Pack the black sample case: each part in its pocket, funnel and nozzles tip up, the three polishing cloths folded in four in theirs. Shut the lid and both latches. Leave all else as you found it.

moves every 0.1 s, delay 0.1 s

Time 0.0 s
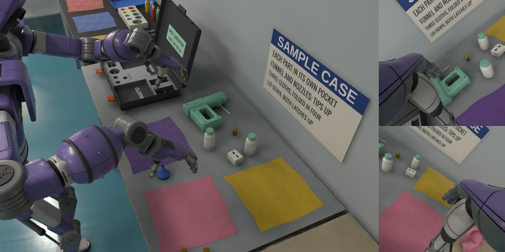C542 R490688414500600500594500534096t515488623i521606624m504606625r487607622e409639358 L484691525500600500406500466096t515512623i521394624m504394625r487393622e403672556

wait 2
Li501500500r500511501
Li502500500m501500500r500542494
Lm502500500r502564467
Lr503552448
Li501500500r503525455
Lr501503475
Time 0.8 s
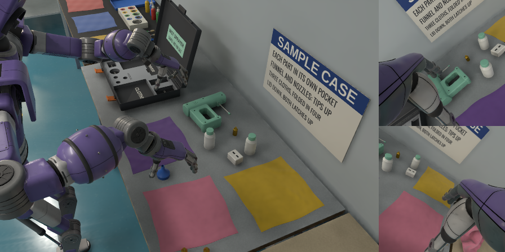C542 R490688414500600500594500534096t515488623i521606624m504606625r487607622e409639358 L484691525500600500406500466096t515512623i523394624m506394625r489457592e403672556

Lr500500492
Lr500499496
hold
Ri501500500r500489501 Lr500500499
Ri502500500m501500500r500458494
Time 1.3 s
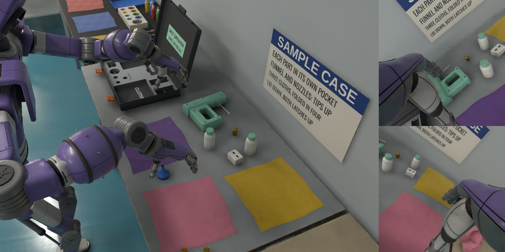C542 R490688414500600500594500534096t515488623i521606624m504606625r487606622e409639358 L484691525500600500406500466096t515512623i524395624m506394625r490459566e403672556

Rm502500500r502436467
Rm502500500r503448447
Ri501500500r502476456
Rr501496478
Rr500499493
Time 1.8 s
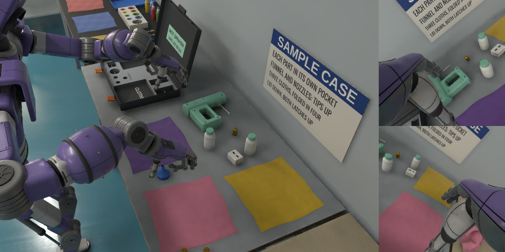C542 R490688414500600500594500534096t515488623i523605624m506606625r490540572e409639358 L484691525500600500406500466096t515512623i524395624m506394625r490460566e403672556

Rm500499500r500500495
R501502500500501500500t500501500r500501496e501487501 L500501497500501500500
R501504497500502500500i500498501e500468503 L499502493500502500500i500502501
R502509490500506500500t500502501i500497501m500499500e500467503 L498505485500505500500t500498501i500503501m500501500
R504513483500510500500t500503501 L497509477500509500500t500493502i500506502m500504501r500500499
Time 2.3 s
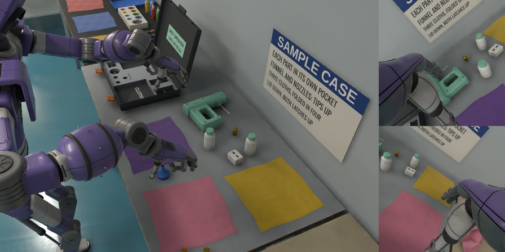C542 R490689413500600500595500532096t515489623i524605625m506606625r490540566e410633358 L484691523500600500405500468096t515512623i524395625m506394625r490460566e403672555

R505519479500512500500t500504501 L496514468500512500500t500496501i500502500m500504500r500499500
R506519477500513500500 L496512462500514500500t500488502i500507501m500507500r500500499
R506521476500514500500t500503500i500497500m500495500 L495514459500515500500t500498500i500500499m500501499r500500501
R506522476500515500500t500502500i500496500 L495515459500515500500t500499500i500498499m500503500
R506523475500516500500t500503500i500495500m500495500 L495516458500516500500t500501499m500503500
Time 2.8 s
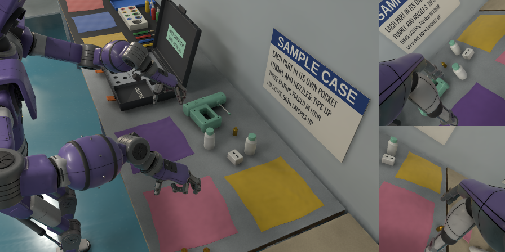C542 R493699402500600500600500509093t515494624i524600626m506602625r490540566e409630358 L482698505500600500400500491085t515503625i523405627m506400625r490460566e404676550

R506523475500516500500i500501500m500499500 L495514459500515500500m500504500
R507523475499516499500t500513501i500495501m500494500r500500499 L495514461499515500500t500497500m501505500
R506524474499515499500t500503500i500497500m500497500r500500501 L495514460499515500500t500497500i501497498
R506523476500514500500t500504500m500495500r500500501 L496514460500514500500t500495500i500494498m500502500r500500499e505502484
R505523478500514500500i500498499m500495500r500500501 L495515458500515500500t500485501i500499500m500506500r500500497
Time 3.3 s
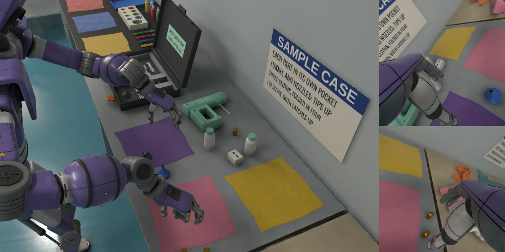C542 R496712389500600500598500481078t515502625i523594626m506596625r490540566e409640357 L479706483500600500402500519081t515501625i523405627m507405625r490460566e405680541

R504525482499511500500t500504500i500497500 L495516460500515500500t500499500i500493498m500503500r500500499
R503525487499508500500t500504500i500495500m500495500 L496516466499513500500t500498500i501500498m500505500r500500501e503501485
R502526493t500504500i500495500m500495500 L497519474499510500500t500500499i501504498m500505500e503497492
R501525498t500504500i500496500m500495500 L498522483500507500500t500498500e503496498
R500524500t500504500i500496500m500495500 L499524490t500497500i500508499m500505500e501500499
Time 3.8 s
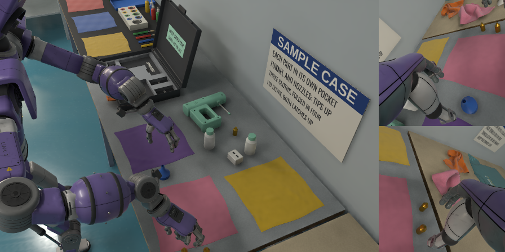C542 R498725382499600500594501466068t515506625i523589625m506589625r490540567e409654359 L477715466500600500409500540069t515494625i524407626m506412625r490460566e408680533

R500523500t500504500i500496500m500495500 L499524496499501500500t500496500i500510500m500505500e497506499
R500517500500501499500t500504500i500496500m500495500 L500523499t500497500i500511500m500505500e494508499
R500511500t500504500i500496500m500495500 L500521501t500497500i500506500m500505500
R500507500t500504500i500495500 L500517500t500497500i500504500
Rt500500499i500499500m500499500 L500511500t500497500e499501501
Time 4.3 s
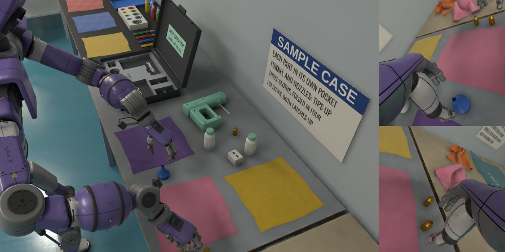C542 R498734382500600500594500465056t515511625i523583626m506581625r490540567e408662361 L477727464500600500409500542056t515490625i524419625m506420625r490460566e407682532

Rt500510499i500495500m500495499r500500498 L500506500t500497500e501497502
Rt500502500i500498500m500499500r500500499 Lt500495500i500503500m500503500r500500499
Rt500508500i500495500m500495500r500500499 Lt500488499i499507500m500506499r500500497
Rt500497501i501500500m501502501r500500501 Lt500498500i500502500m500501500r500500499
Rt500498500m501501500 Li500499500r500500501
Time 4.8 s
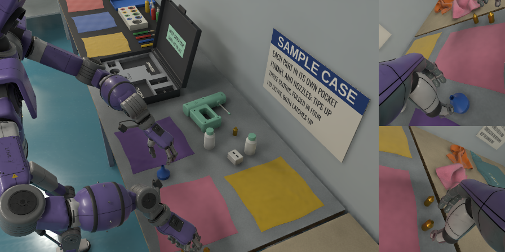C542 R498734382500600500594500466044t515518624i523578626m506577625r490540565e408663361 L477729464500600500409500542041t516481624i523424625m506424625r490460564e407682532

R500501500i500501500 L500501500
R501503500t500501500i500499500m500499500 L500503500t499500500i500501500m500501500
R502506500t500504500i499498500 L501507500t500497500
R502509500t500509499i499495499m499495499r500500498 L501510500t500488498i500506499m500505499r500500498e501500499
R501512501t500501500i500499500m500499500r500500499 L501512499t500496500i500504500m500505500r500501500e502498500
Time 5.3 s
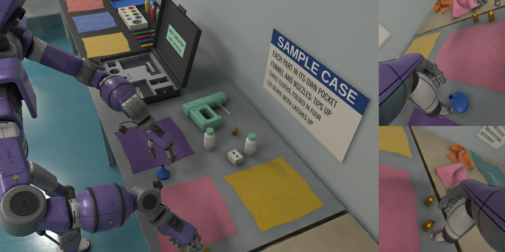C542 R498736382500600500594500465045t515518624i524577626m507578625r490540566e408664362 L477731464500600500409500542043t515482625i524424625m506424625r490460566e406682532

R501513501500499501500t501509499i500495500m500495499r500500499 L502513500t500492498i500504499m500504499r500500499e502498499
R502513500t500499500i501498500m500498500r500500501 L501513500t501485497i499508499m500508498r500499498e501498499
R501512500t500505500i500497500m500497500 L500511500t500501500i500500501m500501500r500500501e501498500
R500511500t500509498i500495499m500495499r500500497 L500510500t500494499i500503500m500504500r500500499e502498500
R499509500t500498500i500500501m500500501r500500501 L500509500t499507502i501499501m500499502r500500502e502498500
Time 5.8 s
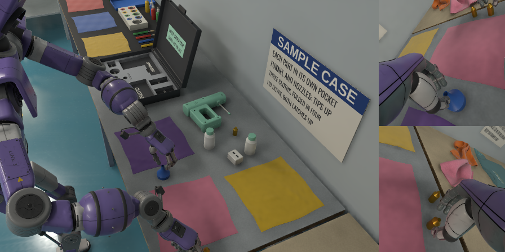C542 R499742382499600500594501466035t515523624i524573625m506573625r490540566e409669364 L478737464500600500409500542021t516468622i523432625m506432624r490459564e407681532

R500506500i500501500m500500501r500500501 L500507500t500499500i500502499m500501500r500500501e501498499
R500505500m500502501 L500505500t501493499i500505499m500503499r500500498
L500503500t500503501i500501500m500500501r500500501
R500501500 Li500499501m500499501r500500501
hold
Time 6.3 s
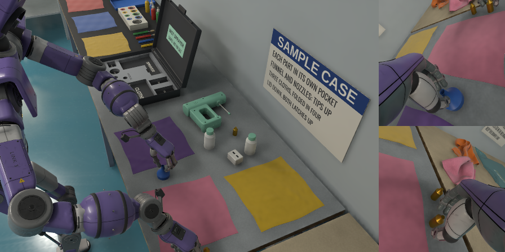C542 R499745382499600500594501466036t515522624i524573625m506572625r490540566e409671366 L478741464500600500409500542021t515469623i524434625m506433625r490460565e408681531

hold
Rt500502501i500497501m500496500 Lt500496500i500503500m500504500
Rt500504501i500496500m500495500 Lt500494500i500505500m500505500
Ri500495500m500495500 Li500505500m500505500
Rt500505500i500493500m500495500 Lt500495500i500505500m500506500
Rt500506500i500495500m500495500 Lt500496500i500505500m500505500
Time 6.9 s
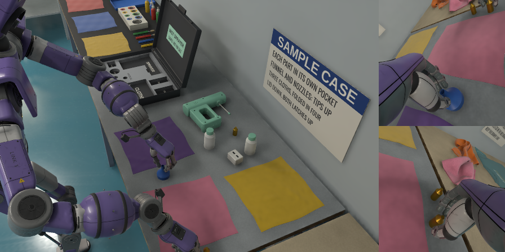C542 R499745382499600500594501466029t515524625i524569625m506568625r490540566e409671366 L478741464500600500409500542018t515469624i524436626m506436626r490460566e408681531

Rt500506500i500494500m500495500 Lt500496500i500506500m500506500
Rt500505500i500494500m500494500 Lt500496500i500506500m500506500
Rt500506500i500494500m500494500 Lt500495500i500506500m500506500
Rt500501500m500494500 Lt500500499i500501500m500506500
Ri500499499m500494499 Lt500496499i499503499m500502499
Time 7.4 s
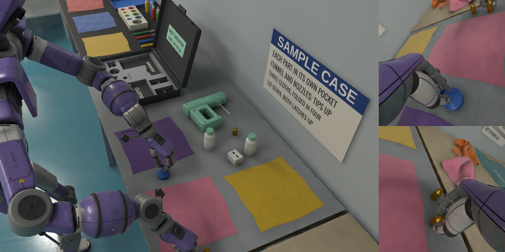C542 R499745382499600500594501466014t515531625i524561626m506559626r490540566e409671366 L478741464500600500409500542006t515465625i524443626m506444626r490460566e408681531

Rt500507498i499496499m500498499 L500501500501500500500t501490497i499505498m500503497r500500498
Rt501514496i499494498m500497498r500500498 Lt501485495i499507497m499504496r500500497
Rt501518495i499492498m500496497r500500497 Lt501488496i499505498m499504498
Rt501514496i499493498 Lr500500497
Rr500500497 Li498506498r500500497
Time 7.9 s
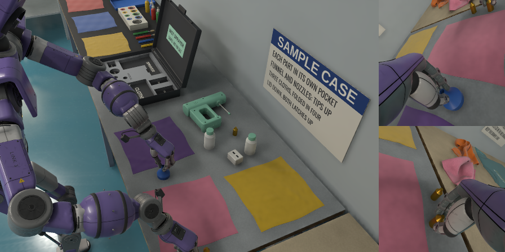C542 R499745382499600500594501466012t515532625i525560626m507559625r490540564e409671366 L478741464500600501409500542004t515463624i524443626m506445625r490460563e408681531

Rr500500497 Li498507498
Lr500500497
Rt502513496i498492497r500500497
Rm499494497 Lt501489496i499508497r500499497
Rt502514496r500501497 L500500500m500504498
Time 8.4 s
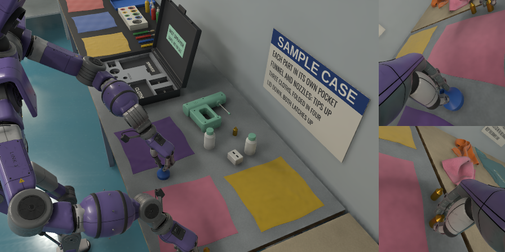C542 R499745382499600500594501466012t515532625i524560626m507559625r490540560e409671366 L478741464500600501409500542004t515463624i524443626m506446625r490460559e408681531

R500497500 L500497500t502488496r500499498
R500494500r500501498 L500494500i498507497r500499498
R500488500t502515496r500501498 L500488501
R500484500i498491497r500501499 L500484501r500499499
R500481500 L500481500t502487496i498508497
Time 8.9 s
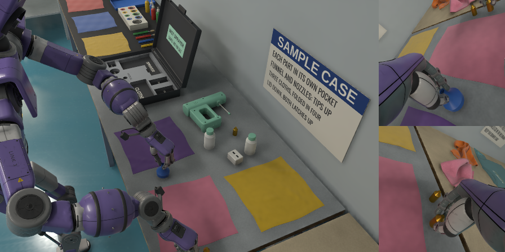C542 R499742382500600500594500466012t515532625i524560626m506558625r490542556e409670365 L478737464500600501409500542003t515463624i524444625m506446625r490458556e408680532

R499479501t502515495m500494498r500501500 L498479501
R499477503500499500500 L496477506500499500500i498509497
R497476508500497500500t503516495 L492476513500497500500m500505498
R494474516500494500500i498490497 L488474520500496500500
R492473522500491500500 L484474526499495500500e494492532
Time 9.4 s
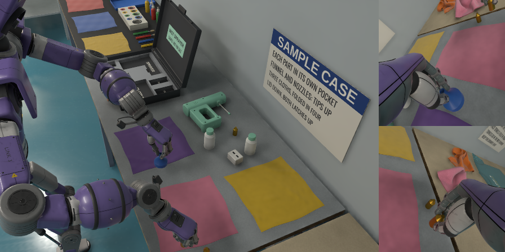C542 R498732384500600500595500468012t515532625i524560626m506558625r490543556e409662361 L476727467500600501409500540003t515463624i525444626m506446625r490457556e409677537

R490473528500488500500 L481475530499494500500
R488474533500486500500 L479477533500494501500
R486478537500486500500 L480483533500494501500
R485485537500486500500 L481489534500494501500
R484491538500486500500 L480495537500494501500
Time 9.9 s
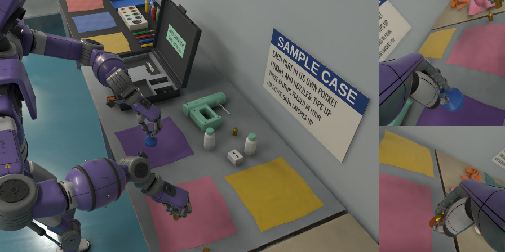C542 R493718399500600499599500488012t515532625i524560626m506558625r490543556e409651358 L466715482501600499405501531003t515463624i525444626m506446625r490457556e403674554

R484496539500487500500 L479498540500495500500e476497534
R483499541500487501500 L478500541500495500500e473495534
R482499542501486501500 L478500542501495501500
R481500543501485500500 L478501542500495501500
R481501544500485500500 L478501542500494501500
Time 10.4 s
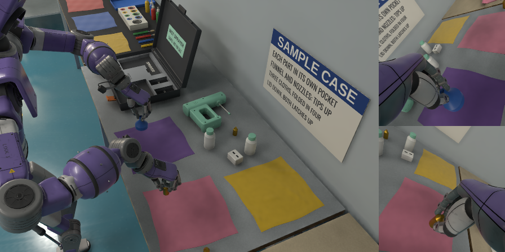C542 R483716422500600500599500516012t515532625i524560626m506558625r490543556e410657360 L454713505501600500402501520003t515463624i525444626m506446625r490457556e390672572

R481500544500486500500 L479500540500494501500
R481500543500486500500 L480500537500495501500
R482501542500486501500 L482501534500496500500t503487495i497510496m500504498e469489521
R482501542500486501500 L484501530501496500500
R482500543501485500500 L488500523
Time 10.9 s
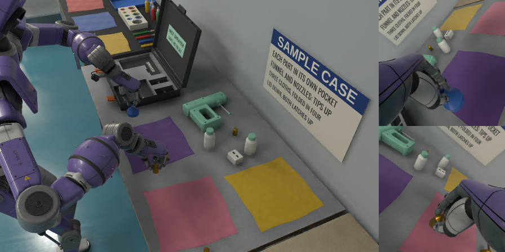C542 R473716445500600499591500541012t515532625i524560626m506558625r490543556e413671368 L444713525501600499401501511003t515463624i524444626m506446625r490457556e372669585

R482500543501486500500 L492500514500498500500
R482501541500487500500 L497500506
R483501539500487500500
R484500537500487500500
R486500531500489500500 L500500500
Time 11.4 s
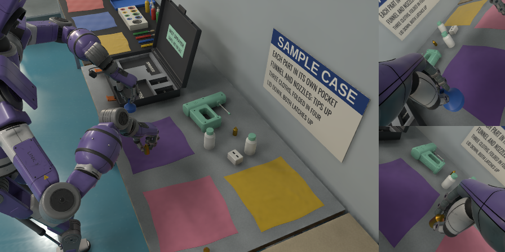C542 R464716465501600500579500561012t515532625i524560626m506558625r490543556e419682380 L441713530501600500400501509003t515463624i524444626m506446625r490457556e365667589

R490500523500492501500
R494500515500495501500
R497500507
hold
L500500500
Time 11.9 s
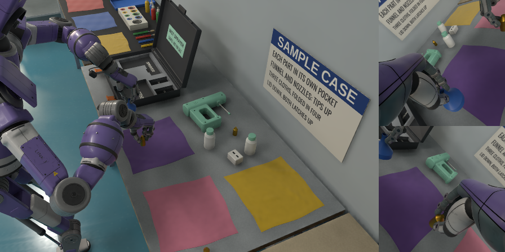C542 R460716476500600499571500571012t515532625i524560626m506558625r490543556e423687388 L441713530501600500400501509003t515463624i524444626m506446625r490457556e365667589

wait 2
B500502500
B500505500
B500508500
B500511500
B500514500
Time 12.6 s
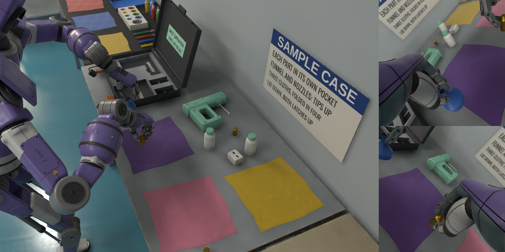C542 R459716478500600500571500571012t515532625i524560626m506558625r490543556e422687390 L440713532501600500400501509003t515463624i524444626m506446625r490457556e364667590

B500517500
B500520500
B500523501
B500525501
B500528500
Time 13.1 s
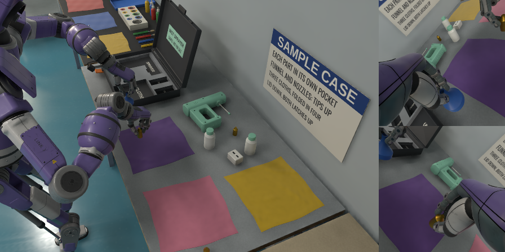C542 R455716488500600500571500571012t515532625i524560626m506558625r490543556e419687399 L436713542501600500400501508003t515463624i524444626m506446625r490457556e361667599

B500531500
B500532500
B500535501
B500536500
B500537500
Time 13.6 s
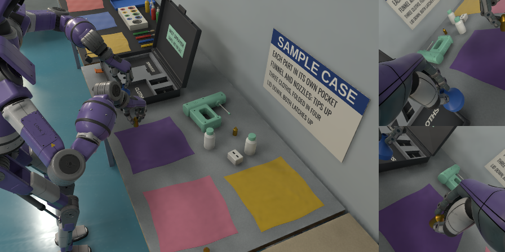C542 R450716504500600500571500571012t515532625i524560626m506558625r490543556e414687414 L431713558501600500400501508003t515463624i524444626m506446625r490457556e355667614

B500538500
B500539501
B500540501
B500541501
B500541500
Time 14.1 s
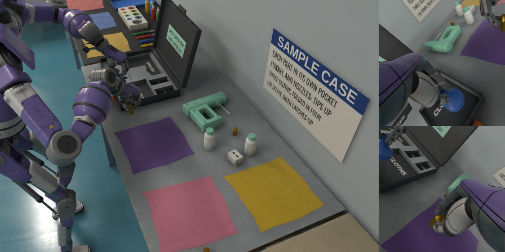C542 R442716523500600500570500571012t515532625i524560626m506558625r490543556e407687434 L423713577501600500400501508003t515463624i524444626m506446625r490457556e348667634

B500540500
Lt503487496i497511495m500503498 B500540500
B500540501
B500540501
B500539501
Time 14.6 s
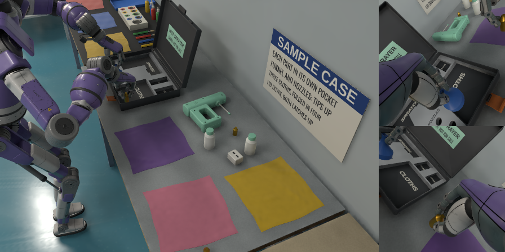C542 R435716543500600500570500571012t515532625i524560626m506558625r490543556e399687454 L416713597501600500400501508003t515463624i524444625m506446625r490457556e341667654

B500537500
B500535500
B500533500
B500531500
B500529500
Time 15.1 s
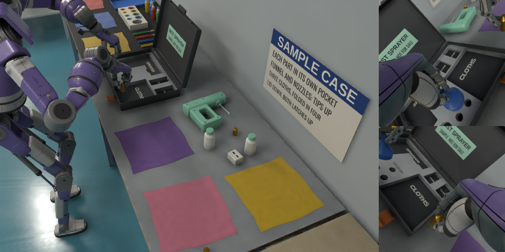C542 R428716561500600499570500571012t515532625i524560626m506558625r490543556e393687472 L409713615501600500400501508003t515463624i523444625m506446625r490457556e334667672

B500527501
B500524501
B500522500
Rt501515495i498489496 B500519500
B500516500
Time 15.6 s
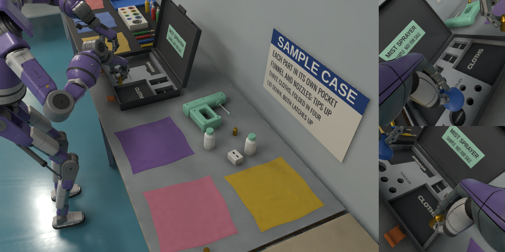C542 R424716573500600499570500571012t515532625i524560626m506558625r490543556e388687485 L405713628501600500400501508003t515463624i523444625m506446625r490457556e329667685

B500513500
B500509500
B500506500
hold
hold
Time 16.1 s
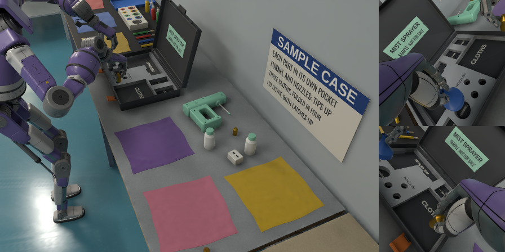C542 R422716579500600499570500571011t515532625i524559626m506558625r490543556e386687491 L403713633501600500400501508003t515463624i523444625m506446625r490457556e327667690

hold
L500503500
Rt503516495 L500507502501500499500
L500513504
L501518505501500499500
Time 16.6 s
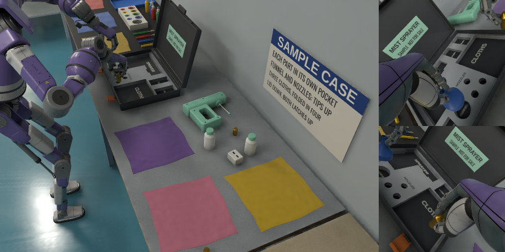C542 R422716578500600500570500571011t515532625i524559626m506558625r490543556e386687491 L403715633501600501400501508003t515463624i523444625m506446625r490457556e326667690

L501522506502501498500
L501522505502501498500
L500520504
L500518502501500499500i498511496m500502499
L500516501
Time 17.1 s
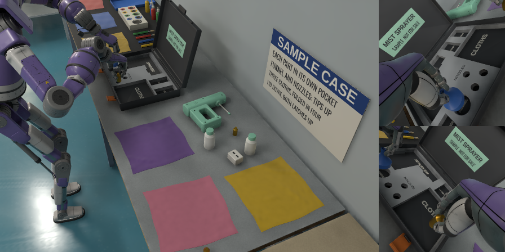C542 R422716578500600500570500571011t515532625i524559626m506558625r490543556e386687491 L403726636503600503400503509003t515463624i523444625m506446625r490457556e323671689

L500515500
L500512500
L499511500
L500508500
L500505500
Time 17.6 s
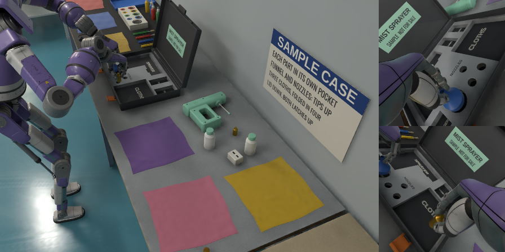C542 R422716578500600500570500571011t515532625i524559626m506558625r490543556e386687491 L403732636504600503400504509003t515463624i524444625m506446625r490457556e322674688

L500502500
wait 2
L500501500
hold
L500503500
Rt504516495i497489496 L501504500
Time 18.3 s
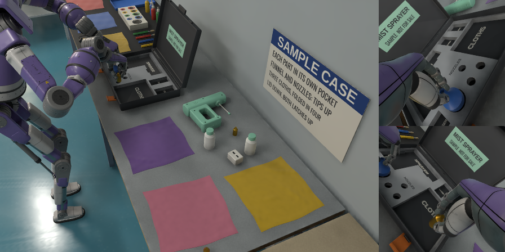C542 R422716578500600500570500571011t515532625i524559626m506558625r490543556e386687491 L403734636504600503400504509003t515463624i524444625m506446625r490457556e322675688

L500506501
L500506501
L500507500
L500506500
L500506500
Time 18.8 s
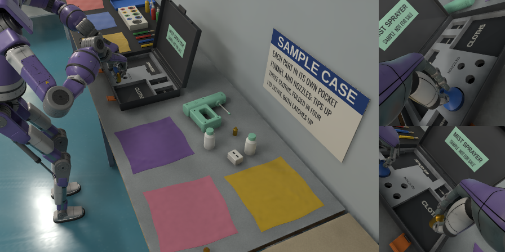C542 R422716578500600500570500571012t516532625i524560626m506557625r490543556e386687491 L404737636504600503400504509003t515463624i524444625m506446625r490457556e322676687

L500505500
L500504500e501499500
Le501498501
Rt501516495m500496498
hold
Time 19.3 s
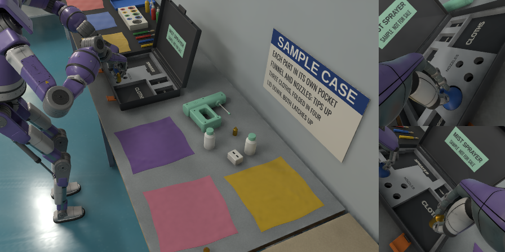C542 R422716578500600500570500571012t516532625i524560626m506557625r490543556e386687491 L404739636504600503400504509003t515463624i524444625m506446625r490457556e322677687

L500500500
hold
hold
hold
Lt502490497i498509497m500502500
Lt501497499i499503499m500501500
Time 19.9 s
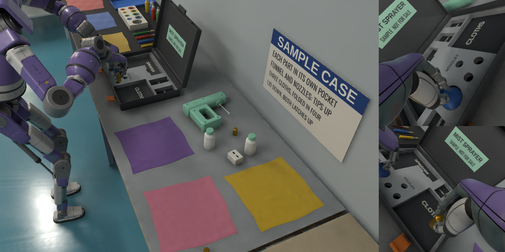C542 R422716578500600500570500571012t515532625i524560626m506558625r490543556e386687491 L404739636504600503400504509003t515463624i524444625m506446625r490457556e322677687

Lt500501500i500499500m500499500
Lt500501500i500499500
Lt500502500i500498500m500498500
Lt500502500i500498500m500497500
hold
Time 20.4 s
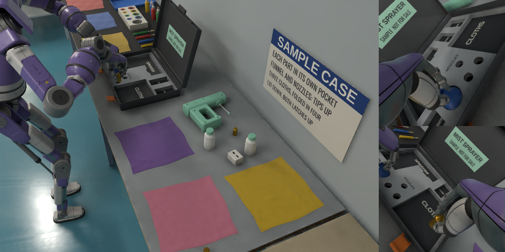C542 R422716578500600500570500571012t515532625i524560626m506558625r490543556e386687491 L404739636504600503400504509008t515465624i524441626m506444625r490457556e322677687

hold
Lt500501500i500498500m500497500r500501504
Lt500503500i499497500m500495500r500502506
Lr500502508
hold
L500499500t500502500i500498499m500498500r500500504
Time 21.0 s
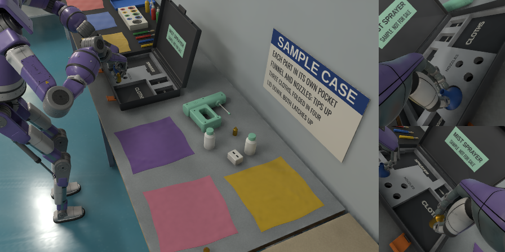C542 R422716578500600500570500571012t515532625i524560626m506558625r490543556e386687491 L404739636504600503400504509016t515468624i524438626m506438625r490459562e322677687

L500495500t500504500i500496499m500496500r500500502
L500491500t500503500i500498500m500498500
L500487500t501505500i500495500m500495500
L500484501i500497500m500497500
L500481505t500506500i500494500m500494500
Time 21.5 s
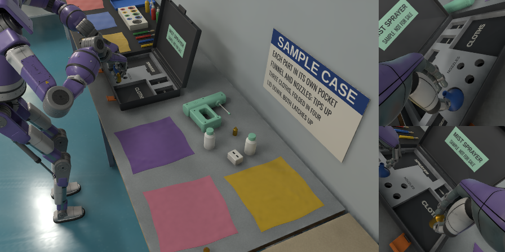C542 R422716578500600500570500571012t515532625i524560626m506558625r490543556e386687491 L404736636504600503400504509024t515472624i524434625m506434625r490460566e322676687

L500480510499501500500t500503500i500498500m500498500
L499479520499502501500t500506500i500494500m500494500
L498478529499502501500t500503500i500498500m500498500
L499477535499502501500t500507500i500493500m500493500
L499478538499503502500t500502500i500498500m500498500
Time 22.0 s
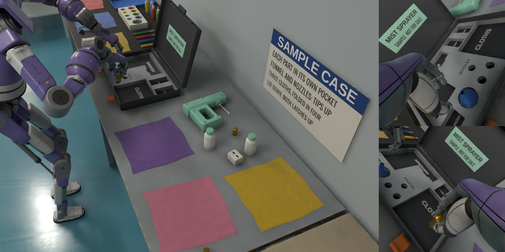C542 R422716578500600500570500571012t515532625i524560626m506558625r490543556e386687491 L403725644504600502401503511038t515479624i524427625m506427625r490460566e318667692

L498479539499503502500t500507500i500493500m500493500
L498480538499502501500t500502500i500498500m500498500
L499482533499502501500t500507500i500493500m500493500
L499484529499502501500t500502500i500498500m500499500
L499488521499502501500t500505500i500495500m500495500
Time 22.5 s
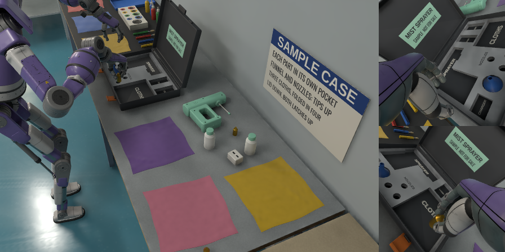C542 R422716578500600500570500571012t515532625i524560626m506558625r490543556e386687491 L402714663501600501401501515050t515486624i524421625m506420625r490460566e310656697

L499492515e496491502
L500496507
hold
L500500500
hold
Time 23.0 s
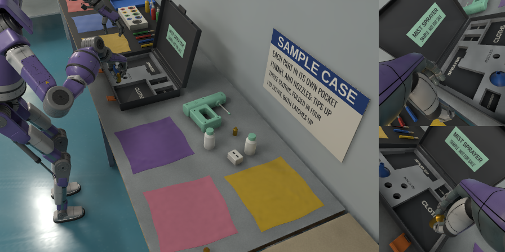C542 R422716578500600500570500571012t515532625i524560626m506558625r490543556e386687491 L402711670500600500401500517060t515490624i524416625m506416625r490460566e308652698

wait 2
R499501504500498500500
R497502509500496500500
R494504517501494500500
R492506525501491500500
R489508533501487501500
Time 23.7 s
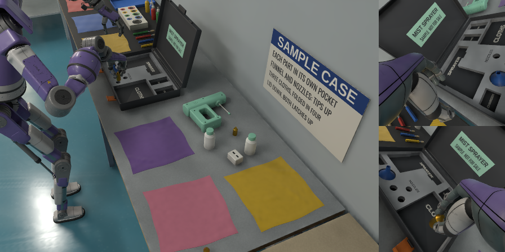C542 R421717582500600500566500575012t515532625i524560626m506558625r490543556e387688493 L402711670500600500401500517060t515490624i524416625m506416625r490460566e308652698

R487509539501485501500
R487509541502484500500
R487509540502485500500
R487509539502485501500
R488510537502486501500
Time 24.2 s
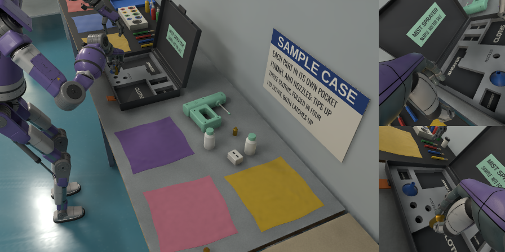C542 R414722602499600502545499589012t515532625i524560626m506558625r490543556e390693508 L402711670500600500401500517060t515490624i524416625m506416625r490460566e308653698

R489510533502488500500
R491512527501491500500
R492513522501494500500
R494514516
R496514510
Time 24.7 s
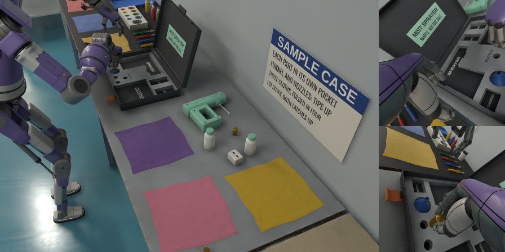C542 R409728619498600503526497596012t515532625i524560626m506558625r490543556e392696521 L402711670500600500401500517060t515490624i524416625m506416625r490460566e308653698

R498514507
R499514504
R499514501
R499512500
R500509500
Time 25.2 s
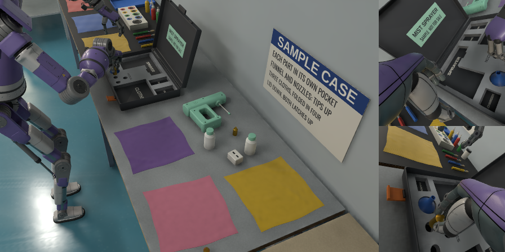C542 R408736622498600504526497596012t515532625i524560626m506558625r490543556e389698524 L402711670500600500401500517060t515490624i524416625m506416625r490460566e308653698

R501506500
R500503500
R500502500
hold
hold
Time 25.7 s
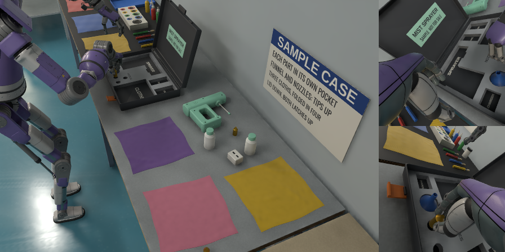C542 R408738622498600504526497596012t515532625i524560626m506558625r490543556e388699524 L402711670500600500401500517060t515490624i524416625m506416625r490460566e308653698

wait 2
R500501500
R500503500
R500504500500499500500
R500505500
R500506500
R499506500
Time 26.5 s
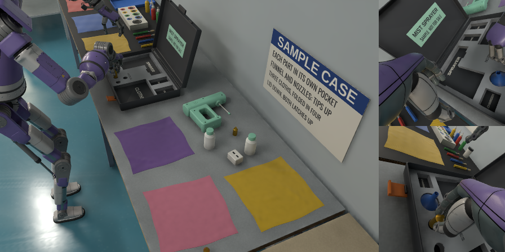C542 R408740622498600504526497597012t515532625i524560626m506558625r490543556e388699524 L402711670500600500401500517060t515490624i524416625m506416625r490460566e308652698

R499506500
R500506500
R500505500
R500503500
hold
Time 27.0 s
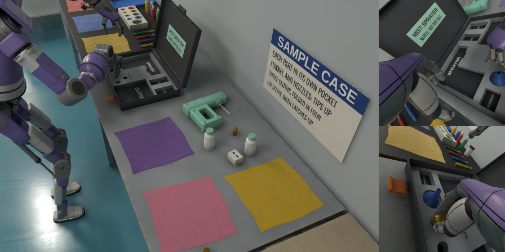C542 R408743622498600504526497597012t515532625i524560626m506558625r490543556e387700524 L402711670500600500401500517060t515490624i524416625m506416625r490460566e308653698

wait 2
R500500500
hold
Rt501514496i499490497
Rt501513497i499491497m500496499
Rt500506498i499495498m500498499
Rt501500500i499500500m500499500
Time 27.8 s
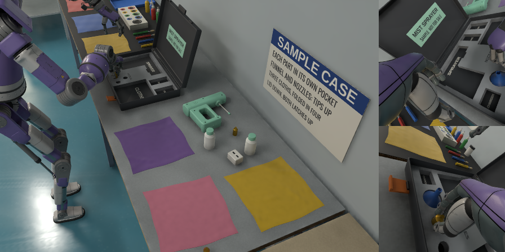C542 R408743622498600504526497597012t515532625i524559626m506558625r490543556e387700524 L402711670500600500401500517060t515490624i524416625m506416625r490460566e308653698

Rt501499500i499501500m500501500
Rt501499500i499502500m500502500
hold
Ri500501500
Rt500497500i500504500m500505500
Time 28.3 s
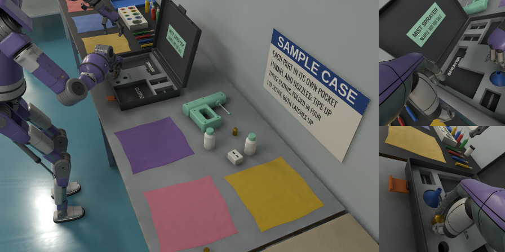C542 R408743622498600504526497597016t515529625i523562626m506560625r490543556e387700524 L402711670500600500401500517060t515490624i524416625m506416625r490460566e308653698

Rr500498504
Rt500498500r500499505
Rt500501500r500499505
R500498500t500499500i500502500m500503500r500499506
R500494500
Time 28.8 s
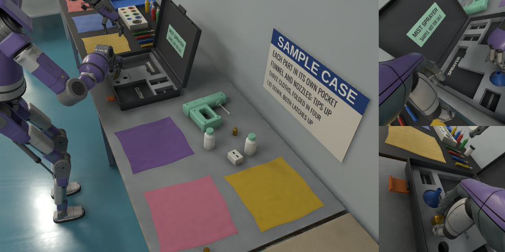C542 R408743622498600504526497597023t515527625i523566626m507565625r490542561e387700524 L402711670500600500401500517060t515490624i524416625m506416625r490460566e308653698

R500490500t500497500i500503500m500504500r500499504
R500486500
R501484499t500497500i500503500m500503500
R501482498499501500500
R503479494499503500500t500498500i500502500m500502500 L500500499t500501500i500499500
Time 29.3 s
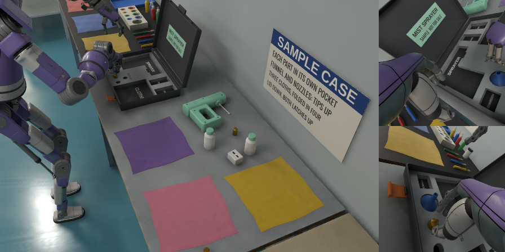C542 R408738622498600504525497597030t515524625i523569626m507569626r490540566e388699524 L402711670500600500401500517060t515490624i524416625m506416625r490460566e308652698

R505475488499506500500 L501498497500498500500
R507472482498509500500t500497500i500503500m500503500 L501496491500496501500t500503500i500497500m500497500
R508468477498511499500 L502493484500493501500
R511469473498512499500t500497500i500503500m500503500 L502490478500490500500t500505500i500496500m500495500
R514471470498513499500e508488481 L502488474500488500500i500497500
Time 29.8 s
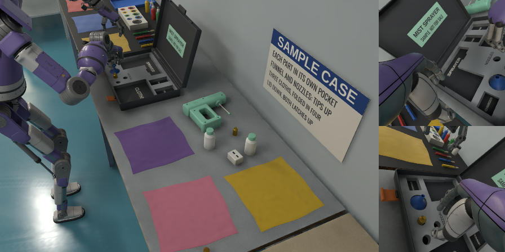C542 R410726616498600502535499594035t515522625i523572626m507572626r490540566e391696519 L402710667500600500401500513063t515492624i524414625m506414625r490460566e309653698

R516475468498513500500t500498500i500502500m500502500 L503487471500487500500t500504500i500496500m500496500
R518481467499511500500 L503486469500487500500t500504500i500496500m500496500
R520484466499511500500t500498500i500502500m500502500 L503486468500486500500t500504500i500496500m500496500
R522484464499512500500 L503485467500485500500t500505500i500495500m500495500
R522484463500512500500t500498500 L503485468501486500500e538505489
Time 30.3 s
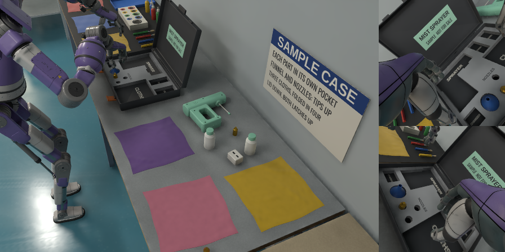C542 R419712597500600500557500582042t515519625i523575626m507576626r490540566e393690508 L404702651500600499401500488076t515498624i524408625m506408625r490460566e320657696

R523485462500512500500 L503485468501486501500t501505500i500495500m500495500e541503486
R523485461500512500500t500498500i500501500m500501500 L503486470500487501500
R523485462500512500500 L503488474500488500500t500505500i500495500m500495500
R522486463499512500500t501498500i500502500m500502500 L502492480500491500500t500504500
R522485465499511500500 L501494486500494500500m500497500
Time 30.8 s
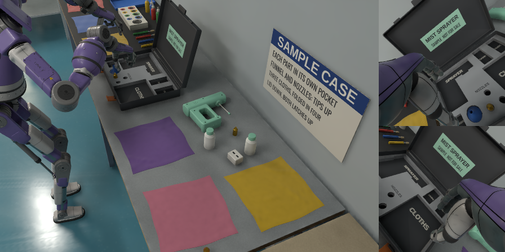C542 R431704577500600500574500568046t514516625i523577626m507577626r490540566e392683494 L405695635500600500407500463090t515505624i524401625m506401625r490460566e339659688

R521486466500511500500 L501497492500497501500
R519487468500510500500
R515489474500508500500
R511493483499506500500
R506496491
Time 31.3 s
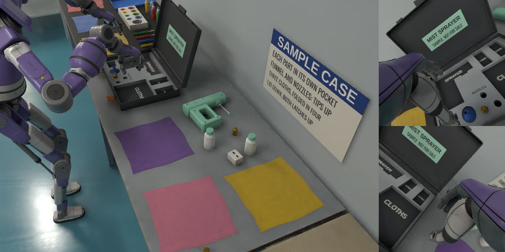C542 R442696560500600500585500553048t515515625i523578626m507579626r490540566e390676484 L405693631499600500409499458095t515508624i524399625m506398625r490460566e345660685

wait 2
R500500500
hold
R500500500500501500500 Li500499500
Lt500501500i499498500m500499500r500501505
Lt500502499i498497499m499498500r499498527
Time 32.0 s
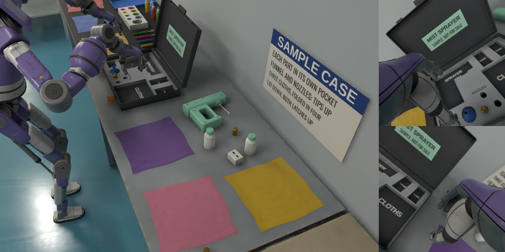C542 R443695557500600499587501550048t515515625i523578626m507579626r490540566e390675483 L405693631499600500409499458095t515508624i524398625m506398625r490460566e345660685

Lt500503499i498497499m498496500r497472551
Lt500503499i498498499r497443550
Lr499442529
Lr500458505
Lr500483498
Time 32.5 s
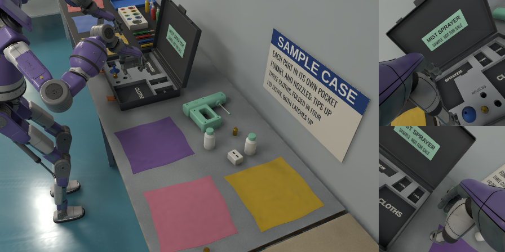C542 R443695558500600499587501550048t515515625i523578626m507579626r490540566e390675483 L405693631499600500409499458096t515512623i521397625m504394625r487412624e345660685

Lr500491498
hold
B502498500
B504494500
B507489500
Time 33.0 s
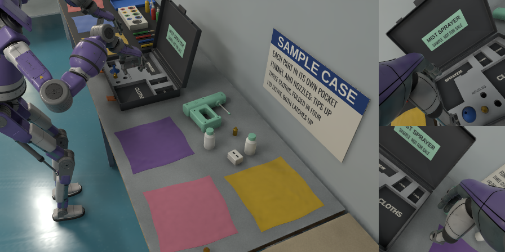C542 R443695558500600499587501550048t515515625i523578626m507579626r490540566e390675483 L406693631499600500409499458096t515512623i521397625m504394625r488393621e345660685

L501500499 B509484500
B512480500
B514477500
B517474500
B519470501
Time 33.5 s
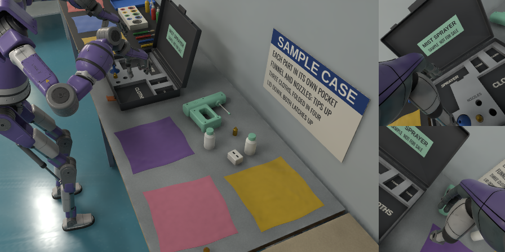C542 R451695551500600499587501550048t515515625i523578626m507579626r490540566e398675477 L413693625499600500409499458096t515512623i521397625m504394625r488393621e353660679

B521468501
B522465500
B523464500
B523462500
B524462500
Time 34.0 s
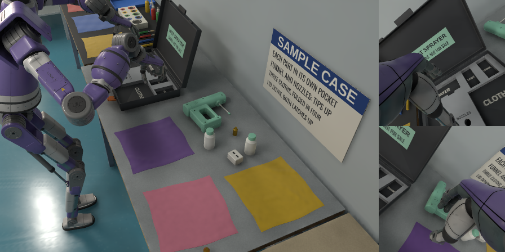C542 R468695539500600499587501550048t515515625i523578626m507579626r490540566e414675465 L430693613499600500409499458096t515512623i521397625m504394625r488393621e369660666

B524461500
B525461501
B525461501
B523463500
B522464500
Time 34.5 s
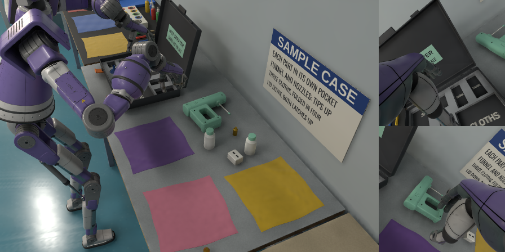C542 R487695525500600499587501550048t515515625i523578626m507579626r490540566e434675450 L449693598499600500409499458096t515512623i521397625m504394625r488393621e388660652

B521466500
B520469500
B518472500
B515476501
B513478501
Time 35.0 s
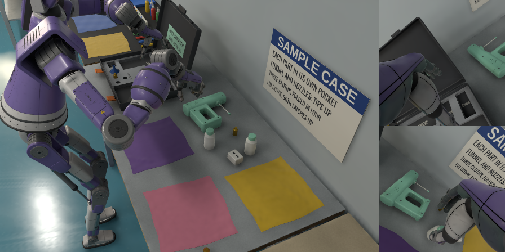C542 R504696512500600499587501550048t515515625i523578626m507579626r490540566e450675438 L466693586499600500409499458096t515512623i521397625m504394625r488393621e404660639

B511482500
B509486500
B506491500
B503495500
hold
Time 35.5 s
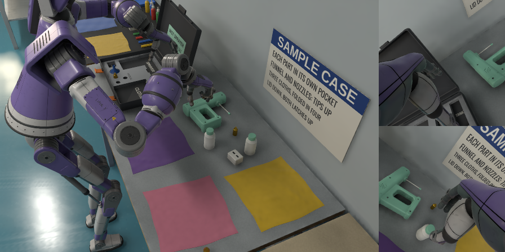C542 R512696506499600499587501550048t515515625i523578626m507579626r490540566e459675432 L474693580499600500409499458096t515512623i521397625m504394625r488393621e412660633

R499500500
hold
hold
hold
hold
hold
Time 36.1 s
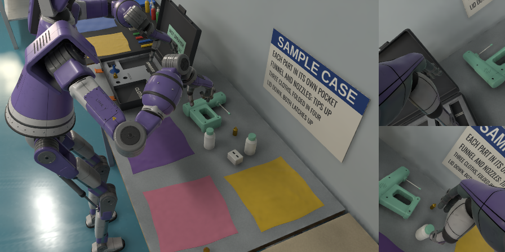C542 R512696506500600499587501550048t515515625i523578626m507579626r490540566e459675431 L474693580499600500409499458096t515512623i521397625m504394625r488393621e413660633

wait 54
R504503502
R510506504500501500500
R519511507500503500500
R526515510500504500500
R532520512500505500500
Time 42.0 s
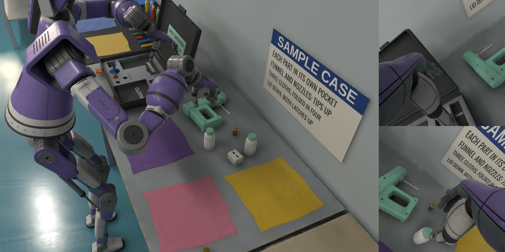C542 R517699508499600499588501548048t515515625i523578626m507579626r490540566e460677434 L474693579499600500409499458096t515512623i521397625m504394625r488393621e413660633

R536522513500505499500t500501500i500499500m500499500
R536523514500505499500
R535522514501505499500
R536522514501505499500
R535523513500505499500m500499500
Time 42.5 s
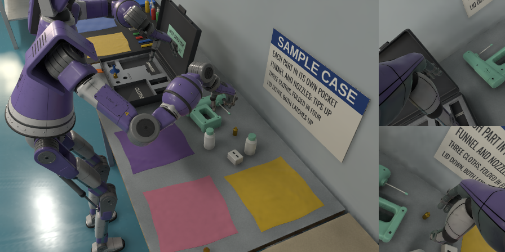C542 R536710515499600500592501540047t515516625i523577626m507578626r490540566e466681448 L474693580499600500409499458096t515512623i521397625m504394625r488393621e413660633

R531524512500504499500
R525525510500504499500
R518526506
R513527504t500501500i500499500
R508526502
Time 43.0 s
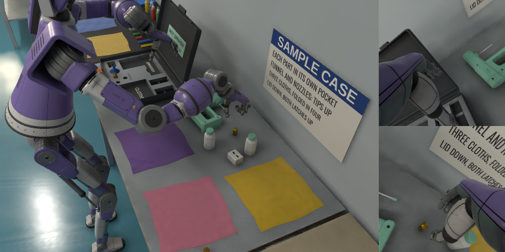C542 R549723520499600500594501534046t515516625i523577626m507577626r490540566e470683462 L474693580499600500409499458096t515512623i521397625m504394625r488393621e413660633

R505524502i500498499m500499499
R503521501m500499500
R502520501t500502500
R501517501m500499500
R500516500i500499501m500498500
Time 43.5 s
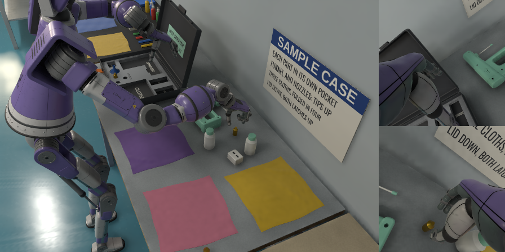C542 R551735521500600500594500534043t516518625i523575625m507576626r490540566e469686466 L474693580499600500409499458096t515512623i521397625m504394625r488393621e413660633

R500515500t500505499i500498500m500497499
R500516500t499502499i500499500m500498500
R500514500i500499500
R500513500
R500510499
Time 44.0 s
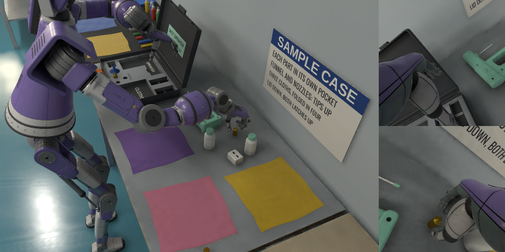C542 R551743521500600500594500534038t515521624i523574625m507573625r490540566e468688469 L474693580499600500409499458096t515512623i521397625m504394625r488393621e413660633

R500505500
R500503500
hold
hold
hold
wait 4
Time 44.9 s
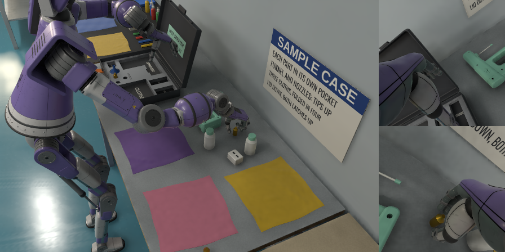C542 R551745521500600500594500534038t515520624i523574626m507573625r490540566e467688470 L474693580499600500409499458096t515512623i521397625m504394625r488393621e413660633

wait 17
Rt500501500i500497500m500498500
Rt500504500i500495500m500495500
Ri500495500
Ri500495500m500495500
Rt500503500i500495500m500495500
Rt500503500i500495500m500495500
Rt500503500i500494500m500495500
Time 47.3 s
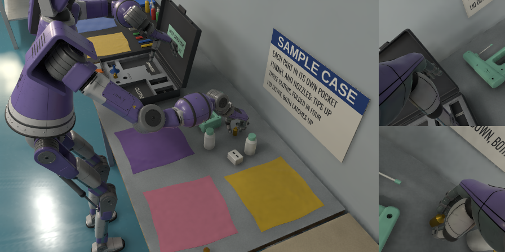C542 R551745521500600500594500534027t515524624i523567626m507567625r490540566e467688470 L474693580499600500409499458096t515512623i521397625m504394625r488393621e413660633

Rt500503500i500494500m500495500
Rt500504500i500494500m500495500
Ri500494500m500495500
Rt500504500m500495500
Rt500501500i500498499m500499500
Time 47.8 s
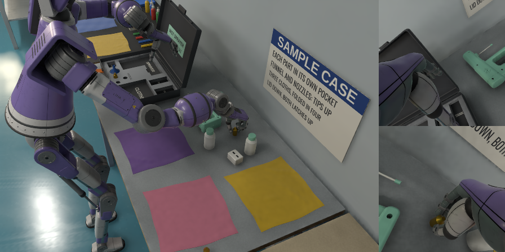C542 R551745521500600500594500534016t515528624i524559626m507559626r490540566e468688470 L474693580499600500409499458096t515512623i521397625m504394625r488393621e413660633

R500500500t500506498i499496498m500498498r500500499
Rt501512497i499494498m499496498r500500497
Rt502516496i499492498m499494497
Rt502514496i499492497r500500497
Rt502514496i498490497m500493497r500500497
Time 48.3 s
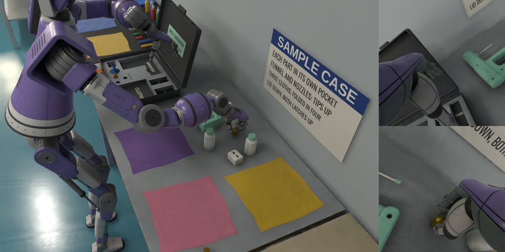C542 R551745521500600500594500534013t515530624i524558626m506558625r490540564e468688470 L474693580499600500409499458096t515512623i521397625m504394625r488393621e413660633

hold
Rr500500497
Rr500501497
hold
R500499500r500501497
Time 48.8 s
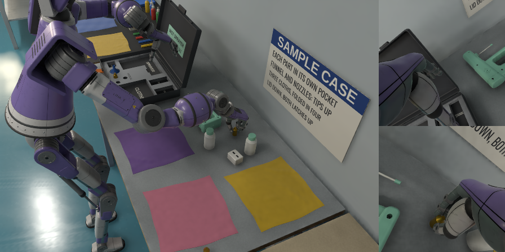C542 R551745521500600500594500534012t515531624i524557626m506558625r490541559e468688470 L474693580499600500409499458096t515512623i521397625m504394625r488393621e413660633

R500498500
R500495500
R500490500r500501499
R500485499
R500480499
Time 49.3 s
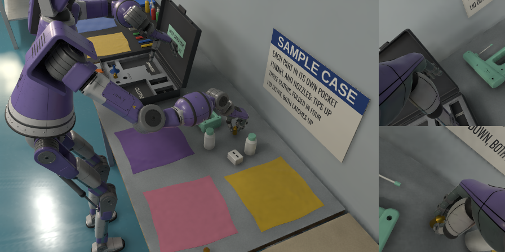C542 R551743521500600500594500534012t515531624i524557626m506558625r490542556e468688469 L474693580499600500409499458096t515512623i521397625m504394625r488393621e413660633

R499476497
R497471495e503492485
R495467492 Li500497499
R494464490 L501500499
R493463488 L503501498t500498501i500499500m500501500r500502500
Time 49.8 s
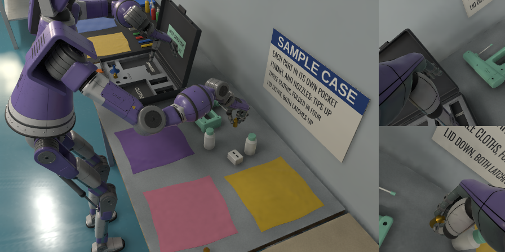C542 R550729519500600500594500534012t515531624i524557626m506558625r490542556e469685463 L474693580499600500409499458096t515512623i521397625m504394625r488393621e413660633

R491464486 L507503496
R488469484500499500500 L512506493500499500500t500495501i500503501m500503500r500503500
R482475480500497501500 L519509489r500504500
R476482475500496501500 L524511486500498500500t500492502i500506501m500504500r500506500
R473489473500495501500 L527511484t500495501i500504500m500504500
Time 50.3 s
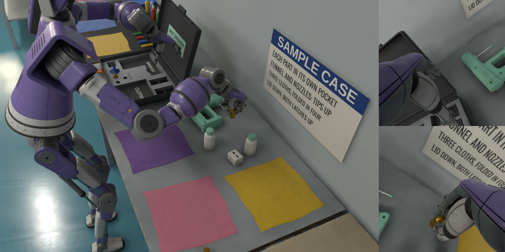C542 R544712511501600500593500536012t515531624i524557626m506558625r490542556e468681451 L479696577499600500410499457096t515509624i521398625m504397625r488397621e417661629

R470494472500494500500 L528512483500498499500i500503500m500505500r500505500
R469497472500494500500 L528512484i500503499m500505500r500505500
R469497472500494501500e477485460 L528512484500498499500t500496500i500504500m500505500r500505500
R468496471500494501500t503514496i498490496r500501500e475479459 L528512484t500493500i500504500m500505500r500505500
R467496469500494501500e472472457 L529513483500498500500t500496499i500505500m500505500r500505500
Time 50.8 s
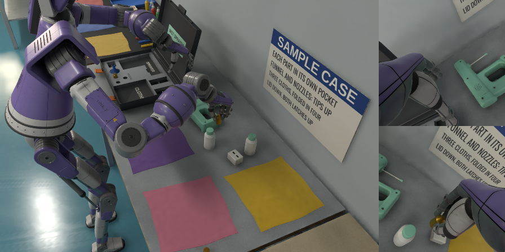C542 R530708498501600500590499544012t515531624i524557626m506558625r490542556e457677431 L492701569499600500411499455085t515504625i521404626m504403625r488404621e428665618

R467497470500494501500 L528513483t500509498m500505500r500505500
R469497472501494501500 L528512484500498499500t500511499i500506500m500505500r500505500
R473497475501494501500 L527512485m500505500r500505500
R477497478500495500500 L526512486500498499500i500505500m499505500r500505500e514499476
R484498486500497500500 L523513487i500504500m499505500r500505500e512499478
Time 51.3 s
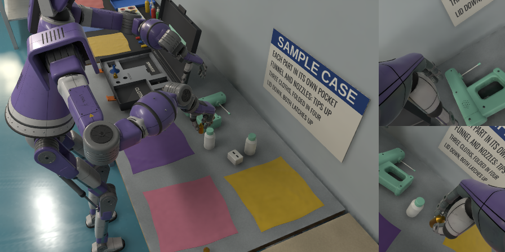C542 R512706481500600500584500554012t516530624i525557626m506557625r490543556e443656411 L509709559499600500413499451082t515508624i521412626m505411625r488413621e437666604

R489499493500498501500e505430501 L521514489i500504500m500505500r500505500
R494499496e505456505 L519516491i500505500m500505500r500505500
L516517492m500505500r500505500
L513517493i500505500m500505500
Rt502514496i497490496m500495498 L512517494t500497501i500501500m500501500r500503500
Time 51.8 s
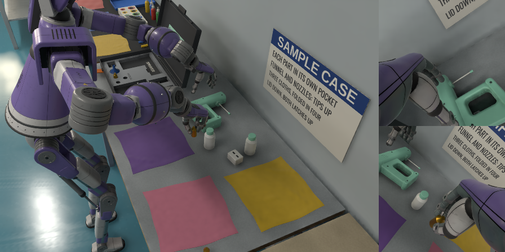C542 R507706477500600500582500557012t516530624i525557626m506557625r490543556e443629409 L519716554499600500413499450075t515509624i521419626m504419625r488420621e442667593

R500500500500499500500 L511517495500499499500t500491502i500503500m500501500
L510518496t500496500i500504500m500504500r500503500
L508518496t500493500i500505500
L506517497t500493499i500504500m500505500r499503500e502501490
L503517499t500491499e501500494
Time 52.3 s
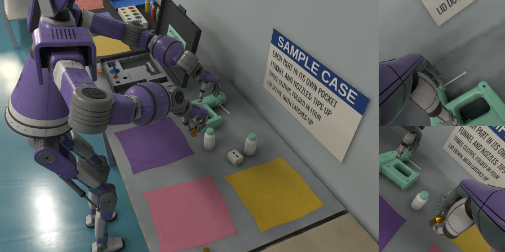C542 R507706477500600500582500558012t515530624i524557626m507557625r490543556e443629409 L525726551499600500414499449063t515502625i521424626m504424625r488424621e443670585

L501515500t500491499i500502500m500502500r500502500
L500514500t500490500
L500514500t500487500m500501500
L500510499t500497500i500502500m500501500
L500506500t500494499i500504499m500502499
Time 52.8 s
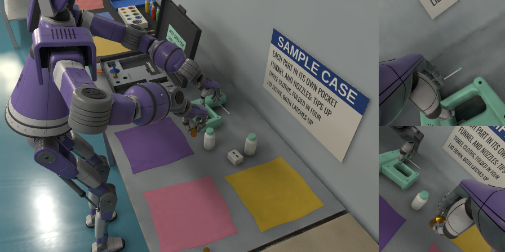C542 R507706477500600500582500557012t515530624i524557626m507557625r490543556e443629409 L526734551500600500414500449044t515487625i521427626m504427625r488427621e443671582

Lt500497500i501500500m501500500
Lt500496500i500501500m500501500
Lt500492500i500502500m500502500
Lt500499500i500499500m499500500
L500501500t500499500m500499500
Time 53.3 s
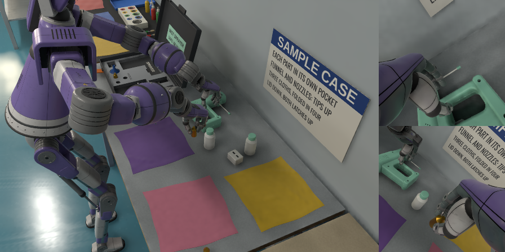C542 R507706477500600500582500557012t515530624i524557626m507557625r490543556e443629409 L526735551500600500414500449037t515481624i521429625m504428625r488427621e443672581

L500502500
L500503499t500499500r500501500
L500506499t500499500
L499510499i500501500m500501500r500501500
L499512500t500496500i500502500
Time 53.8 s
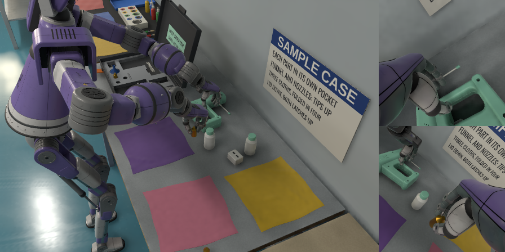C542 R507706477500600500582500557012t515530624i524557626m507557625r490543556e443629409 L526737551500600500414500449035t515478624i521428625m504428625r488428621e443673580

L500512500t500499500r500501500
L500511499t500496500i500502500m500501500
L499511499500501500500t500501500i501500500
L500508500i500499500
L500505500i500499500
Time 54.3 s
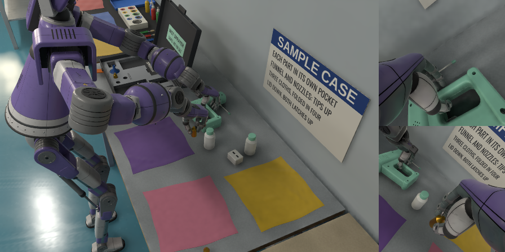C542 R507706477500600500582500557012t515530624i524557626m507557625r490543556e443629409 L526743550500600500413500450030t515475624i521430625m504429625r488429621e442675578

L500503500
hold
hold
hold
Lt500495500i500505500m500504500r500504500
hold
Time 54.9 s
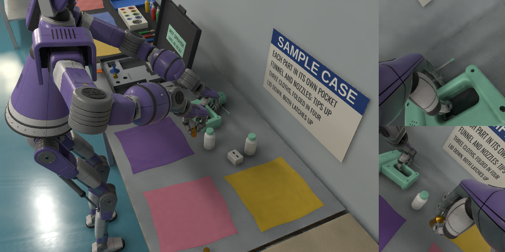C542 R507706477500600500582500557012t515530624i524557626m507557625r490543556e443629409 L526745550500600500413500450032t515477624i521429625m504430625r488429621e442676577

Li500505500m500505500r500505500
Lt500496500i500505500m500505500r500504500
Lt500496500i500505500r500504500
Lt500496500i500505500m500505500r500504500
Lt500496500i500501500m500505500r500504500
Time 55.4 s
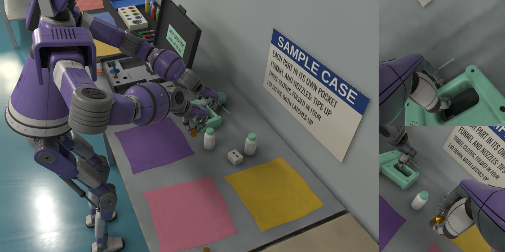C542 R507706477500600500582500557012t515530624i524557626m507557625r490543556e443629409 L526745550500600500413500450019t515470624i521437626m504436625r488435621e442676577

Lt500496500m499500500r500504500
R500500500 Lt500496500m500499500r500504500
Lt500495499i500505499m500503499r500501500
Lt502482493i499513496m501508497r500503499
Lt504470485i499520492m501511495r500506498
Lt504466482i499521491m500512495
Lt504466483i499521491m500512495r501506498
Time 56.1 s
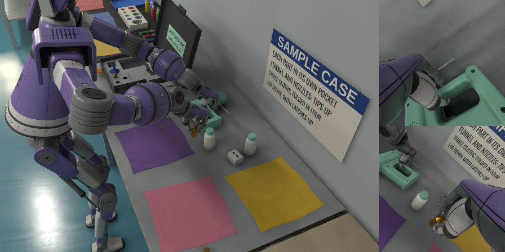C542 R507706477500600500582500557012t515530624i524557626m507557625r490543556e443629409 L526745550500600500413500450011t515465624i521440625m504439625r487439622e442676577

Lr501506498
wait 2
L500498499
L500497499
L500495500
L500493501
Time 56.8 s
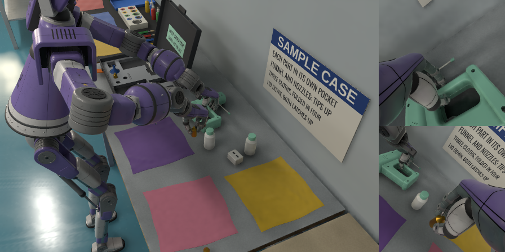C542 R507706477500600500582500557012t515530624i524557626m507557625r490543556e443629409 L526744550500600500413500450010t516465624i523441625m504440625r488440622e442676577

L500491501
L499488500
L498485499501500500500
L497484500
L496484500e502492511
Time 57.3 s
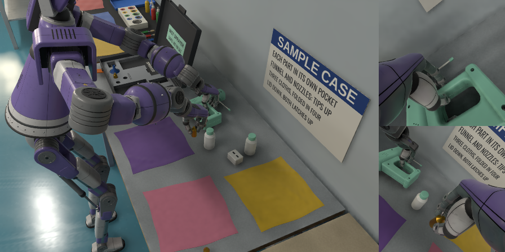C542 R507706477500600500582500557012t515530624i524557626m507557625r490543556e443629409 L525739550500600500413500450010t516465624i523441625m504440625r488441621e442674580

L495483500
L495481500
L495481500
L496483500
L497487500
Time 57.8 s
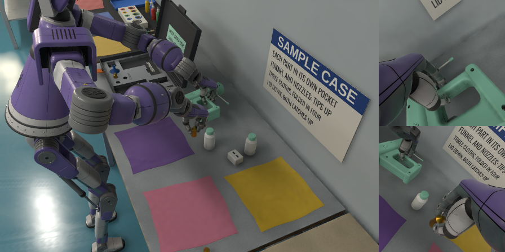C542 R507706477500600500582500558012t515530624i524557626m507557625r490543556e443629409 L523730550500600500413501450010t516465624i523441625m504441625r488441621e443671586

L498491500
L498493499
hold
Rt501514496i498489496m499495498
hold
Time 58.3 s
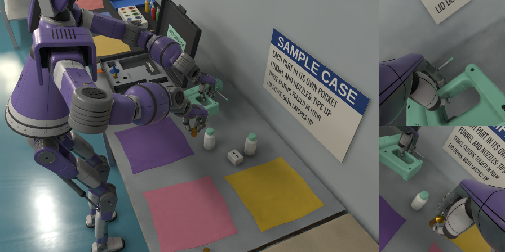C542 R507706477500600500582500557012t515530624i524557626m507557625r490543556e443629409 L522726550500600500413500450010t516465624i523441625m504441625r488441621e443670588

L500499500
hold
L496497500500502500500
L491496500500504500500t503465482i496521491m501510496r501506498
L483494500500507500500
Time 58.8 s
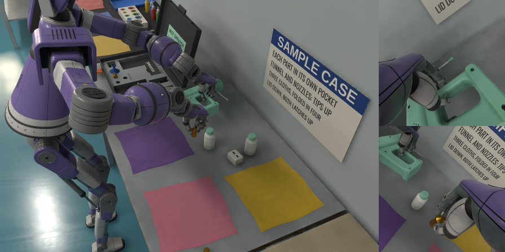C542 R507706477500600500582500557012t515531624i524557626m506558625r490543556e443629409 L521725550500600500413500451010t516465624i523441625m504441625r488441621e443670588

L476492499500510501500
L468490499500513501500e488497531
L463488499500516501500t501467483r499500500e485495534
L462487500500517501500e483495534
L463488500500517501500e483496531
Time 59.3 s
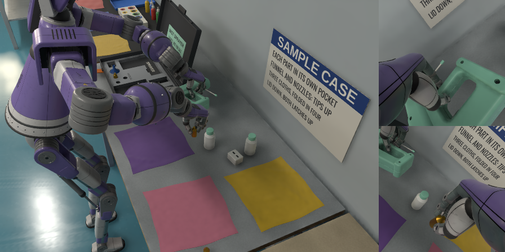C542 R507706477500600500582500557012t515531624i524557626m506558625r490543556e443629409 L507721550501600500405501469009t517464623i515439625m504442625r489446620e437670602

L464491503500516501500e482495531
L467492508500516501500e480494530
L469495514500516501500t500467483i504524490r500501500e476493532
L470497518500517501500e472491533
L471498521500517501500e469490532
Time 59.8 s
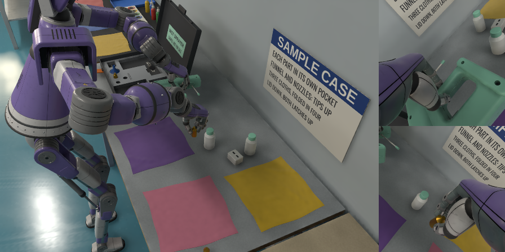C542 R507706477500600500582500558012t515531624i524557626m506558625r490543556e443629409 L489717553501600500400501499009t517464623i517439626m504441625r488445620e426667619

L472498522500517501500t499467483i498522490r501505498e467489531
L472499521500516501500e467488529
L473499520500515501500e467488526
Rt503514496i497489496m500495498 L473498521500516501500e466486523
L474498521500516500500i504523490r500502499e466485521
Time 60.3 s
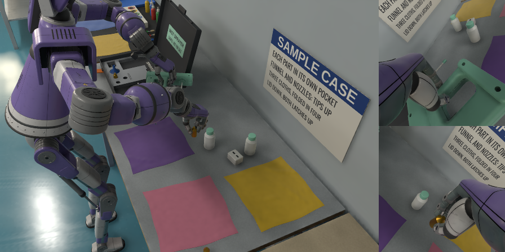C542 R507706477500600500582500558012t515531624i524557626m506558625r490543556e443629409 L475716564500600500404500528009t515465624i515439625m504441625r488445621e409662634

Re498505498 L484498513500510500500e478489512
Re497511497 Le492495504
Re495513497 L500499500
L494501504500503501500
L483499514500510500500
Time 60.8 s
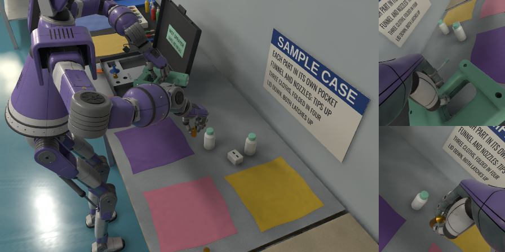C542 R507706477500600500582500557012t515530624i524557626m506557625r490543556e442632408 L467716569500600500409500542010t515465624i519439625m505441625r488443621e400658639

R498499504 L475498522500514500500
R496500509500498500500 L474498525500515500500
R493502518500496500500 L476499528500515500500
R490504526500494500500e500561505 L478500532501514500500
R488504534500492500500e503565511 L479501538501513501500
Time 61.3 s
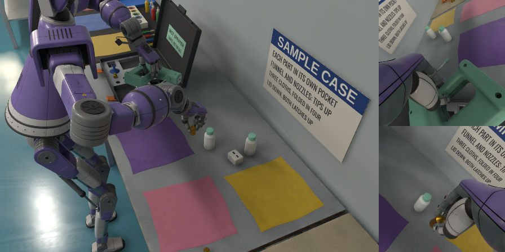C542 R505706481500600500580500560012t515530624i524557626m506557625r490543556e442641408 L456716580500600499421500562010t515465624i519440625m505441625r488443621e384651645

R487503538500491500500 L480500541500513501500
R485503542500490500500 L480500543500513500500
R485504544500490500500 L480501544500513500500
R485504543500490500500 L480502542500513500500
R485504541500491500500 L482500540500512500500
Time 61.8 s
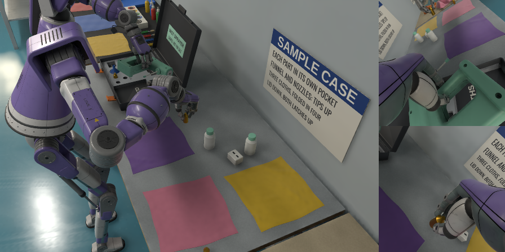C542 R498708501500600500569500572012t515530624i524557626m506557625r490543556e447669418 L445716601500600500438500578010t515465624i519440625m505441625r488443621e367646646

R485504540500491500500 L482500539501512500500
R484504541500490500500 L482501539501512500500
R483504542501490500500 L484503539501511500500
R481503540501491500500 L487505536500508501500
R479503537500492500500 L491507532501505501500
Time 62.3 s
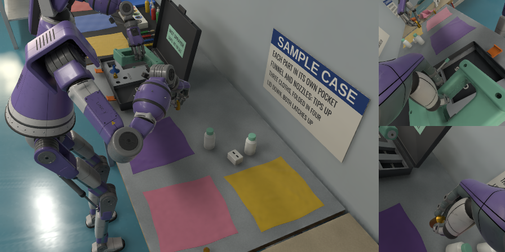C542 R490710523500600500555500583012t515530624i524557626m506557625r490543556e455683434 L436717622500600499456501590010t515465624i519440625m505441625r488443621e360644645

R478502534500493500500 L494508527t499467484m500510495
R478501533500493500500 L495510524501501500500
R477501533501493500500 L496510524
R477501533501493500500 L497511525
R477502532500493500500 L497511525e508501501
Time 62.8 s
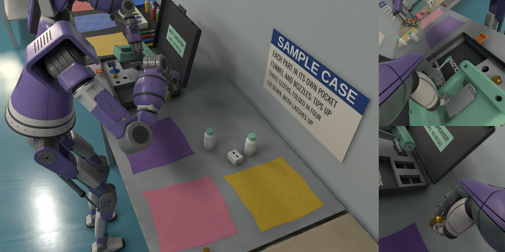C542 R480711540500600500545500589012t515530624i524557626m506557625r490543556e459691451 L432721636500600500460500592010t515465624i519440625m504441625r488443621e361645645

R477502533500493500500 L497510524
R477502533500493500500 L498507521
R476501533500492500500 L497507515
R475501535501492500500 L498504511
R477501532501493501500 L499502506
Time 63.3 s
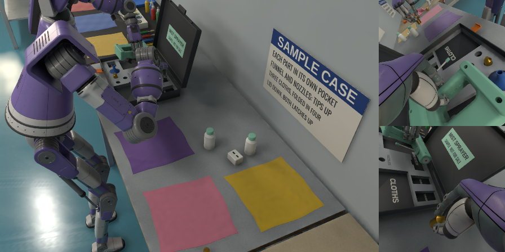C542 R466712559500600500531500595012t515530624i524557626m506557625r490543556e460696468 L431727648500600500460500592010t514465624i519440625m504441625r488443621e365647646

R481501527500494500500
R485501521500495500500
R490501514500497500500
R494500508
hold
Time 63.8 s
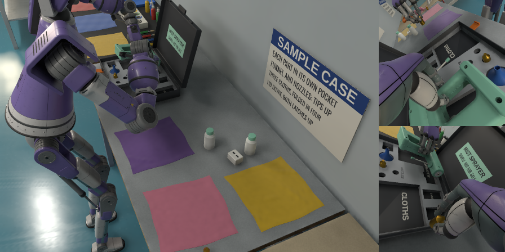C542 R457713572500600500522500598012t515530624i524557626m506557625r490543556e459697481 L431728650500600500460500592010t514465624i519440625m504441625r488443621e366647646

hold
hold
L500500500500500499500
L500500500500501498500
L501501500501501497500
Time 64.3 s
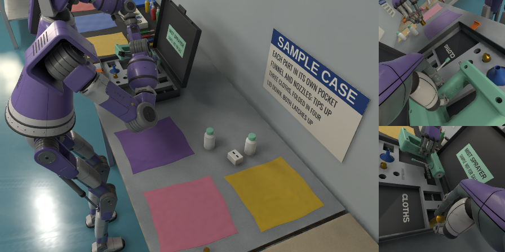C542 R456713573500600500521500598012t515530624i524557626m506557625r490543556e459697482 L431728650500600500460500592010t514465624i519440625m504441625r488443621e366647646

L501501500502502497500
L501501500502503496500
L501502500502503495500
L501503500502503494500
L501503500502504494500
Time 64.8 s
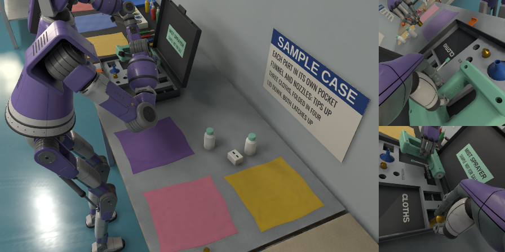C542 R456713573500600500521500598012t515530624i524557626m506557625r490543556e459697482 L431729650507600502464500593010t514465624i519440625m504441625r488443621e365647646

L501503500502504495500
L501503500502503495500
L501504500501502496500
L500506500501502497500
L500508500
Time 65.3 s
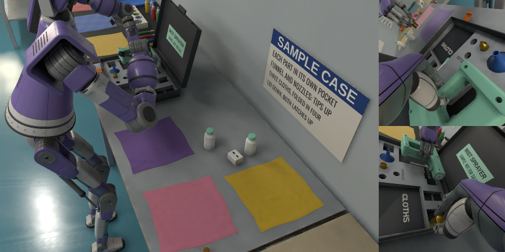C542 R456713573500600500521500598012t515530624i524557626m506557625r490543556e459697482 L432731650516599504470501595010t514465624i519440625m504441625r488443621e364648645

L500508500
L501507500
L500507499
L500505500
L500502500
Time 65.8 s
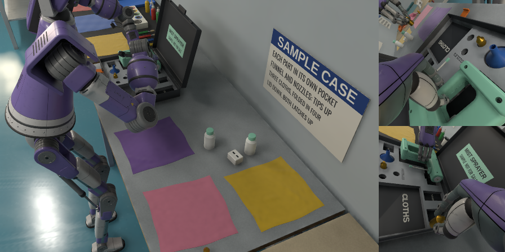C542 R456713573500600500521500598012t515530624i524557626m506557625r490543556e459697482 L432736650516599505471501596010t514465624i519440625m504441625r488443621e366649645

L500500500
hold
Lt501466483i501521491
hold
hold
L500500500
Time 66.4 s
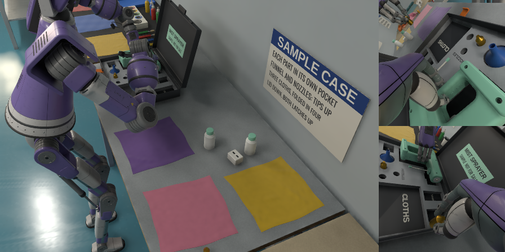C542 R456713573500600500521500598012t515530624i524557626m506557625r490543556e459697482 L433736650516599505471500596010t514465624i520440625m504441625r487442621e366650645

hold
L500501500
L500502500
L499504500
L499505500500501501500
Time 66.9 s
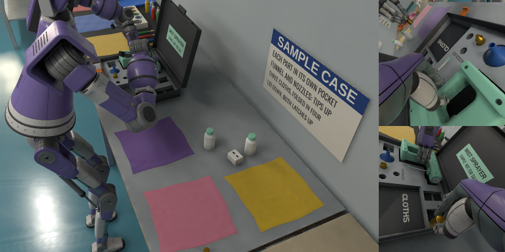C542 R456713573500600500521500598012t515530624i524557626m506557625r490543556e459697482 L432737650516599505470500596010t514465624i520440625m504441625r487442621e366650645

L500505500
L501506500500500500500
L500506500
L500506500
L500505500
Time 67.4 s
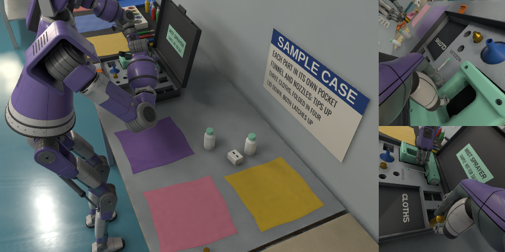C542 R456713573500600500521500598012t515530624i524557626m506557625r490543556e459697482 L432741650516599504471501596010t514465624i520440625m504441625r487442621e368652645

L500504500
L500502500
L500501500
L500500500
L500500500t502466483i500520491
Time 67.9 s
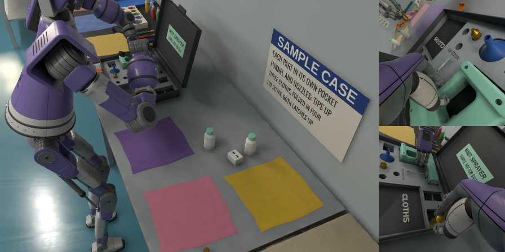C542 R456713573500600500521500598012t515530624i524557626m506557625r490543556e459697482 L432743650516599504471501596010t514465624i520440625m504441625r487442621e369653645

hold
Li499519492
Li497517493
hold
Lt499469486i497515494m500508496
Lt498475490i498512496m500507497
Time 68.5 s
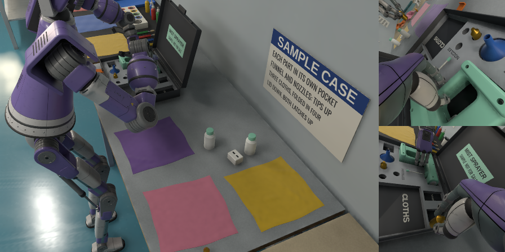C542 R456713573500600500521500598012t515530624i524557626m506557625r490543556e459697482 L432743650516599504471500596010t516465624i523440625m504441625r488442621e369653645

L500500500t498483494i499509497m500505498r500503499
Lt500494498i501503499m500502499r500501500
Lt501500500i501500500m501500500r500499500
Lt500501500i501499500m500499500r500498500
Lt500501500i500498500m500498500r500498500
Lt500501500i500498500m500497500r500497500
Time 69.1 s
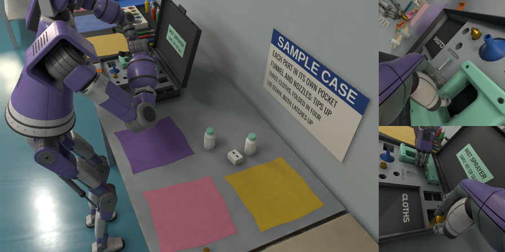C542 R456713573500600500521500598012t515530624i524557626m506557625r490543556e459697482 L432743650516599504471500596014t517468625i523438626m504440626r487441621e369653645

Lt500503499i500497499m500497499r500497500
Lm500498500r500497500
Lt499502500i500499500r500497500
Li499501500m500499500
Lt499503501i499498501m500497500r500496500
L500498500t499502500i499498500
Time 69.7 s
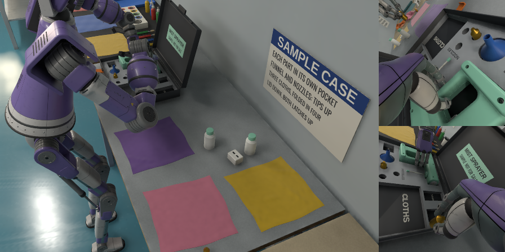C542 R456713573500600500521500598012t515530624i524557626m506557625r490543556e459697482 L432743650516599504471500596020t516471624i523435625m504436625r487436621e369653645

L500497500t499502500i499497500m500497500r500496500
L499494500t499502500i499497500m500497500r500497500
L499490499t500502500
L499487499t500502500m500498500r500498500
L499485500t500502500i500498500m500498500r500498500
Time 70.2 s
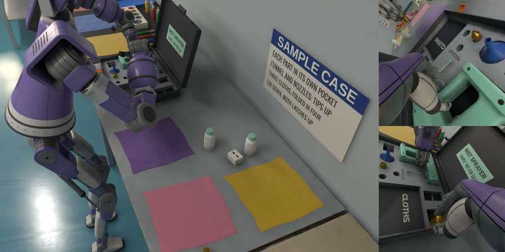C542 R456713573500600500521500598012t515530624i524557626m506557625r490543556e459697482 L432740650516599505471500596027t515474624i521432625m504432625r487431621e367652645

L498483501500499501500t500502500
L497481502499498501500t500502500i500498500m500498500r500498500
L494479506499495501500t500503500i500498500m500498500r500498500
L491478509498491502500i500498500m500498500r500498500
L488478513498488503500t500503500i500497500m500497500r500497500
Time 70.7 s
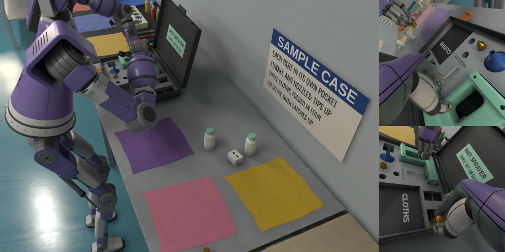C542 R456713573500600500521500598012t515530624i524557626m506557625r490543556e459697482 L431731651515599504467501595033t515477624i521429625m504429625r487428622e362647645

L487478515498486504500
L487478516498486504500t500503500i500497500m500497500r500497500
L487478517497486504500
L486476518497484504500t500504500i500497500m500496500r500497500
L486476518498484504500t500502500m500498500
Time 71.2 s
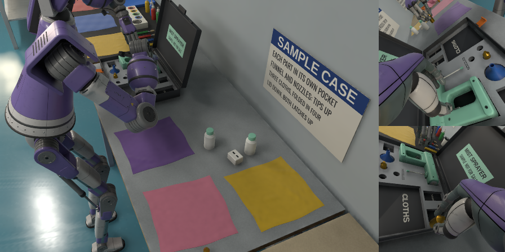C542 R456713573500600500521500598012t515530624i524557626m506557625r490543556e459697482 L424719659507600503446501584041t515481624i521425626m504425625r487425622e354642644

L486478516498486504500t500504500i500497500m500497500r500497500
L489481514498488503500t500502500
L493487509498491502500t500503500i500498500m500498500r500498500
L496492506499495502500
L498497503500498501500i500499500
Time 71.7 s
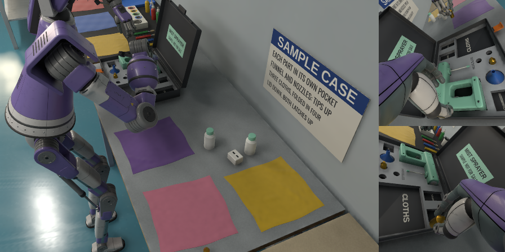C542 R456713573500600500521500598012t515530624i524557626m506557625r490543556e459697482 L417709666501600500427500568048t514485624i521422626m504422625r487421622e348639642

hold
hold
hold
R497501504500499500500
R494502508500498500500
R488503516500496500500
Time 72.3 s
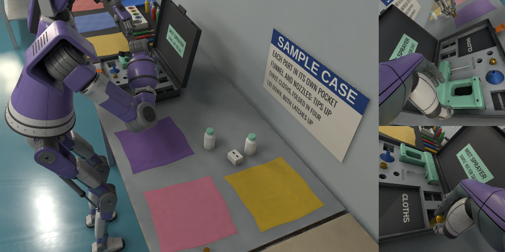C542 R456713573500600500521500598012t515530624i524557626m506557625r490543556e459697483 L417708667500600500426500567050t514486624i521421625m504421625r487421622e347638642

R482505523500494500500
R477507529499493500500
R475507532499492499500
R474507533500492499500
R474507533500492500500
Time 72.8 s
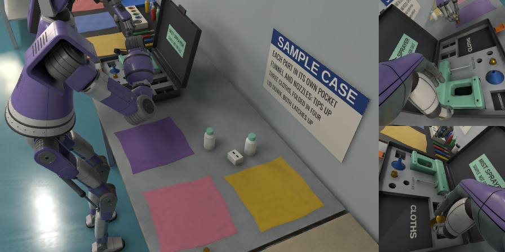C542 R446716586500600499510501599012t515530624i524557626m506557625r490543556e456697495 L417708667500600500426500567050t514486624i521421625m504421625r487421622e347638642

R472508534500492500500e496490531
R471508535500491500500e505480532
R472508535500491500500e508475532
R475508533500492500500e505475532
R477508529500494500500e502476529
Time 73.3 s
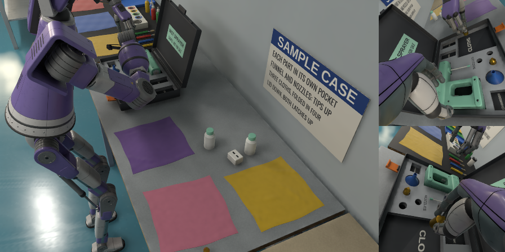C542 R432720604501600498495502600012t515530624i524557626m506557625r490543556e456690512 L417708667500600500426500567050t514486624i521421625m504421625r487421622e347638642

R479509527500495500500e499477527
R484510522501496500500e497482522
R488512518e492491516
R491514514500499501500e489499512
R492515512
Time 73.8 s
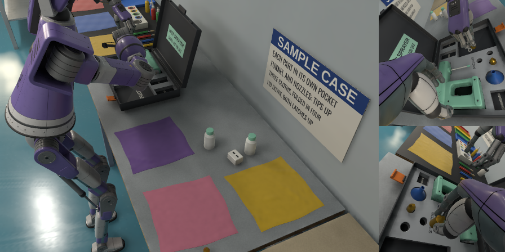C542 R423725616502600497486503599012t515530624i524557626m506557625r490543556e454680525 L417708667500600500426500567050t514486624i521421625m504421625r487421622e347638642

R495515509
R497514506
R499513502
R499513501
R500512500
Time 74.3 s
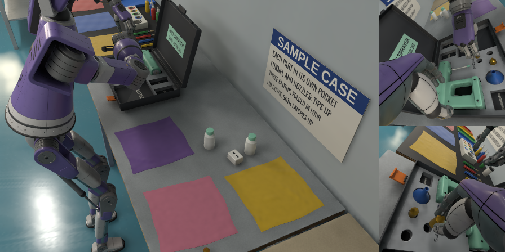C542 R420733621502600497486503599012t515530624i524557626m506557625r490543556e449682528 L417708667500600500426500567050t514486624i521421625m504421625r487421622e347638642

R500510500501500500500e495507497
R501507500e495507497
R500504500e497504499
hold
hold
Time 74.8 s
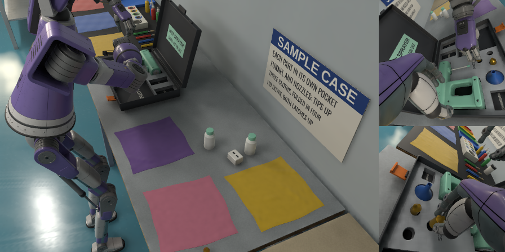C542 R420738621502600498486502599012t515530624i524557626m506557625r490543556e447685527 L417708667500600500426500567050t514486624i521421625m504421625r487421622e347638642

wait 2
R500501500
R500502499
R500503499
R501503499
R501504500499501500500
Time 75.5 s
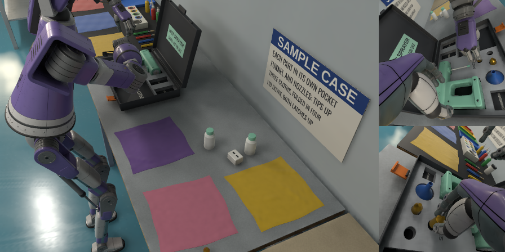C542 R420739621502600498486502599012t515530624i524557626m506557625r490543556e447685527 L417708667500600500426500567050t514486624i521421625m504421625r487421622e347638642

R500505500
R499505500
R500505500
R500506500
R500506500
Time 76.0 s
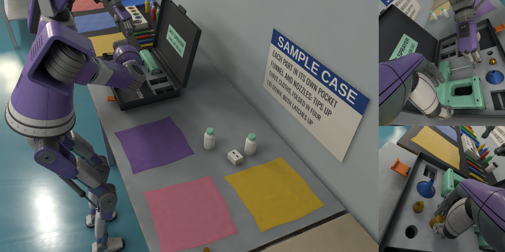C542 R420741621501600497487503599012t515530624i524557626m506557625r490543556e446686527 L417708667500600500426500567050t514486624i521421625m504421625r487421622e347638642

R500505500
R500503500
hold
R500501500
hold
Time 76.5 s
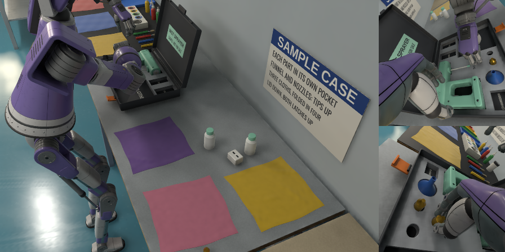C542 R420743621502600497487503599012t515530624i524557626m506557625r490543556e445687527 L417708667500600500426500567050t514486624i521421625m504421625r487421622e347638642

hold
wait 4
Rt502512497i498490496
Rt501506498i499495498m500497499
Rt500501500i499500500m500499500
Rt500499500i500501500m500501500
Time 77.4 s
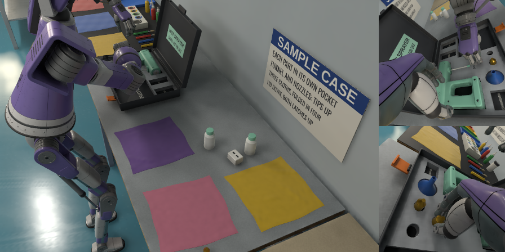C542 R420743621502600497487503599013t515530624i524557626m506557625r490543556e445687527 L417708667500600500426500567050t514486624i521421625m504421625r487421622e347638642

Rt500499500i500502500m500502500
Rt500499500i500502500m500502500
Rm500502500
R500499500t500496500i500505500m500506500r500499501
R500498500i500507500m500507500r500498505
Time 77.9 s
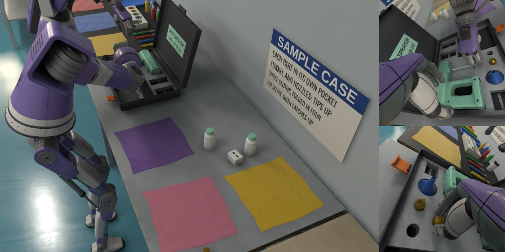C542 R420743621502600497487503599018t515528624i524560626m506560626r490543556e445687527 L417708667500600500426500567050t514486624i521421625m504421625r487421622e347638642

R500495500t500496500r500498506
R500492500i500505500m500504500r500498506
R500489500t500498500i500504500m500503500r500499505
R501486500t501500500i500502499
R501485500i500502499m500502499r500500502
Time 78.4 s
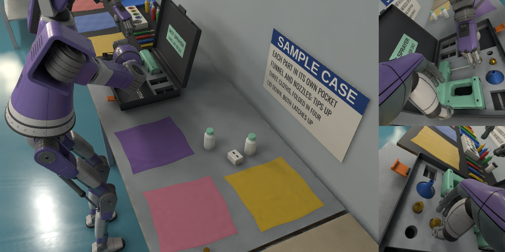C542 R420739621502600497487503599031t515523624i524569626m506568626r490540564e446686527 L417708667500600500426500567050t514486624i521421625m504421625r487421622e347638642

R500486500m500502500r500500501
R499489499i500501500m500501500r500500501
R500492500
R500496500
hold
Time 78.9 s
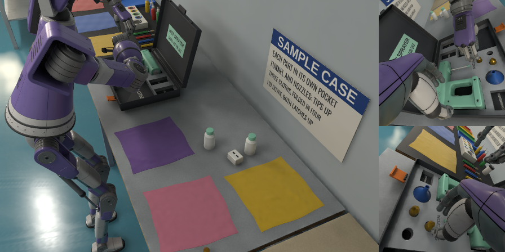C542 R420734621502600497487503599032t515524624i524570625m506570625r490540566e448684527 L417708667500600500426500567050t514486624i521421625m504421625r487421622e347638642

hold
R500500500
hold
R502498499t500499500i500501500m500501500
R505495496501502500500
R510489490501504500500t500498500i500502500m500502500
R515482484501507500500m500502500e519496486
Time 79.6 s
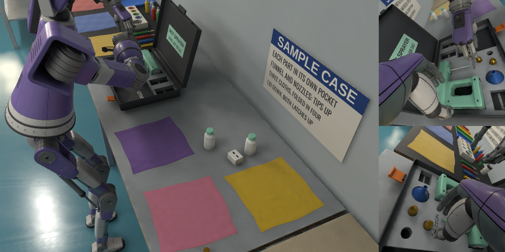C542 R421732620501600498488502599033t515523624i524571625m506571625r490540566e449684527 L417708667500600500426500567050t514486624i521421625m504421625r487421622e347638642

R520477480501509500500t500497500i500503500m500503500e526491484
R522475478500510501500t500497500e530484483
R523474476500511501500t500496500i500504500m500504500e529483481
R525473475501511500500e528480480
R526477473501513500500t500496500i500503500m500503500e527481477
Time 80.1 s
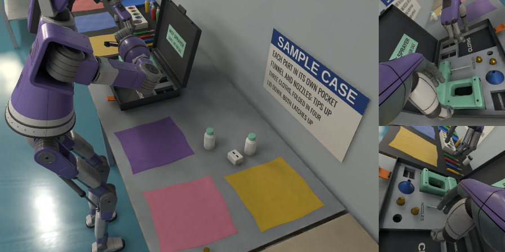C542 R432719608501600500506500600041t515519624i524575625m506575625r490540566e462679518 L417708667500600500426500567050t514486624i521421625m504421625r487421622e347638642

R528482471502515499500m500502500e522488474
R528488470502516499500t500497500i500503500m500503500
R529493469502517498500t500498500
R530496468502518498500t500497500i500503500m500503500
R530497468503518498500
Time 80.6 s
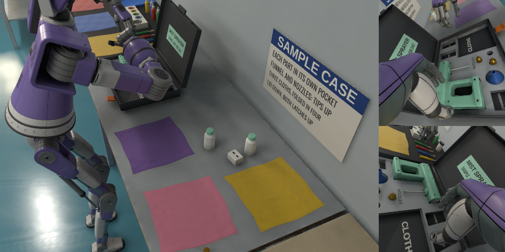C542 R445712594503600503531496595049t515515624i524579625m506579626r490540566e472675503 L417708667500600500426500567050t514486624i521421625m504421625r487421622e347638642

R530498469503518497500t500497500i500502500m500502500e507503470
R529498470503518497500e506501473
R528497470502517498500t500497500i500503500m500502500
R528497470502517498500t500498500i500502500
R530497469503518497500t500497500i500503500m500503500
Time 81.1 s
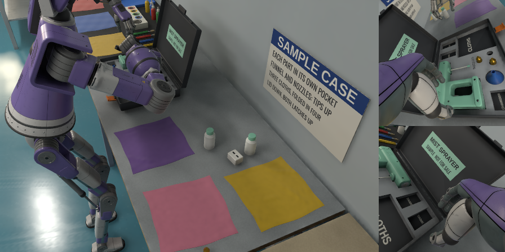C542 R463710577509599508562488578056t515511624i524582625m506582626r490540566e475677487 L417708667500600500426500567050t514486624i521421625m504421625r487421622e347638642

R530498468503519497500
R529498468503519498500t500497500i500503500m500503500e500499474
R530498468503519498500
R528498469504517498500t500498500i500502500m500502500
R525500469505517498500
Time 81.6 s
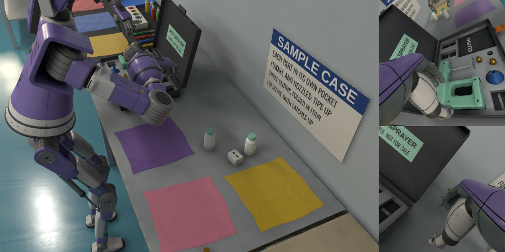C542 R479709560516598510583481552063t515508624i524586625m506586625r490540566e475678472 L417708667500600500426500567050t514486624i521421625m504421625r487421622e347638642

R520502470507516498500t500498500i500501500m500502500
R515504473509514499500t500499500i500501500e492503473
R512506474511513499500t500499500i500501500e490503471
R511508474512514499500e486504470
R511508473512514499500t500499500i500501500m500501500e484504470
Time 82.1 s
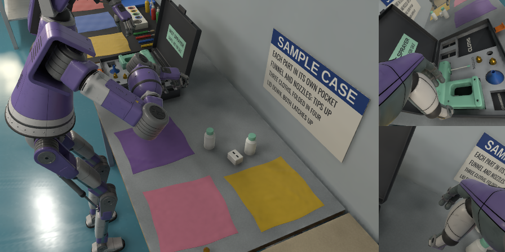C542 R488710545522595521593473524066t515506624i524587625m507588625r490540566e471679457 L417708667500600500426500567050t514486624i521421625m504421625r487421622e347639642

R510508473513513500500
R510509473513513500500t500499500i500501500
R510508473513514499500
R510508473513514499500t500499500i500501500m500501500
R510508474512513499500
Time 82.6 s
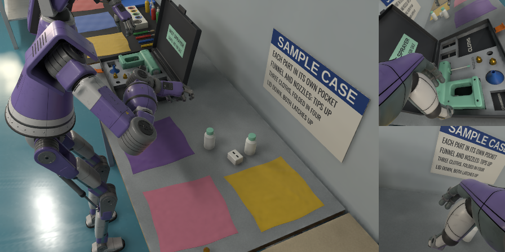C542 R494714532530588536595471493068t515505624i524588625m507588625r490540566e462681442 L417708667500600500426500567050t514486624i521421625m504421625r487421622e347638642

R510508474512513499500t500499500i500501500e487496480
R510508474513514499500
R510508474513514500500t500499500i500501500m500501500
R510509474513513500500
R510509474512513499500t500498500i500501500m500501500
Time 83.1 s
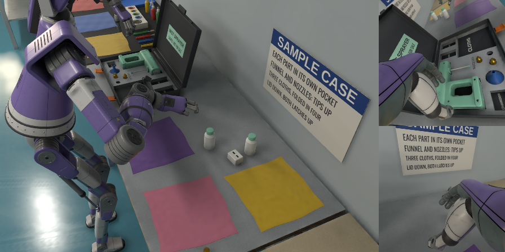C542 R499718518540578547590475464070t515505624i524589625m507589625r490540566e454680431 L417708667500600500426500567050t514486624i521421625m504421625r487421622e347638642

R510509473513514499500
R510508474513514499500i500501500m500501500e492496490
R510508474513514499500
R509509475512514500500i500501500m500501500
R509508476512513500500
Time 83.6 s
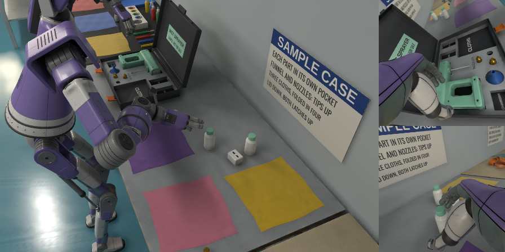C542 R505722505554566553577485438072t515503624i524590625m507591625r490540566e449678424 L417708667500600500426500567050t514486624i521421625m504421625r487421622e347638642

R509508477512512500500t500499500i500501500m500501500
R508507478511511499500e490501495
R507505482508510499500e489505497
R505504488506507500500e491505498
R503503494504504500500e495504499
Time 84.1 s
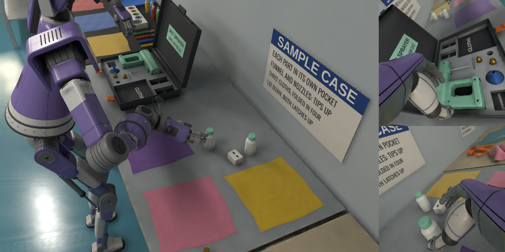C542 R509725495564556552565497424074t515502624i524591625m507591625r490540566e444678421 L417708667500600500426500567050t514486624i521421625m504421625r487421622e347638642

hold
hold
hold
R501502501
R502504501t500501500i500499500e496506503
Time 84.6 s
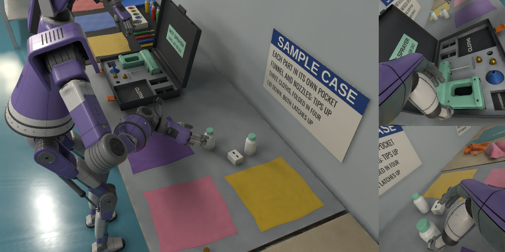C542 R510725493566554552562500421074t515502624i524591625m507591625r490540566e442679421 L417708667500600500426500567050t514486624i521421625m504421625r487421622e347638642

R504507503e495510505
R505512504t501500500e495513507
R507515506499500500500t501505500i499498500m500497500e494517510
R509517507t500502500m500498500e492520513
R510516507t500503500i500498500e491520513
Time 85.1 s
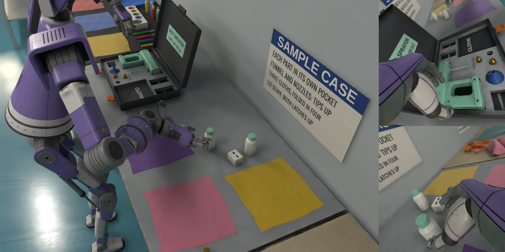C542 R513731495566554552562500421070t515505624i524590625m507590625r490540566e440685424 L417708667500600500426500567050t514486624i521421625m504421625r487421622e347638642

R509515506t500508500i500495500m500496499r500500498e491519513
R508512506t500502500i500499500m500499500r500500501e494516512
R508509506t500506500i500497500m500496500r500500499e496512511
R508508507t500497500i500501500m500499500r500500501e497511512
R509507507t500498500i500499500m500498500e498511512
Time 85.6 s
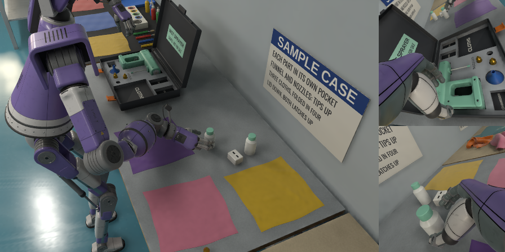C542 R517737498566554552562500421062t515510624i523586625m507587625r490540566e436693430 L417708667500600500426500567050t514486624i521421625m504421625r487421622e347638642

R508507506e498510511
R506505504e497508509
R504503503e496507507
R502502502e495506505
R501501501
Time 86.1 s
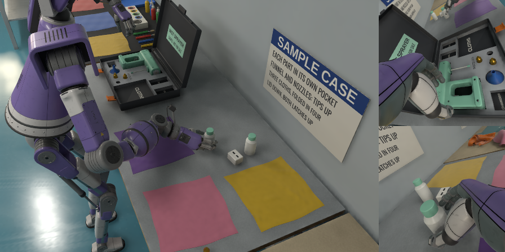C542 R521741501566554552562500421063t515508624i524586625m507585625r490540566e435698435 L417708667500600500426500567050t514486624i521421625m504421625r487421622e347638642

hold
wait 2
Rt500505500i500495500m500495500
hold
Ri500495500m500495500
Rt500504500i500495500m500495500
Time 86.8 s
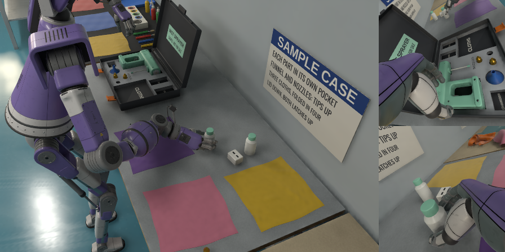C542 R521741501566554552562500421056t515511625i523582625m507582625r490540566e434699436 L417708667500600500426500567050t514486624i521421625m504421625r487421622e347638642

Rt500504500i500495500m500495500
Rt500504500i500495500m500495500
Rt500504500i500495500m500495500
Rt500504500i500495500m500495500
Rt500504500i500495500m500495500
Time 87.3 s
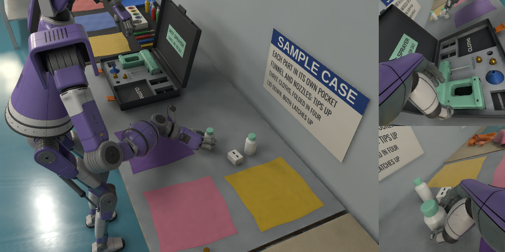C542 R521741501566554552562500421043t515516625i523575625m506575625r490540566e434699436 L417708667500600500426500567050t514486624i521421625m504421625r487421622e347638642

Rt500499500i500499500m500495500
Rt500504499i500498499m500499499
Rt501513498i499495499m500496499r500500498
Rt501521495i499491498m500494497r500500497
Rt501521495i499490498m499492497
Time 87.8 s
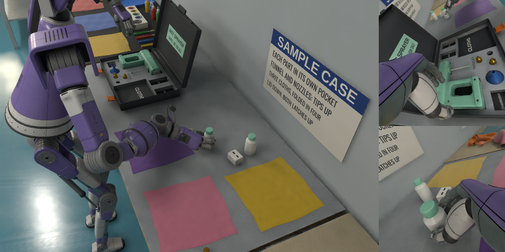C542 R521741501566554552562500421039t515518624i524572625m507572625r490540565e434699436 L417708667500600500426500567050t514486624i521421625m504421625r487421622e347638642

Rt501520496i499488498m499490497r500500497
Rr500500497
hold
Rr500500497
hold
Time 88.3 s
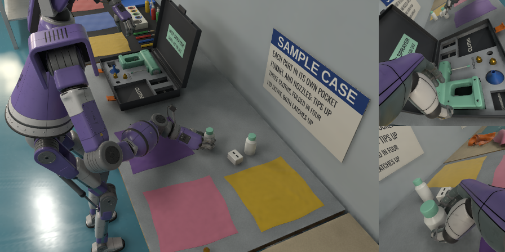C542 R521741501566554552562500421037t515519624i523572625m506571625r490540560e434699436 L417708667500600500426500567050t514486624i521421625m504421625r487421622e347638642

R500499500
R500497500r500501498e497502501
R500492500e494504501
R499488500e494503500
R499483500t502521495r500501499
R499478501
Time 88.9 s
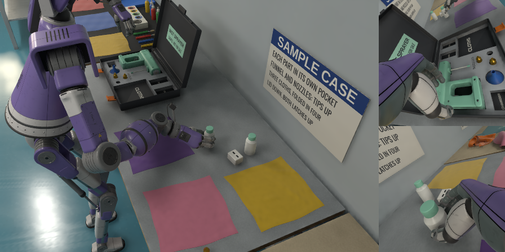C542 R521738501566555552562500421037t515519624i523572625m506571625r490541557e432700436 L417708667500600500426500567050t514486624i521421625m504421625r487421622e347639642

R497474504
R494469507
R491468510498499500500e507495498
R489473514495496500500
R489479517493493499500
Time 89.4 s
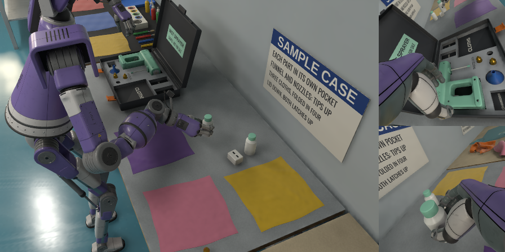C542 R518723504566555551562499422037t515519624i523572626m506571625r490542556e434698434 L417708667500600500426500567050t514486624i521421625m504421625r487421622e347638642

R489488518491491498500
R489492519489489498500
R488495519487488498500
R488495521486487498500e510497503
R488496522486487498500e511497504
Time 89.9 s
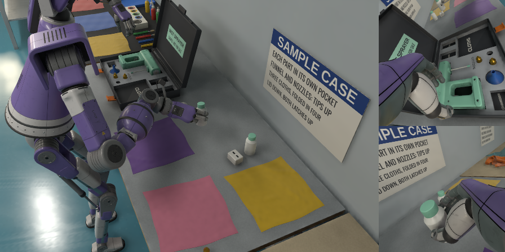C542 R512717513559563551574484435037t515519624i523572626m506571625r490542556e437697436 L417708667500600500426500567050t514486624i521421625m504421625r487421622e347638642

R489496521487488498500e510498505
R489496520488488498500e509499506
R488496520487488498500e509499506
R488496520487488498500e510499508
R488496521487488498500
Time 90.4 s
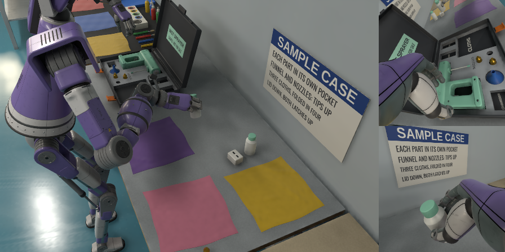C542 R506715523551572547584469456037t515519624i523572626m506571625r490542556e443696439 L417708667500600500426500567050t514486624i521421625m504421625r487421622e347638642

R488496522487487499500
R488496522486487499500
R488496521486487498500
R488496521487487498500
R488496521488488498500e514497513
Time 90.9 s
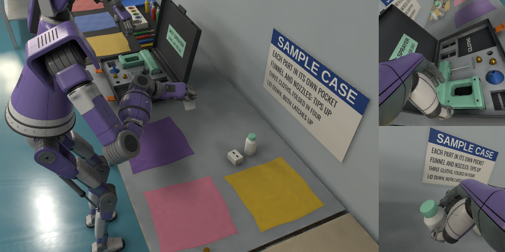C542 R499713535544582537590457488037t515519624i523572626m506571625r490542556e448697445 L417708667500600500426500567050t514486624i521421625m504421625r487421622e347638642

R488496521487488498500
R488496521486487498500
R488496522487487499500
R487497522487487499500
R487498522488487498500
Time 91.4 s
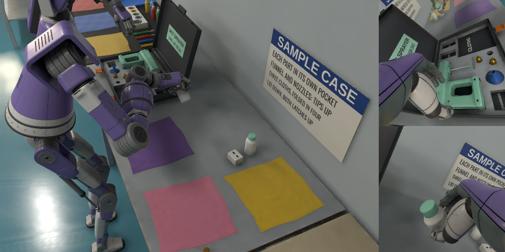C542 R493712546539588526587455520037t515519624i523572626m506571625r490542556e455696454 L417708667500600500426500567050t514486624i521421625m504421625r487421622e347638642

R488499522489487497500
R492500516492490497500
R496500508e506496506
hold
hold
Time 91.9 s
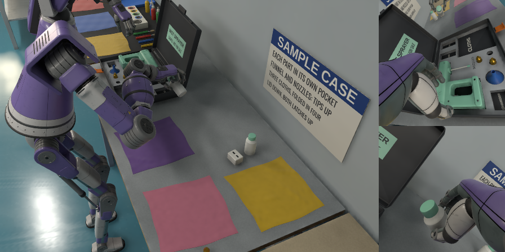C542 R488711555539590518580457542037t515519624i523572626m506571625r490542556e459695461 L417708667500600500426500567050t514486624i521421625m504421625r487421622e347638642

hold
R495502510497493498500
R489504521494486496500
R487505526494484495500
R487506526494483494500
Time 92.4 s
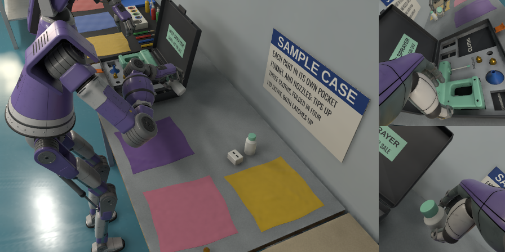C542 R486712559540590519574457551037t515519624i523572626m506571625r490542556e461694463 L417708667500600500426500567050t514486624i521421625m504421625r487421622e347638642

R488506524494483494500e509494511
R489505523494484495500
R489505523494484495500
R488505525494484495500
R487506526494483495500
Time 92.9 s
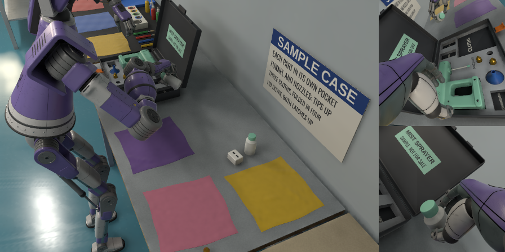C542 R479715572543588521550458575037t515519624i523572626m506571625r490542556e464692470 L417708667500600500426500567050t514486624i521421625m504421625r487421622e347638642

R487505526494483495500e510490516
R488506525494483495500e510488516
R488506525494483495500e509489518
R489505523495484495500e508490517
R489505523495484495500e508488519
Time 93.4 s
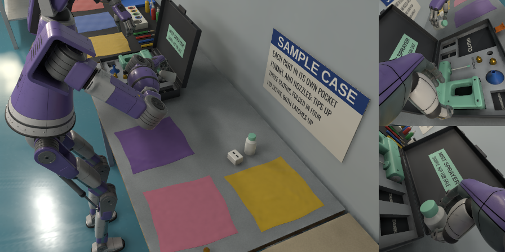C542 R474718584545586524524463590037t515519624i523572626m506571625r490542556e469687479 L417708667500600500426500567050t514486624i521421625m504421625r487421622e347638642

R488504524494483495500
R488505524494484495500
R488506525494483494500
R488506525494483495500
R488505524494484495500
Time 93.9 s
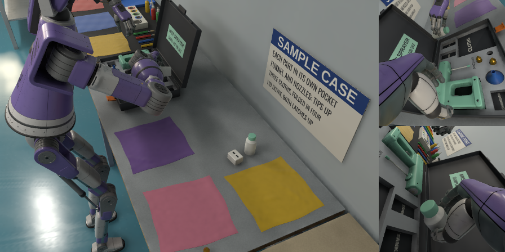C542 R467721598546584528489474596037t515519624i523572626m506571625r490542556e473680490 L417708667500600500426500567050t514486624i521421625m504421625r487421622e347638642

R489505522495485495500
R491507520496487496500
R494510517496490497500
R496513512497493498500
R499515508
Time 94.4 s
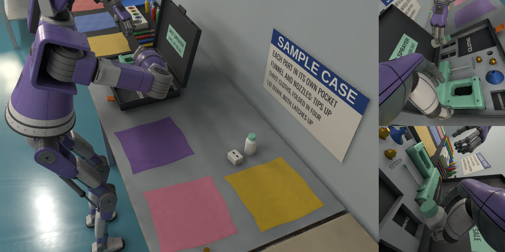C542 R462725610545583532464485592037t515519624i523572626m506571625r490542556e473673503 L417708667500600500426500567050t514486624i521421625m504421625r487421622e347638642

R501517505e495505506
R502517505
R502514504
R501513503
R500510502
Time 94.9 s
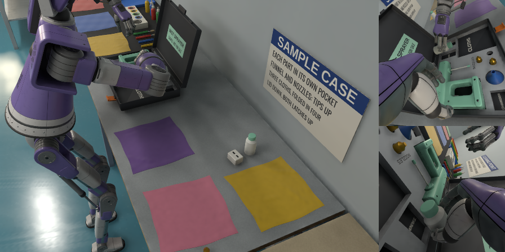C542 R462733613545583532461486591037t515519624i523572626m506571625r490542556e471675507 L417708667500600500426500567050t514486624i521421625m504421625r487421622e347638642

R501506501
R501503501
hold
hold
hold
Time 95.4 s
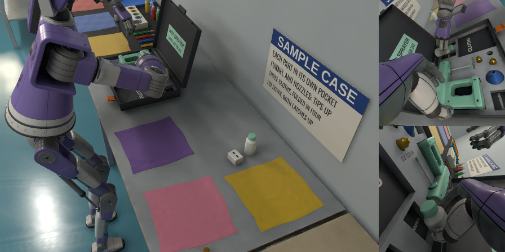C542 R462736614545583532461486591037t515519624i523572626m506571625r490542556e469677508 L417708667500600500426500567050t514486624i521421625m504421625r487421622e347638642

hold
R500502500
R500504500500500499500
R499506500500500498500
R499507499
R500507499501500498500
R500508500
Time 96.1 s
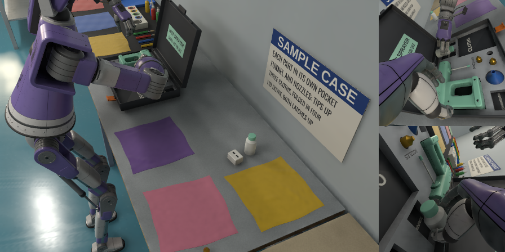C542 R462738614547582532461486591037t515519624i523572626m506571625r490542556e468678508 L417708667500600500426500567050t514486624i521421625m504421625r487421622e347638642

R500508500
R500506500
R500506500
R500506500
R500505500
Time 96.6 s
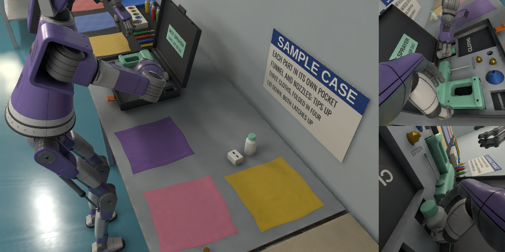C542 R463742614548581533461486591037t515519624i523572626m506571625r490542556e466681507 L417708667500600500426500567050t514486624i521421625m504421625r487421622e347638642

R500504500500501500500
hold
hold
hold
hold
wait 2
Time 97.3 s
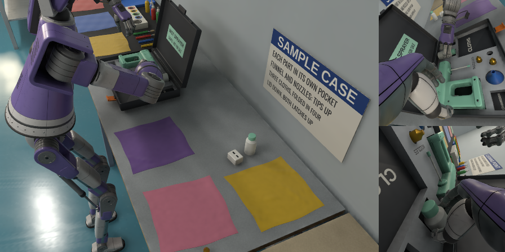C542 R462744614548581533461486591037t514519624i523572626m506571625r490542556e465682507 L417708667500600500426500567050t514486624i521421625m504421625r487421622e347638642

Rt503520496i498488497m500491497r500501499
hold
hold
Rt502510499i500494499m500495499
Rt500501500i501500500m499500500r500499501
Rt500499500i500501500m500501500
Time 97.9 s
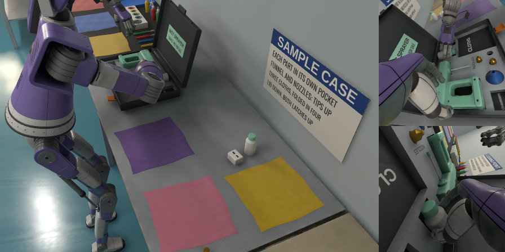C542 R462744614548581533461486591038t514519624i523572625m506571625r490543556e465682507 L417708667500600500426500567050t514486624i521421625m504421625r487421622e347638642

Rt500499500i500502500m500502500
Rt501498500i500502500m500502500
hold
Rt501494500i500505500m500505500r500500501
R500499500r500499505
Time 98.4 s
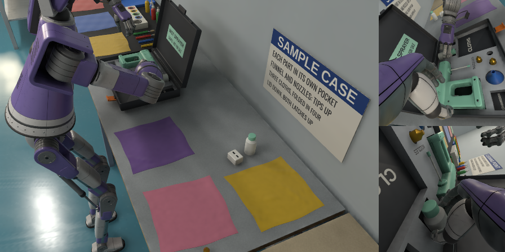C542 R462744614548581533461486591042t514517624i523575626m506574625r490542557e465682507 L417708667500600500426500567050t514486624i521421625m504421625r487421622e347638642

R500497500t502494500i500504500m500505500r500499505
R499494499t502496500r500499506
R499490499t501500500i500501500r500499505
R499486498t500502500
R499485498t500502500i500501500m501501500
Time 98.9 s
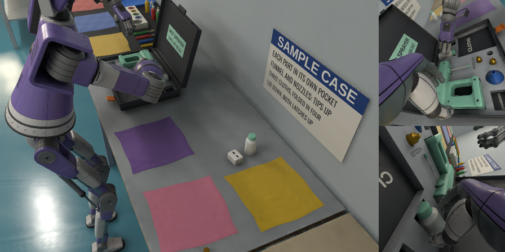C542 R462740613548581533461486591053t515511624i523580626m506580625r490540564e466681507 L417708667500600500426500567050t514486624i521421625m504421625r487421622e347638642

R498484498r500500501
R498484499t499500500i500501500
R498486499m500501500
R498490498
R499493499e505493500
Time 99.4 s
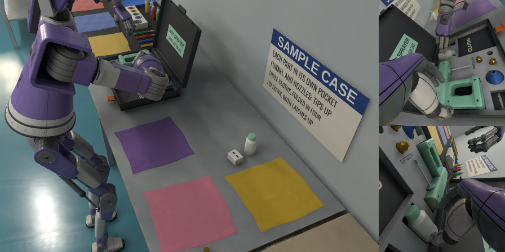C542 R461733612548581533461486591053t515513624i523580626m507581625r490540566e469678506 L417708667500600500426500567050t514486624i521421625m504421625r487421622e347638642

hold
R500499500
hold
hold
hold
R501497497500501501500t500499500i500501500
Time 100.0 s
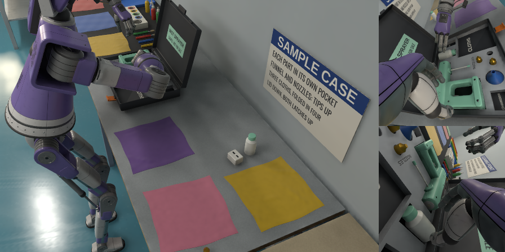C542 R461731612548581533461486591053t515513624i523581626m506581625r490540566e471676506 L417708667500600500426500567050t514486624i521421625m504421625r487421622e347638642

R503494492500504502500t500498500i500502500m500501500
R506489485501508504500
R507485478501511506500t500498500i500502500m500502500
R509481473501514507500
R510479470502516508500t500498500i500502500m500502500
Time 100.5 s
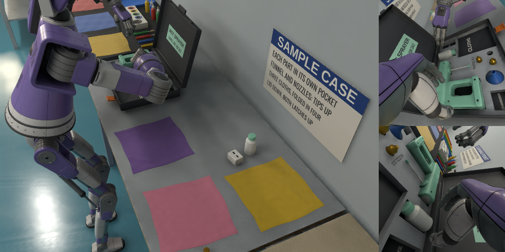C542 R463726604546584528475483595057t514511624i523583626m507583625r490540566e473677500 L417708667500600500426500567050t514486624i521421625m504421625r487421622e347638642

R512481470502516508500
R515483470503517507500t501498500i500502500m500502500e504502473
R516487471505517506500e501504473
R517490472506517505500
R519493473506517505500t500499500m500501500
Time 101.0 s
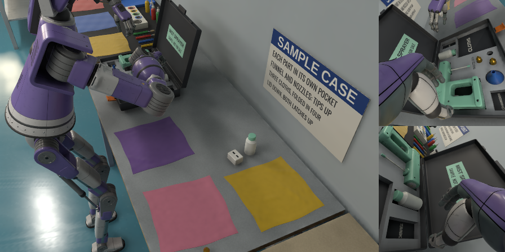C542 R470717588542589521506474596061t515509624i523585626m507585625r490540566e474679485 L417708667500600500426500567050t514486624i521421625m504421625r487421622e347638642

R519495474506517504500t500499500i500501500m500501500
R518495474506516504500
R518495475506515503500t500498500i500502500m500501500
R519495475507516503500t500499500i500501500e495504479
R519495474507517504500t500498500i500501500m500502500
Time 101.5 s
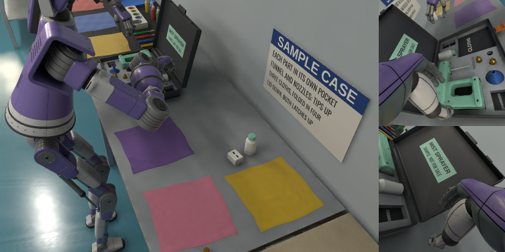C542 R480714574540589519536465587064t515507624i523586626m507586625r490540566e471684472 L417708667500600500426500567050t514486624i521421625m504421625r487421622e347638642

R519495473507517504500t500499500
R520494473507517504500i500501500
R519494473507517504500t500499500
R519494473506517504500t500498500i500502500m500501500
R519494473506517503500e495500485
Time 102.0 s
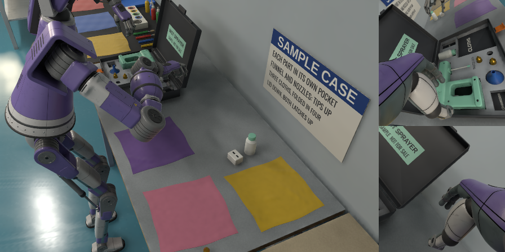C542 R490711560539590519563459566066t515506624i523587626m507588625r490540566e468686461 L417708667500600500426500567050t514486624i521421625m504421625r487421622e347638642

R520495473507517503500m500501500e496498485
R520496473508516504500
R520497473509516504500i500501500m500501500
R520500474510515503500
R521504474511515502500
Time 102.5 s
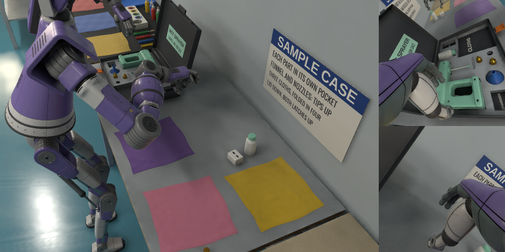C542 R501709546538590520582457538069t515505624i524589626m507589625r490540566e464686452 L417708667500600500426500567050t514486624i521421625m504421625r487421622e347638642

R523506473512514502500e489499479
R522507473513513502500t500499500m500501500e489498480
R522507473513513501500e488499481
R521507474513513501500e488500484
R522506474514513501500e489500485
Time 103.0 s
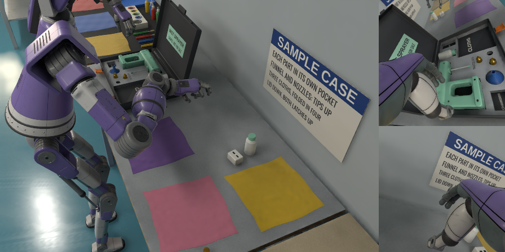C542 R512712532541586531589455506071t515504624i524590626m507590625r490540566e458686442 L417708667500600500426500567050t514486624i521421625m504421625r487421622e347638642

R522508473514513501500t500499500i500501500e489501487
R521508474513513501500e490501490
R522507473513514501500e491501491
R521507475513513502500
R520507477513512502500m500501500
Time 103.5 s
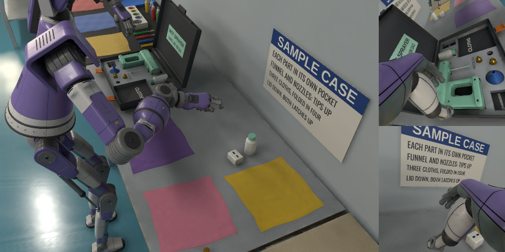C542 R524715519548578541588460474072t515503624i524590626m507590625r490540566e453686435 L417708667500600500426500567050t514486624i521421625m504421625r487421622e347638642

R520506475513512501500
R520508474513513501500t500499500i500501500
R521508474513514501500e496502499
R522507475513513501500
R522507474513513502500
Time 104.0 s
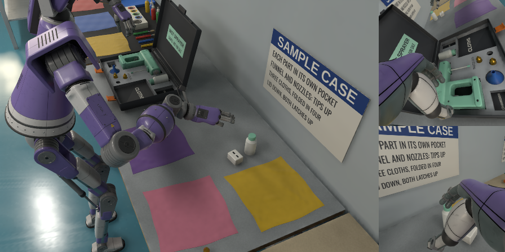C542 R535719506556568547579472445073t515503624i524591626m507591625r490540566e449687433 L417708667500600500426500567050t514486624i521421625m504421625r487421622e347638642

R521508475513513502500m500501500
R521507475513513501500
R520507475513513501500
R519507476513513502500e501503504
R517506480511511501500
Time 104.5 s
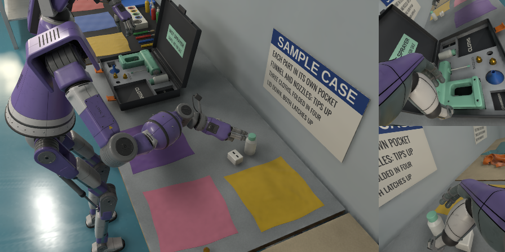C542 R547722492565559548564491424074t515502624i524591626m507592625r490540566e448689434 L417708667500600500426500567050t514486624i521421625m504421625r487421622e347638642

R513504486507508501500
R507503491504505501500
R503501496502502500500
hold
hold
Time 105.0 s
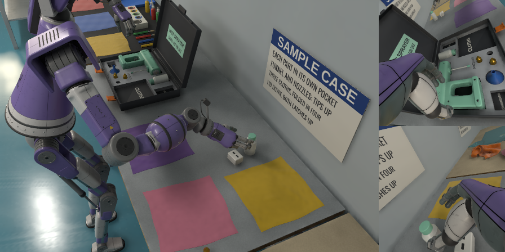C542 R552724487569555547556500417074t515502624i524591626m507592625r490540566e449690436 L417708667500600500426500567050t514486624i521421625m504421625r487421622e347638642

hold
R501501501
R502504502t500501500i500501500
R504508503i500499500m500499500
R505511503m500498500
R507514504t500504500i500499500
R509517505t500509500i500497500m500496500r500500498
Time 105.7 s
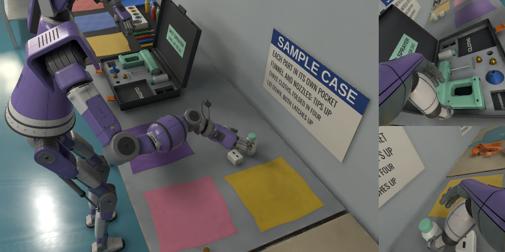C542 R553727488569555547556500417073t515503624i524591626m507591625r490540566e449692439 L417708667500600500426500567050t514486624i521421625m504421625r487421622e347638642

R509518506t500502500i500501500m500499500r500500501
R508517506t500506500i500497500m500496500r500500499
R508514505t500497500m500499500r500500501e506503512
R507511504t500499500i500499500m500498500e506501511
R507509504t500498500i500498500e505502511
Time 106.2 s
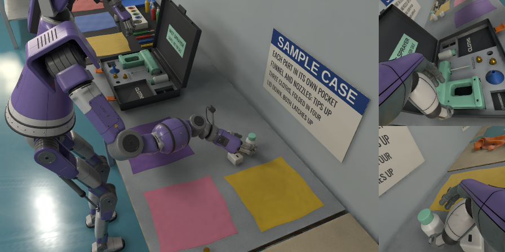C542 R558735491569555547556500417063t515510624i524588626m507587625r490540565e451695446 L417708667500600500426500567050t514486624i521421625m504421625r487421622e347638642

R507508506t500501500m500498500e505502512
R506508505t500503500i500500499
R506506503t500509500i500498500m500496500r500500498
R504505502t500501500i501500500m500499500r500500501
R502503502i500498500r500500501
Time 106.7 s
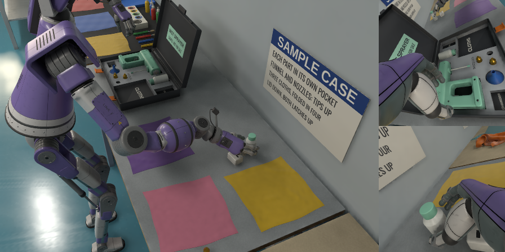C542 R561739493569555547556500417062t515509624i524587625m507585625r490540566e454696452 L417708667500600500426500567050t514486624i521421625m504421625r487421622e347638642

R501501501r500500501
hold
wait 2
Rt500505500i500495500m500495500
hold
Rt500505500i500495500m500495500
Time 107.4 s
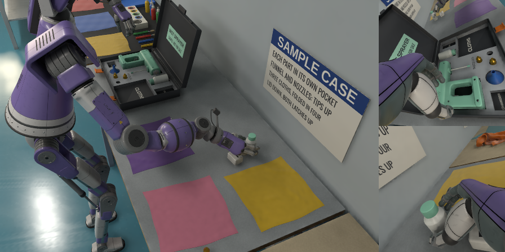C542 R562740493569555547556500417058t515510624i524584625m507583625r490540566e454696453 L417708667500600500426500567050t514486624i521421625m504421625r487421622e347638642

Rt500504500i500495500m500495500
Rt500504500i500495500m500495500
Rt500504500i500495500m500495500
Rt500504500i500495500m500495500
Rt500504500i500495500m500495500
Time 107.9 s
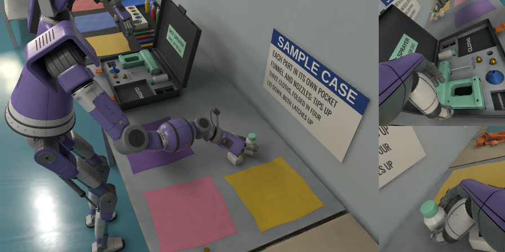C542 R562740493569555547556500417043t515517624i524575625m507575625r490540566e454696453 L417708667500600500426500567050t514486624i521421625m504421625r487421622e347638642

Rt500499500i500501500m500495500
Rt500501500i500499500m500499500
Rt501510498i500496499m500497498r500500499
Rt501519497i499492499m499494498r500500497
Rt501522495i499490498m499491497
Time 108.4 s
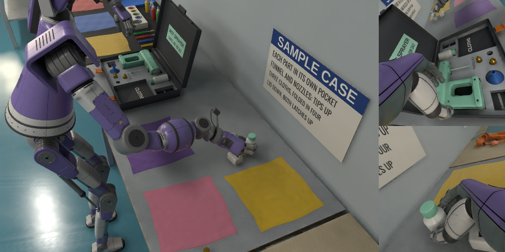C542 R562740493569555547556500417039t515518624i524573625m507571625r490540566e454696453 L417708667500600500426500567050t514486624i521421625m504421625r487421622e347638642

Rt501520496r500500497
Rt501520496i499488498m500489497r500500497
hold
Rt502520495r500500497
Rt502521495r500501497
hold
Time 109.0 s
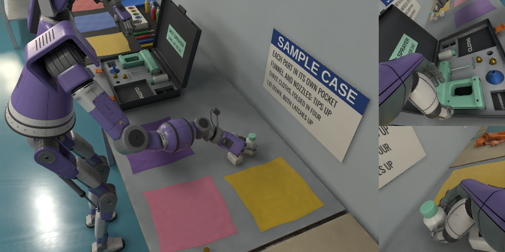C542 R562740493569555547556500417036t515520624i524572625m506570625r490540560e454696453 L417708667500600500426500567050t514486624i521421625m504421625r487421622e347638642

R500499500r500501497
R500496500
R500492500
R500487500r500501499
R499482500
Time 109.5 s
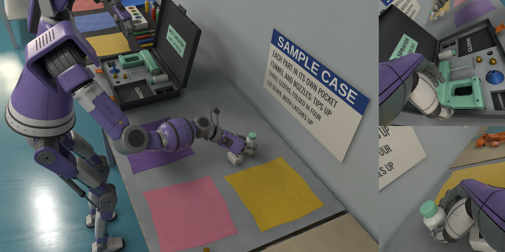C542 R562739493569555547556500417036t515520624i524572626m506570625r490542557e454696452 L417708667500600500426500567050t514486624i521421625m504421625r487421622e347638642

R498478501
R494475503
R490471505e500492486
R486470507499499500500
R483472510497496499500
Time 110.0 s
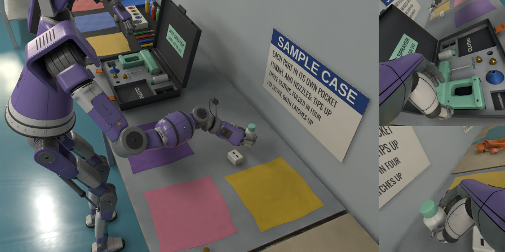C542 R560727494569555547556500417036t515520624i524572626m506570625r490543556e454693447 L417708667500600500426500567050t514486624i521421625m504421625r487421622e347638642

R480479514493493499500
R479486516490491499500
R479493517489489499500
R479495517488488498500e499493489
R480496517487488498500
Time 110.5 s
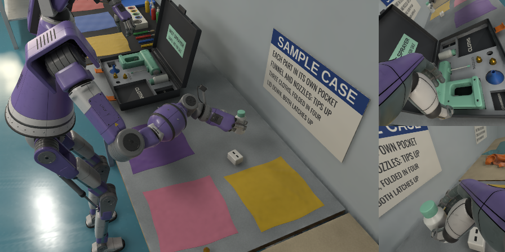C542 R550717501565559547564490424036t515520624i524572626m506570625r490543556e452691441 L417708667500600500426500567050t514486624i521421625m504421625r487421622e347638642

R479496518487487498500
R478496519487486499500
R478496518487487499500
R478496519486487499500
R478497519486487498500
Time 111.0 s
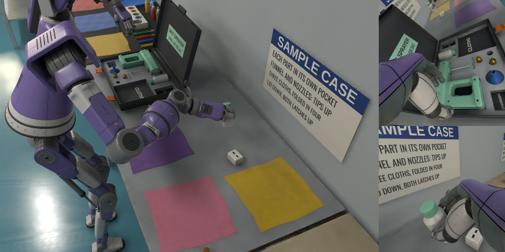C542 R537715511555569546580471448036t515520624i524572626m506570625r490543556e452688437 L417708667500600500426500567050t514486624i521421625m504421625r487421622e347638642

R478496519487486498500e505492497
R478496519487486499500e506492497
R479496518487487499500e506494500
R479497518487488499500e506496502
R479496518487488499500
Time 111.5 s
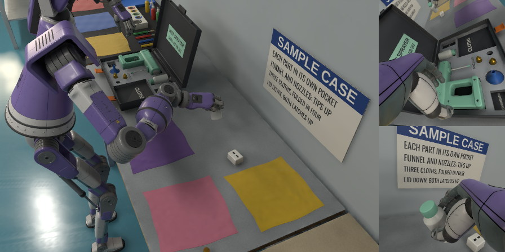C542 R525714520547579540588459477036t515520624i524572626m506570625r490543556e455685436 L417708667500600500426500567050t514486624i521421625m504421625r487421622e347638642

R479496519487487499500
R478497520487487499500
R478497519487487498500
R477497519487486498500
R478496519487487499500
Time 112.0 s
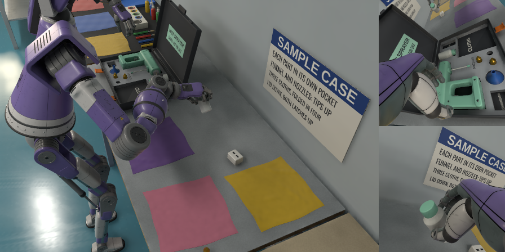C542 R514712530542586530588454508036t515520624i524572626m506570625r490543556e458684439 L417708667500600500426500567050t514486624i521421625m504421625r487421622e347638642

R479496519487487499500e511496512
R480498519488487498500e511496512
R485499515491490498500
hold
hold
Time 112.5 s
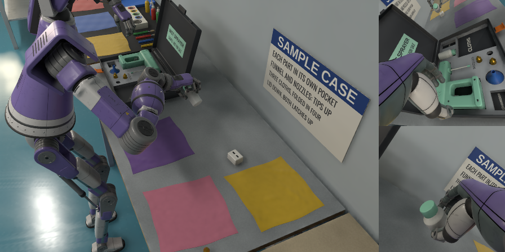C542 R503711539539590519582456537036t515520624i524572626m506570625r490543556e462683444 L417708667500600500426500567050t514486624i521421625m504421625r487421622e347638642

R500500500
R500500500
R496501505498496499500
R490502513494490498500
R485503520491486496500
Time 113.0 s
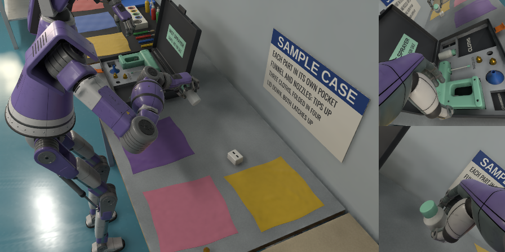C542 R502711540539590519580457540036t515520624i524572626m506570625r490543556e463683445 L417708667500600500426500567050t514486624i521421625m504421625r487421622e347638642

R484504522491485495500
R485504522492484495500
R486505521492484495500e509496512
R486505521491484495500
R485505521491484495500
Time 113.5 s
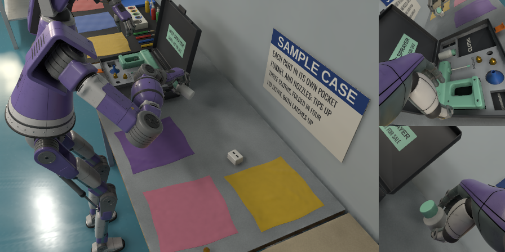C542 R494714552543589515560459569036t515520624i524572626m506570625r490543556e466683451 L417708667500600500426500567050t514486624i521421625m504421625r487421622e347638642

R485505522492484496500
R486504520492485496500
R487504519492485496500
R486504521492485495500
R486505521492485495500
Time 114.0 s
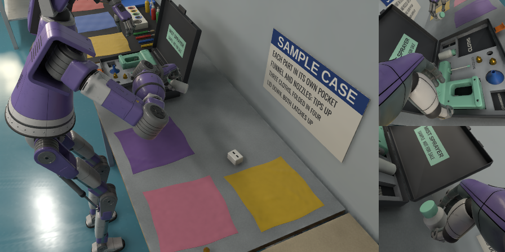C542 R487716562546588514536467587036t515520624i524572626m506570625r490543556e471681459 L417708667500600500426500567050t514486624i521421625m504421625r487421622e347638642

R485505522491484495500e510490521
R485505521491484496500e511488522
R485504521492484496500e510489522
R485505521492484495500e508490523
R485504522492484495500
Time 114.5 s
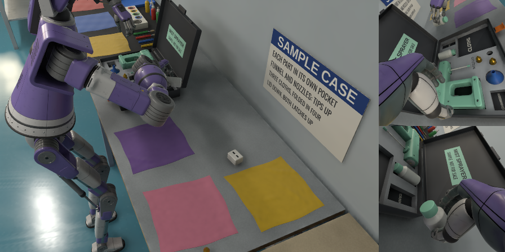C542 R479719574550585514504481598036t515520624i524572626m506570625r490543556e475677470 L417708667500600500426500567050t514486624i521421625m504421625r487421622e347638642

R485504521491484496500
R486505520491485496500
R487505520492485495500
R486505520492485496500
R488506518493487496500
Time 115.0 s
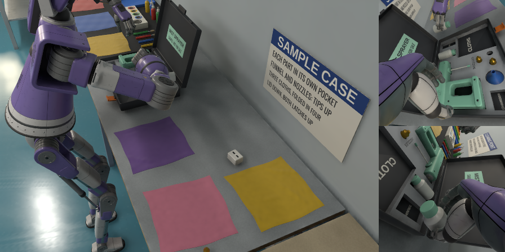C542 R472721585554583516475497597036t515520624i524572626m506570625r490543556e479671484 L417708667500600500426500567050t514486624i521421625m504421625r487421622e347638642

R491508517494489497500
R495512513496492498500
R499513509
R501516505
R503516505500499500500
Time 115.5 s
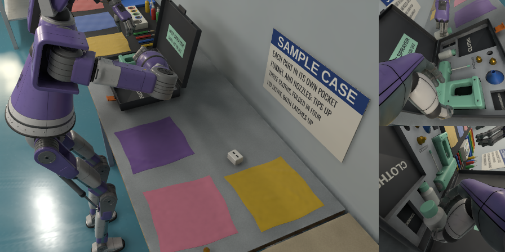C542 R469727592555582517462506592036t515520624i524572626m506570625r490543556e478668494 L417708667500600500426500567050t514486624i521421625m504421625r487421622e347638642

R503515505e497504506
R503514504500500500500t503521495m500491497r500501500
R503511503
R502508502
R501504501
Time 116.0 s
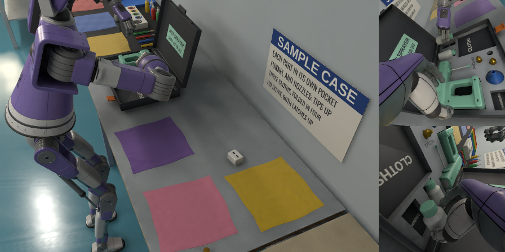C542 R470734595555582517461507592036t516520624i524572626m507570625r490543556e476671496 L417708667500600500426500567050t514486624i521421625m504421625r487421622e347638642

hold
R500500500
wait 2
R500501500
R500502500
R501505500501499501500
R501506499502499501500
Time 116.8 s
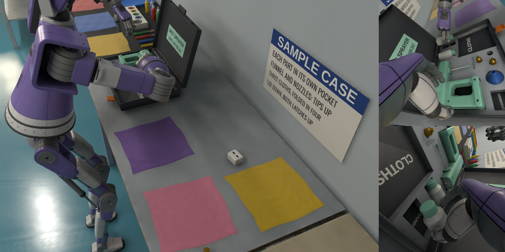C542 R470735595555582517461506592036t516520624i524572626m507570625r490544556e476672496 L417708667500600500426500567050t514486624i521421625m504421625r487421622e347638642

R501508499502499501500
R501508500
R501508500501500500500
R500507500501500500500
R500507499
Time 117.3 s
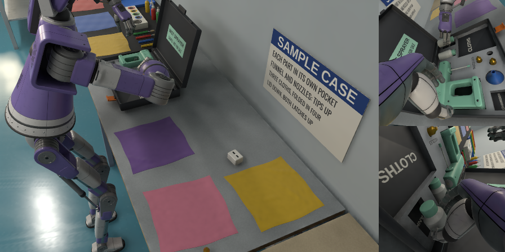C542 R471739595553582520460503591036t516520624i524572626m507570625r490544556e475675495 L417708667500600500426500567050t514486624i521421625m504421625r487421622e347638642

R501506500
R500506500t501521495
R499506500
hold
R500502500
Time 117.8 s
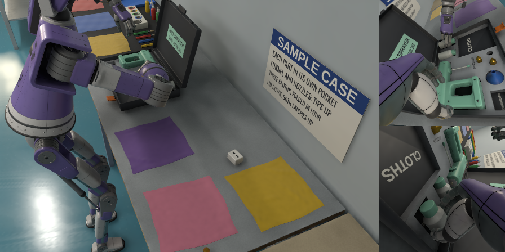C542 R471742595553582521460503591036t516520624i524572626m507570625r490544556e474677495 L417708667500600500426500567050t514486624i521421625m504421625r487421622e347638642

hold
hold
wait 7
R500500501t500511498i499494499m500496499
Rt499500500i500499500m500499500
Rt500499500i500501500m500501500
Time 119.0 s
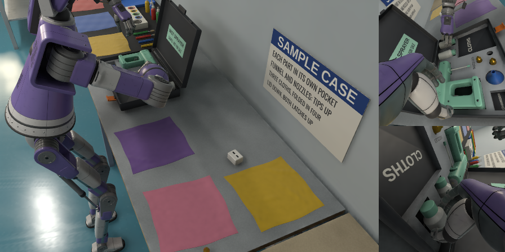C542 R471743595553582521460503591037t515519624i524572626m507571625r490544556e473678495 L417708667500600500426500567050t514486624i521421625m504421625r487421622e347638642

Rt500499500i500502500m500502500
Rt501500500i500502500
hold
Rt500496500i500504500m500505500r500499501
R500499500t500498500i500503500r500498505
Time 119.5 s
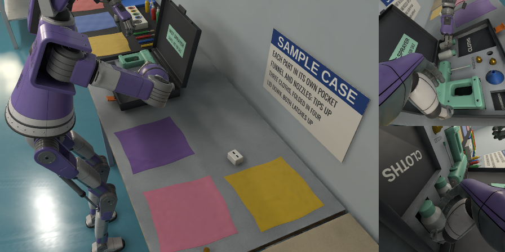C542 R471743595553582521460503591041t516517625i524575626m507573626r490544556e473678495 L417708667500600500426500567050t514486624i521421625m504421625r487421622e347638642

R499496500i500503500m500505500r500499505
R499493500r500499505
R499490499m499501500r500499505
R498487499r500499504
R497485499t500499500i500501500m500501500r500499503
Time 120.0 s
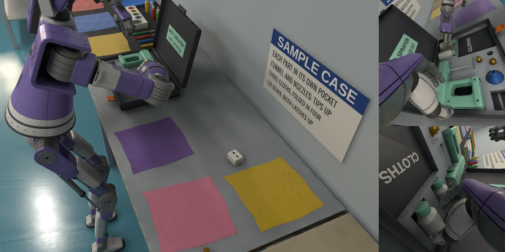C542 R470740595553582521460503591048t515515625i524578626m506578626r490541563e474676495 L417708667500600500426500567050t514486624i521421625m504421625r487421622e347638642

R498484500r500499502
R498485500
R498487499e505489501
R499489499e505490500
R499493500
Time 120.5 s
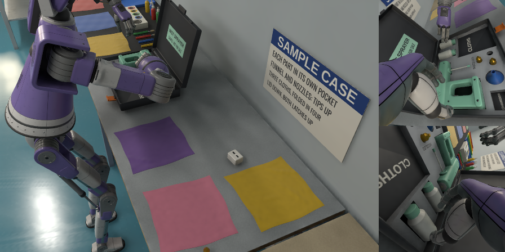C542 R469732594553582521460503591049t515515625i524579626m507579626r490540566e476672494 L417708667500600500426500567050t514486624i521421625m504421625r487421622e347638642

R499497500
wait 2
R500500500
hold
R501499499500501501500
R501497496500502502500
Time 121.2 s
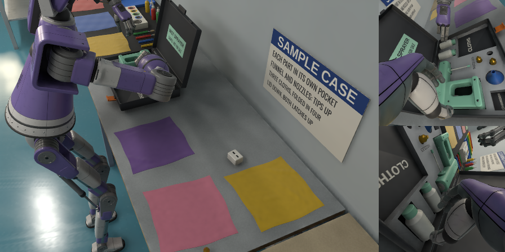C542 R469730594553582521460503592049t515515625i524579626m507579626r490540566e477671494 L417708667500600500426500567050t514486624i521421625m504421625r487421622e347638642

R503494491501505504500
R505491486501508506500
R507489481501510508500
R508486478501513510500
R508484475502515511500
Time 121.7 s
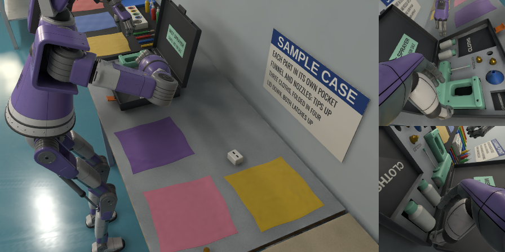C542 R471726587547587515472498596049t515515625i524579626m507579626r490540566e478670488 L417708667500600500426500567050t514486624i521421625m504421625r487421622e347638642

R508483475502515511500
R509483473502515511500
R510484473501515511500
R510487472501515510500e501494474 L501500498500499500500i500499500m500499500r500499500
R509490471501515508500e499495473 L503499496500498500500
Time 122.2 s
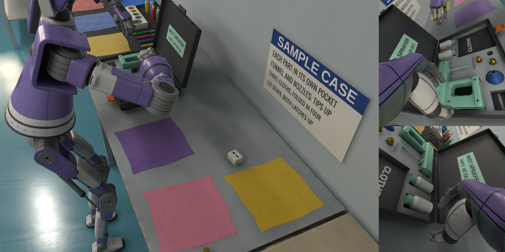C542 R475718573531595508500492600049t515515625i524579626m507579626r490540566e479669474 L417708667500600500426500567050t514486624i521421625m504421625r487421622e347638642

R510492467502516507500e496497469 L507498491500495500500t501503500i500497500m500497500r500497500
R511496463501517506500 L512497485500491500500e491499497
R512498459501518505500 L516497479500488500500t500505500i500495500m500495500r500495500e490499497
R511499458501518505500 L519496475500485500500e490499496
R512497458501518504500t500501500i500499500m500499500 L522494473500483500500t500504500i500496500m500496500r500496500
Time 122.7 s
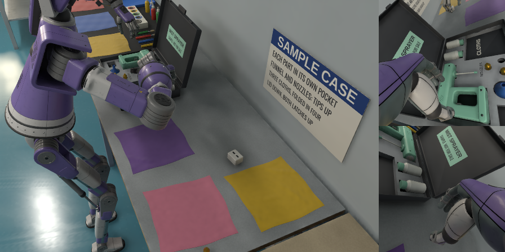C542 R479716556522597503528491595049t515515625i524579626m507579626r490540566e477669457 L421707661500600500418500557056t515489624i521418626m504418625r487417622e344638641

R511500458501518505500 L522497472500483500500t500504500i500496500m500496500r500496500
R512498459501518504500 L522496472500483499500t500505500i500496500m500496500r500496500
R511499461501517504500 L522495472500484499500t500505500i500496500m500495500r500495500
R511499461501517504500e485487470 L522496471499484500500t500504500i500496500
R512499459501517504500m500499500 L523496471499483500500t500505500i500495500m500495500r500495500
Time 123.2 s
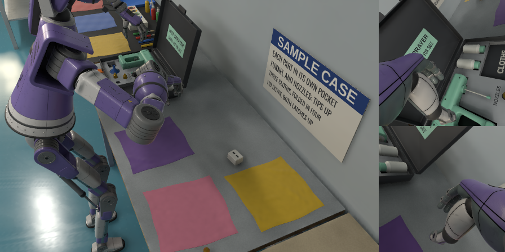C542 R486714532514599500561492579048t515515625i524578626m507578626r490540566e470666438 L434704645500600501404499527071t515496624i521411626m504410625r487410622e342636640

R512499458501518504500t500501500i500499500 L524497470500484500500t500504500i500496500m500496500r500496500
R512499456501518505500 L525498467500485500500t500504500i500496500m500496500r500496500
R512498457501518505500 L526499466500486499500t500504500i500496500m500496500r500496500
R512499457501518505500 L527501464500486499500
R511499460501517504500 L528501463500486499500t500503500i500497500m500497500r500497500
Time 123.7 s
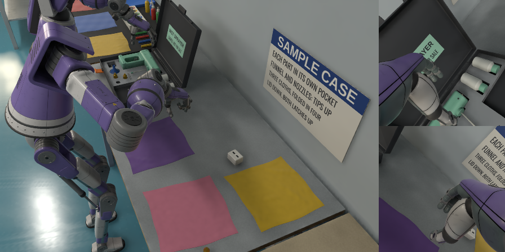C542 R492714509505600499584496554046t515516625i524577626m507578626r490540566e459657423 L447704628500600500400500500084t515502624i521404626m504404625r487404622e350639643

R510499466501515503500 L528501463500487500500
R508499474500511503500m500499500 L527502464500488500500t500503500i500498500m500497500r500497500e547516505
R506499483500507502500 L526502465500488500500
R503499490500505501500 L527501465500488499500t500503500i500498500m500497500r501497500
R501500495 L527501463500488500500
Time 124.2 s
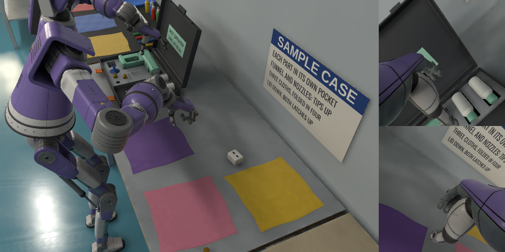C542 R496713495500600500594500535046t515516625i524577626m507577626r490540566e452651414 L461704609500600500403500477091t515506624i521400626m504400625r487400622e372647646

L528502462500488500500t500502500i500497500m500497500r500497500
L528502462500488500500e559515483
L526502465500489500500t501502500i500498500m500497500r500498500e555512479
L524501467500489500500e549511477
L519502473500491500500i499499500r500499500e538509479
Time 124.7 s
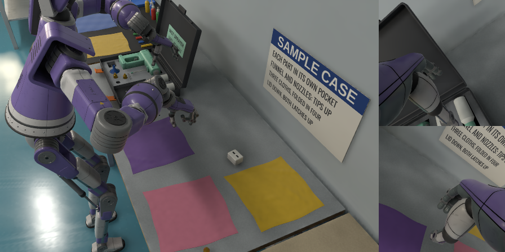C542 R496713494500600500594501534046t515516625i524577626m507577626r490540566e451650414 L476705590500600500410500457096t515509624i522397625m504396626r487396622e402656639

L513501481500494500500t500501500r500499500
L507501491
L502500497i500499500
hold
hold
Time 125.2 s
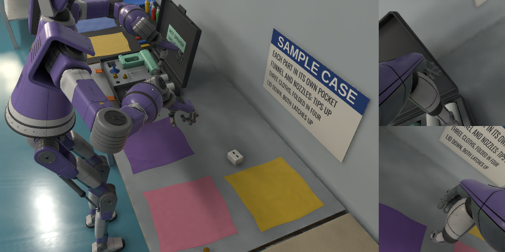C542 R496713494500600500594501534046t515516625i524577626m507577626r490540566e451650414 L480705583500600500413500450096t515511624i521396625m504396625r488395622e414659632

L500500500
hold
Li501498500m501500500r500508501
Lt500501500i502498499m501499500r500537495
Li503498500m502498500r501558473
Lt500501500i502498500m502498500r502553450
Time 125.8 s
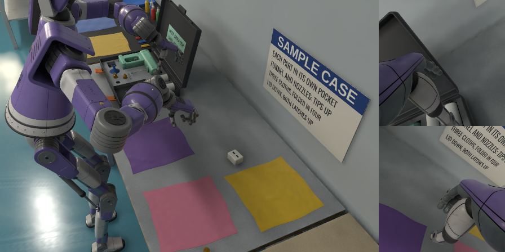C542 R496713494500600500594501534046t515516625i524577626m507577626r490540566e451650414 L480705583500600500413500450096t515511623i522396625m505395626r488419621e414659632

Lt500501500r501528454
Lr500505473
Lr501501492
Lr501500495
hold
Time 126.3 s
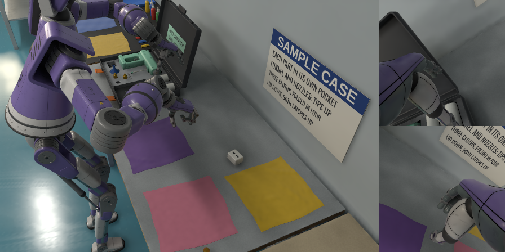C542 R496713494500600500594500534046t515516625i524577626m507577626r490540566e451650414 L480705583500600500413500450096t515512623i524394624m506394626r489459570e414659632

B500497500
Lr500500499 B499494500
B499491500
B499488500
B499484500
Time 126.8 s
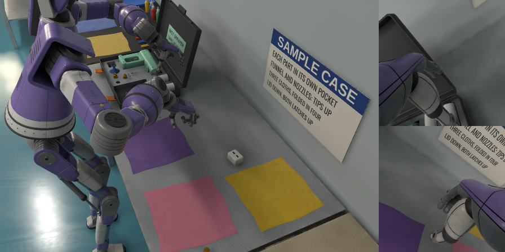C542 R496713491500600500594500534046t515516625i524577626m507577626r490540566e452650412 L481705580500600500413500450096t515512623i524394624m506394626r490460566e415659630

B498481500
B498479500
B498476500
B497473500
B497471500
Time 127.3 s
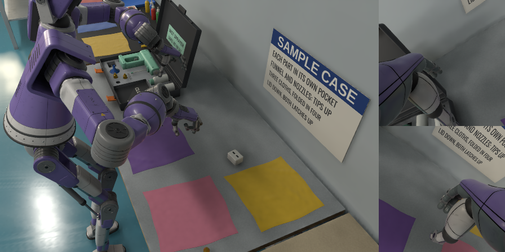C542 R499713481500600500594500534046t515516625i524577626m507577626r490540566e454650402 L484705569500600500413500450096t515512623i524394624m506394626r490460566e417659620

B497469500
B497467500
B497465500
B497464500
B497462500
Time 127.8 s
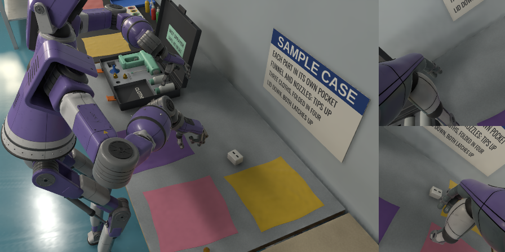C542 R504713464500600500594500534046t515516625i524577626m507577626r490540566e459650386 L489705553500600500413500450096t515512623i524394624m506394626r490460566e422659604

B496461500
B496459500
B496460500
B497460500
B496459500
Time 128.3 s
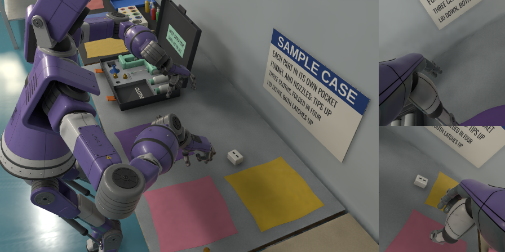C542 R509713444500600500594500534046t515516625i524577626m507577626r490540566e464650366 L494705532500600500413500450096t515512623i524394624m506394626r490460566e427659584

B496460500
B496460500
B497461500
B497462500
B497463500
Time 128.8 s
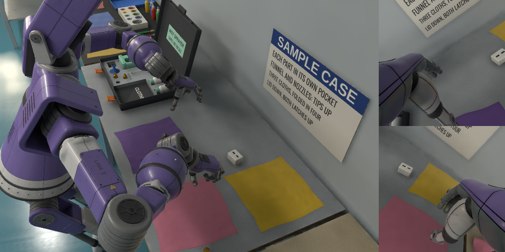C542 R515713423500600500594500534046t515516625i524577626m507577626r490540566e470650345 L500705512500600500413500450096t515512623i524394624m506394626r490460566e433659563

B497465500
B497466500
B497468500
B497470500
B497473500
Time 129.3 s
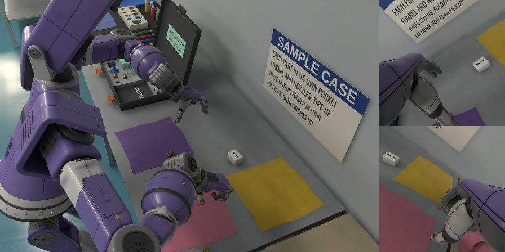C542 R520713406500600500594500534046t515516625i524577626m507577626r490540566e475650327 L505705494500600500413500450096t515512623i524394624m506394626r490460566e438659545

B497475500
B498478500
B499480500
B499483500
B499486500
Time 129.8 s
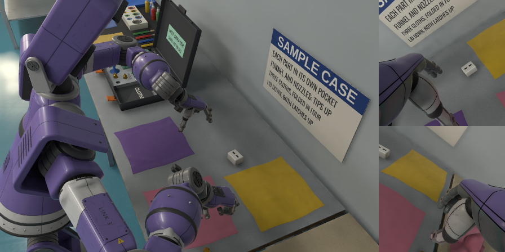C542 R523713394500600500594500534046t515516625i524577626m507577626r490540566e478650315 L508705483500600500413500450096t515512623i524394624m506394626r490460566e442659533

B499490500
B499493500
R500500501 B499496500
hold
hold
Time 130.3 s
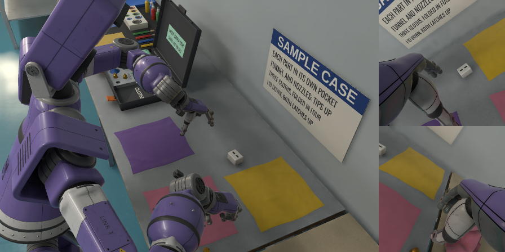C542 R524713390500600500594500534046t515516625i524577626m507577626r490540566e480650310 L509705478500600500413500450096t515512623i524394624m506394626r490460566e443659528

hold
hold
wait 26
L501500500t500497501i500502501m500503500
R499502499 L505502500t500499501i500501501m500501500
R497506497t500501500i500499500 L510506501t500496501i500504501m500502500
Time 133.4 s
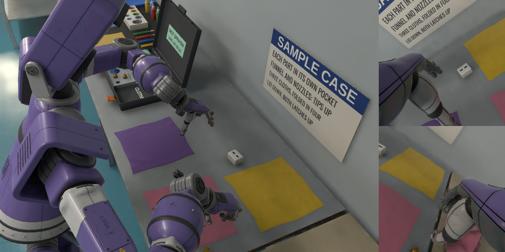C542 R524713390500600500594500534046t515516625i524577626m507577626r490540566e480650310 L509705479500600500413500450096t515512623i524395624m506394626r490460566e443659528

R494511494 L519511502500499500500t500495501i500502501
R491515492m500499500 L528515502t500486503i500505501m500505500r500500498
R489519490 L535518503500498500500t500495501i500500499m500504500r499500500
R489522489i500498500 L538521504t500495500i500503499m500506500r500500501
R489522490t499501500i500499500 L540522504500498499500t500497499i501504498m500505500r500500501e519506481
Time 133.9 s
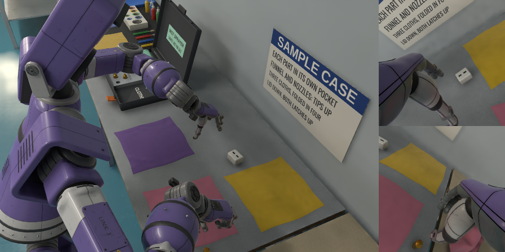C542 R521718387500600500594500534044t516517625i524576626m507576626r490540566e477650308 L519711479499600500414499449087t515503625i523403627m506398625r490460565e448662523

R490521491i500499500m500499500 L540522504t500495499m500507500e520505480
R493519493 L536520504501499499500t500495499i500506499m500510500e518506479
R494519494t500501500i500499500 L531520503501499499500t500495500i500502500m500506499r500500499e515507480
R496517497 L525520503t500501500i500502500m500501500r500500499
R498517499t500501500 L518522503500499499500t500498499i500505500m500503500r500499500
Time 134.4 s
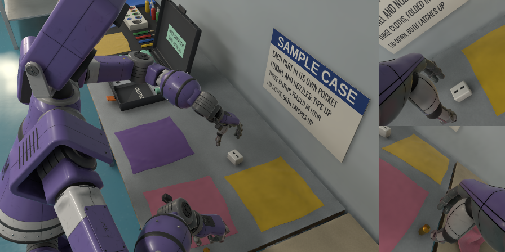C542 R516730382500600500594500534042t515518625i524575626m507575626r490540566e475651307 L540723482499600500415499447070t515495625i524410625m506410625r490460566e458665512

R499515500t500501500 L513522503m500505500r500500501
R499513500 L509521503i500505500m500505500
R499509500 L507520503t500496500m500502500
R499506500 L506517502t500488500i500506500m500505500r500500497
L504513501t499497500i500501500m500502500r500500499
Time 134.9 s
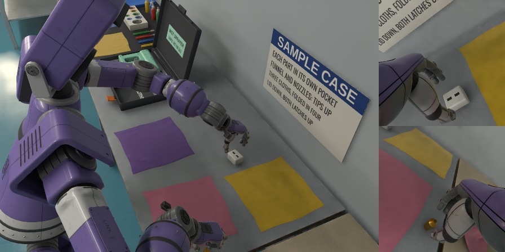C542 R515737382499600500594501534041t515519625i524574626m507575626r490540566e476654308 L547734483499600500416500446063t516493624i524416625m506414625r490460566e461670506

L503508501t500494500i500503500m500504500
Lt500504500i500498500m500499500
Lt500503500i500498500r500500501
hold
hold
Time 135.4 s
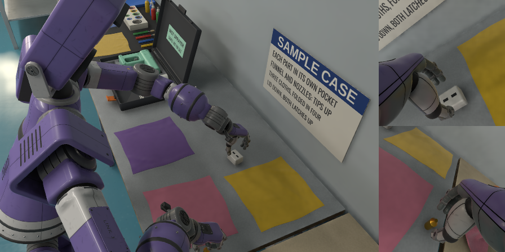C542 R515738382500600500594500534041t515519625i524574626m507575626r490540566e476655308 L548738484500600500416500446056t515488624i524418625m506417625r490460565e461671504

R501501500 L500502500
R501503500t500501500m500499500 L500504500i500501500m500501500
R500506500 L500506500
R500508500i500498500 L500508500t500499500i500501500m501500500
R500510500501500499500t500501500i500499500m500499500 L499511499m500501500
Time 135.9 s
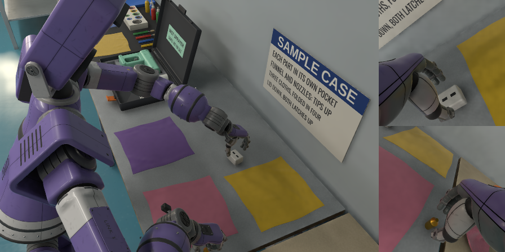C542 R516740382500600500594501534040t515519625i524574626m507574626r490540566e476655309 L548740484500600500416500446057t515490624i524418625m506417625r490460566e461672503

R500511500t500502500i500498500 L499513499m500501500
R501511500t500501500i500500499 L500512500t500495500i500502500m500502500r500500499
R501509500 L500509500t500499500i500501500m500501500r500500501e501501498
R500507500 L500507501r500500501
R500504500 L500505501r500500501
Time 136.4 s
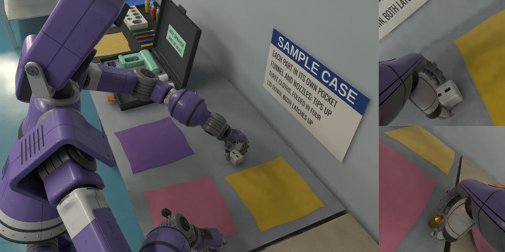C542 R516745382500600501594499534037t515521625i524573625m507573625r490540566e476658310 L548745483500600500416500446053t515487624i524419625m506418625r490460566e461674501

Ri500500501
hold
hold
Rt500506500i500495500m500495500 Lt500495500i500505500m500505500
Ri500494500
Ri500494500m500494500 Lt500495500i500505500m500505500
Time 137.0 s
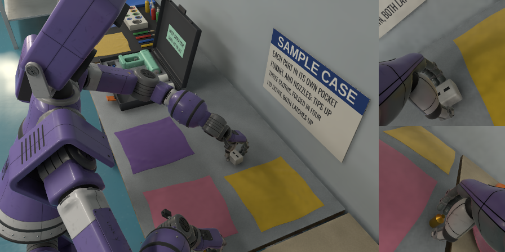C542 R516746382500600501594499534036t515522625i524572626m507572626r490540566e476659310 L548746484500600500416500446053t515487624i524420625m506419625r490460567e461675501

Rt500505500i500494500m500494500 Lt500496500i500505500m500505500
Rt500505500i500494500m500494500 Lt500496500i500505500m500505500
Rt500505500i500494500m500494500 Li500505500m500505500
Rt500505500i500494500m500494500 Lt500496500i500505500m500505500
Rt500505500i500493500m500494500 Lt500499500i500501500m500501500r500500499
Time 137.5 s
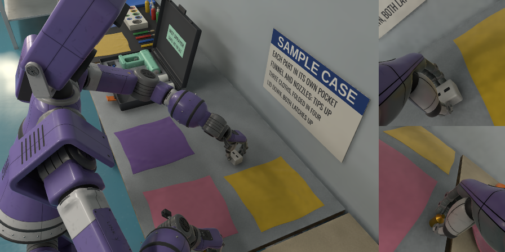C542 R516746382500600501594499534017t515530625i524562626m506563626r490540566e476659310 L548746484500600500416500446039t515481624i524427626m506427625r490460567e461675501

Rt500500499i500498499m500494499 Lt500494499i500503499m500502499r500500498
Rt500504499i499496499m500499499 Lt501488498i499505499m500504498r500500497
Rt501510497i499495498m500498498r500500499 Lt501485497i499507498m500506498r500500497
Rt501516496i498493498m499496498r500500497 Lr500500497
Rt502518495i498491497m499493497 Lt501485497i499508498m499507498r500500497
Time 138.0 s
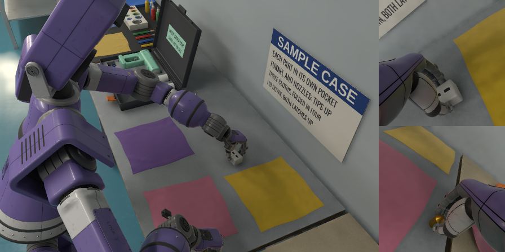C542 R516746382500600501594499534014t515531625i524560626m507559625r490540566e476659310 L548746484500600500416500446036t515479624i524429625m507429625r490460564e461675501

Rr500500497 Lt501486497r500500497
Ri498490497r500500497 Lr500500497
hold
Rr500500497 Lm500507498r500499497
hold
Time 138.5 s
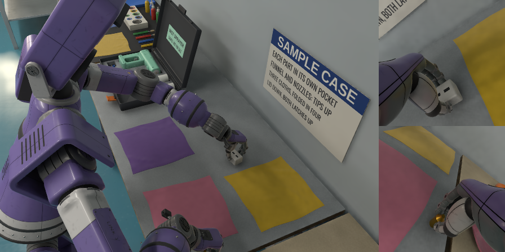C542 R516746382500600501594499534011t514533625i524560626m506558625r490540561e476659310 L548746484500600500416500446035t515479624i523429625m506429625r490460559e461675501

Rr500501497
R500499500 L500499500r500499499
R500497500 L500497500
R500493500r500501498 L500492500
R500488500 L500487500r500499499
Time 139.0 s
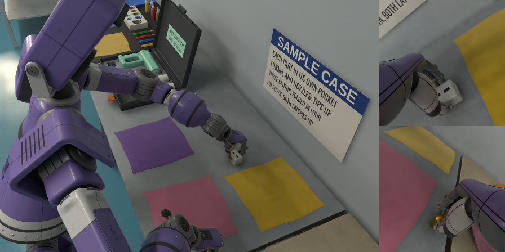C542 R516745382500600501594499534011t514533625i524560626m506558625r490541558e476659310 L548746484500600500416500446035t515479624i523429625m506429625r490458557e461674501

R500483500 L500483500
R500481501m500495498r500502499 L500481500
R501479502500499500500 L497478500
R502477506500497500500 L493475501
R504474511499495500500 L488471501e493486518
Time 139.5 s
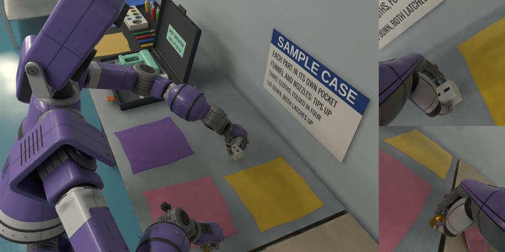C542 R516737383501600501594499535011t514533625i524560626m506558625r490543555e475654308 L547737484500600500416500446035t515479624i523429625m506429625r490457556e461671505

R507472516499492500500 L482470501e491485521
R509471522500489501500 L476470502
R509472528500487501500 L470473503500501500500
R508476531500486500500 L467478504500502500500
R507483534500485500500e520506516 L464485504500503501500
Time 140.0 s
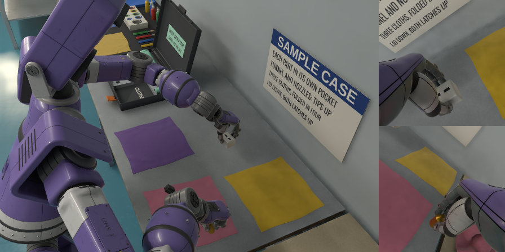C542 R520722392500600500587500549011t514533625i524560626m506558625r490544555e479653310 L537722484501600500416501446035t515479624i523429625m506429625r490457556e455665516

R505489535500485500500 L460491505499504501500
R504493537500485500500 L456495506499506501500
R502496535500486500500 L455498506500506501500e467494524
R502497533501486500500 L456498505500505501500e468493521
R502498526501489500500 L460498505500505501500e469494517
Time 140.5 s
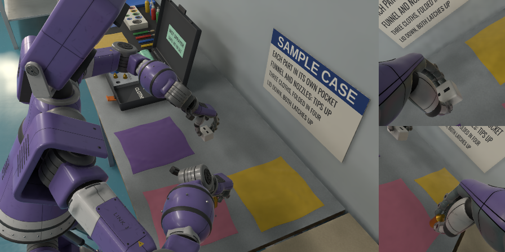C542 R522716411500600499571500571011t514533625i524560626m506558625r490544555e490658320 L516717487501600500412501453035t515479624i523429625m506429625r490457556e439662529

R501498517500493500500 L464498505500505501500e470494515
R501498509500497500500 L471499504e475495511
L480500502499502501500e483497507
L490499501e491497504
R500501500500500500500t503515495i498489496 L496500500
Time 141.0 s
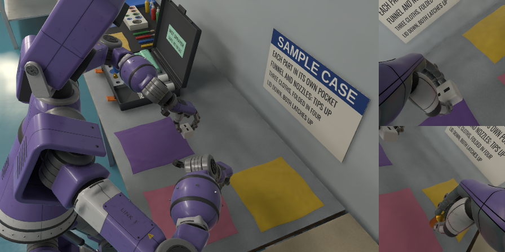C542 R523715419500600500562500579011t514533625i524560626m506558625r490544555e494659326 L499716489501600500409501459035t515479624i523429625m506429625r490457556e425660536

R500500500
Lt500486497
hold
hold
hold
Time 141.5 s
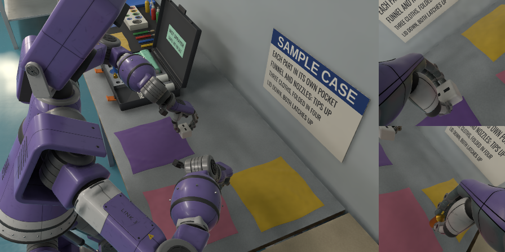C542 R523716419500600500562500579011t515532625i524560626m506558625r490544555e494660326 L498716489500600499408500460035t515479624i523429625m506429625r490457556e425659536

B500501500
B499502500
B499505500
B499507500
B499509500
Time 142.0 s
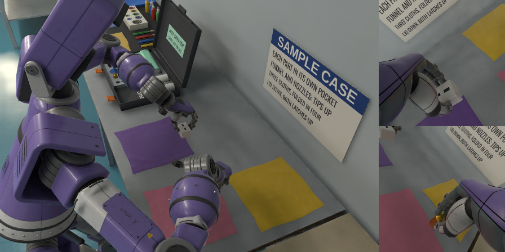C542 R522716420500600500562500579011t515532625i524560626m506558625r490544555e493660326 L497715490500600500408500460035t515479624i523429625m506429625r490457556e424659537

B498510500
B497512500
B497514500
B497517500
B497518500
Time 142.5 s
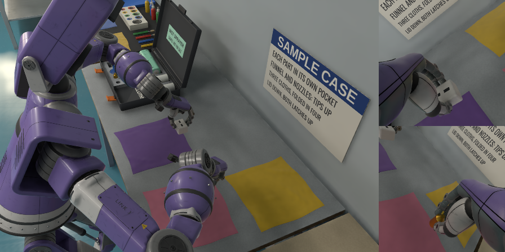C542 R519716425500600500562500579011t515532625i524560626m506558625r490544555e490660331 L494715496500600499408500460035t515479624i523429625m506429625r490457556e421659542

B497520499
L500500500 B496521499
B495523500
B495525500
B495527500
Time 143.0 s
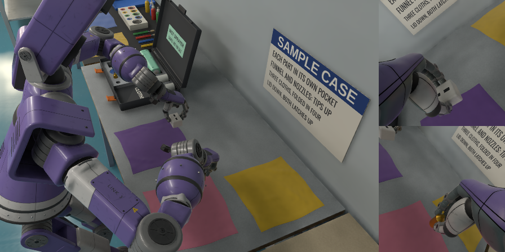C542 R513716435500600500562500578011t515532625i524560626m506558625r490544555e485660341 L488716505500600499408500460035t515479624i523429625m506429625r490457556e416659551

B495527500
B495529500
B494531499
B494532499
B494533500
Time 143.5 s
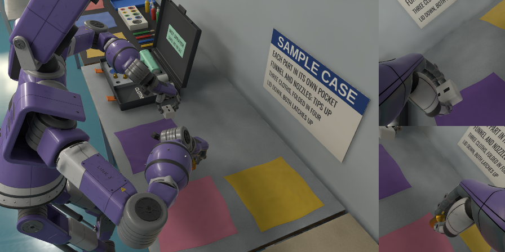C542 R506716447500600500562500578011t515532625i524560626m506558625r490544555e477660354 L481716517500600500408500460035t515479624i523429625m506429625r490457556e408659565

B494534500
B493535500
B493536499
B493538499
B493539500
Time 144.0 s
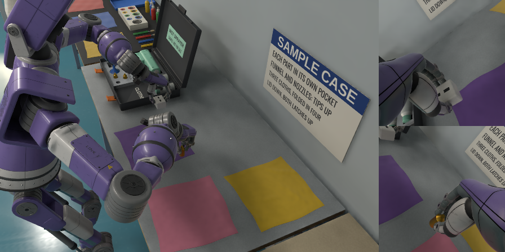C542 R495716464500600500562500578011t515532625i524560626m506558625r490544555e467660369 L471716535500600499408500460035t515479624i523429625m506429625r490457556e398659580

B493540500
B493540500
B492540499
B492541499
B492541499
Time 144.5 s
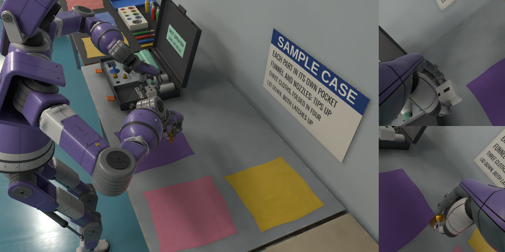C542 R484716482500600500562500578011t515532625i524560626m506558625r490544555e456660388 L460716553500600499408500460035t515479624i523429625m506429625r490457556e388659599

B492542500
B492542500
Rt504515495i498488496 B492543500
B493542500
B492542500
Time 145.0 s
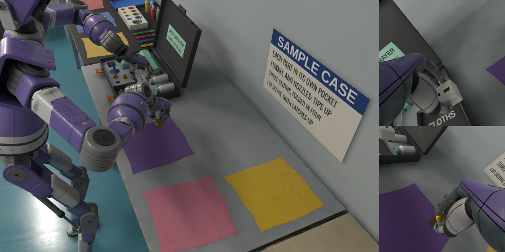C542 R472716502500600500562500578011t515532624i524560626m506558625r490544555e444660407 L448716572500600499408500460035t515479624i523429625m506429625r490457556e376659618

B492543499
B492542499
B492542499
B492541500
B493540500
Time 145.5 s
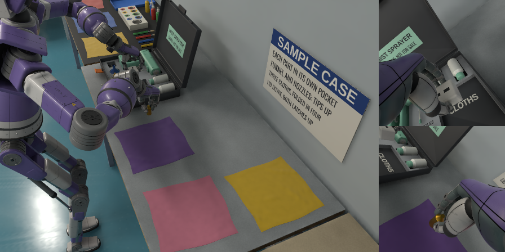C542 R462716519500600500563500578011t515532624i525560626m506557625r490544555e432660426 L438716590500600499408500461035t515479624i523429625m506429625r490457556e365659637

B493540500
B493539499
B493539499
B493538500
Rm500497498 B493537500
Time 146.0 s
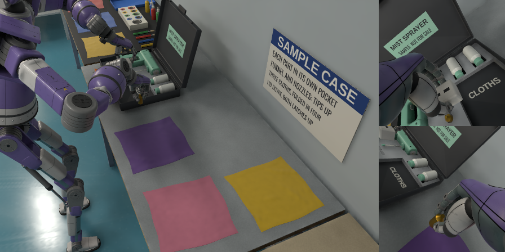C542 R450716539500600500563500578011t515532624i525560626m506557625r490544555e421660444 L426716610500600499408500461035t515479624i523429625m506429625r490457556e354659656

B493535500
B493535499
B494533499
B494532500
B494530500
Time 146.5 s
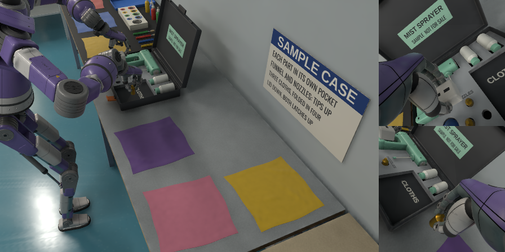C542 R440716555500600500563500578011t515533624i525560626m506558625r490544555e411660460 L416716626500600499408500461035t515479624i523429625m506429625r490457556e345659672

B495529500
B495528499
Lt502485497i500507499 B495527500
B495525500
B496523500
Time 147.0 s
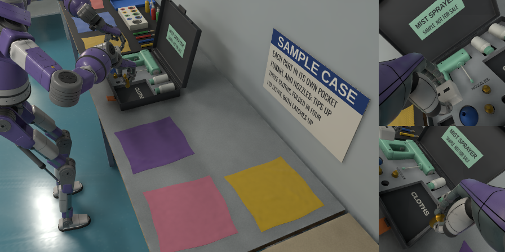C542 R433716568500600500563500578011t515533624i525560626m506558625r490544555e403660474 L409716639500600499408500461035t515479624i524429625m506429625r490457556e337659685

B496521499
B496520500
B497519500
Ri497487495m500497499 B497516500
B497514500
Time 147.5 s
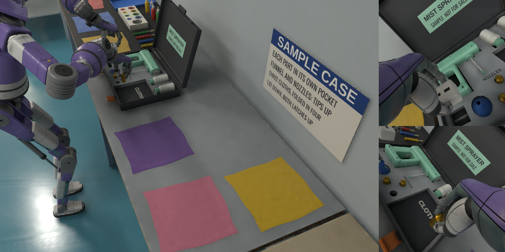C542 R427716577500600500563500578011t515533624i525560626m506558625r490544555e398660484 L403716648500600499408500461035t515479624i524429625m506429625r490457556e331659695

B498512500
B498511500
B498509500
B499507500
B499505500
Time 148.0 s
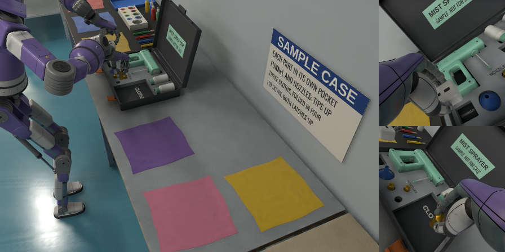C542 R424716582500600500563500578011t515532624i525559626m506558625r490544555e394660489 L400716653500600499408500461035t515479624i524429625m506429625r490457556e328659701

hold
hold
hold
hold
hold
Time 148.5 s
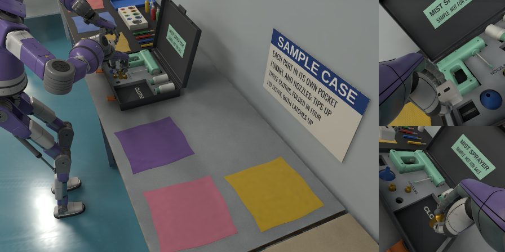C542 R424716583500600500563500578011t515532624i525559626m506558625r490544555e394660490 L400716654500600499408500461035t515479624i524429625m506429625r490457556e327659702

L499502500
L499504499501500499500
L498509499501500497500
L496513498502500496500
L494516498502499495500
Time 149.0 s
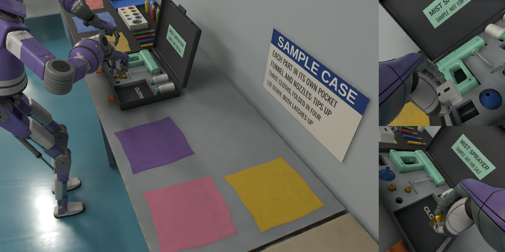C542 R424716583500600500563500578011t515532624i525559626m506558625r490544555e394660490 L399718654502600500408502461035t515479624i524429625m506429625r490457556e327661702

L494518497502499495500
L495519497502500495500
L496519497502500495500
L496518498502500496500
L497516499
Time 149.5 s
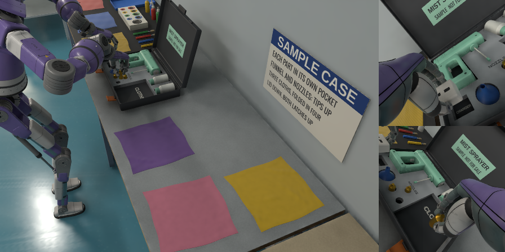C542 R424716583500600500563500578011t515532624i525559626m506558625r490544555e394660490 L397728652511599504409512461035t515479624i524429625m506429625r490457556e324667700

L499514499501500499500
L500513499e502504498
L500513500e502503498
L500512501
L500511500
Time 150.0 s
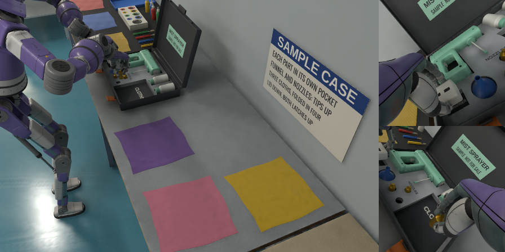C542 R424716583500600500563500578011t515532624i525559626m506558625r490544555e394660490 L397734652512599506409514461035t515479624i524429625m506429625r490457556e324670699

L499509500
L500506500
L500503500
hold
hold
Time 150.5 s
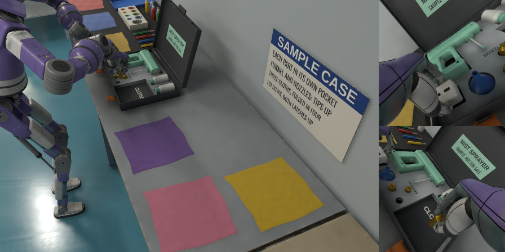C542 R424716583500600500563500578011t515532624i525559626m506558625r490544555e394660490 L397739652512599506409514461035t515479624i524429625m506429625r490457556e324672698

L500500500
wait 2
L500501500
hold
L500503500
L500504500
L500504500
L500504500500499499500
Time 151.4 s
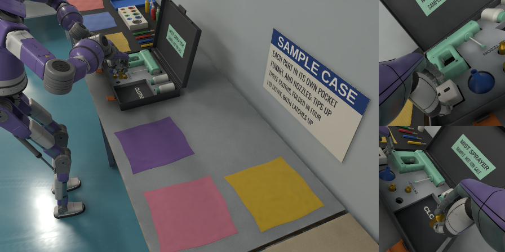C542 R424716583500600500563500578011t515532624i525559626m506558625r490544555e394660490 L397740652512599506409514461035t515479624i524429625m506429625r490457556e324673697

L500505500
L500505500
L501504500
hold
L500502500
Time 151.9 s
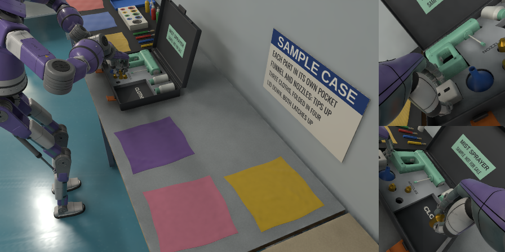C542 R424716583500600500563500578011t515532624i525559626m506558625r490544555e394660490 L397742652513599506410514460035t515479624i524429625m506429625r490457556e324674697

hold
hold
hold
Li498508498
L500500500499500501500
L501501500499501502500
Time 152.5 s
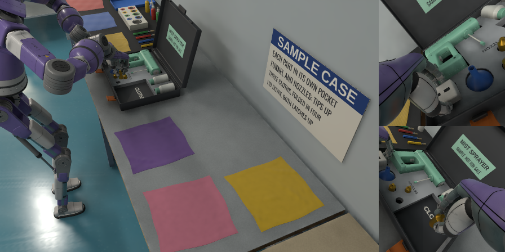C542 R424716583500600500563500578011t515532624i525559626m506558625r490544555e394660490 L397743652513599506410514460035t515479624i524429625m506429625r490457556e323675697

L501501500499501502500
L501501500499500502500
L501501500499500503500
L501501500499500503500
L501501500499500503500
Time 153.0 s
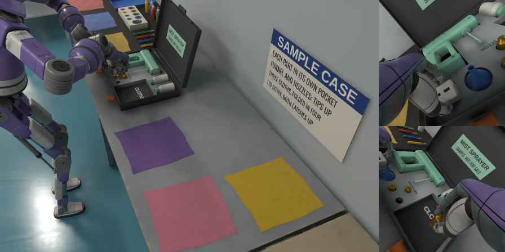C542 R424716583500600500563500578011t515532624i525559626m506558625r490544555e394660490 L397744652509600504409509460035t515479624i523429625m506429625r490457556e324674697

hold
L500501501
L500501501499500501500
Lt500485497i500507499m501506499
hold
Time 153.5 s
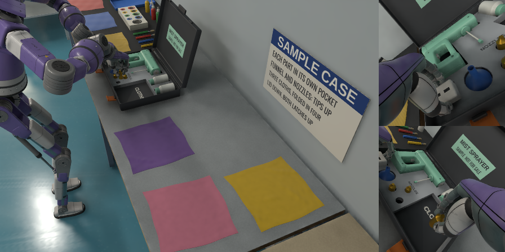C542 R423716583500600500563500578011t515532624i525559626m506558625r490544555e394660490 L397744652507600502409507460035t515479624i523429625m506429625r490457556e325673697

hold
hold
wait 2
Rt502515495
hold
hold
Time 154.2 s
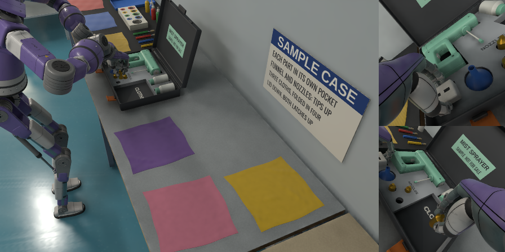C542 R423716583500600500563500578011t515532624i525559626m506558625r490544555e394660490 L397744652507600502409507460035t515479624i524429625m507429626r490457556e325673697

Lt500489498i499506499m499505498
Lt500496500i500502500m500502500
Lt500501500i500499500m500499500
Lt500501500i500499500m500498500
Lt500502500i500498500m500498500
Li500498500m500497500
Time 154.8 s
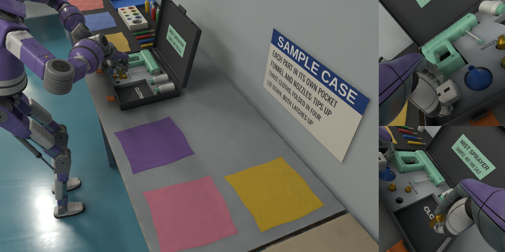C542 R423716583500600500563500578011t514532624i524559626m506558625r490544555e394660490 L397744652507600502409507460038t515481624i524427626m507428626r490457556e325673697

hold
Lm500497500
Rt504515496m500497500 L501500500i500499500m501495500
L501498500
L501494501t500501500i500499500m501494500
L502489501i500499500
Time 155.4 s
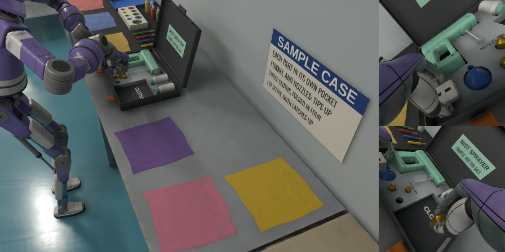C542 R423716583500600500563500578011t515532624i524559626m506558626r490544555e394660490 L397744652506600502409507460041t515482624i524425626m507426626r490457556e325673697

L502485501t500502500i500499500m500495500e503490504
L502483501500501500500i500499500m500495500
L501482502500503500500t500502500i500498500m499496500r500500501
L502483502500505501500m499500500r500501505
L504482503500508501500t500502500i500497500m499500500r500503506
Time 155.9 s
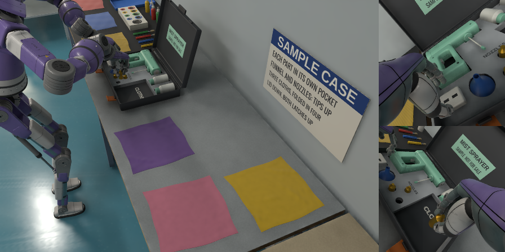C542 R424716583500600500563500578011t515532625i524559626m506558626r490544555e394660490 L397736653506600502408507462047t515484624i524423626m507420626r490457556e325669699

L506482505500512502500m499501500r500502507
L507481507500515502500t500502500i500497500m500499500r500501505
L507480508500516502500t500502500r500500504
L506481507500516502500t500502500i500498500m500498500
L507481507499516502500t500502500
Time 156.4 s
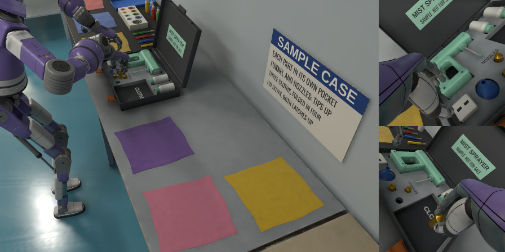C542 R424716583500600500563500578011t515532625i524559626m506558626r490544555e394660490 L400726655504600502401504483052t515486624i524420626m507419626r490460565e322660703

L508480507499516502500t500502500i500498500m500498500
L507480507500516501500t500502500
L507481507500515501500t500502500i500498500m500498500e499481504
L507483507500514502500t500502500i500498500
L506485505500512502500
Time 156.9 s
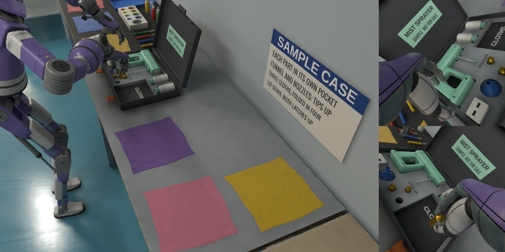C542 R423716583500600500563500578011t515532625i524559626m506558626r490544555e394660490 L404716659501600500401501512057t515489624i524417626m507417626r490460566e320651706

L504489504499509501500
L502493503499506500500
hold
Rt505516495m500497498
hold
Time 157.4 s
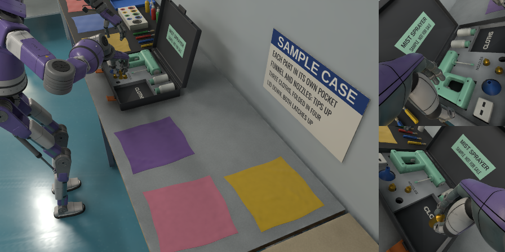C542 R424716583500600500563500578011t515532625i524559626m506558626r490544555e394660490 L405711661500600500404500526059t515490624i524416626m506416626r490460566e320647706

hold
R498502504500498500500
R496504510501496500500
R493507518501494500500
R490510524501491500500
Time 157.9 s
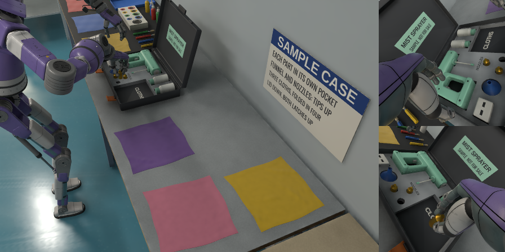C542 R423716585500600500561500579011t516532625i524559626m506557625r490544555e394661491 L405711661500600500404500526059t515490624i524416626m506416626r490460566e320647706

R487512531502488501500
R485514536502487501500
R486516534502488500500
R488516529502490500500
R491516523501493500500
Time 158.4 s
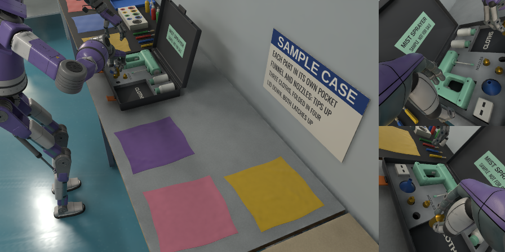C542 R416723601499600503544498590011t516532625i524559626m506557625r490544555e399668503 L406711661500600500404500526059t515490624i524416626m506416626r490460566e320647706

R493517517501496500500t503516495m500498499e503509516
R495516512
R497515508
R498515505
R499514503
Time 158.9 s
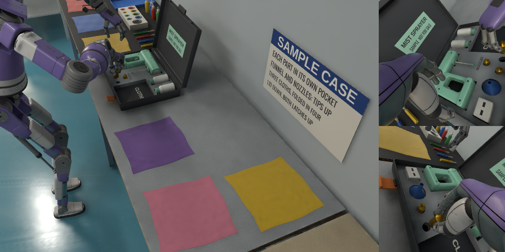C542 R413732609498600504537497593011t515532625i524559626m506558625r490544555e400673511 L406711661500600500404500526059t515490624i524416626m506416626r490460566e320647706

R499512501
R500510501
R500507500
R500505500
hold
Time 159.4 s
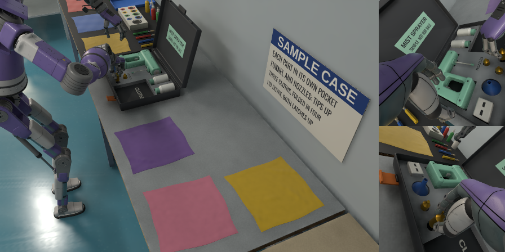C542 R412737610498600504537497593011t515532625i524559626m506558625r490544555e399676512 L406711661500600500404500526059t515490624i524416626m506416626r490460566e320647706

hold
hold
hold
R500500500499500499500
R501501500
R500502500499500499500
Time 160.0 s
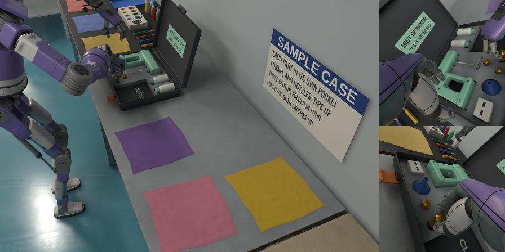C542 R412738610499600504537497593011t515532625i524559626m506558625r490544555e399677512 L406711661500600500404500526059t515490624i524416626m506416626r490460566e320647706

R500503500
R500505500499500499500
R500506500
R500506500
R500506500
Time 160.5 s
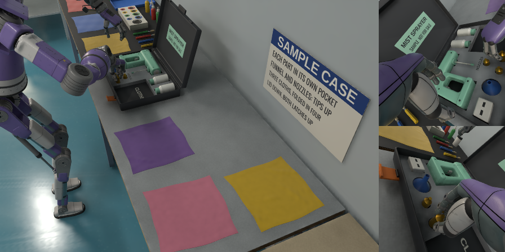C542 R413741610500600502538498593011t515532625i524559626m506558625r490544555e399678513 L406711661500600500404500526059t515490624i524416626m506416626r490460566e320647706

R500506500
R500505500
R500504500
R500503500
R500502500
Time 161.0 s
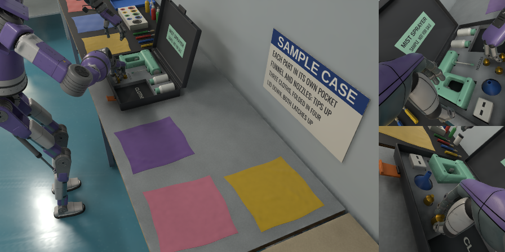C542 R413743610500600502537498593011t515532625i524559626m506558625r490544555e398679513 L406711661500600500404500526059t515490624i524416626m506416626r490460566e320647706

R500501500
hold
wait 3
Rt503513496i497490496
Rt502511497i498491497
Rt501506499i499495499m500499500
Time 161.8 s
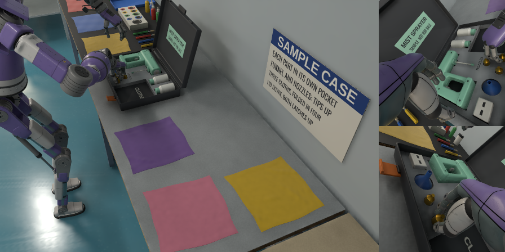C542 R413744610500600502538498593012t515532625i524560626m506558625r490544555e398679513 L406711661500600500404500526059t515490624i524416626m506416626r490460566e320647706

Rt500501500i501499500m500499500
Rt500499500i500501500m500501500
Rt500499500m500502500
Rt500498500i499502500m500503500
hold
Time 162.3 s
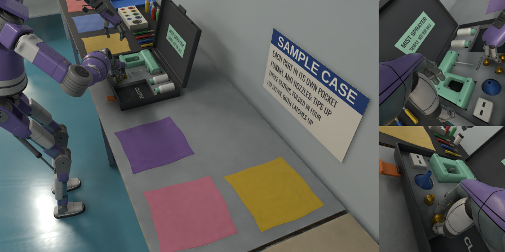C542 R413744610500600502538498593016t515530625i525561626m506559625r490544555e398679513 L406711661500600500404500526059t515490624i524416626m506416626r490460566e320647706

hold
Ri500502499m500502499r500499502
Rt500498499i500504499m500504499r500499505
Rt500499499i500503499m500504500r500499505
Rr500499505
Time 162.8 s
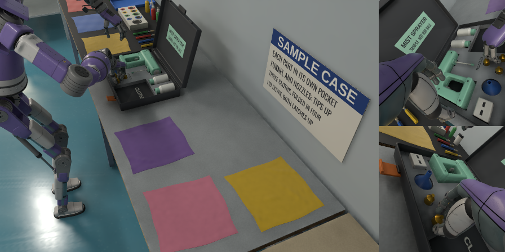C542 R413744610500600502538498593021t515528625i524565625m506563625r490542559e398679513 L406711661500600500404500526059t515490624i524416626m506416626r490460566e320647706

Rr500499505
R500498500t500499500i500502500m500502500r500499504
R500495500m500502500r500499504
R500491500t500498500m500503500r500499502 L499500499500499500500t500501500i500499500m500498500
R500488500 L497501497500497500500
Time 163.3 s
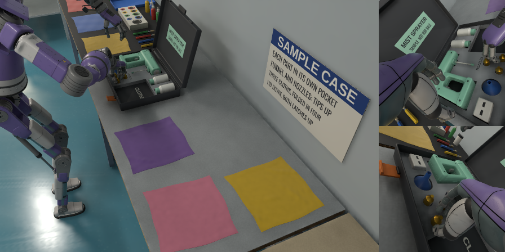C542 R413742610500600502538498593025t515527624i524567625m506567625r490541565e398679513 L406711661500600500403500526059t515490624i524416626m506416626r490460566e320647706

R500485499t500497500i500502500m500502500 L493502493500494500500t500504500i500496500m500496500
R500483498500501500500 L488504489501491500500
R500481496500503500500t500495500i500505500m500504500 L483506486501488500500t500506500i500495500m500495500
R500480491499507500500e502491491 L481506484500485500500i500496500
R500479485499510500500t500495500i500505500m500505500 L479506483500484500500t500505500i500495500m500495500
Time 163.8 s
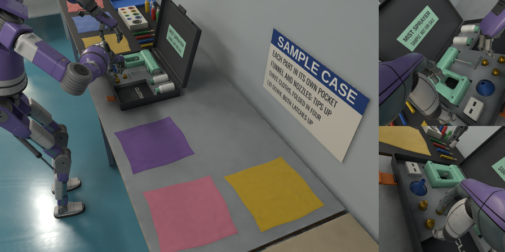C542 R413734609501600502541498591033t515523624i524571625m506571625r490540566e399676511 L400713656500600500401500511070t515495625i524411626m506411626r490460566e319649706

R499480481499512501500t500495500i500505500m500505500 L479506482500484500500t500505500i500495500m500495500
R498481479499514501500t500495500m500505500 L480506483500484500500t500506500i500495500m500495500
R497481477499516501500t500492500i500507500m500508500 L479507482500483500500t500506500i500495500m500495500
R496485477499516500500t500496500i500504500m500504500 L480507483500484500500t500505500i500495500m500495500e515513493
R494489478499516500500t500492500i500508500m500508500 L482506485500486501500t500504500i500495500m500495500
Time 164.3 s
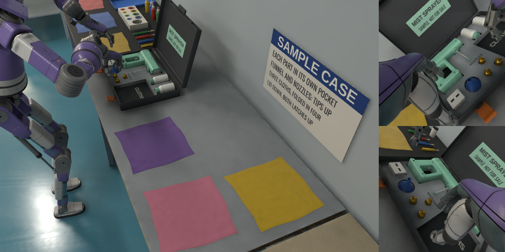C542 R412723598500600501562499579050t515515624i524579625m506579625r490540566e397672503 L389716646500600500402500481086t515504625i524403626m506403626r490460566e321656704

R491494479499516500500t500497500i500503500m500503500 L486504488501489501500t500504500m500496500
R488497478499516500500t501492500i500507500m500507500 L491503491501492500500
R488499479500515500500t501497500i500503500m500502500 L495502495500496500500
R489499482500513500500t500492500i500507500m500507500
R491499486500510500500t500497500i500503500m500503500
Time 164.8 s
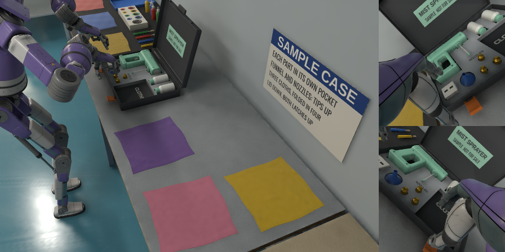C542 R407721588500600500580499560064t515507624i524586625m507586625r490540566e393673497 L383718642500600500406500466095t515508624i524399626m507399626r490460566e327661701

R494500490499507501500t500493500i500507500m500508500
R497500495499504501500t500493500i499507500m500507500
R499500498499502500500
Rm500503500
R500501500500500500500i500501500
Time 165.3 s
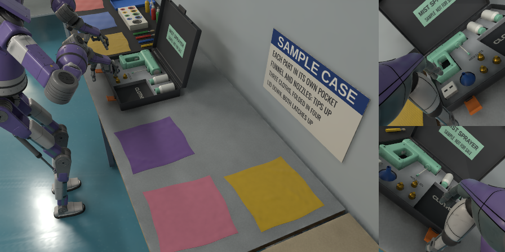C542 R404720583500600500587500550084t515497624i523596625m507596625r490540566e391673495 L383718642500600500406500466095t515508624i524399626m507399626r490460566e327661701

hold
R500500500
hold
Lt500501500i499498500m499499500r500501505
Lt500502500i498497499m499497500r499498527
Lt501503499i498496499m498496500r498471551
Lt501503499i498497499m498496500r498443549
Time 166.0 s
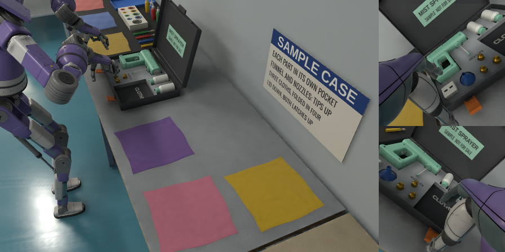C542 R404721583500600500587500550085t515497624i523597625m507597625r490540566e391673495 L383718642500600500406500466096t515509624i523398625m506398626r490461569e327661701

Li499498499r499442528
Lt500501500r500465507
Lr500484499
Lr499490499
hold
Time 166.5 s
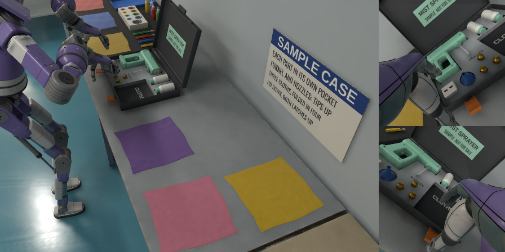C542 R404721583500600500587500550085t515497624i523597625m507597625r490540566e391673495 L383718642500600500406500466096t515512623i521398625m504394626r488400623e327661701

Rt500499500i500502500m499501500r500499502 Lr500496499
Rt500496500i499505500m499504500r499499518
Rt500493499i498507499m498507500r498514543
Rt500492499i498506499m498508500r498546553
Rm498506500r498560537
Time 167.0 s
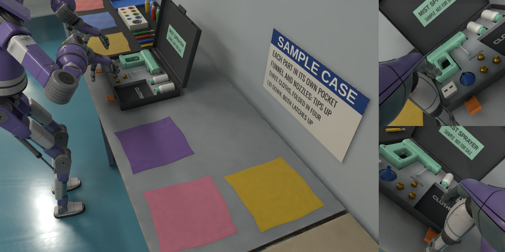C542 R404721583500600500587500550093t515493624i523602625m506600626r489539586e391673495 L383718642500600500406500466096t515512623i521398625m504394626r488393622e327661701

Rm499503500r499548513
Rr500523500
Rr500513498
hold
B500498500
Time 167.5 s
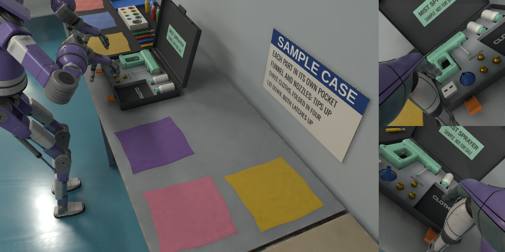C542 R404721583500600500587500550096t515487623i521605624m504606626r488602622e391673495 L383718642500600500406500466096t515512623i521398625m504394626r488393622e327661701

B501495500
B501492500
B502490500
B502487500
B502484499
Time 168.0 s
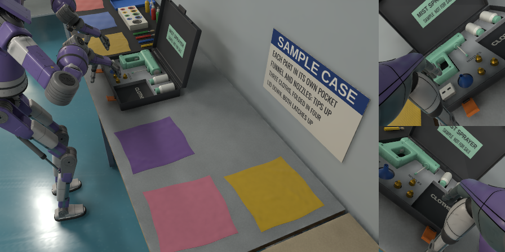C542 R406721581500600500587500550096t515487623i521605624m504606626r487607621e392673492 L385718639500600500406500466096t515512623i521398625m504394626r488393622e328661699

B503481499
B503479500
B504476500
B504474499
B504473499
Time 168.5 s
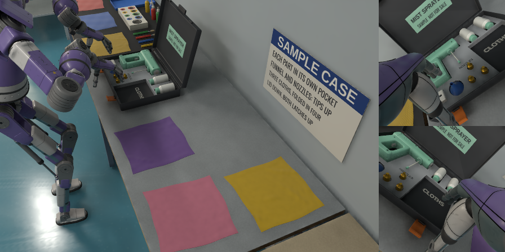C542 R410721573500600500587500550096t515487623i521605624m504606626r487607621e397673483 L389718631500600500406500466096t515512623i521398625m504394626r488393622e333661690

B504470499
B505468500
B505466500
B505465499
B506463499
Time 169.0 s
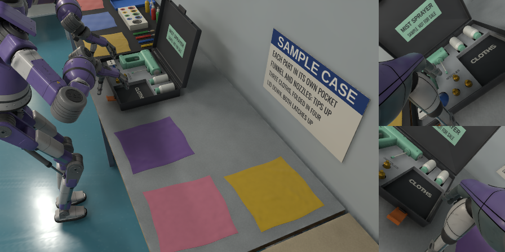C542 R419721557500600500587500550096t515487623i521605624m504606626r487607621e405673468 L398718615500600500406500467096t515512623i521398625m504394626r488393622e341661675

B506462499
B506461499
B506460499
B506459499
B506458499
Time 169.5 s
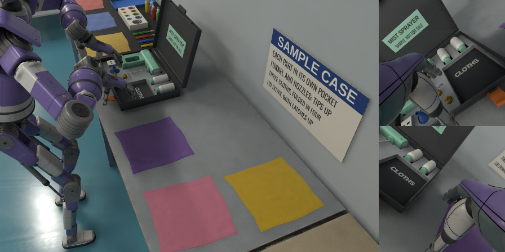C542 R428721538500600500587500549096t515487623i521605624m504606626r487607621e414673450 L407718597500600500406500467096t515512623i521398625m504394626r488393622e351661657

B506459499
B507459499
B507460499
B506460500
B506460500
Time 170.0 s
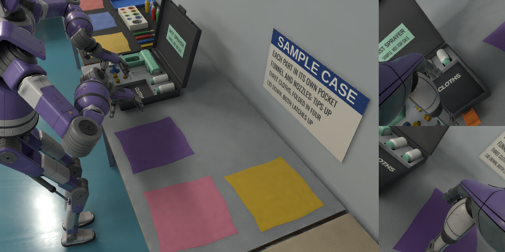C542 R438721521500600500587500549096t515487623i521605624m504606626r487607621e424673431 L417718579500600500406500467096t515512623i521398625m504394626r488393622e362661638

B506460499
B506462499
B505463499
B505466499
B505467499
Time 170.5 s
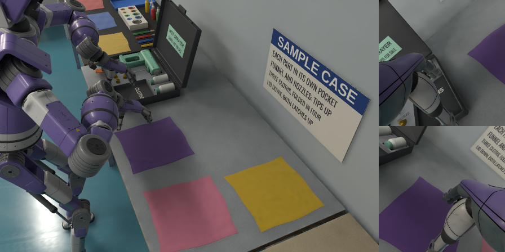C542 R449721500500600500587500549096t515487623i521605624m504606626r487607621e434673412 L428718559500600500405500467096t515512623i521398625m504394626r488393622e372661619

B505468500
B505470500
B504472499
B504474499
B503477499
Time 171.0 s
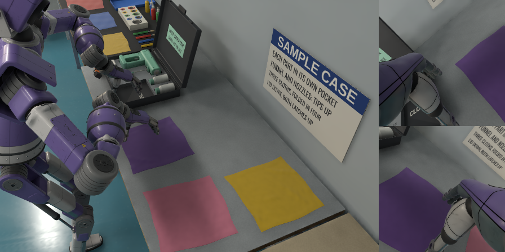C542 R456721485500600500587500549096t515487623i521605624m504606626r487607621e441673397 L436718544500600500405500468096t515512623i521398625m504394626r488393622e380661605

B503480500
B503482500
B502485500
B502488499
B502491500
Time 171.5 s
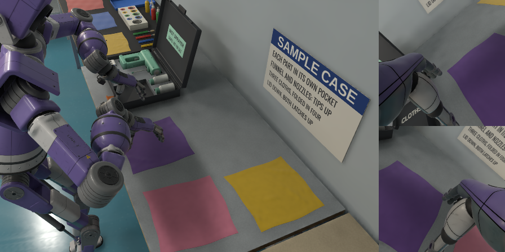C542 R461721476500600500587500548096t515487623i521605624m504606626r487607621e446673388 L441718535500600500405500468096t515512623i521398625m504394626r488393622e385661595

B501493500
B500496500
hold
hold
hold
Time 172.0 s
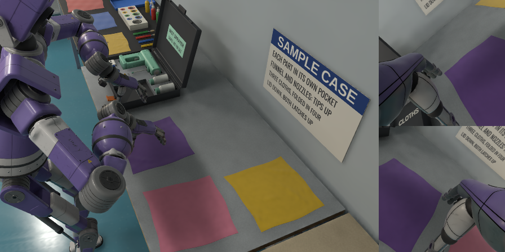C542 R462721473500600500588500548096t515487623i521605624m504606626r487607621e447673385 L442718532500600500405500468096t515512623i521398625m504394626r488393622e387661592

hold
hold
R499501500t500501500r500499500 L499501499i500497499m500501499r500501500
R498503500t500504501i500498501m500498500r500497500 L498503498t500498501i500499500m500503500r500503500
R497506501500501500500i500497501m500497500r500497500 L497505497500499500500t500496501i500501500m500501500
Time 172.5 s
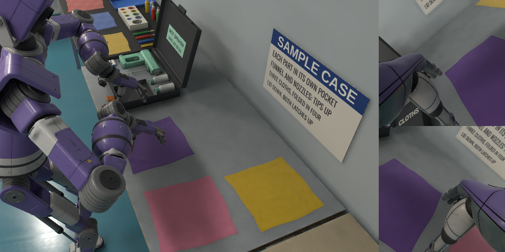C542 R462721473500600500588500548096t515488623i521605624m504606626r487606621e447674385 L442718532500600500405500468096t515512623i521398625m504394626r488393622e387661593

R496508501t500506502m500498500 L497507496t500499500i500501500m500502500
R495510501500501500500t500504501i500495501m500496500r500495500 L495509495500498500500t500497501m500501500r500503500
R494511500500501500500t500506500i500495500m500496499r500495500 L494510494t500493502i500502501m500503500r500506500
R494512500500501500500i500496500m500496500r500495500 L494510494500498500500t500497501i500503500m500502500r500502500
R494512501500501500500t500504500i500497500m500495500r500495500 L495510494500498500500t500497500i500505500m500505500r500505500
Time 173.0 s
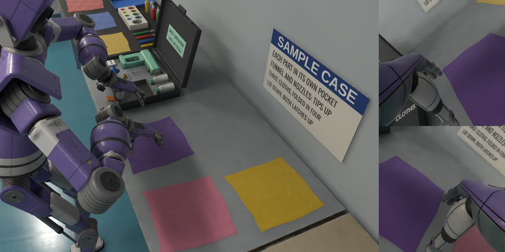C542 R460725473500600500588500547090t515495625i521599626m504601625r488600621e446676386 L440722530500600500406500466095t515507625i521399625m504397625r488399622e388665591

R494512501500501500500t500505500i500496500m500494500r500495500 L495511493t500499499m500505500r500504500
R494512501500502500500t500506500i500493500m500493500r500495500 L494511494500498500500t500498500i500503500m500505500r500505500
R494512501i500496500m500495500r500495500 L494511494t500497500i500504500m500505500r500505500
R493513501500501500500t500505500i500495500m500495500r500495500 L494511493500498500500t500496500i500504500m500505500r500505500
R494512501500501500500t500505500i500496500m500495500r500495500 L494511494500498500500i500504500m500505500r500505500
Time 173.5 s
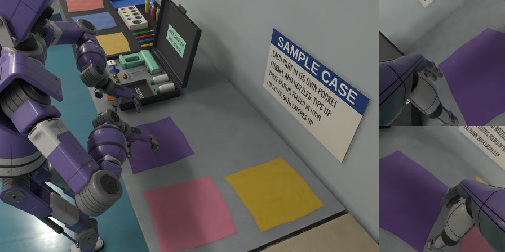C542 R457731474500600500589500545074t515503624i521591626m504593625r488593621e444681387 L437728526500600500407500463084t515503625i521405626m504404625r488405622e389670588

R494512501t500505500i500494500m500493500r500495500 L494510494500498500500t500495500i500504500m500505500r500505500
R495512501500501500500t500505500r500495500 L495510494i500504500m500505500r500505500e504507495
R495513500500501500500t500504500i500494500m500495500r500495500 L494511493500498500500t500494500i500504500m500505500r500505500e504508494
R497513500t500504500i500496500m500495500r500495500 L494511494t500497500i500504500m500505500r499504500e503508493
R498513500t500504500i500496500m500495500r500495500 L495510494500498500500t500495500i500504500m500505500r499505500
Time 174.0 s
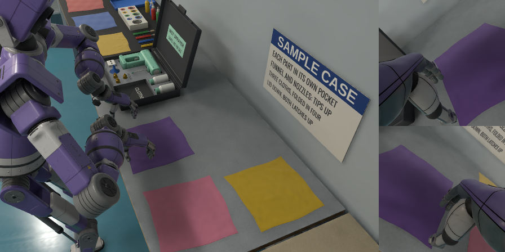C542 R454738474500600500590500543060t515510624i521585626m504584625r488585621e441684388 L434733523500600500409500460070t515496625i521412626m504412625r488413622e390675585

R498514500t500504500i500495500m500495500r500495500 L495511495i500504500m500505500r500504500
R499513499t500504500i500495500m500495500r500495500e499502501 L496512496500499500500t500495500i500504500m500505500r500505500
R499513499t500504500i500495500m500495500r500495500 L497513498i500504500m500505500
R499513499t500504500i500494500m500495500r500495500 L498513499t500495500i500505500m500505500r500504500
R499512500t500504500 L498513499i500505500r500503500
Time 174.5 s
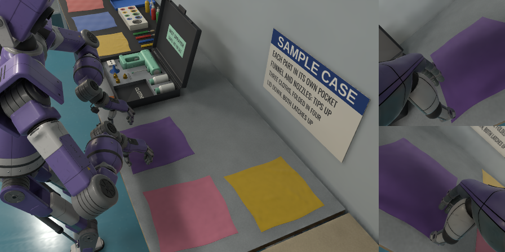C542 R453745474500600500590500543046t515515624i521577626m504577625r488577621e440686388 L432739521500600500410500457056t515490625i521418626m504420625r487420622e390680582

R499510500t500504500m500497500r500497500 L498513499t500496500i500505500m500504500r500504500
R500508500t500501500i500498500m500499500 L499514499t500496500i500505500m500503500r500503500
R499505500t501505499i500496499m500498499 L499514499t500496500i500505500m500504500r500504500
Rt500501500i500499500m500499500 L499512500t500495500
Rt500501500i500501500 L499510500t500495500m500502500
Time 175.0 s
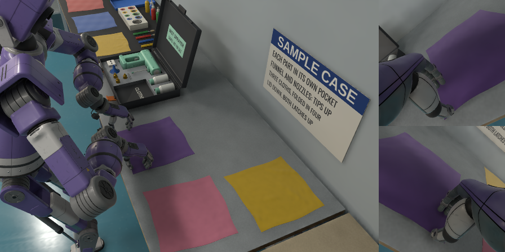C542 R453750474500600500590500543037t515520624i521571626m504572625r488573621e438688389 L431746520500600500409500458044t515484625i521426626m504425625r487425622e389683581

L500507500t500497500i500502500r500501500e501500499
Rm500501500 L500504500t500493498i500505499m500503499e502499499
L500502500t499498500i501500500m500501500
Li500499500
Lm500499500
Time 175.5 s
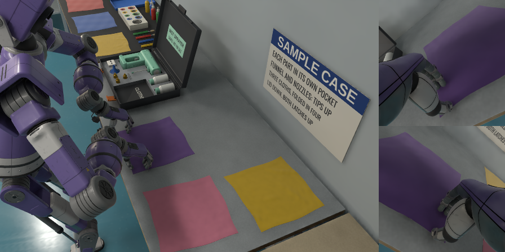C542 R452750474500600500590500543036t515521624i521572626m504572625r488573621e438688389 L431750520500600500409500458032t515477624i521430625m504429625r487427622e389683580

Lt500502500m500499500
hold
Lt500503500
R500501500
R500502500 L500502500t500502500
R500502500 Li500499500
R500503500 L499503501t500499500
R500504500500501500500 L499504501500499500500t500499500
Lm500499501
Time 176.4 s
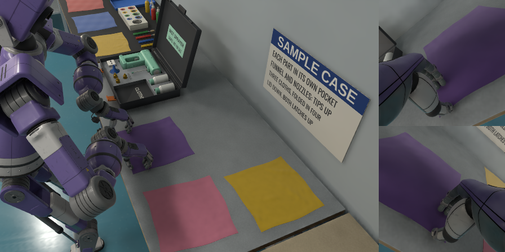C542 R453750474500600500590500543036t515521624i521572625m504572625r488573621e438688389 L431750520500600500409500458036t515480624i521428625m504428625r487427622e388683580

Rm500500501 L500505501
hold
Rt501501501
R500505499 Li500498500
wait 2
Rt501501500 L499504501t500498500
R500504499
L500503501i501498501m499499501
R500503500t501502500i500499500m500499500r500499500 Li500500501m500500501r500501500
L500502501t501494499i500502500m500501500r500505500
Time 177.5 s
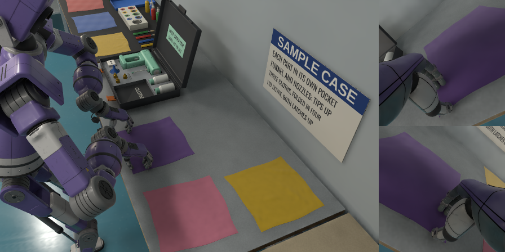C542 R452750474500600500591500542036t515521625i521572625m504572626r488573621e438688389 L430750520501600500410501457037t515479624i521428625m504428625r487427622e388684580

R500502500 Lt501488498i500506499m500503499r500506500
Rr500498500 Lt501484497i500508498m500505499r500505500
Rt501507498i500497499m500498499r500494500 Lt501486497i500509498m500505499r500503500
R500502499t501512498i500494499m500497499 Lt500492498r500503500
Rt501514497i500494499m500496499 L499501500t500499500i500501500r500503500
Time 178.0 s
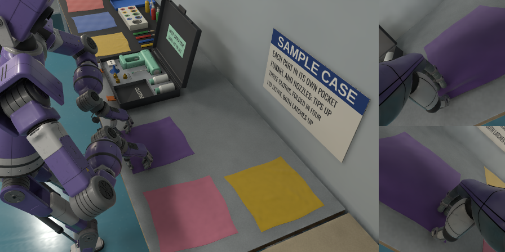C542 R452750474500600500591500542032t515523624i521570625m504571625r488568621e438688389 L430750520501600500410501457014t516463621i521436624m504433624r487433622e388684580

Ri500495499 Lt499504502i500499501m500502501r500504500
R500501500t500505499m500497500r500498500 Lt499506502i500498501m500501501
Rt500500501i500499500 Lt499505502i500498501
Rt500497501i500501501r500498500 Lt500505501i500498501r500499500
Rt500496501r500498500 Lt500506501i500497501m500499500r500495500
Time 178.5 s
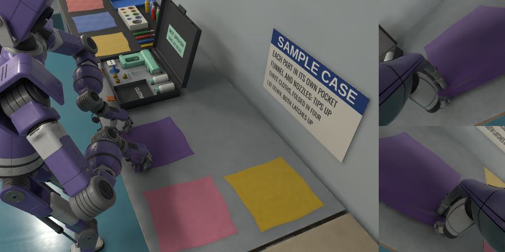C542 R453750474500600500591500542017t516534623i521564624m504569625r488564621e438688389 L430750520500600500410501457018t515467623i521435625m504433625r487438622e388684580

Rm500497500r500498500 Lt500507501i500496501m500498501r500494500
Rt500497501 Lr500495500
Ri500501500m500498500 Li500495501
Rt500498501 Lt500499500i500497500m500500501r500501500
Rt500498501r500501500 Lt500499500r500501500
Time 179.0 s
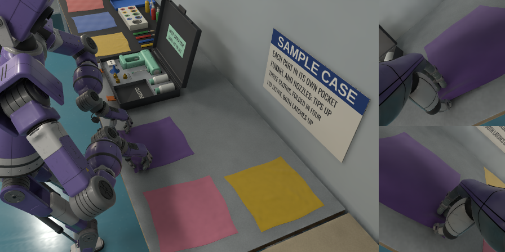C542 R453750474501600500591499542021t516531624i521565625m504569625r488562621e438688389 L430750520500600500410501457026t515474624i521434625m504433625r487431622e388684580

Ri500499501m500497500r500503500 Lt500497500i500501500m500502500r500503500
Rt500501500m500499500r499500500 Lt500492498i500504499r500505500
Rt500508498i500496499m500497499r500499500 Lt501484496i500509498m500504499r500505500
Rt501513497i500493498m500495499r500497500 Lt502479493i499512497m500506498r500504500
Lt502482493i499511497m500507498
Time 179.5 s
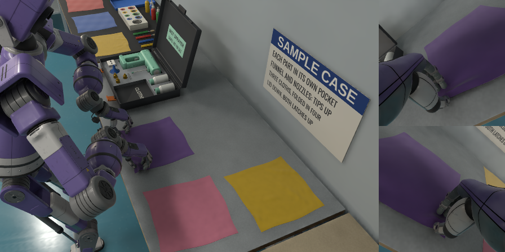C542 R453750474500600500591500542016t516535623i521564625m504568625r487563621e438688389 L431750520501600500410501457012t516463622i521438624m504434625r487437622e388684580

Rt501508498i500495499m500495499 Lt501487495i500508498m500506498r500502500
Rt500503499m500495499r500498500 Lt501493498i500505499r500502500
Rt500503499i500497499m500495499r500498500 Lt501492497i500507498m500503499r500503500
Rt500502499r500498500 Lt501493498m500503500r500503500
Rt500507497i499495498m500496499r500498500 Lt501492497i500508498m500504500
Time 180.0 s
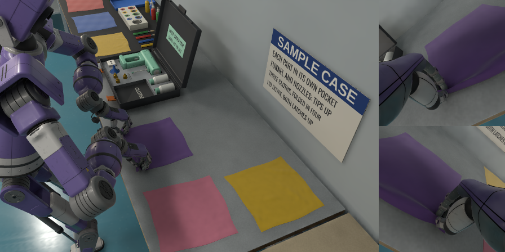C542 R453750474500600500591500542002t517543621i521558624m504563624r488560621e438688389 L430750520500600500410500457001t516456620i521441624m504440623r487441622e388684580

Lr500502500
Rt501514494i499490497m500495498 Lt501486494i499512496m500506498r500502500
Rt502518491i500488495m500495498
Rt503523488i500484494m500494498 Lt502479489i499516493m500508497
Rt503524487i500483493m500494498r500499500 Lr500501500
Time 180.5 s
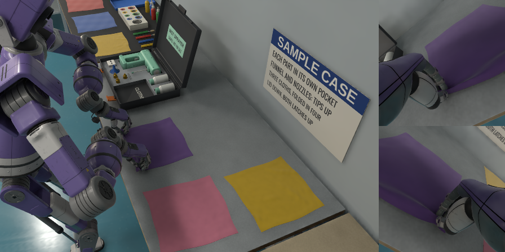C542 R452750474500600500591500542000t516545621i521558624m504558623r488558621e438688389 L430750520500600500410500457000t516456621i520441624m504442624r487444622e388684580

Rt504524487i499482493 Lt503476488i499519493m501508497r500501500
Rt504524487m501494498r500498500 Lt503475487i499519492m501508497
Ri497482493m501493498r500498500 Li500520492m501508497r500501500
Rt504524486r500498500 Lt504474486i501521491m500509496r500502500
Ri498481492m500493497r500498500 Li499522491
Rt505525486m500493497 Lr500502500
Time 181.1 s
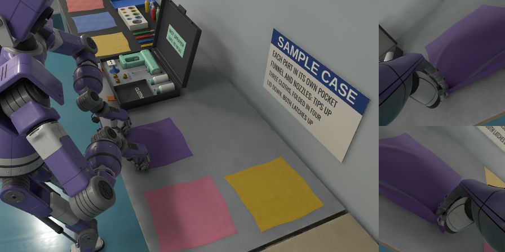C542 R452750474500600500591500542000t515547620i521558625m504557623r488556621e438688389 L430750520500600500410501457000t517454621i524441625m504443624r487445622e388684580

Li494519492m501509497
Rm501492497r500499500 Lt503476486m501510496r500501500
Rr500499500 Lr500501500
Rt503524486 Li494519491r500501500
Rr500499500 Lr500501500
Rm500491496 Lm502510496
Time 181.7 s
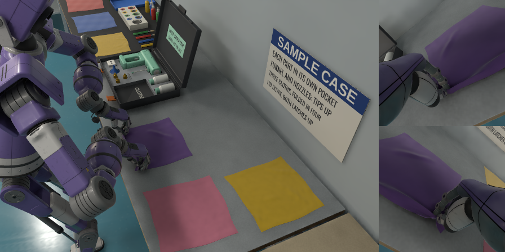C542 R453750474500600500591500542000t517549620i527555624m505557624r488554621e438688389 L431750520501600500410501457000t516452620i526444625m503444624r487448622e388684580

Li493518492r500501500
Lt503476486
Ri493483492
Li497520490
Li498521490
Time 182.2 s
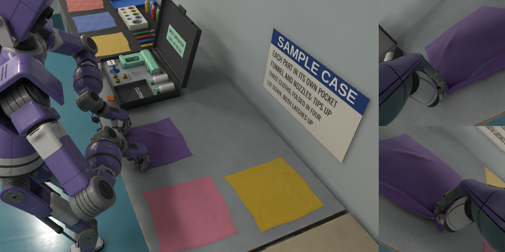C542 R452750474500600500591500542000t517549620i527555624m505557624r488553621e438688389 L431750520501600500410501457000t514451620i522444625m504444624r487449622e388684580

Ri495481492
Lt504476486m500511495
hold
Rt504524486r500499500
Ri497480491 L499501502500500501500
R502499498499500500500 L499500502r500501500
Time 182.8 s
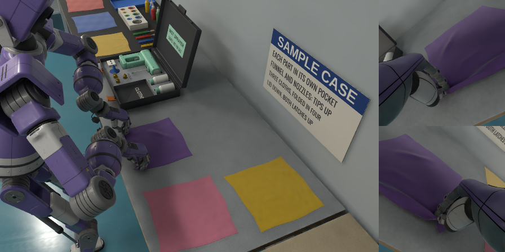C542 R452750474500600501591500543000t515549620i523556625m504557624r488553621e438688389 L431750520501600500410501457000t515451620i524444625m503445624r488449622e389684580

R503496498499500501500m500490496 L500497502499500502500
R503494498498500501500i501479490 L501494503t504476486m502511495
R504491499498500502500 L502491504500500503500t504476486
R505488500498500503500t507525486 L503489505500500503500
R506487501498500503500 L504488504499500503500i495522490
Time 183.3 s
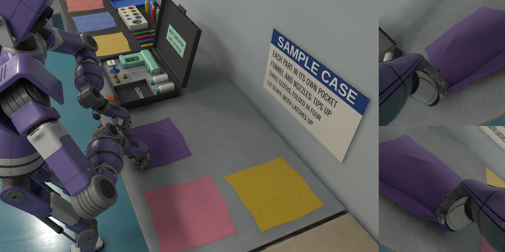C542 R453747475497600499590503543000t515550620i523556625m503557625r488552621e439687389 L431747520497600498410496457000t516451620i524444625m503445625r488450622e389682581

R506488501498500503500r500499500 L504488504499500503500
R507489501498500502500 L505489505499500503500e505489505
R507489502498500503500 L506489505499500504500t504475486m501510495r500501500
R508489503498500503500e511493506 L508489506499500504500
R509489503498501503500 L508490506499500503500
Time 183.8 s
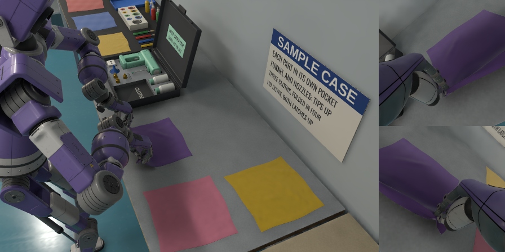C542 R455741476491600496590509543000t516550621i524556625m503557625r488551621e443685391 L434741521491600496410490458000t515450620i523443626m503445625r487450622e391678583

R510490503498501502500 L508491506499500503500
R511490503498500503500 L510491506499499503500i496523489m501512494
R512491503498500503500 L511491507499499503500
R512492504499500503500 L511492507499500503500t504476485
R512493504499500503500 L511493507499500503500
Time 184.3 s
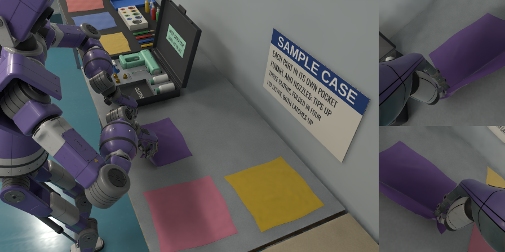C542 R460736478486599493589515542000t516550621i524556625m503557625r488551621e448682394 L438736523486599493411484458000t516449620i524443626m502446626r488451622e393673585

R512494504498500502500 L511494507499500503500t504476485i495524489
R512494504498500502500 L511494508500500503500
R513495505498500503500 L512495508499500503500
R514496505 L512496508499500503500
R514496504499501502500t504524485 L512497508
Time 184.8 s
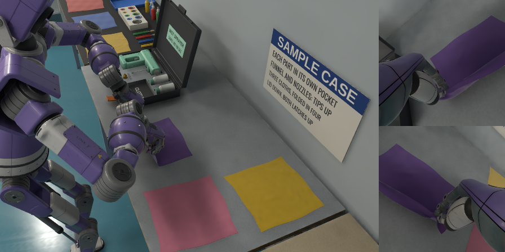C542 R466733481481598491588521542000t516550621i524556625m503557625r488551621e451681398 L444733526481598490412478459000t515449620i522443626m502446625r488451622e394670586

R513497504499501502500 L512498508500500502500
R514498504498500503500 L512498508499500503500e505492501
R513499504498500503500 L512498507499499503500
R512499503 L511499507499499502500
R510499502499500501500 L508500506500500502500r500501500
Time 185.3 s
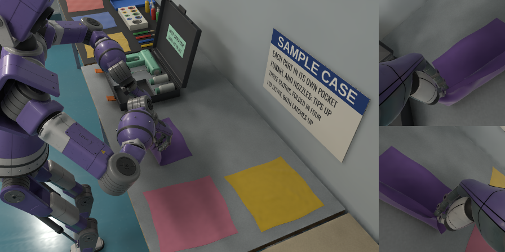C542 R472732484476597489587526541000t516550620i524556625m503557625r488551621e454680402 L450732529476596488413473459000t515449620i522443626m502446625r487451622e397667586

R507498501 L505499505m503511494
R505499500 L503499504
L502500503500500500500
hold
hold
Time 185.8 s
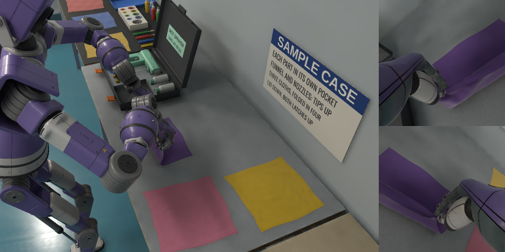C542 R474732485476596488587527542000t516550620i524556625m503557625r488551621e455679404 L452732530475596488413472459000t515449620i522442626m504446626r488452622e398666586

hold
hold
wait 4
R503500499499501501500 L501500503
R505500500 L503500503
R508500501499500501500e504495503 L506500505500499501500
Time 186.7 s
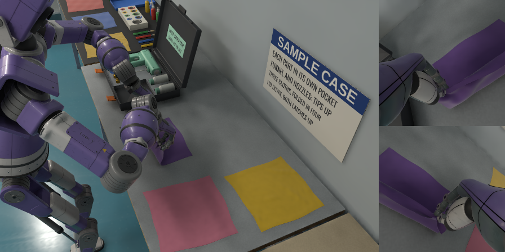C542 R474732485476596488587527542000t516550620i524556625m503557625r488551621e455679404 L452732530475596488413472459000t515449620i522442626m504446626r488452622e398666586

R510500501499500502500 L509499506500499502500
R513500502498500502500 L511499507500500503500
R514501502498501502500 L512500507500500503500
R514501502499501503500 L513500508
R514502503499500503500 L513501508499500502500
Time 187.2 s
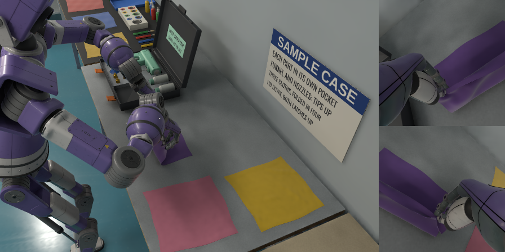C542 R478732486472595486586531541000t516550620i524556625m503557625r488551621e458678408 L456732531472595487414469459000t515449620i522442626m504446626r488452622e400665585

R514503503498500502500 L513503508499500503500
R514505503498500502500 L512505508499499503500
R513506503498500503500 L512506508500500503500
R513507503498500503500 L511507508500500503500
R512507502498501502500 L510508508499500503500i497525488
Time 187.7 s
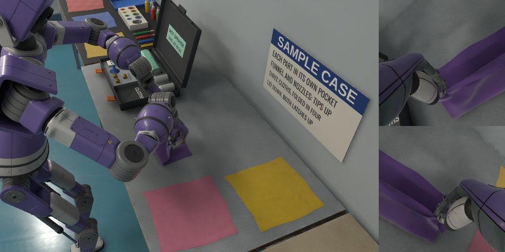C542 R484734488467593484584537540000t516551620i524556625m503557625r488551621e459678413 L463733534468593484416464460000t515449620i522442627m504446626r488452622e403666583

R511508501499501502500 L509509507499500503500
R511509501498500502500 L509509507499500503500
R511510501498500503500 L509510507499500503500e507500495
R509511501498500503500 L508511507499500503500
R508511501498500503500 L507512507500499503500t504477486
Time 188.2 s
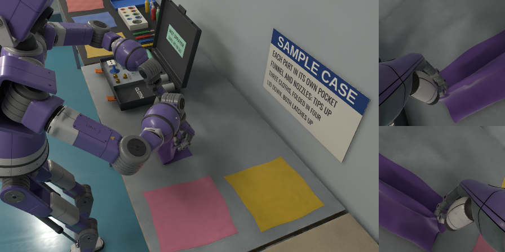C542 R490739491461590482582543538000t516551620i524556625m503557625r488551621e460678420 L468738536462591482418458461000t516448620i523442627m504446626r488452622e407667580

R507512500498500503500 L505513506499499503500
R507512499498500503500 L504513505499500503500
R505512499498500502500 L503512505499500503500
R505510498498500502500 L503511505500500503500
R503508498 L502509505500500502500
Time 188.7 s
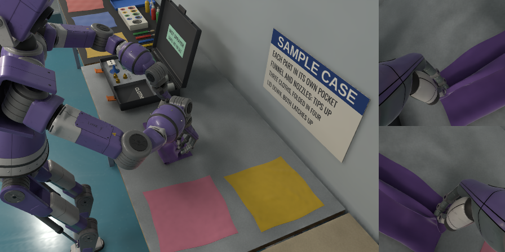C542 R492745492456587479579549537000t516551620i524556625m503557625r488551621e460680426 L471744538457588479421452462000t516448620i523442627m504446626r488452622e410669576

R503505497 L500506503500500502500
R502503497 L499503503
hold
hold
hold
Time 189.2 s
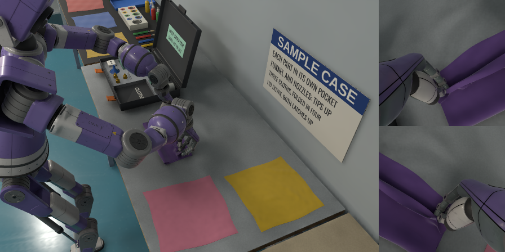C542 R493747492455587479578550537000t516551620i524556625m503557625r488551621e460680427 L472747538455586478422450463000t516448620i523442627m504446626r488452622e411670575

hold
L499500504
R502500498t503521488i495481492r500501500 Lt503480488i497523489m500510494r500499500
R502499498t501508496i496489495m501494497r500503500 L500499504t501493497i497514494m500505497r500496500
Rt500490503i498499499m501501500r500507500 Lt500511503i499503498m500497499r500490500
R503499496t500484504i501501499m501502500r500508500 L500499505t500517505i500499499m501495500r500489500
R502498497t499480504i499502499m501505500r500507500 L500499504t500520505m501495500
R501497500i500505500r500505500 L501498501t500519503i499497499m500495500r500494500
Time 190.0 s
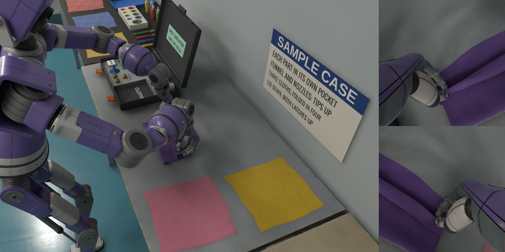C542 R493746491455587478578550537003t515540623i521557625m504558625r488558621e460680427 L472746539455586479422450462003t515459623i521442625m504442625r488442622e411670575

Rt500493501i500505501m500504501r500504500 L501498500t500508501i500496500m500496500
R501498501t500497500i500504500m500503500r500504500 L501498500t500503500i500495500m500496500r500496500
Rt500497500i500505500m500505500r500505500 L501498500t500500499i500496500m500497500r500496500
R501498501 L500498500t500502499i500496500m500496500r500496500
R501498501t500497500i500504500m500504500r500504500 L501498501t500503500i500496500m500496500r500496500
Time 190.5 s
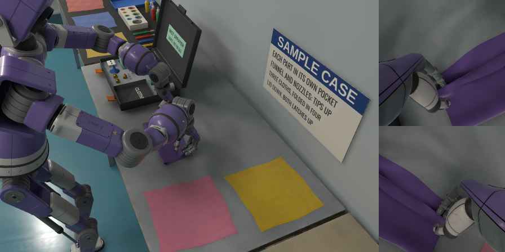C542 R494746491455587478578550537021t515529624i521565625m504565625r488565621e461679427 L472745539455587479422450462020t515471624i521436625m504436625r487435622e411669575

R501497501t500496500i500503500m500503500r500503500 L501497501t500504500i500496500m500496500r500496500
R502495501t500495500i500504500m500504500r500505500 L502495501t500504500i500495500m500496500r500495500
R503492502 L503492501t500504500m500496500
R504490502t500496500i500504500m500504500r500504500 L504490502t500504500i500496500m500496500r500496500
R504489502 L504489502t500503500m500497500
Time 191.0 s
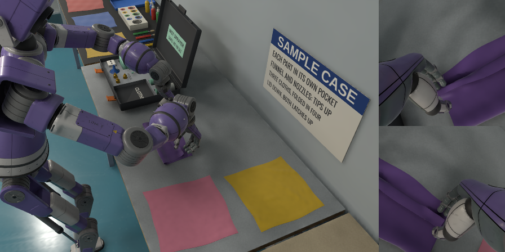C542 R495743492455587478579550537032t515523624i521570625m504570625r488572621e461678428 L473742540455587479422450462032t515476624i521429625m504430625r487429622e411669575

R504487501501500499500t500497500i500503500m500503500r500503500 L504487502501500498500t500503500i500497500m500497500r500497500
R503485501502500497500e504492493 L503485501502500496500
R501482500503500493500m500502500 L500482500504500493500t500502500
R498479499504500490500t501499500i500501500 L498479498505500490500e492488513
R496479499505500489500 L496479498505500489500
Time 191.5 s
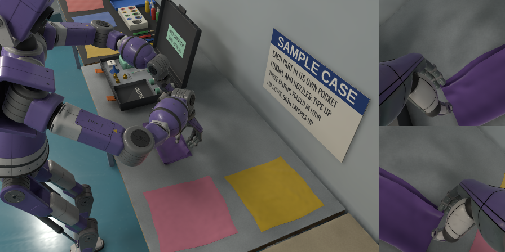C542 R496735493461590481582543538039t514520624i521574625m504574625r488575621e463675425 L475735540462591482418458460039t515480624i521426625m504426625r487425622e410665578

R496481498505500490500 L496481498505500490500
R497485499504500491500 L497485499504500492500
R498491499503500494500 L498491499503501494500
R499495499502500497500 L499495500
L500498500501500499500
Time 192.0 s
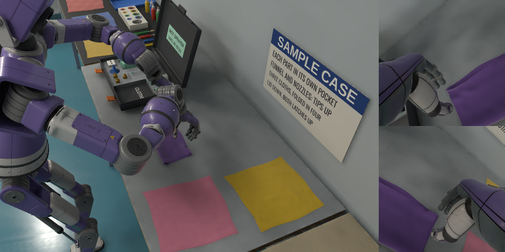C542 R495727492476596488587527541040t515520624i521574625m504575625r488575621e462675416 L474727540476597490413474459039t515480624i521426625m504426625r487425622e406662583

hold
L500500499
hold
R500499498
R500498493501498498500
R501496485502496496500
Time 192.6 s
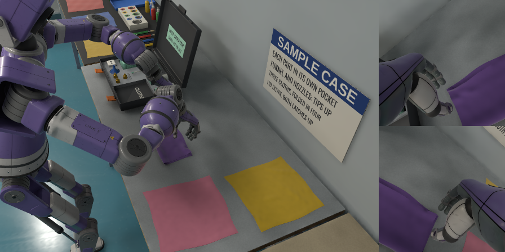C542 R495727492476596489587526541040t515520624i521574625m504575625r488575621e462674415 L474727540477597490413475458039t515480624i521426625m504426625r487425622e406661583

R502495477503494495500 L500500500500501500500
R502493470505492493500 L499501500500503499500
R501492466506491492500 L498502499499507499500
R501491462506490492500e482484452 L498502498499511498500
R502492460505488492500 L498502499499515497500
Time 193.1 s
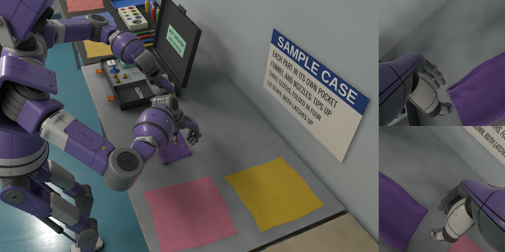C542 R496724480488599493584513553040t515520624i521574625m504575625r488575621e457672398 L473727539477597491411475463039t515480624i521426625m504426625r487425622e405661584

R501494462505487493500 L497503499499518497500
R501496464504487495500 L497505498498520497500
R500498467502486498500 L497504498498520497500
R500501472501486500500 L497504498498519497500
R500503474500486500500 L497503498499519496500e492496506
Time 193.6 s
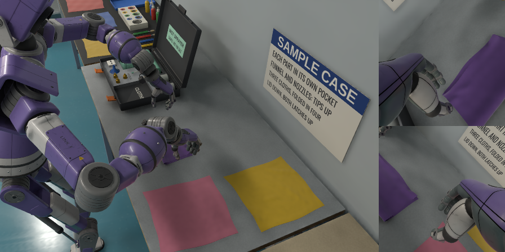C542 R497721461500600500570500571040t515520624i521574625m504575625r488575621e446662377 L472729539480598495402480494039t515480624i521426625m504426625r487425622e400661586

R499503476500486500500 L497503498499519496500
R499502475500486500500 L497503498498520497500
R500502473500485500500 L497504499498520497500
R500503474500486500500 L497504498498519497500
R500502477500487500500 L496504498498519497500
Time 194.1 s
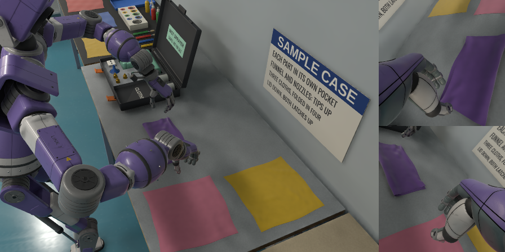C542 R497722447500600500549500587040t515520624i521574625m504575625r488575621e440656370 L471730538485599499406486530039t515480624i521426625m504426625r487425622e397660589

R500501483500490500500 L497504499499519496500
R499501489500493500500 L497503499499519496500
R499501494 L497504498498520497500
R500501497499499501500 L497504498498520497500
L497504498499520497500
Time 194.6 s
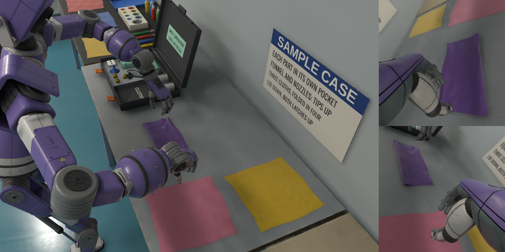C542 R497723439501600500535499594040t515520624i521574625m504575625r488575621e438654368 L469732537492600501421493561039t515480624i521426625m504426625r487425622e395660590

L497503498499519497500e502501498
L497503498499519497500
L497504499499518496500
L497507499499516497500
L498508499499512498500
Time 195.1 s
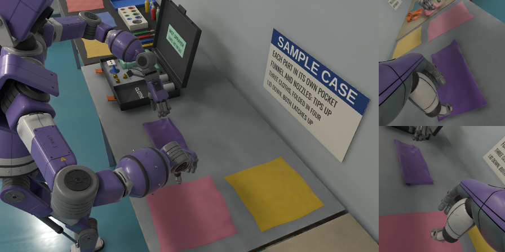C542 R497723439500600500535501594040t515520624i521574625m504575625r488575621e438654368 L468734536498600501447499584039t515480624i521426625m504426625r487425622e396662588

L500509499499508499500
L499512499
L500514499
L500514499
L500514498
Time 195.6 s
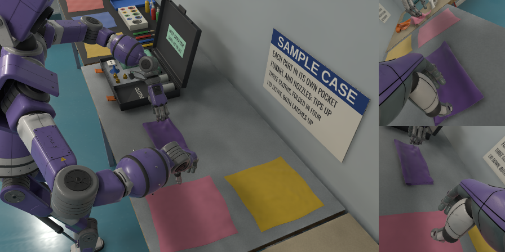C542 R497723439500600499535501594040t515520624i521574625m504575625r488575621e438654368 L467740535500600499458501591039t515480624i521426625m504426625r487425622e397666586

L501513499
L501513499
L501511499
L500509499t500499500i500501500m500501500r500501500e503502498
L500507499
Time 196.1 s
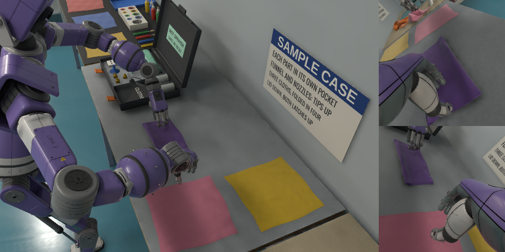C542 R497723439500600499535501594040t515520624i521574625m504575625r488575621e438654368 L468747535500600499458500591039t515480624i521426625m504426625r487425622e398670584

L500504500
hold
hold
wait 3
L501501500
L501502500
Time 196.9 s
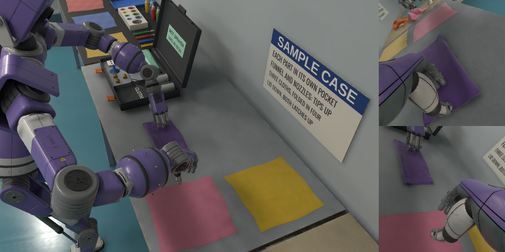C542 R497723439500600499535501594040t515520624i521574625m504575625r488575621e438654368 L468749534500600499457500591038t515480624i521427625m504427625r487426622e399670584

L501503500501501500500
L501502500
L501502500
hold
hold
Lr500502500
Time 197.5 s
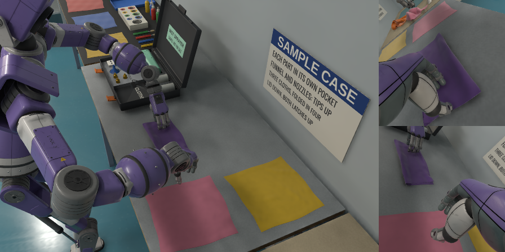C542 R497723439500600499535501594040t515520624i521574625m504575625r488575621e438654368 L468750534500600500458500591037t515480624i521427625m504427625r487426622e399671583

Lt501494500i500503500m500502500r500506500
Lt501488498i500506499m500503499
Lt501484497i500508499m500505499
Li500507499m500505499r500503500
L500501500t500494499r500503500
Lt500499500m500503500r500504500
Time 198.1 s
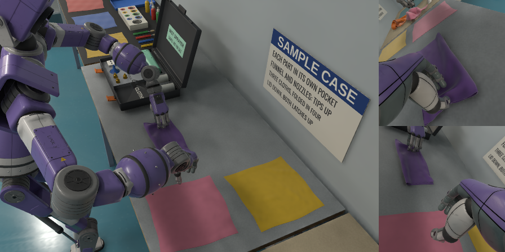C542 R497723439500600499535501594040t515520624i521574625m504575625r488575621e438654368 L468750535500600500458500591018t516466622i521434624m504432624r487432622e399671583

Lt500503501r500504500
Lt500502501m500502500
Lr500502500
Lt500499500i500502500m500502500
Lt500493498i500505499m500503500r500502500
Lt501488496i499508498m500505499
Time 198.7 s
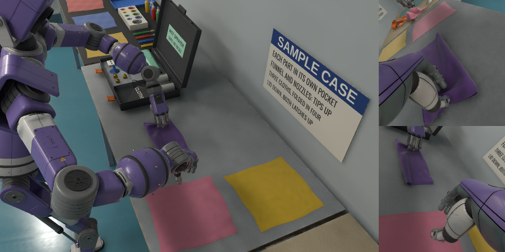C542 R497723439500600500535501594040t515520624i521574625m504575625r488575621e438654368 L468750534500600500458500591015t516466623i521436624m504435624r487438622e399671583

Lt502484494i499510497m500506498r500502500
Lt502485494i499510497m500506498r500502500
Lt501487495m500505499
Lt502483492i500512496m500505499r500502500
Lt502482492i500513496m500505499r500502500
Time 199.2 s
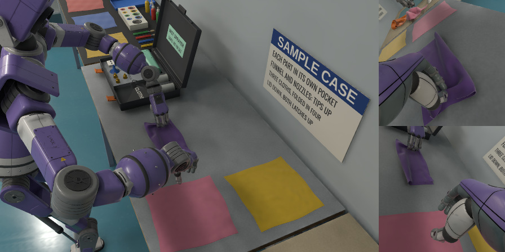C542 R497723439500600499535501594040t515520624i521574625m504575625r488575621e438654368 L468750535500600500458500591000t516456620i520442623m504442623r488441622e399671583

Li500514495m500506498r500503500
Lr500503500
Lt502480490i499516494m501506498r500503500
hold
Lt502478488i499518493m501507497
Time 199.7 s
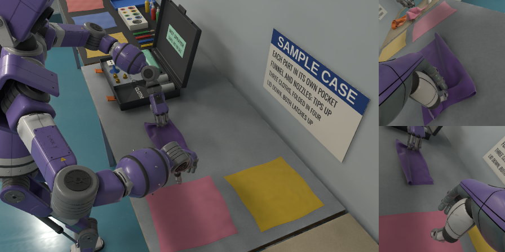C542 R497723439500600499535501594040t515520624i521574625m504575625r488575621e438654368 L468750535500600500458500591000t517456621i521442624m504444623r487445622e399671583

Lt503475487i500519492m500507497r500501500
Li500520492m500507497
Lt503474486m500507497r500501500
Lt503476487m500508497r500502500
Lt503476487i492513494m500509497r500502500
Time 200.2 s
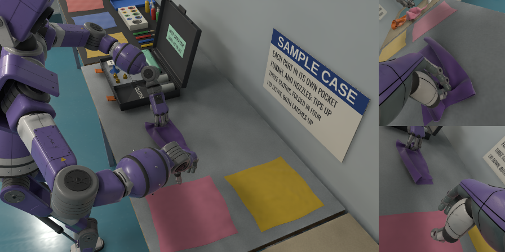C542 R497723439500600499535501594040t515520624i521574625m504575625r488575621e438654368 L468750535500600500458500591000t516453620i528448623m504445624r488446622e399671583

Lr500502500
Li493515493m501510496
Lt506476487i497518492r500502500
Lt506476486i497519491
Lm502511495
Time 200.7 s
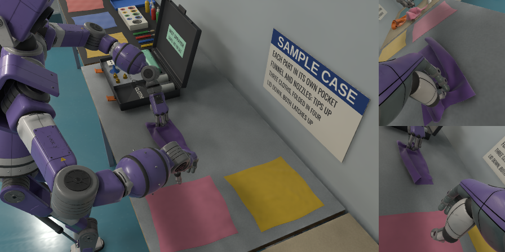C542 R497723439500600499535501594040t515520624i521574625m504575625r488575621e438654368 L468750535500600500458500591000t514452620i524446624m503445625r487449622e399671583

Lt505475486
hold
L500501500
Lm500512494r500501500
L500501500500500500500
Lt505475485i495519491
hold
L500501500
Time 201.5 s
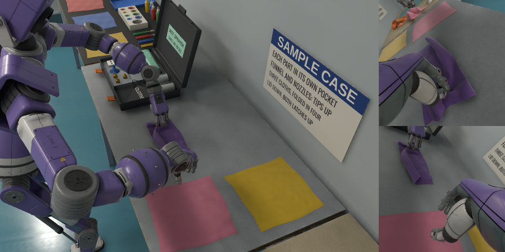C542 R497723439500600499535501594040t515520624i521574625m504575625r488575621e438654368 L468750535500600500458500591000t514452621i524446625m504444625r487451622e399671583

hold
Lt507475485i499521490
Lt507475486i499520491
Lt505484492i499515494m501509496r500498500
Lt502501500i499504498m500502498r500493500
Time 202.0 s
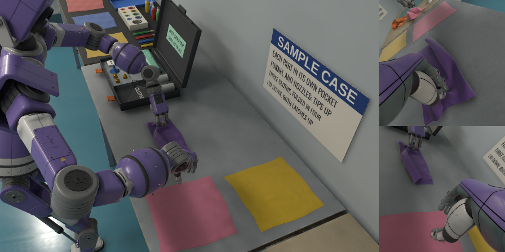C542 R497723439500600500535501594040t515520624i521574625m504575625r488575621e438654368 L468750535500600500458500591000t513452621i522446625m504444625r487451622e399671583

Lt501511503i498497500m500498500r500492500
Lt502513504i500496500r500493500
Lt503513504
Lt502510502i500494501m500496500r500496500
Lt502509501
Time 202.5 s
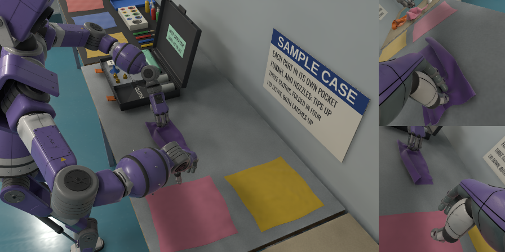C542 R497723439500600500535501594040t515520624i521574625m504575625r488575621e438654368 L468750535500600500458500591006t515463624i521443625m504443625r488442622e399671583

Lt501508501i500496500
Li500497500m500499500
Lt501507500i500495500m500499500r500498500
hold
Lt500508500i500495500m500497500r500497500
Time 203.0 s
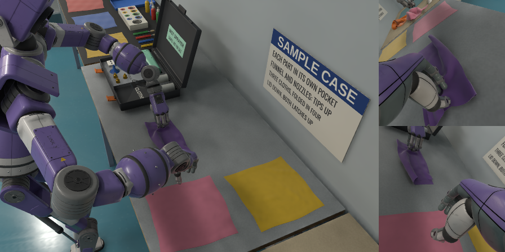C542 R497723439500600500535501594040t515520624i521574625m504575625r488575621e438654368 L469750535500600500458500591016t516469624i521437625m504439625r487438622e399671583

hold
Lt500507501i499495501m500496501r500496500
hold
Lt500507501i500495501m500496501r500496500
Li500495500m500496500r500498500
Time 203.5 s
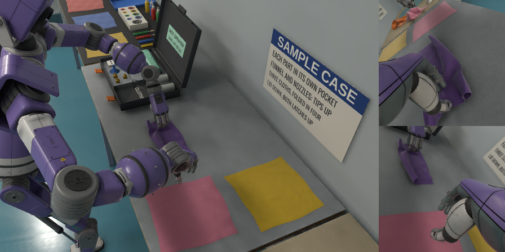C542 R497723439500600500535501594040t515520624i521574625m504575625r488575621e438654368 L468750535500600500458500591027t516476624i520433625m504436625r487434622e399671583

Lt499505500i500494500m500494500r500497500
Li500494500m500494500
Lt499503499i501493500m500493500r500496500
Lt500501500m500494500
Lt500499500i501494501m500494500r500497500
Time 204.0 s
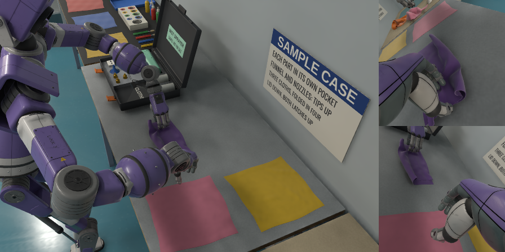C542 R497723439500600499535501594040t515520624i521574625m504575625r488575621e438654368 L468750535500600500458500591039t515482624i521427625m504429625r487429622e399671583

Lt500497500m500495500r500498500
Lt500493499i500501500m500501500r500503500
R500500500 Lt501488498i499506499m500505500
Lt501491498i500505499
Lt500504501i500500501m500500501r500496500
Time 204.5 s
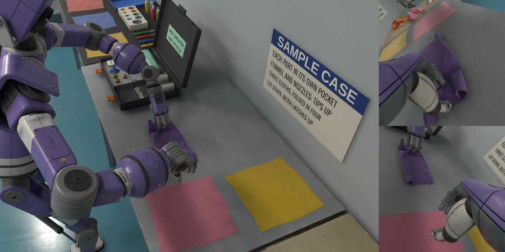C542 R497723439500600500535501594040t515520624i521574625m504575625r488575621e438654368 L468750535500600500458500591030t515473623i521428625m504428625r487430622e399671583

hold
L500499500i500497501
L500497500i500497500m500498500
L500495500i500497500
L500493500i500499500
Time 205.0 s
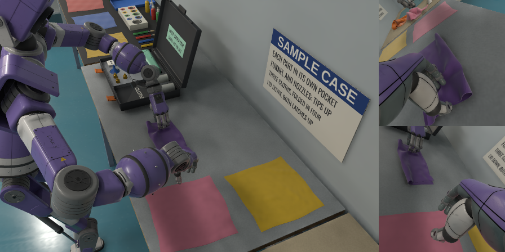C542 R497723439500600499535501594040t515520624i521574625m504575625r488575621e438654368 L468749535500600500458500591038t515479625i521426626m504426625r487426622e399670583

L500492500i500501500m500501500
L500492500m500501500
L500495500
L500497500
hold
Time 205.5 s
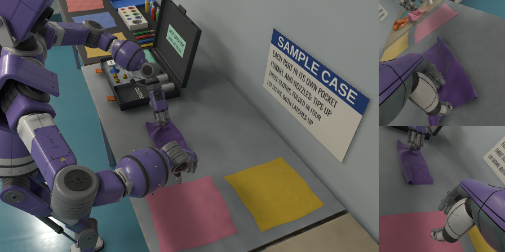C542 R497723439500600499535501594040t515520624i521574625m504575625r488575621e438654368 L468746535500600500458500591038t515479625i521427626m504427625r487426622e399669584

hold
hold
L502497497
L504493493
L506490486
L509489480
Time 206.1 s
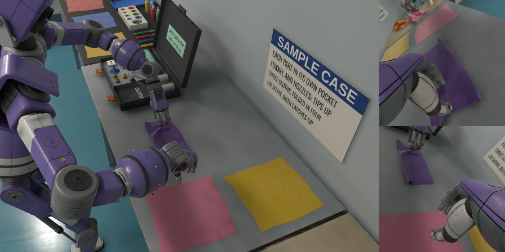C542 R497723439500600499535501594040t515520624i521574625m504575625r488575621e438654368 L469744533500600500458500591038t515479625i521427626m504427625r487426622e400668584

L512490475e517495491
L513494473
L514498470
L514501468
L515501468
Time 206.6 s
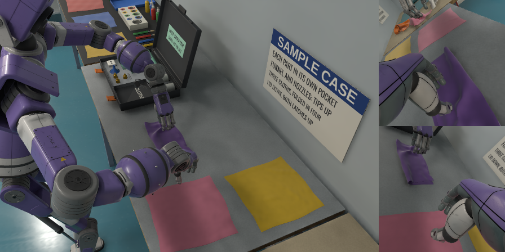C542 R497723439500600499535501594040t515520624i521574625m504575625r488575621e438654368 L475740521500600500458500591038t515479625i521427626m504427625r487426622e408667579

L514501469
L514501470e519501480
L514501471e518500480
L514500470e518501478
L513501471e515502477
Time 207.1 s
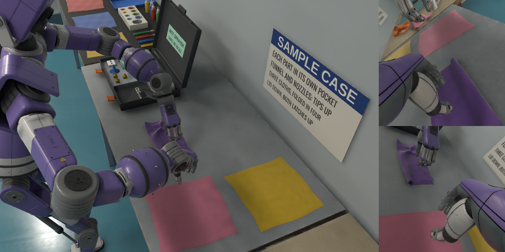C542 R497723439500600499535501594040t515520624i521574625m504575625r488575621e438654368 L483741504500600500458500591038t515479625i521427626m504427625r487426622e419669568

L512503474
L510505478
L506507486
L504508491500499499500
L503511495
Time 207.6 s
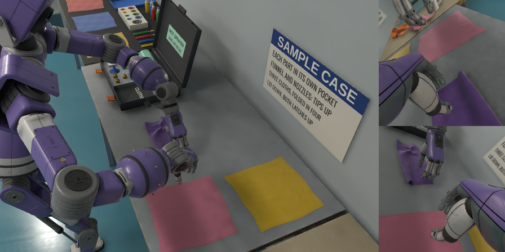C542 R497723439500600499535501594040t515520624i521574625m504575625r488575621e438654368 L488743492500600500458500591038t515479625i521427626m504427625r487426622e425671556

L502511496
L501510498
L501508498
L501506498
hold
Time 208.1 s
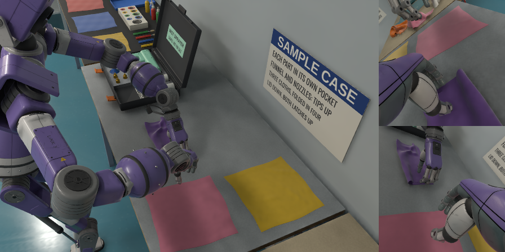C542 R497723439500600499535501594040t515520624i521574625m504575625r488575621e438654368 L489748490500600500457500590038t515479625i521427626m504427625r487426622e425674553

L500502500
hold
hold
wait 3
L500501501
L499502501
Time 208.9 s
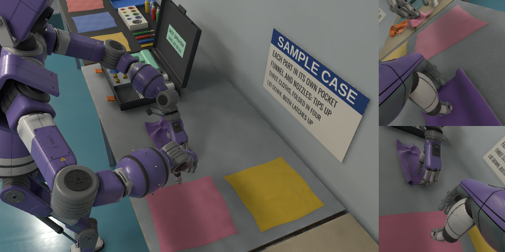C542 R497723439500600499535501594040t515520624i521574625m504575625r488575621e438654368 L489749490500600500457500590038t515479625i521427626m504427625r487426622e425675552

L499503501
L499503500499501501500r500501500
L500502501
L499502501500500500500t500499500i500501500r500502500
L499502501t500498500i500502500r500502500
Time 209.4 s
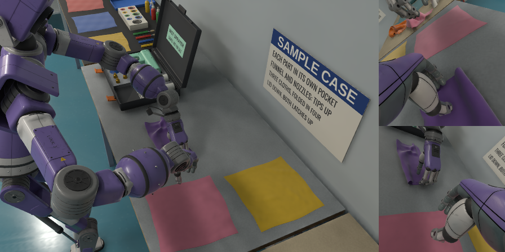C542 R497723439500600499535501594040t515520624i521574625m504575625r488575621e438654368 L489750490500600500458500591038t515479625i521427626m504427625r487426622e425675552

L499502502t501493498i500505499m500502499r500506500
Lt501484496i500510498m500505499
L499502502t502474492i500515496m500508498
L499501502t503469488i499519494m500510497r500502500
L499500503t503476490i499516495m500510497r500503500
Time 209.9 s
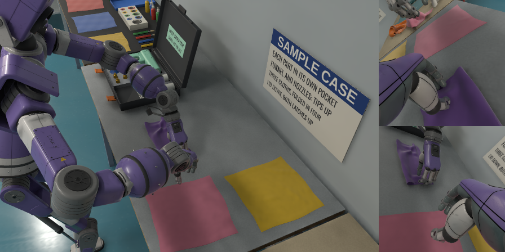C542 R497723439500600499535501594040t515520624i521574625m504575625r488575621e438654368 L489750490500600500458500591016t516464621i521435624m504431624r487433622e424675552

L499500502t502488496i500509498m500507499r500505500
L499500502t501492497i500509498r500505500
Lt501494498i500509498m500502501r500505500
L500500501t500497500i499507499r500505500
L499500502t500501501i500505499m500500501
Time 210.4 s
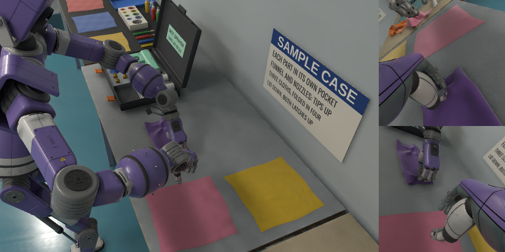C542 R497723439500600500535501594040t515520624i521574625m504575625r488575621e438654368 L488750492500600500458500591000t517453619i521441623m504441623r487438622e424675554

Lt500501501m500500501r500503500
L499500502t500502501i500504499r500502500
L499500502t500500501
L499500502t501493498i499507498m500503499r500501500
L499500502t501489496i499509497m500504499r500501500
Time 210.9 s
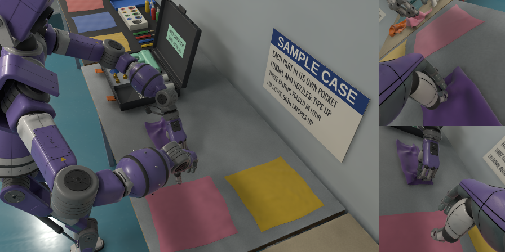C542 R497723439500600499535501594040t515520624i521574625m504575625r488575621e438654368 L488750492500600500458500591000t516456621i521442624m504441624r487443622e423675554

L499500502t502482491i499514495m500506498
Lt503479489i499516494m501506498r500502500
L500501501t503477488i500518493m501506498
L499501502t504476487i500519492m501506498r500502500
Lt503475486m500507497
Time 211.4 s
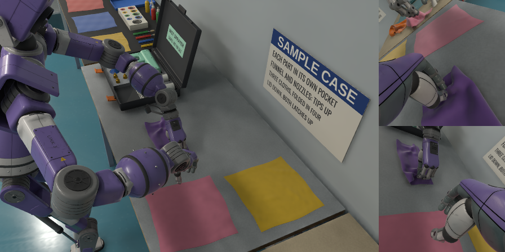C542 R497723439500600499535501594040t515520624i521574625m504575625r488575621e438654368 L487750493500600500458500591000t516455621i521443624m504444623r487445622e423675555

L499501502t503475486i496520491m500507497r500502500
L499500502i494518492
L499500503i496520491
L500501503t505477487m501508497r500501500
L500501503r500501500
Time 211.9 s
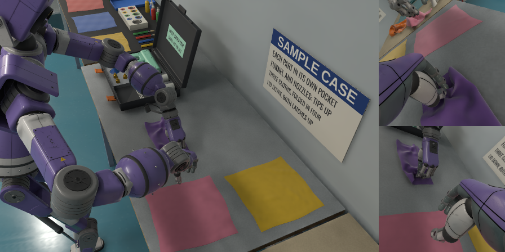C542 R496723439500600500535501594040t515520624i521574625m504575625r488575621e438654368 L487750494500600500458500591000t516451620i523443625m504445624r487447622e422675556

L501501504i501522490
Li502523490
Lt506476487m501509496
Lr500501500
Lm500510495
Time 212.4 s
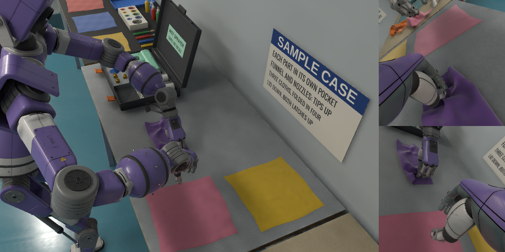C542 R497723439500600499535501594040t515520624i521574625m504575625r488575621e438654368 L487750495500600500458500591000t515451620i520442626m504444625r487448622e422675557

Lt504476486i498523490
hold
L499501500i498524489r500501500
L499500500m501510495
L500499499
L501498498
L502497496
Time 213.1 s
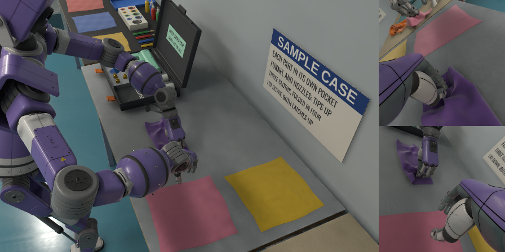C542 R497723439500600499535501594040t515520624i521574625m504575625r488575621e438654368 L487750495500600500458500591000t515451620i521442626m504445625r487450622e422675557

L502497495e505495497
L503498495
L503499494
L503500493
L503500493
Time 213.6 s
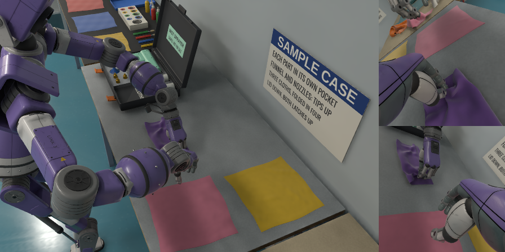C542 R497723439500600499535501594040t515520624i521574625m504575625r488575621e438654368 L488749492500600500458500591000t515451620i521442626m504445625r487450622e424674555

L503500494
L502500494
L502500495
L502501496
L502501497
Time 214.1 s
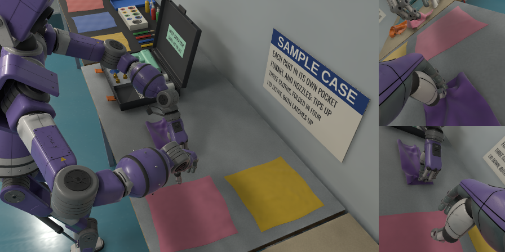C542 R497723439500600499535501594040t515520624i521574625m504575625r488575621e438654368 L489749489500600500458500591000t515451620i521442626m504445625r487450622e425674552

L501500498
hold
hold
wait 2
L499500501
L499500502
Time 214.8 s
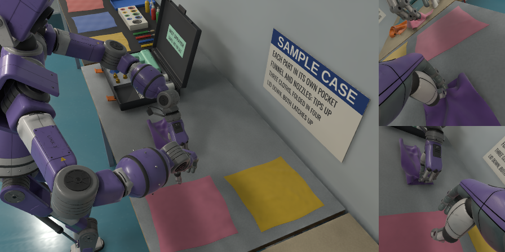C542 R497723439500600499535501594040t515520624i521574625m504575625r488575621e438654368 L490749488500600500458500591000t515451620i521442626m504445625r487450622e426674551

L498500504
L498499504
L498499503
L499499502t503484492i499519493m501507497r500498500
L500499502t501500500i499508497m501502499r500494500
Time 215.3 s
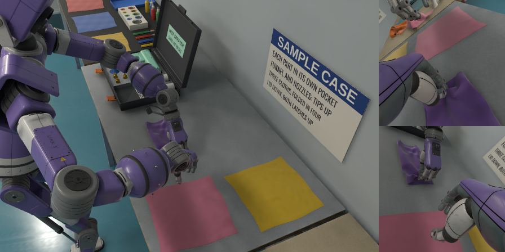C542 R497723439500600500535501594040t515520624i521574625m504575625r488575621e438654368 L489748490500600500458500591000t515451620i521442626m504445625r487450622e425674553

L500499501t500513503i499499499m500496500r500492500
L500499500t499515504i498498499m500495500r500492500
Lt500517504i499498499
Lt500509502i500497501m500497501r500496500
L500499500t500504500i500497500m500498500r500497500
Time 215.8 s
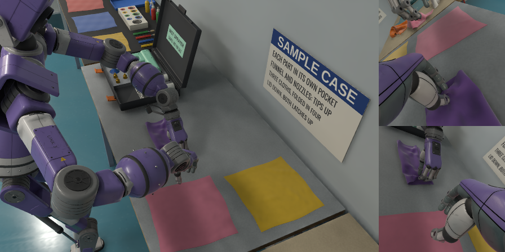C542 R497723439500600499535501594040t515520624i521574625m504575625r488575621e438654368 L489748490500600500458500591012t515467625i521441625m504440625r487440622e425674553

Lm500498500r500497500
L500499500t500502500i500496500m500496500r500496500
L500499500i500497500m500498500r500498500
L500498500t500504500i500496500m500496500r500496500
L500498500t500502500i500498500m500498500r500498500
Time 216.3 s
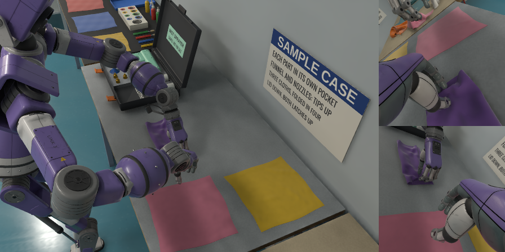C542 R497723439500600499535501594040t515520624i521574625m504575625r488575621e438654368 L489747490500600500458500591020t515470625i521436625m504436625r487436622e425674554

L500497500t500504500i500496500m500495500r500495500
L500495500t500502500i500498500m500498500r500498500
L500491500t500506500i500495500m500495500r500495500
L500486501t500502500i500498500m500499500r500499500
L500482501t500506500i500494500m500494500r500494500
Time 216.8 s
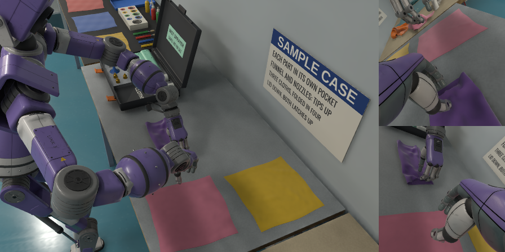C542 R497723439500600500535501594040t515520624i521574625m504575625r488575621e438654368 L489745490500600500458500591028t515475625i521432625m504432625r487431622e425672555

L499481502t500502500i500498500m500498500r500498500
L499482501t500506500i500494500m500494500r500494500
L500483501t500502500i500499500m500499500r500499500e502488506
L500488500t500504500i500496500m500496500r500496500
L500493500
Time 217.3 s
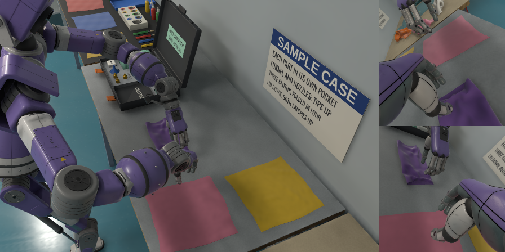C542 R497723439500600500535501594040t515520624i521574625m504575625r488575621e438654368 L489735491500600500458500591041t515481625i521425625m504426625r487425622e425667559

hold
hold
hold
L496496504500499500500
L492492509500498500500
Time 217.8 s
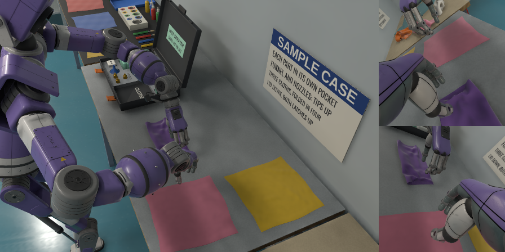C542 R497723439500600499535501594040t515520624i521574625m504575625r488575621e438654368 L488734491500600500458500591045t515483625i521423625m504423625r487423622e426666559

L487485518500496500500
L482481524500494500500
R500500501500499500500 L476475531500491500500
R499500503500498500500 L470473536500490501500i500501500e470478541
R498501510500496500500 L467477538500490501500e464479540
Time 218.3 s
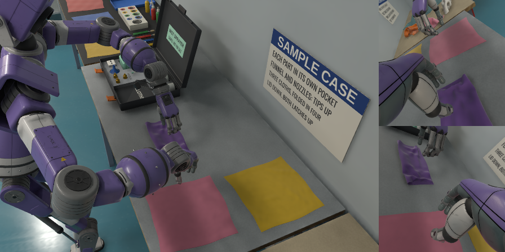C542 R497723439500600500534500594040t515520624i521574625m504575625r488575621e438654368 L479724503501600500448500585045t515483625i521423625m504423625r487423622e418660573

R498503517500493500500t500501500r500499500 L464484539500490501500t500499500m500501500r500501500
R497505525500489500500t499500500i500499500m500499500 L461490541500489501500
R496506531500487500500t500501500i500501500m500501500 L460495541500489501500r500502500
R496506536500485499500i500499500m500499500e519513522 L460498539500490501500t500499500i500501500m500501500
R496507537500484499500i500501500m500501500e520512524 L461498538500490500500t500499500i500502500m500502500
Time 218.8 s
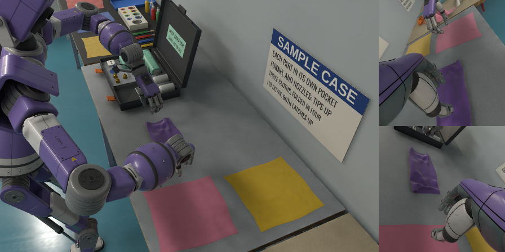C542 R495725449500600500520500598039t515520624i521574625m504574625r488574621e443659373 L461717522500600500434500575043t515482625i521424625m504424625r487424622e394653592

R495507536500484500500t500505499i500497500m500499500 L460499539500490500500t500495500i500502500m500501500
R494507536500484501500t500501500i500498500m500498500r500499500 L459499540500489501500t500498500m500502500r500501500
R495506537501484500500t500503500m500499500 L458498541500489501500t500495499i500502500
R495507535501485500500t500498500m500499500 L459499541500490501500t500500499i499500500m500501500r500502500
R496509533500486500500 L458499541500489501500t500501500i500501500m500501500
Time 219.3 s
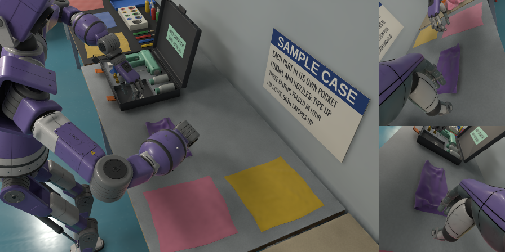C542 R493728468500600500490500600035t515523624i521572625m504573625r488573621e453666388 L440716543501600500420501561038t515479624i521426625m504426625r487425622e363648599

R496509529500488499500t500498500 L459498539500490501500t500501500
R496512525501490500500 L464498535500491500500
R496514520502492500500 L470499529500492500500
R496516518502493500500 L478500522501494501500
R497515516502493500500 L487500514501496501500e483497493
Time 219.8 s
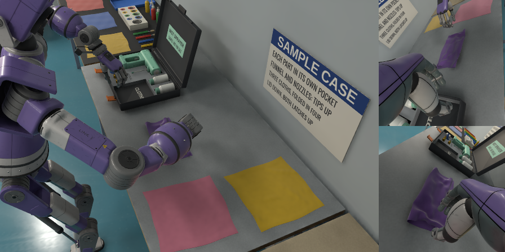C542 R490735484500600502468498595036t515521624i521572625m504573625r488573621e458673402 L419715563501600500410501544037t515479624i521427625m504427625r487427622e334638594

R497516515501494501500 L494500507
R497516513501495501500
R497516509501497500500
R499514505501498499500
R500512502
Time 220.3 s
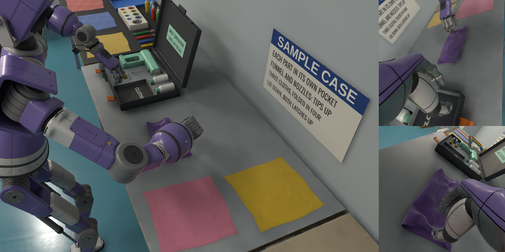C542 R489743490498600504460495592036t515521624i521572625m504573625r488573621e459678411 L416715566500600501409500542037t515479624i521427625m504427625r487427622e329638592

R500511501
R500508500
R500505500
hold
hold
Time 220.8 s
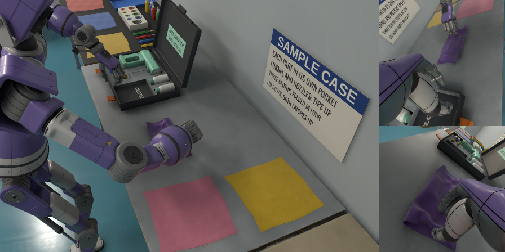C542 R489747491499600504459495591036t515521624i521572625m504573625r488573621e458680413 L416715566500600501409500542037t515479624i521427625m504427625r487427622e329638592

hold
R500501500
hold
R500503500499500500500
R500504500
R499504501
R499505501499500500500r500499500e502498503
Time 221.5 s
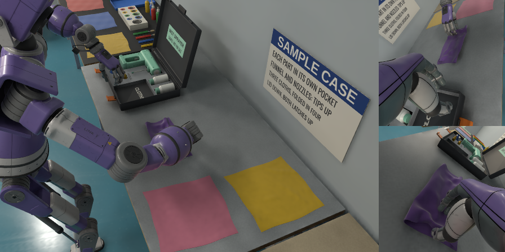C542 R489749491499600504459496591036t515521624i521572625m504573625r488573621e458680414 L416715566500600501409500542037t515479624i521427625m504427625r487427622e329638592

R499505501t500504500i500498500m500499500r500495500
R500503501t500502500m500498500r500498500
R499503501t500506499i500497500m500499500r500496500
Rt501516497i500493499m500496499r500497500
R499503502t502526493i499488497m500494498
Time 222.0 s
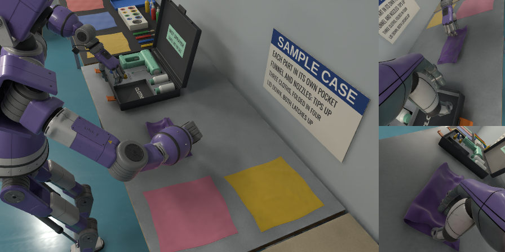C542 R489750491499600502459498591035t516521624i521570625m504571625r488570621e459680415 L416715566500600501409500542037t515479624i521427625m504427625r487427622e329637592

R498503503500500501500t502532490i499485496m500492498r500498500
Rt502521492i499488496m500492498r500496500
R499501501t500506499i500494499m500495500r500495500
Rt500499502i500496500m500498501r500495500
R499501501t499497502i500497500
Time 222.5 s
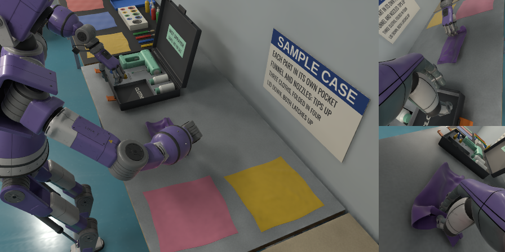C542 R488750492499600502459497591001t517545619i520560623m504562623r488564621e459680416 L416715566500600501409500542037t515479624i521427625m504427625r487427622e329638592

R499501501t499494502i500499500m500501501r500499500
R499501501t499490503i501503501m500502501r500502500
R499501501t499487504i501506502m500503502r500504500
Ri501507502m500504502
Rt499492503i500506502
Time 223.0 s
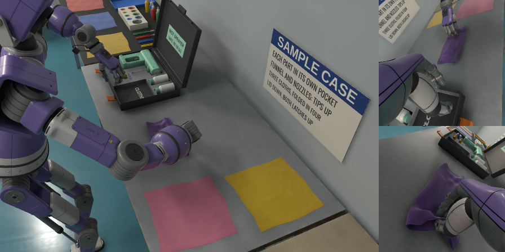C542 R488750492498600502460497591009t516536622i521560624m504562624r488563621e458680416 L416715566500600501409500542037t515479624i521427625m504427625r487427622e329637592

R500502500t499492502i500505501m499503501
Rt499492502
Rt499491502
Rt499491501
Rt499490501
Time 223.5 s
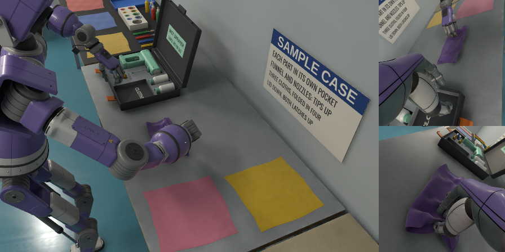C542 R487750493498600502459497591018t515533624i521566626m504565625r488565621e459680416 L416715566500600501409500542037t515479624i521427625m504427625r487427622e329637592

Ri500500501
Rt499491501
Rt499491501i500499500m501500500
hold
Rt500494501
Rt500496501i500497500m500499500r500498500
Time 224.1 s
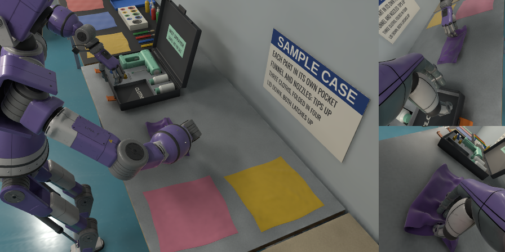C542 R487750493498600503459497591023t515527624i521565626m504565625r488565621e459680416 L416715566500600501409500542037t515479624i521427625m504427625r487427622e329637592

Rt501505499i500494498m500498499r500493500
Rt501512497i500491497m500496498
Rt502520494i499488496m500494498
R499502501t502521493i499489497m500494498
Rt503523490i499488496m500493498r500499500
Rt502517493r500498500
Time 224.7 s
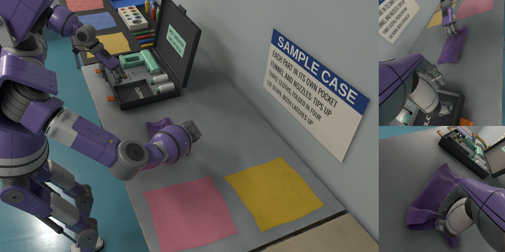C542 R488750493498600502459497591002t516540621i520555623m504559623r488558621e459680416 L416715566500600501409500542037t515479624i521427625m504427625r487427622e329638592

R500501501t502518492i500489496m500496499r500497500
R499501502t502517493m500496499r500497500
R499501503i500488496r500497500
Rt502515494i499489496m500496499
R499501502t502520491i499486495m500495498r500498500
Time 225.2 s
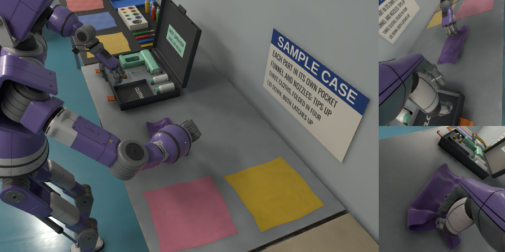C542 R487750493499600502460497591000t516541621i521555624m504556623r488555621e459680417 L416715566500600501409500542037t515479624i521427625m504427625r487427622e329637592

R499501502
R499501503t503526487i499483492m501493497
Rt503527487i498483492r500499500
R498501502t503529485i497482491m501492497r500499500
R498501502i495482492m500492497r500498500
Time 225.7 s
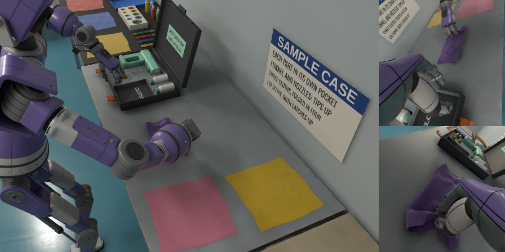C542 R487750494499600502460497591000t517540622i524554624m504555623r488553621e459680417 L416715566500600501409500542037t515479624i521427625m504427625r487427622e329637592

Rt502529485
Ri498480491
Rt504530485m500492497r500499500
Ri501479490r500499500
Rt504530484
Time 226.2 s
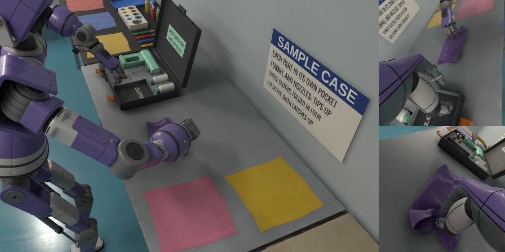C542 R487750494499600502459497591000t515541622i519555625m504553623r488551622e459680417 L416715566500600501409500542037t515479624i521427625m504427625r487427622e329637592

Rt504531484i500478490m501492496r500499500
Rr500499500
Rm501493497
Rt503531483i498477489r500499500
Rr500499500
Rm501492496
Rr500499500
hold
R499501501t503532483
R499500501
R499498501i498476489
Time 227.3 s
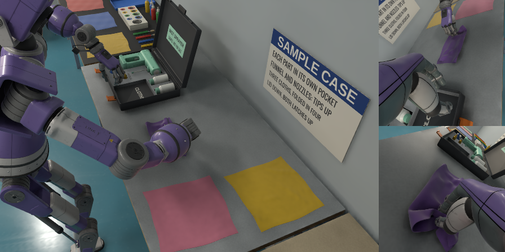C542 R487750495499600502459497591000t517542623i521555626m505551624r488548622e459680417 L416715566500600501409500542037t515479624i521427625m504427625r487427622e329637592

R499495500
R500492500
R500491500r500499500
R500490501501500500500t503533482i497475488
R500488502502500501500m500492496
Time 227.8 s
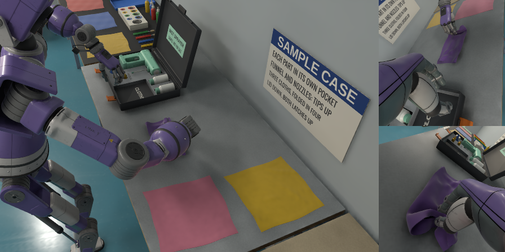C542 R487747495499600502459497591000t517542623i522555626m505551624r488548622e459679416 L416715566500600501409500542037t515479624i521427625m504427625r487427622e329637592

R499485504503500501500
R498485505503500502500
R497484506504500502500m501492496
R498483506504500502500
R498485505504500502500
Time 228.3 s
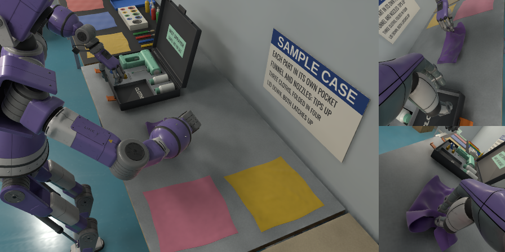C542 R486739497496600508460491591000t517542623i522555626m505550624r488547622e460678414 L416715566500600501409500542037t515479624i521427625m504427625r487427622e329637592

R498487504
R498491502502500501500
R499494502m499492496
hold
R500499501
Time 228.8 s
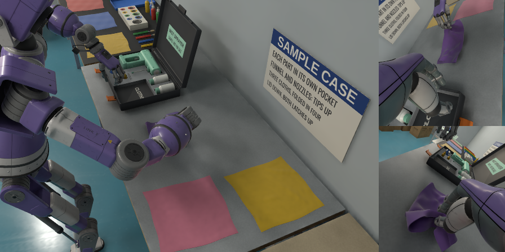C542 R485733499494599512460487591000t517542623i522555626m504550624r488547622e460677413 L416715566500600501409500542037t515479624i521427625m504427625r487427622e329637592

hold
Ri497474488
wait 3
Rt503534481
Rm501493496
hold
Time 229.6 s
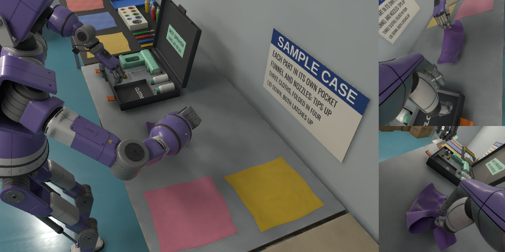C542 R485733499494599512460487591000t517542623i521555627m504548623r488547622e460677413 L416715566500600501409500542037t515479624i521427625m504427625r487427622e329637592

hold
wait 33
R500498501501500500500
R499496503
R497492505501500501500
R496489508502500501500e503495501
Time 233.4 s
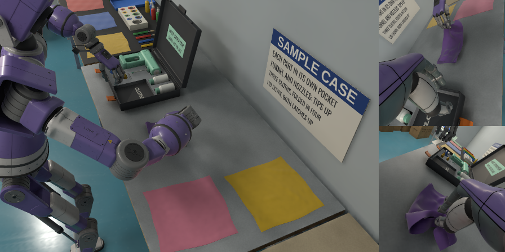C542 R485732500494599513460486590000t517542623i521555627m503548623r488547622e460677413 L416715566500600501409500542037t515479624i521427625m504427625r487427622e329637592

R496486510503500501500
R495484511503500501500
R495482512503500502500
R495481513504500502500
R495483512504500502500
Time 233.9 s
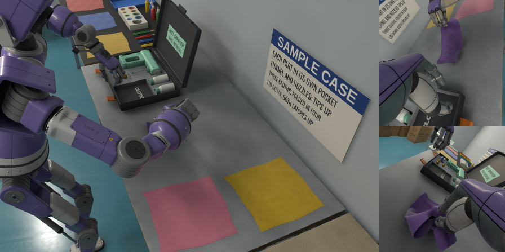C542 R482726504492598517460482590000t517542623i521555627m503548623r488547622e461675414 L416715566500600501409500542037t515479624i521427625m504427625r487427622e329637592

R495484512503500501500
R494483513503500501500
R494483514
R494484514501500501500
R493485515
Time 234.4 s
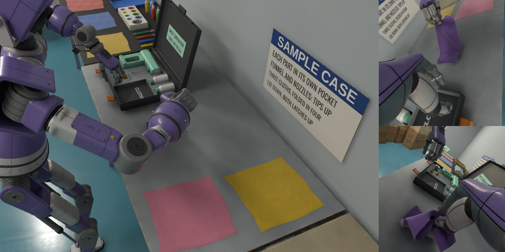C542 R479716512490597523461475589000t517542623i521555627m503548623r488547622e462674416 L416715566500600501409500542037t515479624i521427625m504427625r487427622e329637592

R493486515501500500500
R493486516
R493486516e506492510
R493486515
R493486515
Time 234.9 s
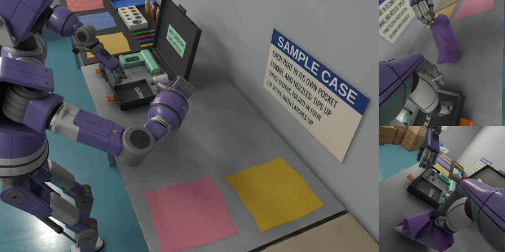C542 R476708520489597523461474588000t517542623i521555627m503548623r488547622e464671421 L416715566500600501409500542037t515479624i521427625m504427625r487427622e329638592

R493486516
R493486515
R493486515
R494485514
R494485513
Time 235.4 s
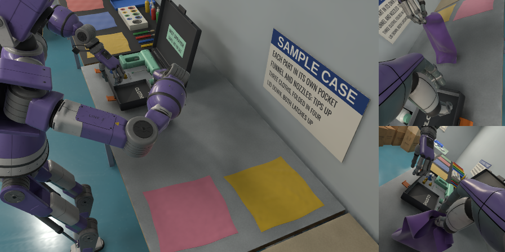C542 R472701528489597523461474588000t517542623i521555627m503548623r488547622e467668427 L416715566500600501409500542037t515479624i521427625m504427625r487427622e329638592

R496485511
R496485509
R497485508
R496483508
R496484507
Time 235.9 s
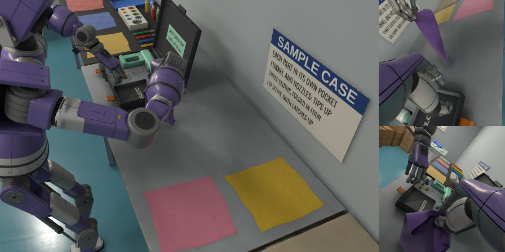C542 R470693534490597523461474588000t517542623i521555627m503548623r488547622e468664432 L416715566500600501409500542037t515479624i521427625m504427625r487427622e329638592

R497485507
R498486506
R497488506e502490506
R498491504
R499495503
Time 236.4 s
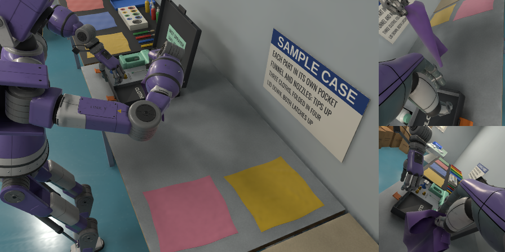C542 R468685538489597523461474588000t517542623i521555627m503548623r488547622e469660436 L416715566500600501409500542037t515479624i521427625m504427625r487427622e329638592

hold
R500499500
hold
hold
hold
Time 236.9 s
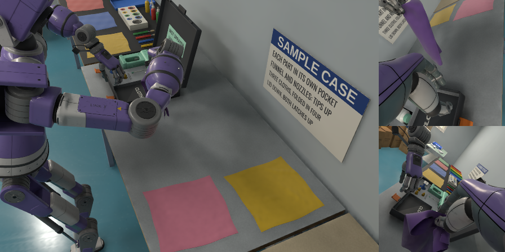C542 R468684538489597524461474588000t517542623i521555627m503548623r488547622e469659436 L416715566500600501409500542037t515479624i521427625m504427625r487427622e329637592

hold
hold
hold
hold
hold
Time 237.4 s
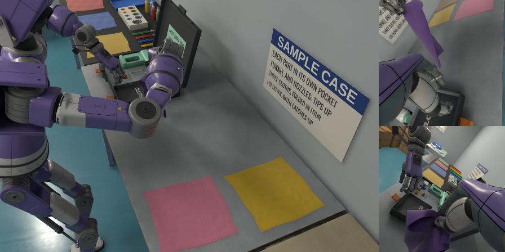C542 R468684538489597524461474588000t517542623i521555627m503548623r488547622e469659436 L416715566500600501409500542037t515479624i521427625m504427625r487427622e329637592

hold
hold
hold
hold
hold
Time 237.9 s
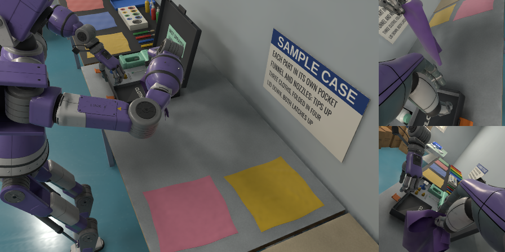C542 R468684538489597524461474588000t517542623i521555627m503548623r488547622e469659436 L416715566500600501409500542037t515479624i521427625m504427625r487427622e329637592

hold
hold
hold
hold
hold
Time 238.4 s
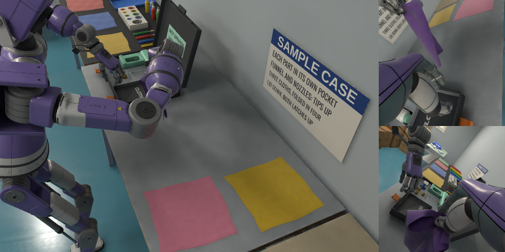C542 R468684538489597524461474588000t517542623i521555627m503548623r488547622e469659436 L416715566500600501409500542037t515479624i521427625m504427625r487427622e329637592

hold
hold
hold
hold
hold
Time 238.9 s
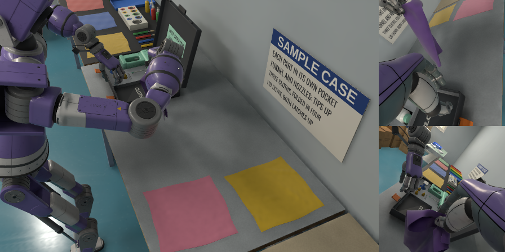C542 R468684538489597524461474588000t517542623i521555627m503548623r488547622e469659436 L416715566500600501409500542037t515479624i521427625m504427625r487427622e329637592

hold
hold
hold
hold
hold
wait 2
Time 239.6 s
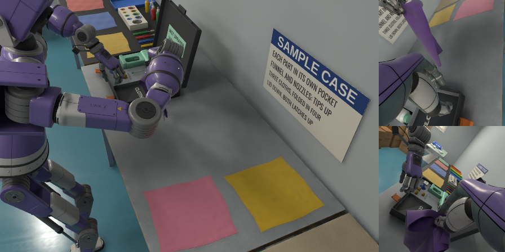C542 R468684538489597524461474588000t517542623i521555627m503548623r488547622e469659436 L416715566500600501409500542037t515479624i521427625m504427625r487427622e329637592

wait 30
R501500499 B500501500
R501500498 B500502500
R501500497 B500504500
R501500497 B500505500
R502500496 B499505500
R502500495 B499506500
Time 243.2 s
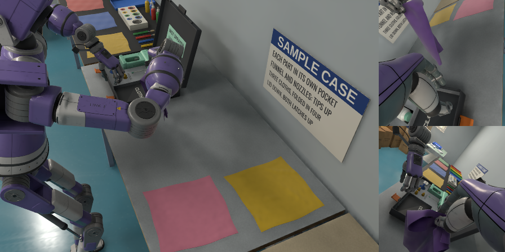C542 R468684538490597524461474588000t517542623i521555627m503548623r488547622e469659437 L416715568500600501409500542037t515479624i521427625m504427625r487427622e329637594

R502500493 B499507500
R503500493 B500508500
R504500493 B500508500
R504500492 B500509500
R504500490 B499510500
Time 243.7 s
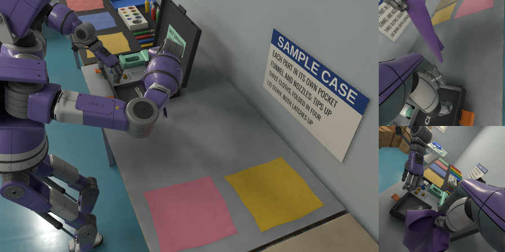C542 R468684538490597524461474588000t517542623i521555627m503548623r488547622e467659437 L414715571500600501409500542037t515479624i521427625m504427625r487427622e327637597

R504500490 B499511501
R504500490 B499512501
R504500489 B499513500
R505500488 B499513500
R506500487 B499514500
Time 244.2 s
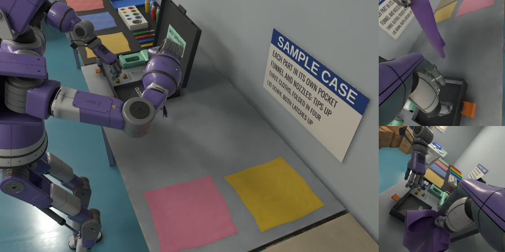C542 R467684539489597524461474588000t517542623i521555627m503548623r488547622e465660438 L412715576500600501409500542037t515479624i521427625m504427625r487427622e325637603

R505500488 B499514500
R506500487 B499515500
R506500486 B499516500
R507500485 B499516500
R506500486e500497488 B499516500
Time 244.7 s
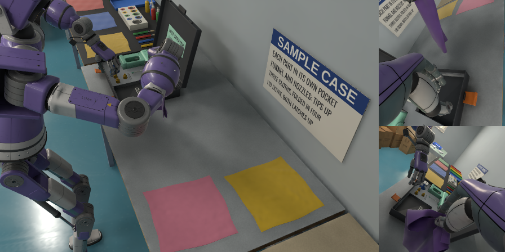C542 R467684539489597524461474588000t517542623i521555627m503548623r488547622e461660440 L409715584500600501409500542037t515479624i521427625m504427625r487427622e322637610

R507500485 B499517501
R507500485 B499517501
R506500485 B499517500
R506500484 B498518500
R507500484 B498518500
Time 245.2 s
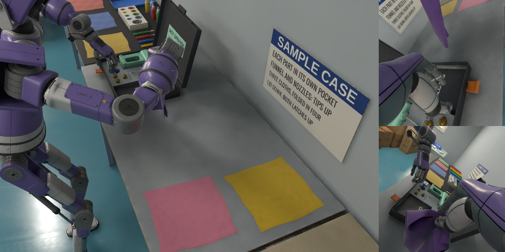C542 R468684539489597524461474588000t517542623i521555627m503548623r488547622e457660442 L405715592500600501409500542037t515479624i521427625m504427625r487427622e318638618

R506500484 B499518500
R507500484 B499518500
R507500484 B499518501
R507500484 B499518501
R506500484 B499518500
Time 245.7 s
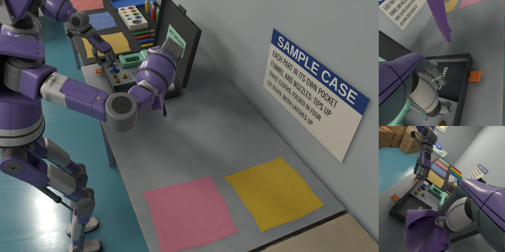C542 R467684539489597524461474588000t517542623i521555627m503548623r488547622e452660445 L401715601500600501409500542037t515479624i521427625m504427625r487427622e314638626

R507500484 B499518500
R507500485 B499517500
R507500485e498495491 B499516500
R507500484 B498516500
R506500485 B498516501
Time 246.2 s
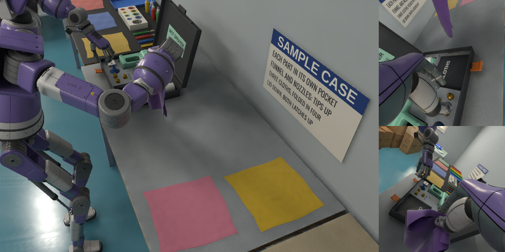C542 R467684540489597524460474588000t517542623i521555627m503548623r488547622e447659448 L398715610500600501409500542037t515479624i521427625m504427625r487427622e311638635

R506501486 B499517501
R506500488 B499516500
R507500487 B499515500
R506500486 B499514500
R505500487 B499514500
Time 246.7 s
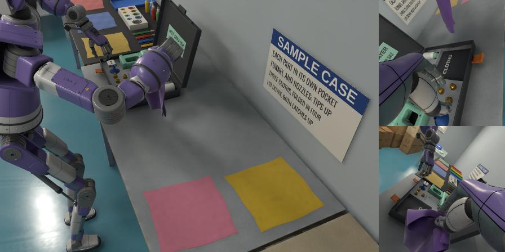C542 R467684540489597524460474588000t517542623i521555627m503548623r488547622e442659451 L394715617500600501409500542037t515479624i521427625m504427625r487427622e307637643

R504500489 B499513500
R505500489 B499513500
R505500490 B499511500
R504500490 B499511500
R504500490 B500510500
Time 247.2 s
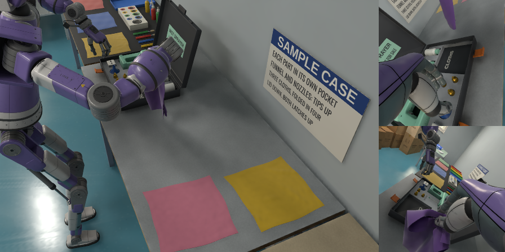C542 R467684541489597524460474588000t517542623i521555627m503548623r488547622e438658455 L391715624500600501409500542037t515479624i521427625m504427625r487427622e304637649

R504500491 B500509500
R504500493 B500509501
R503500493 B499508501
R502500494 B499507500
R501500495 B499506500
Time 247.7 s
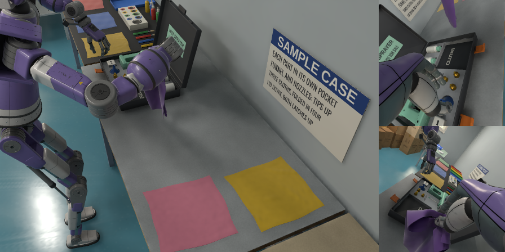C542 R467684541489597524460474588000t517542623i521555627m503548623r488547622e436658458 L390715628500600501409500542037t515479624i521427625m504427625r487427622e302637653

R502500495 B500505500
R502500496 B500504500
R502500497 L500500500 B500503500
hold
hold
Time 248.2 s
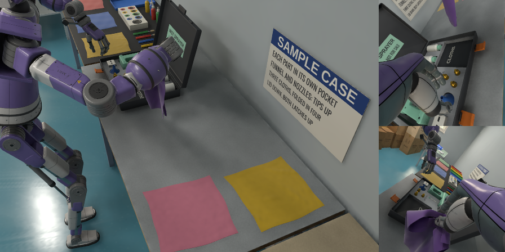C542 R467684541489597524460474588000t517542623i521555627m503548623r488547622e434658459 L389715630500600501409500542037t515479624i521427625m504427625r487427622e301637656

hold
hold
hold
R500500500
hold
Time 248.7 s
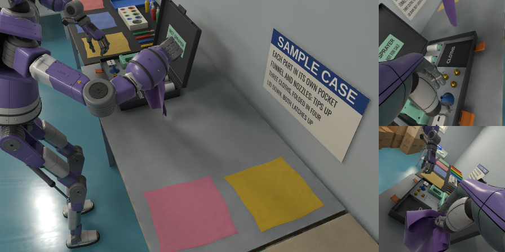C542 R467684541489597524460474588000t517542623i521555627m503548623r488547622e434658459 L389715630500600501409500542037t515479624i521427625m504427625r487427622e301637656

hold
R500500500
hold
hold
hold
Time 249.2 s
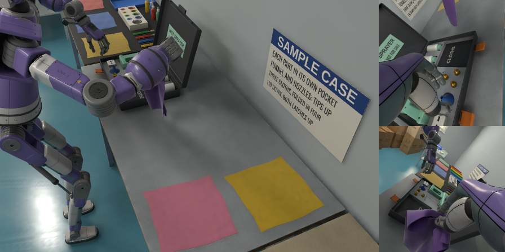C542 R467684541489597524460474588000t517542623i521555627m503548623r488547622e434658459 L389715630500600501409500542037t515479624i521427625m504427625r487427622e301637656

hold
hold
hold
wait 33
R500501497499499500500
R499501493499498499500
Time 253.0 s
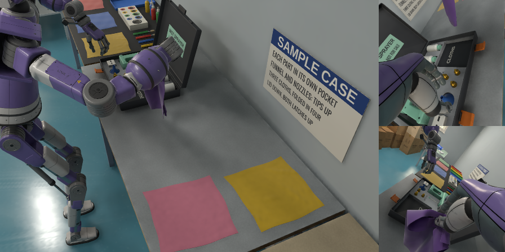C542 R467684541489597523460474588000t517542623i521555627m503548623r488547622e434658459 L389715630500600501409500542037t515479624i521427625m504427625r487427622e301637656

R499502488498498498500
R498503483496497498500
R498505479495495497500
R498505475495494497500
R498506474494494497500
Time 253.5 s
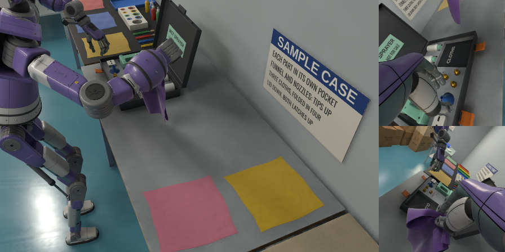C542 R466686532492598517454481587000t517542623i521555627m503548623r488547622e433657456 L389715630500600501409500542037t515479624i521427625m504427625r487427622e301637656

R498506473494494497500
R497506474494494497500
R497505474494494497500
R497505475494494497500
R498506477495495497500
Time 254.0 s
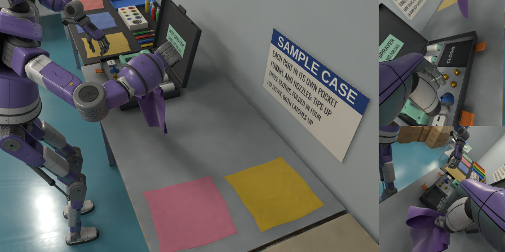C542 R465689518496600506444493582000t517542623i521555627m503548623r488547622e430655451 L389715630500600501409500542037t515479624i521427625m504427625r487427622e301637656

R498507485495496497500
R497508492495497497500
R497509501496499498500
R496510509496500498500e502499502
R496511514496501498500
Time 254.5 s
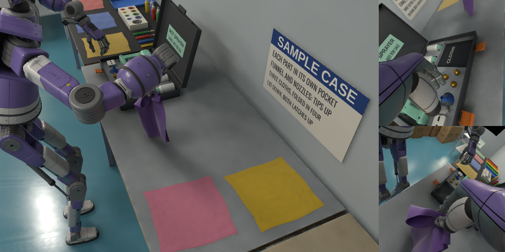C542 R464693513501600498440502580000t517542623i521555627m503548623r488547622e428655448 L389715630500600501409500542037t515479624i521427625m504427625r487427622e301637656

R496510515497502498500
R496510515498502499500
R497510514498502499500
R497511514497501499500
R496511515497502498500
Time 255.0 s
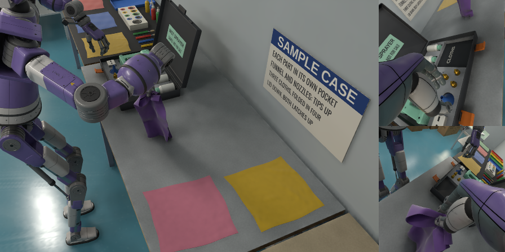C542 R462699520503600492442508581000t517542623i521555627m503548623r488547622e430656451 L389715630500600501409500542037t515479624i521427625m504427625r487427622e301638656

R496511516497502498500
R496511515497502498500
R497509514498501499500
R496510514498501499500
R496510515497502498500
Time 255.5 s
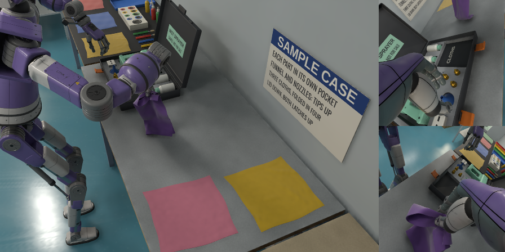C542 R460704528506599487445514582000t517542623i521555627m503548623r488547622e432659456 L389715630500600501409500542037t515479624i521427625m504427625r487427622e301638656

R495510516497502498500
R495509516498502498500
R494509516498502499500
R494509516499502499500
R494509516499502499500
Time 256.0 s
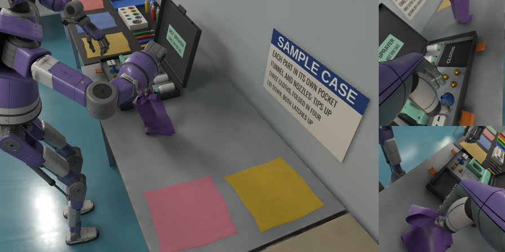C542 R458709535508598482448519583000t517542623i521555627m503548623r488547622e434662461 L389715630500600501409500542037t515479624i521427625m504427625r487427622e301638656

R494508515498502498500
R494508514
R494508515499501499500
R494508515499502499500e504501511
R494508516498502498500
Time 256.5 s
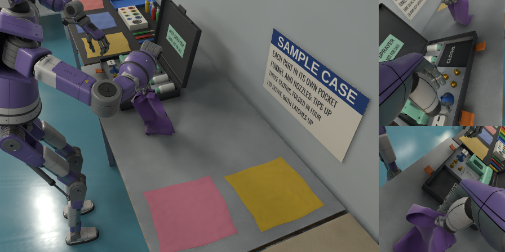C542 R454714544509597479451523584000t517542623i521555627m503548623r488547622e436665467 L389715630500600501409500542037t515479624i521427625m504427625r487427622e301638656

R494508516498502498500
R494509516499502499500
R494509515499502499500
R494508515498502499500
R494508515498502498500
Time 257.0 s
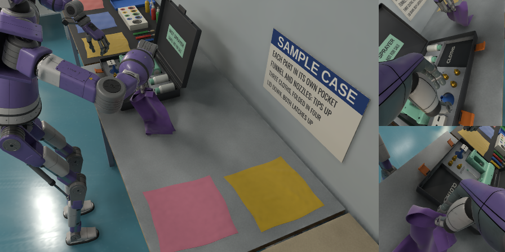C542 R451718552511596476455527585000t517542623i521555627m503548623r488547622e438666474 L389715630500600501409500542037t515479624i521427625m504427625r487427622e301638656

R495508515498502498500
R494508516499502499500
R494508516499502499500
R493509516499502498500
R494509516498502498500
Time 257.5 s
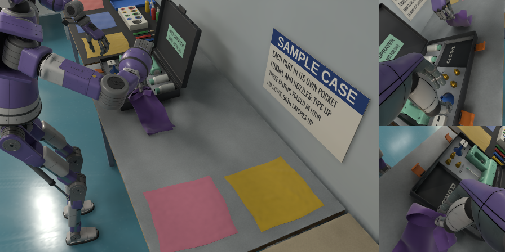C542 R448722560512595472459530586000t517542623i521555627m503548623r488547622e438669482 L389715630500600501409500542037t515479624i521427625m504427625r487427622e301638656

R494509515
R495507514499501499500
R495506512499502499500
R497504508
R498503505
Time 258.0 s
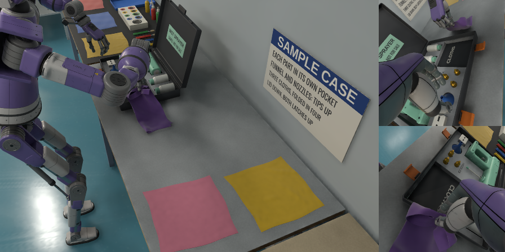C542 R445726567513594469462534586000t517542623i521555627m503548623r488547622e438671489 L389715630500600501409500542037t515479624i521427625m504427625r487427622e301638656

hold
R500500501499500500500
hold
hold
hold
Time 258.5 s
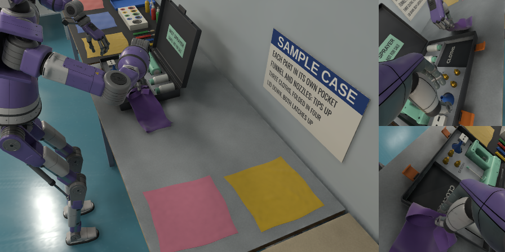C542 R445727568514594468462534586000t517542623i521555627m503548623r488547622e438671491 L389715630500600501409500542037t515479624i521427625m504427625r487427622e301638656

R500500500
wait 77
R499501501
R498501503
R497501506
R496501508
R495501510
R493501511
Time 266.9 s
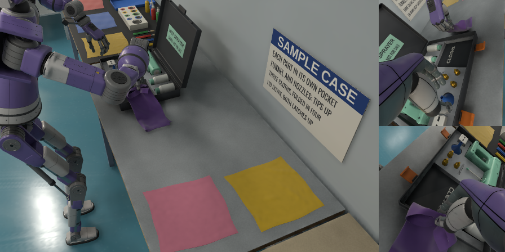C542 R444727570513594468462534586000t517542623i521555627m503548623r488547622e438672493 L389715630500600501409500542037t515479624i521427625m504427625r487427622e301638656

R493502512
R493502512
R494502512
R494501512
R494502512
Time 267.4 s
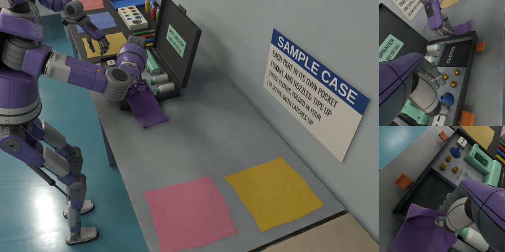C542 R440728577513594468462534586000t517542623i521555627m503548623r488547622e437673499 L389715630500600501409500542037t515479624i521427625m504427625r487427622e301638656

R494502512501500499500
R493502512
R493501512
R493501512e499497512
R494501512
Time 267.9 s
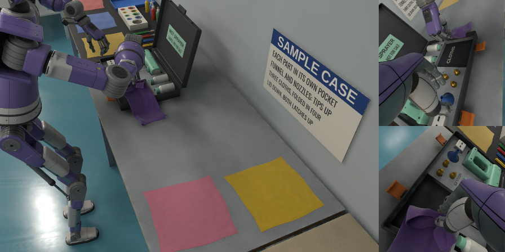C542 R437729583514594469463534586000t517542623i521555627m503548623r488547622e436674505 L389715630500600501409500542037t515479624i521427625m504427625r487427622e301638656

R495499512
R495499510501500501500
R496498510
R496498510
R495498511501500500500
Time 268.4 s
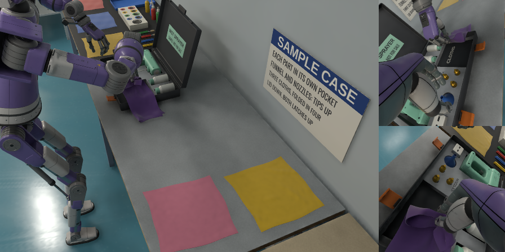C542 R435729589513594470462533587000t517542623i521555627m503548623r488547622e435673510 L389715630500600501409500542037t515479624i521427625m504427625r487427622e301637656

R496498510
R496498510501500500500
R496497510501500500500
R496498510501500501500
R496498510501500501500
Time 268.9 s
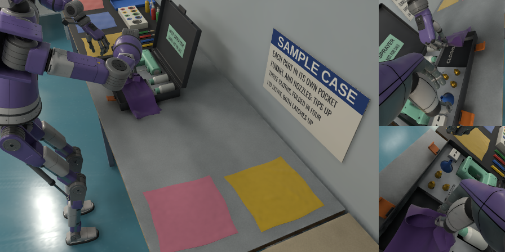C542 R432728594513595471462532587000t517542623i521555627m503548623r488547622e434673515 L389715630500600501409500542037t515479624i521427625m504427625r487427622e301637656

R495498510502500500500
R495498510
R496498510501500500500
R496498511501500501500
R496498511
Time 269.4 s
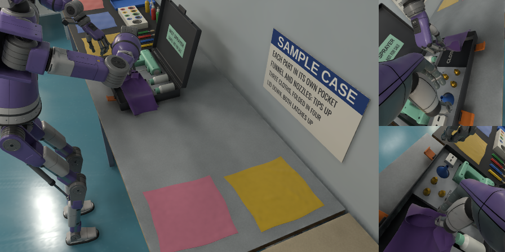C542 R430727600512596473462530588000t517542623i521555627m503548623r488547622e433673519 L389715630500600501409500542037t515479624i521427625m504427625r487427622e301637656

R495498510
R496497510501500500500
R496497510502500500500
R496498510
R496498510501500501500
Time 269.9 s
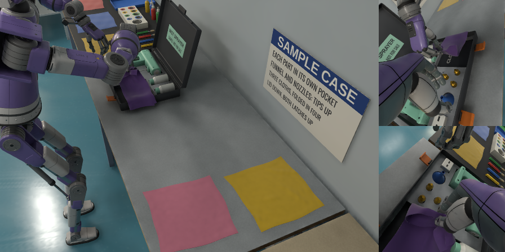C542 R428725606512596475462527588000t517542623i521555627m503548623r488547622e431672524 L389715630500600501409500542037t515479624i521427625m504427625r487427622e301637656

R496498510e499495508
R497498508501500500500e501492506
R498499505501500500500e502492504
R498499504e501494503
Re501497502
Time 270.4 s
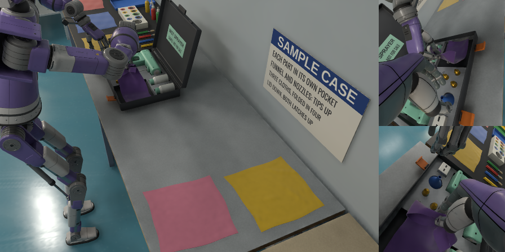C542 R426724610511597476462526589000t517542623i521555627m503548623r488547622e431670527 L389715630500600501409500542037t515479624i521427625m504427625r487427622e301637656

hold
hold
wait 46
R500499501
R499499502e501494502
R498499504e501492505
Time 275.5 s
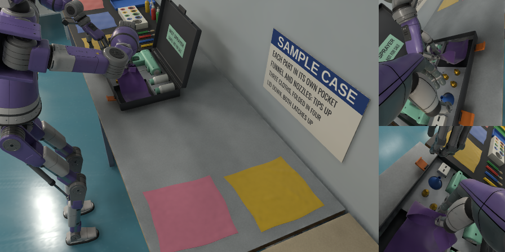C542 R426724610511597477462526589000t517542623i521555627m503548623r488547622e431669528 L389715630500600501409500542037t515479624i521427625m504427625r487427622e301637656

R498499505e500492506
R497498506e499495507
R498498506
hold
R500500501501500501500
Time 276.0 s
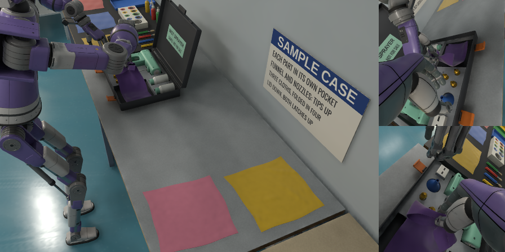C542 R425724613511597476462526589000t517542623i521555627m503548623r488547622e431666530 L389715630500600501409500542037t515479624i521427625m504427625r487427622e301637656

R501501497502500501500
R503503493503500501500
R504503491503500502500
R505504491504500502500
R505504491504500502500
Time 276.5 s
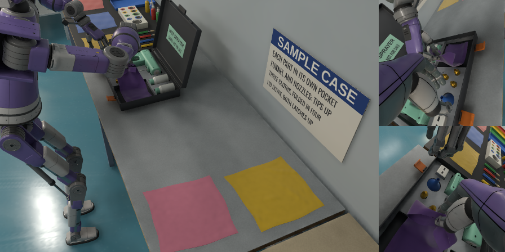C542 R426725611509598480461522590000t517542623i521555627m503548623r488547622e432668526 L389715630500600501409500542037t515479624i521427625m504427625r487427622e301637656

R505504489504500502500
R505504489504500502500
R505505489504500502500
R505505490504500502500
R505504490504500502500
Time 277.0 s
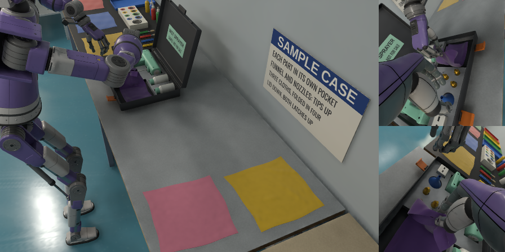C542 R428727605505599488460513591000t517542623i521555627m503548623r488547622e434671518 L389715630500600501409500542037t515479624i521427625m504427625r487427622e301637656

R506504490504500502500
R505504490504500502500
R505505490504500501500
R505504491504500501500
R505505490503500502500
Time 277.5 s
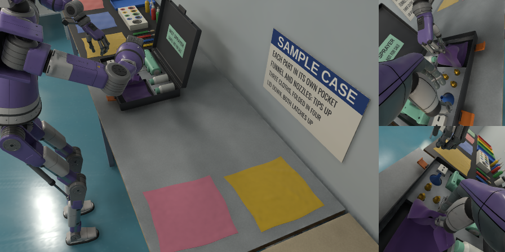C542 R431729601502600496460505592000t517542623i521555627m503548623r488547622e435675509 L389715630500600501409500542037t515479624i521427625m504427625r487427622e301637656

R505505490503500502500
R505504490504500502500
R504505490504500502500
R505505490504500501500
R504504491504500501500
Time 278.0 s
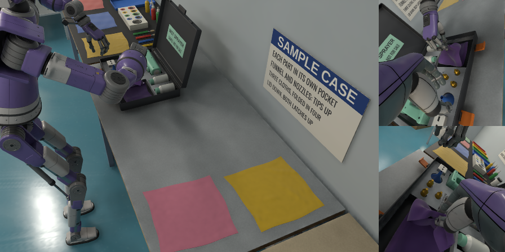C542 R433732596499600502460498592000t517542623i521556627m503548623r488547622e434678502 L389715630500600501409500542037t515479624i521427625m504427625r487427622e301637656

R505505490503500502500
R505506490503500502500
R505507490503500502500
R504507491503500501500
R504507491503500501500
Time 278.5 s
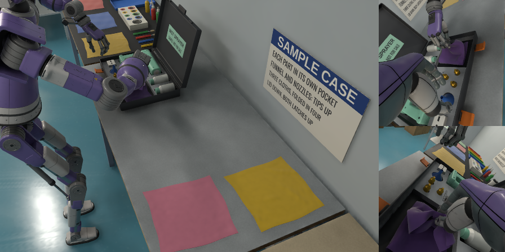C542 R436735591496600509460490591000t517542623i521556627m503548623r488547622e433681495 L389715630500600501409500542037t515479624i521427625m504427625r487427622e301637656

R504507492503500501500
R504507492503500501500
R504508492503500501500
R503507493502500501500
R503505494502500501500
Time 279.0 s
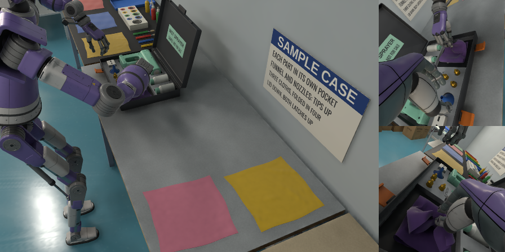C542 R437738587494599514460485591000t517542623i521556627m503548623r488547622e431684490 L389715630500600501409500542037t515479624i521427625m504427625r487427622e301637656

R502504495
R502503497
R501501499
hold
hold
hold
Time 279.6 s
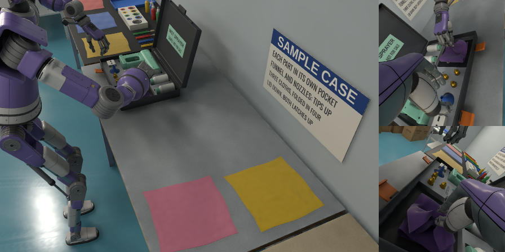C542 R438740585493599515461483590000t517542623i521556627m503548623r488547622e430685488 L389715630500600501409500542037t515479624i521427625m504427625r487427622e301637656

hold
hold
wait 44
R500500500499500500500
R500501500497500499500
R500501500493500497500
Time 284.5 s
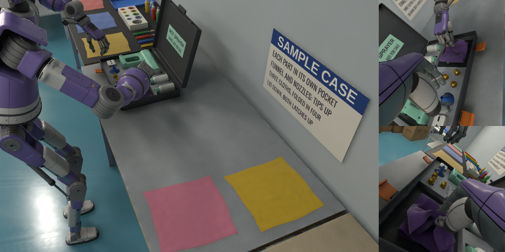C542 R438740585494599514461484591000t517542623i521556627m503548623r488547622e430685488 L389715630500600501409500542037t515479624i521427625m504427625r487427622e301637656

R500501500490500496500
R500502500488500495500
R500503501486500494500
R500503500486500493500
R500503500487500494500t503533482m501494497
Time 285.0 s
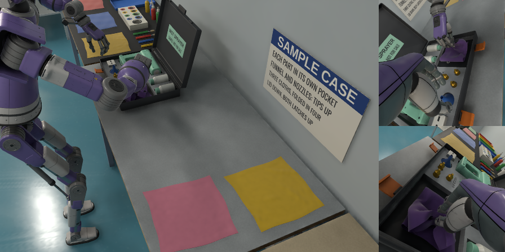C542 R439741584502600494460507591000t517542623i521556627m503548623r488547622e433680494 L389715630500600501409500542037t515479624i521427625m504427625r487427622e301637656

R500502500490500496500t502525488i498480491m501497498r500502500
R501500500494500497500t500509497i499491496m501503501r500506500
R500500499497500499500t498494501i499503499m500510502r500508500
R500499499t497495501i498500499m500507502r500507500
Rt498488501i499505498m500511501r500509500
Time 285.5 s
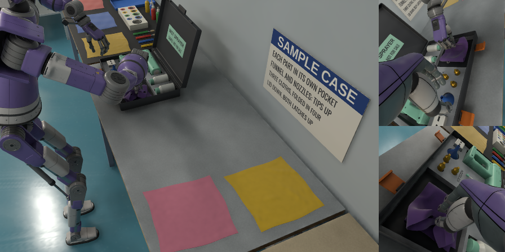C542 R439742583508598481461520590000t516541623i521557626m504554624r488553621e435677500 L389715630500600501409500542037t515479624i521427625m504427625r487427622e301637656

R501499499t499495501i500502500m501504501r500504500
R501499499t500493500i500507500m500506500r500508500
Rt500498500i500503500m500502500r500504500
R501499499t500495500i500506500m500505500r500507500
Rt500499500i500502500m500501500r500502500
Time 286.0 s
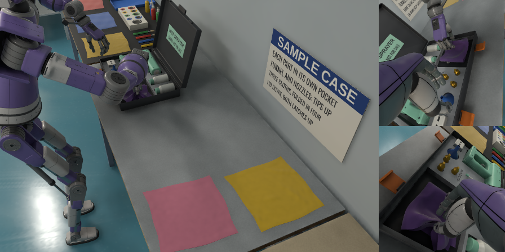C542 R439741583508598481461520590016t515531624i521562625m504562625r488563621e435677500 L389715630500600501409500542037t515479624i521427625m504427625r487427622e301637656

R500499499t500495500i500505500m500505500r500505500
R500498498t500498500i500501500m500502500r500501500
R501496498t500494500i500505500m500505500r500505500
R501493498t500498500i500502500m500502500r500502500
R500490498501500500500t500495500i500504500m500504500r500504500
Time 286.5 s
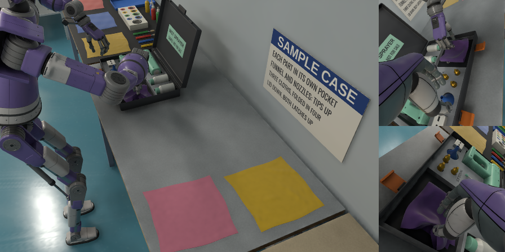C542 R440740582508598481461520590027t515526624i521568625m504568625r488568621e435677499 L389715630500600501409500542037t515479624i521427625m504427625r487427622e301637656

R501488498502500501500t501498500i500502500m500502500r500502500
R501487498502500501500t501497500i500503500m500503500r500503500
R501486497502500501500
R502484496502500501500t500498500i500502500m500502500
R502482495503500501500r500501500
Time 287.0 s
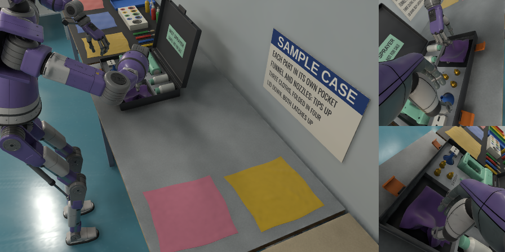C542 R440734581507599484461517590034t515523624i521571625m504571625r488572621e436675496 L389715630500600501409500542037t515479624i521427625m504427625r487427622e301637656

R502480494503500502500
R504479493503500502500
R503481494503500502500e504491489
R503485495503500501500
R501489497502500501500
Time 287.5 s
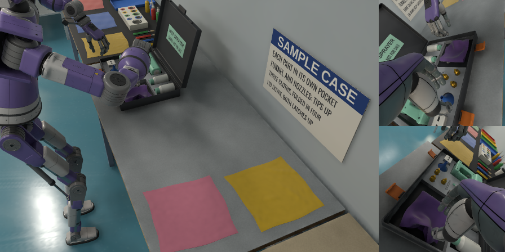C542 R441724578504599490460511591036t515522624i521572625m504573625r488573621e438671490 L389715630500600501409500542037t515479624i521427625m504427625r487427622e301637656

R501493498501500501500
R500496499
hold
hold
hold
R501501500501501500500t500499500
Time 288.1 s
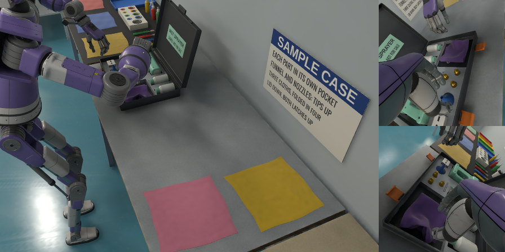C542 R442720577503600492460509591036t515522624i521572625m504573625r488573621e438670488 L389715630500600501409500542037t515479624i521427625m504427625r487427622e301637656

R501501500502504499500t500498500i500502500m500502500r500502500
R502501500503508498500
R502501500504511497500t500498500i500502500m500502500r500502500
R503502500505513496500t500497500i500503500m500503500r500503500
R503502500506515495500i500502500m500502500r500502500
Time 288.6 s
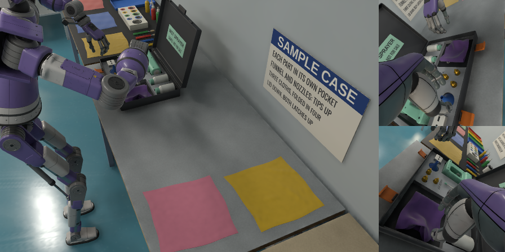C542 R443721578506600496472505596040t515520624i521575625m504575626r488575622e438671485 L389715630500600501409500542037t515479624i521427625m504427625r487427622e301637656

R503502500506516495500t500496500i500504500m500504500r500504500
R503502500506517495500t500498500i500502500m500502500r500502500
R503501500506516496500t500495500i500504500m500504500r500504500
R503502500506515496500t500498500i500502500m500502500r500502500
R503502501507516495500t500495500i500505500m500505500r500505500
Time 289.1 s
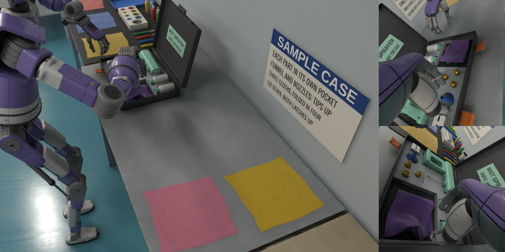C542 R445722578514599504501496600050t515515624i521579625m504579626r488580621e434675478 L389715630500600501409500542037t515479624i521427625m504427625r487427622e301637656

R503502501507517495500t500498500i500502500m500502500r500502500
R503502501506517495500t500495500i500505500m500505500r500505500
R503503501506515495500t500498500i500502500m500501500r500502500
R503502501506516495500t500494500i500505500m500505500r500505500e487517500
R503502500506517495500t500498500i500502500m500502500r500502500
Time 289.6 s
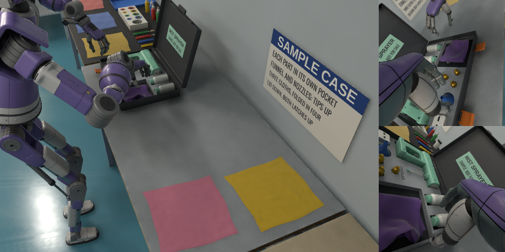C542 R447723579524596510529483594059t515510624i521584625m504584626r488585622e428684476 L389715630500600501409500542037t515479624i521427625m504427625r487427622e301637656

R503502501506517494500t500494500i500505500m500506500r500505500
R503503501506516495500t500498500i500502500m500502500r500502500
R503503501506516495500t500494500i500505500m500505500r500506500
R503502501506516495500t500497500i500502500m500502500r500503500
R503502501506516495500t500495500i500505500m500505500r500505500
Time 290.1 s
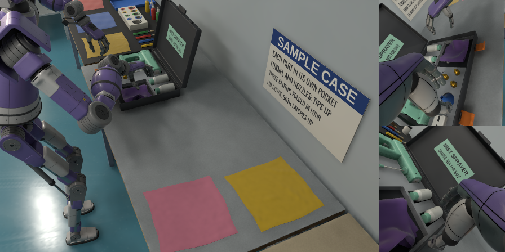C542 R449724579536593511554469578071t515504625i521590625m504590626r487591622e419694478 L389715630500600501409500542037t515479624i521427625m504427625r487427622e301637656

R503502501506516495500i500503500m500503500r500502500
R503503501505516495500t500495500i500505500m500505500r500505500e486514514
R503503501505517495500t500497500r500503500
R503503501505515495500t500496500i500504500m500505500r500505500
R502505501505513495500i500503500
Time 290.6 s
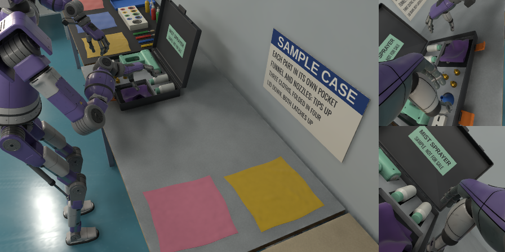C542 R451725579547588509571457556083t515498625i521596626m504596626r487596622e411703485 L389715630500600501409500542037t515479624i521427625m504427625r487427622e301637656

R502508501504511496500t501497500i500503500r500503500
R502511501503508498500
R501514500
R500515499500501499500
R500515499
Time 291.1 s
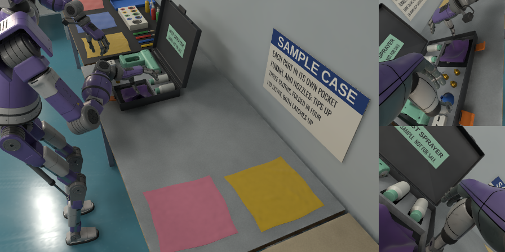C542 R452730580552585507576451542090t515494624i521599625m504599626r487600622e405707490 L389715630500600501409500542037t515479624i521427625m504427625r487427622e301637656

R500513500
R500510500
R500506500
hold
hold
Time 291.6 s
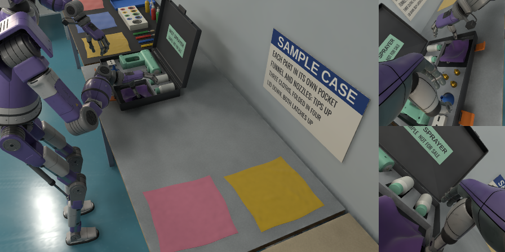C542 R452735579552585506576450543090t515494624i521599625m504599626r487600622e403708490 L389715630500600501409500542037t515479624i521427625m504427625r487427622e301637656

hold
R500501500
R500502500
R500504499e503499499
R500506499
R501508499
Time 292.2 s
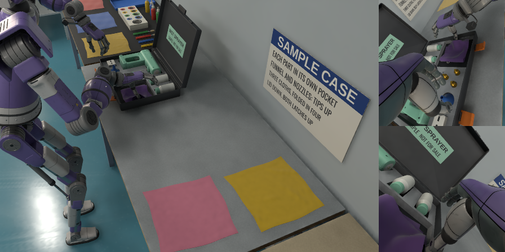C542 R452736579552585506576450543090t515494624i521599625m504599626r487600622e403708490 L389715630500600501409500542037t515479624i521427625m504427625r487427622e301637656

R500508500
R500508500
R501508500500500501500
R502507500
R503505501
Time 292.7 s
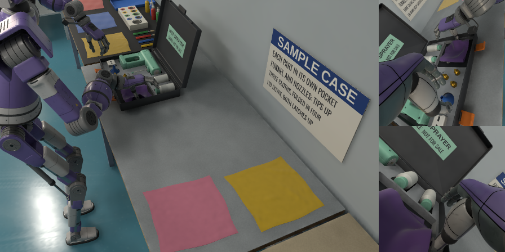C542 R452740579552585506576451543090t515494624i521599625m504599626r487600622e403708489 L389715630500600501409500542037t515479624i521427625m504427625r487427622e301638656

R504503503
R505501505
R506501505
R507501504
R506500504
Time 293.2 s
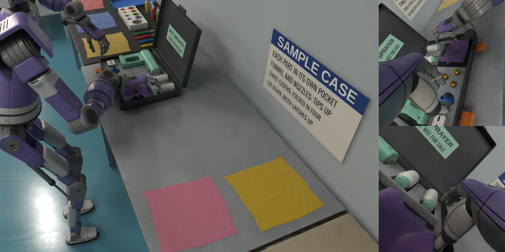C542 R455742581551586506576451543090t515494624i521599625m504599626r487600622e403708491 L389715630500600501409500542037t515479624i521427625m504427625r487427622e301638656

R506500504
R507500505
R507499504
R507499504
R506500504
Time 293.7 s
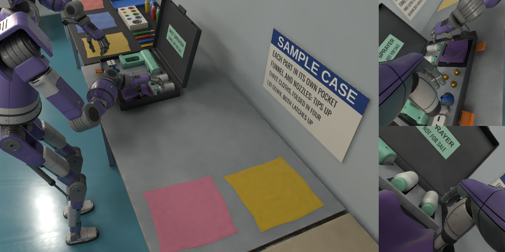C542 R459742583551586506576451542090t515494624i521599625m504599626r487600622e404708494 L389715630500600501409500542037t515479624i521427625m504427625r487427622e301638656

R506500504
R507500504
R507499504
R507499504
R506500503e505496504
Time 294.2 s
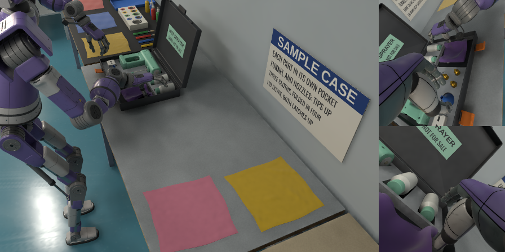C542 R462742585551586506576451543090t515494624i521599625m504599626r487600622e406707496 L389715630500600501409500542037t515479624i521427625m504427625r487427622e301638656

R505500503
R504500502
hold
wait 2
R501499500
R501499499
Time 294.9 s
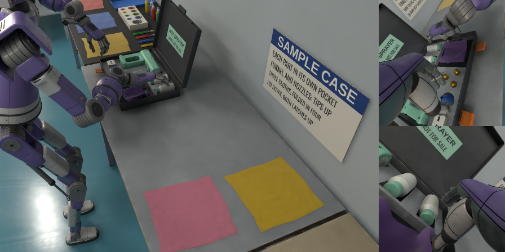C542 R464742586551586506576451542090t515494624i521599625m504599626r487600622e407706498 L389715630500600501409500542037t515479624i521427625m504427625r487427622e301637656

R502498498
R502498497
R502496497500500499500
R502495497
R502494498
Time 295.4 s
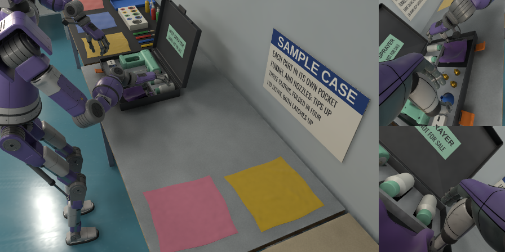C542 R465740585552585506576451543090t515494624i521599625m504599626r487600622e408705497 L389715630500600501409500542037t515479624i521427625m504427625r487427622e301637656

R502494498
R501493498
R501493498
R501493499
R500493500
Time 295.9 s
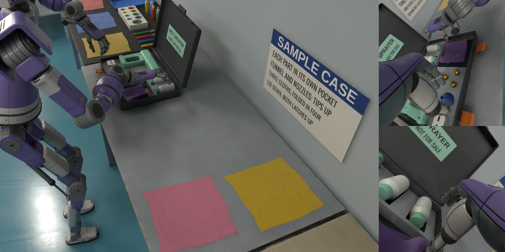C542 R466737584552585506576450543090t515494624i521599625m504599626r487600622e409705496 L389715630500600501409500542037t515479624i521427625m504427625r487427622e301637656

R500492499
R500491499
R500489499
R500488499r500499500
R499486497500499501500t500505501i500497501m500499500e507496495
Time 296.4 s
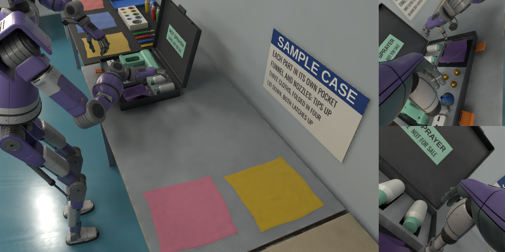C542 R466732584552585506576450543090t515494624i521599625m504599626r487600622e410704495 L389715630500600501409500542037t515479624i521427625m504427625r487427622e301637656

R498487495500498503500t500502500i500498500r500498500
R496486491500497505500t500504500i500496500m500496500r500495500
R494485488499495508500t499505499i500495499m500493499r500493500
R492485483499493511500t499510500i500490500m500489500r500489500
R490485481499492513500t500506500i500497500m500499500r500495500
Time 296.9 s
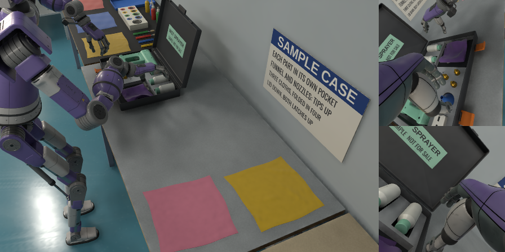C542 R464725580545589508577456546081t515499625i521595626m504595625r487595622e413702490 L389715630500600501409500542037t515479624i521427625m504427625r487427622e301637656

R489485480499491514500t501519500i500490501m500495500r500495500
R490485480498491514500t500502500i500497500m500496500r500497500
R491486482498492512500t500505500i500492500m500489500r500492500
R492488486499493510500t500505499i500492499m500488500r500488500
R494492490500495508500t500509500i500490500m500488500r500488500
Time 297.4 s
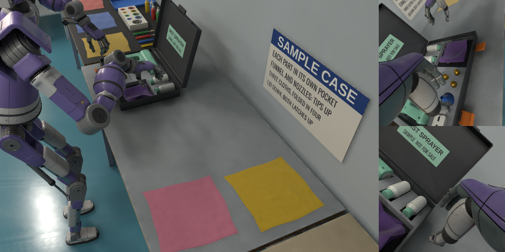C542 R458718570522597511577476559059t515511625i521584626m504585625r487585622e418695477 L389715630500600501409500542037t515479624i521427625m504427625r487427622e301637656

R497495493500497505500t500509500i500495500m500495500r500495500
R499498497499499503500t500503500i500495500m500496500r500496500
Rm500499500
R500500500t500508498i500492499m500495499
Rt500501500i500498500m500499500
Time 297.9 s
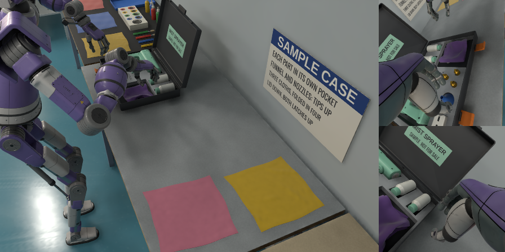C542 R455715567513598511575483563039t515520625i521574626m504574625r488574622e420693474 L389715630500600501409500542037t515479624i521427625m504427625r487427622e301637656

Rt500505499i500497499m500498499
Rt500497500i500502500m500501500 B500499500
Rt500498500i500502500 B500497500
B500495500
B500492500
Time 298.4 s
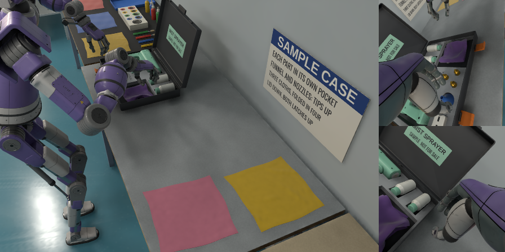C542 R456715567513598511576483563034t515523624i521571625m504572625r488573622e420693473 L389715630500600501409500542037t515479624i521427625m504427625r487427622e301637655

B501490500
B501488500
B501486501
B500483501
B500482500
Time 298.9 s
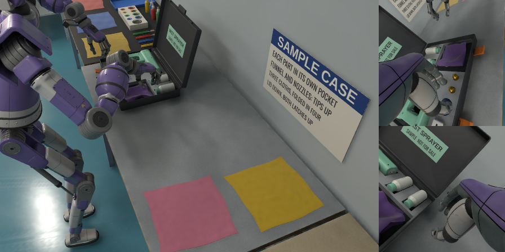C542 R458716562513598511575483563035t515522624i521572625m504572625r488573622e422693468 L391715625500600501409500542037t515479624i521427625m504427625r487427622e303637650

B501480500
B501477501
B501475501
R500500499 B501474500
B501472500
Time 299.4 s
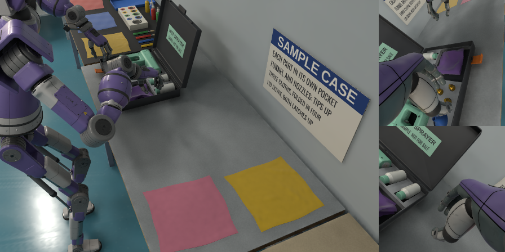C542 R462716551513598511575483563035t515522624i521572625m504572625r488573622e426693458 L395715614500600501409500541037t515479624i521427625m504427625r487427622e307637640

B501471501
B501469501
B502467501
B502466501
B501465501
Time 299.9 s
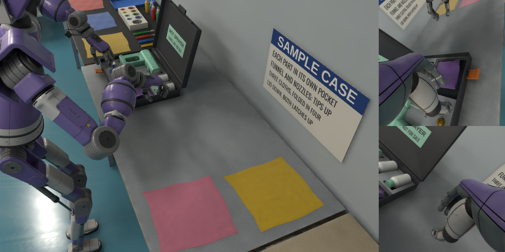C542 R467715537513598511575483564035t515522624i521572625m504572625r488573622e432693444 L400715599500600501409500541037t515479624i521427625m504427625r487427622e313637625

B501464500
B501463500
B502461501
B502460501
B502459501
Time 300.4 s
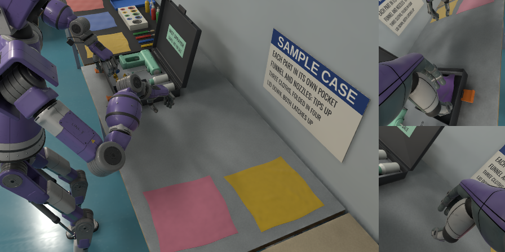C542 R474715521513598511575483564035t515522624i521572625m504572625r488573622e440693426 L406715584500600501409500541037t515479624i521427625m504427625r487427622e320637607

B501460501
B501460501
B502459501
B502458501
B502458501
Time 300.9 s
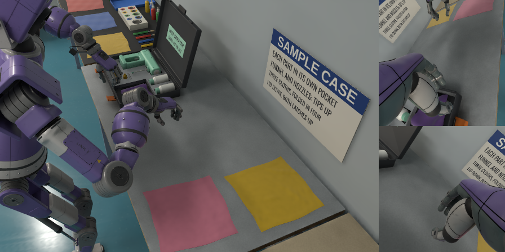C542 R481715502513598511575483564035t515522624i521572625m504572625r488573622e448693406 L414715564500600501409500541037t515479624i521427625m504427625r487427622e327637587

B502458501
B502458501
B501459501
B501460501
B501459501
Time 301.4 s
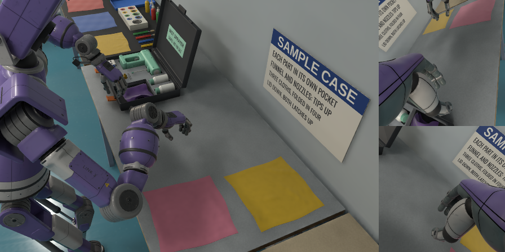C542 R490715482513598511575483564035t515522624i521572625m504572625r488573622e457693386 L422715544500600501409500540037t515479624i521427625m504427625r487427622e335637566

B502459501
B502460501
B502461501
B501463500
B501465500
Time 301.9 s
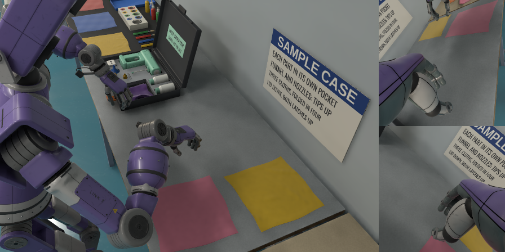C542 R499715460513598511574483565035t515522624i521572625m504572625r488573622e465693367 L431715522500600501408500540037t515479624i521427625m504427625r487427622e343637546

B501465501
B502466501
B502467501
B501469501
B501470501
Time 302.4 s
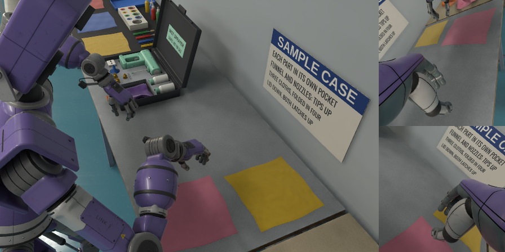C542 R506715444513598511574483565035t515522624i521572625m504572625r488573622e472693350 L438715505500600501408500540037t515479624i521427625m504427625r487427622e350637529

B501472500
B501474500
B501476500
B501477501
B501480501
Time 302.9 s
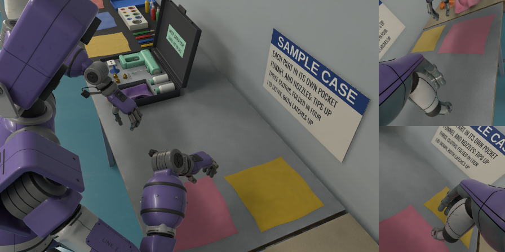C542 R511715431513598511574483565035t515522624i521572625m504572625r488573622e478693337 L443715492500600501408500540037t515479624i521427625m504427625r487427622e355637516

B501482501
B500484500
B500486500
B500488500
B501490500
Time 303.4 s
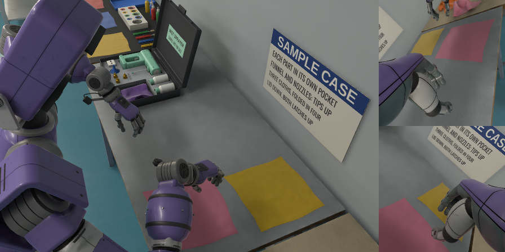C542 R515715422513598511574483565035t515522624i521572625m504572625r488573622e482693328 L447715484500600501408500539037t515479624i521427625m504427625r487427622e359637507

B501492500
B500495500
B500497500
hold
hold
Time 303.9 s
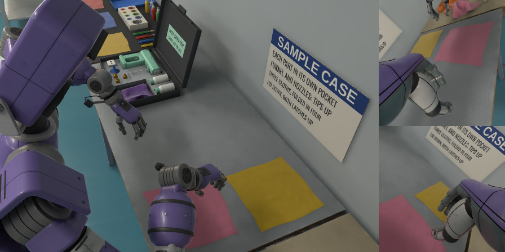C542 R516715419513598511574483565035t515522624i521572625m504572625r488573622e483693325 L448715480500600501408500539037t515479624i521427625m504427625r487427622e360637504

hold
R498502498500501500500 L502502497500498500500
R494503494500502501500 L504504492500496500500
R489507489499504502500 L508508484500492500500
R485510485498506502500 L511510478500489500500
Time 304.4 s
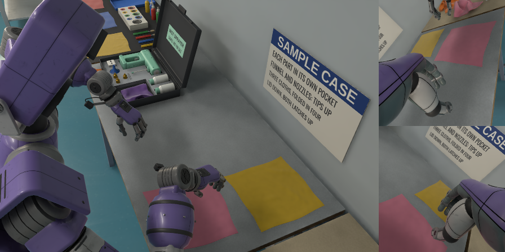C542 R515716418513599511575483564035t515522624i521572625m504572625r488573622e482693324 L449716479500600501407500537037t515479624i521427625m504427625r487427622e361638504

R481513481498508503500 L514512473500486500500
R478514478498509503500 L515513472500485500500
R477515476498509504500 L516514471500484500500
R477516476498509504500 L517514470500483499500
R477516477497509504500 L518515468500483499500
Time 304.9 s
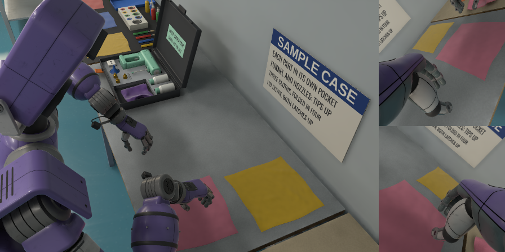C542 R505723408509599507584489553035t515522624i521572625m504572625r488573622e475697318 L456723465499600500401499514037t515479624i521427625m504427625r487427622e377644510

R478514479497508503500e486504488 L518514468500483499500
R478514478498509503500e486502486 L517514470500483499500e559530495
R478515477498509504500 L516513471500484499500
R480514480498508504500 L514512473500486500500
R482512483498507503500 L512512475500487500500
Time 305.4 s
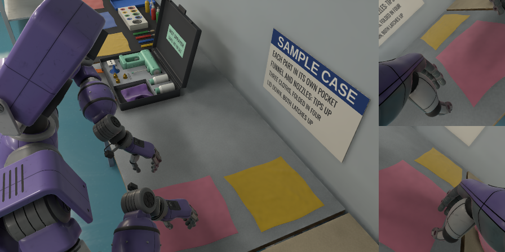C542 R493730395503600502592496539035t515522624i521572625m504572625r488573622e466699310 L465730449500600500401500483037t515479624i521427625m504427625r487427622e406659509

R487508488498505502500 L509509482500491500500
R492505492 L506505488500494500500
L503502495
R499501499500501500500 L501501499
hold
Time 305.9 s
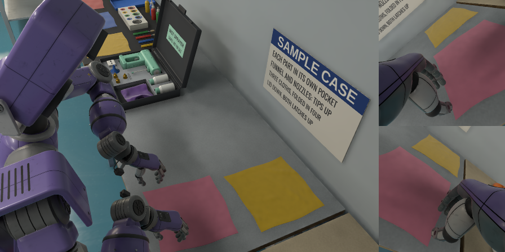C542 R487734390500600500595500532035t515522624i521572625m504572625r488573622e461700307 L469734441500600500405500468037t515479624i521427625m504427625r487427622e419669502

hold
R500502501 L500503500
R500506501 L501506499
R500511501 L501511499
R500516501 L501516499501500499500
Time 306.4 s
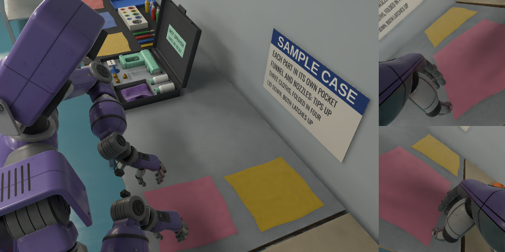C542 R487735390500600500595500531035t515522624i521572625m504572625r488573622e461700307 L469735440500600500405500468037t515479624i521427625m504427625r487427622e419670502

R500518502500499499500 L501519499e502507496
R500519502 L501519499e502506496
R499518502 L502518499500500499500e501507496
R499516501 L501517499e500508496
R500512501501500499500 L501512499e500506497
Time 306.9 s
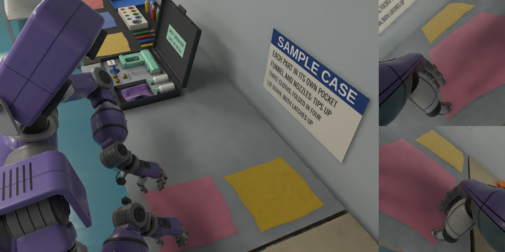C542 R487745391501600500595499532035t515522624i521572625m504572625r488573622e458701307 L470745440501600501405501468037t515479624i521427625m504427625r487427622e420674500

R500509500 L500508500e500504498
R500507500 L500506500e500502499
R500506500 L500506500t500501500r500501500
R500504500t500504500i500498500m500499500 L500505500t500496500i500503500m500501500
R500504500t500501500r500498500 L500504500t500499500i500502500m500502500r500502500
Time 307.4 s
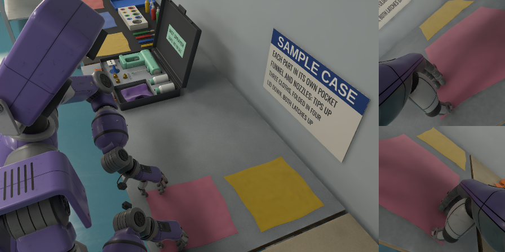C542 R487749391502600501595498532035t515522624i521572625m504572625r488573622e457702306 L470749440502600501405502468037t515479624i521427625m504427625r487427622e420676498

R501502500t500504500i500498500r500494500 Lt501494500i500503500r500505500
R502503500t501512498i500494499m500497500 L501503501t502483496i500509498m500505498r500506500
R503502501t500501500i500499500m500501500r500498500 L502503502t503472492i499515496m500508498
Rt501513498i500494499m500497500r500498500 L503503502t504466488i499517495m500510497r500503500
R504502501t503526493i499488497m500493498r500498500 Lt503478491m500508498r500504500
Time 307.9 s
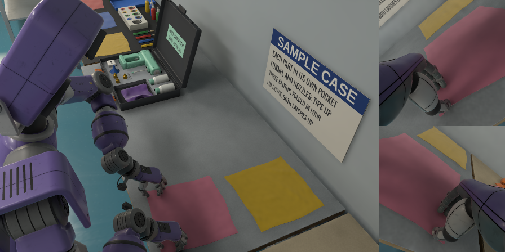C542 R486750391501600501595499532030t515523624i521567625m504570625r488567622e457702307 L470750440501600501405501468016t516466622i521437624m504432624r487433622e420676498

R504502500t504537486i499482494m501489497 L501500501t500495499i500504499m500506499r500505500
Rt504531487i499484495m501490497r500496500 L502500501t498521508i501491503m500496503r500499500
R502500500t501514494i500491497r500495500 Lt498520507i501492503m500495503r500498500
R502500501t502509497i500491498m500497500r500495500 L502500500m500495503
Rt501506499i500491498r500496500 L502501501t500506502i500496502m500498502r500501500
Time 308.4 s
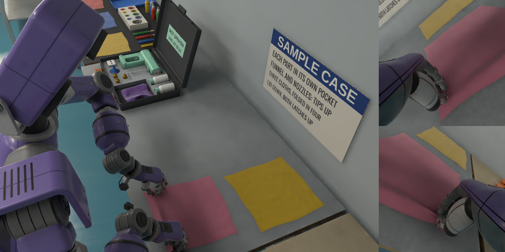C542 R488750391501600501595498532000t516546618i520559623m505559622r488563622e457702307 L471750440502600501405502468010t515463622i521439624m504438624r487435622e420676498

R502500501t501503499i500492498m499499501r500496500 Lt500499501i500498501m500499501r500505500
Rt500501501i500494499r500496500 L502502501t501491499i500502500m500501500
R502500501t500499501i500495499m500500501 L502502501t502483495i500507498m500503499
R502500501t500499501m500499501r500498500 L503502502t503475490i499512496m500506498r500502500
R503501501r500498500 Lt503478491i499511496m500506498r500502500
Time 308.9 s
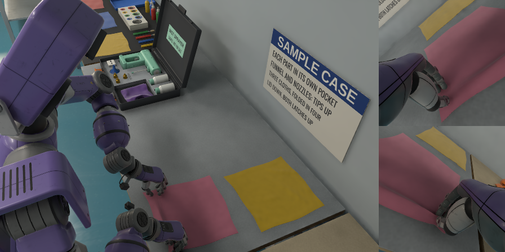C542 R488750391502600501595498532000t516544620i521558624m504559623r488557622e457702307 L472750440501600501405501468009t515463623i521440624m504438624r487439622e421676498

Rt500502500i499495499 L502500501t502486493i499509496m500505498r500502500
R502501500t501507498i499493498m500498499 Lm500503499r500502500
Rt502510496i499491497m500497499r500499500 L502500501t499513506i501499502m500499503
R502501500t502516493i499488495m500495498r500499500 L502500500i501499502
R502501500t503520491i499486494m500494498 L503500500t500511505i501499502m500500502r500502500
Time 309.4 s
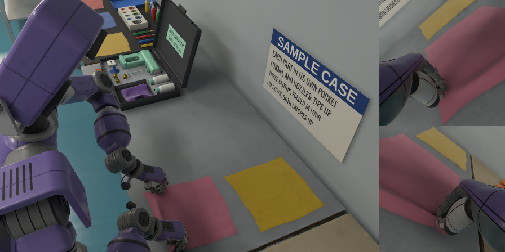C542 R489750392502600501595498532000t515543621i521556624m504557624r488555622e458702307 L473750441501600501405502468000t515452620i520443623m504444623r487442622e421676498

R503501501t504524488i499483493m501492497r500499500 L503501500t500501501i500498501m500499501r500503500
Rt504525487i499481492r500499500 Lt502491497i500504499m500502499r500505500
R503501500t505526485i500480491m501492496r500498500 L502502501t503478491i499511496m500505498
R503501499t505527485m500492496 Lt505467483i499517492m500509496
Ri504479490r500498500 Lt504472484i499517492
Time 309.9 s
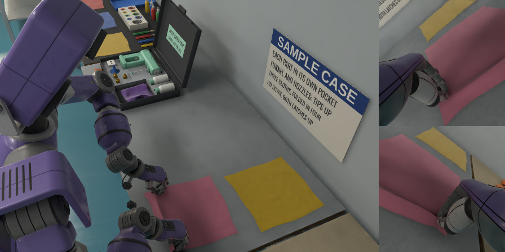C542 R490750392501600501595498532000t513545621i516557625m504555624r488553622e458702308 L474750441502600501405502468000t515454622i521445624m504446624r487446622e421676498

Lt505473484m501507496
R502501500 Lr500501500
Rm501491496 Lt500511506i497499502m500502502r500506500
R501501500 Li497497503m500501502
Lt500512507i497499502m500502502
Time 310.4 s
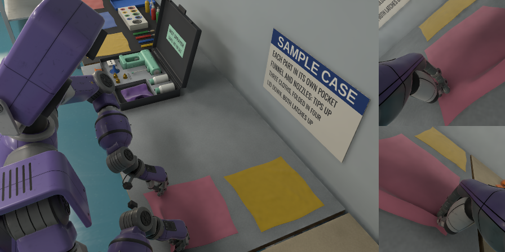C542 R491750392501600501595498532000t514545621i518557625m504555624r488551622e458702308 L474750441502600501405502468000t515442617i524450623m504448623r487449622e421676498

Rt505527485 Lt501509505i498503501m500504501
Ri501478490 Lt501508504i499504500
Lt501508504i499505499
R500500500 L500500500500500500500t502501500i498508497m501504498
Ri497481491r500499500 Lt504486493i497516493m502508495
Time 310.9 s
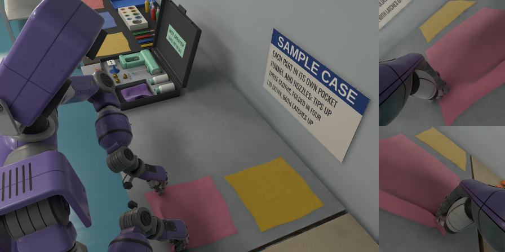C542 R491750392501600501595498532000t515546621i522554625m504554624r488551622e458702308 L475750441502600501405502468000t514446621i523448626m503451626r487453622e421676498

Rm501491496 Lt506472484i496525488m502513493
Rt505525486 Lt506472484m502514493
Ri497482491
Rt505525486m500491496 Li496524488
Ri497481491r500499500
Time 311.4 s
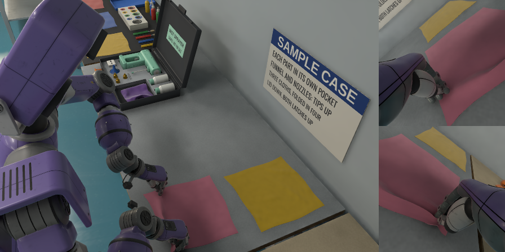C542 R491750392502600501595498532000t514548621i522553624m505554624r488550622e458702308 L474750441502600501405502468000t514444621i522449626m503452626r487453622e421676498

Rt505526485
Rm500490495
hold
hold
Ri497481491
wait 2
Rt506527485r500499500
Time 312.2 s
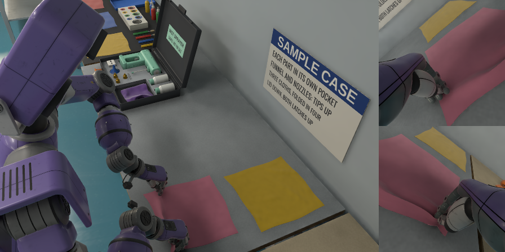C542 R490750392502600501595498532000t514547621i522552625m503554624r488549622e458702308 L474750441502600501405502468000t513444621i522449626m503453626r487453622e421676498

Rm502490496
Ri497481490
hold
Rt506527484m501489495
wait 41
Rt506526485 Lt506477486i496522489m502511493
Rt504519490i498486493m501492496r500502500 L500499500t504486492i497516493m501506495r500498500
R500500500500500501500t502502499i499496498m501498499r500506500 L500499500500500501500t502500500i498508497m501502498
R499500500t501489502i499505500m501504500r500508500 L501498500t501517503i498496499m500492500r500492500
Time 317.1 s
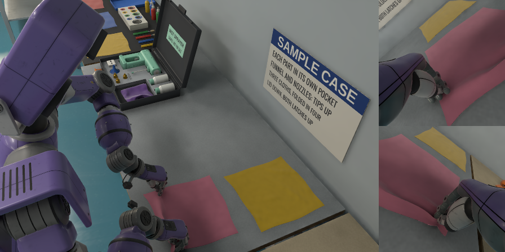C542 R490750392501600501595498532000t514547621i524552625m503554625r488549622e458702308 L474750441502600501405502468000t514443621i524450626m503453625r487452622e421676498

Rt501489503i498505501m500503500r500507500 L501498500499500501500t501513503i498499500m501497500r500497500
R498500499t501483503i498509500m500507500r500508500 L500497500t501518504i499495500m500492501r500493500
R498499499500500501500t501491502i498505500m500503500r500504500 Lt501516505i499497500m501495501r500498500
R498499499t500493500i499506500m500505500r500506500 L499498499t500522504i501490501m500491501r500492500
R499499499t500499500i500502500m500502500r500503500 L498499498t500518504i501495502m500494502r500499500
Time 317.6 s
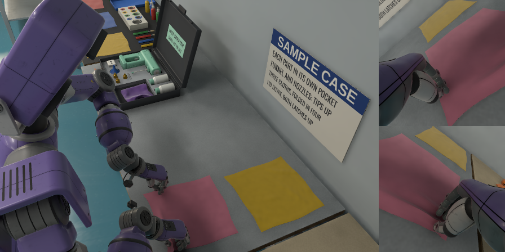C542 R490749392500600501595500532014t515532625i521561625m504560625r488560622e458702308 L474748441501600500405500468000t514445619i522449624m504450624r487445622e421675499

R498498499t500497500i501504500m500505500r500505500 L498499497500500501500t499523505i501490503m499489502r500494500
R497498499t500498500i500502500m500503500r500503500 L497499497t499521505i501492503m499491503r500499500
R497498498t500495500i500505500m500505500r500505500 L497499497t498526505i502485503m499486503r500493500
R497498498t500498500i500502500m500502500r500502500 L497500497t499511502i500495501m500496501r500499500
R498498499t500495500i500505500m500505500r500505500 L497500497t500508501i499493500m501493500r500494500
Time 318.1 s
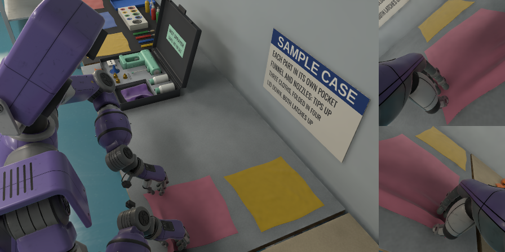C542 R489749391500600501595500532024t515527624i521566625m504566625r488567622e458702307 L473748440500600500405500468015t513468622i524437627m503439626r487438622e422675498

R497498499t500498500i500502500m500502500r500502500 L497499497t501502501i498498499m501498500r500498500
R497499498t500495500i500505500m500504500r500505500 L497499497t501507501i499493499m501492500r500492500
R498499498t500498500i500502500m500502500r500502500 L497499497t501502501i499498499m500498500r500498500
R499499499t500497500i500503500m500503500r500503500 Lt501506501i499494500m500493500r500493500
R499499500 Lt501504501i499496499
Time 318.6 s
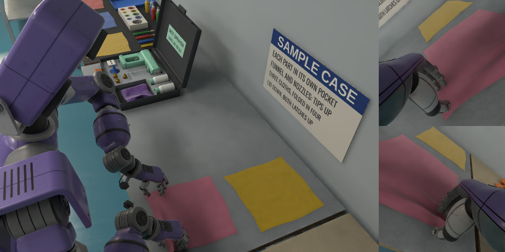C542 R487748390500600501595500532033t515523624i521571625m504571625r487572622e457701306 L471747438500600500405500468028t514475624i522432626m504432626r487432622e421676498

hold
L500500500
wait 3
Rm500499500r500499500
R501501500t500502500i500498500m500498500r500498500
R503501501499501500500t501505499m500499500 L500501500
R504500501t500502500m500498500r500498500
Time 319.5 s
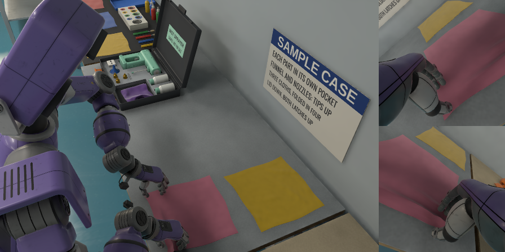C542 R487748390500600501595500532035t515522624i521572625m504572625r487572622e457701306 L471747438500600500405500468036t514479625i521427625m504428626r487427622e421676498

R504500502t500504500i500498500m500499500r500497500 L501501500
R505501502t501513497i500493498m500496499r500496500
R505502502t500503500i500496500m500496500 L501501500
R504502501t500506499i500496500m500497500r500497500 L500502500500500499500
R503502501t499495502i500502502m500500501 L500503500
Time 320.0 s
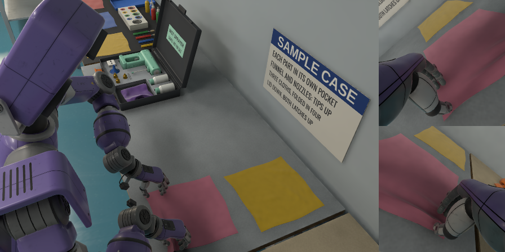C542 R489748391500600500595500531019t516533623i521565624m504568625r488567622e458702308 L472748438500600500405500468036t514479625i521427625m504428626r487427622e422676498

R502503501t500501500i500499500m500499500r500497500 L500504500
R501504500t501511497i500493498m500496499r500495500 L500504500
R500505500t500498500i500499500m500499500r500501500 L500505500
R500504500r500502500 L500504500
R500503500m500501501 L500503500
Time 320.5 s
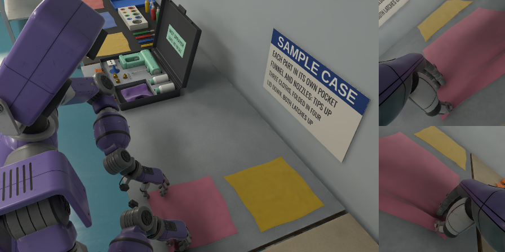C542 R490750392500600500595500531011t516537622i521562624m504564625r488563622e458702308 L472750438501600500405501468036t515479625i521427625m504428626r487427622e421677497

hold
Rt500496502i500503501m500501501 Lt501499500m501500500
Li500501500
R499503500t500495502i500504501 Lt501498500
L500504500m500501500
Ri500502500r500499500 Lt501497500i500502500m500502500r500502500
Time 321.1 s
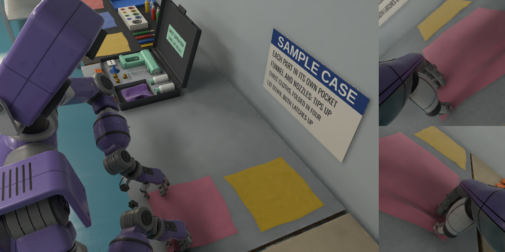C542 R490750392500600500595500531018t515532624i521564625m504564625r487566622e458702308 L472750438501600500405500468036t514479624i521428625m504428625r487427622e421677497

Rt500494501 Lt501492499i500504500r500506500
Rm500500501 Lt502485497i500508499m500504499
Rt500493501 Lt502479495i499511497m500506498
Rt500496500i500499500m500499500r500499500 Lt502482495i499511497m500506498r500503500
Ri500498500 Lt501492498m500504499r500503500
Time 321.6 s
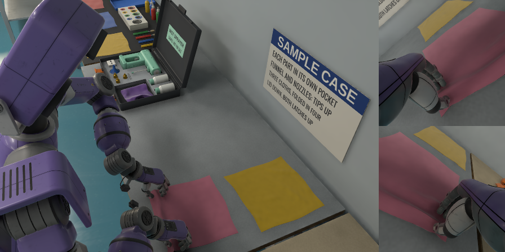C542 R491750392500600500595500531019t515531624i521565625m504563625r488565622e458702308 L473750438501600500405501468016t516463621i521432625m504433624r487433622e421678497

Rt500497501 L498502500t500502501i500505499m500501500
Rt500502500m500499500r500495500 Lt499507503i500502501m500500501r500503500
Rt501510498i500494498m500497499 Lt498515504i501496502m500498502r500496500
R499503499t502518494i500489496m500494498r500495500 Lt499512503i501496502m500497502
Rt502522492i500487496m500493498 Lt499507502i501498501m500499501r500497500
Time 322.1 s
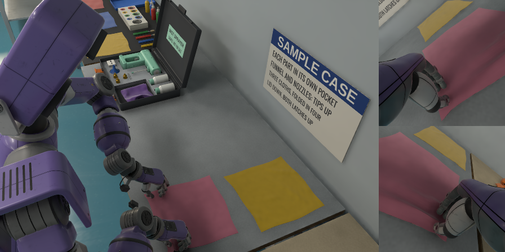C542 R490750392500600500595500531014t515533624i521562625m504562625r488560622e458702308 L472750438501600500405501468018t515467623i521435625m504434624r487435622e421678497

Lt500505502m500500501
Rt501509497r500499500 Lt500505502i501498501
Rm500498499r500498500 Lt500501500i500500501r500504500
Rt501507498m500498500 Lt500493498i500505499m500502499r500507500
Rt501506498i499494499r500498500 Lt501486495i499509497m500504498
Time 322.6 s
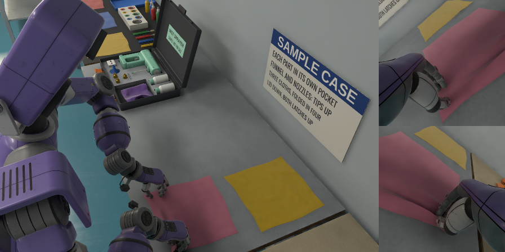C542 R490750392500600500595500531000t516545620i521558624m504557623r488557622e458702308 L472750438501600500405501468019t515469624i521435626m504434625r487435622e421677497

Rt500504499i499495499r500498500 L499503500t502482494i499511496m500505498
Rt500503499r500498500
Rt500500501i500497499m500499500r500498500 Lt501495499
Rt500499501i500498500 Lt498514506i501495503m500498502r500498500
Lt499510504i501495502r500501500
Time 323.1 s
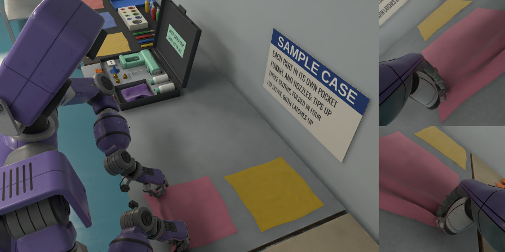C542 R490750392500600500595500531000t516543622i521557624m504556624r488554622e458702308 L472750438501600500405501468000t517454619i520443623m504438623r487440622e421678497

R500502500t500502499i500497499r500499500 Lt500500501i500501500m500501500r500502500
Ri500497499 L500501501t500505501i500498501m500502501r500500499
R500502500 Lt500500501i500499501m500499501r500502500
Lt500495499i500502500m500501500
Rt501505499i500496499m500498500 Lt501486495i500507498m500503499
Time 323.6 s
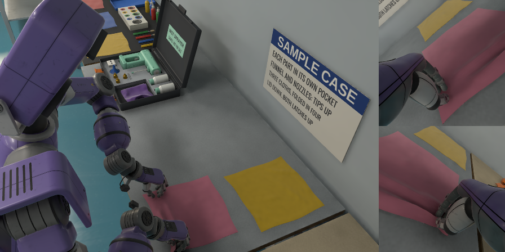C542 R491750392500600500595500531000t515542622i521556624m504555624r488553622e458702308 L472750438501600500405501469007t516462623i521442625m504438625r487441622e421677497

Rt502511496i499492497m501497499 Lt502482492i500510496m500505498r500502500
R500501500t502512495 Lt501488495i500508497m500504499
Rt502515494i499490497m500496499r500499500 L500501500t501493497
Rt502514494 Lt499512504i500499501m500500502r500499500
Lt500505502i499501500m500498501r500501500
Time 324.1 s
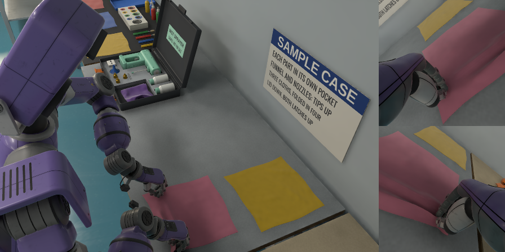C542 R491750392500600500595500531000t515543622i521556624m504554624r488553622e458702308 L472750438501600500405501468000t515452620i521444624m504443623r487443622e421677497

Rt502513495r500499500 Lt500510504i500498502m500499502r500499500
Rt503522489i499485494m501493497 Lt500504502i500498501m500499501r500503500
Rt504529484i499482491m501491496r500499500 Lt501493498i500503499m500502500
Ri499481491 Lt500501500i500499500m500499500r500501500
Rt505530484 Lt501493498i500504499m500502500r500503500
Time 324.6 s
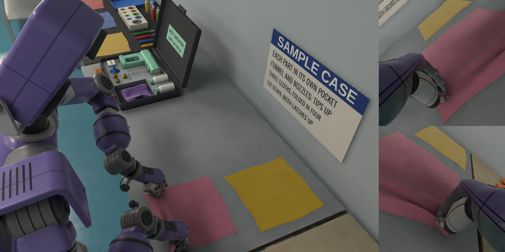C542 R491750392500600500595500531000t514543622i518556625m504553624r488552622e458702308 L472750438501600500405501468000t516458623i521444624m504443625r487445622e421677497

Rr500499500 Lt501488495i499508497m500504498
Rm501491496 Lt502483493i499511496m500505498
Ri493486493m501490495r500498500 Lt499503502i500502501m500503501r500505499
Lt500504503r500506500
Rt504528484 Li500503501m500502502r500505500
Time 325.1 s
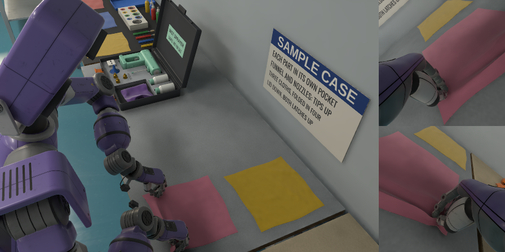C542 R491750392500600500595500531000t516546621i528551623m505553624r488550622e458702308 L472750438501600500405501468000t515456623i521445625m504446624r487450622e421677497

Lt500498501i500505500m500504500
Lt500496500i500506499m500505500
Li500507498m500506500
Lt501492497i500507497m500503498
Lt503477490i498515494m500507496
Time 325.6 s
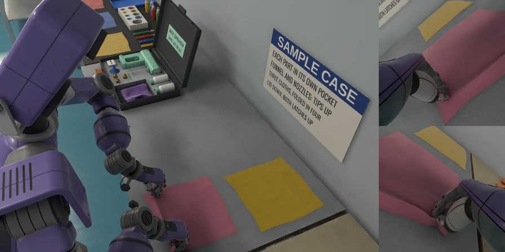C542 R491750392500600500595500531000t516546621i528551624m505553624r488549622e458702308 L473750438501600500405501468000t514458625i521449626m504449626r487453622e421677497

Lt505465482i497522490m501510494
Lt506464479i497524488m501510494
Lt507465480
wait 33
R501501500 L500501500
Lt506471484i496520490m500510495
R501499500 L500500501t505479490i497513494m500506497r500497500
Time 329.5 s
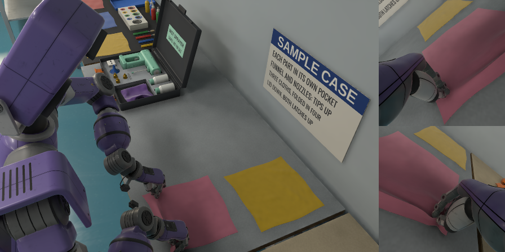C542 R491750392500600500595500531000t516546621i528551624m505553624r488549622e458702308 L472750438501600500405501468000t513452623i522451625m504450625r487453622e421677497

R501498500 L500498501t503494497i499505498m501502499r500496500
R501497501 L500497501500499501500t502512502i499492501m502493501r500492500
R501496500 L501497500t501508502i498495501m501499501r500496500e504496500
R501495500m500489495 L501497499t502512502i498492500m500494500r500493500
R501495500 Lt502506501i499497500m500499500r500497500
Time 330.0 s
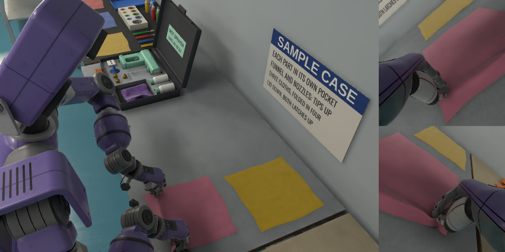C542 R491749392500600500595500531000t516547621i528551624m505554625r488549622e458702308 L472749439500600500405500468000t513454623i522449625m504447625r487448622e422677497

R500496500 L500499500t501508500i500493499m500493499r500492500
R500496500 Lt500502500i500498500m500498500r500498500
R501497500 Lt500507500i500493500m500493500r500494500
R501497500 Lt500503500i500497500m500498500r500498500
R500496500 Lt500508500i500492500m500493500r500492500
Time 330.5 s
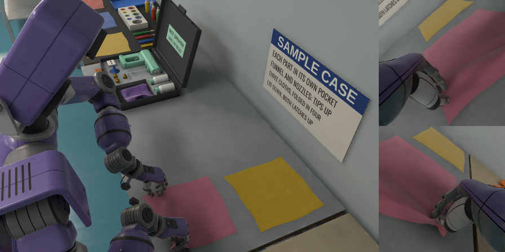C542 R491747392500600500595500531000t516547621i528551624m504554625r488549622e459702308 L472748438500600500405500468009t515465624i521441625m504441625r487441622e422676497

R500496500 Lt500502500i500498500m500498500r500498500
L500500500t500507500i500494500m500493500r500493500
R500499500 Lt500502500i500498500m500498500r500498500
L501499500500500499500t500507500i500493500m500493500r500493500
Lt500502500i500498500m500498500r500498500
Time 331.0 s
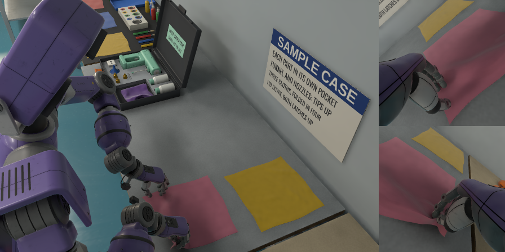C542 R491745392500600500595500531000t516547621i528551624m504554625r488549622e459702308 L472748438500600500405500468025t515473624i521433625m504433625r487432622e422676497

Lt500507500i500493500m500493500r500494500
Lt500502500i500498500m500498500r500498500
L500501500t500505500i500495500m500495500r500495500
L500502501
L500503500
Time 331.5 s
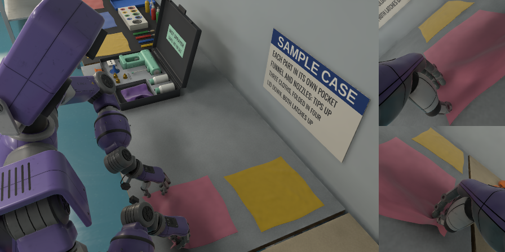C542 R491745392500600500595500531000t516547621i528551624m504554625r488549622e459702308 L473748438501600500405500468037t515479624i521427625m504427625r487427622e422676497

L500504500
L500504500
L500505500
L500504500
L499505500
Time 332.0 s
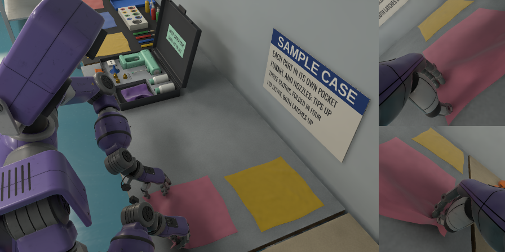C542 R491745392500600500595500531000t516547621i528551624m504554625r488549622e459702309 L473750439501600500405501468042t514481624i521425625m504425625r487424622e422677497

Lt501500500
L499506500t502500500
hold
Lt502500501
hold
Lt503500501m501500501
Lt502500500r500502500
Lr500501500
Lt502499500i500502500m500501500
L499506500t501493500i500503500r500505500
Lt502486498i500507499m500503499
Lt503479496i499510498m500505499
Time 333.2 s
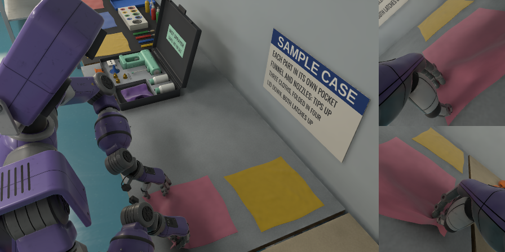C542 R491745392500600500595500531000t516547621i528551624m504554625r488549622e459702309 L473750438501600500405500468042t514482624i521425625m504425625r487426622e422677497

R501500501 Lt503477495i499512498m500507499r500502500
Lt503478495m500506499r500502500
L500505501t501491498i500506499m500505500r500504500
Lt500502502i500503500r500505500
Lt499507503i500501501r500505500
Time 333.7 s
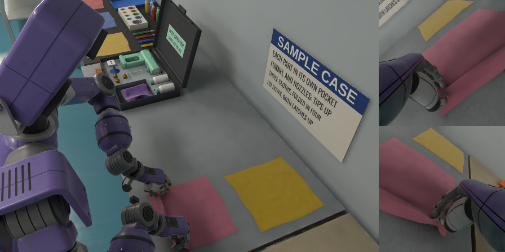C542 R492745392500600500595500531000t515547621i528551624m504554625r488549622e459702309 L474750439501600500405501468011t517459620i520435624m504432624r487431622e422677497

L498504500t499507503r500502500
Lt499508502i500498501m500500501r500498500
Lt499510502i501496501m500498501r500495500
Lt499511502i501495501r500495500
Lt499511502i501494501m500497501
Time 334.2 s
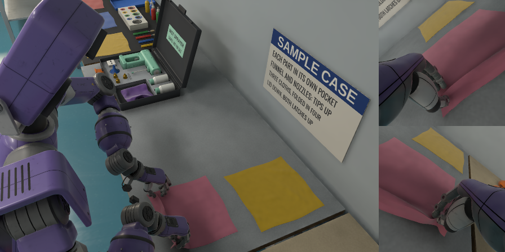C542 R491745392500600500595500531000t515547621i528551624m504554625r488549622e459702309 L474750439502600500405502468017t516466623i520436624m504433624r487434622e422677497

Lt499512502i500493501
Lt500513502
Lt500514502i500493502m500497502
Li501495502m500499502r500501500
hold
L499506501t500501500i500499500m500499500r500504500
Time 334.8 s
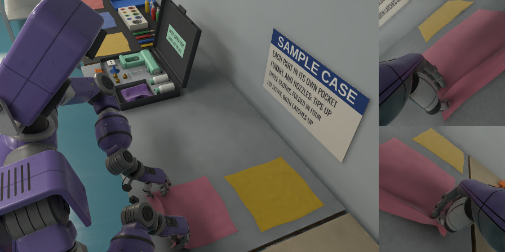C542 R491745392500600500595500531000t515547621i528551624m504554625r488549622e459702309 L474750439501600500405501468024t515472623i521433625m504432625r487431622e422677497

Lt501490498i500504498m500502499r500506500
L499506501t501483496i500508498m500504499
Lt502479494i500511497m500505498
Lt502476492i499510497m500507498
Lt501490496i499505498r500502500
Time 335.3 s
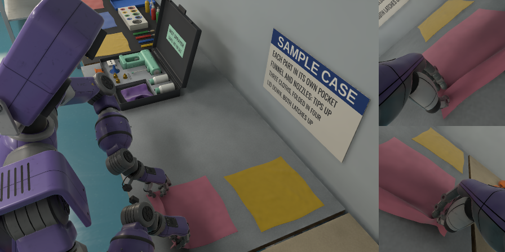C542 R491745392500600500595500531000t515547621i528551624m504554625r488549622e459702309 L474750439501600500405501468015t515466622i521439624m504433624r487437622e422677497

L497504500500500501500t500499501i500501500m500503501
Lt500504502i500500501
R500500500 Lt499506503i500499501m500502501r500502500
Lt499507503r500502500
L497504500t499506502i500497501m500501501r500502500
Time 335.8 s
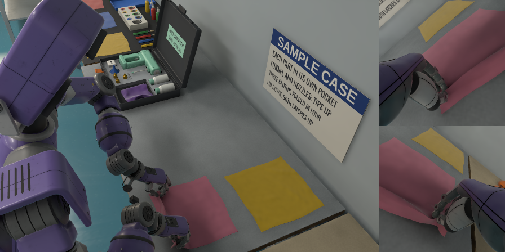C542 R491745392500600500595500531000t515547621i528551624m504554625r488549622e459702309 L474750439502600500405502468005t516459621i521442623m504436624r487439622e422677497

hold
Lt500505501
Lt500506501i500496501r500497500
Lt500507502i500495502m500500501r500495500
Lt500505502m500498501r500497500
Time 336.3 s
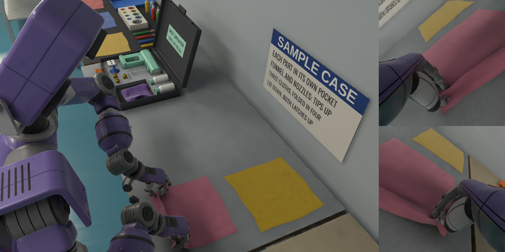C542 R491745392500600500595500531000t515547621i528551624m504554625r488549622e459702309 L474750439502600500405502468012t515464622i520440624m504436624r487440622e422677497

Lt500501501i500498501m500499501r500501500
Lt501491498i500504499m500503500r500503500
Lt502483494i500509497m500506499r500503500
Lt502485495i500508498
Lt502485493i500510496m501507498r500502500
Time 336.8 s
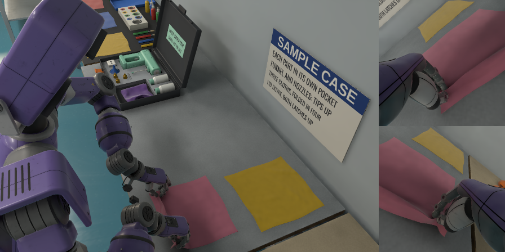C542 R491745392500600500595500531000t515547621i528551624m504554625r488549622e459702309 L474750439502600500405502468003t517458621i521442624m504436624r487440622e422677497

L497504500t501486494i500509497
L498504500t502477489i499515494m501508498r500502500
Lt502478489
Lt503475487i499518493m500506498r500502500
L499504501t503475486i500519492m500506497r500502500
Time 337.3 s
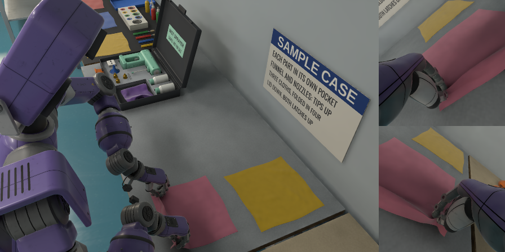C542 R491745392500600500595500531000t515547621i528551624m504554625r488549622e459702309 L474750439501600500405501468000t516456621i520442624m505442623r487442622e422677497

Lt503474486
Li499520492m500507498r500502500
hold
Lt502474485
L499504502t504473485i500521491m500505498r500501500
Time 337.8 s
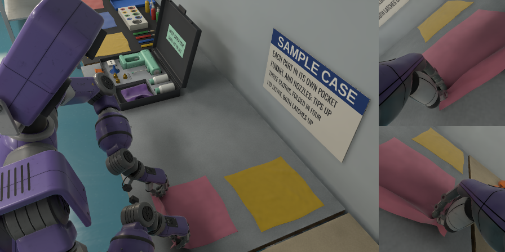C542 R491745392500600500595500531000t515547621i528551624m504554625r488549622e459702309 L474750438501600500405501468000t516455621i519442625m504445623r487445622e422677497

L499503503
L499502502r500501500
L500500500m501505498
L501497499t502472485i497522491r500501500
L501495500
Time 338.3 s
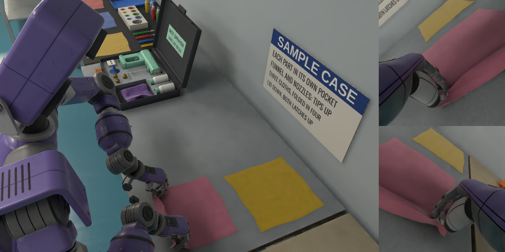C542 R491745392500600500595500531000t515547621i528551624m504554625r488549622e459702309 L474750439501600500405501468000t518455621i523442625m504448622r487446622e422677497

L501494501m500504498r500501500
L500494501500500501500t502473485i494523490m500505498r500502500
L500493500m500506498
L501494500
L501496500t505475485i499524489e504496501
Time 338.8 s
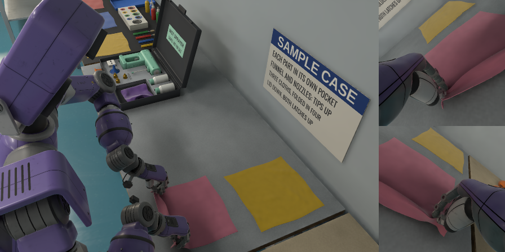C542 R491745392500600500595500531000t516547621i528551624m504554625r488549622e459702309 L474747439500600500405500468000t514451621i520441626m504447623r487448622e422676498

L500498500i500525489
L500499500r500501500
Lm501507497
Lt503475485
hold
hold
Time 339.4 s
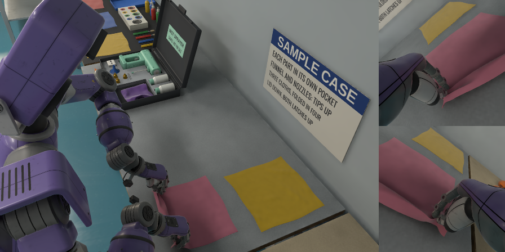C542 R491745392500600500595500531000t515547621i528551624m504554625r488549622e459702309 L474746439500600500405500468000t517451621i524442626m504447624r487450622e423674498

R501499500 L500499500500500501500
R502498500500499501500 L501497500t503474485
R503495501499499502500 L503495501499500502500
R505492501499499503500e511496503 L505494501498499504500
R507489502499499505500 L507492502498499505500
R509488501498498506500 L508489502498499505500i495525488m501508496
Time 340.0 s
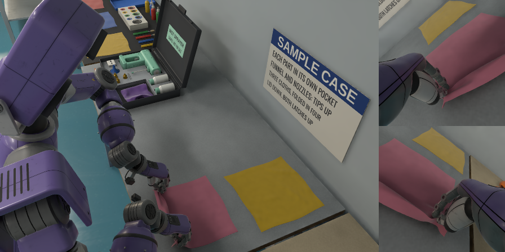C542 R493743392497600499595503532000t515547621i528551624m504554625r488549622e462701309 L475744439496600499406496467000t517450621i524441627m504447624r487450622e424673499

R510487502498498506500 L509489503498499506500
R510488503498499505500 L509490503498499505500
R511489503499500504500 L510491503499500504500
R511491503499500504500 L510492504499500504500
R512492504499500504500 L510493504499500504500
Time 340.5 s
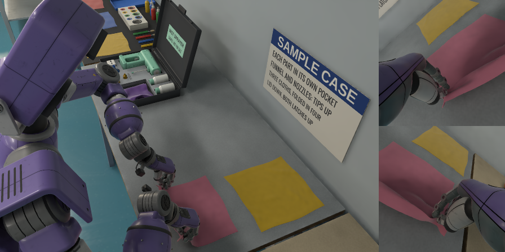C542 R497737393489599496593512534000t516548621i528551624m504554625r488549622e469699313 L479739440488599495407487466000t517450621i525441626m505446624r487450622e427668499

R512493504499500503500 L510494504499500503500
R513493504499500503500 L511494504499500503500
R513494504498500503500 L511494504499500503500e507491500
R514495505499500503500 L512496504499500503500
R514496504499500503500 L512497504499500503500
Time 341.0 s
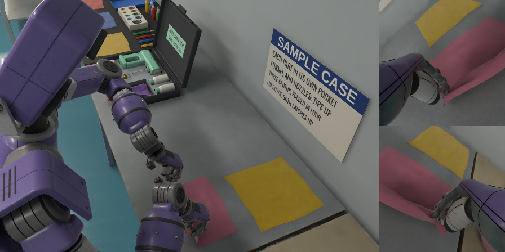C542 R504733395482598494592519534000t516548621i528551624m504554625r488549622e474698318 L485735443482598494408480467000t517450621i525441626m505446624r487450622e430665499

R514496504499500503500 L512497504499500503500
R514497505499500503500 L512497504498500503500
R515498505499500503500 L512498505498500503500
R515499505499500503500 L512499505499500503500
R514500505499500503500 L513500504499500503500
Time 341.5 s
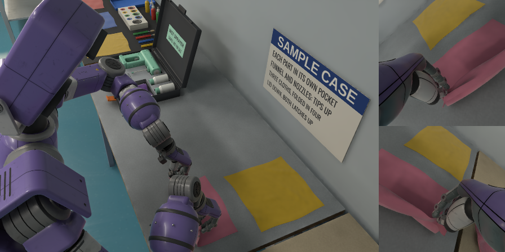C542 R511731398476597492591525534000t516548621i528551624m504554625r488549622e479696323 L491734445476597491409474467000t517450621i525442626m505446624r487450622e433662498

R514501505499500502500 L513501503499500503500
R514502504499500503500 L512501504499500503500
R514503504499500503500 L511502505499500503500
R514504504499500503500 L512503505499500503500
R514504505499500503500 L512504504499500503500e509497495
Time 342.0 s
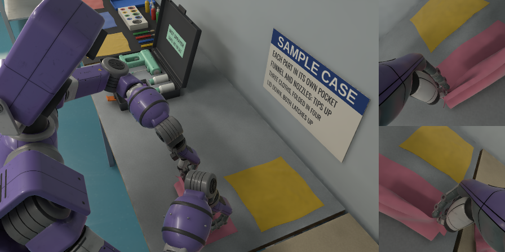C542 R518732400471595490589531533000t516548621i528551624m504554625r488549622e482694328 L497734447470595489411468468000t517450621i525442626m505446624r487450622e437662496

R513504504499500503500 L511504504499500503500
R512505504499500502500 L510505504499500503500
R511507504499500502500 L509506503499500503500
R511507504499500503500 L509506503499500503500
R511508503499500503500 L509507503499500503500
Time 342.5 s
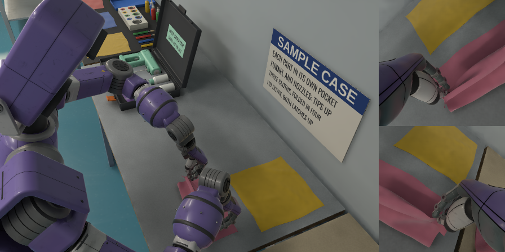C542 R525734402466593488587536532000t516548621i528551624m504554625r488549622e485693334 L503736449465593487413463469000t517450621i525442626m505446624r487450622e441662493

R510509503499500503500 L509508503499500503500
R509509502498500503500 L508508503499500503500
R508509502499500503500 L507507503499500502500
R507510502499500502500 L506508502499500502500
R507510501499500502500 L505509502499500503500
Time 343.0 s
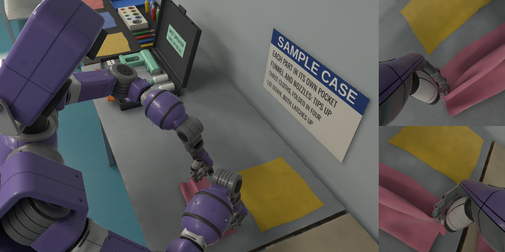C542 R530739404460590486585543532000t516548621i528551624m504554625r488549622e487691340 L507740450460590485415457469000t517450621i525442626m505446624r487450622e445663490

R505511502499500503500 L504509501499500503500
R504512501499500503500 L504509501499500503500
R503511500499500503500 L503509501499500503500
R503508501499500502500 L502508501
R503506501499500502500 L501506501500500502500
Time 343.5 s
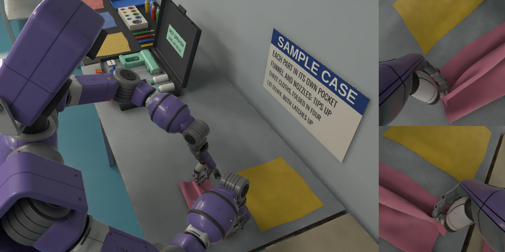C542 R532745404455588484582548531000t516548621i528551624m504554625r488549622e488691344 L509745451455588483418452471000t517450621i525442626m505446624r487450622e448666486

R502505500 L501504501
L501503500500500501500
hold
hold
hold
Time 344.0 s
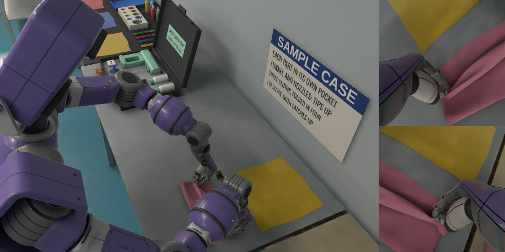C542 R533747404453587483581550530000t516548621i528551624m504554625r488549622e489690346 L510747451453587483419450471000t517450621i525442626m505446624r487450622e449667484

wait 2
L499500500
L498500500499500501500
R501500500 L497500500499500503500
R502500501 L496499499499500504500
R502500501 L495499498499500504500
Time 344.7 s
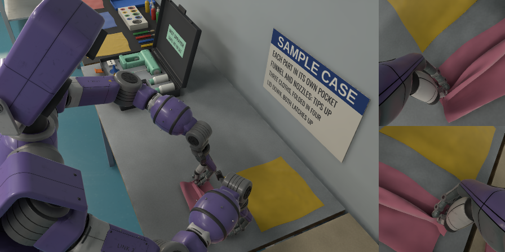C542 R533747404453587483581550530000t516548621i528551624m504554625r488549622e489690346 L509747451451586482420448471000t517450621i525442626m505446624r487450622e449667484

R502500501 L495499499498500504500
R502500500499500500500 L494500499498500504500
R502500500 L494500498498500504500
R502499500 L495500498499500504500
R502499500500501500500t504526485 L496499499499500504500i494525489
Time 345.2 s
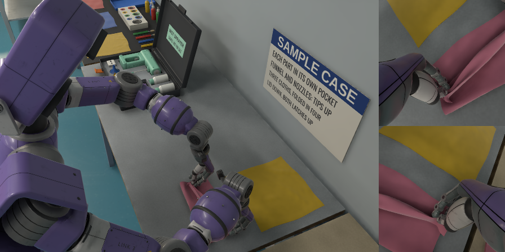C542 R534747405453587482581550530000t516548621i528552624m504554625r488549622e489690347 L506746450445581480423442473000t517450621i525442626m505446624r487450622e449667484

R502499500t503518491i492489495m500492496r500502500 L497499500t501483491i495520492m500505498r500499500
R502499500t501502499i493497499m500498498r500506500 L498499500499500501500t499500499i496509496m499500500r500495500
R501498500t500488503i494506501m500505500r500508500 L499498500t498514503i497500499m499494501r500492500
R501498500t500487503i498504501m501503500r500507500 L500498501500500501500i497502498m500496501r500494500
R501498500t501483503i497508500m501508500r500508500 L501498501t498518503i498496499m500491501r500492500
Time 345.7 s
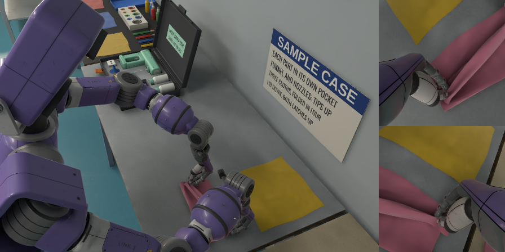C542 R534746405453587483582550529000t514542623i522556625m504557625r488556622e489689348 L504745449442579478426439473000t516457623i522442626m504444625r487444622e449667484

R501498501t500492501i499504500m500503500r500504500 L501498500t499508502i499497500m500497501r500497500
Rt500493500i499506500m500506500r500507500 L501498500t500507500i500493500m500494500r500493500
R500498500t500499500i500502500m500502500r500503500 L501498500t501501500i500497501m500498500r500497500
R500498500t500496500i500505500m500505500r500506500 Lt501504500i500494501m500495500r500494500
R501498500t500498500i500503500m500503500r500503500 L501498500t500502500i500498500m500498500r500498500
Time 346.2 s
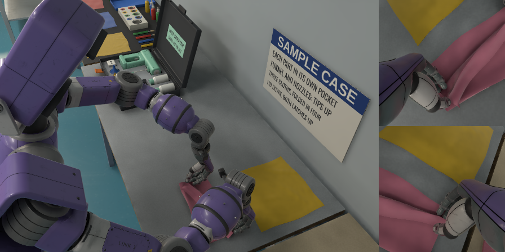C542 R535745405453587483582550529018t515530624i521563625m504563625r488564622e490689348 L505744450442579479426438473019t515470624i521436626m504437625r487436622e449667484

R501498501t500495500i500505500m500505500r500505500 L501498500t500505500i500495500m500495500r500495500
R502497501t500498500i500502500m500502500r500502500 L502497500t500501500i500499500m500499500r500499500
R503496501t500496500i500504500m500504500r500504500 L503495501t500504500i500496500m500496500r500496500
R504494501r500502500 L504493502t500502500i500499500m500499500r500499500e503493500
R505492502t500497500i500503500m500503500r500503500 L505492502t500504500i500497500m500496500r500496500
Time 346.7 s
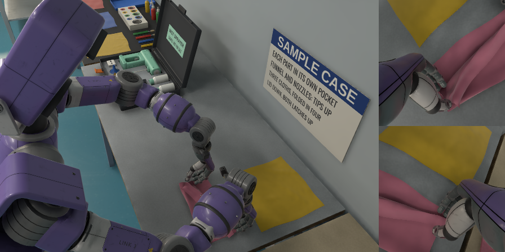C542 R536743405453587483582550529029t515525624i521569625m504569625r487570622e490688348 L506742450442579479426438473028t515474625i521432626m504432625r487431622e450666484

R505491503t500497500i500502500m500502500r500502500 L506492501t500501500i500499500m500499500r500499500
R505491503 L506491502t500503500i500497500m500497500r500497500
R505491502i500501500m500501500r500501500 L505491502500500499500t500502500m500499500
R504490501501500498500i500501500 L504490502501500497500m500498500
R503489501502500496500 L502489501503500494500
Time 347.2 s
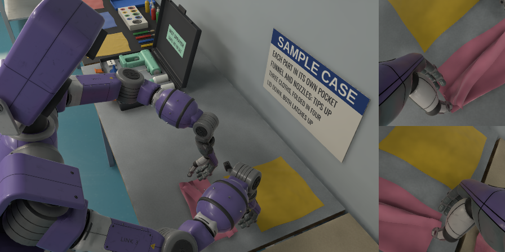C542 R538739407453587483582550529034t515522624i521571625m504572625r487572622e492685350 L508738451442579479426439473034t515478625i521429626m504429625r487428622e451663483

R501488500502500494500e501500488 L501487501504500490500
R500487500503500492500 L499486500504500488500
R499486499503500491500 L498486499505500486500
R499486499503500491500 L497486499505500486500
R499487499503500492500 L498487499504500487500
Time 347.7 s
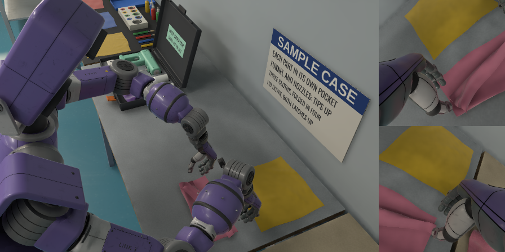C542 R539733407464592487587538531035t515522624i521572625m504572625r487572622e492686344 L509732451458589485416455469035t515478625i521428626m504428625r487427622e446659490

R499489499503500493500 L498489499504500489500
R499493500502500495500 L499492499503500492500
R499496500501500496500 L499495500502500495500e496495505
L500498500501500497500
R500499500
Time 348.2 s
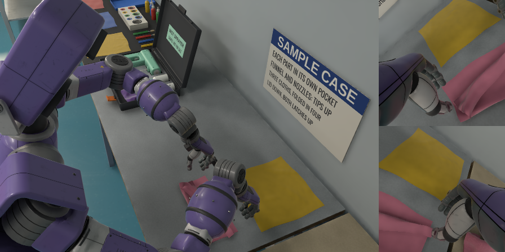C542 R539728407476597491591526533035t515522624i521572625m504572625r487572622e491688339 L509727451475596491409474467035t515478625i521428626m504428625r487427622e441657495

hold
hold
R500501501t500499500i500501500m500501500r500501500
R500501501501499499500t500497500i500503500m500503500r500503500
R500502501501499497500
R500504501502499496500t500497500m500503500r500503500
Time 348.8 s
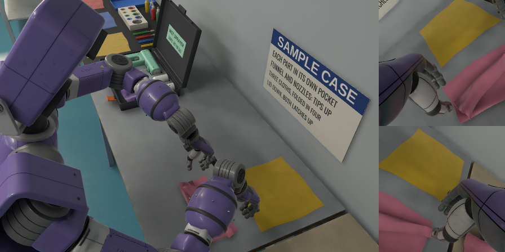C542 R539728407476597491591526533037t515521624i521573625m504573625r487573622e491688339 L509727451476597491409474467035t515478625i521428626m504428625r487427622e441657495

R500505502502498496500t500496500i500503500m500503500r500503500
R500505503502498495500
R500506503502498495500t501495500i500505500m500505500r500505500
R500506502503498495500t501498500i500502500m500502500r500502500
R501506502503498494500t500495500i500505500m500505500r500505500
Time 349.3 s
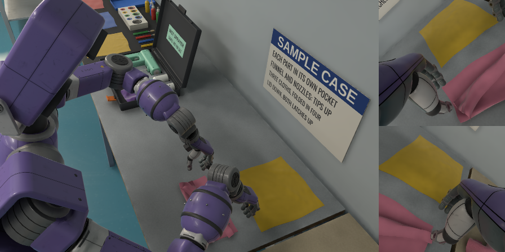C542 R540730408484599494591517537047t515516624i521578625m504578625r487578622e489690337 L509727451476597491409474467035t515478625i521428626m504428625r487427622e441657495

R500506503503499494500t500498500i500502500m500502500r500502500
R500506503502499495500t500494500i500506500m500506500r500506500
R500506502502498495500t500498500i500502500m500502500r500502500
R501506502503498495500t500494500i500506500m500506500r500506500
R500507502503498495500t500498500i500501500m500502500r500502500
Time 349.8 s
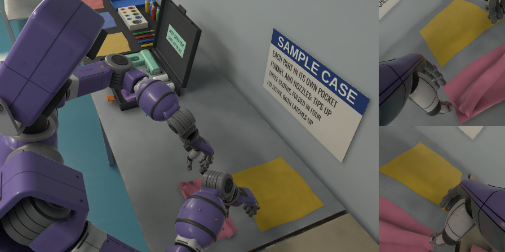C542 R540733410494600498591506540059t515510624i521584625m504584625r487584622e486693334 L509727451476597491409474467035t515478625i521428626m504428625r487427622e441657495

R500506502502498495500t500493500i500506500m500506500r500507500
R500506503502498494500t500498500i500502500m500501500r500502500
R500506503503498494500t500493500i500507500m500506500r500506500
R500506502503498495500t500498500i500502500m500502500r500501500
R500506502503498495500t500493500i500506500m500507500r500506500
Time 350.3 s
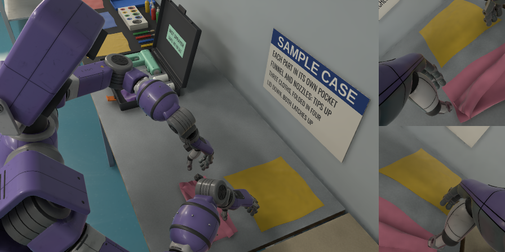C542 R541737411503600502590496543069t515505624i521589625m504589625r487590622e483695332 L509727451476597491409474467035t515478625i521428626m504428625r487427622e441657495

R500506503502499495500t500498500i500502500m500502500r500502500
R500505503502499495500t500494500i500506500m500507500r500507500
R500506502502498495500t500498500i500502500m500503500r500503500
R500508501502498496500t500495500i500505500m500505500r500505499
R500509501
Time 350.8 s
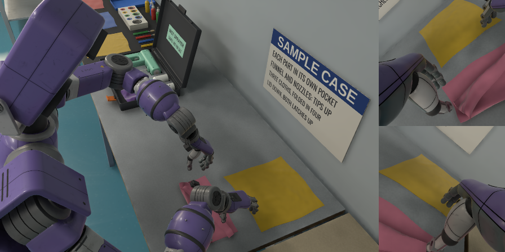C542 R541740413513599507588485546085t515497624i521597625m504597625r487597622e480697330 L509727451476597491409474467035t515478625i521428626m504428625r487427622e441657495

R500509501501500499500i500502500
R500509500e499500500
R500509500
R501508500
R500509500
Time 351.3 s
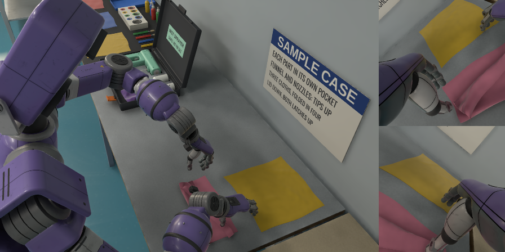C542 R541744413515598509587483546090t515494624i521599626m504599625r487600621e478698330 L509727451476597491409474467035t515478625i521428626m504428625r487427622e441657495

R500507500
R500505500
R501504501
R502502501
R503501501
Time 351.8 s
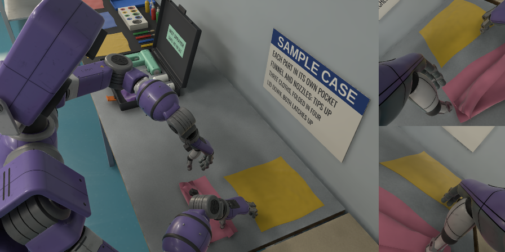C542 R541748413515598509587483546091t514494624i521599626m504599625r487600621e477699331 L509727451476597491409474467035t515478625i521428626m504428625r487427622e441657495

R504501502t501502500
R505501503
R505501503t501503501
R505501503t501503501
R506501503
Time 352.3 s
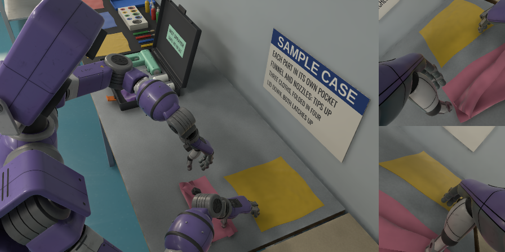C542 R543748414515599508587483546092t515492624i521599626m504599625r487600621e479699333 L509727451476597491409474467035t515478625i521428626m504428625r487427622e441657495

R506501503t501504501
R506500502t500505501
R506500502t500505501
R505501502t500505501
R504501503
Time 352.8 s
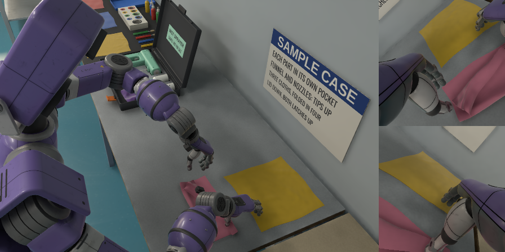C542 R546748416515599508587483546090t515494624i521599626m504599625r487600621e480698335 L509727451476597491409474467035t515478625i521428626m504428625r487427622e441657495

R503501502
R502501501
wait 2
R501500500500500499500
R500498500
R500496500
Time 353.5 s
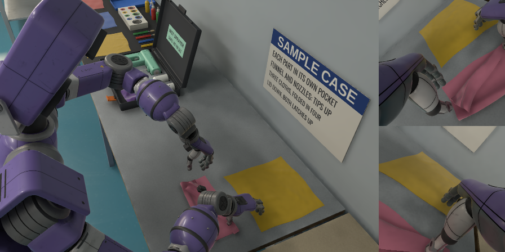C542 R547748416515599508587483546090t515494624i521599626m504599625r487600621e481698336 L509727451476597491409474467035t515478625i521428626m504428625r487427622e441657495

R499494500t500503501r500499500
R498491499t500499500
R497491498t500499499i500498500m500498500r500498500
R495494497499500500500t500503500i500497500r500495500
R494496496499500501500t500499499i500499500r500497500
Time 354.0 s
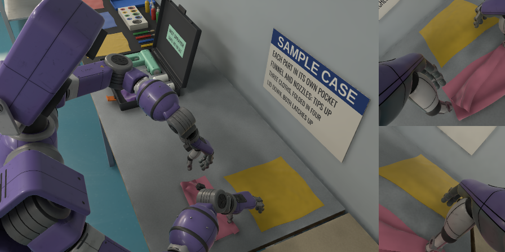C542 R547744416515598508587483546087t515497625i521599626m504599625r487599621e481697335 L509727451476597491409474467035t515478625i521428626m504428625r487427622e441657495

R493499495499500502500t500503500i500498500m500499500
R492500494499500502500t500513501i500493501m500496500r500497500
R491501493498500502500t500503500i500496500m500495500
R490501493498500503500t500508500i500496500m500497500r500496500
R490502493t499496499i500502499m500498500r500497501
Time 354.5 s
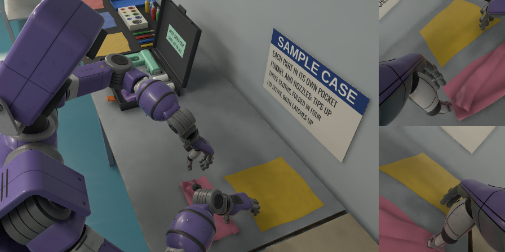C542 R543743413513599506587486547072t516506625i521592626m504594625r487594621e480698332 L509727451476597491409474467035t515478625i521428626m504428625r487427622e441657495

R490502493499500502500t500501499i500497499m500495500r500495501
R491501494499500503500i500496500e501498492
R492501494499500503500t500503500i500495500m500495500r500495500
R492501493499500502500t500504500i500497500m500499500
R490502493498500503500t500513500i500493500m500497500r500496500
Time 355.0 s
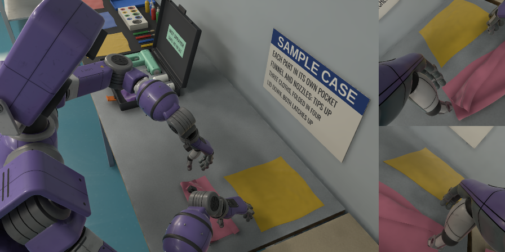C542 R538744409508600504588491547068t515506624i521588625m504589625r487588622e479697328 L509727451476597491409474467035t515478625i521428626m504428625r487427622e441657495

R490501493t500501500i500498500r500498500
R491501494499500502500t500503500i500495500m500495500r500496500
R491502494499500503500m500495500
R492502494t500503500i500496500m500495500r500496500
R494503495499500502500t500504500m500499500
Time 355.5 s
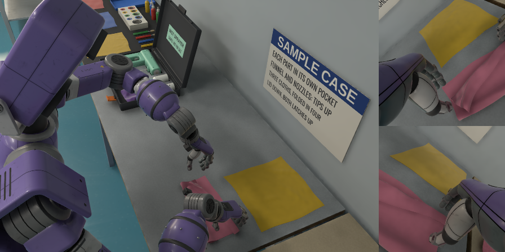C542 R532745406504600502588496547056t515512624i521582625m504583625r487582622e478697324 L509727451476597491409474467035t515478625i521428626m504428625r487427622e441657495

R495504497t500514498i500492499m500497499
R497506498499500501500t500502500i500498500m500499500
R499508499t500497500i500501500m500498500
R500508500
R499507500
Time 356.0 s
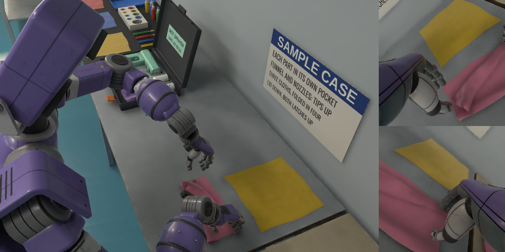C542 R530747404502600501588498547046t515518624i521577625m504580625r487580622e476698323 L509727451476597491409474467035t515478625i521428626m504428625r487427622e441657495

R500506500
R500506500t500499500i500501500m500501500r500501500
R500504500
Rt500498500i500503500m500503500r500502500
hold
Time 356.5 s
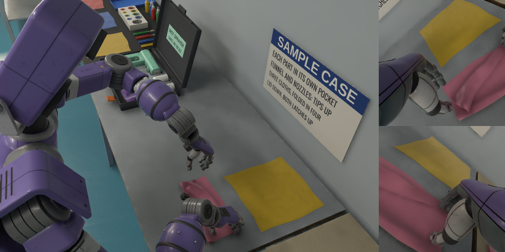C542 R530750404502600501588498547050t515514624i521579625m504579625r487581622e476699324 L509727451476597491409474467035t515478625i521428626m504428625r487427622e441657495

Rt500496500i500504500m500504500r500502500
R499504499t500495500i500505500m500506501r500502500
Rt500494500r500502500
Rt500493500i500504500m500505501
Rt500492501i500503501m500505501r500502500
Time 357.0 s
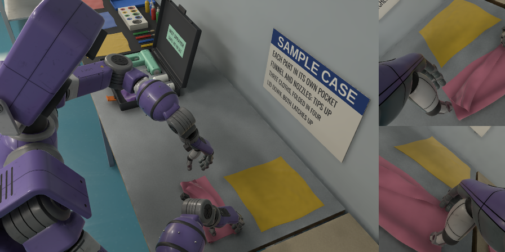C542 R530750404502600501588498547055t515513624i521584625m504583625r487584622e476699323 L509727451476597491409474467035t515478625i521428626m504428625r487427622e441657495

Rt500490501i500504501m500507501r500502500
Rt500490500r500502500
R498504499t500489500i500503500
Rt500487499i500503499m500506500r500503500
Rt500487499
Rt500484498i500503499m500507500r500504500
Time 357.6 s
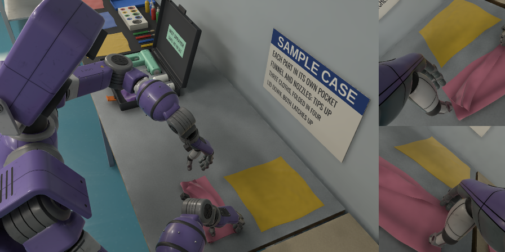C542 R530750404502600501588498547062t515510625i521588626m504587625r487586622e476699323 L509727451476597491409474467035t515478625i521428626m504428625r487427622e441657495

Rt500484498i500501500
Rt500486498i500501500m500501500r500503500
R498503499t500491499m500498500
R498502499i500502500m500499500r500503500
Rt500497500
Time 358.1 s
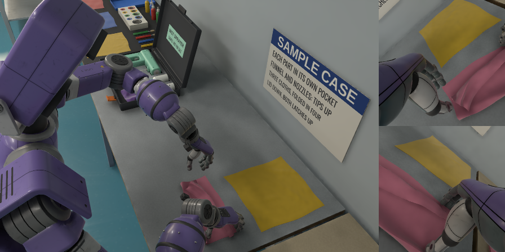C542 R530750404502600500588498547083t515494623i521591625m504593625r487591622e476699323 L509727451476597491409474467035t515478625i521428626m504428625r487427622e441657495

Rt500499500m500501500r500502500
Rt500501500
Rt500502501i500498500m500499500r500499500
Rt500509502i500496501m500498500r500494500 L500500500
Rt500514502i500493501m500496500
R500502499t501514502
Rt501514502
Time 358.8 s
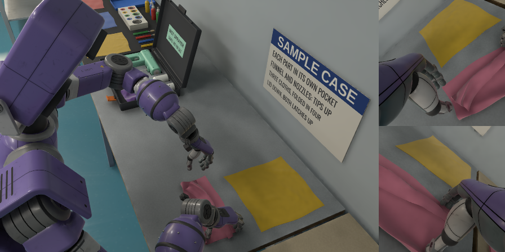C542 R529750404501600500588499547080t515496624i521589626m504591625r487589622e475699323 L509727451476597491409474467035t515478625i521428626m504428625r487427622e441657495

Rt501511501r500498500
Rm500499500
Rt500506501i500500499m500500499
Rt500504500i500501499
Rt500503500m500501500r500499500
Rt500503500
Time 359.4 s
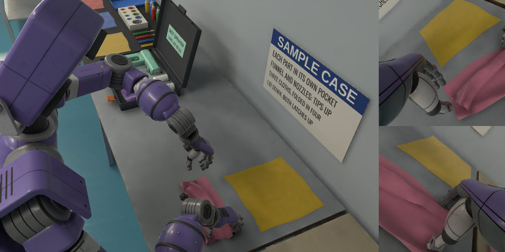C542 R529750404501600500588499547072t515501625i521586626m504589625r487586622e476699323 L509727451476597491409474467035t515478625i521428626m504428625r487427622e441657495

Rt500503500m500500501r500498500
Rt500502500i500501500
R500502499
R500501499
R500499499
R500496500
R501492500
R501489500i500504500m500502500r500508500
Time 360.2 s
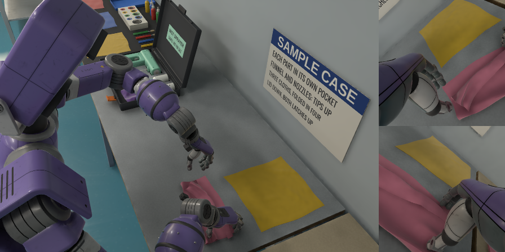C542 R529749404502600500588498547072t515501624i521588625m504590626r487584622e475699323 L509727451476597491409474467035t515478625i521428626m504428625r487427622e441657495

R500488499t500499500i500505500m500504500r500510500 Lt500501500i500499500m500499500r500499500
R499489498500499500500t500501500i500503500m500502500r500507500 L500501500500502499500i500500499m501500500r501500500
R499489496500498500500 L500502500499505496500t500503500i500497500m500497500r500497500
R500487492500496500500t500501500i500498500 L499502500499508494500t500501500i500499500m500500499r500499500
R500486488500494500500t500501500r500497500 L498503500499510492500t500505500i500495500m500495500r500495500
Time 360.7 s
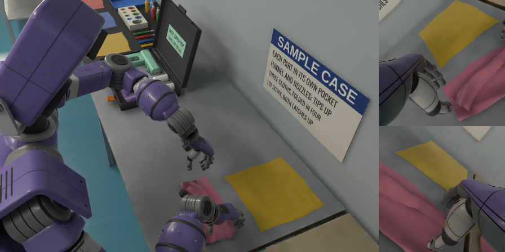C542 R529743403502600501588498548075t515502625i521592625m504592626r487593622e477697321 L509727451478597491408476470037t515479625i521428625m504427625r488427622e440657496

R500485484500492500500t500510500i500493500m500497499r500494500 L499503499499511491500t500501500i500499500m500499500r500500499
R499484482500491501500t500503500i500496500m500497500r500498500 L499504499499512490500t500506500i500494500m500494500r500495500
R499483481500491501500t500504500i500495500m500495500r500496500e505480475 L499504500499513490500t501501500i500499500m500499500r500499500
R500484481500491500500t500503500i500496500m500495500r500496500 L498505500498514490500t501506500i500494500m500495500r500494500
R500484480499491500500i500496500m500495500 L499504500498513489500t500501500i501500500m500500501r500499500
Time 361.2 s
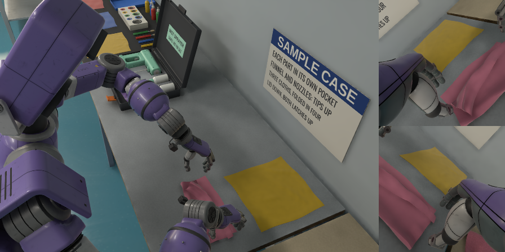C542 R529735395502600501580498560065t515507625i521586625m504589625r487588622e478690310 L509729451492599493401491490048t515484625i521422625m504422625r487422622e433659500

R499484479499490501500i500495500m500495500r500496500 L499504500498513490500t500506500i500495500m500494500r500494500
R499483479500490501500t500504500i500495500m500495500r500495500 L500503500498512490500t500501500i500499500m500499500r500499500
R500484481500491501500m500495500r500495500 L499504501499512490500t500506500i500494500m500494500r500494500
R500486484500492501500t500504500i500497500m500495500r500495500 L499505501499513490500t500501500i500499500m500499500r500499500
R499491489500495500500t500504500i500498500m500496500 L499504500498513490500t500506500i500494500m500494500r500494500
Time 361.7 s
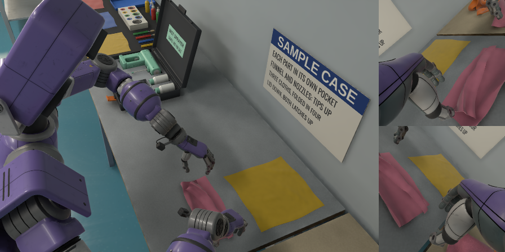C542 R528727384501600500569499573052t515513625i521579625m504581625r487581622e479679298 L510731451509599490401510514056t515489625i521418625m504418626r487417622e425661503

R500495493500497500500t500505500i500496500m500499500 L499504501498513490500t500501500i500499500m500499500r500499500
R500497496t500499500i500499500m500499500 L499505501498513489500t500506500i500494500m500494500r500494500
Rt500501500 L500505501498513489500t500503500i500499500m500499500r500499500
L500505500499513490500t500507500i500493500m500493500r500493500
L500504500499512490500t500504500i500497500m500498500r500498500
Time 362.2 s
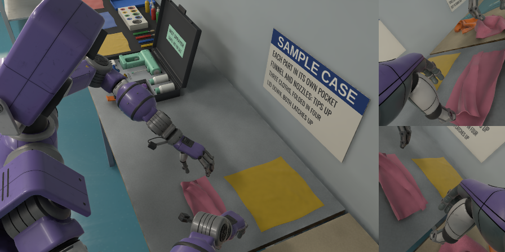C542 R528724381501600500565499576046t515516625i521576625m504577625r487578622e478675295 L510733451524596483411529536068t515495625i521412626m504411626r487411622e420662505

L500505500499510492500t500506500i500493500m500493500r500493500
L500506500499509493500t500503500i500497500m500498500r500498500
L501507498499507495500t500507500i500493500m500493500r500493500
L502509497499504497500
L503510497
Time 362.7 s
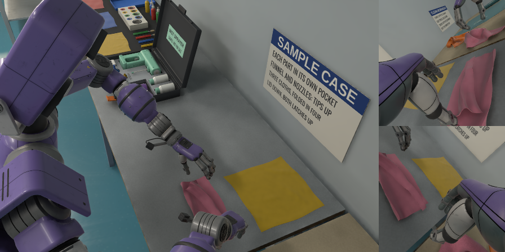C542 R528724381501600500565499576045t515517625i521576625m504577625r487578622e478675295 L510736450534591477424541551082t515502625i521404626m504405626r487405622e421662504

L503511497
L503510496
L502510497
L503509496
L503508496
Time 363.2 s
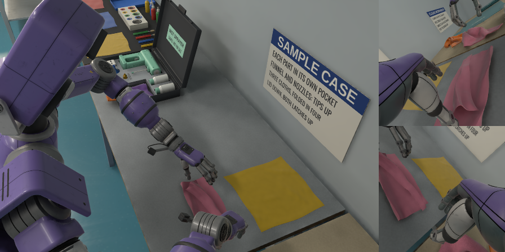C542 R528724381501600500565499576045t515517625i521576625m504577625r487578622e478675295 L512741448534591476425542552090t515506625i521401626m504401626r487401622e423667502

L503506495
L503504495
L504501495
L504501495
L503500494
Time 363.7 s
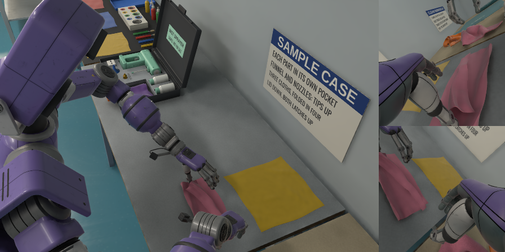C542 R528724381501600500565499576045t515517625i521576625m504577625r487578622e478675295 L513744446535591476425542552090t515506625i521401626m504401626r487401622e425670500

L503500494
L503500494
L504501494
L504500494
L504500494
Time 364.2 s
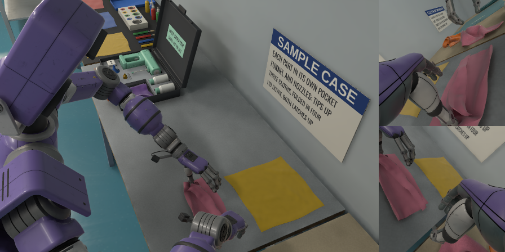C542 R528724381501600500565499576045t515517625i521576625m504577625r487578622e478675295 L515744443534591476425542552090t515506625i521401626m504401626r487401622e427671498

L504500494
L503500495
L502500497
L501501498
hold
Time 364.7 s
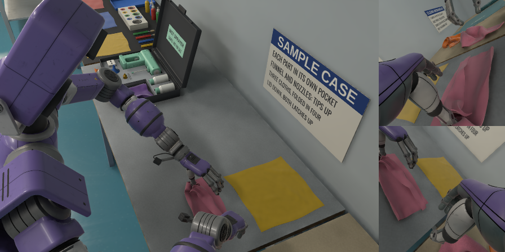C542 R528724381501600500565499576045t515517625i521576625m504577625r487578622e478675295 L517744440534591476425542552090t515506625i521401626m504401626r487401622e428672497

hold
hold
Rt500499500i500501500
R501501502m500501500
R502502504500501500500t500498500i500503500m500502500r500502499 L499500501
R503504507501503499500i500502500 L497500503
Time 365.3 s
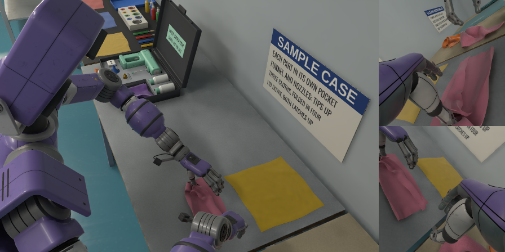C542 R528724381501600500565499576046t515516625i521577625m504577625r487578622e479676295 L517744440535591476425542552090t515506625i521401626m504401626r487401622e428673497

R505504510501505499500t500498500i500502500m500502500r500502500 L496500505
R506505513501506498500t500497500i500502500m500503500r500503500 L495500506
R506506514501506498500i500502500m500502500r500502500 L495500506500501500500
R506507515501507498500t500496500i500504500m500504500r500504500 L495500506
R507507515501507498500t500498500i500502500m500502500r500502500 L495499507
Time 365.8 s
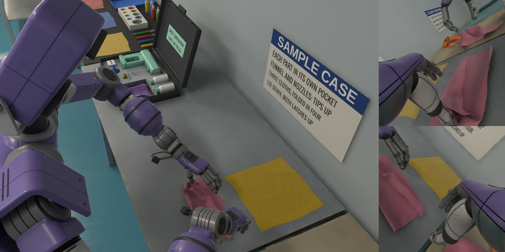C542 R531726387503600502571497571052t515513625i521580625m504581625r487581621e480681301 L515744442534591476426542552090t515506625i521401626m504401626r487401622e427671498

R507507516502507498500t500495500i500505500m500504500r500504500 L495499507
R507506515502507498500t500498500i500502500m500502500r500502500 L495500506
R507506515501507498500t500495500i500505500m500505500r500505500 L495501505
R507507515501507498500t500498500i500502500m500502500r500502500 L494500504
R507507516501507498500t500495500i500505500m500505500r500505500 L493500503
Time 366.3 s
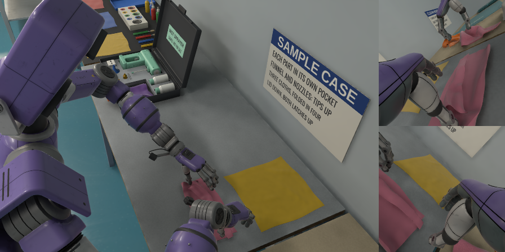C542 R535730395506600504579493561061t515509625i521585625m504585625r487586622e480688310 L512744446534591476426542552090t515506625i521401626m504401626r487401622e424670500

R506507516501507498500t500497500i500502500m500503500r500502500 L492500502
R506506515501507498500t500495500i500505500m500505500r500505500 L492500501
R507506514501507498500i500503500m500503500r500503500 L492500500
R507506514502506497500t500495500i500505500m500505500r500505500 L492500500
R507507515502507497500i500503500m500503500 L492499500
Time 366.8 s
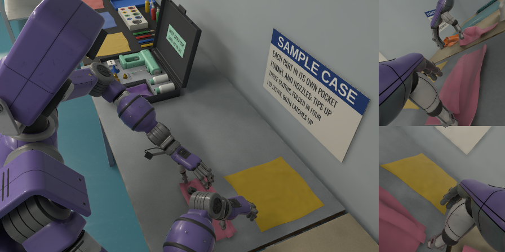C542 R539733403510599505586489550073t515503625i521591625m504591625r487592622e480693320 L508744447534591476426542552090t515506625i521401626m504401626r487401622e421670501

R506507516501507498500t500495500i500505500m500505500r500504500 L492499501
R506507516501507498500m500503500r500503500 L492499501
R506507515501506498500t500496500i500504500m500504500r500504500 L493497501
R506508513501506498500t500497500i500503500m500503500r500504500 L495494503
R505508509501504499500 L496492504
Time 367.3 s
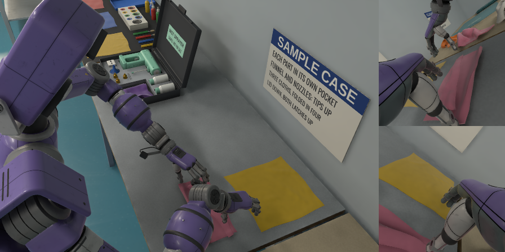C542 R542737411514599506591485539086t515496625i521598625m504597625r487597622e479698331 L504743447534591476426542552090t515506625i521401626m504401626r487401622e417670503

R503509506501503499500 L496492504
R502509503 L495492504
R500509501e500501501 L496491504500499500500t500499500i500502500m500501500r500501500
R500510500 L497491504501497501500t500497501
R500510500 L497492504501494503500t500488502i499506501m500503500r500504500
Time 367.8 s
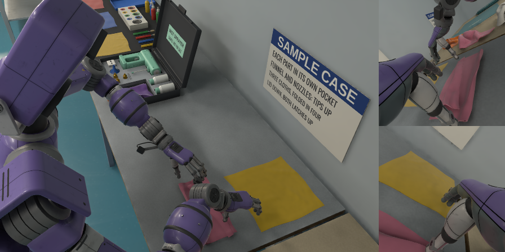C542 R544742414516599506592483534090t515494625i521600625m504599625r487600622e478699335 L502739449535591476426542552090t515506625i521401626m504401626r487401622e414666505

R499510500 L499492504501491504500t500497500i500503500m500503500
R499510499 L499494504501488505500t500498499i500503500m500504500r500504500
R497508499 L500494504501487506500t500504498i500501499m500504500r500504500
R496506499 L500494504501486506500t500498499i500502500m500504500r500504500
R494503498 L501494504502486506500i500503500m500504500r500504500e496507497
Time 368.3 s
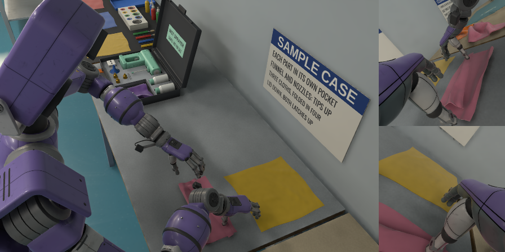C542 R543747414516599506592483534090t515494625i521600625m504599625r487600622e477700335 L501735452531594483415535539079t515500625i521406626m504406626r487406622e407670505

R493501497 L500495503502486506500t500496500i500504500m500505500r500504500
R492500496 L501493504502486506500t500496500m500505500r500504500
R492501497 L500494503501487506500t500496500i500503500m500505500r500504500
R495500498 L500496502501492504500t500496500i500504500r500503500
Lt500499500i500499500m500501500
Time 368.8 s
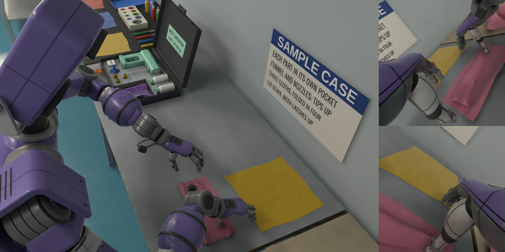C542 R540747412516598506592483534090t515494625i521600625m504599625r487600622e475701333 L501732454523597492404524516069t515495625i521411626m504413626r487412622e407673504

R500500500 Lt500490500i500505500m500503499
L501500500500500500500t500499500i500501500m500500499
L500499500500499500500t500495500i500503500m500502500r500504500
R497500499 L500497502501494502500t500500499m500502501r500502500
R493500497 L500496503501489505500t500496500i500504500m500505501r500505500
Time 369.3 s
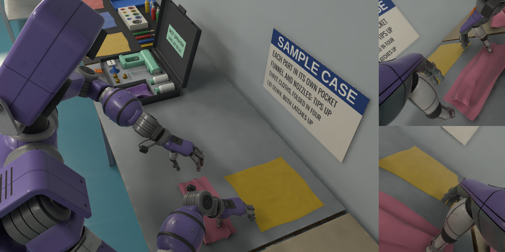C542 R539747412516599506592483534090t515494625i521600625m504599625r487600622e475702333 L501732454522597494403522514060t515490625i521415626m504416625r487414622e407673503

R491500496 L501495503501486506500t500496500m500505500r500504500
R491500496 L501494504501486506500t500495500i500504499m500506499r500505500
R491500497 L501494504502487506500t500496500i500504500r500505500
R491500497 L501496503502489506500t500496500i500505500m500503500
R492500498 L501497502501492504500t500498500i500502500m500501500
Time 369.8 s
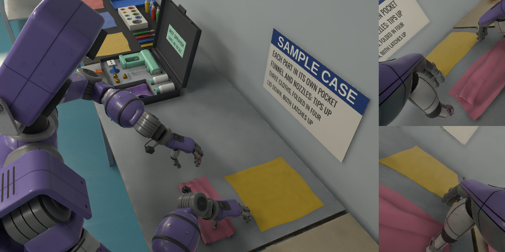C542 R535747410516598506592483534090t515494625i521600625m504599625r487600622e472703330 L501729456513599500401513491048t515484624i521420625m504423625r487421622e411675501

R492499497 L500498502501495502500t501489498i500507499m500504499
R493497497 L500499501t500499500i500502500m500501500
R495495498 Lt500495499i500504500m500502500
R498493499 L500500500500500500500t499505501i500499501m500498501
R499491500t500499500r500499500e505497498 Li500499500
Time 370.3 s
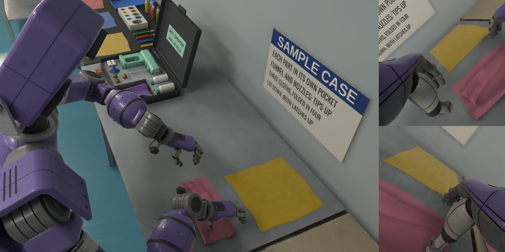C542 R531746409516598506592483534090t515494625i521600625m504599625r487600622e471703328 L501728457509600502402509483038t515478624i521426625m504426625r487423622e414676500

R500489500t500500499i500499500 L500500500m500499500
R500489500t500502500i500498500m500498500r500498500
R500491500499500501500t500503501m500499500
R500492499t500512502i499493501m500495500r500496500
R500493499500500502500t500504500i500497500m500497500
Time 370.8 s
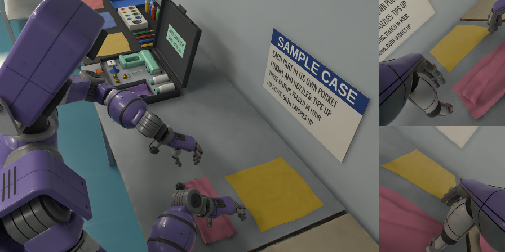C542 R531741409516599506592483534088t515495624i521598625m504598625r487599622e473702327 L501728457509600502402509483042t515482624i521425625m504425625r487423622e414676501

R499495498499500502500t500508501i500495501r500495500
R499496498499500502500t500493498i500501499m500498500r500498500
R499496498499500503500t500499499i500497500m500495500r500495500
R500496498t500498498i500498499
R500496498499500502500t500504500i500496500m500495500r500495500
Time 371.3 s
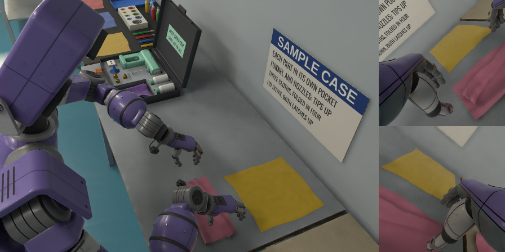C542 R530738408512599504593487534079t515500625i521593626m504593625r487593622e474701327 L501728457509600502402509483042t515482624i521425625m504425625r487423622e414676501

R499496498499500502500t500504500i500496500m500495500r500496500
R499495498499500503500t500505500i500495500m500495500r500495500
R499496499m500495500r500496500
R500496499499500502500t500505500i500496500m500495500r500495500
R499496498499500503500t500504500i500495500m500495500r500496500
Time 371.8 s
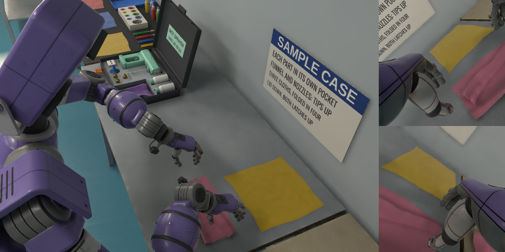C542 R530736407508600503593491534065t515506625i521586625m504585625r487586622e475700327 L501728457509600502402509483042t515482624i521425625m504425625r487423622e414676501

R499495498499500503500t500504500i500495500m500495500r500495500
R499496498499500502500t500504500i500495500m500496500r500496500
R499496499499500502500t500504500i500495500m500495500r500495500
R500496498499500502500t500504500i500495500m500496500r500496500
R500496498499500502500t500504500i500495500m500495500r500495500
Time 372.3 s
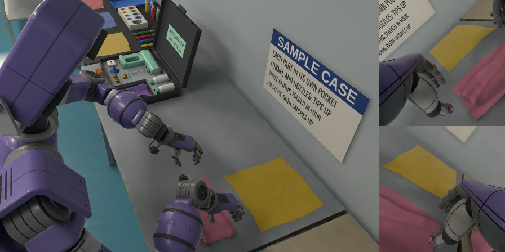C542 R529734406504600501594496535052t515511625i521579625m504578625r487579622e477699327 L501728457509600502402509483042t515482624i521425625m504425625r487423622e414676501

R500496498500500502500t500504500i500496500
R499497499500500502500t500504500i500496500m500497500r500497500
R499498499499500502500t500505500
Rt500505500
R500499500t500506499i500496499m500498499r500499500
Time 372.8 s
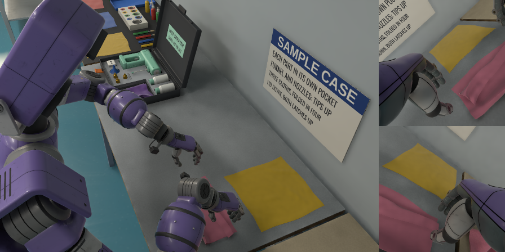C542 R529732405500600500594500535040t515517625i521573625m504573625r487574622e478698327 L501728457509600502402509483042t515482624i521425625m504425625r487423622e414676501

Rt501511498i500493499m500496499
Rt500501500i500501500m500501500
Rm500501501
Rt499495501m500503501r500501500 Lm500499500
R501501500i500502500 L501501499
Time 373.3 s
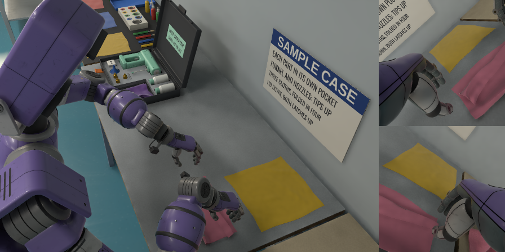C542 R529732405500600500594500535033t515524624i521571625m504572625r487573622e478698327 L501728457509600502402509483042t515482624i521425625m504425625r487423622e414676501

R501502500500500499500t500497500i500503500m500502500r500502500 L503502499500499500500t500502500i500498500m500498500r500499500
R502503501501500498500m500502500r500502500 L506504499500498499500
R503504501501500498500t500497500 L508505500500497499500t500503500i500497500m500498500r500498500e507502497
R504505501501500498500t500496500i500503500m500503500r500503500 L509507499500497499500m500498500r500497500
R504505502501500497500t500497500i500502500 L511507498501497498500t500503500i500498500m500498500
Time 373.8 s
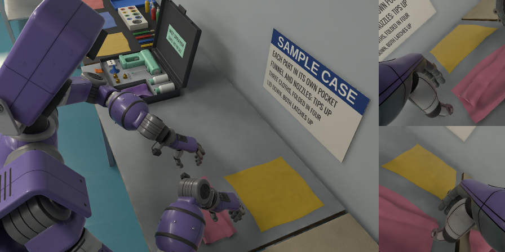C542 R530733405502600501594498535040t515519624i521575625m504574626r487575622e478698327 L503730457510600502402510481046t515483624i521423625m504423625r487423622e416677499

R504505502502500496500t500496500i500504500m500504500r500504500 L510508498501497498500t500503500i500497500m500497500r500497500
R504505501502500496500t500498500i500502500m500502500r500502500 L510508498500497498500i500498500
R505505501501500497500t500496500i500504500m500504500r500504500 L511508499500497498500t501503500i500496500m500496500r500497500
R505505502501500497500t500498500i500502500m500502500r500502500 L512508499501497498500i500498500m500498500
R505505502501501497500t500495500i500505500m500505500r500505500 L511507499501497498500t500504500i500496500m500496500r500496500
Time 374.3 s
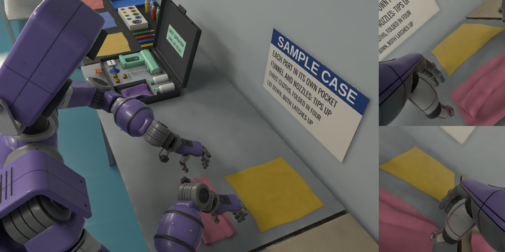C542 R532736406508600503593492535049t515515624i521579625m504579626r487579622e476699327 L509734456513599503404513476053t515487624i521419625m504419625r487419622e420681496

R504506501501501496500t500498500i500502500m500502500r500502500 L510508498501496498500i500498500m500498500r500498500
R504506501501500496500t500494500i500505500m500505500r500505500 L510508498500496498500t500504500i500496500m500496500r500496500
R505506502502500497500t500498500i500502500m500502500r500502500 L511508498500497498500i500498500m500498500r500498500
R505505502502500497500t501495500i500505500m500505500r500505500 L511507499501497498500t500504500i500496500m500496500r500496500
R504505501501500497500t501498500i500502500m500502500r500502500 L510507499501497498500i500498500m500498500
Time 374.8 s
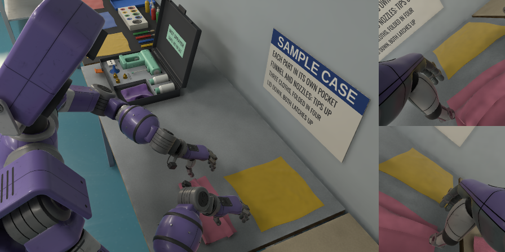C542 R535739407514599505593485534060t514509624i521584625m504584626r487585622e475701327 L515738455516599505406516470063t515492624i521414625m504414625r487414622e423685491

R503506501501500497500t500496500i500504500m500504500r500504500 L508508499t500503500i500497500m500497500r500497500
R502508501t500497500 L506509499500498499500
R501508500e500499500 L503508499
R501509500 L501508500
R501509500 L500509500
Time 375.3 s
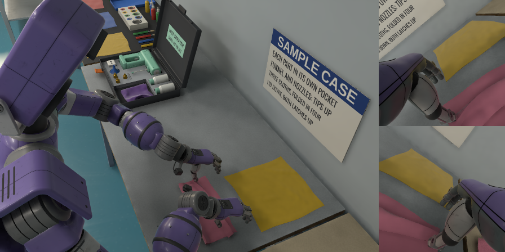C542 R537742408517598506592482533069t515505624i521589625m504589626r487589622e474701327 L519742455517598506408518466070t515495625i521411625m504411625r487410622e426688487

R499510500 L500510500
R499508500 L500508500
R499507500500500499500 L500508499
R498507499 L498507499
R497505499 L497505499
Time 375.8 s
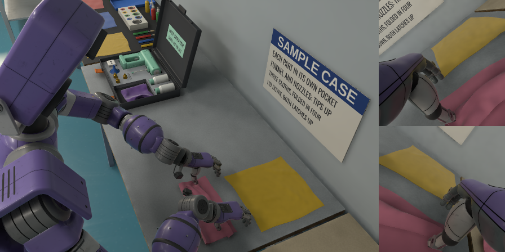C542 R537747408518598507592481533069t515505624i521589625m504589626r487589622e472702328 L519747455517598506408519466070t515495625i521411625m504411625r487410622e425690485

R495503498 L495503499
R493501497 L494502499e497499503
R492501497 L493502498e497499503
R492501497t500497500 L493501498t500503500
R492501497 L492501498
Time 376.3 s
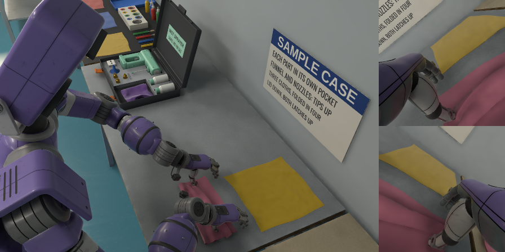C542 R534748407518598507592481533067t515506624i521589625m504589626r487589622e470703326 L516748454518598506408519466067t515493625i521411625m504411625r487410622e424690486

R491501496 L492501498t500505499
R491501496t500496500 L493501498
R492501497 L493501498t500505499
R492501497t500495500 L493501498t500505500
R491501497 L493501498
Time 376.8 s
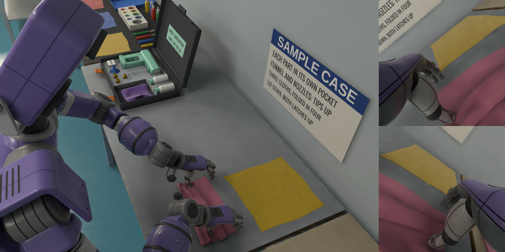C542 R530748405518598507592481533068t515506625i521589625m504589626r487589622e468704324 L513748453517598506408518466069t515495624i521411625m504411625r487410622e422690487

R491501497 L492501498
R492501497 L493500498
R493499497 L494498498t499503500
R495496498 L496496499
R498492499t500497499 L498493500
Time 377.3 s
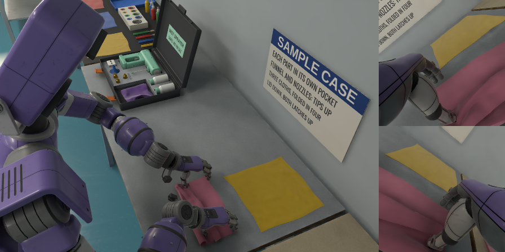C542 R525748404518598507592481533070t515504625i521589625m504589626r487589622e466704322 L509747452517598506408518466072t515498624i521411625m504411625r487410622e420691488

R499489499t500501500e505496497 L499490500t500498500
R500489500t500503500i500498500m500499499r500495500 L500489500t501495500i500503500m500501500r500506500
R501490500500500501500t500510500i500494500m500496499r500493500 L500490500500500501500t500497500i500502500m500502500r500502500
R501492501499500502500t500504500i500498500m500498500r500499500 L501492500499500502500t500495500i500503500r500504500
R503493501499500503500t500510500i500494500m500497500r500496500 L501493500499500503500t500488500i500507500m500505500r500504500
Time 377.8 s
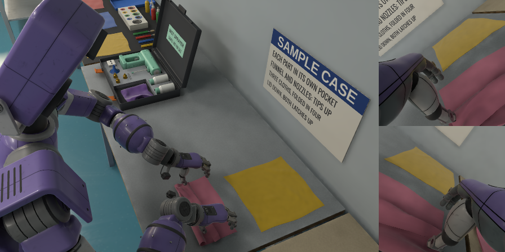C542 R525743403518598507592481533067t515505624i521587625m504587625r487585622e467703320 L509743452517598506408518466068t515495624i521413625m504412625r487414622e419689489

R504495502499500504500t500501500i500499500r501500500 L501495501499500503500t500498500i500502500m500501500r500501500
R504496501499500504500t500507500i500495500m500498500r500496500 L501497501498500504500t501489500i500507500m500504500r500502500
R503497501498500504500t501518498i500489499m500494500r500498500 L501498501498500504500t500501500i500501500m500502500
R504497502498500504500t500504500i500496500m500495500r500495500 L501497501499500504500t500494500i500504500r500503500
R504498502499500504500i500499500m500495500r500497500 L501497501499500504500t501485498i500509499m500505499e507493503
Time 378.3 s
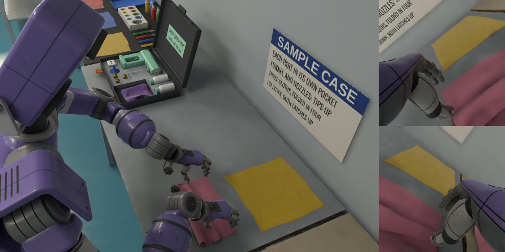C542 R526740404511599504593488534050t515516624i521579625m504583625r487582622e471702322 L509740452511599504407512466053t515485624i521419625m504416625r487417622e421687490

R504497501499500504500t500502500i500497500m500498500r500495500 L501497501498500504500t500498500i500503500m500505500r500504500
R504497501498500504500t500513498i500491499m500497500 L501497501498500504500m500505500
R504497502498500504500t500503500i500496500m500496500r500495500 L500497501499500504500t499505501i500499501m500501501
R504498502499500504500m500495500 L501497501499500504500t499500500i500501500m500499500r500503500
R503498501499500503500i500502501m500495500r500497500 L501498500499500504500t500493499i500504500m501500500r500503500
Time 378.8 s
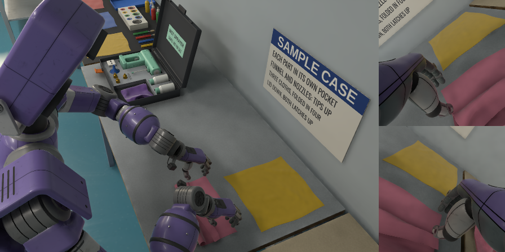C542 R528739405504600501594496534032t515527623i521571625m504577625r487576622e474700326 L509739453504600501406504466045t515483624i521423625m504422625r487421622e424685491

R502498500499500502500t500502500i500499500m500501500 Lt500499500i500501500m500501500
R502499500500500502500t500499500i500499500m500499500 L500499500499500501500t501494499i500504499m500503499
R501500500500500501500 Lt500503500i500499500m500503500
Rt500498500i500501500m500498500
hold
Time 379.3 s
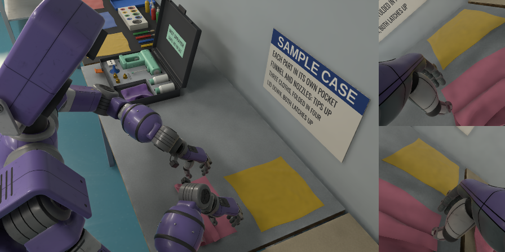C542 R529738405500600500594500534036t515522624i521572625m504574625r487573622e476700327 L509738453500600500406500466037t515478624i521427625m504423625r487424622e426684491

hold
R500501500 L501501500
R501503501r500499500 L501503500
R502506501t500504500i500498500m500499500 L502506501
R502508501t500501500i500499500 L503508501
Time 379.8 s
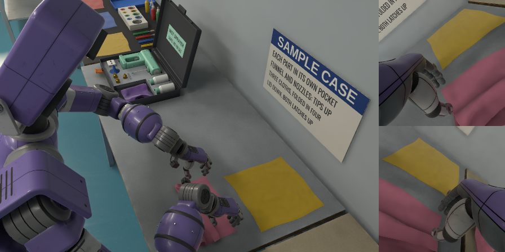C542 R529739405500600500594500534036t515521624i521573625m504573625r487573622e476700327 L509739453500600500406500466042t515481624i521425625m504424625r487424622e426684490

R503510501t500505500i500497500m500499500 L504509501
R504511502t500499500i500499500m500499500r500499500 L504511501501499500500
R504511502t500503500i500498500 L504511501
R503511501t500499500i500501500m500501500 L504511500
R503510501t500499500i500501500m500499500 L503511500500500499500
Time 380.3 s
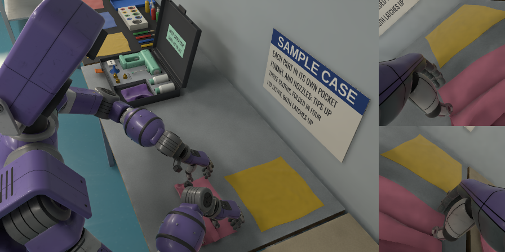C542 R531744406500600500594500534031t515525624i521570625m504571625r487571622e475700329 L511744453500600500406500465042t515481624i521425625m504424625r487424622e427686488

R503509501i500501500 L502510501
R502508501 L502508501
R501507500 L502507500500499500500
R501507500 L501507499
R501506500 L500506500
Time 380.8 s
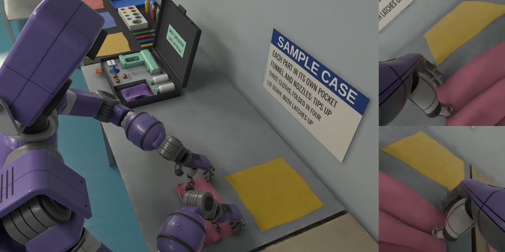C542 R532749406500600500594500534032t515523624i521571625m504570625r487571622e475701330 L513749453500600500407500464042t515481624i521425625m504424625r487424622e427688486

R500505500 L500505501
R499504501m500501500r500499500 L500504500i500501500r500502500
Rt500504500i500498500m500499500r500494500 Li500499500m500501500r500501500
R500504500t501509499i500496500m500498500 L500504500
Rt501514497i500493498m500497499r500496500 Lt500498500i500501500m500502500r500501500
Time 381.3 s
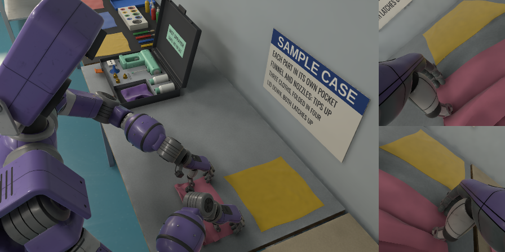C542 R532750406500600500594499534032t515524624i521571625m504570625r487568622e474702330 L513750453501600500407501464042t515482624i521425625m504425625r487425622e427689486

Rt502519495i500490498m500495499r500498500 Lt501493500i500504500m500501500r500505500
Rt501511497i500491498r500498500 Lt501485498i500508499m500503499
Rt499489503i500501501m500502501r500504500 Lt502478496i500512498m500505499
Rt499486504i500502501m500502501r500503500 Lt502476494i500513497m500507499r500503500
R499503500r500503500 L499504500t501486496i500512497m500506499r500504500
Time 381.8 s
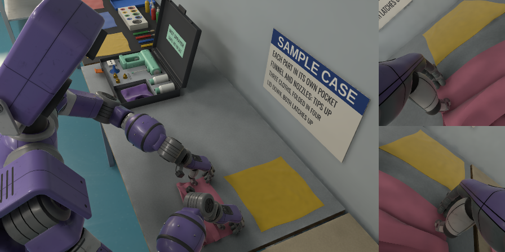C542 R533750406501600501594499534018t516533623i521567625m504567624r487567622e474702330 L513750453501600500407501464022t516467622i521430625m504429624r487430622e427689486

Rm500501501 Lt500498500i500507499m500504500r500506500
Rt499494501i500502501 Lt499520505i500490503m500497502r500496500
Rt499493501m500502501 Lm500496502
Rt500496501i500500501m500500501r500499500 Lt499515503i500492502m500497502r500495499
Rt500497501 L500504501t499507501i500493501
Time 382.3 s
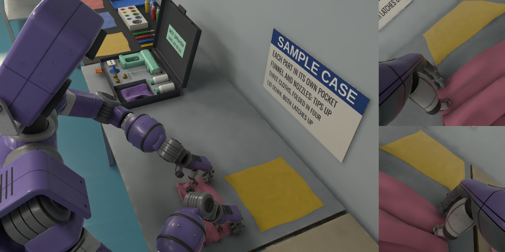C542 R533750406501600501594499534024t515528624i521567625m504567625r487568622e474702330 L513750453501600501407501464025t516472623i521434625m504430625r487429622e427689486

R500504500t500503500i500498500m500499500r500495500 Lt499504501i500497501m500501501r500502500
Rt501511497i500494498m500497499r500494500 Li500496501r500502500
R500504500t502519495i500490497m500495498r500494500 L500504501t500499500i500500501m500499500r500504500
Rt501515496i500491498 Lt500494499i500503499m500501499r500506500
Rt500506498i500493498 Lt501490498i500504499m500501499
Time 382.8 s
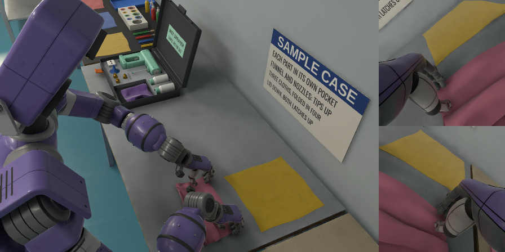C542 R533750407501600501594499534008t516540621i521563624m504563624r487561622e474702331 L513750453501600500407501464027t515474624i521434625m504431625r487432621e427689486

Rt499488503i500505501m500501501r500503500 Lt501489498i500505499m500502500
Rt499492503i500503501r500499500 Lt502481495i500509498m500504499
R500502500t500498502i500500501m500500501 L500504501t502478492i500513496m500506498r500501500
Rt501510497i500496499m500498500 Lt501484494i500512496m500506498r500503500
R501503500t501513495i500494498m500497499r500498500 L499503500t498516505i500494502m500499502r500498500
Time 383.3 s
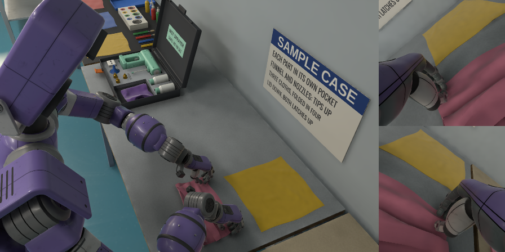C542 R533750407500600500594499534010t516536623i521560624m504562624r487561622e474702331 L514750454501600500407501464004t517456619i521440623m504435623r487436622e427689485

Rt501510497i500495499r500498500 Lt498522508i500489504m500497503
Rt500501500i500498500m500499500r500499500 Lt498522507i500488504r500497500
Rt499493502i500502501m500501501r500502500 L500503501t499510502i500488503m500496503
Rt499489503i500504501m500502502r500504500 Lt499510501i500489502m500496502
Rt499489504m500503502r500504500 Lt500510502
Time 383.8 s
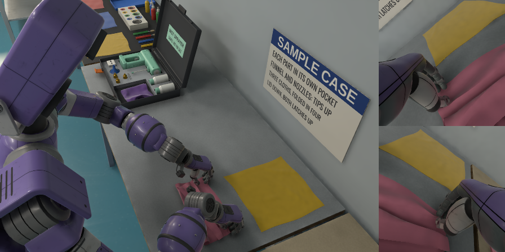C542 R533750407501600500594499534004t516540622i521558624m504560624r487560622e475702331 L514750454501600500407501464015t515467623i521437625m504436625r487434622e427689485

Rt500493502i500505502 Lt500511502i501490502
Rt500494502i501505502m500503502 Lm499495502
Rt500493502m500503502 Lt500512502
Rt500492502i501505502m500504502
Rt499492501 Lt499513502
Rt499492501i500505501 L499505500501500500500
Rt499492501m499504501 L498505500501500499500t499513502i500494501m500495501
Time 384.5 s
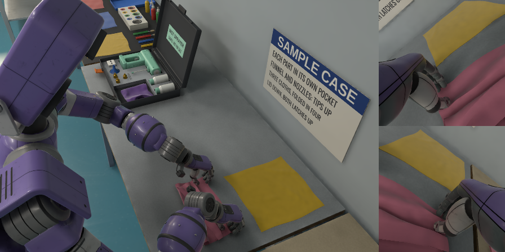C542 R533750407501600500594499534012t515534624i521561625m504561625r487563622e475701331 L514750454501600500407501464020t515469624i521433626m504435626r487434622e427688485

Ri500506501 L498505500501500499500t500513502i500498500
Ri500505501 L498505500500500499500t500511502i500505499m500497501r500501500
Rt500495501 L497505500501500499500t500501500i500507498m500502499r500505500
Ri500504501r500499500 L497505500501500498500t501492498i499509498m500506498r500506500
Rt500502500i500499500m501500500r500495500 Lt501484495i499511497m501508497
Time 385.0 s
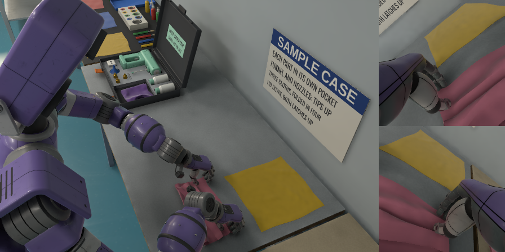C542 R533750407501600500594499534016t515531624i521562625m504562625r487563622e475701331 L514750454504600502407505464025t515472624i521432626m504432626r487435622e427689485

R500504500t501510497i500494498m501497499r500494500 L499505501501500499500t503477492i499514496m501508497
Rt502520493i500488496m501494498 L500504501501500499500t504470487i500516494m501508497
Rt503528489i499484494m500492497 L500502500500500498500t503480491m500507498r500501500
Rt503526488i499485494m500491497 Lr500502500
Rt503523488r500499500 L499501499500500499500t499514506i500494502m499495503r501500500
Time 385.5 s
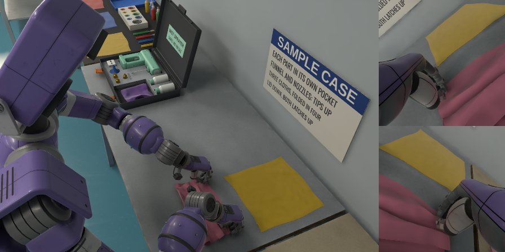C542 R534750407501600500594499534000t516543621i521556623m504559624r487557622e475702331 L514751454507600503407508464000t516451618i521444622m505444622r487440622e425690486

Rt504524487i499483493m500493497r500498500 Lt500507504i499499501m500497502r500502500
R500502500t504522488r500497500 L501501499501500499500t499514506i499495503m500496503r500499500
Rt504522489i500483494m500493498 Lt499508503i500498502m500499502
Rt505520490i502483494m501494498 Lt500502502i500497501m500499501r500502500
Rt505520491i502484494r500498500 L499503500500500500500t501493498i500504498m500502499r500503500
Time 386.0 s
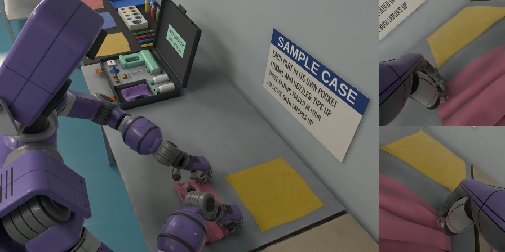C542 R533750407500600500594499534000t513544621i518557624m504555623r487554622e475702331 L514750454509600504407510464003t515459622i521441625m504442625r488441622e425690485

Rt504518492i500485494 Lt502487495i500507497m500504498
Rt503514494i499488495m500495498r500498500 Lt502490497i500505498m500503499r500502500
Rt502512496i499489497m500496499 Lt501496499i500502500
Rt502509497i499491497m500497499 L499502500500500500500t501498500i500501500m500501500
Rt502508497m500497499 Lt500512503i500498502m500497502r500497500
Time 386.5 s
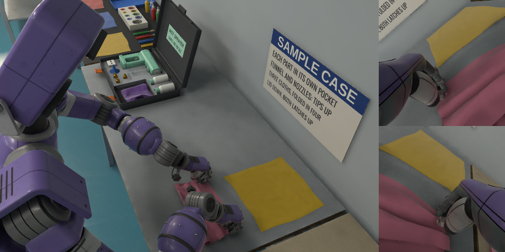C542 R534750407501600500594499534000t514544621i521556625m504555624r487552622e475701331 L514751454509599504407510464000t515453621i521443624m504444624r488444622e424690485

Rt502505498i500493497m500497499r500499500
Rt502502500i500495499m500498500 L500501501i500497502m500497502r500497500
Rt502502500m500499500 L500501501500500501500t500510503
Rt502507498i500493498m500498499 L500499501499500502500t499510503m500497502
R499503500m500497499 L500497500499500504500t499510503i500498501
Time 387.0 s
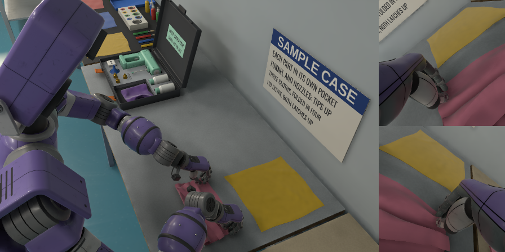C542 R534750407501600500594499534000t514542623i521555625m504555625r487551622e475701331 L514750454510599504407510465003t516460623i521442626m504442625r488441622e424690486

Rt503517493i499487495m500494498r500499500 L501494500499501504500t499509502i500499500m500499500e506492504
Rt505528485i499481491m501491496 L501492500498501504500i500502499m500502499
R499502500t505530483i498479490m501490495 L501491501498501504500t500499499i500501499m500501499r500499500
Rt506530483 L500493500499502504500t500496499
L501495500499503503500t500498499i500497500m500498500r500497500
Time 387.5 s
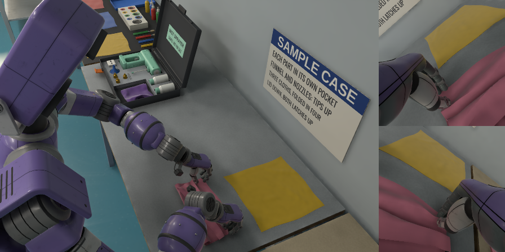C542 R534750407501600501594499534000t513543622i517555625m504554625r487550622e475701331 L513747454503600501406504465014t515470626i521441626m504441626r488441622e427687487

Rt505529484 L500497499499505502500t500498500i500499500m500499500r500499500
Rm500490495r500499500 L500499500500506501500t500503500i500496500m500496500r500496500
Ri496480490 L499499500500506500500t501500500i500499500m500499500r500499500
R499501500t505529483 L499500500500506500500t500505500i500495500m500495500r500495500
R499500500 L499500499500506500500t500501500i500499500m500499500r500499500
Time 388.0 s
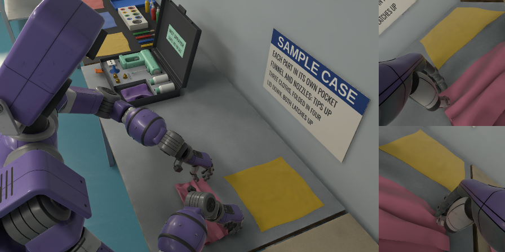C542 R534750407500600500594499534000t515545622i523554625m504554625r487549622e475701331 L513745453500600500404500474015t515468625i521438625m504438626r488437622e427685489

R499498500 L500500499500506500500t500505500i500495500m500495500r500495500
R499496500 L500500499500506500500t500501500i500499500m500499500r500499500
R499495500 L499501499500507500500t500505500i500495500m500495500r500495500
R500494500 L499501500500507500500t500502500i500498500m500498500r500499500
R500494500e504496498 L499500500499506500500t500505500i500495500m500495500r500495500
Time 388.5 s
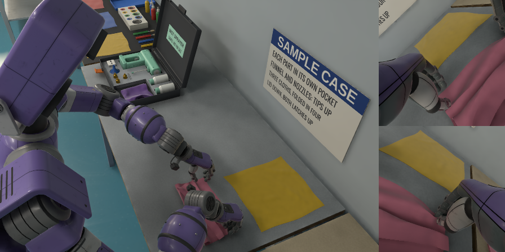C542 R533749407500600500594500534000t514545622i522554625m504553625r487549622e475701331 L513745453500600501401500485023t515472625i521434625m504434626r487433622e426684490

R500494500 L499500499500506500500t500502500i500498500m500498500r500498500
R499495499 L499500499500507500500t500505500i500496500m500496500r500495500
R499496499 L499501499500506500500t500502500i500498500m500498500r500499500
R500497500 L499500500500505500500t500505500i500496500m500495500r500496500
R500498500 L499500500500505500500t500501500i500499500m500498500r500499500
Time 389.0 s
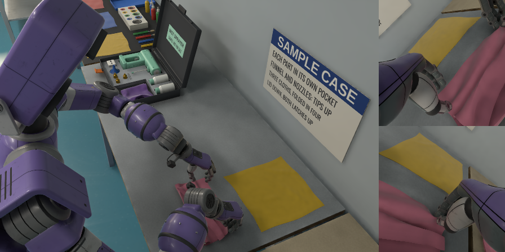C542 R533746407500600500594500534000t514545622i522554625m504553625r487549622e476700330 L513745453500600501400500497034t515478625i521429625m504429626r487428622e426682492

L500500500500504500500t500505500i500496500m500496500r500495500
L500501499499503500500i500496500m500497500
R500500500
L499500500500501500500
hold
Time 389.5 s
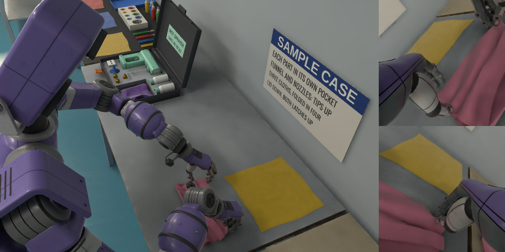C542 R533745407500600500594500534000t514545622i522554625m504553625r487549622e476700330 L512745452500600500400500503044t514483625i521423625m504424626r487423622e425681493

L500500500
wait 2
L500501499
L500503499
L500504499
L500505500
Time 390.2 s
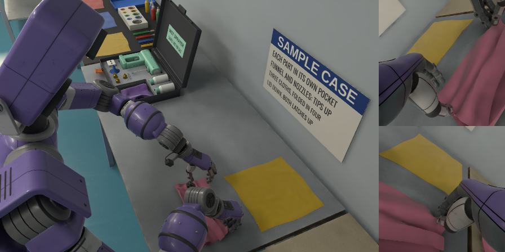C542 R533745407500600500594500534000t514545622i522554625m504553625r487549622e476700330 L512745452500600500400500504045t514483625i521423625m504423626r487423622e425681493

L500505500500500499500
L500506499
L501506499
L501505499
L500505499
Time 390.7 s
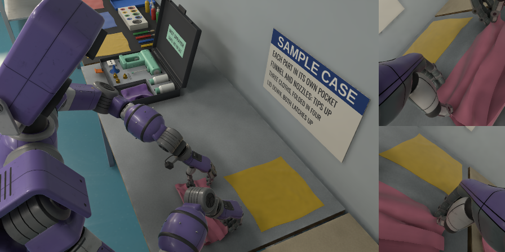C542 R533745407500600500594500534000t514545622i522554625m504553625r487549622e476700330 L513748452501600500400501504045t514483625i521423625m504423626r487423622e425683492

L499505499500500499500
L500504500
L500503500t501500500
hold
Lt501499500i500501500m500501500r500501500
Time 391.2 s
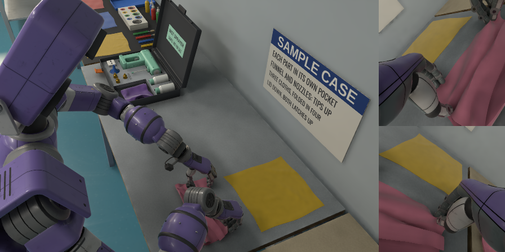C542 R533745407500600500594500534000t514545622i522554625m504553625r487549622e476700330 L513750452502600500400502504045t514483625i521423625m504423626r487423622e425683491

Lt502498500
L499503500t502499500
Lt501495500i500502500m500502500r500505500
Lt502486498i500507499m500504499r500506500
Lt502478495i500512498m500507498
Lt503478495m500507498r500503500
Lt502481495i499509498m500506498r500504500
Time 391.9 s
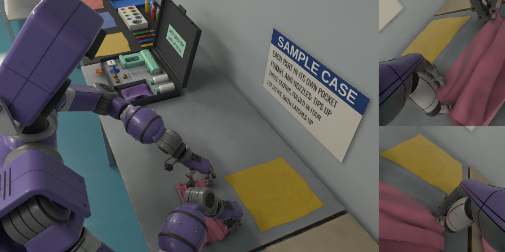C542 R533745407500600500594500534000t514545622i522554625m504553625r487549622e476700330 L512750452502600500400502504025t515471622i521432624m504429624r487429622e425683491

Lt500495500i500504500m500505500r500505500
Lt499503502i500501500r500505500
Lt499507503i500499501m500501501r500504500
L499501500t499507503m500501501r500503500
Lt500507502i500498501m500499501r500499500
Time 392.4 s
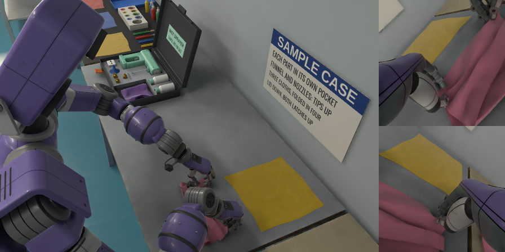C542 R533745407500600500594500534000t514545622i522554625m504553625r487549622e476700330 L513750452502600500400502504015t516464622i521436624m504434624r487436622e425684491

Lt500509502i500495501m500497501r500495500
Lt500511502i500494501m500496501r500493500
Lt499511502i500494501m500495501r500494500
Lt500511502i500494501
Lt500511501m500496500
Lt500512501i501497500m500497500
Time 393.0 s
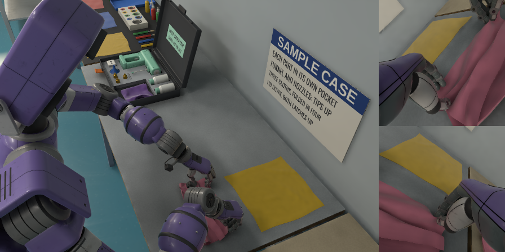C542 R533745407500600500594500534000t514545622i522554625m504553625r487549622e476700330 L513750451502600500400502504026t515471624i521430625m504430625r487429622e425684491

Lt500510501i501500500m500500501r500502500
Lt500503501m500499500r500503500
L498503501t501493499i500505499m500502499r500505500
Lt501484496i499509498m500504498
Lt502480494i499511497m500506498
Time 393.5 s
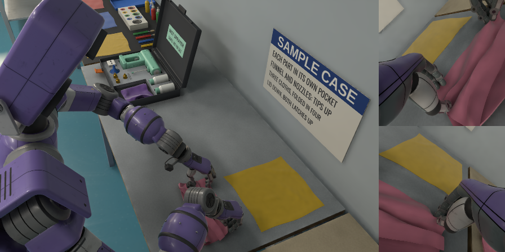C542 R533745407500600500594500534000t514545622i522554625m504553625r487549622e476700330 L513750452502600500400502504031t515474624i522429625m504428625r487431622e425683491

Lt501483495m500504499
L501501500t501487496i500507498m500505499r500502500
Lt500496500i500504500m500504500r500503500
L499500500m500504500
L499500500t500501501r500503500
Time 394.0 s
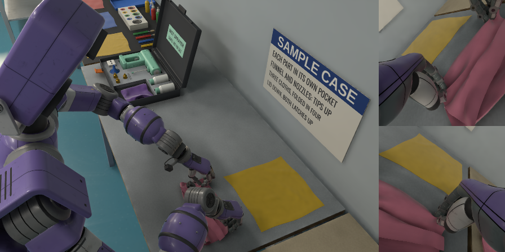C542 R533745407500600500594500534000t514545622i522554625m504553625r487549622e476700330 L512751452502600500400502504001t516454618i521441622m504434623r487435622e425684491

Lt500502501m500503500r500504500
Lt500505503i500500501m500501501
Lt499506503i500499501
Lt499508503i500497501r500499500
L499501500t499510502i500495501m500499501r500497500
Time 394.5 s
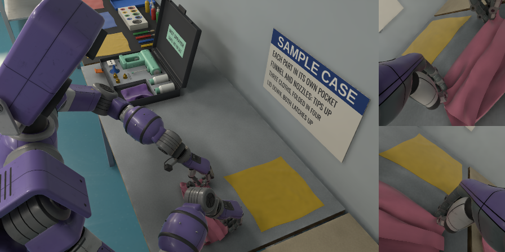C542 R533745407500600500594500534000t514545622i522554625m504553625r487549622e476700330 L512750452502600500400502504003t516458621i521442624m504437624r487440622e425684491

Lt499511502i500495501r500496500
Lt500510502i500495501m500499501
Lt500508502i500496501m500499501r500498500
Lt500508502m500498501
Lt500505502i500497501m500499501r500501500
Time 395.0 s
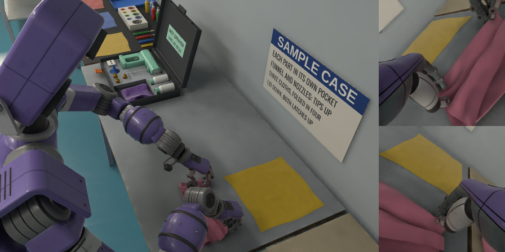C542 R533745407500600500594500534000t514545622i522554625m504553625r487549622e476700330 L512750452502600500400502504015t515467623i521437625m504437625r487436622e424684491

Li501500501r500500499
Lt500502501i500502500m500501500r500501500
Lt500497499i500503499r500505500
Lt501489497i500507498m500504499r500506500
Lt502482494i500510497m500506498
Lt503476491i499513496m500508497
Lt503477489i499513495m500509497r500501500
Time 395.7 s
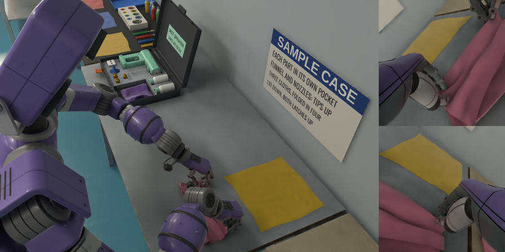C542 R533745407500600500594500534000t514545622i522554625m504553625r487549622e476700330 L512750452502600500400502504004t516459622i521442624m504438625r487441621e424684491

Lt503478488i499514494m500507497r500502500
Li500515494m500505498
Lt504477488i500516494m501505499r500502500
L500500501t504476487i499517493m501505499r500502500
Li498518493r500502500
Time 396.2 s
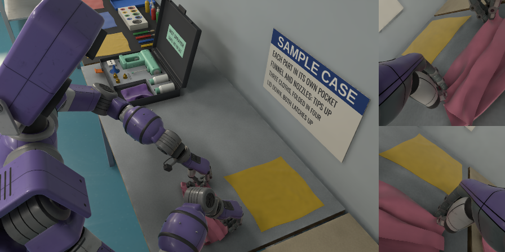C542 R533745407500600500594500534000t514545622i522554625m504553625r487549622e476700330 L512750452502600500400502504000t516454620i521442624m504446622r487444621e424684491

Lt504479488i498519492m500505498r500503500
hold
Lm500506498
Lt503479488i494514493r500501500
Li493513494m500507497r500501500
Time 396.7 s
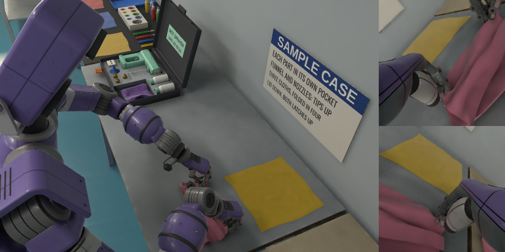C542 R533745407500600500594500534000t514545622i522554625m504553625r487549622e476700330 L512750452502600500400502504000t517449619i527448623m504447623r487447621e424683491

L500500500t503479488
L500498500t504479488i495516493r500501500e502496503
L501496501i497517492m501508497r500501500
L501495501t505478487
L500494500m501509496r500501500
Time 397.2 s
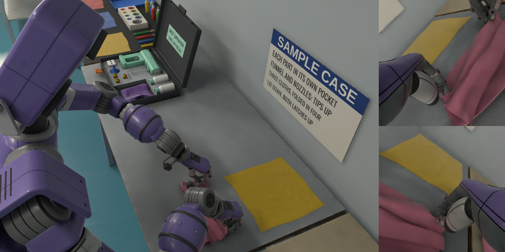C542 R533745407500600500594500534000t514545622i522554625m504553625r487549622e476700330 L511749452502600500400502504000t514448619i523450623m503446624r487448621e425682492

L499494498499500500500
L500493500
L501492501
L500494501m502509496
hold
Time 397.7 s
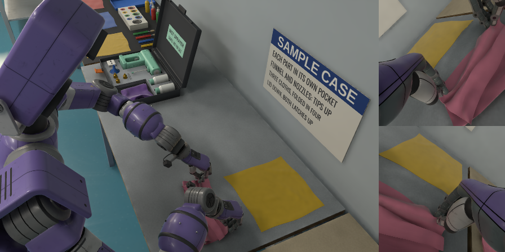C542 R533745407500600500594500534000t514545622i522554625m504553625r487549622e476700330 L512746452502600500400502504000t512447619i520451623m503446624r487449621e424681493

L500498500
hold
hold
Lt506486492i500509496m501508497
Lt504494496i501504499m500505499
Lt502502500i501499501m500502500
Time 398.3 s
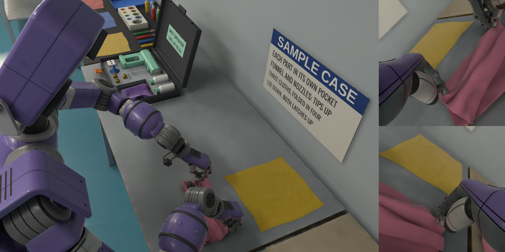C542 R533745407500600500594500534000t514545622i522554625m504553625r487549622e476700330 L512745452502600500400502503000t512447619i520451623m504446624r487449621e424681494

R500498500 L499498500t501510503i501494503m500499501
R500496500 L499496500t500509502m500499501
R499492499 L500493500500499501500t500509502
R499489499 L500491500
R499486499 L499487501t501495498i500504498m500502499
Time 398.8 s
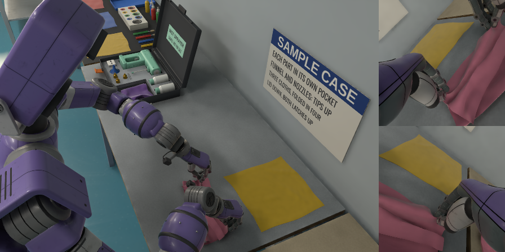C542 R533744407500600500594500534000t514545622i522554625m504553625r487549622e477700330 L511743452502600500400502503000t513454620i523445626m503446625r487449621e424680494

R499485500 L499485501500499500500t501507502i500503500m500503500
R498484500 L499483501500499501500t501505502i500503500
R498485499 L499483501500499501500t501506503
R499484499 L499483501500499501500i499502500m501501500
R499485499 L499485500500499501500t501499501
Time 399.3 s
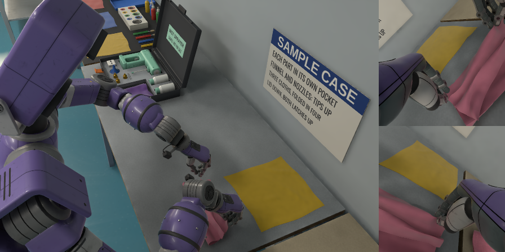C542 R532736406500600500594500534000t514545622i522554625m504553625r487549622e478698329 L511736453501600500400501502000t514461623i523448626m503448626r487449621e424677496

R499486499 L499487500t500498501
R499488499 L499490500t501497501m500501500
R499492500 L500493500t501496501i499501500
Lt501491497i499506497m500503498
R500500500500499500500 Lt502484493i498510495m501505497
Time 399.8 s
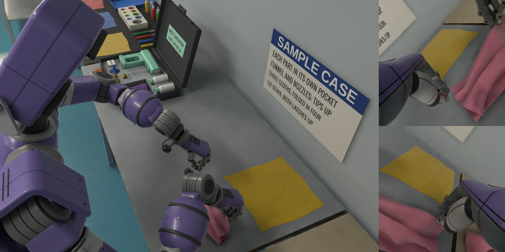C542 R531729406500600500594500534000t514545622i522554625m504553625r487549622e480697329 L510729453500600500400500501000t515460625i522448626m504449626r487449621e425675497

Lt502486494i499508496m500504498
Lt502488496i499505498m500502499
R500500500 Lt502494497i501501499m500501500
Lt501498499i501499501m500499501
L501502499
L502504498500499500500t501498499i501498500m500499500r500499500
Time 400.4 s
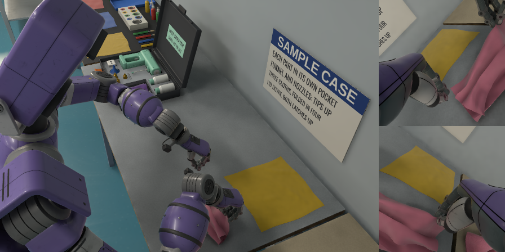C542 R531729406500600500594500535000t514545622i522554625m504553625r487549622e480697329 L510729453500600500400500501000t513460624i521452625m504451625r487449621e425675497

L504506498500498500500t501500500i501493502m500497500r500497500
L505507497500498500500t501504500i501490502m500494500r500494500
L505509496500497500500t500506500i501489501m500492500r500492500
L506510496500497499500t500504500i500493499r500495500
L506509496500497499500t500505500i499490500m500494500r500494500
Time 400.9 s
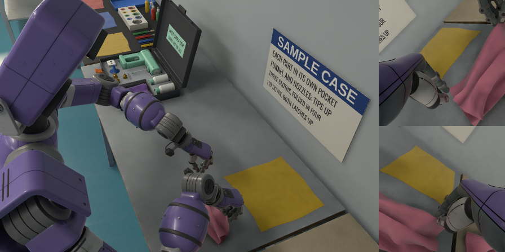C542 R531729406500600500594500535000t514545622i522554625m504553625r487549622e480697329 L512732451500600500400500497003t514463624i522445627m504445625r487444621e427677495

L506509497i499496499r500497500
L506509497500498500500t501505501i499496500m500495501r500495500
L506509497500497500500t501504501i499498499m500495501r500495500
L506509496500497500500t501504500m500496500
L506510496500497499500t500504500i500496500m500496500r500496500
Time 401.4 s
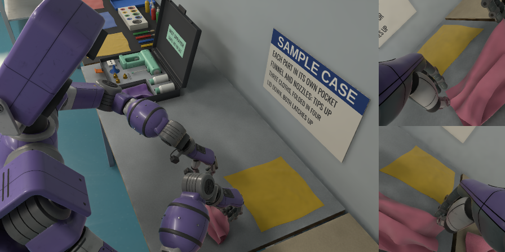C542 R531729406500600500594500535000t514545622i522554625m504553625r487549622e480697329 L516737450500600500400500492017t515470624i521437626m504437626r487436621e429680491

L506510496500497499500m500497500r500497500
L505509496501497500500t500504500i500496500m500496500r500496500
L505508497501498500500i500497500
L504507497500498500500t500503500i500497500m500497500r500498500
L503504498
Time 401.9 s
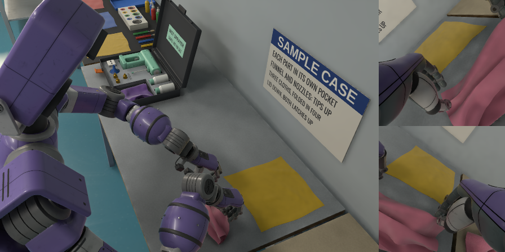C542 R531729406500600500594500535000t514545622i522554625m504553625r487549622e480697329 L518741448501600500401501488027t515474624i521432626m504432625r487431621e432684487

L502502499500499499500m500499500
hold
hold
hold
L500501500
L499502500
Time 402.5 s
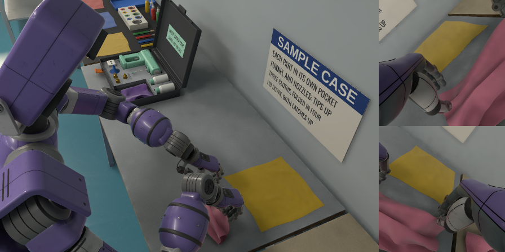C542 R531729406500600500594500535000t514545622i522554625m504553625r487549622e480697329 L520743447502600500401502486031t515476624i521430626m504430625r487430621e432684486

L499504500
L499505500
L500506500
L500507500
L499507500
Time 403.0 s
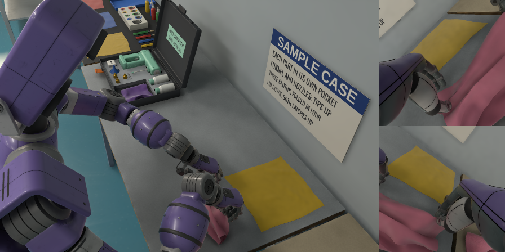C542 R531729406500600500594500535000t514545622i522554625m504553625r487549622e480697329 L519745447502600500401502486031t515476624i521430626m504430625r487430621e432685486

L499507500
L499507500
L499507499
L499506499
L500505500
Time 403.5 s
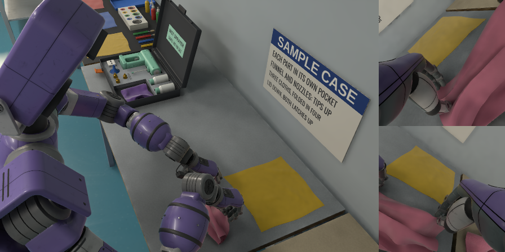C542 R531729406500600500594500535000t514545622i522554625m504553625r487549622e480697329 L519749447502600500401502486031t515476624i521430626m504430625r487430621e431687484

L500504500
L500503500500500501500
Lt501499500i500501500r500502500
Lt501494499i500504499m500502499r500506500
L499502500t501490498i500506499m500503499
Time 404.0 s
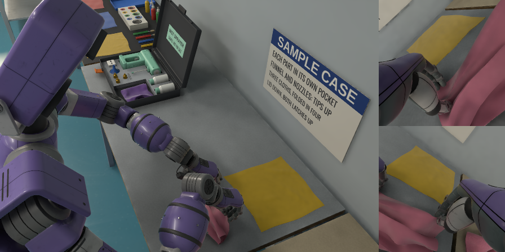C542 R531729406500600500594500535000t514545622i522554625m504553625r487549622e480697329 L519750447501600500401501486031t514477624i521430625m504430625r487430621e432687484

Lt501486497i500507498m500504499
L499502500i500506499
Lt500496499r500501500
Lt500502501i500502500r500502500
hold
Lt500504502i500501500m500500501r500502500
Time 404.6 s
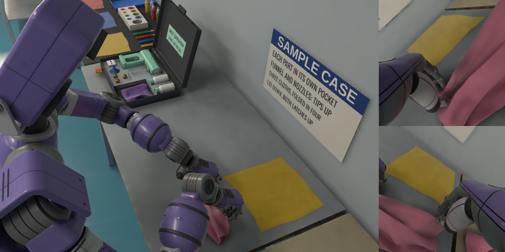C542 R531729406500600500594500535000t514545622i522554625m504553625r487549622e480697329 L519750447501600500401501486015t515464622i521435625m504434624r487437621e431687484

L498502500t500498500i500504500m500502501
Lt501494499i500506499m500503500r500502500
L498502500t501488496i499510498m500505499
L497502500t501490497m500505499r500502500
Lt501491497i500507498m500506499r500502500
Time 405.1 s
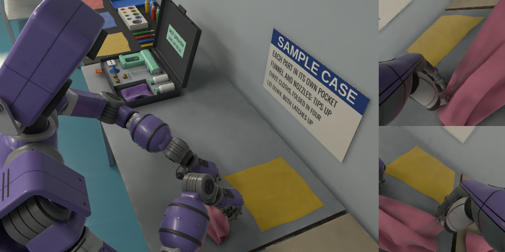C542 R531729406500600500594500535000t514545622i522554625m504553625r487549622e480697329 L519750447501600500401501486008t516461622i521440624m504435625r487439621e431687484

L498501500500500500500t500495499i500504499r500502500
Lt500494498i500505499m500504499r500502500e501497502
L499501500i500506498r500502500
Lt500495499i500505499r500503500
Lt500498500i500504499m500501500
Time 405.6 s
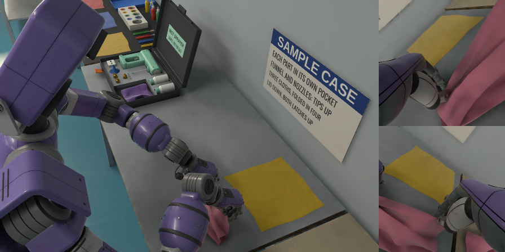C542 R531729406500600500594500535000t514545622i522554625m504553625r487549622e480697329 L518750447501600500401501486000t516457621i521443624m504441624r487443621e431687485

Lt500493498i500506498m500502500
L498502500i500507498m500503500r500501500
Lt501488495i499510497m501505499r500501500
L498502499
Lt501485493i499513495m501505498r500502500
L498502500t502481491i499515494m500506497
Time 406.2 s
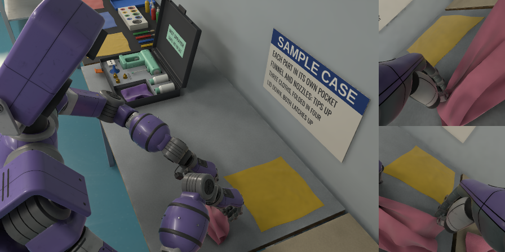C542 R531729406500600500594500535000t514545622i522554625m504553625r487549622e480697329 L518750447502600500401502486000t516457622i520443625m504443624r487445621e431687485

L498502500t503477488i499517493m500507497
Lt503474486i499519492m500509497
L498502500t504473485i500520491m500509496
Lt504472485i501521491r500501500
Lm501510496
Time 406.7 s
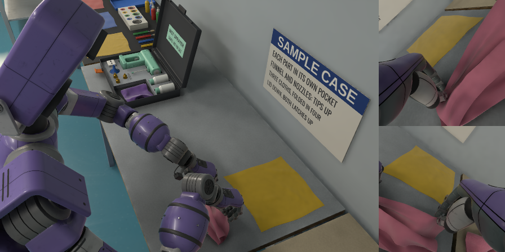C542 R531729406500600500594500535000t514545622i522554625m504553625r487549622e480697329 L517750446502600500401502486000t514456622i517442625m504444624r487447621e431687485

hold
L499501499t504472484i499522490r500501500
L499500499r500501500
L499498499
L500495500m501508496
L500493500
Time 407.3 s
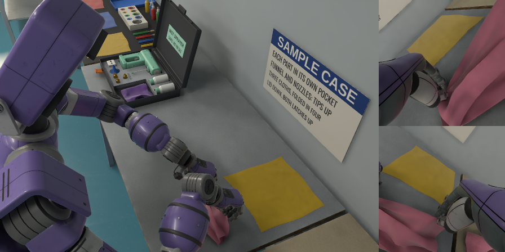C542 R531729406500600500594500535000t514545622i522554625m504553625r487549622e480697329 L517750447501600500401501486000t517456622i522442625m504446624r487448621e431687485

L500493500
L500493500
L501493500
L500493500
L500494500
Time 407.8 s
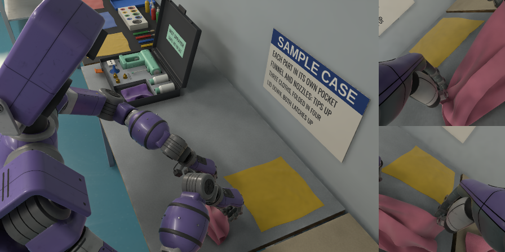C542 R531729406500600500594500535000t514545622i522554625m504553625r487549622e480697329 L517746447501600500401501486000t517456622i522442625m504446624r487449621e431686486

L500494500
L500496500
L500497500
hold
hold
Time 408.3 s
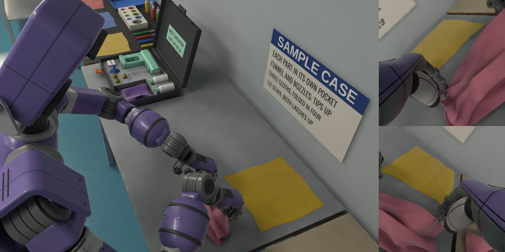C542 R531729406500600500594500535000t514545622i522554625m504553625r487549622e480697329 L517744447501600500401501486000t517456622i522442625m504446624r487449621e431685487

hold
L500499501
L500497501
R500499500 L499494501
L498492502
R499499500 L497489503500500501500
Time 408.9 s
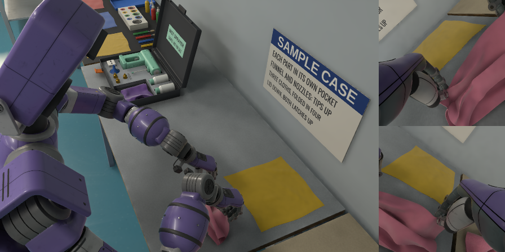C542 R531728406500600500594500535000t514545622i522554625m504553625r487549622e480697329 L517742447501600500401501486000t517456622i522442625m504446624r487449621e431684487

R499499500 L497487503
R499499500 L497486503
R499499500 L496487503
R499498500 L497487503
R499496500 L497486503
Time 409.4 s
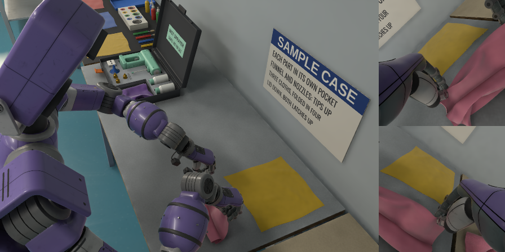C542 R531728406500600500594500535000t514545622i522554625m504553625r487549622e480697329 L515736449500600500401500486000t517456622i522442625m504446624r487449621e430681490

R498491500500501499500 L497484503500500499500
R497487501501501498500 L496483503501500498500e498491508
R496484502501500497500 L496482503501500498500
R496482501501500496500 L496481503501500497500
R496481502501500496500 L496481503501500497500
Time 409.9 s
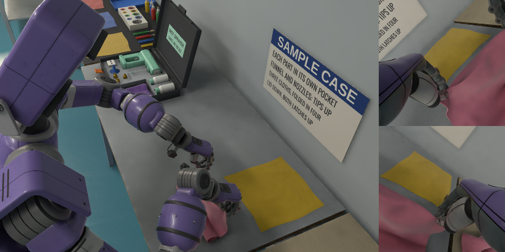C542 R530722406504600501594496534000t514545622i522554625m504553625r487549622e480697329 L513726450503600501401504486000t517456622i522442625m504446624r487449621e428678494

R496481502501500497500 L496481503501500497500
R496481502501500497500 L496481503501500497500
R496481501501500497500 L496481502501500497500
R496481502502500497500 L497481503502500497500
R496481502502500497500 L497481503501500497500
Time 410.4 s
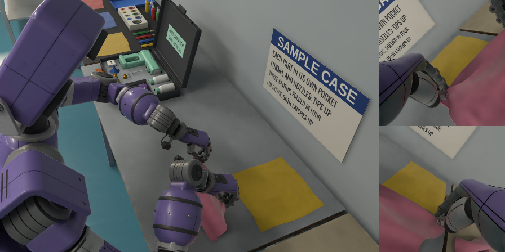C542 R528712407510599503594490534000t514545622i522554625m504553625r487549622e482696329 L511716452509599503401510486000t517455622i522442625m504446624r487449621e426675497

R498482502501500497500 L498482503501500497500
R499481503501500497500 L499482504501500497500
R501481504501500497500 L501482504501500497500
R502482504501500497500e508493505 L502482504501500497500e500490505
R502483504501500497500e508492504 L503482504501500497500
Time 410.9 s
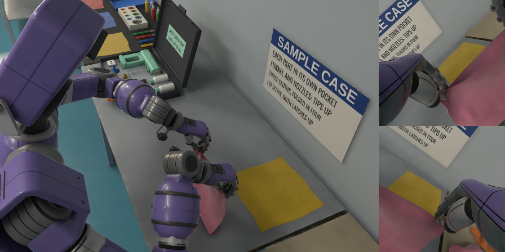C542 R527702409515599506593483533000t514545622i522554625m504553625r487549622e484694331 L511706454515599505402516486000t517455622i522442625m504446624r487449621e424672499

R502484504501500497500 L502483504501500498500
R502483504501500497500 L502483504501500498500
R503482504501500497500 L502483505501500497500
R503481504501500497500 L503481505501500497500
R502482504501500498500 L503482504501500497500
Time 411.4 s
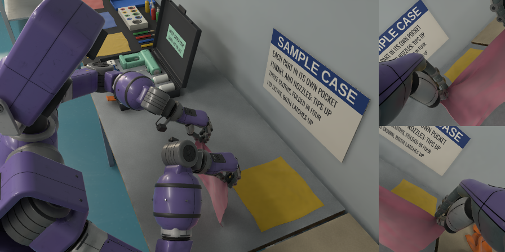C542 R529692411521598508592478533000t514545622i522554625m504553625r487549622e488691334 L512697456520598507403521487000t517455622i522442625m504446624r487449621e424667501

R502484504501500498500 L502484503501500497500
R502487503500500498500 L502487503
R502491502500500498500 L501491503501500499500
R501494501 L501494502
hold
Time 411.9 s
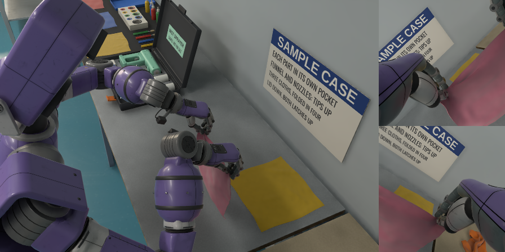C542 R530686412524597509591474533000t514545622i522554625m504553625r487549622e490688338 L514690458524597509404525487000t517455622i522442625m504446624r487449621e425665502

R500499500
hold
hold
hold
hold
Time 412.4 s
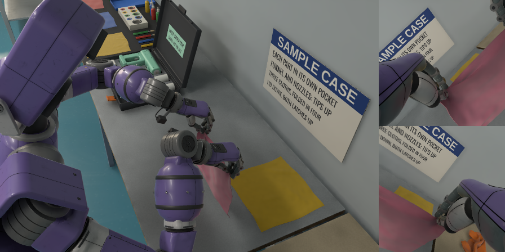C542 R530685412524597509591474533000t514545622i522554625m504553625r487549622e491688338 L514689458524597509404525487000t517455622i522442625m504446624r487449621e425664502

hold
hold
hold
hold
hold
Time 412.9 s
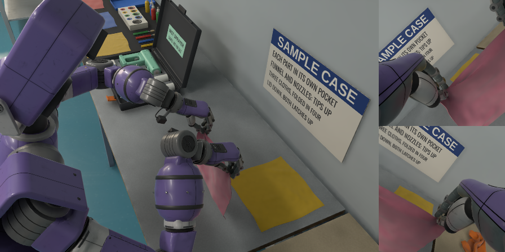C542 R530685412524597509591474533000t514545622i522554625m504553625r487549622e491688338 L514690458524597509404525487000t517455622i522442625m504446624r487449621e425664502

hold
hold
hold
hold
hold
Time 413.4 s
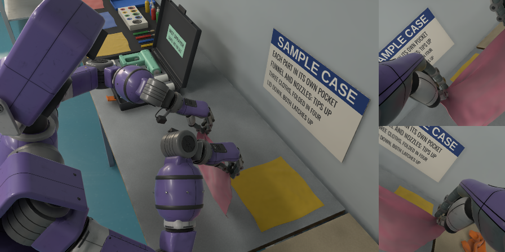C542 R530685412524597509591474533000t514545622i522554625m504553625r487549622e491688338 L514690458524597509404525487000t517455622i522442625m504446624r487449621e425664502

hold
hold
R502500501 L502500501
R505501502 L505501502
R509502503 L509501503500501499500
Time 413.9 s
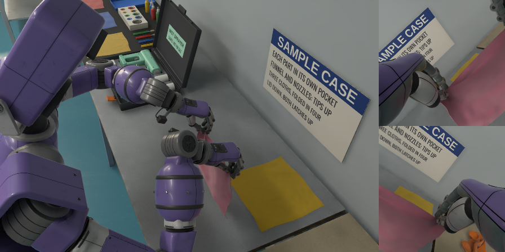C542 R530685413524597509591474533000t514545622i522554625m504553625r487549622e491688338 L514690458524597509404525487000t517455622i522442625m504446624r487449621e425664502

R512502504 L512502504
R514502505 L514502505
R516502505 L515503505
R516503505 L515503505
R516504505501500499500 L515504505
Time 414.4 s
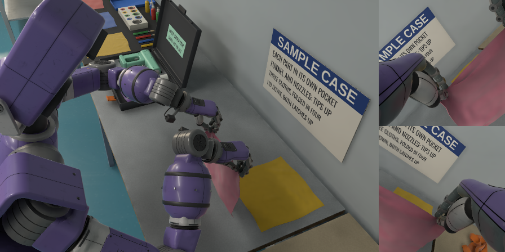C542 R538686415524597508591475533000t514545622i522554625m504553625r487549622e492686339 L521691461524597509404525488000t517455622i522442625m504446624r487449621e427665501

R512506504 L512505504
R508507502 L508507503
R503509501 L503509501e500501500
R499510500 L499510500
R496511498 L496510499
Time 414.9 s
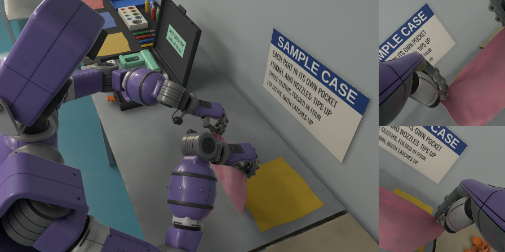C542 R542690417525596509591474533000t514545622i522554625m504553625r487549622e491687340 L525695462524597509404525488000t517455622i522442625m504446624r487449621e430666499

R494512498 L494512498
R492512497500500501500 L492512497
R490511496e496503492 L490511496
R488509496500500501500 L488510496499500501500
R487509495499500501500 L486510495499500502500
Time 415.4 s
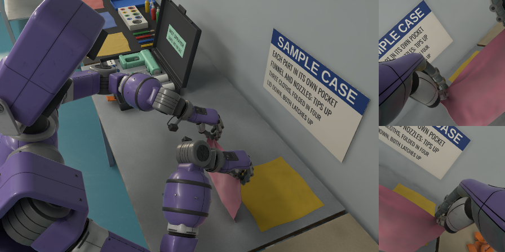C542 R539696415524597509591474533000t514545622i522554625m504553625r487549622e489690337 L522700461525597509404526488000t517455622i522442625m504446624r487449621e427668500

R486510495499500502500 L486510495
R485510495 L486510495500500502500
R486510495499500502500 L486509495
R487508495 L487508495499500502500
R487508495 L487509495
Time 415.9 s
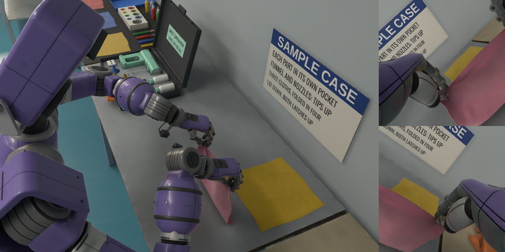C542 R531701412521597508592477533000t514545622i522554625m504553625r487549622e485693334 L514705458522597508403523487000t517455622i522442625m504446624r487449621e423671500

R486509495500500502500 L486509495
R485510495499500502500 L485509495499500502500
R485509494499500502500 L485509495499500503500
R486508495499500502500 L486509495e494500502
R486508495499500503500 L486508495500500502500
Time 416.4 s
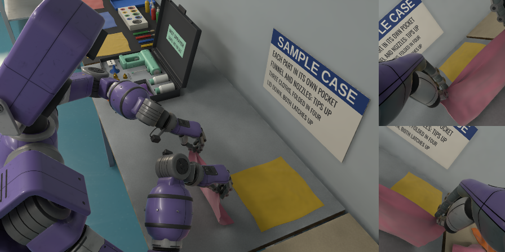C542 R523706409519598507592480533000t514545622i522554625m504553625r487549622e482696330 L506710455518598506403519487000t517455622i522442625m504446624r487449621e418672501

R485509495499500503500 L485508494499500503500
R484509494499500502500 L484508494499500503500
R484508494499500502500 L484508494499500503500
R485508494499500503500 L484509495499500503500
R485508495499500503500 L485509495
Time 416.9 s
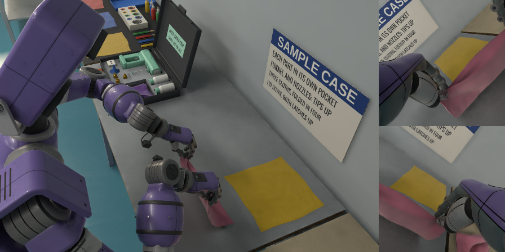C542 R515710407514599505593485534000t514545622i522554625m504553625r487549622e478699328 L498714452514599505402515487000t517455622i522442625m504446624r487449621e415673502

R484509495499500503500e495502493 L484509494499500502500
R484509494499500503500 L484508494499500503500
R485509494499500503500 L485509494499500503500
R486508495499500503500 L486508495499500503500
R487507495499500503500 L487507496499500503500
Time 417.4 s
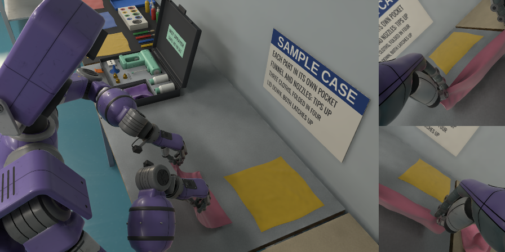C542 R506715404509600504594490534000t514545622i522554625m504553625r487549622e474700324 L490719449510599503401510487000t517455622i522442625m504446624r487449621e411675502

R487507495498500503500 L487507495499500504500
R487508495498500503500 L487508495499500504500
R486508495499500504500 L486508495498500504500
R486507495499500504500 L486508495498500504500e496499502
R487507496499500504500 L487507495499500503500e497499501
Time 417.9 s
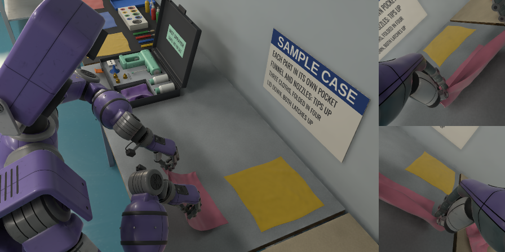C542 R499719401503600502594496534000t514545622i522554625m504553625r487549622e471702322 L482723447503600501401504486000t517455622i522442625m504446624r487449621e408676502

R487508496498500503500 L488507496499500503500
R488507496499500503500 L488507496499500503500
R489506496499500503500 L489507496499500503500
R493504497499500502500 L492505497499500503500
R495503498 L495503498
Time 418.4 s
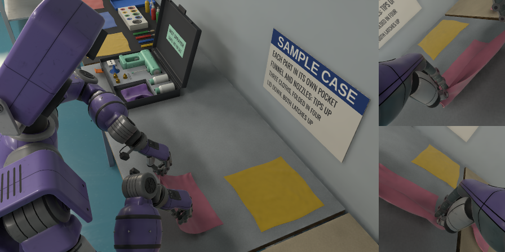C542 R493722399498600500594502534000t514545622i522554625m504553625r487549622e467703321 L476727444498600499401498486000t517455622i522442625m504446624r487449621e406676502

hold
hold
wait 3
R501500501
R502501502 L501501501
R505503503500499500500 L502502502
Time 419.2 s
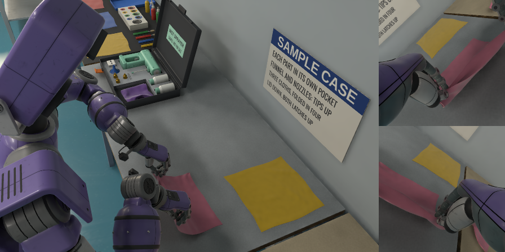C542 R492723398497600499594503534000t514545622i522554625m504553625r487549622e467704321 L475727444497600499401497486000t517455622i522442625m504446624r487449621e406676502

R507504504500498500500 L503504503501499499500
R508504505501498499500 L504505504
R509505506501498499500 L505505504501499499500
R510506506501498499500 L505505505500498498500
R511506506501498499500 L505505505500498498500
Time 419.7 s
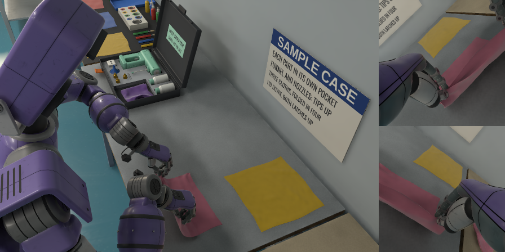C542 R496725401498600500593502537000t514545622i522554625m504553625r487549622e468703321 L477729446499600500401499485000t517455622i522442625m504446624r487449621e406677502

R511505506501499498500 L506505506
R511505506500499498500e505498502 L507505506501499498500
R512505507501499498500e506498503 L508505506
R513505507501500497500e504499503 L509505506501500498500
R513505508501500497500 L510503507501500497500
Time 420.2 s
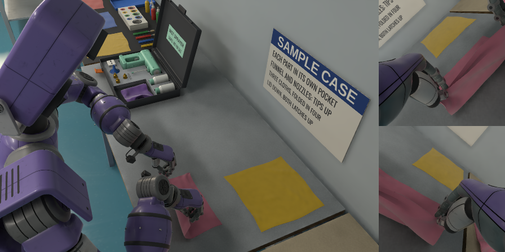C542 R502728404501600501592499539000t514545622i522554625m504553625r487549622e470703322 L481732449502600500402502483000t517455622i522442625m504446624r487449621e405678501

R512505508501500497500 L510503507501500497500
R512506507501500497500 L509505507501500497500
R513506507501500497500 L510505506501500497500
R514507507501500497500 L510504507502500497500
R513507506502500496500 L510504506501500496500
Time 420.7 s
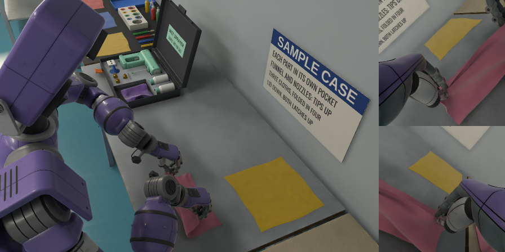C542 R509731409506600502592493539000t514545622i522554625m504553625r487549622e471703325 L487734453507600503402507483000t517455622i522442625m504446624r487449621e406678501

R512508506502500496500 L510504506501500496500
R512509506502500496500 L510504506501500496500
R513509507502500496500 L510505507502500496500
R513509507501500496500 L510505507502500496500e502500500
R512509506501500496500 L510504506501500496500
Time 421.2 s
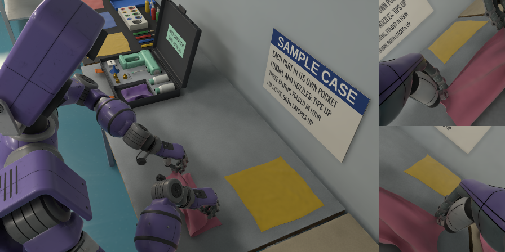C542 R515735412512599505591487539000t514545622i522554625m504553625r487549622e470703327 L492736456513599505402514483000t517455622i522442625m504446624r487449621e406680500

R510509505502500496500 L509504506501500497500
R508509504502500497500 L508504505501500497500
R508509503501500497500 L508505504502500496500
R508509503501500496500 L507505504501500496500
R508509503501500496500 L507505504501500497500
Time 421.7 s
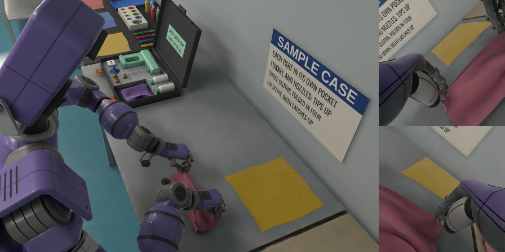C542 R521740415519598507590480538000t514545622i522554625m504553625r487549622e470704329 L497739458520598507404521484000t517455622i522442625m504446624r487449621e407681499

R507508503501500497500 L506503504501500497500
R506506502501500498500 L506503504501500497500
R504505502501500498500 L504502503i497523490
R503503501 L502501502
Lt503472484r500501500
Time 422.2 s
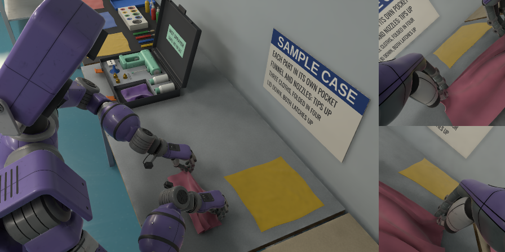C542 R525744417524597509589475538000t514545622i522554625m504553625r487549622e469705330 L500740460524597509405525484000t517455622i522442625m504446624r487449621e407683498

Lm500508496
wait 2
Lm501508496
hold
R500498499e503497498 L499500500
R499496498 L498498500
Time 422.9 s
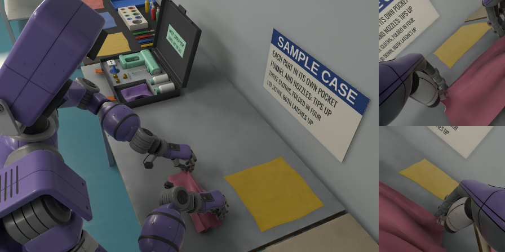C542 R525744417524597509589475538000t514545622i522554625m504553625r487549622e469705330 L500740460524597508405525484000t517455622i522442626m504447624r487450621e407683498

R497492497499500501500 L497495499500500501500
R495488497499500502500 L495493498500500502500
R494483496499500503500 L494490497499500503500
R493481496499500503500 L493489497499499503500
R493481496499501503500 L493489497499499503500
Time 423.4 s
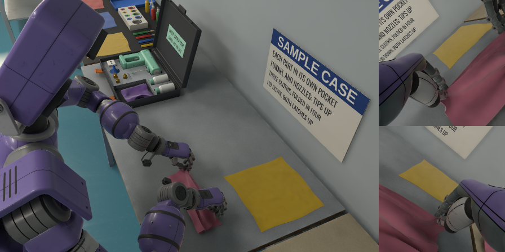C542 R522738415521597508590478538000t514545622i522554625m504553625r487549622e471704329 L498737459522597508404523484000t517455622i522442626m504447624r487450621e407681499

R493481496499501503500 L492489497499500504500
R491482495498500503500 L491489496499500504500
R490484494498500503500 L490490495499500504500
R487486493498500504500 L488491495499500504500
R485488493499500504500e504497496 L487492495499500504500
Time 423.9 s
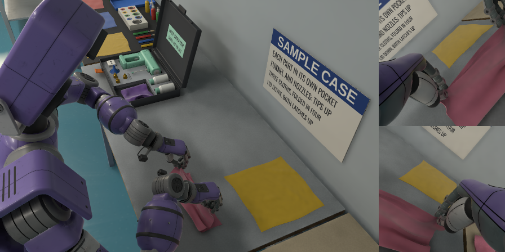C542 R517729413516599506591483538000t514545622i522554625m504553625r487549622e472703328 L493731457515599506403516483000t517455622i522442626m504447624r487450621e407679501

R484489493499500504500e503497496 L485493494498500504500
R485490493498500504500 L485494493498500504500
R484491493498500504500 L485494494499500504500
R483494492498500504500 L485497494499500504500e499494503
R484497493498500504500 L486499494499500504500
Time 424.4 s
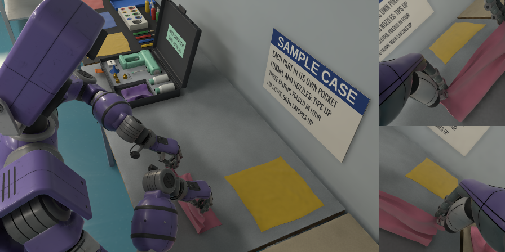C542 R509724410509600503592490538000t514545622i522554625m504553625r487549622e473702327 L486728454509600504402510482000t517455622i522442626m504447624r487450621e405676502

R485500493499500504500 L487501494499500504500
R486503493499500504500 L487504494498500504500
R485505493498500504500 L487506494498500504500
R485506494498500504500 L487507495499500504500
R485507494499500504500 L487507495499500504500
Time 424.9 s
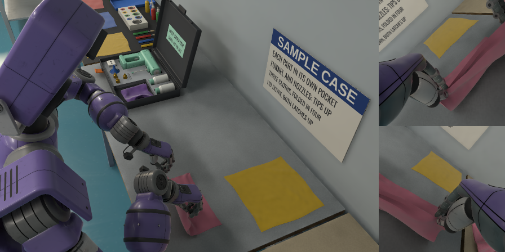C542 R500724405502600500592498539000t514545622i522554625m504553625r487549622e470703325 L478730450502600501402502482000t517455622i522442626m504447624r487450621e404676503

R487507494499500503500 L489507496499500503500
R489507495499500503500 L491506496499500503500
R493506497 L494506497
R497505499 L496506498
R499506499 L498506500
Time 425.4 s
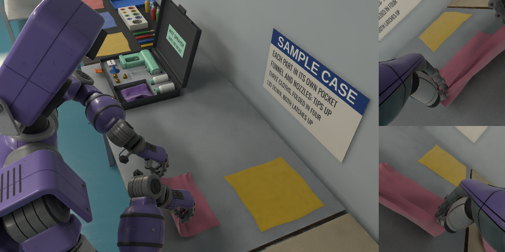C542 R494728403497600499592503539000t514546622i522554625m504553625r487549622e467704323 L473733448497600499402497482000t517455622i522443626m504447624r487450621e402677502

R500506499 L499506500
R501505500 L499506500
R501505500 L499505500
R500504500 L499504500
hold
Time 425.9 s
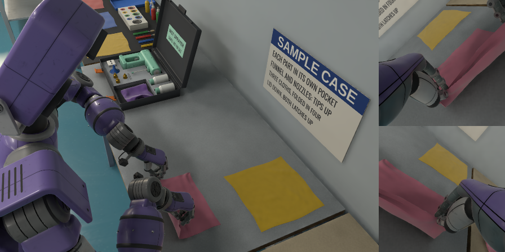C542 R494730403497600499592503539000t514545622i522554625m504553625r487549622e466705322 L473736448497600499402497482000t517455622i522443626m504447624r487450621e401678502

R500501500 L500501500
hold
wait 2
R501500500 L501500501
R503500501 L503500502
R506500502 L505500503
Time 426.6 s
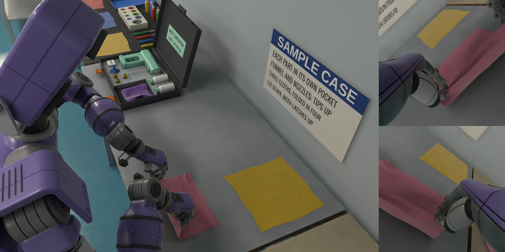C542 R494731403497600499592503539000t514545622i522554625m504553625r487549622e465705322 L473736448497600499402497482000t517455622i522443626m504447624r487450621e401678502

R509500503500500499500 L507501504
R510501504 L508501504500501499500
R511501505500500499500e507497503 L509501505
R512501505501499499500 L509501505500500499500
R513501505501500498500 L510501505500500498500
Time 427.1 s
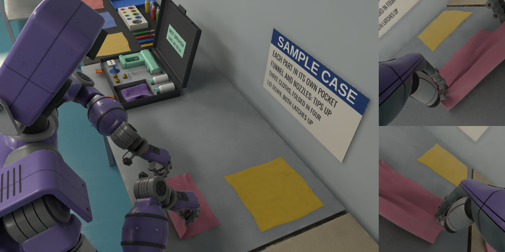C542 R499731405498600499592502539000t514545622i522554625m504553625r487549622e467704323 L477736449498600499401498483000t517455622i522443626m504447624r487450621e402678502

R512502505501500498500 L511501505501500498500
R511503505501500498500 L510501506501500498500
R512503505501500497500 L510501506501500497500t503471484
R512504505501500497500 L510502505501500497500
R512504505501500497500 L510502505501500497500
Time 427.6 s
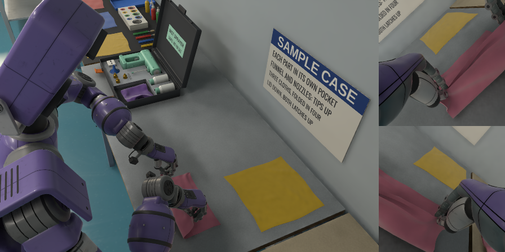C542 R505733408502600501592498539000t514545622i522554625m504553625r487549622e469703325 L482737452502600500401502483000t517455622i522442626m504447624r487450621e404678501

R512505505501500497500 L510502505502500497500i498524489m501509496r500501500e504499500
R512505505501500496500 L510502505502500496500e504499500
R511505504501500496500 L510503505501500497500e502501500
R510505504501500497500 L508503505501500497500
R509505504502500497500 L507502505501500497500
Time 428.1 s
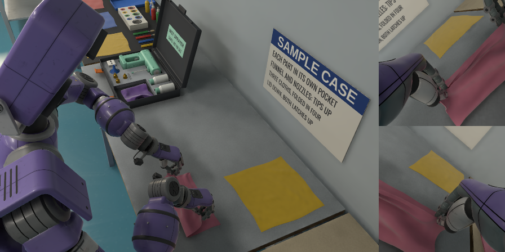C542 R511735411507600502592492539000t514545622i522554625m504553625r487549622e470703327 L488738454507600503402508483000t516455622i520442626m505447624r487450621e406679501

R509506504502500497500 L507502504501500497500
R509506503501500496500 L508503504501500497500
R509507503501500496500 L508503505501500497500
R508507503501500497500 L507503505501500496500
R508507503501500497500 L506503504501500496500
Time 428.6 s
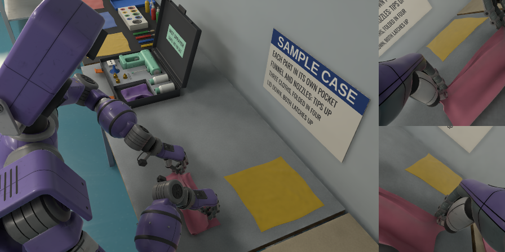C542 R516738413513599505591486539000t514545622i522554625m504553625r487549622e470704328 L492739457513599504402513483000t516455622i520442626m505447624r487450621e406680500

R508506503501500496500 L506503504502500497500
R507506502501500496500 L506502504502500497500
R505506501502500497500 L505502503501500497500
R505506501502500497500 L505503503501500497500
R505506501501500497500 L505503503501500497500
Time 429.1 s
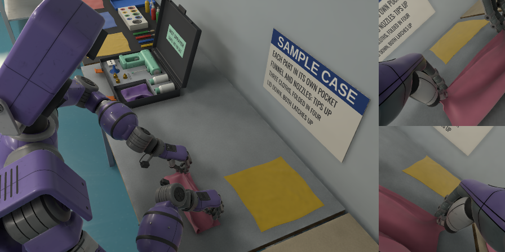C542 R520741415519598507590480539000t514545622i522554625m504553625r487549622e469705328 L496741458519598507403519484000t516455622i520442626m505447624r487450621e406681499

R504506501501500497500 L504503503501499497500
R504505501501500497500 L503502503501499497500
R503504501 L502502502501500498500
R502502500500501498500 L501501501
L501501501501500499500
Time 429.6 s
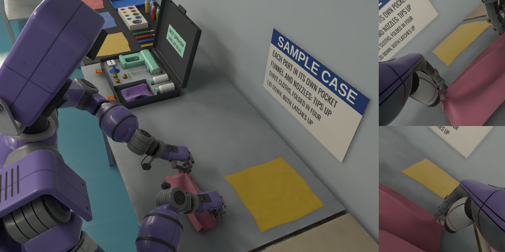C542 R522744416523597509589475539000t514545622i522554625m504553625r487549622e468705329 L498742459523597508404524484000t516455622i520442626m505447624r487450621e406683498

L500500501
hold
hold
R500501499 L499501501
R500502499 L499502501
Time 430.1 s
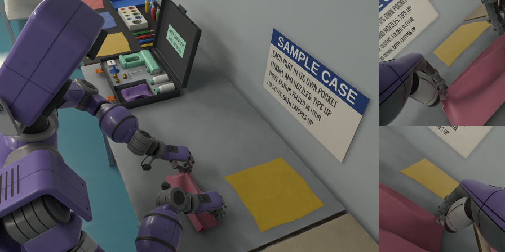C542 R523744416524597508589474538000t514545622i522554625m504553625r487549622e468706329 L499742460524597509405525484000t516455622i520442626m505447624r487450621e406683498

R500503499e502498497 L498503500
R500504499 L497504500
R500505498 L497505500
R498506498 L497506500
R498506498500500501500 L496506500499499501500
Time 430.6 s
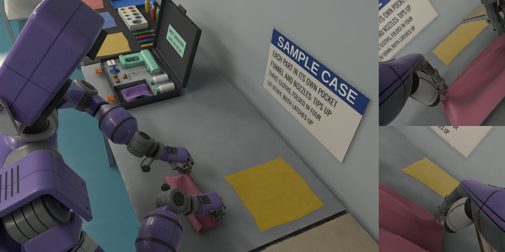C542 R522746416524597509589474538000t514545622i522554625m504553625r487549622e468705329 L498743459524597509405525484000t516455622i520442626m505447624r487450621e405684497

R499505498 L496505500
R499504498499500502500 L496505500499500503500
R498504498499500504500 L495505500499500504500
R498503498499500505500 L495504500499500504500
R498503498498500505500 L495504500498500505500
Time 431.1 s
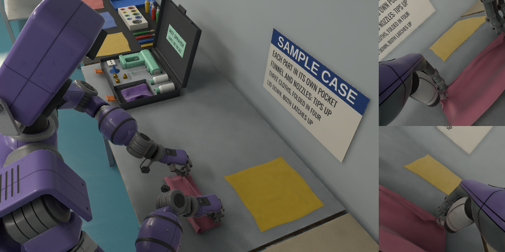C542 R521748415520598508590478538000t514545622i522554625m504553625r487549622e468705329 L496746459520598507404521483000t516455622i520442626m505447624r487450621e405684497

R498502498497500505500 L496504500498500505500
R498502498498500505500 L496505500498500505500
R498502498498500504500 L495504500499500505500
R498503497498500504500t505529484 L495504500499500505500
R498502498498500503500t504521490i498485493m501493497r500502500 L496503500499500504500t502479489i499519492m500506497r500498500
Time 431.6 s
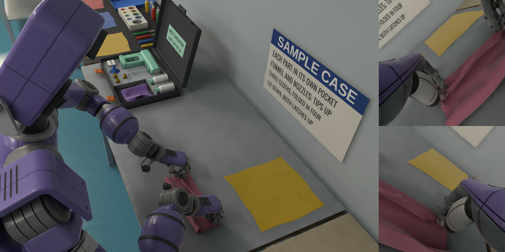C542 R519749415512599505591487539000t514545622i522554625m504553625r487549622e469705330 L494748458512599504402513483000t516455622i520442626m505447624r487450621e406684497

R499501498499501503500t502505498i499495498m500499499r500506500 L497502501499500503500t500496498i500508497m499500500r500494500
R499501498t501490502i499504500m500505500r500508500 L497501501t499509502i501500499m500494501r500492500
R499501497499500501500t500491502i498503500m500504500r500507500 L496501501500500502500t499510502m500495501r500493500
R498501497499500501500t500485503i498507500m500508501r500508500 Lt498514502i501496499m500491501r500492500e501496503
Rt500493501i499504500m500503500r500504500 L498500500499500501500t499508501i501497500m500496500r500496500
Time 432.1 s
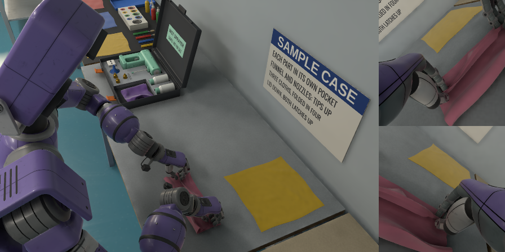C542 R519749414508600503592491539005t515538624i521557625m504557625r487557622e469705330 L492749458508600503402508483006t515463624i521442625m504442625r487442621e407683498

R498500500500500501500t500493500i500506500m500506500r500506500 L498500499t500506500i500495500m500495500r500494500
Rt500499500i501501500m500501500r500502500 L498500499i500497501
R498500499499500501500t500495500i501505500m500505500r500506500 L498500499500500501500t500504500i499495500m500496500r500495500
Rt500498500i500503500m500503500r500503500 L498500500
R498500500500500501500t500495500i500506500m500506500r500506500 L499500500500500501500t500505500i500495500m500495500r500495500
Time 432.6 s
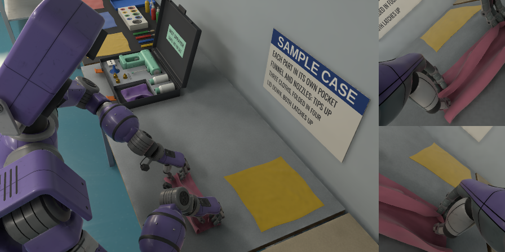C542 R518749413507600502592493539020t515529624i521564625m504564625r487564622e469705330 L491749457507600502402507483021t515471624i521435625m504435625r487435621e407682498

R498500500500500501500t500498500i500502500m500502500r500502500 L498500500499500501500t500503500i500497500m500497500r500497500
R498499499t500495500i500505500m500505500r500505500 L498499499499500501500t500504500i500496500m500496500r500496500
R499497499500500501500t500498500i500502500m500502500r500502500 L498497500
R499495499t500496500i500503500m500503500r500504500 L498495500t500503500i500497500m500497500r500497500
R498493499500500500500m500502500r500502500 L498493500
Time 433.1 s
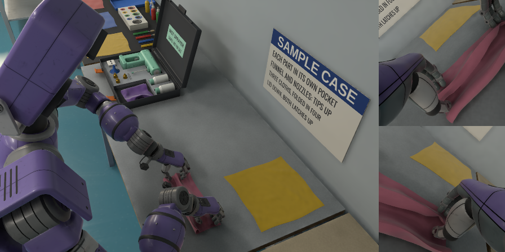C542 R517749413506600502592494539030t515525624i521570625m504570625r487570622e469705329 L490748457505600501402506483031t514476624i521430625m504430625r487430621e406681499

R498491499500500499500 L498491499501500499500
R498489499500500498500i500501500r500501500 L498490499
R499488499 L498489500500499499500
R499489498500500499500t500498500i500502500m500502500r500502500 L499488500500499499500t501502500i500498500m500498500r500498500
R500488499 L500488501500499499500
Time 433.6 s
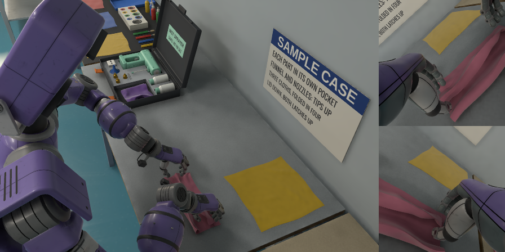C542 R516743412507600503592492539034t515522624i521571625m504572625r487572622e470704328 L489743457507600502402507482034t514478624i521429625m504429625r487428621e405680500

R500487499t500497500i500503500m500502500r500502500 L501487501500498499500t500503500i500497500m500497500r500497500
R501485499t500497500i500503500m500502500r500502500e507495498 L503486501500498500500t500503500
R502485498m500502500r500502500 L504486501500497500500t500503500i500497500m500497500r500497500
R503486498t501497500i500503500m500503500r500503500 L505486501500497500500t500503500i500497500m500497500r500497500
R503486499 L504486501500497500500t500503500
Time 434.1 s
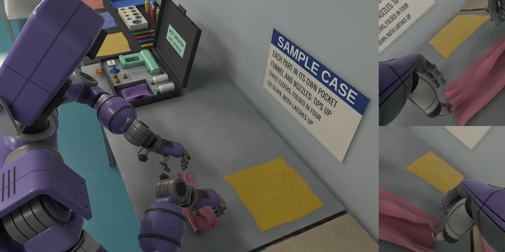C542 R516736412508600503592492539041t514519624i521575625m504575625r487575622e472702328 L490736458508600502403508478042t515482624i521425625m504424625r487424621e406678501

R502486499t500497500i500503500m500503500r500503500 L504486501500498500500t500503500i500497500m500497500r500497500
R501488499501500500500 L503488501500498500500t500503500
R501492499t500497500i500502500m500502500r500502500 L502492501500498500500
R501495500t500498500 L502495501
Rm500501500r500501500
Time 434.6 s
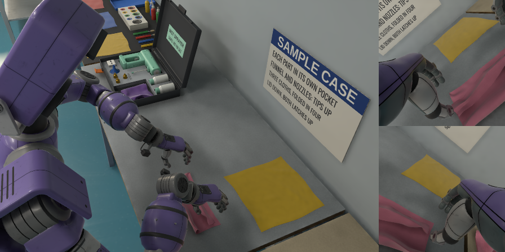C542 R517730411508600504592491539049t515515624i521579625m504579625r487579622e474701327 L492730458508600503404508474049t515485624i521421625m504421625r487421621e408677501

R500499500 L500499500
hold
hold
R500502500 L500501500
R500503501499499500500t500501500r500499500 L500503500t500499500r500502500
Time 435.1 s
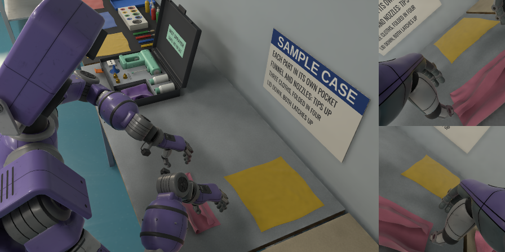C542 R517729411508600504592491539050t515514624i521579625m504579625r487580622e474701328 L492729458508600503404508474050t515486624i521421625m504421625r487420621e408677501

R498504502499498501500t500505500i500497500m500499500 L500505499500500501500t501494500i500502500m500501500
R498505503500498501500t500503500i500498500m500498500r500498500 L499506499t500497500m500502500
R498508504500497501500t500505500i500497500r500498500 L499507498499499501500t500495500i500503500r500502500e503500500
R497509505499497501500t501513498i500493499m500495499r500497500 L499509498499499502500t501486498i500508499m500505499r500504500
R497509504499497501500t500501500i500499500m500499500r500497500 L499509498t500498500i500503500m500504500
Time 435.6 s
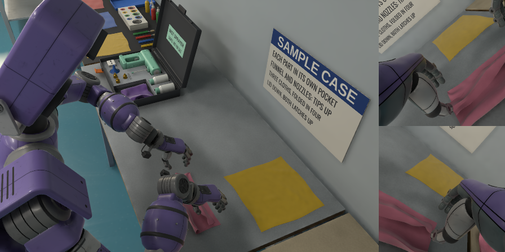C542 R516733412506600503590493543043t515519624i521576625m504577625r487578622e474701328 L492732458506600502404507474043t515481624i521424625m504423625r487423621e408677501

R498508504499497501500t500507499i500495500m500497500r500496500 L499508498500500501500t500492499i500505500m500503500r500504500
R497509504499497502500t499496501i500500501r500498500 L499509498499500501500t499504501i500500501r500502500
R497509505500497502500t500502500i500498500m500499500r500497500 L499509498499500502500t500499500i500501500r500504500
R497509505500497501500t501510498i500494499m500497499 L499509498t501489498i500507499m500504499
R497509504499497501500t500501500i500498500m500496500r500497500 L499509498500499501500t500499500i500504500m500504500r500504500
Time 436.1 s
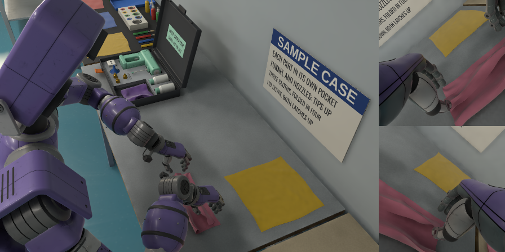C542 R515737415503600502588496547034t515524624i521572625m504574625r487573622e474702329 L491737457503600501404503473033t515475624i521429625m504426625r487429621e409679500

R498509503499497501500t500503500i500497500m500498500 L499509498499499501500t500501501m500504501
R498508504500498501500t499495502i500501501r500498500 L499509498t500503501m500499501
R498509503500498501500t500499500i500499500 L500509499500500501500t501491498i500504499m500501499
R498509502t500497500i500501500m500498500 L500509499500500501500t500499500i500501500m500501500
R499508501 L500508499t500494499i500504499m500504499
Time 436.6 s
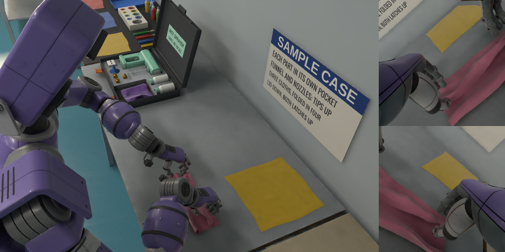C542 R514742417502600500586498551029t515526624i521569625m504572625r487570622e473703330 L491742456502600500404502472021t516468623i521434625m504430625r487432621e409681498

R500509501500500501500 L499509500t499506502i500498501m500502501
R500509500e501499500 L500508501
R500508500 L500508500
R500508499 L500509500
R500509500 L500509500t500501500
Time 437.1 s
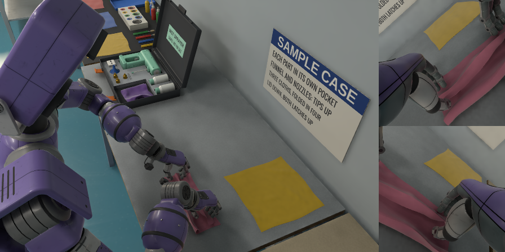C542 R514746417501600500586499551030t515524624i521570625m504569625r487570622e473703330 L491746456501600500404501472025t515473625i521433626m504432626r487432621e409683497

R500508500 L500508500
R500507500 L500506500
R500505500 L500505500
R500503500 L500503500
R500502500
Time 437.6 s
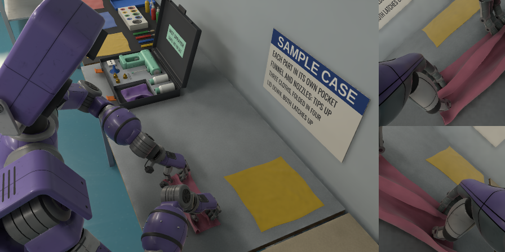C542 R514750417501600500586499551030t515524624i521570625m504569625r487570622e472704331 L491750456501600500404501472026t515474625i521433626m504433626r487432621e409684496

Ri500499500m500500501
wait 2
Rt500500501i499500500m500501501 Lt501501500i500499500m500499500
Rm500502501 Lt501501499
Rt500498501i500502500m500504501r500502500 Lt501503499i501496499m500497499r500498500
R499502499t500498500
Rt500497500m500504501 Lm500497500
Rm500504500 Lt500503501i500497501
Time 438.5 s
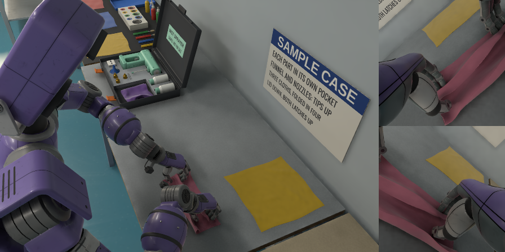C542 R513750417501600501586499551031t515524625i521571625m504570625r487572622e472704331 L491750456502600500404502472030t515475623i522430624m504430624r487430621e409685496

Rt500497500 Lt500497500i499500500m500500501r500504500
Rt500497500 Lt501489498i499505499m500503499
Lt502481495i499510498m500505499
Rt500496500m500502501 Lt501484496m500505499r500502500
Rt500494500i500503500m500504501r500502500 Lt500493498i500504499
Rm500505501 Lt499507502i500497501m500498501r500498500
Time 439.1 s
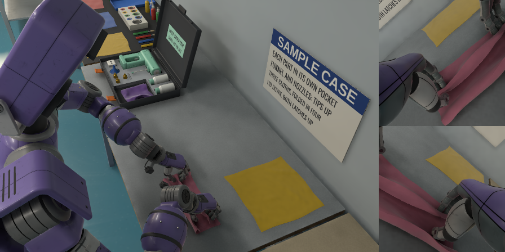C542 R513750417501600501586499551034t515523624i521571625m504572625r487572622e471704330 L491750456501600500404501472009t517460620i520437623m504434624r487434621e409685496

R499502499t501495500i500504500 Lt499517504i501492502m500494501r500495500
Lt499518504i500491502m500494501r500494500
Li500492501m500494501
Rt500503500i500498500m500500501r500496500 Li500494501m500496501
Rt500511499i500494500m500497500r500495500 Lt500504501i500496501m500497501
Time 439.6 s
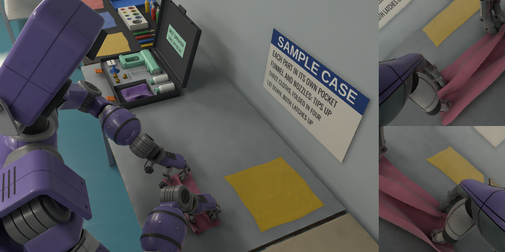C542 R513750417501600501586499551042t515518624i521574625m504575625r487574622e471704330 L490750456502600500404502472030t515475624i521430625m504430625r487429621e409685496

Rt501518497i500491498m500495499 Lt500504501i500499501
Rt501514498i500493499m500496499r500499500 Lt500506501i500498500m500496501r500498500
Rt500501500i500500499m500499500r500503500 Lt500507500m500496500
R499501499t499488502i500507501m500503501r500506500 Lm500496500
Rt499485502i500509501m500504501r500506500 Li501500500
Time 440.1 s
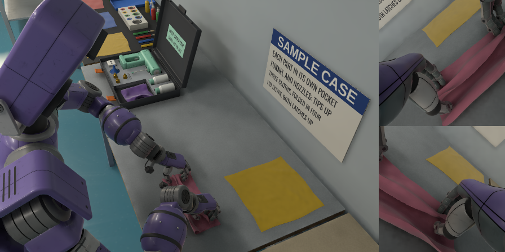C542 R513750417501600501586499551021t516533622i521567624m504571624r487570622e471704330 L491750456501600500404501472038t515479625i521426626m504426625r487427621e409684496

Rm500504501 Lt499504500i500501500
Rt500492501m500504501 Lt499503500
Rt500493501i500502501 Lt500497500i500502500m500501500r500504500
Ri500502501m500504501 Lt500491499i500505499m500502500
Lt501485497i500508498m500504499r500504500
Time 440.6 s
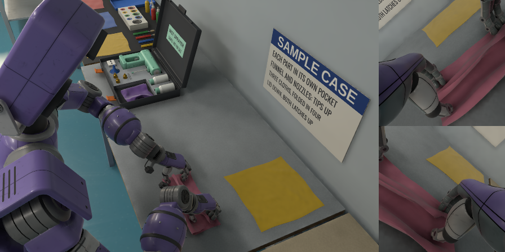C542 R513750416501600501586499551040t515519624i521575625m504575625r487576622e471704330 L491750456501600500404501472041t515482624i521426626m504425625r487427621e409684496

Rt500496500 Lt501485497m500504499
Rt500494500i500504500m500504500r500502500 L501501501t501492498
Rt500494500 Lt500504501i500497501m500499500r500497500
Rt500495500i501505500m500504500 Lt499513503i500492502m500497501r500494500
Lt499514503i500491502m500496501r500494500
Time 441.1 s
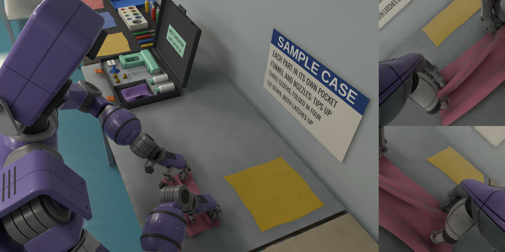C542 R513750416501600501586499551047t515515624i521577626m504578625r487577622e471704330 L491750456501600500404501472022t516468622i521434624m504429624r487430621e409685496

Lt499511502i500492501m500496501r500496500
Rt500501500i500500499r500499500 L500501500t499508501i500494500m500496501
Rt500507499i500496499m500499500r500495500 Lt500507500
Rt501513498i499493499m500497499 Li500499500
Rt501518497i499490499m500495499r500497500 Lt500505500i500501500
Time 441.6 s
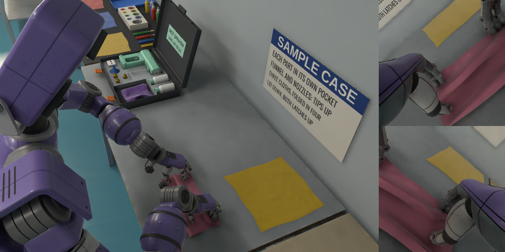C542 R513750416501600501586499551049t515514624i521578625m504579625r487576622e471704330 L491750456502600500404501472042t515481624i521423625m504424625r487424621e409684496

Rr500498500 Li500502500
R499501499t500506499i500496500m500497500r500499500 Lt500505500i500499500m500496500r500498500
Rt500495502i500503501m500501501r500503500 Li500499500
Rt499486503i501509501m500504501r500507500
Rt499484502i501510501m500505501r500507500
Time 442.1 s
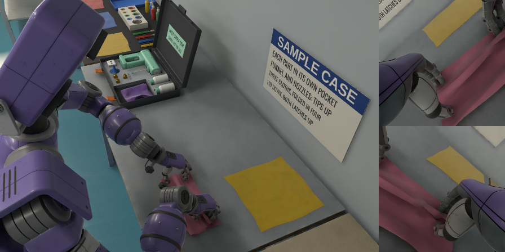C542 R513750416501600501586499551028t516530622i520570625m504575624r487573622e471704330 L491750456501600500404501472048t515485624i521423625m504422625r487423621e409684496

Rt499487501i501509501
Rt500489501i500507501m500504501 Lt499502501
Rt500492500i500505500 Lt499501501
Rt500493500 Lt499500500i500501500r500501500
Lt500494500i500503500m500501500r500505500
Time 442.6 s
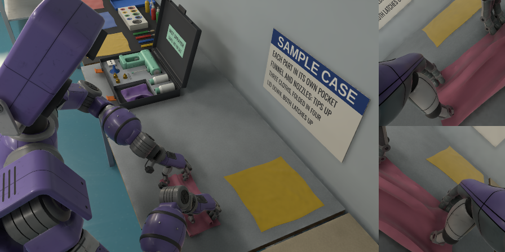C542 R513750416501600501586499551051t515514625i521580626m504580625r487580622e471704330 L491750456501600500404501472049t515486625i521423625m504421625r487422621e409684496

Rt500497500 Lt501489498i500506499m500503499
Rt500501500m500501500r500499500 Lt501488498i500506499m500504499
Rt500509500i500496500m500498500r500495500 Lt500491499m500504500r500503500
Rt501517498i500492499m500496499 Lt500497500r500503500
Rt501522497i500489499m500494499 Lt499501501r500503500
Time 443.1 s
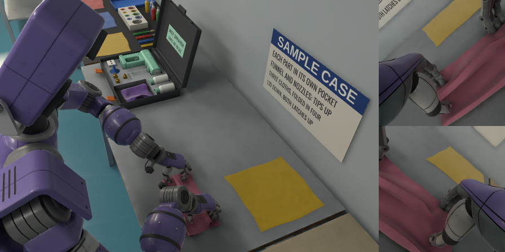C542 R513750416501600501586499551054t515511624i521581625m504579625r487578622e471704330 L491750456501600500404501472034t516475623i521429625m504424624r487427621e409685496

Rt501515497i500492499m500496499r500499500 Lt500502500i500500501r500501500
R500501500t500500501i499500500m500501500r500503500 Lt500506501i500496501m500499501r500496500
R499501499t499486502i500507501m500506501r500506500 Lt499509501i500493501m500496501r500491500
Rt499483502i500509501m500507501r500507500 Lt499510501i500492500m500496500r500491500
Rt499484501i500509501m500506501 Lt499509500i500493500m500495500
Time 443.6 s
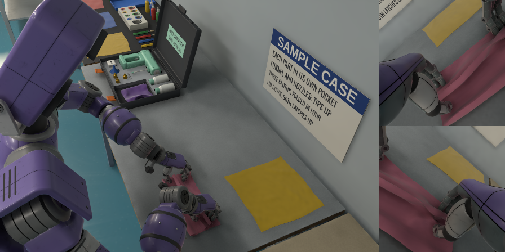C542 R512750416501600501586499551035t516526623i521574625m504576624r487578622e471704330 L491750456502600500404502472039t515479624i521426625m504424625r487426621e409684496

Rt500488501i500507500m500504501 Lt500508500i500497500m500496500
Rt500491500i500506500m500504501
Rt500493500 Lt500505500m500498500
Rt500493500i501504500m500505501r500502500 Lt500506500i500498500m500496500r500497500
L500501501t500506500
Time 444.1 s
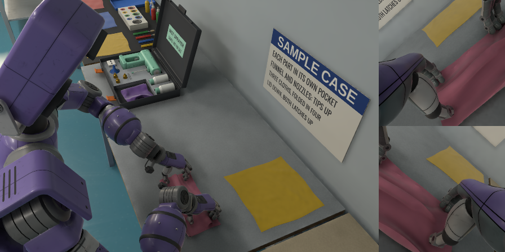C542 R512750416501600501586499551058t515509624i521584625m504581625r487582622e471704330 L491750456501600500404501472052t515487624i521420626m504420625r487420621e409684496

Rt500495500i500505500m499508501r500503500 L501501501t500507500i500496500m500495500r500496500
R499501499m499508500 Lt499506500m500496500
Rt500495500i500505500m499510500r500504500 Lt499507500i500495500m500494500r500497500
Rt499497500i500501500m500508500 Li500495500
R500502499t499496500m500508500r500504500 Lt499507500i500494500m500494501r500496500
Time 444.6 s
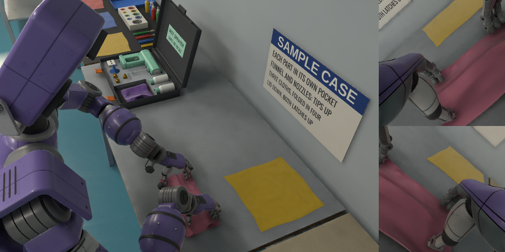C542 R512750416501600501586499551069t515504624i521589625m504587625r487585622e471704329 L491750456501600500404501472061t516492624i521417626m504415625r487416621e409684496

Rt499499500m500503500r500501500 L500501501
R499501499t500507500i500497500m500498500r500496500 Li500499500
Rt500515500i500493500m501494500 Lt499495500i500503500m500501500r500504500
Rt501522499i499489500m501492500 Lt500482500i500509500m500505500
Rt500518499m500492500r500497500 Lt501470497i500515499m500509499
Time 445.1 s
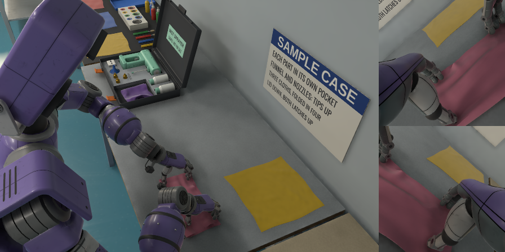C542 R512750415501600501586499551068t515506625i521587625m504590625r487585622e470704329 L491750456502600500404502472072t516498624i521412626m504410625r487413621e409684496

Rt500510499i500495500m500496500r500499500 Lr500502500
Rt500495500i500504500m500501500r500503500 Lt501485498i500509499m500509499r500506500
Rt500484501i501510500m500506500r500507500 Li500506500m500509500r500512500
Rt500482501i500512500m500508501r500508500 Lt499503501i500504500r500512500
Rt500483500i500510500m500508501 Lm500506500r500509500
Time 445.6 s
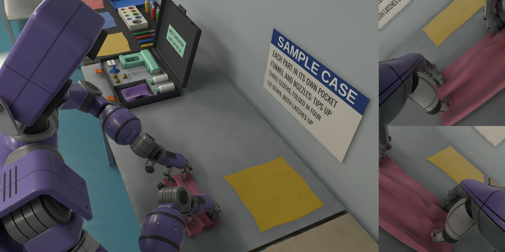C542 R512750415501600501586499551053t515516624i521583625m504585625r487587622e471704329 L491750456501600500404501472031t516470622i521428625m504422624r487422622e409684496

Rt500487499i500505500m500505500 Lt499504501r500506500
Rt500491499i500501500m500505500
Ri500499500 Lt499503501
R500501499t499500500i500501500m500506500r500502500 Lt500504501i500498501m500499501r500499500
Rt500502500 Lt499512501i500490501m500492501r500489501
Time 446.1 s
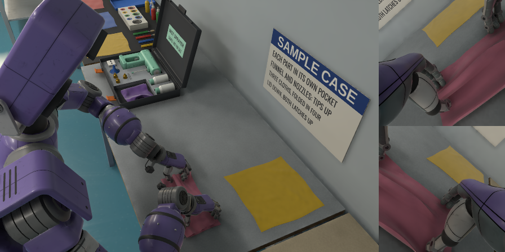C542 R512750415501600501586499551079t515498624i521592626m504591625r487592622e470704329 L491750456502600500404502472030t516473623i521430625m504427625r487432622e409684496

Rt500503500m500505500 Lt500521501i500482501m500484501r500482501
R500501500 Lt500522500i500481500m500482500r500478500
Lt500519500i500485499m500485500r500486499
Rm500501501 Lt500514499i500493499m500490499r500492499
Rt500501501m500500501 Lt499511499i500499500m500493500
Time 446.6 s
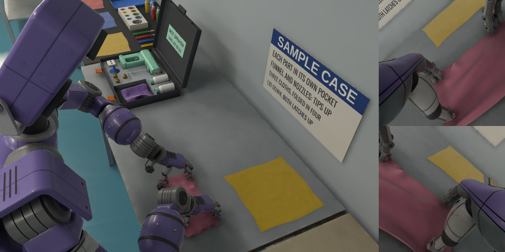C542 R511750415501600501586499551080t515500624i521593626m504596625r487593622e470704329 L491750456501600500404501472070t515494624i521409626m504410625r487410622e409684496

hold
Rt500498500i500502500m500502500r500502500 Lt500506499i500499500r500498500
Lm500501500
R499502499t500496500i500503500m500504500r500503500 L501500501t500504500i500497500m500501500r500497500
Lt500502500i500497500
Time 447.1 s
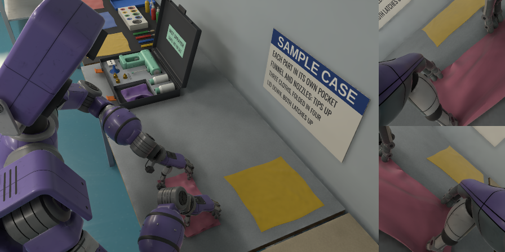C542 R511750415501600501586499551081t515499624i521595626m504596625r487595622e470704329 L491750456501600500404501472085t515505623i521407625m504404625r487407622e409684496

Rt500496500i500502500m500504500r500502500 Lr500498500
R500501499 Lt499499500
Rt500496499 Lt499498500
Lt499497500
Rt500499500m500501500r501499500 Lt499497501
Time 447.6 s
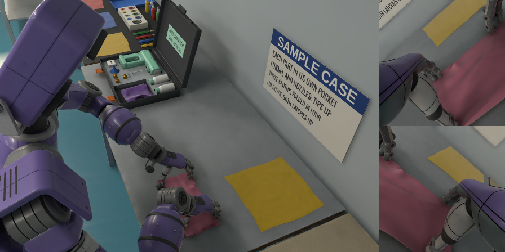C542 R511750415501600501586499551088t515495624i521597626m504599625r487597622e470704328 L491750456501600500404501472087t515506624i521404625m504404625r487404622e409684496

Rt500506501i500497500m500498500r501495500 Lt500497501
Rt500512502i500494501m500497500 Lt500497501
Rt500512501m500496500 Lt500496500
R500500500t500508501 L500499500
R500498500t500503500i500499500r500499500 L500497500
R500494500r500498500 L501494500
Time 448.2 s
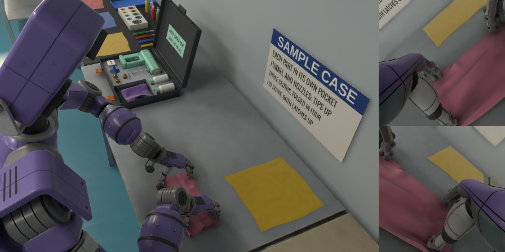C542 R511750415501600501586499551076t515504625i521593626m504596625r488592622e470704328 L491750456501600500404501472083t515502624i521404625m504404625r487404622e409684496

R500490501t500498499 L501492500t500501500
R500488501t500492499i500505499m500503500r500506500 L500489500
R500488501 L499488500
R500487500500499500500 L500487500e503492504
R500487500500498500500t500499500i500501500m500499500r500501499 L499488501500501501500
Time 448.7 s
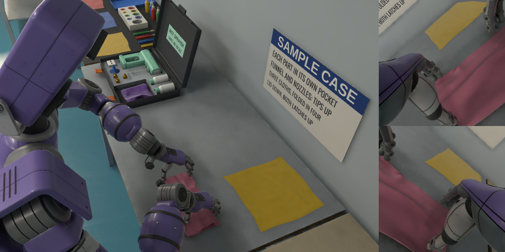C542 R511746415501600500586499551080t515500625i521594626m504596625r488594622e471703328 L491745457502600500404502472083t515502624i521404625m504404625r487404622e409683498

R501488499500496500500i500499500 L496487503500502501500
R500491500500493500500t500503500i500497500m500497500r500498500 L493486504500504501500
R500492499500489500500t500505500m500499500r500498500 L489483507500506500500
R500493498499486500500t500514501i500492501m500496500r500496500 L486483510500508500500
R501493498500485500500t500502500i500498500 L484483511500509500500
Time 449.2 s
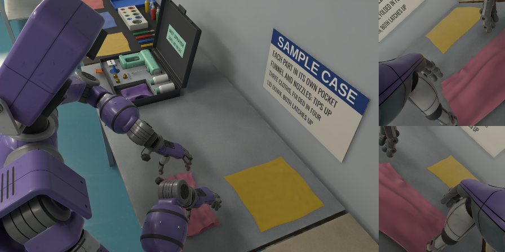C542 R511739415501600500580499560080t515500625i521594625m504595625r488596622e474701326 L488737458501600500403501478083t515502624i521404625m504404625r487404622e407677502

R500493498500485501500t500507500i500494500m500496500r500495500 L484483511500509501500
R500494497500485501500t500497499i500500499r500497500 L483483512500509501500
R501493497500485500500t500503500i500498500m500498500r500496500e512486489 L483482512499510500500
R501494497500485500500t501516499i500491500m500493500 L482482512499510500500
R500494498500485501500t500502500i500497500m500495500r500496500 L482483512500510501500
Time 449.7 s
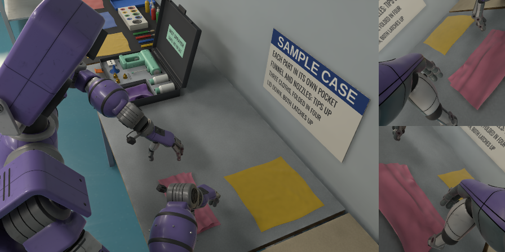C542 R511736413501600500560499580069t515506625i521589625m504591625r488590621e480694320 L480728464501600500400501495083t515502624i521404625m504404625r487404622e396664508

R500494498500485501500t500504500i500496500m500497500 L483484512500509501500
R500495498500485500500t499494500m500497500r500496500 L485487512500509500500
R500496498500485500500i500499500 L485490511500509500500
R501497498500485500500t500500499i500498500m500497500r500497500 L485493511500509501500
R501499498500484501500t500503500m499500500r500497500 L485495512499510501500
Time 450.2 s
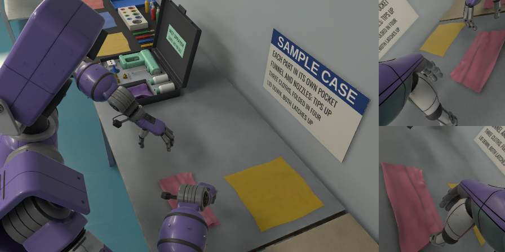C542 R511733412501600500539500592057t515512625i521583626m504585625r488585621e484688317 L472721470500600501401500510083t515502624i521404625m504404625r487404622e384652510

R500500499500484501500t501512499i500493500m500498500r500496500 L485496512499510500500
R500502499500484500500t500502500i500499500m500499500 L485496511500509500500
R501502500500484500500t500510499i500493500m500495500r500496500 L485496510500508501500
R500502499500483500500t499498500i500499500m500497500 L485496510500509501500
R500501499500483500500t499500500i500497500m500495500r500496500 L485496511500509500500
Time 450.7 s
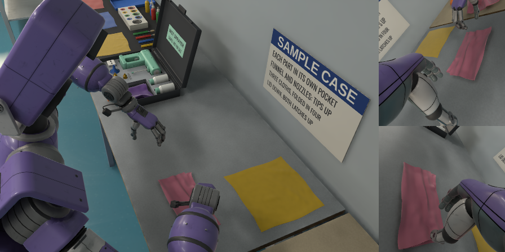C542 R511733412500600500510500599048t515517624i521579626m504582625r488581621e488684317 L464718476500600500404500527083t515502624i521404625m504404625r487404622e375643510

R500502499500484500500t500501500i500498500m500499500 L487496510500508500500
R500502500500484500500t500501500m500497500r499497500 L490497508500507500500
R500502499499483500500t500502500i500498500m500499500 L493497506500505500500
R501502499499484500500t501509499i500494499m500496499r500497500 L496498504500503500500
R500502499500486501500t500501500i500498500m500496500 L498499502
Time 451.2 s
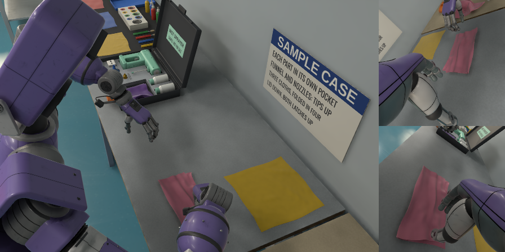C542 R511734411501600500477500597041t515520624i521574626m504577625r487576621e491683321 L457716481500600500409500541083t515502624i521404625m504404625r487404622e370637508

R500502500500488501500t500506499i500495499m500497499r500498500
R501501500500491500500t500497501i500501501m500499501
R500500500500494499500i500501500m500499500
Rt500497501
Rm500499500
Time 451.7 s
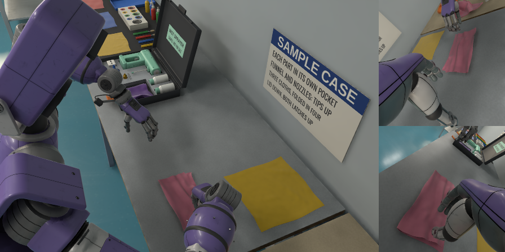C542 R512735411500600500458500591035t515523624i521571626m504573625r487573621e492682325 L456716481500600500409500542083t515502624i521404625m504404625r487404622e369637508

hold
hold
R500502500
R500504499500500501500
R500507499
R501509500
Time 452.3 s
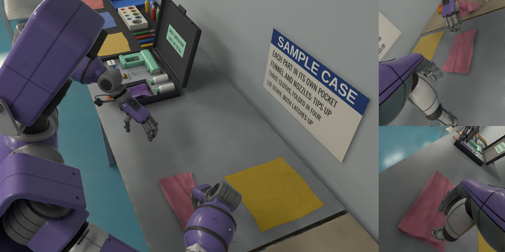C542 R512735411500600500458500591036t515522625i521572625m504573625r487573621e492682325 L456716481500600500409500542083t515502624i521404625m504404625r487404622e369637508

R501512500501500500500
R501512499
R501513499501500500500
R501513500501499501500
R500512500
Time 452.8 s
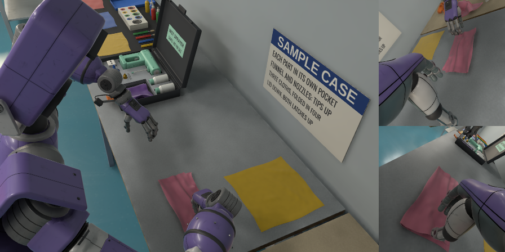C542 R512742410499600501458499591036t515522625i521572625m504573625r487573621e491685326 L456715481500600500409500542083t515502624i521404625m504404625r487404622e369637508

R500511500
R500510499
R501508499
R500507500
R500506501
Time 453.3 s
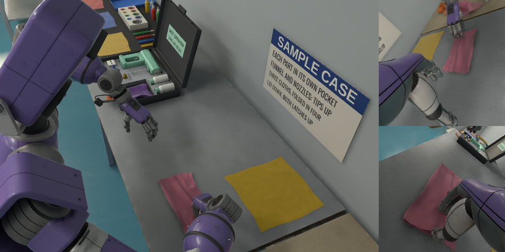C542 R512747410499600502457498590036t515522625i521572625m504573625r487573621e489687327 L456715481500600500409500542083t515502624i521404625m504404625r487404622e369637508

R500506500
R500505500
R500505500501500500500
R500505500
R500504500
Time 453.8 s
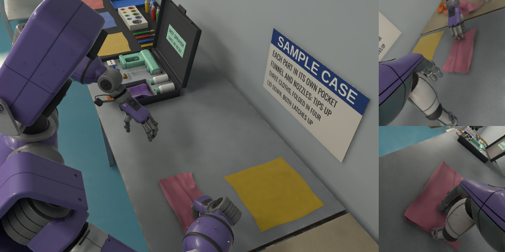C542 R512750410499600502457497590036t515522625i521572625m504573625r487573621e489688328 L456715481500600500409500542083t515502624i521404625m504404625r487404622e369637508

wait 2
Rt499500500
Rt499501500r500498500
R500504500i500499500m500499500r500499500
Rt500504499r500496500
R499504500t500508498i500496499m500498499r500495500
Rt500513497i500494499m500497499
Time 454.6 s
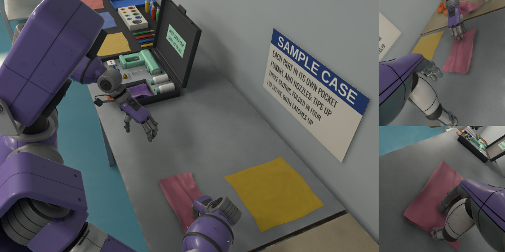C542 R512750411499600502457498590035t516521624i521571625m504572625r487570621e489688328 L456716481500600500409500542083t515502624i521404625m504404625r487404622e369637508

R499503501t501519496i500491498m500495499
R498503502t501524494i500491498m500495499
Rt502522494i500491498m500494499r500498500
R499501501t500508498i500495499r500497500
R500501500t499497502i500499501r500496500
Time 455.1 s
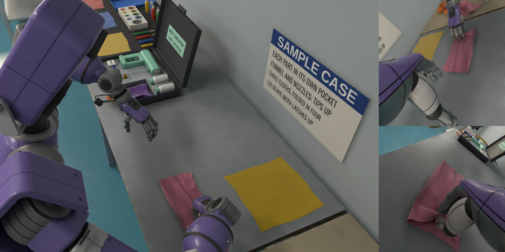C542 R512750411499600502457497590004t517544619i521560623m504565623r487567621e489688328 L456716481500600500409500542083t515502624i521404625m504404625r487404622e369637508

Rt499494503i500500501m500499501r500496500
Rt499492503i500502501m500501501r500499500
R500501500t499488503i500506501m500503501r500503500
Rt499486503i500508502m500505502r500506500
Rt500487503i500508502
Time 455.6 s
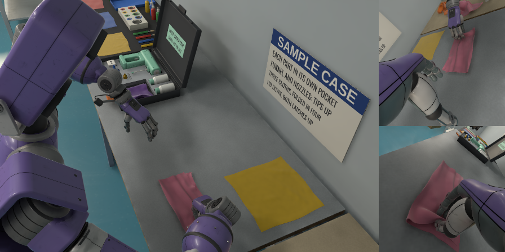C542 R512750411498600503457497590012t515536622i521562624m504564624r487564621e488688329 L456715481500600500409500542083t515502624i521404625m504404625r487404622e369637508

Rt500488502i500507501m500504501r500503500
Rt500489502i500506501m500504501
R500503499t500488502
Ri500502501m500501501
hold
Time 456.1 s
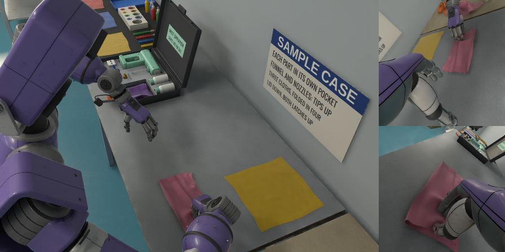C542 R512750412499600503457497590025t515530624i521570626m504569625r487568621e489688329 L456716481500600500409500542083t515502624i521404625m504404625r487404622e369637508

Rt500494501i500498500m500498500r500499500
R500503499t500502500i500496499m500498499r500494500e502497500
Rt500508498i500493498m500497498
R500503499t501515496i500490497m500495498
Rt501516495i500491498
hold
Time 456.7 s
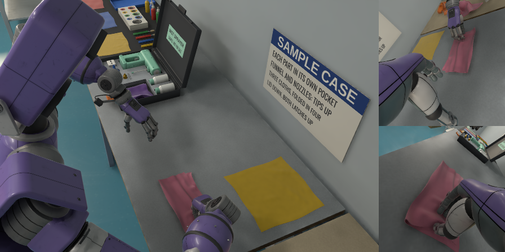C542 R512750412499600502457497590020t515531623i521565625m504566624r487563621e489687329 L456715481500600500409500542083t515502624i521404625m504404625r487404622e370637508

Rt501504499m500498500r500498500
R500501500t500500501i500499500 L500500500
Rt500498501r500498500
R500501501t500498501r500498500
Rt500496502i500501501m500500501
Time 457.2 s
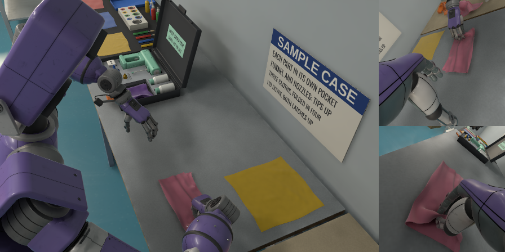C542 R511750412498600503457497590003t516542621i521559623m504562624r487561621e489688329 L456715481500600500409500542083t515502624i521404625m504404625r487404622e369637508

Rt500496502i500502501
R500501500t499494502i500503501m500501501r500502500
Rt499492502i500505502m500502501r500504500
Rt499491502r500504500
R500502500t499491502i500505502
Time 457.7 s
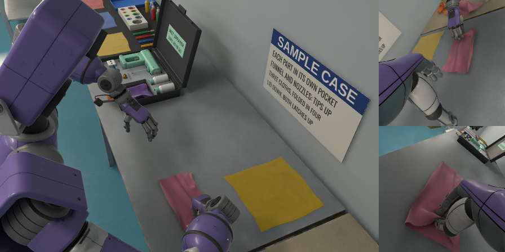C542 R511750412498600503457497590007t516538623i521559624m504561624r487561621e489688329 L456716481500600500409500542083t515502624i521404625m504404625r487404622e369637508

Rt499491502i500505501m500502501
Rt500491502i501506501m500502501
hold
Rt499490502i501505501
Rt499490502m500501501
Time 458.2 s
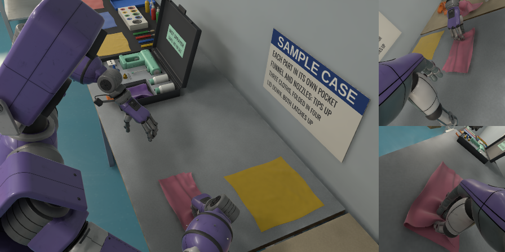C542 R511750413498600503457497590014t515534624i521563625m504563625r487564621e489688329 L456716481500600500409500542083t515502624i521404625m504404625r487404622e369637508

Rt499490502i500503501
Rt499489502
Ri500501501
Rt499489502
R501502498
R501500498t499489501
R501498498i500501500
R501496499i500500499
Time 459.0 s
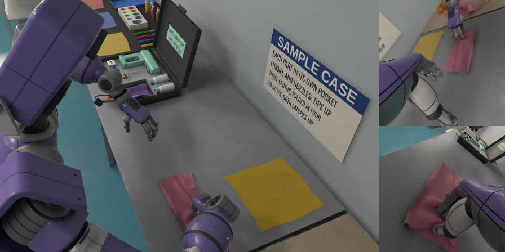C542 R511750413498600502457497590023t514526625i521565626m504564626r487564621e489687329 L456716481500600500409500542083t515502624i521404625m504404625r487404622e369637508

R500494500t500498500i500499499m500500499r500501500
R500493500t501506499i500499499
R500493500i499500500m500501499r500502500
R501494500t501506499i500501500m500501500
R501496499t500501500i500503500m500503500r500503500
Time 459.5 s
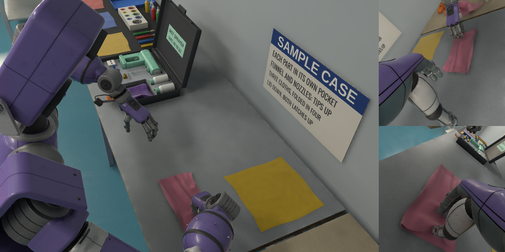C542 R511746412499600502457497590023t515527624i521564625m504564625r487565621e490686328 L456715481500600500409500542083t515502624i521404625m504404625r487404622e369637508

R500497499
R500498498
R501499498t500497500i500503500m500503500r500503500
R501499498t500499500i500501500m500501500r500501500
R501499498t500496500i500504500m500504500r500504500
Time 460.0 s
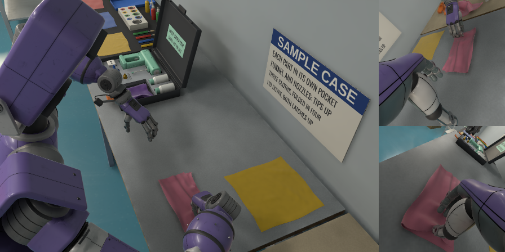C542 R512745412499600502457497590027t515526625i521568625m504568625r487569621e490686327 L456716481500600500409500542083t515502624i521404625m504404625r487404622e369637508

R501499498t500499500i500501500m500501500r500501500
R501499498t500496500i500504500m500504500r500504500
R501499498t500499500i500501500m500501500r500501500
Rt500497500i500503500m500503500r500503500
hold
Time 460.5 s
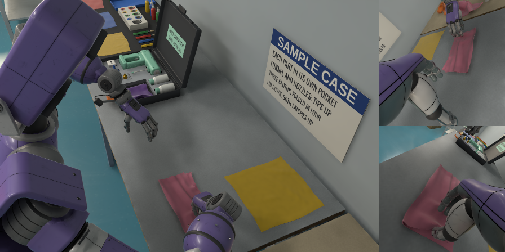C542 R512745411499600502457497590034t515523624i521572625m504571625r487572621e490685326 L456716481500600500409500542083t515502624i521404625m504404625r487404622e369637508

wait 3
R500501500
R500502500
R500503500
R500503500
R500504501
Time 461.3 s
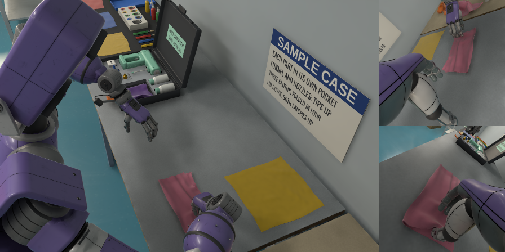C542 R512745411499600502457497590037t515521624i521573625m504573625r487574621e490686327 L456716481500600500409500542083t515502624i521404625m504404625r487404622e369637508

R500506501
R499506501
R499506500
R500506501
R500506501
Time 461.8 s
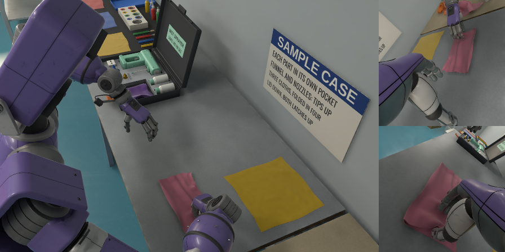C542 R512748411499600502457497590037t515521624i521573625m504573625r487574621e489687328 L456716481500600500409500542083t515502624i521404625m504404625r487404622e369637508

R499505501
R500504500
R500503500
R500504500
hold
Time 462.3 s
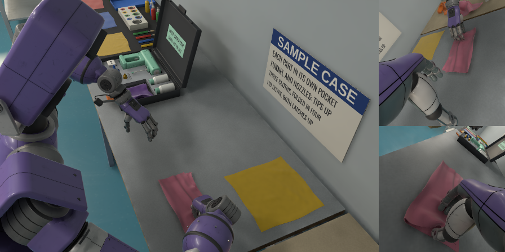C542 R512750411499600502457497590038t515521624i521573625m504573625r487574621e489687328 L456715481500600500409500542083t515502624i521404625m504404625r487404622e369637508

hold
R500503500500500500500
hold
R499503500t500501500r500498500
Ri500499500m500499500r500499500
R499503500t500502500i500498500m500498500r500498500
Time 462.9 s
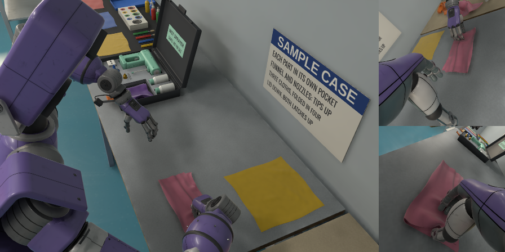C542 R512750411499600502457498590038t515520624i521573625m504573625r487573621e489687329 L456716481500600500409500542083t515502624i521404625m504404625r487404622e369637508

R499503501t501509499i500496500r500496500
Rt501519496i499491498m500496499
R499503501t502530492i499486497m500493498r500496500
R499503502t503531490i499486496m500492498r500497500
R499502502t502517494m500493499r500496500
Rt500501501i500497500r500495500
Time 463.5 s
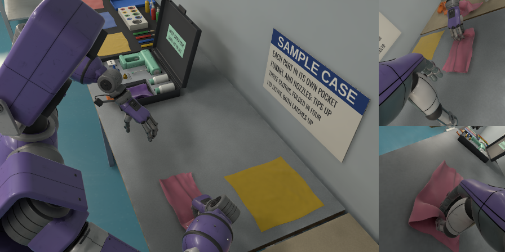C542 R512750412499600502457498590003t517545618i520560623m504566623r487568621e489688329 L456716481500600500409500542083t515502624i521404625m504404625r487404622e369637508

Rt500497502i500498500m500499500
R500501501t499493503i500501501m500502501r500499500
R499501501t499486504i501505501m500504501r500503500
Rt499483504i501508502m500505502r500505500
Ri501509502m500505502
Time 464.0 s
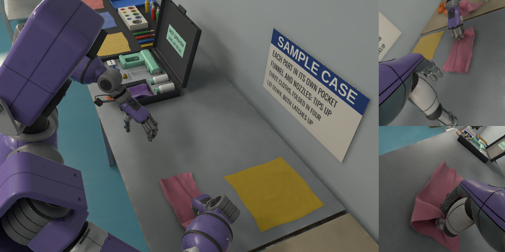C542 R511750412499600502457497590008t516539621i520560623m504563623r487564621e489688329 L456716481500600500409500542083t515502624i521404625m504404625r487404622e369637508

Rt499489502i500508502m500504502r500503500
Rt499491502r501500500
Rt499492502
R500503500t500496502i500502501m500501501r500498500
R500503500t500503500i500497500m500499500r500495500
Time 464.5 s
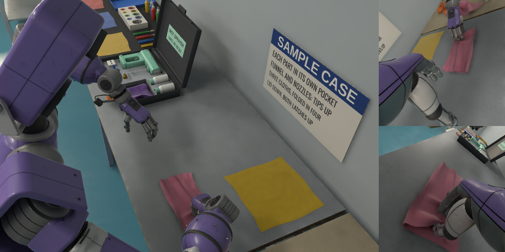C542 R511750413499600503457497590024t515529624i521568625m504567625r488568621e489688329 L456716481500600500409500542083t515502624i521404625m504404625r487404622e369637508

R500503500t501510498i500493499m500496499
Rt501513497i500491498m500495499r500495500
Rt500509498i500495499m500497499
Rt500504499m500498500r500497500
Rt499498501
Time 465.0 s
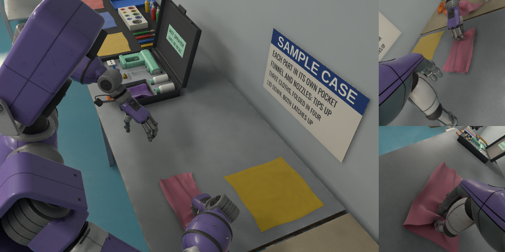C542 R511750413499600502457497590009t516538622i521562624m504563624r488562622e489688330 L456716481500600500409500542083t515502624i521404625m504404625r487404622e369637508

R500502500t500497501r500498500
Rt500496501i500501500r500501500
R499502500t500494501i500502501m500501501r500503500
Rt499493502r500505500
Rt499493502i500503501m500502501
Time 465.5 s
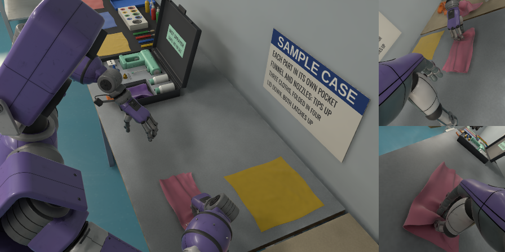C542 R511750413499600503457497590011t516536623i521561624m504562624r488561621e489688330 L456716481500600500409500542083t515502624i521404625m504404625r487404622e369637508

R500502500t499493502
Rt499492502i500504501m500503501
Rt499492502
Rt499491502
hold
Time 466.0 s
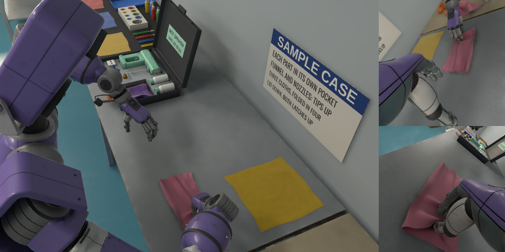C542 R511750414499600502457497590015t515534624i521564625m504564625r488565622e489688330 L456716481500600500409500542083t515502624i521404625m504404625r487404622e369637508

Rt499490501
Rt499490501
Rt499490501
hold
R500501498t499491501
R500499498i501501500
R501498499t500493501
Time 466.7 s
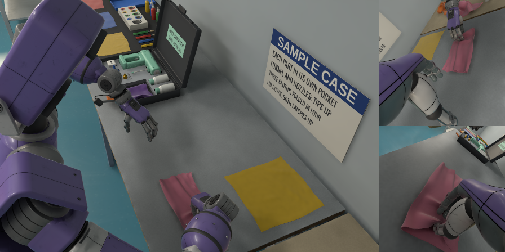C542 R511750414499600502457497590021t515528624i521565626m504564625r488565622e489688330 L456716481500600500409500542083t515502624i521404625m504404625r487404622e369637508

R501496500t501501500i500498500m500499500r500497500
R500494500t501511498i499495499m500497499r500494500
R500494500t502518496i499492498m500495498
R500495500t501516496i500493498
R500497499t501506498i500498499m500499499r500501500
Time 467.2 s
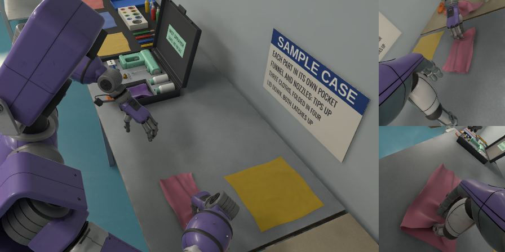C542 R511748413499600502457498590014t515532623i521561625m504562625r488560622e489687329 L456715481500600500409500542083t515502624i521404625m504404625r487404622e369637508

R501498498t499492502i500507501m500505501r500507500
R501499498501500501500t499486503i500511501m500508501r500509500
Ri500509501m500506501
R500500498t500491501i500506501m500505501r500506500
hold
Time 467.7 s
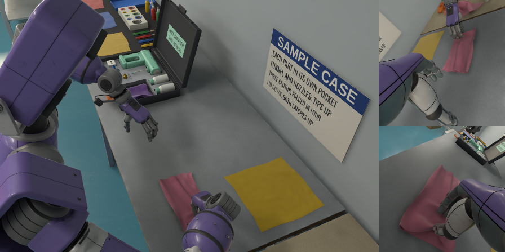C542 R511747413498600503457496590024t515528624i521567625m504567625r488567622e489687328 L456716481500600500409500542083t515502624i521404625m504404625r487404622e369637508

R501500498501500500500t500495500i500504500m500505500r500505500
Ri500503500m500503500r500503500
R501500498t500496500i500505500m500504500r500504500
Ri500503500m500503500
R500500499t500496500i500504500m500504500r500503500
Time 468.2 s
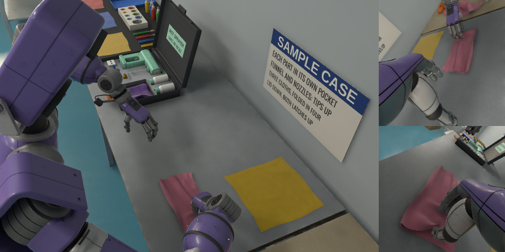C542 R512746412498600504457496590036t515522624i521572625m504572625r488573622e489687328 L456716481500600500409500542083t515502624i521404625m504404625r487404622e369637508

R500502499501500501500r500503500
R500503499r500502500
R500504499
R500503500
R500504500
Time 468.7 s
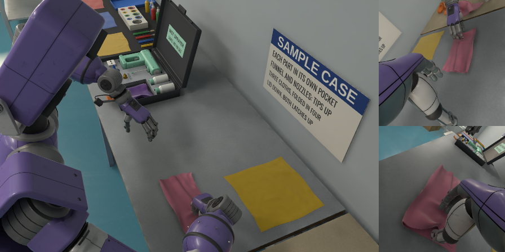C542 R512747411497600505457494590043t515518624i521576625m504576625r488577622e489687327 L456716481500600500409500542083t515502624i521404625m504404625r487404622e369637508

R500505500
R500505500
R500504500
R500503500
R500502500
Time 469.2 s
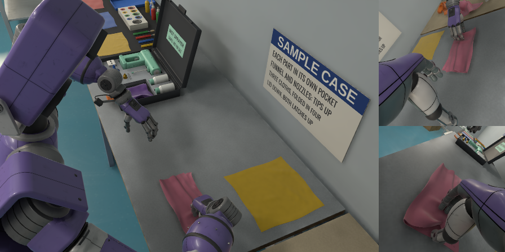C542 R512750411497600505457494590043t515518624i521576625m504576625r488577622e488688328 L456716481500600500409500542083t515502624i521404625m504404625r487404622e369637508

R500503500
Rt500499501
hold
R500503500500500500500
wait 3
Rt499501500i500499500m500499500r500499500
hold
R499503500t499502500r500497500
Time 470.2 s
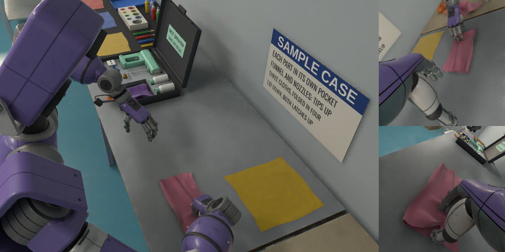C542 R512750412498600504457495590043t515517625i521575625m504576625r488576622e488688328 L456716481500600500409500542083t515502624i521404625m504404625r487404622e369637508

Rt500507499i500497500m500498500r500494500
Rt500513498i500494499m500497499
Rm500497499
R499503501m500497499r500498500
Rt500497501i500503501m500501501r500504500
R499502502m500501501r500503500
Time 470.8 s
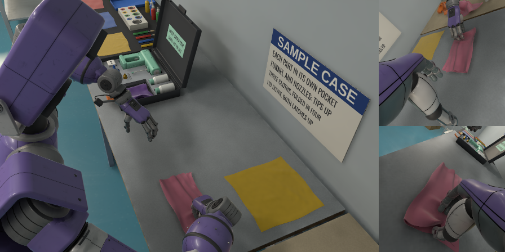C542 R512750411498600504457495590032t515524624i521570624m504572624r488570622e488688328 L456716481500600500409500542083t515502624i521404625m504404625r487404622e369637508

R499502502t500495501r500503500
Rt500496500
hold
Ri500499500m500499500r500499500
R499503500
Rt500499501r500498500
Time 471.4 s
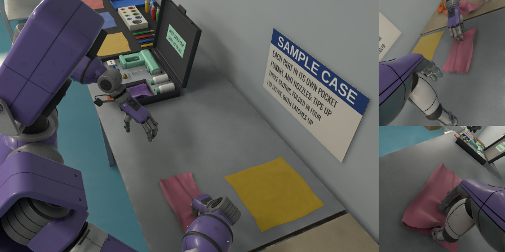C542 R511750412498600505457495590037t515521624i521573625m504573625r488573622e488688329 L456716481500600500409500542083t515502624i521404625m504404625r487404622e369637508

Rt500507499i500496499m500498499r500494500
Rt501514498i500493499m500496499
R500503500t501517497i500492499m500496499
Rt500500501i500503501m500501501r500501500
Rr500505500
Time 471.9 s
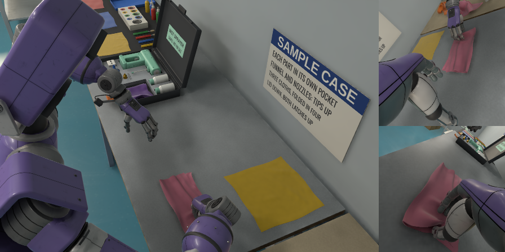C542 R512750412498600504457495590029t515524624i521567625m504570625r488567622e488688329 L456716481500600500409500542083t515502624i521404625m504404625r487404622e369637508

Rt499490502
Rt499491501m500501500
Rt499490501
R501500500t499490501
Rt499490501
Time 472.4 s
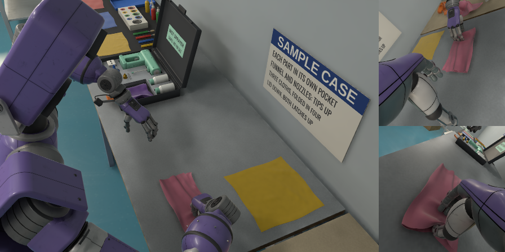C542 R511750413498600505457495590030t515526624i521572626m504571625r488572622e488688329 L456716481500600500409500542083t515502624i521404625m504404625r487404622e369637508

Rt500491501
R500501499t500494500
Rt500495500
Rt500497500
Rt500499500
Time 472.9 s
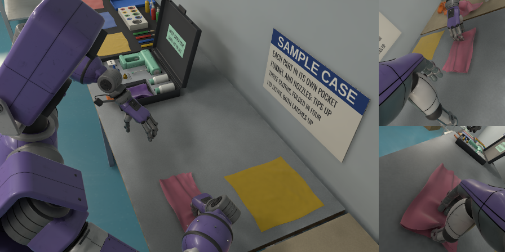C542 R511749413498600505457495590038t515518625i521572626m504571625r488572622e488688329 L456716481500600500409500542083t515502624i521404625m504404625r487404622e369637508

Rt501504499i500497499m500499499r500495500
Rt501509499i500494499m500498500r500493500
R500502500t501513498i500492498m500497499
R499502500500500500500t501514497i500493498m500496499
R498502501t501512498i500495499m500496499r500498500
R498502501t501505499i500498500r500498500
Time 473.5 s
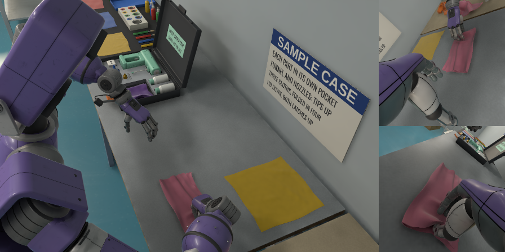C542 R511750413498600504457495590023t515528623i521564624m504568624r488565622e488688329 L456716481500600500409500542083t515502624i521404625m504404625r487404622e369637508

Rt500500501i500501501m500499501r500499500
R499502501t499495501i500504501m500501501r500503500
R499502501499500500500t499492502i500506501m500503501r500505500
R499502501t499493502m500502500
R500502501t499493502i500503501
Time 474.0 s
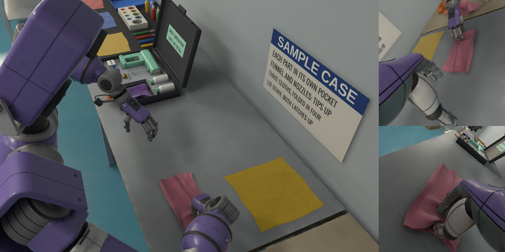C542 R511750413498600504457496590021t515531623i521566625m504567625r488567622e488688329 L456716481500600500409500542083t515502624i521404625m504404625r487404622e369637508

Ri500500501m500500501r500499500
R500503500t500500501i500499500r500495500
R500503500t500506499i500496499m500497500
Rt501513497i500492498m500495498r500496500
R499503501t501515496i500492498m500495498r500498500
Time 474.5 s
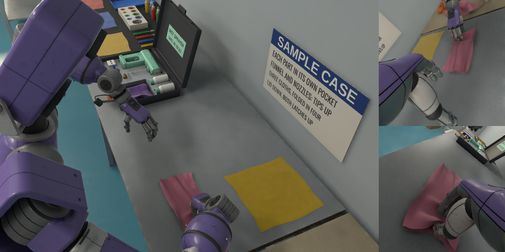C542 R511750413498600503457496590020t516531623i521565625m504567625r488564622e488688330 L456716481500600500409500542083t515502624i521404625m504404625r487404622e369637508

Ri500494498r500498500
R499501502500500499500t500506498i500497499m500498500r500497500
Rt500501500
R500501501t500500501i500499501r500498500
R500501501t500499501r500498500
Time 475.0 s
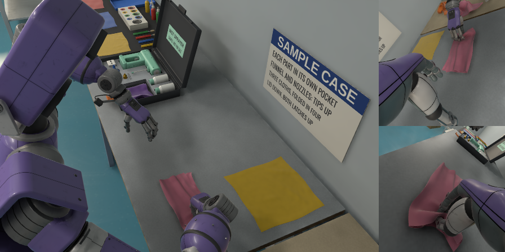C542 R510750414499600503457496590004t516542621i521560623m504562624r488561622e488689330 L456716481500600500409500542083t515502624i521404625m504404625r487404622e369637508

Rt500498501i500500501m500500501
Rm500500501
Rt499495502i500502501r500501500
Rt499492502i500504501m500502501r500504500
Rt499490502i500505501r500505500
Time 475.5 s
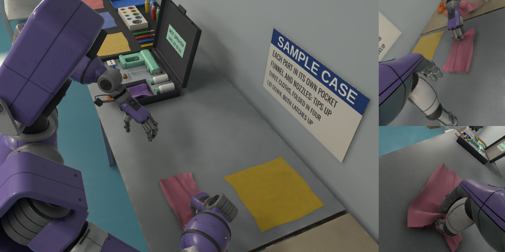C542 R510750414499600504457496590005t516539622i521558624m504561624r488560622e488689330 L456716481500600500409500542083t515502624i521404625m504404625r487404622e369637508

Rt499490502i500505501m500503501
Rt499490502i500505501
Rt499490502i500504501
Rt499489502m500502501
hold
Rt499489503
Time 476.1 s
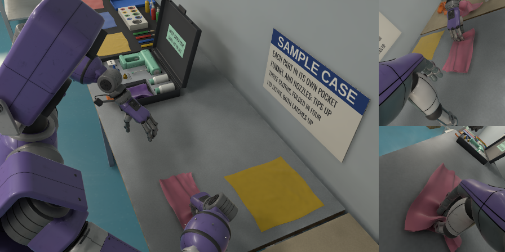C542 R510750415499600504457496590015t515534623i521564625m504563625r488564622e488689330 L456716481500600500409500542083t515502624i521404625m504404625r487404622e369637508

Ri501502501
Ri501501501
Rt499490502i500499500
Rt499494501i500498499m500499499r500498500
R501504499t499495501i499497499m500498500r500499500
Rt499498501i500497500m500497500r500498500
Rt500504499i500497500m500499500r500495500
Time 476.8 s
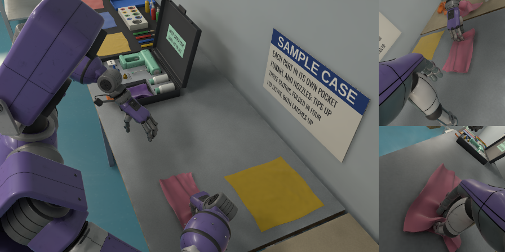C542 R510750415499600504457496590016t515532624i521563625m504563625r488563622e488689330 L456716481500600500409500542083t515502624i521404625m504404625r487404622e369637508

Rt501513496i500493498m500497498
R500503500t502521493i499488496m500494498r500495500
R499503501t502521492i499489496m500494498
Rt502518492i499491496m500495498
R499502502t502517493i500491497r500499500
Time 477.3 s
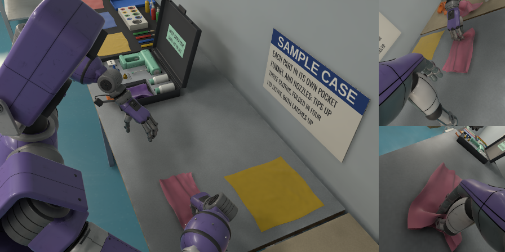C542 R510750415499600503457497590001t516541622i521557624m504558624r488557622e488689330 L456716481500600500409500542083t515502624i521404625m504404625r487404622e369637508

R499502502499500500500r500499500
Rt502518492i500489496m500496499
Rt502519491i499488495m500495498r500498500
R499502502t502521490i499487495m501494498
Rt502522490
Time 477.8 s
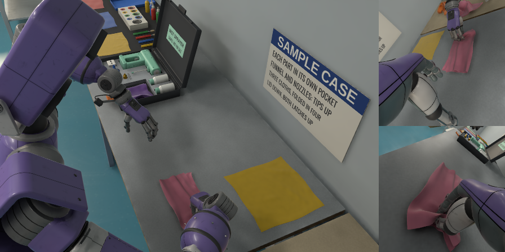C542 R510750415499600502457497590000t517542622i521557624m504557624r488556622e489689331 L456715481500600501409500542083t515502624i521404625m504404625r487404622e369637508

R499502502t503525488i500485494m501494498
Rt503528486i499483493m500493497
R498502502t503529485i499482492m500492497r500499500
Rt503529484i499481492
Rt504530484m501491496
Rr500499500
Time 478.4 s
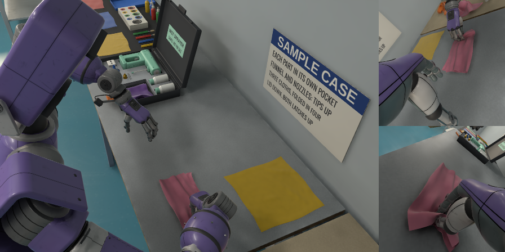C542 R510750415499600502457497590000t517542622i521557624m504556624r488554622e489689331 L456716481500600500409500542083t515502624i521404625m504404625r487404622e369637508

Ri491486493m500491496r500498500
R500502500m500491496
Ri492485493
Ri494483492
hold
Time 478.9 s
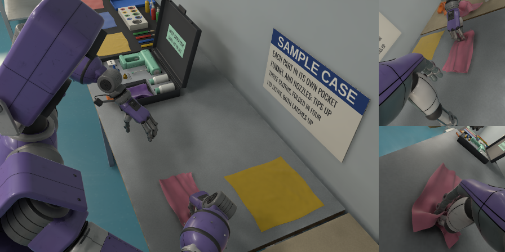C542 R509750415499600502457497590000t514547621i525554624m503556624r488552622e489689331 L456715481500600500409500542083t515502624i521404625m504404625r487404622e369637508

Rt504526485i492484493m501490496
Ri491486494
R500502500i492485493r500499500
Rt506526485i494483492
Ri495482491m502489495
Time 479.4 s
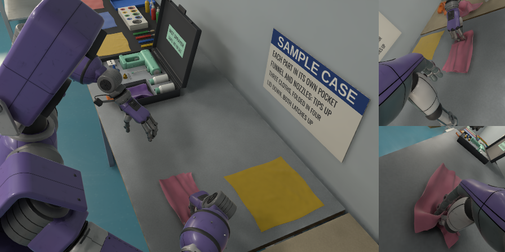C542 R509750415499600503457497590000t513548621i524554624m503556625r488551622e489689331 L456715481500600501409500542083t515502624i521404625m504404625r487404622e369637508

Ri492484492
Rt506526485i494483492
R500502501
R500500501
R500499501499500500500i496482491
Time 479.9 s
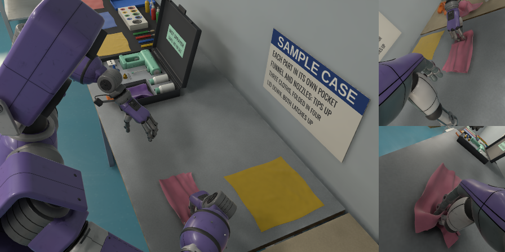C542 R509750416499600503457497590000t513548621i524553625m503557625r488551622e489689331 L456716481500600500409500542083t515502624i521404625m504404625r487404622e369637508

R500497501i497481491r500499500
R500495502499500499500
R500494502
R500493502m502487493
R500493501499500500500
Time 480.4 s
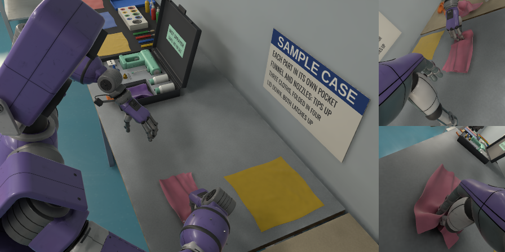C542 R509748416500600501457499590000t510548620i520554625m503558626r488550622e489688331 L456716481500600500409500542083t515502624i521404625m504404625r487404622e369637508

R499493501
R498493502m501486493
R499492503
R499492504
R498492504
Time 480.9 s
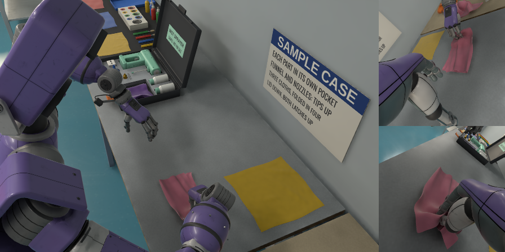C542 R509744417500600500457500590000t510548620i520554625m503559626r488550622e490687331 L456715481500600500409500542083t515502624i521404625m504404625r487404622e369637508

R498492504
R499492503
R499494502
R499496502
hold
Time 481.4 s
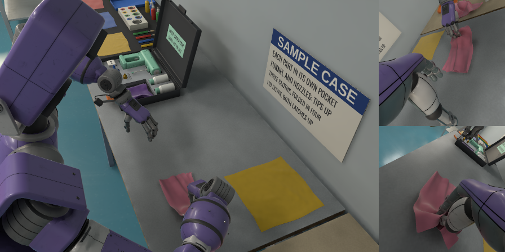C542 R508740419500600500457500590000t510548620i520554625m503559626r488550622e491686332 L456716481500600500409500542083t515502624i521404625m504404625r487404622e369637508

R500499501
hold
hold
R500499500499500500500
R499498500499500499500
R499495501498500499500
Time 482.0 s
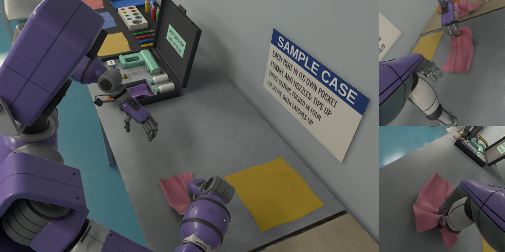C542 R508739419500600500457500590000t510548620i520554625m503559626r488550622e491685332 L456716481500600500409500542083t515502624i521404625m504404625r487404622e369637508

R500493501497500498500
R500491502496500498500
R499491501495501498500
R499490502495501498500
R499490502495500498500
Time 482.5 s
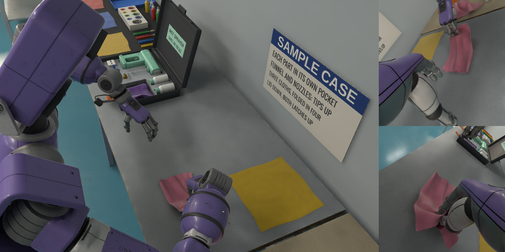C542 R508736420503600495457506590000t510548620i520554625m503559626r488550622e493683334 L456716481500600500409500542083t515502624i521404625m504404625r487404622e369637508

R499490502495500498500
R499489502495500498500
R499490502495500498500
R499490502495500498500
R499490502495500498500
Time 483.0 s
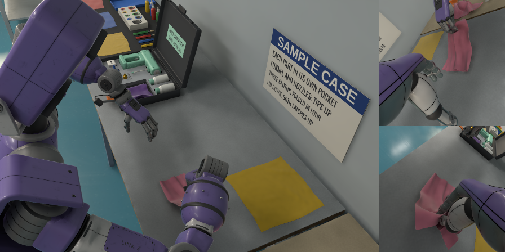C542 R508730420507599485458517589000t510548620i520554625m503559626r488550622e496680337 L456716481500600500409500542083t515502624i521404625m504404625r487404622e369637508

R499489502495500497500
R499490502495501498500
R500490502495501498500
R500491502495500498500
R499492501496500498500
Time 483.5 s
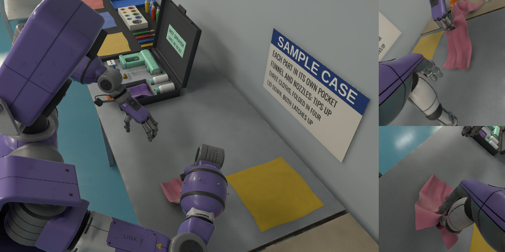C542 R507725421511596476460526588000t510548620i520554625m503559626r488550622e498676341 L456716481500600500409500542083t515502624i521404625m504404625r487404622e369637508

R499495501
R499497500499500500500
R500498500499500500500
hold
hold
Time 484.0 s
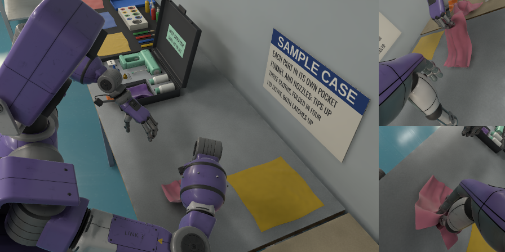C542 R507722421513595472461531587000t510548620i520554625m503559626r488550622e499675343 L456716481500600500409500542083t515502624i521404625m504404625r487404622e369637508

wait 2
B500502500
B500504500
B500507500
B500510500
B499513500
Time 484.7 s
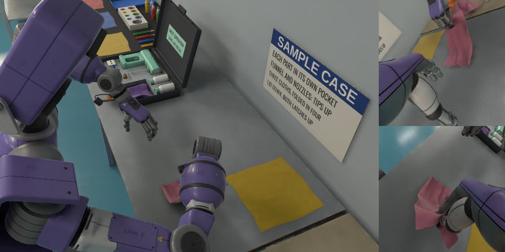C542 R507722422513595472461531587000t510548620i520554625m503559626r488550622e499675345 L456716483500600501409500542083t515502624i521404625m504404625r487404622e369637509

B499516500
B499519500
B500522500
B499524500
B499526500
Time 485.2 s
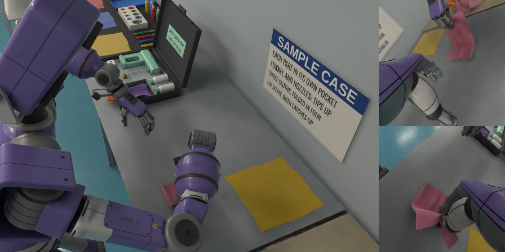C542 R503722429513595472461531587000t510548620i520554625m503559626r488550622e495675353 L453715490500600501409500542083t515502624i521404625m504404625r487404622e365637517

B499529500
B499531500
B499533500
B499535500
B499536500
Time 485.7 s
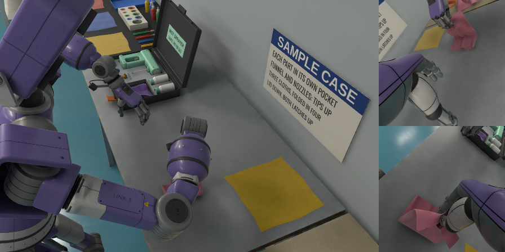C542 R498722443513595472461531587000t510548620i520554625m503559626r488550622e489675367 L447716504500600500409500542083t515502624i521404625m504404625r487404622e359637532

B499537500
B499538500
B499539500
B498541500
B498541500
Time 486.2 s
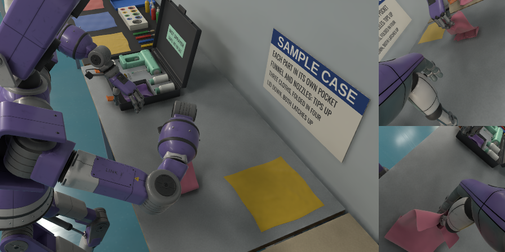C542 R490722463513595472461531587000t510548620i520554625m503559626r488550622e482675385 L439716523500600501409500542083t515502624i521404625m504404625r487404622e352637550

B498541500
B499541500
B499541500
B499540500
B499540501
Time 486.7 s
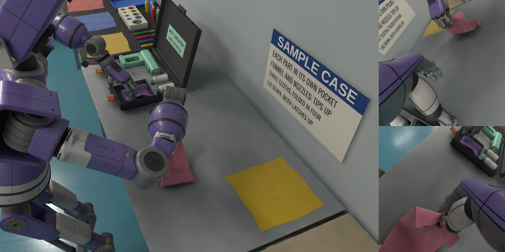C542 R481722483513595472461531587000t510548620i520554625m503559626r488550622e473675405 L430716543500600500409500542083t515502624i521404625m504404625r487404622e344637570

B499539501
B499538500
B498537499
B498535500
B499534500
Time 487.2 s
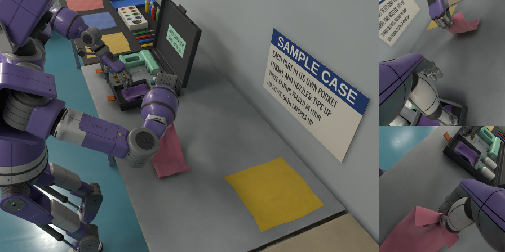C542 R473722502513595472461531587000t510548620i520554625m503559626r488550622e466675424 L423716562500600500409500542083t515502624i521404625m504404625r487404622e336637589

B499531500
B499530500
B499527500
B500525500
B500522500
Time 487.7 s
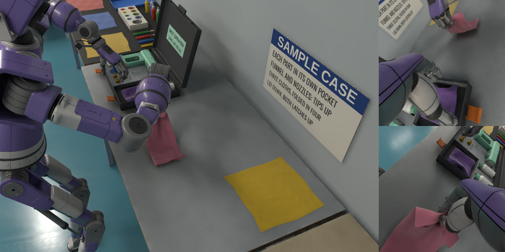C542 R468722516513595472461531587000t510548620i520554625m503559626r488550622e459675439 L417716576500600500409500542083t515502624i521404625m504404625r487404622e329637604

B499519500
B499516500
B499514500
B500511500
B500508500
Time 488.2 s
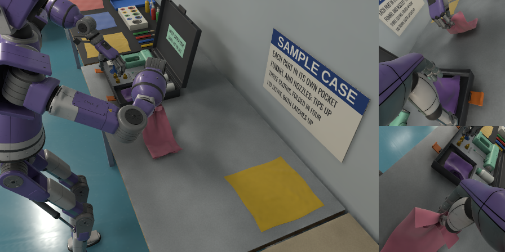C542 R463722526513595472461531587000t510548620i520554625m503559626r488550622e455675448 L412716586500600500409500542083t515502624i521404625m504404625r487404622e325637613

B500505500
hold
hold
hold
hold
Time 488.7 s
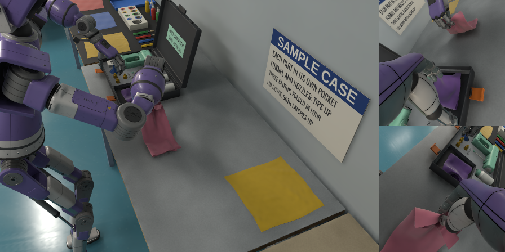C542 R462722528513595472461531587000t510548620i520554625m503559626r488550622e455675451 L411716589500600500409500542083t515502624i521404625m504404625r487404622e325637615

hold
hold
B500503500
B499508500
B499515500
B499521500
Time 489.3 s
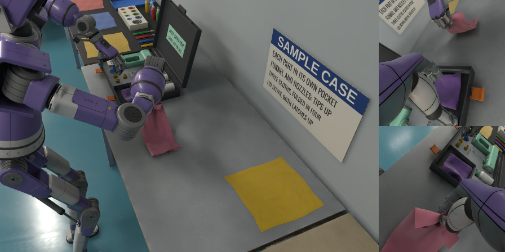C542 R462722529513595472461531587000t510548620i520554625m503559626r488550622e454675452 L411715589500600501409500542083t515502624i521404625m504404625r487404622e324637616

B499526500
B498531500
B498534500
B498535500
B498536500
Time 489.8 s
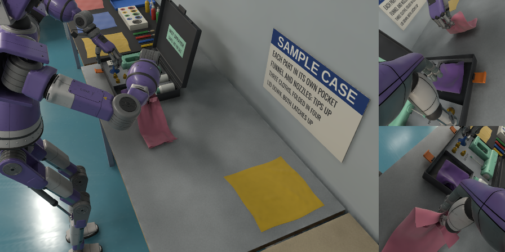C542 R456722542513595472461531587000t510548620i520554625m503559626r488550622e448675465 L405716603500600501409500542083t515502624i521404625m504404625r487404622e318637629

B498535500
B498535500
B498534500
B498530500
B498525500
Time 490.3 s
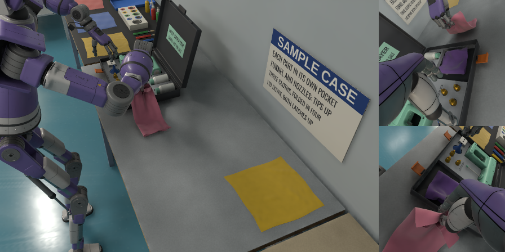C542 R448722560513595472461531587000t510548620i520554625m503559626r488550622e441675482 L397716620500600500409500542083t515502624i521404625m504404625r487404622e311637646

B499520500
B499515500
B500508500
hold
hold
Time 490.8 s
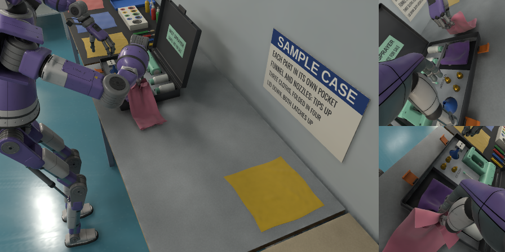C542 R444722569513595472461531587000t510548620i520554625m503559626r488550622e437675491 L393716629500600500409500542083t515502624i521404625m504404625r487404622e307637655

hold
hold
hold
hold
R499500502
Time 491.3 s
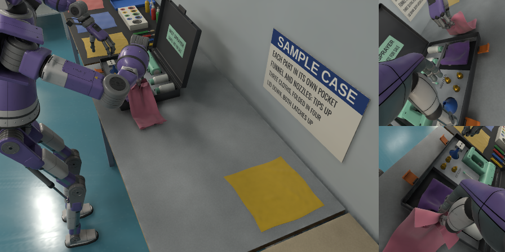C542 R444722568513595472461531587000t510548620i520554625m503559626r488550622e437675490 L394716629500600500409500542083t515502624i521404625m504404625r487404622e307637655

R498500505
R496499509
R494499513
R493499516
R492499518499501499500
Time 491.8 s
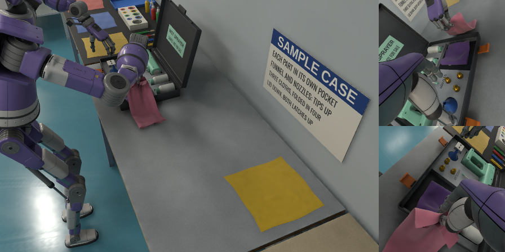C542 R443722572513595472461531587000t510548620i520554625m503559626r488550622e437675494 L394716629500600500409500542083t515502624i521404625m504404625r487404622e307637655

R491499518
R491499519
R491499519
R492499519
R491500518
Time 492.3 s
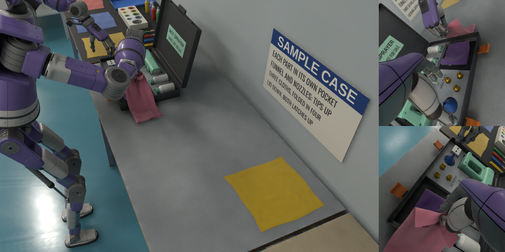C542 R438721582513595471462532587000t510548620i520555625m503559626r488550622e436675503 L394716629500600500409500542083t515502624i521404625m504404625r487404622e307637655

R492500517
R493499516500501500500
R494499515
R494499514
R493500515
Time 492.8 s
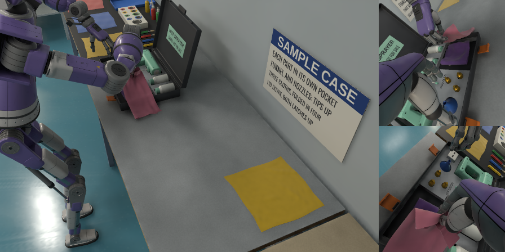C542 R435721590513595470462532587000t510548620i520555625m503559626r488550622e434674512 L394716629500600500409500542083t515502624i521404625m504404625r487404622e307637655

R493500515
R493500514
R494499514
R494499515
R494500515
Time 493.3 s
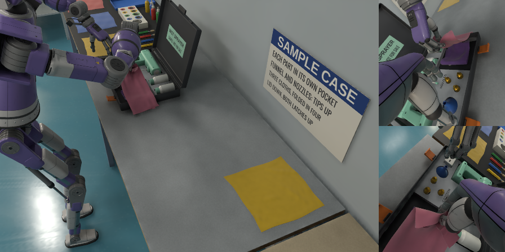C542 R431721597513595470462532587000t510548620i520555625m503559626r488550622e431674520 L394716629500600500409500542083t515502624i521404625m504404625r487404622e307637655

R493500514
R494499513e497493512
R495499511e499490511
R496499509e500491508
R498501505e501494505
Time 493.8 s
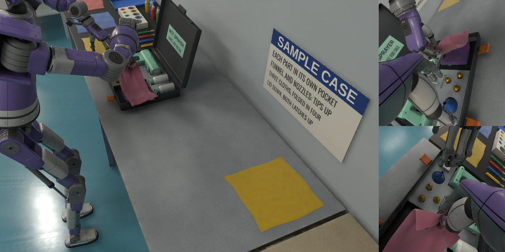C542 R428721605513595470463532587000t510548620i520555625m503559626r488550622e429671526 L394715629500600500409500542083t515502624i521404625m504404625r487404622e307637655

hold
hold
hold
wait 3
R499500501
Re502495501
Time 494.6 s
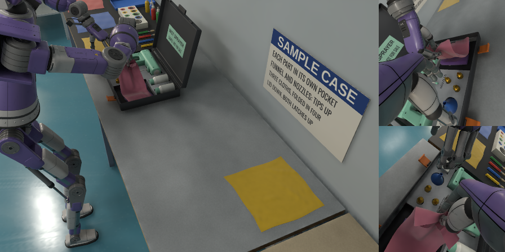C542 R428721606513595470462532587000t510548620i520555625m503559626r488550622e430669527 L394716629500600500409500542083t515502624i521404625m504404625r487404622e307637655

R499500502
R499499503501500500500e503493501
R497500504502500501500e503494501
R498499505502500501500e502494501
R498499505502500501500e501495502
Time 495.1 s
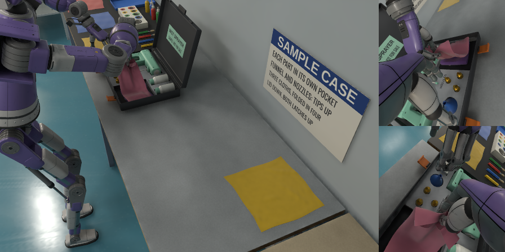C542 R427721608513595471462531587000t510548620i520555625m503559626r488550622e431666528 L394716629500600500409500542083t515502624i521404625m504404625r487404622e307637655

R498500505502500501500e501495502
R497501504502500501500e501496502
R498500505e501496502
R498499504502500501500e501495502
R498500504e501495501
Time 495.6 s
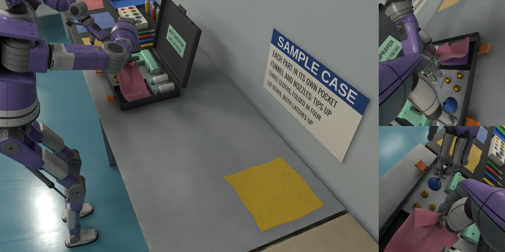C542 R426721610511596475462528588000t510548620i520555625m503559626r488550622e431664529 L394716629500600500409500542083t515502624i521404625m504404625r487404622e307637655

hold
R499501501
hold
hold
hold
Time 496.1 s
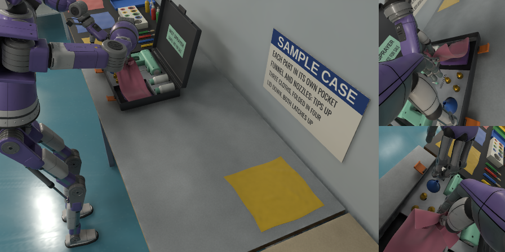C542 R425721612510597476462526589000t510548620i520555625m503559626r488550622e431663529 L394716629500600500409500542083t515502624i521404625m504404625r487404622e307637655

hold
R500499500
R500498500501500500500
R500496501
R500496501
R499495501501500501500
R499495500
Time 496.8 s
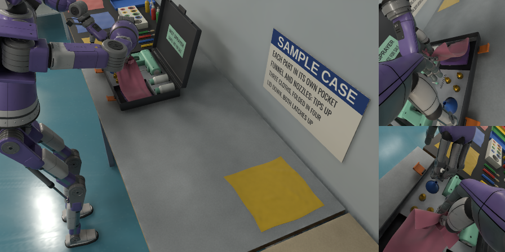C542 R425719612510597477462525589000t510548620i520555625m503559626r488550622e431662529 L394716629500600500409500542083t515502624i521404625m504404625r487404622e307637655

R499495500
R499495501501500500500
R499495501
R500496501
R500497501501500501500e503494500
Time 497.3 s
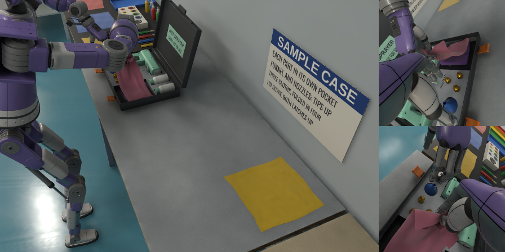C542 R424717612510597479461523589000t510548620i520555625m503559626r488550622e432662528 L394716629500600500409500542083t515502624i521404625m504404625r487404622e307637655

R500498501e503492499
R500498500e503492500
hold
hold
hold
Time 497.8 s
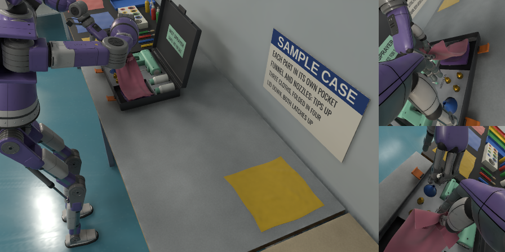C542 R424716613509597479461522589000t510548620i520555625m503559626r488550622e433659528 L394716629500600500409500542083t515502624i521404625m504404625r487404622e307637655

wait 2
R500501499
R500503499
R500505500501500500500
R501507500
R501508500501500501500
R501509500502500501500
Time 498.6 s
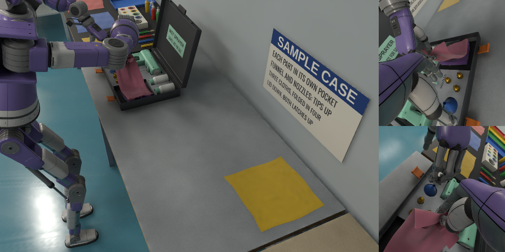C542 R424717612509598480461522590000t510548620i520555625m503559626r488550622e433660528 L394716629500600500409500542083t515502624i521404625m504404625r487404622e307637655

R500510499
R500510499502500500500
R500510500
R501510499501500501500
R501509499501500501500
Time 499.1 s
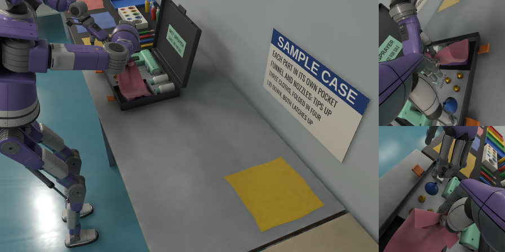C542 R425722612508598483461519590000t510548620i520555625m503559626r488550622e433663526 L394716629500600500409500542083t515502624i521404625m504404625r487404622e307637655

R501509498502500501500
R501509497
R502509497501500500500
R502509497501500500500
R502509497501500501500
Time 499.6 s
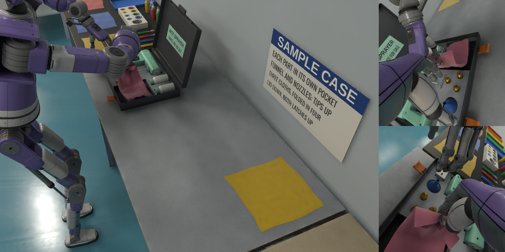C542 R425727611507599485461516590000t510548620i520554625m503559626r488550622e432667524 L394716629500600500409500542083t515502624i521404625m504404625r487404622e307637655

R502507496
R503505496501500500500
R504504494
R504502493
R504501493499500500500
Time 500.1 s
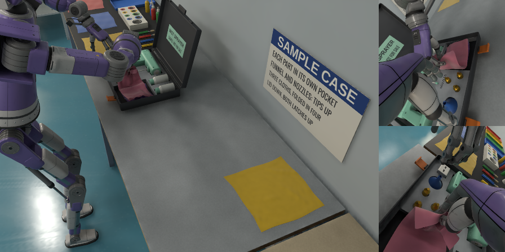C542 R427731609506599487460514591000t510548620i520554625m503559626r488550622e433669522 L394716629500600500409500542083t515502624i521404625m504404625r487404622e307637655

R504500493
R504500493498500499500
R505500493
R505500492
R505500492499500500500
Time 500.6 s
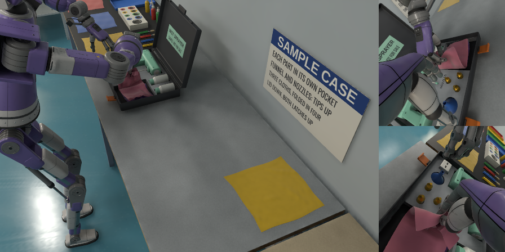C542 R429731606507599485461516590000t510548620i520555625m503559626r488550622e434669519 L394716629500600500409500542083t515502624i521404625m504404625r487404622e307637655

R504501492498500500500e503495496
R504501493498500499500
R505501493
R505502492498500499500
R505502492
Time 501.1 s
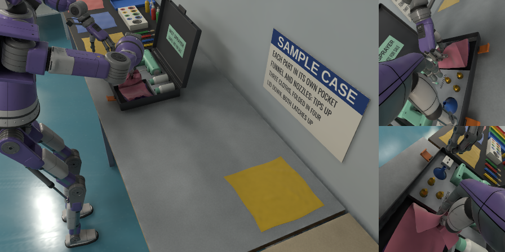C542 R431732601508598483461519590000t510548620i520555625m503559626r488550622e436667516 L394716629500600500409500542083t515502624i521404625m504404625r487404622e307637655

R504502493498500500500
R504502493
R503501494499500499500
R502501496499500499500
R502501497
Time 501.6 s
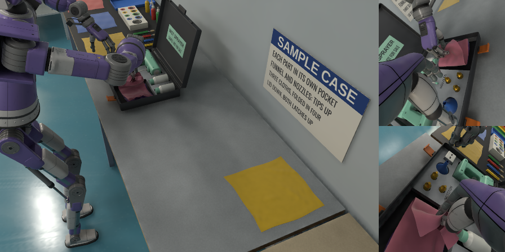C542 R434732597509598480461522589000t510548620i520555625m503559626r488550622e436667514 L394716629500600500409500542083t515502624i521404625m504404625r487404622e307637655

hold
hold
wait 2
R501501499
R502502497
R503503495
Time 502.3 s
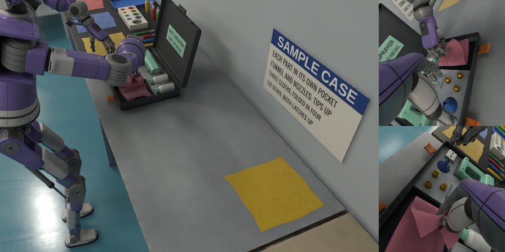C542 R434733596509597479461523589000t510548620i520555625m503559626r488550622e437667513 L394716629500600500409500542083t515502624i521404625m504404625r487404622e307637655

R503503494501500500500
R503504494
R503504494
R504505494501500501500
R504505494
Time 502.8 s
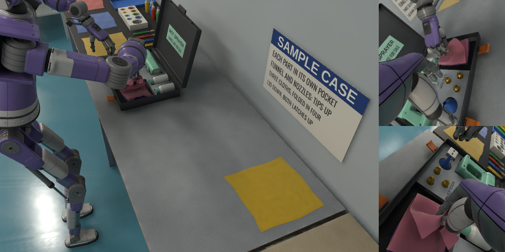C542 R436735593509598480461522589000t510548620i520555625m503559626r488550622e437668510 L394716629500600500409500542083t515502624i521404625m504404625r487404622e307637655

R503506494501500501500
R502506494502500501500
R502506495502500501500
R502506496502500501500
R502506496503500501500
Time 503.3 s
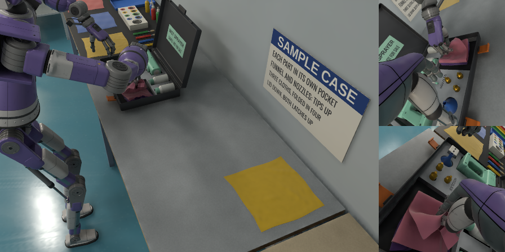C542 R437738590507598483461518590000t510548620i520554625m503559626r488550622e437671506 L394716629500600500409500542083t515502624i521404625m504404625r487404622e307637655

R502507496503500501500
R502507497503500501500
R502506498504500502500
R501506499504500502500
R501505499504500502500
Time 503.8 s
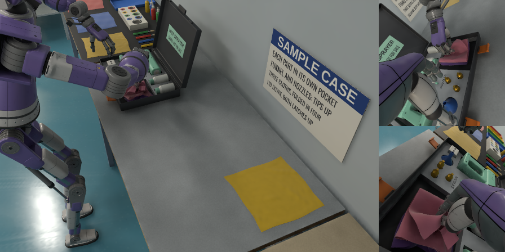C542 R438741589506599488460513591000t510548620i520554625m503559627r488550622e436674503 L394716629500600500409500542083t515502624i521404625m504404625r487404622e307637655

R500505500504500501500
R500505499504501501500
R500504500503500501500
R500503500502500501500
R500502500501500501500
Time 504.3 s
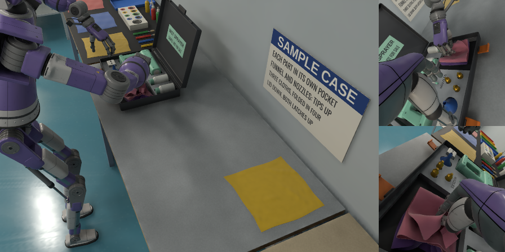C542 R438744589503600495460505592000t510548620i520554625m503559627r488550622e435677500 L394716629500600500409500542083t515502624i521404625m504404625r487404622e307637655

R500501500501500501500
hold
hold
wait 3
R500501500
R500502500501500500500
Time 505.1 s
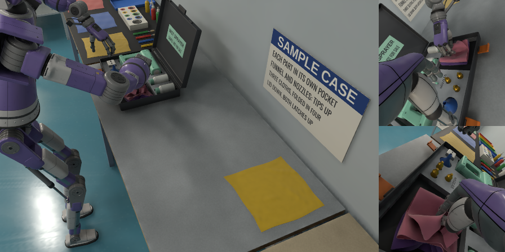C542 R438744589501600497460503592000t510548620i520554625m503559627r488550622e435677500 L394716629500600500409500542083t515502624i521404625m504404625r487404622e307637655

R500503500
R500503500501500501500
R500503500501500501500
R500503500
R500503499501500500500
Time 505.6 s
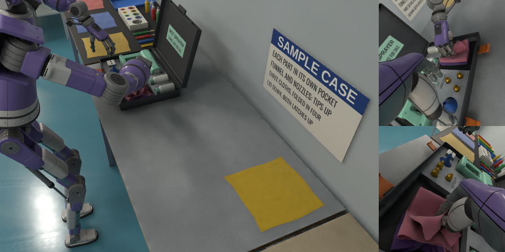C542 R438745589501600499460502592000t510548620i520555625m503559627r488550622e434678500 L394716629500600500409500542083t515502624i521404625m504404625r487404622e307637655

R500503499t508518491i500485493m502489494r500502500
R501502498501500501500t506501500i500495498m502495497r500506500
Rt505489504i500502500m501499499r500508500
R501501498t505487504i499503500
R501501498t507484504i500506500m501500498r500505500
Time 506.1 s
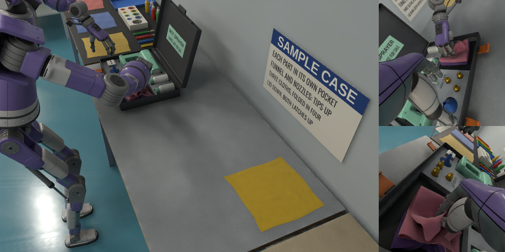C542 R438746589500600500460500592000t511543622i521556625m504559626r488556622e434679499 L394716629500600500409500542083t515502624i521404625m504404625r487404622e307637655

R501500498t505489502
R501500499t501494501m500503500r500503500
R501500499501500500500t499499500i500502501m500503501r500503500
R501500498t498500499i500502500m500503500r500503500
R501500498t499499499i500502500m500503500r500503500
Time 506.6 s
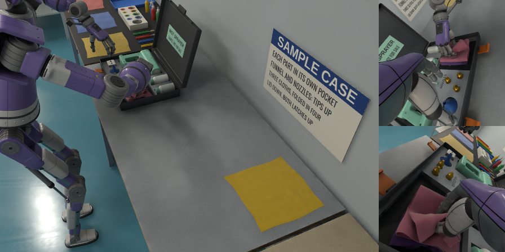C542 R439746588500600501460499592015t516531625i521561625m504561625r488561622e434679498 L394716629500600500409500542083t515502624i521404625m504404625r487404622e307637655

R501500498t499498500i500503500m500503500r500503500
R501500498t499497500r500503500
R501500498t500497500i500503500m500503500r500503500
R501500498
R500500498t500497500i500503500m500503500r500503500
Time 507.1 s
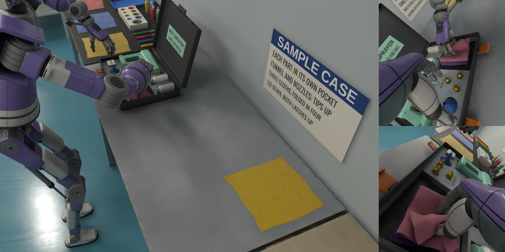C542 R439746587500600501460499592022t515529624i521565625m504565625r488566622e434679497 L394716629500600500409500542083t515502624i521404625m504404625r487404622e307637655

R500500498t500497500i500503500
R501500498t500496500i500504500m500503500r500503500
R501500498
R501500498501500500500t500497500i500503500m500503500r500503500
Rt500497500
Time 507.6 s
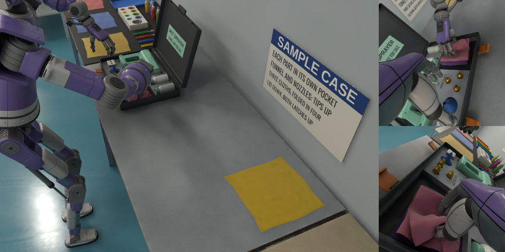C542 R439746586500600501460499592029t515525624i521569625m504569625r488569622e434679496 L394716629500600500409500542083t515502624i521404625m504404625r487404622e307637655

Rm500502500
hold
R500501500
hold
hold
hold
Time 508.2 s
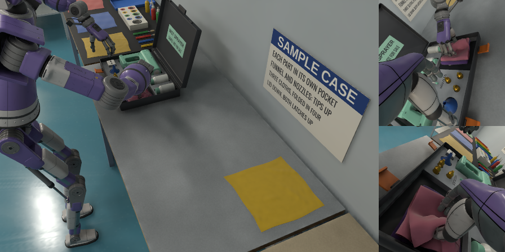C542 R440746586500600502460498592034t515522624i521571625m504571625r488571622e434680495 L394716629500600500409500542083t515502624i521404625m504404625r487404622e307637655

R500498500e503496500
R500497500
R500494500
R500493499499500500500
R500491500
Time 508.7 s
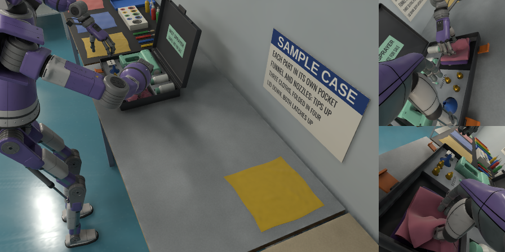C542 R440745586500600502460498592034t515522624i521571625m504572625r488571622e435678495 L394716629500600500409500542083t515502624i521404625m504404625r487404622e307637655

R500489500
R500488500
R500488500
R500489501499500500500
R500489500499501500500
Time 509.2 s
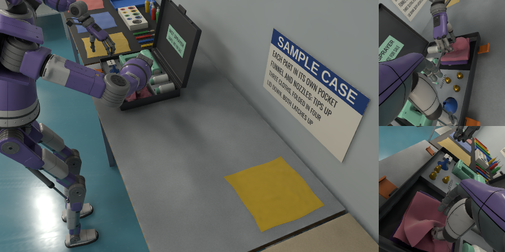C542 R440739585500600501460499592034t515522624i521571625m504572625r488571622e436676494 L394716629500600500409500542083t515502624i521404625m504404625r487404622e307637655

R499489499500503500500
R500489498500505500500r500501500
R499488496500508500500
R499487495500510500500
R499487494500512500500
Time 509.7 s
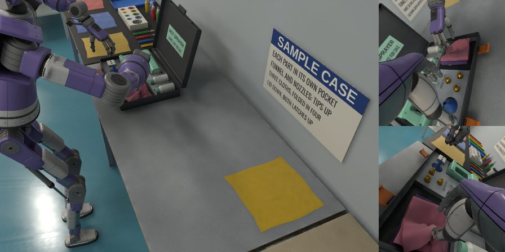C542 R439733584500600500469500595034t515522624i521571625m504572625r488572622e438673491 L394716629500600500409500542083t515502624i521404625m504404625r487404622e307637655

R499487494500512500500i500501500m500501500
R499487494500512500500e503492488
R499487494500512500500
R499489494500511500500
R498490495500510500500
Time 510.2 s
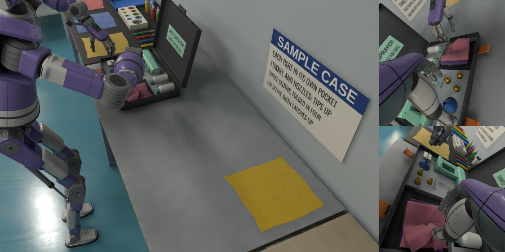C542 R439726581500600500491500600035t515522624i521572625m504572625r488572622e439670484 L394716629500600500409500542083t515502624i521404625m504404625r487404622e307637655

R499493497500507500500
R499496498500504500500
R500498499
hold
hold
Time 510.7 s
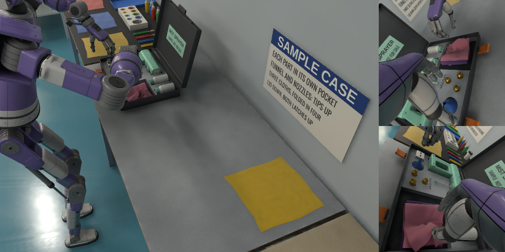C542 R438723580500600500500500600035t515522624i521572625m504572625r488572622e439669481 L394716629500600500409500542083t515502624i521404625m504404625r487404622e307637655

hold
R501501501
R501503502500498500500
R502505504500495500500m500499500
R503506505500494500500m499500500r500499500
R504508507500492500500t500504500i500498500m500499500
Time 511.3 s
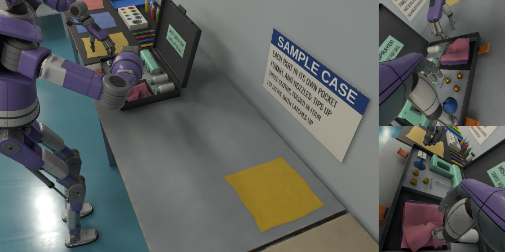C542 R439725581500600500495500600035t515522624i521572625m504572625r488572622e439669482 L394716629500600500409500542083t515502624i521404625m504404625r487404622e307637655

R505509508500491500500t500501500m500498500r500498500
R505510509500490500500t500505500i500497500
R505510509500490500500t500500501i500499500m500498500
R505510509500490500500t500504500i500498500
R505510509500490500500t500499500i499500500r500499500
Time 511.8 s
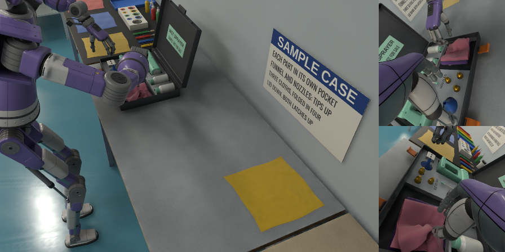C542 R442730585500600500478500598029t515525625i521569625m504570625r488570622e439670489 L394716629500600500409500542083t515502624i521404625m504404625r487404622e307637655

R505510508500491500500i500499500m500499500
R505510507500492500500t500499500r500499500
R504510507500492500500
R503510506500493500500
R502510504500496500500
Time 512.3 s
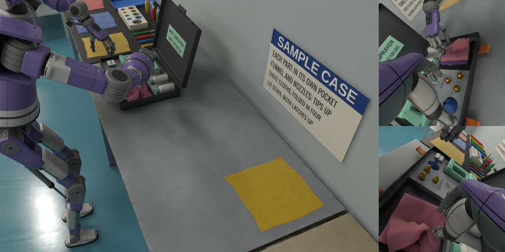C542 R444735589500600500463500593028t515525624i521568625m504569625r488569622e438673497 L394716629500600501409500542083t515502624i521404625m504404625r487404622e307637655

R501510502500498500500
R500510501
R500511500
R501511500e499501502
R500510500
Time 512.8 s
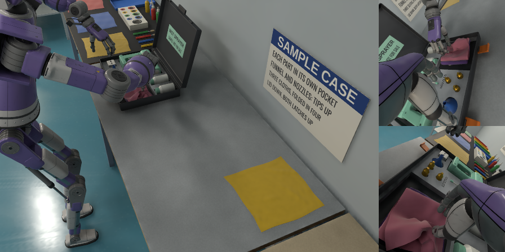C542 R444740590500600500460500592028t515525624i521568625m504569625r488569622e436676501 L394716629500600500409500542083t515502624i521404625m504404625r487404622e307637655

R500510500
R500511500
R500509500
R500508500
R500506500
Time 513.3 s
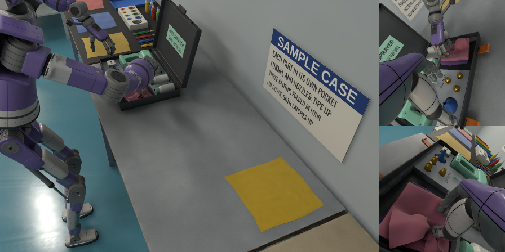C542 R444745590500600500460500592028t515525624i521568625m504569625r488569622e435677502 L394716629500600500409500542083t515502624i521404625m504404625r487404622e307637655

R500504500
hold
Rt500499500
R500501499
hold
hold
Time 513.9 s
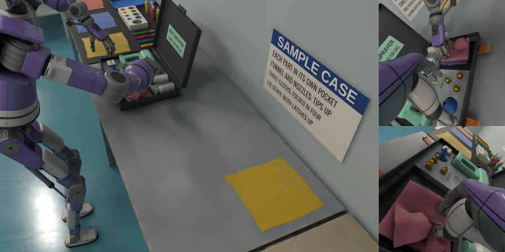C542 R444747590500600500460500592028t515526624i521568625m504569625r488569622e434678502 L394716629500600500409500542083t515502624i521404625m504404625r487404622e307637655

Rt500498500
hold
R500501500t500496500i500502500m500501500r500501500
Rt500496501m500502500
R500501501t500494501i500503500m500504500r500503500
Rt500494501
R500501501t501493500i500503500m500505500r500504500
R500501501t501493500m500505500
Rt501492500i500503500m500506500r500503500
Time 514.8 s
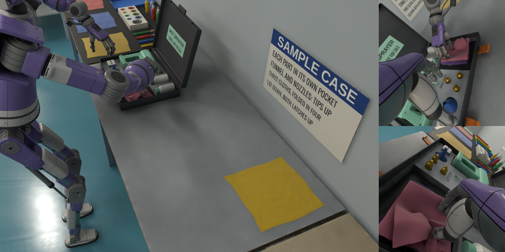C542 R444747590500600500460500592035t514522624i521572625m504572625r488572622e434678503 L394716629500600500409500542083t515502624i521404625m504404625r487404622e307637655

R499500502t501493500m500505501r500502500
Rt501492500i500504500m500506501r500503500
Rm500505501
R499501502t501494500i500504500m500507500r500503500
hold
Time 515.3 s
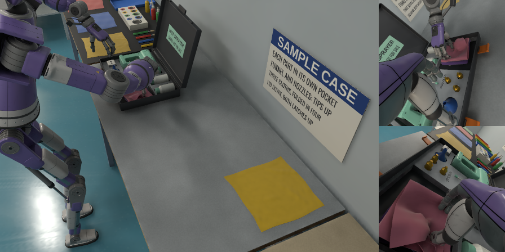C542 R444747591500600500460500592048t515514624i521576625m504577625r488577622e434678503 L394716629500600500409500542083t515502624i521404625m504404625r487404622e307637655

Rt500496500i500503500m500507500r500503500
R500500501m500506501
Rt500496501i500503500m500507501r500504500
R500501502
R499501502t500496500i500504500m500506500r500504500
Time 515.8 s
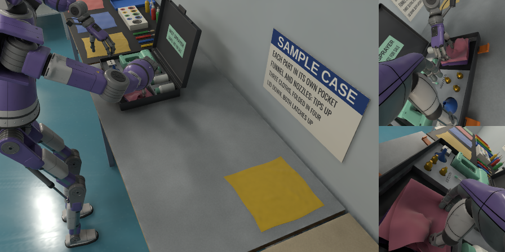C542 R444747591500600500460500592057t515510624i521580625m504583625r488580622e434678504 L394716629500600500409500542083t515502624i521404625m504404625r487404622e307637655

hold
R500501501t500497499i500503500m500505500r500503500
Rt500498500
Ri500502500
hold
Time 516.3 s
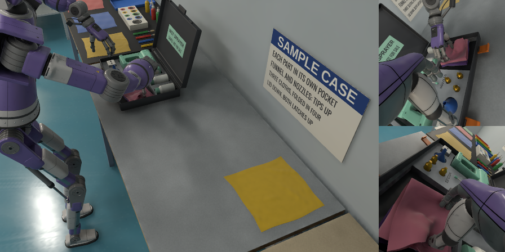C542 R444747592500600500460500592065t515506624i521584625m504588625r487585622e434678504 L394716629500600500409500542083t515502624i521404625m504404625r487404622e307637655

Rm500502501
Rt500501500i500498500m500501500r500498500
Rt500507500i500495500m500498500r500495500
Rt501513500i499493500m500497500
Rt501513500i499493500m500496500r500496500
Rt500509499i500495500m500495500r500496500
Rt500507499i500494500m500494500r500494500
Rm500494500r500493500
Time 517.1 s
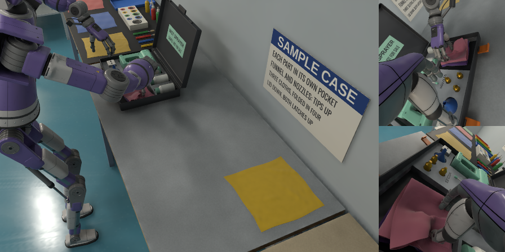C542 R444747592500600500460500592047t516518624i521577625m504584625r488580622e434678504 L394716629500600500409500542083t515502624i521404625m504404625r487404622e307637655

Rt500501500r500494500
Ri500498500m500496500r500495500
R500500501r500496500
hold
R500500500m500498500r500498500
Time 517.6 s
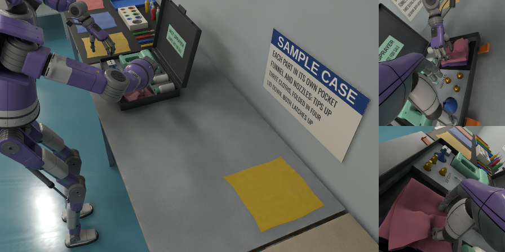C542 R444747592500600500460500592038t516521624i521572625m504577625r488571622e434678505 L394716629500600500409500542083t515502624i521404625m504404625r487404622e307637655

hold
Rr500499500
R500499500r500499500
R500497500t499499500
R500494500
R500492500
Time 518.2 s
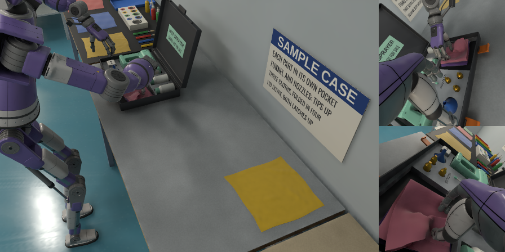C542 R444746592500600500460500592038t515521624i521571625m504575625r488568622e434678504 L394716629500600500409500542083t515502624i521404625m504404625r487404622e307637655

R500490500t500497500i500504500r500508500
R499490500t500492500i500510500m500506500r500512500
R499489500t500488500i500513500m500510500r500516500
R500489500
R501488499
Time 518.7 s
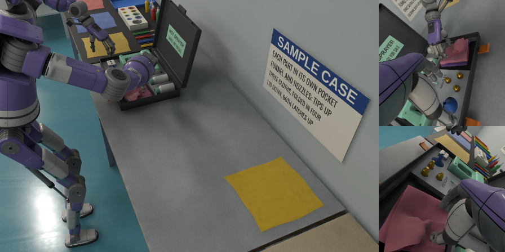C542 R444741592500600500460500592056t515512624i521582625m504582625r488582622e435676503 L394716629500600500409500542083t515502624i521404625m504404625r487404622e307637655

R500489498500501500500t500499500m500501500
R499489497500503500500
R499489496500505500500i500499500m500499500r500499500
R499489493500508500500t500501500
R499488491500511500500t500503500r500498500e506490483
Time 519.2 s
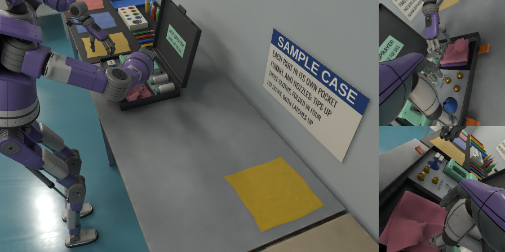C542 R443735591500600500464500593061t515509624i521585625m504585625r487585622e437673499 L394716629500600500409500542083t515502624i521404625m504404625r487404622e307637655

R499487490500512500500t501508500i500497500m500499500
R499487489500513500500t500502500i500499500r500498500
R499487488500514500500t500507500i500495500m500497500
R499487489500513500500t500499500i500498500m500499500
R498487490500512501500t500502500r500498500
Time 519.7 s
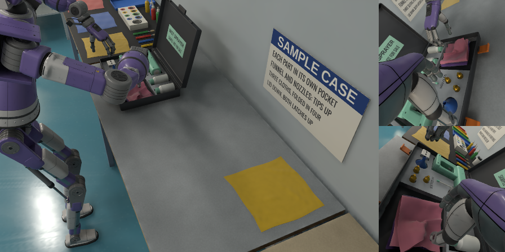C542 R443728585501600500488500599051t515515624i521581625m504582625r488583622e439669489 L394716629500600500409500542083t515502624i521404625m504404625r487404622e307637655

R499488490500512501500t500498500i500499500m500498500r500497500
R499490491500510500500r500498500
R499492493500508500500t500500501m499500500
R499494495500506500500m500498500
R500497497499504500500
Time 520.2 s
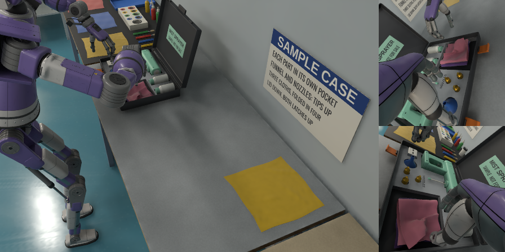C542 R442722581500600501506499600051t515514624i521579625m504581625r488580622e440667482 L394716629500600500409500542083t515502624i521404625m504404625r487404622e307637655

R500499499
R500499500500500500500t500500499
hold
hold
Rt500499500
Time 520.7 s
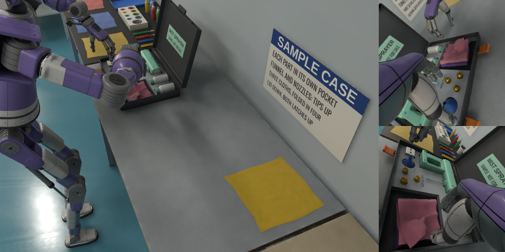C542 R442722580500600500509500600049t515515624i521579625m504579625r488580622e440667482 L394716629500600500409500542083t515502624i521404625m504404625r487404622e307637655

hold
B500499500
B500497500
B501495500
B501492500
B501490500
B501488500
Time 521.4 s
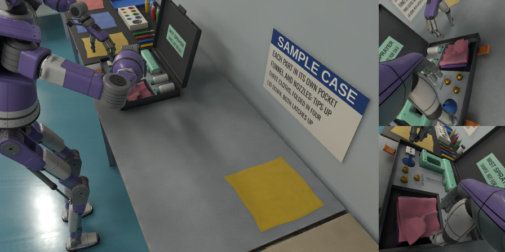C542 R443722578500600500509500600050t515514624i521579625m504579625r488580622e441667480 L394716627500600500409500542083t515502624i521404625m504404625r487404622e308637653

B502486500
B502484500
B502483499
B503480499
B503478500
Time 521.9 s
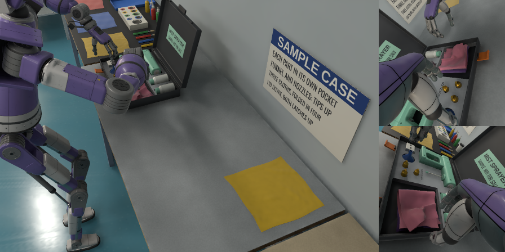C542 R447722572500600500509500600050t515514624i521579625m504579625r488580622e444667473 L398716620500600500409500542083t515502624i521404625m504404625r487404622e311637647

B503476500
B503475500
B503473499
B503471499
B504469499
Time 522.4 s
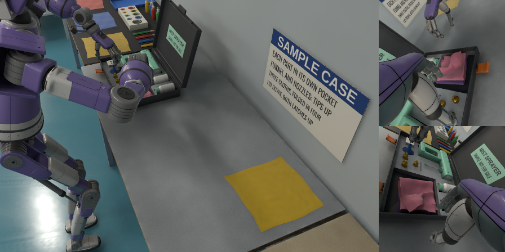C542 R452722561500600500509500600050t515514624i521579625m504579625r488580622e450667462 L403716610500600500409500542083t515502624i521404625m504404625r487404622e317637635

B504468500
B504467500
B504465500
B505464499
B505463499
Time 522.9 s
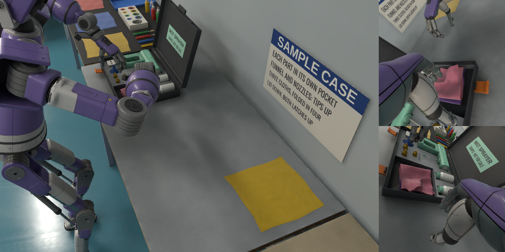C542 R461722545500600500509500600050t515514624i521579625m504579625r488580622e458667446 L412716593500600500409500542083t515502624i521404625m504404625r487404622e326637620

B505463500
B504461500
B504461499
B505460499
B505459500
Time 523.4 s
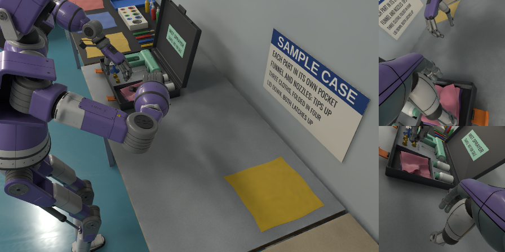C542 R469722528500600500509500600050t515514624i521579625m504579625r488580622e467667428 L421716577500600500410500543083t515502624i521404625m504404625r487404622e335637602

B505458500
B505458499
B506457499
B505459499
B505459500
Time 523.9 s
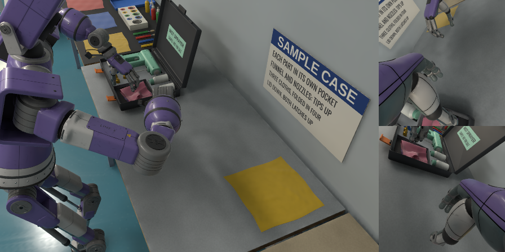C542 R480722508500600500509500600050t515514624i521579625m504579625r488580622e477667408 L431716557500600500410500543083t515502624i521404625m504404625r487404622e346637582

B505458500
B505459499
B505458499
B505459499
B505459500
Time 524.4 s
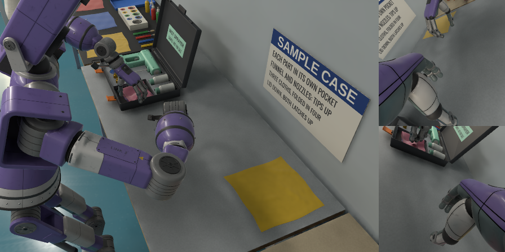C542 R491722486500600500510500600050t515514624i521579625m504579625r488580622e487667388 L443716536500600501410500543083t515502624i521404625m504404625r487404622e356637563

B505461500
B505462499
B505462499
B504464499
B504465500
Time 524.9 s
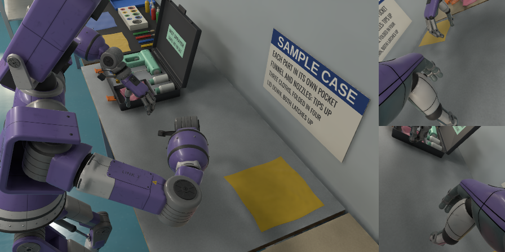C542 R501722468500600500510500600050t515514624i521579625m504579625r488580622e497667369 L452716517500600500410500543083t515502624i521404625m504404625r487404622e366637545

B504466500
B504467500
B504468499
B504471499
B504472500
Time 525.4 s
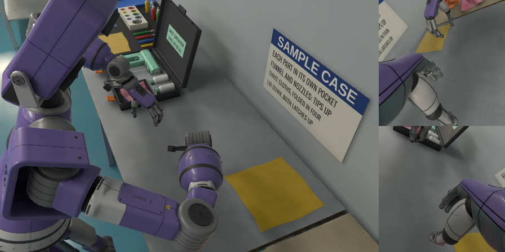C542 R508722453500600500510500600050t515514624i521579625m504579625r488580622e505667353 L460716502500600500410500543083t515502624i521404625m504404625r487404622e374637528

B503473500
B503476500
B503477499
B503479500
B502481500
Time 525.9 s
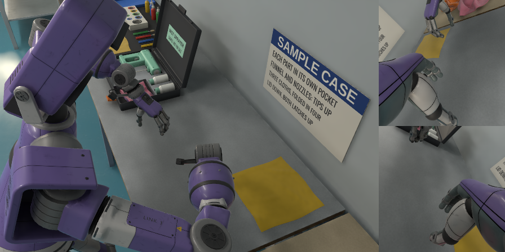C542 R515722439500600500510500599050t515514624i521579625m504579625r488580622e511667341 L467715488500600501410500544083t515502624i521404625m504404625r487404622e381637516

B502483500
B502485499
B501487500
B501490500
B501491500
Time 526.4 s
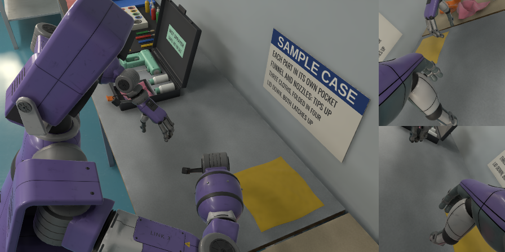C542 R519722431500600500510500599050t515514624i521579625m504579625r488580622e515667333 L471716481500600501410500544083t515502624i521404625m504404625r487404622e385637509

B501494500
B500496500
hold
hold
hold
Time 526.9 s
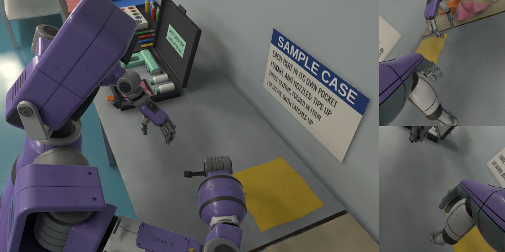C542 R520722429500600500510500599050t515514624i521579625m504579625r488580622e516667330 L472716478500600501410500544083t515502624i521404625m504404625r487404622e386637506

hold
hold
R502501499500501500500 L503501499500499500500i500501500
R505501498500503500500t500501500r500499500 L508502498500498500500t500499500r500501500
R509503496500506500500 L515504496500496499500t500494501i500503501m500502500
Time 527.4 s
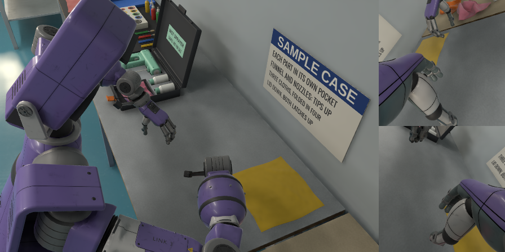C542 R521722428500600500511500599050t515514624i521579625m504579625r488580622e516667330 L473716478500600500410500543083t515502624i521405625m504404625r487404622e386637506

R513504495501508500500 L521505494500494499500t500497500i500502500r500502500
R515505493501509500500i500499500m500499500 L525507492500492499500t500495500i500503500r500502500
R517505492501510499500i501500500m499500500r500499500 L528507491500491499500t500487500i500507500m500504500r500504500
R518505492501511499500t500505500i500497500m500499500 L529508492500492499500t500499500i500502500
R519505492501511499500t500501500i500498500m500499500r500499500 L530508492500492499500t500493500i500504500m500504500r500504500
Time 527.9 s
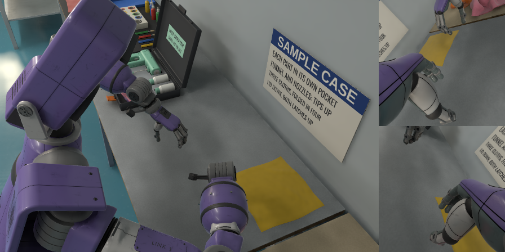C542 R528724425501600501527498596049t515515624i521579625m504579625r488579622e515668327 L485719474501600500405501531068t515492625i521411626m504408625r487408622e395646508

R519506492500511500500t500505500i500497500m500498500 L529508491500491499500t500504500i500500499
R519505492500511500500t500499500i500499500m500500501r500499500 L530508491500491499500t500501500i500501500m500503500
R518505492501511499500m500499500 L530508491500491499500t500499500i500501500m500501500r500502500
R518506492501511499500t500499500r500499500 L529508491501491498500t500491500i500504501m500503500r500504500
R517506493501511499500 L528507491501492498500t500501500i500501500m500501500
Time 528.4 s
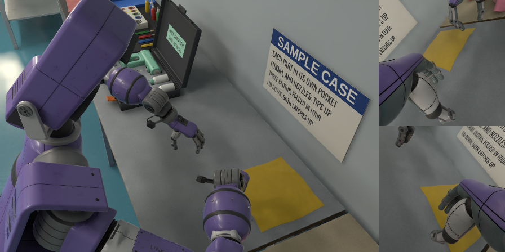C542 R538727421502600502546497589045t515517624i521576625m504577626r488578622e513671325 L501723470502600500401502515065t515492625i521412625m504412625r487411622e409659507

R517505493501510499500r500499500 L527507492500492499500t500492500i500506500m500505500r500504500
R517505493501510499500m500499500 L528507492500492499500t500502499i500500499m500502500r500502500
R518505492500511500500m500499500r500499500 L529508491500492499500t500496500i500501500r500503500
R519505492500511500500t500505500i500497500m500499500 L530508491500491499500t501485498i500508500m500505500e528516488
R519506492501511499500t500501500i500499500m500499500r500499500 L529508492501491499500t500499500i500504500r500504500
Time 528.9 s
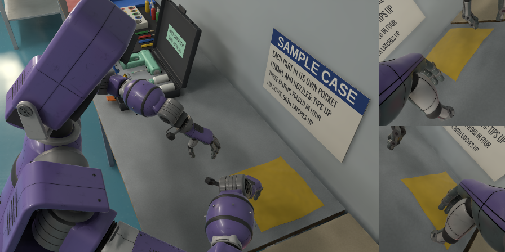C542 R548730417503600503562496578044t515517624i521576625m504576625r488577622e512673324 L516728465504600500400504500057t515487624i521416625m504415625r487417622e423670503

R518506493501511499500t500504500i500498500m500499500 L529508491501491498500t500494499i500505499m500504499
R517506493501511499500t499500500r500499500 L529508491500491498500t499506501i500501500m500503500r500503500
R518505492501511499500t500499500i501500500 L529508491500491499500t500503500i500501500
R517505492501511499500t500499500i500501500m500499500r500499500e500501503 L529507492500492499500t500502500i500501500r500503500
R517505493500510500500i500501500 L527507491500492499500t500497500i500501500m500499500
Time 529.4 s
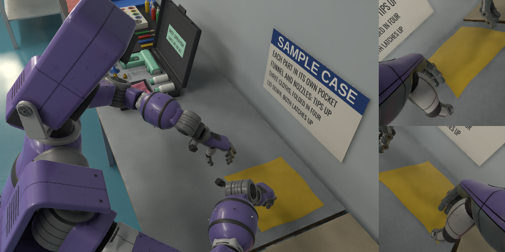C542 R557733413505600504577494564040t515519624i521574625m504575625r488576622e511675325 L532732461505600501401505484047t515484624i521422625m504421625r487421622e438678494

R515504495500509500500 L523506493501493499500t501492499i500504500m500501500
R510503496500507499500i500499500 L517505495500495499500t500498500i500501500
R506502497500504499500 L511503497500497499500t500502500m500503500
hold
R501500500 L501500499m500501500
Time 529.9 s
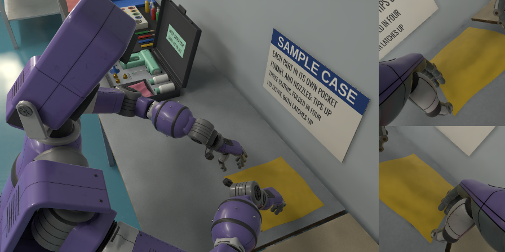C542 R563734411506600503584493554040t515519624i521574625m504574625r488576622e511676327 L541734458506600502404506474042t515481624i521424625m504423625r487423622e447682486

hold
hold
R501501500 L501501500
R501503500 L502503501
R502505501500500501500 L503505501500501501500
R503507502i500501500 L504508501t500499500r500501500
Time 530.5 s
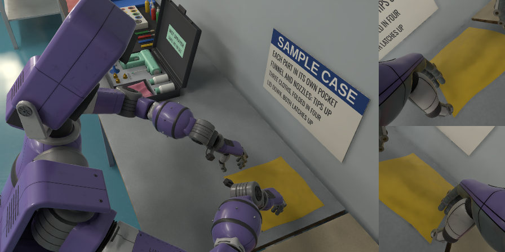C542 R563735411506600503584493554040t515519624i521574625m504574625r488576622e511676327 L542735458506600502403506475044t515482624i521424625m504424625r487423622e448682485

R505508502499500501500 L505509501500502501500t500500501
R505510502499500502500 L505510502499502502500t500500501
R506510502499499502500 L506509502499502502500t500501500
R505511502t500499500m500501500 L506510502t500500499i500501500m500501500
R505511502499500501500 L505511501500502501500
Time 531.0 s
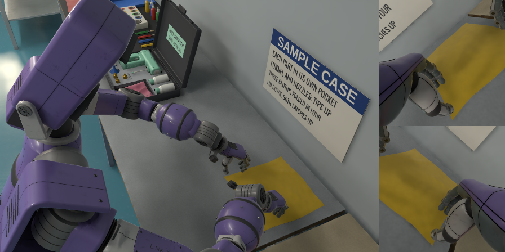C542 R566740412503600502583497555040t515519624i521575625m504574625r488576622e511677331 L545740459503600501403503478044t515483625i521424625m504424625r487423622e450682483

R505511502499500502500 L505511501500502502500
R504509503 L505509501
R504508501499500501500 L504509502500501501500
R502508501 L502508501499501501500
R502507501 L502507500e504498499
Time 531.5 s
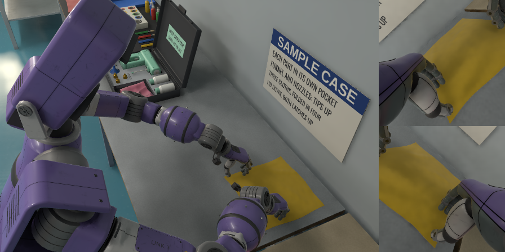C542 R568745413500600500583500555042t515518624i521575625m504575625r488576622e511678335 L547745459501600500402501480043t515482624i521425625m504425625r487423622e453683481

R501507500 L501506500e503499499
R500506500 L501506500
R500506500 L500506500
R500506500 L500506501
R500505500 L500505500
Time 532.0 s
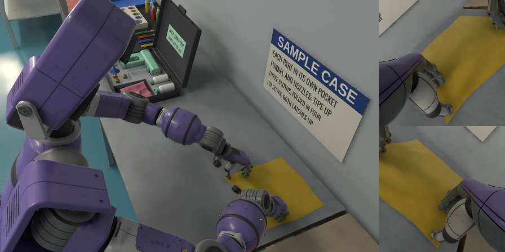C542 R568748413500600500583500555042t515518624i521575625m504575625r488576622e510679337 L547748459500600500402500481043t515482624i521425625m504425625r487423622e454683480

R500505500 L500505500
R500504500
L500502500
L500502500
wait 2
Lt500498500i500501500r500504500
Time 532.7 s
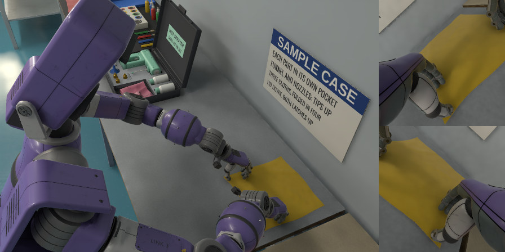C542 R568750413500600500583500555042t515519624i521575625m504575625r488576622e510680338 L547750459501600500402501481043t515483624i521425625m504425625r487423622e454684479

Lt500493500i500503500m500502500r500506500
Rt501500500 Lt501488498i500506499m500503499
Lt501487498i500506499r500503500
Rt501501500i500499500m500499500 Lt501488498i500506499m500504499r500503500
R499502499500499501500r500498500 L499501500t500496500i500502500m500503500r500503500
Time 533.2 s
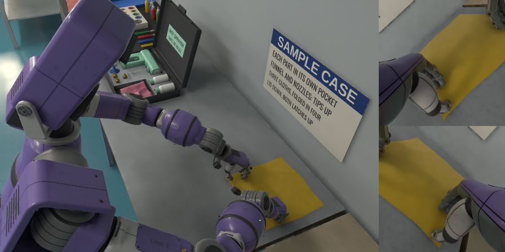C542 R568750413500600500583500555042t515519624i521575625m504575625r488576622e510680338 L547750459500600500402500481029t516473623i521430624m504427624r487429622e454684479

Rt501508499i500496499m500498499r500494500 Lt500500501r500502500
Rt501515497i500492498m500496499 L498501500500500501500t500505502i500499501m500499501r500498500
Rt502523494i499487497m500493498 Lt499508502i500498501r500496500
R499501499t502523494i499487498m500492499r500498500 Lt499508502r500496500
Rt501514496m500492499r500497500 L498502500t499507501m500500501r500499500
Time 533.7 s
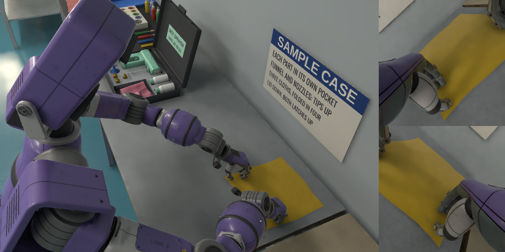C542 R568750413500600500583500556023t516532622i521567624m504573624r488570622e510680338 L547750459500600500402500481028t516472624i521429625m504429625r487430622e454684479

R499500499t498483505i501508503m500501502r500502500
R499500499t498479506i501510503m500503502r500502500 L498502500i500501500m500501500r500501500
Rm500504502 Lt500504500m500502500
R499501500t500494501m500502502r500500499 L498502500t500498500m500501500r500504500
Rt500496501 Lt501491498i500504499m500503499r500505500
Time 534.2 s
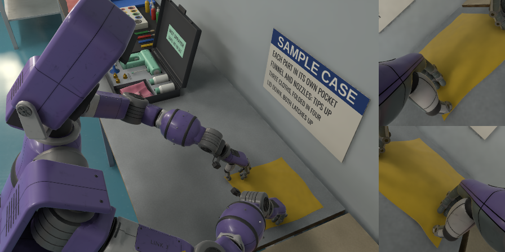C542 R568750412500600500583500556027t515526624i521567625m504569625r488571622e510680337 L546750459500600500402500481035t515478624i521429625m504428625r487429622e453684479

R499501499t500498500m500501501r500498500 L498502500500500501500t502482496i500509498m500506498
R499502499499500501500t500499501i500499500m500501501 L498502500t502474492i500514496m500509497
R499502499t500503500i500498500m500499500r500495500 L498502500t502475491i500514496m500510498r500501500
R498502499t501510498i500494499m500496499r500494500 Lt501485494r500503500
Rt501518495i500490497m500493498 L499500500t500500501i500502500m500503500r500504500
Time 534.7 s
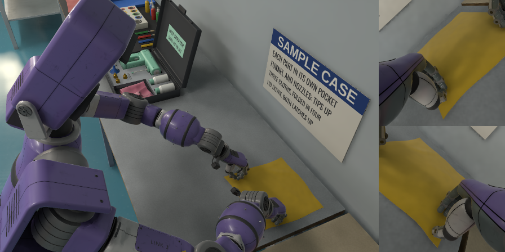C542 R567750412499600500583501556028t515525625i521568626m504570626r488567622e510680337 L546751459499600500402499481000t517452617i521442622m504436623r487434622e453684479

Rt502520494i499489497m500492498r500496500 Lt498522507i500492503m500497503r500499500
Ri499492498m500493498 L499500500t499520507r500498500
R499501499t500505499m500495499r500498500 L499500500500500501500t499516505m500496503
Rt498483505i501508502m500503501r500504500 Lm500496502
R500500500i501508502m500505502 Lt500504501i500497501m500496502
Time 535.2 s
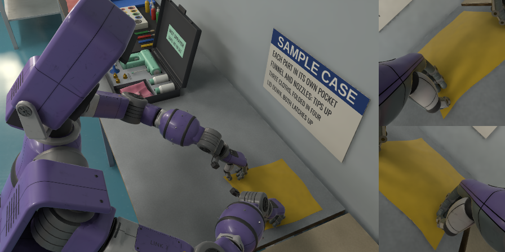C542 R567750412499600499583501556000t517545619i520557623m504561624r488562622e510680336 L545750459499600500402499481019t515470624i521435625m504436625r487434622e453684480

Ri501507502m500506502 Lt500503500
Ri500504501m500505502 Lt500503500m500496502
Rt500497501i500503501m500504502 Lm500496502
Rm500504502 L501500500t500501500i500498501
Rt500498501 Lt500499500m500495502
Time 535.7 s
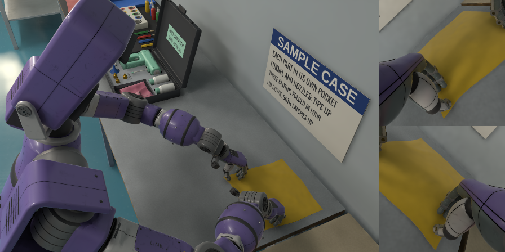C542 R566750412499600499583501556021t515529624i521565625m504565625r488566622e510680336 L545750459499600500402499481023t515473624i521435625m504435625r487434622e453684480

Ri500502501 L501501500
R500501500m499504502 Li500501500m499496501
Rt500498500m499504501
Lm499496500
R501501500t501500500i500499500 L500500501i500501499m500497500
R501499500t500501500 L500499501
R500498500m500502501 L501498500
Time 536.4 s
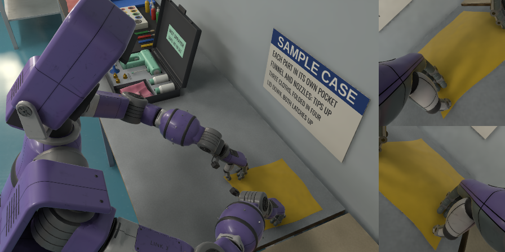C542 R566750412499600499583501556025t515527625i521566626m503567626r488566622e510680336 L545750459499600500402499481024t515472624i521434626m503432626r487434622e453684480

R500496500 L501496500m500501500
R500495500m501498500 L500495499m500503499
R500495500m501498499 L500495500t500501500i500499500m500502499r500499500
R500497500m500498499 L500496500500501500500
R499498499500501500500t500498500i500502500m500500499r500502500 Lt500502500i500497500m500498500r500497500
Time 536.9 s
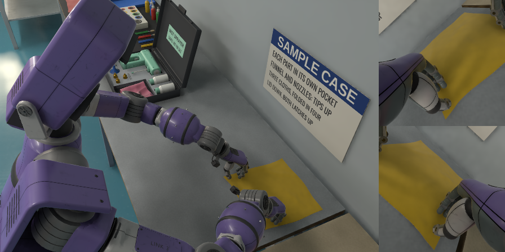C542 R566748412499600499583501556024t515528625i521566626m504567626r488566622e510679335 L545748459499600500402499481023t515472624i521435625m504433625r487434622e453683480

R499499499500502500500 L501500500500502500500t500502500
R498500499500502499500t500497500i500503500m500503500r500503500 L501500500500502500500t500503500i500496500m500497500r500496500
R498500500 L501500500500502500500t500503500
R498500499500502500500t500496500i500503500m500504500r500504500 L501500500500502500500t500504500i500496500m500496500r500496500
R498500500501502500500t500497500r500503500 L502500500500503500500
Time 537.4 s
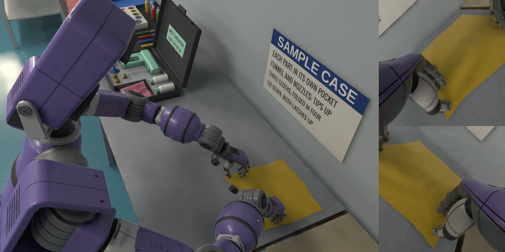C542 R566747411500600499584500554029t515525625i521569626m504569625r488569622e510680334 L545747459499600500401499484030t515476624i521430625m504431625r487429622e453683481

R498500500501502500500t500496500i500504500m500503500r500504500 Lt500504500i500496500m500495500r500496500
R498500500500502499500 L501500501500502500500
R498500499t500497500i500503500m500502500r500502500 L501501501500502500500t500504500i500497500m500497500r500497500
R499501499500501500500 L501501501500502500500
R499502499m500502500r500501500 L501502500i500498500m500499500
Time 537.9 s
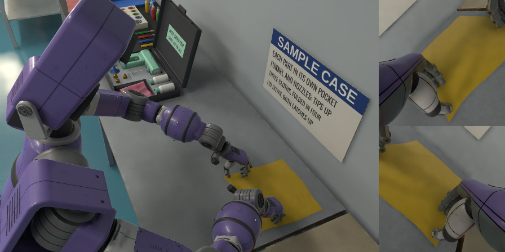C542 R565747411501600500586499551037t515521625i521573626m504573625r488574622e509680334 L546747459499600500401499488040t515480624i521425625m504425625r487425622e453682481

R499503500500501500500m500501500 L500503500500501500500
R499504500 L500505500
R500505500 L500505500
R500505500 L500504499
R500505500 L500504500
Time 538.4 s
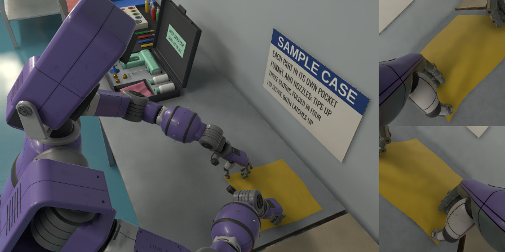C542 R565749411500600500587500550040t515520625i521574626m504574625r488575622e509681334 L546749459499600500401499490044t515482624i521424625m504424625r487424622e453683480

R500504500 L500505500
R500504500 L500504500
R500504500 L499504500
R500505500t501500500i500501499
L499505500m501499501
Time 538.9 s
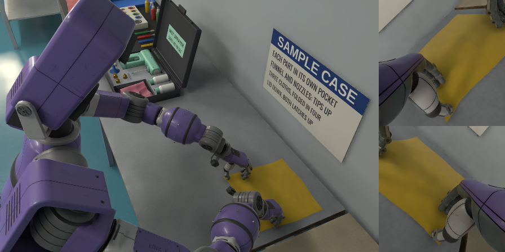C542 R565750411501600500587499550040t514519625i521574626m504574625r488575622e508682335 L547750459499600500401499490043t515483624i521424625m504424625r487424622e454683480

hold
Li500500501
Rm500501500 Lt501500500m501498501
hold
Ri500499500 L499505500
Rt501501500
Rt501503500i500500501r500497500 Lt500499500m500499500
Rt501509499i500497500m500498500r500495500
Rt502515497i500494499m500496499
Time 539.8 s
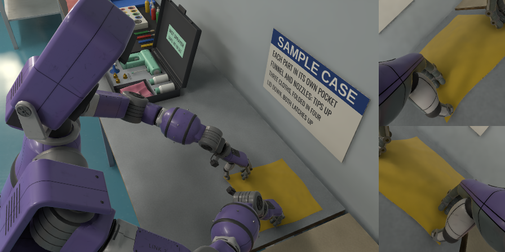C542 R565750411500600500587500550040t514519624i521574625m504574625r488573622e509682335 L547750459500600500401500490043t515483624i521425626m505424625r487424622e453683480

Rt502515497i500493498 Lt501498500m499499501
Rt502516497i500494499m500496499r500498500 Lt500497500i500502500m499500500r500505500
Rt501509499r500498500 Lt501492499i500506499m500502500r500506500
Rt500502500i500498500r500497500 Lt501487498i500508498m500504499r500506500
Rt500497501i500500501m500498501r500497500 Li500508499
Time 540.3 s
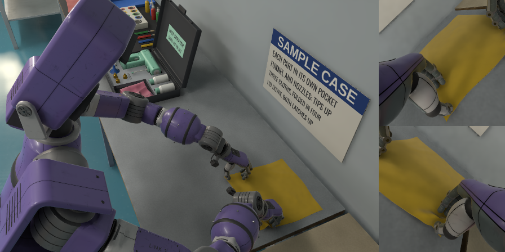C542 R565750411501600500587499550020t516534622i521568624m504570624r488568622e508682335 L547750459500600500401500490039t515479624i521426625m504425625r487428622e453683480

Rt500495501 Lt500495499i500506499r500503500
Ri500501501m500499501r500498500 Lt500501500i500502500m500503500r500503500
Rt499495501r500499500 Li500501500r500502500
Rt499494501i500503500m500501500r500503500 Lt499505501i500499500m500501500r500498500
Rt499492502i500504501m500502501r500506500 Lt499506502i500497501m500500501r500494500
Rr500506500 Lt499507502i500496501r500494500
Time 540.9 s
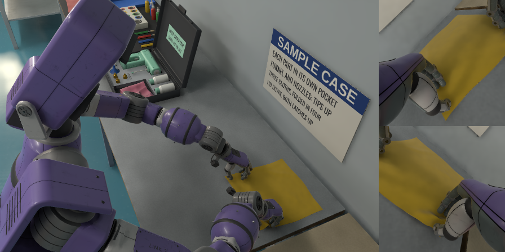C542 R565750411501600501587499550023t516530623i521567625m504569625r488566622e508682335 L547750459500600500401500490030t516473623i521430625m504427625r487432622e454683480

Rt499491502i500504501m501503501r500504500 Lt500506501m500500501
Rt500491502i500504501 Lt500507501i500496501
Rt500490501i500504500 Lt500507500i500496500
Rt500489501i500504500 Lt500507500i501495500
Rt499488501i500504500m500502501
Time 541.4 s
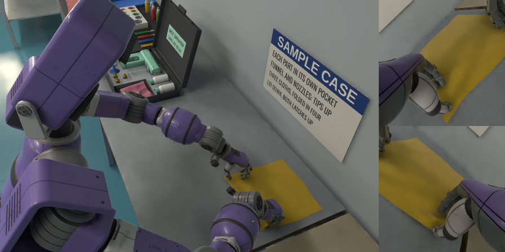C542 R565750411501600501587499550029t515527624i521571625m504571625r488572622e508682335 L547750459500600500401500490036t515478624i521428625m504426625r487426622e454683480

Rm500503501 Lt500506501
Ri501501500m499502501r500499500 Lt500498500i500500501r500504500
Rt500499500i500499500m499500500r500495500 Lt501489499i499505500m500502500r500505500
Rt501507499i500495499m500498499 Lt501482497i499509499m500505499
Rt501513498i499492499m500497499 Lt502480496i499511498m500506499r500503500
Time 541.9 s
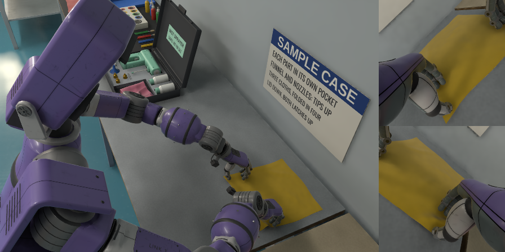C542 R565750411501600500587499550033t515524624i521573625m504571625r488569622e508682335 L547750459500600500401500490035t515477624i521426626m504427625r487430622e454683480

Rt501515497i500491498m500496499 Lt501490498i500510498r500503500
Rt501515497i500493499r500499500 Lt499512502i501500500m500498501r500496500
Rt501511498m500497500r500498500
Rt501503500i500500501r500497500 Li500496501m500496501
Rt500497501r500496500 Lm500496501
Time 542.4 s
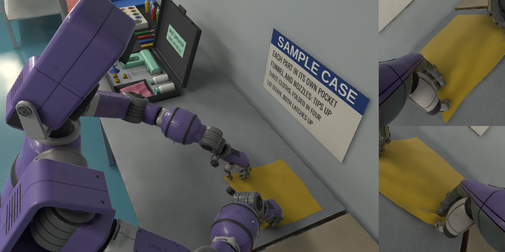C542 R565750411501600500587499550013t516537622i521563624m504566624r488566622e508682335 L547750459500600500401500490027t515473624i521430625m504431625r487429622e453683480

Rt500495502i500502501m500499501 Lt500505501i500496501m500495501
Rr500497500 Li500497501m500496501r500501500
Rt499495502i500503501m500500501r500501500
Rt499491502i500504501m500502501r500505500 Lt500505501i500496501
Rt499489502i500505501m500504501r500507500 Lt500505501m500498501
Rt499489502i500505501r500506500 Lt500505501
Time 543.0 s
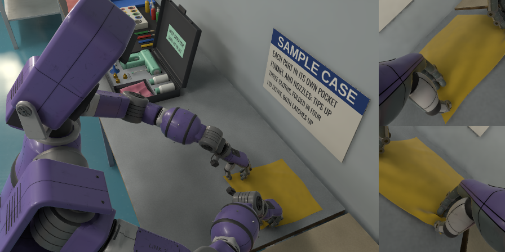C542 R565750411501600501587499550015t516535623i521564625m504565625r488564622e508682335 L547750459499600500401499490032t515476624i521430625m504428625r487428622e454683480

Rt499488502i500505501m500504501
Rt499488501i500505501m500504501 Lt500505501i500495501
Rt499487501i501505501
Rt500488501m500503501
Rt500489501i501505501m500503501 Lm500499501
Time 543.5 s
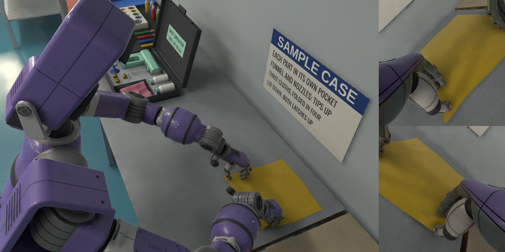C542 R565750411501600501587499550026t515527624i521567625m504568625r488570622e508682335 L547750459499600500401499490033t515477625i521430625m504428625r487428622e454683480

Rt500494501i500502500m500502500r500498500 Li500496501m500500501r500501500
Rt500503500i500498500m500499500r500493500
Rt501510499i500494499m500497500 Lt500504500
Rt501517496i500491498m500495499 Lm500500501
Rt502520495i499489497m500494498 Lt500501500i500499500r500502500
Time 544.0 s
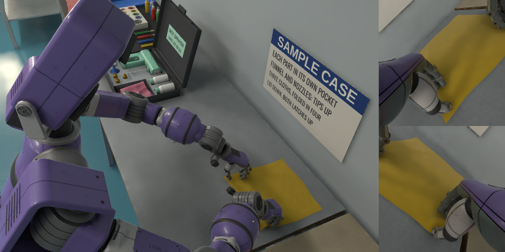C542 R565750411501600500587499550028t515525624i521567625m504568625r488564622e508682335 L547750459500600500401500490033t515477625i521430626m504429626r487429622e454683480

Rt501515496i499494498r500498500 Lt500499500i500501500m500501500r500503500
Rt500502500i500499500m500496500r500498500 Lt501493499i500504499m500502499r500506500
Rt499495502i500502501r500497500 Lt501487498i500506499m500503499
Rt499494502 Lt501482496i500509498m500505499
Rt500493502i500503501m500499500r500501500 Lt501485496i500510498m500505499r500502500
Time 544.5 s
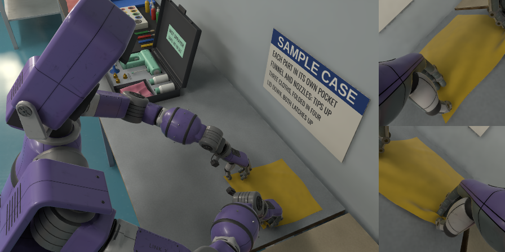C542 R565750411501600500586499550007t516540621i521559623m504565624r488561622e508682335 L547750459500600500401500490029t515474624i521431625m504430625r487434622e454683480

Rt500492502i500505501m500501500r500505500 Lt501493498r500502500
Rt499491502i501506501m500502501r500507500 Lt500499500i500506499
Rt499491502i501506501 Lt499507503i500502500m500499501r500498500
Rt499490502i501506501 Lt499512503i500498500m500497501r500495500
Rt499490502i500505501m500502501 Lt499512503i500497501m500497501r500495500
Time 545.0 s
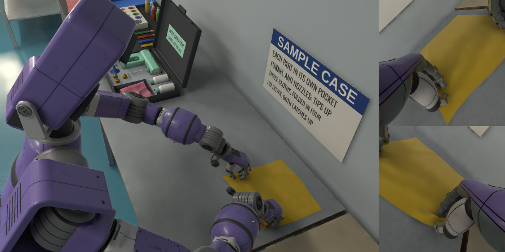C542 R565750411501600500587499550016t515533623i521564624m504565624r488566622e508682335 L547750459500600500401500490012t516462622i521435625m504435624r487437622e454683480

Rt500490502i500504501 Li500497501m500497501
Rt500490502i500504501m500502501 Lt500505501i500497501m500497501
Rt500490502i500503501 Li500496501r500499500
Rt500494502i500501501m500501501 Lt500504501m500497501
L499503501
Rt500499500i500499500m500499500r500496500 L499502501t500504500i500496501
Rt501506498i500495498m500497499r500493500 L500500501i500496501
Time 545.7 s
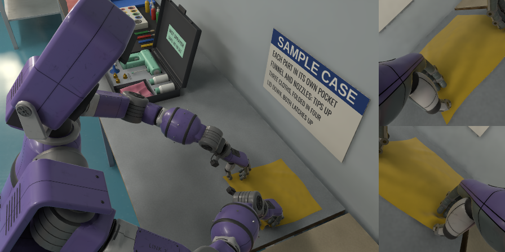C542 R565750411501600501587499550022t515530624i521567626m504566625r488567622e508682335 L547750459499600500401499490026t515474625i521433625m504432625r487431622e453683480

Rt501511497i500492498m500496499 L500498500
Rt501514497i500491498m500495499 L501496500t500501500i500496500
Rt502519494i499491498m500493498 L501494500t500499500i500499500r500499500
Rt502515495i499492498m500493498r500499500 L501495501i500501499
Rt501509496m500493498r500498500 L501496500t500501500i500500499m500499500r500498500
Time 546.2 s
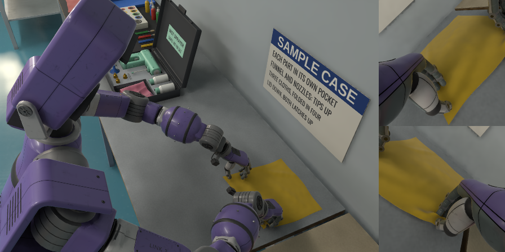C542 R565750411501600500586499550003t516543621i521558623m504564625r488560622e508682335 L547748459499600500401499490032t515477624i521429626m504430626r487431622e454683480

Rt500504499i500496499m500495500 Lt500501500
R499503498r500497500 L500499499500500499500t500503500i500497500m500497499r500496500
Rt500501500i500497499
Rt500501500r500498500 Lt500504500i500497501m500496500r500496500
Rt500499501i500498500 Li500498500
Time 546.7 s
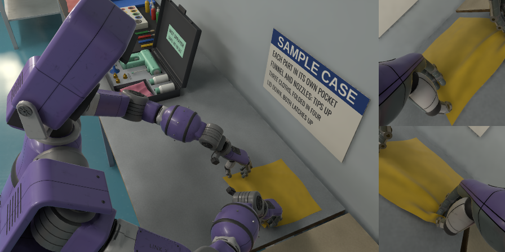C542 R565750412501600501586499550001t516543621i521558624m504561625r488557622e508682335 L547747459500600500401500489036t515478624i521428625m504428625r487427622e453682481

Rt500503499i500496499 Lt500504500i500496500m500496500r500497500
Rt500504499m500496499 L500500500500500499500
Rt501509497i500493498m500494498r500499500 Lt500504500i500496500m500496500r500496500
L500500500
Rt501514493i499490496m501493497 Lt500504500i500496500m500497500r500496500
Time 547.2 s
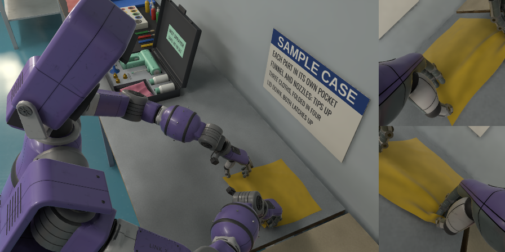C542 R565750412501600501586499550001t516543622i521558624m504560625r488556622e508682335 L547747459501600500401501489045t515483624i521423625m504423625r487423622e453682481

Rt501514494m501493498r500499500 Lm500498500
Rt502517492i499488495m501492497 Lt501503500i500497500m500497500r500497500
Rt502520491i500486495m500491497 L501501500500500499500
Rt503525487i499482493m500489496 L501502500t500502500
Rt503526486i499482492 L500503500t500501500i500499500
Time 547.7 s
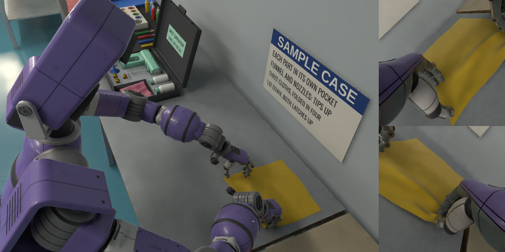C542 R565750411501600501587499550000t516543622i521558625m504559625r488555622e508682335 L547747459501600500401501489054t515487624i521419625m504419625r487418622e453683481

Rt503527485i499480491m501488495r500499500 L500504500
Rr500498500 L500505499
R499503498t504528485 L500505499
L500505500
R499502498 L500504500
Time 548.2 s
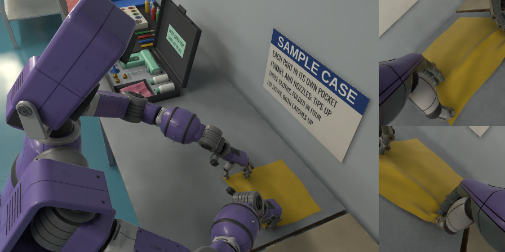C542 R565750411501600500587499550000t516544622i521558625m504559625r488553622e508682335 L547749459501600500401502489055t515488624i521418625m504418625r487418622e453683480

Ri499479491 L500504500
Rm501487495 L500503500
R500501499t504528484 L500503500
hold
Rr500499500
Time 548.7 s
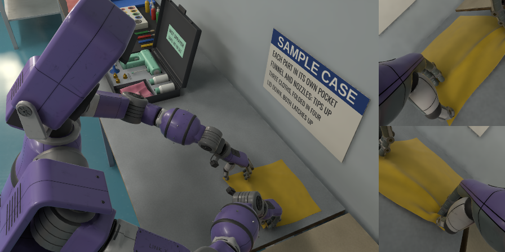C542 R565750411501600500587499550000t515544622i517559625m505558625r488553622e508682335 L547750459501600500401501489056t515489624i521418625m504418625r487418622e453684480

hold
L499503500
hold
Lt501500500m500499500
hold
Lt501499500i500501500m500501500
Lm500501500
Lt501496500i500502500r500505500
Lt501489500i500505500m500503500r500506500
Lt502483498i500509499m500505499
Lr500503500
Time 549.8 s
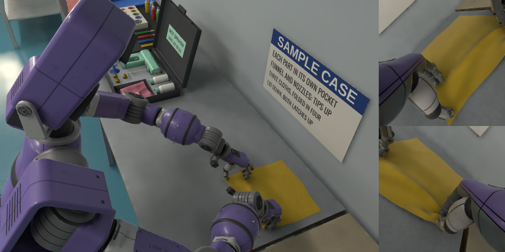C542 R565750411501600500587499550000t515544622i517559625m505558625r488552622e508682335 L547750459501600500401501489052t514488624i521421625m504419625r487422622e453684480

Lt501487499m500504500r500503500
L501503501t501494499i500501500m500502500
Lt500501501i500497501m500500501r500499500
Lt500506501i500494501m500498500r500496500
Lt500507501i500494501m500497501r500495500
Lt500508500m500497500
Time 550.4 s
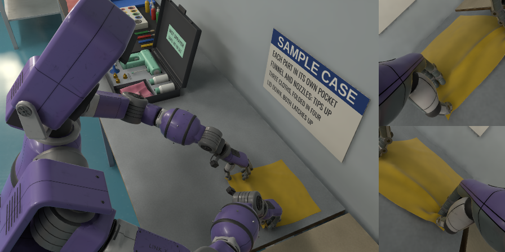C542 R565750411501600500587499550000t515544622i517559625m505558625r488552622e508682335 L547750459501600500401501489041t515479624i521425625m504423625r487424622e453684480

Lt500508500i500498500
Lt500509501
Lt500509501
Lm500501500
Li500501500
Lt500504500r500501500
Lm500501500
Lt500499500i500502500r500505500
Lt501493500i500505500m500502500r500506500
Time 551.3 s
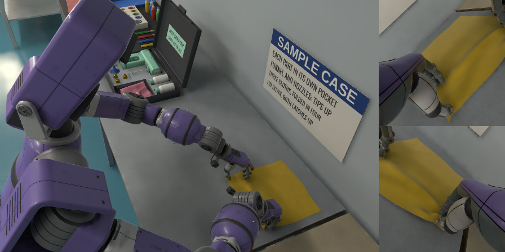C542 R565750411501600500587499550000t515544622i517559625m505558625r488552622e508682335 L548750459502600500401502489047t515483624i521421626m504421625r487421622e453684479

Lt501488499i500508499m500504500
Lr500503500
Lt501492499m500503500r500503500
Lt500494499i499500500
Lt500498500i500497501m500499500r500499500
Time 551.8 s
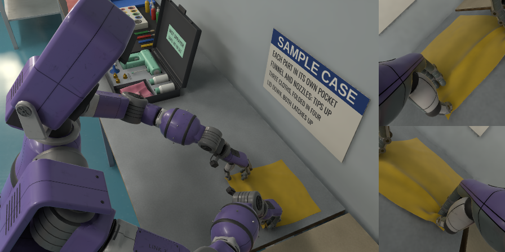C542 R565750411501600500587499550000t515544622i517559625m505558625r488552622e508682335 L547750459501600500401501489037t515479624i521429625m504425625r487427622e453684480

Lt500502500i500495501r500496500
Lt500503500m500498500r500495500
Lt500504500i500497500
Li500497500
Lt500502501i500498500m500501500
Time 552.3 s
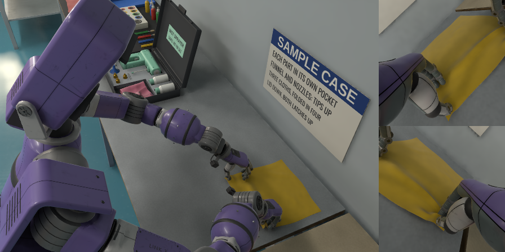C542 R565750411501600500587499550000t515544622i517559625m505558625r488552622e508682335 L547750459501600500401501489041t515481624i521425625m504424625r487424622e453684480

Lt500502501
Lt500499500i500501500r500505500
Lt501493499i500505499m500501500r500506500
Lt501488498i500508499m500503500
Lt501489498i500506499
Lt501492499r500502500
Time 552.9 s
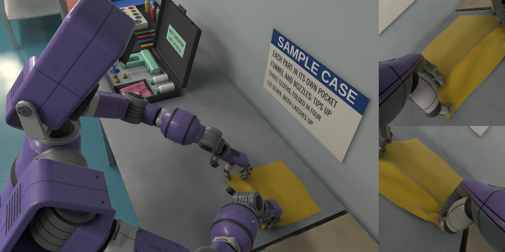C542 R565750411501600500587499550000t515544622i517559625m505558625r488552622e508682335 L547750459501600500401501489035t515478624i521430625m504426625r487429622e453684480

Lt500497500m500502500r500503500
Lt500501501i500499501
Lt500502501r500502500
Lr500502500
Lm500501500
Lr500502500
hold
Lt500503501r501500500
Lt500505501i500497500m500499500r500496500
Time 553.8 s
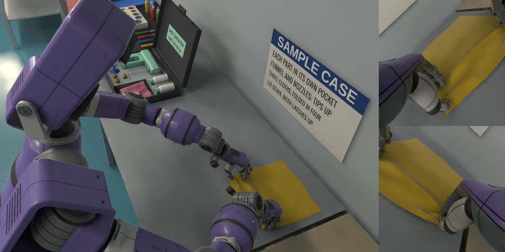C542 R565750411501600500587499550000t515544622i517559625m505558625r488552622e508682335 L547750459502600500401502490028t516473623i521431625m504428625r487435622e453684480

Lt499507501i500495500m500498500r500492500
Lt499508501r500492500
Lt499509501
Li500500501m500500501r500499500
Lt500510501
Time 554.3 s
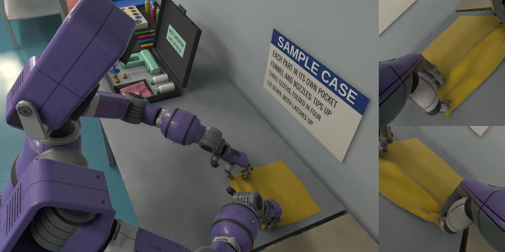C542 R565750411501600500587499550000t515544622i517559625m505558625r488552622e508682335 L548750459502600500401502490032t515474624i521427625m504427625r488426622e453684480

L499503501i500501500m500501500r500501500
Lt500508501i500501500m500501500
L500503501i500502500m500501500r500502500
Lt500499500i500503499r500505500
L500503501t501490499i500506499m500503499r500507500
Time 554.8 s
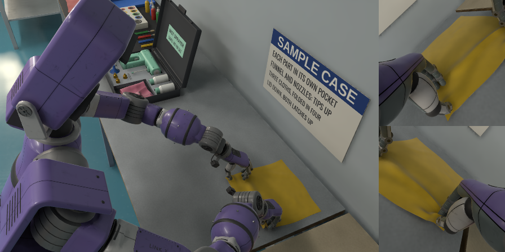C542 R565750411501600500587499550000t515544622i517559625m505558625r488552622e508682335 L548750459502600500401502490036t515479624i521429626m504428625r488428622e453684479

Lt501481496i500510497m500505498
L501503501t502475493i500513497m500507498
L502503501500500500500t502474491i500513496m500508498r500502500
Lt501489497i500507499r500503500
L500501500t500500501i500502500m500504500r500505500
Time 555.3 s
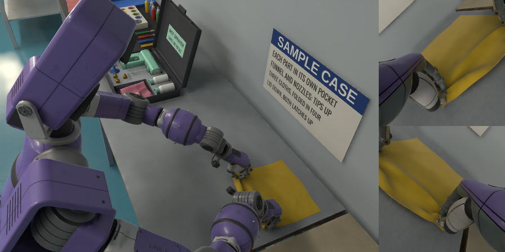C542 R565750411501600500587499550000t515544622i517559625m505557625r488552622e508682335 L548751459501600500401501490001t516455618i521442622m504436623r488435622e454684479

L501501500t500506503i500500501m500501501
Lt499507503i500499500m500499501
L501501500t499510504i500496501m500498501r500499500
L501501500t499512504i500493502m500496502r500496500
L502501500t499511503i500493502r500495500
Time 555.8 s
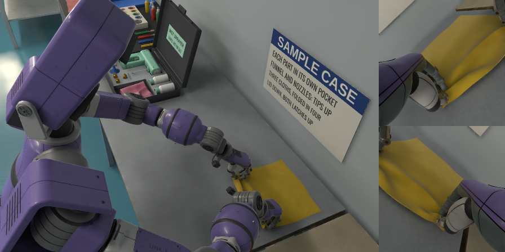C542 R565750411501600500587499550000t515544622i517559625m505557625r488552622e508682335 L549750459501600500401501489008t516462622i521441623m504439623r488438622e454684479

Lt499511503i500493502m500496502
Lt499510502i500494502m500496502
Li500496502r500500499
hold
Li500498501m500498501r500501500
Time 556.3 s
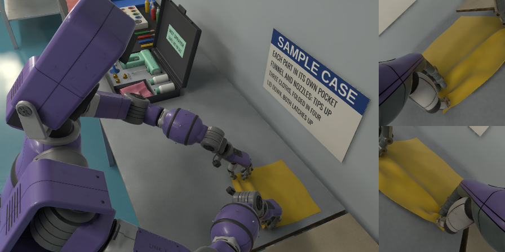C542 R565750411501600500587499550000t515544622i517559625m505557625r488552622e508682335 L549750459502600500401502490020t515470624i521435625m504435625r488434622e455684478

L500504500t500505501
L500504500500500501500
Lt501504501m500499500
Lt501503501
Li500497500
hold
Lt501502501
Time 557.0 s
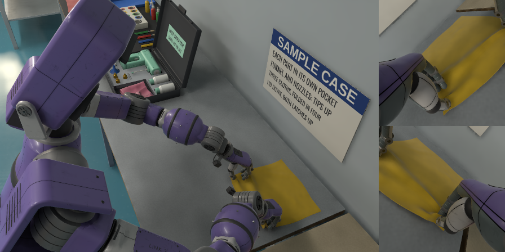C542 R565750411501600500587499550000t515544622i517559625m505557625r488552622e508682335 L549750459501600500401501490022t515472625i521436626m504435625r488435622e455683478

L500503501m500500501
hold
L500501500i500501500m500501500
L499499500t501501501i500502500
L500497500
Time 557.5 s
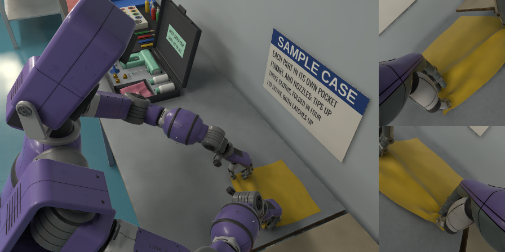C542 R565750411501600500587499550000t515544622i517559625m505557625r488552622e508682335 L549750459501600500401501490023t515472625i521434626m504435626r488435622e455683478

L500495501t501500500
L500493500
L500493500t500497499i500502500m500501500r500501500
L500495500t499500499i500498500m500498500r500498500
L499496500t499498499i500501500m500501500r500501500
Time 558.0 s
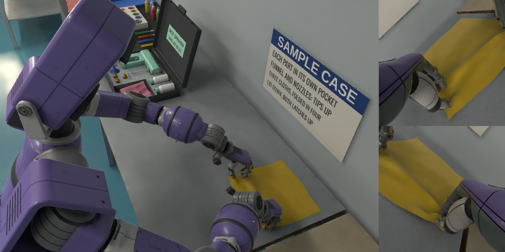C542 R565750411501600500587499550000t515544622i517559625m505557625r488552622e508682335 L549747459501600500401501490021t516472625i521436626m504436626r488435622e455683479

L499496500t499504500i500496500m500496500r500496500
L499497500t500501500i500499500m500499500r500499500
L498498500t500505500i500494500m500494500r500494500
L497498500t500501500i500498500m500499500r500499500e499496504
L497498500t500505500i500495500m500496500r500496500
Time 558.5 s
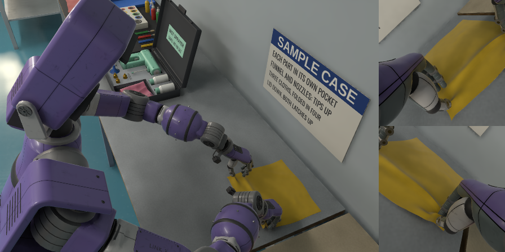C542 R565750411501600500587499550000t515544622i517559625m505557625r488552622e508682335 L549745459501600500401501490026t515473625i521433626m504433626r488432622e454682481

L498498499t500501500i500499500m500499500r500499500
L498499499t500505500i500496500m500495500r500495500
L499498500t500501500i500499500m500498500r500499500
L499499500t500505500i500496500m500496500r500496500
L499499500m500497500r500497500
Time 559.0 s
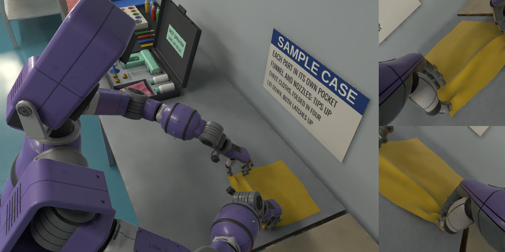C542 R565750411501600500587499550000t515544622i517559625m505557625r488552622e508682335 L547744459501600500401501490036t515478625i521428626m504428626r487427622e453681482

hold
hold
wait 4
L500501500500499500500t500499500i500501500m500501500r500501500
L499502500500497500500
L499502500500496500500t500497500i500502500m500503500r500503500
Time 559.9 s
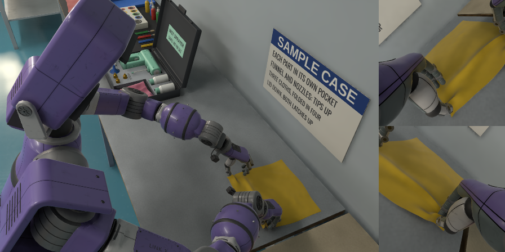C542 R565750411501600500587499550000t515544622i517559625m505557625r488552622e508682335 L547744459501600500401501489042t515481625i521425626m504425626r487424622e453681482

L499502500500495500500t501494499i500503499m500502499
L499503500500495500500t500497500i500503500m500503500r500503500
L499504500500495501500t500496499i500503499
L499503500500495501500t501492498i500505499m500503499r500502500
L499504500500496500500t500499500i500501500m500501500
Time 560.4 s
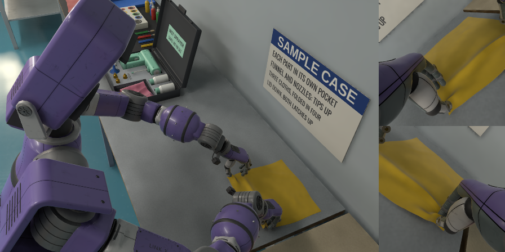C542 R565750411501600500587499550000t515544622i517559625m505557625r488552622e508682335 L546745459500600500402501481033t515477624i521429625m504428625r487428622e453682481

L499505500500497500500t500496500i500503500m500502500
L499505500t499505502i500498501m500500501
L500505500t500503501
L500506500m500499500
L500506500
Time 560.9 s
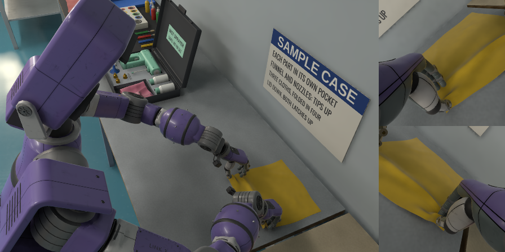C542 R565750411501600500587499550000t515544622i517559625m505557625r488552622e508682335 L546747459500600500403500476030t515475625i521431625m504430626r488429622e453684480

L500506500
L500506500
L500505500
L500503500
L500503500
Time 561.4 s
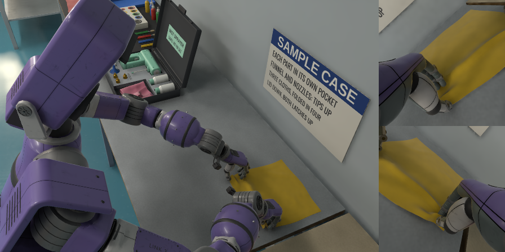C542 R565750411501600500587499550000t515544622i517559625m505557625r488552622e508682335 L546750459500600500403500476031t515477625i521430625m504430625r488429622e453685479

Lm500501500
hold
Lt500498499i501500500r500501500
hold
Li500501500m500502500r500502500
L499503499t500494499i500503500m500501500r500506500
Lt501488498i499506499m500503500
Lt501482495i499510497m500504498
Li500510497m500505498r500502500
L498503499t500493498i500505499m500505499r500502500
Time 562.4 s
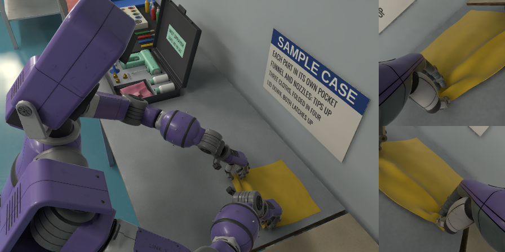C542 R565750411501600500587499550000t515544622i517559625m505557625r488552622e508682335 L546750459501600500403501476016t516465622i520436624m504432625r488436622e453685479

Lt500501501i500500501m500503500
Lt500503502m500502501r500502500
Lt500504502r500502500
Lt500504502i500499501r500502500
L498502500t499504502i500499501r500502500
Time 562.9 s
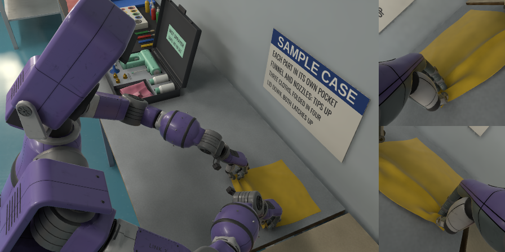C542 R565750411501600500587499550000t515544622i517559625m505557625r488552622e508682335 L546750459501600500403501476008t516460621i520440624m504434624r488438622e453685479

Lt499505502i500498501r500500499
Lt499506502i501497501r500497500
Lt500506502m500502501r500496500
Lt500505501i501497501
Lt500504501i500498501r500499500
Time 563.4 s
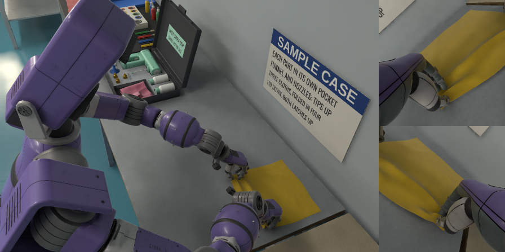C542 R565750411501600500587499550000t515544622i517559625m505557625r488552622e508682335 L546750459501600500403501476015t515466624i521439625m504434625r488437622e453685479

Lt500502500m500503500
L498504500i500501500r500501500
Lm500504500
Li500501500m500502500r500502500
Lt500495499i500504499m500502499r500506500
L497504500t501490497i499506498m500504498
Lt501488497i499507498
L498503500t501492498i500504499
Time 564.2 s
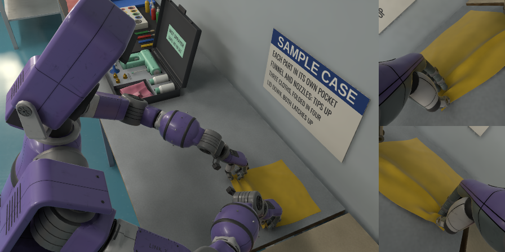C542 R565750411501600500587499550000t515544622i517559625m505557625r488552622e508682335 L546750459501600500403501476015t515467624i521440625m504435625r488440622e452685479

hold
Lm500503500
Lt500501500i500501500r500501500
Lt499503501i500499500
Lt499504501m500502500
Lt499504501i500498500m500501500r500501500
L499502500i500498501
L499501500t500503501i500498501r500499500
L499500500t500504501i500497501r500495500
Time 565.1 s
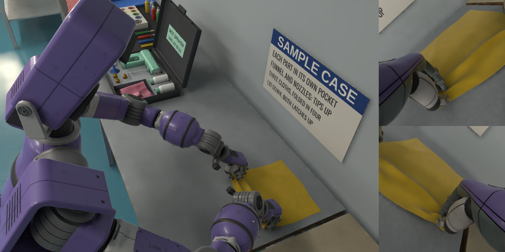C542 R565750411501600500587499550000t515544622i517559625m505557625r488552622e508682335 L546750459500600500403501476009t515464623i521442625m504437625r488444622e452685479

L499499500t500505501i500496500m500500501r500493500
L500497500t500505501i500495501m500499501r500493500
L501496501r500496500
L501496501t500503500i500497500m500498500r500497500
L501497500499500501500r500498500
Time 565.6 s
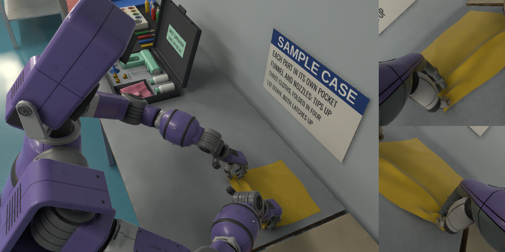C542 R565750411501600500587499550000t515544622i517559625m505557625r488552622e508682335 L545749459500600500403500476018t515469624i521437626m504437626r488436622e452685479

L502497500499500502500t500502500
L502497500t500503500i500497500m500498500r500498500
L502497500500500502500t500503500m500497500r500497500
L502497501t500503500i500497500m500497500r500497500
L502497501500500502500t500502500i500498500
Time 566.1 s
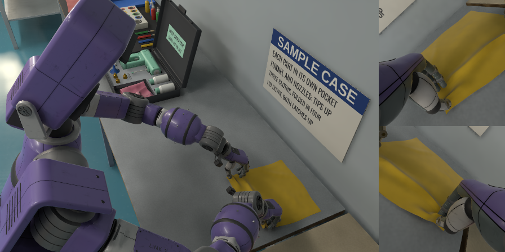C542 R565750411501600500587499550000t515544622i517559625m505557625r488552622e508682335 L546747459497600499403497476025t515473624i521433625m504433626r488433622e454684479

L502497500t500503500i500497500m500497500r500497500
L502497500499500501500
hold
hold
hold
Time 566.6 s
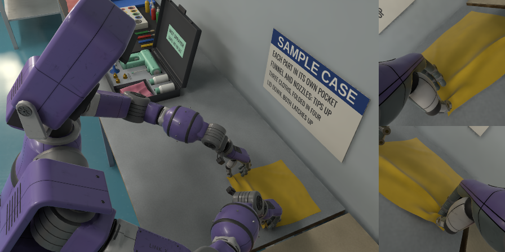C542 R565750411501600500587499550000t515544622i517559625m505557625r488552622e508682335 L547746459495600498403495476031t515476624i521430625m504430626r488429622e455682479

L501500500t500501500i500499500m500499500r500499500
Lt500503500i500497500m500498500r500498500
L502500500m500497500r500497500
L502500500t500503500
L502500500t500504500i500497500m500497500r500497500
L502501501501500499500t500503500
L503501501t500505500i500495500m500496499r500496500
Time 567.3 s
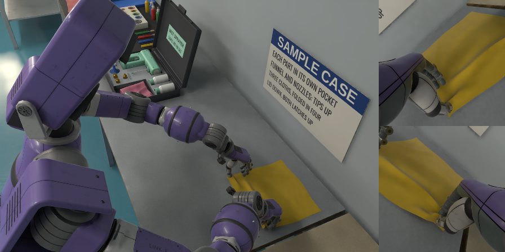C542 R565750411501600500587499550000t515544622i517559625m505557625r488552622e508682335 L547746459495600498403495476038t515480624i521427625m504426626r487426622e456682479

L503501501t500502500i500498500r500498500
L503500501500500499500t500505500i500495500m500495500r500495500
L502500501t501502500i500498500m500498500r500497500
L502501501500500499500t501506500i500494500m500495500r500494500
L503501501t500502500i500498500m501498500r500498500
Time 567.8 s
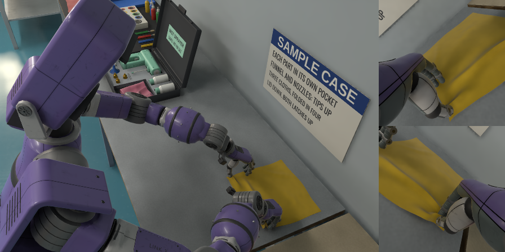C542 R565750411501600500587499550000t515544622i517559625m505557625r488552622e508682335 L549746460497600499403497476050t515485624i521421625m503421625r487420622e456682478

L503501500500500499500t500506500i500495500m501494500r500495500
L503500500t500502500i500499500m500498500r500498500
L503500501501500499500t500506500i500494500m500494500r500494500
L503500501t500502500i500498500m500498500r500498500
L502501500500500499500t500506500i500494500m500494500r500494500
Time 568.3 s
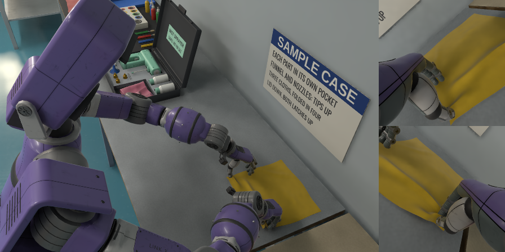C542 R565750411501600500587499550000t515544622i517559625m505557625r488552622e508682335 L550746460499600500403499476060t515491624i521416625m504416625r487415622e457683477

L502501500500500499500t500502500i500498500m500498500r500498500
L502502501t500506500i500495500m500495500r500495500
L502502500500500499500t500502500i500498500m500498500r500498500
L502503500t500503500i500497500m500497500r500497500
L501505500t500502500
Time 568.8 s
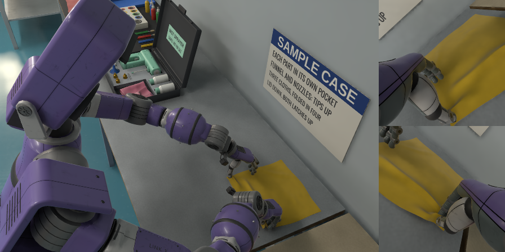C542 R565750411501600500587499550000t515544622i517559625m505557625r488552622e508682335 L552747461500600500403500476073t515497624i521410625m504409625r487409622e457683477

L500505501
L500505500
L500505500
L500505500
L500504500
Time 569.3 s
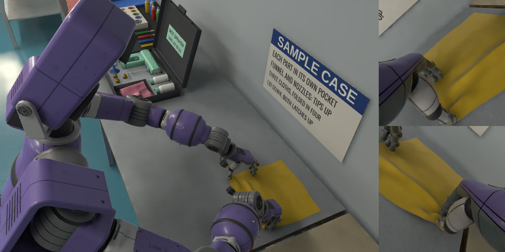C542 R565750411501600500587499550000t515544622i517559625m505557625r488552622e508682335 L552749461501600500403501476076t515499624i521408625m504408625r487408622e457684476

L500504500
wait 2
Lt500499500
hold
Lm500500501r500502500
L499503500t500498500i500501500m500501501r500501500
Lt500497500i500502500m500502500r500502500
L498503499t500492500i500504500r500505500
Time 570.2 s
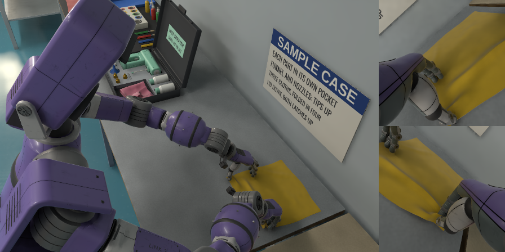C542 R565750411501600500587499550000t515544622i517559625m505557625r488552622e508682335 L552750461501600500403501476076t515499624i521409625m504409625r487409622e457684475

Lt501484501i499508501m500505500r500506500
L498503499t501475499i499513500m500509500r500505500
L498503500t502475499i499512500m500510500r500503500
L498503500i500509499m500507500r500504500
Lt501487498i500506499m500506499r500506500
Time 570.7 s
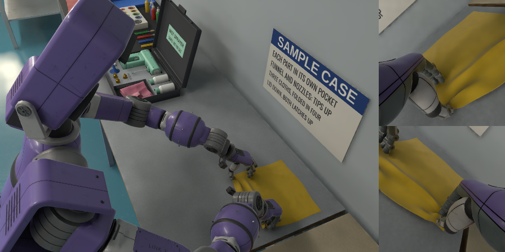C542 R565750411501600500587499550000t515544622i517559625m505558625r488552622e508682335 L551750460501600500403501476048t515481624i520421626m504417625r487415622e457684475

L498503500t500498500i500501500m500502500r500503500
Lt500507500i500499500m500502500r500502500
L497503500t500517501i501492500m500495501r500495500
Lt500510501i501498500m500502501r500501500
L497503500t500510500i501493500m500497500r500497500
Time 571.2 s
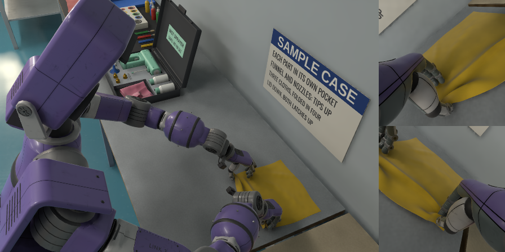C542 R565750411501600500587499550000t515544622i517559625m505557625r488552622e508682335 L550750460501600500403501476050t515484624i521420625m504418625r487417622e456685476

Lt500503500i500497500m500499500r500500499
L497503500t500504500i500498500m500499500r500498500
Lt499503500i500502500m500501501r500501500e500498503
L497503500
Lt499500500i500503500m500503500r500502500
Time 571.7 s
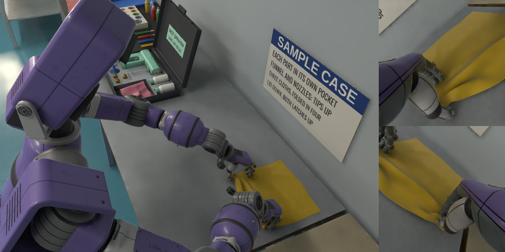C542 R565750411501600500587499550000t515544622i517559625m505557625r488552622e508682335 L550750460501600500403501476057t515488624i521417625m504416625r487417622e456684477

L497503500t500496500i500501500m500501500r500505500
L497503500t501489500i500504500m500503500
L497503500t500498500i500502500m500505500r500501500
L497503500t501492500i500506500m500504500r500502500
Lt500503500i500499500m500506500r500498500
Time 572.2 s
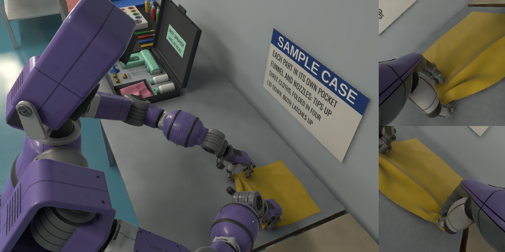C542 R565750411501600500587499550000t515544622i517559625m505557625r488552622e508682335 L549750460501600500403501476050t515483624i521421625m504416625r487421622e455684477

Lt500504500i500499500m500506500
Lm500507500
Lt500502500m500508499r500501500
Lt500499500r500501500
L497503500t500496500i500502500m500502500r500505500
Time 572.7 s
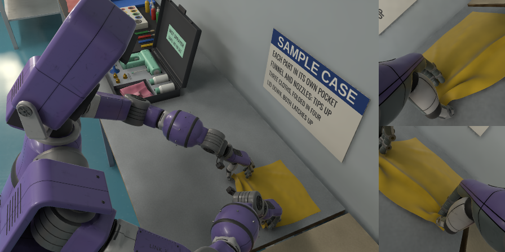C542 R565750411501600500587499550000t515544622i517559625m505557625r488552622e508682335 L549750460501600500403501476051t515486624i521421625m504420625r487420622e455684477

Lt500491500i500505500m500501500r500505500
Lt500499500i500501500m500499500r500499500
Lt500501500r500497500
hold
Lt500503500i500498500m500500501
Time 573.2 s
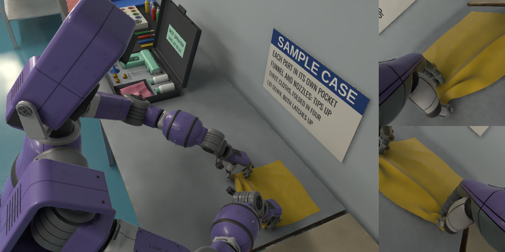C542 R565750411501600500587499550000t515544622i517559625m505557625r488552622e508682335 L549750460501600500403501476046t515483624i521423625m504421625r487422622e455684478

hold
Lt500503500
Lt500501500
Lt500499500i500501500r500501500
L499503500500500500500
L499502500m500501500
L499502500500499499500t500496500i500502500r500505500
Lt501492499i500504499m500503499r500506500
L499502501501500499500t501484498i500508499m500505499
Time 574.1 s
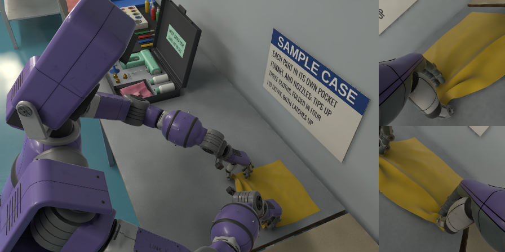C542 R565750411501600500587499550000t515544622i517559625m505557625r488552622e508682335 L549750460502600500403502476048t515485624i521423625m504422625r487423622e454685478

Lt502478496i499511499m500506499
L500501500t502476494i499512498m500507499r500502500
Ri503478490 L499501499t499506502i500498501m500499501r500499500
Lm500499501r500499500
L499500500t499514504i501494502m500500501r500501500
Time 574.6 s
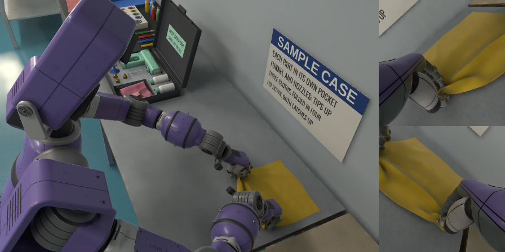C542 R565750411501600500587499550000t515544622i516559625m505557625r488552622e509682334 L548750460503600501403503476016t516463620i520435624m504429624r487428622e454685478

Ri504478491 L499501500t500507501
L498502500t500503501i500501500m500501500
Lt500499500r500504500
Rt504529484 L498502500t500494499i500504499m500501499r500505500
L498502500t501485496i500509498m500504499
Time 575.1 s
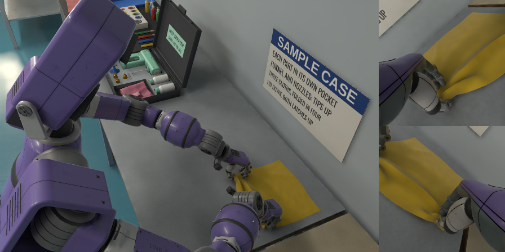C542 R565750411501600500587499550000t516544622i518558625m505557625r488552622e508682335 L548750460503600501403503476029t515473624i521430625m504429625r487430622e453685478

L498502500t502476492i499514496m500507498
Rm500488494 L499501499t503469486i499517494m500510497r500501500
L499500499t503477489i499514495m500509497r500503500
L499500500t502484493m500507499r500504500
L499500500i500513496
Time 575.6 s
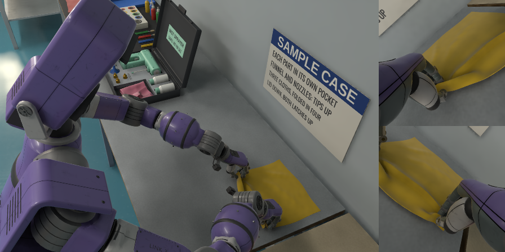C542 R565750411501600500587499550000t516544622i518559625m505557625r488552622e509682334 L547750459503600501403503476000t516453618i520440623m504439622r487435622e452686479

Ri502477490 L499501500t502485493i500514496m500504500r500503500
L498501500t502487494r500504500
Li499514496
L498501500t501487494m501504499r500503500
Lt502485493i499515495r500502500
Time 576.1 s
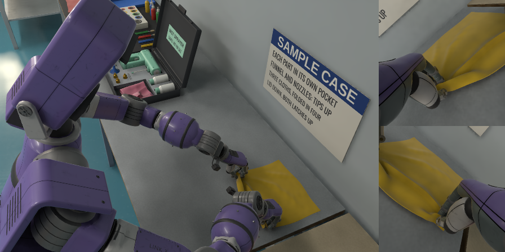C542 R565750411501600500587499550000t515544622i517559625m504557625r488552622e508682335 L546750459503600501403503476000t517453619i521440624m504441623r487441622e452686479

L499501500i499516495m500505499r500502500
L498501499t503479489i499519493m500507498r500502500
Lt503478488i499520492
L498501500t503476487i500521491m501507497r500502500
L498501500499500501500
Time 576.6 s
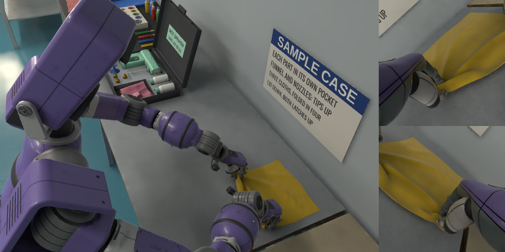C542 R565750411501600500587499550000t515544622i517559625m504557625r488552622e508682335 L546750459503600501403504476000t516453620i519440625m504443623r487444622e451686479

Li501522491m500507497
Lm500507497r500501500
Lt502476486r500501500
Lm500506498r500502500
Li492518492
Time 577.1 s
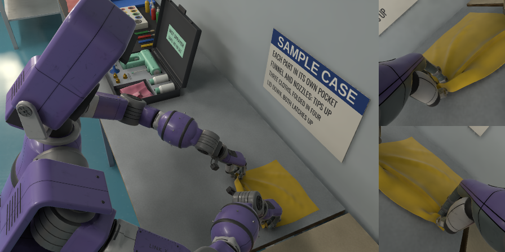C542 R565750411501600500587499550000t515544622i517558625m504557625r488552622e508682335 L545750459503600500403503476000t518451620i528443625m504445622r487445622e451686480

hold
Li494520492m501506498
Li499522490
Lt506476486
Lr500501500
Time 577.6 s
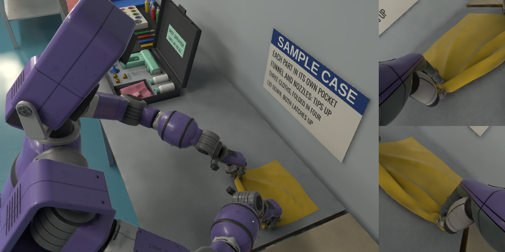C542 R565750411501600500587499550000t515544622i517558625m504557625r488552622e508682335 L545750459503600500403503476000t515451620i523442625m504445624r487447622e451686480

Li494519491m500508496
hold
hold
Li492518492
hold
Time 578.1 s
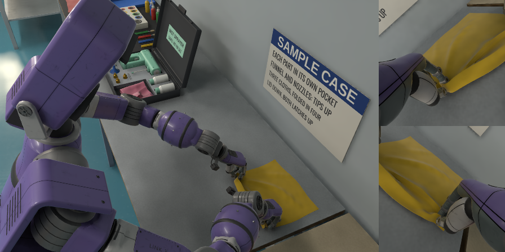C542 R565750411501600500587499550000t515544622i517559625m504557625r488552622e509682334 L545750459503600500403503476000t516450620i527445625m504446623r487448622e451686480

hold
Lt503477487
hold
Lm501507497
Lt503477486i493519491r500501500
hold
Li495521490
Li500524489m501508496
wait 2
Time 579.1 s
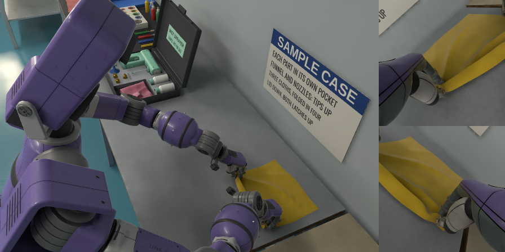C542 R565750411501600500587499550000t515544622i517558625m504557625r488552622e508682335 L545750458503600500403503476000t513449620i519441626m503445624r487449622e451686479

hold
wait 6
L499501500
R499500500 L499500500
R499498500 L499498500
R499496500501500499500 L500496500501500500500
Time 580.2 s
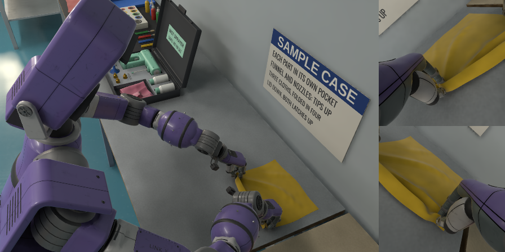C542 R564750411501600500587500550000t515544622i517559625m504557625r488552622e508682334 L545750459503600500403503476000t514449620i521441626m503445624r487449622e451686480

R499494500 L500495499
R498494500501500499500 L499494499
R499493500 L499493499
R498494500500500499500 L499493499
R497493499501500499500 L497493498500500499500
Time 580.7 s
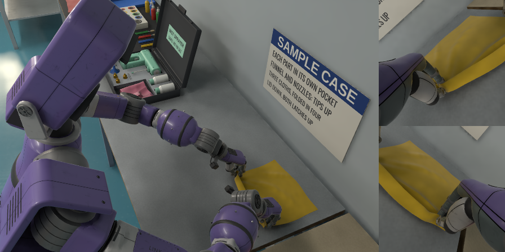C542 R564747411502600501587497550000t515544622i517559625m504557625r488552622e508682332 L545747458503600501403503476000t514449620i521441626m503445624r487449622e451685481

R495492498501500499500 L495493498
R493491498501500498500 L492492497501500498500
R491491497501500498500 L491491496
R490492496501500498500 L489492495501500498500
R490491496502500498500 L489491495500500497500
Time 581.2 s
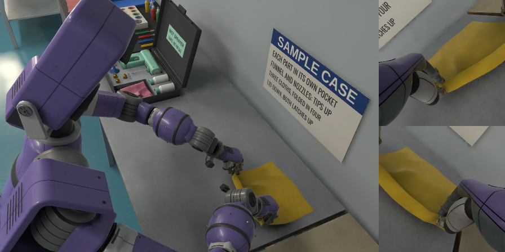C542 R560742410505600503586494550000t515544622i517559625m504557625r488552622e508681328 L541742457506600502403506476000t514449620i521441626m503445624r487449622e448685483

R490491496502500498500e498497487 L488491494500500497500
R489490496501500497500 L488490495501500497500
R489491496501500497500 L489491495501500497500
R490492496501500498500 L489492496
R491491496501500498500 L489491495500500498500e493497507
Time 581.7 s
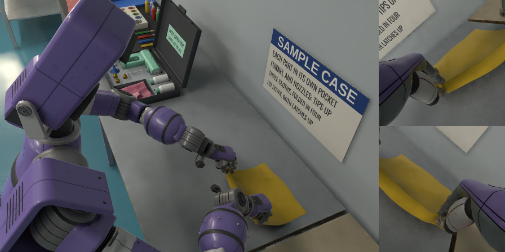C542 R555737408510599506586488550000t515544622i517559625m504557625r488552622e506681322 L535737454511599503404512476000t514449620i521441626m503445624r487449622e442685486

R490491496501500498500 L488491495501500497500
R489491496502500498500 L489491496501500497500
R489490496502500498500 L489491495500500498500
R490491496501500498500 L489491495500500498500
R490491496501500498500 L489491495501500497500
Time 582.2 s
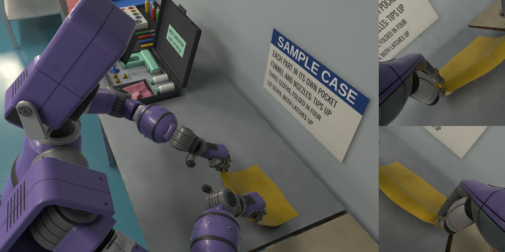C542 R550732406514599509585483549000t515544622i517559625m504557625r488552622e505681316 L529732452516599504404516476000t514449620i521441626m503445624r487449622e438685489

R491492497501500498500 L490492496
R492493497501500498500 L491494496500500498500
R494495498 L494495497
R496497498500500499500 L496497498
L498498499501500500500
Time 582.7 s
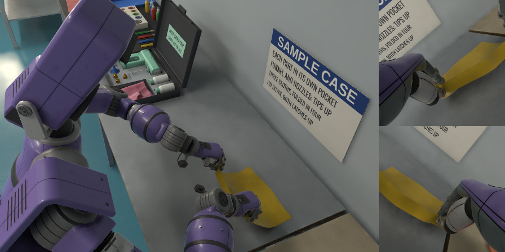C542 R546728404517598510585480549000t515544622i517559625m504557625r488552622e503681313 L525729450520598505405520476000t514449620i521441626m503445624r487449622e434685490

hold
hold
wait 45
B499501500
B492506500
L500500501 B480514500
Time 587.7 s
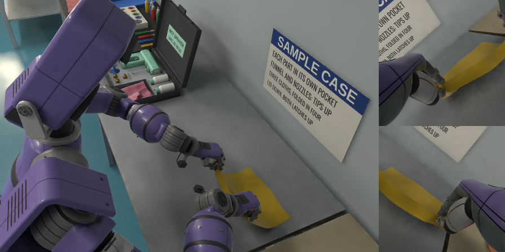C542 R546729404518598510585480549000t515544622i517559625m504557625r488552622e503681312 L525729450519598506405520476000t514449620i521441626m503445624r487449622e434685491

B469522499
B461528499
B458530500
B459530500
B467524499
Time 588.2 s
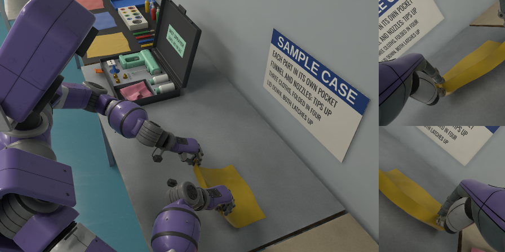C542 R524728410518598510585479549000t515544622i517559625m504557625r488552622e483681318 L503728456520598506405520476000t514449620i521441626m503445624r487449622e415685496

B476518499
B487509500
hold
hold
L502501499
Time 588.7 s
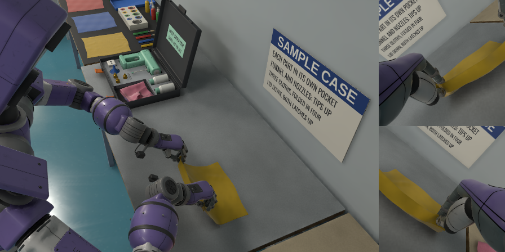C542 R513728413518598510585479549000t515544622i517559625m504557625r488552622e470681321 L493728459520598506405521477000t514449620i521441626m503445624r487449622e402685500

hold
hold
hold
hold
hold
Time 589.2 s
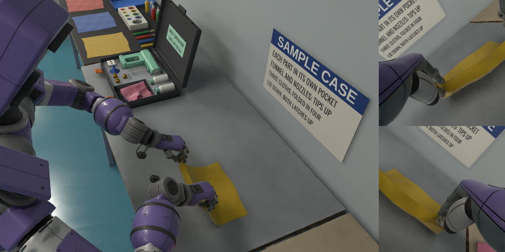C542 R514728413518598510585479549000t515544622i517559625m504557625r488552622e471681321 L493729459520598506405520477000t514449620i521441626m503445624r487449622e402685500

hold
hold
R499498500 L499498500
R498496499500500499500 L498497499500500499500
R496493499501500499500 L496494499
R494491498501500498500 L494491498501500498500
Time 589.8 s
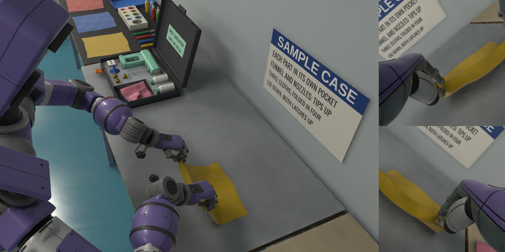C542 R513727413519598510585479549000t515544622i517559625m504557625r488552622e471681321 L493728458520598506405521477000t514449620i521441626m503445624r487449622e402685500

R493487497501500498500 L493489497501500497500
R492485497502500497500 L492487496500500497500
R492485498 L492487497500500497500
R492486497501500498500 L492487498501500497500
R493485497501500497500 L492488497501500497500
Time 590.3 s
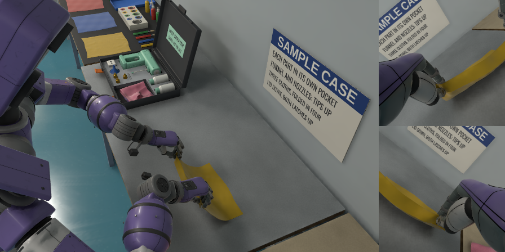C542 R509720412522597513584474548000t515544622i517559625m504557625r488552622e470680318 L489721457525596507406526477000t514449620i521441626m503445624r487449622e399684501

R492485497502500497500 L491487497501500497500
R492485497502500497500 L492487497500500497500
R492485497 L492487497500500497500
R492485498501500498500 L492487497501500497500
R492485498502500497500e501494495 L492487497501500497500
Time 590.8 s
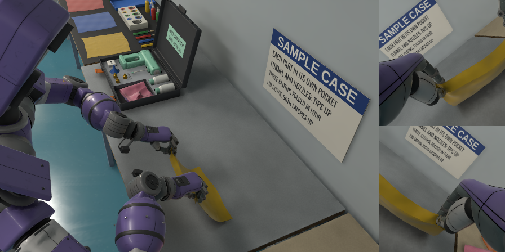C542 R505712410527595516582469547000t515544622i517559626m504557625r488552622e469679315 L485714456531595508408532477000t514449620i521441626m503445624r487449622e396683503

R493487497 L493488497
R494488497501500498500 L494489498501500498500
R495489498501500498500 L495490498501500497500e499496503
R495489499501499497500 L495491499
R496489498501500497500 L495491498500500498500
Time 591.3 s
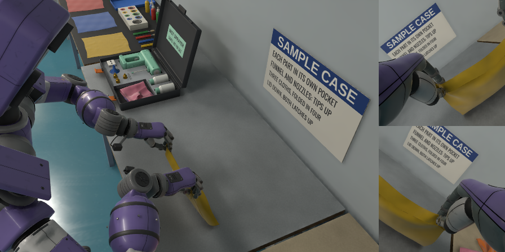C542 R502705409531593518581464546000t515544622i517559626m504557625r488552622e469676313 L481708454535593509410537478000t514449620i521441626m503445624r487449622e395682504

R496490498501500498500 L496491498500500497500
R496490498501500498500 L495491498501500497500
R495490499501500498500 L495491499501500498500
R496491499501500498500 L496492499501500498500
R497492499501500498500 L497493499
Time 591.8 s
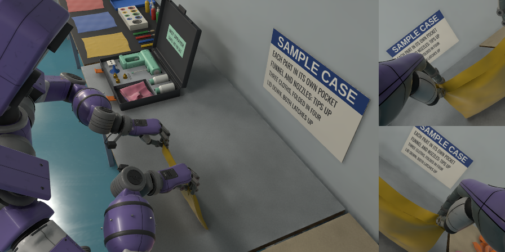C542 R500700408535591520579460546000t515544622i517559626m504557625r488552622e469676312 L479703454539591510411540478000t514450620i521442626m503445624r487449622e394681505

R498495499501500499500 L498495499500500499500
R498497499 L499496499500500499500
hold
hold
hold
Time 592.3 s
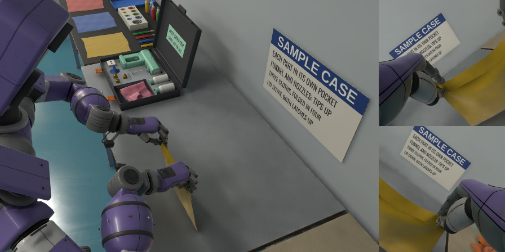C542 R499698408536591521579458545000t515545622i517559626m504557625r488552622e469675311 L478701453541591510412542478000t514450620i521442626m503445624r487449622e394681505

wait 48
R500499500
R500498500 L500499500
R500497500 L500498500
R500497500 L500496500
R500496500 L500496500
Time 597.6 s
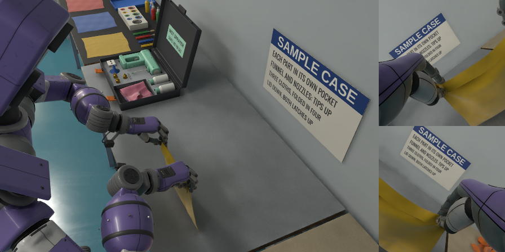C542 R499697408536591521579458545000t515545622i517559626m504557625r488552622e469675311 L478701453541591510412542478000t514450620i521442626m503445624r487449622e394681505

R500496500 L500496500
R500496500 L500496500
R500496500 L500496500
R500497500 L500496500
R500498501 L500497500
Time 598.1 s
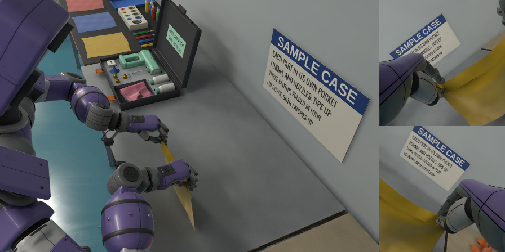C542 R499695408536591521579458545000t515545622i517559626m504557625r488552622e469674311 L478699453541591510412542478000t514450620i521442626m503445624r487449622e395680505

hold
hold
R502501500 L501501501
R503503501 L503503501500500501500
R504505501499500501500 L505505502
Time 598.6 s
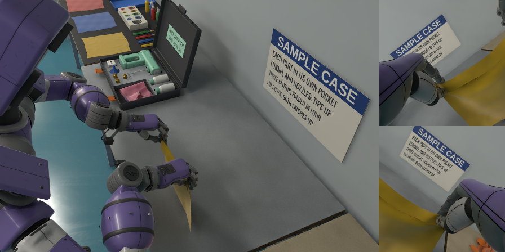C542 R499695408536591521579458545000t515545622i517559626m504557625r488552622e470674312 L478698453541591510412542478000t514450620i521442626m503445624r487449622e395680505

R505506502499500502500 L506506502499500502500
R506506502499500502500 L506506502499500503500
R507506503499500502500 L506506502
R508505503499500503500 L507506503500500502500
R508505503499500503500 L508505503499500503500
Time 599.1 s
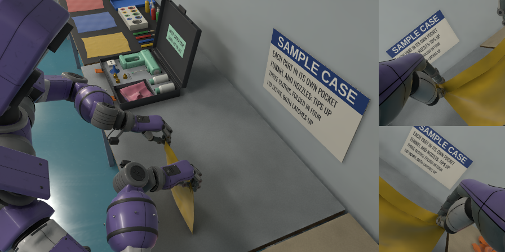C542 R502698409534592519580461546000t515544622i517559626m504557625r488552622e470675313 L481701454538592509411539478000t514450620i521442626m503445624r487449622e396680505

R509504503498500502500 L510504503499500503500
R510504503498500502500 L510504503499500503500e508496500
R510503504499500503500 L510503504499500503500
R511504504499500503500e506495505 L511503504499500503500
R512504504498500503500 L511504504499500503500
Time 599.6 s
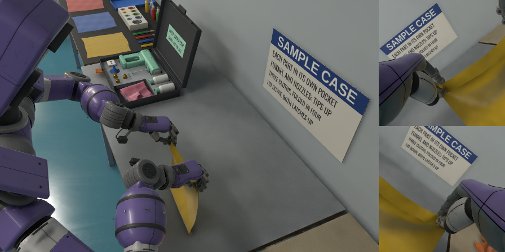C542 R507700411529594517582467547000t515544622i517559626m504557625r488552622e472674315 L486704456532594508408533477000t514450620i521442626m503445624r487449622e400679504

R511505504498500503500 L511506504499500503500
R511506504498500503500 L511506504499500504500
R511508504498500504500 L511507504499500504500
R511510504498500504500 L511509504499500504500
R511510505498500504500 L511510504499500504500
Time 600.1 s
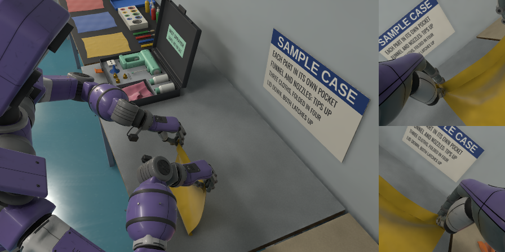C542 R513703413523596513583473548000t515544622i517559626m504557625r488552622e475673319 L492707458526596506406527477000t514449620i521442626m503445624r487449622e404679503

R511511504498500504500 L512510504499500504500
R511511504498500504500 L512510504499500505500
R511512504498500504500 L512511505499500505500
R512512504498500504500 L511511505499500504500
R512513505497500504500 L511512504499500504500i498523490
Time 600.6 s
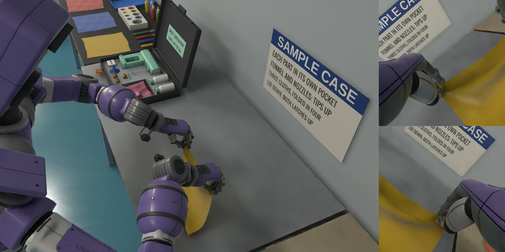C542 R518709415516598509585482549000t515544622i517559626m504557625r488552622e476674323 L497712460517598504405518476000t514450620i521442626m503445624r487449622e408679501

R512513505497500504500 L512513504499500504500
R512514504498500504500 L513514504499500504500
R512515504498500504500 L512514503499500505500t506476486
R512513504498500503500 L511513504499500504500
R510511504498500503500 L509511503499500503500e508498497
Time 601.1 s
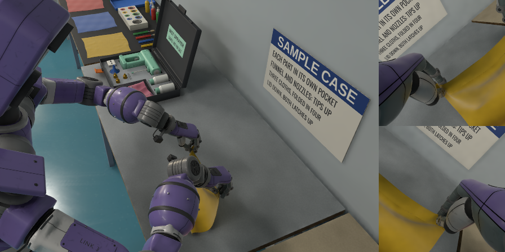C542 R524717417508600505586491550000t515544622i517559626m504557625r488552622e478674329 L504719462509600502403509476000t513449620i523444625m503444625r487449622e413680498

R507508503 L507508503499500502500
R504505502499500501500 L505504502500500502500
L502502500500500501500m502510495
R501501500 L500501500
hold
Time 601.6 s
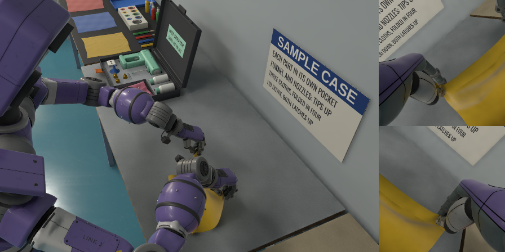C542 R528720418505600502586495550000t515544622i517559626m504557625r488552622e479675333 L507723463505600501403505476000t513449620i523444625m503444625r487449622e416680497

hold
hold
hold
hold
hold
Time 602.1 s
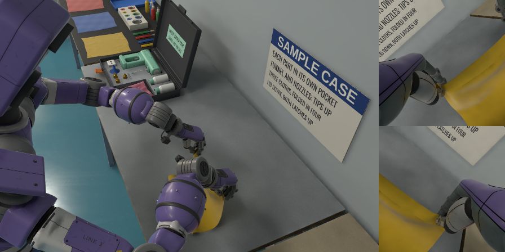C542 R528721418505600502586495550000t515544622i517559626m504557625r488552622e479675333 L507723464505600501403505476000t513449620i524445625m504443625r487449622e416680497

hold
hold
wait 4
R501501500 L502501500
R503502501500500501500 L503502501
R506503502 L506503502500500501500
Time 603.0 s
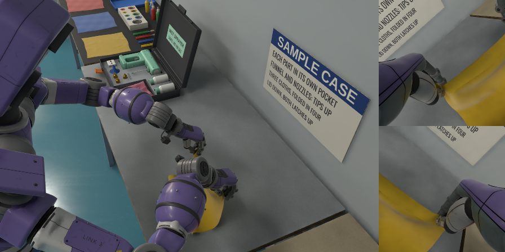C542 R528721418505600502586495550000t515544622i517559626m504557625r488552622e479675333 L507723464505600501403505476000t513449620i524444625m504443625r487449622e416680497

R509504503499500501500 L509503503
R510505504499500501500 L511504504499500502500
R511506505499500502500e504496510 L512505504499500502500
R512506505 L512505504
R513506504499500501500 L512506505500500502500
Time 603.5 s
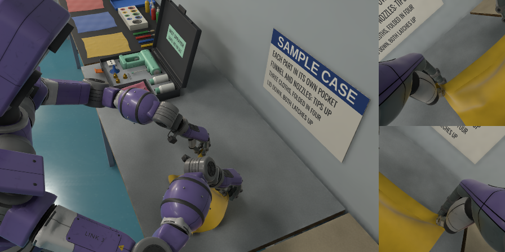C542 R531723420503600501587497550000t515544622i517559626m504557625r488552622e480674337 L511725465503600500403503476000t513449620i524444625m504443625r487449622e419679494

R511506504499500502500 L511505504
R510504504 L510503504500500501500
R509503503 L509503503500500501500
R509502503500500500500 L509502504
R509502503499500501500 L509502503499500501500
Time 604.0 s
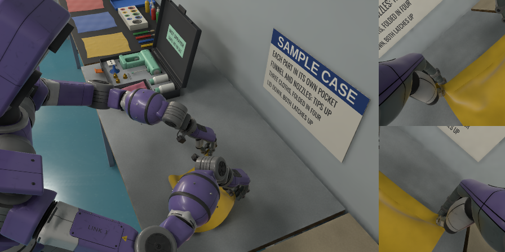C542 R538726422500600500587500550000t515544622i517559625m504557625r488552622e481674343 L517728467499600500403499476000t513449620i524444625m504443625r487449622e424679491

R509502504 L509502503
R508502504 L508502503
R508502503500500501500 L508502503500500501500
R508501503 L508502503
R507502502 L507502503
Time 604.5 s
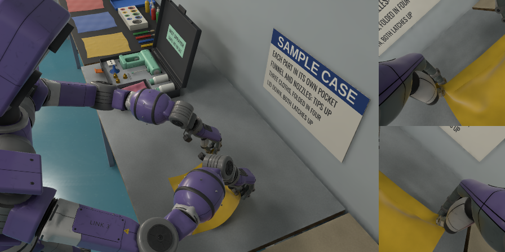C542 R542727424498600499586502550000t515544622i517559625m504557625r488552622e482673348 L521729469498600499403498476000t513449620i524444625m504443625r487449622e427678489

R505501502499500500500 L505501502
R503500501 L503500501500500500500
L502500501
R501501500 L501500500
hold
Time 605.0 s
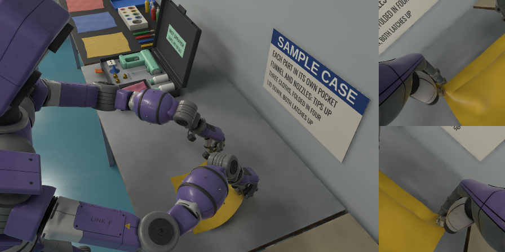C542 R545727425497600498586503550000t515544622i517559625m504557625r488552622e483672351 L524729470497600499403497476000t513449620i524444625m504443625r487449622e429677487

hold
hold
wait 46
R498500499 L499500500
R497501499 L497500499
R495502498 L495500498500500501500
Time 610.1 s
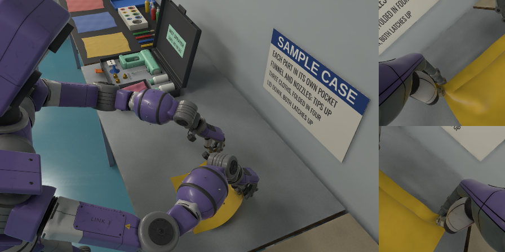C542 R544727424497600498586503550000t515544622i517559625m504557625r488552622e482672351 L524729470497600499403497476000t513449620i524444625m504443625r487449622e429677487

R493502497500501500500 L494501498
R491503496 L492501498500501500500
R489504496500501501500 L490501497
R488504496 L490501497
R489503496 L490501497
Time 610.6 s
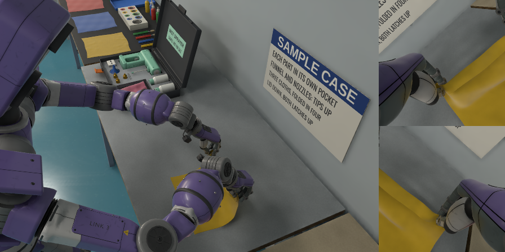C542 R540729423497600498587504549000t515544622i517559625m504557625r488552622e482674347 L520730468497600499403497477000t513449620i524444625m504443625r487449622e427678489

R487503495 L488501496
R486503494e498501488 L486501495500501501500e492499507
R485502494 L485502495
R484501494499500501500 L485501495
R484503494 L484503495499500501500
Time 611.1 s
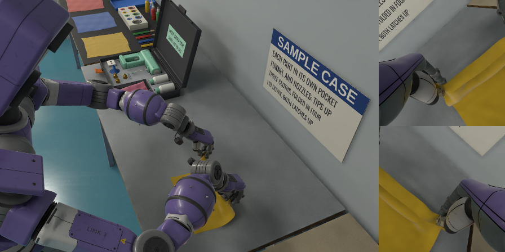C542 R533730420497600498587503549000t515544622i517559625m504557625r488552622e480675341 L514730466496600499403496478000t513449620i524444625m504443625r487449622e422679492

R485502495 L486501495
R485502494500500501500 L486502496500500501500
R484503494 L485503495500500502500
R484504494499500501500 L484504495
R484505494499500502500 L485505495
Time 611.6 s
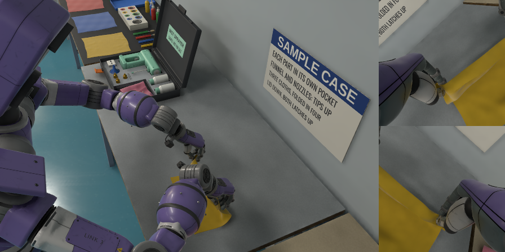C542 R524732417495600498587505549000t515544622i517559625m504557625r488552622e478677336 L505731464494600499403494478000t513449620i524444625m504443625r487449622e417681495

R485504494 L486505495500500501500
R486505494 L487505495499500502500
R486505495499500501500 L486505495
R485506495499500502500e498500493 L486506496500500502500
R486506495 L487506496
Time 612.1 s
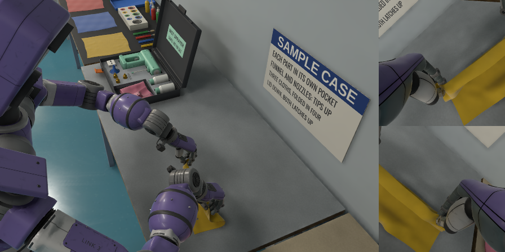C542 R517734414494600497587507549000t515544622i517559625m504557625r488552622e476679331 L498734461493600498403492478000t513449620i524444625m504443625r487449622e413683496

R488506495499500501500 L488506496
R490506496 L490506496499500501500
R491506496 L491506497
R491507497500500501500 L492506497
R491507497 L492506497
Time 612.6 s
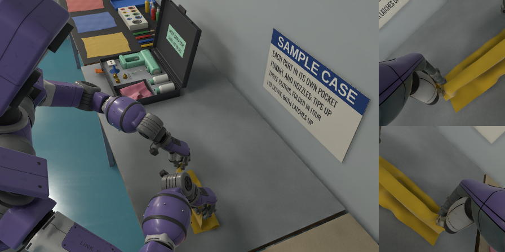C542 R510737412492600495587509548000t515544622i517559625m504557625r488552622e474680328 L491737459491600498403490478000t513449620i524444625m504443625r487449622e409684497

R493506497r500499500 L492506497500500501500e497500502
R494504497 L494505498
R495503498499500501500 L496504499
R497503499 L497503499
hold
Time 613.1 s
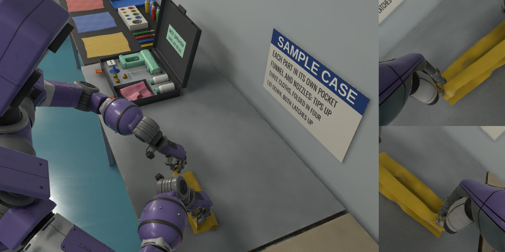C542 R507740410491599495587511548000t515544622i517559625m504557625r488551622e473682327 L488740458490599498403490478000t513449620i524444625m504443625r487449622e407685497

hold
hold
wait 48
R498500499 L499500500
R497501499 L497501499
R495502498 L495502498500500501500
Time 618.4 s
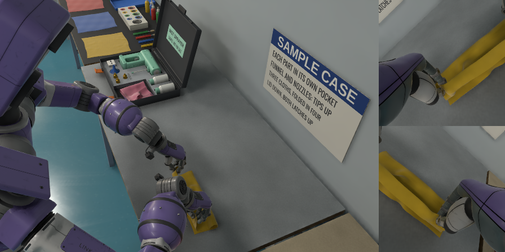C542 R506740410491599495587511548000t516544622i517559625m504557625r488551622e473682327 L488740458490599498403490478000t513449620i524444625m504443625r487449622e407685497

R493503498500500501500 L493503497
R492504497499500502500 L492504497500500502500
R492504496 L492504497
R492504496499500501500 L492504497499500502500
R491504497 L492504497
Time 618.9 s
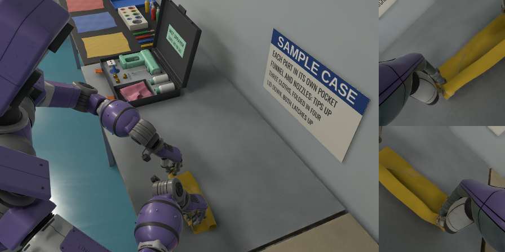C542 R502742409489599494587513548000t516544622i517559625m504557625r488551622e472683326 L484742456488599497403487478000t513449620i524444625m504443625r487449622e405686497

R491504497 L492504497
R492504497500500501500 L493504497
R493504497 L494504497
R494505498 L494505498
R495505498500500499500 L495505499
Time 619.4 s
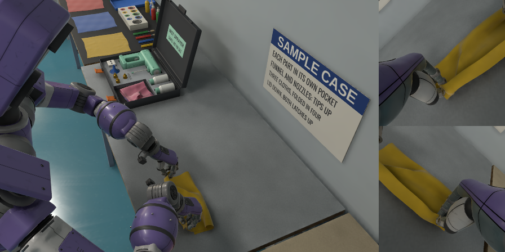C542 R498744407488599493587514548000t516544622i517559625m504557625r488551622e470684324 L480744455487599497404486478000t513449620i524444625m504443625r487449622e403687498

R496505499 L496505499500500499500
R498505499501500498500 L498505499501500498500
R499505500501500498500 L499505500501500497500
R500505500501500498500 L500505500500500497500
R501505500502500497500t504526486i502479491m500489495 L501505501501500497500m500511495
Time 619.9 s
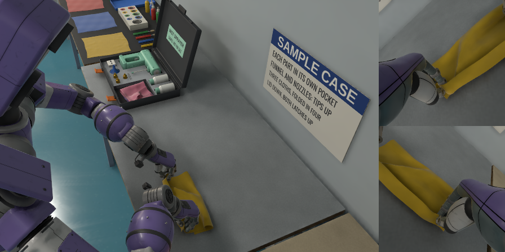C542 R497747407490599495587511548000t516544622i517559625m504557625r488551622e468685323 L479747454490599498403489478000t513449620i524444625m504443625r487449622e401688497

R501505500t503520491i503483494m500491497 L501504500501500497500t505485492i496516493m500509496r500499500
R501503500501500498500t502517493i503485495m500493497 L501503500t503501500i497506497m500503498r500495500
R500502500t502511496i504487496m501495498r500502500 L500503500500500499500t503513504i498499500m501499500r500493500
R500501500501500499500t499501499i501495498m501499498r500506500 L500502501500500499500t503516504i499498500m501499500
Rt499491501i501501499m500503499r500508500e501497499 Lt504520505i499496500m501496500r500495500
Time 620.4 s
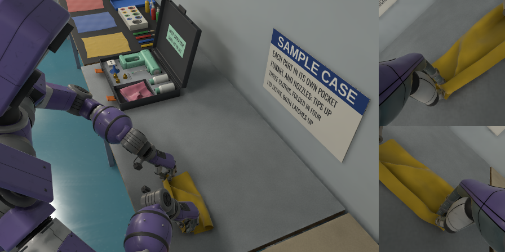C542 R497748407494600497587507548000t517543623i520558626m504557626r488552622e467686322 L479748455493600498403493478000t513453621i522442626m504443625r487444622e400689497

Rt498492502i501500500m500502500 L501500500t503516503m500497500
R500500500500500499500t498487502i500506500m500506500r500507500 L501500500500500499500t502514501i500495500m500495500r500495500
Rt499494501i500504500m500503500r500504500 L501500500t500503500i500498500m500497500r500497500
Rt500494500i500506500m500505500r500506500 Lt499500499i500496500m500496500r500495500
Rt500499500i500502500m500502500r500502500 L501499500i500497500m500497500r500496500
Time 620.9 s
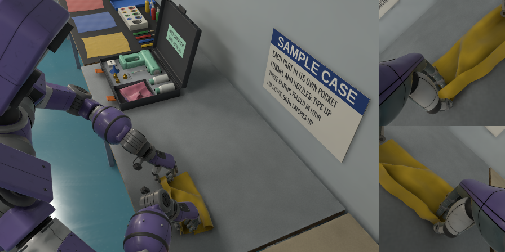C542 R497749407495600497587506548016t515531625i521562625m504562625r488562622e467686322 L480749455494600498403494478021t516474625i521438625m504438625r487438622e399689497

R500500500501500499500t500496500i500505500m500505500r500505500 L501499500501500499500t499501500i500495500m500495500r500495500
Rt500498500i500502500m500502500r500502500 Li500497500m500497500r500497500
Rt500494500i500505500m500505500r500506500 L500500500t499504500i500495500m500495500r500496500
Rt500498500i500502500m500502500r500502500 Lt499502500i500498500m500498500r500498500
Rt500494500i500506500m500506500r500506500 L500500501500500499500t500505500i500495500m500495500r500495500
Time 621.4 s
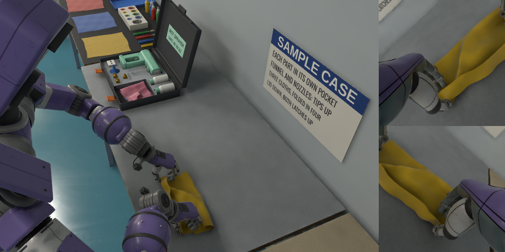C542 R497748407496600498587504548026t515526625i521567625m504567625r488568622e467686321 L480748455495600499403495478028t515475624i521432625m504432625r487431622e399689497

R500500500500500499500t500498500i500502500m500502500r500502500 Lt500502500i500498500m500498500r500498500
R501499500t500494500i500506500m500506500r500506500 L501499500t500506500i500495500m500495500r500495500
R501498500t500498500i500501500m500502500r500502500 L501497500t500502500i500498500m500498500r500498500
R502496500t500494500i500506500m500506500r500506500 L502496500t500506500i500495500m500495500r500494500
R501495501500500501500t500498500i500502500m500502500r500501500 L501495501t500502500i500498500m500498500r500498500
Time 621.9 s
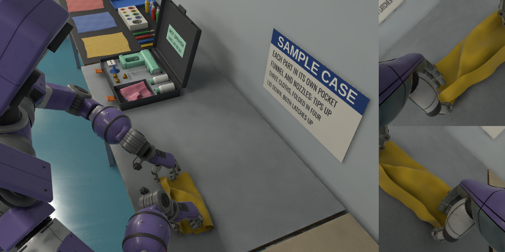C542 R498748407497600498587504548037t514521624i521573625m504573625r488574622e467686321 L480747455496600499403496477038t515480624i521427625m504427625r487426622e399689497

R502494501t501494500i500506500m500506500r500506500 L501494500500500501500t500506500i500494500m500494500r500494500
R502493501t501498500i500501500m500501500r500502500 L501493501t500502500i500498500m500498500r500499500
R503492501499500501500t500493500i500506500m500506500r500507500 L502493500500500501500t500506500i500494500m500494500r500494500
R503492501t500498500i500502500m500501500r500501500 L502494501499500501500t500502500i500498500m500499500r500498500
R503492502t500493500i500507500m500506500r500506500 L502494500499500501500t500506500i500494500m500494500r500494500
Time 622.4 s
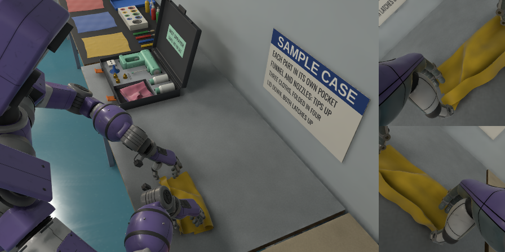C542 R499744407495600497587505548050t515514625i521579625m504579625r488580622e468685322 L481744455495600499403495477050t515486624i521420625m504420625r487420622e400688497

R502493501500500501500t500498500i500502500m500502500r500501500 L502493501500500501500t500502500i500499500m500498500r500498500e505495503
R502494501t500494500i500506500m500506500r500506500 L502493500t500506500i500494500m500494500r500494500
R502494501t500498500i500501500m500502500r500502500 L501494501500500501500t500502500i500498500m500498500r500498500
R501495501t500496500i500504500m500504500r500505500 L501496501t500505500i500496500m500496500r500496500
hold
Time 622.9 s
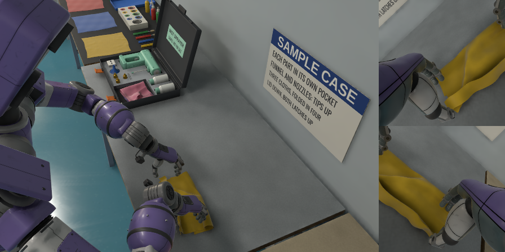C542 R500741408494600497587506548061t515509625i521585625m504585625r488585622e469683322 L482741455493600499403493477061t515491625i521415625m504415625r487414622e402686498

R501499500r500502500 L500499500
Rm500501500
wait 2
R499501499 L500501499
Rt500499500i500501500m500501500r500501500 L499501498i500498500m500499500r500499500
R499502499 L498502497
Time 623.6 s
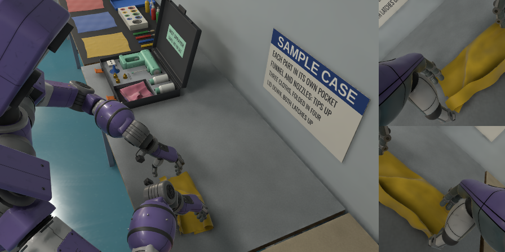C542 R500740408494600497587506548065t515507625i521587625m504587625r487588622e469683322 L482741456493600498403493478066t514494625i521413625m504413625r487412622e402686499

R500502499t500498500i500502500m500502500r500502500 L497502496t501502500m500498500r500498500
R499503498 L497502495500500499500
R499503498t500498500i500502500m500502500r500502500 L497503495t500502500i500499500m500498500r500498500
R499503498500500499500 L496503495t500501500
R499503498 L496504495t500501500i500498500
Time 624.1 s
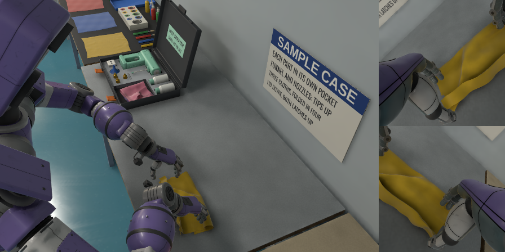C542 R500742407494600497587506548069t515505625i521589625m504589625r487590622e469684321 L481742453494600499403494478070t515496625i521411625m504411625r487410622e401687498

R499504499t500499500 L497505496
R500506499 L498506498
R500508499 L499507499500500499500
R499509500 L500508499
R499509500 L500509500
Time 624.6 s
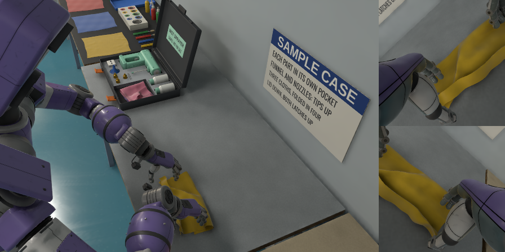C542 R499744406495600497587506548071t515504625i521590625m504590625r487591622e468684321 L479744452495600499403494478072t515496625i521410625m504410625r487410622e400689497

R500508500 L500509500
R501508500 L500508500
R502506501 L502506500
R503505501 L503505501
R504503501 L504503502
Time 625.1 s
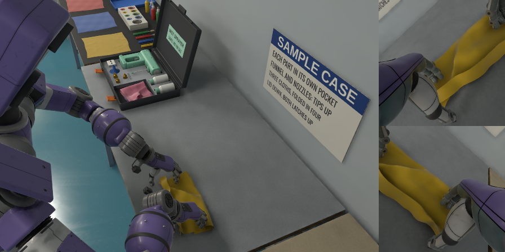C542 R499749406495600497587506548071t515504625i521590625m504590625r487591622e467686322 L480749452495600498403495478072t515496625i521410625m504410625r487410622e400690496

R504501502 L505501503
R505501502 L506501503
R506501502m500502501e504497502 L507501503m500498501
R507500502 L507501504i499500500m500497501
R507500502 L507501504
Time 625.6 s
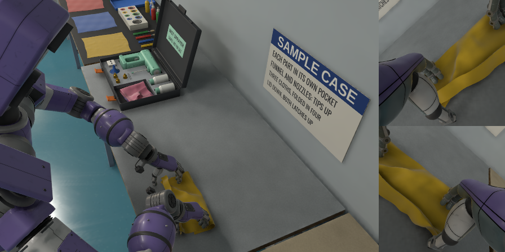C542 R502749407495600497587505548070t515504625i521590625m504588625r487591622e468686323 L482749453495600498403495478071t515496625i521410625m504412625r487410622e401690495

R506501502m500503500 L507501504
R506501502 L507501503m500495500
R506501502 L507501503
R506501503 L507501503
R506501502m500503500 L506501503m499496501
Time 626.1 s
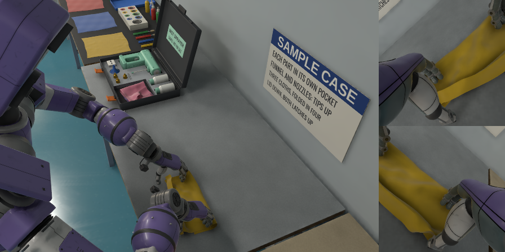C542 R505749408495600497587505548071t515504625i521590625m504590625r487591622e469685325 L486749454495600499403495478071t515496625i520410625m504411625r487410622e403690495

R506500502 L506501503m499496501e506496500
R506500502 L507501503
R507501503 L507501504
R506501503 L507502504
R506500502 L506502504m500497500
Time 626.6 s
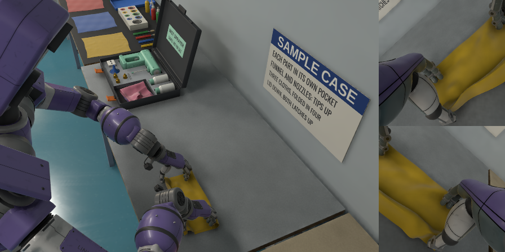C542 R508749409495600497587505548072t515504625i521590625m504591625r487591622e470685327 L489749456495600499403495478072t515496625i520410625m504409626r487410622e406689494

R506500502 L506501503
R506501502 L506501503
R505501502 L506501503
R504501501 L504501502
Rm500501501 L503501501
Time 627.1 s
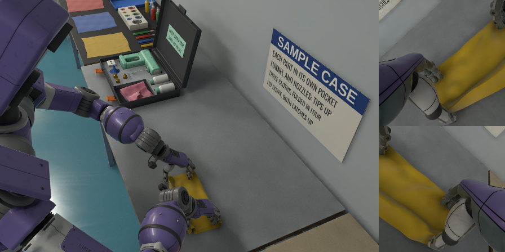C542 R511749410495600497587505548072t515504625i521590625m504591625r487591622e471685328 L492749457495600499403495478072t515496625i520410625m504409625r487410622e407688494

hold
hold
R501501500
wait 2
Rm500502500 L501501501
R501501501t500499500i500501500r500501500 Lt500501500r500499500
R502501501m500503500 L502501501
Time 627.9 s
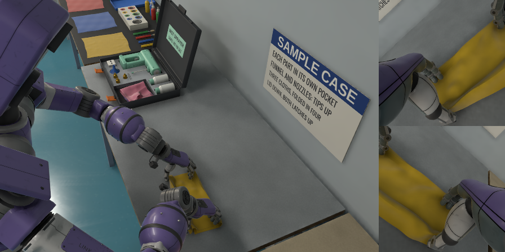C542 R511749410496600497587505548071t515504625i521590625m504590626r487591622e471685328 L493749458495600499403495478072t515496625i520410625m504409625r487410622e408688494

R503501501 L503501502i501499500
R503501501m500504500 L505501502m500496501
R504501501t500499500i500501500m500504500r500501500 L505501502t500501500r500499500
R504501501 L505501502
R504501501i500501500m500504500 L505502502i500499500m500496500
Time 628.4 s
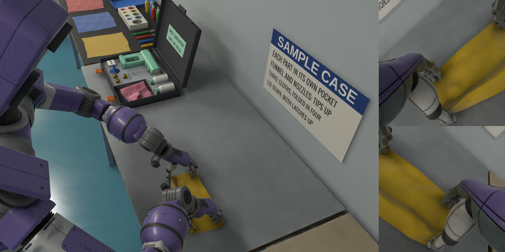C542 R512749411496600497587505548073t515503625i521590625m504591625r487591622e471685329 L494749458495600499403495478074t515497625i521409625m504409625r487409622e409688493

R504500502 L505502502
R504500502t500499500i500501500r500501500 L504502502t500501500m500495500r500499500
R503501501m500503501 L504501502
R503501501i500501500 L504501502t500501500i500499500m500495500
R504501501 L505501502m500495500
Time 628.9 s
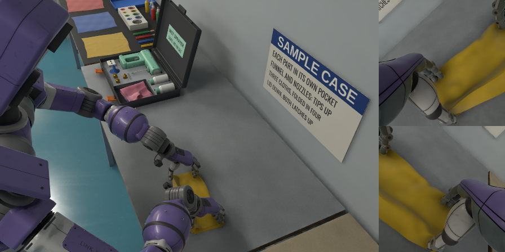C542 R514749412495600497587505548076t515502625i521592626m504594625r487593622e472685330 L496749459496600499403495478075t515498625i521408625m504408625r487408622e410688493

R504501501t500499500i500501500m499502500r500501500 L505501502t500501500r500499500
R504501501 L505501502
R503501501 L504501502
R502501501 L503501502m499497500
hold
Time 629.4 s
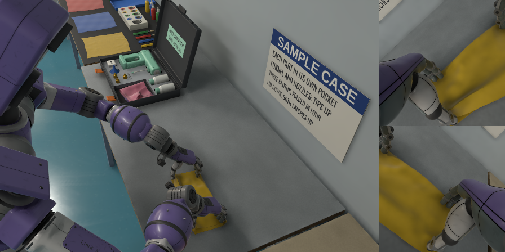C542 R516749412496600497587505548078t515500625i521593626m504594625r487594622e472684331 L499749460495600499403495478078t515500625i521407626m504406625r487407622e412688492

R501501500m500502500 Lm499498500
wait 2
L501500500
L501498500m499499501
Rm501502500 L501495500
L500493500m500501500
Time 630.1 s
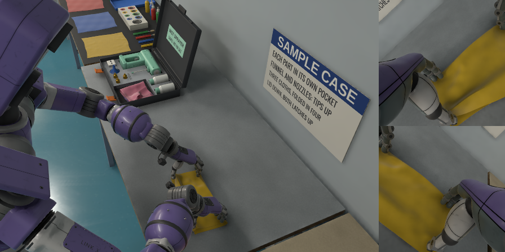C542 R516749412496600497587505548078t515500625i521593626m504594625r487594622e472684331 L499749460495600498403495478079t515500625i521407626m503404626r487407622e412688492

L500491500t500497500i500502500r500504500
Rm500501500 L500491500t500491501i499505501m501502500
L500491500t500485501i499508501m501504500r500504500
L500491499t500501500i500499500m500503500r500499500
L500493497t500502499i500498499m500500499r500502500
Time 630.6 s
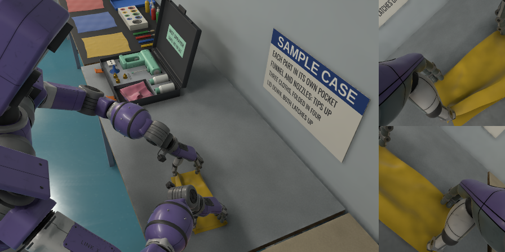C542 R516749412496600497587505548078t515500625i521593626m504594625r487594622e472684331 L499744461495600499403495478064t515490625i521413626m504408626r487411622e412686493

L500496496501500499500t500506499m500502500r501500500
L500499495501500498500t500499500m500501500r500503500
L499500494t500489500i500505500m500505500r500504500
L499500494500500498500t500499500i500503500r500501500
L499500495t500493499i500505500r500502500
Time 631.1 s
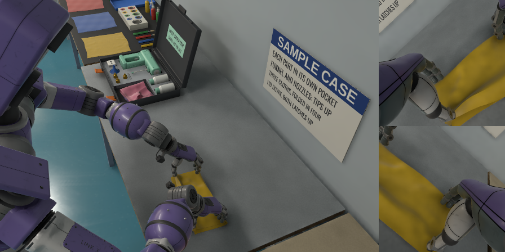C542 R516749412496600497587505548078t515500625i521593626m504594625r487594622e472684331 L499742458497600499403497477063t515489625i521412625m504411625r487413622e412687493

L499501495500500499500t500503499i500502500m500502500
L499501495501500498500t500497500i500503500r500503500
Rm500500501 L499501495t501488499i500508500m500505500
L499502495500500499500t500500501i500502500r500503500
L499503496500500499500t500498500i500502500m500502500
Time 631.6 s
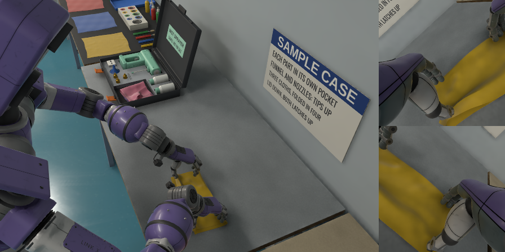C542 R516749412496600497587505548078t515500625i521593626m504594625r487594622e472684331 L499743456500600500403500477055t515486624i521417625m504414625r487416622e411688492

L500505497t499507500i500498500m500501500r500501500e501500500
Rm500501500 L500507499
L500508500
L500508500
L501509500
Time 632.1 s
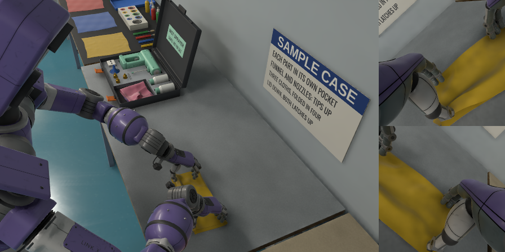C542 R516749412496600497587505548078t515500625i521593626m504593626r487594622e472684331 L498746454501600500403501477056t515488624i521418625m504417625r487417622e411689491

Rm500500499 L500509500
L500508500
L500506500
L500504500t500501500i500498500m500499500r500499500
L500502500
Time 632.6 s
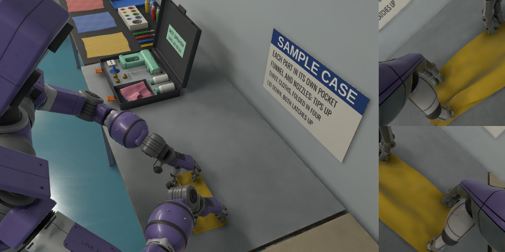C542 R516749412495600497587505548078t515500625i521593626m504594625r487594622e472684331 L499750454501600500403501478056t515489624i521418625m504417625r487417622e411690490

Rm500500501 L501501500t500503500i500497500m500498500r500497500
L502501501m500498500
Lt501504500i500498500m500497500
L502501501t501505500i500497500m500496500r500498500
Li500497500m500496500
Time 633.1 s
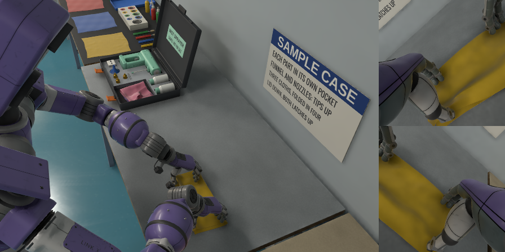C542 R516749412496600497587505548078t515500625i521593626m504594625r487594622e472684331 L499750455501600500403501477061t515491624i521415625m504415625r487414622e411690490

L502501500t500506500i500495500m500494500r500497500
Rm500499500 L502501500i500495500
L502500500t500506500i501494500m500494501r500497500
L502500501t501506500i501495500m500494501r500497500
L502501501t501505500i500497500r500497500
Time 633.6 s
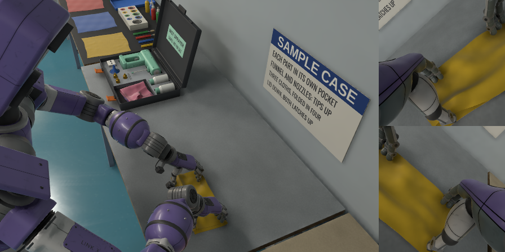C542 R516749412496600497587505548078t515500625i521593626m504593625r487594622e472684331 L500750455501600500403501477073t515497624i521409626m504409625r487411622e412690489

L503501501t500502500m500494500r500496500
Lt500499500
L503501500t499500500i500499500m500493500r500496500
hold
L503500500t500502500i500497500m500494500r500497500
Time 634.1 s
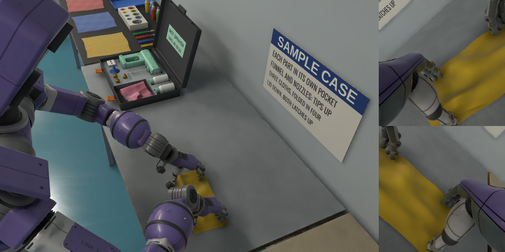C542 R516749412496600497587505548078t515500625i521593626m504593625r487594622e472684331 L501750455501600501403501477082t515501624i521406626m504403625r487405622e413690489

Rm501499501 Lt500502500i500498500
L502501501t500503500i500497500m500495499r500497500
L502501501t500501500m500497499
L502500500t500501500
L502500500t500501500m500500501
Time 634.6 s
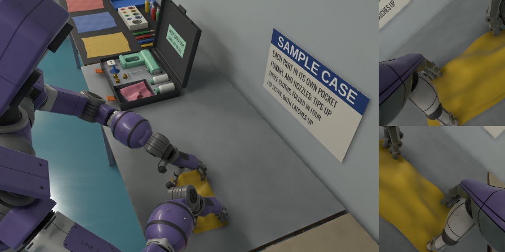C542 R516749412496600497587505548078t515500625i521593626m504593626r487594622e472684331 L502750455501600500403501477090t515504624i521402626m504398625r487402622e413690489

Lm500502501
Lm500504501
Lm500504500
Rm500500499 Lm500504500
hold
Lt500499500m500502500
R500500501 L500500500m500502500
R500498501 L500498500
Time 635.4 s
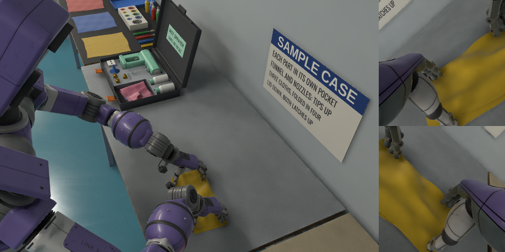C542 R516749412496600497587505548078t515500625i521593626m504593625r487594622e472684331 L503750455501600500403501477089t515505624i521402626m504402625r487401622e414690488

R500495500m499499501 L500495500
R500491500 L500492500m500499500
R500488500m500500501 L500490500
R500487500 L500488500
R501488500m500501500e504492497 L500487500
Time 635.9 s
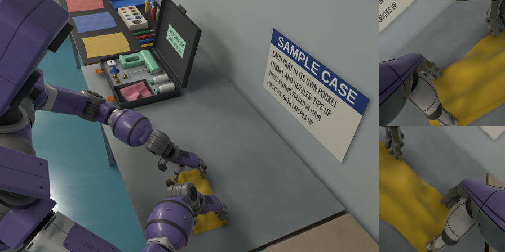C542 R516747412495600497587505548078t515500625i521593626m503593626r487594622e473683331 L502747455501600500403501477087t515504624i521402626m504403625r487401622e414689489

R500487500500499500500t500499500 L499487501
R500488500500497500500t501502500i500499500m500500499r500499500 L496487503500501500500
R500490500501494500500t501508500i500496500m500498499r500498500 L491487505500503500500
R500492500501490499500t501500500i499500500m501500500 L485486509500504500500
R501493500501487499500t500510500i500494500m500496500r500497500 L478485513500505500500e482486523
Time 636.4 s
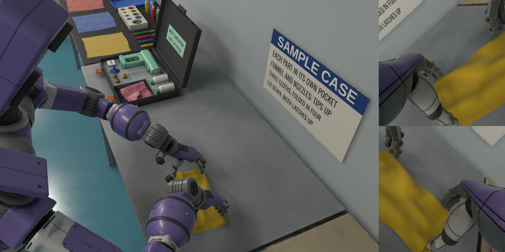C542 R516740412496600498585505552075t515502625i521592626m504593625r487593622e474680329 L501740456501600500402501479088t515504624i521402626m504402625r487401622e412687493

R500495501501485500500t499500500i500499500m500497500r500498500 L473485515500507501500
R500495501501485500500t500506500i500497500m500498500r500497500 L471484517500508501500
R501495500501484499500t500513499i500493500m500495500 L471484517499507501500
R501495500501484499500t500501500i500499500m500499500r500497500 L471485516499507501500
R500495500501484499500t500507500i500494500m500495500 L472484516500507501500
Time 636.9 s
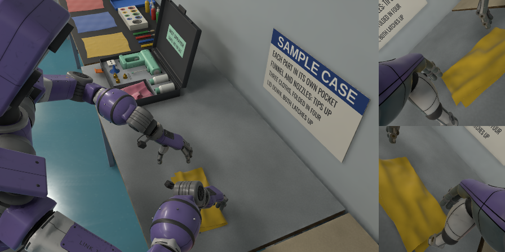C542 R517737413498600498568503573063t515510625i521587626m504589625r487589622e476676325 L487732464501600500400501491088t515504624i521402626m504402625r487401622e400678505

R500495500501484499500t500495500i500500499r500496500 L471484517500508501500
R500495500501484500500t500496500i500500499m500498500r500498500 L471485517500508501500
R500496501501485500500t500496500i500501500m500498500r500497500 L472486516499507501500
R501496501501485500500m500499500r500499500 L472487515499507500500
R501498500501485499500t500499500i500499501e504492501 L472489514500508500500
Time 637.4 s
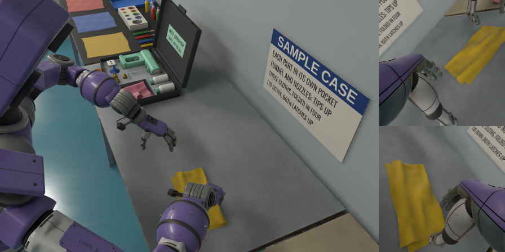C542 R517734413499600500544501590060t515510625i521584625m504585625r487585622e478672324 L472723473500600500400500505088t515504624i521402626m504402625r487401622e384666514

R500499500501485499500t500501500i500498500r500499500 L472492513500508501500
R500501500501485500500t500508500i500495500m500498500r500497500 L472494513500508501500
R500502501501485501500t500500499i500499500m500499500 L474496512500508500500
R501502501501485500500t501511499i500494500m500496500r500497500 L475496511500508500500
R501502500500485500500t500499500i500499500m500497500 L474496511499508501500
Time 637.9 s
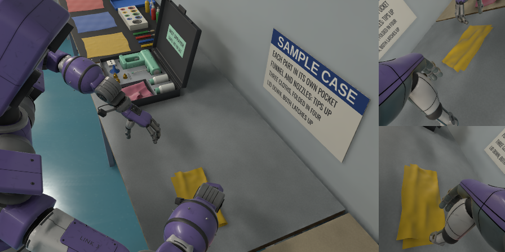C542 R517734413500600501518499598053t515514625i521581625m504583625r487582622e479670326 L457719480501600501402500519088t515504624i521402626m504402625r487401622e368652517

R500502499500485500500t500504500i500497500m500499500r500498500 L474496512499508501500
R500502500501485500500t499497500i500501500m500498500 L473496512500509500500
R500503500501485500500t500499500i500499500m500499500 L473496512500509500500
R501503501501485500500t500501500i500498500r500498500 L475497511500508500500
R501502501500485500500t500507500i500496500m500499500r500497500 L479497510500507500500
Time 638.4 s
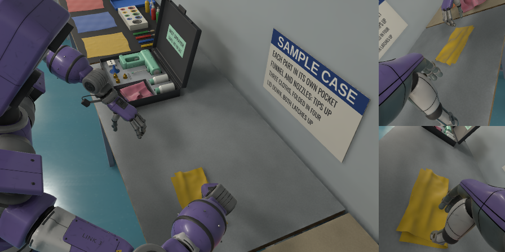C542 R517735413499600503491497600049t515515624i521578626m504580625r487580622e480671330 L443717486500600500406500534088t515504624i521402626m504402625r487401622e356638516

R501502500500486500500t500502500i500499500 L484498508500505501500
R501501500500487500500t500507499i500496499m500497499 L488498505500503501500
R500502500500490500500t500498500i500501500m500497500 L493499502500502500500
R500501500500493500500i500501500m500498500
hold
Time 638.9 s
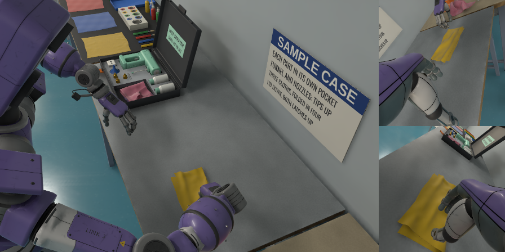C542 R517736413498600503467497594040t515521624i521574625m504577625r487577622e481672337 L435715489500600500409500542088t515504624i521402626m504402625r487401622e351631514

hold
R500501500500500500500
hold
hold
hold
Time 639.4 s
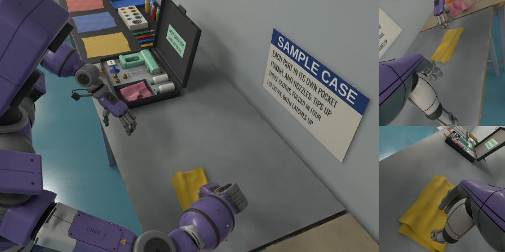C542 R517736413498600503464496593044t515518624i521576625m504576625r487577622e481673339 L435715489500600500409500542088t515504624i521402626m504402625r487401622e351631514

R500502500
R500505499
R499507499i500499500r500499500
R499509499501501500500
R499510499
R498512499m500499500
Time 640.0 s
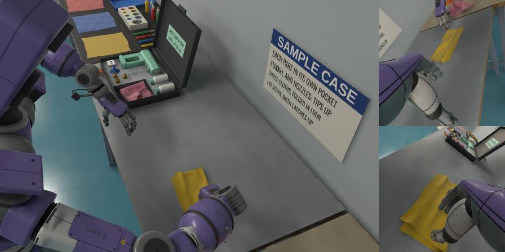C542 R517739413498600504465496593043t515518624i521576625m504576625r487577622e481674339 L435715489501600500409500542088t515504624i521402626m504402625r487401622e351631514

R498511499
R499511499e499502500
R499510499500501500500e499501500
R499509499
R500507499
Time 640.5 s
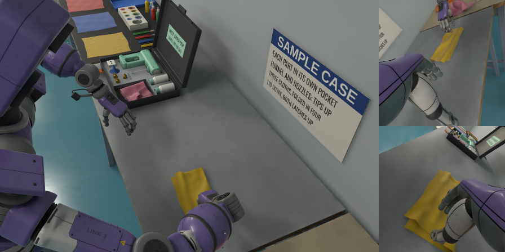C542 R516745413498600504466496594043t515518624i521575625m504576625r487576622e480676339 L435716489500600500409500542088t515504624i521402626m504402625r487401622e351631514

R500507500
R500506500
R500505500
R500505500
R500505500
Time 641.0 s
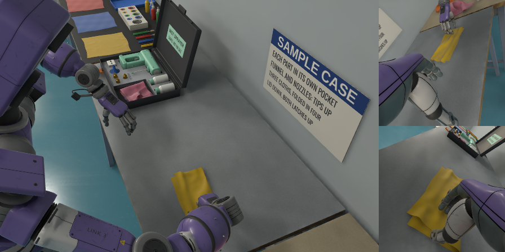C542 R516748412498600504466496594043t515518624i521575625m504575625r487576622e479677341 L435715489500600500409500542088t515504624i521402626m504402625r487401622e351631514

R500504500
R500503500
R500502500
R500502500t500501500
hold
R500502500501500500500
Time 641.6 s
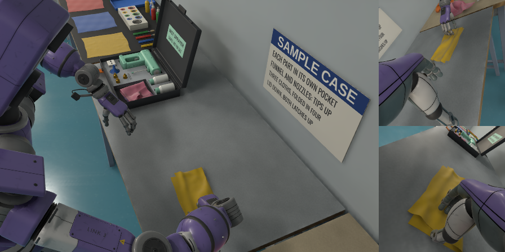C542 R516750412498600504466496594043t515517624i521575625m504575625r487576622e479678342 L435715489501600500409500542088t515504624i521402626m504402625r487401622e351631514

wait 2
Rt499501500
hold
Rr500499500
Rt500504500i500498500r500495500
Rt500510499i500495500m500498500r500494500
R499502500t500515497i500492498m500496499
Rt500515497m500496499r500497500
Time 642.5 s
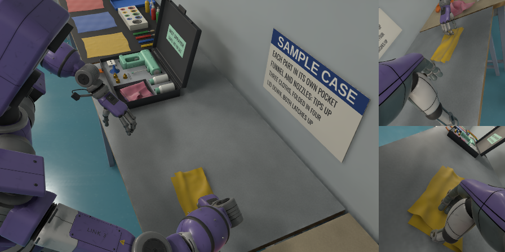C542 R516750412499600505466495594041t516518624i521573625m504575625r487572622e479678341 L435715489501600500409500542088t515504624i521402626m504402625r487401622e351631514

R499502501t500510498i500495499m500496499r500497500 L500500501
Rt500501500i500499500m500498500r500497500
Rt500497501i500500501r500497500
Rt500496502i500501501m500499501r500497500
R500500501t500496502i500502501m500500501r500499500
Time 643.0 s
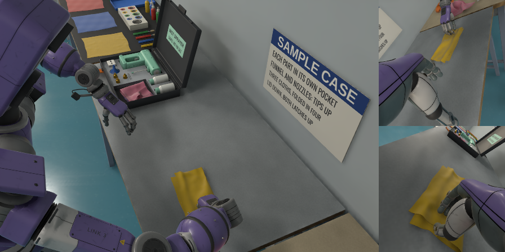C542 R516750413498600505466495594023t516531622i521567624m504570624r488567622e478679342 L435715490501600500409500542088t515504624i521402626m504402625r487401622e351631514

Rt500494502i500503501m500501501r500503500
R500501500t499491501i500505500m500503500r500507500
Ri500504500r500507500
Rt499490501i500503500
Ri500500501m500499500r500501500
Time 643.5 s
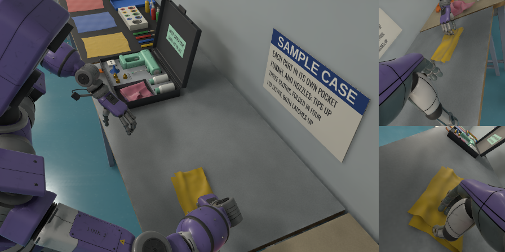C542 R516750413498600505466495594031t515526624i521572625m504573625r487573622e478678342 L435715490501600500409500542088t515504624i521402626m504402625r487401622e351631514

Rt499491501m500500501
R500502499i500499500m500499500r500499500
hold
R500502500
Rt500496501i500499500r500498500
Rt500503500i500496500m500499500r500494500
Rt501509499i500494499m500497500
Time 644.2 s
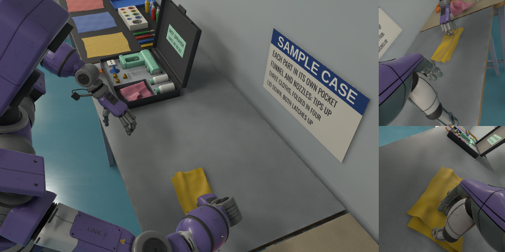C542 R516750414498600505466495594034t515522624i521572625m504572625r487572622e478678342 L435715490501600500409500542088t515504624i521402626m504402625r487401622e351631514

R500502499t501513497i500492498m500496499r500495500
Rt501510498i500495499r500497500
Rt500505500i500499500m500498500r500497500
Rt499490502i500507501m500503501r500506500
Rt499488502i500507501
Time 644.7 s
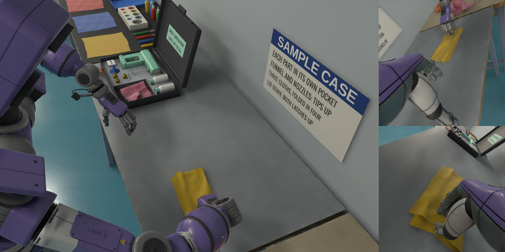C542 R516750413498600505466495594019t516532622i521564624m504568624r488565622e478679342 L435715490500600500409500542088t515504624i521402626m504402625r487401622e351631514

Rt499487502
Rt499488501
Rt499489501
Rt499490501
Rt499491501
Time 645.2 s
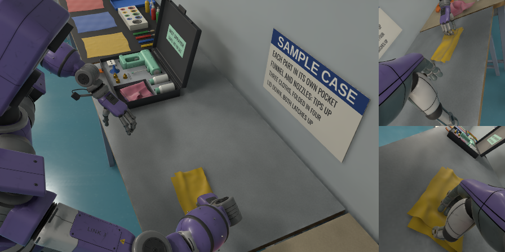C542 R516750414498600505466495594032t515524624i521571625m504571625r487572622e478679342 L435715490501600500409500542088t515504624i521402626m504402625r487401622e351631514

hold
Rt500500501i500499500m500499500r500496500
R501502498499500500500t501506499i500497499m500498499r500494500
R501503498t500501500i500499500m500499500r500497500
Rt500499500i500501500m500501500r500503500
Rt500498501m500501501r500504500
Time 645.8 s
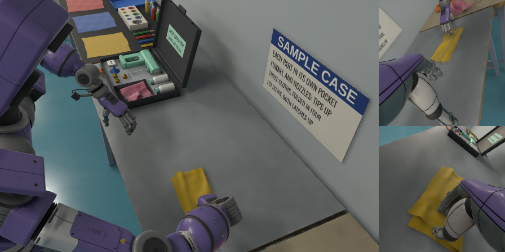C542 R516750413499600504466496594029t515525624i521569625m504570625r487567622e479678342 L435715489501600500409500542088t515504624i521402626m504402625r487401622e351631514

R500503500499500500500
Rt500501500i500499500m500499500r500496500
R500504500t500507499i500495500m500497499r500494500
Rt501511498i500493499m500496499
Rt501512498i500494499m500496499
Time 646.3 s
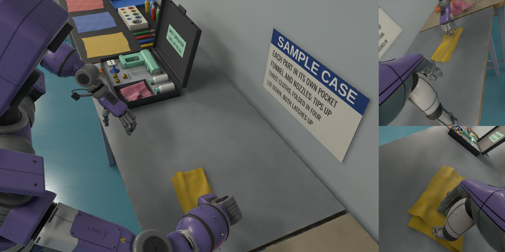C542 R516750413499600503466497594028t516526624i521568625m504569625r487566622e479678343 L435715490501600500409500542088t515504624i521402626m504402625r487401622e351631514

R499503502t500510498r500498500
Rt500508499m500498500r500498500
R498503504t500505499r500498500
Ri500501500
Rt500502500i500502501m500501501r500502500
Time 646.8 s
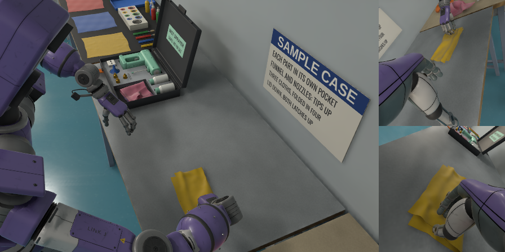C542 R516750413499600502466497594022t516527624i521563624m504565625r487563622e479678343 L435715489501600500409500542088t515504624i521402626m504402625r487401622e351631514

R498503503t500501500i500503501r500504500
Rt499500500i500503501m500502500
R499504503t499502500i500501501m500501500
hold
R499504502t500506499i500499500m500499500r500496500
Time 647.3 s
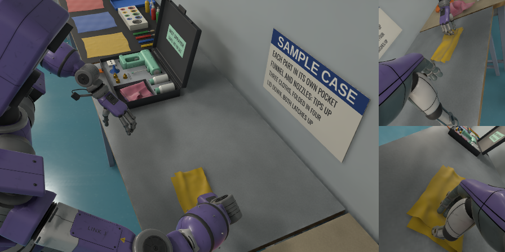C542 R516750414499600502466497594028t516524625i521567626m504567625r487567622e479678343 L435715490501600500409500542088t515504624i521402626m504402625r487401622e351631514

R499504502t500513497i500495498m500497499r500494500
Rt501519495i500492497m500495498
Rt501518496m500496499
R498503503t501518495i500494498m500497499
Rt501510497i500496499m500498500
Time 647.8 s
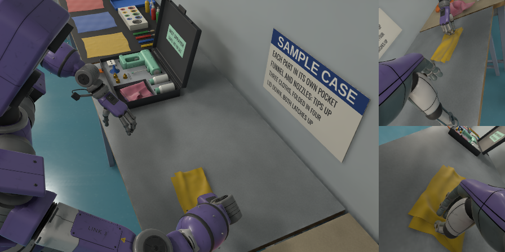C542 R516750414499600503466497594009t516536622i521559623m504562624r487561622e479678343 L435715490500600500409500542088t515504624i521402626m504402625r487401622e351631514

R499501502500500500500t500503499i500499500r500498500
Rt500497501i500501501m500501501
Rt499495502i500502501
R500501500t499494503i500503502m500502502r500498500
Rt499495502
Rt499495502
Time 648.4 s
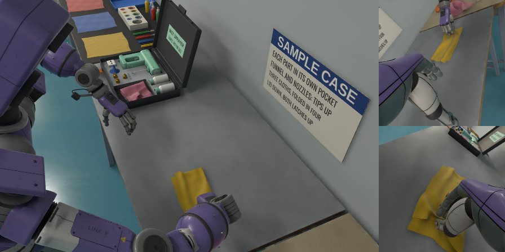C542 R515750415499600503466497594006t516539622i521558624m504560624r487558622e479678344 L435715490501600500409500542088t515504624i521402626m504402625r487401622e351631513

Rm500501501r500498500
hold
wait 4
R500501499t499496501
R500499499
R500497499
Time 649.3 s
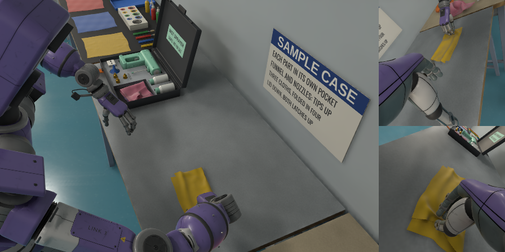C542 R515750415499600503466497594007t516537623i521559624m504560624r488556622e479678343 L435715490501600500409500542088t515504624i521402626m504402625r487401622e351631514

R501494500t500497501
R501493500
R500493500t500498500i500502500m500501500r500502500
R500495500t500498500i500503500m500502500r500506500
R500496501t500494500i500506500m500506500r500508499
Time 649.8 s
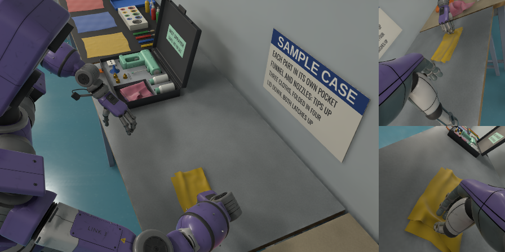C542 R515747415499600503466497594013t515533624i521561625m504561625r488556622e479677342 L435715490501600500409500542088t515504624i521402626m504402625r487401622e351631513

R500497501t500497500i500503500m500503500r500508500
R500498501501500500500t500494500i500506500m500506500r500509500
R499499501t500497500i500503500m500503500r500505500
R499500501t500493500i500506500m500506500r500507500
R499499501t500497500i500502500m500502500r500502500
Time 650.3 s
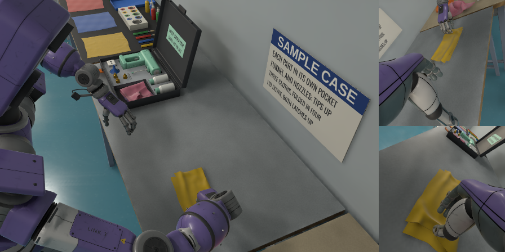C542 R515746415499600503466496594027t515526624i521568625m504568625r487568622e479677341 L435715490501600500409500542088t515504624i521402626m504402625r487401622e351631513

Rt500494500i500506500m500506500r500506500
R500499501501500500500t500497500i500503500m500503500r500502500
R500500502t500494500i500506500m500506500r500506500
R499500502t500497500i500502500m500502500r500502500
Rt501494500i500506500m500506500r500506500
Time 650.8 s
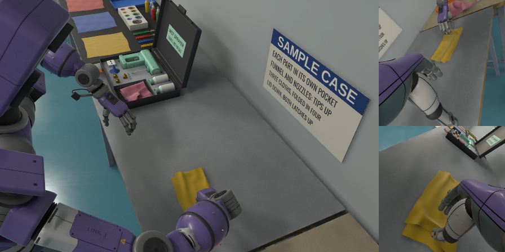C542 R515745416499600504466495594039t514520624i521574625m504574625r487574622e479677341 L435715490501600500409500542088t515504624i521402626m504402625r487401622e351631514

R499499501501500501500t501497500i500502500m500502500r500502500
Rt500494500i500506500m500506500r500506500
R500499501t500498500i500502500m500502500r500502500
R500499501t500494500i500506500m500506500r500506500
R500499502t500498500i500502500m500502500r500502500
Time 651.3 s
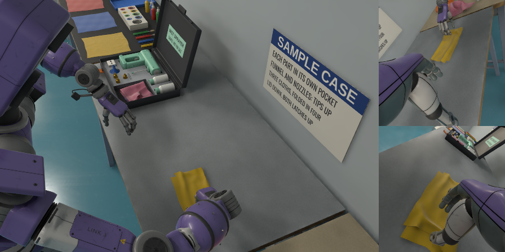C542 R515745417498600505466494594053t515513624i521581625m504581625r487581622e479677342 L435715490500600500409500542088t515504624i521402626m504402625r487401622e351631514

Rt500494500i500505500m500505500r500506500
R500500501501500500500t500498500i500501500m500502500r500502500
Rt500496500i500504500m500504500r500504500
R499500500
hold
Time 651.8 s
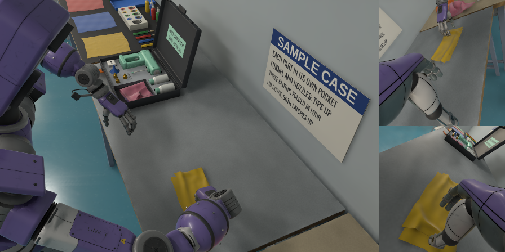C542 R515745417498600506466493594062t515508624i521585625m504585625r487586622e479677342 L435715490500600500409500542088t515504624i521402626m504402625r487401622e351631514

R500500500
hold
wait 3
R500501500
R500503499
R500504499
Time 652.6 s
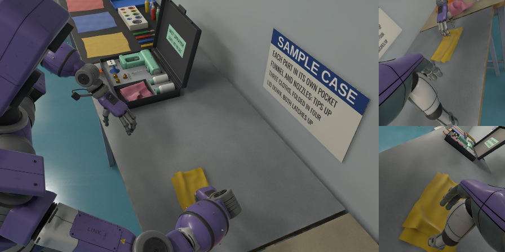C542 R514745417498600506466493594066t515507624i521587625m504587625r487588622e479677342 L435715490501600500409500542088t515504624i521402626m504402625r487401622e351631514

R500504499
R500504500
R500504500
R501504500
R501504499
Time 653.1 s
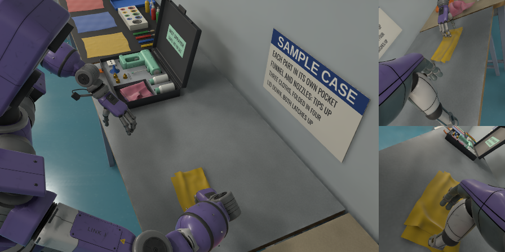C542 R515747417498600506466493594066t515507624i521587625m504587625r487588622e479678342 L435715490500600500409500542088t515504624i521402626m504402625r487401622e351631514

R500505500
R499505500
R499505500
R500504500
R500503500
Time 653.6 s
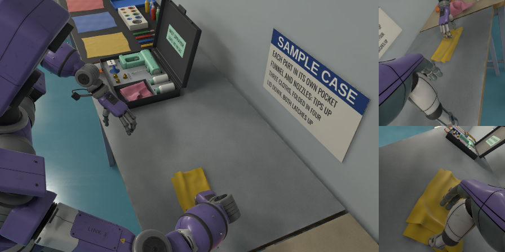C542 R515749417498600506466493594066t515506624i521587625m504587625r487588622e478679343 L435715490501600500409500542088t515504624i521402626m504402625r487401622e351631514

R500504500
hold
R499503501
R499503501
R499503502
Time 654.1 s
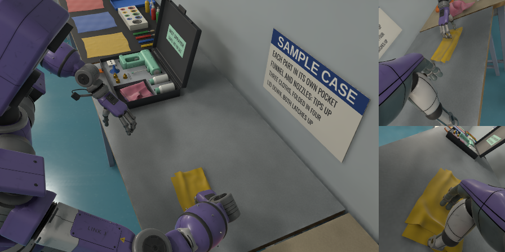C542 R515750417498600506466494594068t515505624i521587625m504587625r487588622e478679344 L435716490500600500409500542088t515504624i521402626m504402625r487401622e351631514

R499503502t499503500
R498503503t499504501
R498503503
R498503503t499506501
R498503503t499508501
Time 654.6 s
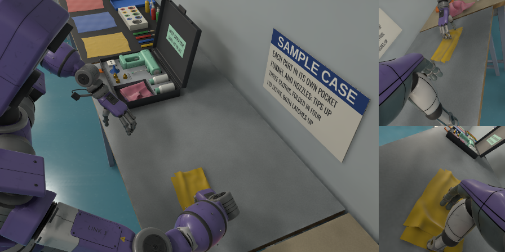C542 R514750418498600505466494594071t515501624i521587625m504587625r487588622e478679345 L435715489501600500409500542088t515504624i521402626m504402625r487401622e351631514

R498503503t499510500
R498503504t499511500
R498503504t499513500
R498503505t500514500e501499504
R497503505
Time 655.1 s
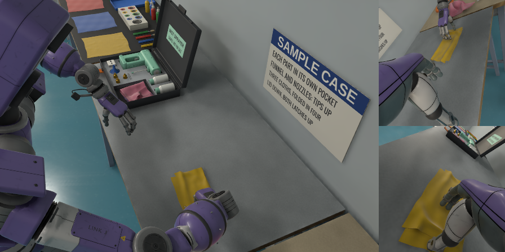C542 R514750419498600505466495594071t515501624i521587625m504587625r487588622e478679345 L435715489501600500409500542088t515504624i521402626m504402625r487401622e351631514

R497503505t500514500
Rt500514500
hold
R498503503t501515500
Rt501514500
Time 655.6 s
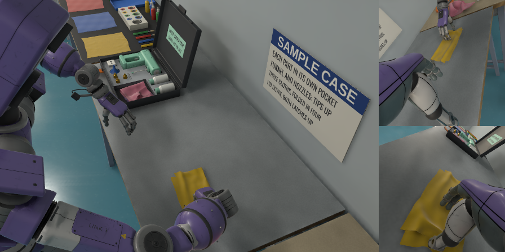C542 R514750420499600505466495594068t514505624i521587625m504587625r487588622e479679346 L435715489500600500409500542088t515504624i521402626m504402625r487401622e351631514

Rt501514500
Rt501514500
Rt501513500
Rt501513500
Rt501513500
Rt501512500
Rt501512500
Rt501511500
Rt501511501
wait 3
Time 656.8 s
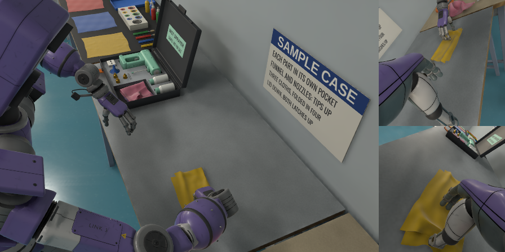C542 R514749420499600505466495594065t515507625i521587625m504587625r487588622e479679346 L435715489501600500409500542088t515504624i521402626m504402625r487401622e351631514

R498504502t501504499i500497500m500499500r500495500
Rt501508499i500493500m500497500r500494500
Rt500503499i500495500m500498500r500496500
Rt500501500i500502500m500501500r500503500
R498503502t500502500i500504500m500501500r500504500
Rt501503500r500503500
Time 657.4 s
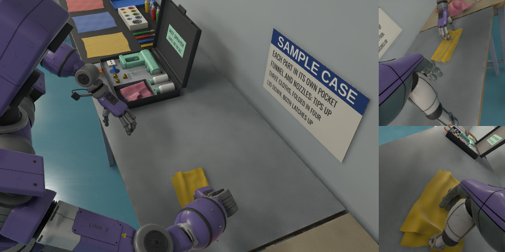C542 R514750421498600505466495594064t515505624i521583625m504585625r487584622e479679346 L435715490501600500409500542088t515504624i521402626m504402625r487401622e351631514

R498503501t501506500i500500501m500499500r500499500
R498503501t501507500r500499500
Rt501505500i500498500r500497500
Rt501510501i500495500m500498500r500495500
R498503502t501503500i500500499r500499500
Rt501511501i500498500m500498500r500497500
Rt501518500i500495500m500497500r500498500
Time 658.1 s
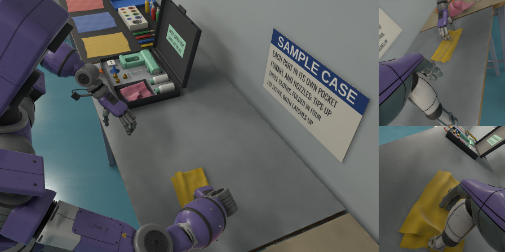C542 R513750421498600505466494594065t514504624i521582625m504584625r487582622e479679347 L435715490501600500409500542088t515504624i521402626m504402625r487401622e351631514

Rt501508501i500496500m500499500
Rt501517500i500493500m500496500r500496500
Rt501505500i500504500m500501500r500503500
Rt501505500i500499500m500499500r500498500
Rt501511500i500496500m500498500r500495500
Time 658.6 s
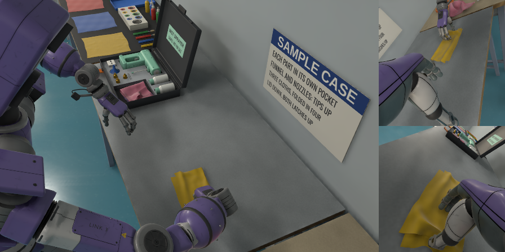C542 R513750421499600505466495594058t514506624i521577625m504581625r487579622e479679347 L435715489501600500409500542088t515504624i521402626m504402625r487401622e351631514

R499503500t501507500i500496500m500498500r500497500
R499503498t501520499i500491499m500495499r500496500
R499503498t501506500i500498500m500499500r500501500
R499503499t501517499i500492498m500496499r500495500
R499503500t501505500i500499500m500500501r500499500
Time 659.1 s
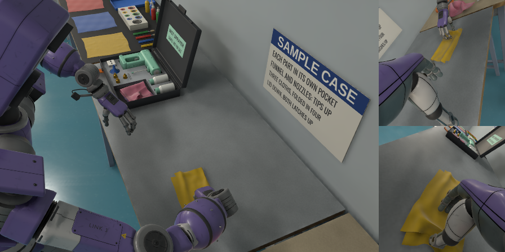C542 R514750421499600505466495594050t514509624i521571625m504578625r487576622e479679346 L435715489501600500409500542088t515504624i521402626m504402625r487401622e351631514

R499503499500500501500t501512500i500496500m500497500r500494500
R499503499t501505500i500502501m500500501r500501500
R499503499t501513499i500497499m500497499r500496500
R499503499t501505500i500500501m500499500r500501500
R500503498t501511499i500496499m500498499r500495500
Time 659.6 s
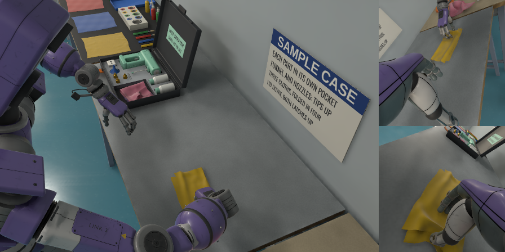C542 R514750420498600505466495594045t514512624i521569625m504576625r487573622e479679346 L435715490501600500409500542088t515504624i521402626m504402625r487401622e351631514

Rt501504500i500502501m500501501r500501500
R499503499500500500500t501512499i500497499m500498500r500496500
R499503499t501501501i500505501m500499501r500503500
R500503498t501507500i500498500m500499500r500499500
Rt502516498i500493499m500497499r500497500
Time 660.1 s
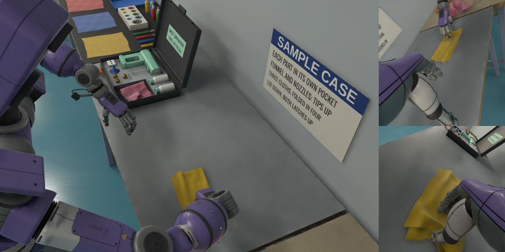C542 R514750419499600504466496594039t514517624i521567625m504574625r487569622e479678345 L435715490501600500409500542088t515504624i521402626m504402625r487401622e351631514

R499503498t501506500i500502500m500497500r500500499
R499503499i500501500m500499500r500498500
R499503500500499500500t501511498i500497499m500497500r500496500
R500503499t501504500i500500501m500497500r500499500
R500503499t501510498i500497499r500497500
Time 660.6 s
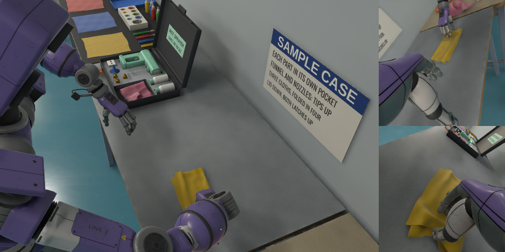C542 R514750418499600504466496594032t514522624i521566625m504571625r487568622e479678345 L435715490501600500409500542088t515504624i521402626m504402625r487401622e351631514

R499503499t501499500i500503501r500501500
R499503499t501505500i500498500r500498500
R499503499t502517496i499492498m500496499r500497500
R500503498t503530490i499483494m500492497
R499503499500500500500t504535487i499482494m500490497r500496500
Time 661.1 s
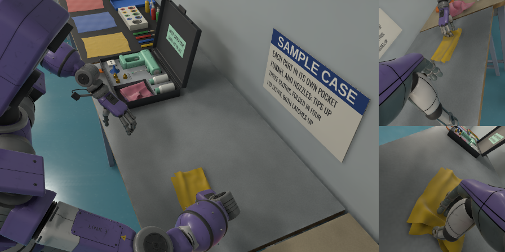C542 R515750417499600504466496594025t515525624i521563625m504568625r487565622e479678345 L435715490501600500409500542088t515504624i521402626m504402625r487401622e351631514

Rt502519492i500489496r500496500
R500500499t501509497i500492498m500497500r500496500
Rt501503500i500494499m500499501r500496500
Rt500500501i500496500r500497500
Rt500498502i500497500r500497500
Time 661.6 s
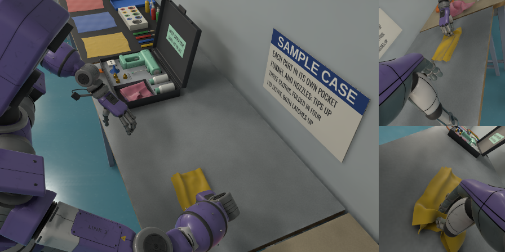C542 R515750417499600504466496594002t516542620i521557624m504561624r487559622e479679344 L435715490501600500409500542088t515504624i521402626m504402625r487401622e351631514

Rt500497501r500497500
Rt500497501i500499500m500500501r500497500
Ri500499500m500500501
Rt500498501
Rt499497501
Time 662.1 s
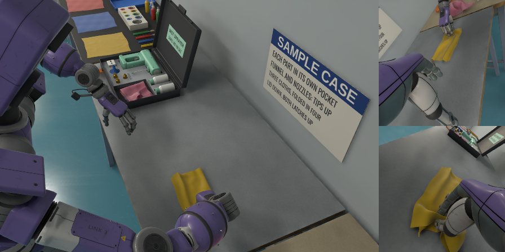C542 R515750417499600504466496594006t516537623i521556625m504560625r487554622e479679344 L435715490501600500409500542088t515504624i521402626m504402625r487401622e351631514

Ri500500501
Rt499497501i500501500m500501500r500501500
Rt499495502i500504501m500503501r500505500
Rt500493502i500508501m500504501r500509500
Rt500492502i500508501m500505501r500509500
Rt500491501i500508500r500507500
Rt499490501i500506500m500503500
Rt499489501m500502500
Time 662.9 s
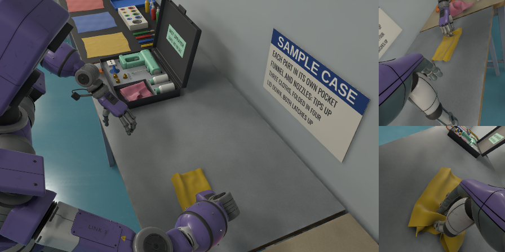C542 R514750417499600504466496594015t515534623i521564625m504564625r487565622e479678344 L435715490501600500409500542088t515504624i521402626m504402625r487401622e351631514

Rt499490501i500501500
Rt500498501r500497500
Rt501506499i500496499m500498499r500495500
Rt502517495i500490497m500494498
R500502499499500500500t503528489i500484495m500491497
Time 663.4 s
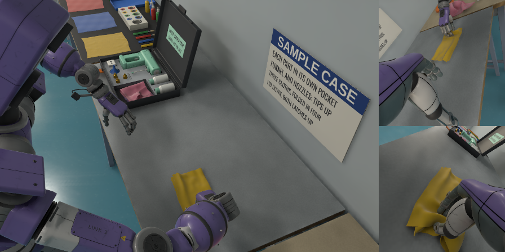C542 R515750417499600504466496594017t515533623i521564625m504565625r487562622e479678344 L435715490501600500409500542088t515504624i521402626m504402625r487401622e351631514

R500502501t504530486i499484494m500491497
Ri499487495m500493498r500499500
Rt503522489i499486495m500494498r500498500
Ri500485495m500494498
R500501500t503523488i500483494m501493498r500497500
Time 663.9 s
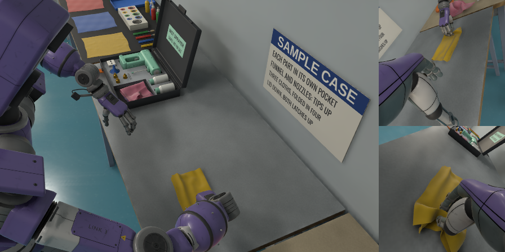C542 R515750417499600503466497594000t516545620i520560623m504558623r487560622e479678345 L435715490501600500409500542088t515504624i521402626m504402625r487401622e351631514

Rr500497500
Rt503524487i499482493m501492497
R500502500499500500500m500492497r500498500
Rt503525487i499482493
Rm500492497
Rt503526486i499481492m500491496r500499500
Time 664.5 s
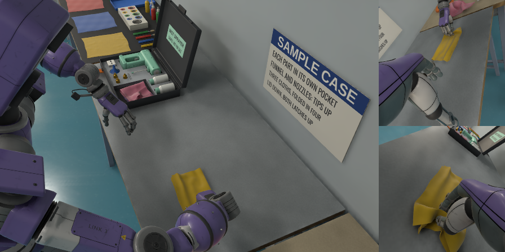C542 R515750417499600502466497594000t517545621i521559624m504557624r487556622e479678345 L435715490501600500409500542088t515504624i521402626m504402625r487401622e351631514

hold
R499502499r500499500
hold
Rr500499500
Rt503526485
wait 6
R500501500
R499498500499500500500
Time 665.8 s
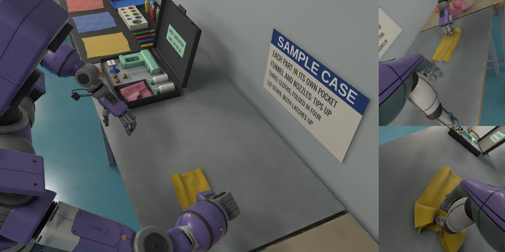C542 R515750417499600502466497594000t516545621i521559624m504557624r487554622e479678345 L435715490501600500409500542088t515504624i521402626m504402625r487401622e351631514

R499496501
R500494501499500499500i499480492
R500493501m501491496
R499492502499500500500
R499493502499500500500t503526486r500499500
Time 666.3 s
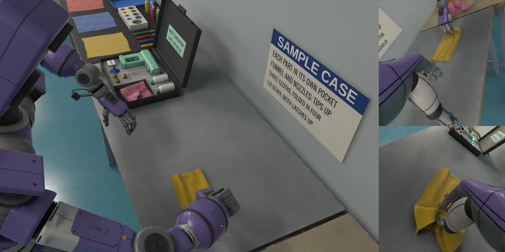C542 R515748417500600501466499594000t517546621i523559625m504556624r487554622e479677344 L435715490501600500409500542088t515504624i521402626m504402625r487401622e351631514

R499492503499500500500
R499492503498500500500
R499491504498500499500t503526485i497479491m500491496
R498491504m500490496r500499500
R498490504498500499500
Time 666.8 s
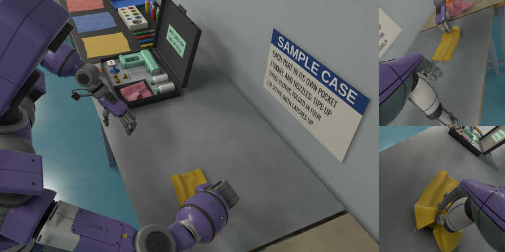C542 R514744419500600498466502594000t517548621i525559625m504556624r487553622e481675343 L435715490501600500409500542088t515504624i521402626m504402625r487401622e351631514

R498490504i491483492
R499491505498500500500t503525485i490484493m501489495r500499500
R499493504i492483492
R499494503499500500500i497479491
R499496502
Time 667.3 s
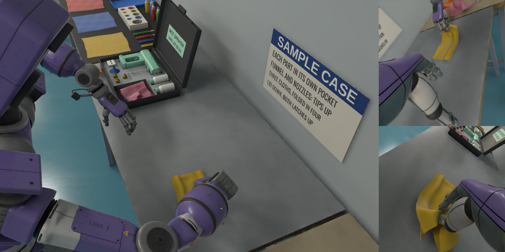C542 R513739421501600495466505594000t514549620i522558625m503556625r487552622e482672344 L435715490500600500409500542088t515504624i521402626m504402625r487401622e351631514

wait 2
R500500500
Rt504525485
hold
R500499500499500499500
R499498501
R499496503498500499500e503493502
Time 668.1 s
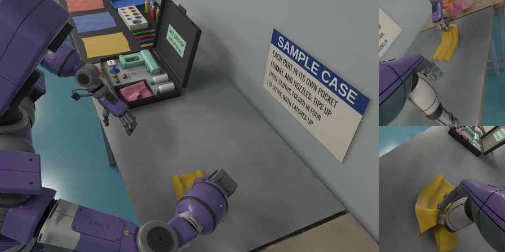C542 R513738421502600494466506594000t515549621i524558625m504556625r487552622e482672344 L435715490500600500409500542088t515504624i521402626m504402625r487401622e351631514

R498494504498499499500
R498492506497499499500
R497492506496499499500
R497491507496499499500
R497490507497499499500
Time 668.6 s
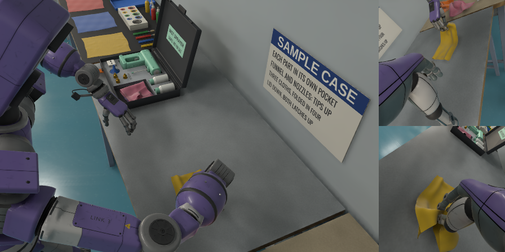C542 R512734423504599489465512593000t515549620i524558625m504556625r487552622e484669346 L435715490500600500409500542088t515504624i521402626m504402625r487401622e351631514

R497491506497499499500
R498491506496499498500
R498491507496499498500
R497492506497499499500
R497491506497499499500
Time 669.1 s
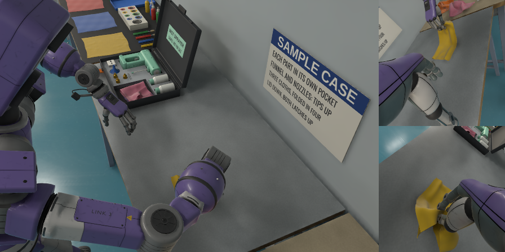C542 R511730426507598483464518591000t515549620i524558625m504556625r487552622e485665350 L435715490500600500409500542088t515504624i521402626m504402625r487401622e351631514

R497490507496499499500
R497491507496499499500
R498491506496500498500
R498493506497499499500
R498493505497499499500
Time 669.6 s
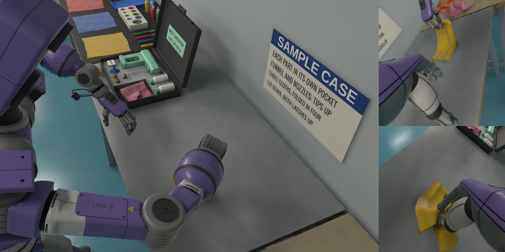C542 R510724430510597476463526589000t515549620i524558625m504556625r487552622e486662354 L435715490500600500409500542088t515504624i521402626m504402625r487401622e351631514

R498495504
R498497502
R499499501
hold
hold
hold
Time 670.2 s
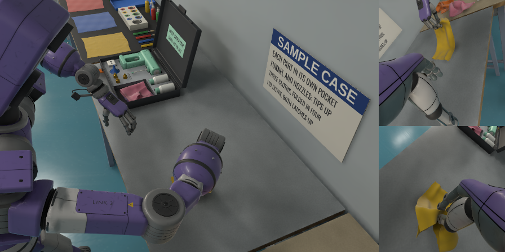C542 R509723431511596474463528589000t515549620i524558625m504556625r487552622e487660357 L435715490500600500409500542088t515504624i521402626m504402625r487401622e351631514

B500501500
B500503500
B500506500
B499510500
B498513500
B498515501
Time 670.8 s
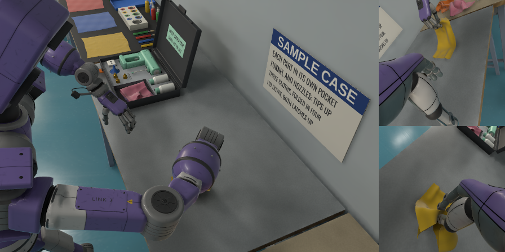C542 R508723434511596475463527589000t515549620i524558625m504556625r487552622e486660359 L434715492500600500409500542088t515504624i521402626m504402625r487401622e350631516

B498518501
B498520501
B498523500
B498526500
B497528500
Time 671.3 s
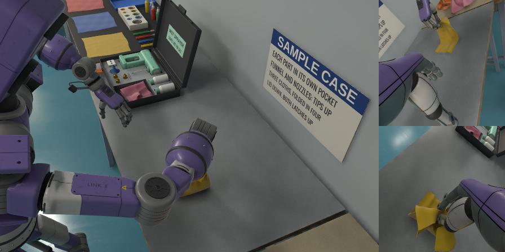C542 R503723443511596475462527588000t515549620i524558625m504556625r487552622e481660368 L429715502500600500409500542088t515504624i521402626m504402625r487401622e345631524

B497530501
B497532501
B497533501
B496535501
B496537501
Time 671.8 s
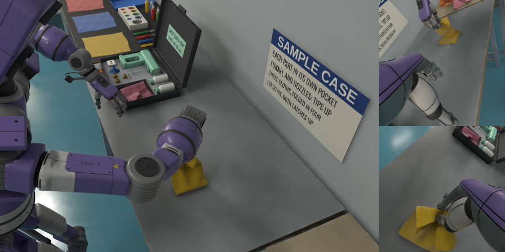C542 R497723457511596475462528588000t515549620i524558625m504556625r487552622e474660383 L423715516500600500409500542088t515504624i521402626m504402625r487401622e338631539

B496537501
B496539501
B496540501
B496541501
B496540501
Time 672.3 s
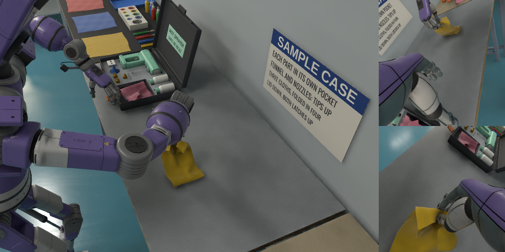C542 R486723478511596475462528588000t515549620i524558625m504556625r487552622e466660402 L412715536500600500409500541088t515504624i521402626m504402625r487401622e329631557

B496540501
B496541501
B496541501
B496540501
B496539501
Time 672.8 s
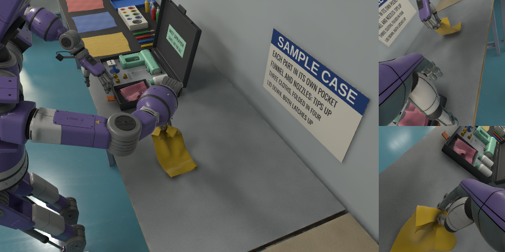C542 R477723498511596475462528588000t515549620i524558625m504556625r487552622e456660422 L403716556501600500409500541088t515504624i521402626m504402625r487401622e319631577

B496539501
B496537501
B496536500
B497535500
B497533501
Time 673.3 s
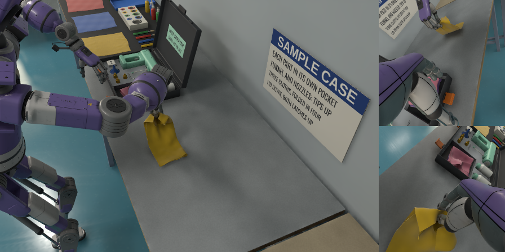C542 R468723516511596475461528588000t515549620i524558625m504556625r487552622e447660440 L393715574501600500409500541088t515504624i521402626m504402625r487401622e310631595

B497531501
B497529501
B497526501
B497524501
B498522500
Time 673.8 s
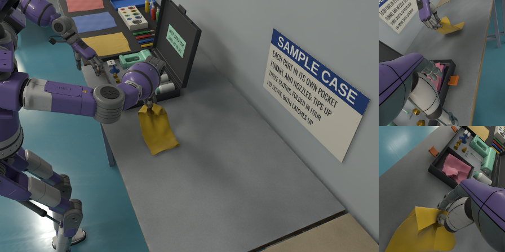C542 R461723531511596475461528588000t515549620i524558625m504556625r487552622e440660455 L386716588501600500408500540088t515504624i521402626m504402625r487401622e302631609

B499519500
B499516500
B498514500
B498511500
B499508501
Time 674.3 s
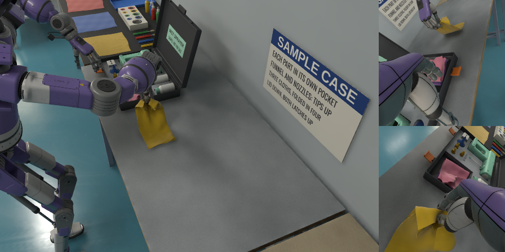C542 R457723539511596475461528588000t515549620i524558625m504556625r487552622e436660464 L382716596500600500408500540088t515504624i521402626m504402625r487401622e298631618

B500505501
hold
hold
B500501500
B500503500
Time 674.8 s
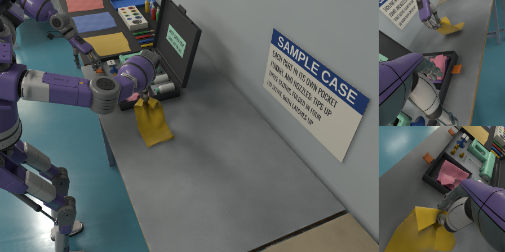C542 R456723541511596475461528588000t515549620i524558625m504556625r487552622e435660466 L381715598500600500408500540088t515504624i521402626m504402625r487401622e297631620

B499504500
B499505500
B499506500
B500506500
B500507500
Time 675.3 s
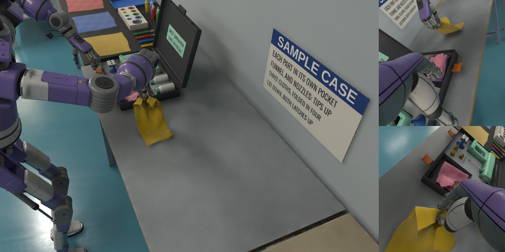C542 R455723543511596475461528588000t515549620i524558625m504556625r487552622e434660468 L380715600500600500408500540088t515504624i521402626m504402625r487401622e295631622

B499508500
B499509500
B499510500
B499510500
R501500500 B499510500
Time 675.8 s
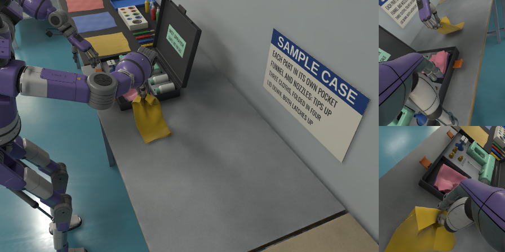C542 R453723547511596475461528588000t515549620i524558625m504556625r487552622e432660472 L378715604501600500408500540088t515504624i521402626m504402625r487401622e294631626

B499510501
B499511501
B499511500
B499511500
B499511500
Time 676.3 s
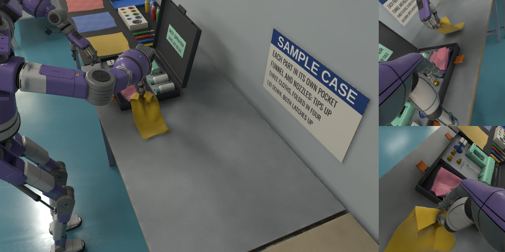C542 R450722552511596475461528588000t515549620i524558625m504556625r487552622e430660477 L375715609501600500408500540088t515504624i521402626m504402625r487401622e291631631

B499511500
B499511500
B499510501
B499509501
B499508500
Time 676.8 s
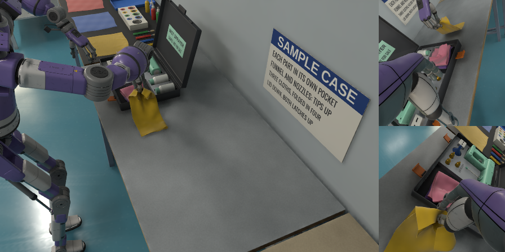C542 R448723557511596475461528588000t515549620i524558625m504556625r487552622e427660482 L373716614500600500408500540088t515504624i521402626m504402625r487401622e288631636

B499508500
B499508500
B499507500
B499506500
B500504500
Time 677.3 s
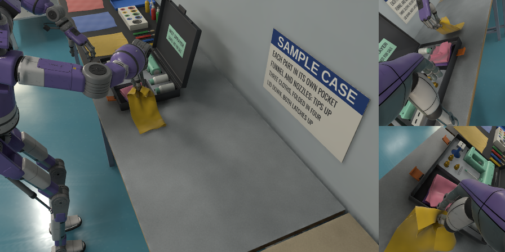C542 R446723561511596475461528588000t515549620i524558625m504556625r487552622e425660486 L371716618501600500408500540088t515504624i521402626m504402625r487401622e286631639

B500503500
B500503500
hold
hold
hold
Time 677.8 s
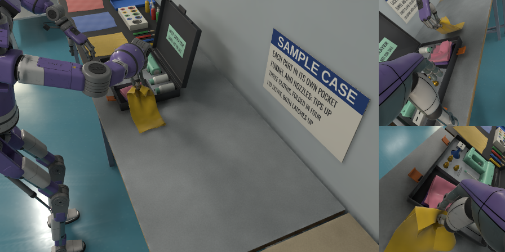C542 R445722562511596475461528588000t515549620i524558625m504556625r487552622e425660487 L370716619501600500408500540088t515504624i521402626m504402625r487401622e286631641

B500501500
B499502500
B499503500
B500503500
B500504500
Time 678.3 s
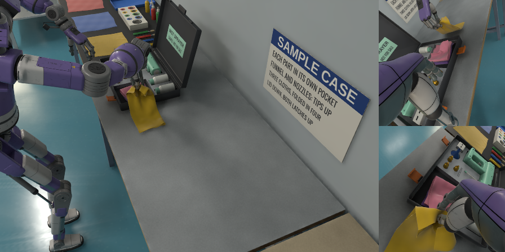C542 R445723563511596475461528588000t515549620i524558625m504556625r487552622e424660488 L370716620500600500408500540088t515504624i521402626m504402625r487401622e285631642

B500504500
B499505500
B499505500
B499506500
B500505501
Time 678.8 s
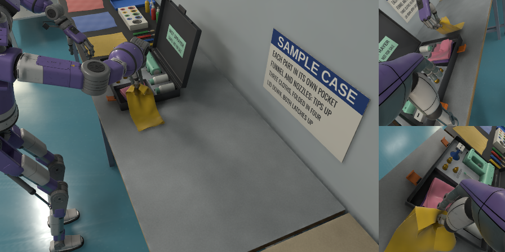C542 R444722565511596475461528588000t515549620i524558625m504556625r487552622e423660490 L369715622501600500408500540088t515504624i521402626m504402625r487401622e284631644

B500505501
R500500500 B500505500
B499505500
B499505500
B500504500
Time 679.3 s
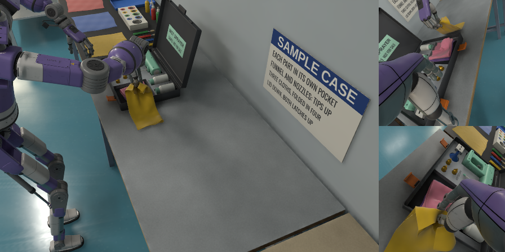C542 R442723568511596475460528588000t515549620i524558625m504556625r487552622e422660493 L367716625500600500408500540088t515504624i521402626m504402625r487401622e283631646

B500504500
hold
B500502500
B500502500
hold
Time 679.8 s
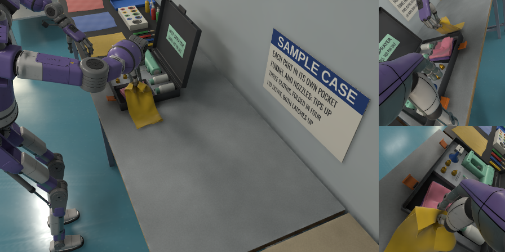C542 R442722569511596475460528588000t515549620i524558625m504556625r487552622e421660494 L367715626500600500408500540088t515504624i521402626m504402625r487401622e282631648

hold
hold
hold
hold
R498500500 B501500500
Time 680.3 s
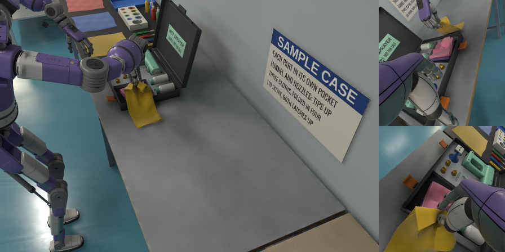C542 R442722569511596475460528588000t515549620i524558625m504556625r487552622e421660495 L367715626500600500408500540088t515504624i521402626m504402625r487401622e282631648

R496500499 B504500500
R495500497 B506500500
R494501497 B508500500
R491501496 B510500500
R489500496 B512500500
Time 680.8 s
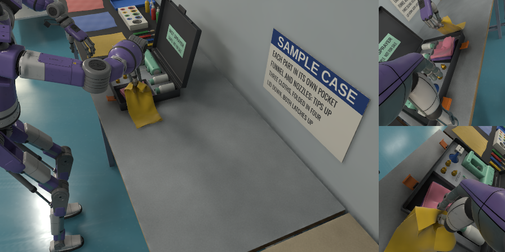C542 R442723569511596475460528588000t515549620i524558625m504556625r487552622e423660493 L369715627501600500408500540088t515504624i521402626m504402625r487401622e284631649

R488500495 B514500500
R487500495 B515500500
R487500495 B516500500
R485500495 B516500500
R485500494 B516500500
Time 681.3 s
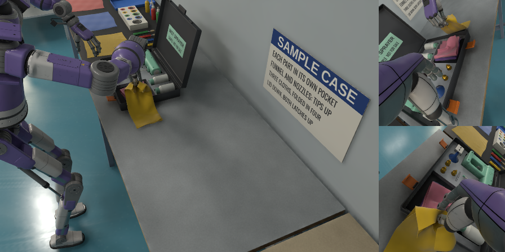C542 R442723569511596475460528588000t515549620i524558625m504556625r487552622e430661491 L376715630500600500408500540088t515504624i521402626m504402625r487401622e291631651

R485500494 B516500500
R486500495 B515500500
R487500495 B514500500
R488500495 B512500499
R490500496 B511500499
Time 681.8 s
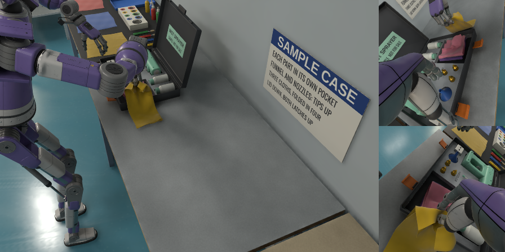C542 R442722570511596475460528588000t515549620i524558625m504556625r487552622e437662489 L384716633500600500408500540088t515504624i521402626m504402625r487401622e298631654

R492500497 B509500500
R494500498 B506500501
R496500498 B504500500
Re501496499
hold
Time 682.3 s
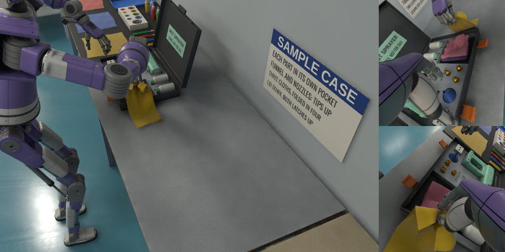C542 R442723569511596475460528588000t515549620i524558625m504556625r487552622e441662489 L387715634500600500408500540088t515504624i521402626m504402625r487401622e302631656

hold
hold
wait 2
R499499502
R498499505
R497498509
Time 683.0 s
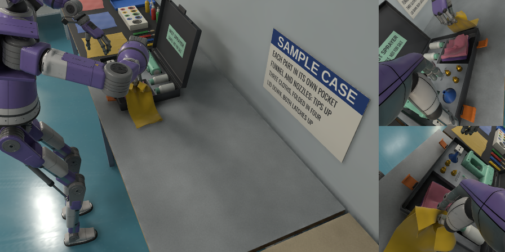C542 R442722570511596475460528588000t515549620i524558625m504556625r487552622e441661489 L387715634500600500408500540088t515504624i521402626m504402625r487401622e302631656

R495497512
R494496515
R493495517499500499500
R493495517499501499500
R492496517
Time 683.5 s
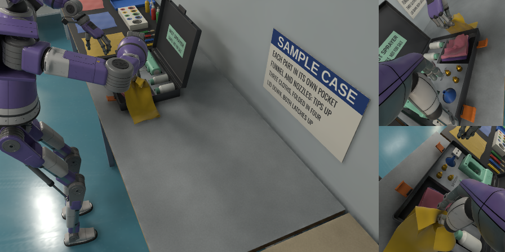C542 R439720577512596474461529587000t515549620i524558625m504556625r487552622e442661496 L387715634500600500408500540088t515504624i521402626m504402625r487401622e302631656

R492496518
R493496517
R493496517
R493496516
R493497515
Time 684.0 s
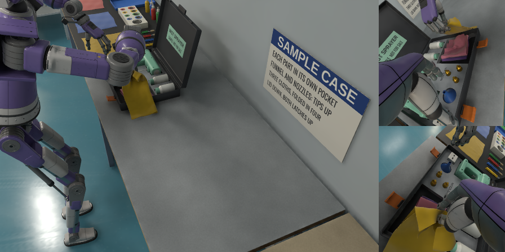C542 R435718586512596474461529588000t515549620i524558625m504556625r487552622e441661504 L387715634500600500408500540088t515504624i521402626m504402625r487401622e302631656

R494497514
R494497514
R494497515501500500500
R494498515e498496513
R494498515501500500500
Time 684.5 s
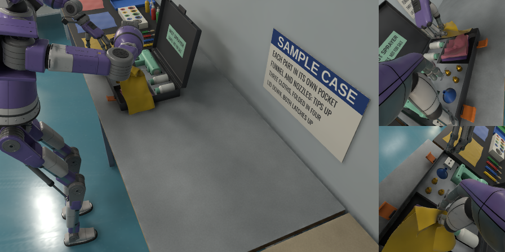C542 R432717594511596474461528588000t515549620i524558625m504556625r487552622e440661512 L387715634500600500408500540088t515504624i521402626m504402625r487401622e302631656

R494497514501500500500
R493498514
R493498514501500500500
R494498514
R494498513501500501500
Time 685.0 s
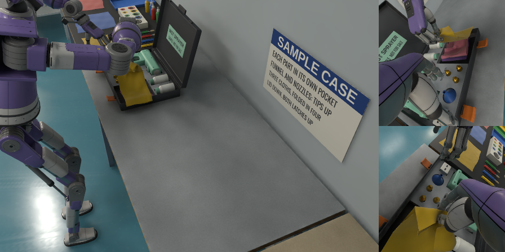C542 R429716601511596475461527588000t515549620i524558625m504556625r487552622e438659519 L387715634500600500408500540088t515504624i521402626m504402625r487401622e302631656

R495498511
R496498508
R498499505
hold
hold
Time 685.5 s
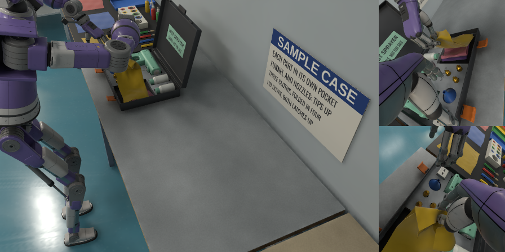C542 R426715606511596476461526588000t515549620i524558625m504556625r487552622e436659524 L387715634500600500408500540088t515504624i521402626m504402625r487401622e302631656

R500500500
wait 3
R500499501
R500499503501500500500
R500499504
R500499505
R500498506
R499498507501500501500
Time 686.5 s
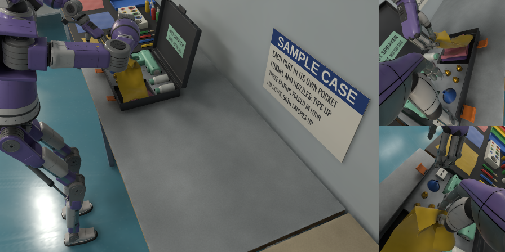C542 R426715607511597477461525589000t515549620i524558625m504556625r487552622e436659525 L387715634500600500408500540088t515504624i521402626m504402625r487401622e302631656

R499498507
R500499506501500500500
R500499506
R499498506501500500500
R499498506
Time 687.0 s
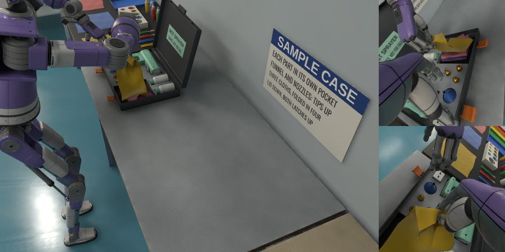C542 R426714611510597478461524589000t515549620i524558625m504556625r487552622e434659528 L387715634500600500408500540088t515504624i521402626m504402625r487401622e302631656

R500498506
R500499505
R500499503501500500500
hold
R500500501
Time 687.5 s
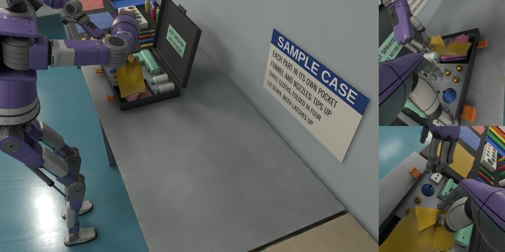C542 R426713614510597479461523589000t515549620i524558625m504556625r487552622e433659530 L387715634500600500408500540088t515504624i521402626m504402625r487401622e302631656

hold
hold
hold
R500498498500500501500
R501496496
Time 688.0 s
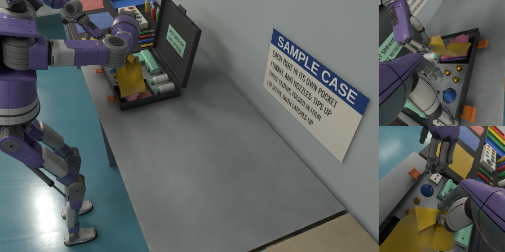C542 R426713614510597480461523589000t515549620i524558625m504556625r487552622e433659530 L387715634500600500408500540088t515504624i521402626m504402625r487401622e302631656

R503494492501500501500
R505492489
R506490487502500501500
R506489485502500501500
R506488484502500501500e509494480
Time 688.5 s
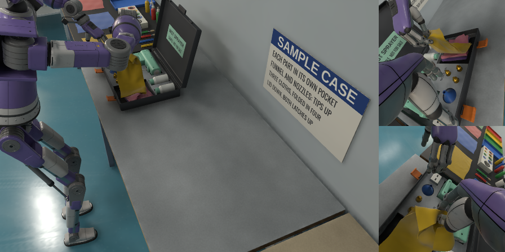C542 R428709609508598482461520590000t515549620i524558625m504556625r487552622e436658525 L387715634501600500408500540088t515504624i521402626m504402625r487401622e302631656

R506488485502500501500
R507488485502500501500
R507488484502500501500
R507488484503500501500
R506489484503500502500
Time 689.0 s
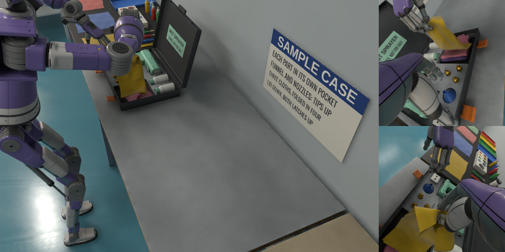C542 R431703601507599486460515591000t515549620i524558625m504556625r487552622e440656514 L387716634500600500408500540088t515504624i521402626m504402625r487401622e302631656

R506490484502500502500
R506491485502500501500
R506491485502500501500
R507491484502500501500
R507491483503500502500
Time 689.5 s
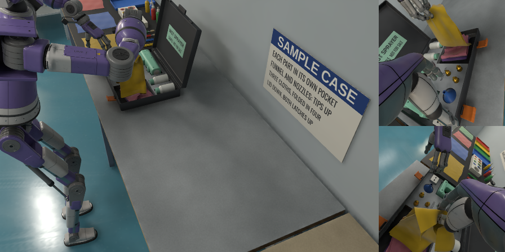C542 R434698593504599491460510591000t515549620i524558625m504556625r487552622e442656504 L387716634501600500408500540088t515504624i521402626m504402625r487401622e302631656

R507491484503500502500
R507492485502500501500
R506492485502500501500
R505494486502500501500e501497483
R505495487502500501500e501497485
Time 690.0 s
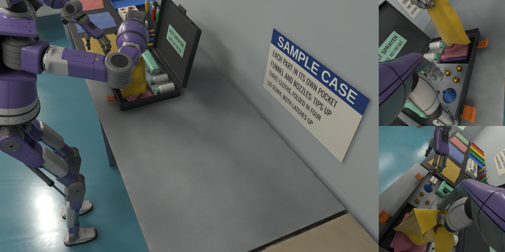C542 R437693585502600496460505592000t515549620i524558625m504556625r487552622e443656494 L387716634501600500408500540088t515504624i521402626m504402625r487401622e302631656

R504496489
R504498490501500501500
R504499491
R504499491
R503499490501500500500
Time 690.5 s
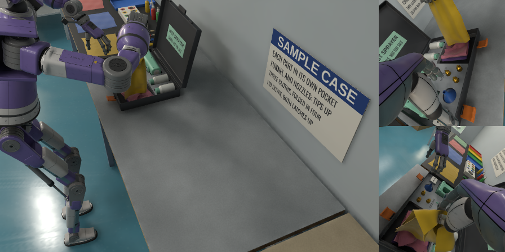C542 R440692579501600498460502592000t515549620i524558625m504556625r487552622e443655488 L387715634501600500408500540088t515504624i521402626m504402625r487401622e302631656

R503500490
R504500491501500501500
R503499494
R502499495
R501499496
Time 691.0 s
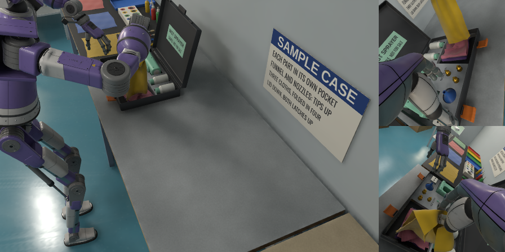C542 R441691575500600500460500592000t515549620i524558625m504556625r487552622e442656483 L387715634500600500408500540088t515504624i521402626m504402625r487401622e302631656

hold
hold
hold
hold
hold
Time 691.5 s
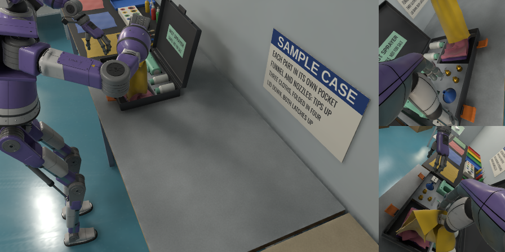C542 R441691574500600500460500592000t515549620i524558625m504556625r487552622e442656482 L387715634500600500408500540088t515504624i521402626m504402625r487401622e302631656

hold
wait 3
R501499499
R501497498
R502496498
R502496497
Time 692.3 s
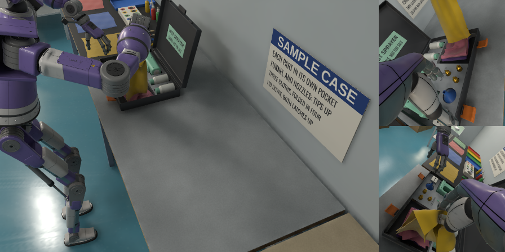C542 R442691574500600500460500592000t515549620i524558625m504556625r487552622e442656482 L387715634500600500408500540088t515504624i521402626m504402625r487401622e302631656

R503495497
R502495497
R502496497
hold
R501499499
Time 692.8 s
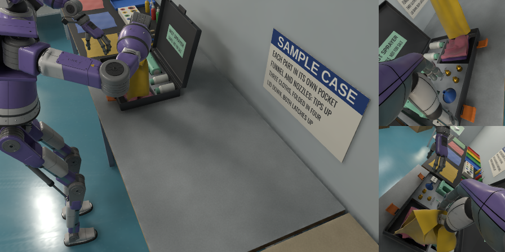C542 R443688572500600500460500592000t515549620i524558625m504556625r487552622e442654481 L387715634500600500408500540088t515504624i521402626m504402625r487401622e302631656

R501500499
hold
R500501499
R500502499
R500503500
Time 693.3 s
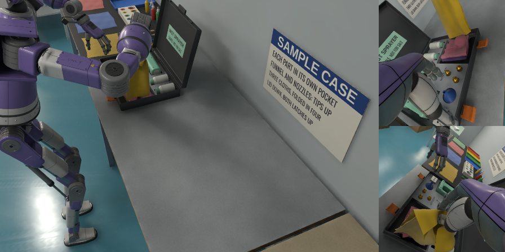C542 R443688572500600500460501592000t515549620i524558625m504556625r487552622e442654480 L387715634500600500408500540088t515504624i521402626m504402625r487401622e302631656

R499503501
R498505503
R498506504499500499500
R498506505
R498506506
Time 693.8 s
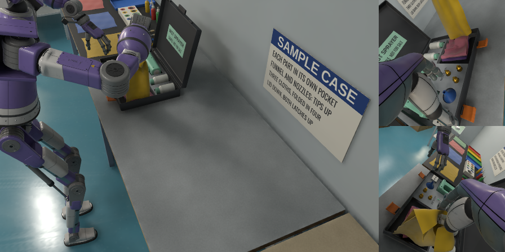C542 R443691573501600499460502592000t515549620i524558625m504556625r487552622e442655481 L387715634500600500408500540088t515504624i521402626m504402625r487401622e302631656

R497507507499500500500
R496506508
R496505510499500499500
R496505510499500499500
R495504510499500499500
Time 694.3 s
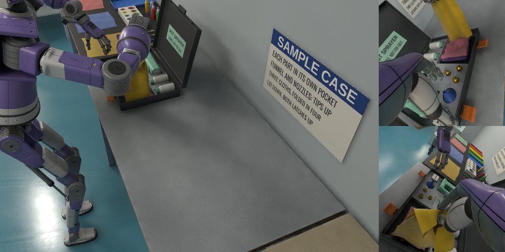C542 R441694577502600497460503592000t515549620i524558625m504556625r487552622e442657485 L387715634500600500408500540088t515504624i521402626m504402625r487401622e302631656

R495505510e501497510
R495505511499500500500e501497511
R495506512498500500500 L500500500
R494508513498500499500
R495508514
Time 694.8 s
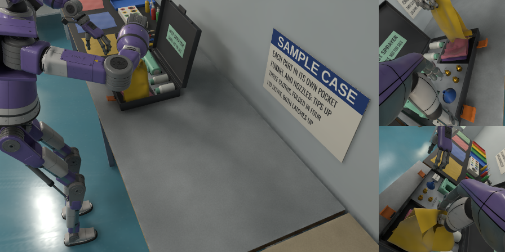C542 R438697583502600494460506591000t515549620i524558625m504556625r487552622e443656491 L387716634500600500408500540088t515504624i521402626m504402625r487401622e302631656

R494508514499500499500
R493509514498500499500
R494508514498500499500
R494508514498500499500
R494509513
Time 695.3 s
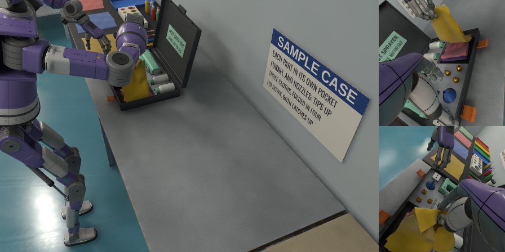C542 R435701590504600491460510591000t515549620i524558625m504556625r487552622e442658500 L387715634500600500408500540088t515504624i521402626m504402625r487401622e302631656

R494509513499500499500
R494509513498500499500
R495508513498500499500
R495509512498500499500
R494509512
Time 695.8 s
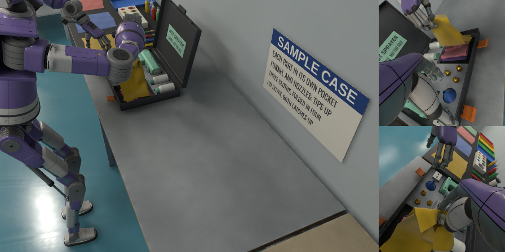C542 R432706597506599488460513591000t515549620i524558625m504556625r487552622e441659508 L387715634500600500408500540088t515504624i521402626m504402625r487401622e302631656

R495509512499500499500
R496509511499500499500
R495509509
R496509508499500500500
R496509508
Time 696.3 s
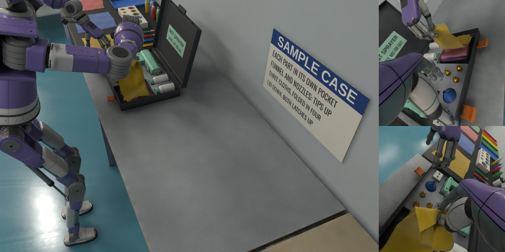C542 R430711603507599486460516590000t515549620i524558625m504556625r487552622e439661515 L387715634500600500408500540088t515504624i521402626m504402625r487401622e302631656

R497508508
R497508507500500499500
R498507506
R498505505
R499503503
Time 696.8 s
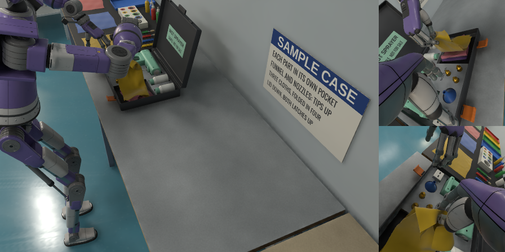C542 R428715606507599485461517590000t515549620i524558625m504556625r487552622e437662519 L387715634500600500408500540088t515504624i521402626m504402625r487401622e302631656

hold
hold
R500500500499500500500
hold
hold
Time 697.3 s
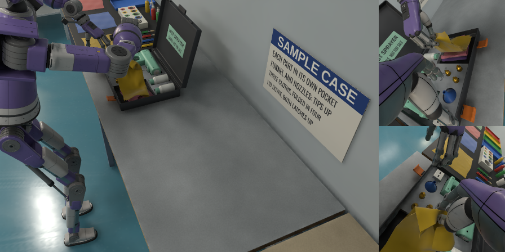C542 R428716607507598484461518590000t515549620i524558625m504556625r487552622e436663520 L387715634500600500408500540088t515504624i521402626m504402625r487401622e302631656

R499501500
R499502501
R499505503
R498507504
R497509505
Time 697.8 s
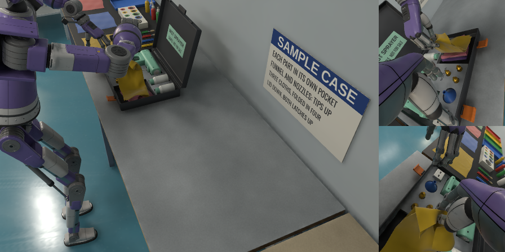C542 R428717608507598484461518590000t515549620i524558625m504556625r487552622e436663521 L387715634500600500408500540088t515504624i521402626m504402625r487401622e302631656

R498510505
R498510505
R498511505501500500500e498502504
R498512504
R499511502501500500500
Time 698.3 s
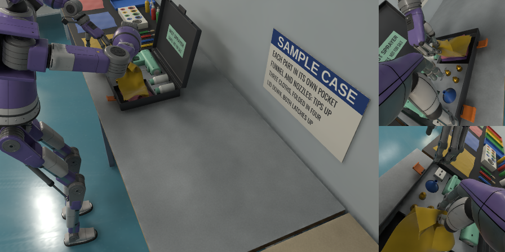C542 R427723610507598484461517590000t515549620i524558625m504556625r487552622e434665523 L387716634500600500408500540088t515504624i521402626m504402625r487401622e302631656

R500512500501500501500
R501512500502500501500
R501511500
R500508499501500500500
R500507499
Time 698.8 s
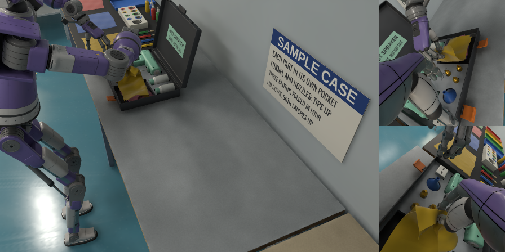C542 R427728610506599486460515591000t515549620i524558625m504556625r487552622e433668523 L387715634500600500408500540088t515504624i521402626m504402625r487401622e302631656

R500504500501500500500
hold
hold
R500500500
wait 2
R501500498
R502500497499500500500
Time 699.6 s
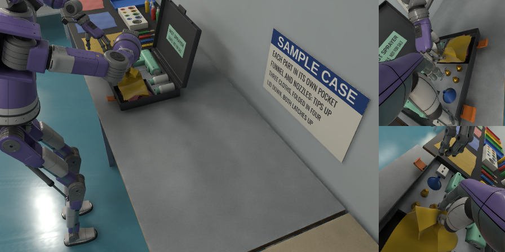C542 R426730610506599487460514591000t515549620i524558625m504556625r487552622e432670523 L387715634500600500408500540088t515504624i521402626m504402625r487401622e302631656

R503500494498500500500
R504499492497500499500
R505499490497500499500
R505500489497500499500
R506501487497500498500
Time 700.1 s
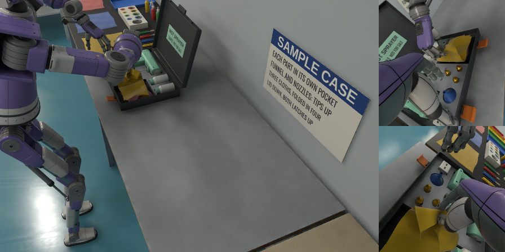C542 R428730606507598483460518590000t515549620i524558625m504556625r487552622e434669521 L387715634501600500408500540088t515504624i521402626m504402625r487401622e302631656

R506501488497500498500
R505502488496500499500
R506503488496500499500
R506503488497500499500
R506502489497500499500
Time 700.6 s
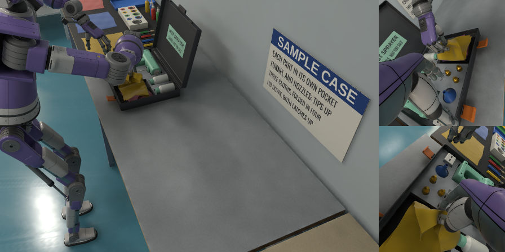C542 R432731600510597478461525589000t515549620i524558625m504556625r487552622e435668517 L387715634500600500408500540088t515504624i521402626m504402625r487401622e302631656

R505502489497500499500
R504502491497500499500
R503502494498500499500
R502501496
hold
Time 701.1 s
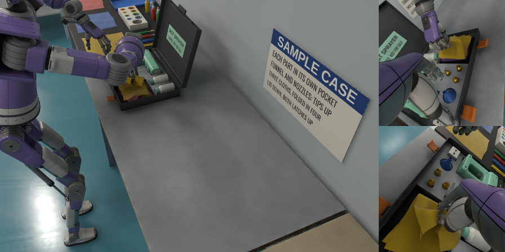C542 R434732595512596473462529588000t515549620i524558625m504556625r487552622e436668515 L387715634500600500408500540088t515504624i521402626m504402625r487401622e302631656

hold
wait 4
R501501499
R501502498
R502503496501500500500
R502505494
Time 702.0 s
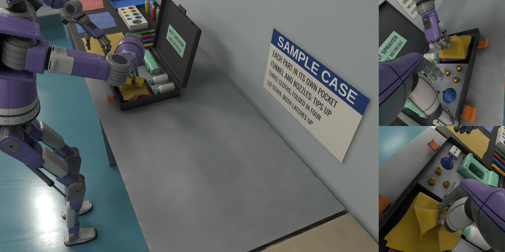C542 R434732594512596473462529588000t515549620i524558625m504556625r487552622e436668514 L387715634500600500408500540088t515504624i521402626m504402625r487401622e302631656

R503506492502500501500
R503507492503500502500e502502488
R504508492504500502500
R503508493505500502500
R503509493505500502500
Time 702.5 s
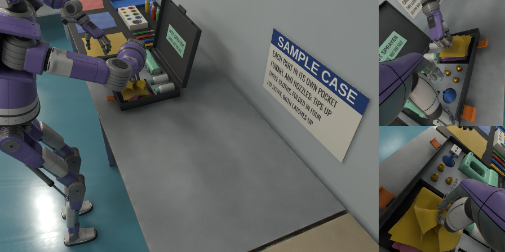C542 R436736590510597478461524589000t515549620i524558625m504556625r487552622e437669509 L387715634501600500408500540088t515504624i521402626m504402625r487401622e302631656

R502509494506500502500
R502509496507500503500
R501508498507500503500
R501507499506500503500
R500505499505500502500
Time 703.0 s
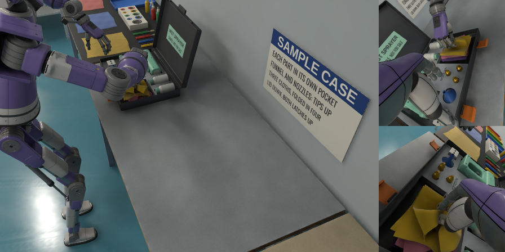C542 R437740588505599490460511591000t515549620i524558625m504556625r487552622e436674502 L387715634501600500408500540088t515504624i521402626m504402625r487401622e302631656

R500503499504500502500
R500502500503500501500
R500502500
hold
hold
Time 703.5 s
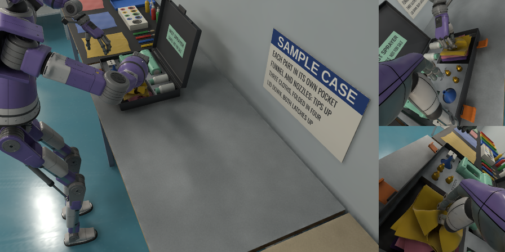C542 R437742588503600495460505592000t515549620i524558625m504556625r487552622e435677499 L387715634500600500408500540088t515504624i521402626m504402625r487401622e302631656

R500501500500500501500
R500502500
R500504499501500501500
R501505499502500500500
R501506498502500500500
R501505498502500501500t504525486
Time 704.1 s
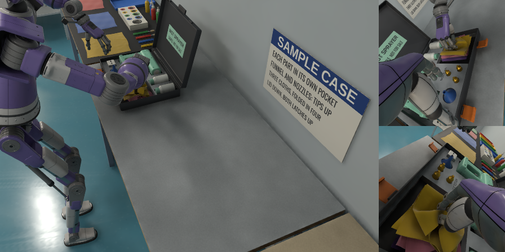C542 R437743588502600497460504592000t515549620i524558625m504556625r487552622e434678499 L387715634500600500408500540088t515504624i521402626m504402625r487401622e302631656

R501504498t503517491i496484493m501491496r500501500
R501503498t501500500i496493498m501498499r500505500
R501502498t500488504i497500500m500502500r500507500
Rt500486504
R501501498t501484503i499502499m500504500r500505500
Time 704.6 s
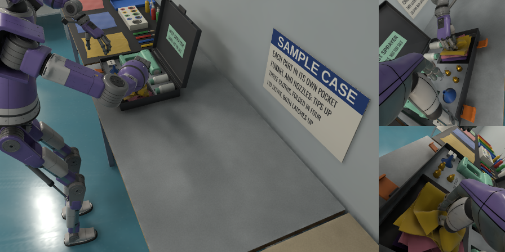C542 R437745588501600499460502592000t515547621i523558626m504557625r487554622e434679497 L387715634500600500408500540088t515504624i521402626m504402625r487401622e302631656

Ri499502500m500502500r500502500
R501500498t500495500i500504500m500504500r500504500
Rm500502500
R501500498t500498500i500504500m500504500r500504500
hold
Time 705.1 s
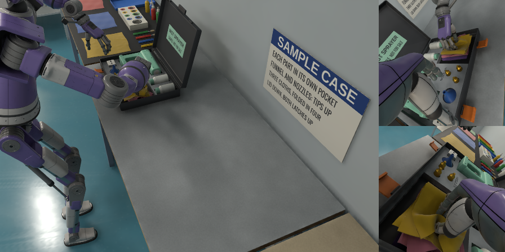C542 R437745587501600498460502592015t515531625i521561625m504561625r487561622e434679497 L387715634500600500408500540088t515504624i521402626m504402625r487401622e302631656

R500500498t500497500i500503500m500503500r500503500
Rt500497500i500502500m500502500
R501500498t500496500i500503500m500503500r500503500
Rt500496500
R501500498t500495500i500502500m500502500r500502500
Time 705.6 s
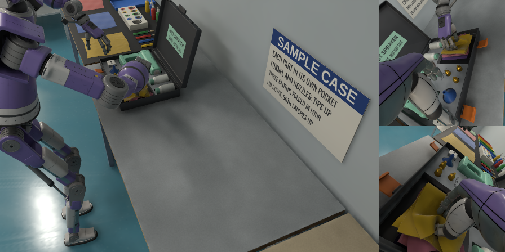C542 R438745586501600498460502592022t515528624i521565625m504565625r487566622e434679496 L387715634500600500408500540088t515504624i521402626m504402625r487401622e302631656

Ri500502500m500502500r500502500
Rt500497500
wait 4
Rt500498500i500501500m500501500r500501500
R500500501
R500500502t500497500i500502500m500502500r500503500
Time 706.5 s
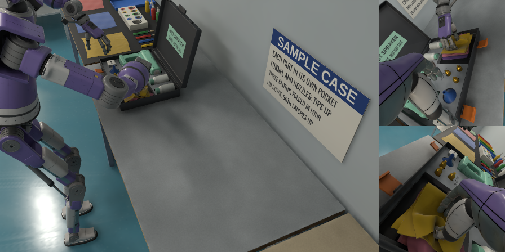C542 R438745585501600498460502592030t515523624i521569625m504569625r487569622e434679495 L387715634500600500408500540088t515504624i521402626m504402625r487401622e302631656

R500501502501500500500i500502500m500502500
R499501502t500497501i500503500m500503500r500503500
R499500502t500497501
R499500503t500496500i500503500m500503500r500502500
R499500503t500497500
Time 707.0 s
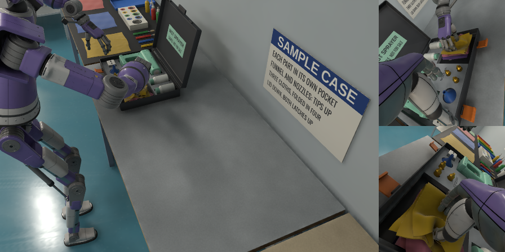C542 R438745586501600499460501592037t515520625i521572625m504572625r487573622e433679496 L387715634500600500408500540088t515504624i521402626m504402625r487401622e302631656

R499500502501500501500t500497500i500502500m500502500r500502500
R499500502
R499501502t500497500i500502500m500502500r500502500
R499500503
R499500502t500497500i500503500m500503500r500503500
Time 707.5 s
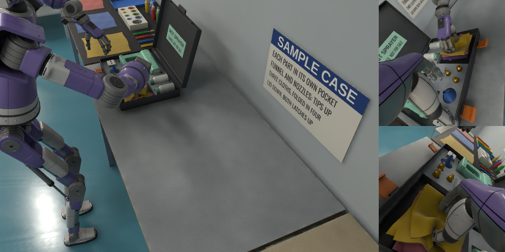C542 R437745588500600500460500592043t515516625i521575625m504575625r487575622e433680497 L387715634500600500408500540088t515504624i521402626m504402625r487401622e302631656

R499500502i500502500
R499500502i500502500m500502500r500503500
R499500503
Rt500498499i500502500m500501500
Rt500500499i500501500
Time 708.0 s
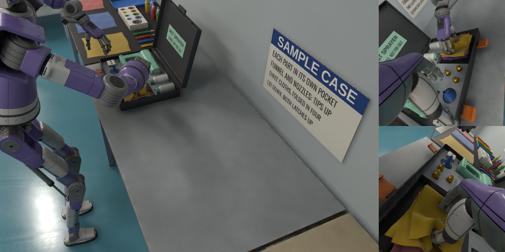C542 R437745589500600500460500592048t515515625i521577625m504577625r487578622e433680498 L387715634500600500408500540088t515504624i521402626m504402625r487401622e302631656

R500501501t500501500
hold
hold
hold
R500498500
R500497500i500501500m500501500
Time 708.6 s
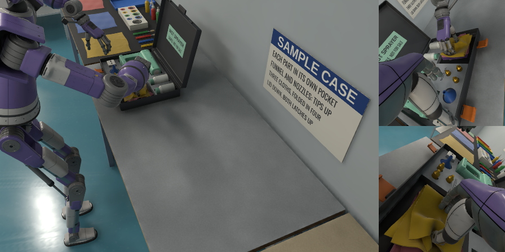C542 R437745589500600500460500592048t515515624i521578625m504578625r487579622e433680499 L387715634500600500408500540088t515504624i521402626m504402625r487401622e302631656

R500494500
R500492500t500499500r500501500
R500489500
R500488500499500499500t500498500i500502500m500502500r500502500
R500485501498500499500
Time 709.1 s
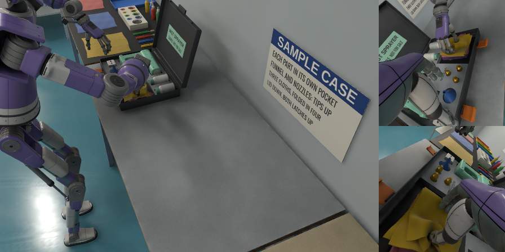C542 R436742589500600500460500592049t515515624i521579625m504579625r487579622e434679498 L387715634500600500408500540088t515504624i521402626m504402625r487401622e302631656

R499484502496500498500t500498500i500502500m500503500r500502500e507486505
R499482503494500498500t500497500i500503500m500503500r500503500
R498481504493500497500
R498483504493500497500t500496500i500504500m500503500r500504500
R498485504493500497500i500502500r500502500
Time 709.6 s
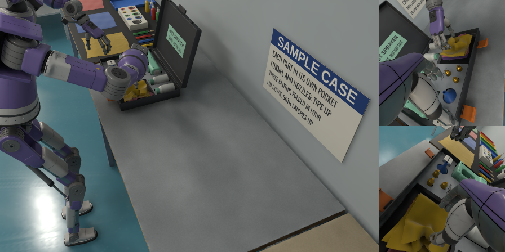C542 R436733590504600492460509591056t515512624i521582625m504582625r487583622e437672501 L387715634500600500408500540088t515504624i521402626m504402625r487401622e302631656

R499489502494500498500i500502500m501502500r500502500
R499493502
Rm500501500
R500499500
hold
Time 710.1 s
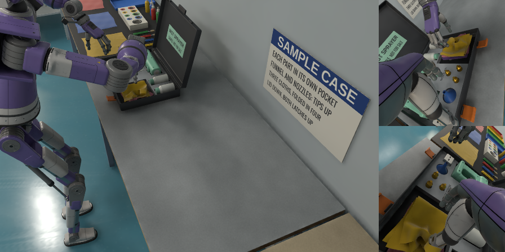C542 R436728591507599484461517590061t515509624i521585625m504585625r487585622e438668505 L387715634500600500408500540088t515504624i521402626m504402625r487401622e302631656

hold
R500501500500501500500
R501502499500503500500
R502503498501505500500
R503504498502508500500t500499500r500501500
R504505497503511500500
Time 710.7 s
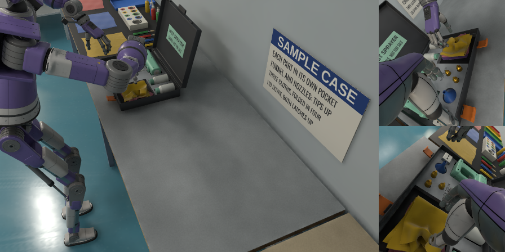C542 R436729591506599485464516592061t515509624i521585625m504585625r487585622e438668504 L387715634500600500408500540088t515504624i521402626m504402625r487401622e302631656

R504506497504512500500
R505507496504513500500
R504507496504512500500
R505506496503512500500
R504506497503512501500i500501500m500501500
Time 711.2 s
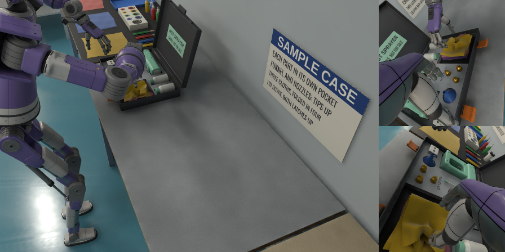C542 R438732589503599490485510598062t515508624i521585625m504585625r487586622e437672497 L387715634501600500408500540088t515504624i521402626m504402625r487401622e302631656

R505506497503513500500e498504490
R504507497504512500500
R504507496504512500500
R505507496504513500500
R504505497503512500500
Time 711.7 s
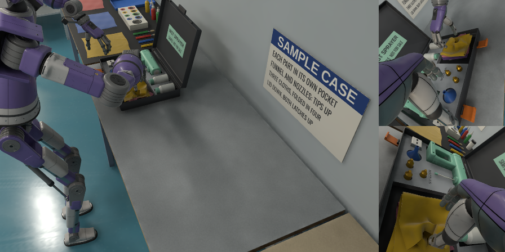C542 R440735588501600496508504600063t515508624i521586625m504586625r487586622e436675492 L387715634500600500408500540088t515504624i521402626m504402625r487401622e302631656

R503505497503509500500
R502504498502506500500
R502503499501504500500
hold
R500500500
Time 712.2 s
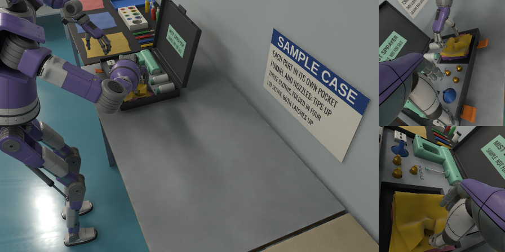C542 R442738586500600500523500597063t515508624i521586625m504586625r487586622e433679489 L387715634500600500408500540088t515504624i521402626m504402625r487401622e302631656

hold
hold
R500501500500501500500
R500503500
R499505500500501500500
R499507500500502500500t500499500r500501500
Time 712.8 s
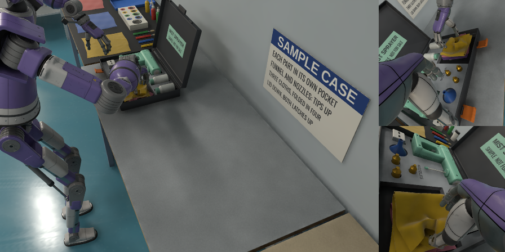C542 R442738586500600500524500597063t515508624i521586625m504586625r487586622e433679489 L387715634500600500408500540088t515504624i521402626m504402625r487401622e302631656

R499509500
R499509500500501500500
R500509500500501500500
R500509500
R500508500
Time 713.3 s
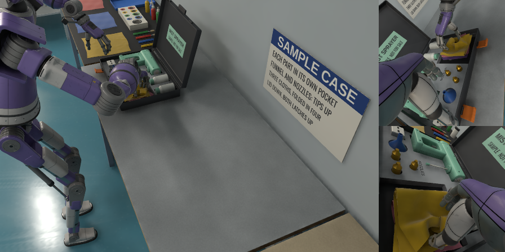C542 R442743587500600500526500596063t515507624i521586625m504586625r487587622e432682489 L387715634500600500408500540088t515504624i521402626m504402625r487401622e302631656

R500507500i500501500m500501500
R500505500
R500503500500501500500t500498500i500502500m500502500r500501500
R499502499t501498500
R499501499500502500500t501497500i500502500m500503500r501502500
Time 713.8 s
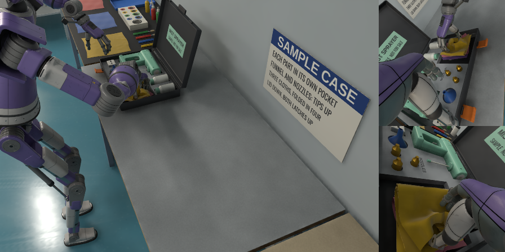C542 R442745587500600500527500596065t514507624i521587625m504587625r487587622e431683490 L387715634500600500408500540088t515504624i521402626m504402625r487401622e302631656

R499500499500503500500t501497500
R498500499500503500500t501496500i500503500m500504500r500503500
R498501499500503500500t501496500i500502500
R499501498500503500500t501496500i500503500m501504501r500503500
R498500499500503500500t500496500
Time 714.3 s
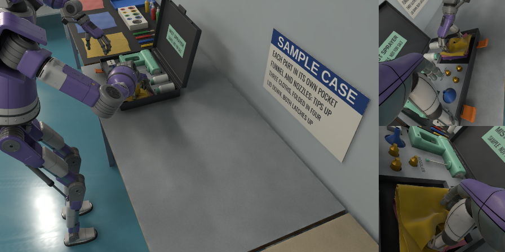C542 R441745586500600500532500595072t515503625i521590625m504591625r487591622e430684489 L387715634500600500408500540088t515504624i521402626m504402625r487401622e302631656

R498500499500503500500t500495499i500503500m501504500r500502500
R498501499500503500500m500503500
R499501498500503500500t500496500i500502500m500504500r500502500
R499500499500502500500
R499500499500502500500i500501500
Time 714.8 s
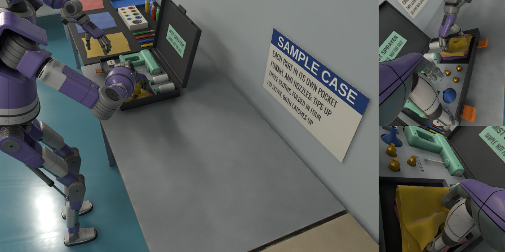C542 R440745585500600500537500593081t515498624i521593625m505595626r487594622e429686488 L387715634500600500408500540088t515504624i521402626m504402625r487401622e302631656

Rm499502499
R499501499500501500500t500504500i500498500m499500499r500496500
Rt501511501i500494501m500497500r500495500
R500500500t501518501i499490501m500495500
Rt501514500m500495500r500496500
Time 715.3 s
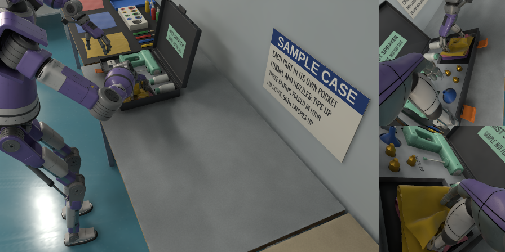C542 R440746585500600500538500592078t515501625i521592626m504595625r487592622e428686488 L387715634500600500408500540088t515504624i521402626m504402625r487401622e302631656

Rt500506500i500496500r500497500
Ri500498499m500497500r500495500
Rt499501499i500496499m500495500r500493500
Rt499500499i500498499
Ri500498500m500496500r500494500
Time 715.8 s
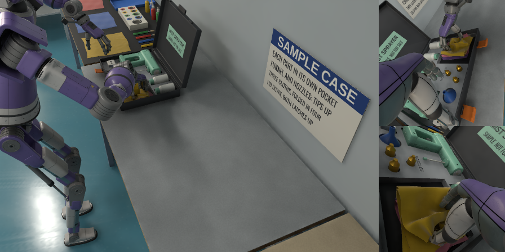C542 R440745585500600500538500592057t515513625i521582626m504588625r487584622e428686488 L387715634500600500408500540088t515504624i521402626m504402625r487401622e302631656

Rt500501500i500498500m500496500r500494500
Rt500501500
hold
Ri500498500m500498500r500498500
Rr500498500
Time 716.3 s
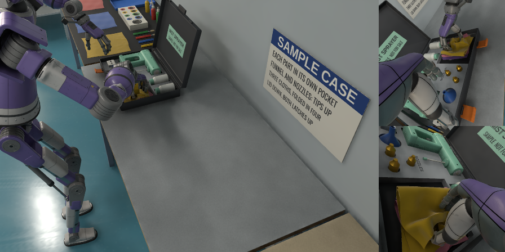C542 R440745585500600500538500592053t515514624i521580625m504583625r487577622e428686488 L387715634500600500408500540088t515504624i521402626m504402625r487401622e302631656

hold
Rm500499500r500498500
hold
Rt500499500i500501500m500501500r500501500
Rt500497500i500502500r500504500
R499500499500501500500t500495500i500506500m500504500r500510500
R499500499500502500500t500493500i500506500m500505500r500510500
R498500499500502500500t500495500i500506500r500508500e501499499
R498500499500502500500t500496500
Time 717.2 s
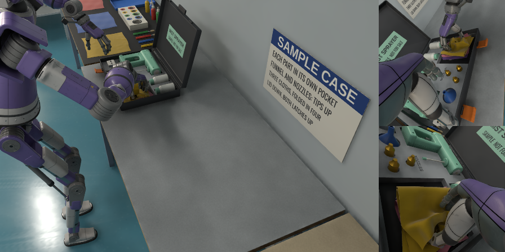C542 R439745585500600500540500592062t515508624i521584626m504586625r487585622e428687488 L387715634500600500408500540088t515504624i521402626m504402625r487401622e302631656

R498500498500502500500t500496500i500505500m500504500r500505500
R498500498500502500500t500495500i500505500r500503500
R498500498500502500500t500495500i500505500m500505500r500506500
R498501498500502500500t500494500i500505500
R499501499500502500500t500495500i500505500m500505500r500506499
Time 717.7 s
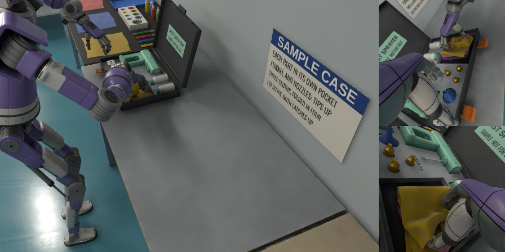C542 R438745584500600500543500590074t515502625i521592626m504591625r487591622e428687487 L387715634501600500408500540088t515504624i521402626m504402625r487401622e302631656

R499500499500502500500t500493500i500506500r500505500
R498500499500502500500t500494500m500506500r500506500
Rt500492499i500504500m500504500
R499500499500501500500t500496499i500504499m500507500r500505500
R499500499500502500500t500497499i500505499m500504500r500505500
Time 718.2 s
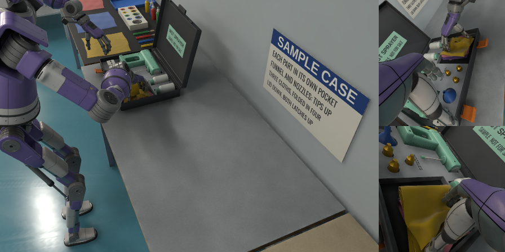C542 R438746583500600500546500589090t515493624i521599626m504597625r487599622e427688487 L387715634500600500408500540088t515504624i521402626m504402625r487401622e302631656

R499500499t500497499i500505499m500507500r500506500
Rt500496499i500504499m500506500r500505500
R499500500
hold
hold
hold
Rm500501500
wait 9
Rm499501500
hold
hold
hold
Rr501499500
hold
R500499500r501499499
R500497500t500504501i500497501m500497499r501497499
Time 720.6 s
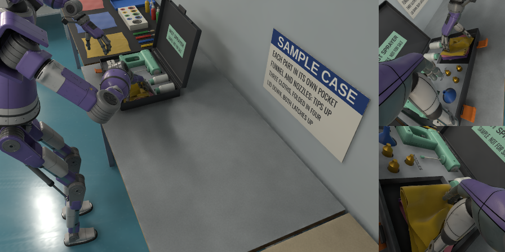C542 R437745583500600500548500588096t515487623i521605624m503607625r487607622e426688486 L387715634500600500408500540088t515504624i521402626m504402625r487401622e302631656

R500494500t500501500i500500501m501499499r500499500
R500490500t500503501i500497501m501497500r500498500
R500487500t500499500i500501500m500501500r500500501
R501485500500501500500t500503501i500498500m500497500r500497500
R501486499500504500500t500502501i500501500
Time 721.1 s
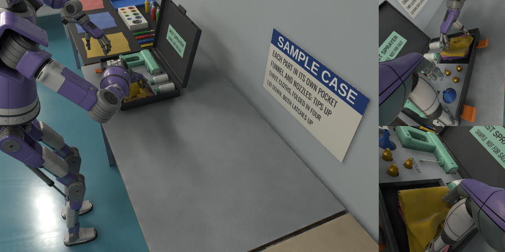C542 R437742583500600500548500588096t515489623i521602625m504604625r488605621e427687486 L387715634500600500408500540088t515504624i521402626m504402625r487401622e302631656

R501488498500506500500t500503501m500498500r499500500
R501493498500508500500t500505500i500495500m500495500r500496500
R502495498500511500500t500512503i500493502m500496501r500493500
R502497497500512500500t500502500i500499500r500498500
R502498497500512500500t500503499i500497499m500494500r500496500
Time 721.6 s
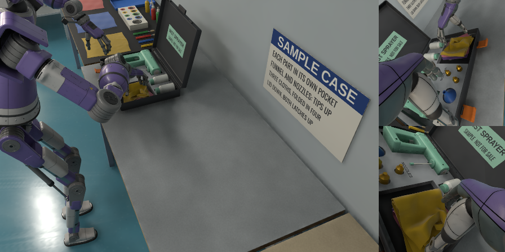C542 R438736582500600500558500581087t515496625i521598626m504599625r488599622e427687486 L387715634500600500408500540088t515504624i521402626m504402625r487401622e302631656

R502499497500513500500t500505499i500492499m500489500r500495500e498503505
R503498497499514500500t500506499i500491499r500490500
R503497497499514500500t500507499i500489500r500488500
R502498497500514500500t500508499i500495500m500495500r500495500
R502498497500513500500t500510500i500495500m500495500r500495500
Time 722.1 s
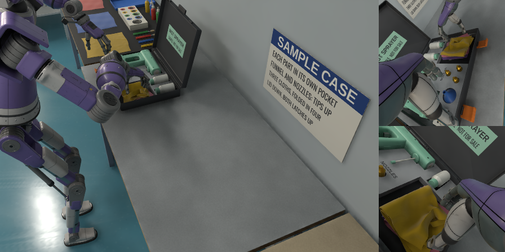C542 R439735580500600500576500565069t515504625i521588625m504588625r488589622e426690488 L387715634500600500408500540088t515504624i521402626m504402625r487401622e302631656

R502499497500511500500t500504500i500495500m500495500r500495500
R502499498500508500500t500504500m500495500
R501499499500505500500t500503500i500495500m500495500r500495500
hold
Rt500507499i500495499r500498500
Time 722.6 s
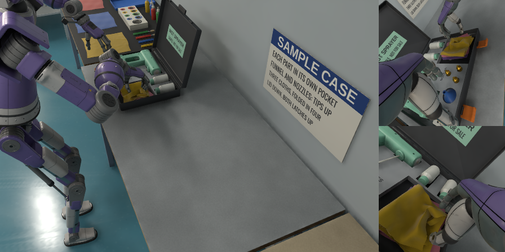C542 R440734579500600500586500551052t515513624i521580625m504581625r488581622e424692491 L387715634500600500408500540088t515504624i521402626m504402625r487401622e302631656

Rt501516498i500490499m500495499
Rt500502500i500499500m500499500r500499500
Rt500496501r500498500
R500501500500501499500t499491501i500506501m500503501r500499500
R500502500500502499500t500497500i500501500m500499500r500498500
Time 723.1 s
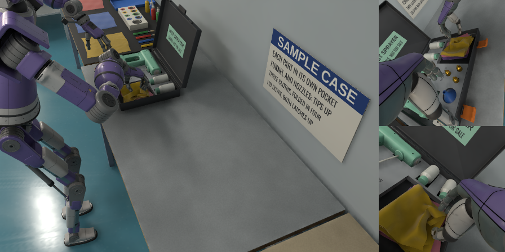C542 R440734579500600500586500550041t515520624i521575625m504577625r488579622e424692491 L387715634500600500408500540088t515504624i521402626m504402625r487401622e302631656

R500504500500503499500t500497500i500503500m500502500r500502500
R500506500501505498500t500500499i501500500m500499500r499500500
R499509501501506498500t500497500i500503500m500503500r500503500
R498510501501505498500t500499500i500501500m500500499r500501500
R499510501501504498500t500497501i500502500m500502500r500502500
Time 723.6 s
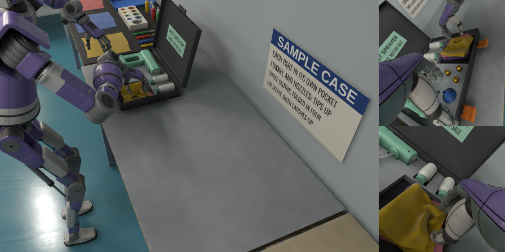C542 R440736579502600501589497545047t515516624i521578625m504578626r487579622e422694492 L387715634500600500408500540088t515504624i521402626m504402625r487401622e302631656

R500510500500503498500r500501500
R500510500t500499500
R500509500i500501500m500501500
R500509500
R500508500
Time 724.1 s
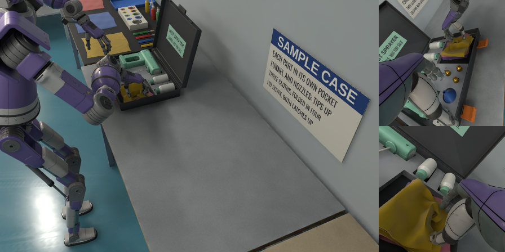C542 R440742580505600501591495540052t515513625i521580625m504580626r487581622e419696493 L387715634500600500408500540088t515504624i521402626m504402625r487401622e302631656

R500508500
R500507500r500501500
R500505500t500499500i500501500m500501500
hold
R501501500t500497500i500502500m500503500r500502500
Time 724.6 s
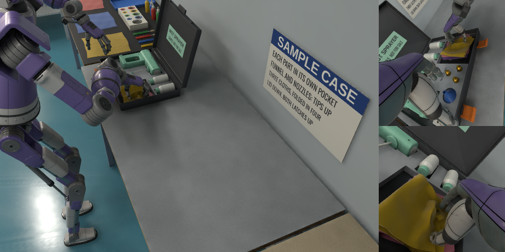C542 R440745580505600501591495540052t515513624i521580625m504580625r487581622e418697493 L387715634500600500408500540088t515504624i521402626m504402625r487401622e302631656

Rt500498500i500501500m500501500r500501500e503498500
R501501500t500495500i500504500m500505500r500504500
R501501500t500497500i500501500m500503500r500501500
R501501500t500493500i500504500m500507500r500504500
R501501500500500501500t500496500i500501500m500504500r501500500
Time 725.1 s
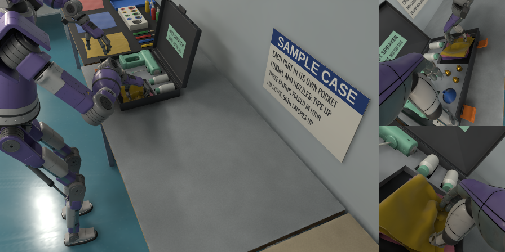C542 R440746580505600501591495540059t515510624i521584625m504584625r487584622e419697493 L387715634500600500408500540088t515504624i521402626m504402625r487401622e302631656

R501501501t500492500i500505500m500508500r500504500
R502501501t500495500i500502500m500505500r500501500
Rt501492499i500507500m500509500r500505500
R502500500m500506500r500503500
Rt501493499i500508500m500508500r500505500
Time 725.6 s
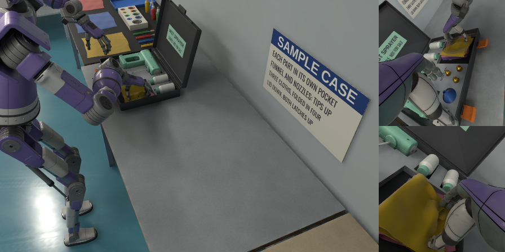C542 R441746580504600501591496540071t515503624i521588625m504590625r488588622e419697493 L387715634501600500408500540088t515504624i521402626m504402625r487401622e302631656

R502500500t500498500i500504500
Rt499500501i500503500m500506500r500504500
Ri500503500r500503500
R501501501500499500500t500500501i500504500m499504500r500504500
R502501501t500499500i499504499r500503500
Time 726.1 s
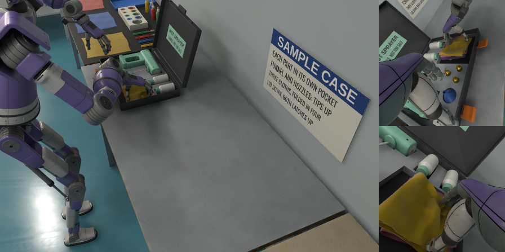C542 R441746580504600501591495540084t515498624i521595626m504599625r488594622e419697493 L387715634501600500408500540088t515504624i521402626m504402625r487401622e302631656

Rt500498500i499503499r500503500
Ri500503499m500502500r500502500
R501500500m500501500
hold
Ri500501500m500499500
Rm501498500
Ri500500501
Rm500498501
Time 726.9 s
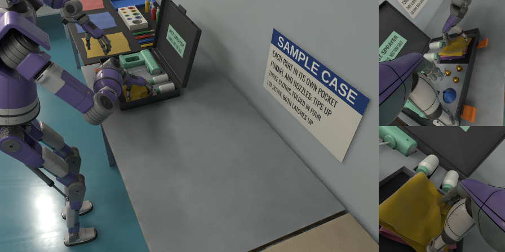C542 R442746580504600501591495541089t515496625i521599625m504600625r487598622e419696493 L387715634500600500408500540088t515504624i521402626m504402625r487401622e302631656

Ri500499500m500498501
Rm500498501
Rt500504501r500497500
Rt500510501i500497501m500497500r500496500
R499500500t500513502i500494502m500496500
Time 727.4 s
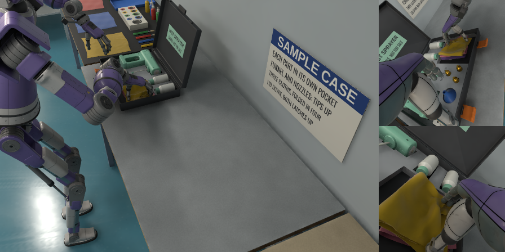C542 R442746580505600501591495541087t515497625i521598625m504599626r487597622e419696493 L387715634500600500408500540088t515504624i521402626m504402625r487401622e302631656

R498500501t500510501
R497501501t500504500i500498500r500499500
R497501502t500498499i500501499
R497501502t500496499i500502499m500500499r500499500
R497501501t500496499r500498500
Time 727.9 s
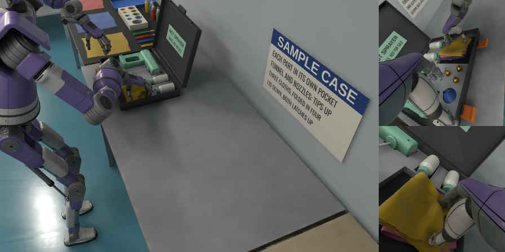C542 R441746580505600501591495541071t515508626i521593627m504596626r488594622e419697493 L387715634500600500408500540088t515504624i521402626m504402625r487401622e302631656

R497501501m500499500r500497500
Rt501498500
R498500501r500498500
Rt500498500
hold
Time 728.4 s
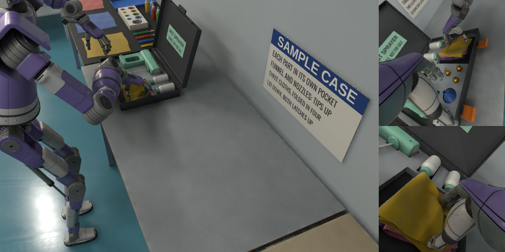C542 R440746581505600501591495541077t515503625i521595626m504595625r488591622e419697494 L387715634500600500408500540088t515504624i521402626m504402625r487401622e302631656

hold
R500501500
Rt500498500i500501500m500500499r500502500
Rt500496500i500502500m500501500r500505500
R499500501t500494499i500503499m500502500r500508500
Ri500503499m500503500r500507500
Rm500503500
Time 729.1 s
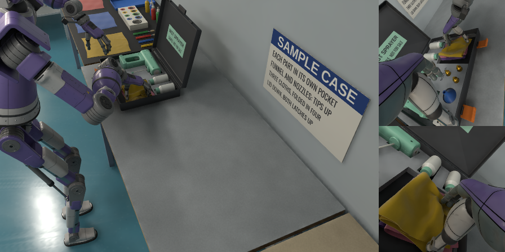C542 R440746581504600501591495541084t515497625i521597626m504597625r488596622e418697494 L387715634500600500408500540088t515504624i521402626m504402625r487401622e302631656

R500500501t500498500i500502500m500503500r500502500
R500500502t500498500m500503500r500502500
R500500502r500501500
R499500502t500498500i500501500m500503500r500502500
R499500502i500502500
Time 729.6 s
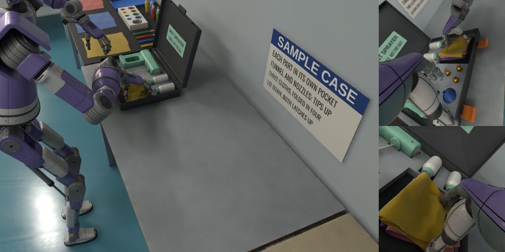C542 R439746582504600501591495541091t515494624i521599625m504600625r487600622e418697495 L387715634500600500408500540088t515504624i521402626m504402625r487401622e302631656

R499501502t501498500i500502500m501503500r500502500
R499500502i500502500r500502500
R499500502m501503501
R499500502t500499500i500501500
hold
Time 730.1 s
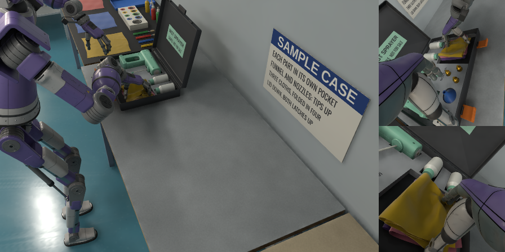C542 R439746583504600501591495541096t515492624i521602625m504604626r487603622e418698496 L387715634500600500408500540088t515504624i521402626m504402625r487401622e302631656

hold
Rm500499500
Rm500499499
Rt500504501i500499500m500501499r500497500
Rt500510502i500496501m500499500
Rt500512503i500494502m500497501r500496500
Rt500508501i500496501
Rt500502500i500499500m500498500
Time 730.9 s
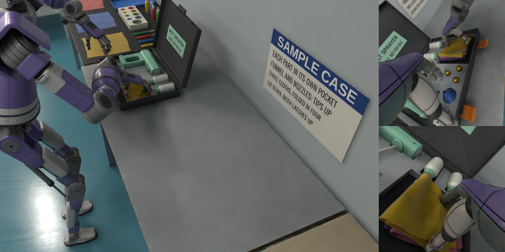C542 R439746583505600501591495541088t515499626i521599626m504604626r487600622e418698496 L387715634500600500408500540088t515504624i521402626m504402625r487401622e302631656

Rt500497500i500501500r500499500
Rt500496499r500499500
Rt500497499r500498500
R500499501t500497499i500501499
R500498501
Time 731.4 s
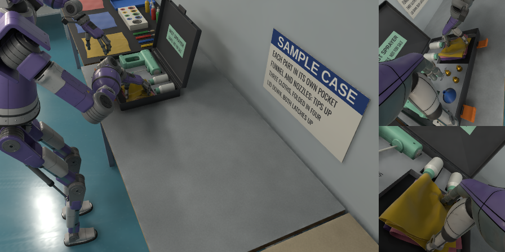C542 R439746583505600501591495541087t515499626i521599626m504602625r487597622e418698496 L387715634500600500408500540088t515504624i521402626m504402625r487401622e302631656

R500495500t500498500
R500492500t500498500
R500488500t500494499i500507498m500501500r500507500
R499485501500499500500e506494500
R498482501500497501500e508492499
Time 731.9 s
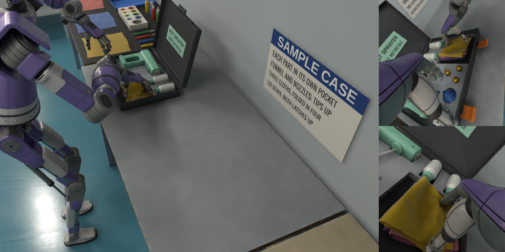C542 R439743583504600501591495541090t515494625i521596627m504602625r487598622e419697496 L387715634500600500408500540088t515504624i521402626m504402625r487401622e302631656

R497480501499494501500
R495479502499491502500
R495477503499489502500
R494479503499488502500
R495482502499490501500
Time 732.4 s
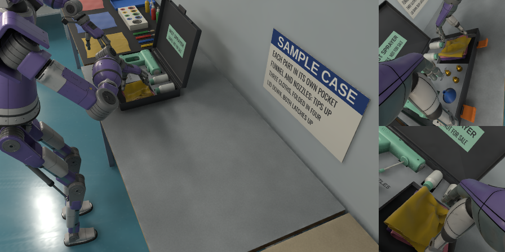C542 R437733584502600501587497550096t515491624i521600626m504603625r487603622e423693496 L387715634500600500408500540088t515504624i521402626m504402625r487401622e302631656

R496487501500493501500
R498491501500495501500
R498495501
hold
hold
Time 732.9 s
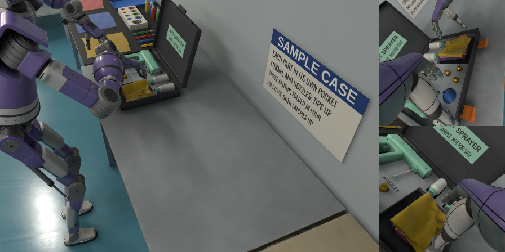C542 R435726585501600500578499562096t515491624i521600626m504603625r487603622e426690495 L387715634500600500408500540088t515504624i521402626m504402625r487401622e302631656

Rt500501500i500503499
R501501500500499500500i500502500m500499500r500499500
R502502500t500503501i500501500m500498500r500498500
R503503499500499500500t500504501i500501500m500499500r500497500
R504504499500498500500t500512502i500496501m500497500r500495500
R505505498500498500500t500503500i500496500m500496500r500497500
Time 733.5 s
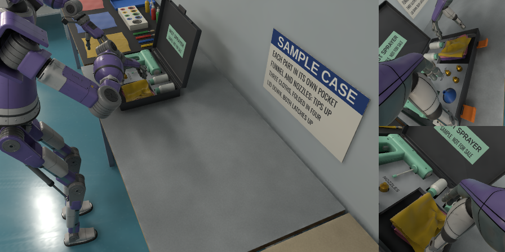C542 R435726585501600500578499563094t515492624i521602625m504602625r487602622e426690494 L387715634500600500408500540088t515504624i521402626m504402625r487401622e302631656

R506505498500498500500t500501499i500499500m500495500r500496500
R507505499500497499500t500499499m500495500r500497500
R507505499500497499500t500502499i501502498m500495500r500496500e503496495
R506506498500497500500t500504500i501497498m500495500r500496500
R506505498500498500500t500504500m500495500r500496500
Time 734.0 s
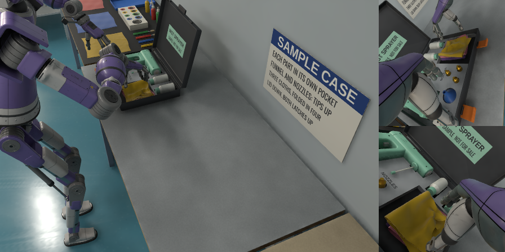C542 R438729584501600500575499567082t515499625i521596627m504595625r488596622e426689492 L387715634501600500408500540088t515504624i521402626m504402625r487401622e302631656

R507506498500498499500i500496499m500499500r500497500
R507505499501497499500t500511500i500499501m500497500r500496500
R506506498501497500500t500501500i500498500r500499500
R506505498500497500500t500504500i500496500m500495500r500496500
R507506498t500503500i500493499m500495500r500496500
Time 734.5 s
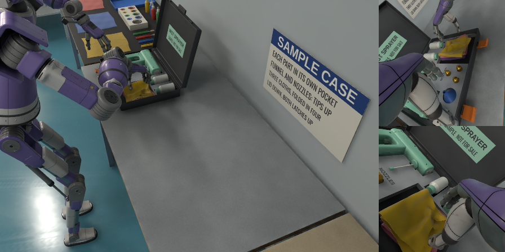C542 R442732583502600501571498570068t515508625i521591626m504590625r488590622e427688490 L387715634500600500408500540088t515504624i521402626m504402625r487401622e302631656

R507505499500498499500t500503500i500497500m500495500r500496500
R505506499500497499500t500503500i500495500m500495500r500495500
R505506499t500503500i500495500m500495500r500495500
R504507499501498500500t500503500m500496500r500495500
R503508499t500503500i500497500
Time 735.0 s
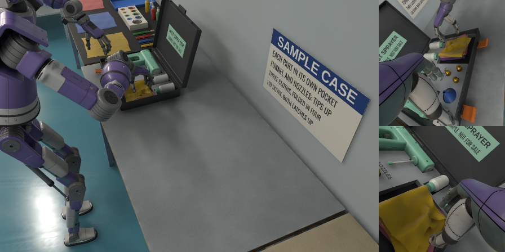C542 R445735583503600500568498573057t515510625i521583625m504582625r488584622e427688488 L387715634500600500408500540088t515504624i521402626m504402625r487401622e302631656

R502508499500499500500t500507500i500496500m500497500r500498500
R501508500t500501500i500499500m500499500
R500506500t500505500i500496500m500498500
R499504500t500498500i500501500m500501500
hold
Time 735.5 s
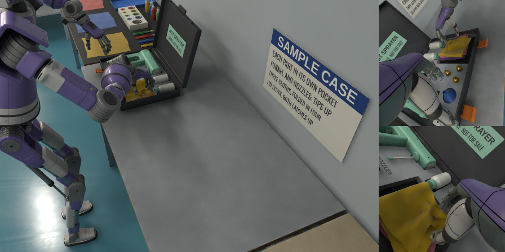C542 R446739582503600501567498574048t515515625i521579625m504579625r488580622e426689488 L387715634500600500408500540088t515504624i521402626m504402625r487401622e302631656

hold
hold
hold
R500500500500499500500
R500500501500498500500t500499500i500502500m500501500r500501500
R500501502500496501500
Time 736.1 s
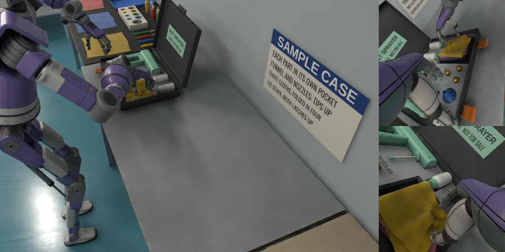C542 R446739582503600501566498575051t515514625i521579625m504580625r488580622e426689488 L387715634500600500408500540088t515504624i521402626m504402625r487401622e302631656

R500502503500494501500t500497500i500502500m500502500r500502500
R499502503499493501500i500502500m500502500r500502500
R499502503499492501500i500502500m500502500r500502500
R499503503500492501500t500498500i500502500m500502500r500502500
R500504503500493501500m500502500
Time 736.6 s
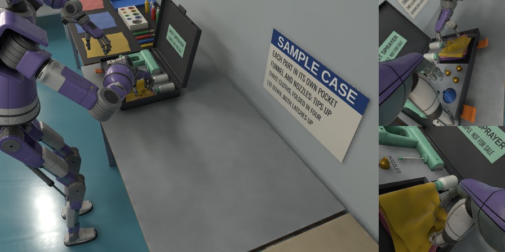C542 R445740584501600500558499581056t515511625i521582625m504582625r488583622e427687488 L387715634500600500408500540088t515504624i521402626m504402625r487401622e302631656

R499506502500495501500
R499507501500497500500
R499508500e501499501
R500508500e501500501
R501507500
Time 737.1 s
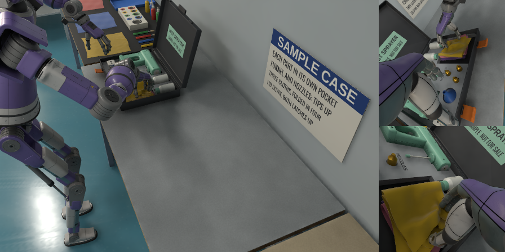C542 R445743585501600500551500586058t515510625i521583625m504584625r488584622e428687489 L387715634500600500408500540088t515504624i521402626m504402625r487401622e302631656

R500506500t500499500i500501500r500501500
R500504500
R499503500500501500500t500498500i500502500m500502500r500502500
Rt500498500
R498501499500502500500t500496500i500503500m500504500r500503500
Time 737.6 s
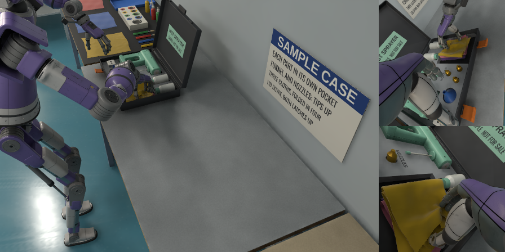C542 R445746585501600500552500585061t515509625i521585625m504585625r488585622e428687489 L387715634501600500408500540088t515504624i521402626m504402625r487401622e302631656

R498501499500503500500i500502500
R498501499t501495499i500503500m500504500r500503500
R498500499500502500500m500504500
R499500499500503500500t501495499i500503500m500505500r500503500
R499501499500503500500
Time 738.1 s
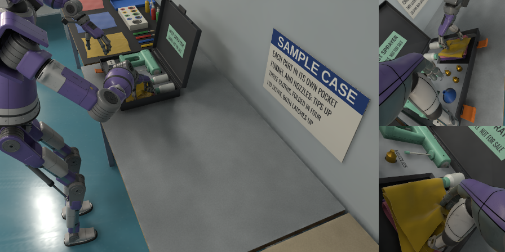C542 R444746584501600500556500583069t515504624i521588625m504589625r488589622e427688488 L387715634500600500408500540088t515504624i521402626m504402625r487401622e302631656

R498501500500502500500t500496500i500503500m500504500r500502500
R498500499500502500500t500496500
R498500499500502500500t500496501i500503500m500504500r500502500
R498501499500502500500t500496500r500502500
R498501499500502500500t500496500i500503500m500504500r500503500
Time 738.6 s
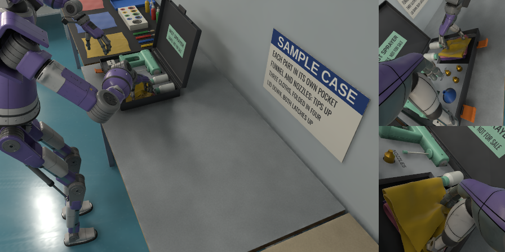C542 R443746584501600500559499581079t515499624i521592626m504594625r488592622e426690488 L387715634500600500408500540088t515504624i521402626m504402625r487401622e302631656

R499500499500502500500
R499500499500502500500t501497500i500503500m500504500r500503500
R498501500500502500500
R498501500500502500500t500498500i500503500m500503500r500503500
R498500499500502500500
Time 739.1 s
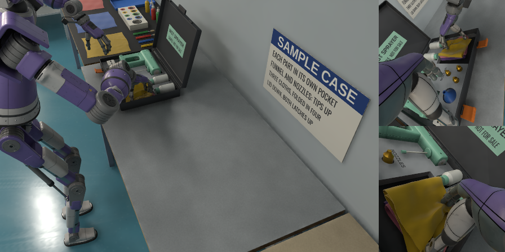C542 R442746583501600500562499578086t515495624i521595626m504598625r487596622e425691488 L387715634500600500408500540088t515504624i521402626m504402625r487401622e302631656

hold
R499501499500501500500
R500501500
Rt500501501
R500500500m500499501
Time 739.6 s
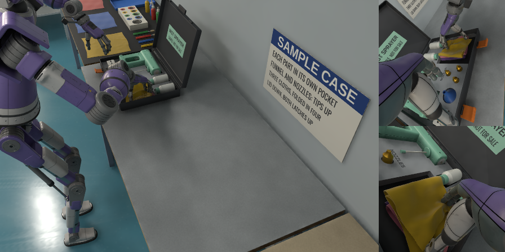C542 R442746583501600500564499577089t515494624i521597626m504599625r487597622e424691488 L387715634500600500408500540088t515504624i521402626m504402625r487401622e302631656

Rt500502501r500499500
Rt500508501i500497501m500498501r500495500
Rt500516501i499492501m500495500 L501499500
R500499500t501525500i499487501m500492499 L504496501500499500500
R500496500t501522500i499488501m500493500 L508492501500498499500
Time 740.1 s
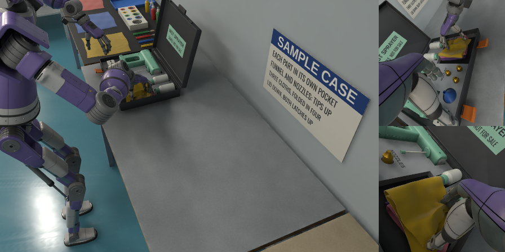C542 R442746583501600500564499577074t515505626i521592626m504596626r488593622e424691488 L387715634500600500408500540088t515504624i521402626m504402625r487401622e302631656

R500491500t500511499i500493500m500495500r500497500 L513486502500496498500
R500487500t500504498i500494499m500492500r500492500 L518479502499495498500
R500485499t500502498i500493498m500489499r500487500 L524473503499493498500
R501483497500500499500t500499499r500487500 L529469504499492497500
R501479493501500499500t499490500i501502499m500497500r500497500 L530468504499492497500
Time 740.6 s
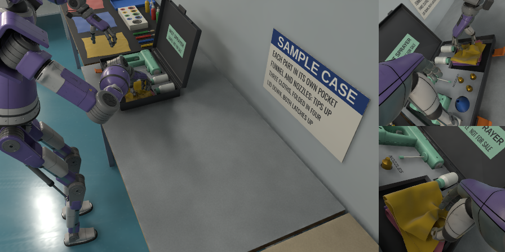C542 R442740582501600500564499577043t516522624i520578626m504583625r488583622e425690488 L397705635504600499405504531088t515504624i521402626m504402625r487401622e304632657

R502476488502501499500t499484500i501510500m500506500r500507500 L529468504499492497500
R503480487502501498500t499481500i500516500m500512500r500515500 L524474503500493498500
R502490493501500499500t500483500i500516500m500515500r500516500 L513487502
Re503496497
hold
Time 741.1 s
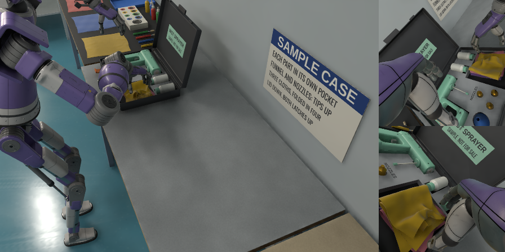C542 R443731578503600503564496577079t515500624i521594625m504594625r487595622e427687482 L408693637507600499402507521088t515504624i521402626m504402625r487401622e309638659

R500500500t500498500 L499500500
hold
R500500500t500501500i500499500m500499500r500498500 L500500500
R500501501t500502500m500498500
R500501502t500501500m500499500
R500502503t500507501i500495501m500497501r500498500
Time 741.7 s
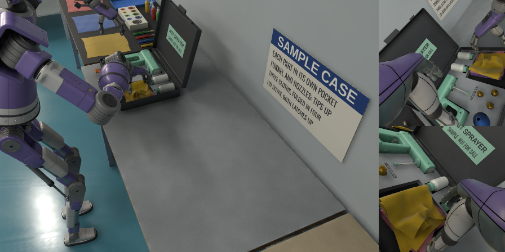C542 R443731578503600503564496577084t515497624i521596625m504597625r487597622e428686482 L408693637507600500402507521088t515504624i521402626m504402625r487401622e309637659

R501503503500499501500t500504500i500496500m500496500
R501503504499499501500t500508501i500495501m500497500r500497500
R501503505t500498500i500501500m500499500r500501500
R501504506499499500500t500502500i500499500m500499500r500496500
R501504506t500511500i500493500m500496500r500495500
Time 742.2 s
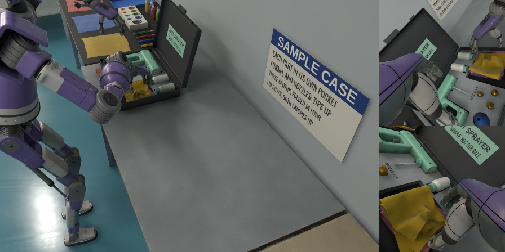C542 R443733580502600502563497577073t515504625i521591626m504593625r488594622e428686484 L408693637507600500402507521088t515504624i521402626m504402625r487401622e309638659

R501503505500499501500t500500499i500499500m500497500r500498500
R500504505t500502499i500497499m500495500r500496500
R500503506499499501500t500504500i500497500
R500504505t500499500i500501500m500499500r500500499
R501504505t500501500i500498500m500497500r500497500
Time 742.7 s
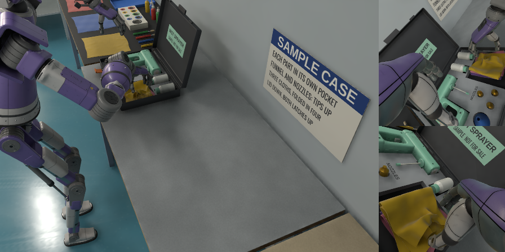C542 R443735583501600501562499578064t515508624i521587625m504587625r488588622e428687488 L408693637507600500402507521088t515504624i521402626m504402625r487401622e309638659

R501505504500499501500t500506500i500495500r500497500
R501506503t500499500i500501500m500499500r500499500
R501507502t500501500i500499500m500499500r500498500
R500509501t500498500m500499500
R500509500
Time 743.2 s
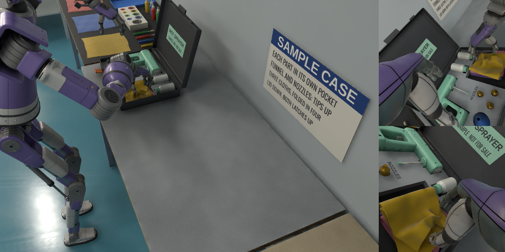C542 R444738585500600500561500579061t515510625i521586626m504585625r488586622e428688490 L408693637507600499402507521088t515504624i521402626m504402625r487401622e309638659

R500509500
R500508500
R500509500
R500509500
R500509500
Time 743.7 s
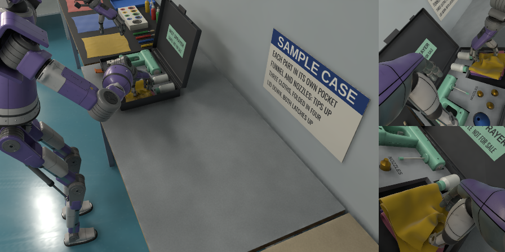C542 R444742585500600500561500579059t515510625i521584626m504584625r488585622e426689490 L408693637507600499402507521088t515504624i521402626m504402625r487401622e309638659

R500507500
R500505500
R500504500t500499500i500501500m500501500r500501500
R499503500
R499501499500501500500t500497500i500502500m500502500r500502500
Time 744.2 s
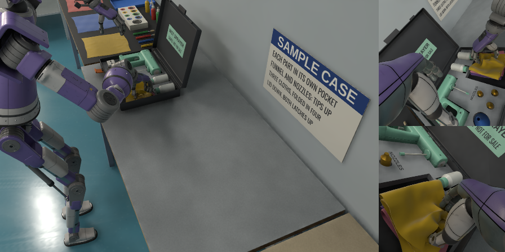C542 R444746585500600500561500579060t515510625i521584626m504584625r488585622e425691490 L408693637507600499402507521088t515504624i521402626m504402625r487401622e309638659

R498500499m500502500
R499501499500501500500t500496500i500503500m500503500r500502500
R499501499t500496500i500502500m500503500r500502500
R499500499500501500500t500495499i500503500m500504500r500503500
R498500499t500495499
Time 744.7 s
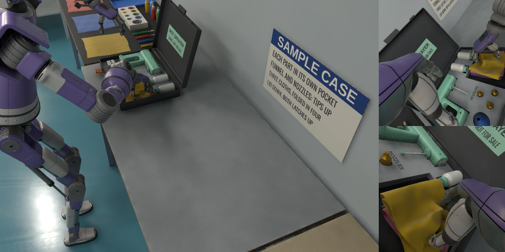C542 R443746585500600501562500578066t515506625i521587626m504588625r488588622e424691490 L408693637507600499402507521088t515504624i521402626m504402625r487401622e309638659

R498501499500501499500t500495499i500504500m500504500r500503500
R499501499t501496500i500502500
R499500499500501500500t501496500i500503500m500504500r500502500
R499500499500502500500
R499500499t500497500i500504500m500505500r500503500
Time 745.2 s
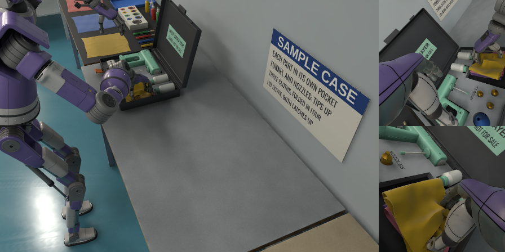C542 R442746584501600501564499577076t515500624i521591626m504592625r488591622e424692489 L408693637507600499402507521088t515504624i521402626m504402625r487401622e309638659

R499500499i500502499r500502500
R499500499t500497500i500503499m500504500r500503500
R498501499500501500500t500500501i500501500
Ri500502500m500503500r500503500
R499500499500501500500t500501500
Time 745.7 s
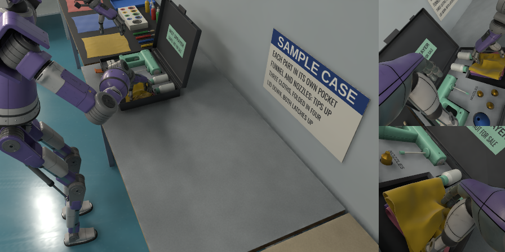C542 R442746584501600501565499576084t515497624i521595625m504597625r487595622e423692489 L408693637507600499402507521088t515504624i521402626m504402625r487401622e309638659

R499500499t500499500i500502500m500503500r500503500
R499500499e502498500
R499499499t500496500i500503500m500504500r500503500
R500497500500501500500t500496499
R500497500i500503500r500503500
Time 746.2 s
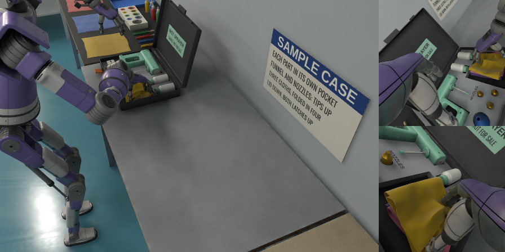C542 R441746583501600501566499575088t515496625i521598625m504600625r487598622e424692488 L408693637507600499402507521088t515504624i521402626m504402625r487401622e309638659

R500496500t500498500m500499500
R500495500t500498500i500503500m501500500r500503500
R500492500m501500500
R500490500t500498500i500503500m500502500r500503500
R500488500
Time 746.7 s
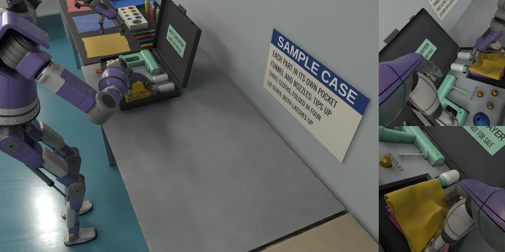C542 R441744583501600501566499575095t515492624i521602625m504602625r487602622e424692488 L408693637507600499402507521088t515504624i521402626m504402625r487401622e309638659

R500487500t500498500m499502500r500502500
R500488500m500502500
R500491500t500499500i500501500r500501500
R500493500
R500496500t500499500
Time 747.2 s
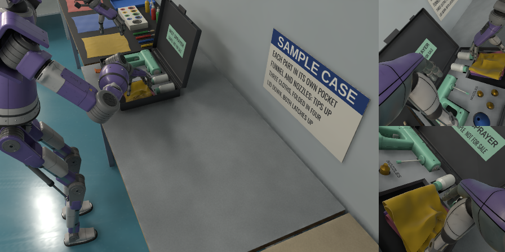C542 R441737583501600501566499575096t515490624i521604625m504605625r487605622e426690488 L408693637507600499402507521088t515504624i521402626m504402625r487401622e309638659

R500498500
hold
hold
hold
R501497498 L504497500500499500500m500501500
R501493495501500499500 L508493501499498500500
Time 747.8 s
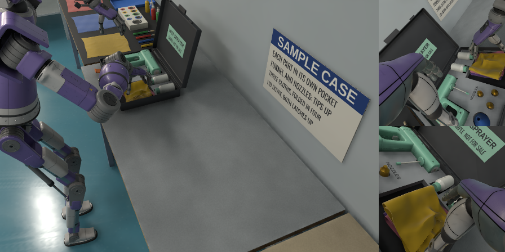C542 R441736583501600501566499575096t515489623i521604625m504605625r487606622e426689488 L408693637507600499402507521088t515504624i521402626m504402625r487401622e309638659

R502488490502500498500 L515487502498496499500
R503485486503500497500 L521482503497494498500
R504480482504500497500e503490477 L527477503497493498500
R504478478504501496500t500502501i500499500m500498500r500498500e503489473 L530474504497492498500
R505481475505501496500 L533471504496491498500
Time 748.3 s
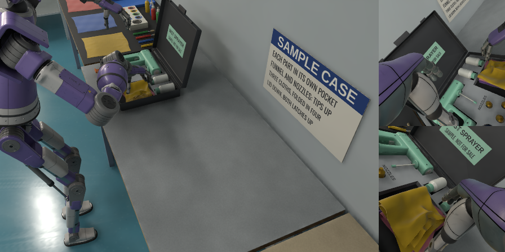C542 R442729578505600505566493575096t515489623i521604625m504605625r487606622e427687481 L417685638509600496401510513087t515504624i521402626m504403625r487401622e316643660

R504487474505501496500t500504501i500499500m500497500 L533472504496491498500t500499500i500501500r500501500
R504490470506501494500t500504501i500501500r500497500 L534472504496491498500
R504493467507501494500t500513503i500497501m500495501r500495500 L534476504496490498500t500497500i500502500m500502500
R505495466507501494500t500504500i500501499m500495500r500497500 L536479504495489497500t500496501r500503500
R505496468506501494500i500501499m500495500r500496500 L538482504495488497500t500488501i500505501m500504500r500505500
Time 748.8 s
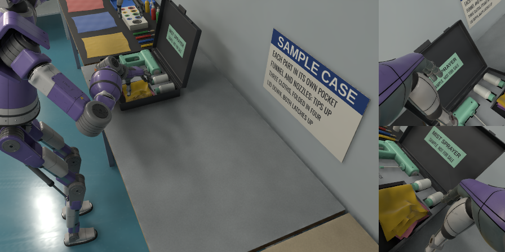C542 R445722563515598515566479572090t515495625i521599626m504601625r487601622e423683462 L435671640514599490401513495085t515503624i521403626m504403625r487402622e336651661

R505496468507502493500t500497498m500496499r500496500 L540486504494488497500t500497500i500504500m500504500r500503500
R505496466507502493500t500501499i500501498m500495500e480481462 L540488503493488497500t500494500i500503500m500502500r500505500e537501492
R505496469506501494500t500502500i500499499m500499500r500497500 L540490503493488497500t501484499i500510500m500506500r500505500e534499491
R504496475505501495500t500512501i500500499m500497500r500497500 L539490503494488496500t500498499i500501499m500505500r500503500
R502498482504501497500t500503500i500503499m500498500r500499500 L542491503493487496500t500500499i500503499m500505500r500504500
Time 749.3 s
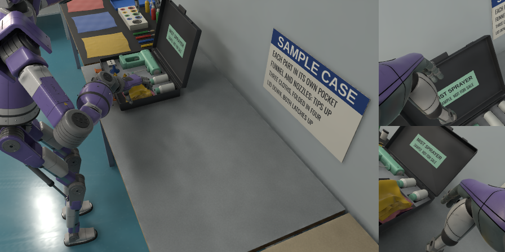C542 R448719548525593525565464567082t515498624i521596627m504594625r487596622e413675442 L454664641520596483405515474072t515495625i521408626m504407625r487408622e355652657

R501499489502500498500i500498499r500498500 L542490504493487496500t499503500i500503500m500505500r500504500
R501500494501500499500i500497499 L540491504494488497500i500505500m500505500r500504500
Ri500496500 L538492504494489497500t500491500i500505500m500502500r500506500
R500500500i500498500 L534495504496491497500t500499500i500501500m500502500r500501500
L531499505497493498500t500497500i500503500m500502500r500505500
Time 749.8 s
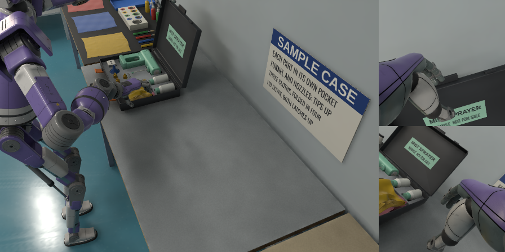C542 R449718541530591530564458564076t515502624i521593625m504592625r487593622e409671437 L477658643530592475414515450057t515488625i521416625m504416625r487415622e374651649

L526502506t501488499i500509500m500506500
L522504506t500499500i500504500m500504500
L518504506t500495500i500503500
L515504505t499506500i500498500
L511503504i500498500
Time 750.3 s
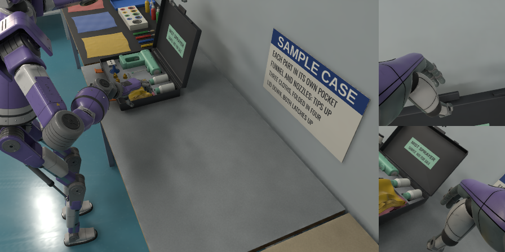C542 R449718541530591530564458564075t515502624i521592625m504592625r487593622e409671437 L490658645533591474418514445045t515481624i521423625m504420625r487419622e385647641

L507502503t500504500
hold
L501500500
hold
hold
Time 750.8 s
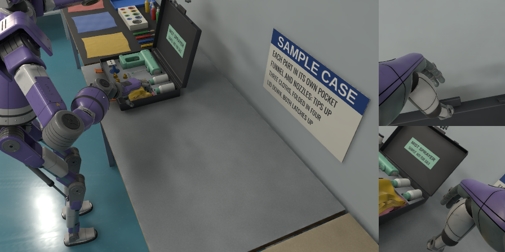C542 R449718541530591530564458564075t515502624i521592625m504592625r487593622e409671437 L494659647533591475418515445050t515486624i521421625m504420625r487419622e388646639

L499502500
L499505500
L498509499
L496512499r500501500
L495514499
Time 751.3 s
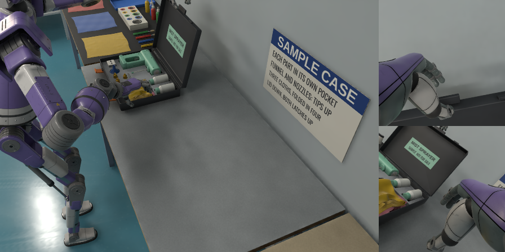C542 R449718541530591530564458564075t515502624i521592625m504592625r487593622e409671437 L494661646533591475418515445050t515486624i521421625m504420625r487419622e387648639

L495515498t500499500
L494513497i500501500m500501500e491508506
L493510497t500498500i500502500m500502500r500502500e490506507
L492504497499500499500t500495500i500503500
L491500496t500498500i500502500m500502500r500502500
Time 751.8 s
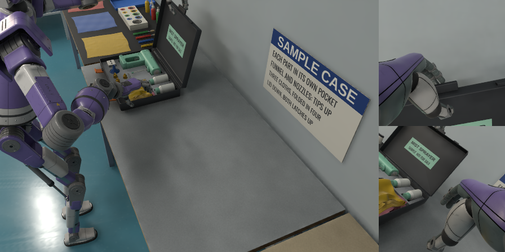C542 R449718541530591530564458564075t515502624i521592625m504592625r487593622e409671437 L490668645534591475418515445048t515485624i521422625m504422625r487421622e383652642

L490497497499502500500t500495500i500503500
L489496497498502500500t500493499i500505500m500503500r500502499
L489496496497502499500t500491498i500506499m500503499
L488496496498502499500t501491498i500506499m500504499
L489496496498502499500t500504501i500501500m500501500r500504500
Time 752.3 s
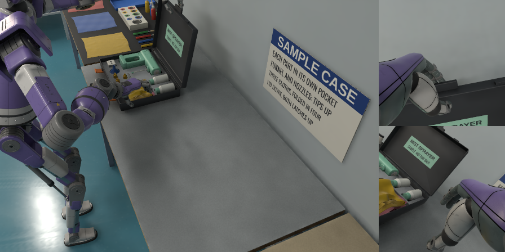C542 R449718541530591530564458564075t515502624i521592625m504592625r487593622e409671437 L485667643535589471417515447034t515475623i521427625m504425625r487422621e378654645

L489496496498502499500t500505502i500498501m500501501r500500501
L489496497498502499500t500503501i500500501m500499500
L488496496498503499500t500493499i500504499m500501500r500501500
L488496496497503499500t501483496i500510498m500504499r500503499
L488496496497503499500t501480495i499512497m500506499r500504499
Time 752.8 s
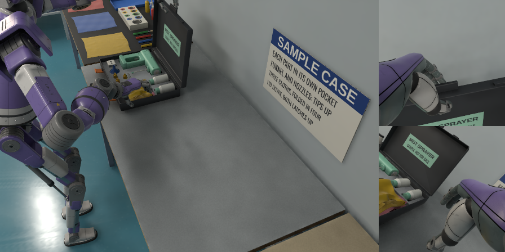C542 R449718541530591530564458564075t515502624i521592625m504592625r487593622e409671437 L479665641535588467415515450032t515474624i521428625m504426625r487423622e373656649

L488497497498502499500t502476491i499515496m500507498r500505499
L488498496498502499500t502484494i499510497
L488498496498503498500t501490496i500507498m500503499r500504500
L488498496498503498500t501493497i500508498r500503500
L488498497498503498500t502490495i500510497m500502500r500504500
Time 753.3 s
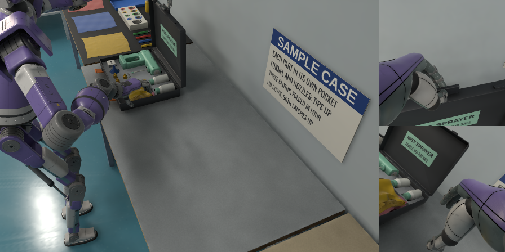C542 R449718541530591530564458564075t515502624i521592625m504592625r487593622e409671437 L473663639536585462413515453005t517455619i520437623m504434623r487430621e367658651

L490498497t502483492i500517494m500508498r500504499
L493498498499502499500i500517494m500508498
L495498499m500507499r500503500
Lt502484493i499515496r500502500
Lt501487494i499513496r500501500
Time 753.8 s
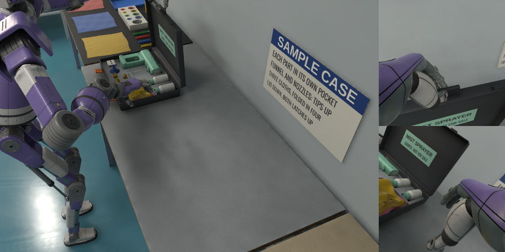C542 R449718541530591530564458564075t515502624i521592625m504592625r487593622e409671437 L469663637536584459412516455003t517456620i521439624m504437624r487433621e362659653

Lt501491497i499510497m500504499r500501500
Lt500496499i500507498m500502500r500500501
L499499500t499501501i500503499m500499500r500499501
L498500500t499504501i500501499r500500501
L497501499500501499500i500501500r500501500
L494502498499502499500t500499500m500500501r500501500
L491501497499502499500t499508502i500497501m500502501r500505500
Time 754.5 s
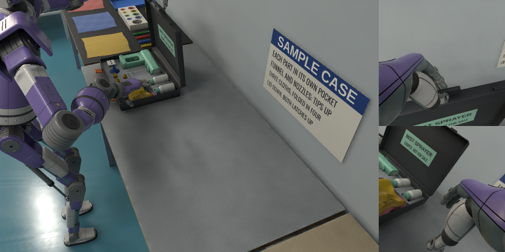C542 R449718541530591530564458564075t515502624i521592625m504592625r487593622e409671437 L469663637536584459412517456008t516461622i521439624m504437624r487433622e361659654

L489500496499502498500t500501501i500501500m500500501r500507500
L487502495498503497500t501493498i500506498m500502499r500504500e484501505
L486503494498504497500t502484495i499510497m500503498r500504499
L485504493498504497500t501487495r500504499
L483505493498504497500t501490497i500505499
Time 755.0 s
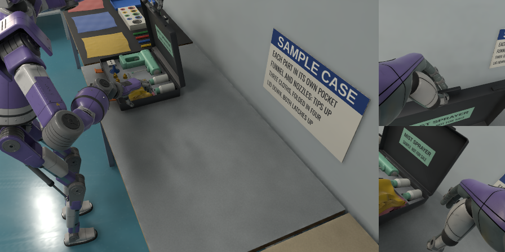C542 R449718541530591530564458564075t515502624i521592625m504592625r487593622e409671437 L463663635538581455411519460006t516461623i521441624m504439624r487437622e354660656

L483506493498504496500t501493498i500504499m500501500r501504499
L484506493499504496500t500494498i500503499
L484507493499503497500t500496499i500502500m500499501r501503499
L484508492498503496500t499498499i500500499r500502499
L484509492498504496500t499500500i500499500m500498501
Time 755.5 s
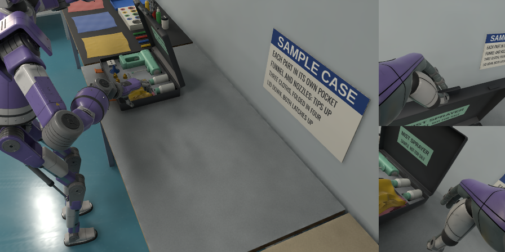C542 R449718541530591530564458564075t515502624i521592625m504592625r487593622e409671437 L454665631541577451410525465006t516461623i521442624m504440624r488438622e343662658

L484509492499504496500t499501500i500498500r500501500
L484509493499503496500r500499500
L484509493499503495500t500497499i500501500
L485508493499504495500t500495499m500501500r499500500
L485508493500504495500t500494498i500502499r500501500
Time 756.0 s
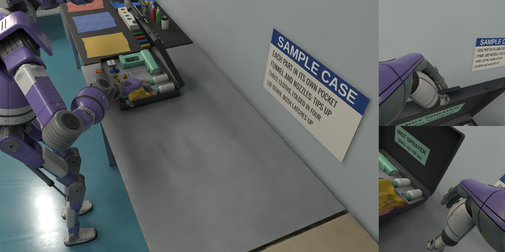C542 R449718541530591530564458564075t515502624i521592625m504592625r487593622e409671437 L445669627544573448410533470010t515463623i521440624m504437625r487438622e331661659

L486508493500503496500m500502499
L486509493501503496500t500496499i500501500r501502499
L485509493501503496500
L485510493501503496500t501493498i500503500m500503499
L486510493501503496500i500502500r500501500
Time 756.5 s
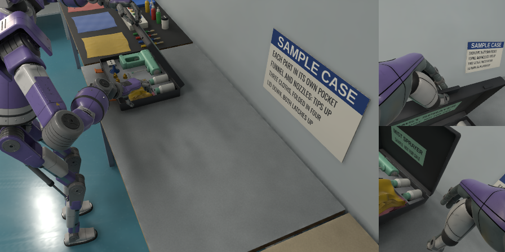C542 R449718541530591530564458564075t515502624i521592625m504592625r487593622e409671437 L437673623547570446412541476008t515463623i521441624m504438624r488438621e321656659

L486511493501504496500t500495499i500501500m500502500r500499500
L486511493502504497500t500496499i500499500m500501500
L487511493502503497500t500498499
L488512493502503497500t500499499i500498500
L488512493502503496500t500499500m500500501r500499500
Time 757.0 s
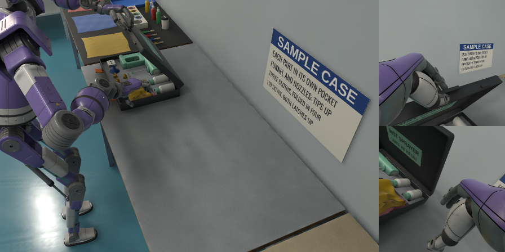C542 R449718541530591530564458564075t515502624i521592625m504592625r487593622e409671437 L430678620549568445414548482009t515463624i521441625m504438624r488438621e314650659

L488512493502503496500e489512495
L487513493502503496500t500494499i500502500m500501500
L487513494503503496500t500495498i500502500
L487513494503502497500t500496499i500501500
L488513495503502497500t500498499i500499500
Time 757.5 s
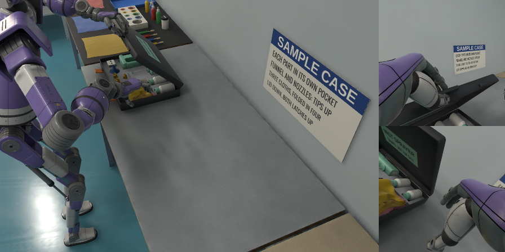C542 R449718541530591530564458564075t515502624i521592625m504592625r487593622e409671437 L423684616551567446417554489009t515463624i521441625m504437625r488437621e307656656

L489513495504502497500t500499500r500499500
L489514495504501497500t500499500m500501500
L489515495504501497500t500499500
L489515494504501497500
L489515494505501496500t500499500
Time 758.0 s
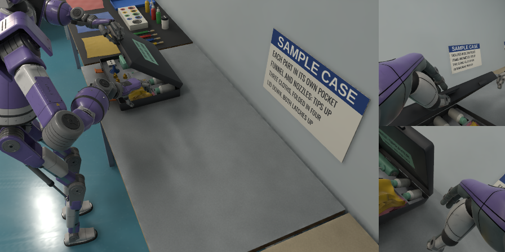C542 R449718541530591530564458564075t515502624i521592625m504592625r487593622e409671437 L417692614553567449420560495012t516465624i521440625m504438625r488436621e299668649

L490516494505500497500t500499500m500499500
L490517494505500497500t500499500r500501500
L491516495505500497500t500499499i500501500r500502500
L492515496504499498500r500503500e490513483
L494512497503499498500e493508487
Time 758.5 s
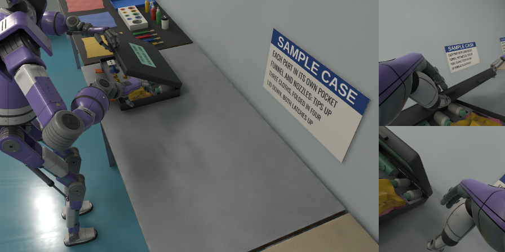C542 R449718541530591530564458564075t515502624i521592625m504592625r487593622e409671437 L412699611557568454423564500013t515467625i521440625m504437625r488436621e292679638

L495508498503500499500e495506490
L497506498t500497500e497505493
L499503499501500500500m500502500e499502497
Lt500496499
hold
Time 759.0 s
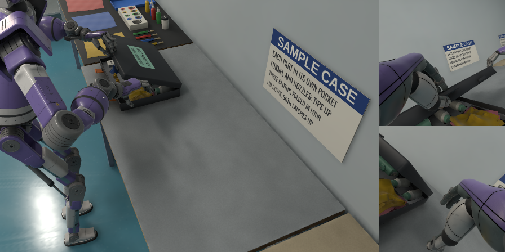C542 R449718541530591530564458564075t515502624i521592625m504592625r487593622e409671437 L409704610559569458425566503014t515468625i521441625m504437625r488439621e290683632

Lt501495499
L500500500i500499500
L499502500t501495499
L498504499501500499500
L497508498502500499500m500502499
L495511497503499498500t500495498
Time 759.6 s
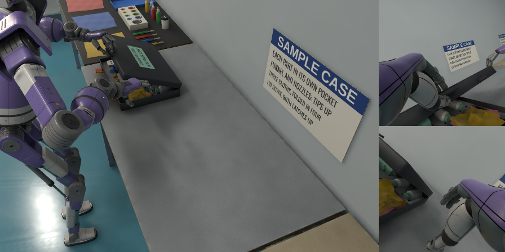C542 R449718541530591530564458564075t515502624i521592625m504592625r487593622e409671437 L409705610560568459426567503013t515467625i521440625m504438625r488439621e289684631

L494514497503499498500
L495514497504499498500i500499500r500499500
L495515497504499498500
L494517497504499498500t501494499e495510481
L495518497504499498500
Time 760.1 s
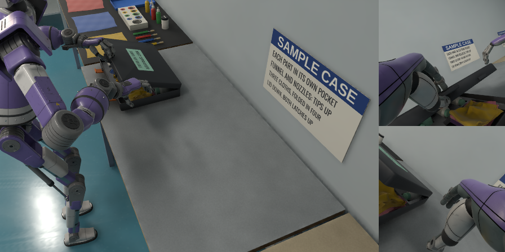C542 R449718541530591530564458564075t515502624i521592625m504592625r487593622e409671437 L406712608564568464429570506014t515468624i521440624m504438625r488438621e286690620

L495518497504499498500
L496516497504499498500t501492498
L497517497504499499500i500499501
L497517498504499499500t501491498
L498516498503499499500t502490498i500498501
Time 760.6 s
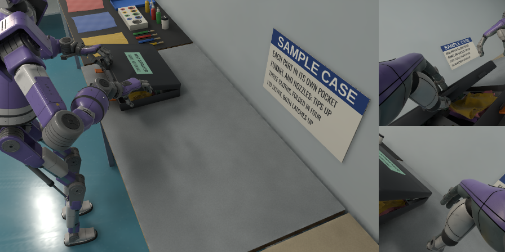C542 R449718541530591530564458564075t515502624i521592625m504592625r487593622e409671437 L403720607568567470432573510016t515469625i521440624m504437625r488438621e285696608

L499514498503499499500
L499512498503499499500t502488497
L500512498
L500512498502500500500t502487496i499498500r500499500
L500511499502499500500
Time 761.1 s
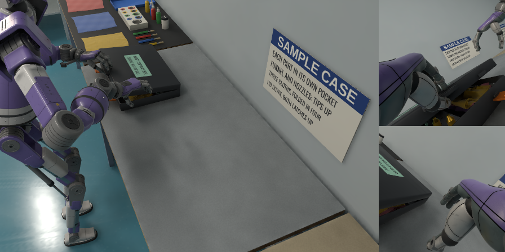C542 R449718541530591530564458564075t515502624i521592625m504592625r487593622e409671437 L402728606571566475435575513018t515471625i521439625m504437625r488438621e286700598

L500510499502499500500t503486496
L501509499502499500500t503486496
L501508499t503486496m501503499
L501508499501500501500t503485496m501504499
L501508499502500501500
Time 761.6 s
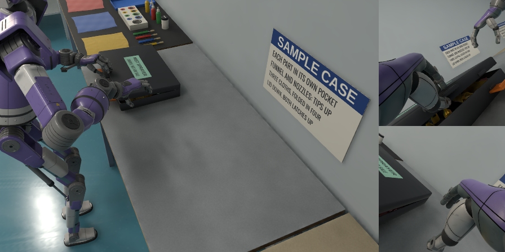C542 R449718541530591530564458564075t515502624i521592625m504592625r487593622e409671437 L401732606573564478437576514019t515470625i520437625m504435625r488437621e287702593

L501508498502499500500t502485495i501501500m500505499
L501507498t502484495i501502500
L501506499m500506499
L501506499i500503500
L501505499501500501500t502483495m500507499
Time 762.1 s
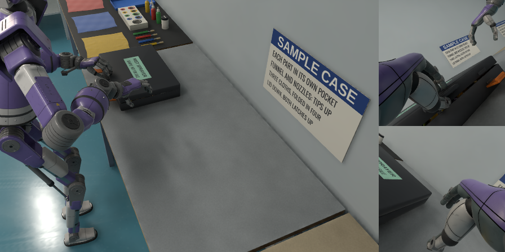C542 R449718541530591530564458564075t515502624i521592625m504592625r487593622e409671437 L401735606575563480438577515019t515470624i521437625m504435625r488437621e289703590

L501505499
Lt502482495i500504500
L502503499i500504499m499508498
Lt502482494
Lt503481494
Lt503481494i500505499m500509498
Lt503481494
Lr500499500
L501503499i500505498
Lt503482494i500504498m501509498r500498500
L500502499
L499501500t503483494i500503499m501508498r500498500
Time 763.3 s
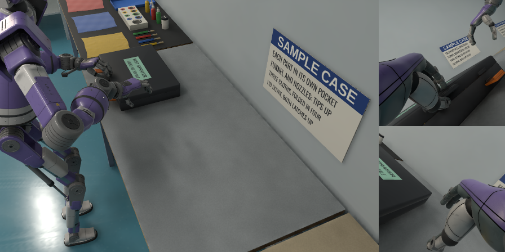C542 R449718541530591530564458564075t515502624i521592625m504592625r487593622e409671437 L401736606576562481440578516019t515469624i521437625m503434625r488435621e290704588

L497500500t502487495i500501500m501506498r500497500
L493500501r500498500
L489499502t501492496i499497500m501503498r500495500e489492504
L485498503i499500499m500506497r500499500e487490503
L483497504500499502500t500501498i499493499m500500497r500494500e486489501
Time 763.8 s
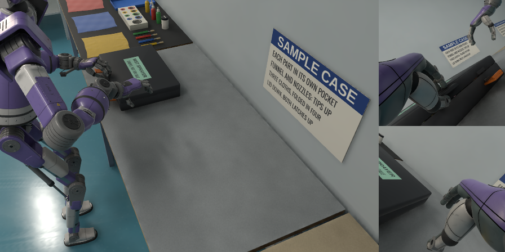C542 R449718541530591530564458564075t515502624i521592625m504592625r487593622e409671437 L398736606575563481439577516018t517466623i521434625m504432626r488431621e288703588

L483496504500499502500t499499499i500497500m500503498r500499500e486489500
L486493503501499504500t499513502i500492501m500491501r500494500e484488501
L487489503501497506500t499512503i501498501m500494502r500499500
L488485502502496508500t499517503i500493501m500488502r500493500
L489481502502495510500t499508502i500499500m500496501r500499500
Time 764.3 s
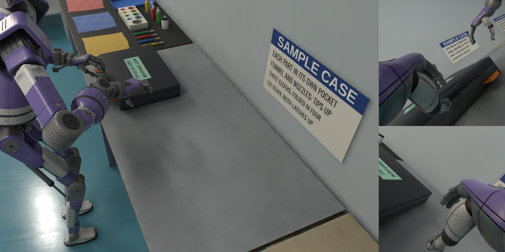C542 R449718541530591530564458564075t515502624i521592625m504592625r487593622e409671437 L390733608571569484433572514032t516475623i521427625m504429625r488426621e280697589

L491482502502495509500t499509501i500494500m500493500r500494500
L493485501501496507500t500502500i500499500m500499500r500499500
L495489501501497505500t500506500i500494500m500494500r500494500
L497493500501498503500t500507500i500493500m500493500r500494500
L499496500r500494500
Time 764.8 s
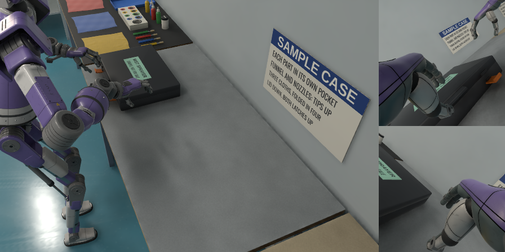C542 R449718541530591530564458564075t515502624i521592625m504592625r487593622e409671437 L385725609562578491422562511050t515485625i521421625m504421625r488420621e270684598

hold
L500500500500500500500
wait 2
B497503500
B493508500
B488514500
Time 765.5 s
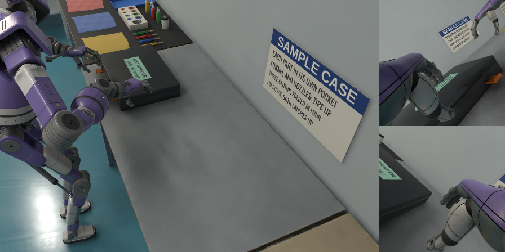C542 R448718541530591530564458564075t515502624i521592625m504592625r487593622e409671437 L385725609561579491422562511060t515491625i521416625m504416625r488415621e269683599

B483520500
B478526500
B475530499
B471533499
L499500501 B470534499
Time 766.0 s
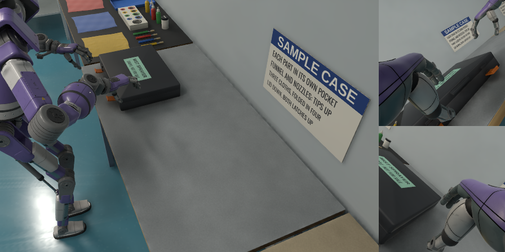C542 R434718549530591530564458564075t515502624i521592625m504592625r487593622e396671444 L370725617561579491422562511060t515491625i521416625m504416625r488415621e256683606

B468536500
B468537500
B468537500
B470535499
B472532499
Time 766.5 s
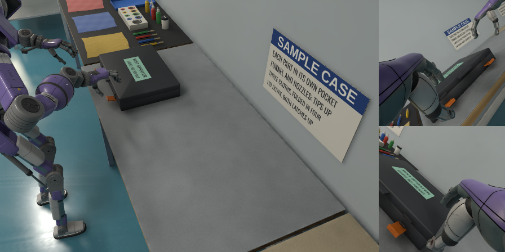C542 R411718561530591530564458564075t515502624i521592625m504592625r487593622e374671455 L348725629561579491422562511060t515491625i521416625m504416625r488415621e234683618

B475529500
B480524500
B484519500
B489513500
B494507500
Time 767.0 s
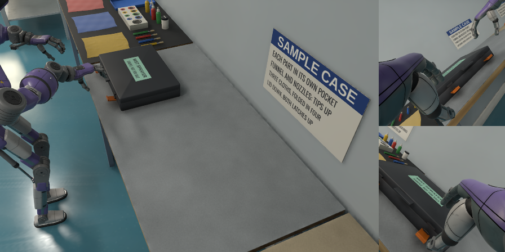C542 R396718569530591530564458564075t515502624i521592625m504592625r487593622e357671464 L333725638561579491422562511060t515491625i521416625m504416625r488415621e218683627

hold
hold
hold
hold
hold
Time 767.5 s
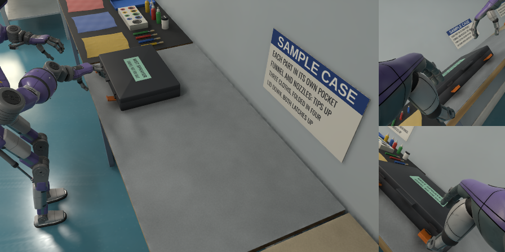C542 R395718569530591530564458564075t515502624i521592625m504592625r487593622e355671465 L332725638561579491422562511060t515491625i521416625m504416625r488415621e216683628

R500501500 L502500500500499501500
R501503501501501499500 L506500499500498502500t500501500i500499500m500499500r500499500
R502505501502502498500 L509500498500496503500e503495521
R502506501502503497500 L511499497500495503500e505500515
R502507501502503496500 L514497496500495503500t500501500i500499500m500499500r500498500e508514494
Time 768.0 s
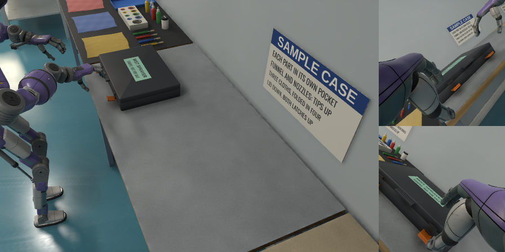C542 R396720570532590531564455562075t515502624i521592625m504592625r487593622e354672466 L334725638559581493420559508061t515491625i521415625m504415625r487415621e216681633

R504508502503503495500 L519497495500493504500i500499500e517536456
R505510502504504495500 L523498496500490506500t500502500i500498500m500498500r500498500
R504512502505504494500 L526498496499489507500e539545438
R504513502505505494500 L526499496499489507500t500502500i500498500m500498500r500498500e541535455
R504511503504505494500 L525498496500489507500r500499500e540527466
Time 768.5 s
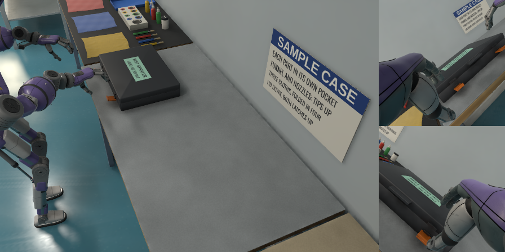C542 R398724571542584534564446555075t515502624i521592625m504592625r487593622e350680468 L345724636552586501414552495065t515493625i521413625m504413625r487413621e228698614

R504511503504505494500 L524499496500490507500t500502500i500498500m500498500r500498500e540523473
R505511502504504494500 L524498496500491506500e537518479
R504512502504504495500 L523500496500491504500t500502500i500498500e532513484
R504511503504504495500 L522503497501492501500i500499500m500499500r500499500e523508489
R504512503504505494500 L521507498502494497500i500499500m500499500r500499500e514505494
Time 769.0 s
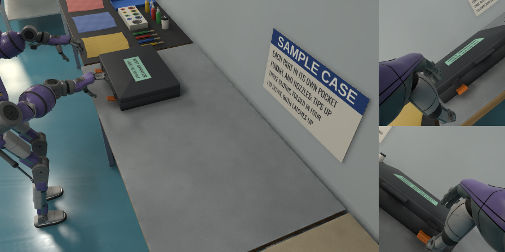C542 R401730572553576536562436545075t515502624i521592625m504592625r487593622e344689472 L358724634542590509412543479069t515495625i521411625m504411625r487410621e248709600

R505511502504505494500 L518510498503496493500e503501500
R504512502504505494500 L516513499504497491500t500501500i500499500m500499500r500499500e497500505
R505511503504504494500 L514514499504498489500e496500506
R504512503504504495500 L514514500503499488500t500501500i500499500m500499500r500499500e499500503
R504511502504504495500 L515514499503498488500e504501498
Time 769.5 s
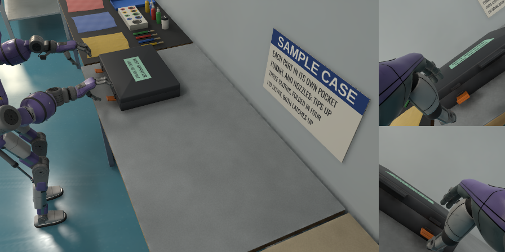C542 R403736574564567537558426535075t515502624i521592625m504592625r487593622e338697478 L367730633554583517421556476072t515496625i521410626m504410625r487409621e251711600

R503508502503504495500 L515513499504498489500e507502498
R501506501 L509509499503499493500e503502505
Le498501514
R500500500 L500500500e495501519
Le496501521
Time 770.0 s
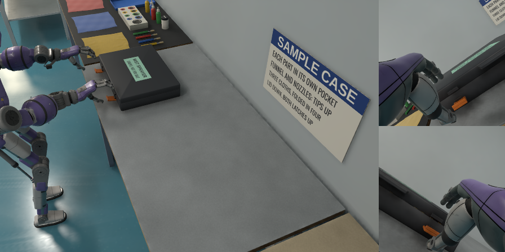C542 R405738574569563536555422530075t515502624i521592625m504592625r487593622e336701482 L372733633564574521429567478072t515497625i521409626m504409625r487409621e252711602

Le496500523
Le496499526
Le497499528
Le498498533
L500500500e500496539
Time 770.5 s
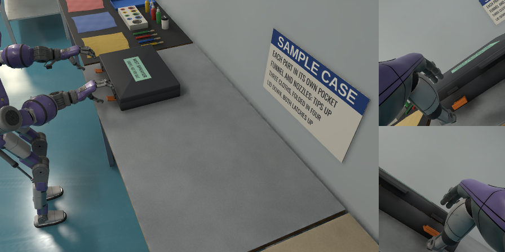C542 R405739574569563536555422530075t515502624i521592625m504592625r487593622e336701482 L372734633563574521429567478072t515497625i521409626m504409625r487409621e250711615

Le502494544
R500501500501500500500 L504503501500500497500t500501500i500499500m500499500r500499500e505497526
R501502501501501499500 L510508501502499493500e507505487
R501502500501501499500 L513512499503498491500e510510464
R500502500 L512515498503498491500e512508474
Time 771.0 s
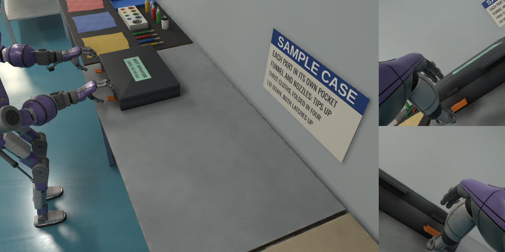C542 R405739575570562536555421529075t515502624i521592625m504592625r487593622e336702483 L375735634568569523434572478074t514497625i521409626m504409625r487408621e251711626

L510511499502499493500e512504496
R500500501 L507506500501500495500e509502507
L504503500501500497500e505501507
Le502500503
L501499500500500499500
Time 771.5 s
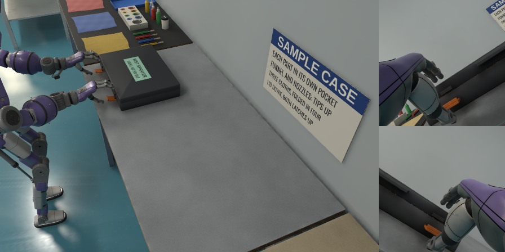C542 R405739575570562536555421529075t515502624i521592625m504592625r487593622e335702483 L379739633574562527442579480074t514497625i521409626m504409625r487408621e256713622

L500500500
hold
hold
R501500500 L501500500
R502500501 L502501501
R504501502 L504501502
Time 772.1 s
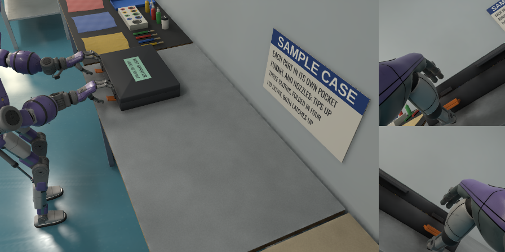C542 R405739575570562536555421529075t515502624i521592625m504592625r487593622e335702483 L379739633574561526442579480074t514497625i521409626m504409625r487408621e257713622

R505502502 L505502502
R507502503 L506502503
R508502503 L507502503
R508501503 L508501504
R507501503 L508501503
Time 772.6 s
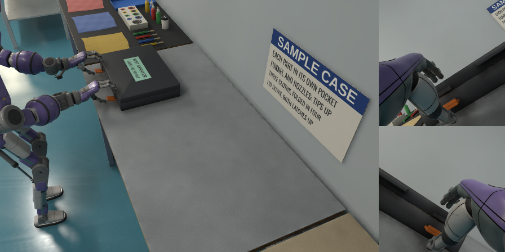C542 R408740576570562536555421528075t515502624i521592625m504592625r487593622e337703485 L382740635575561526442579480074t514497625i521409626m504409625r487408621e259714623

R507500503 L507500503500500501500
R506499503499500501500t500501500i500499500r500499500 L505499502499500502500
R504497502498500503500m500499500 L504497502499500503500t501497500i500502500m500502500
R503495501498500505500m500499500r500498500 L503495502499500504500t501492500i500505500m500503500r500506500e502502488
R503494501497500506500t500506500i500497500r500494500 L503494502498499506500t501484500i500508500m500505500e502501496
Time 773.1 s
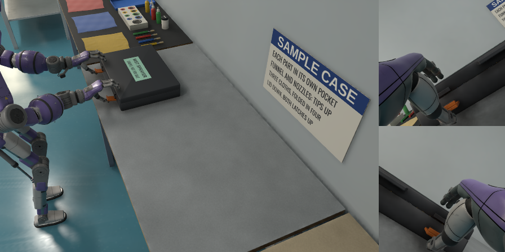C542 R411740577569564535556423530075t515501624i521591625m504592625r487592622e338703487 L386740636573564526440577479074t515498625i521409626m504409625r487408621e262715621

R502494501497500506500t500510500i500495500m500498500 L503494501497500507500i500507500e502500505
R503495501497500506500t500515500i500493500m500496500 L503494501497500507500t500505500i500497500m500499500r500498500
R503496501496500507500t500499500i501500500m500498500r500502500 L503496500497500507500i500496500m500498500
R503497502496500508500i500502500 L503498501497500508500t499511499
R503498502496500508500m500499500r500501500 L503499501497500509500t500502499m500501500r500501500
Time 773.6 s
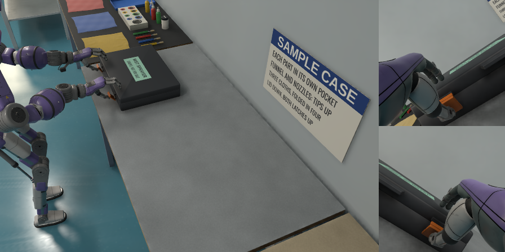C542 R412737578561573532565432534060t515512624i521585625m504589625r487587622e342701485 L387737637565573523432569475066t515493625i521412626m504411625r487411621e264714626

R503498502496500508500t500498500 L503498502497500509500r500501500
R503498501496500508500t500501500i500499500m499500500r500498500 L503499501497501509500t500497500i500501500m500502500r500502500
R503498502496500508500t500506500i500497500m500499500 L504498501497501509500t500495500i500502500
R503499502495500508500t500502500i500498500m500498500 L504499501497500509500t500498500m500502500r500502500
R504499502496500508500t500506500i500497500r500495500 L503499502497500508500t500496500m500501500
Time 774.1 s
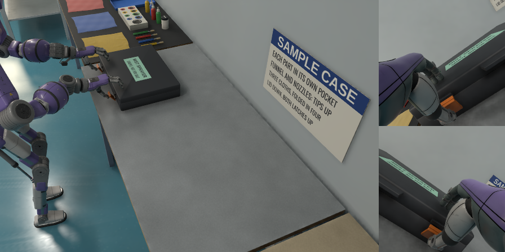C542 R413737578551582526573443538067t515506624i521588625m504588625r487588622e348697486 L388737637554582519422557472067t515494624i521412626m504413625r487412621e270712638

R504499501496500508500t500508500i500496500m500497500r500495500 L503499502497500508500t500499500i500502500m500502500r500502500
R503499501496500507500t500501500i500499500m500499500r500499500 L503498501498500508500r500501500
R503499501497500506500t500498500m500499500 L503500501498500507500i500501500
R502500501498500505500t500495500i500502500 L502501501498500505500
R502501501498500503500t500498500 L502502501m500501501
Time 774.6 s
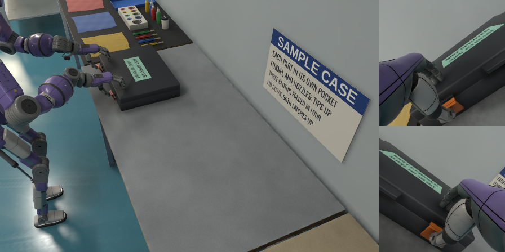C542 R415736579538590520580457542059t515511624i521584625m504586625r487584622e354694487 L389736637540590515415543470062t515491624i521415626m504414625r487414621e276711643

Ri500501500 L501502501499500502500
Rm500499501
hold
Lm500501501
Rt500501500i500499500 Lr500501500
Lm500502501
Rr500499500 Lt500499500m500501501
Rt500505500i500497500m500498500 L502503501t500494500i500502500m500501500r500505500
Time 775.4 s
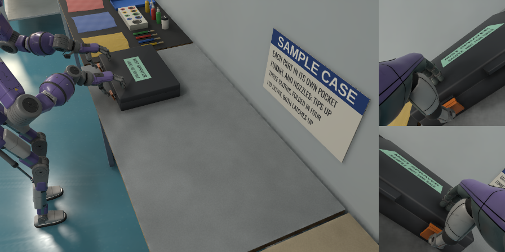C542 R415736579536591518581459542061t515509624i521585625m504585625r487585622e355694488 L389736638538591514414541469061t515491624i521415626m504415625r487415621e277710644

Rt500510500i500495500m500497500r500498500 Lt500489500i500505500m500503500
R502502501t501516499i500491500m500495500 L502503501500500500500t501482499i500509500m500505500
Rt501515498i500492499m500494499r500494500 L502502501t501483498i500509499m500505500
R502502500t501509499i500492500m500494500r500499500 Lt500506501i500500499m500502501r500498500
R501502500500500500500t500504499i500494499r500493500 Lt499508501i500500499m500503501r500499500
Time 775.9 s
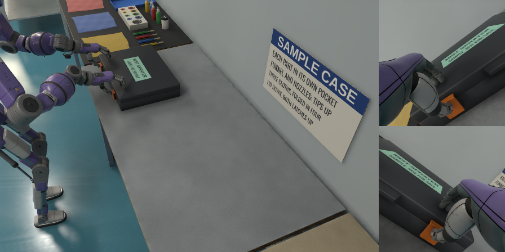C542 R415736579536591518581459542047t515520624i521581625m504583625r487583622e356694488 L390736638539591514414541470047t516480624i521419626m504417625r487420621e277710644

R502502500t500501500i500495500r500496500 L502502501t499509500i500499500
R502502500t500498500i500498500m500497500r500498500 L502502501t500503499i500501500m500504500r500502500
R502502500t500495500i500501500m500498500r500502500 Lt500499500i500501501m500504500
R502502500i500501500m500498500 L502503501t500497500i500502501r500502500
R503502500500500500500m500498500 Lt500495500i500503500m500502500
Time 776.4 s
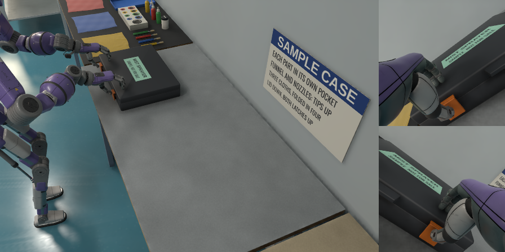C542 R415735579537591519581459542047t515517624i521578625m504580625r487578622e356694488 L390735638539591514414541470053t515487624i521420625m504419625r487420621e278710644

Rt500499500m500497500 L501502501500500500500t501488498i500507499m500504499
Lt500499500i500501500m500501500
R501502500m500498501 Li500499500
L501502501t500501500i500498500
Rt500501500i500499500 Li500499500m500502501r500501500
R501502500
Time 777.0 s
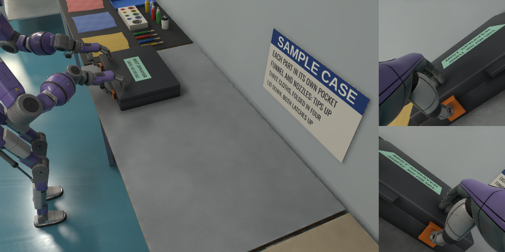C542 R416735580537591519580458542049t515514624i521579625m504578625r487579622e356693488 L391735638539591514414542470049t515485624i521421625m504421625r487421621e278710644

Lt500499500
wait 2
Lt500498500
Rt500502500r500497500 L501503501r500502500
R501502500500500500500r500499500 Lt500494500i500503500m500502500r500506500
Rt500501500r500498500 L501503501500500500500t500492500i500504500
R501502500501500500500t500506500i500497500m500498500r500495500 L501503501500500499500t500492499
Rt500508500i500496500 Lt500492499i500503500m500503500r500502500
R502502501500500499500i500496500m500497500
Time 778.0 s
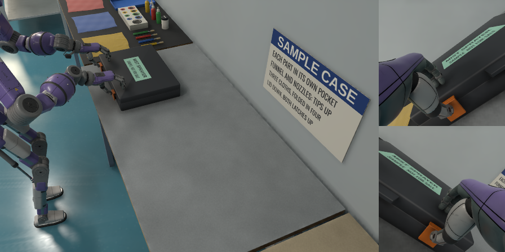C542 R416735580537591520580458542047t515516624i521577625m504578625r487575622e356694488 L390735638540590514415543470046t515484624i521424625m504422625r488427622e278710644

Rt500508499i500497500m500496499r500498500 L502503502m500504499
L502503502500500499500
Lt500493499
Rt500507499m500498500 Lt500494500i500501500m500502500
Rt500505499i500499499 Lt500495500
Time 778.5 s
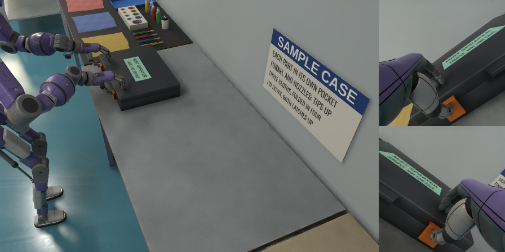C542 R416735580538590520580457542045t515516624i521574625m504576625r488572622e355694488 L391735638541590514415544470046t515485625i521425626m504423625r488428622e277710644

Rt500504500m500499500 Lt500496500i500500499
Rt500503500i500501500 Lt500497500m500501500
Li500499500
Rt500503500m500500501r500501500 Lr500499500
R501502500t500501500i500502501m500502501r500505500 L502502501t500499500i500498501m500499501r500495500
R501501500t500499500i500503500m500503501r500507500 L501501501t500500499i500497500m500498500r500493500
R500500500i500504500m500504500r500507500 L500500501t500502500i500497500m500497500r500493500
R500499500t500497500i500504500m500505500r500505499 L500500500500499500500t500503500i500496500m500496500r500495500
R499498499i500502500m500503500 L499498499r500497500
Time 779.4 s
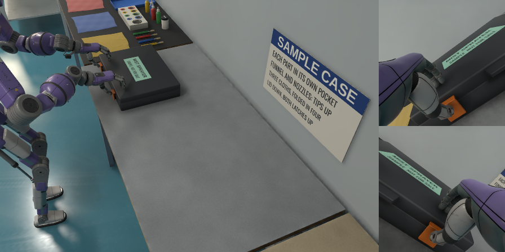C542 R416735580538590520580457542049t515514624i521578625m504579625r487578622e355694488 L391735638541590514415543470050t515486624i521421625m504421625r487422622e277710644

R498497499t500496500i500503500m500503500r500504500 L498497498500500501500t500503500i500496500m500497500r500496500
R497496499500500501500t500498500r500503500 L497496499t500502500i500498500
R497496499t500496500i500504500m500504500r500505500 L497495499t500504500i500496500m500496500r500496500
R497495499t500498500m500502500r500502500 L497495499t500502500i500498500m500498500
R497494499499500501500t500495500i500505500m500504500r500504500 L498495499499500501500t500504500i500496500m500495500r500496500
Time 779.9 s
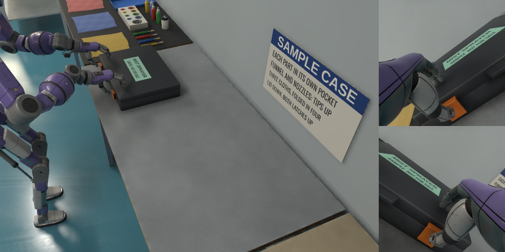C542 R415733579537591520580458542058t515510624i521583625m504583625r487584621e355693487 L389733638540591514415543470058t515490624i521417625m504417625r487416622e277710644

R497493499t500498500i500502500m500502500r500502500 L497494498t500502500m500498500
R496492499t500495500i500505500m500505500r500505500 L496492498500500501500t500505500i500495500m500495500r500495500
R495492497t500497500i500502500m500503500r500503500 L494492498500500501500t500503500i500498500m500498500r500498500e499498506
R493491495t500495500i500505500m500505500r500505500 L492490498t500505500i500495500m500495500r500495500
R492490494t500497500i500503500m500503500r500503500 L491490499t500503500i500498500m500498500r500498500
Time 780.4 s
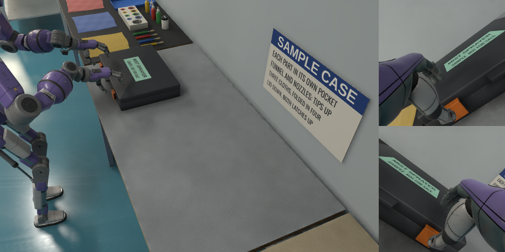C542 R413730578537591519581459542068t515506625i521588626m504588625r487589622e356692485 L388730637539591514414541470068t515494624i521412626m504412625r487411622e277710645

R491488493t500494500i500506500m500505500r500505500 L489488498t500506500i500494500m500494500r500494500
R490487492t500497500i500503500m500503500r500503500 L486487498t500503500i500497500m500497500r500497500
R489487491t500494500i500506500m500506500r500506500 L485486498t500506500i500494500m500494500r500494500
R488486491t500497500i500503500m500503500r500503500 L486486498t500503500i500497500m500497500r500497500
R488486491t500494500i500506500m500506500r500506500e499490489 L486487498500500499500t500506500i500494500m500494500r500494500
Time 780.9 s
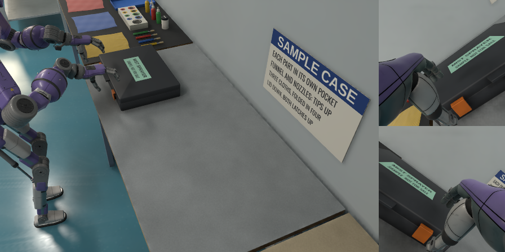C542 R408723574537591519581459542081t515499625i521595626m504595625r487595622e355689480 L381723636539591514414541470081t515501625i521405626m504405625r487405622e272708648

R489486491t500497500i500503500m500503500r500503500e499489489 L486487498t500503500i500497500m500497500r500497500
R489487491501500500500t500495499i500505499m500506500r500506500e499490489 L486487498t500505499i500495499m500494500r500494500
R489487492 L486487498r500497500
R490488492500500499500t500495499i500504499m500505500r500505500 L487488498t500505499i500496499m500495500r500495500
R492489493t501498500i500501500m500502500r500501500 L489489498501500500500t500501500i500499500m500499500r500499500
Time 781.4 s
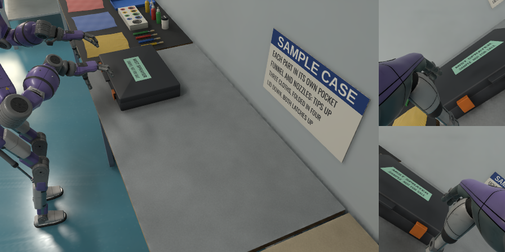C542 R402716570537591520581458542096t515492624i521603625m504603625r487603622e354684474 L374716635540591514414542470096t515508624i521398625m504398625r487397622e267707649

R494493495t501498500i500502500m500503500r500503500 L492492499t500503499i500498499m500497500r500497500
R496495497t500499500 L495495499
hold
Lt500501500
R500500500
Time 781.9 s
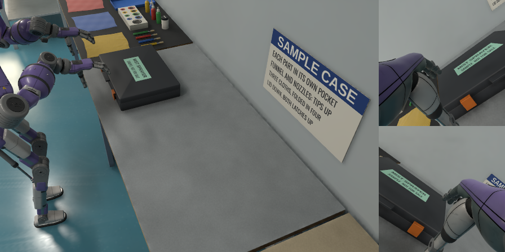C542 R399712567538591520580458542096t515488623i521604625m504606625r487607622e353682471 L370712634540591514414542470096t515512623i522395624m504394625r487393622e265706650

hold
hold
hold
hold
hold
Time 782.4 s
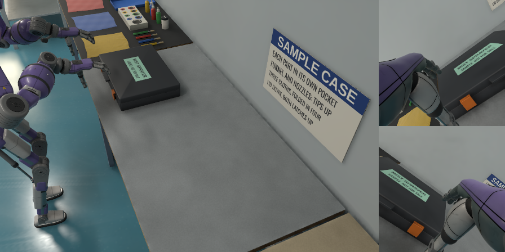C542 R399712567538591520580458542096t515488623i521604625m504606625r487607622e353682471 L370712634540591514414542470096t515512623i522395624m504394625r487393622e266706650

hold
hold
hold
hold
hold
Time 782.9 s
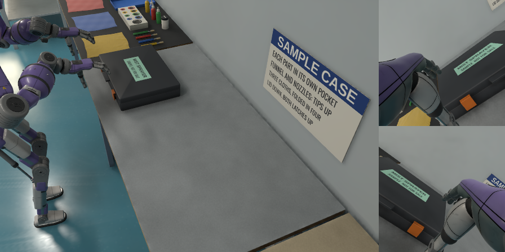C542 R399712567538591520580458542096t515488623i521604625m504606625r487607622e353682471 L370712634540591514414542470096t515512623i522395624m504394625r487393622e266706650

done
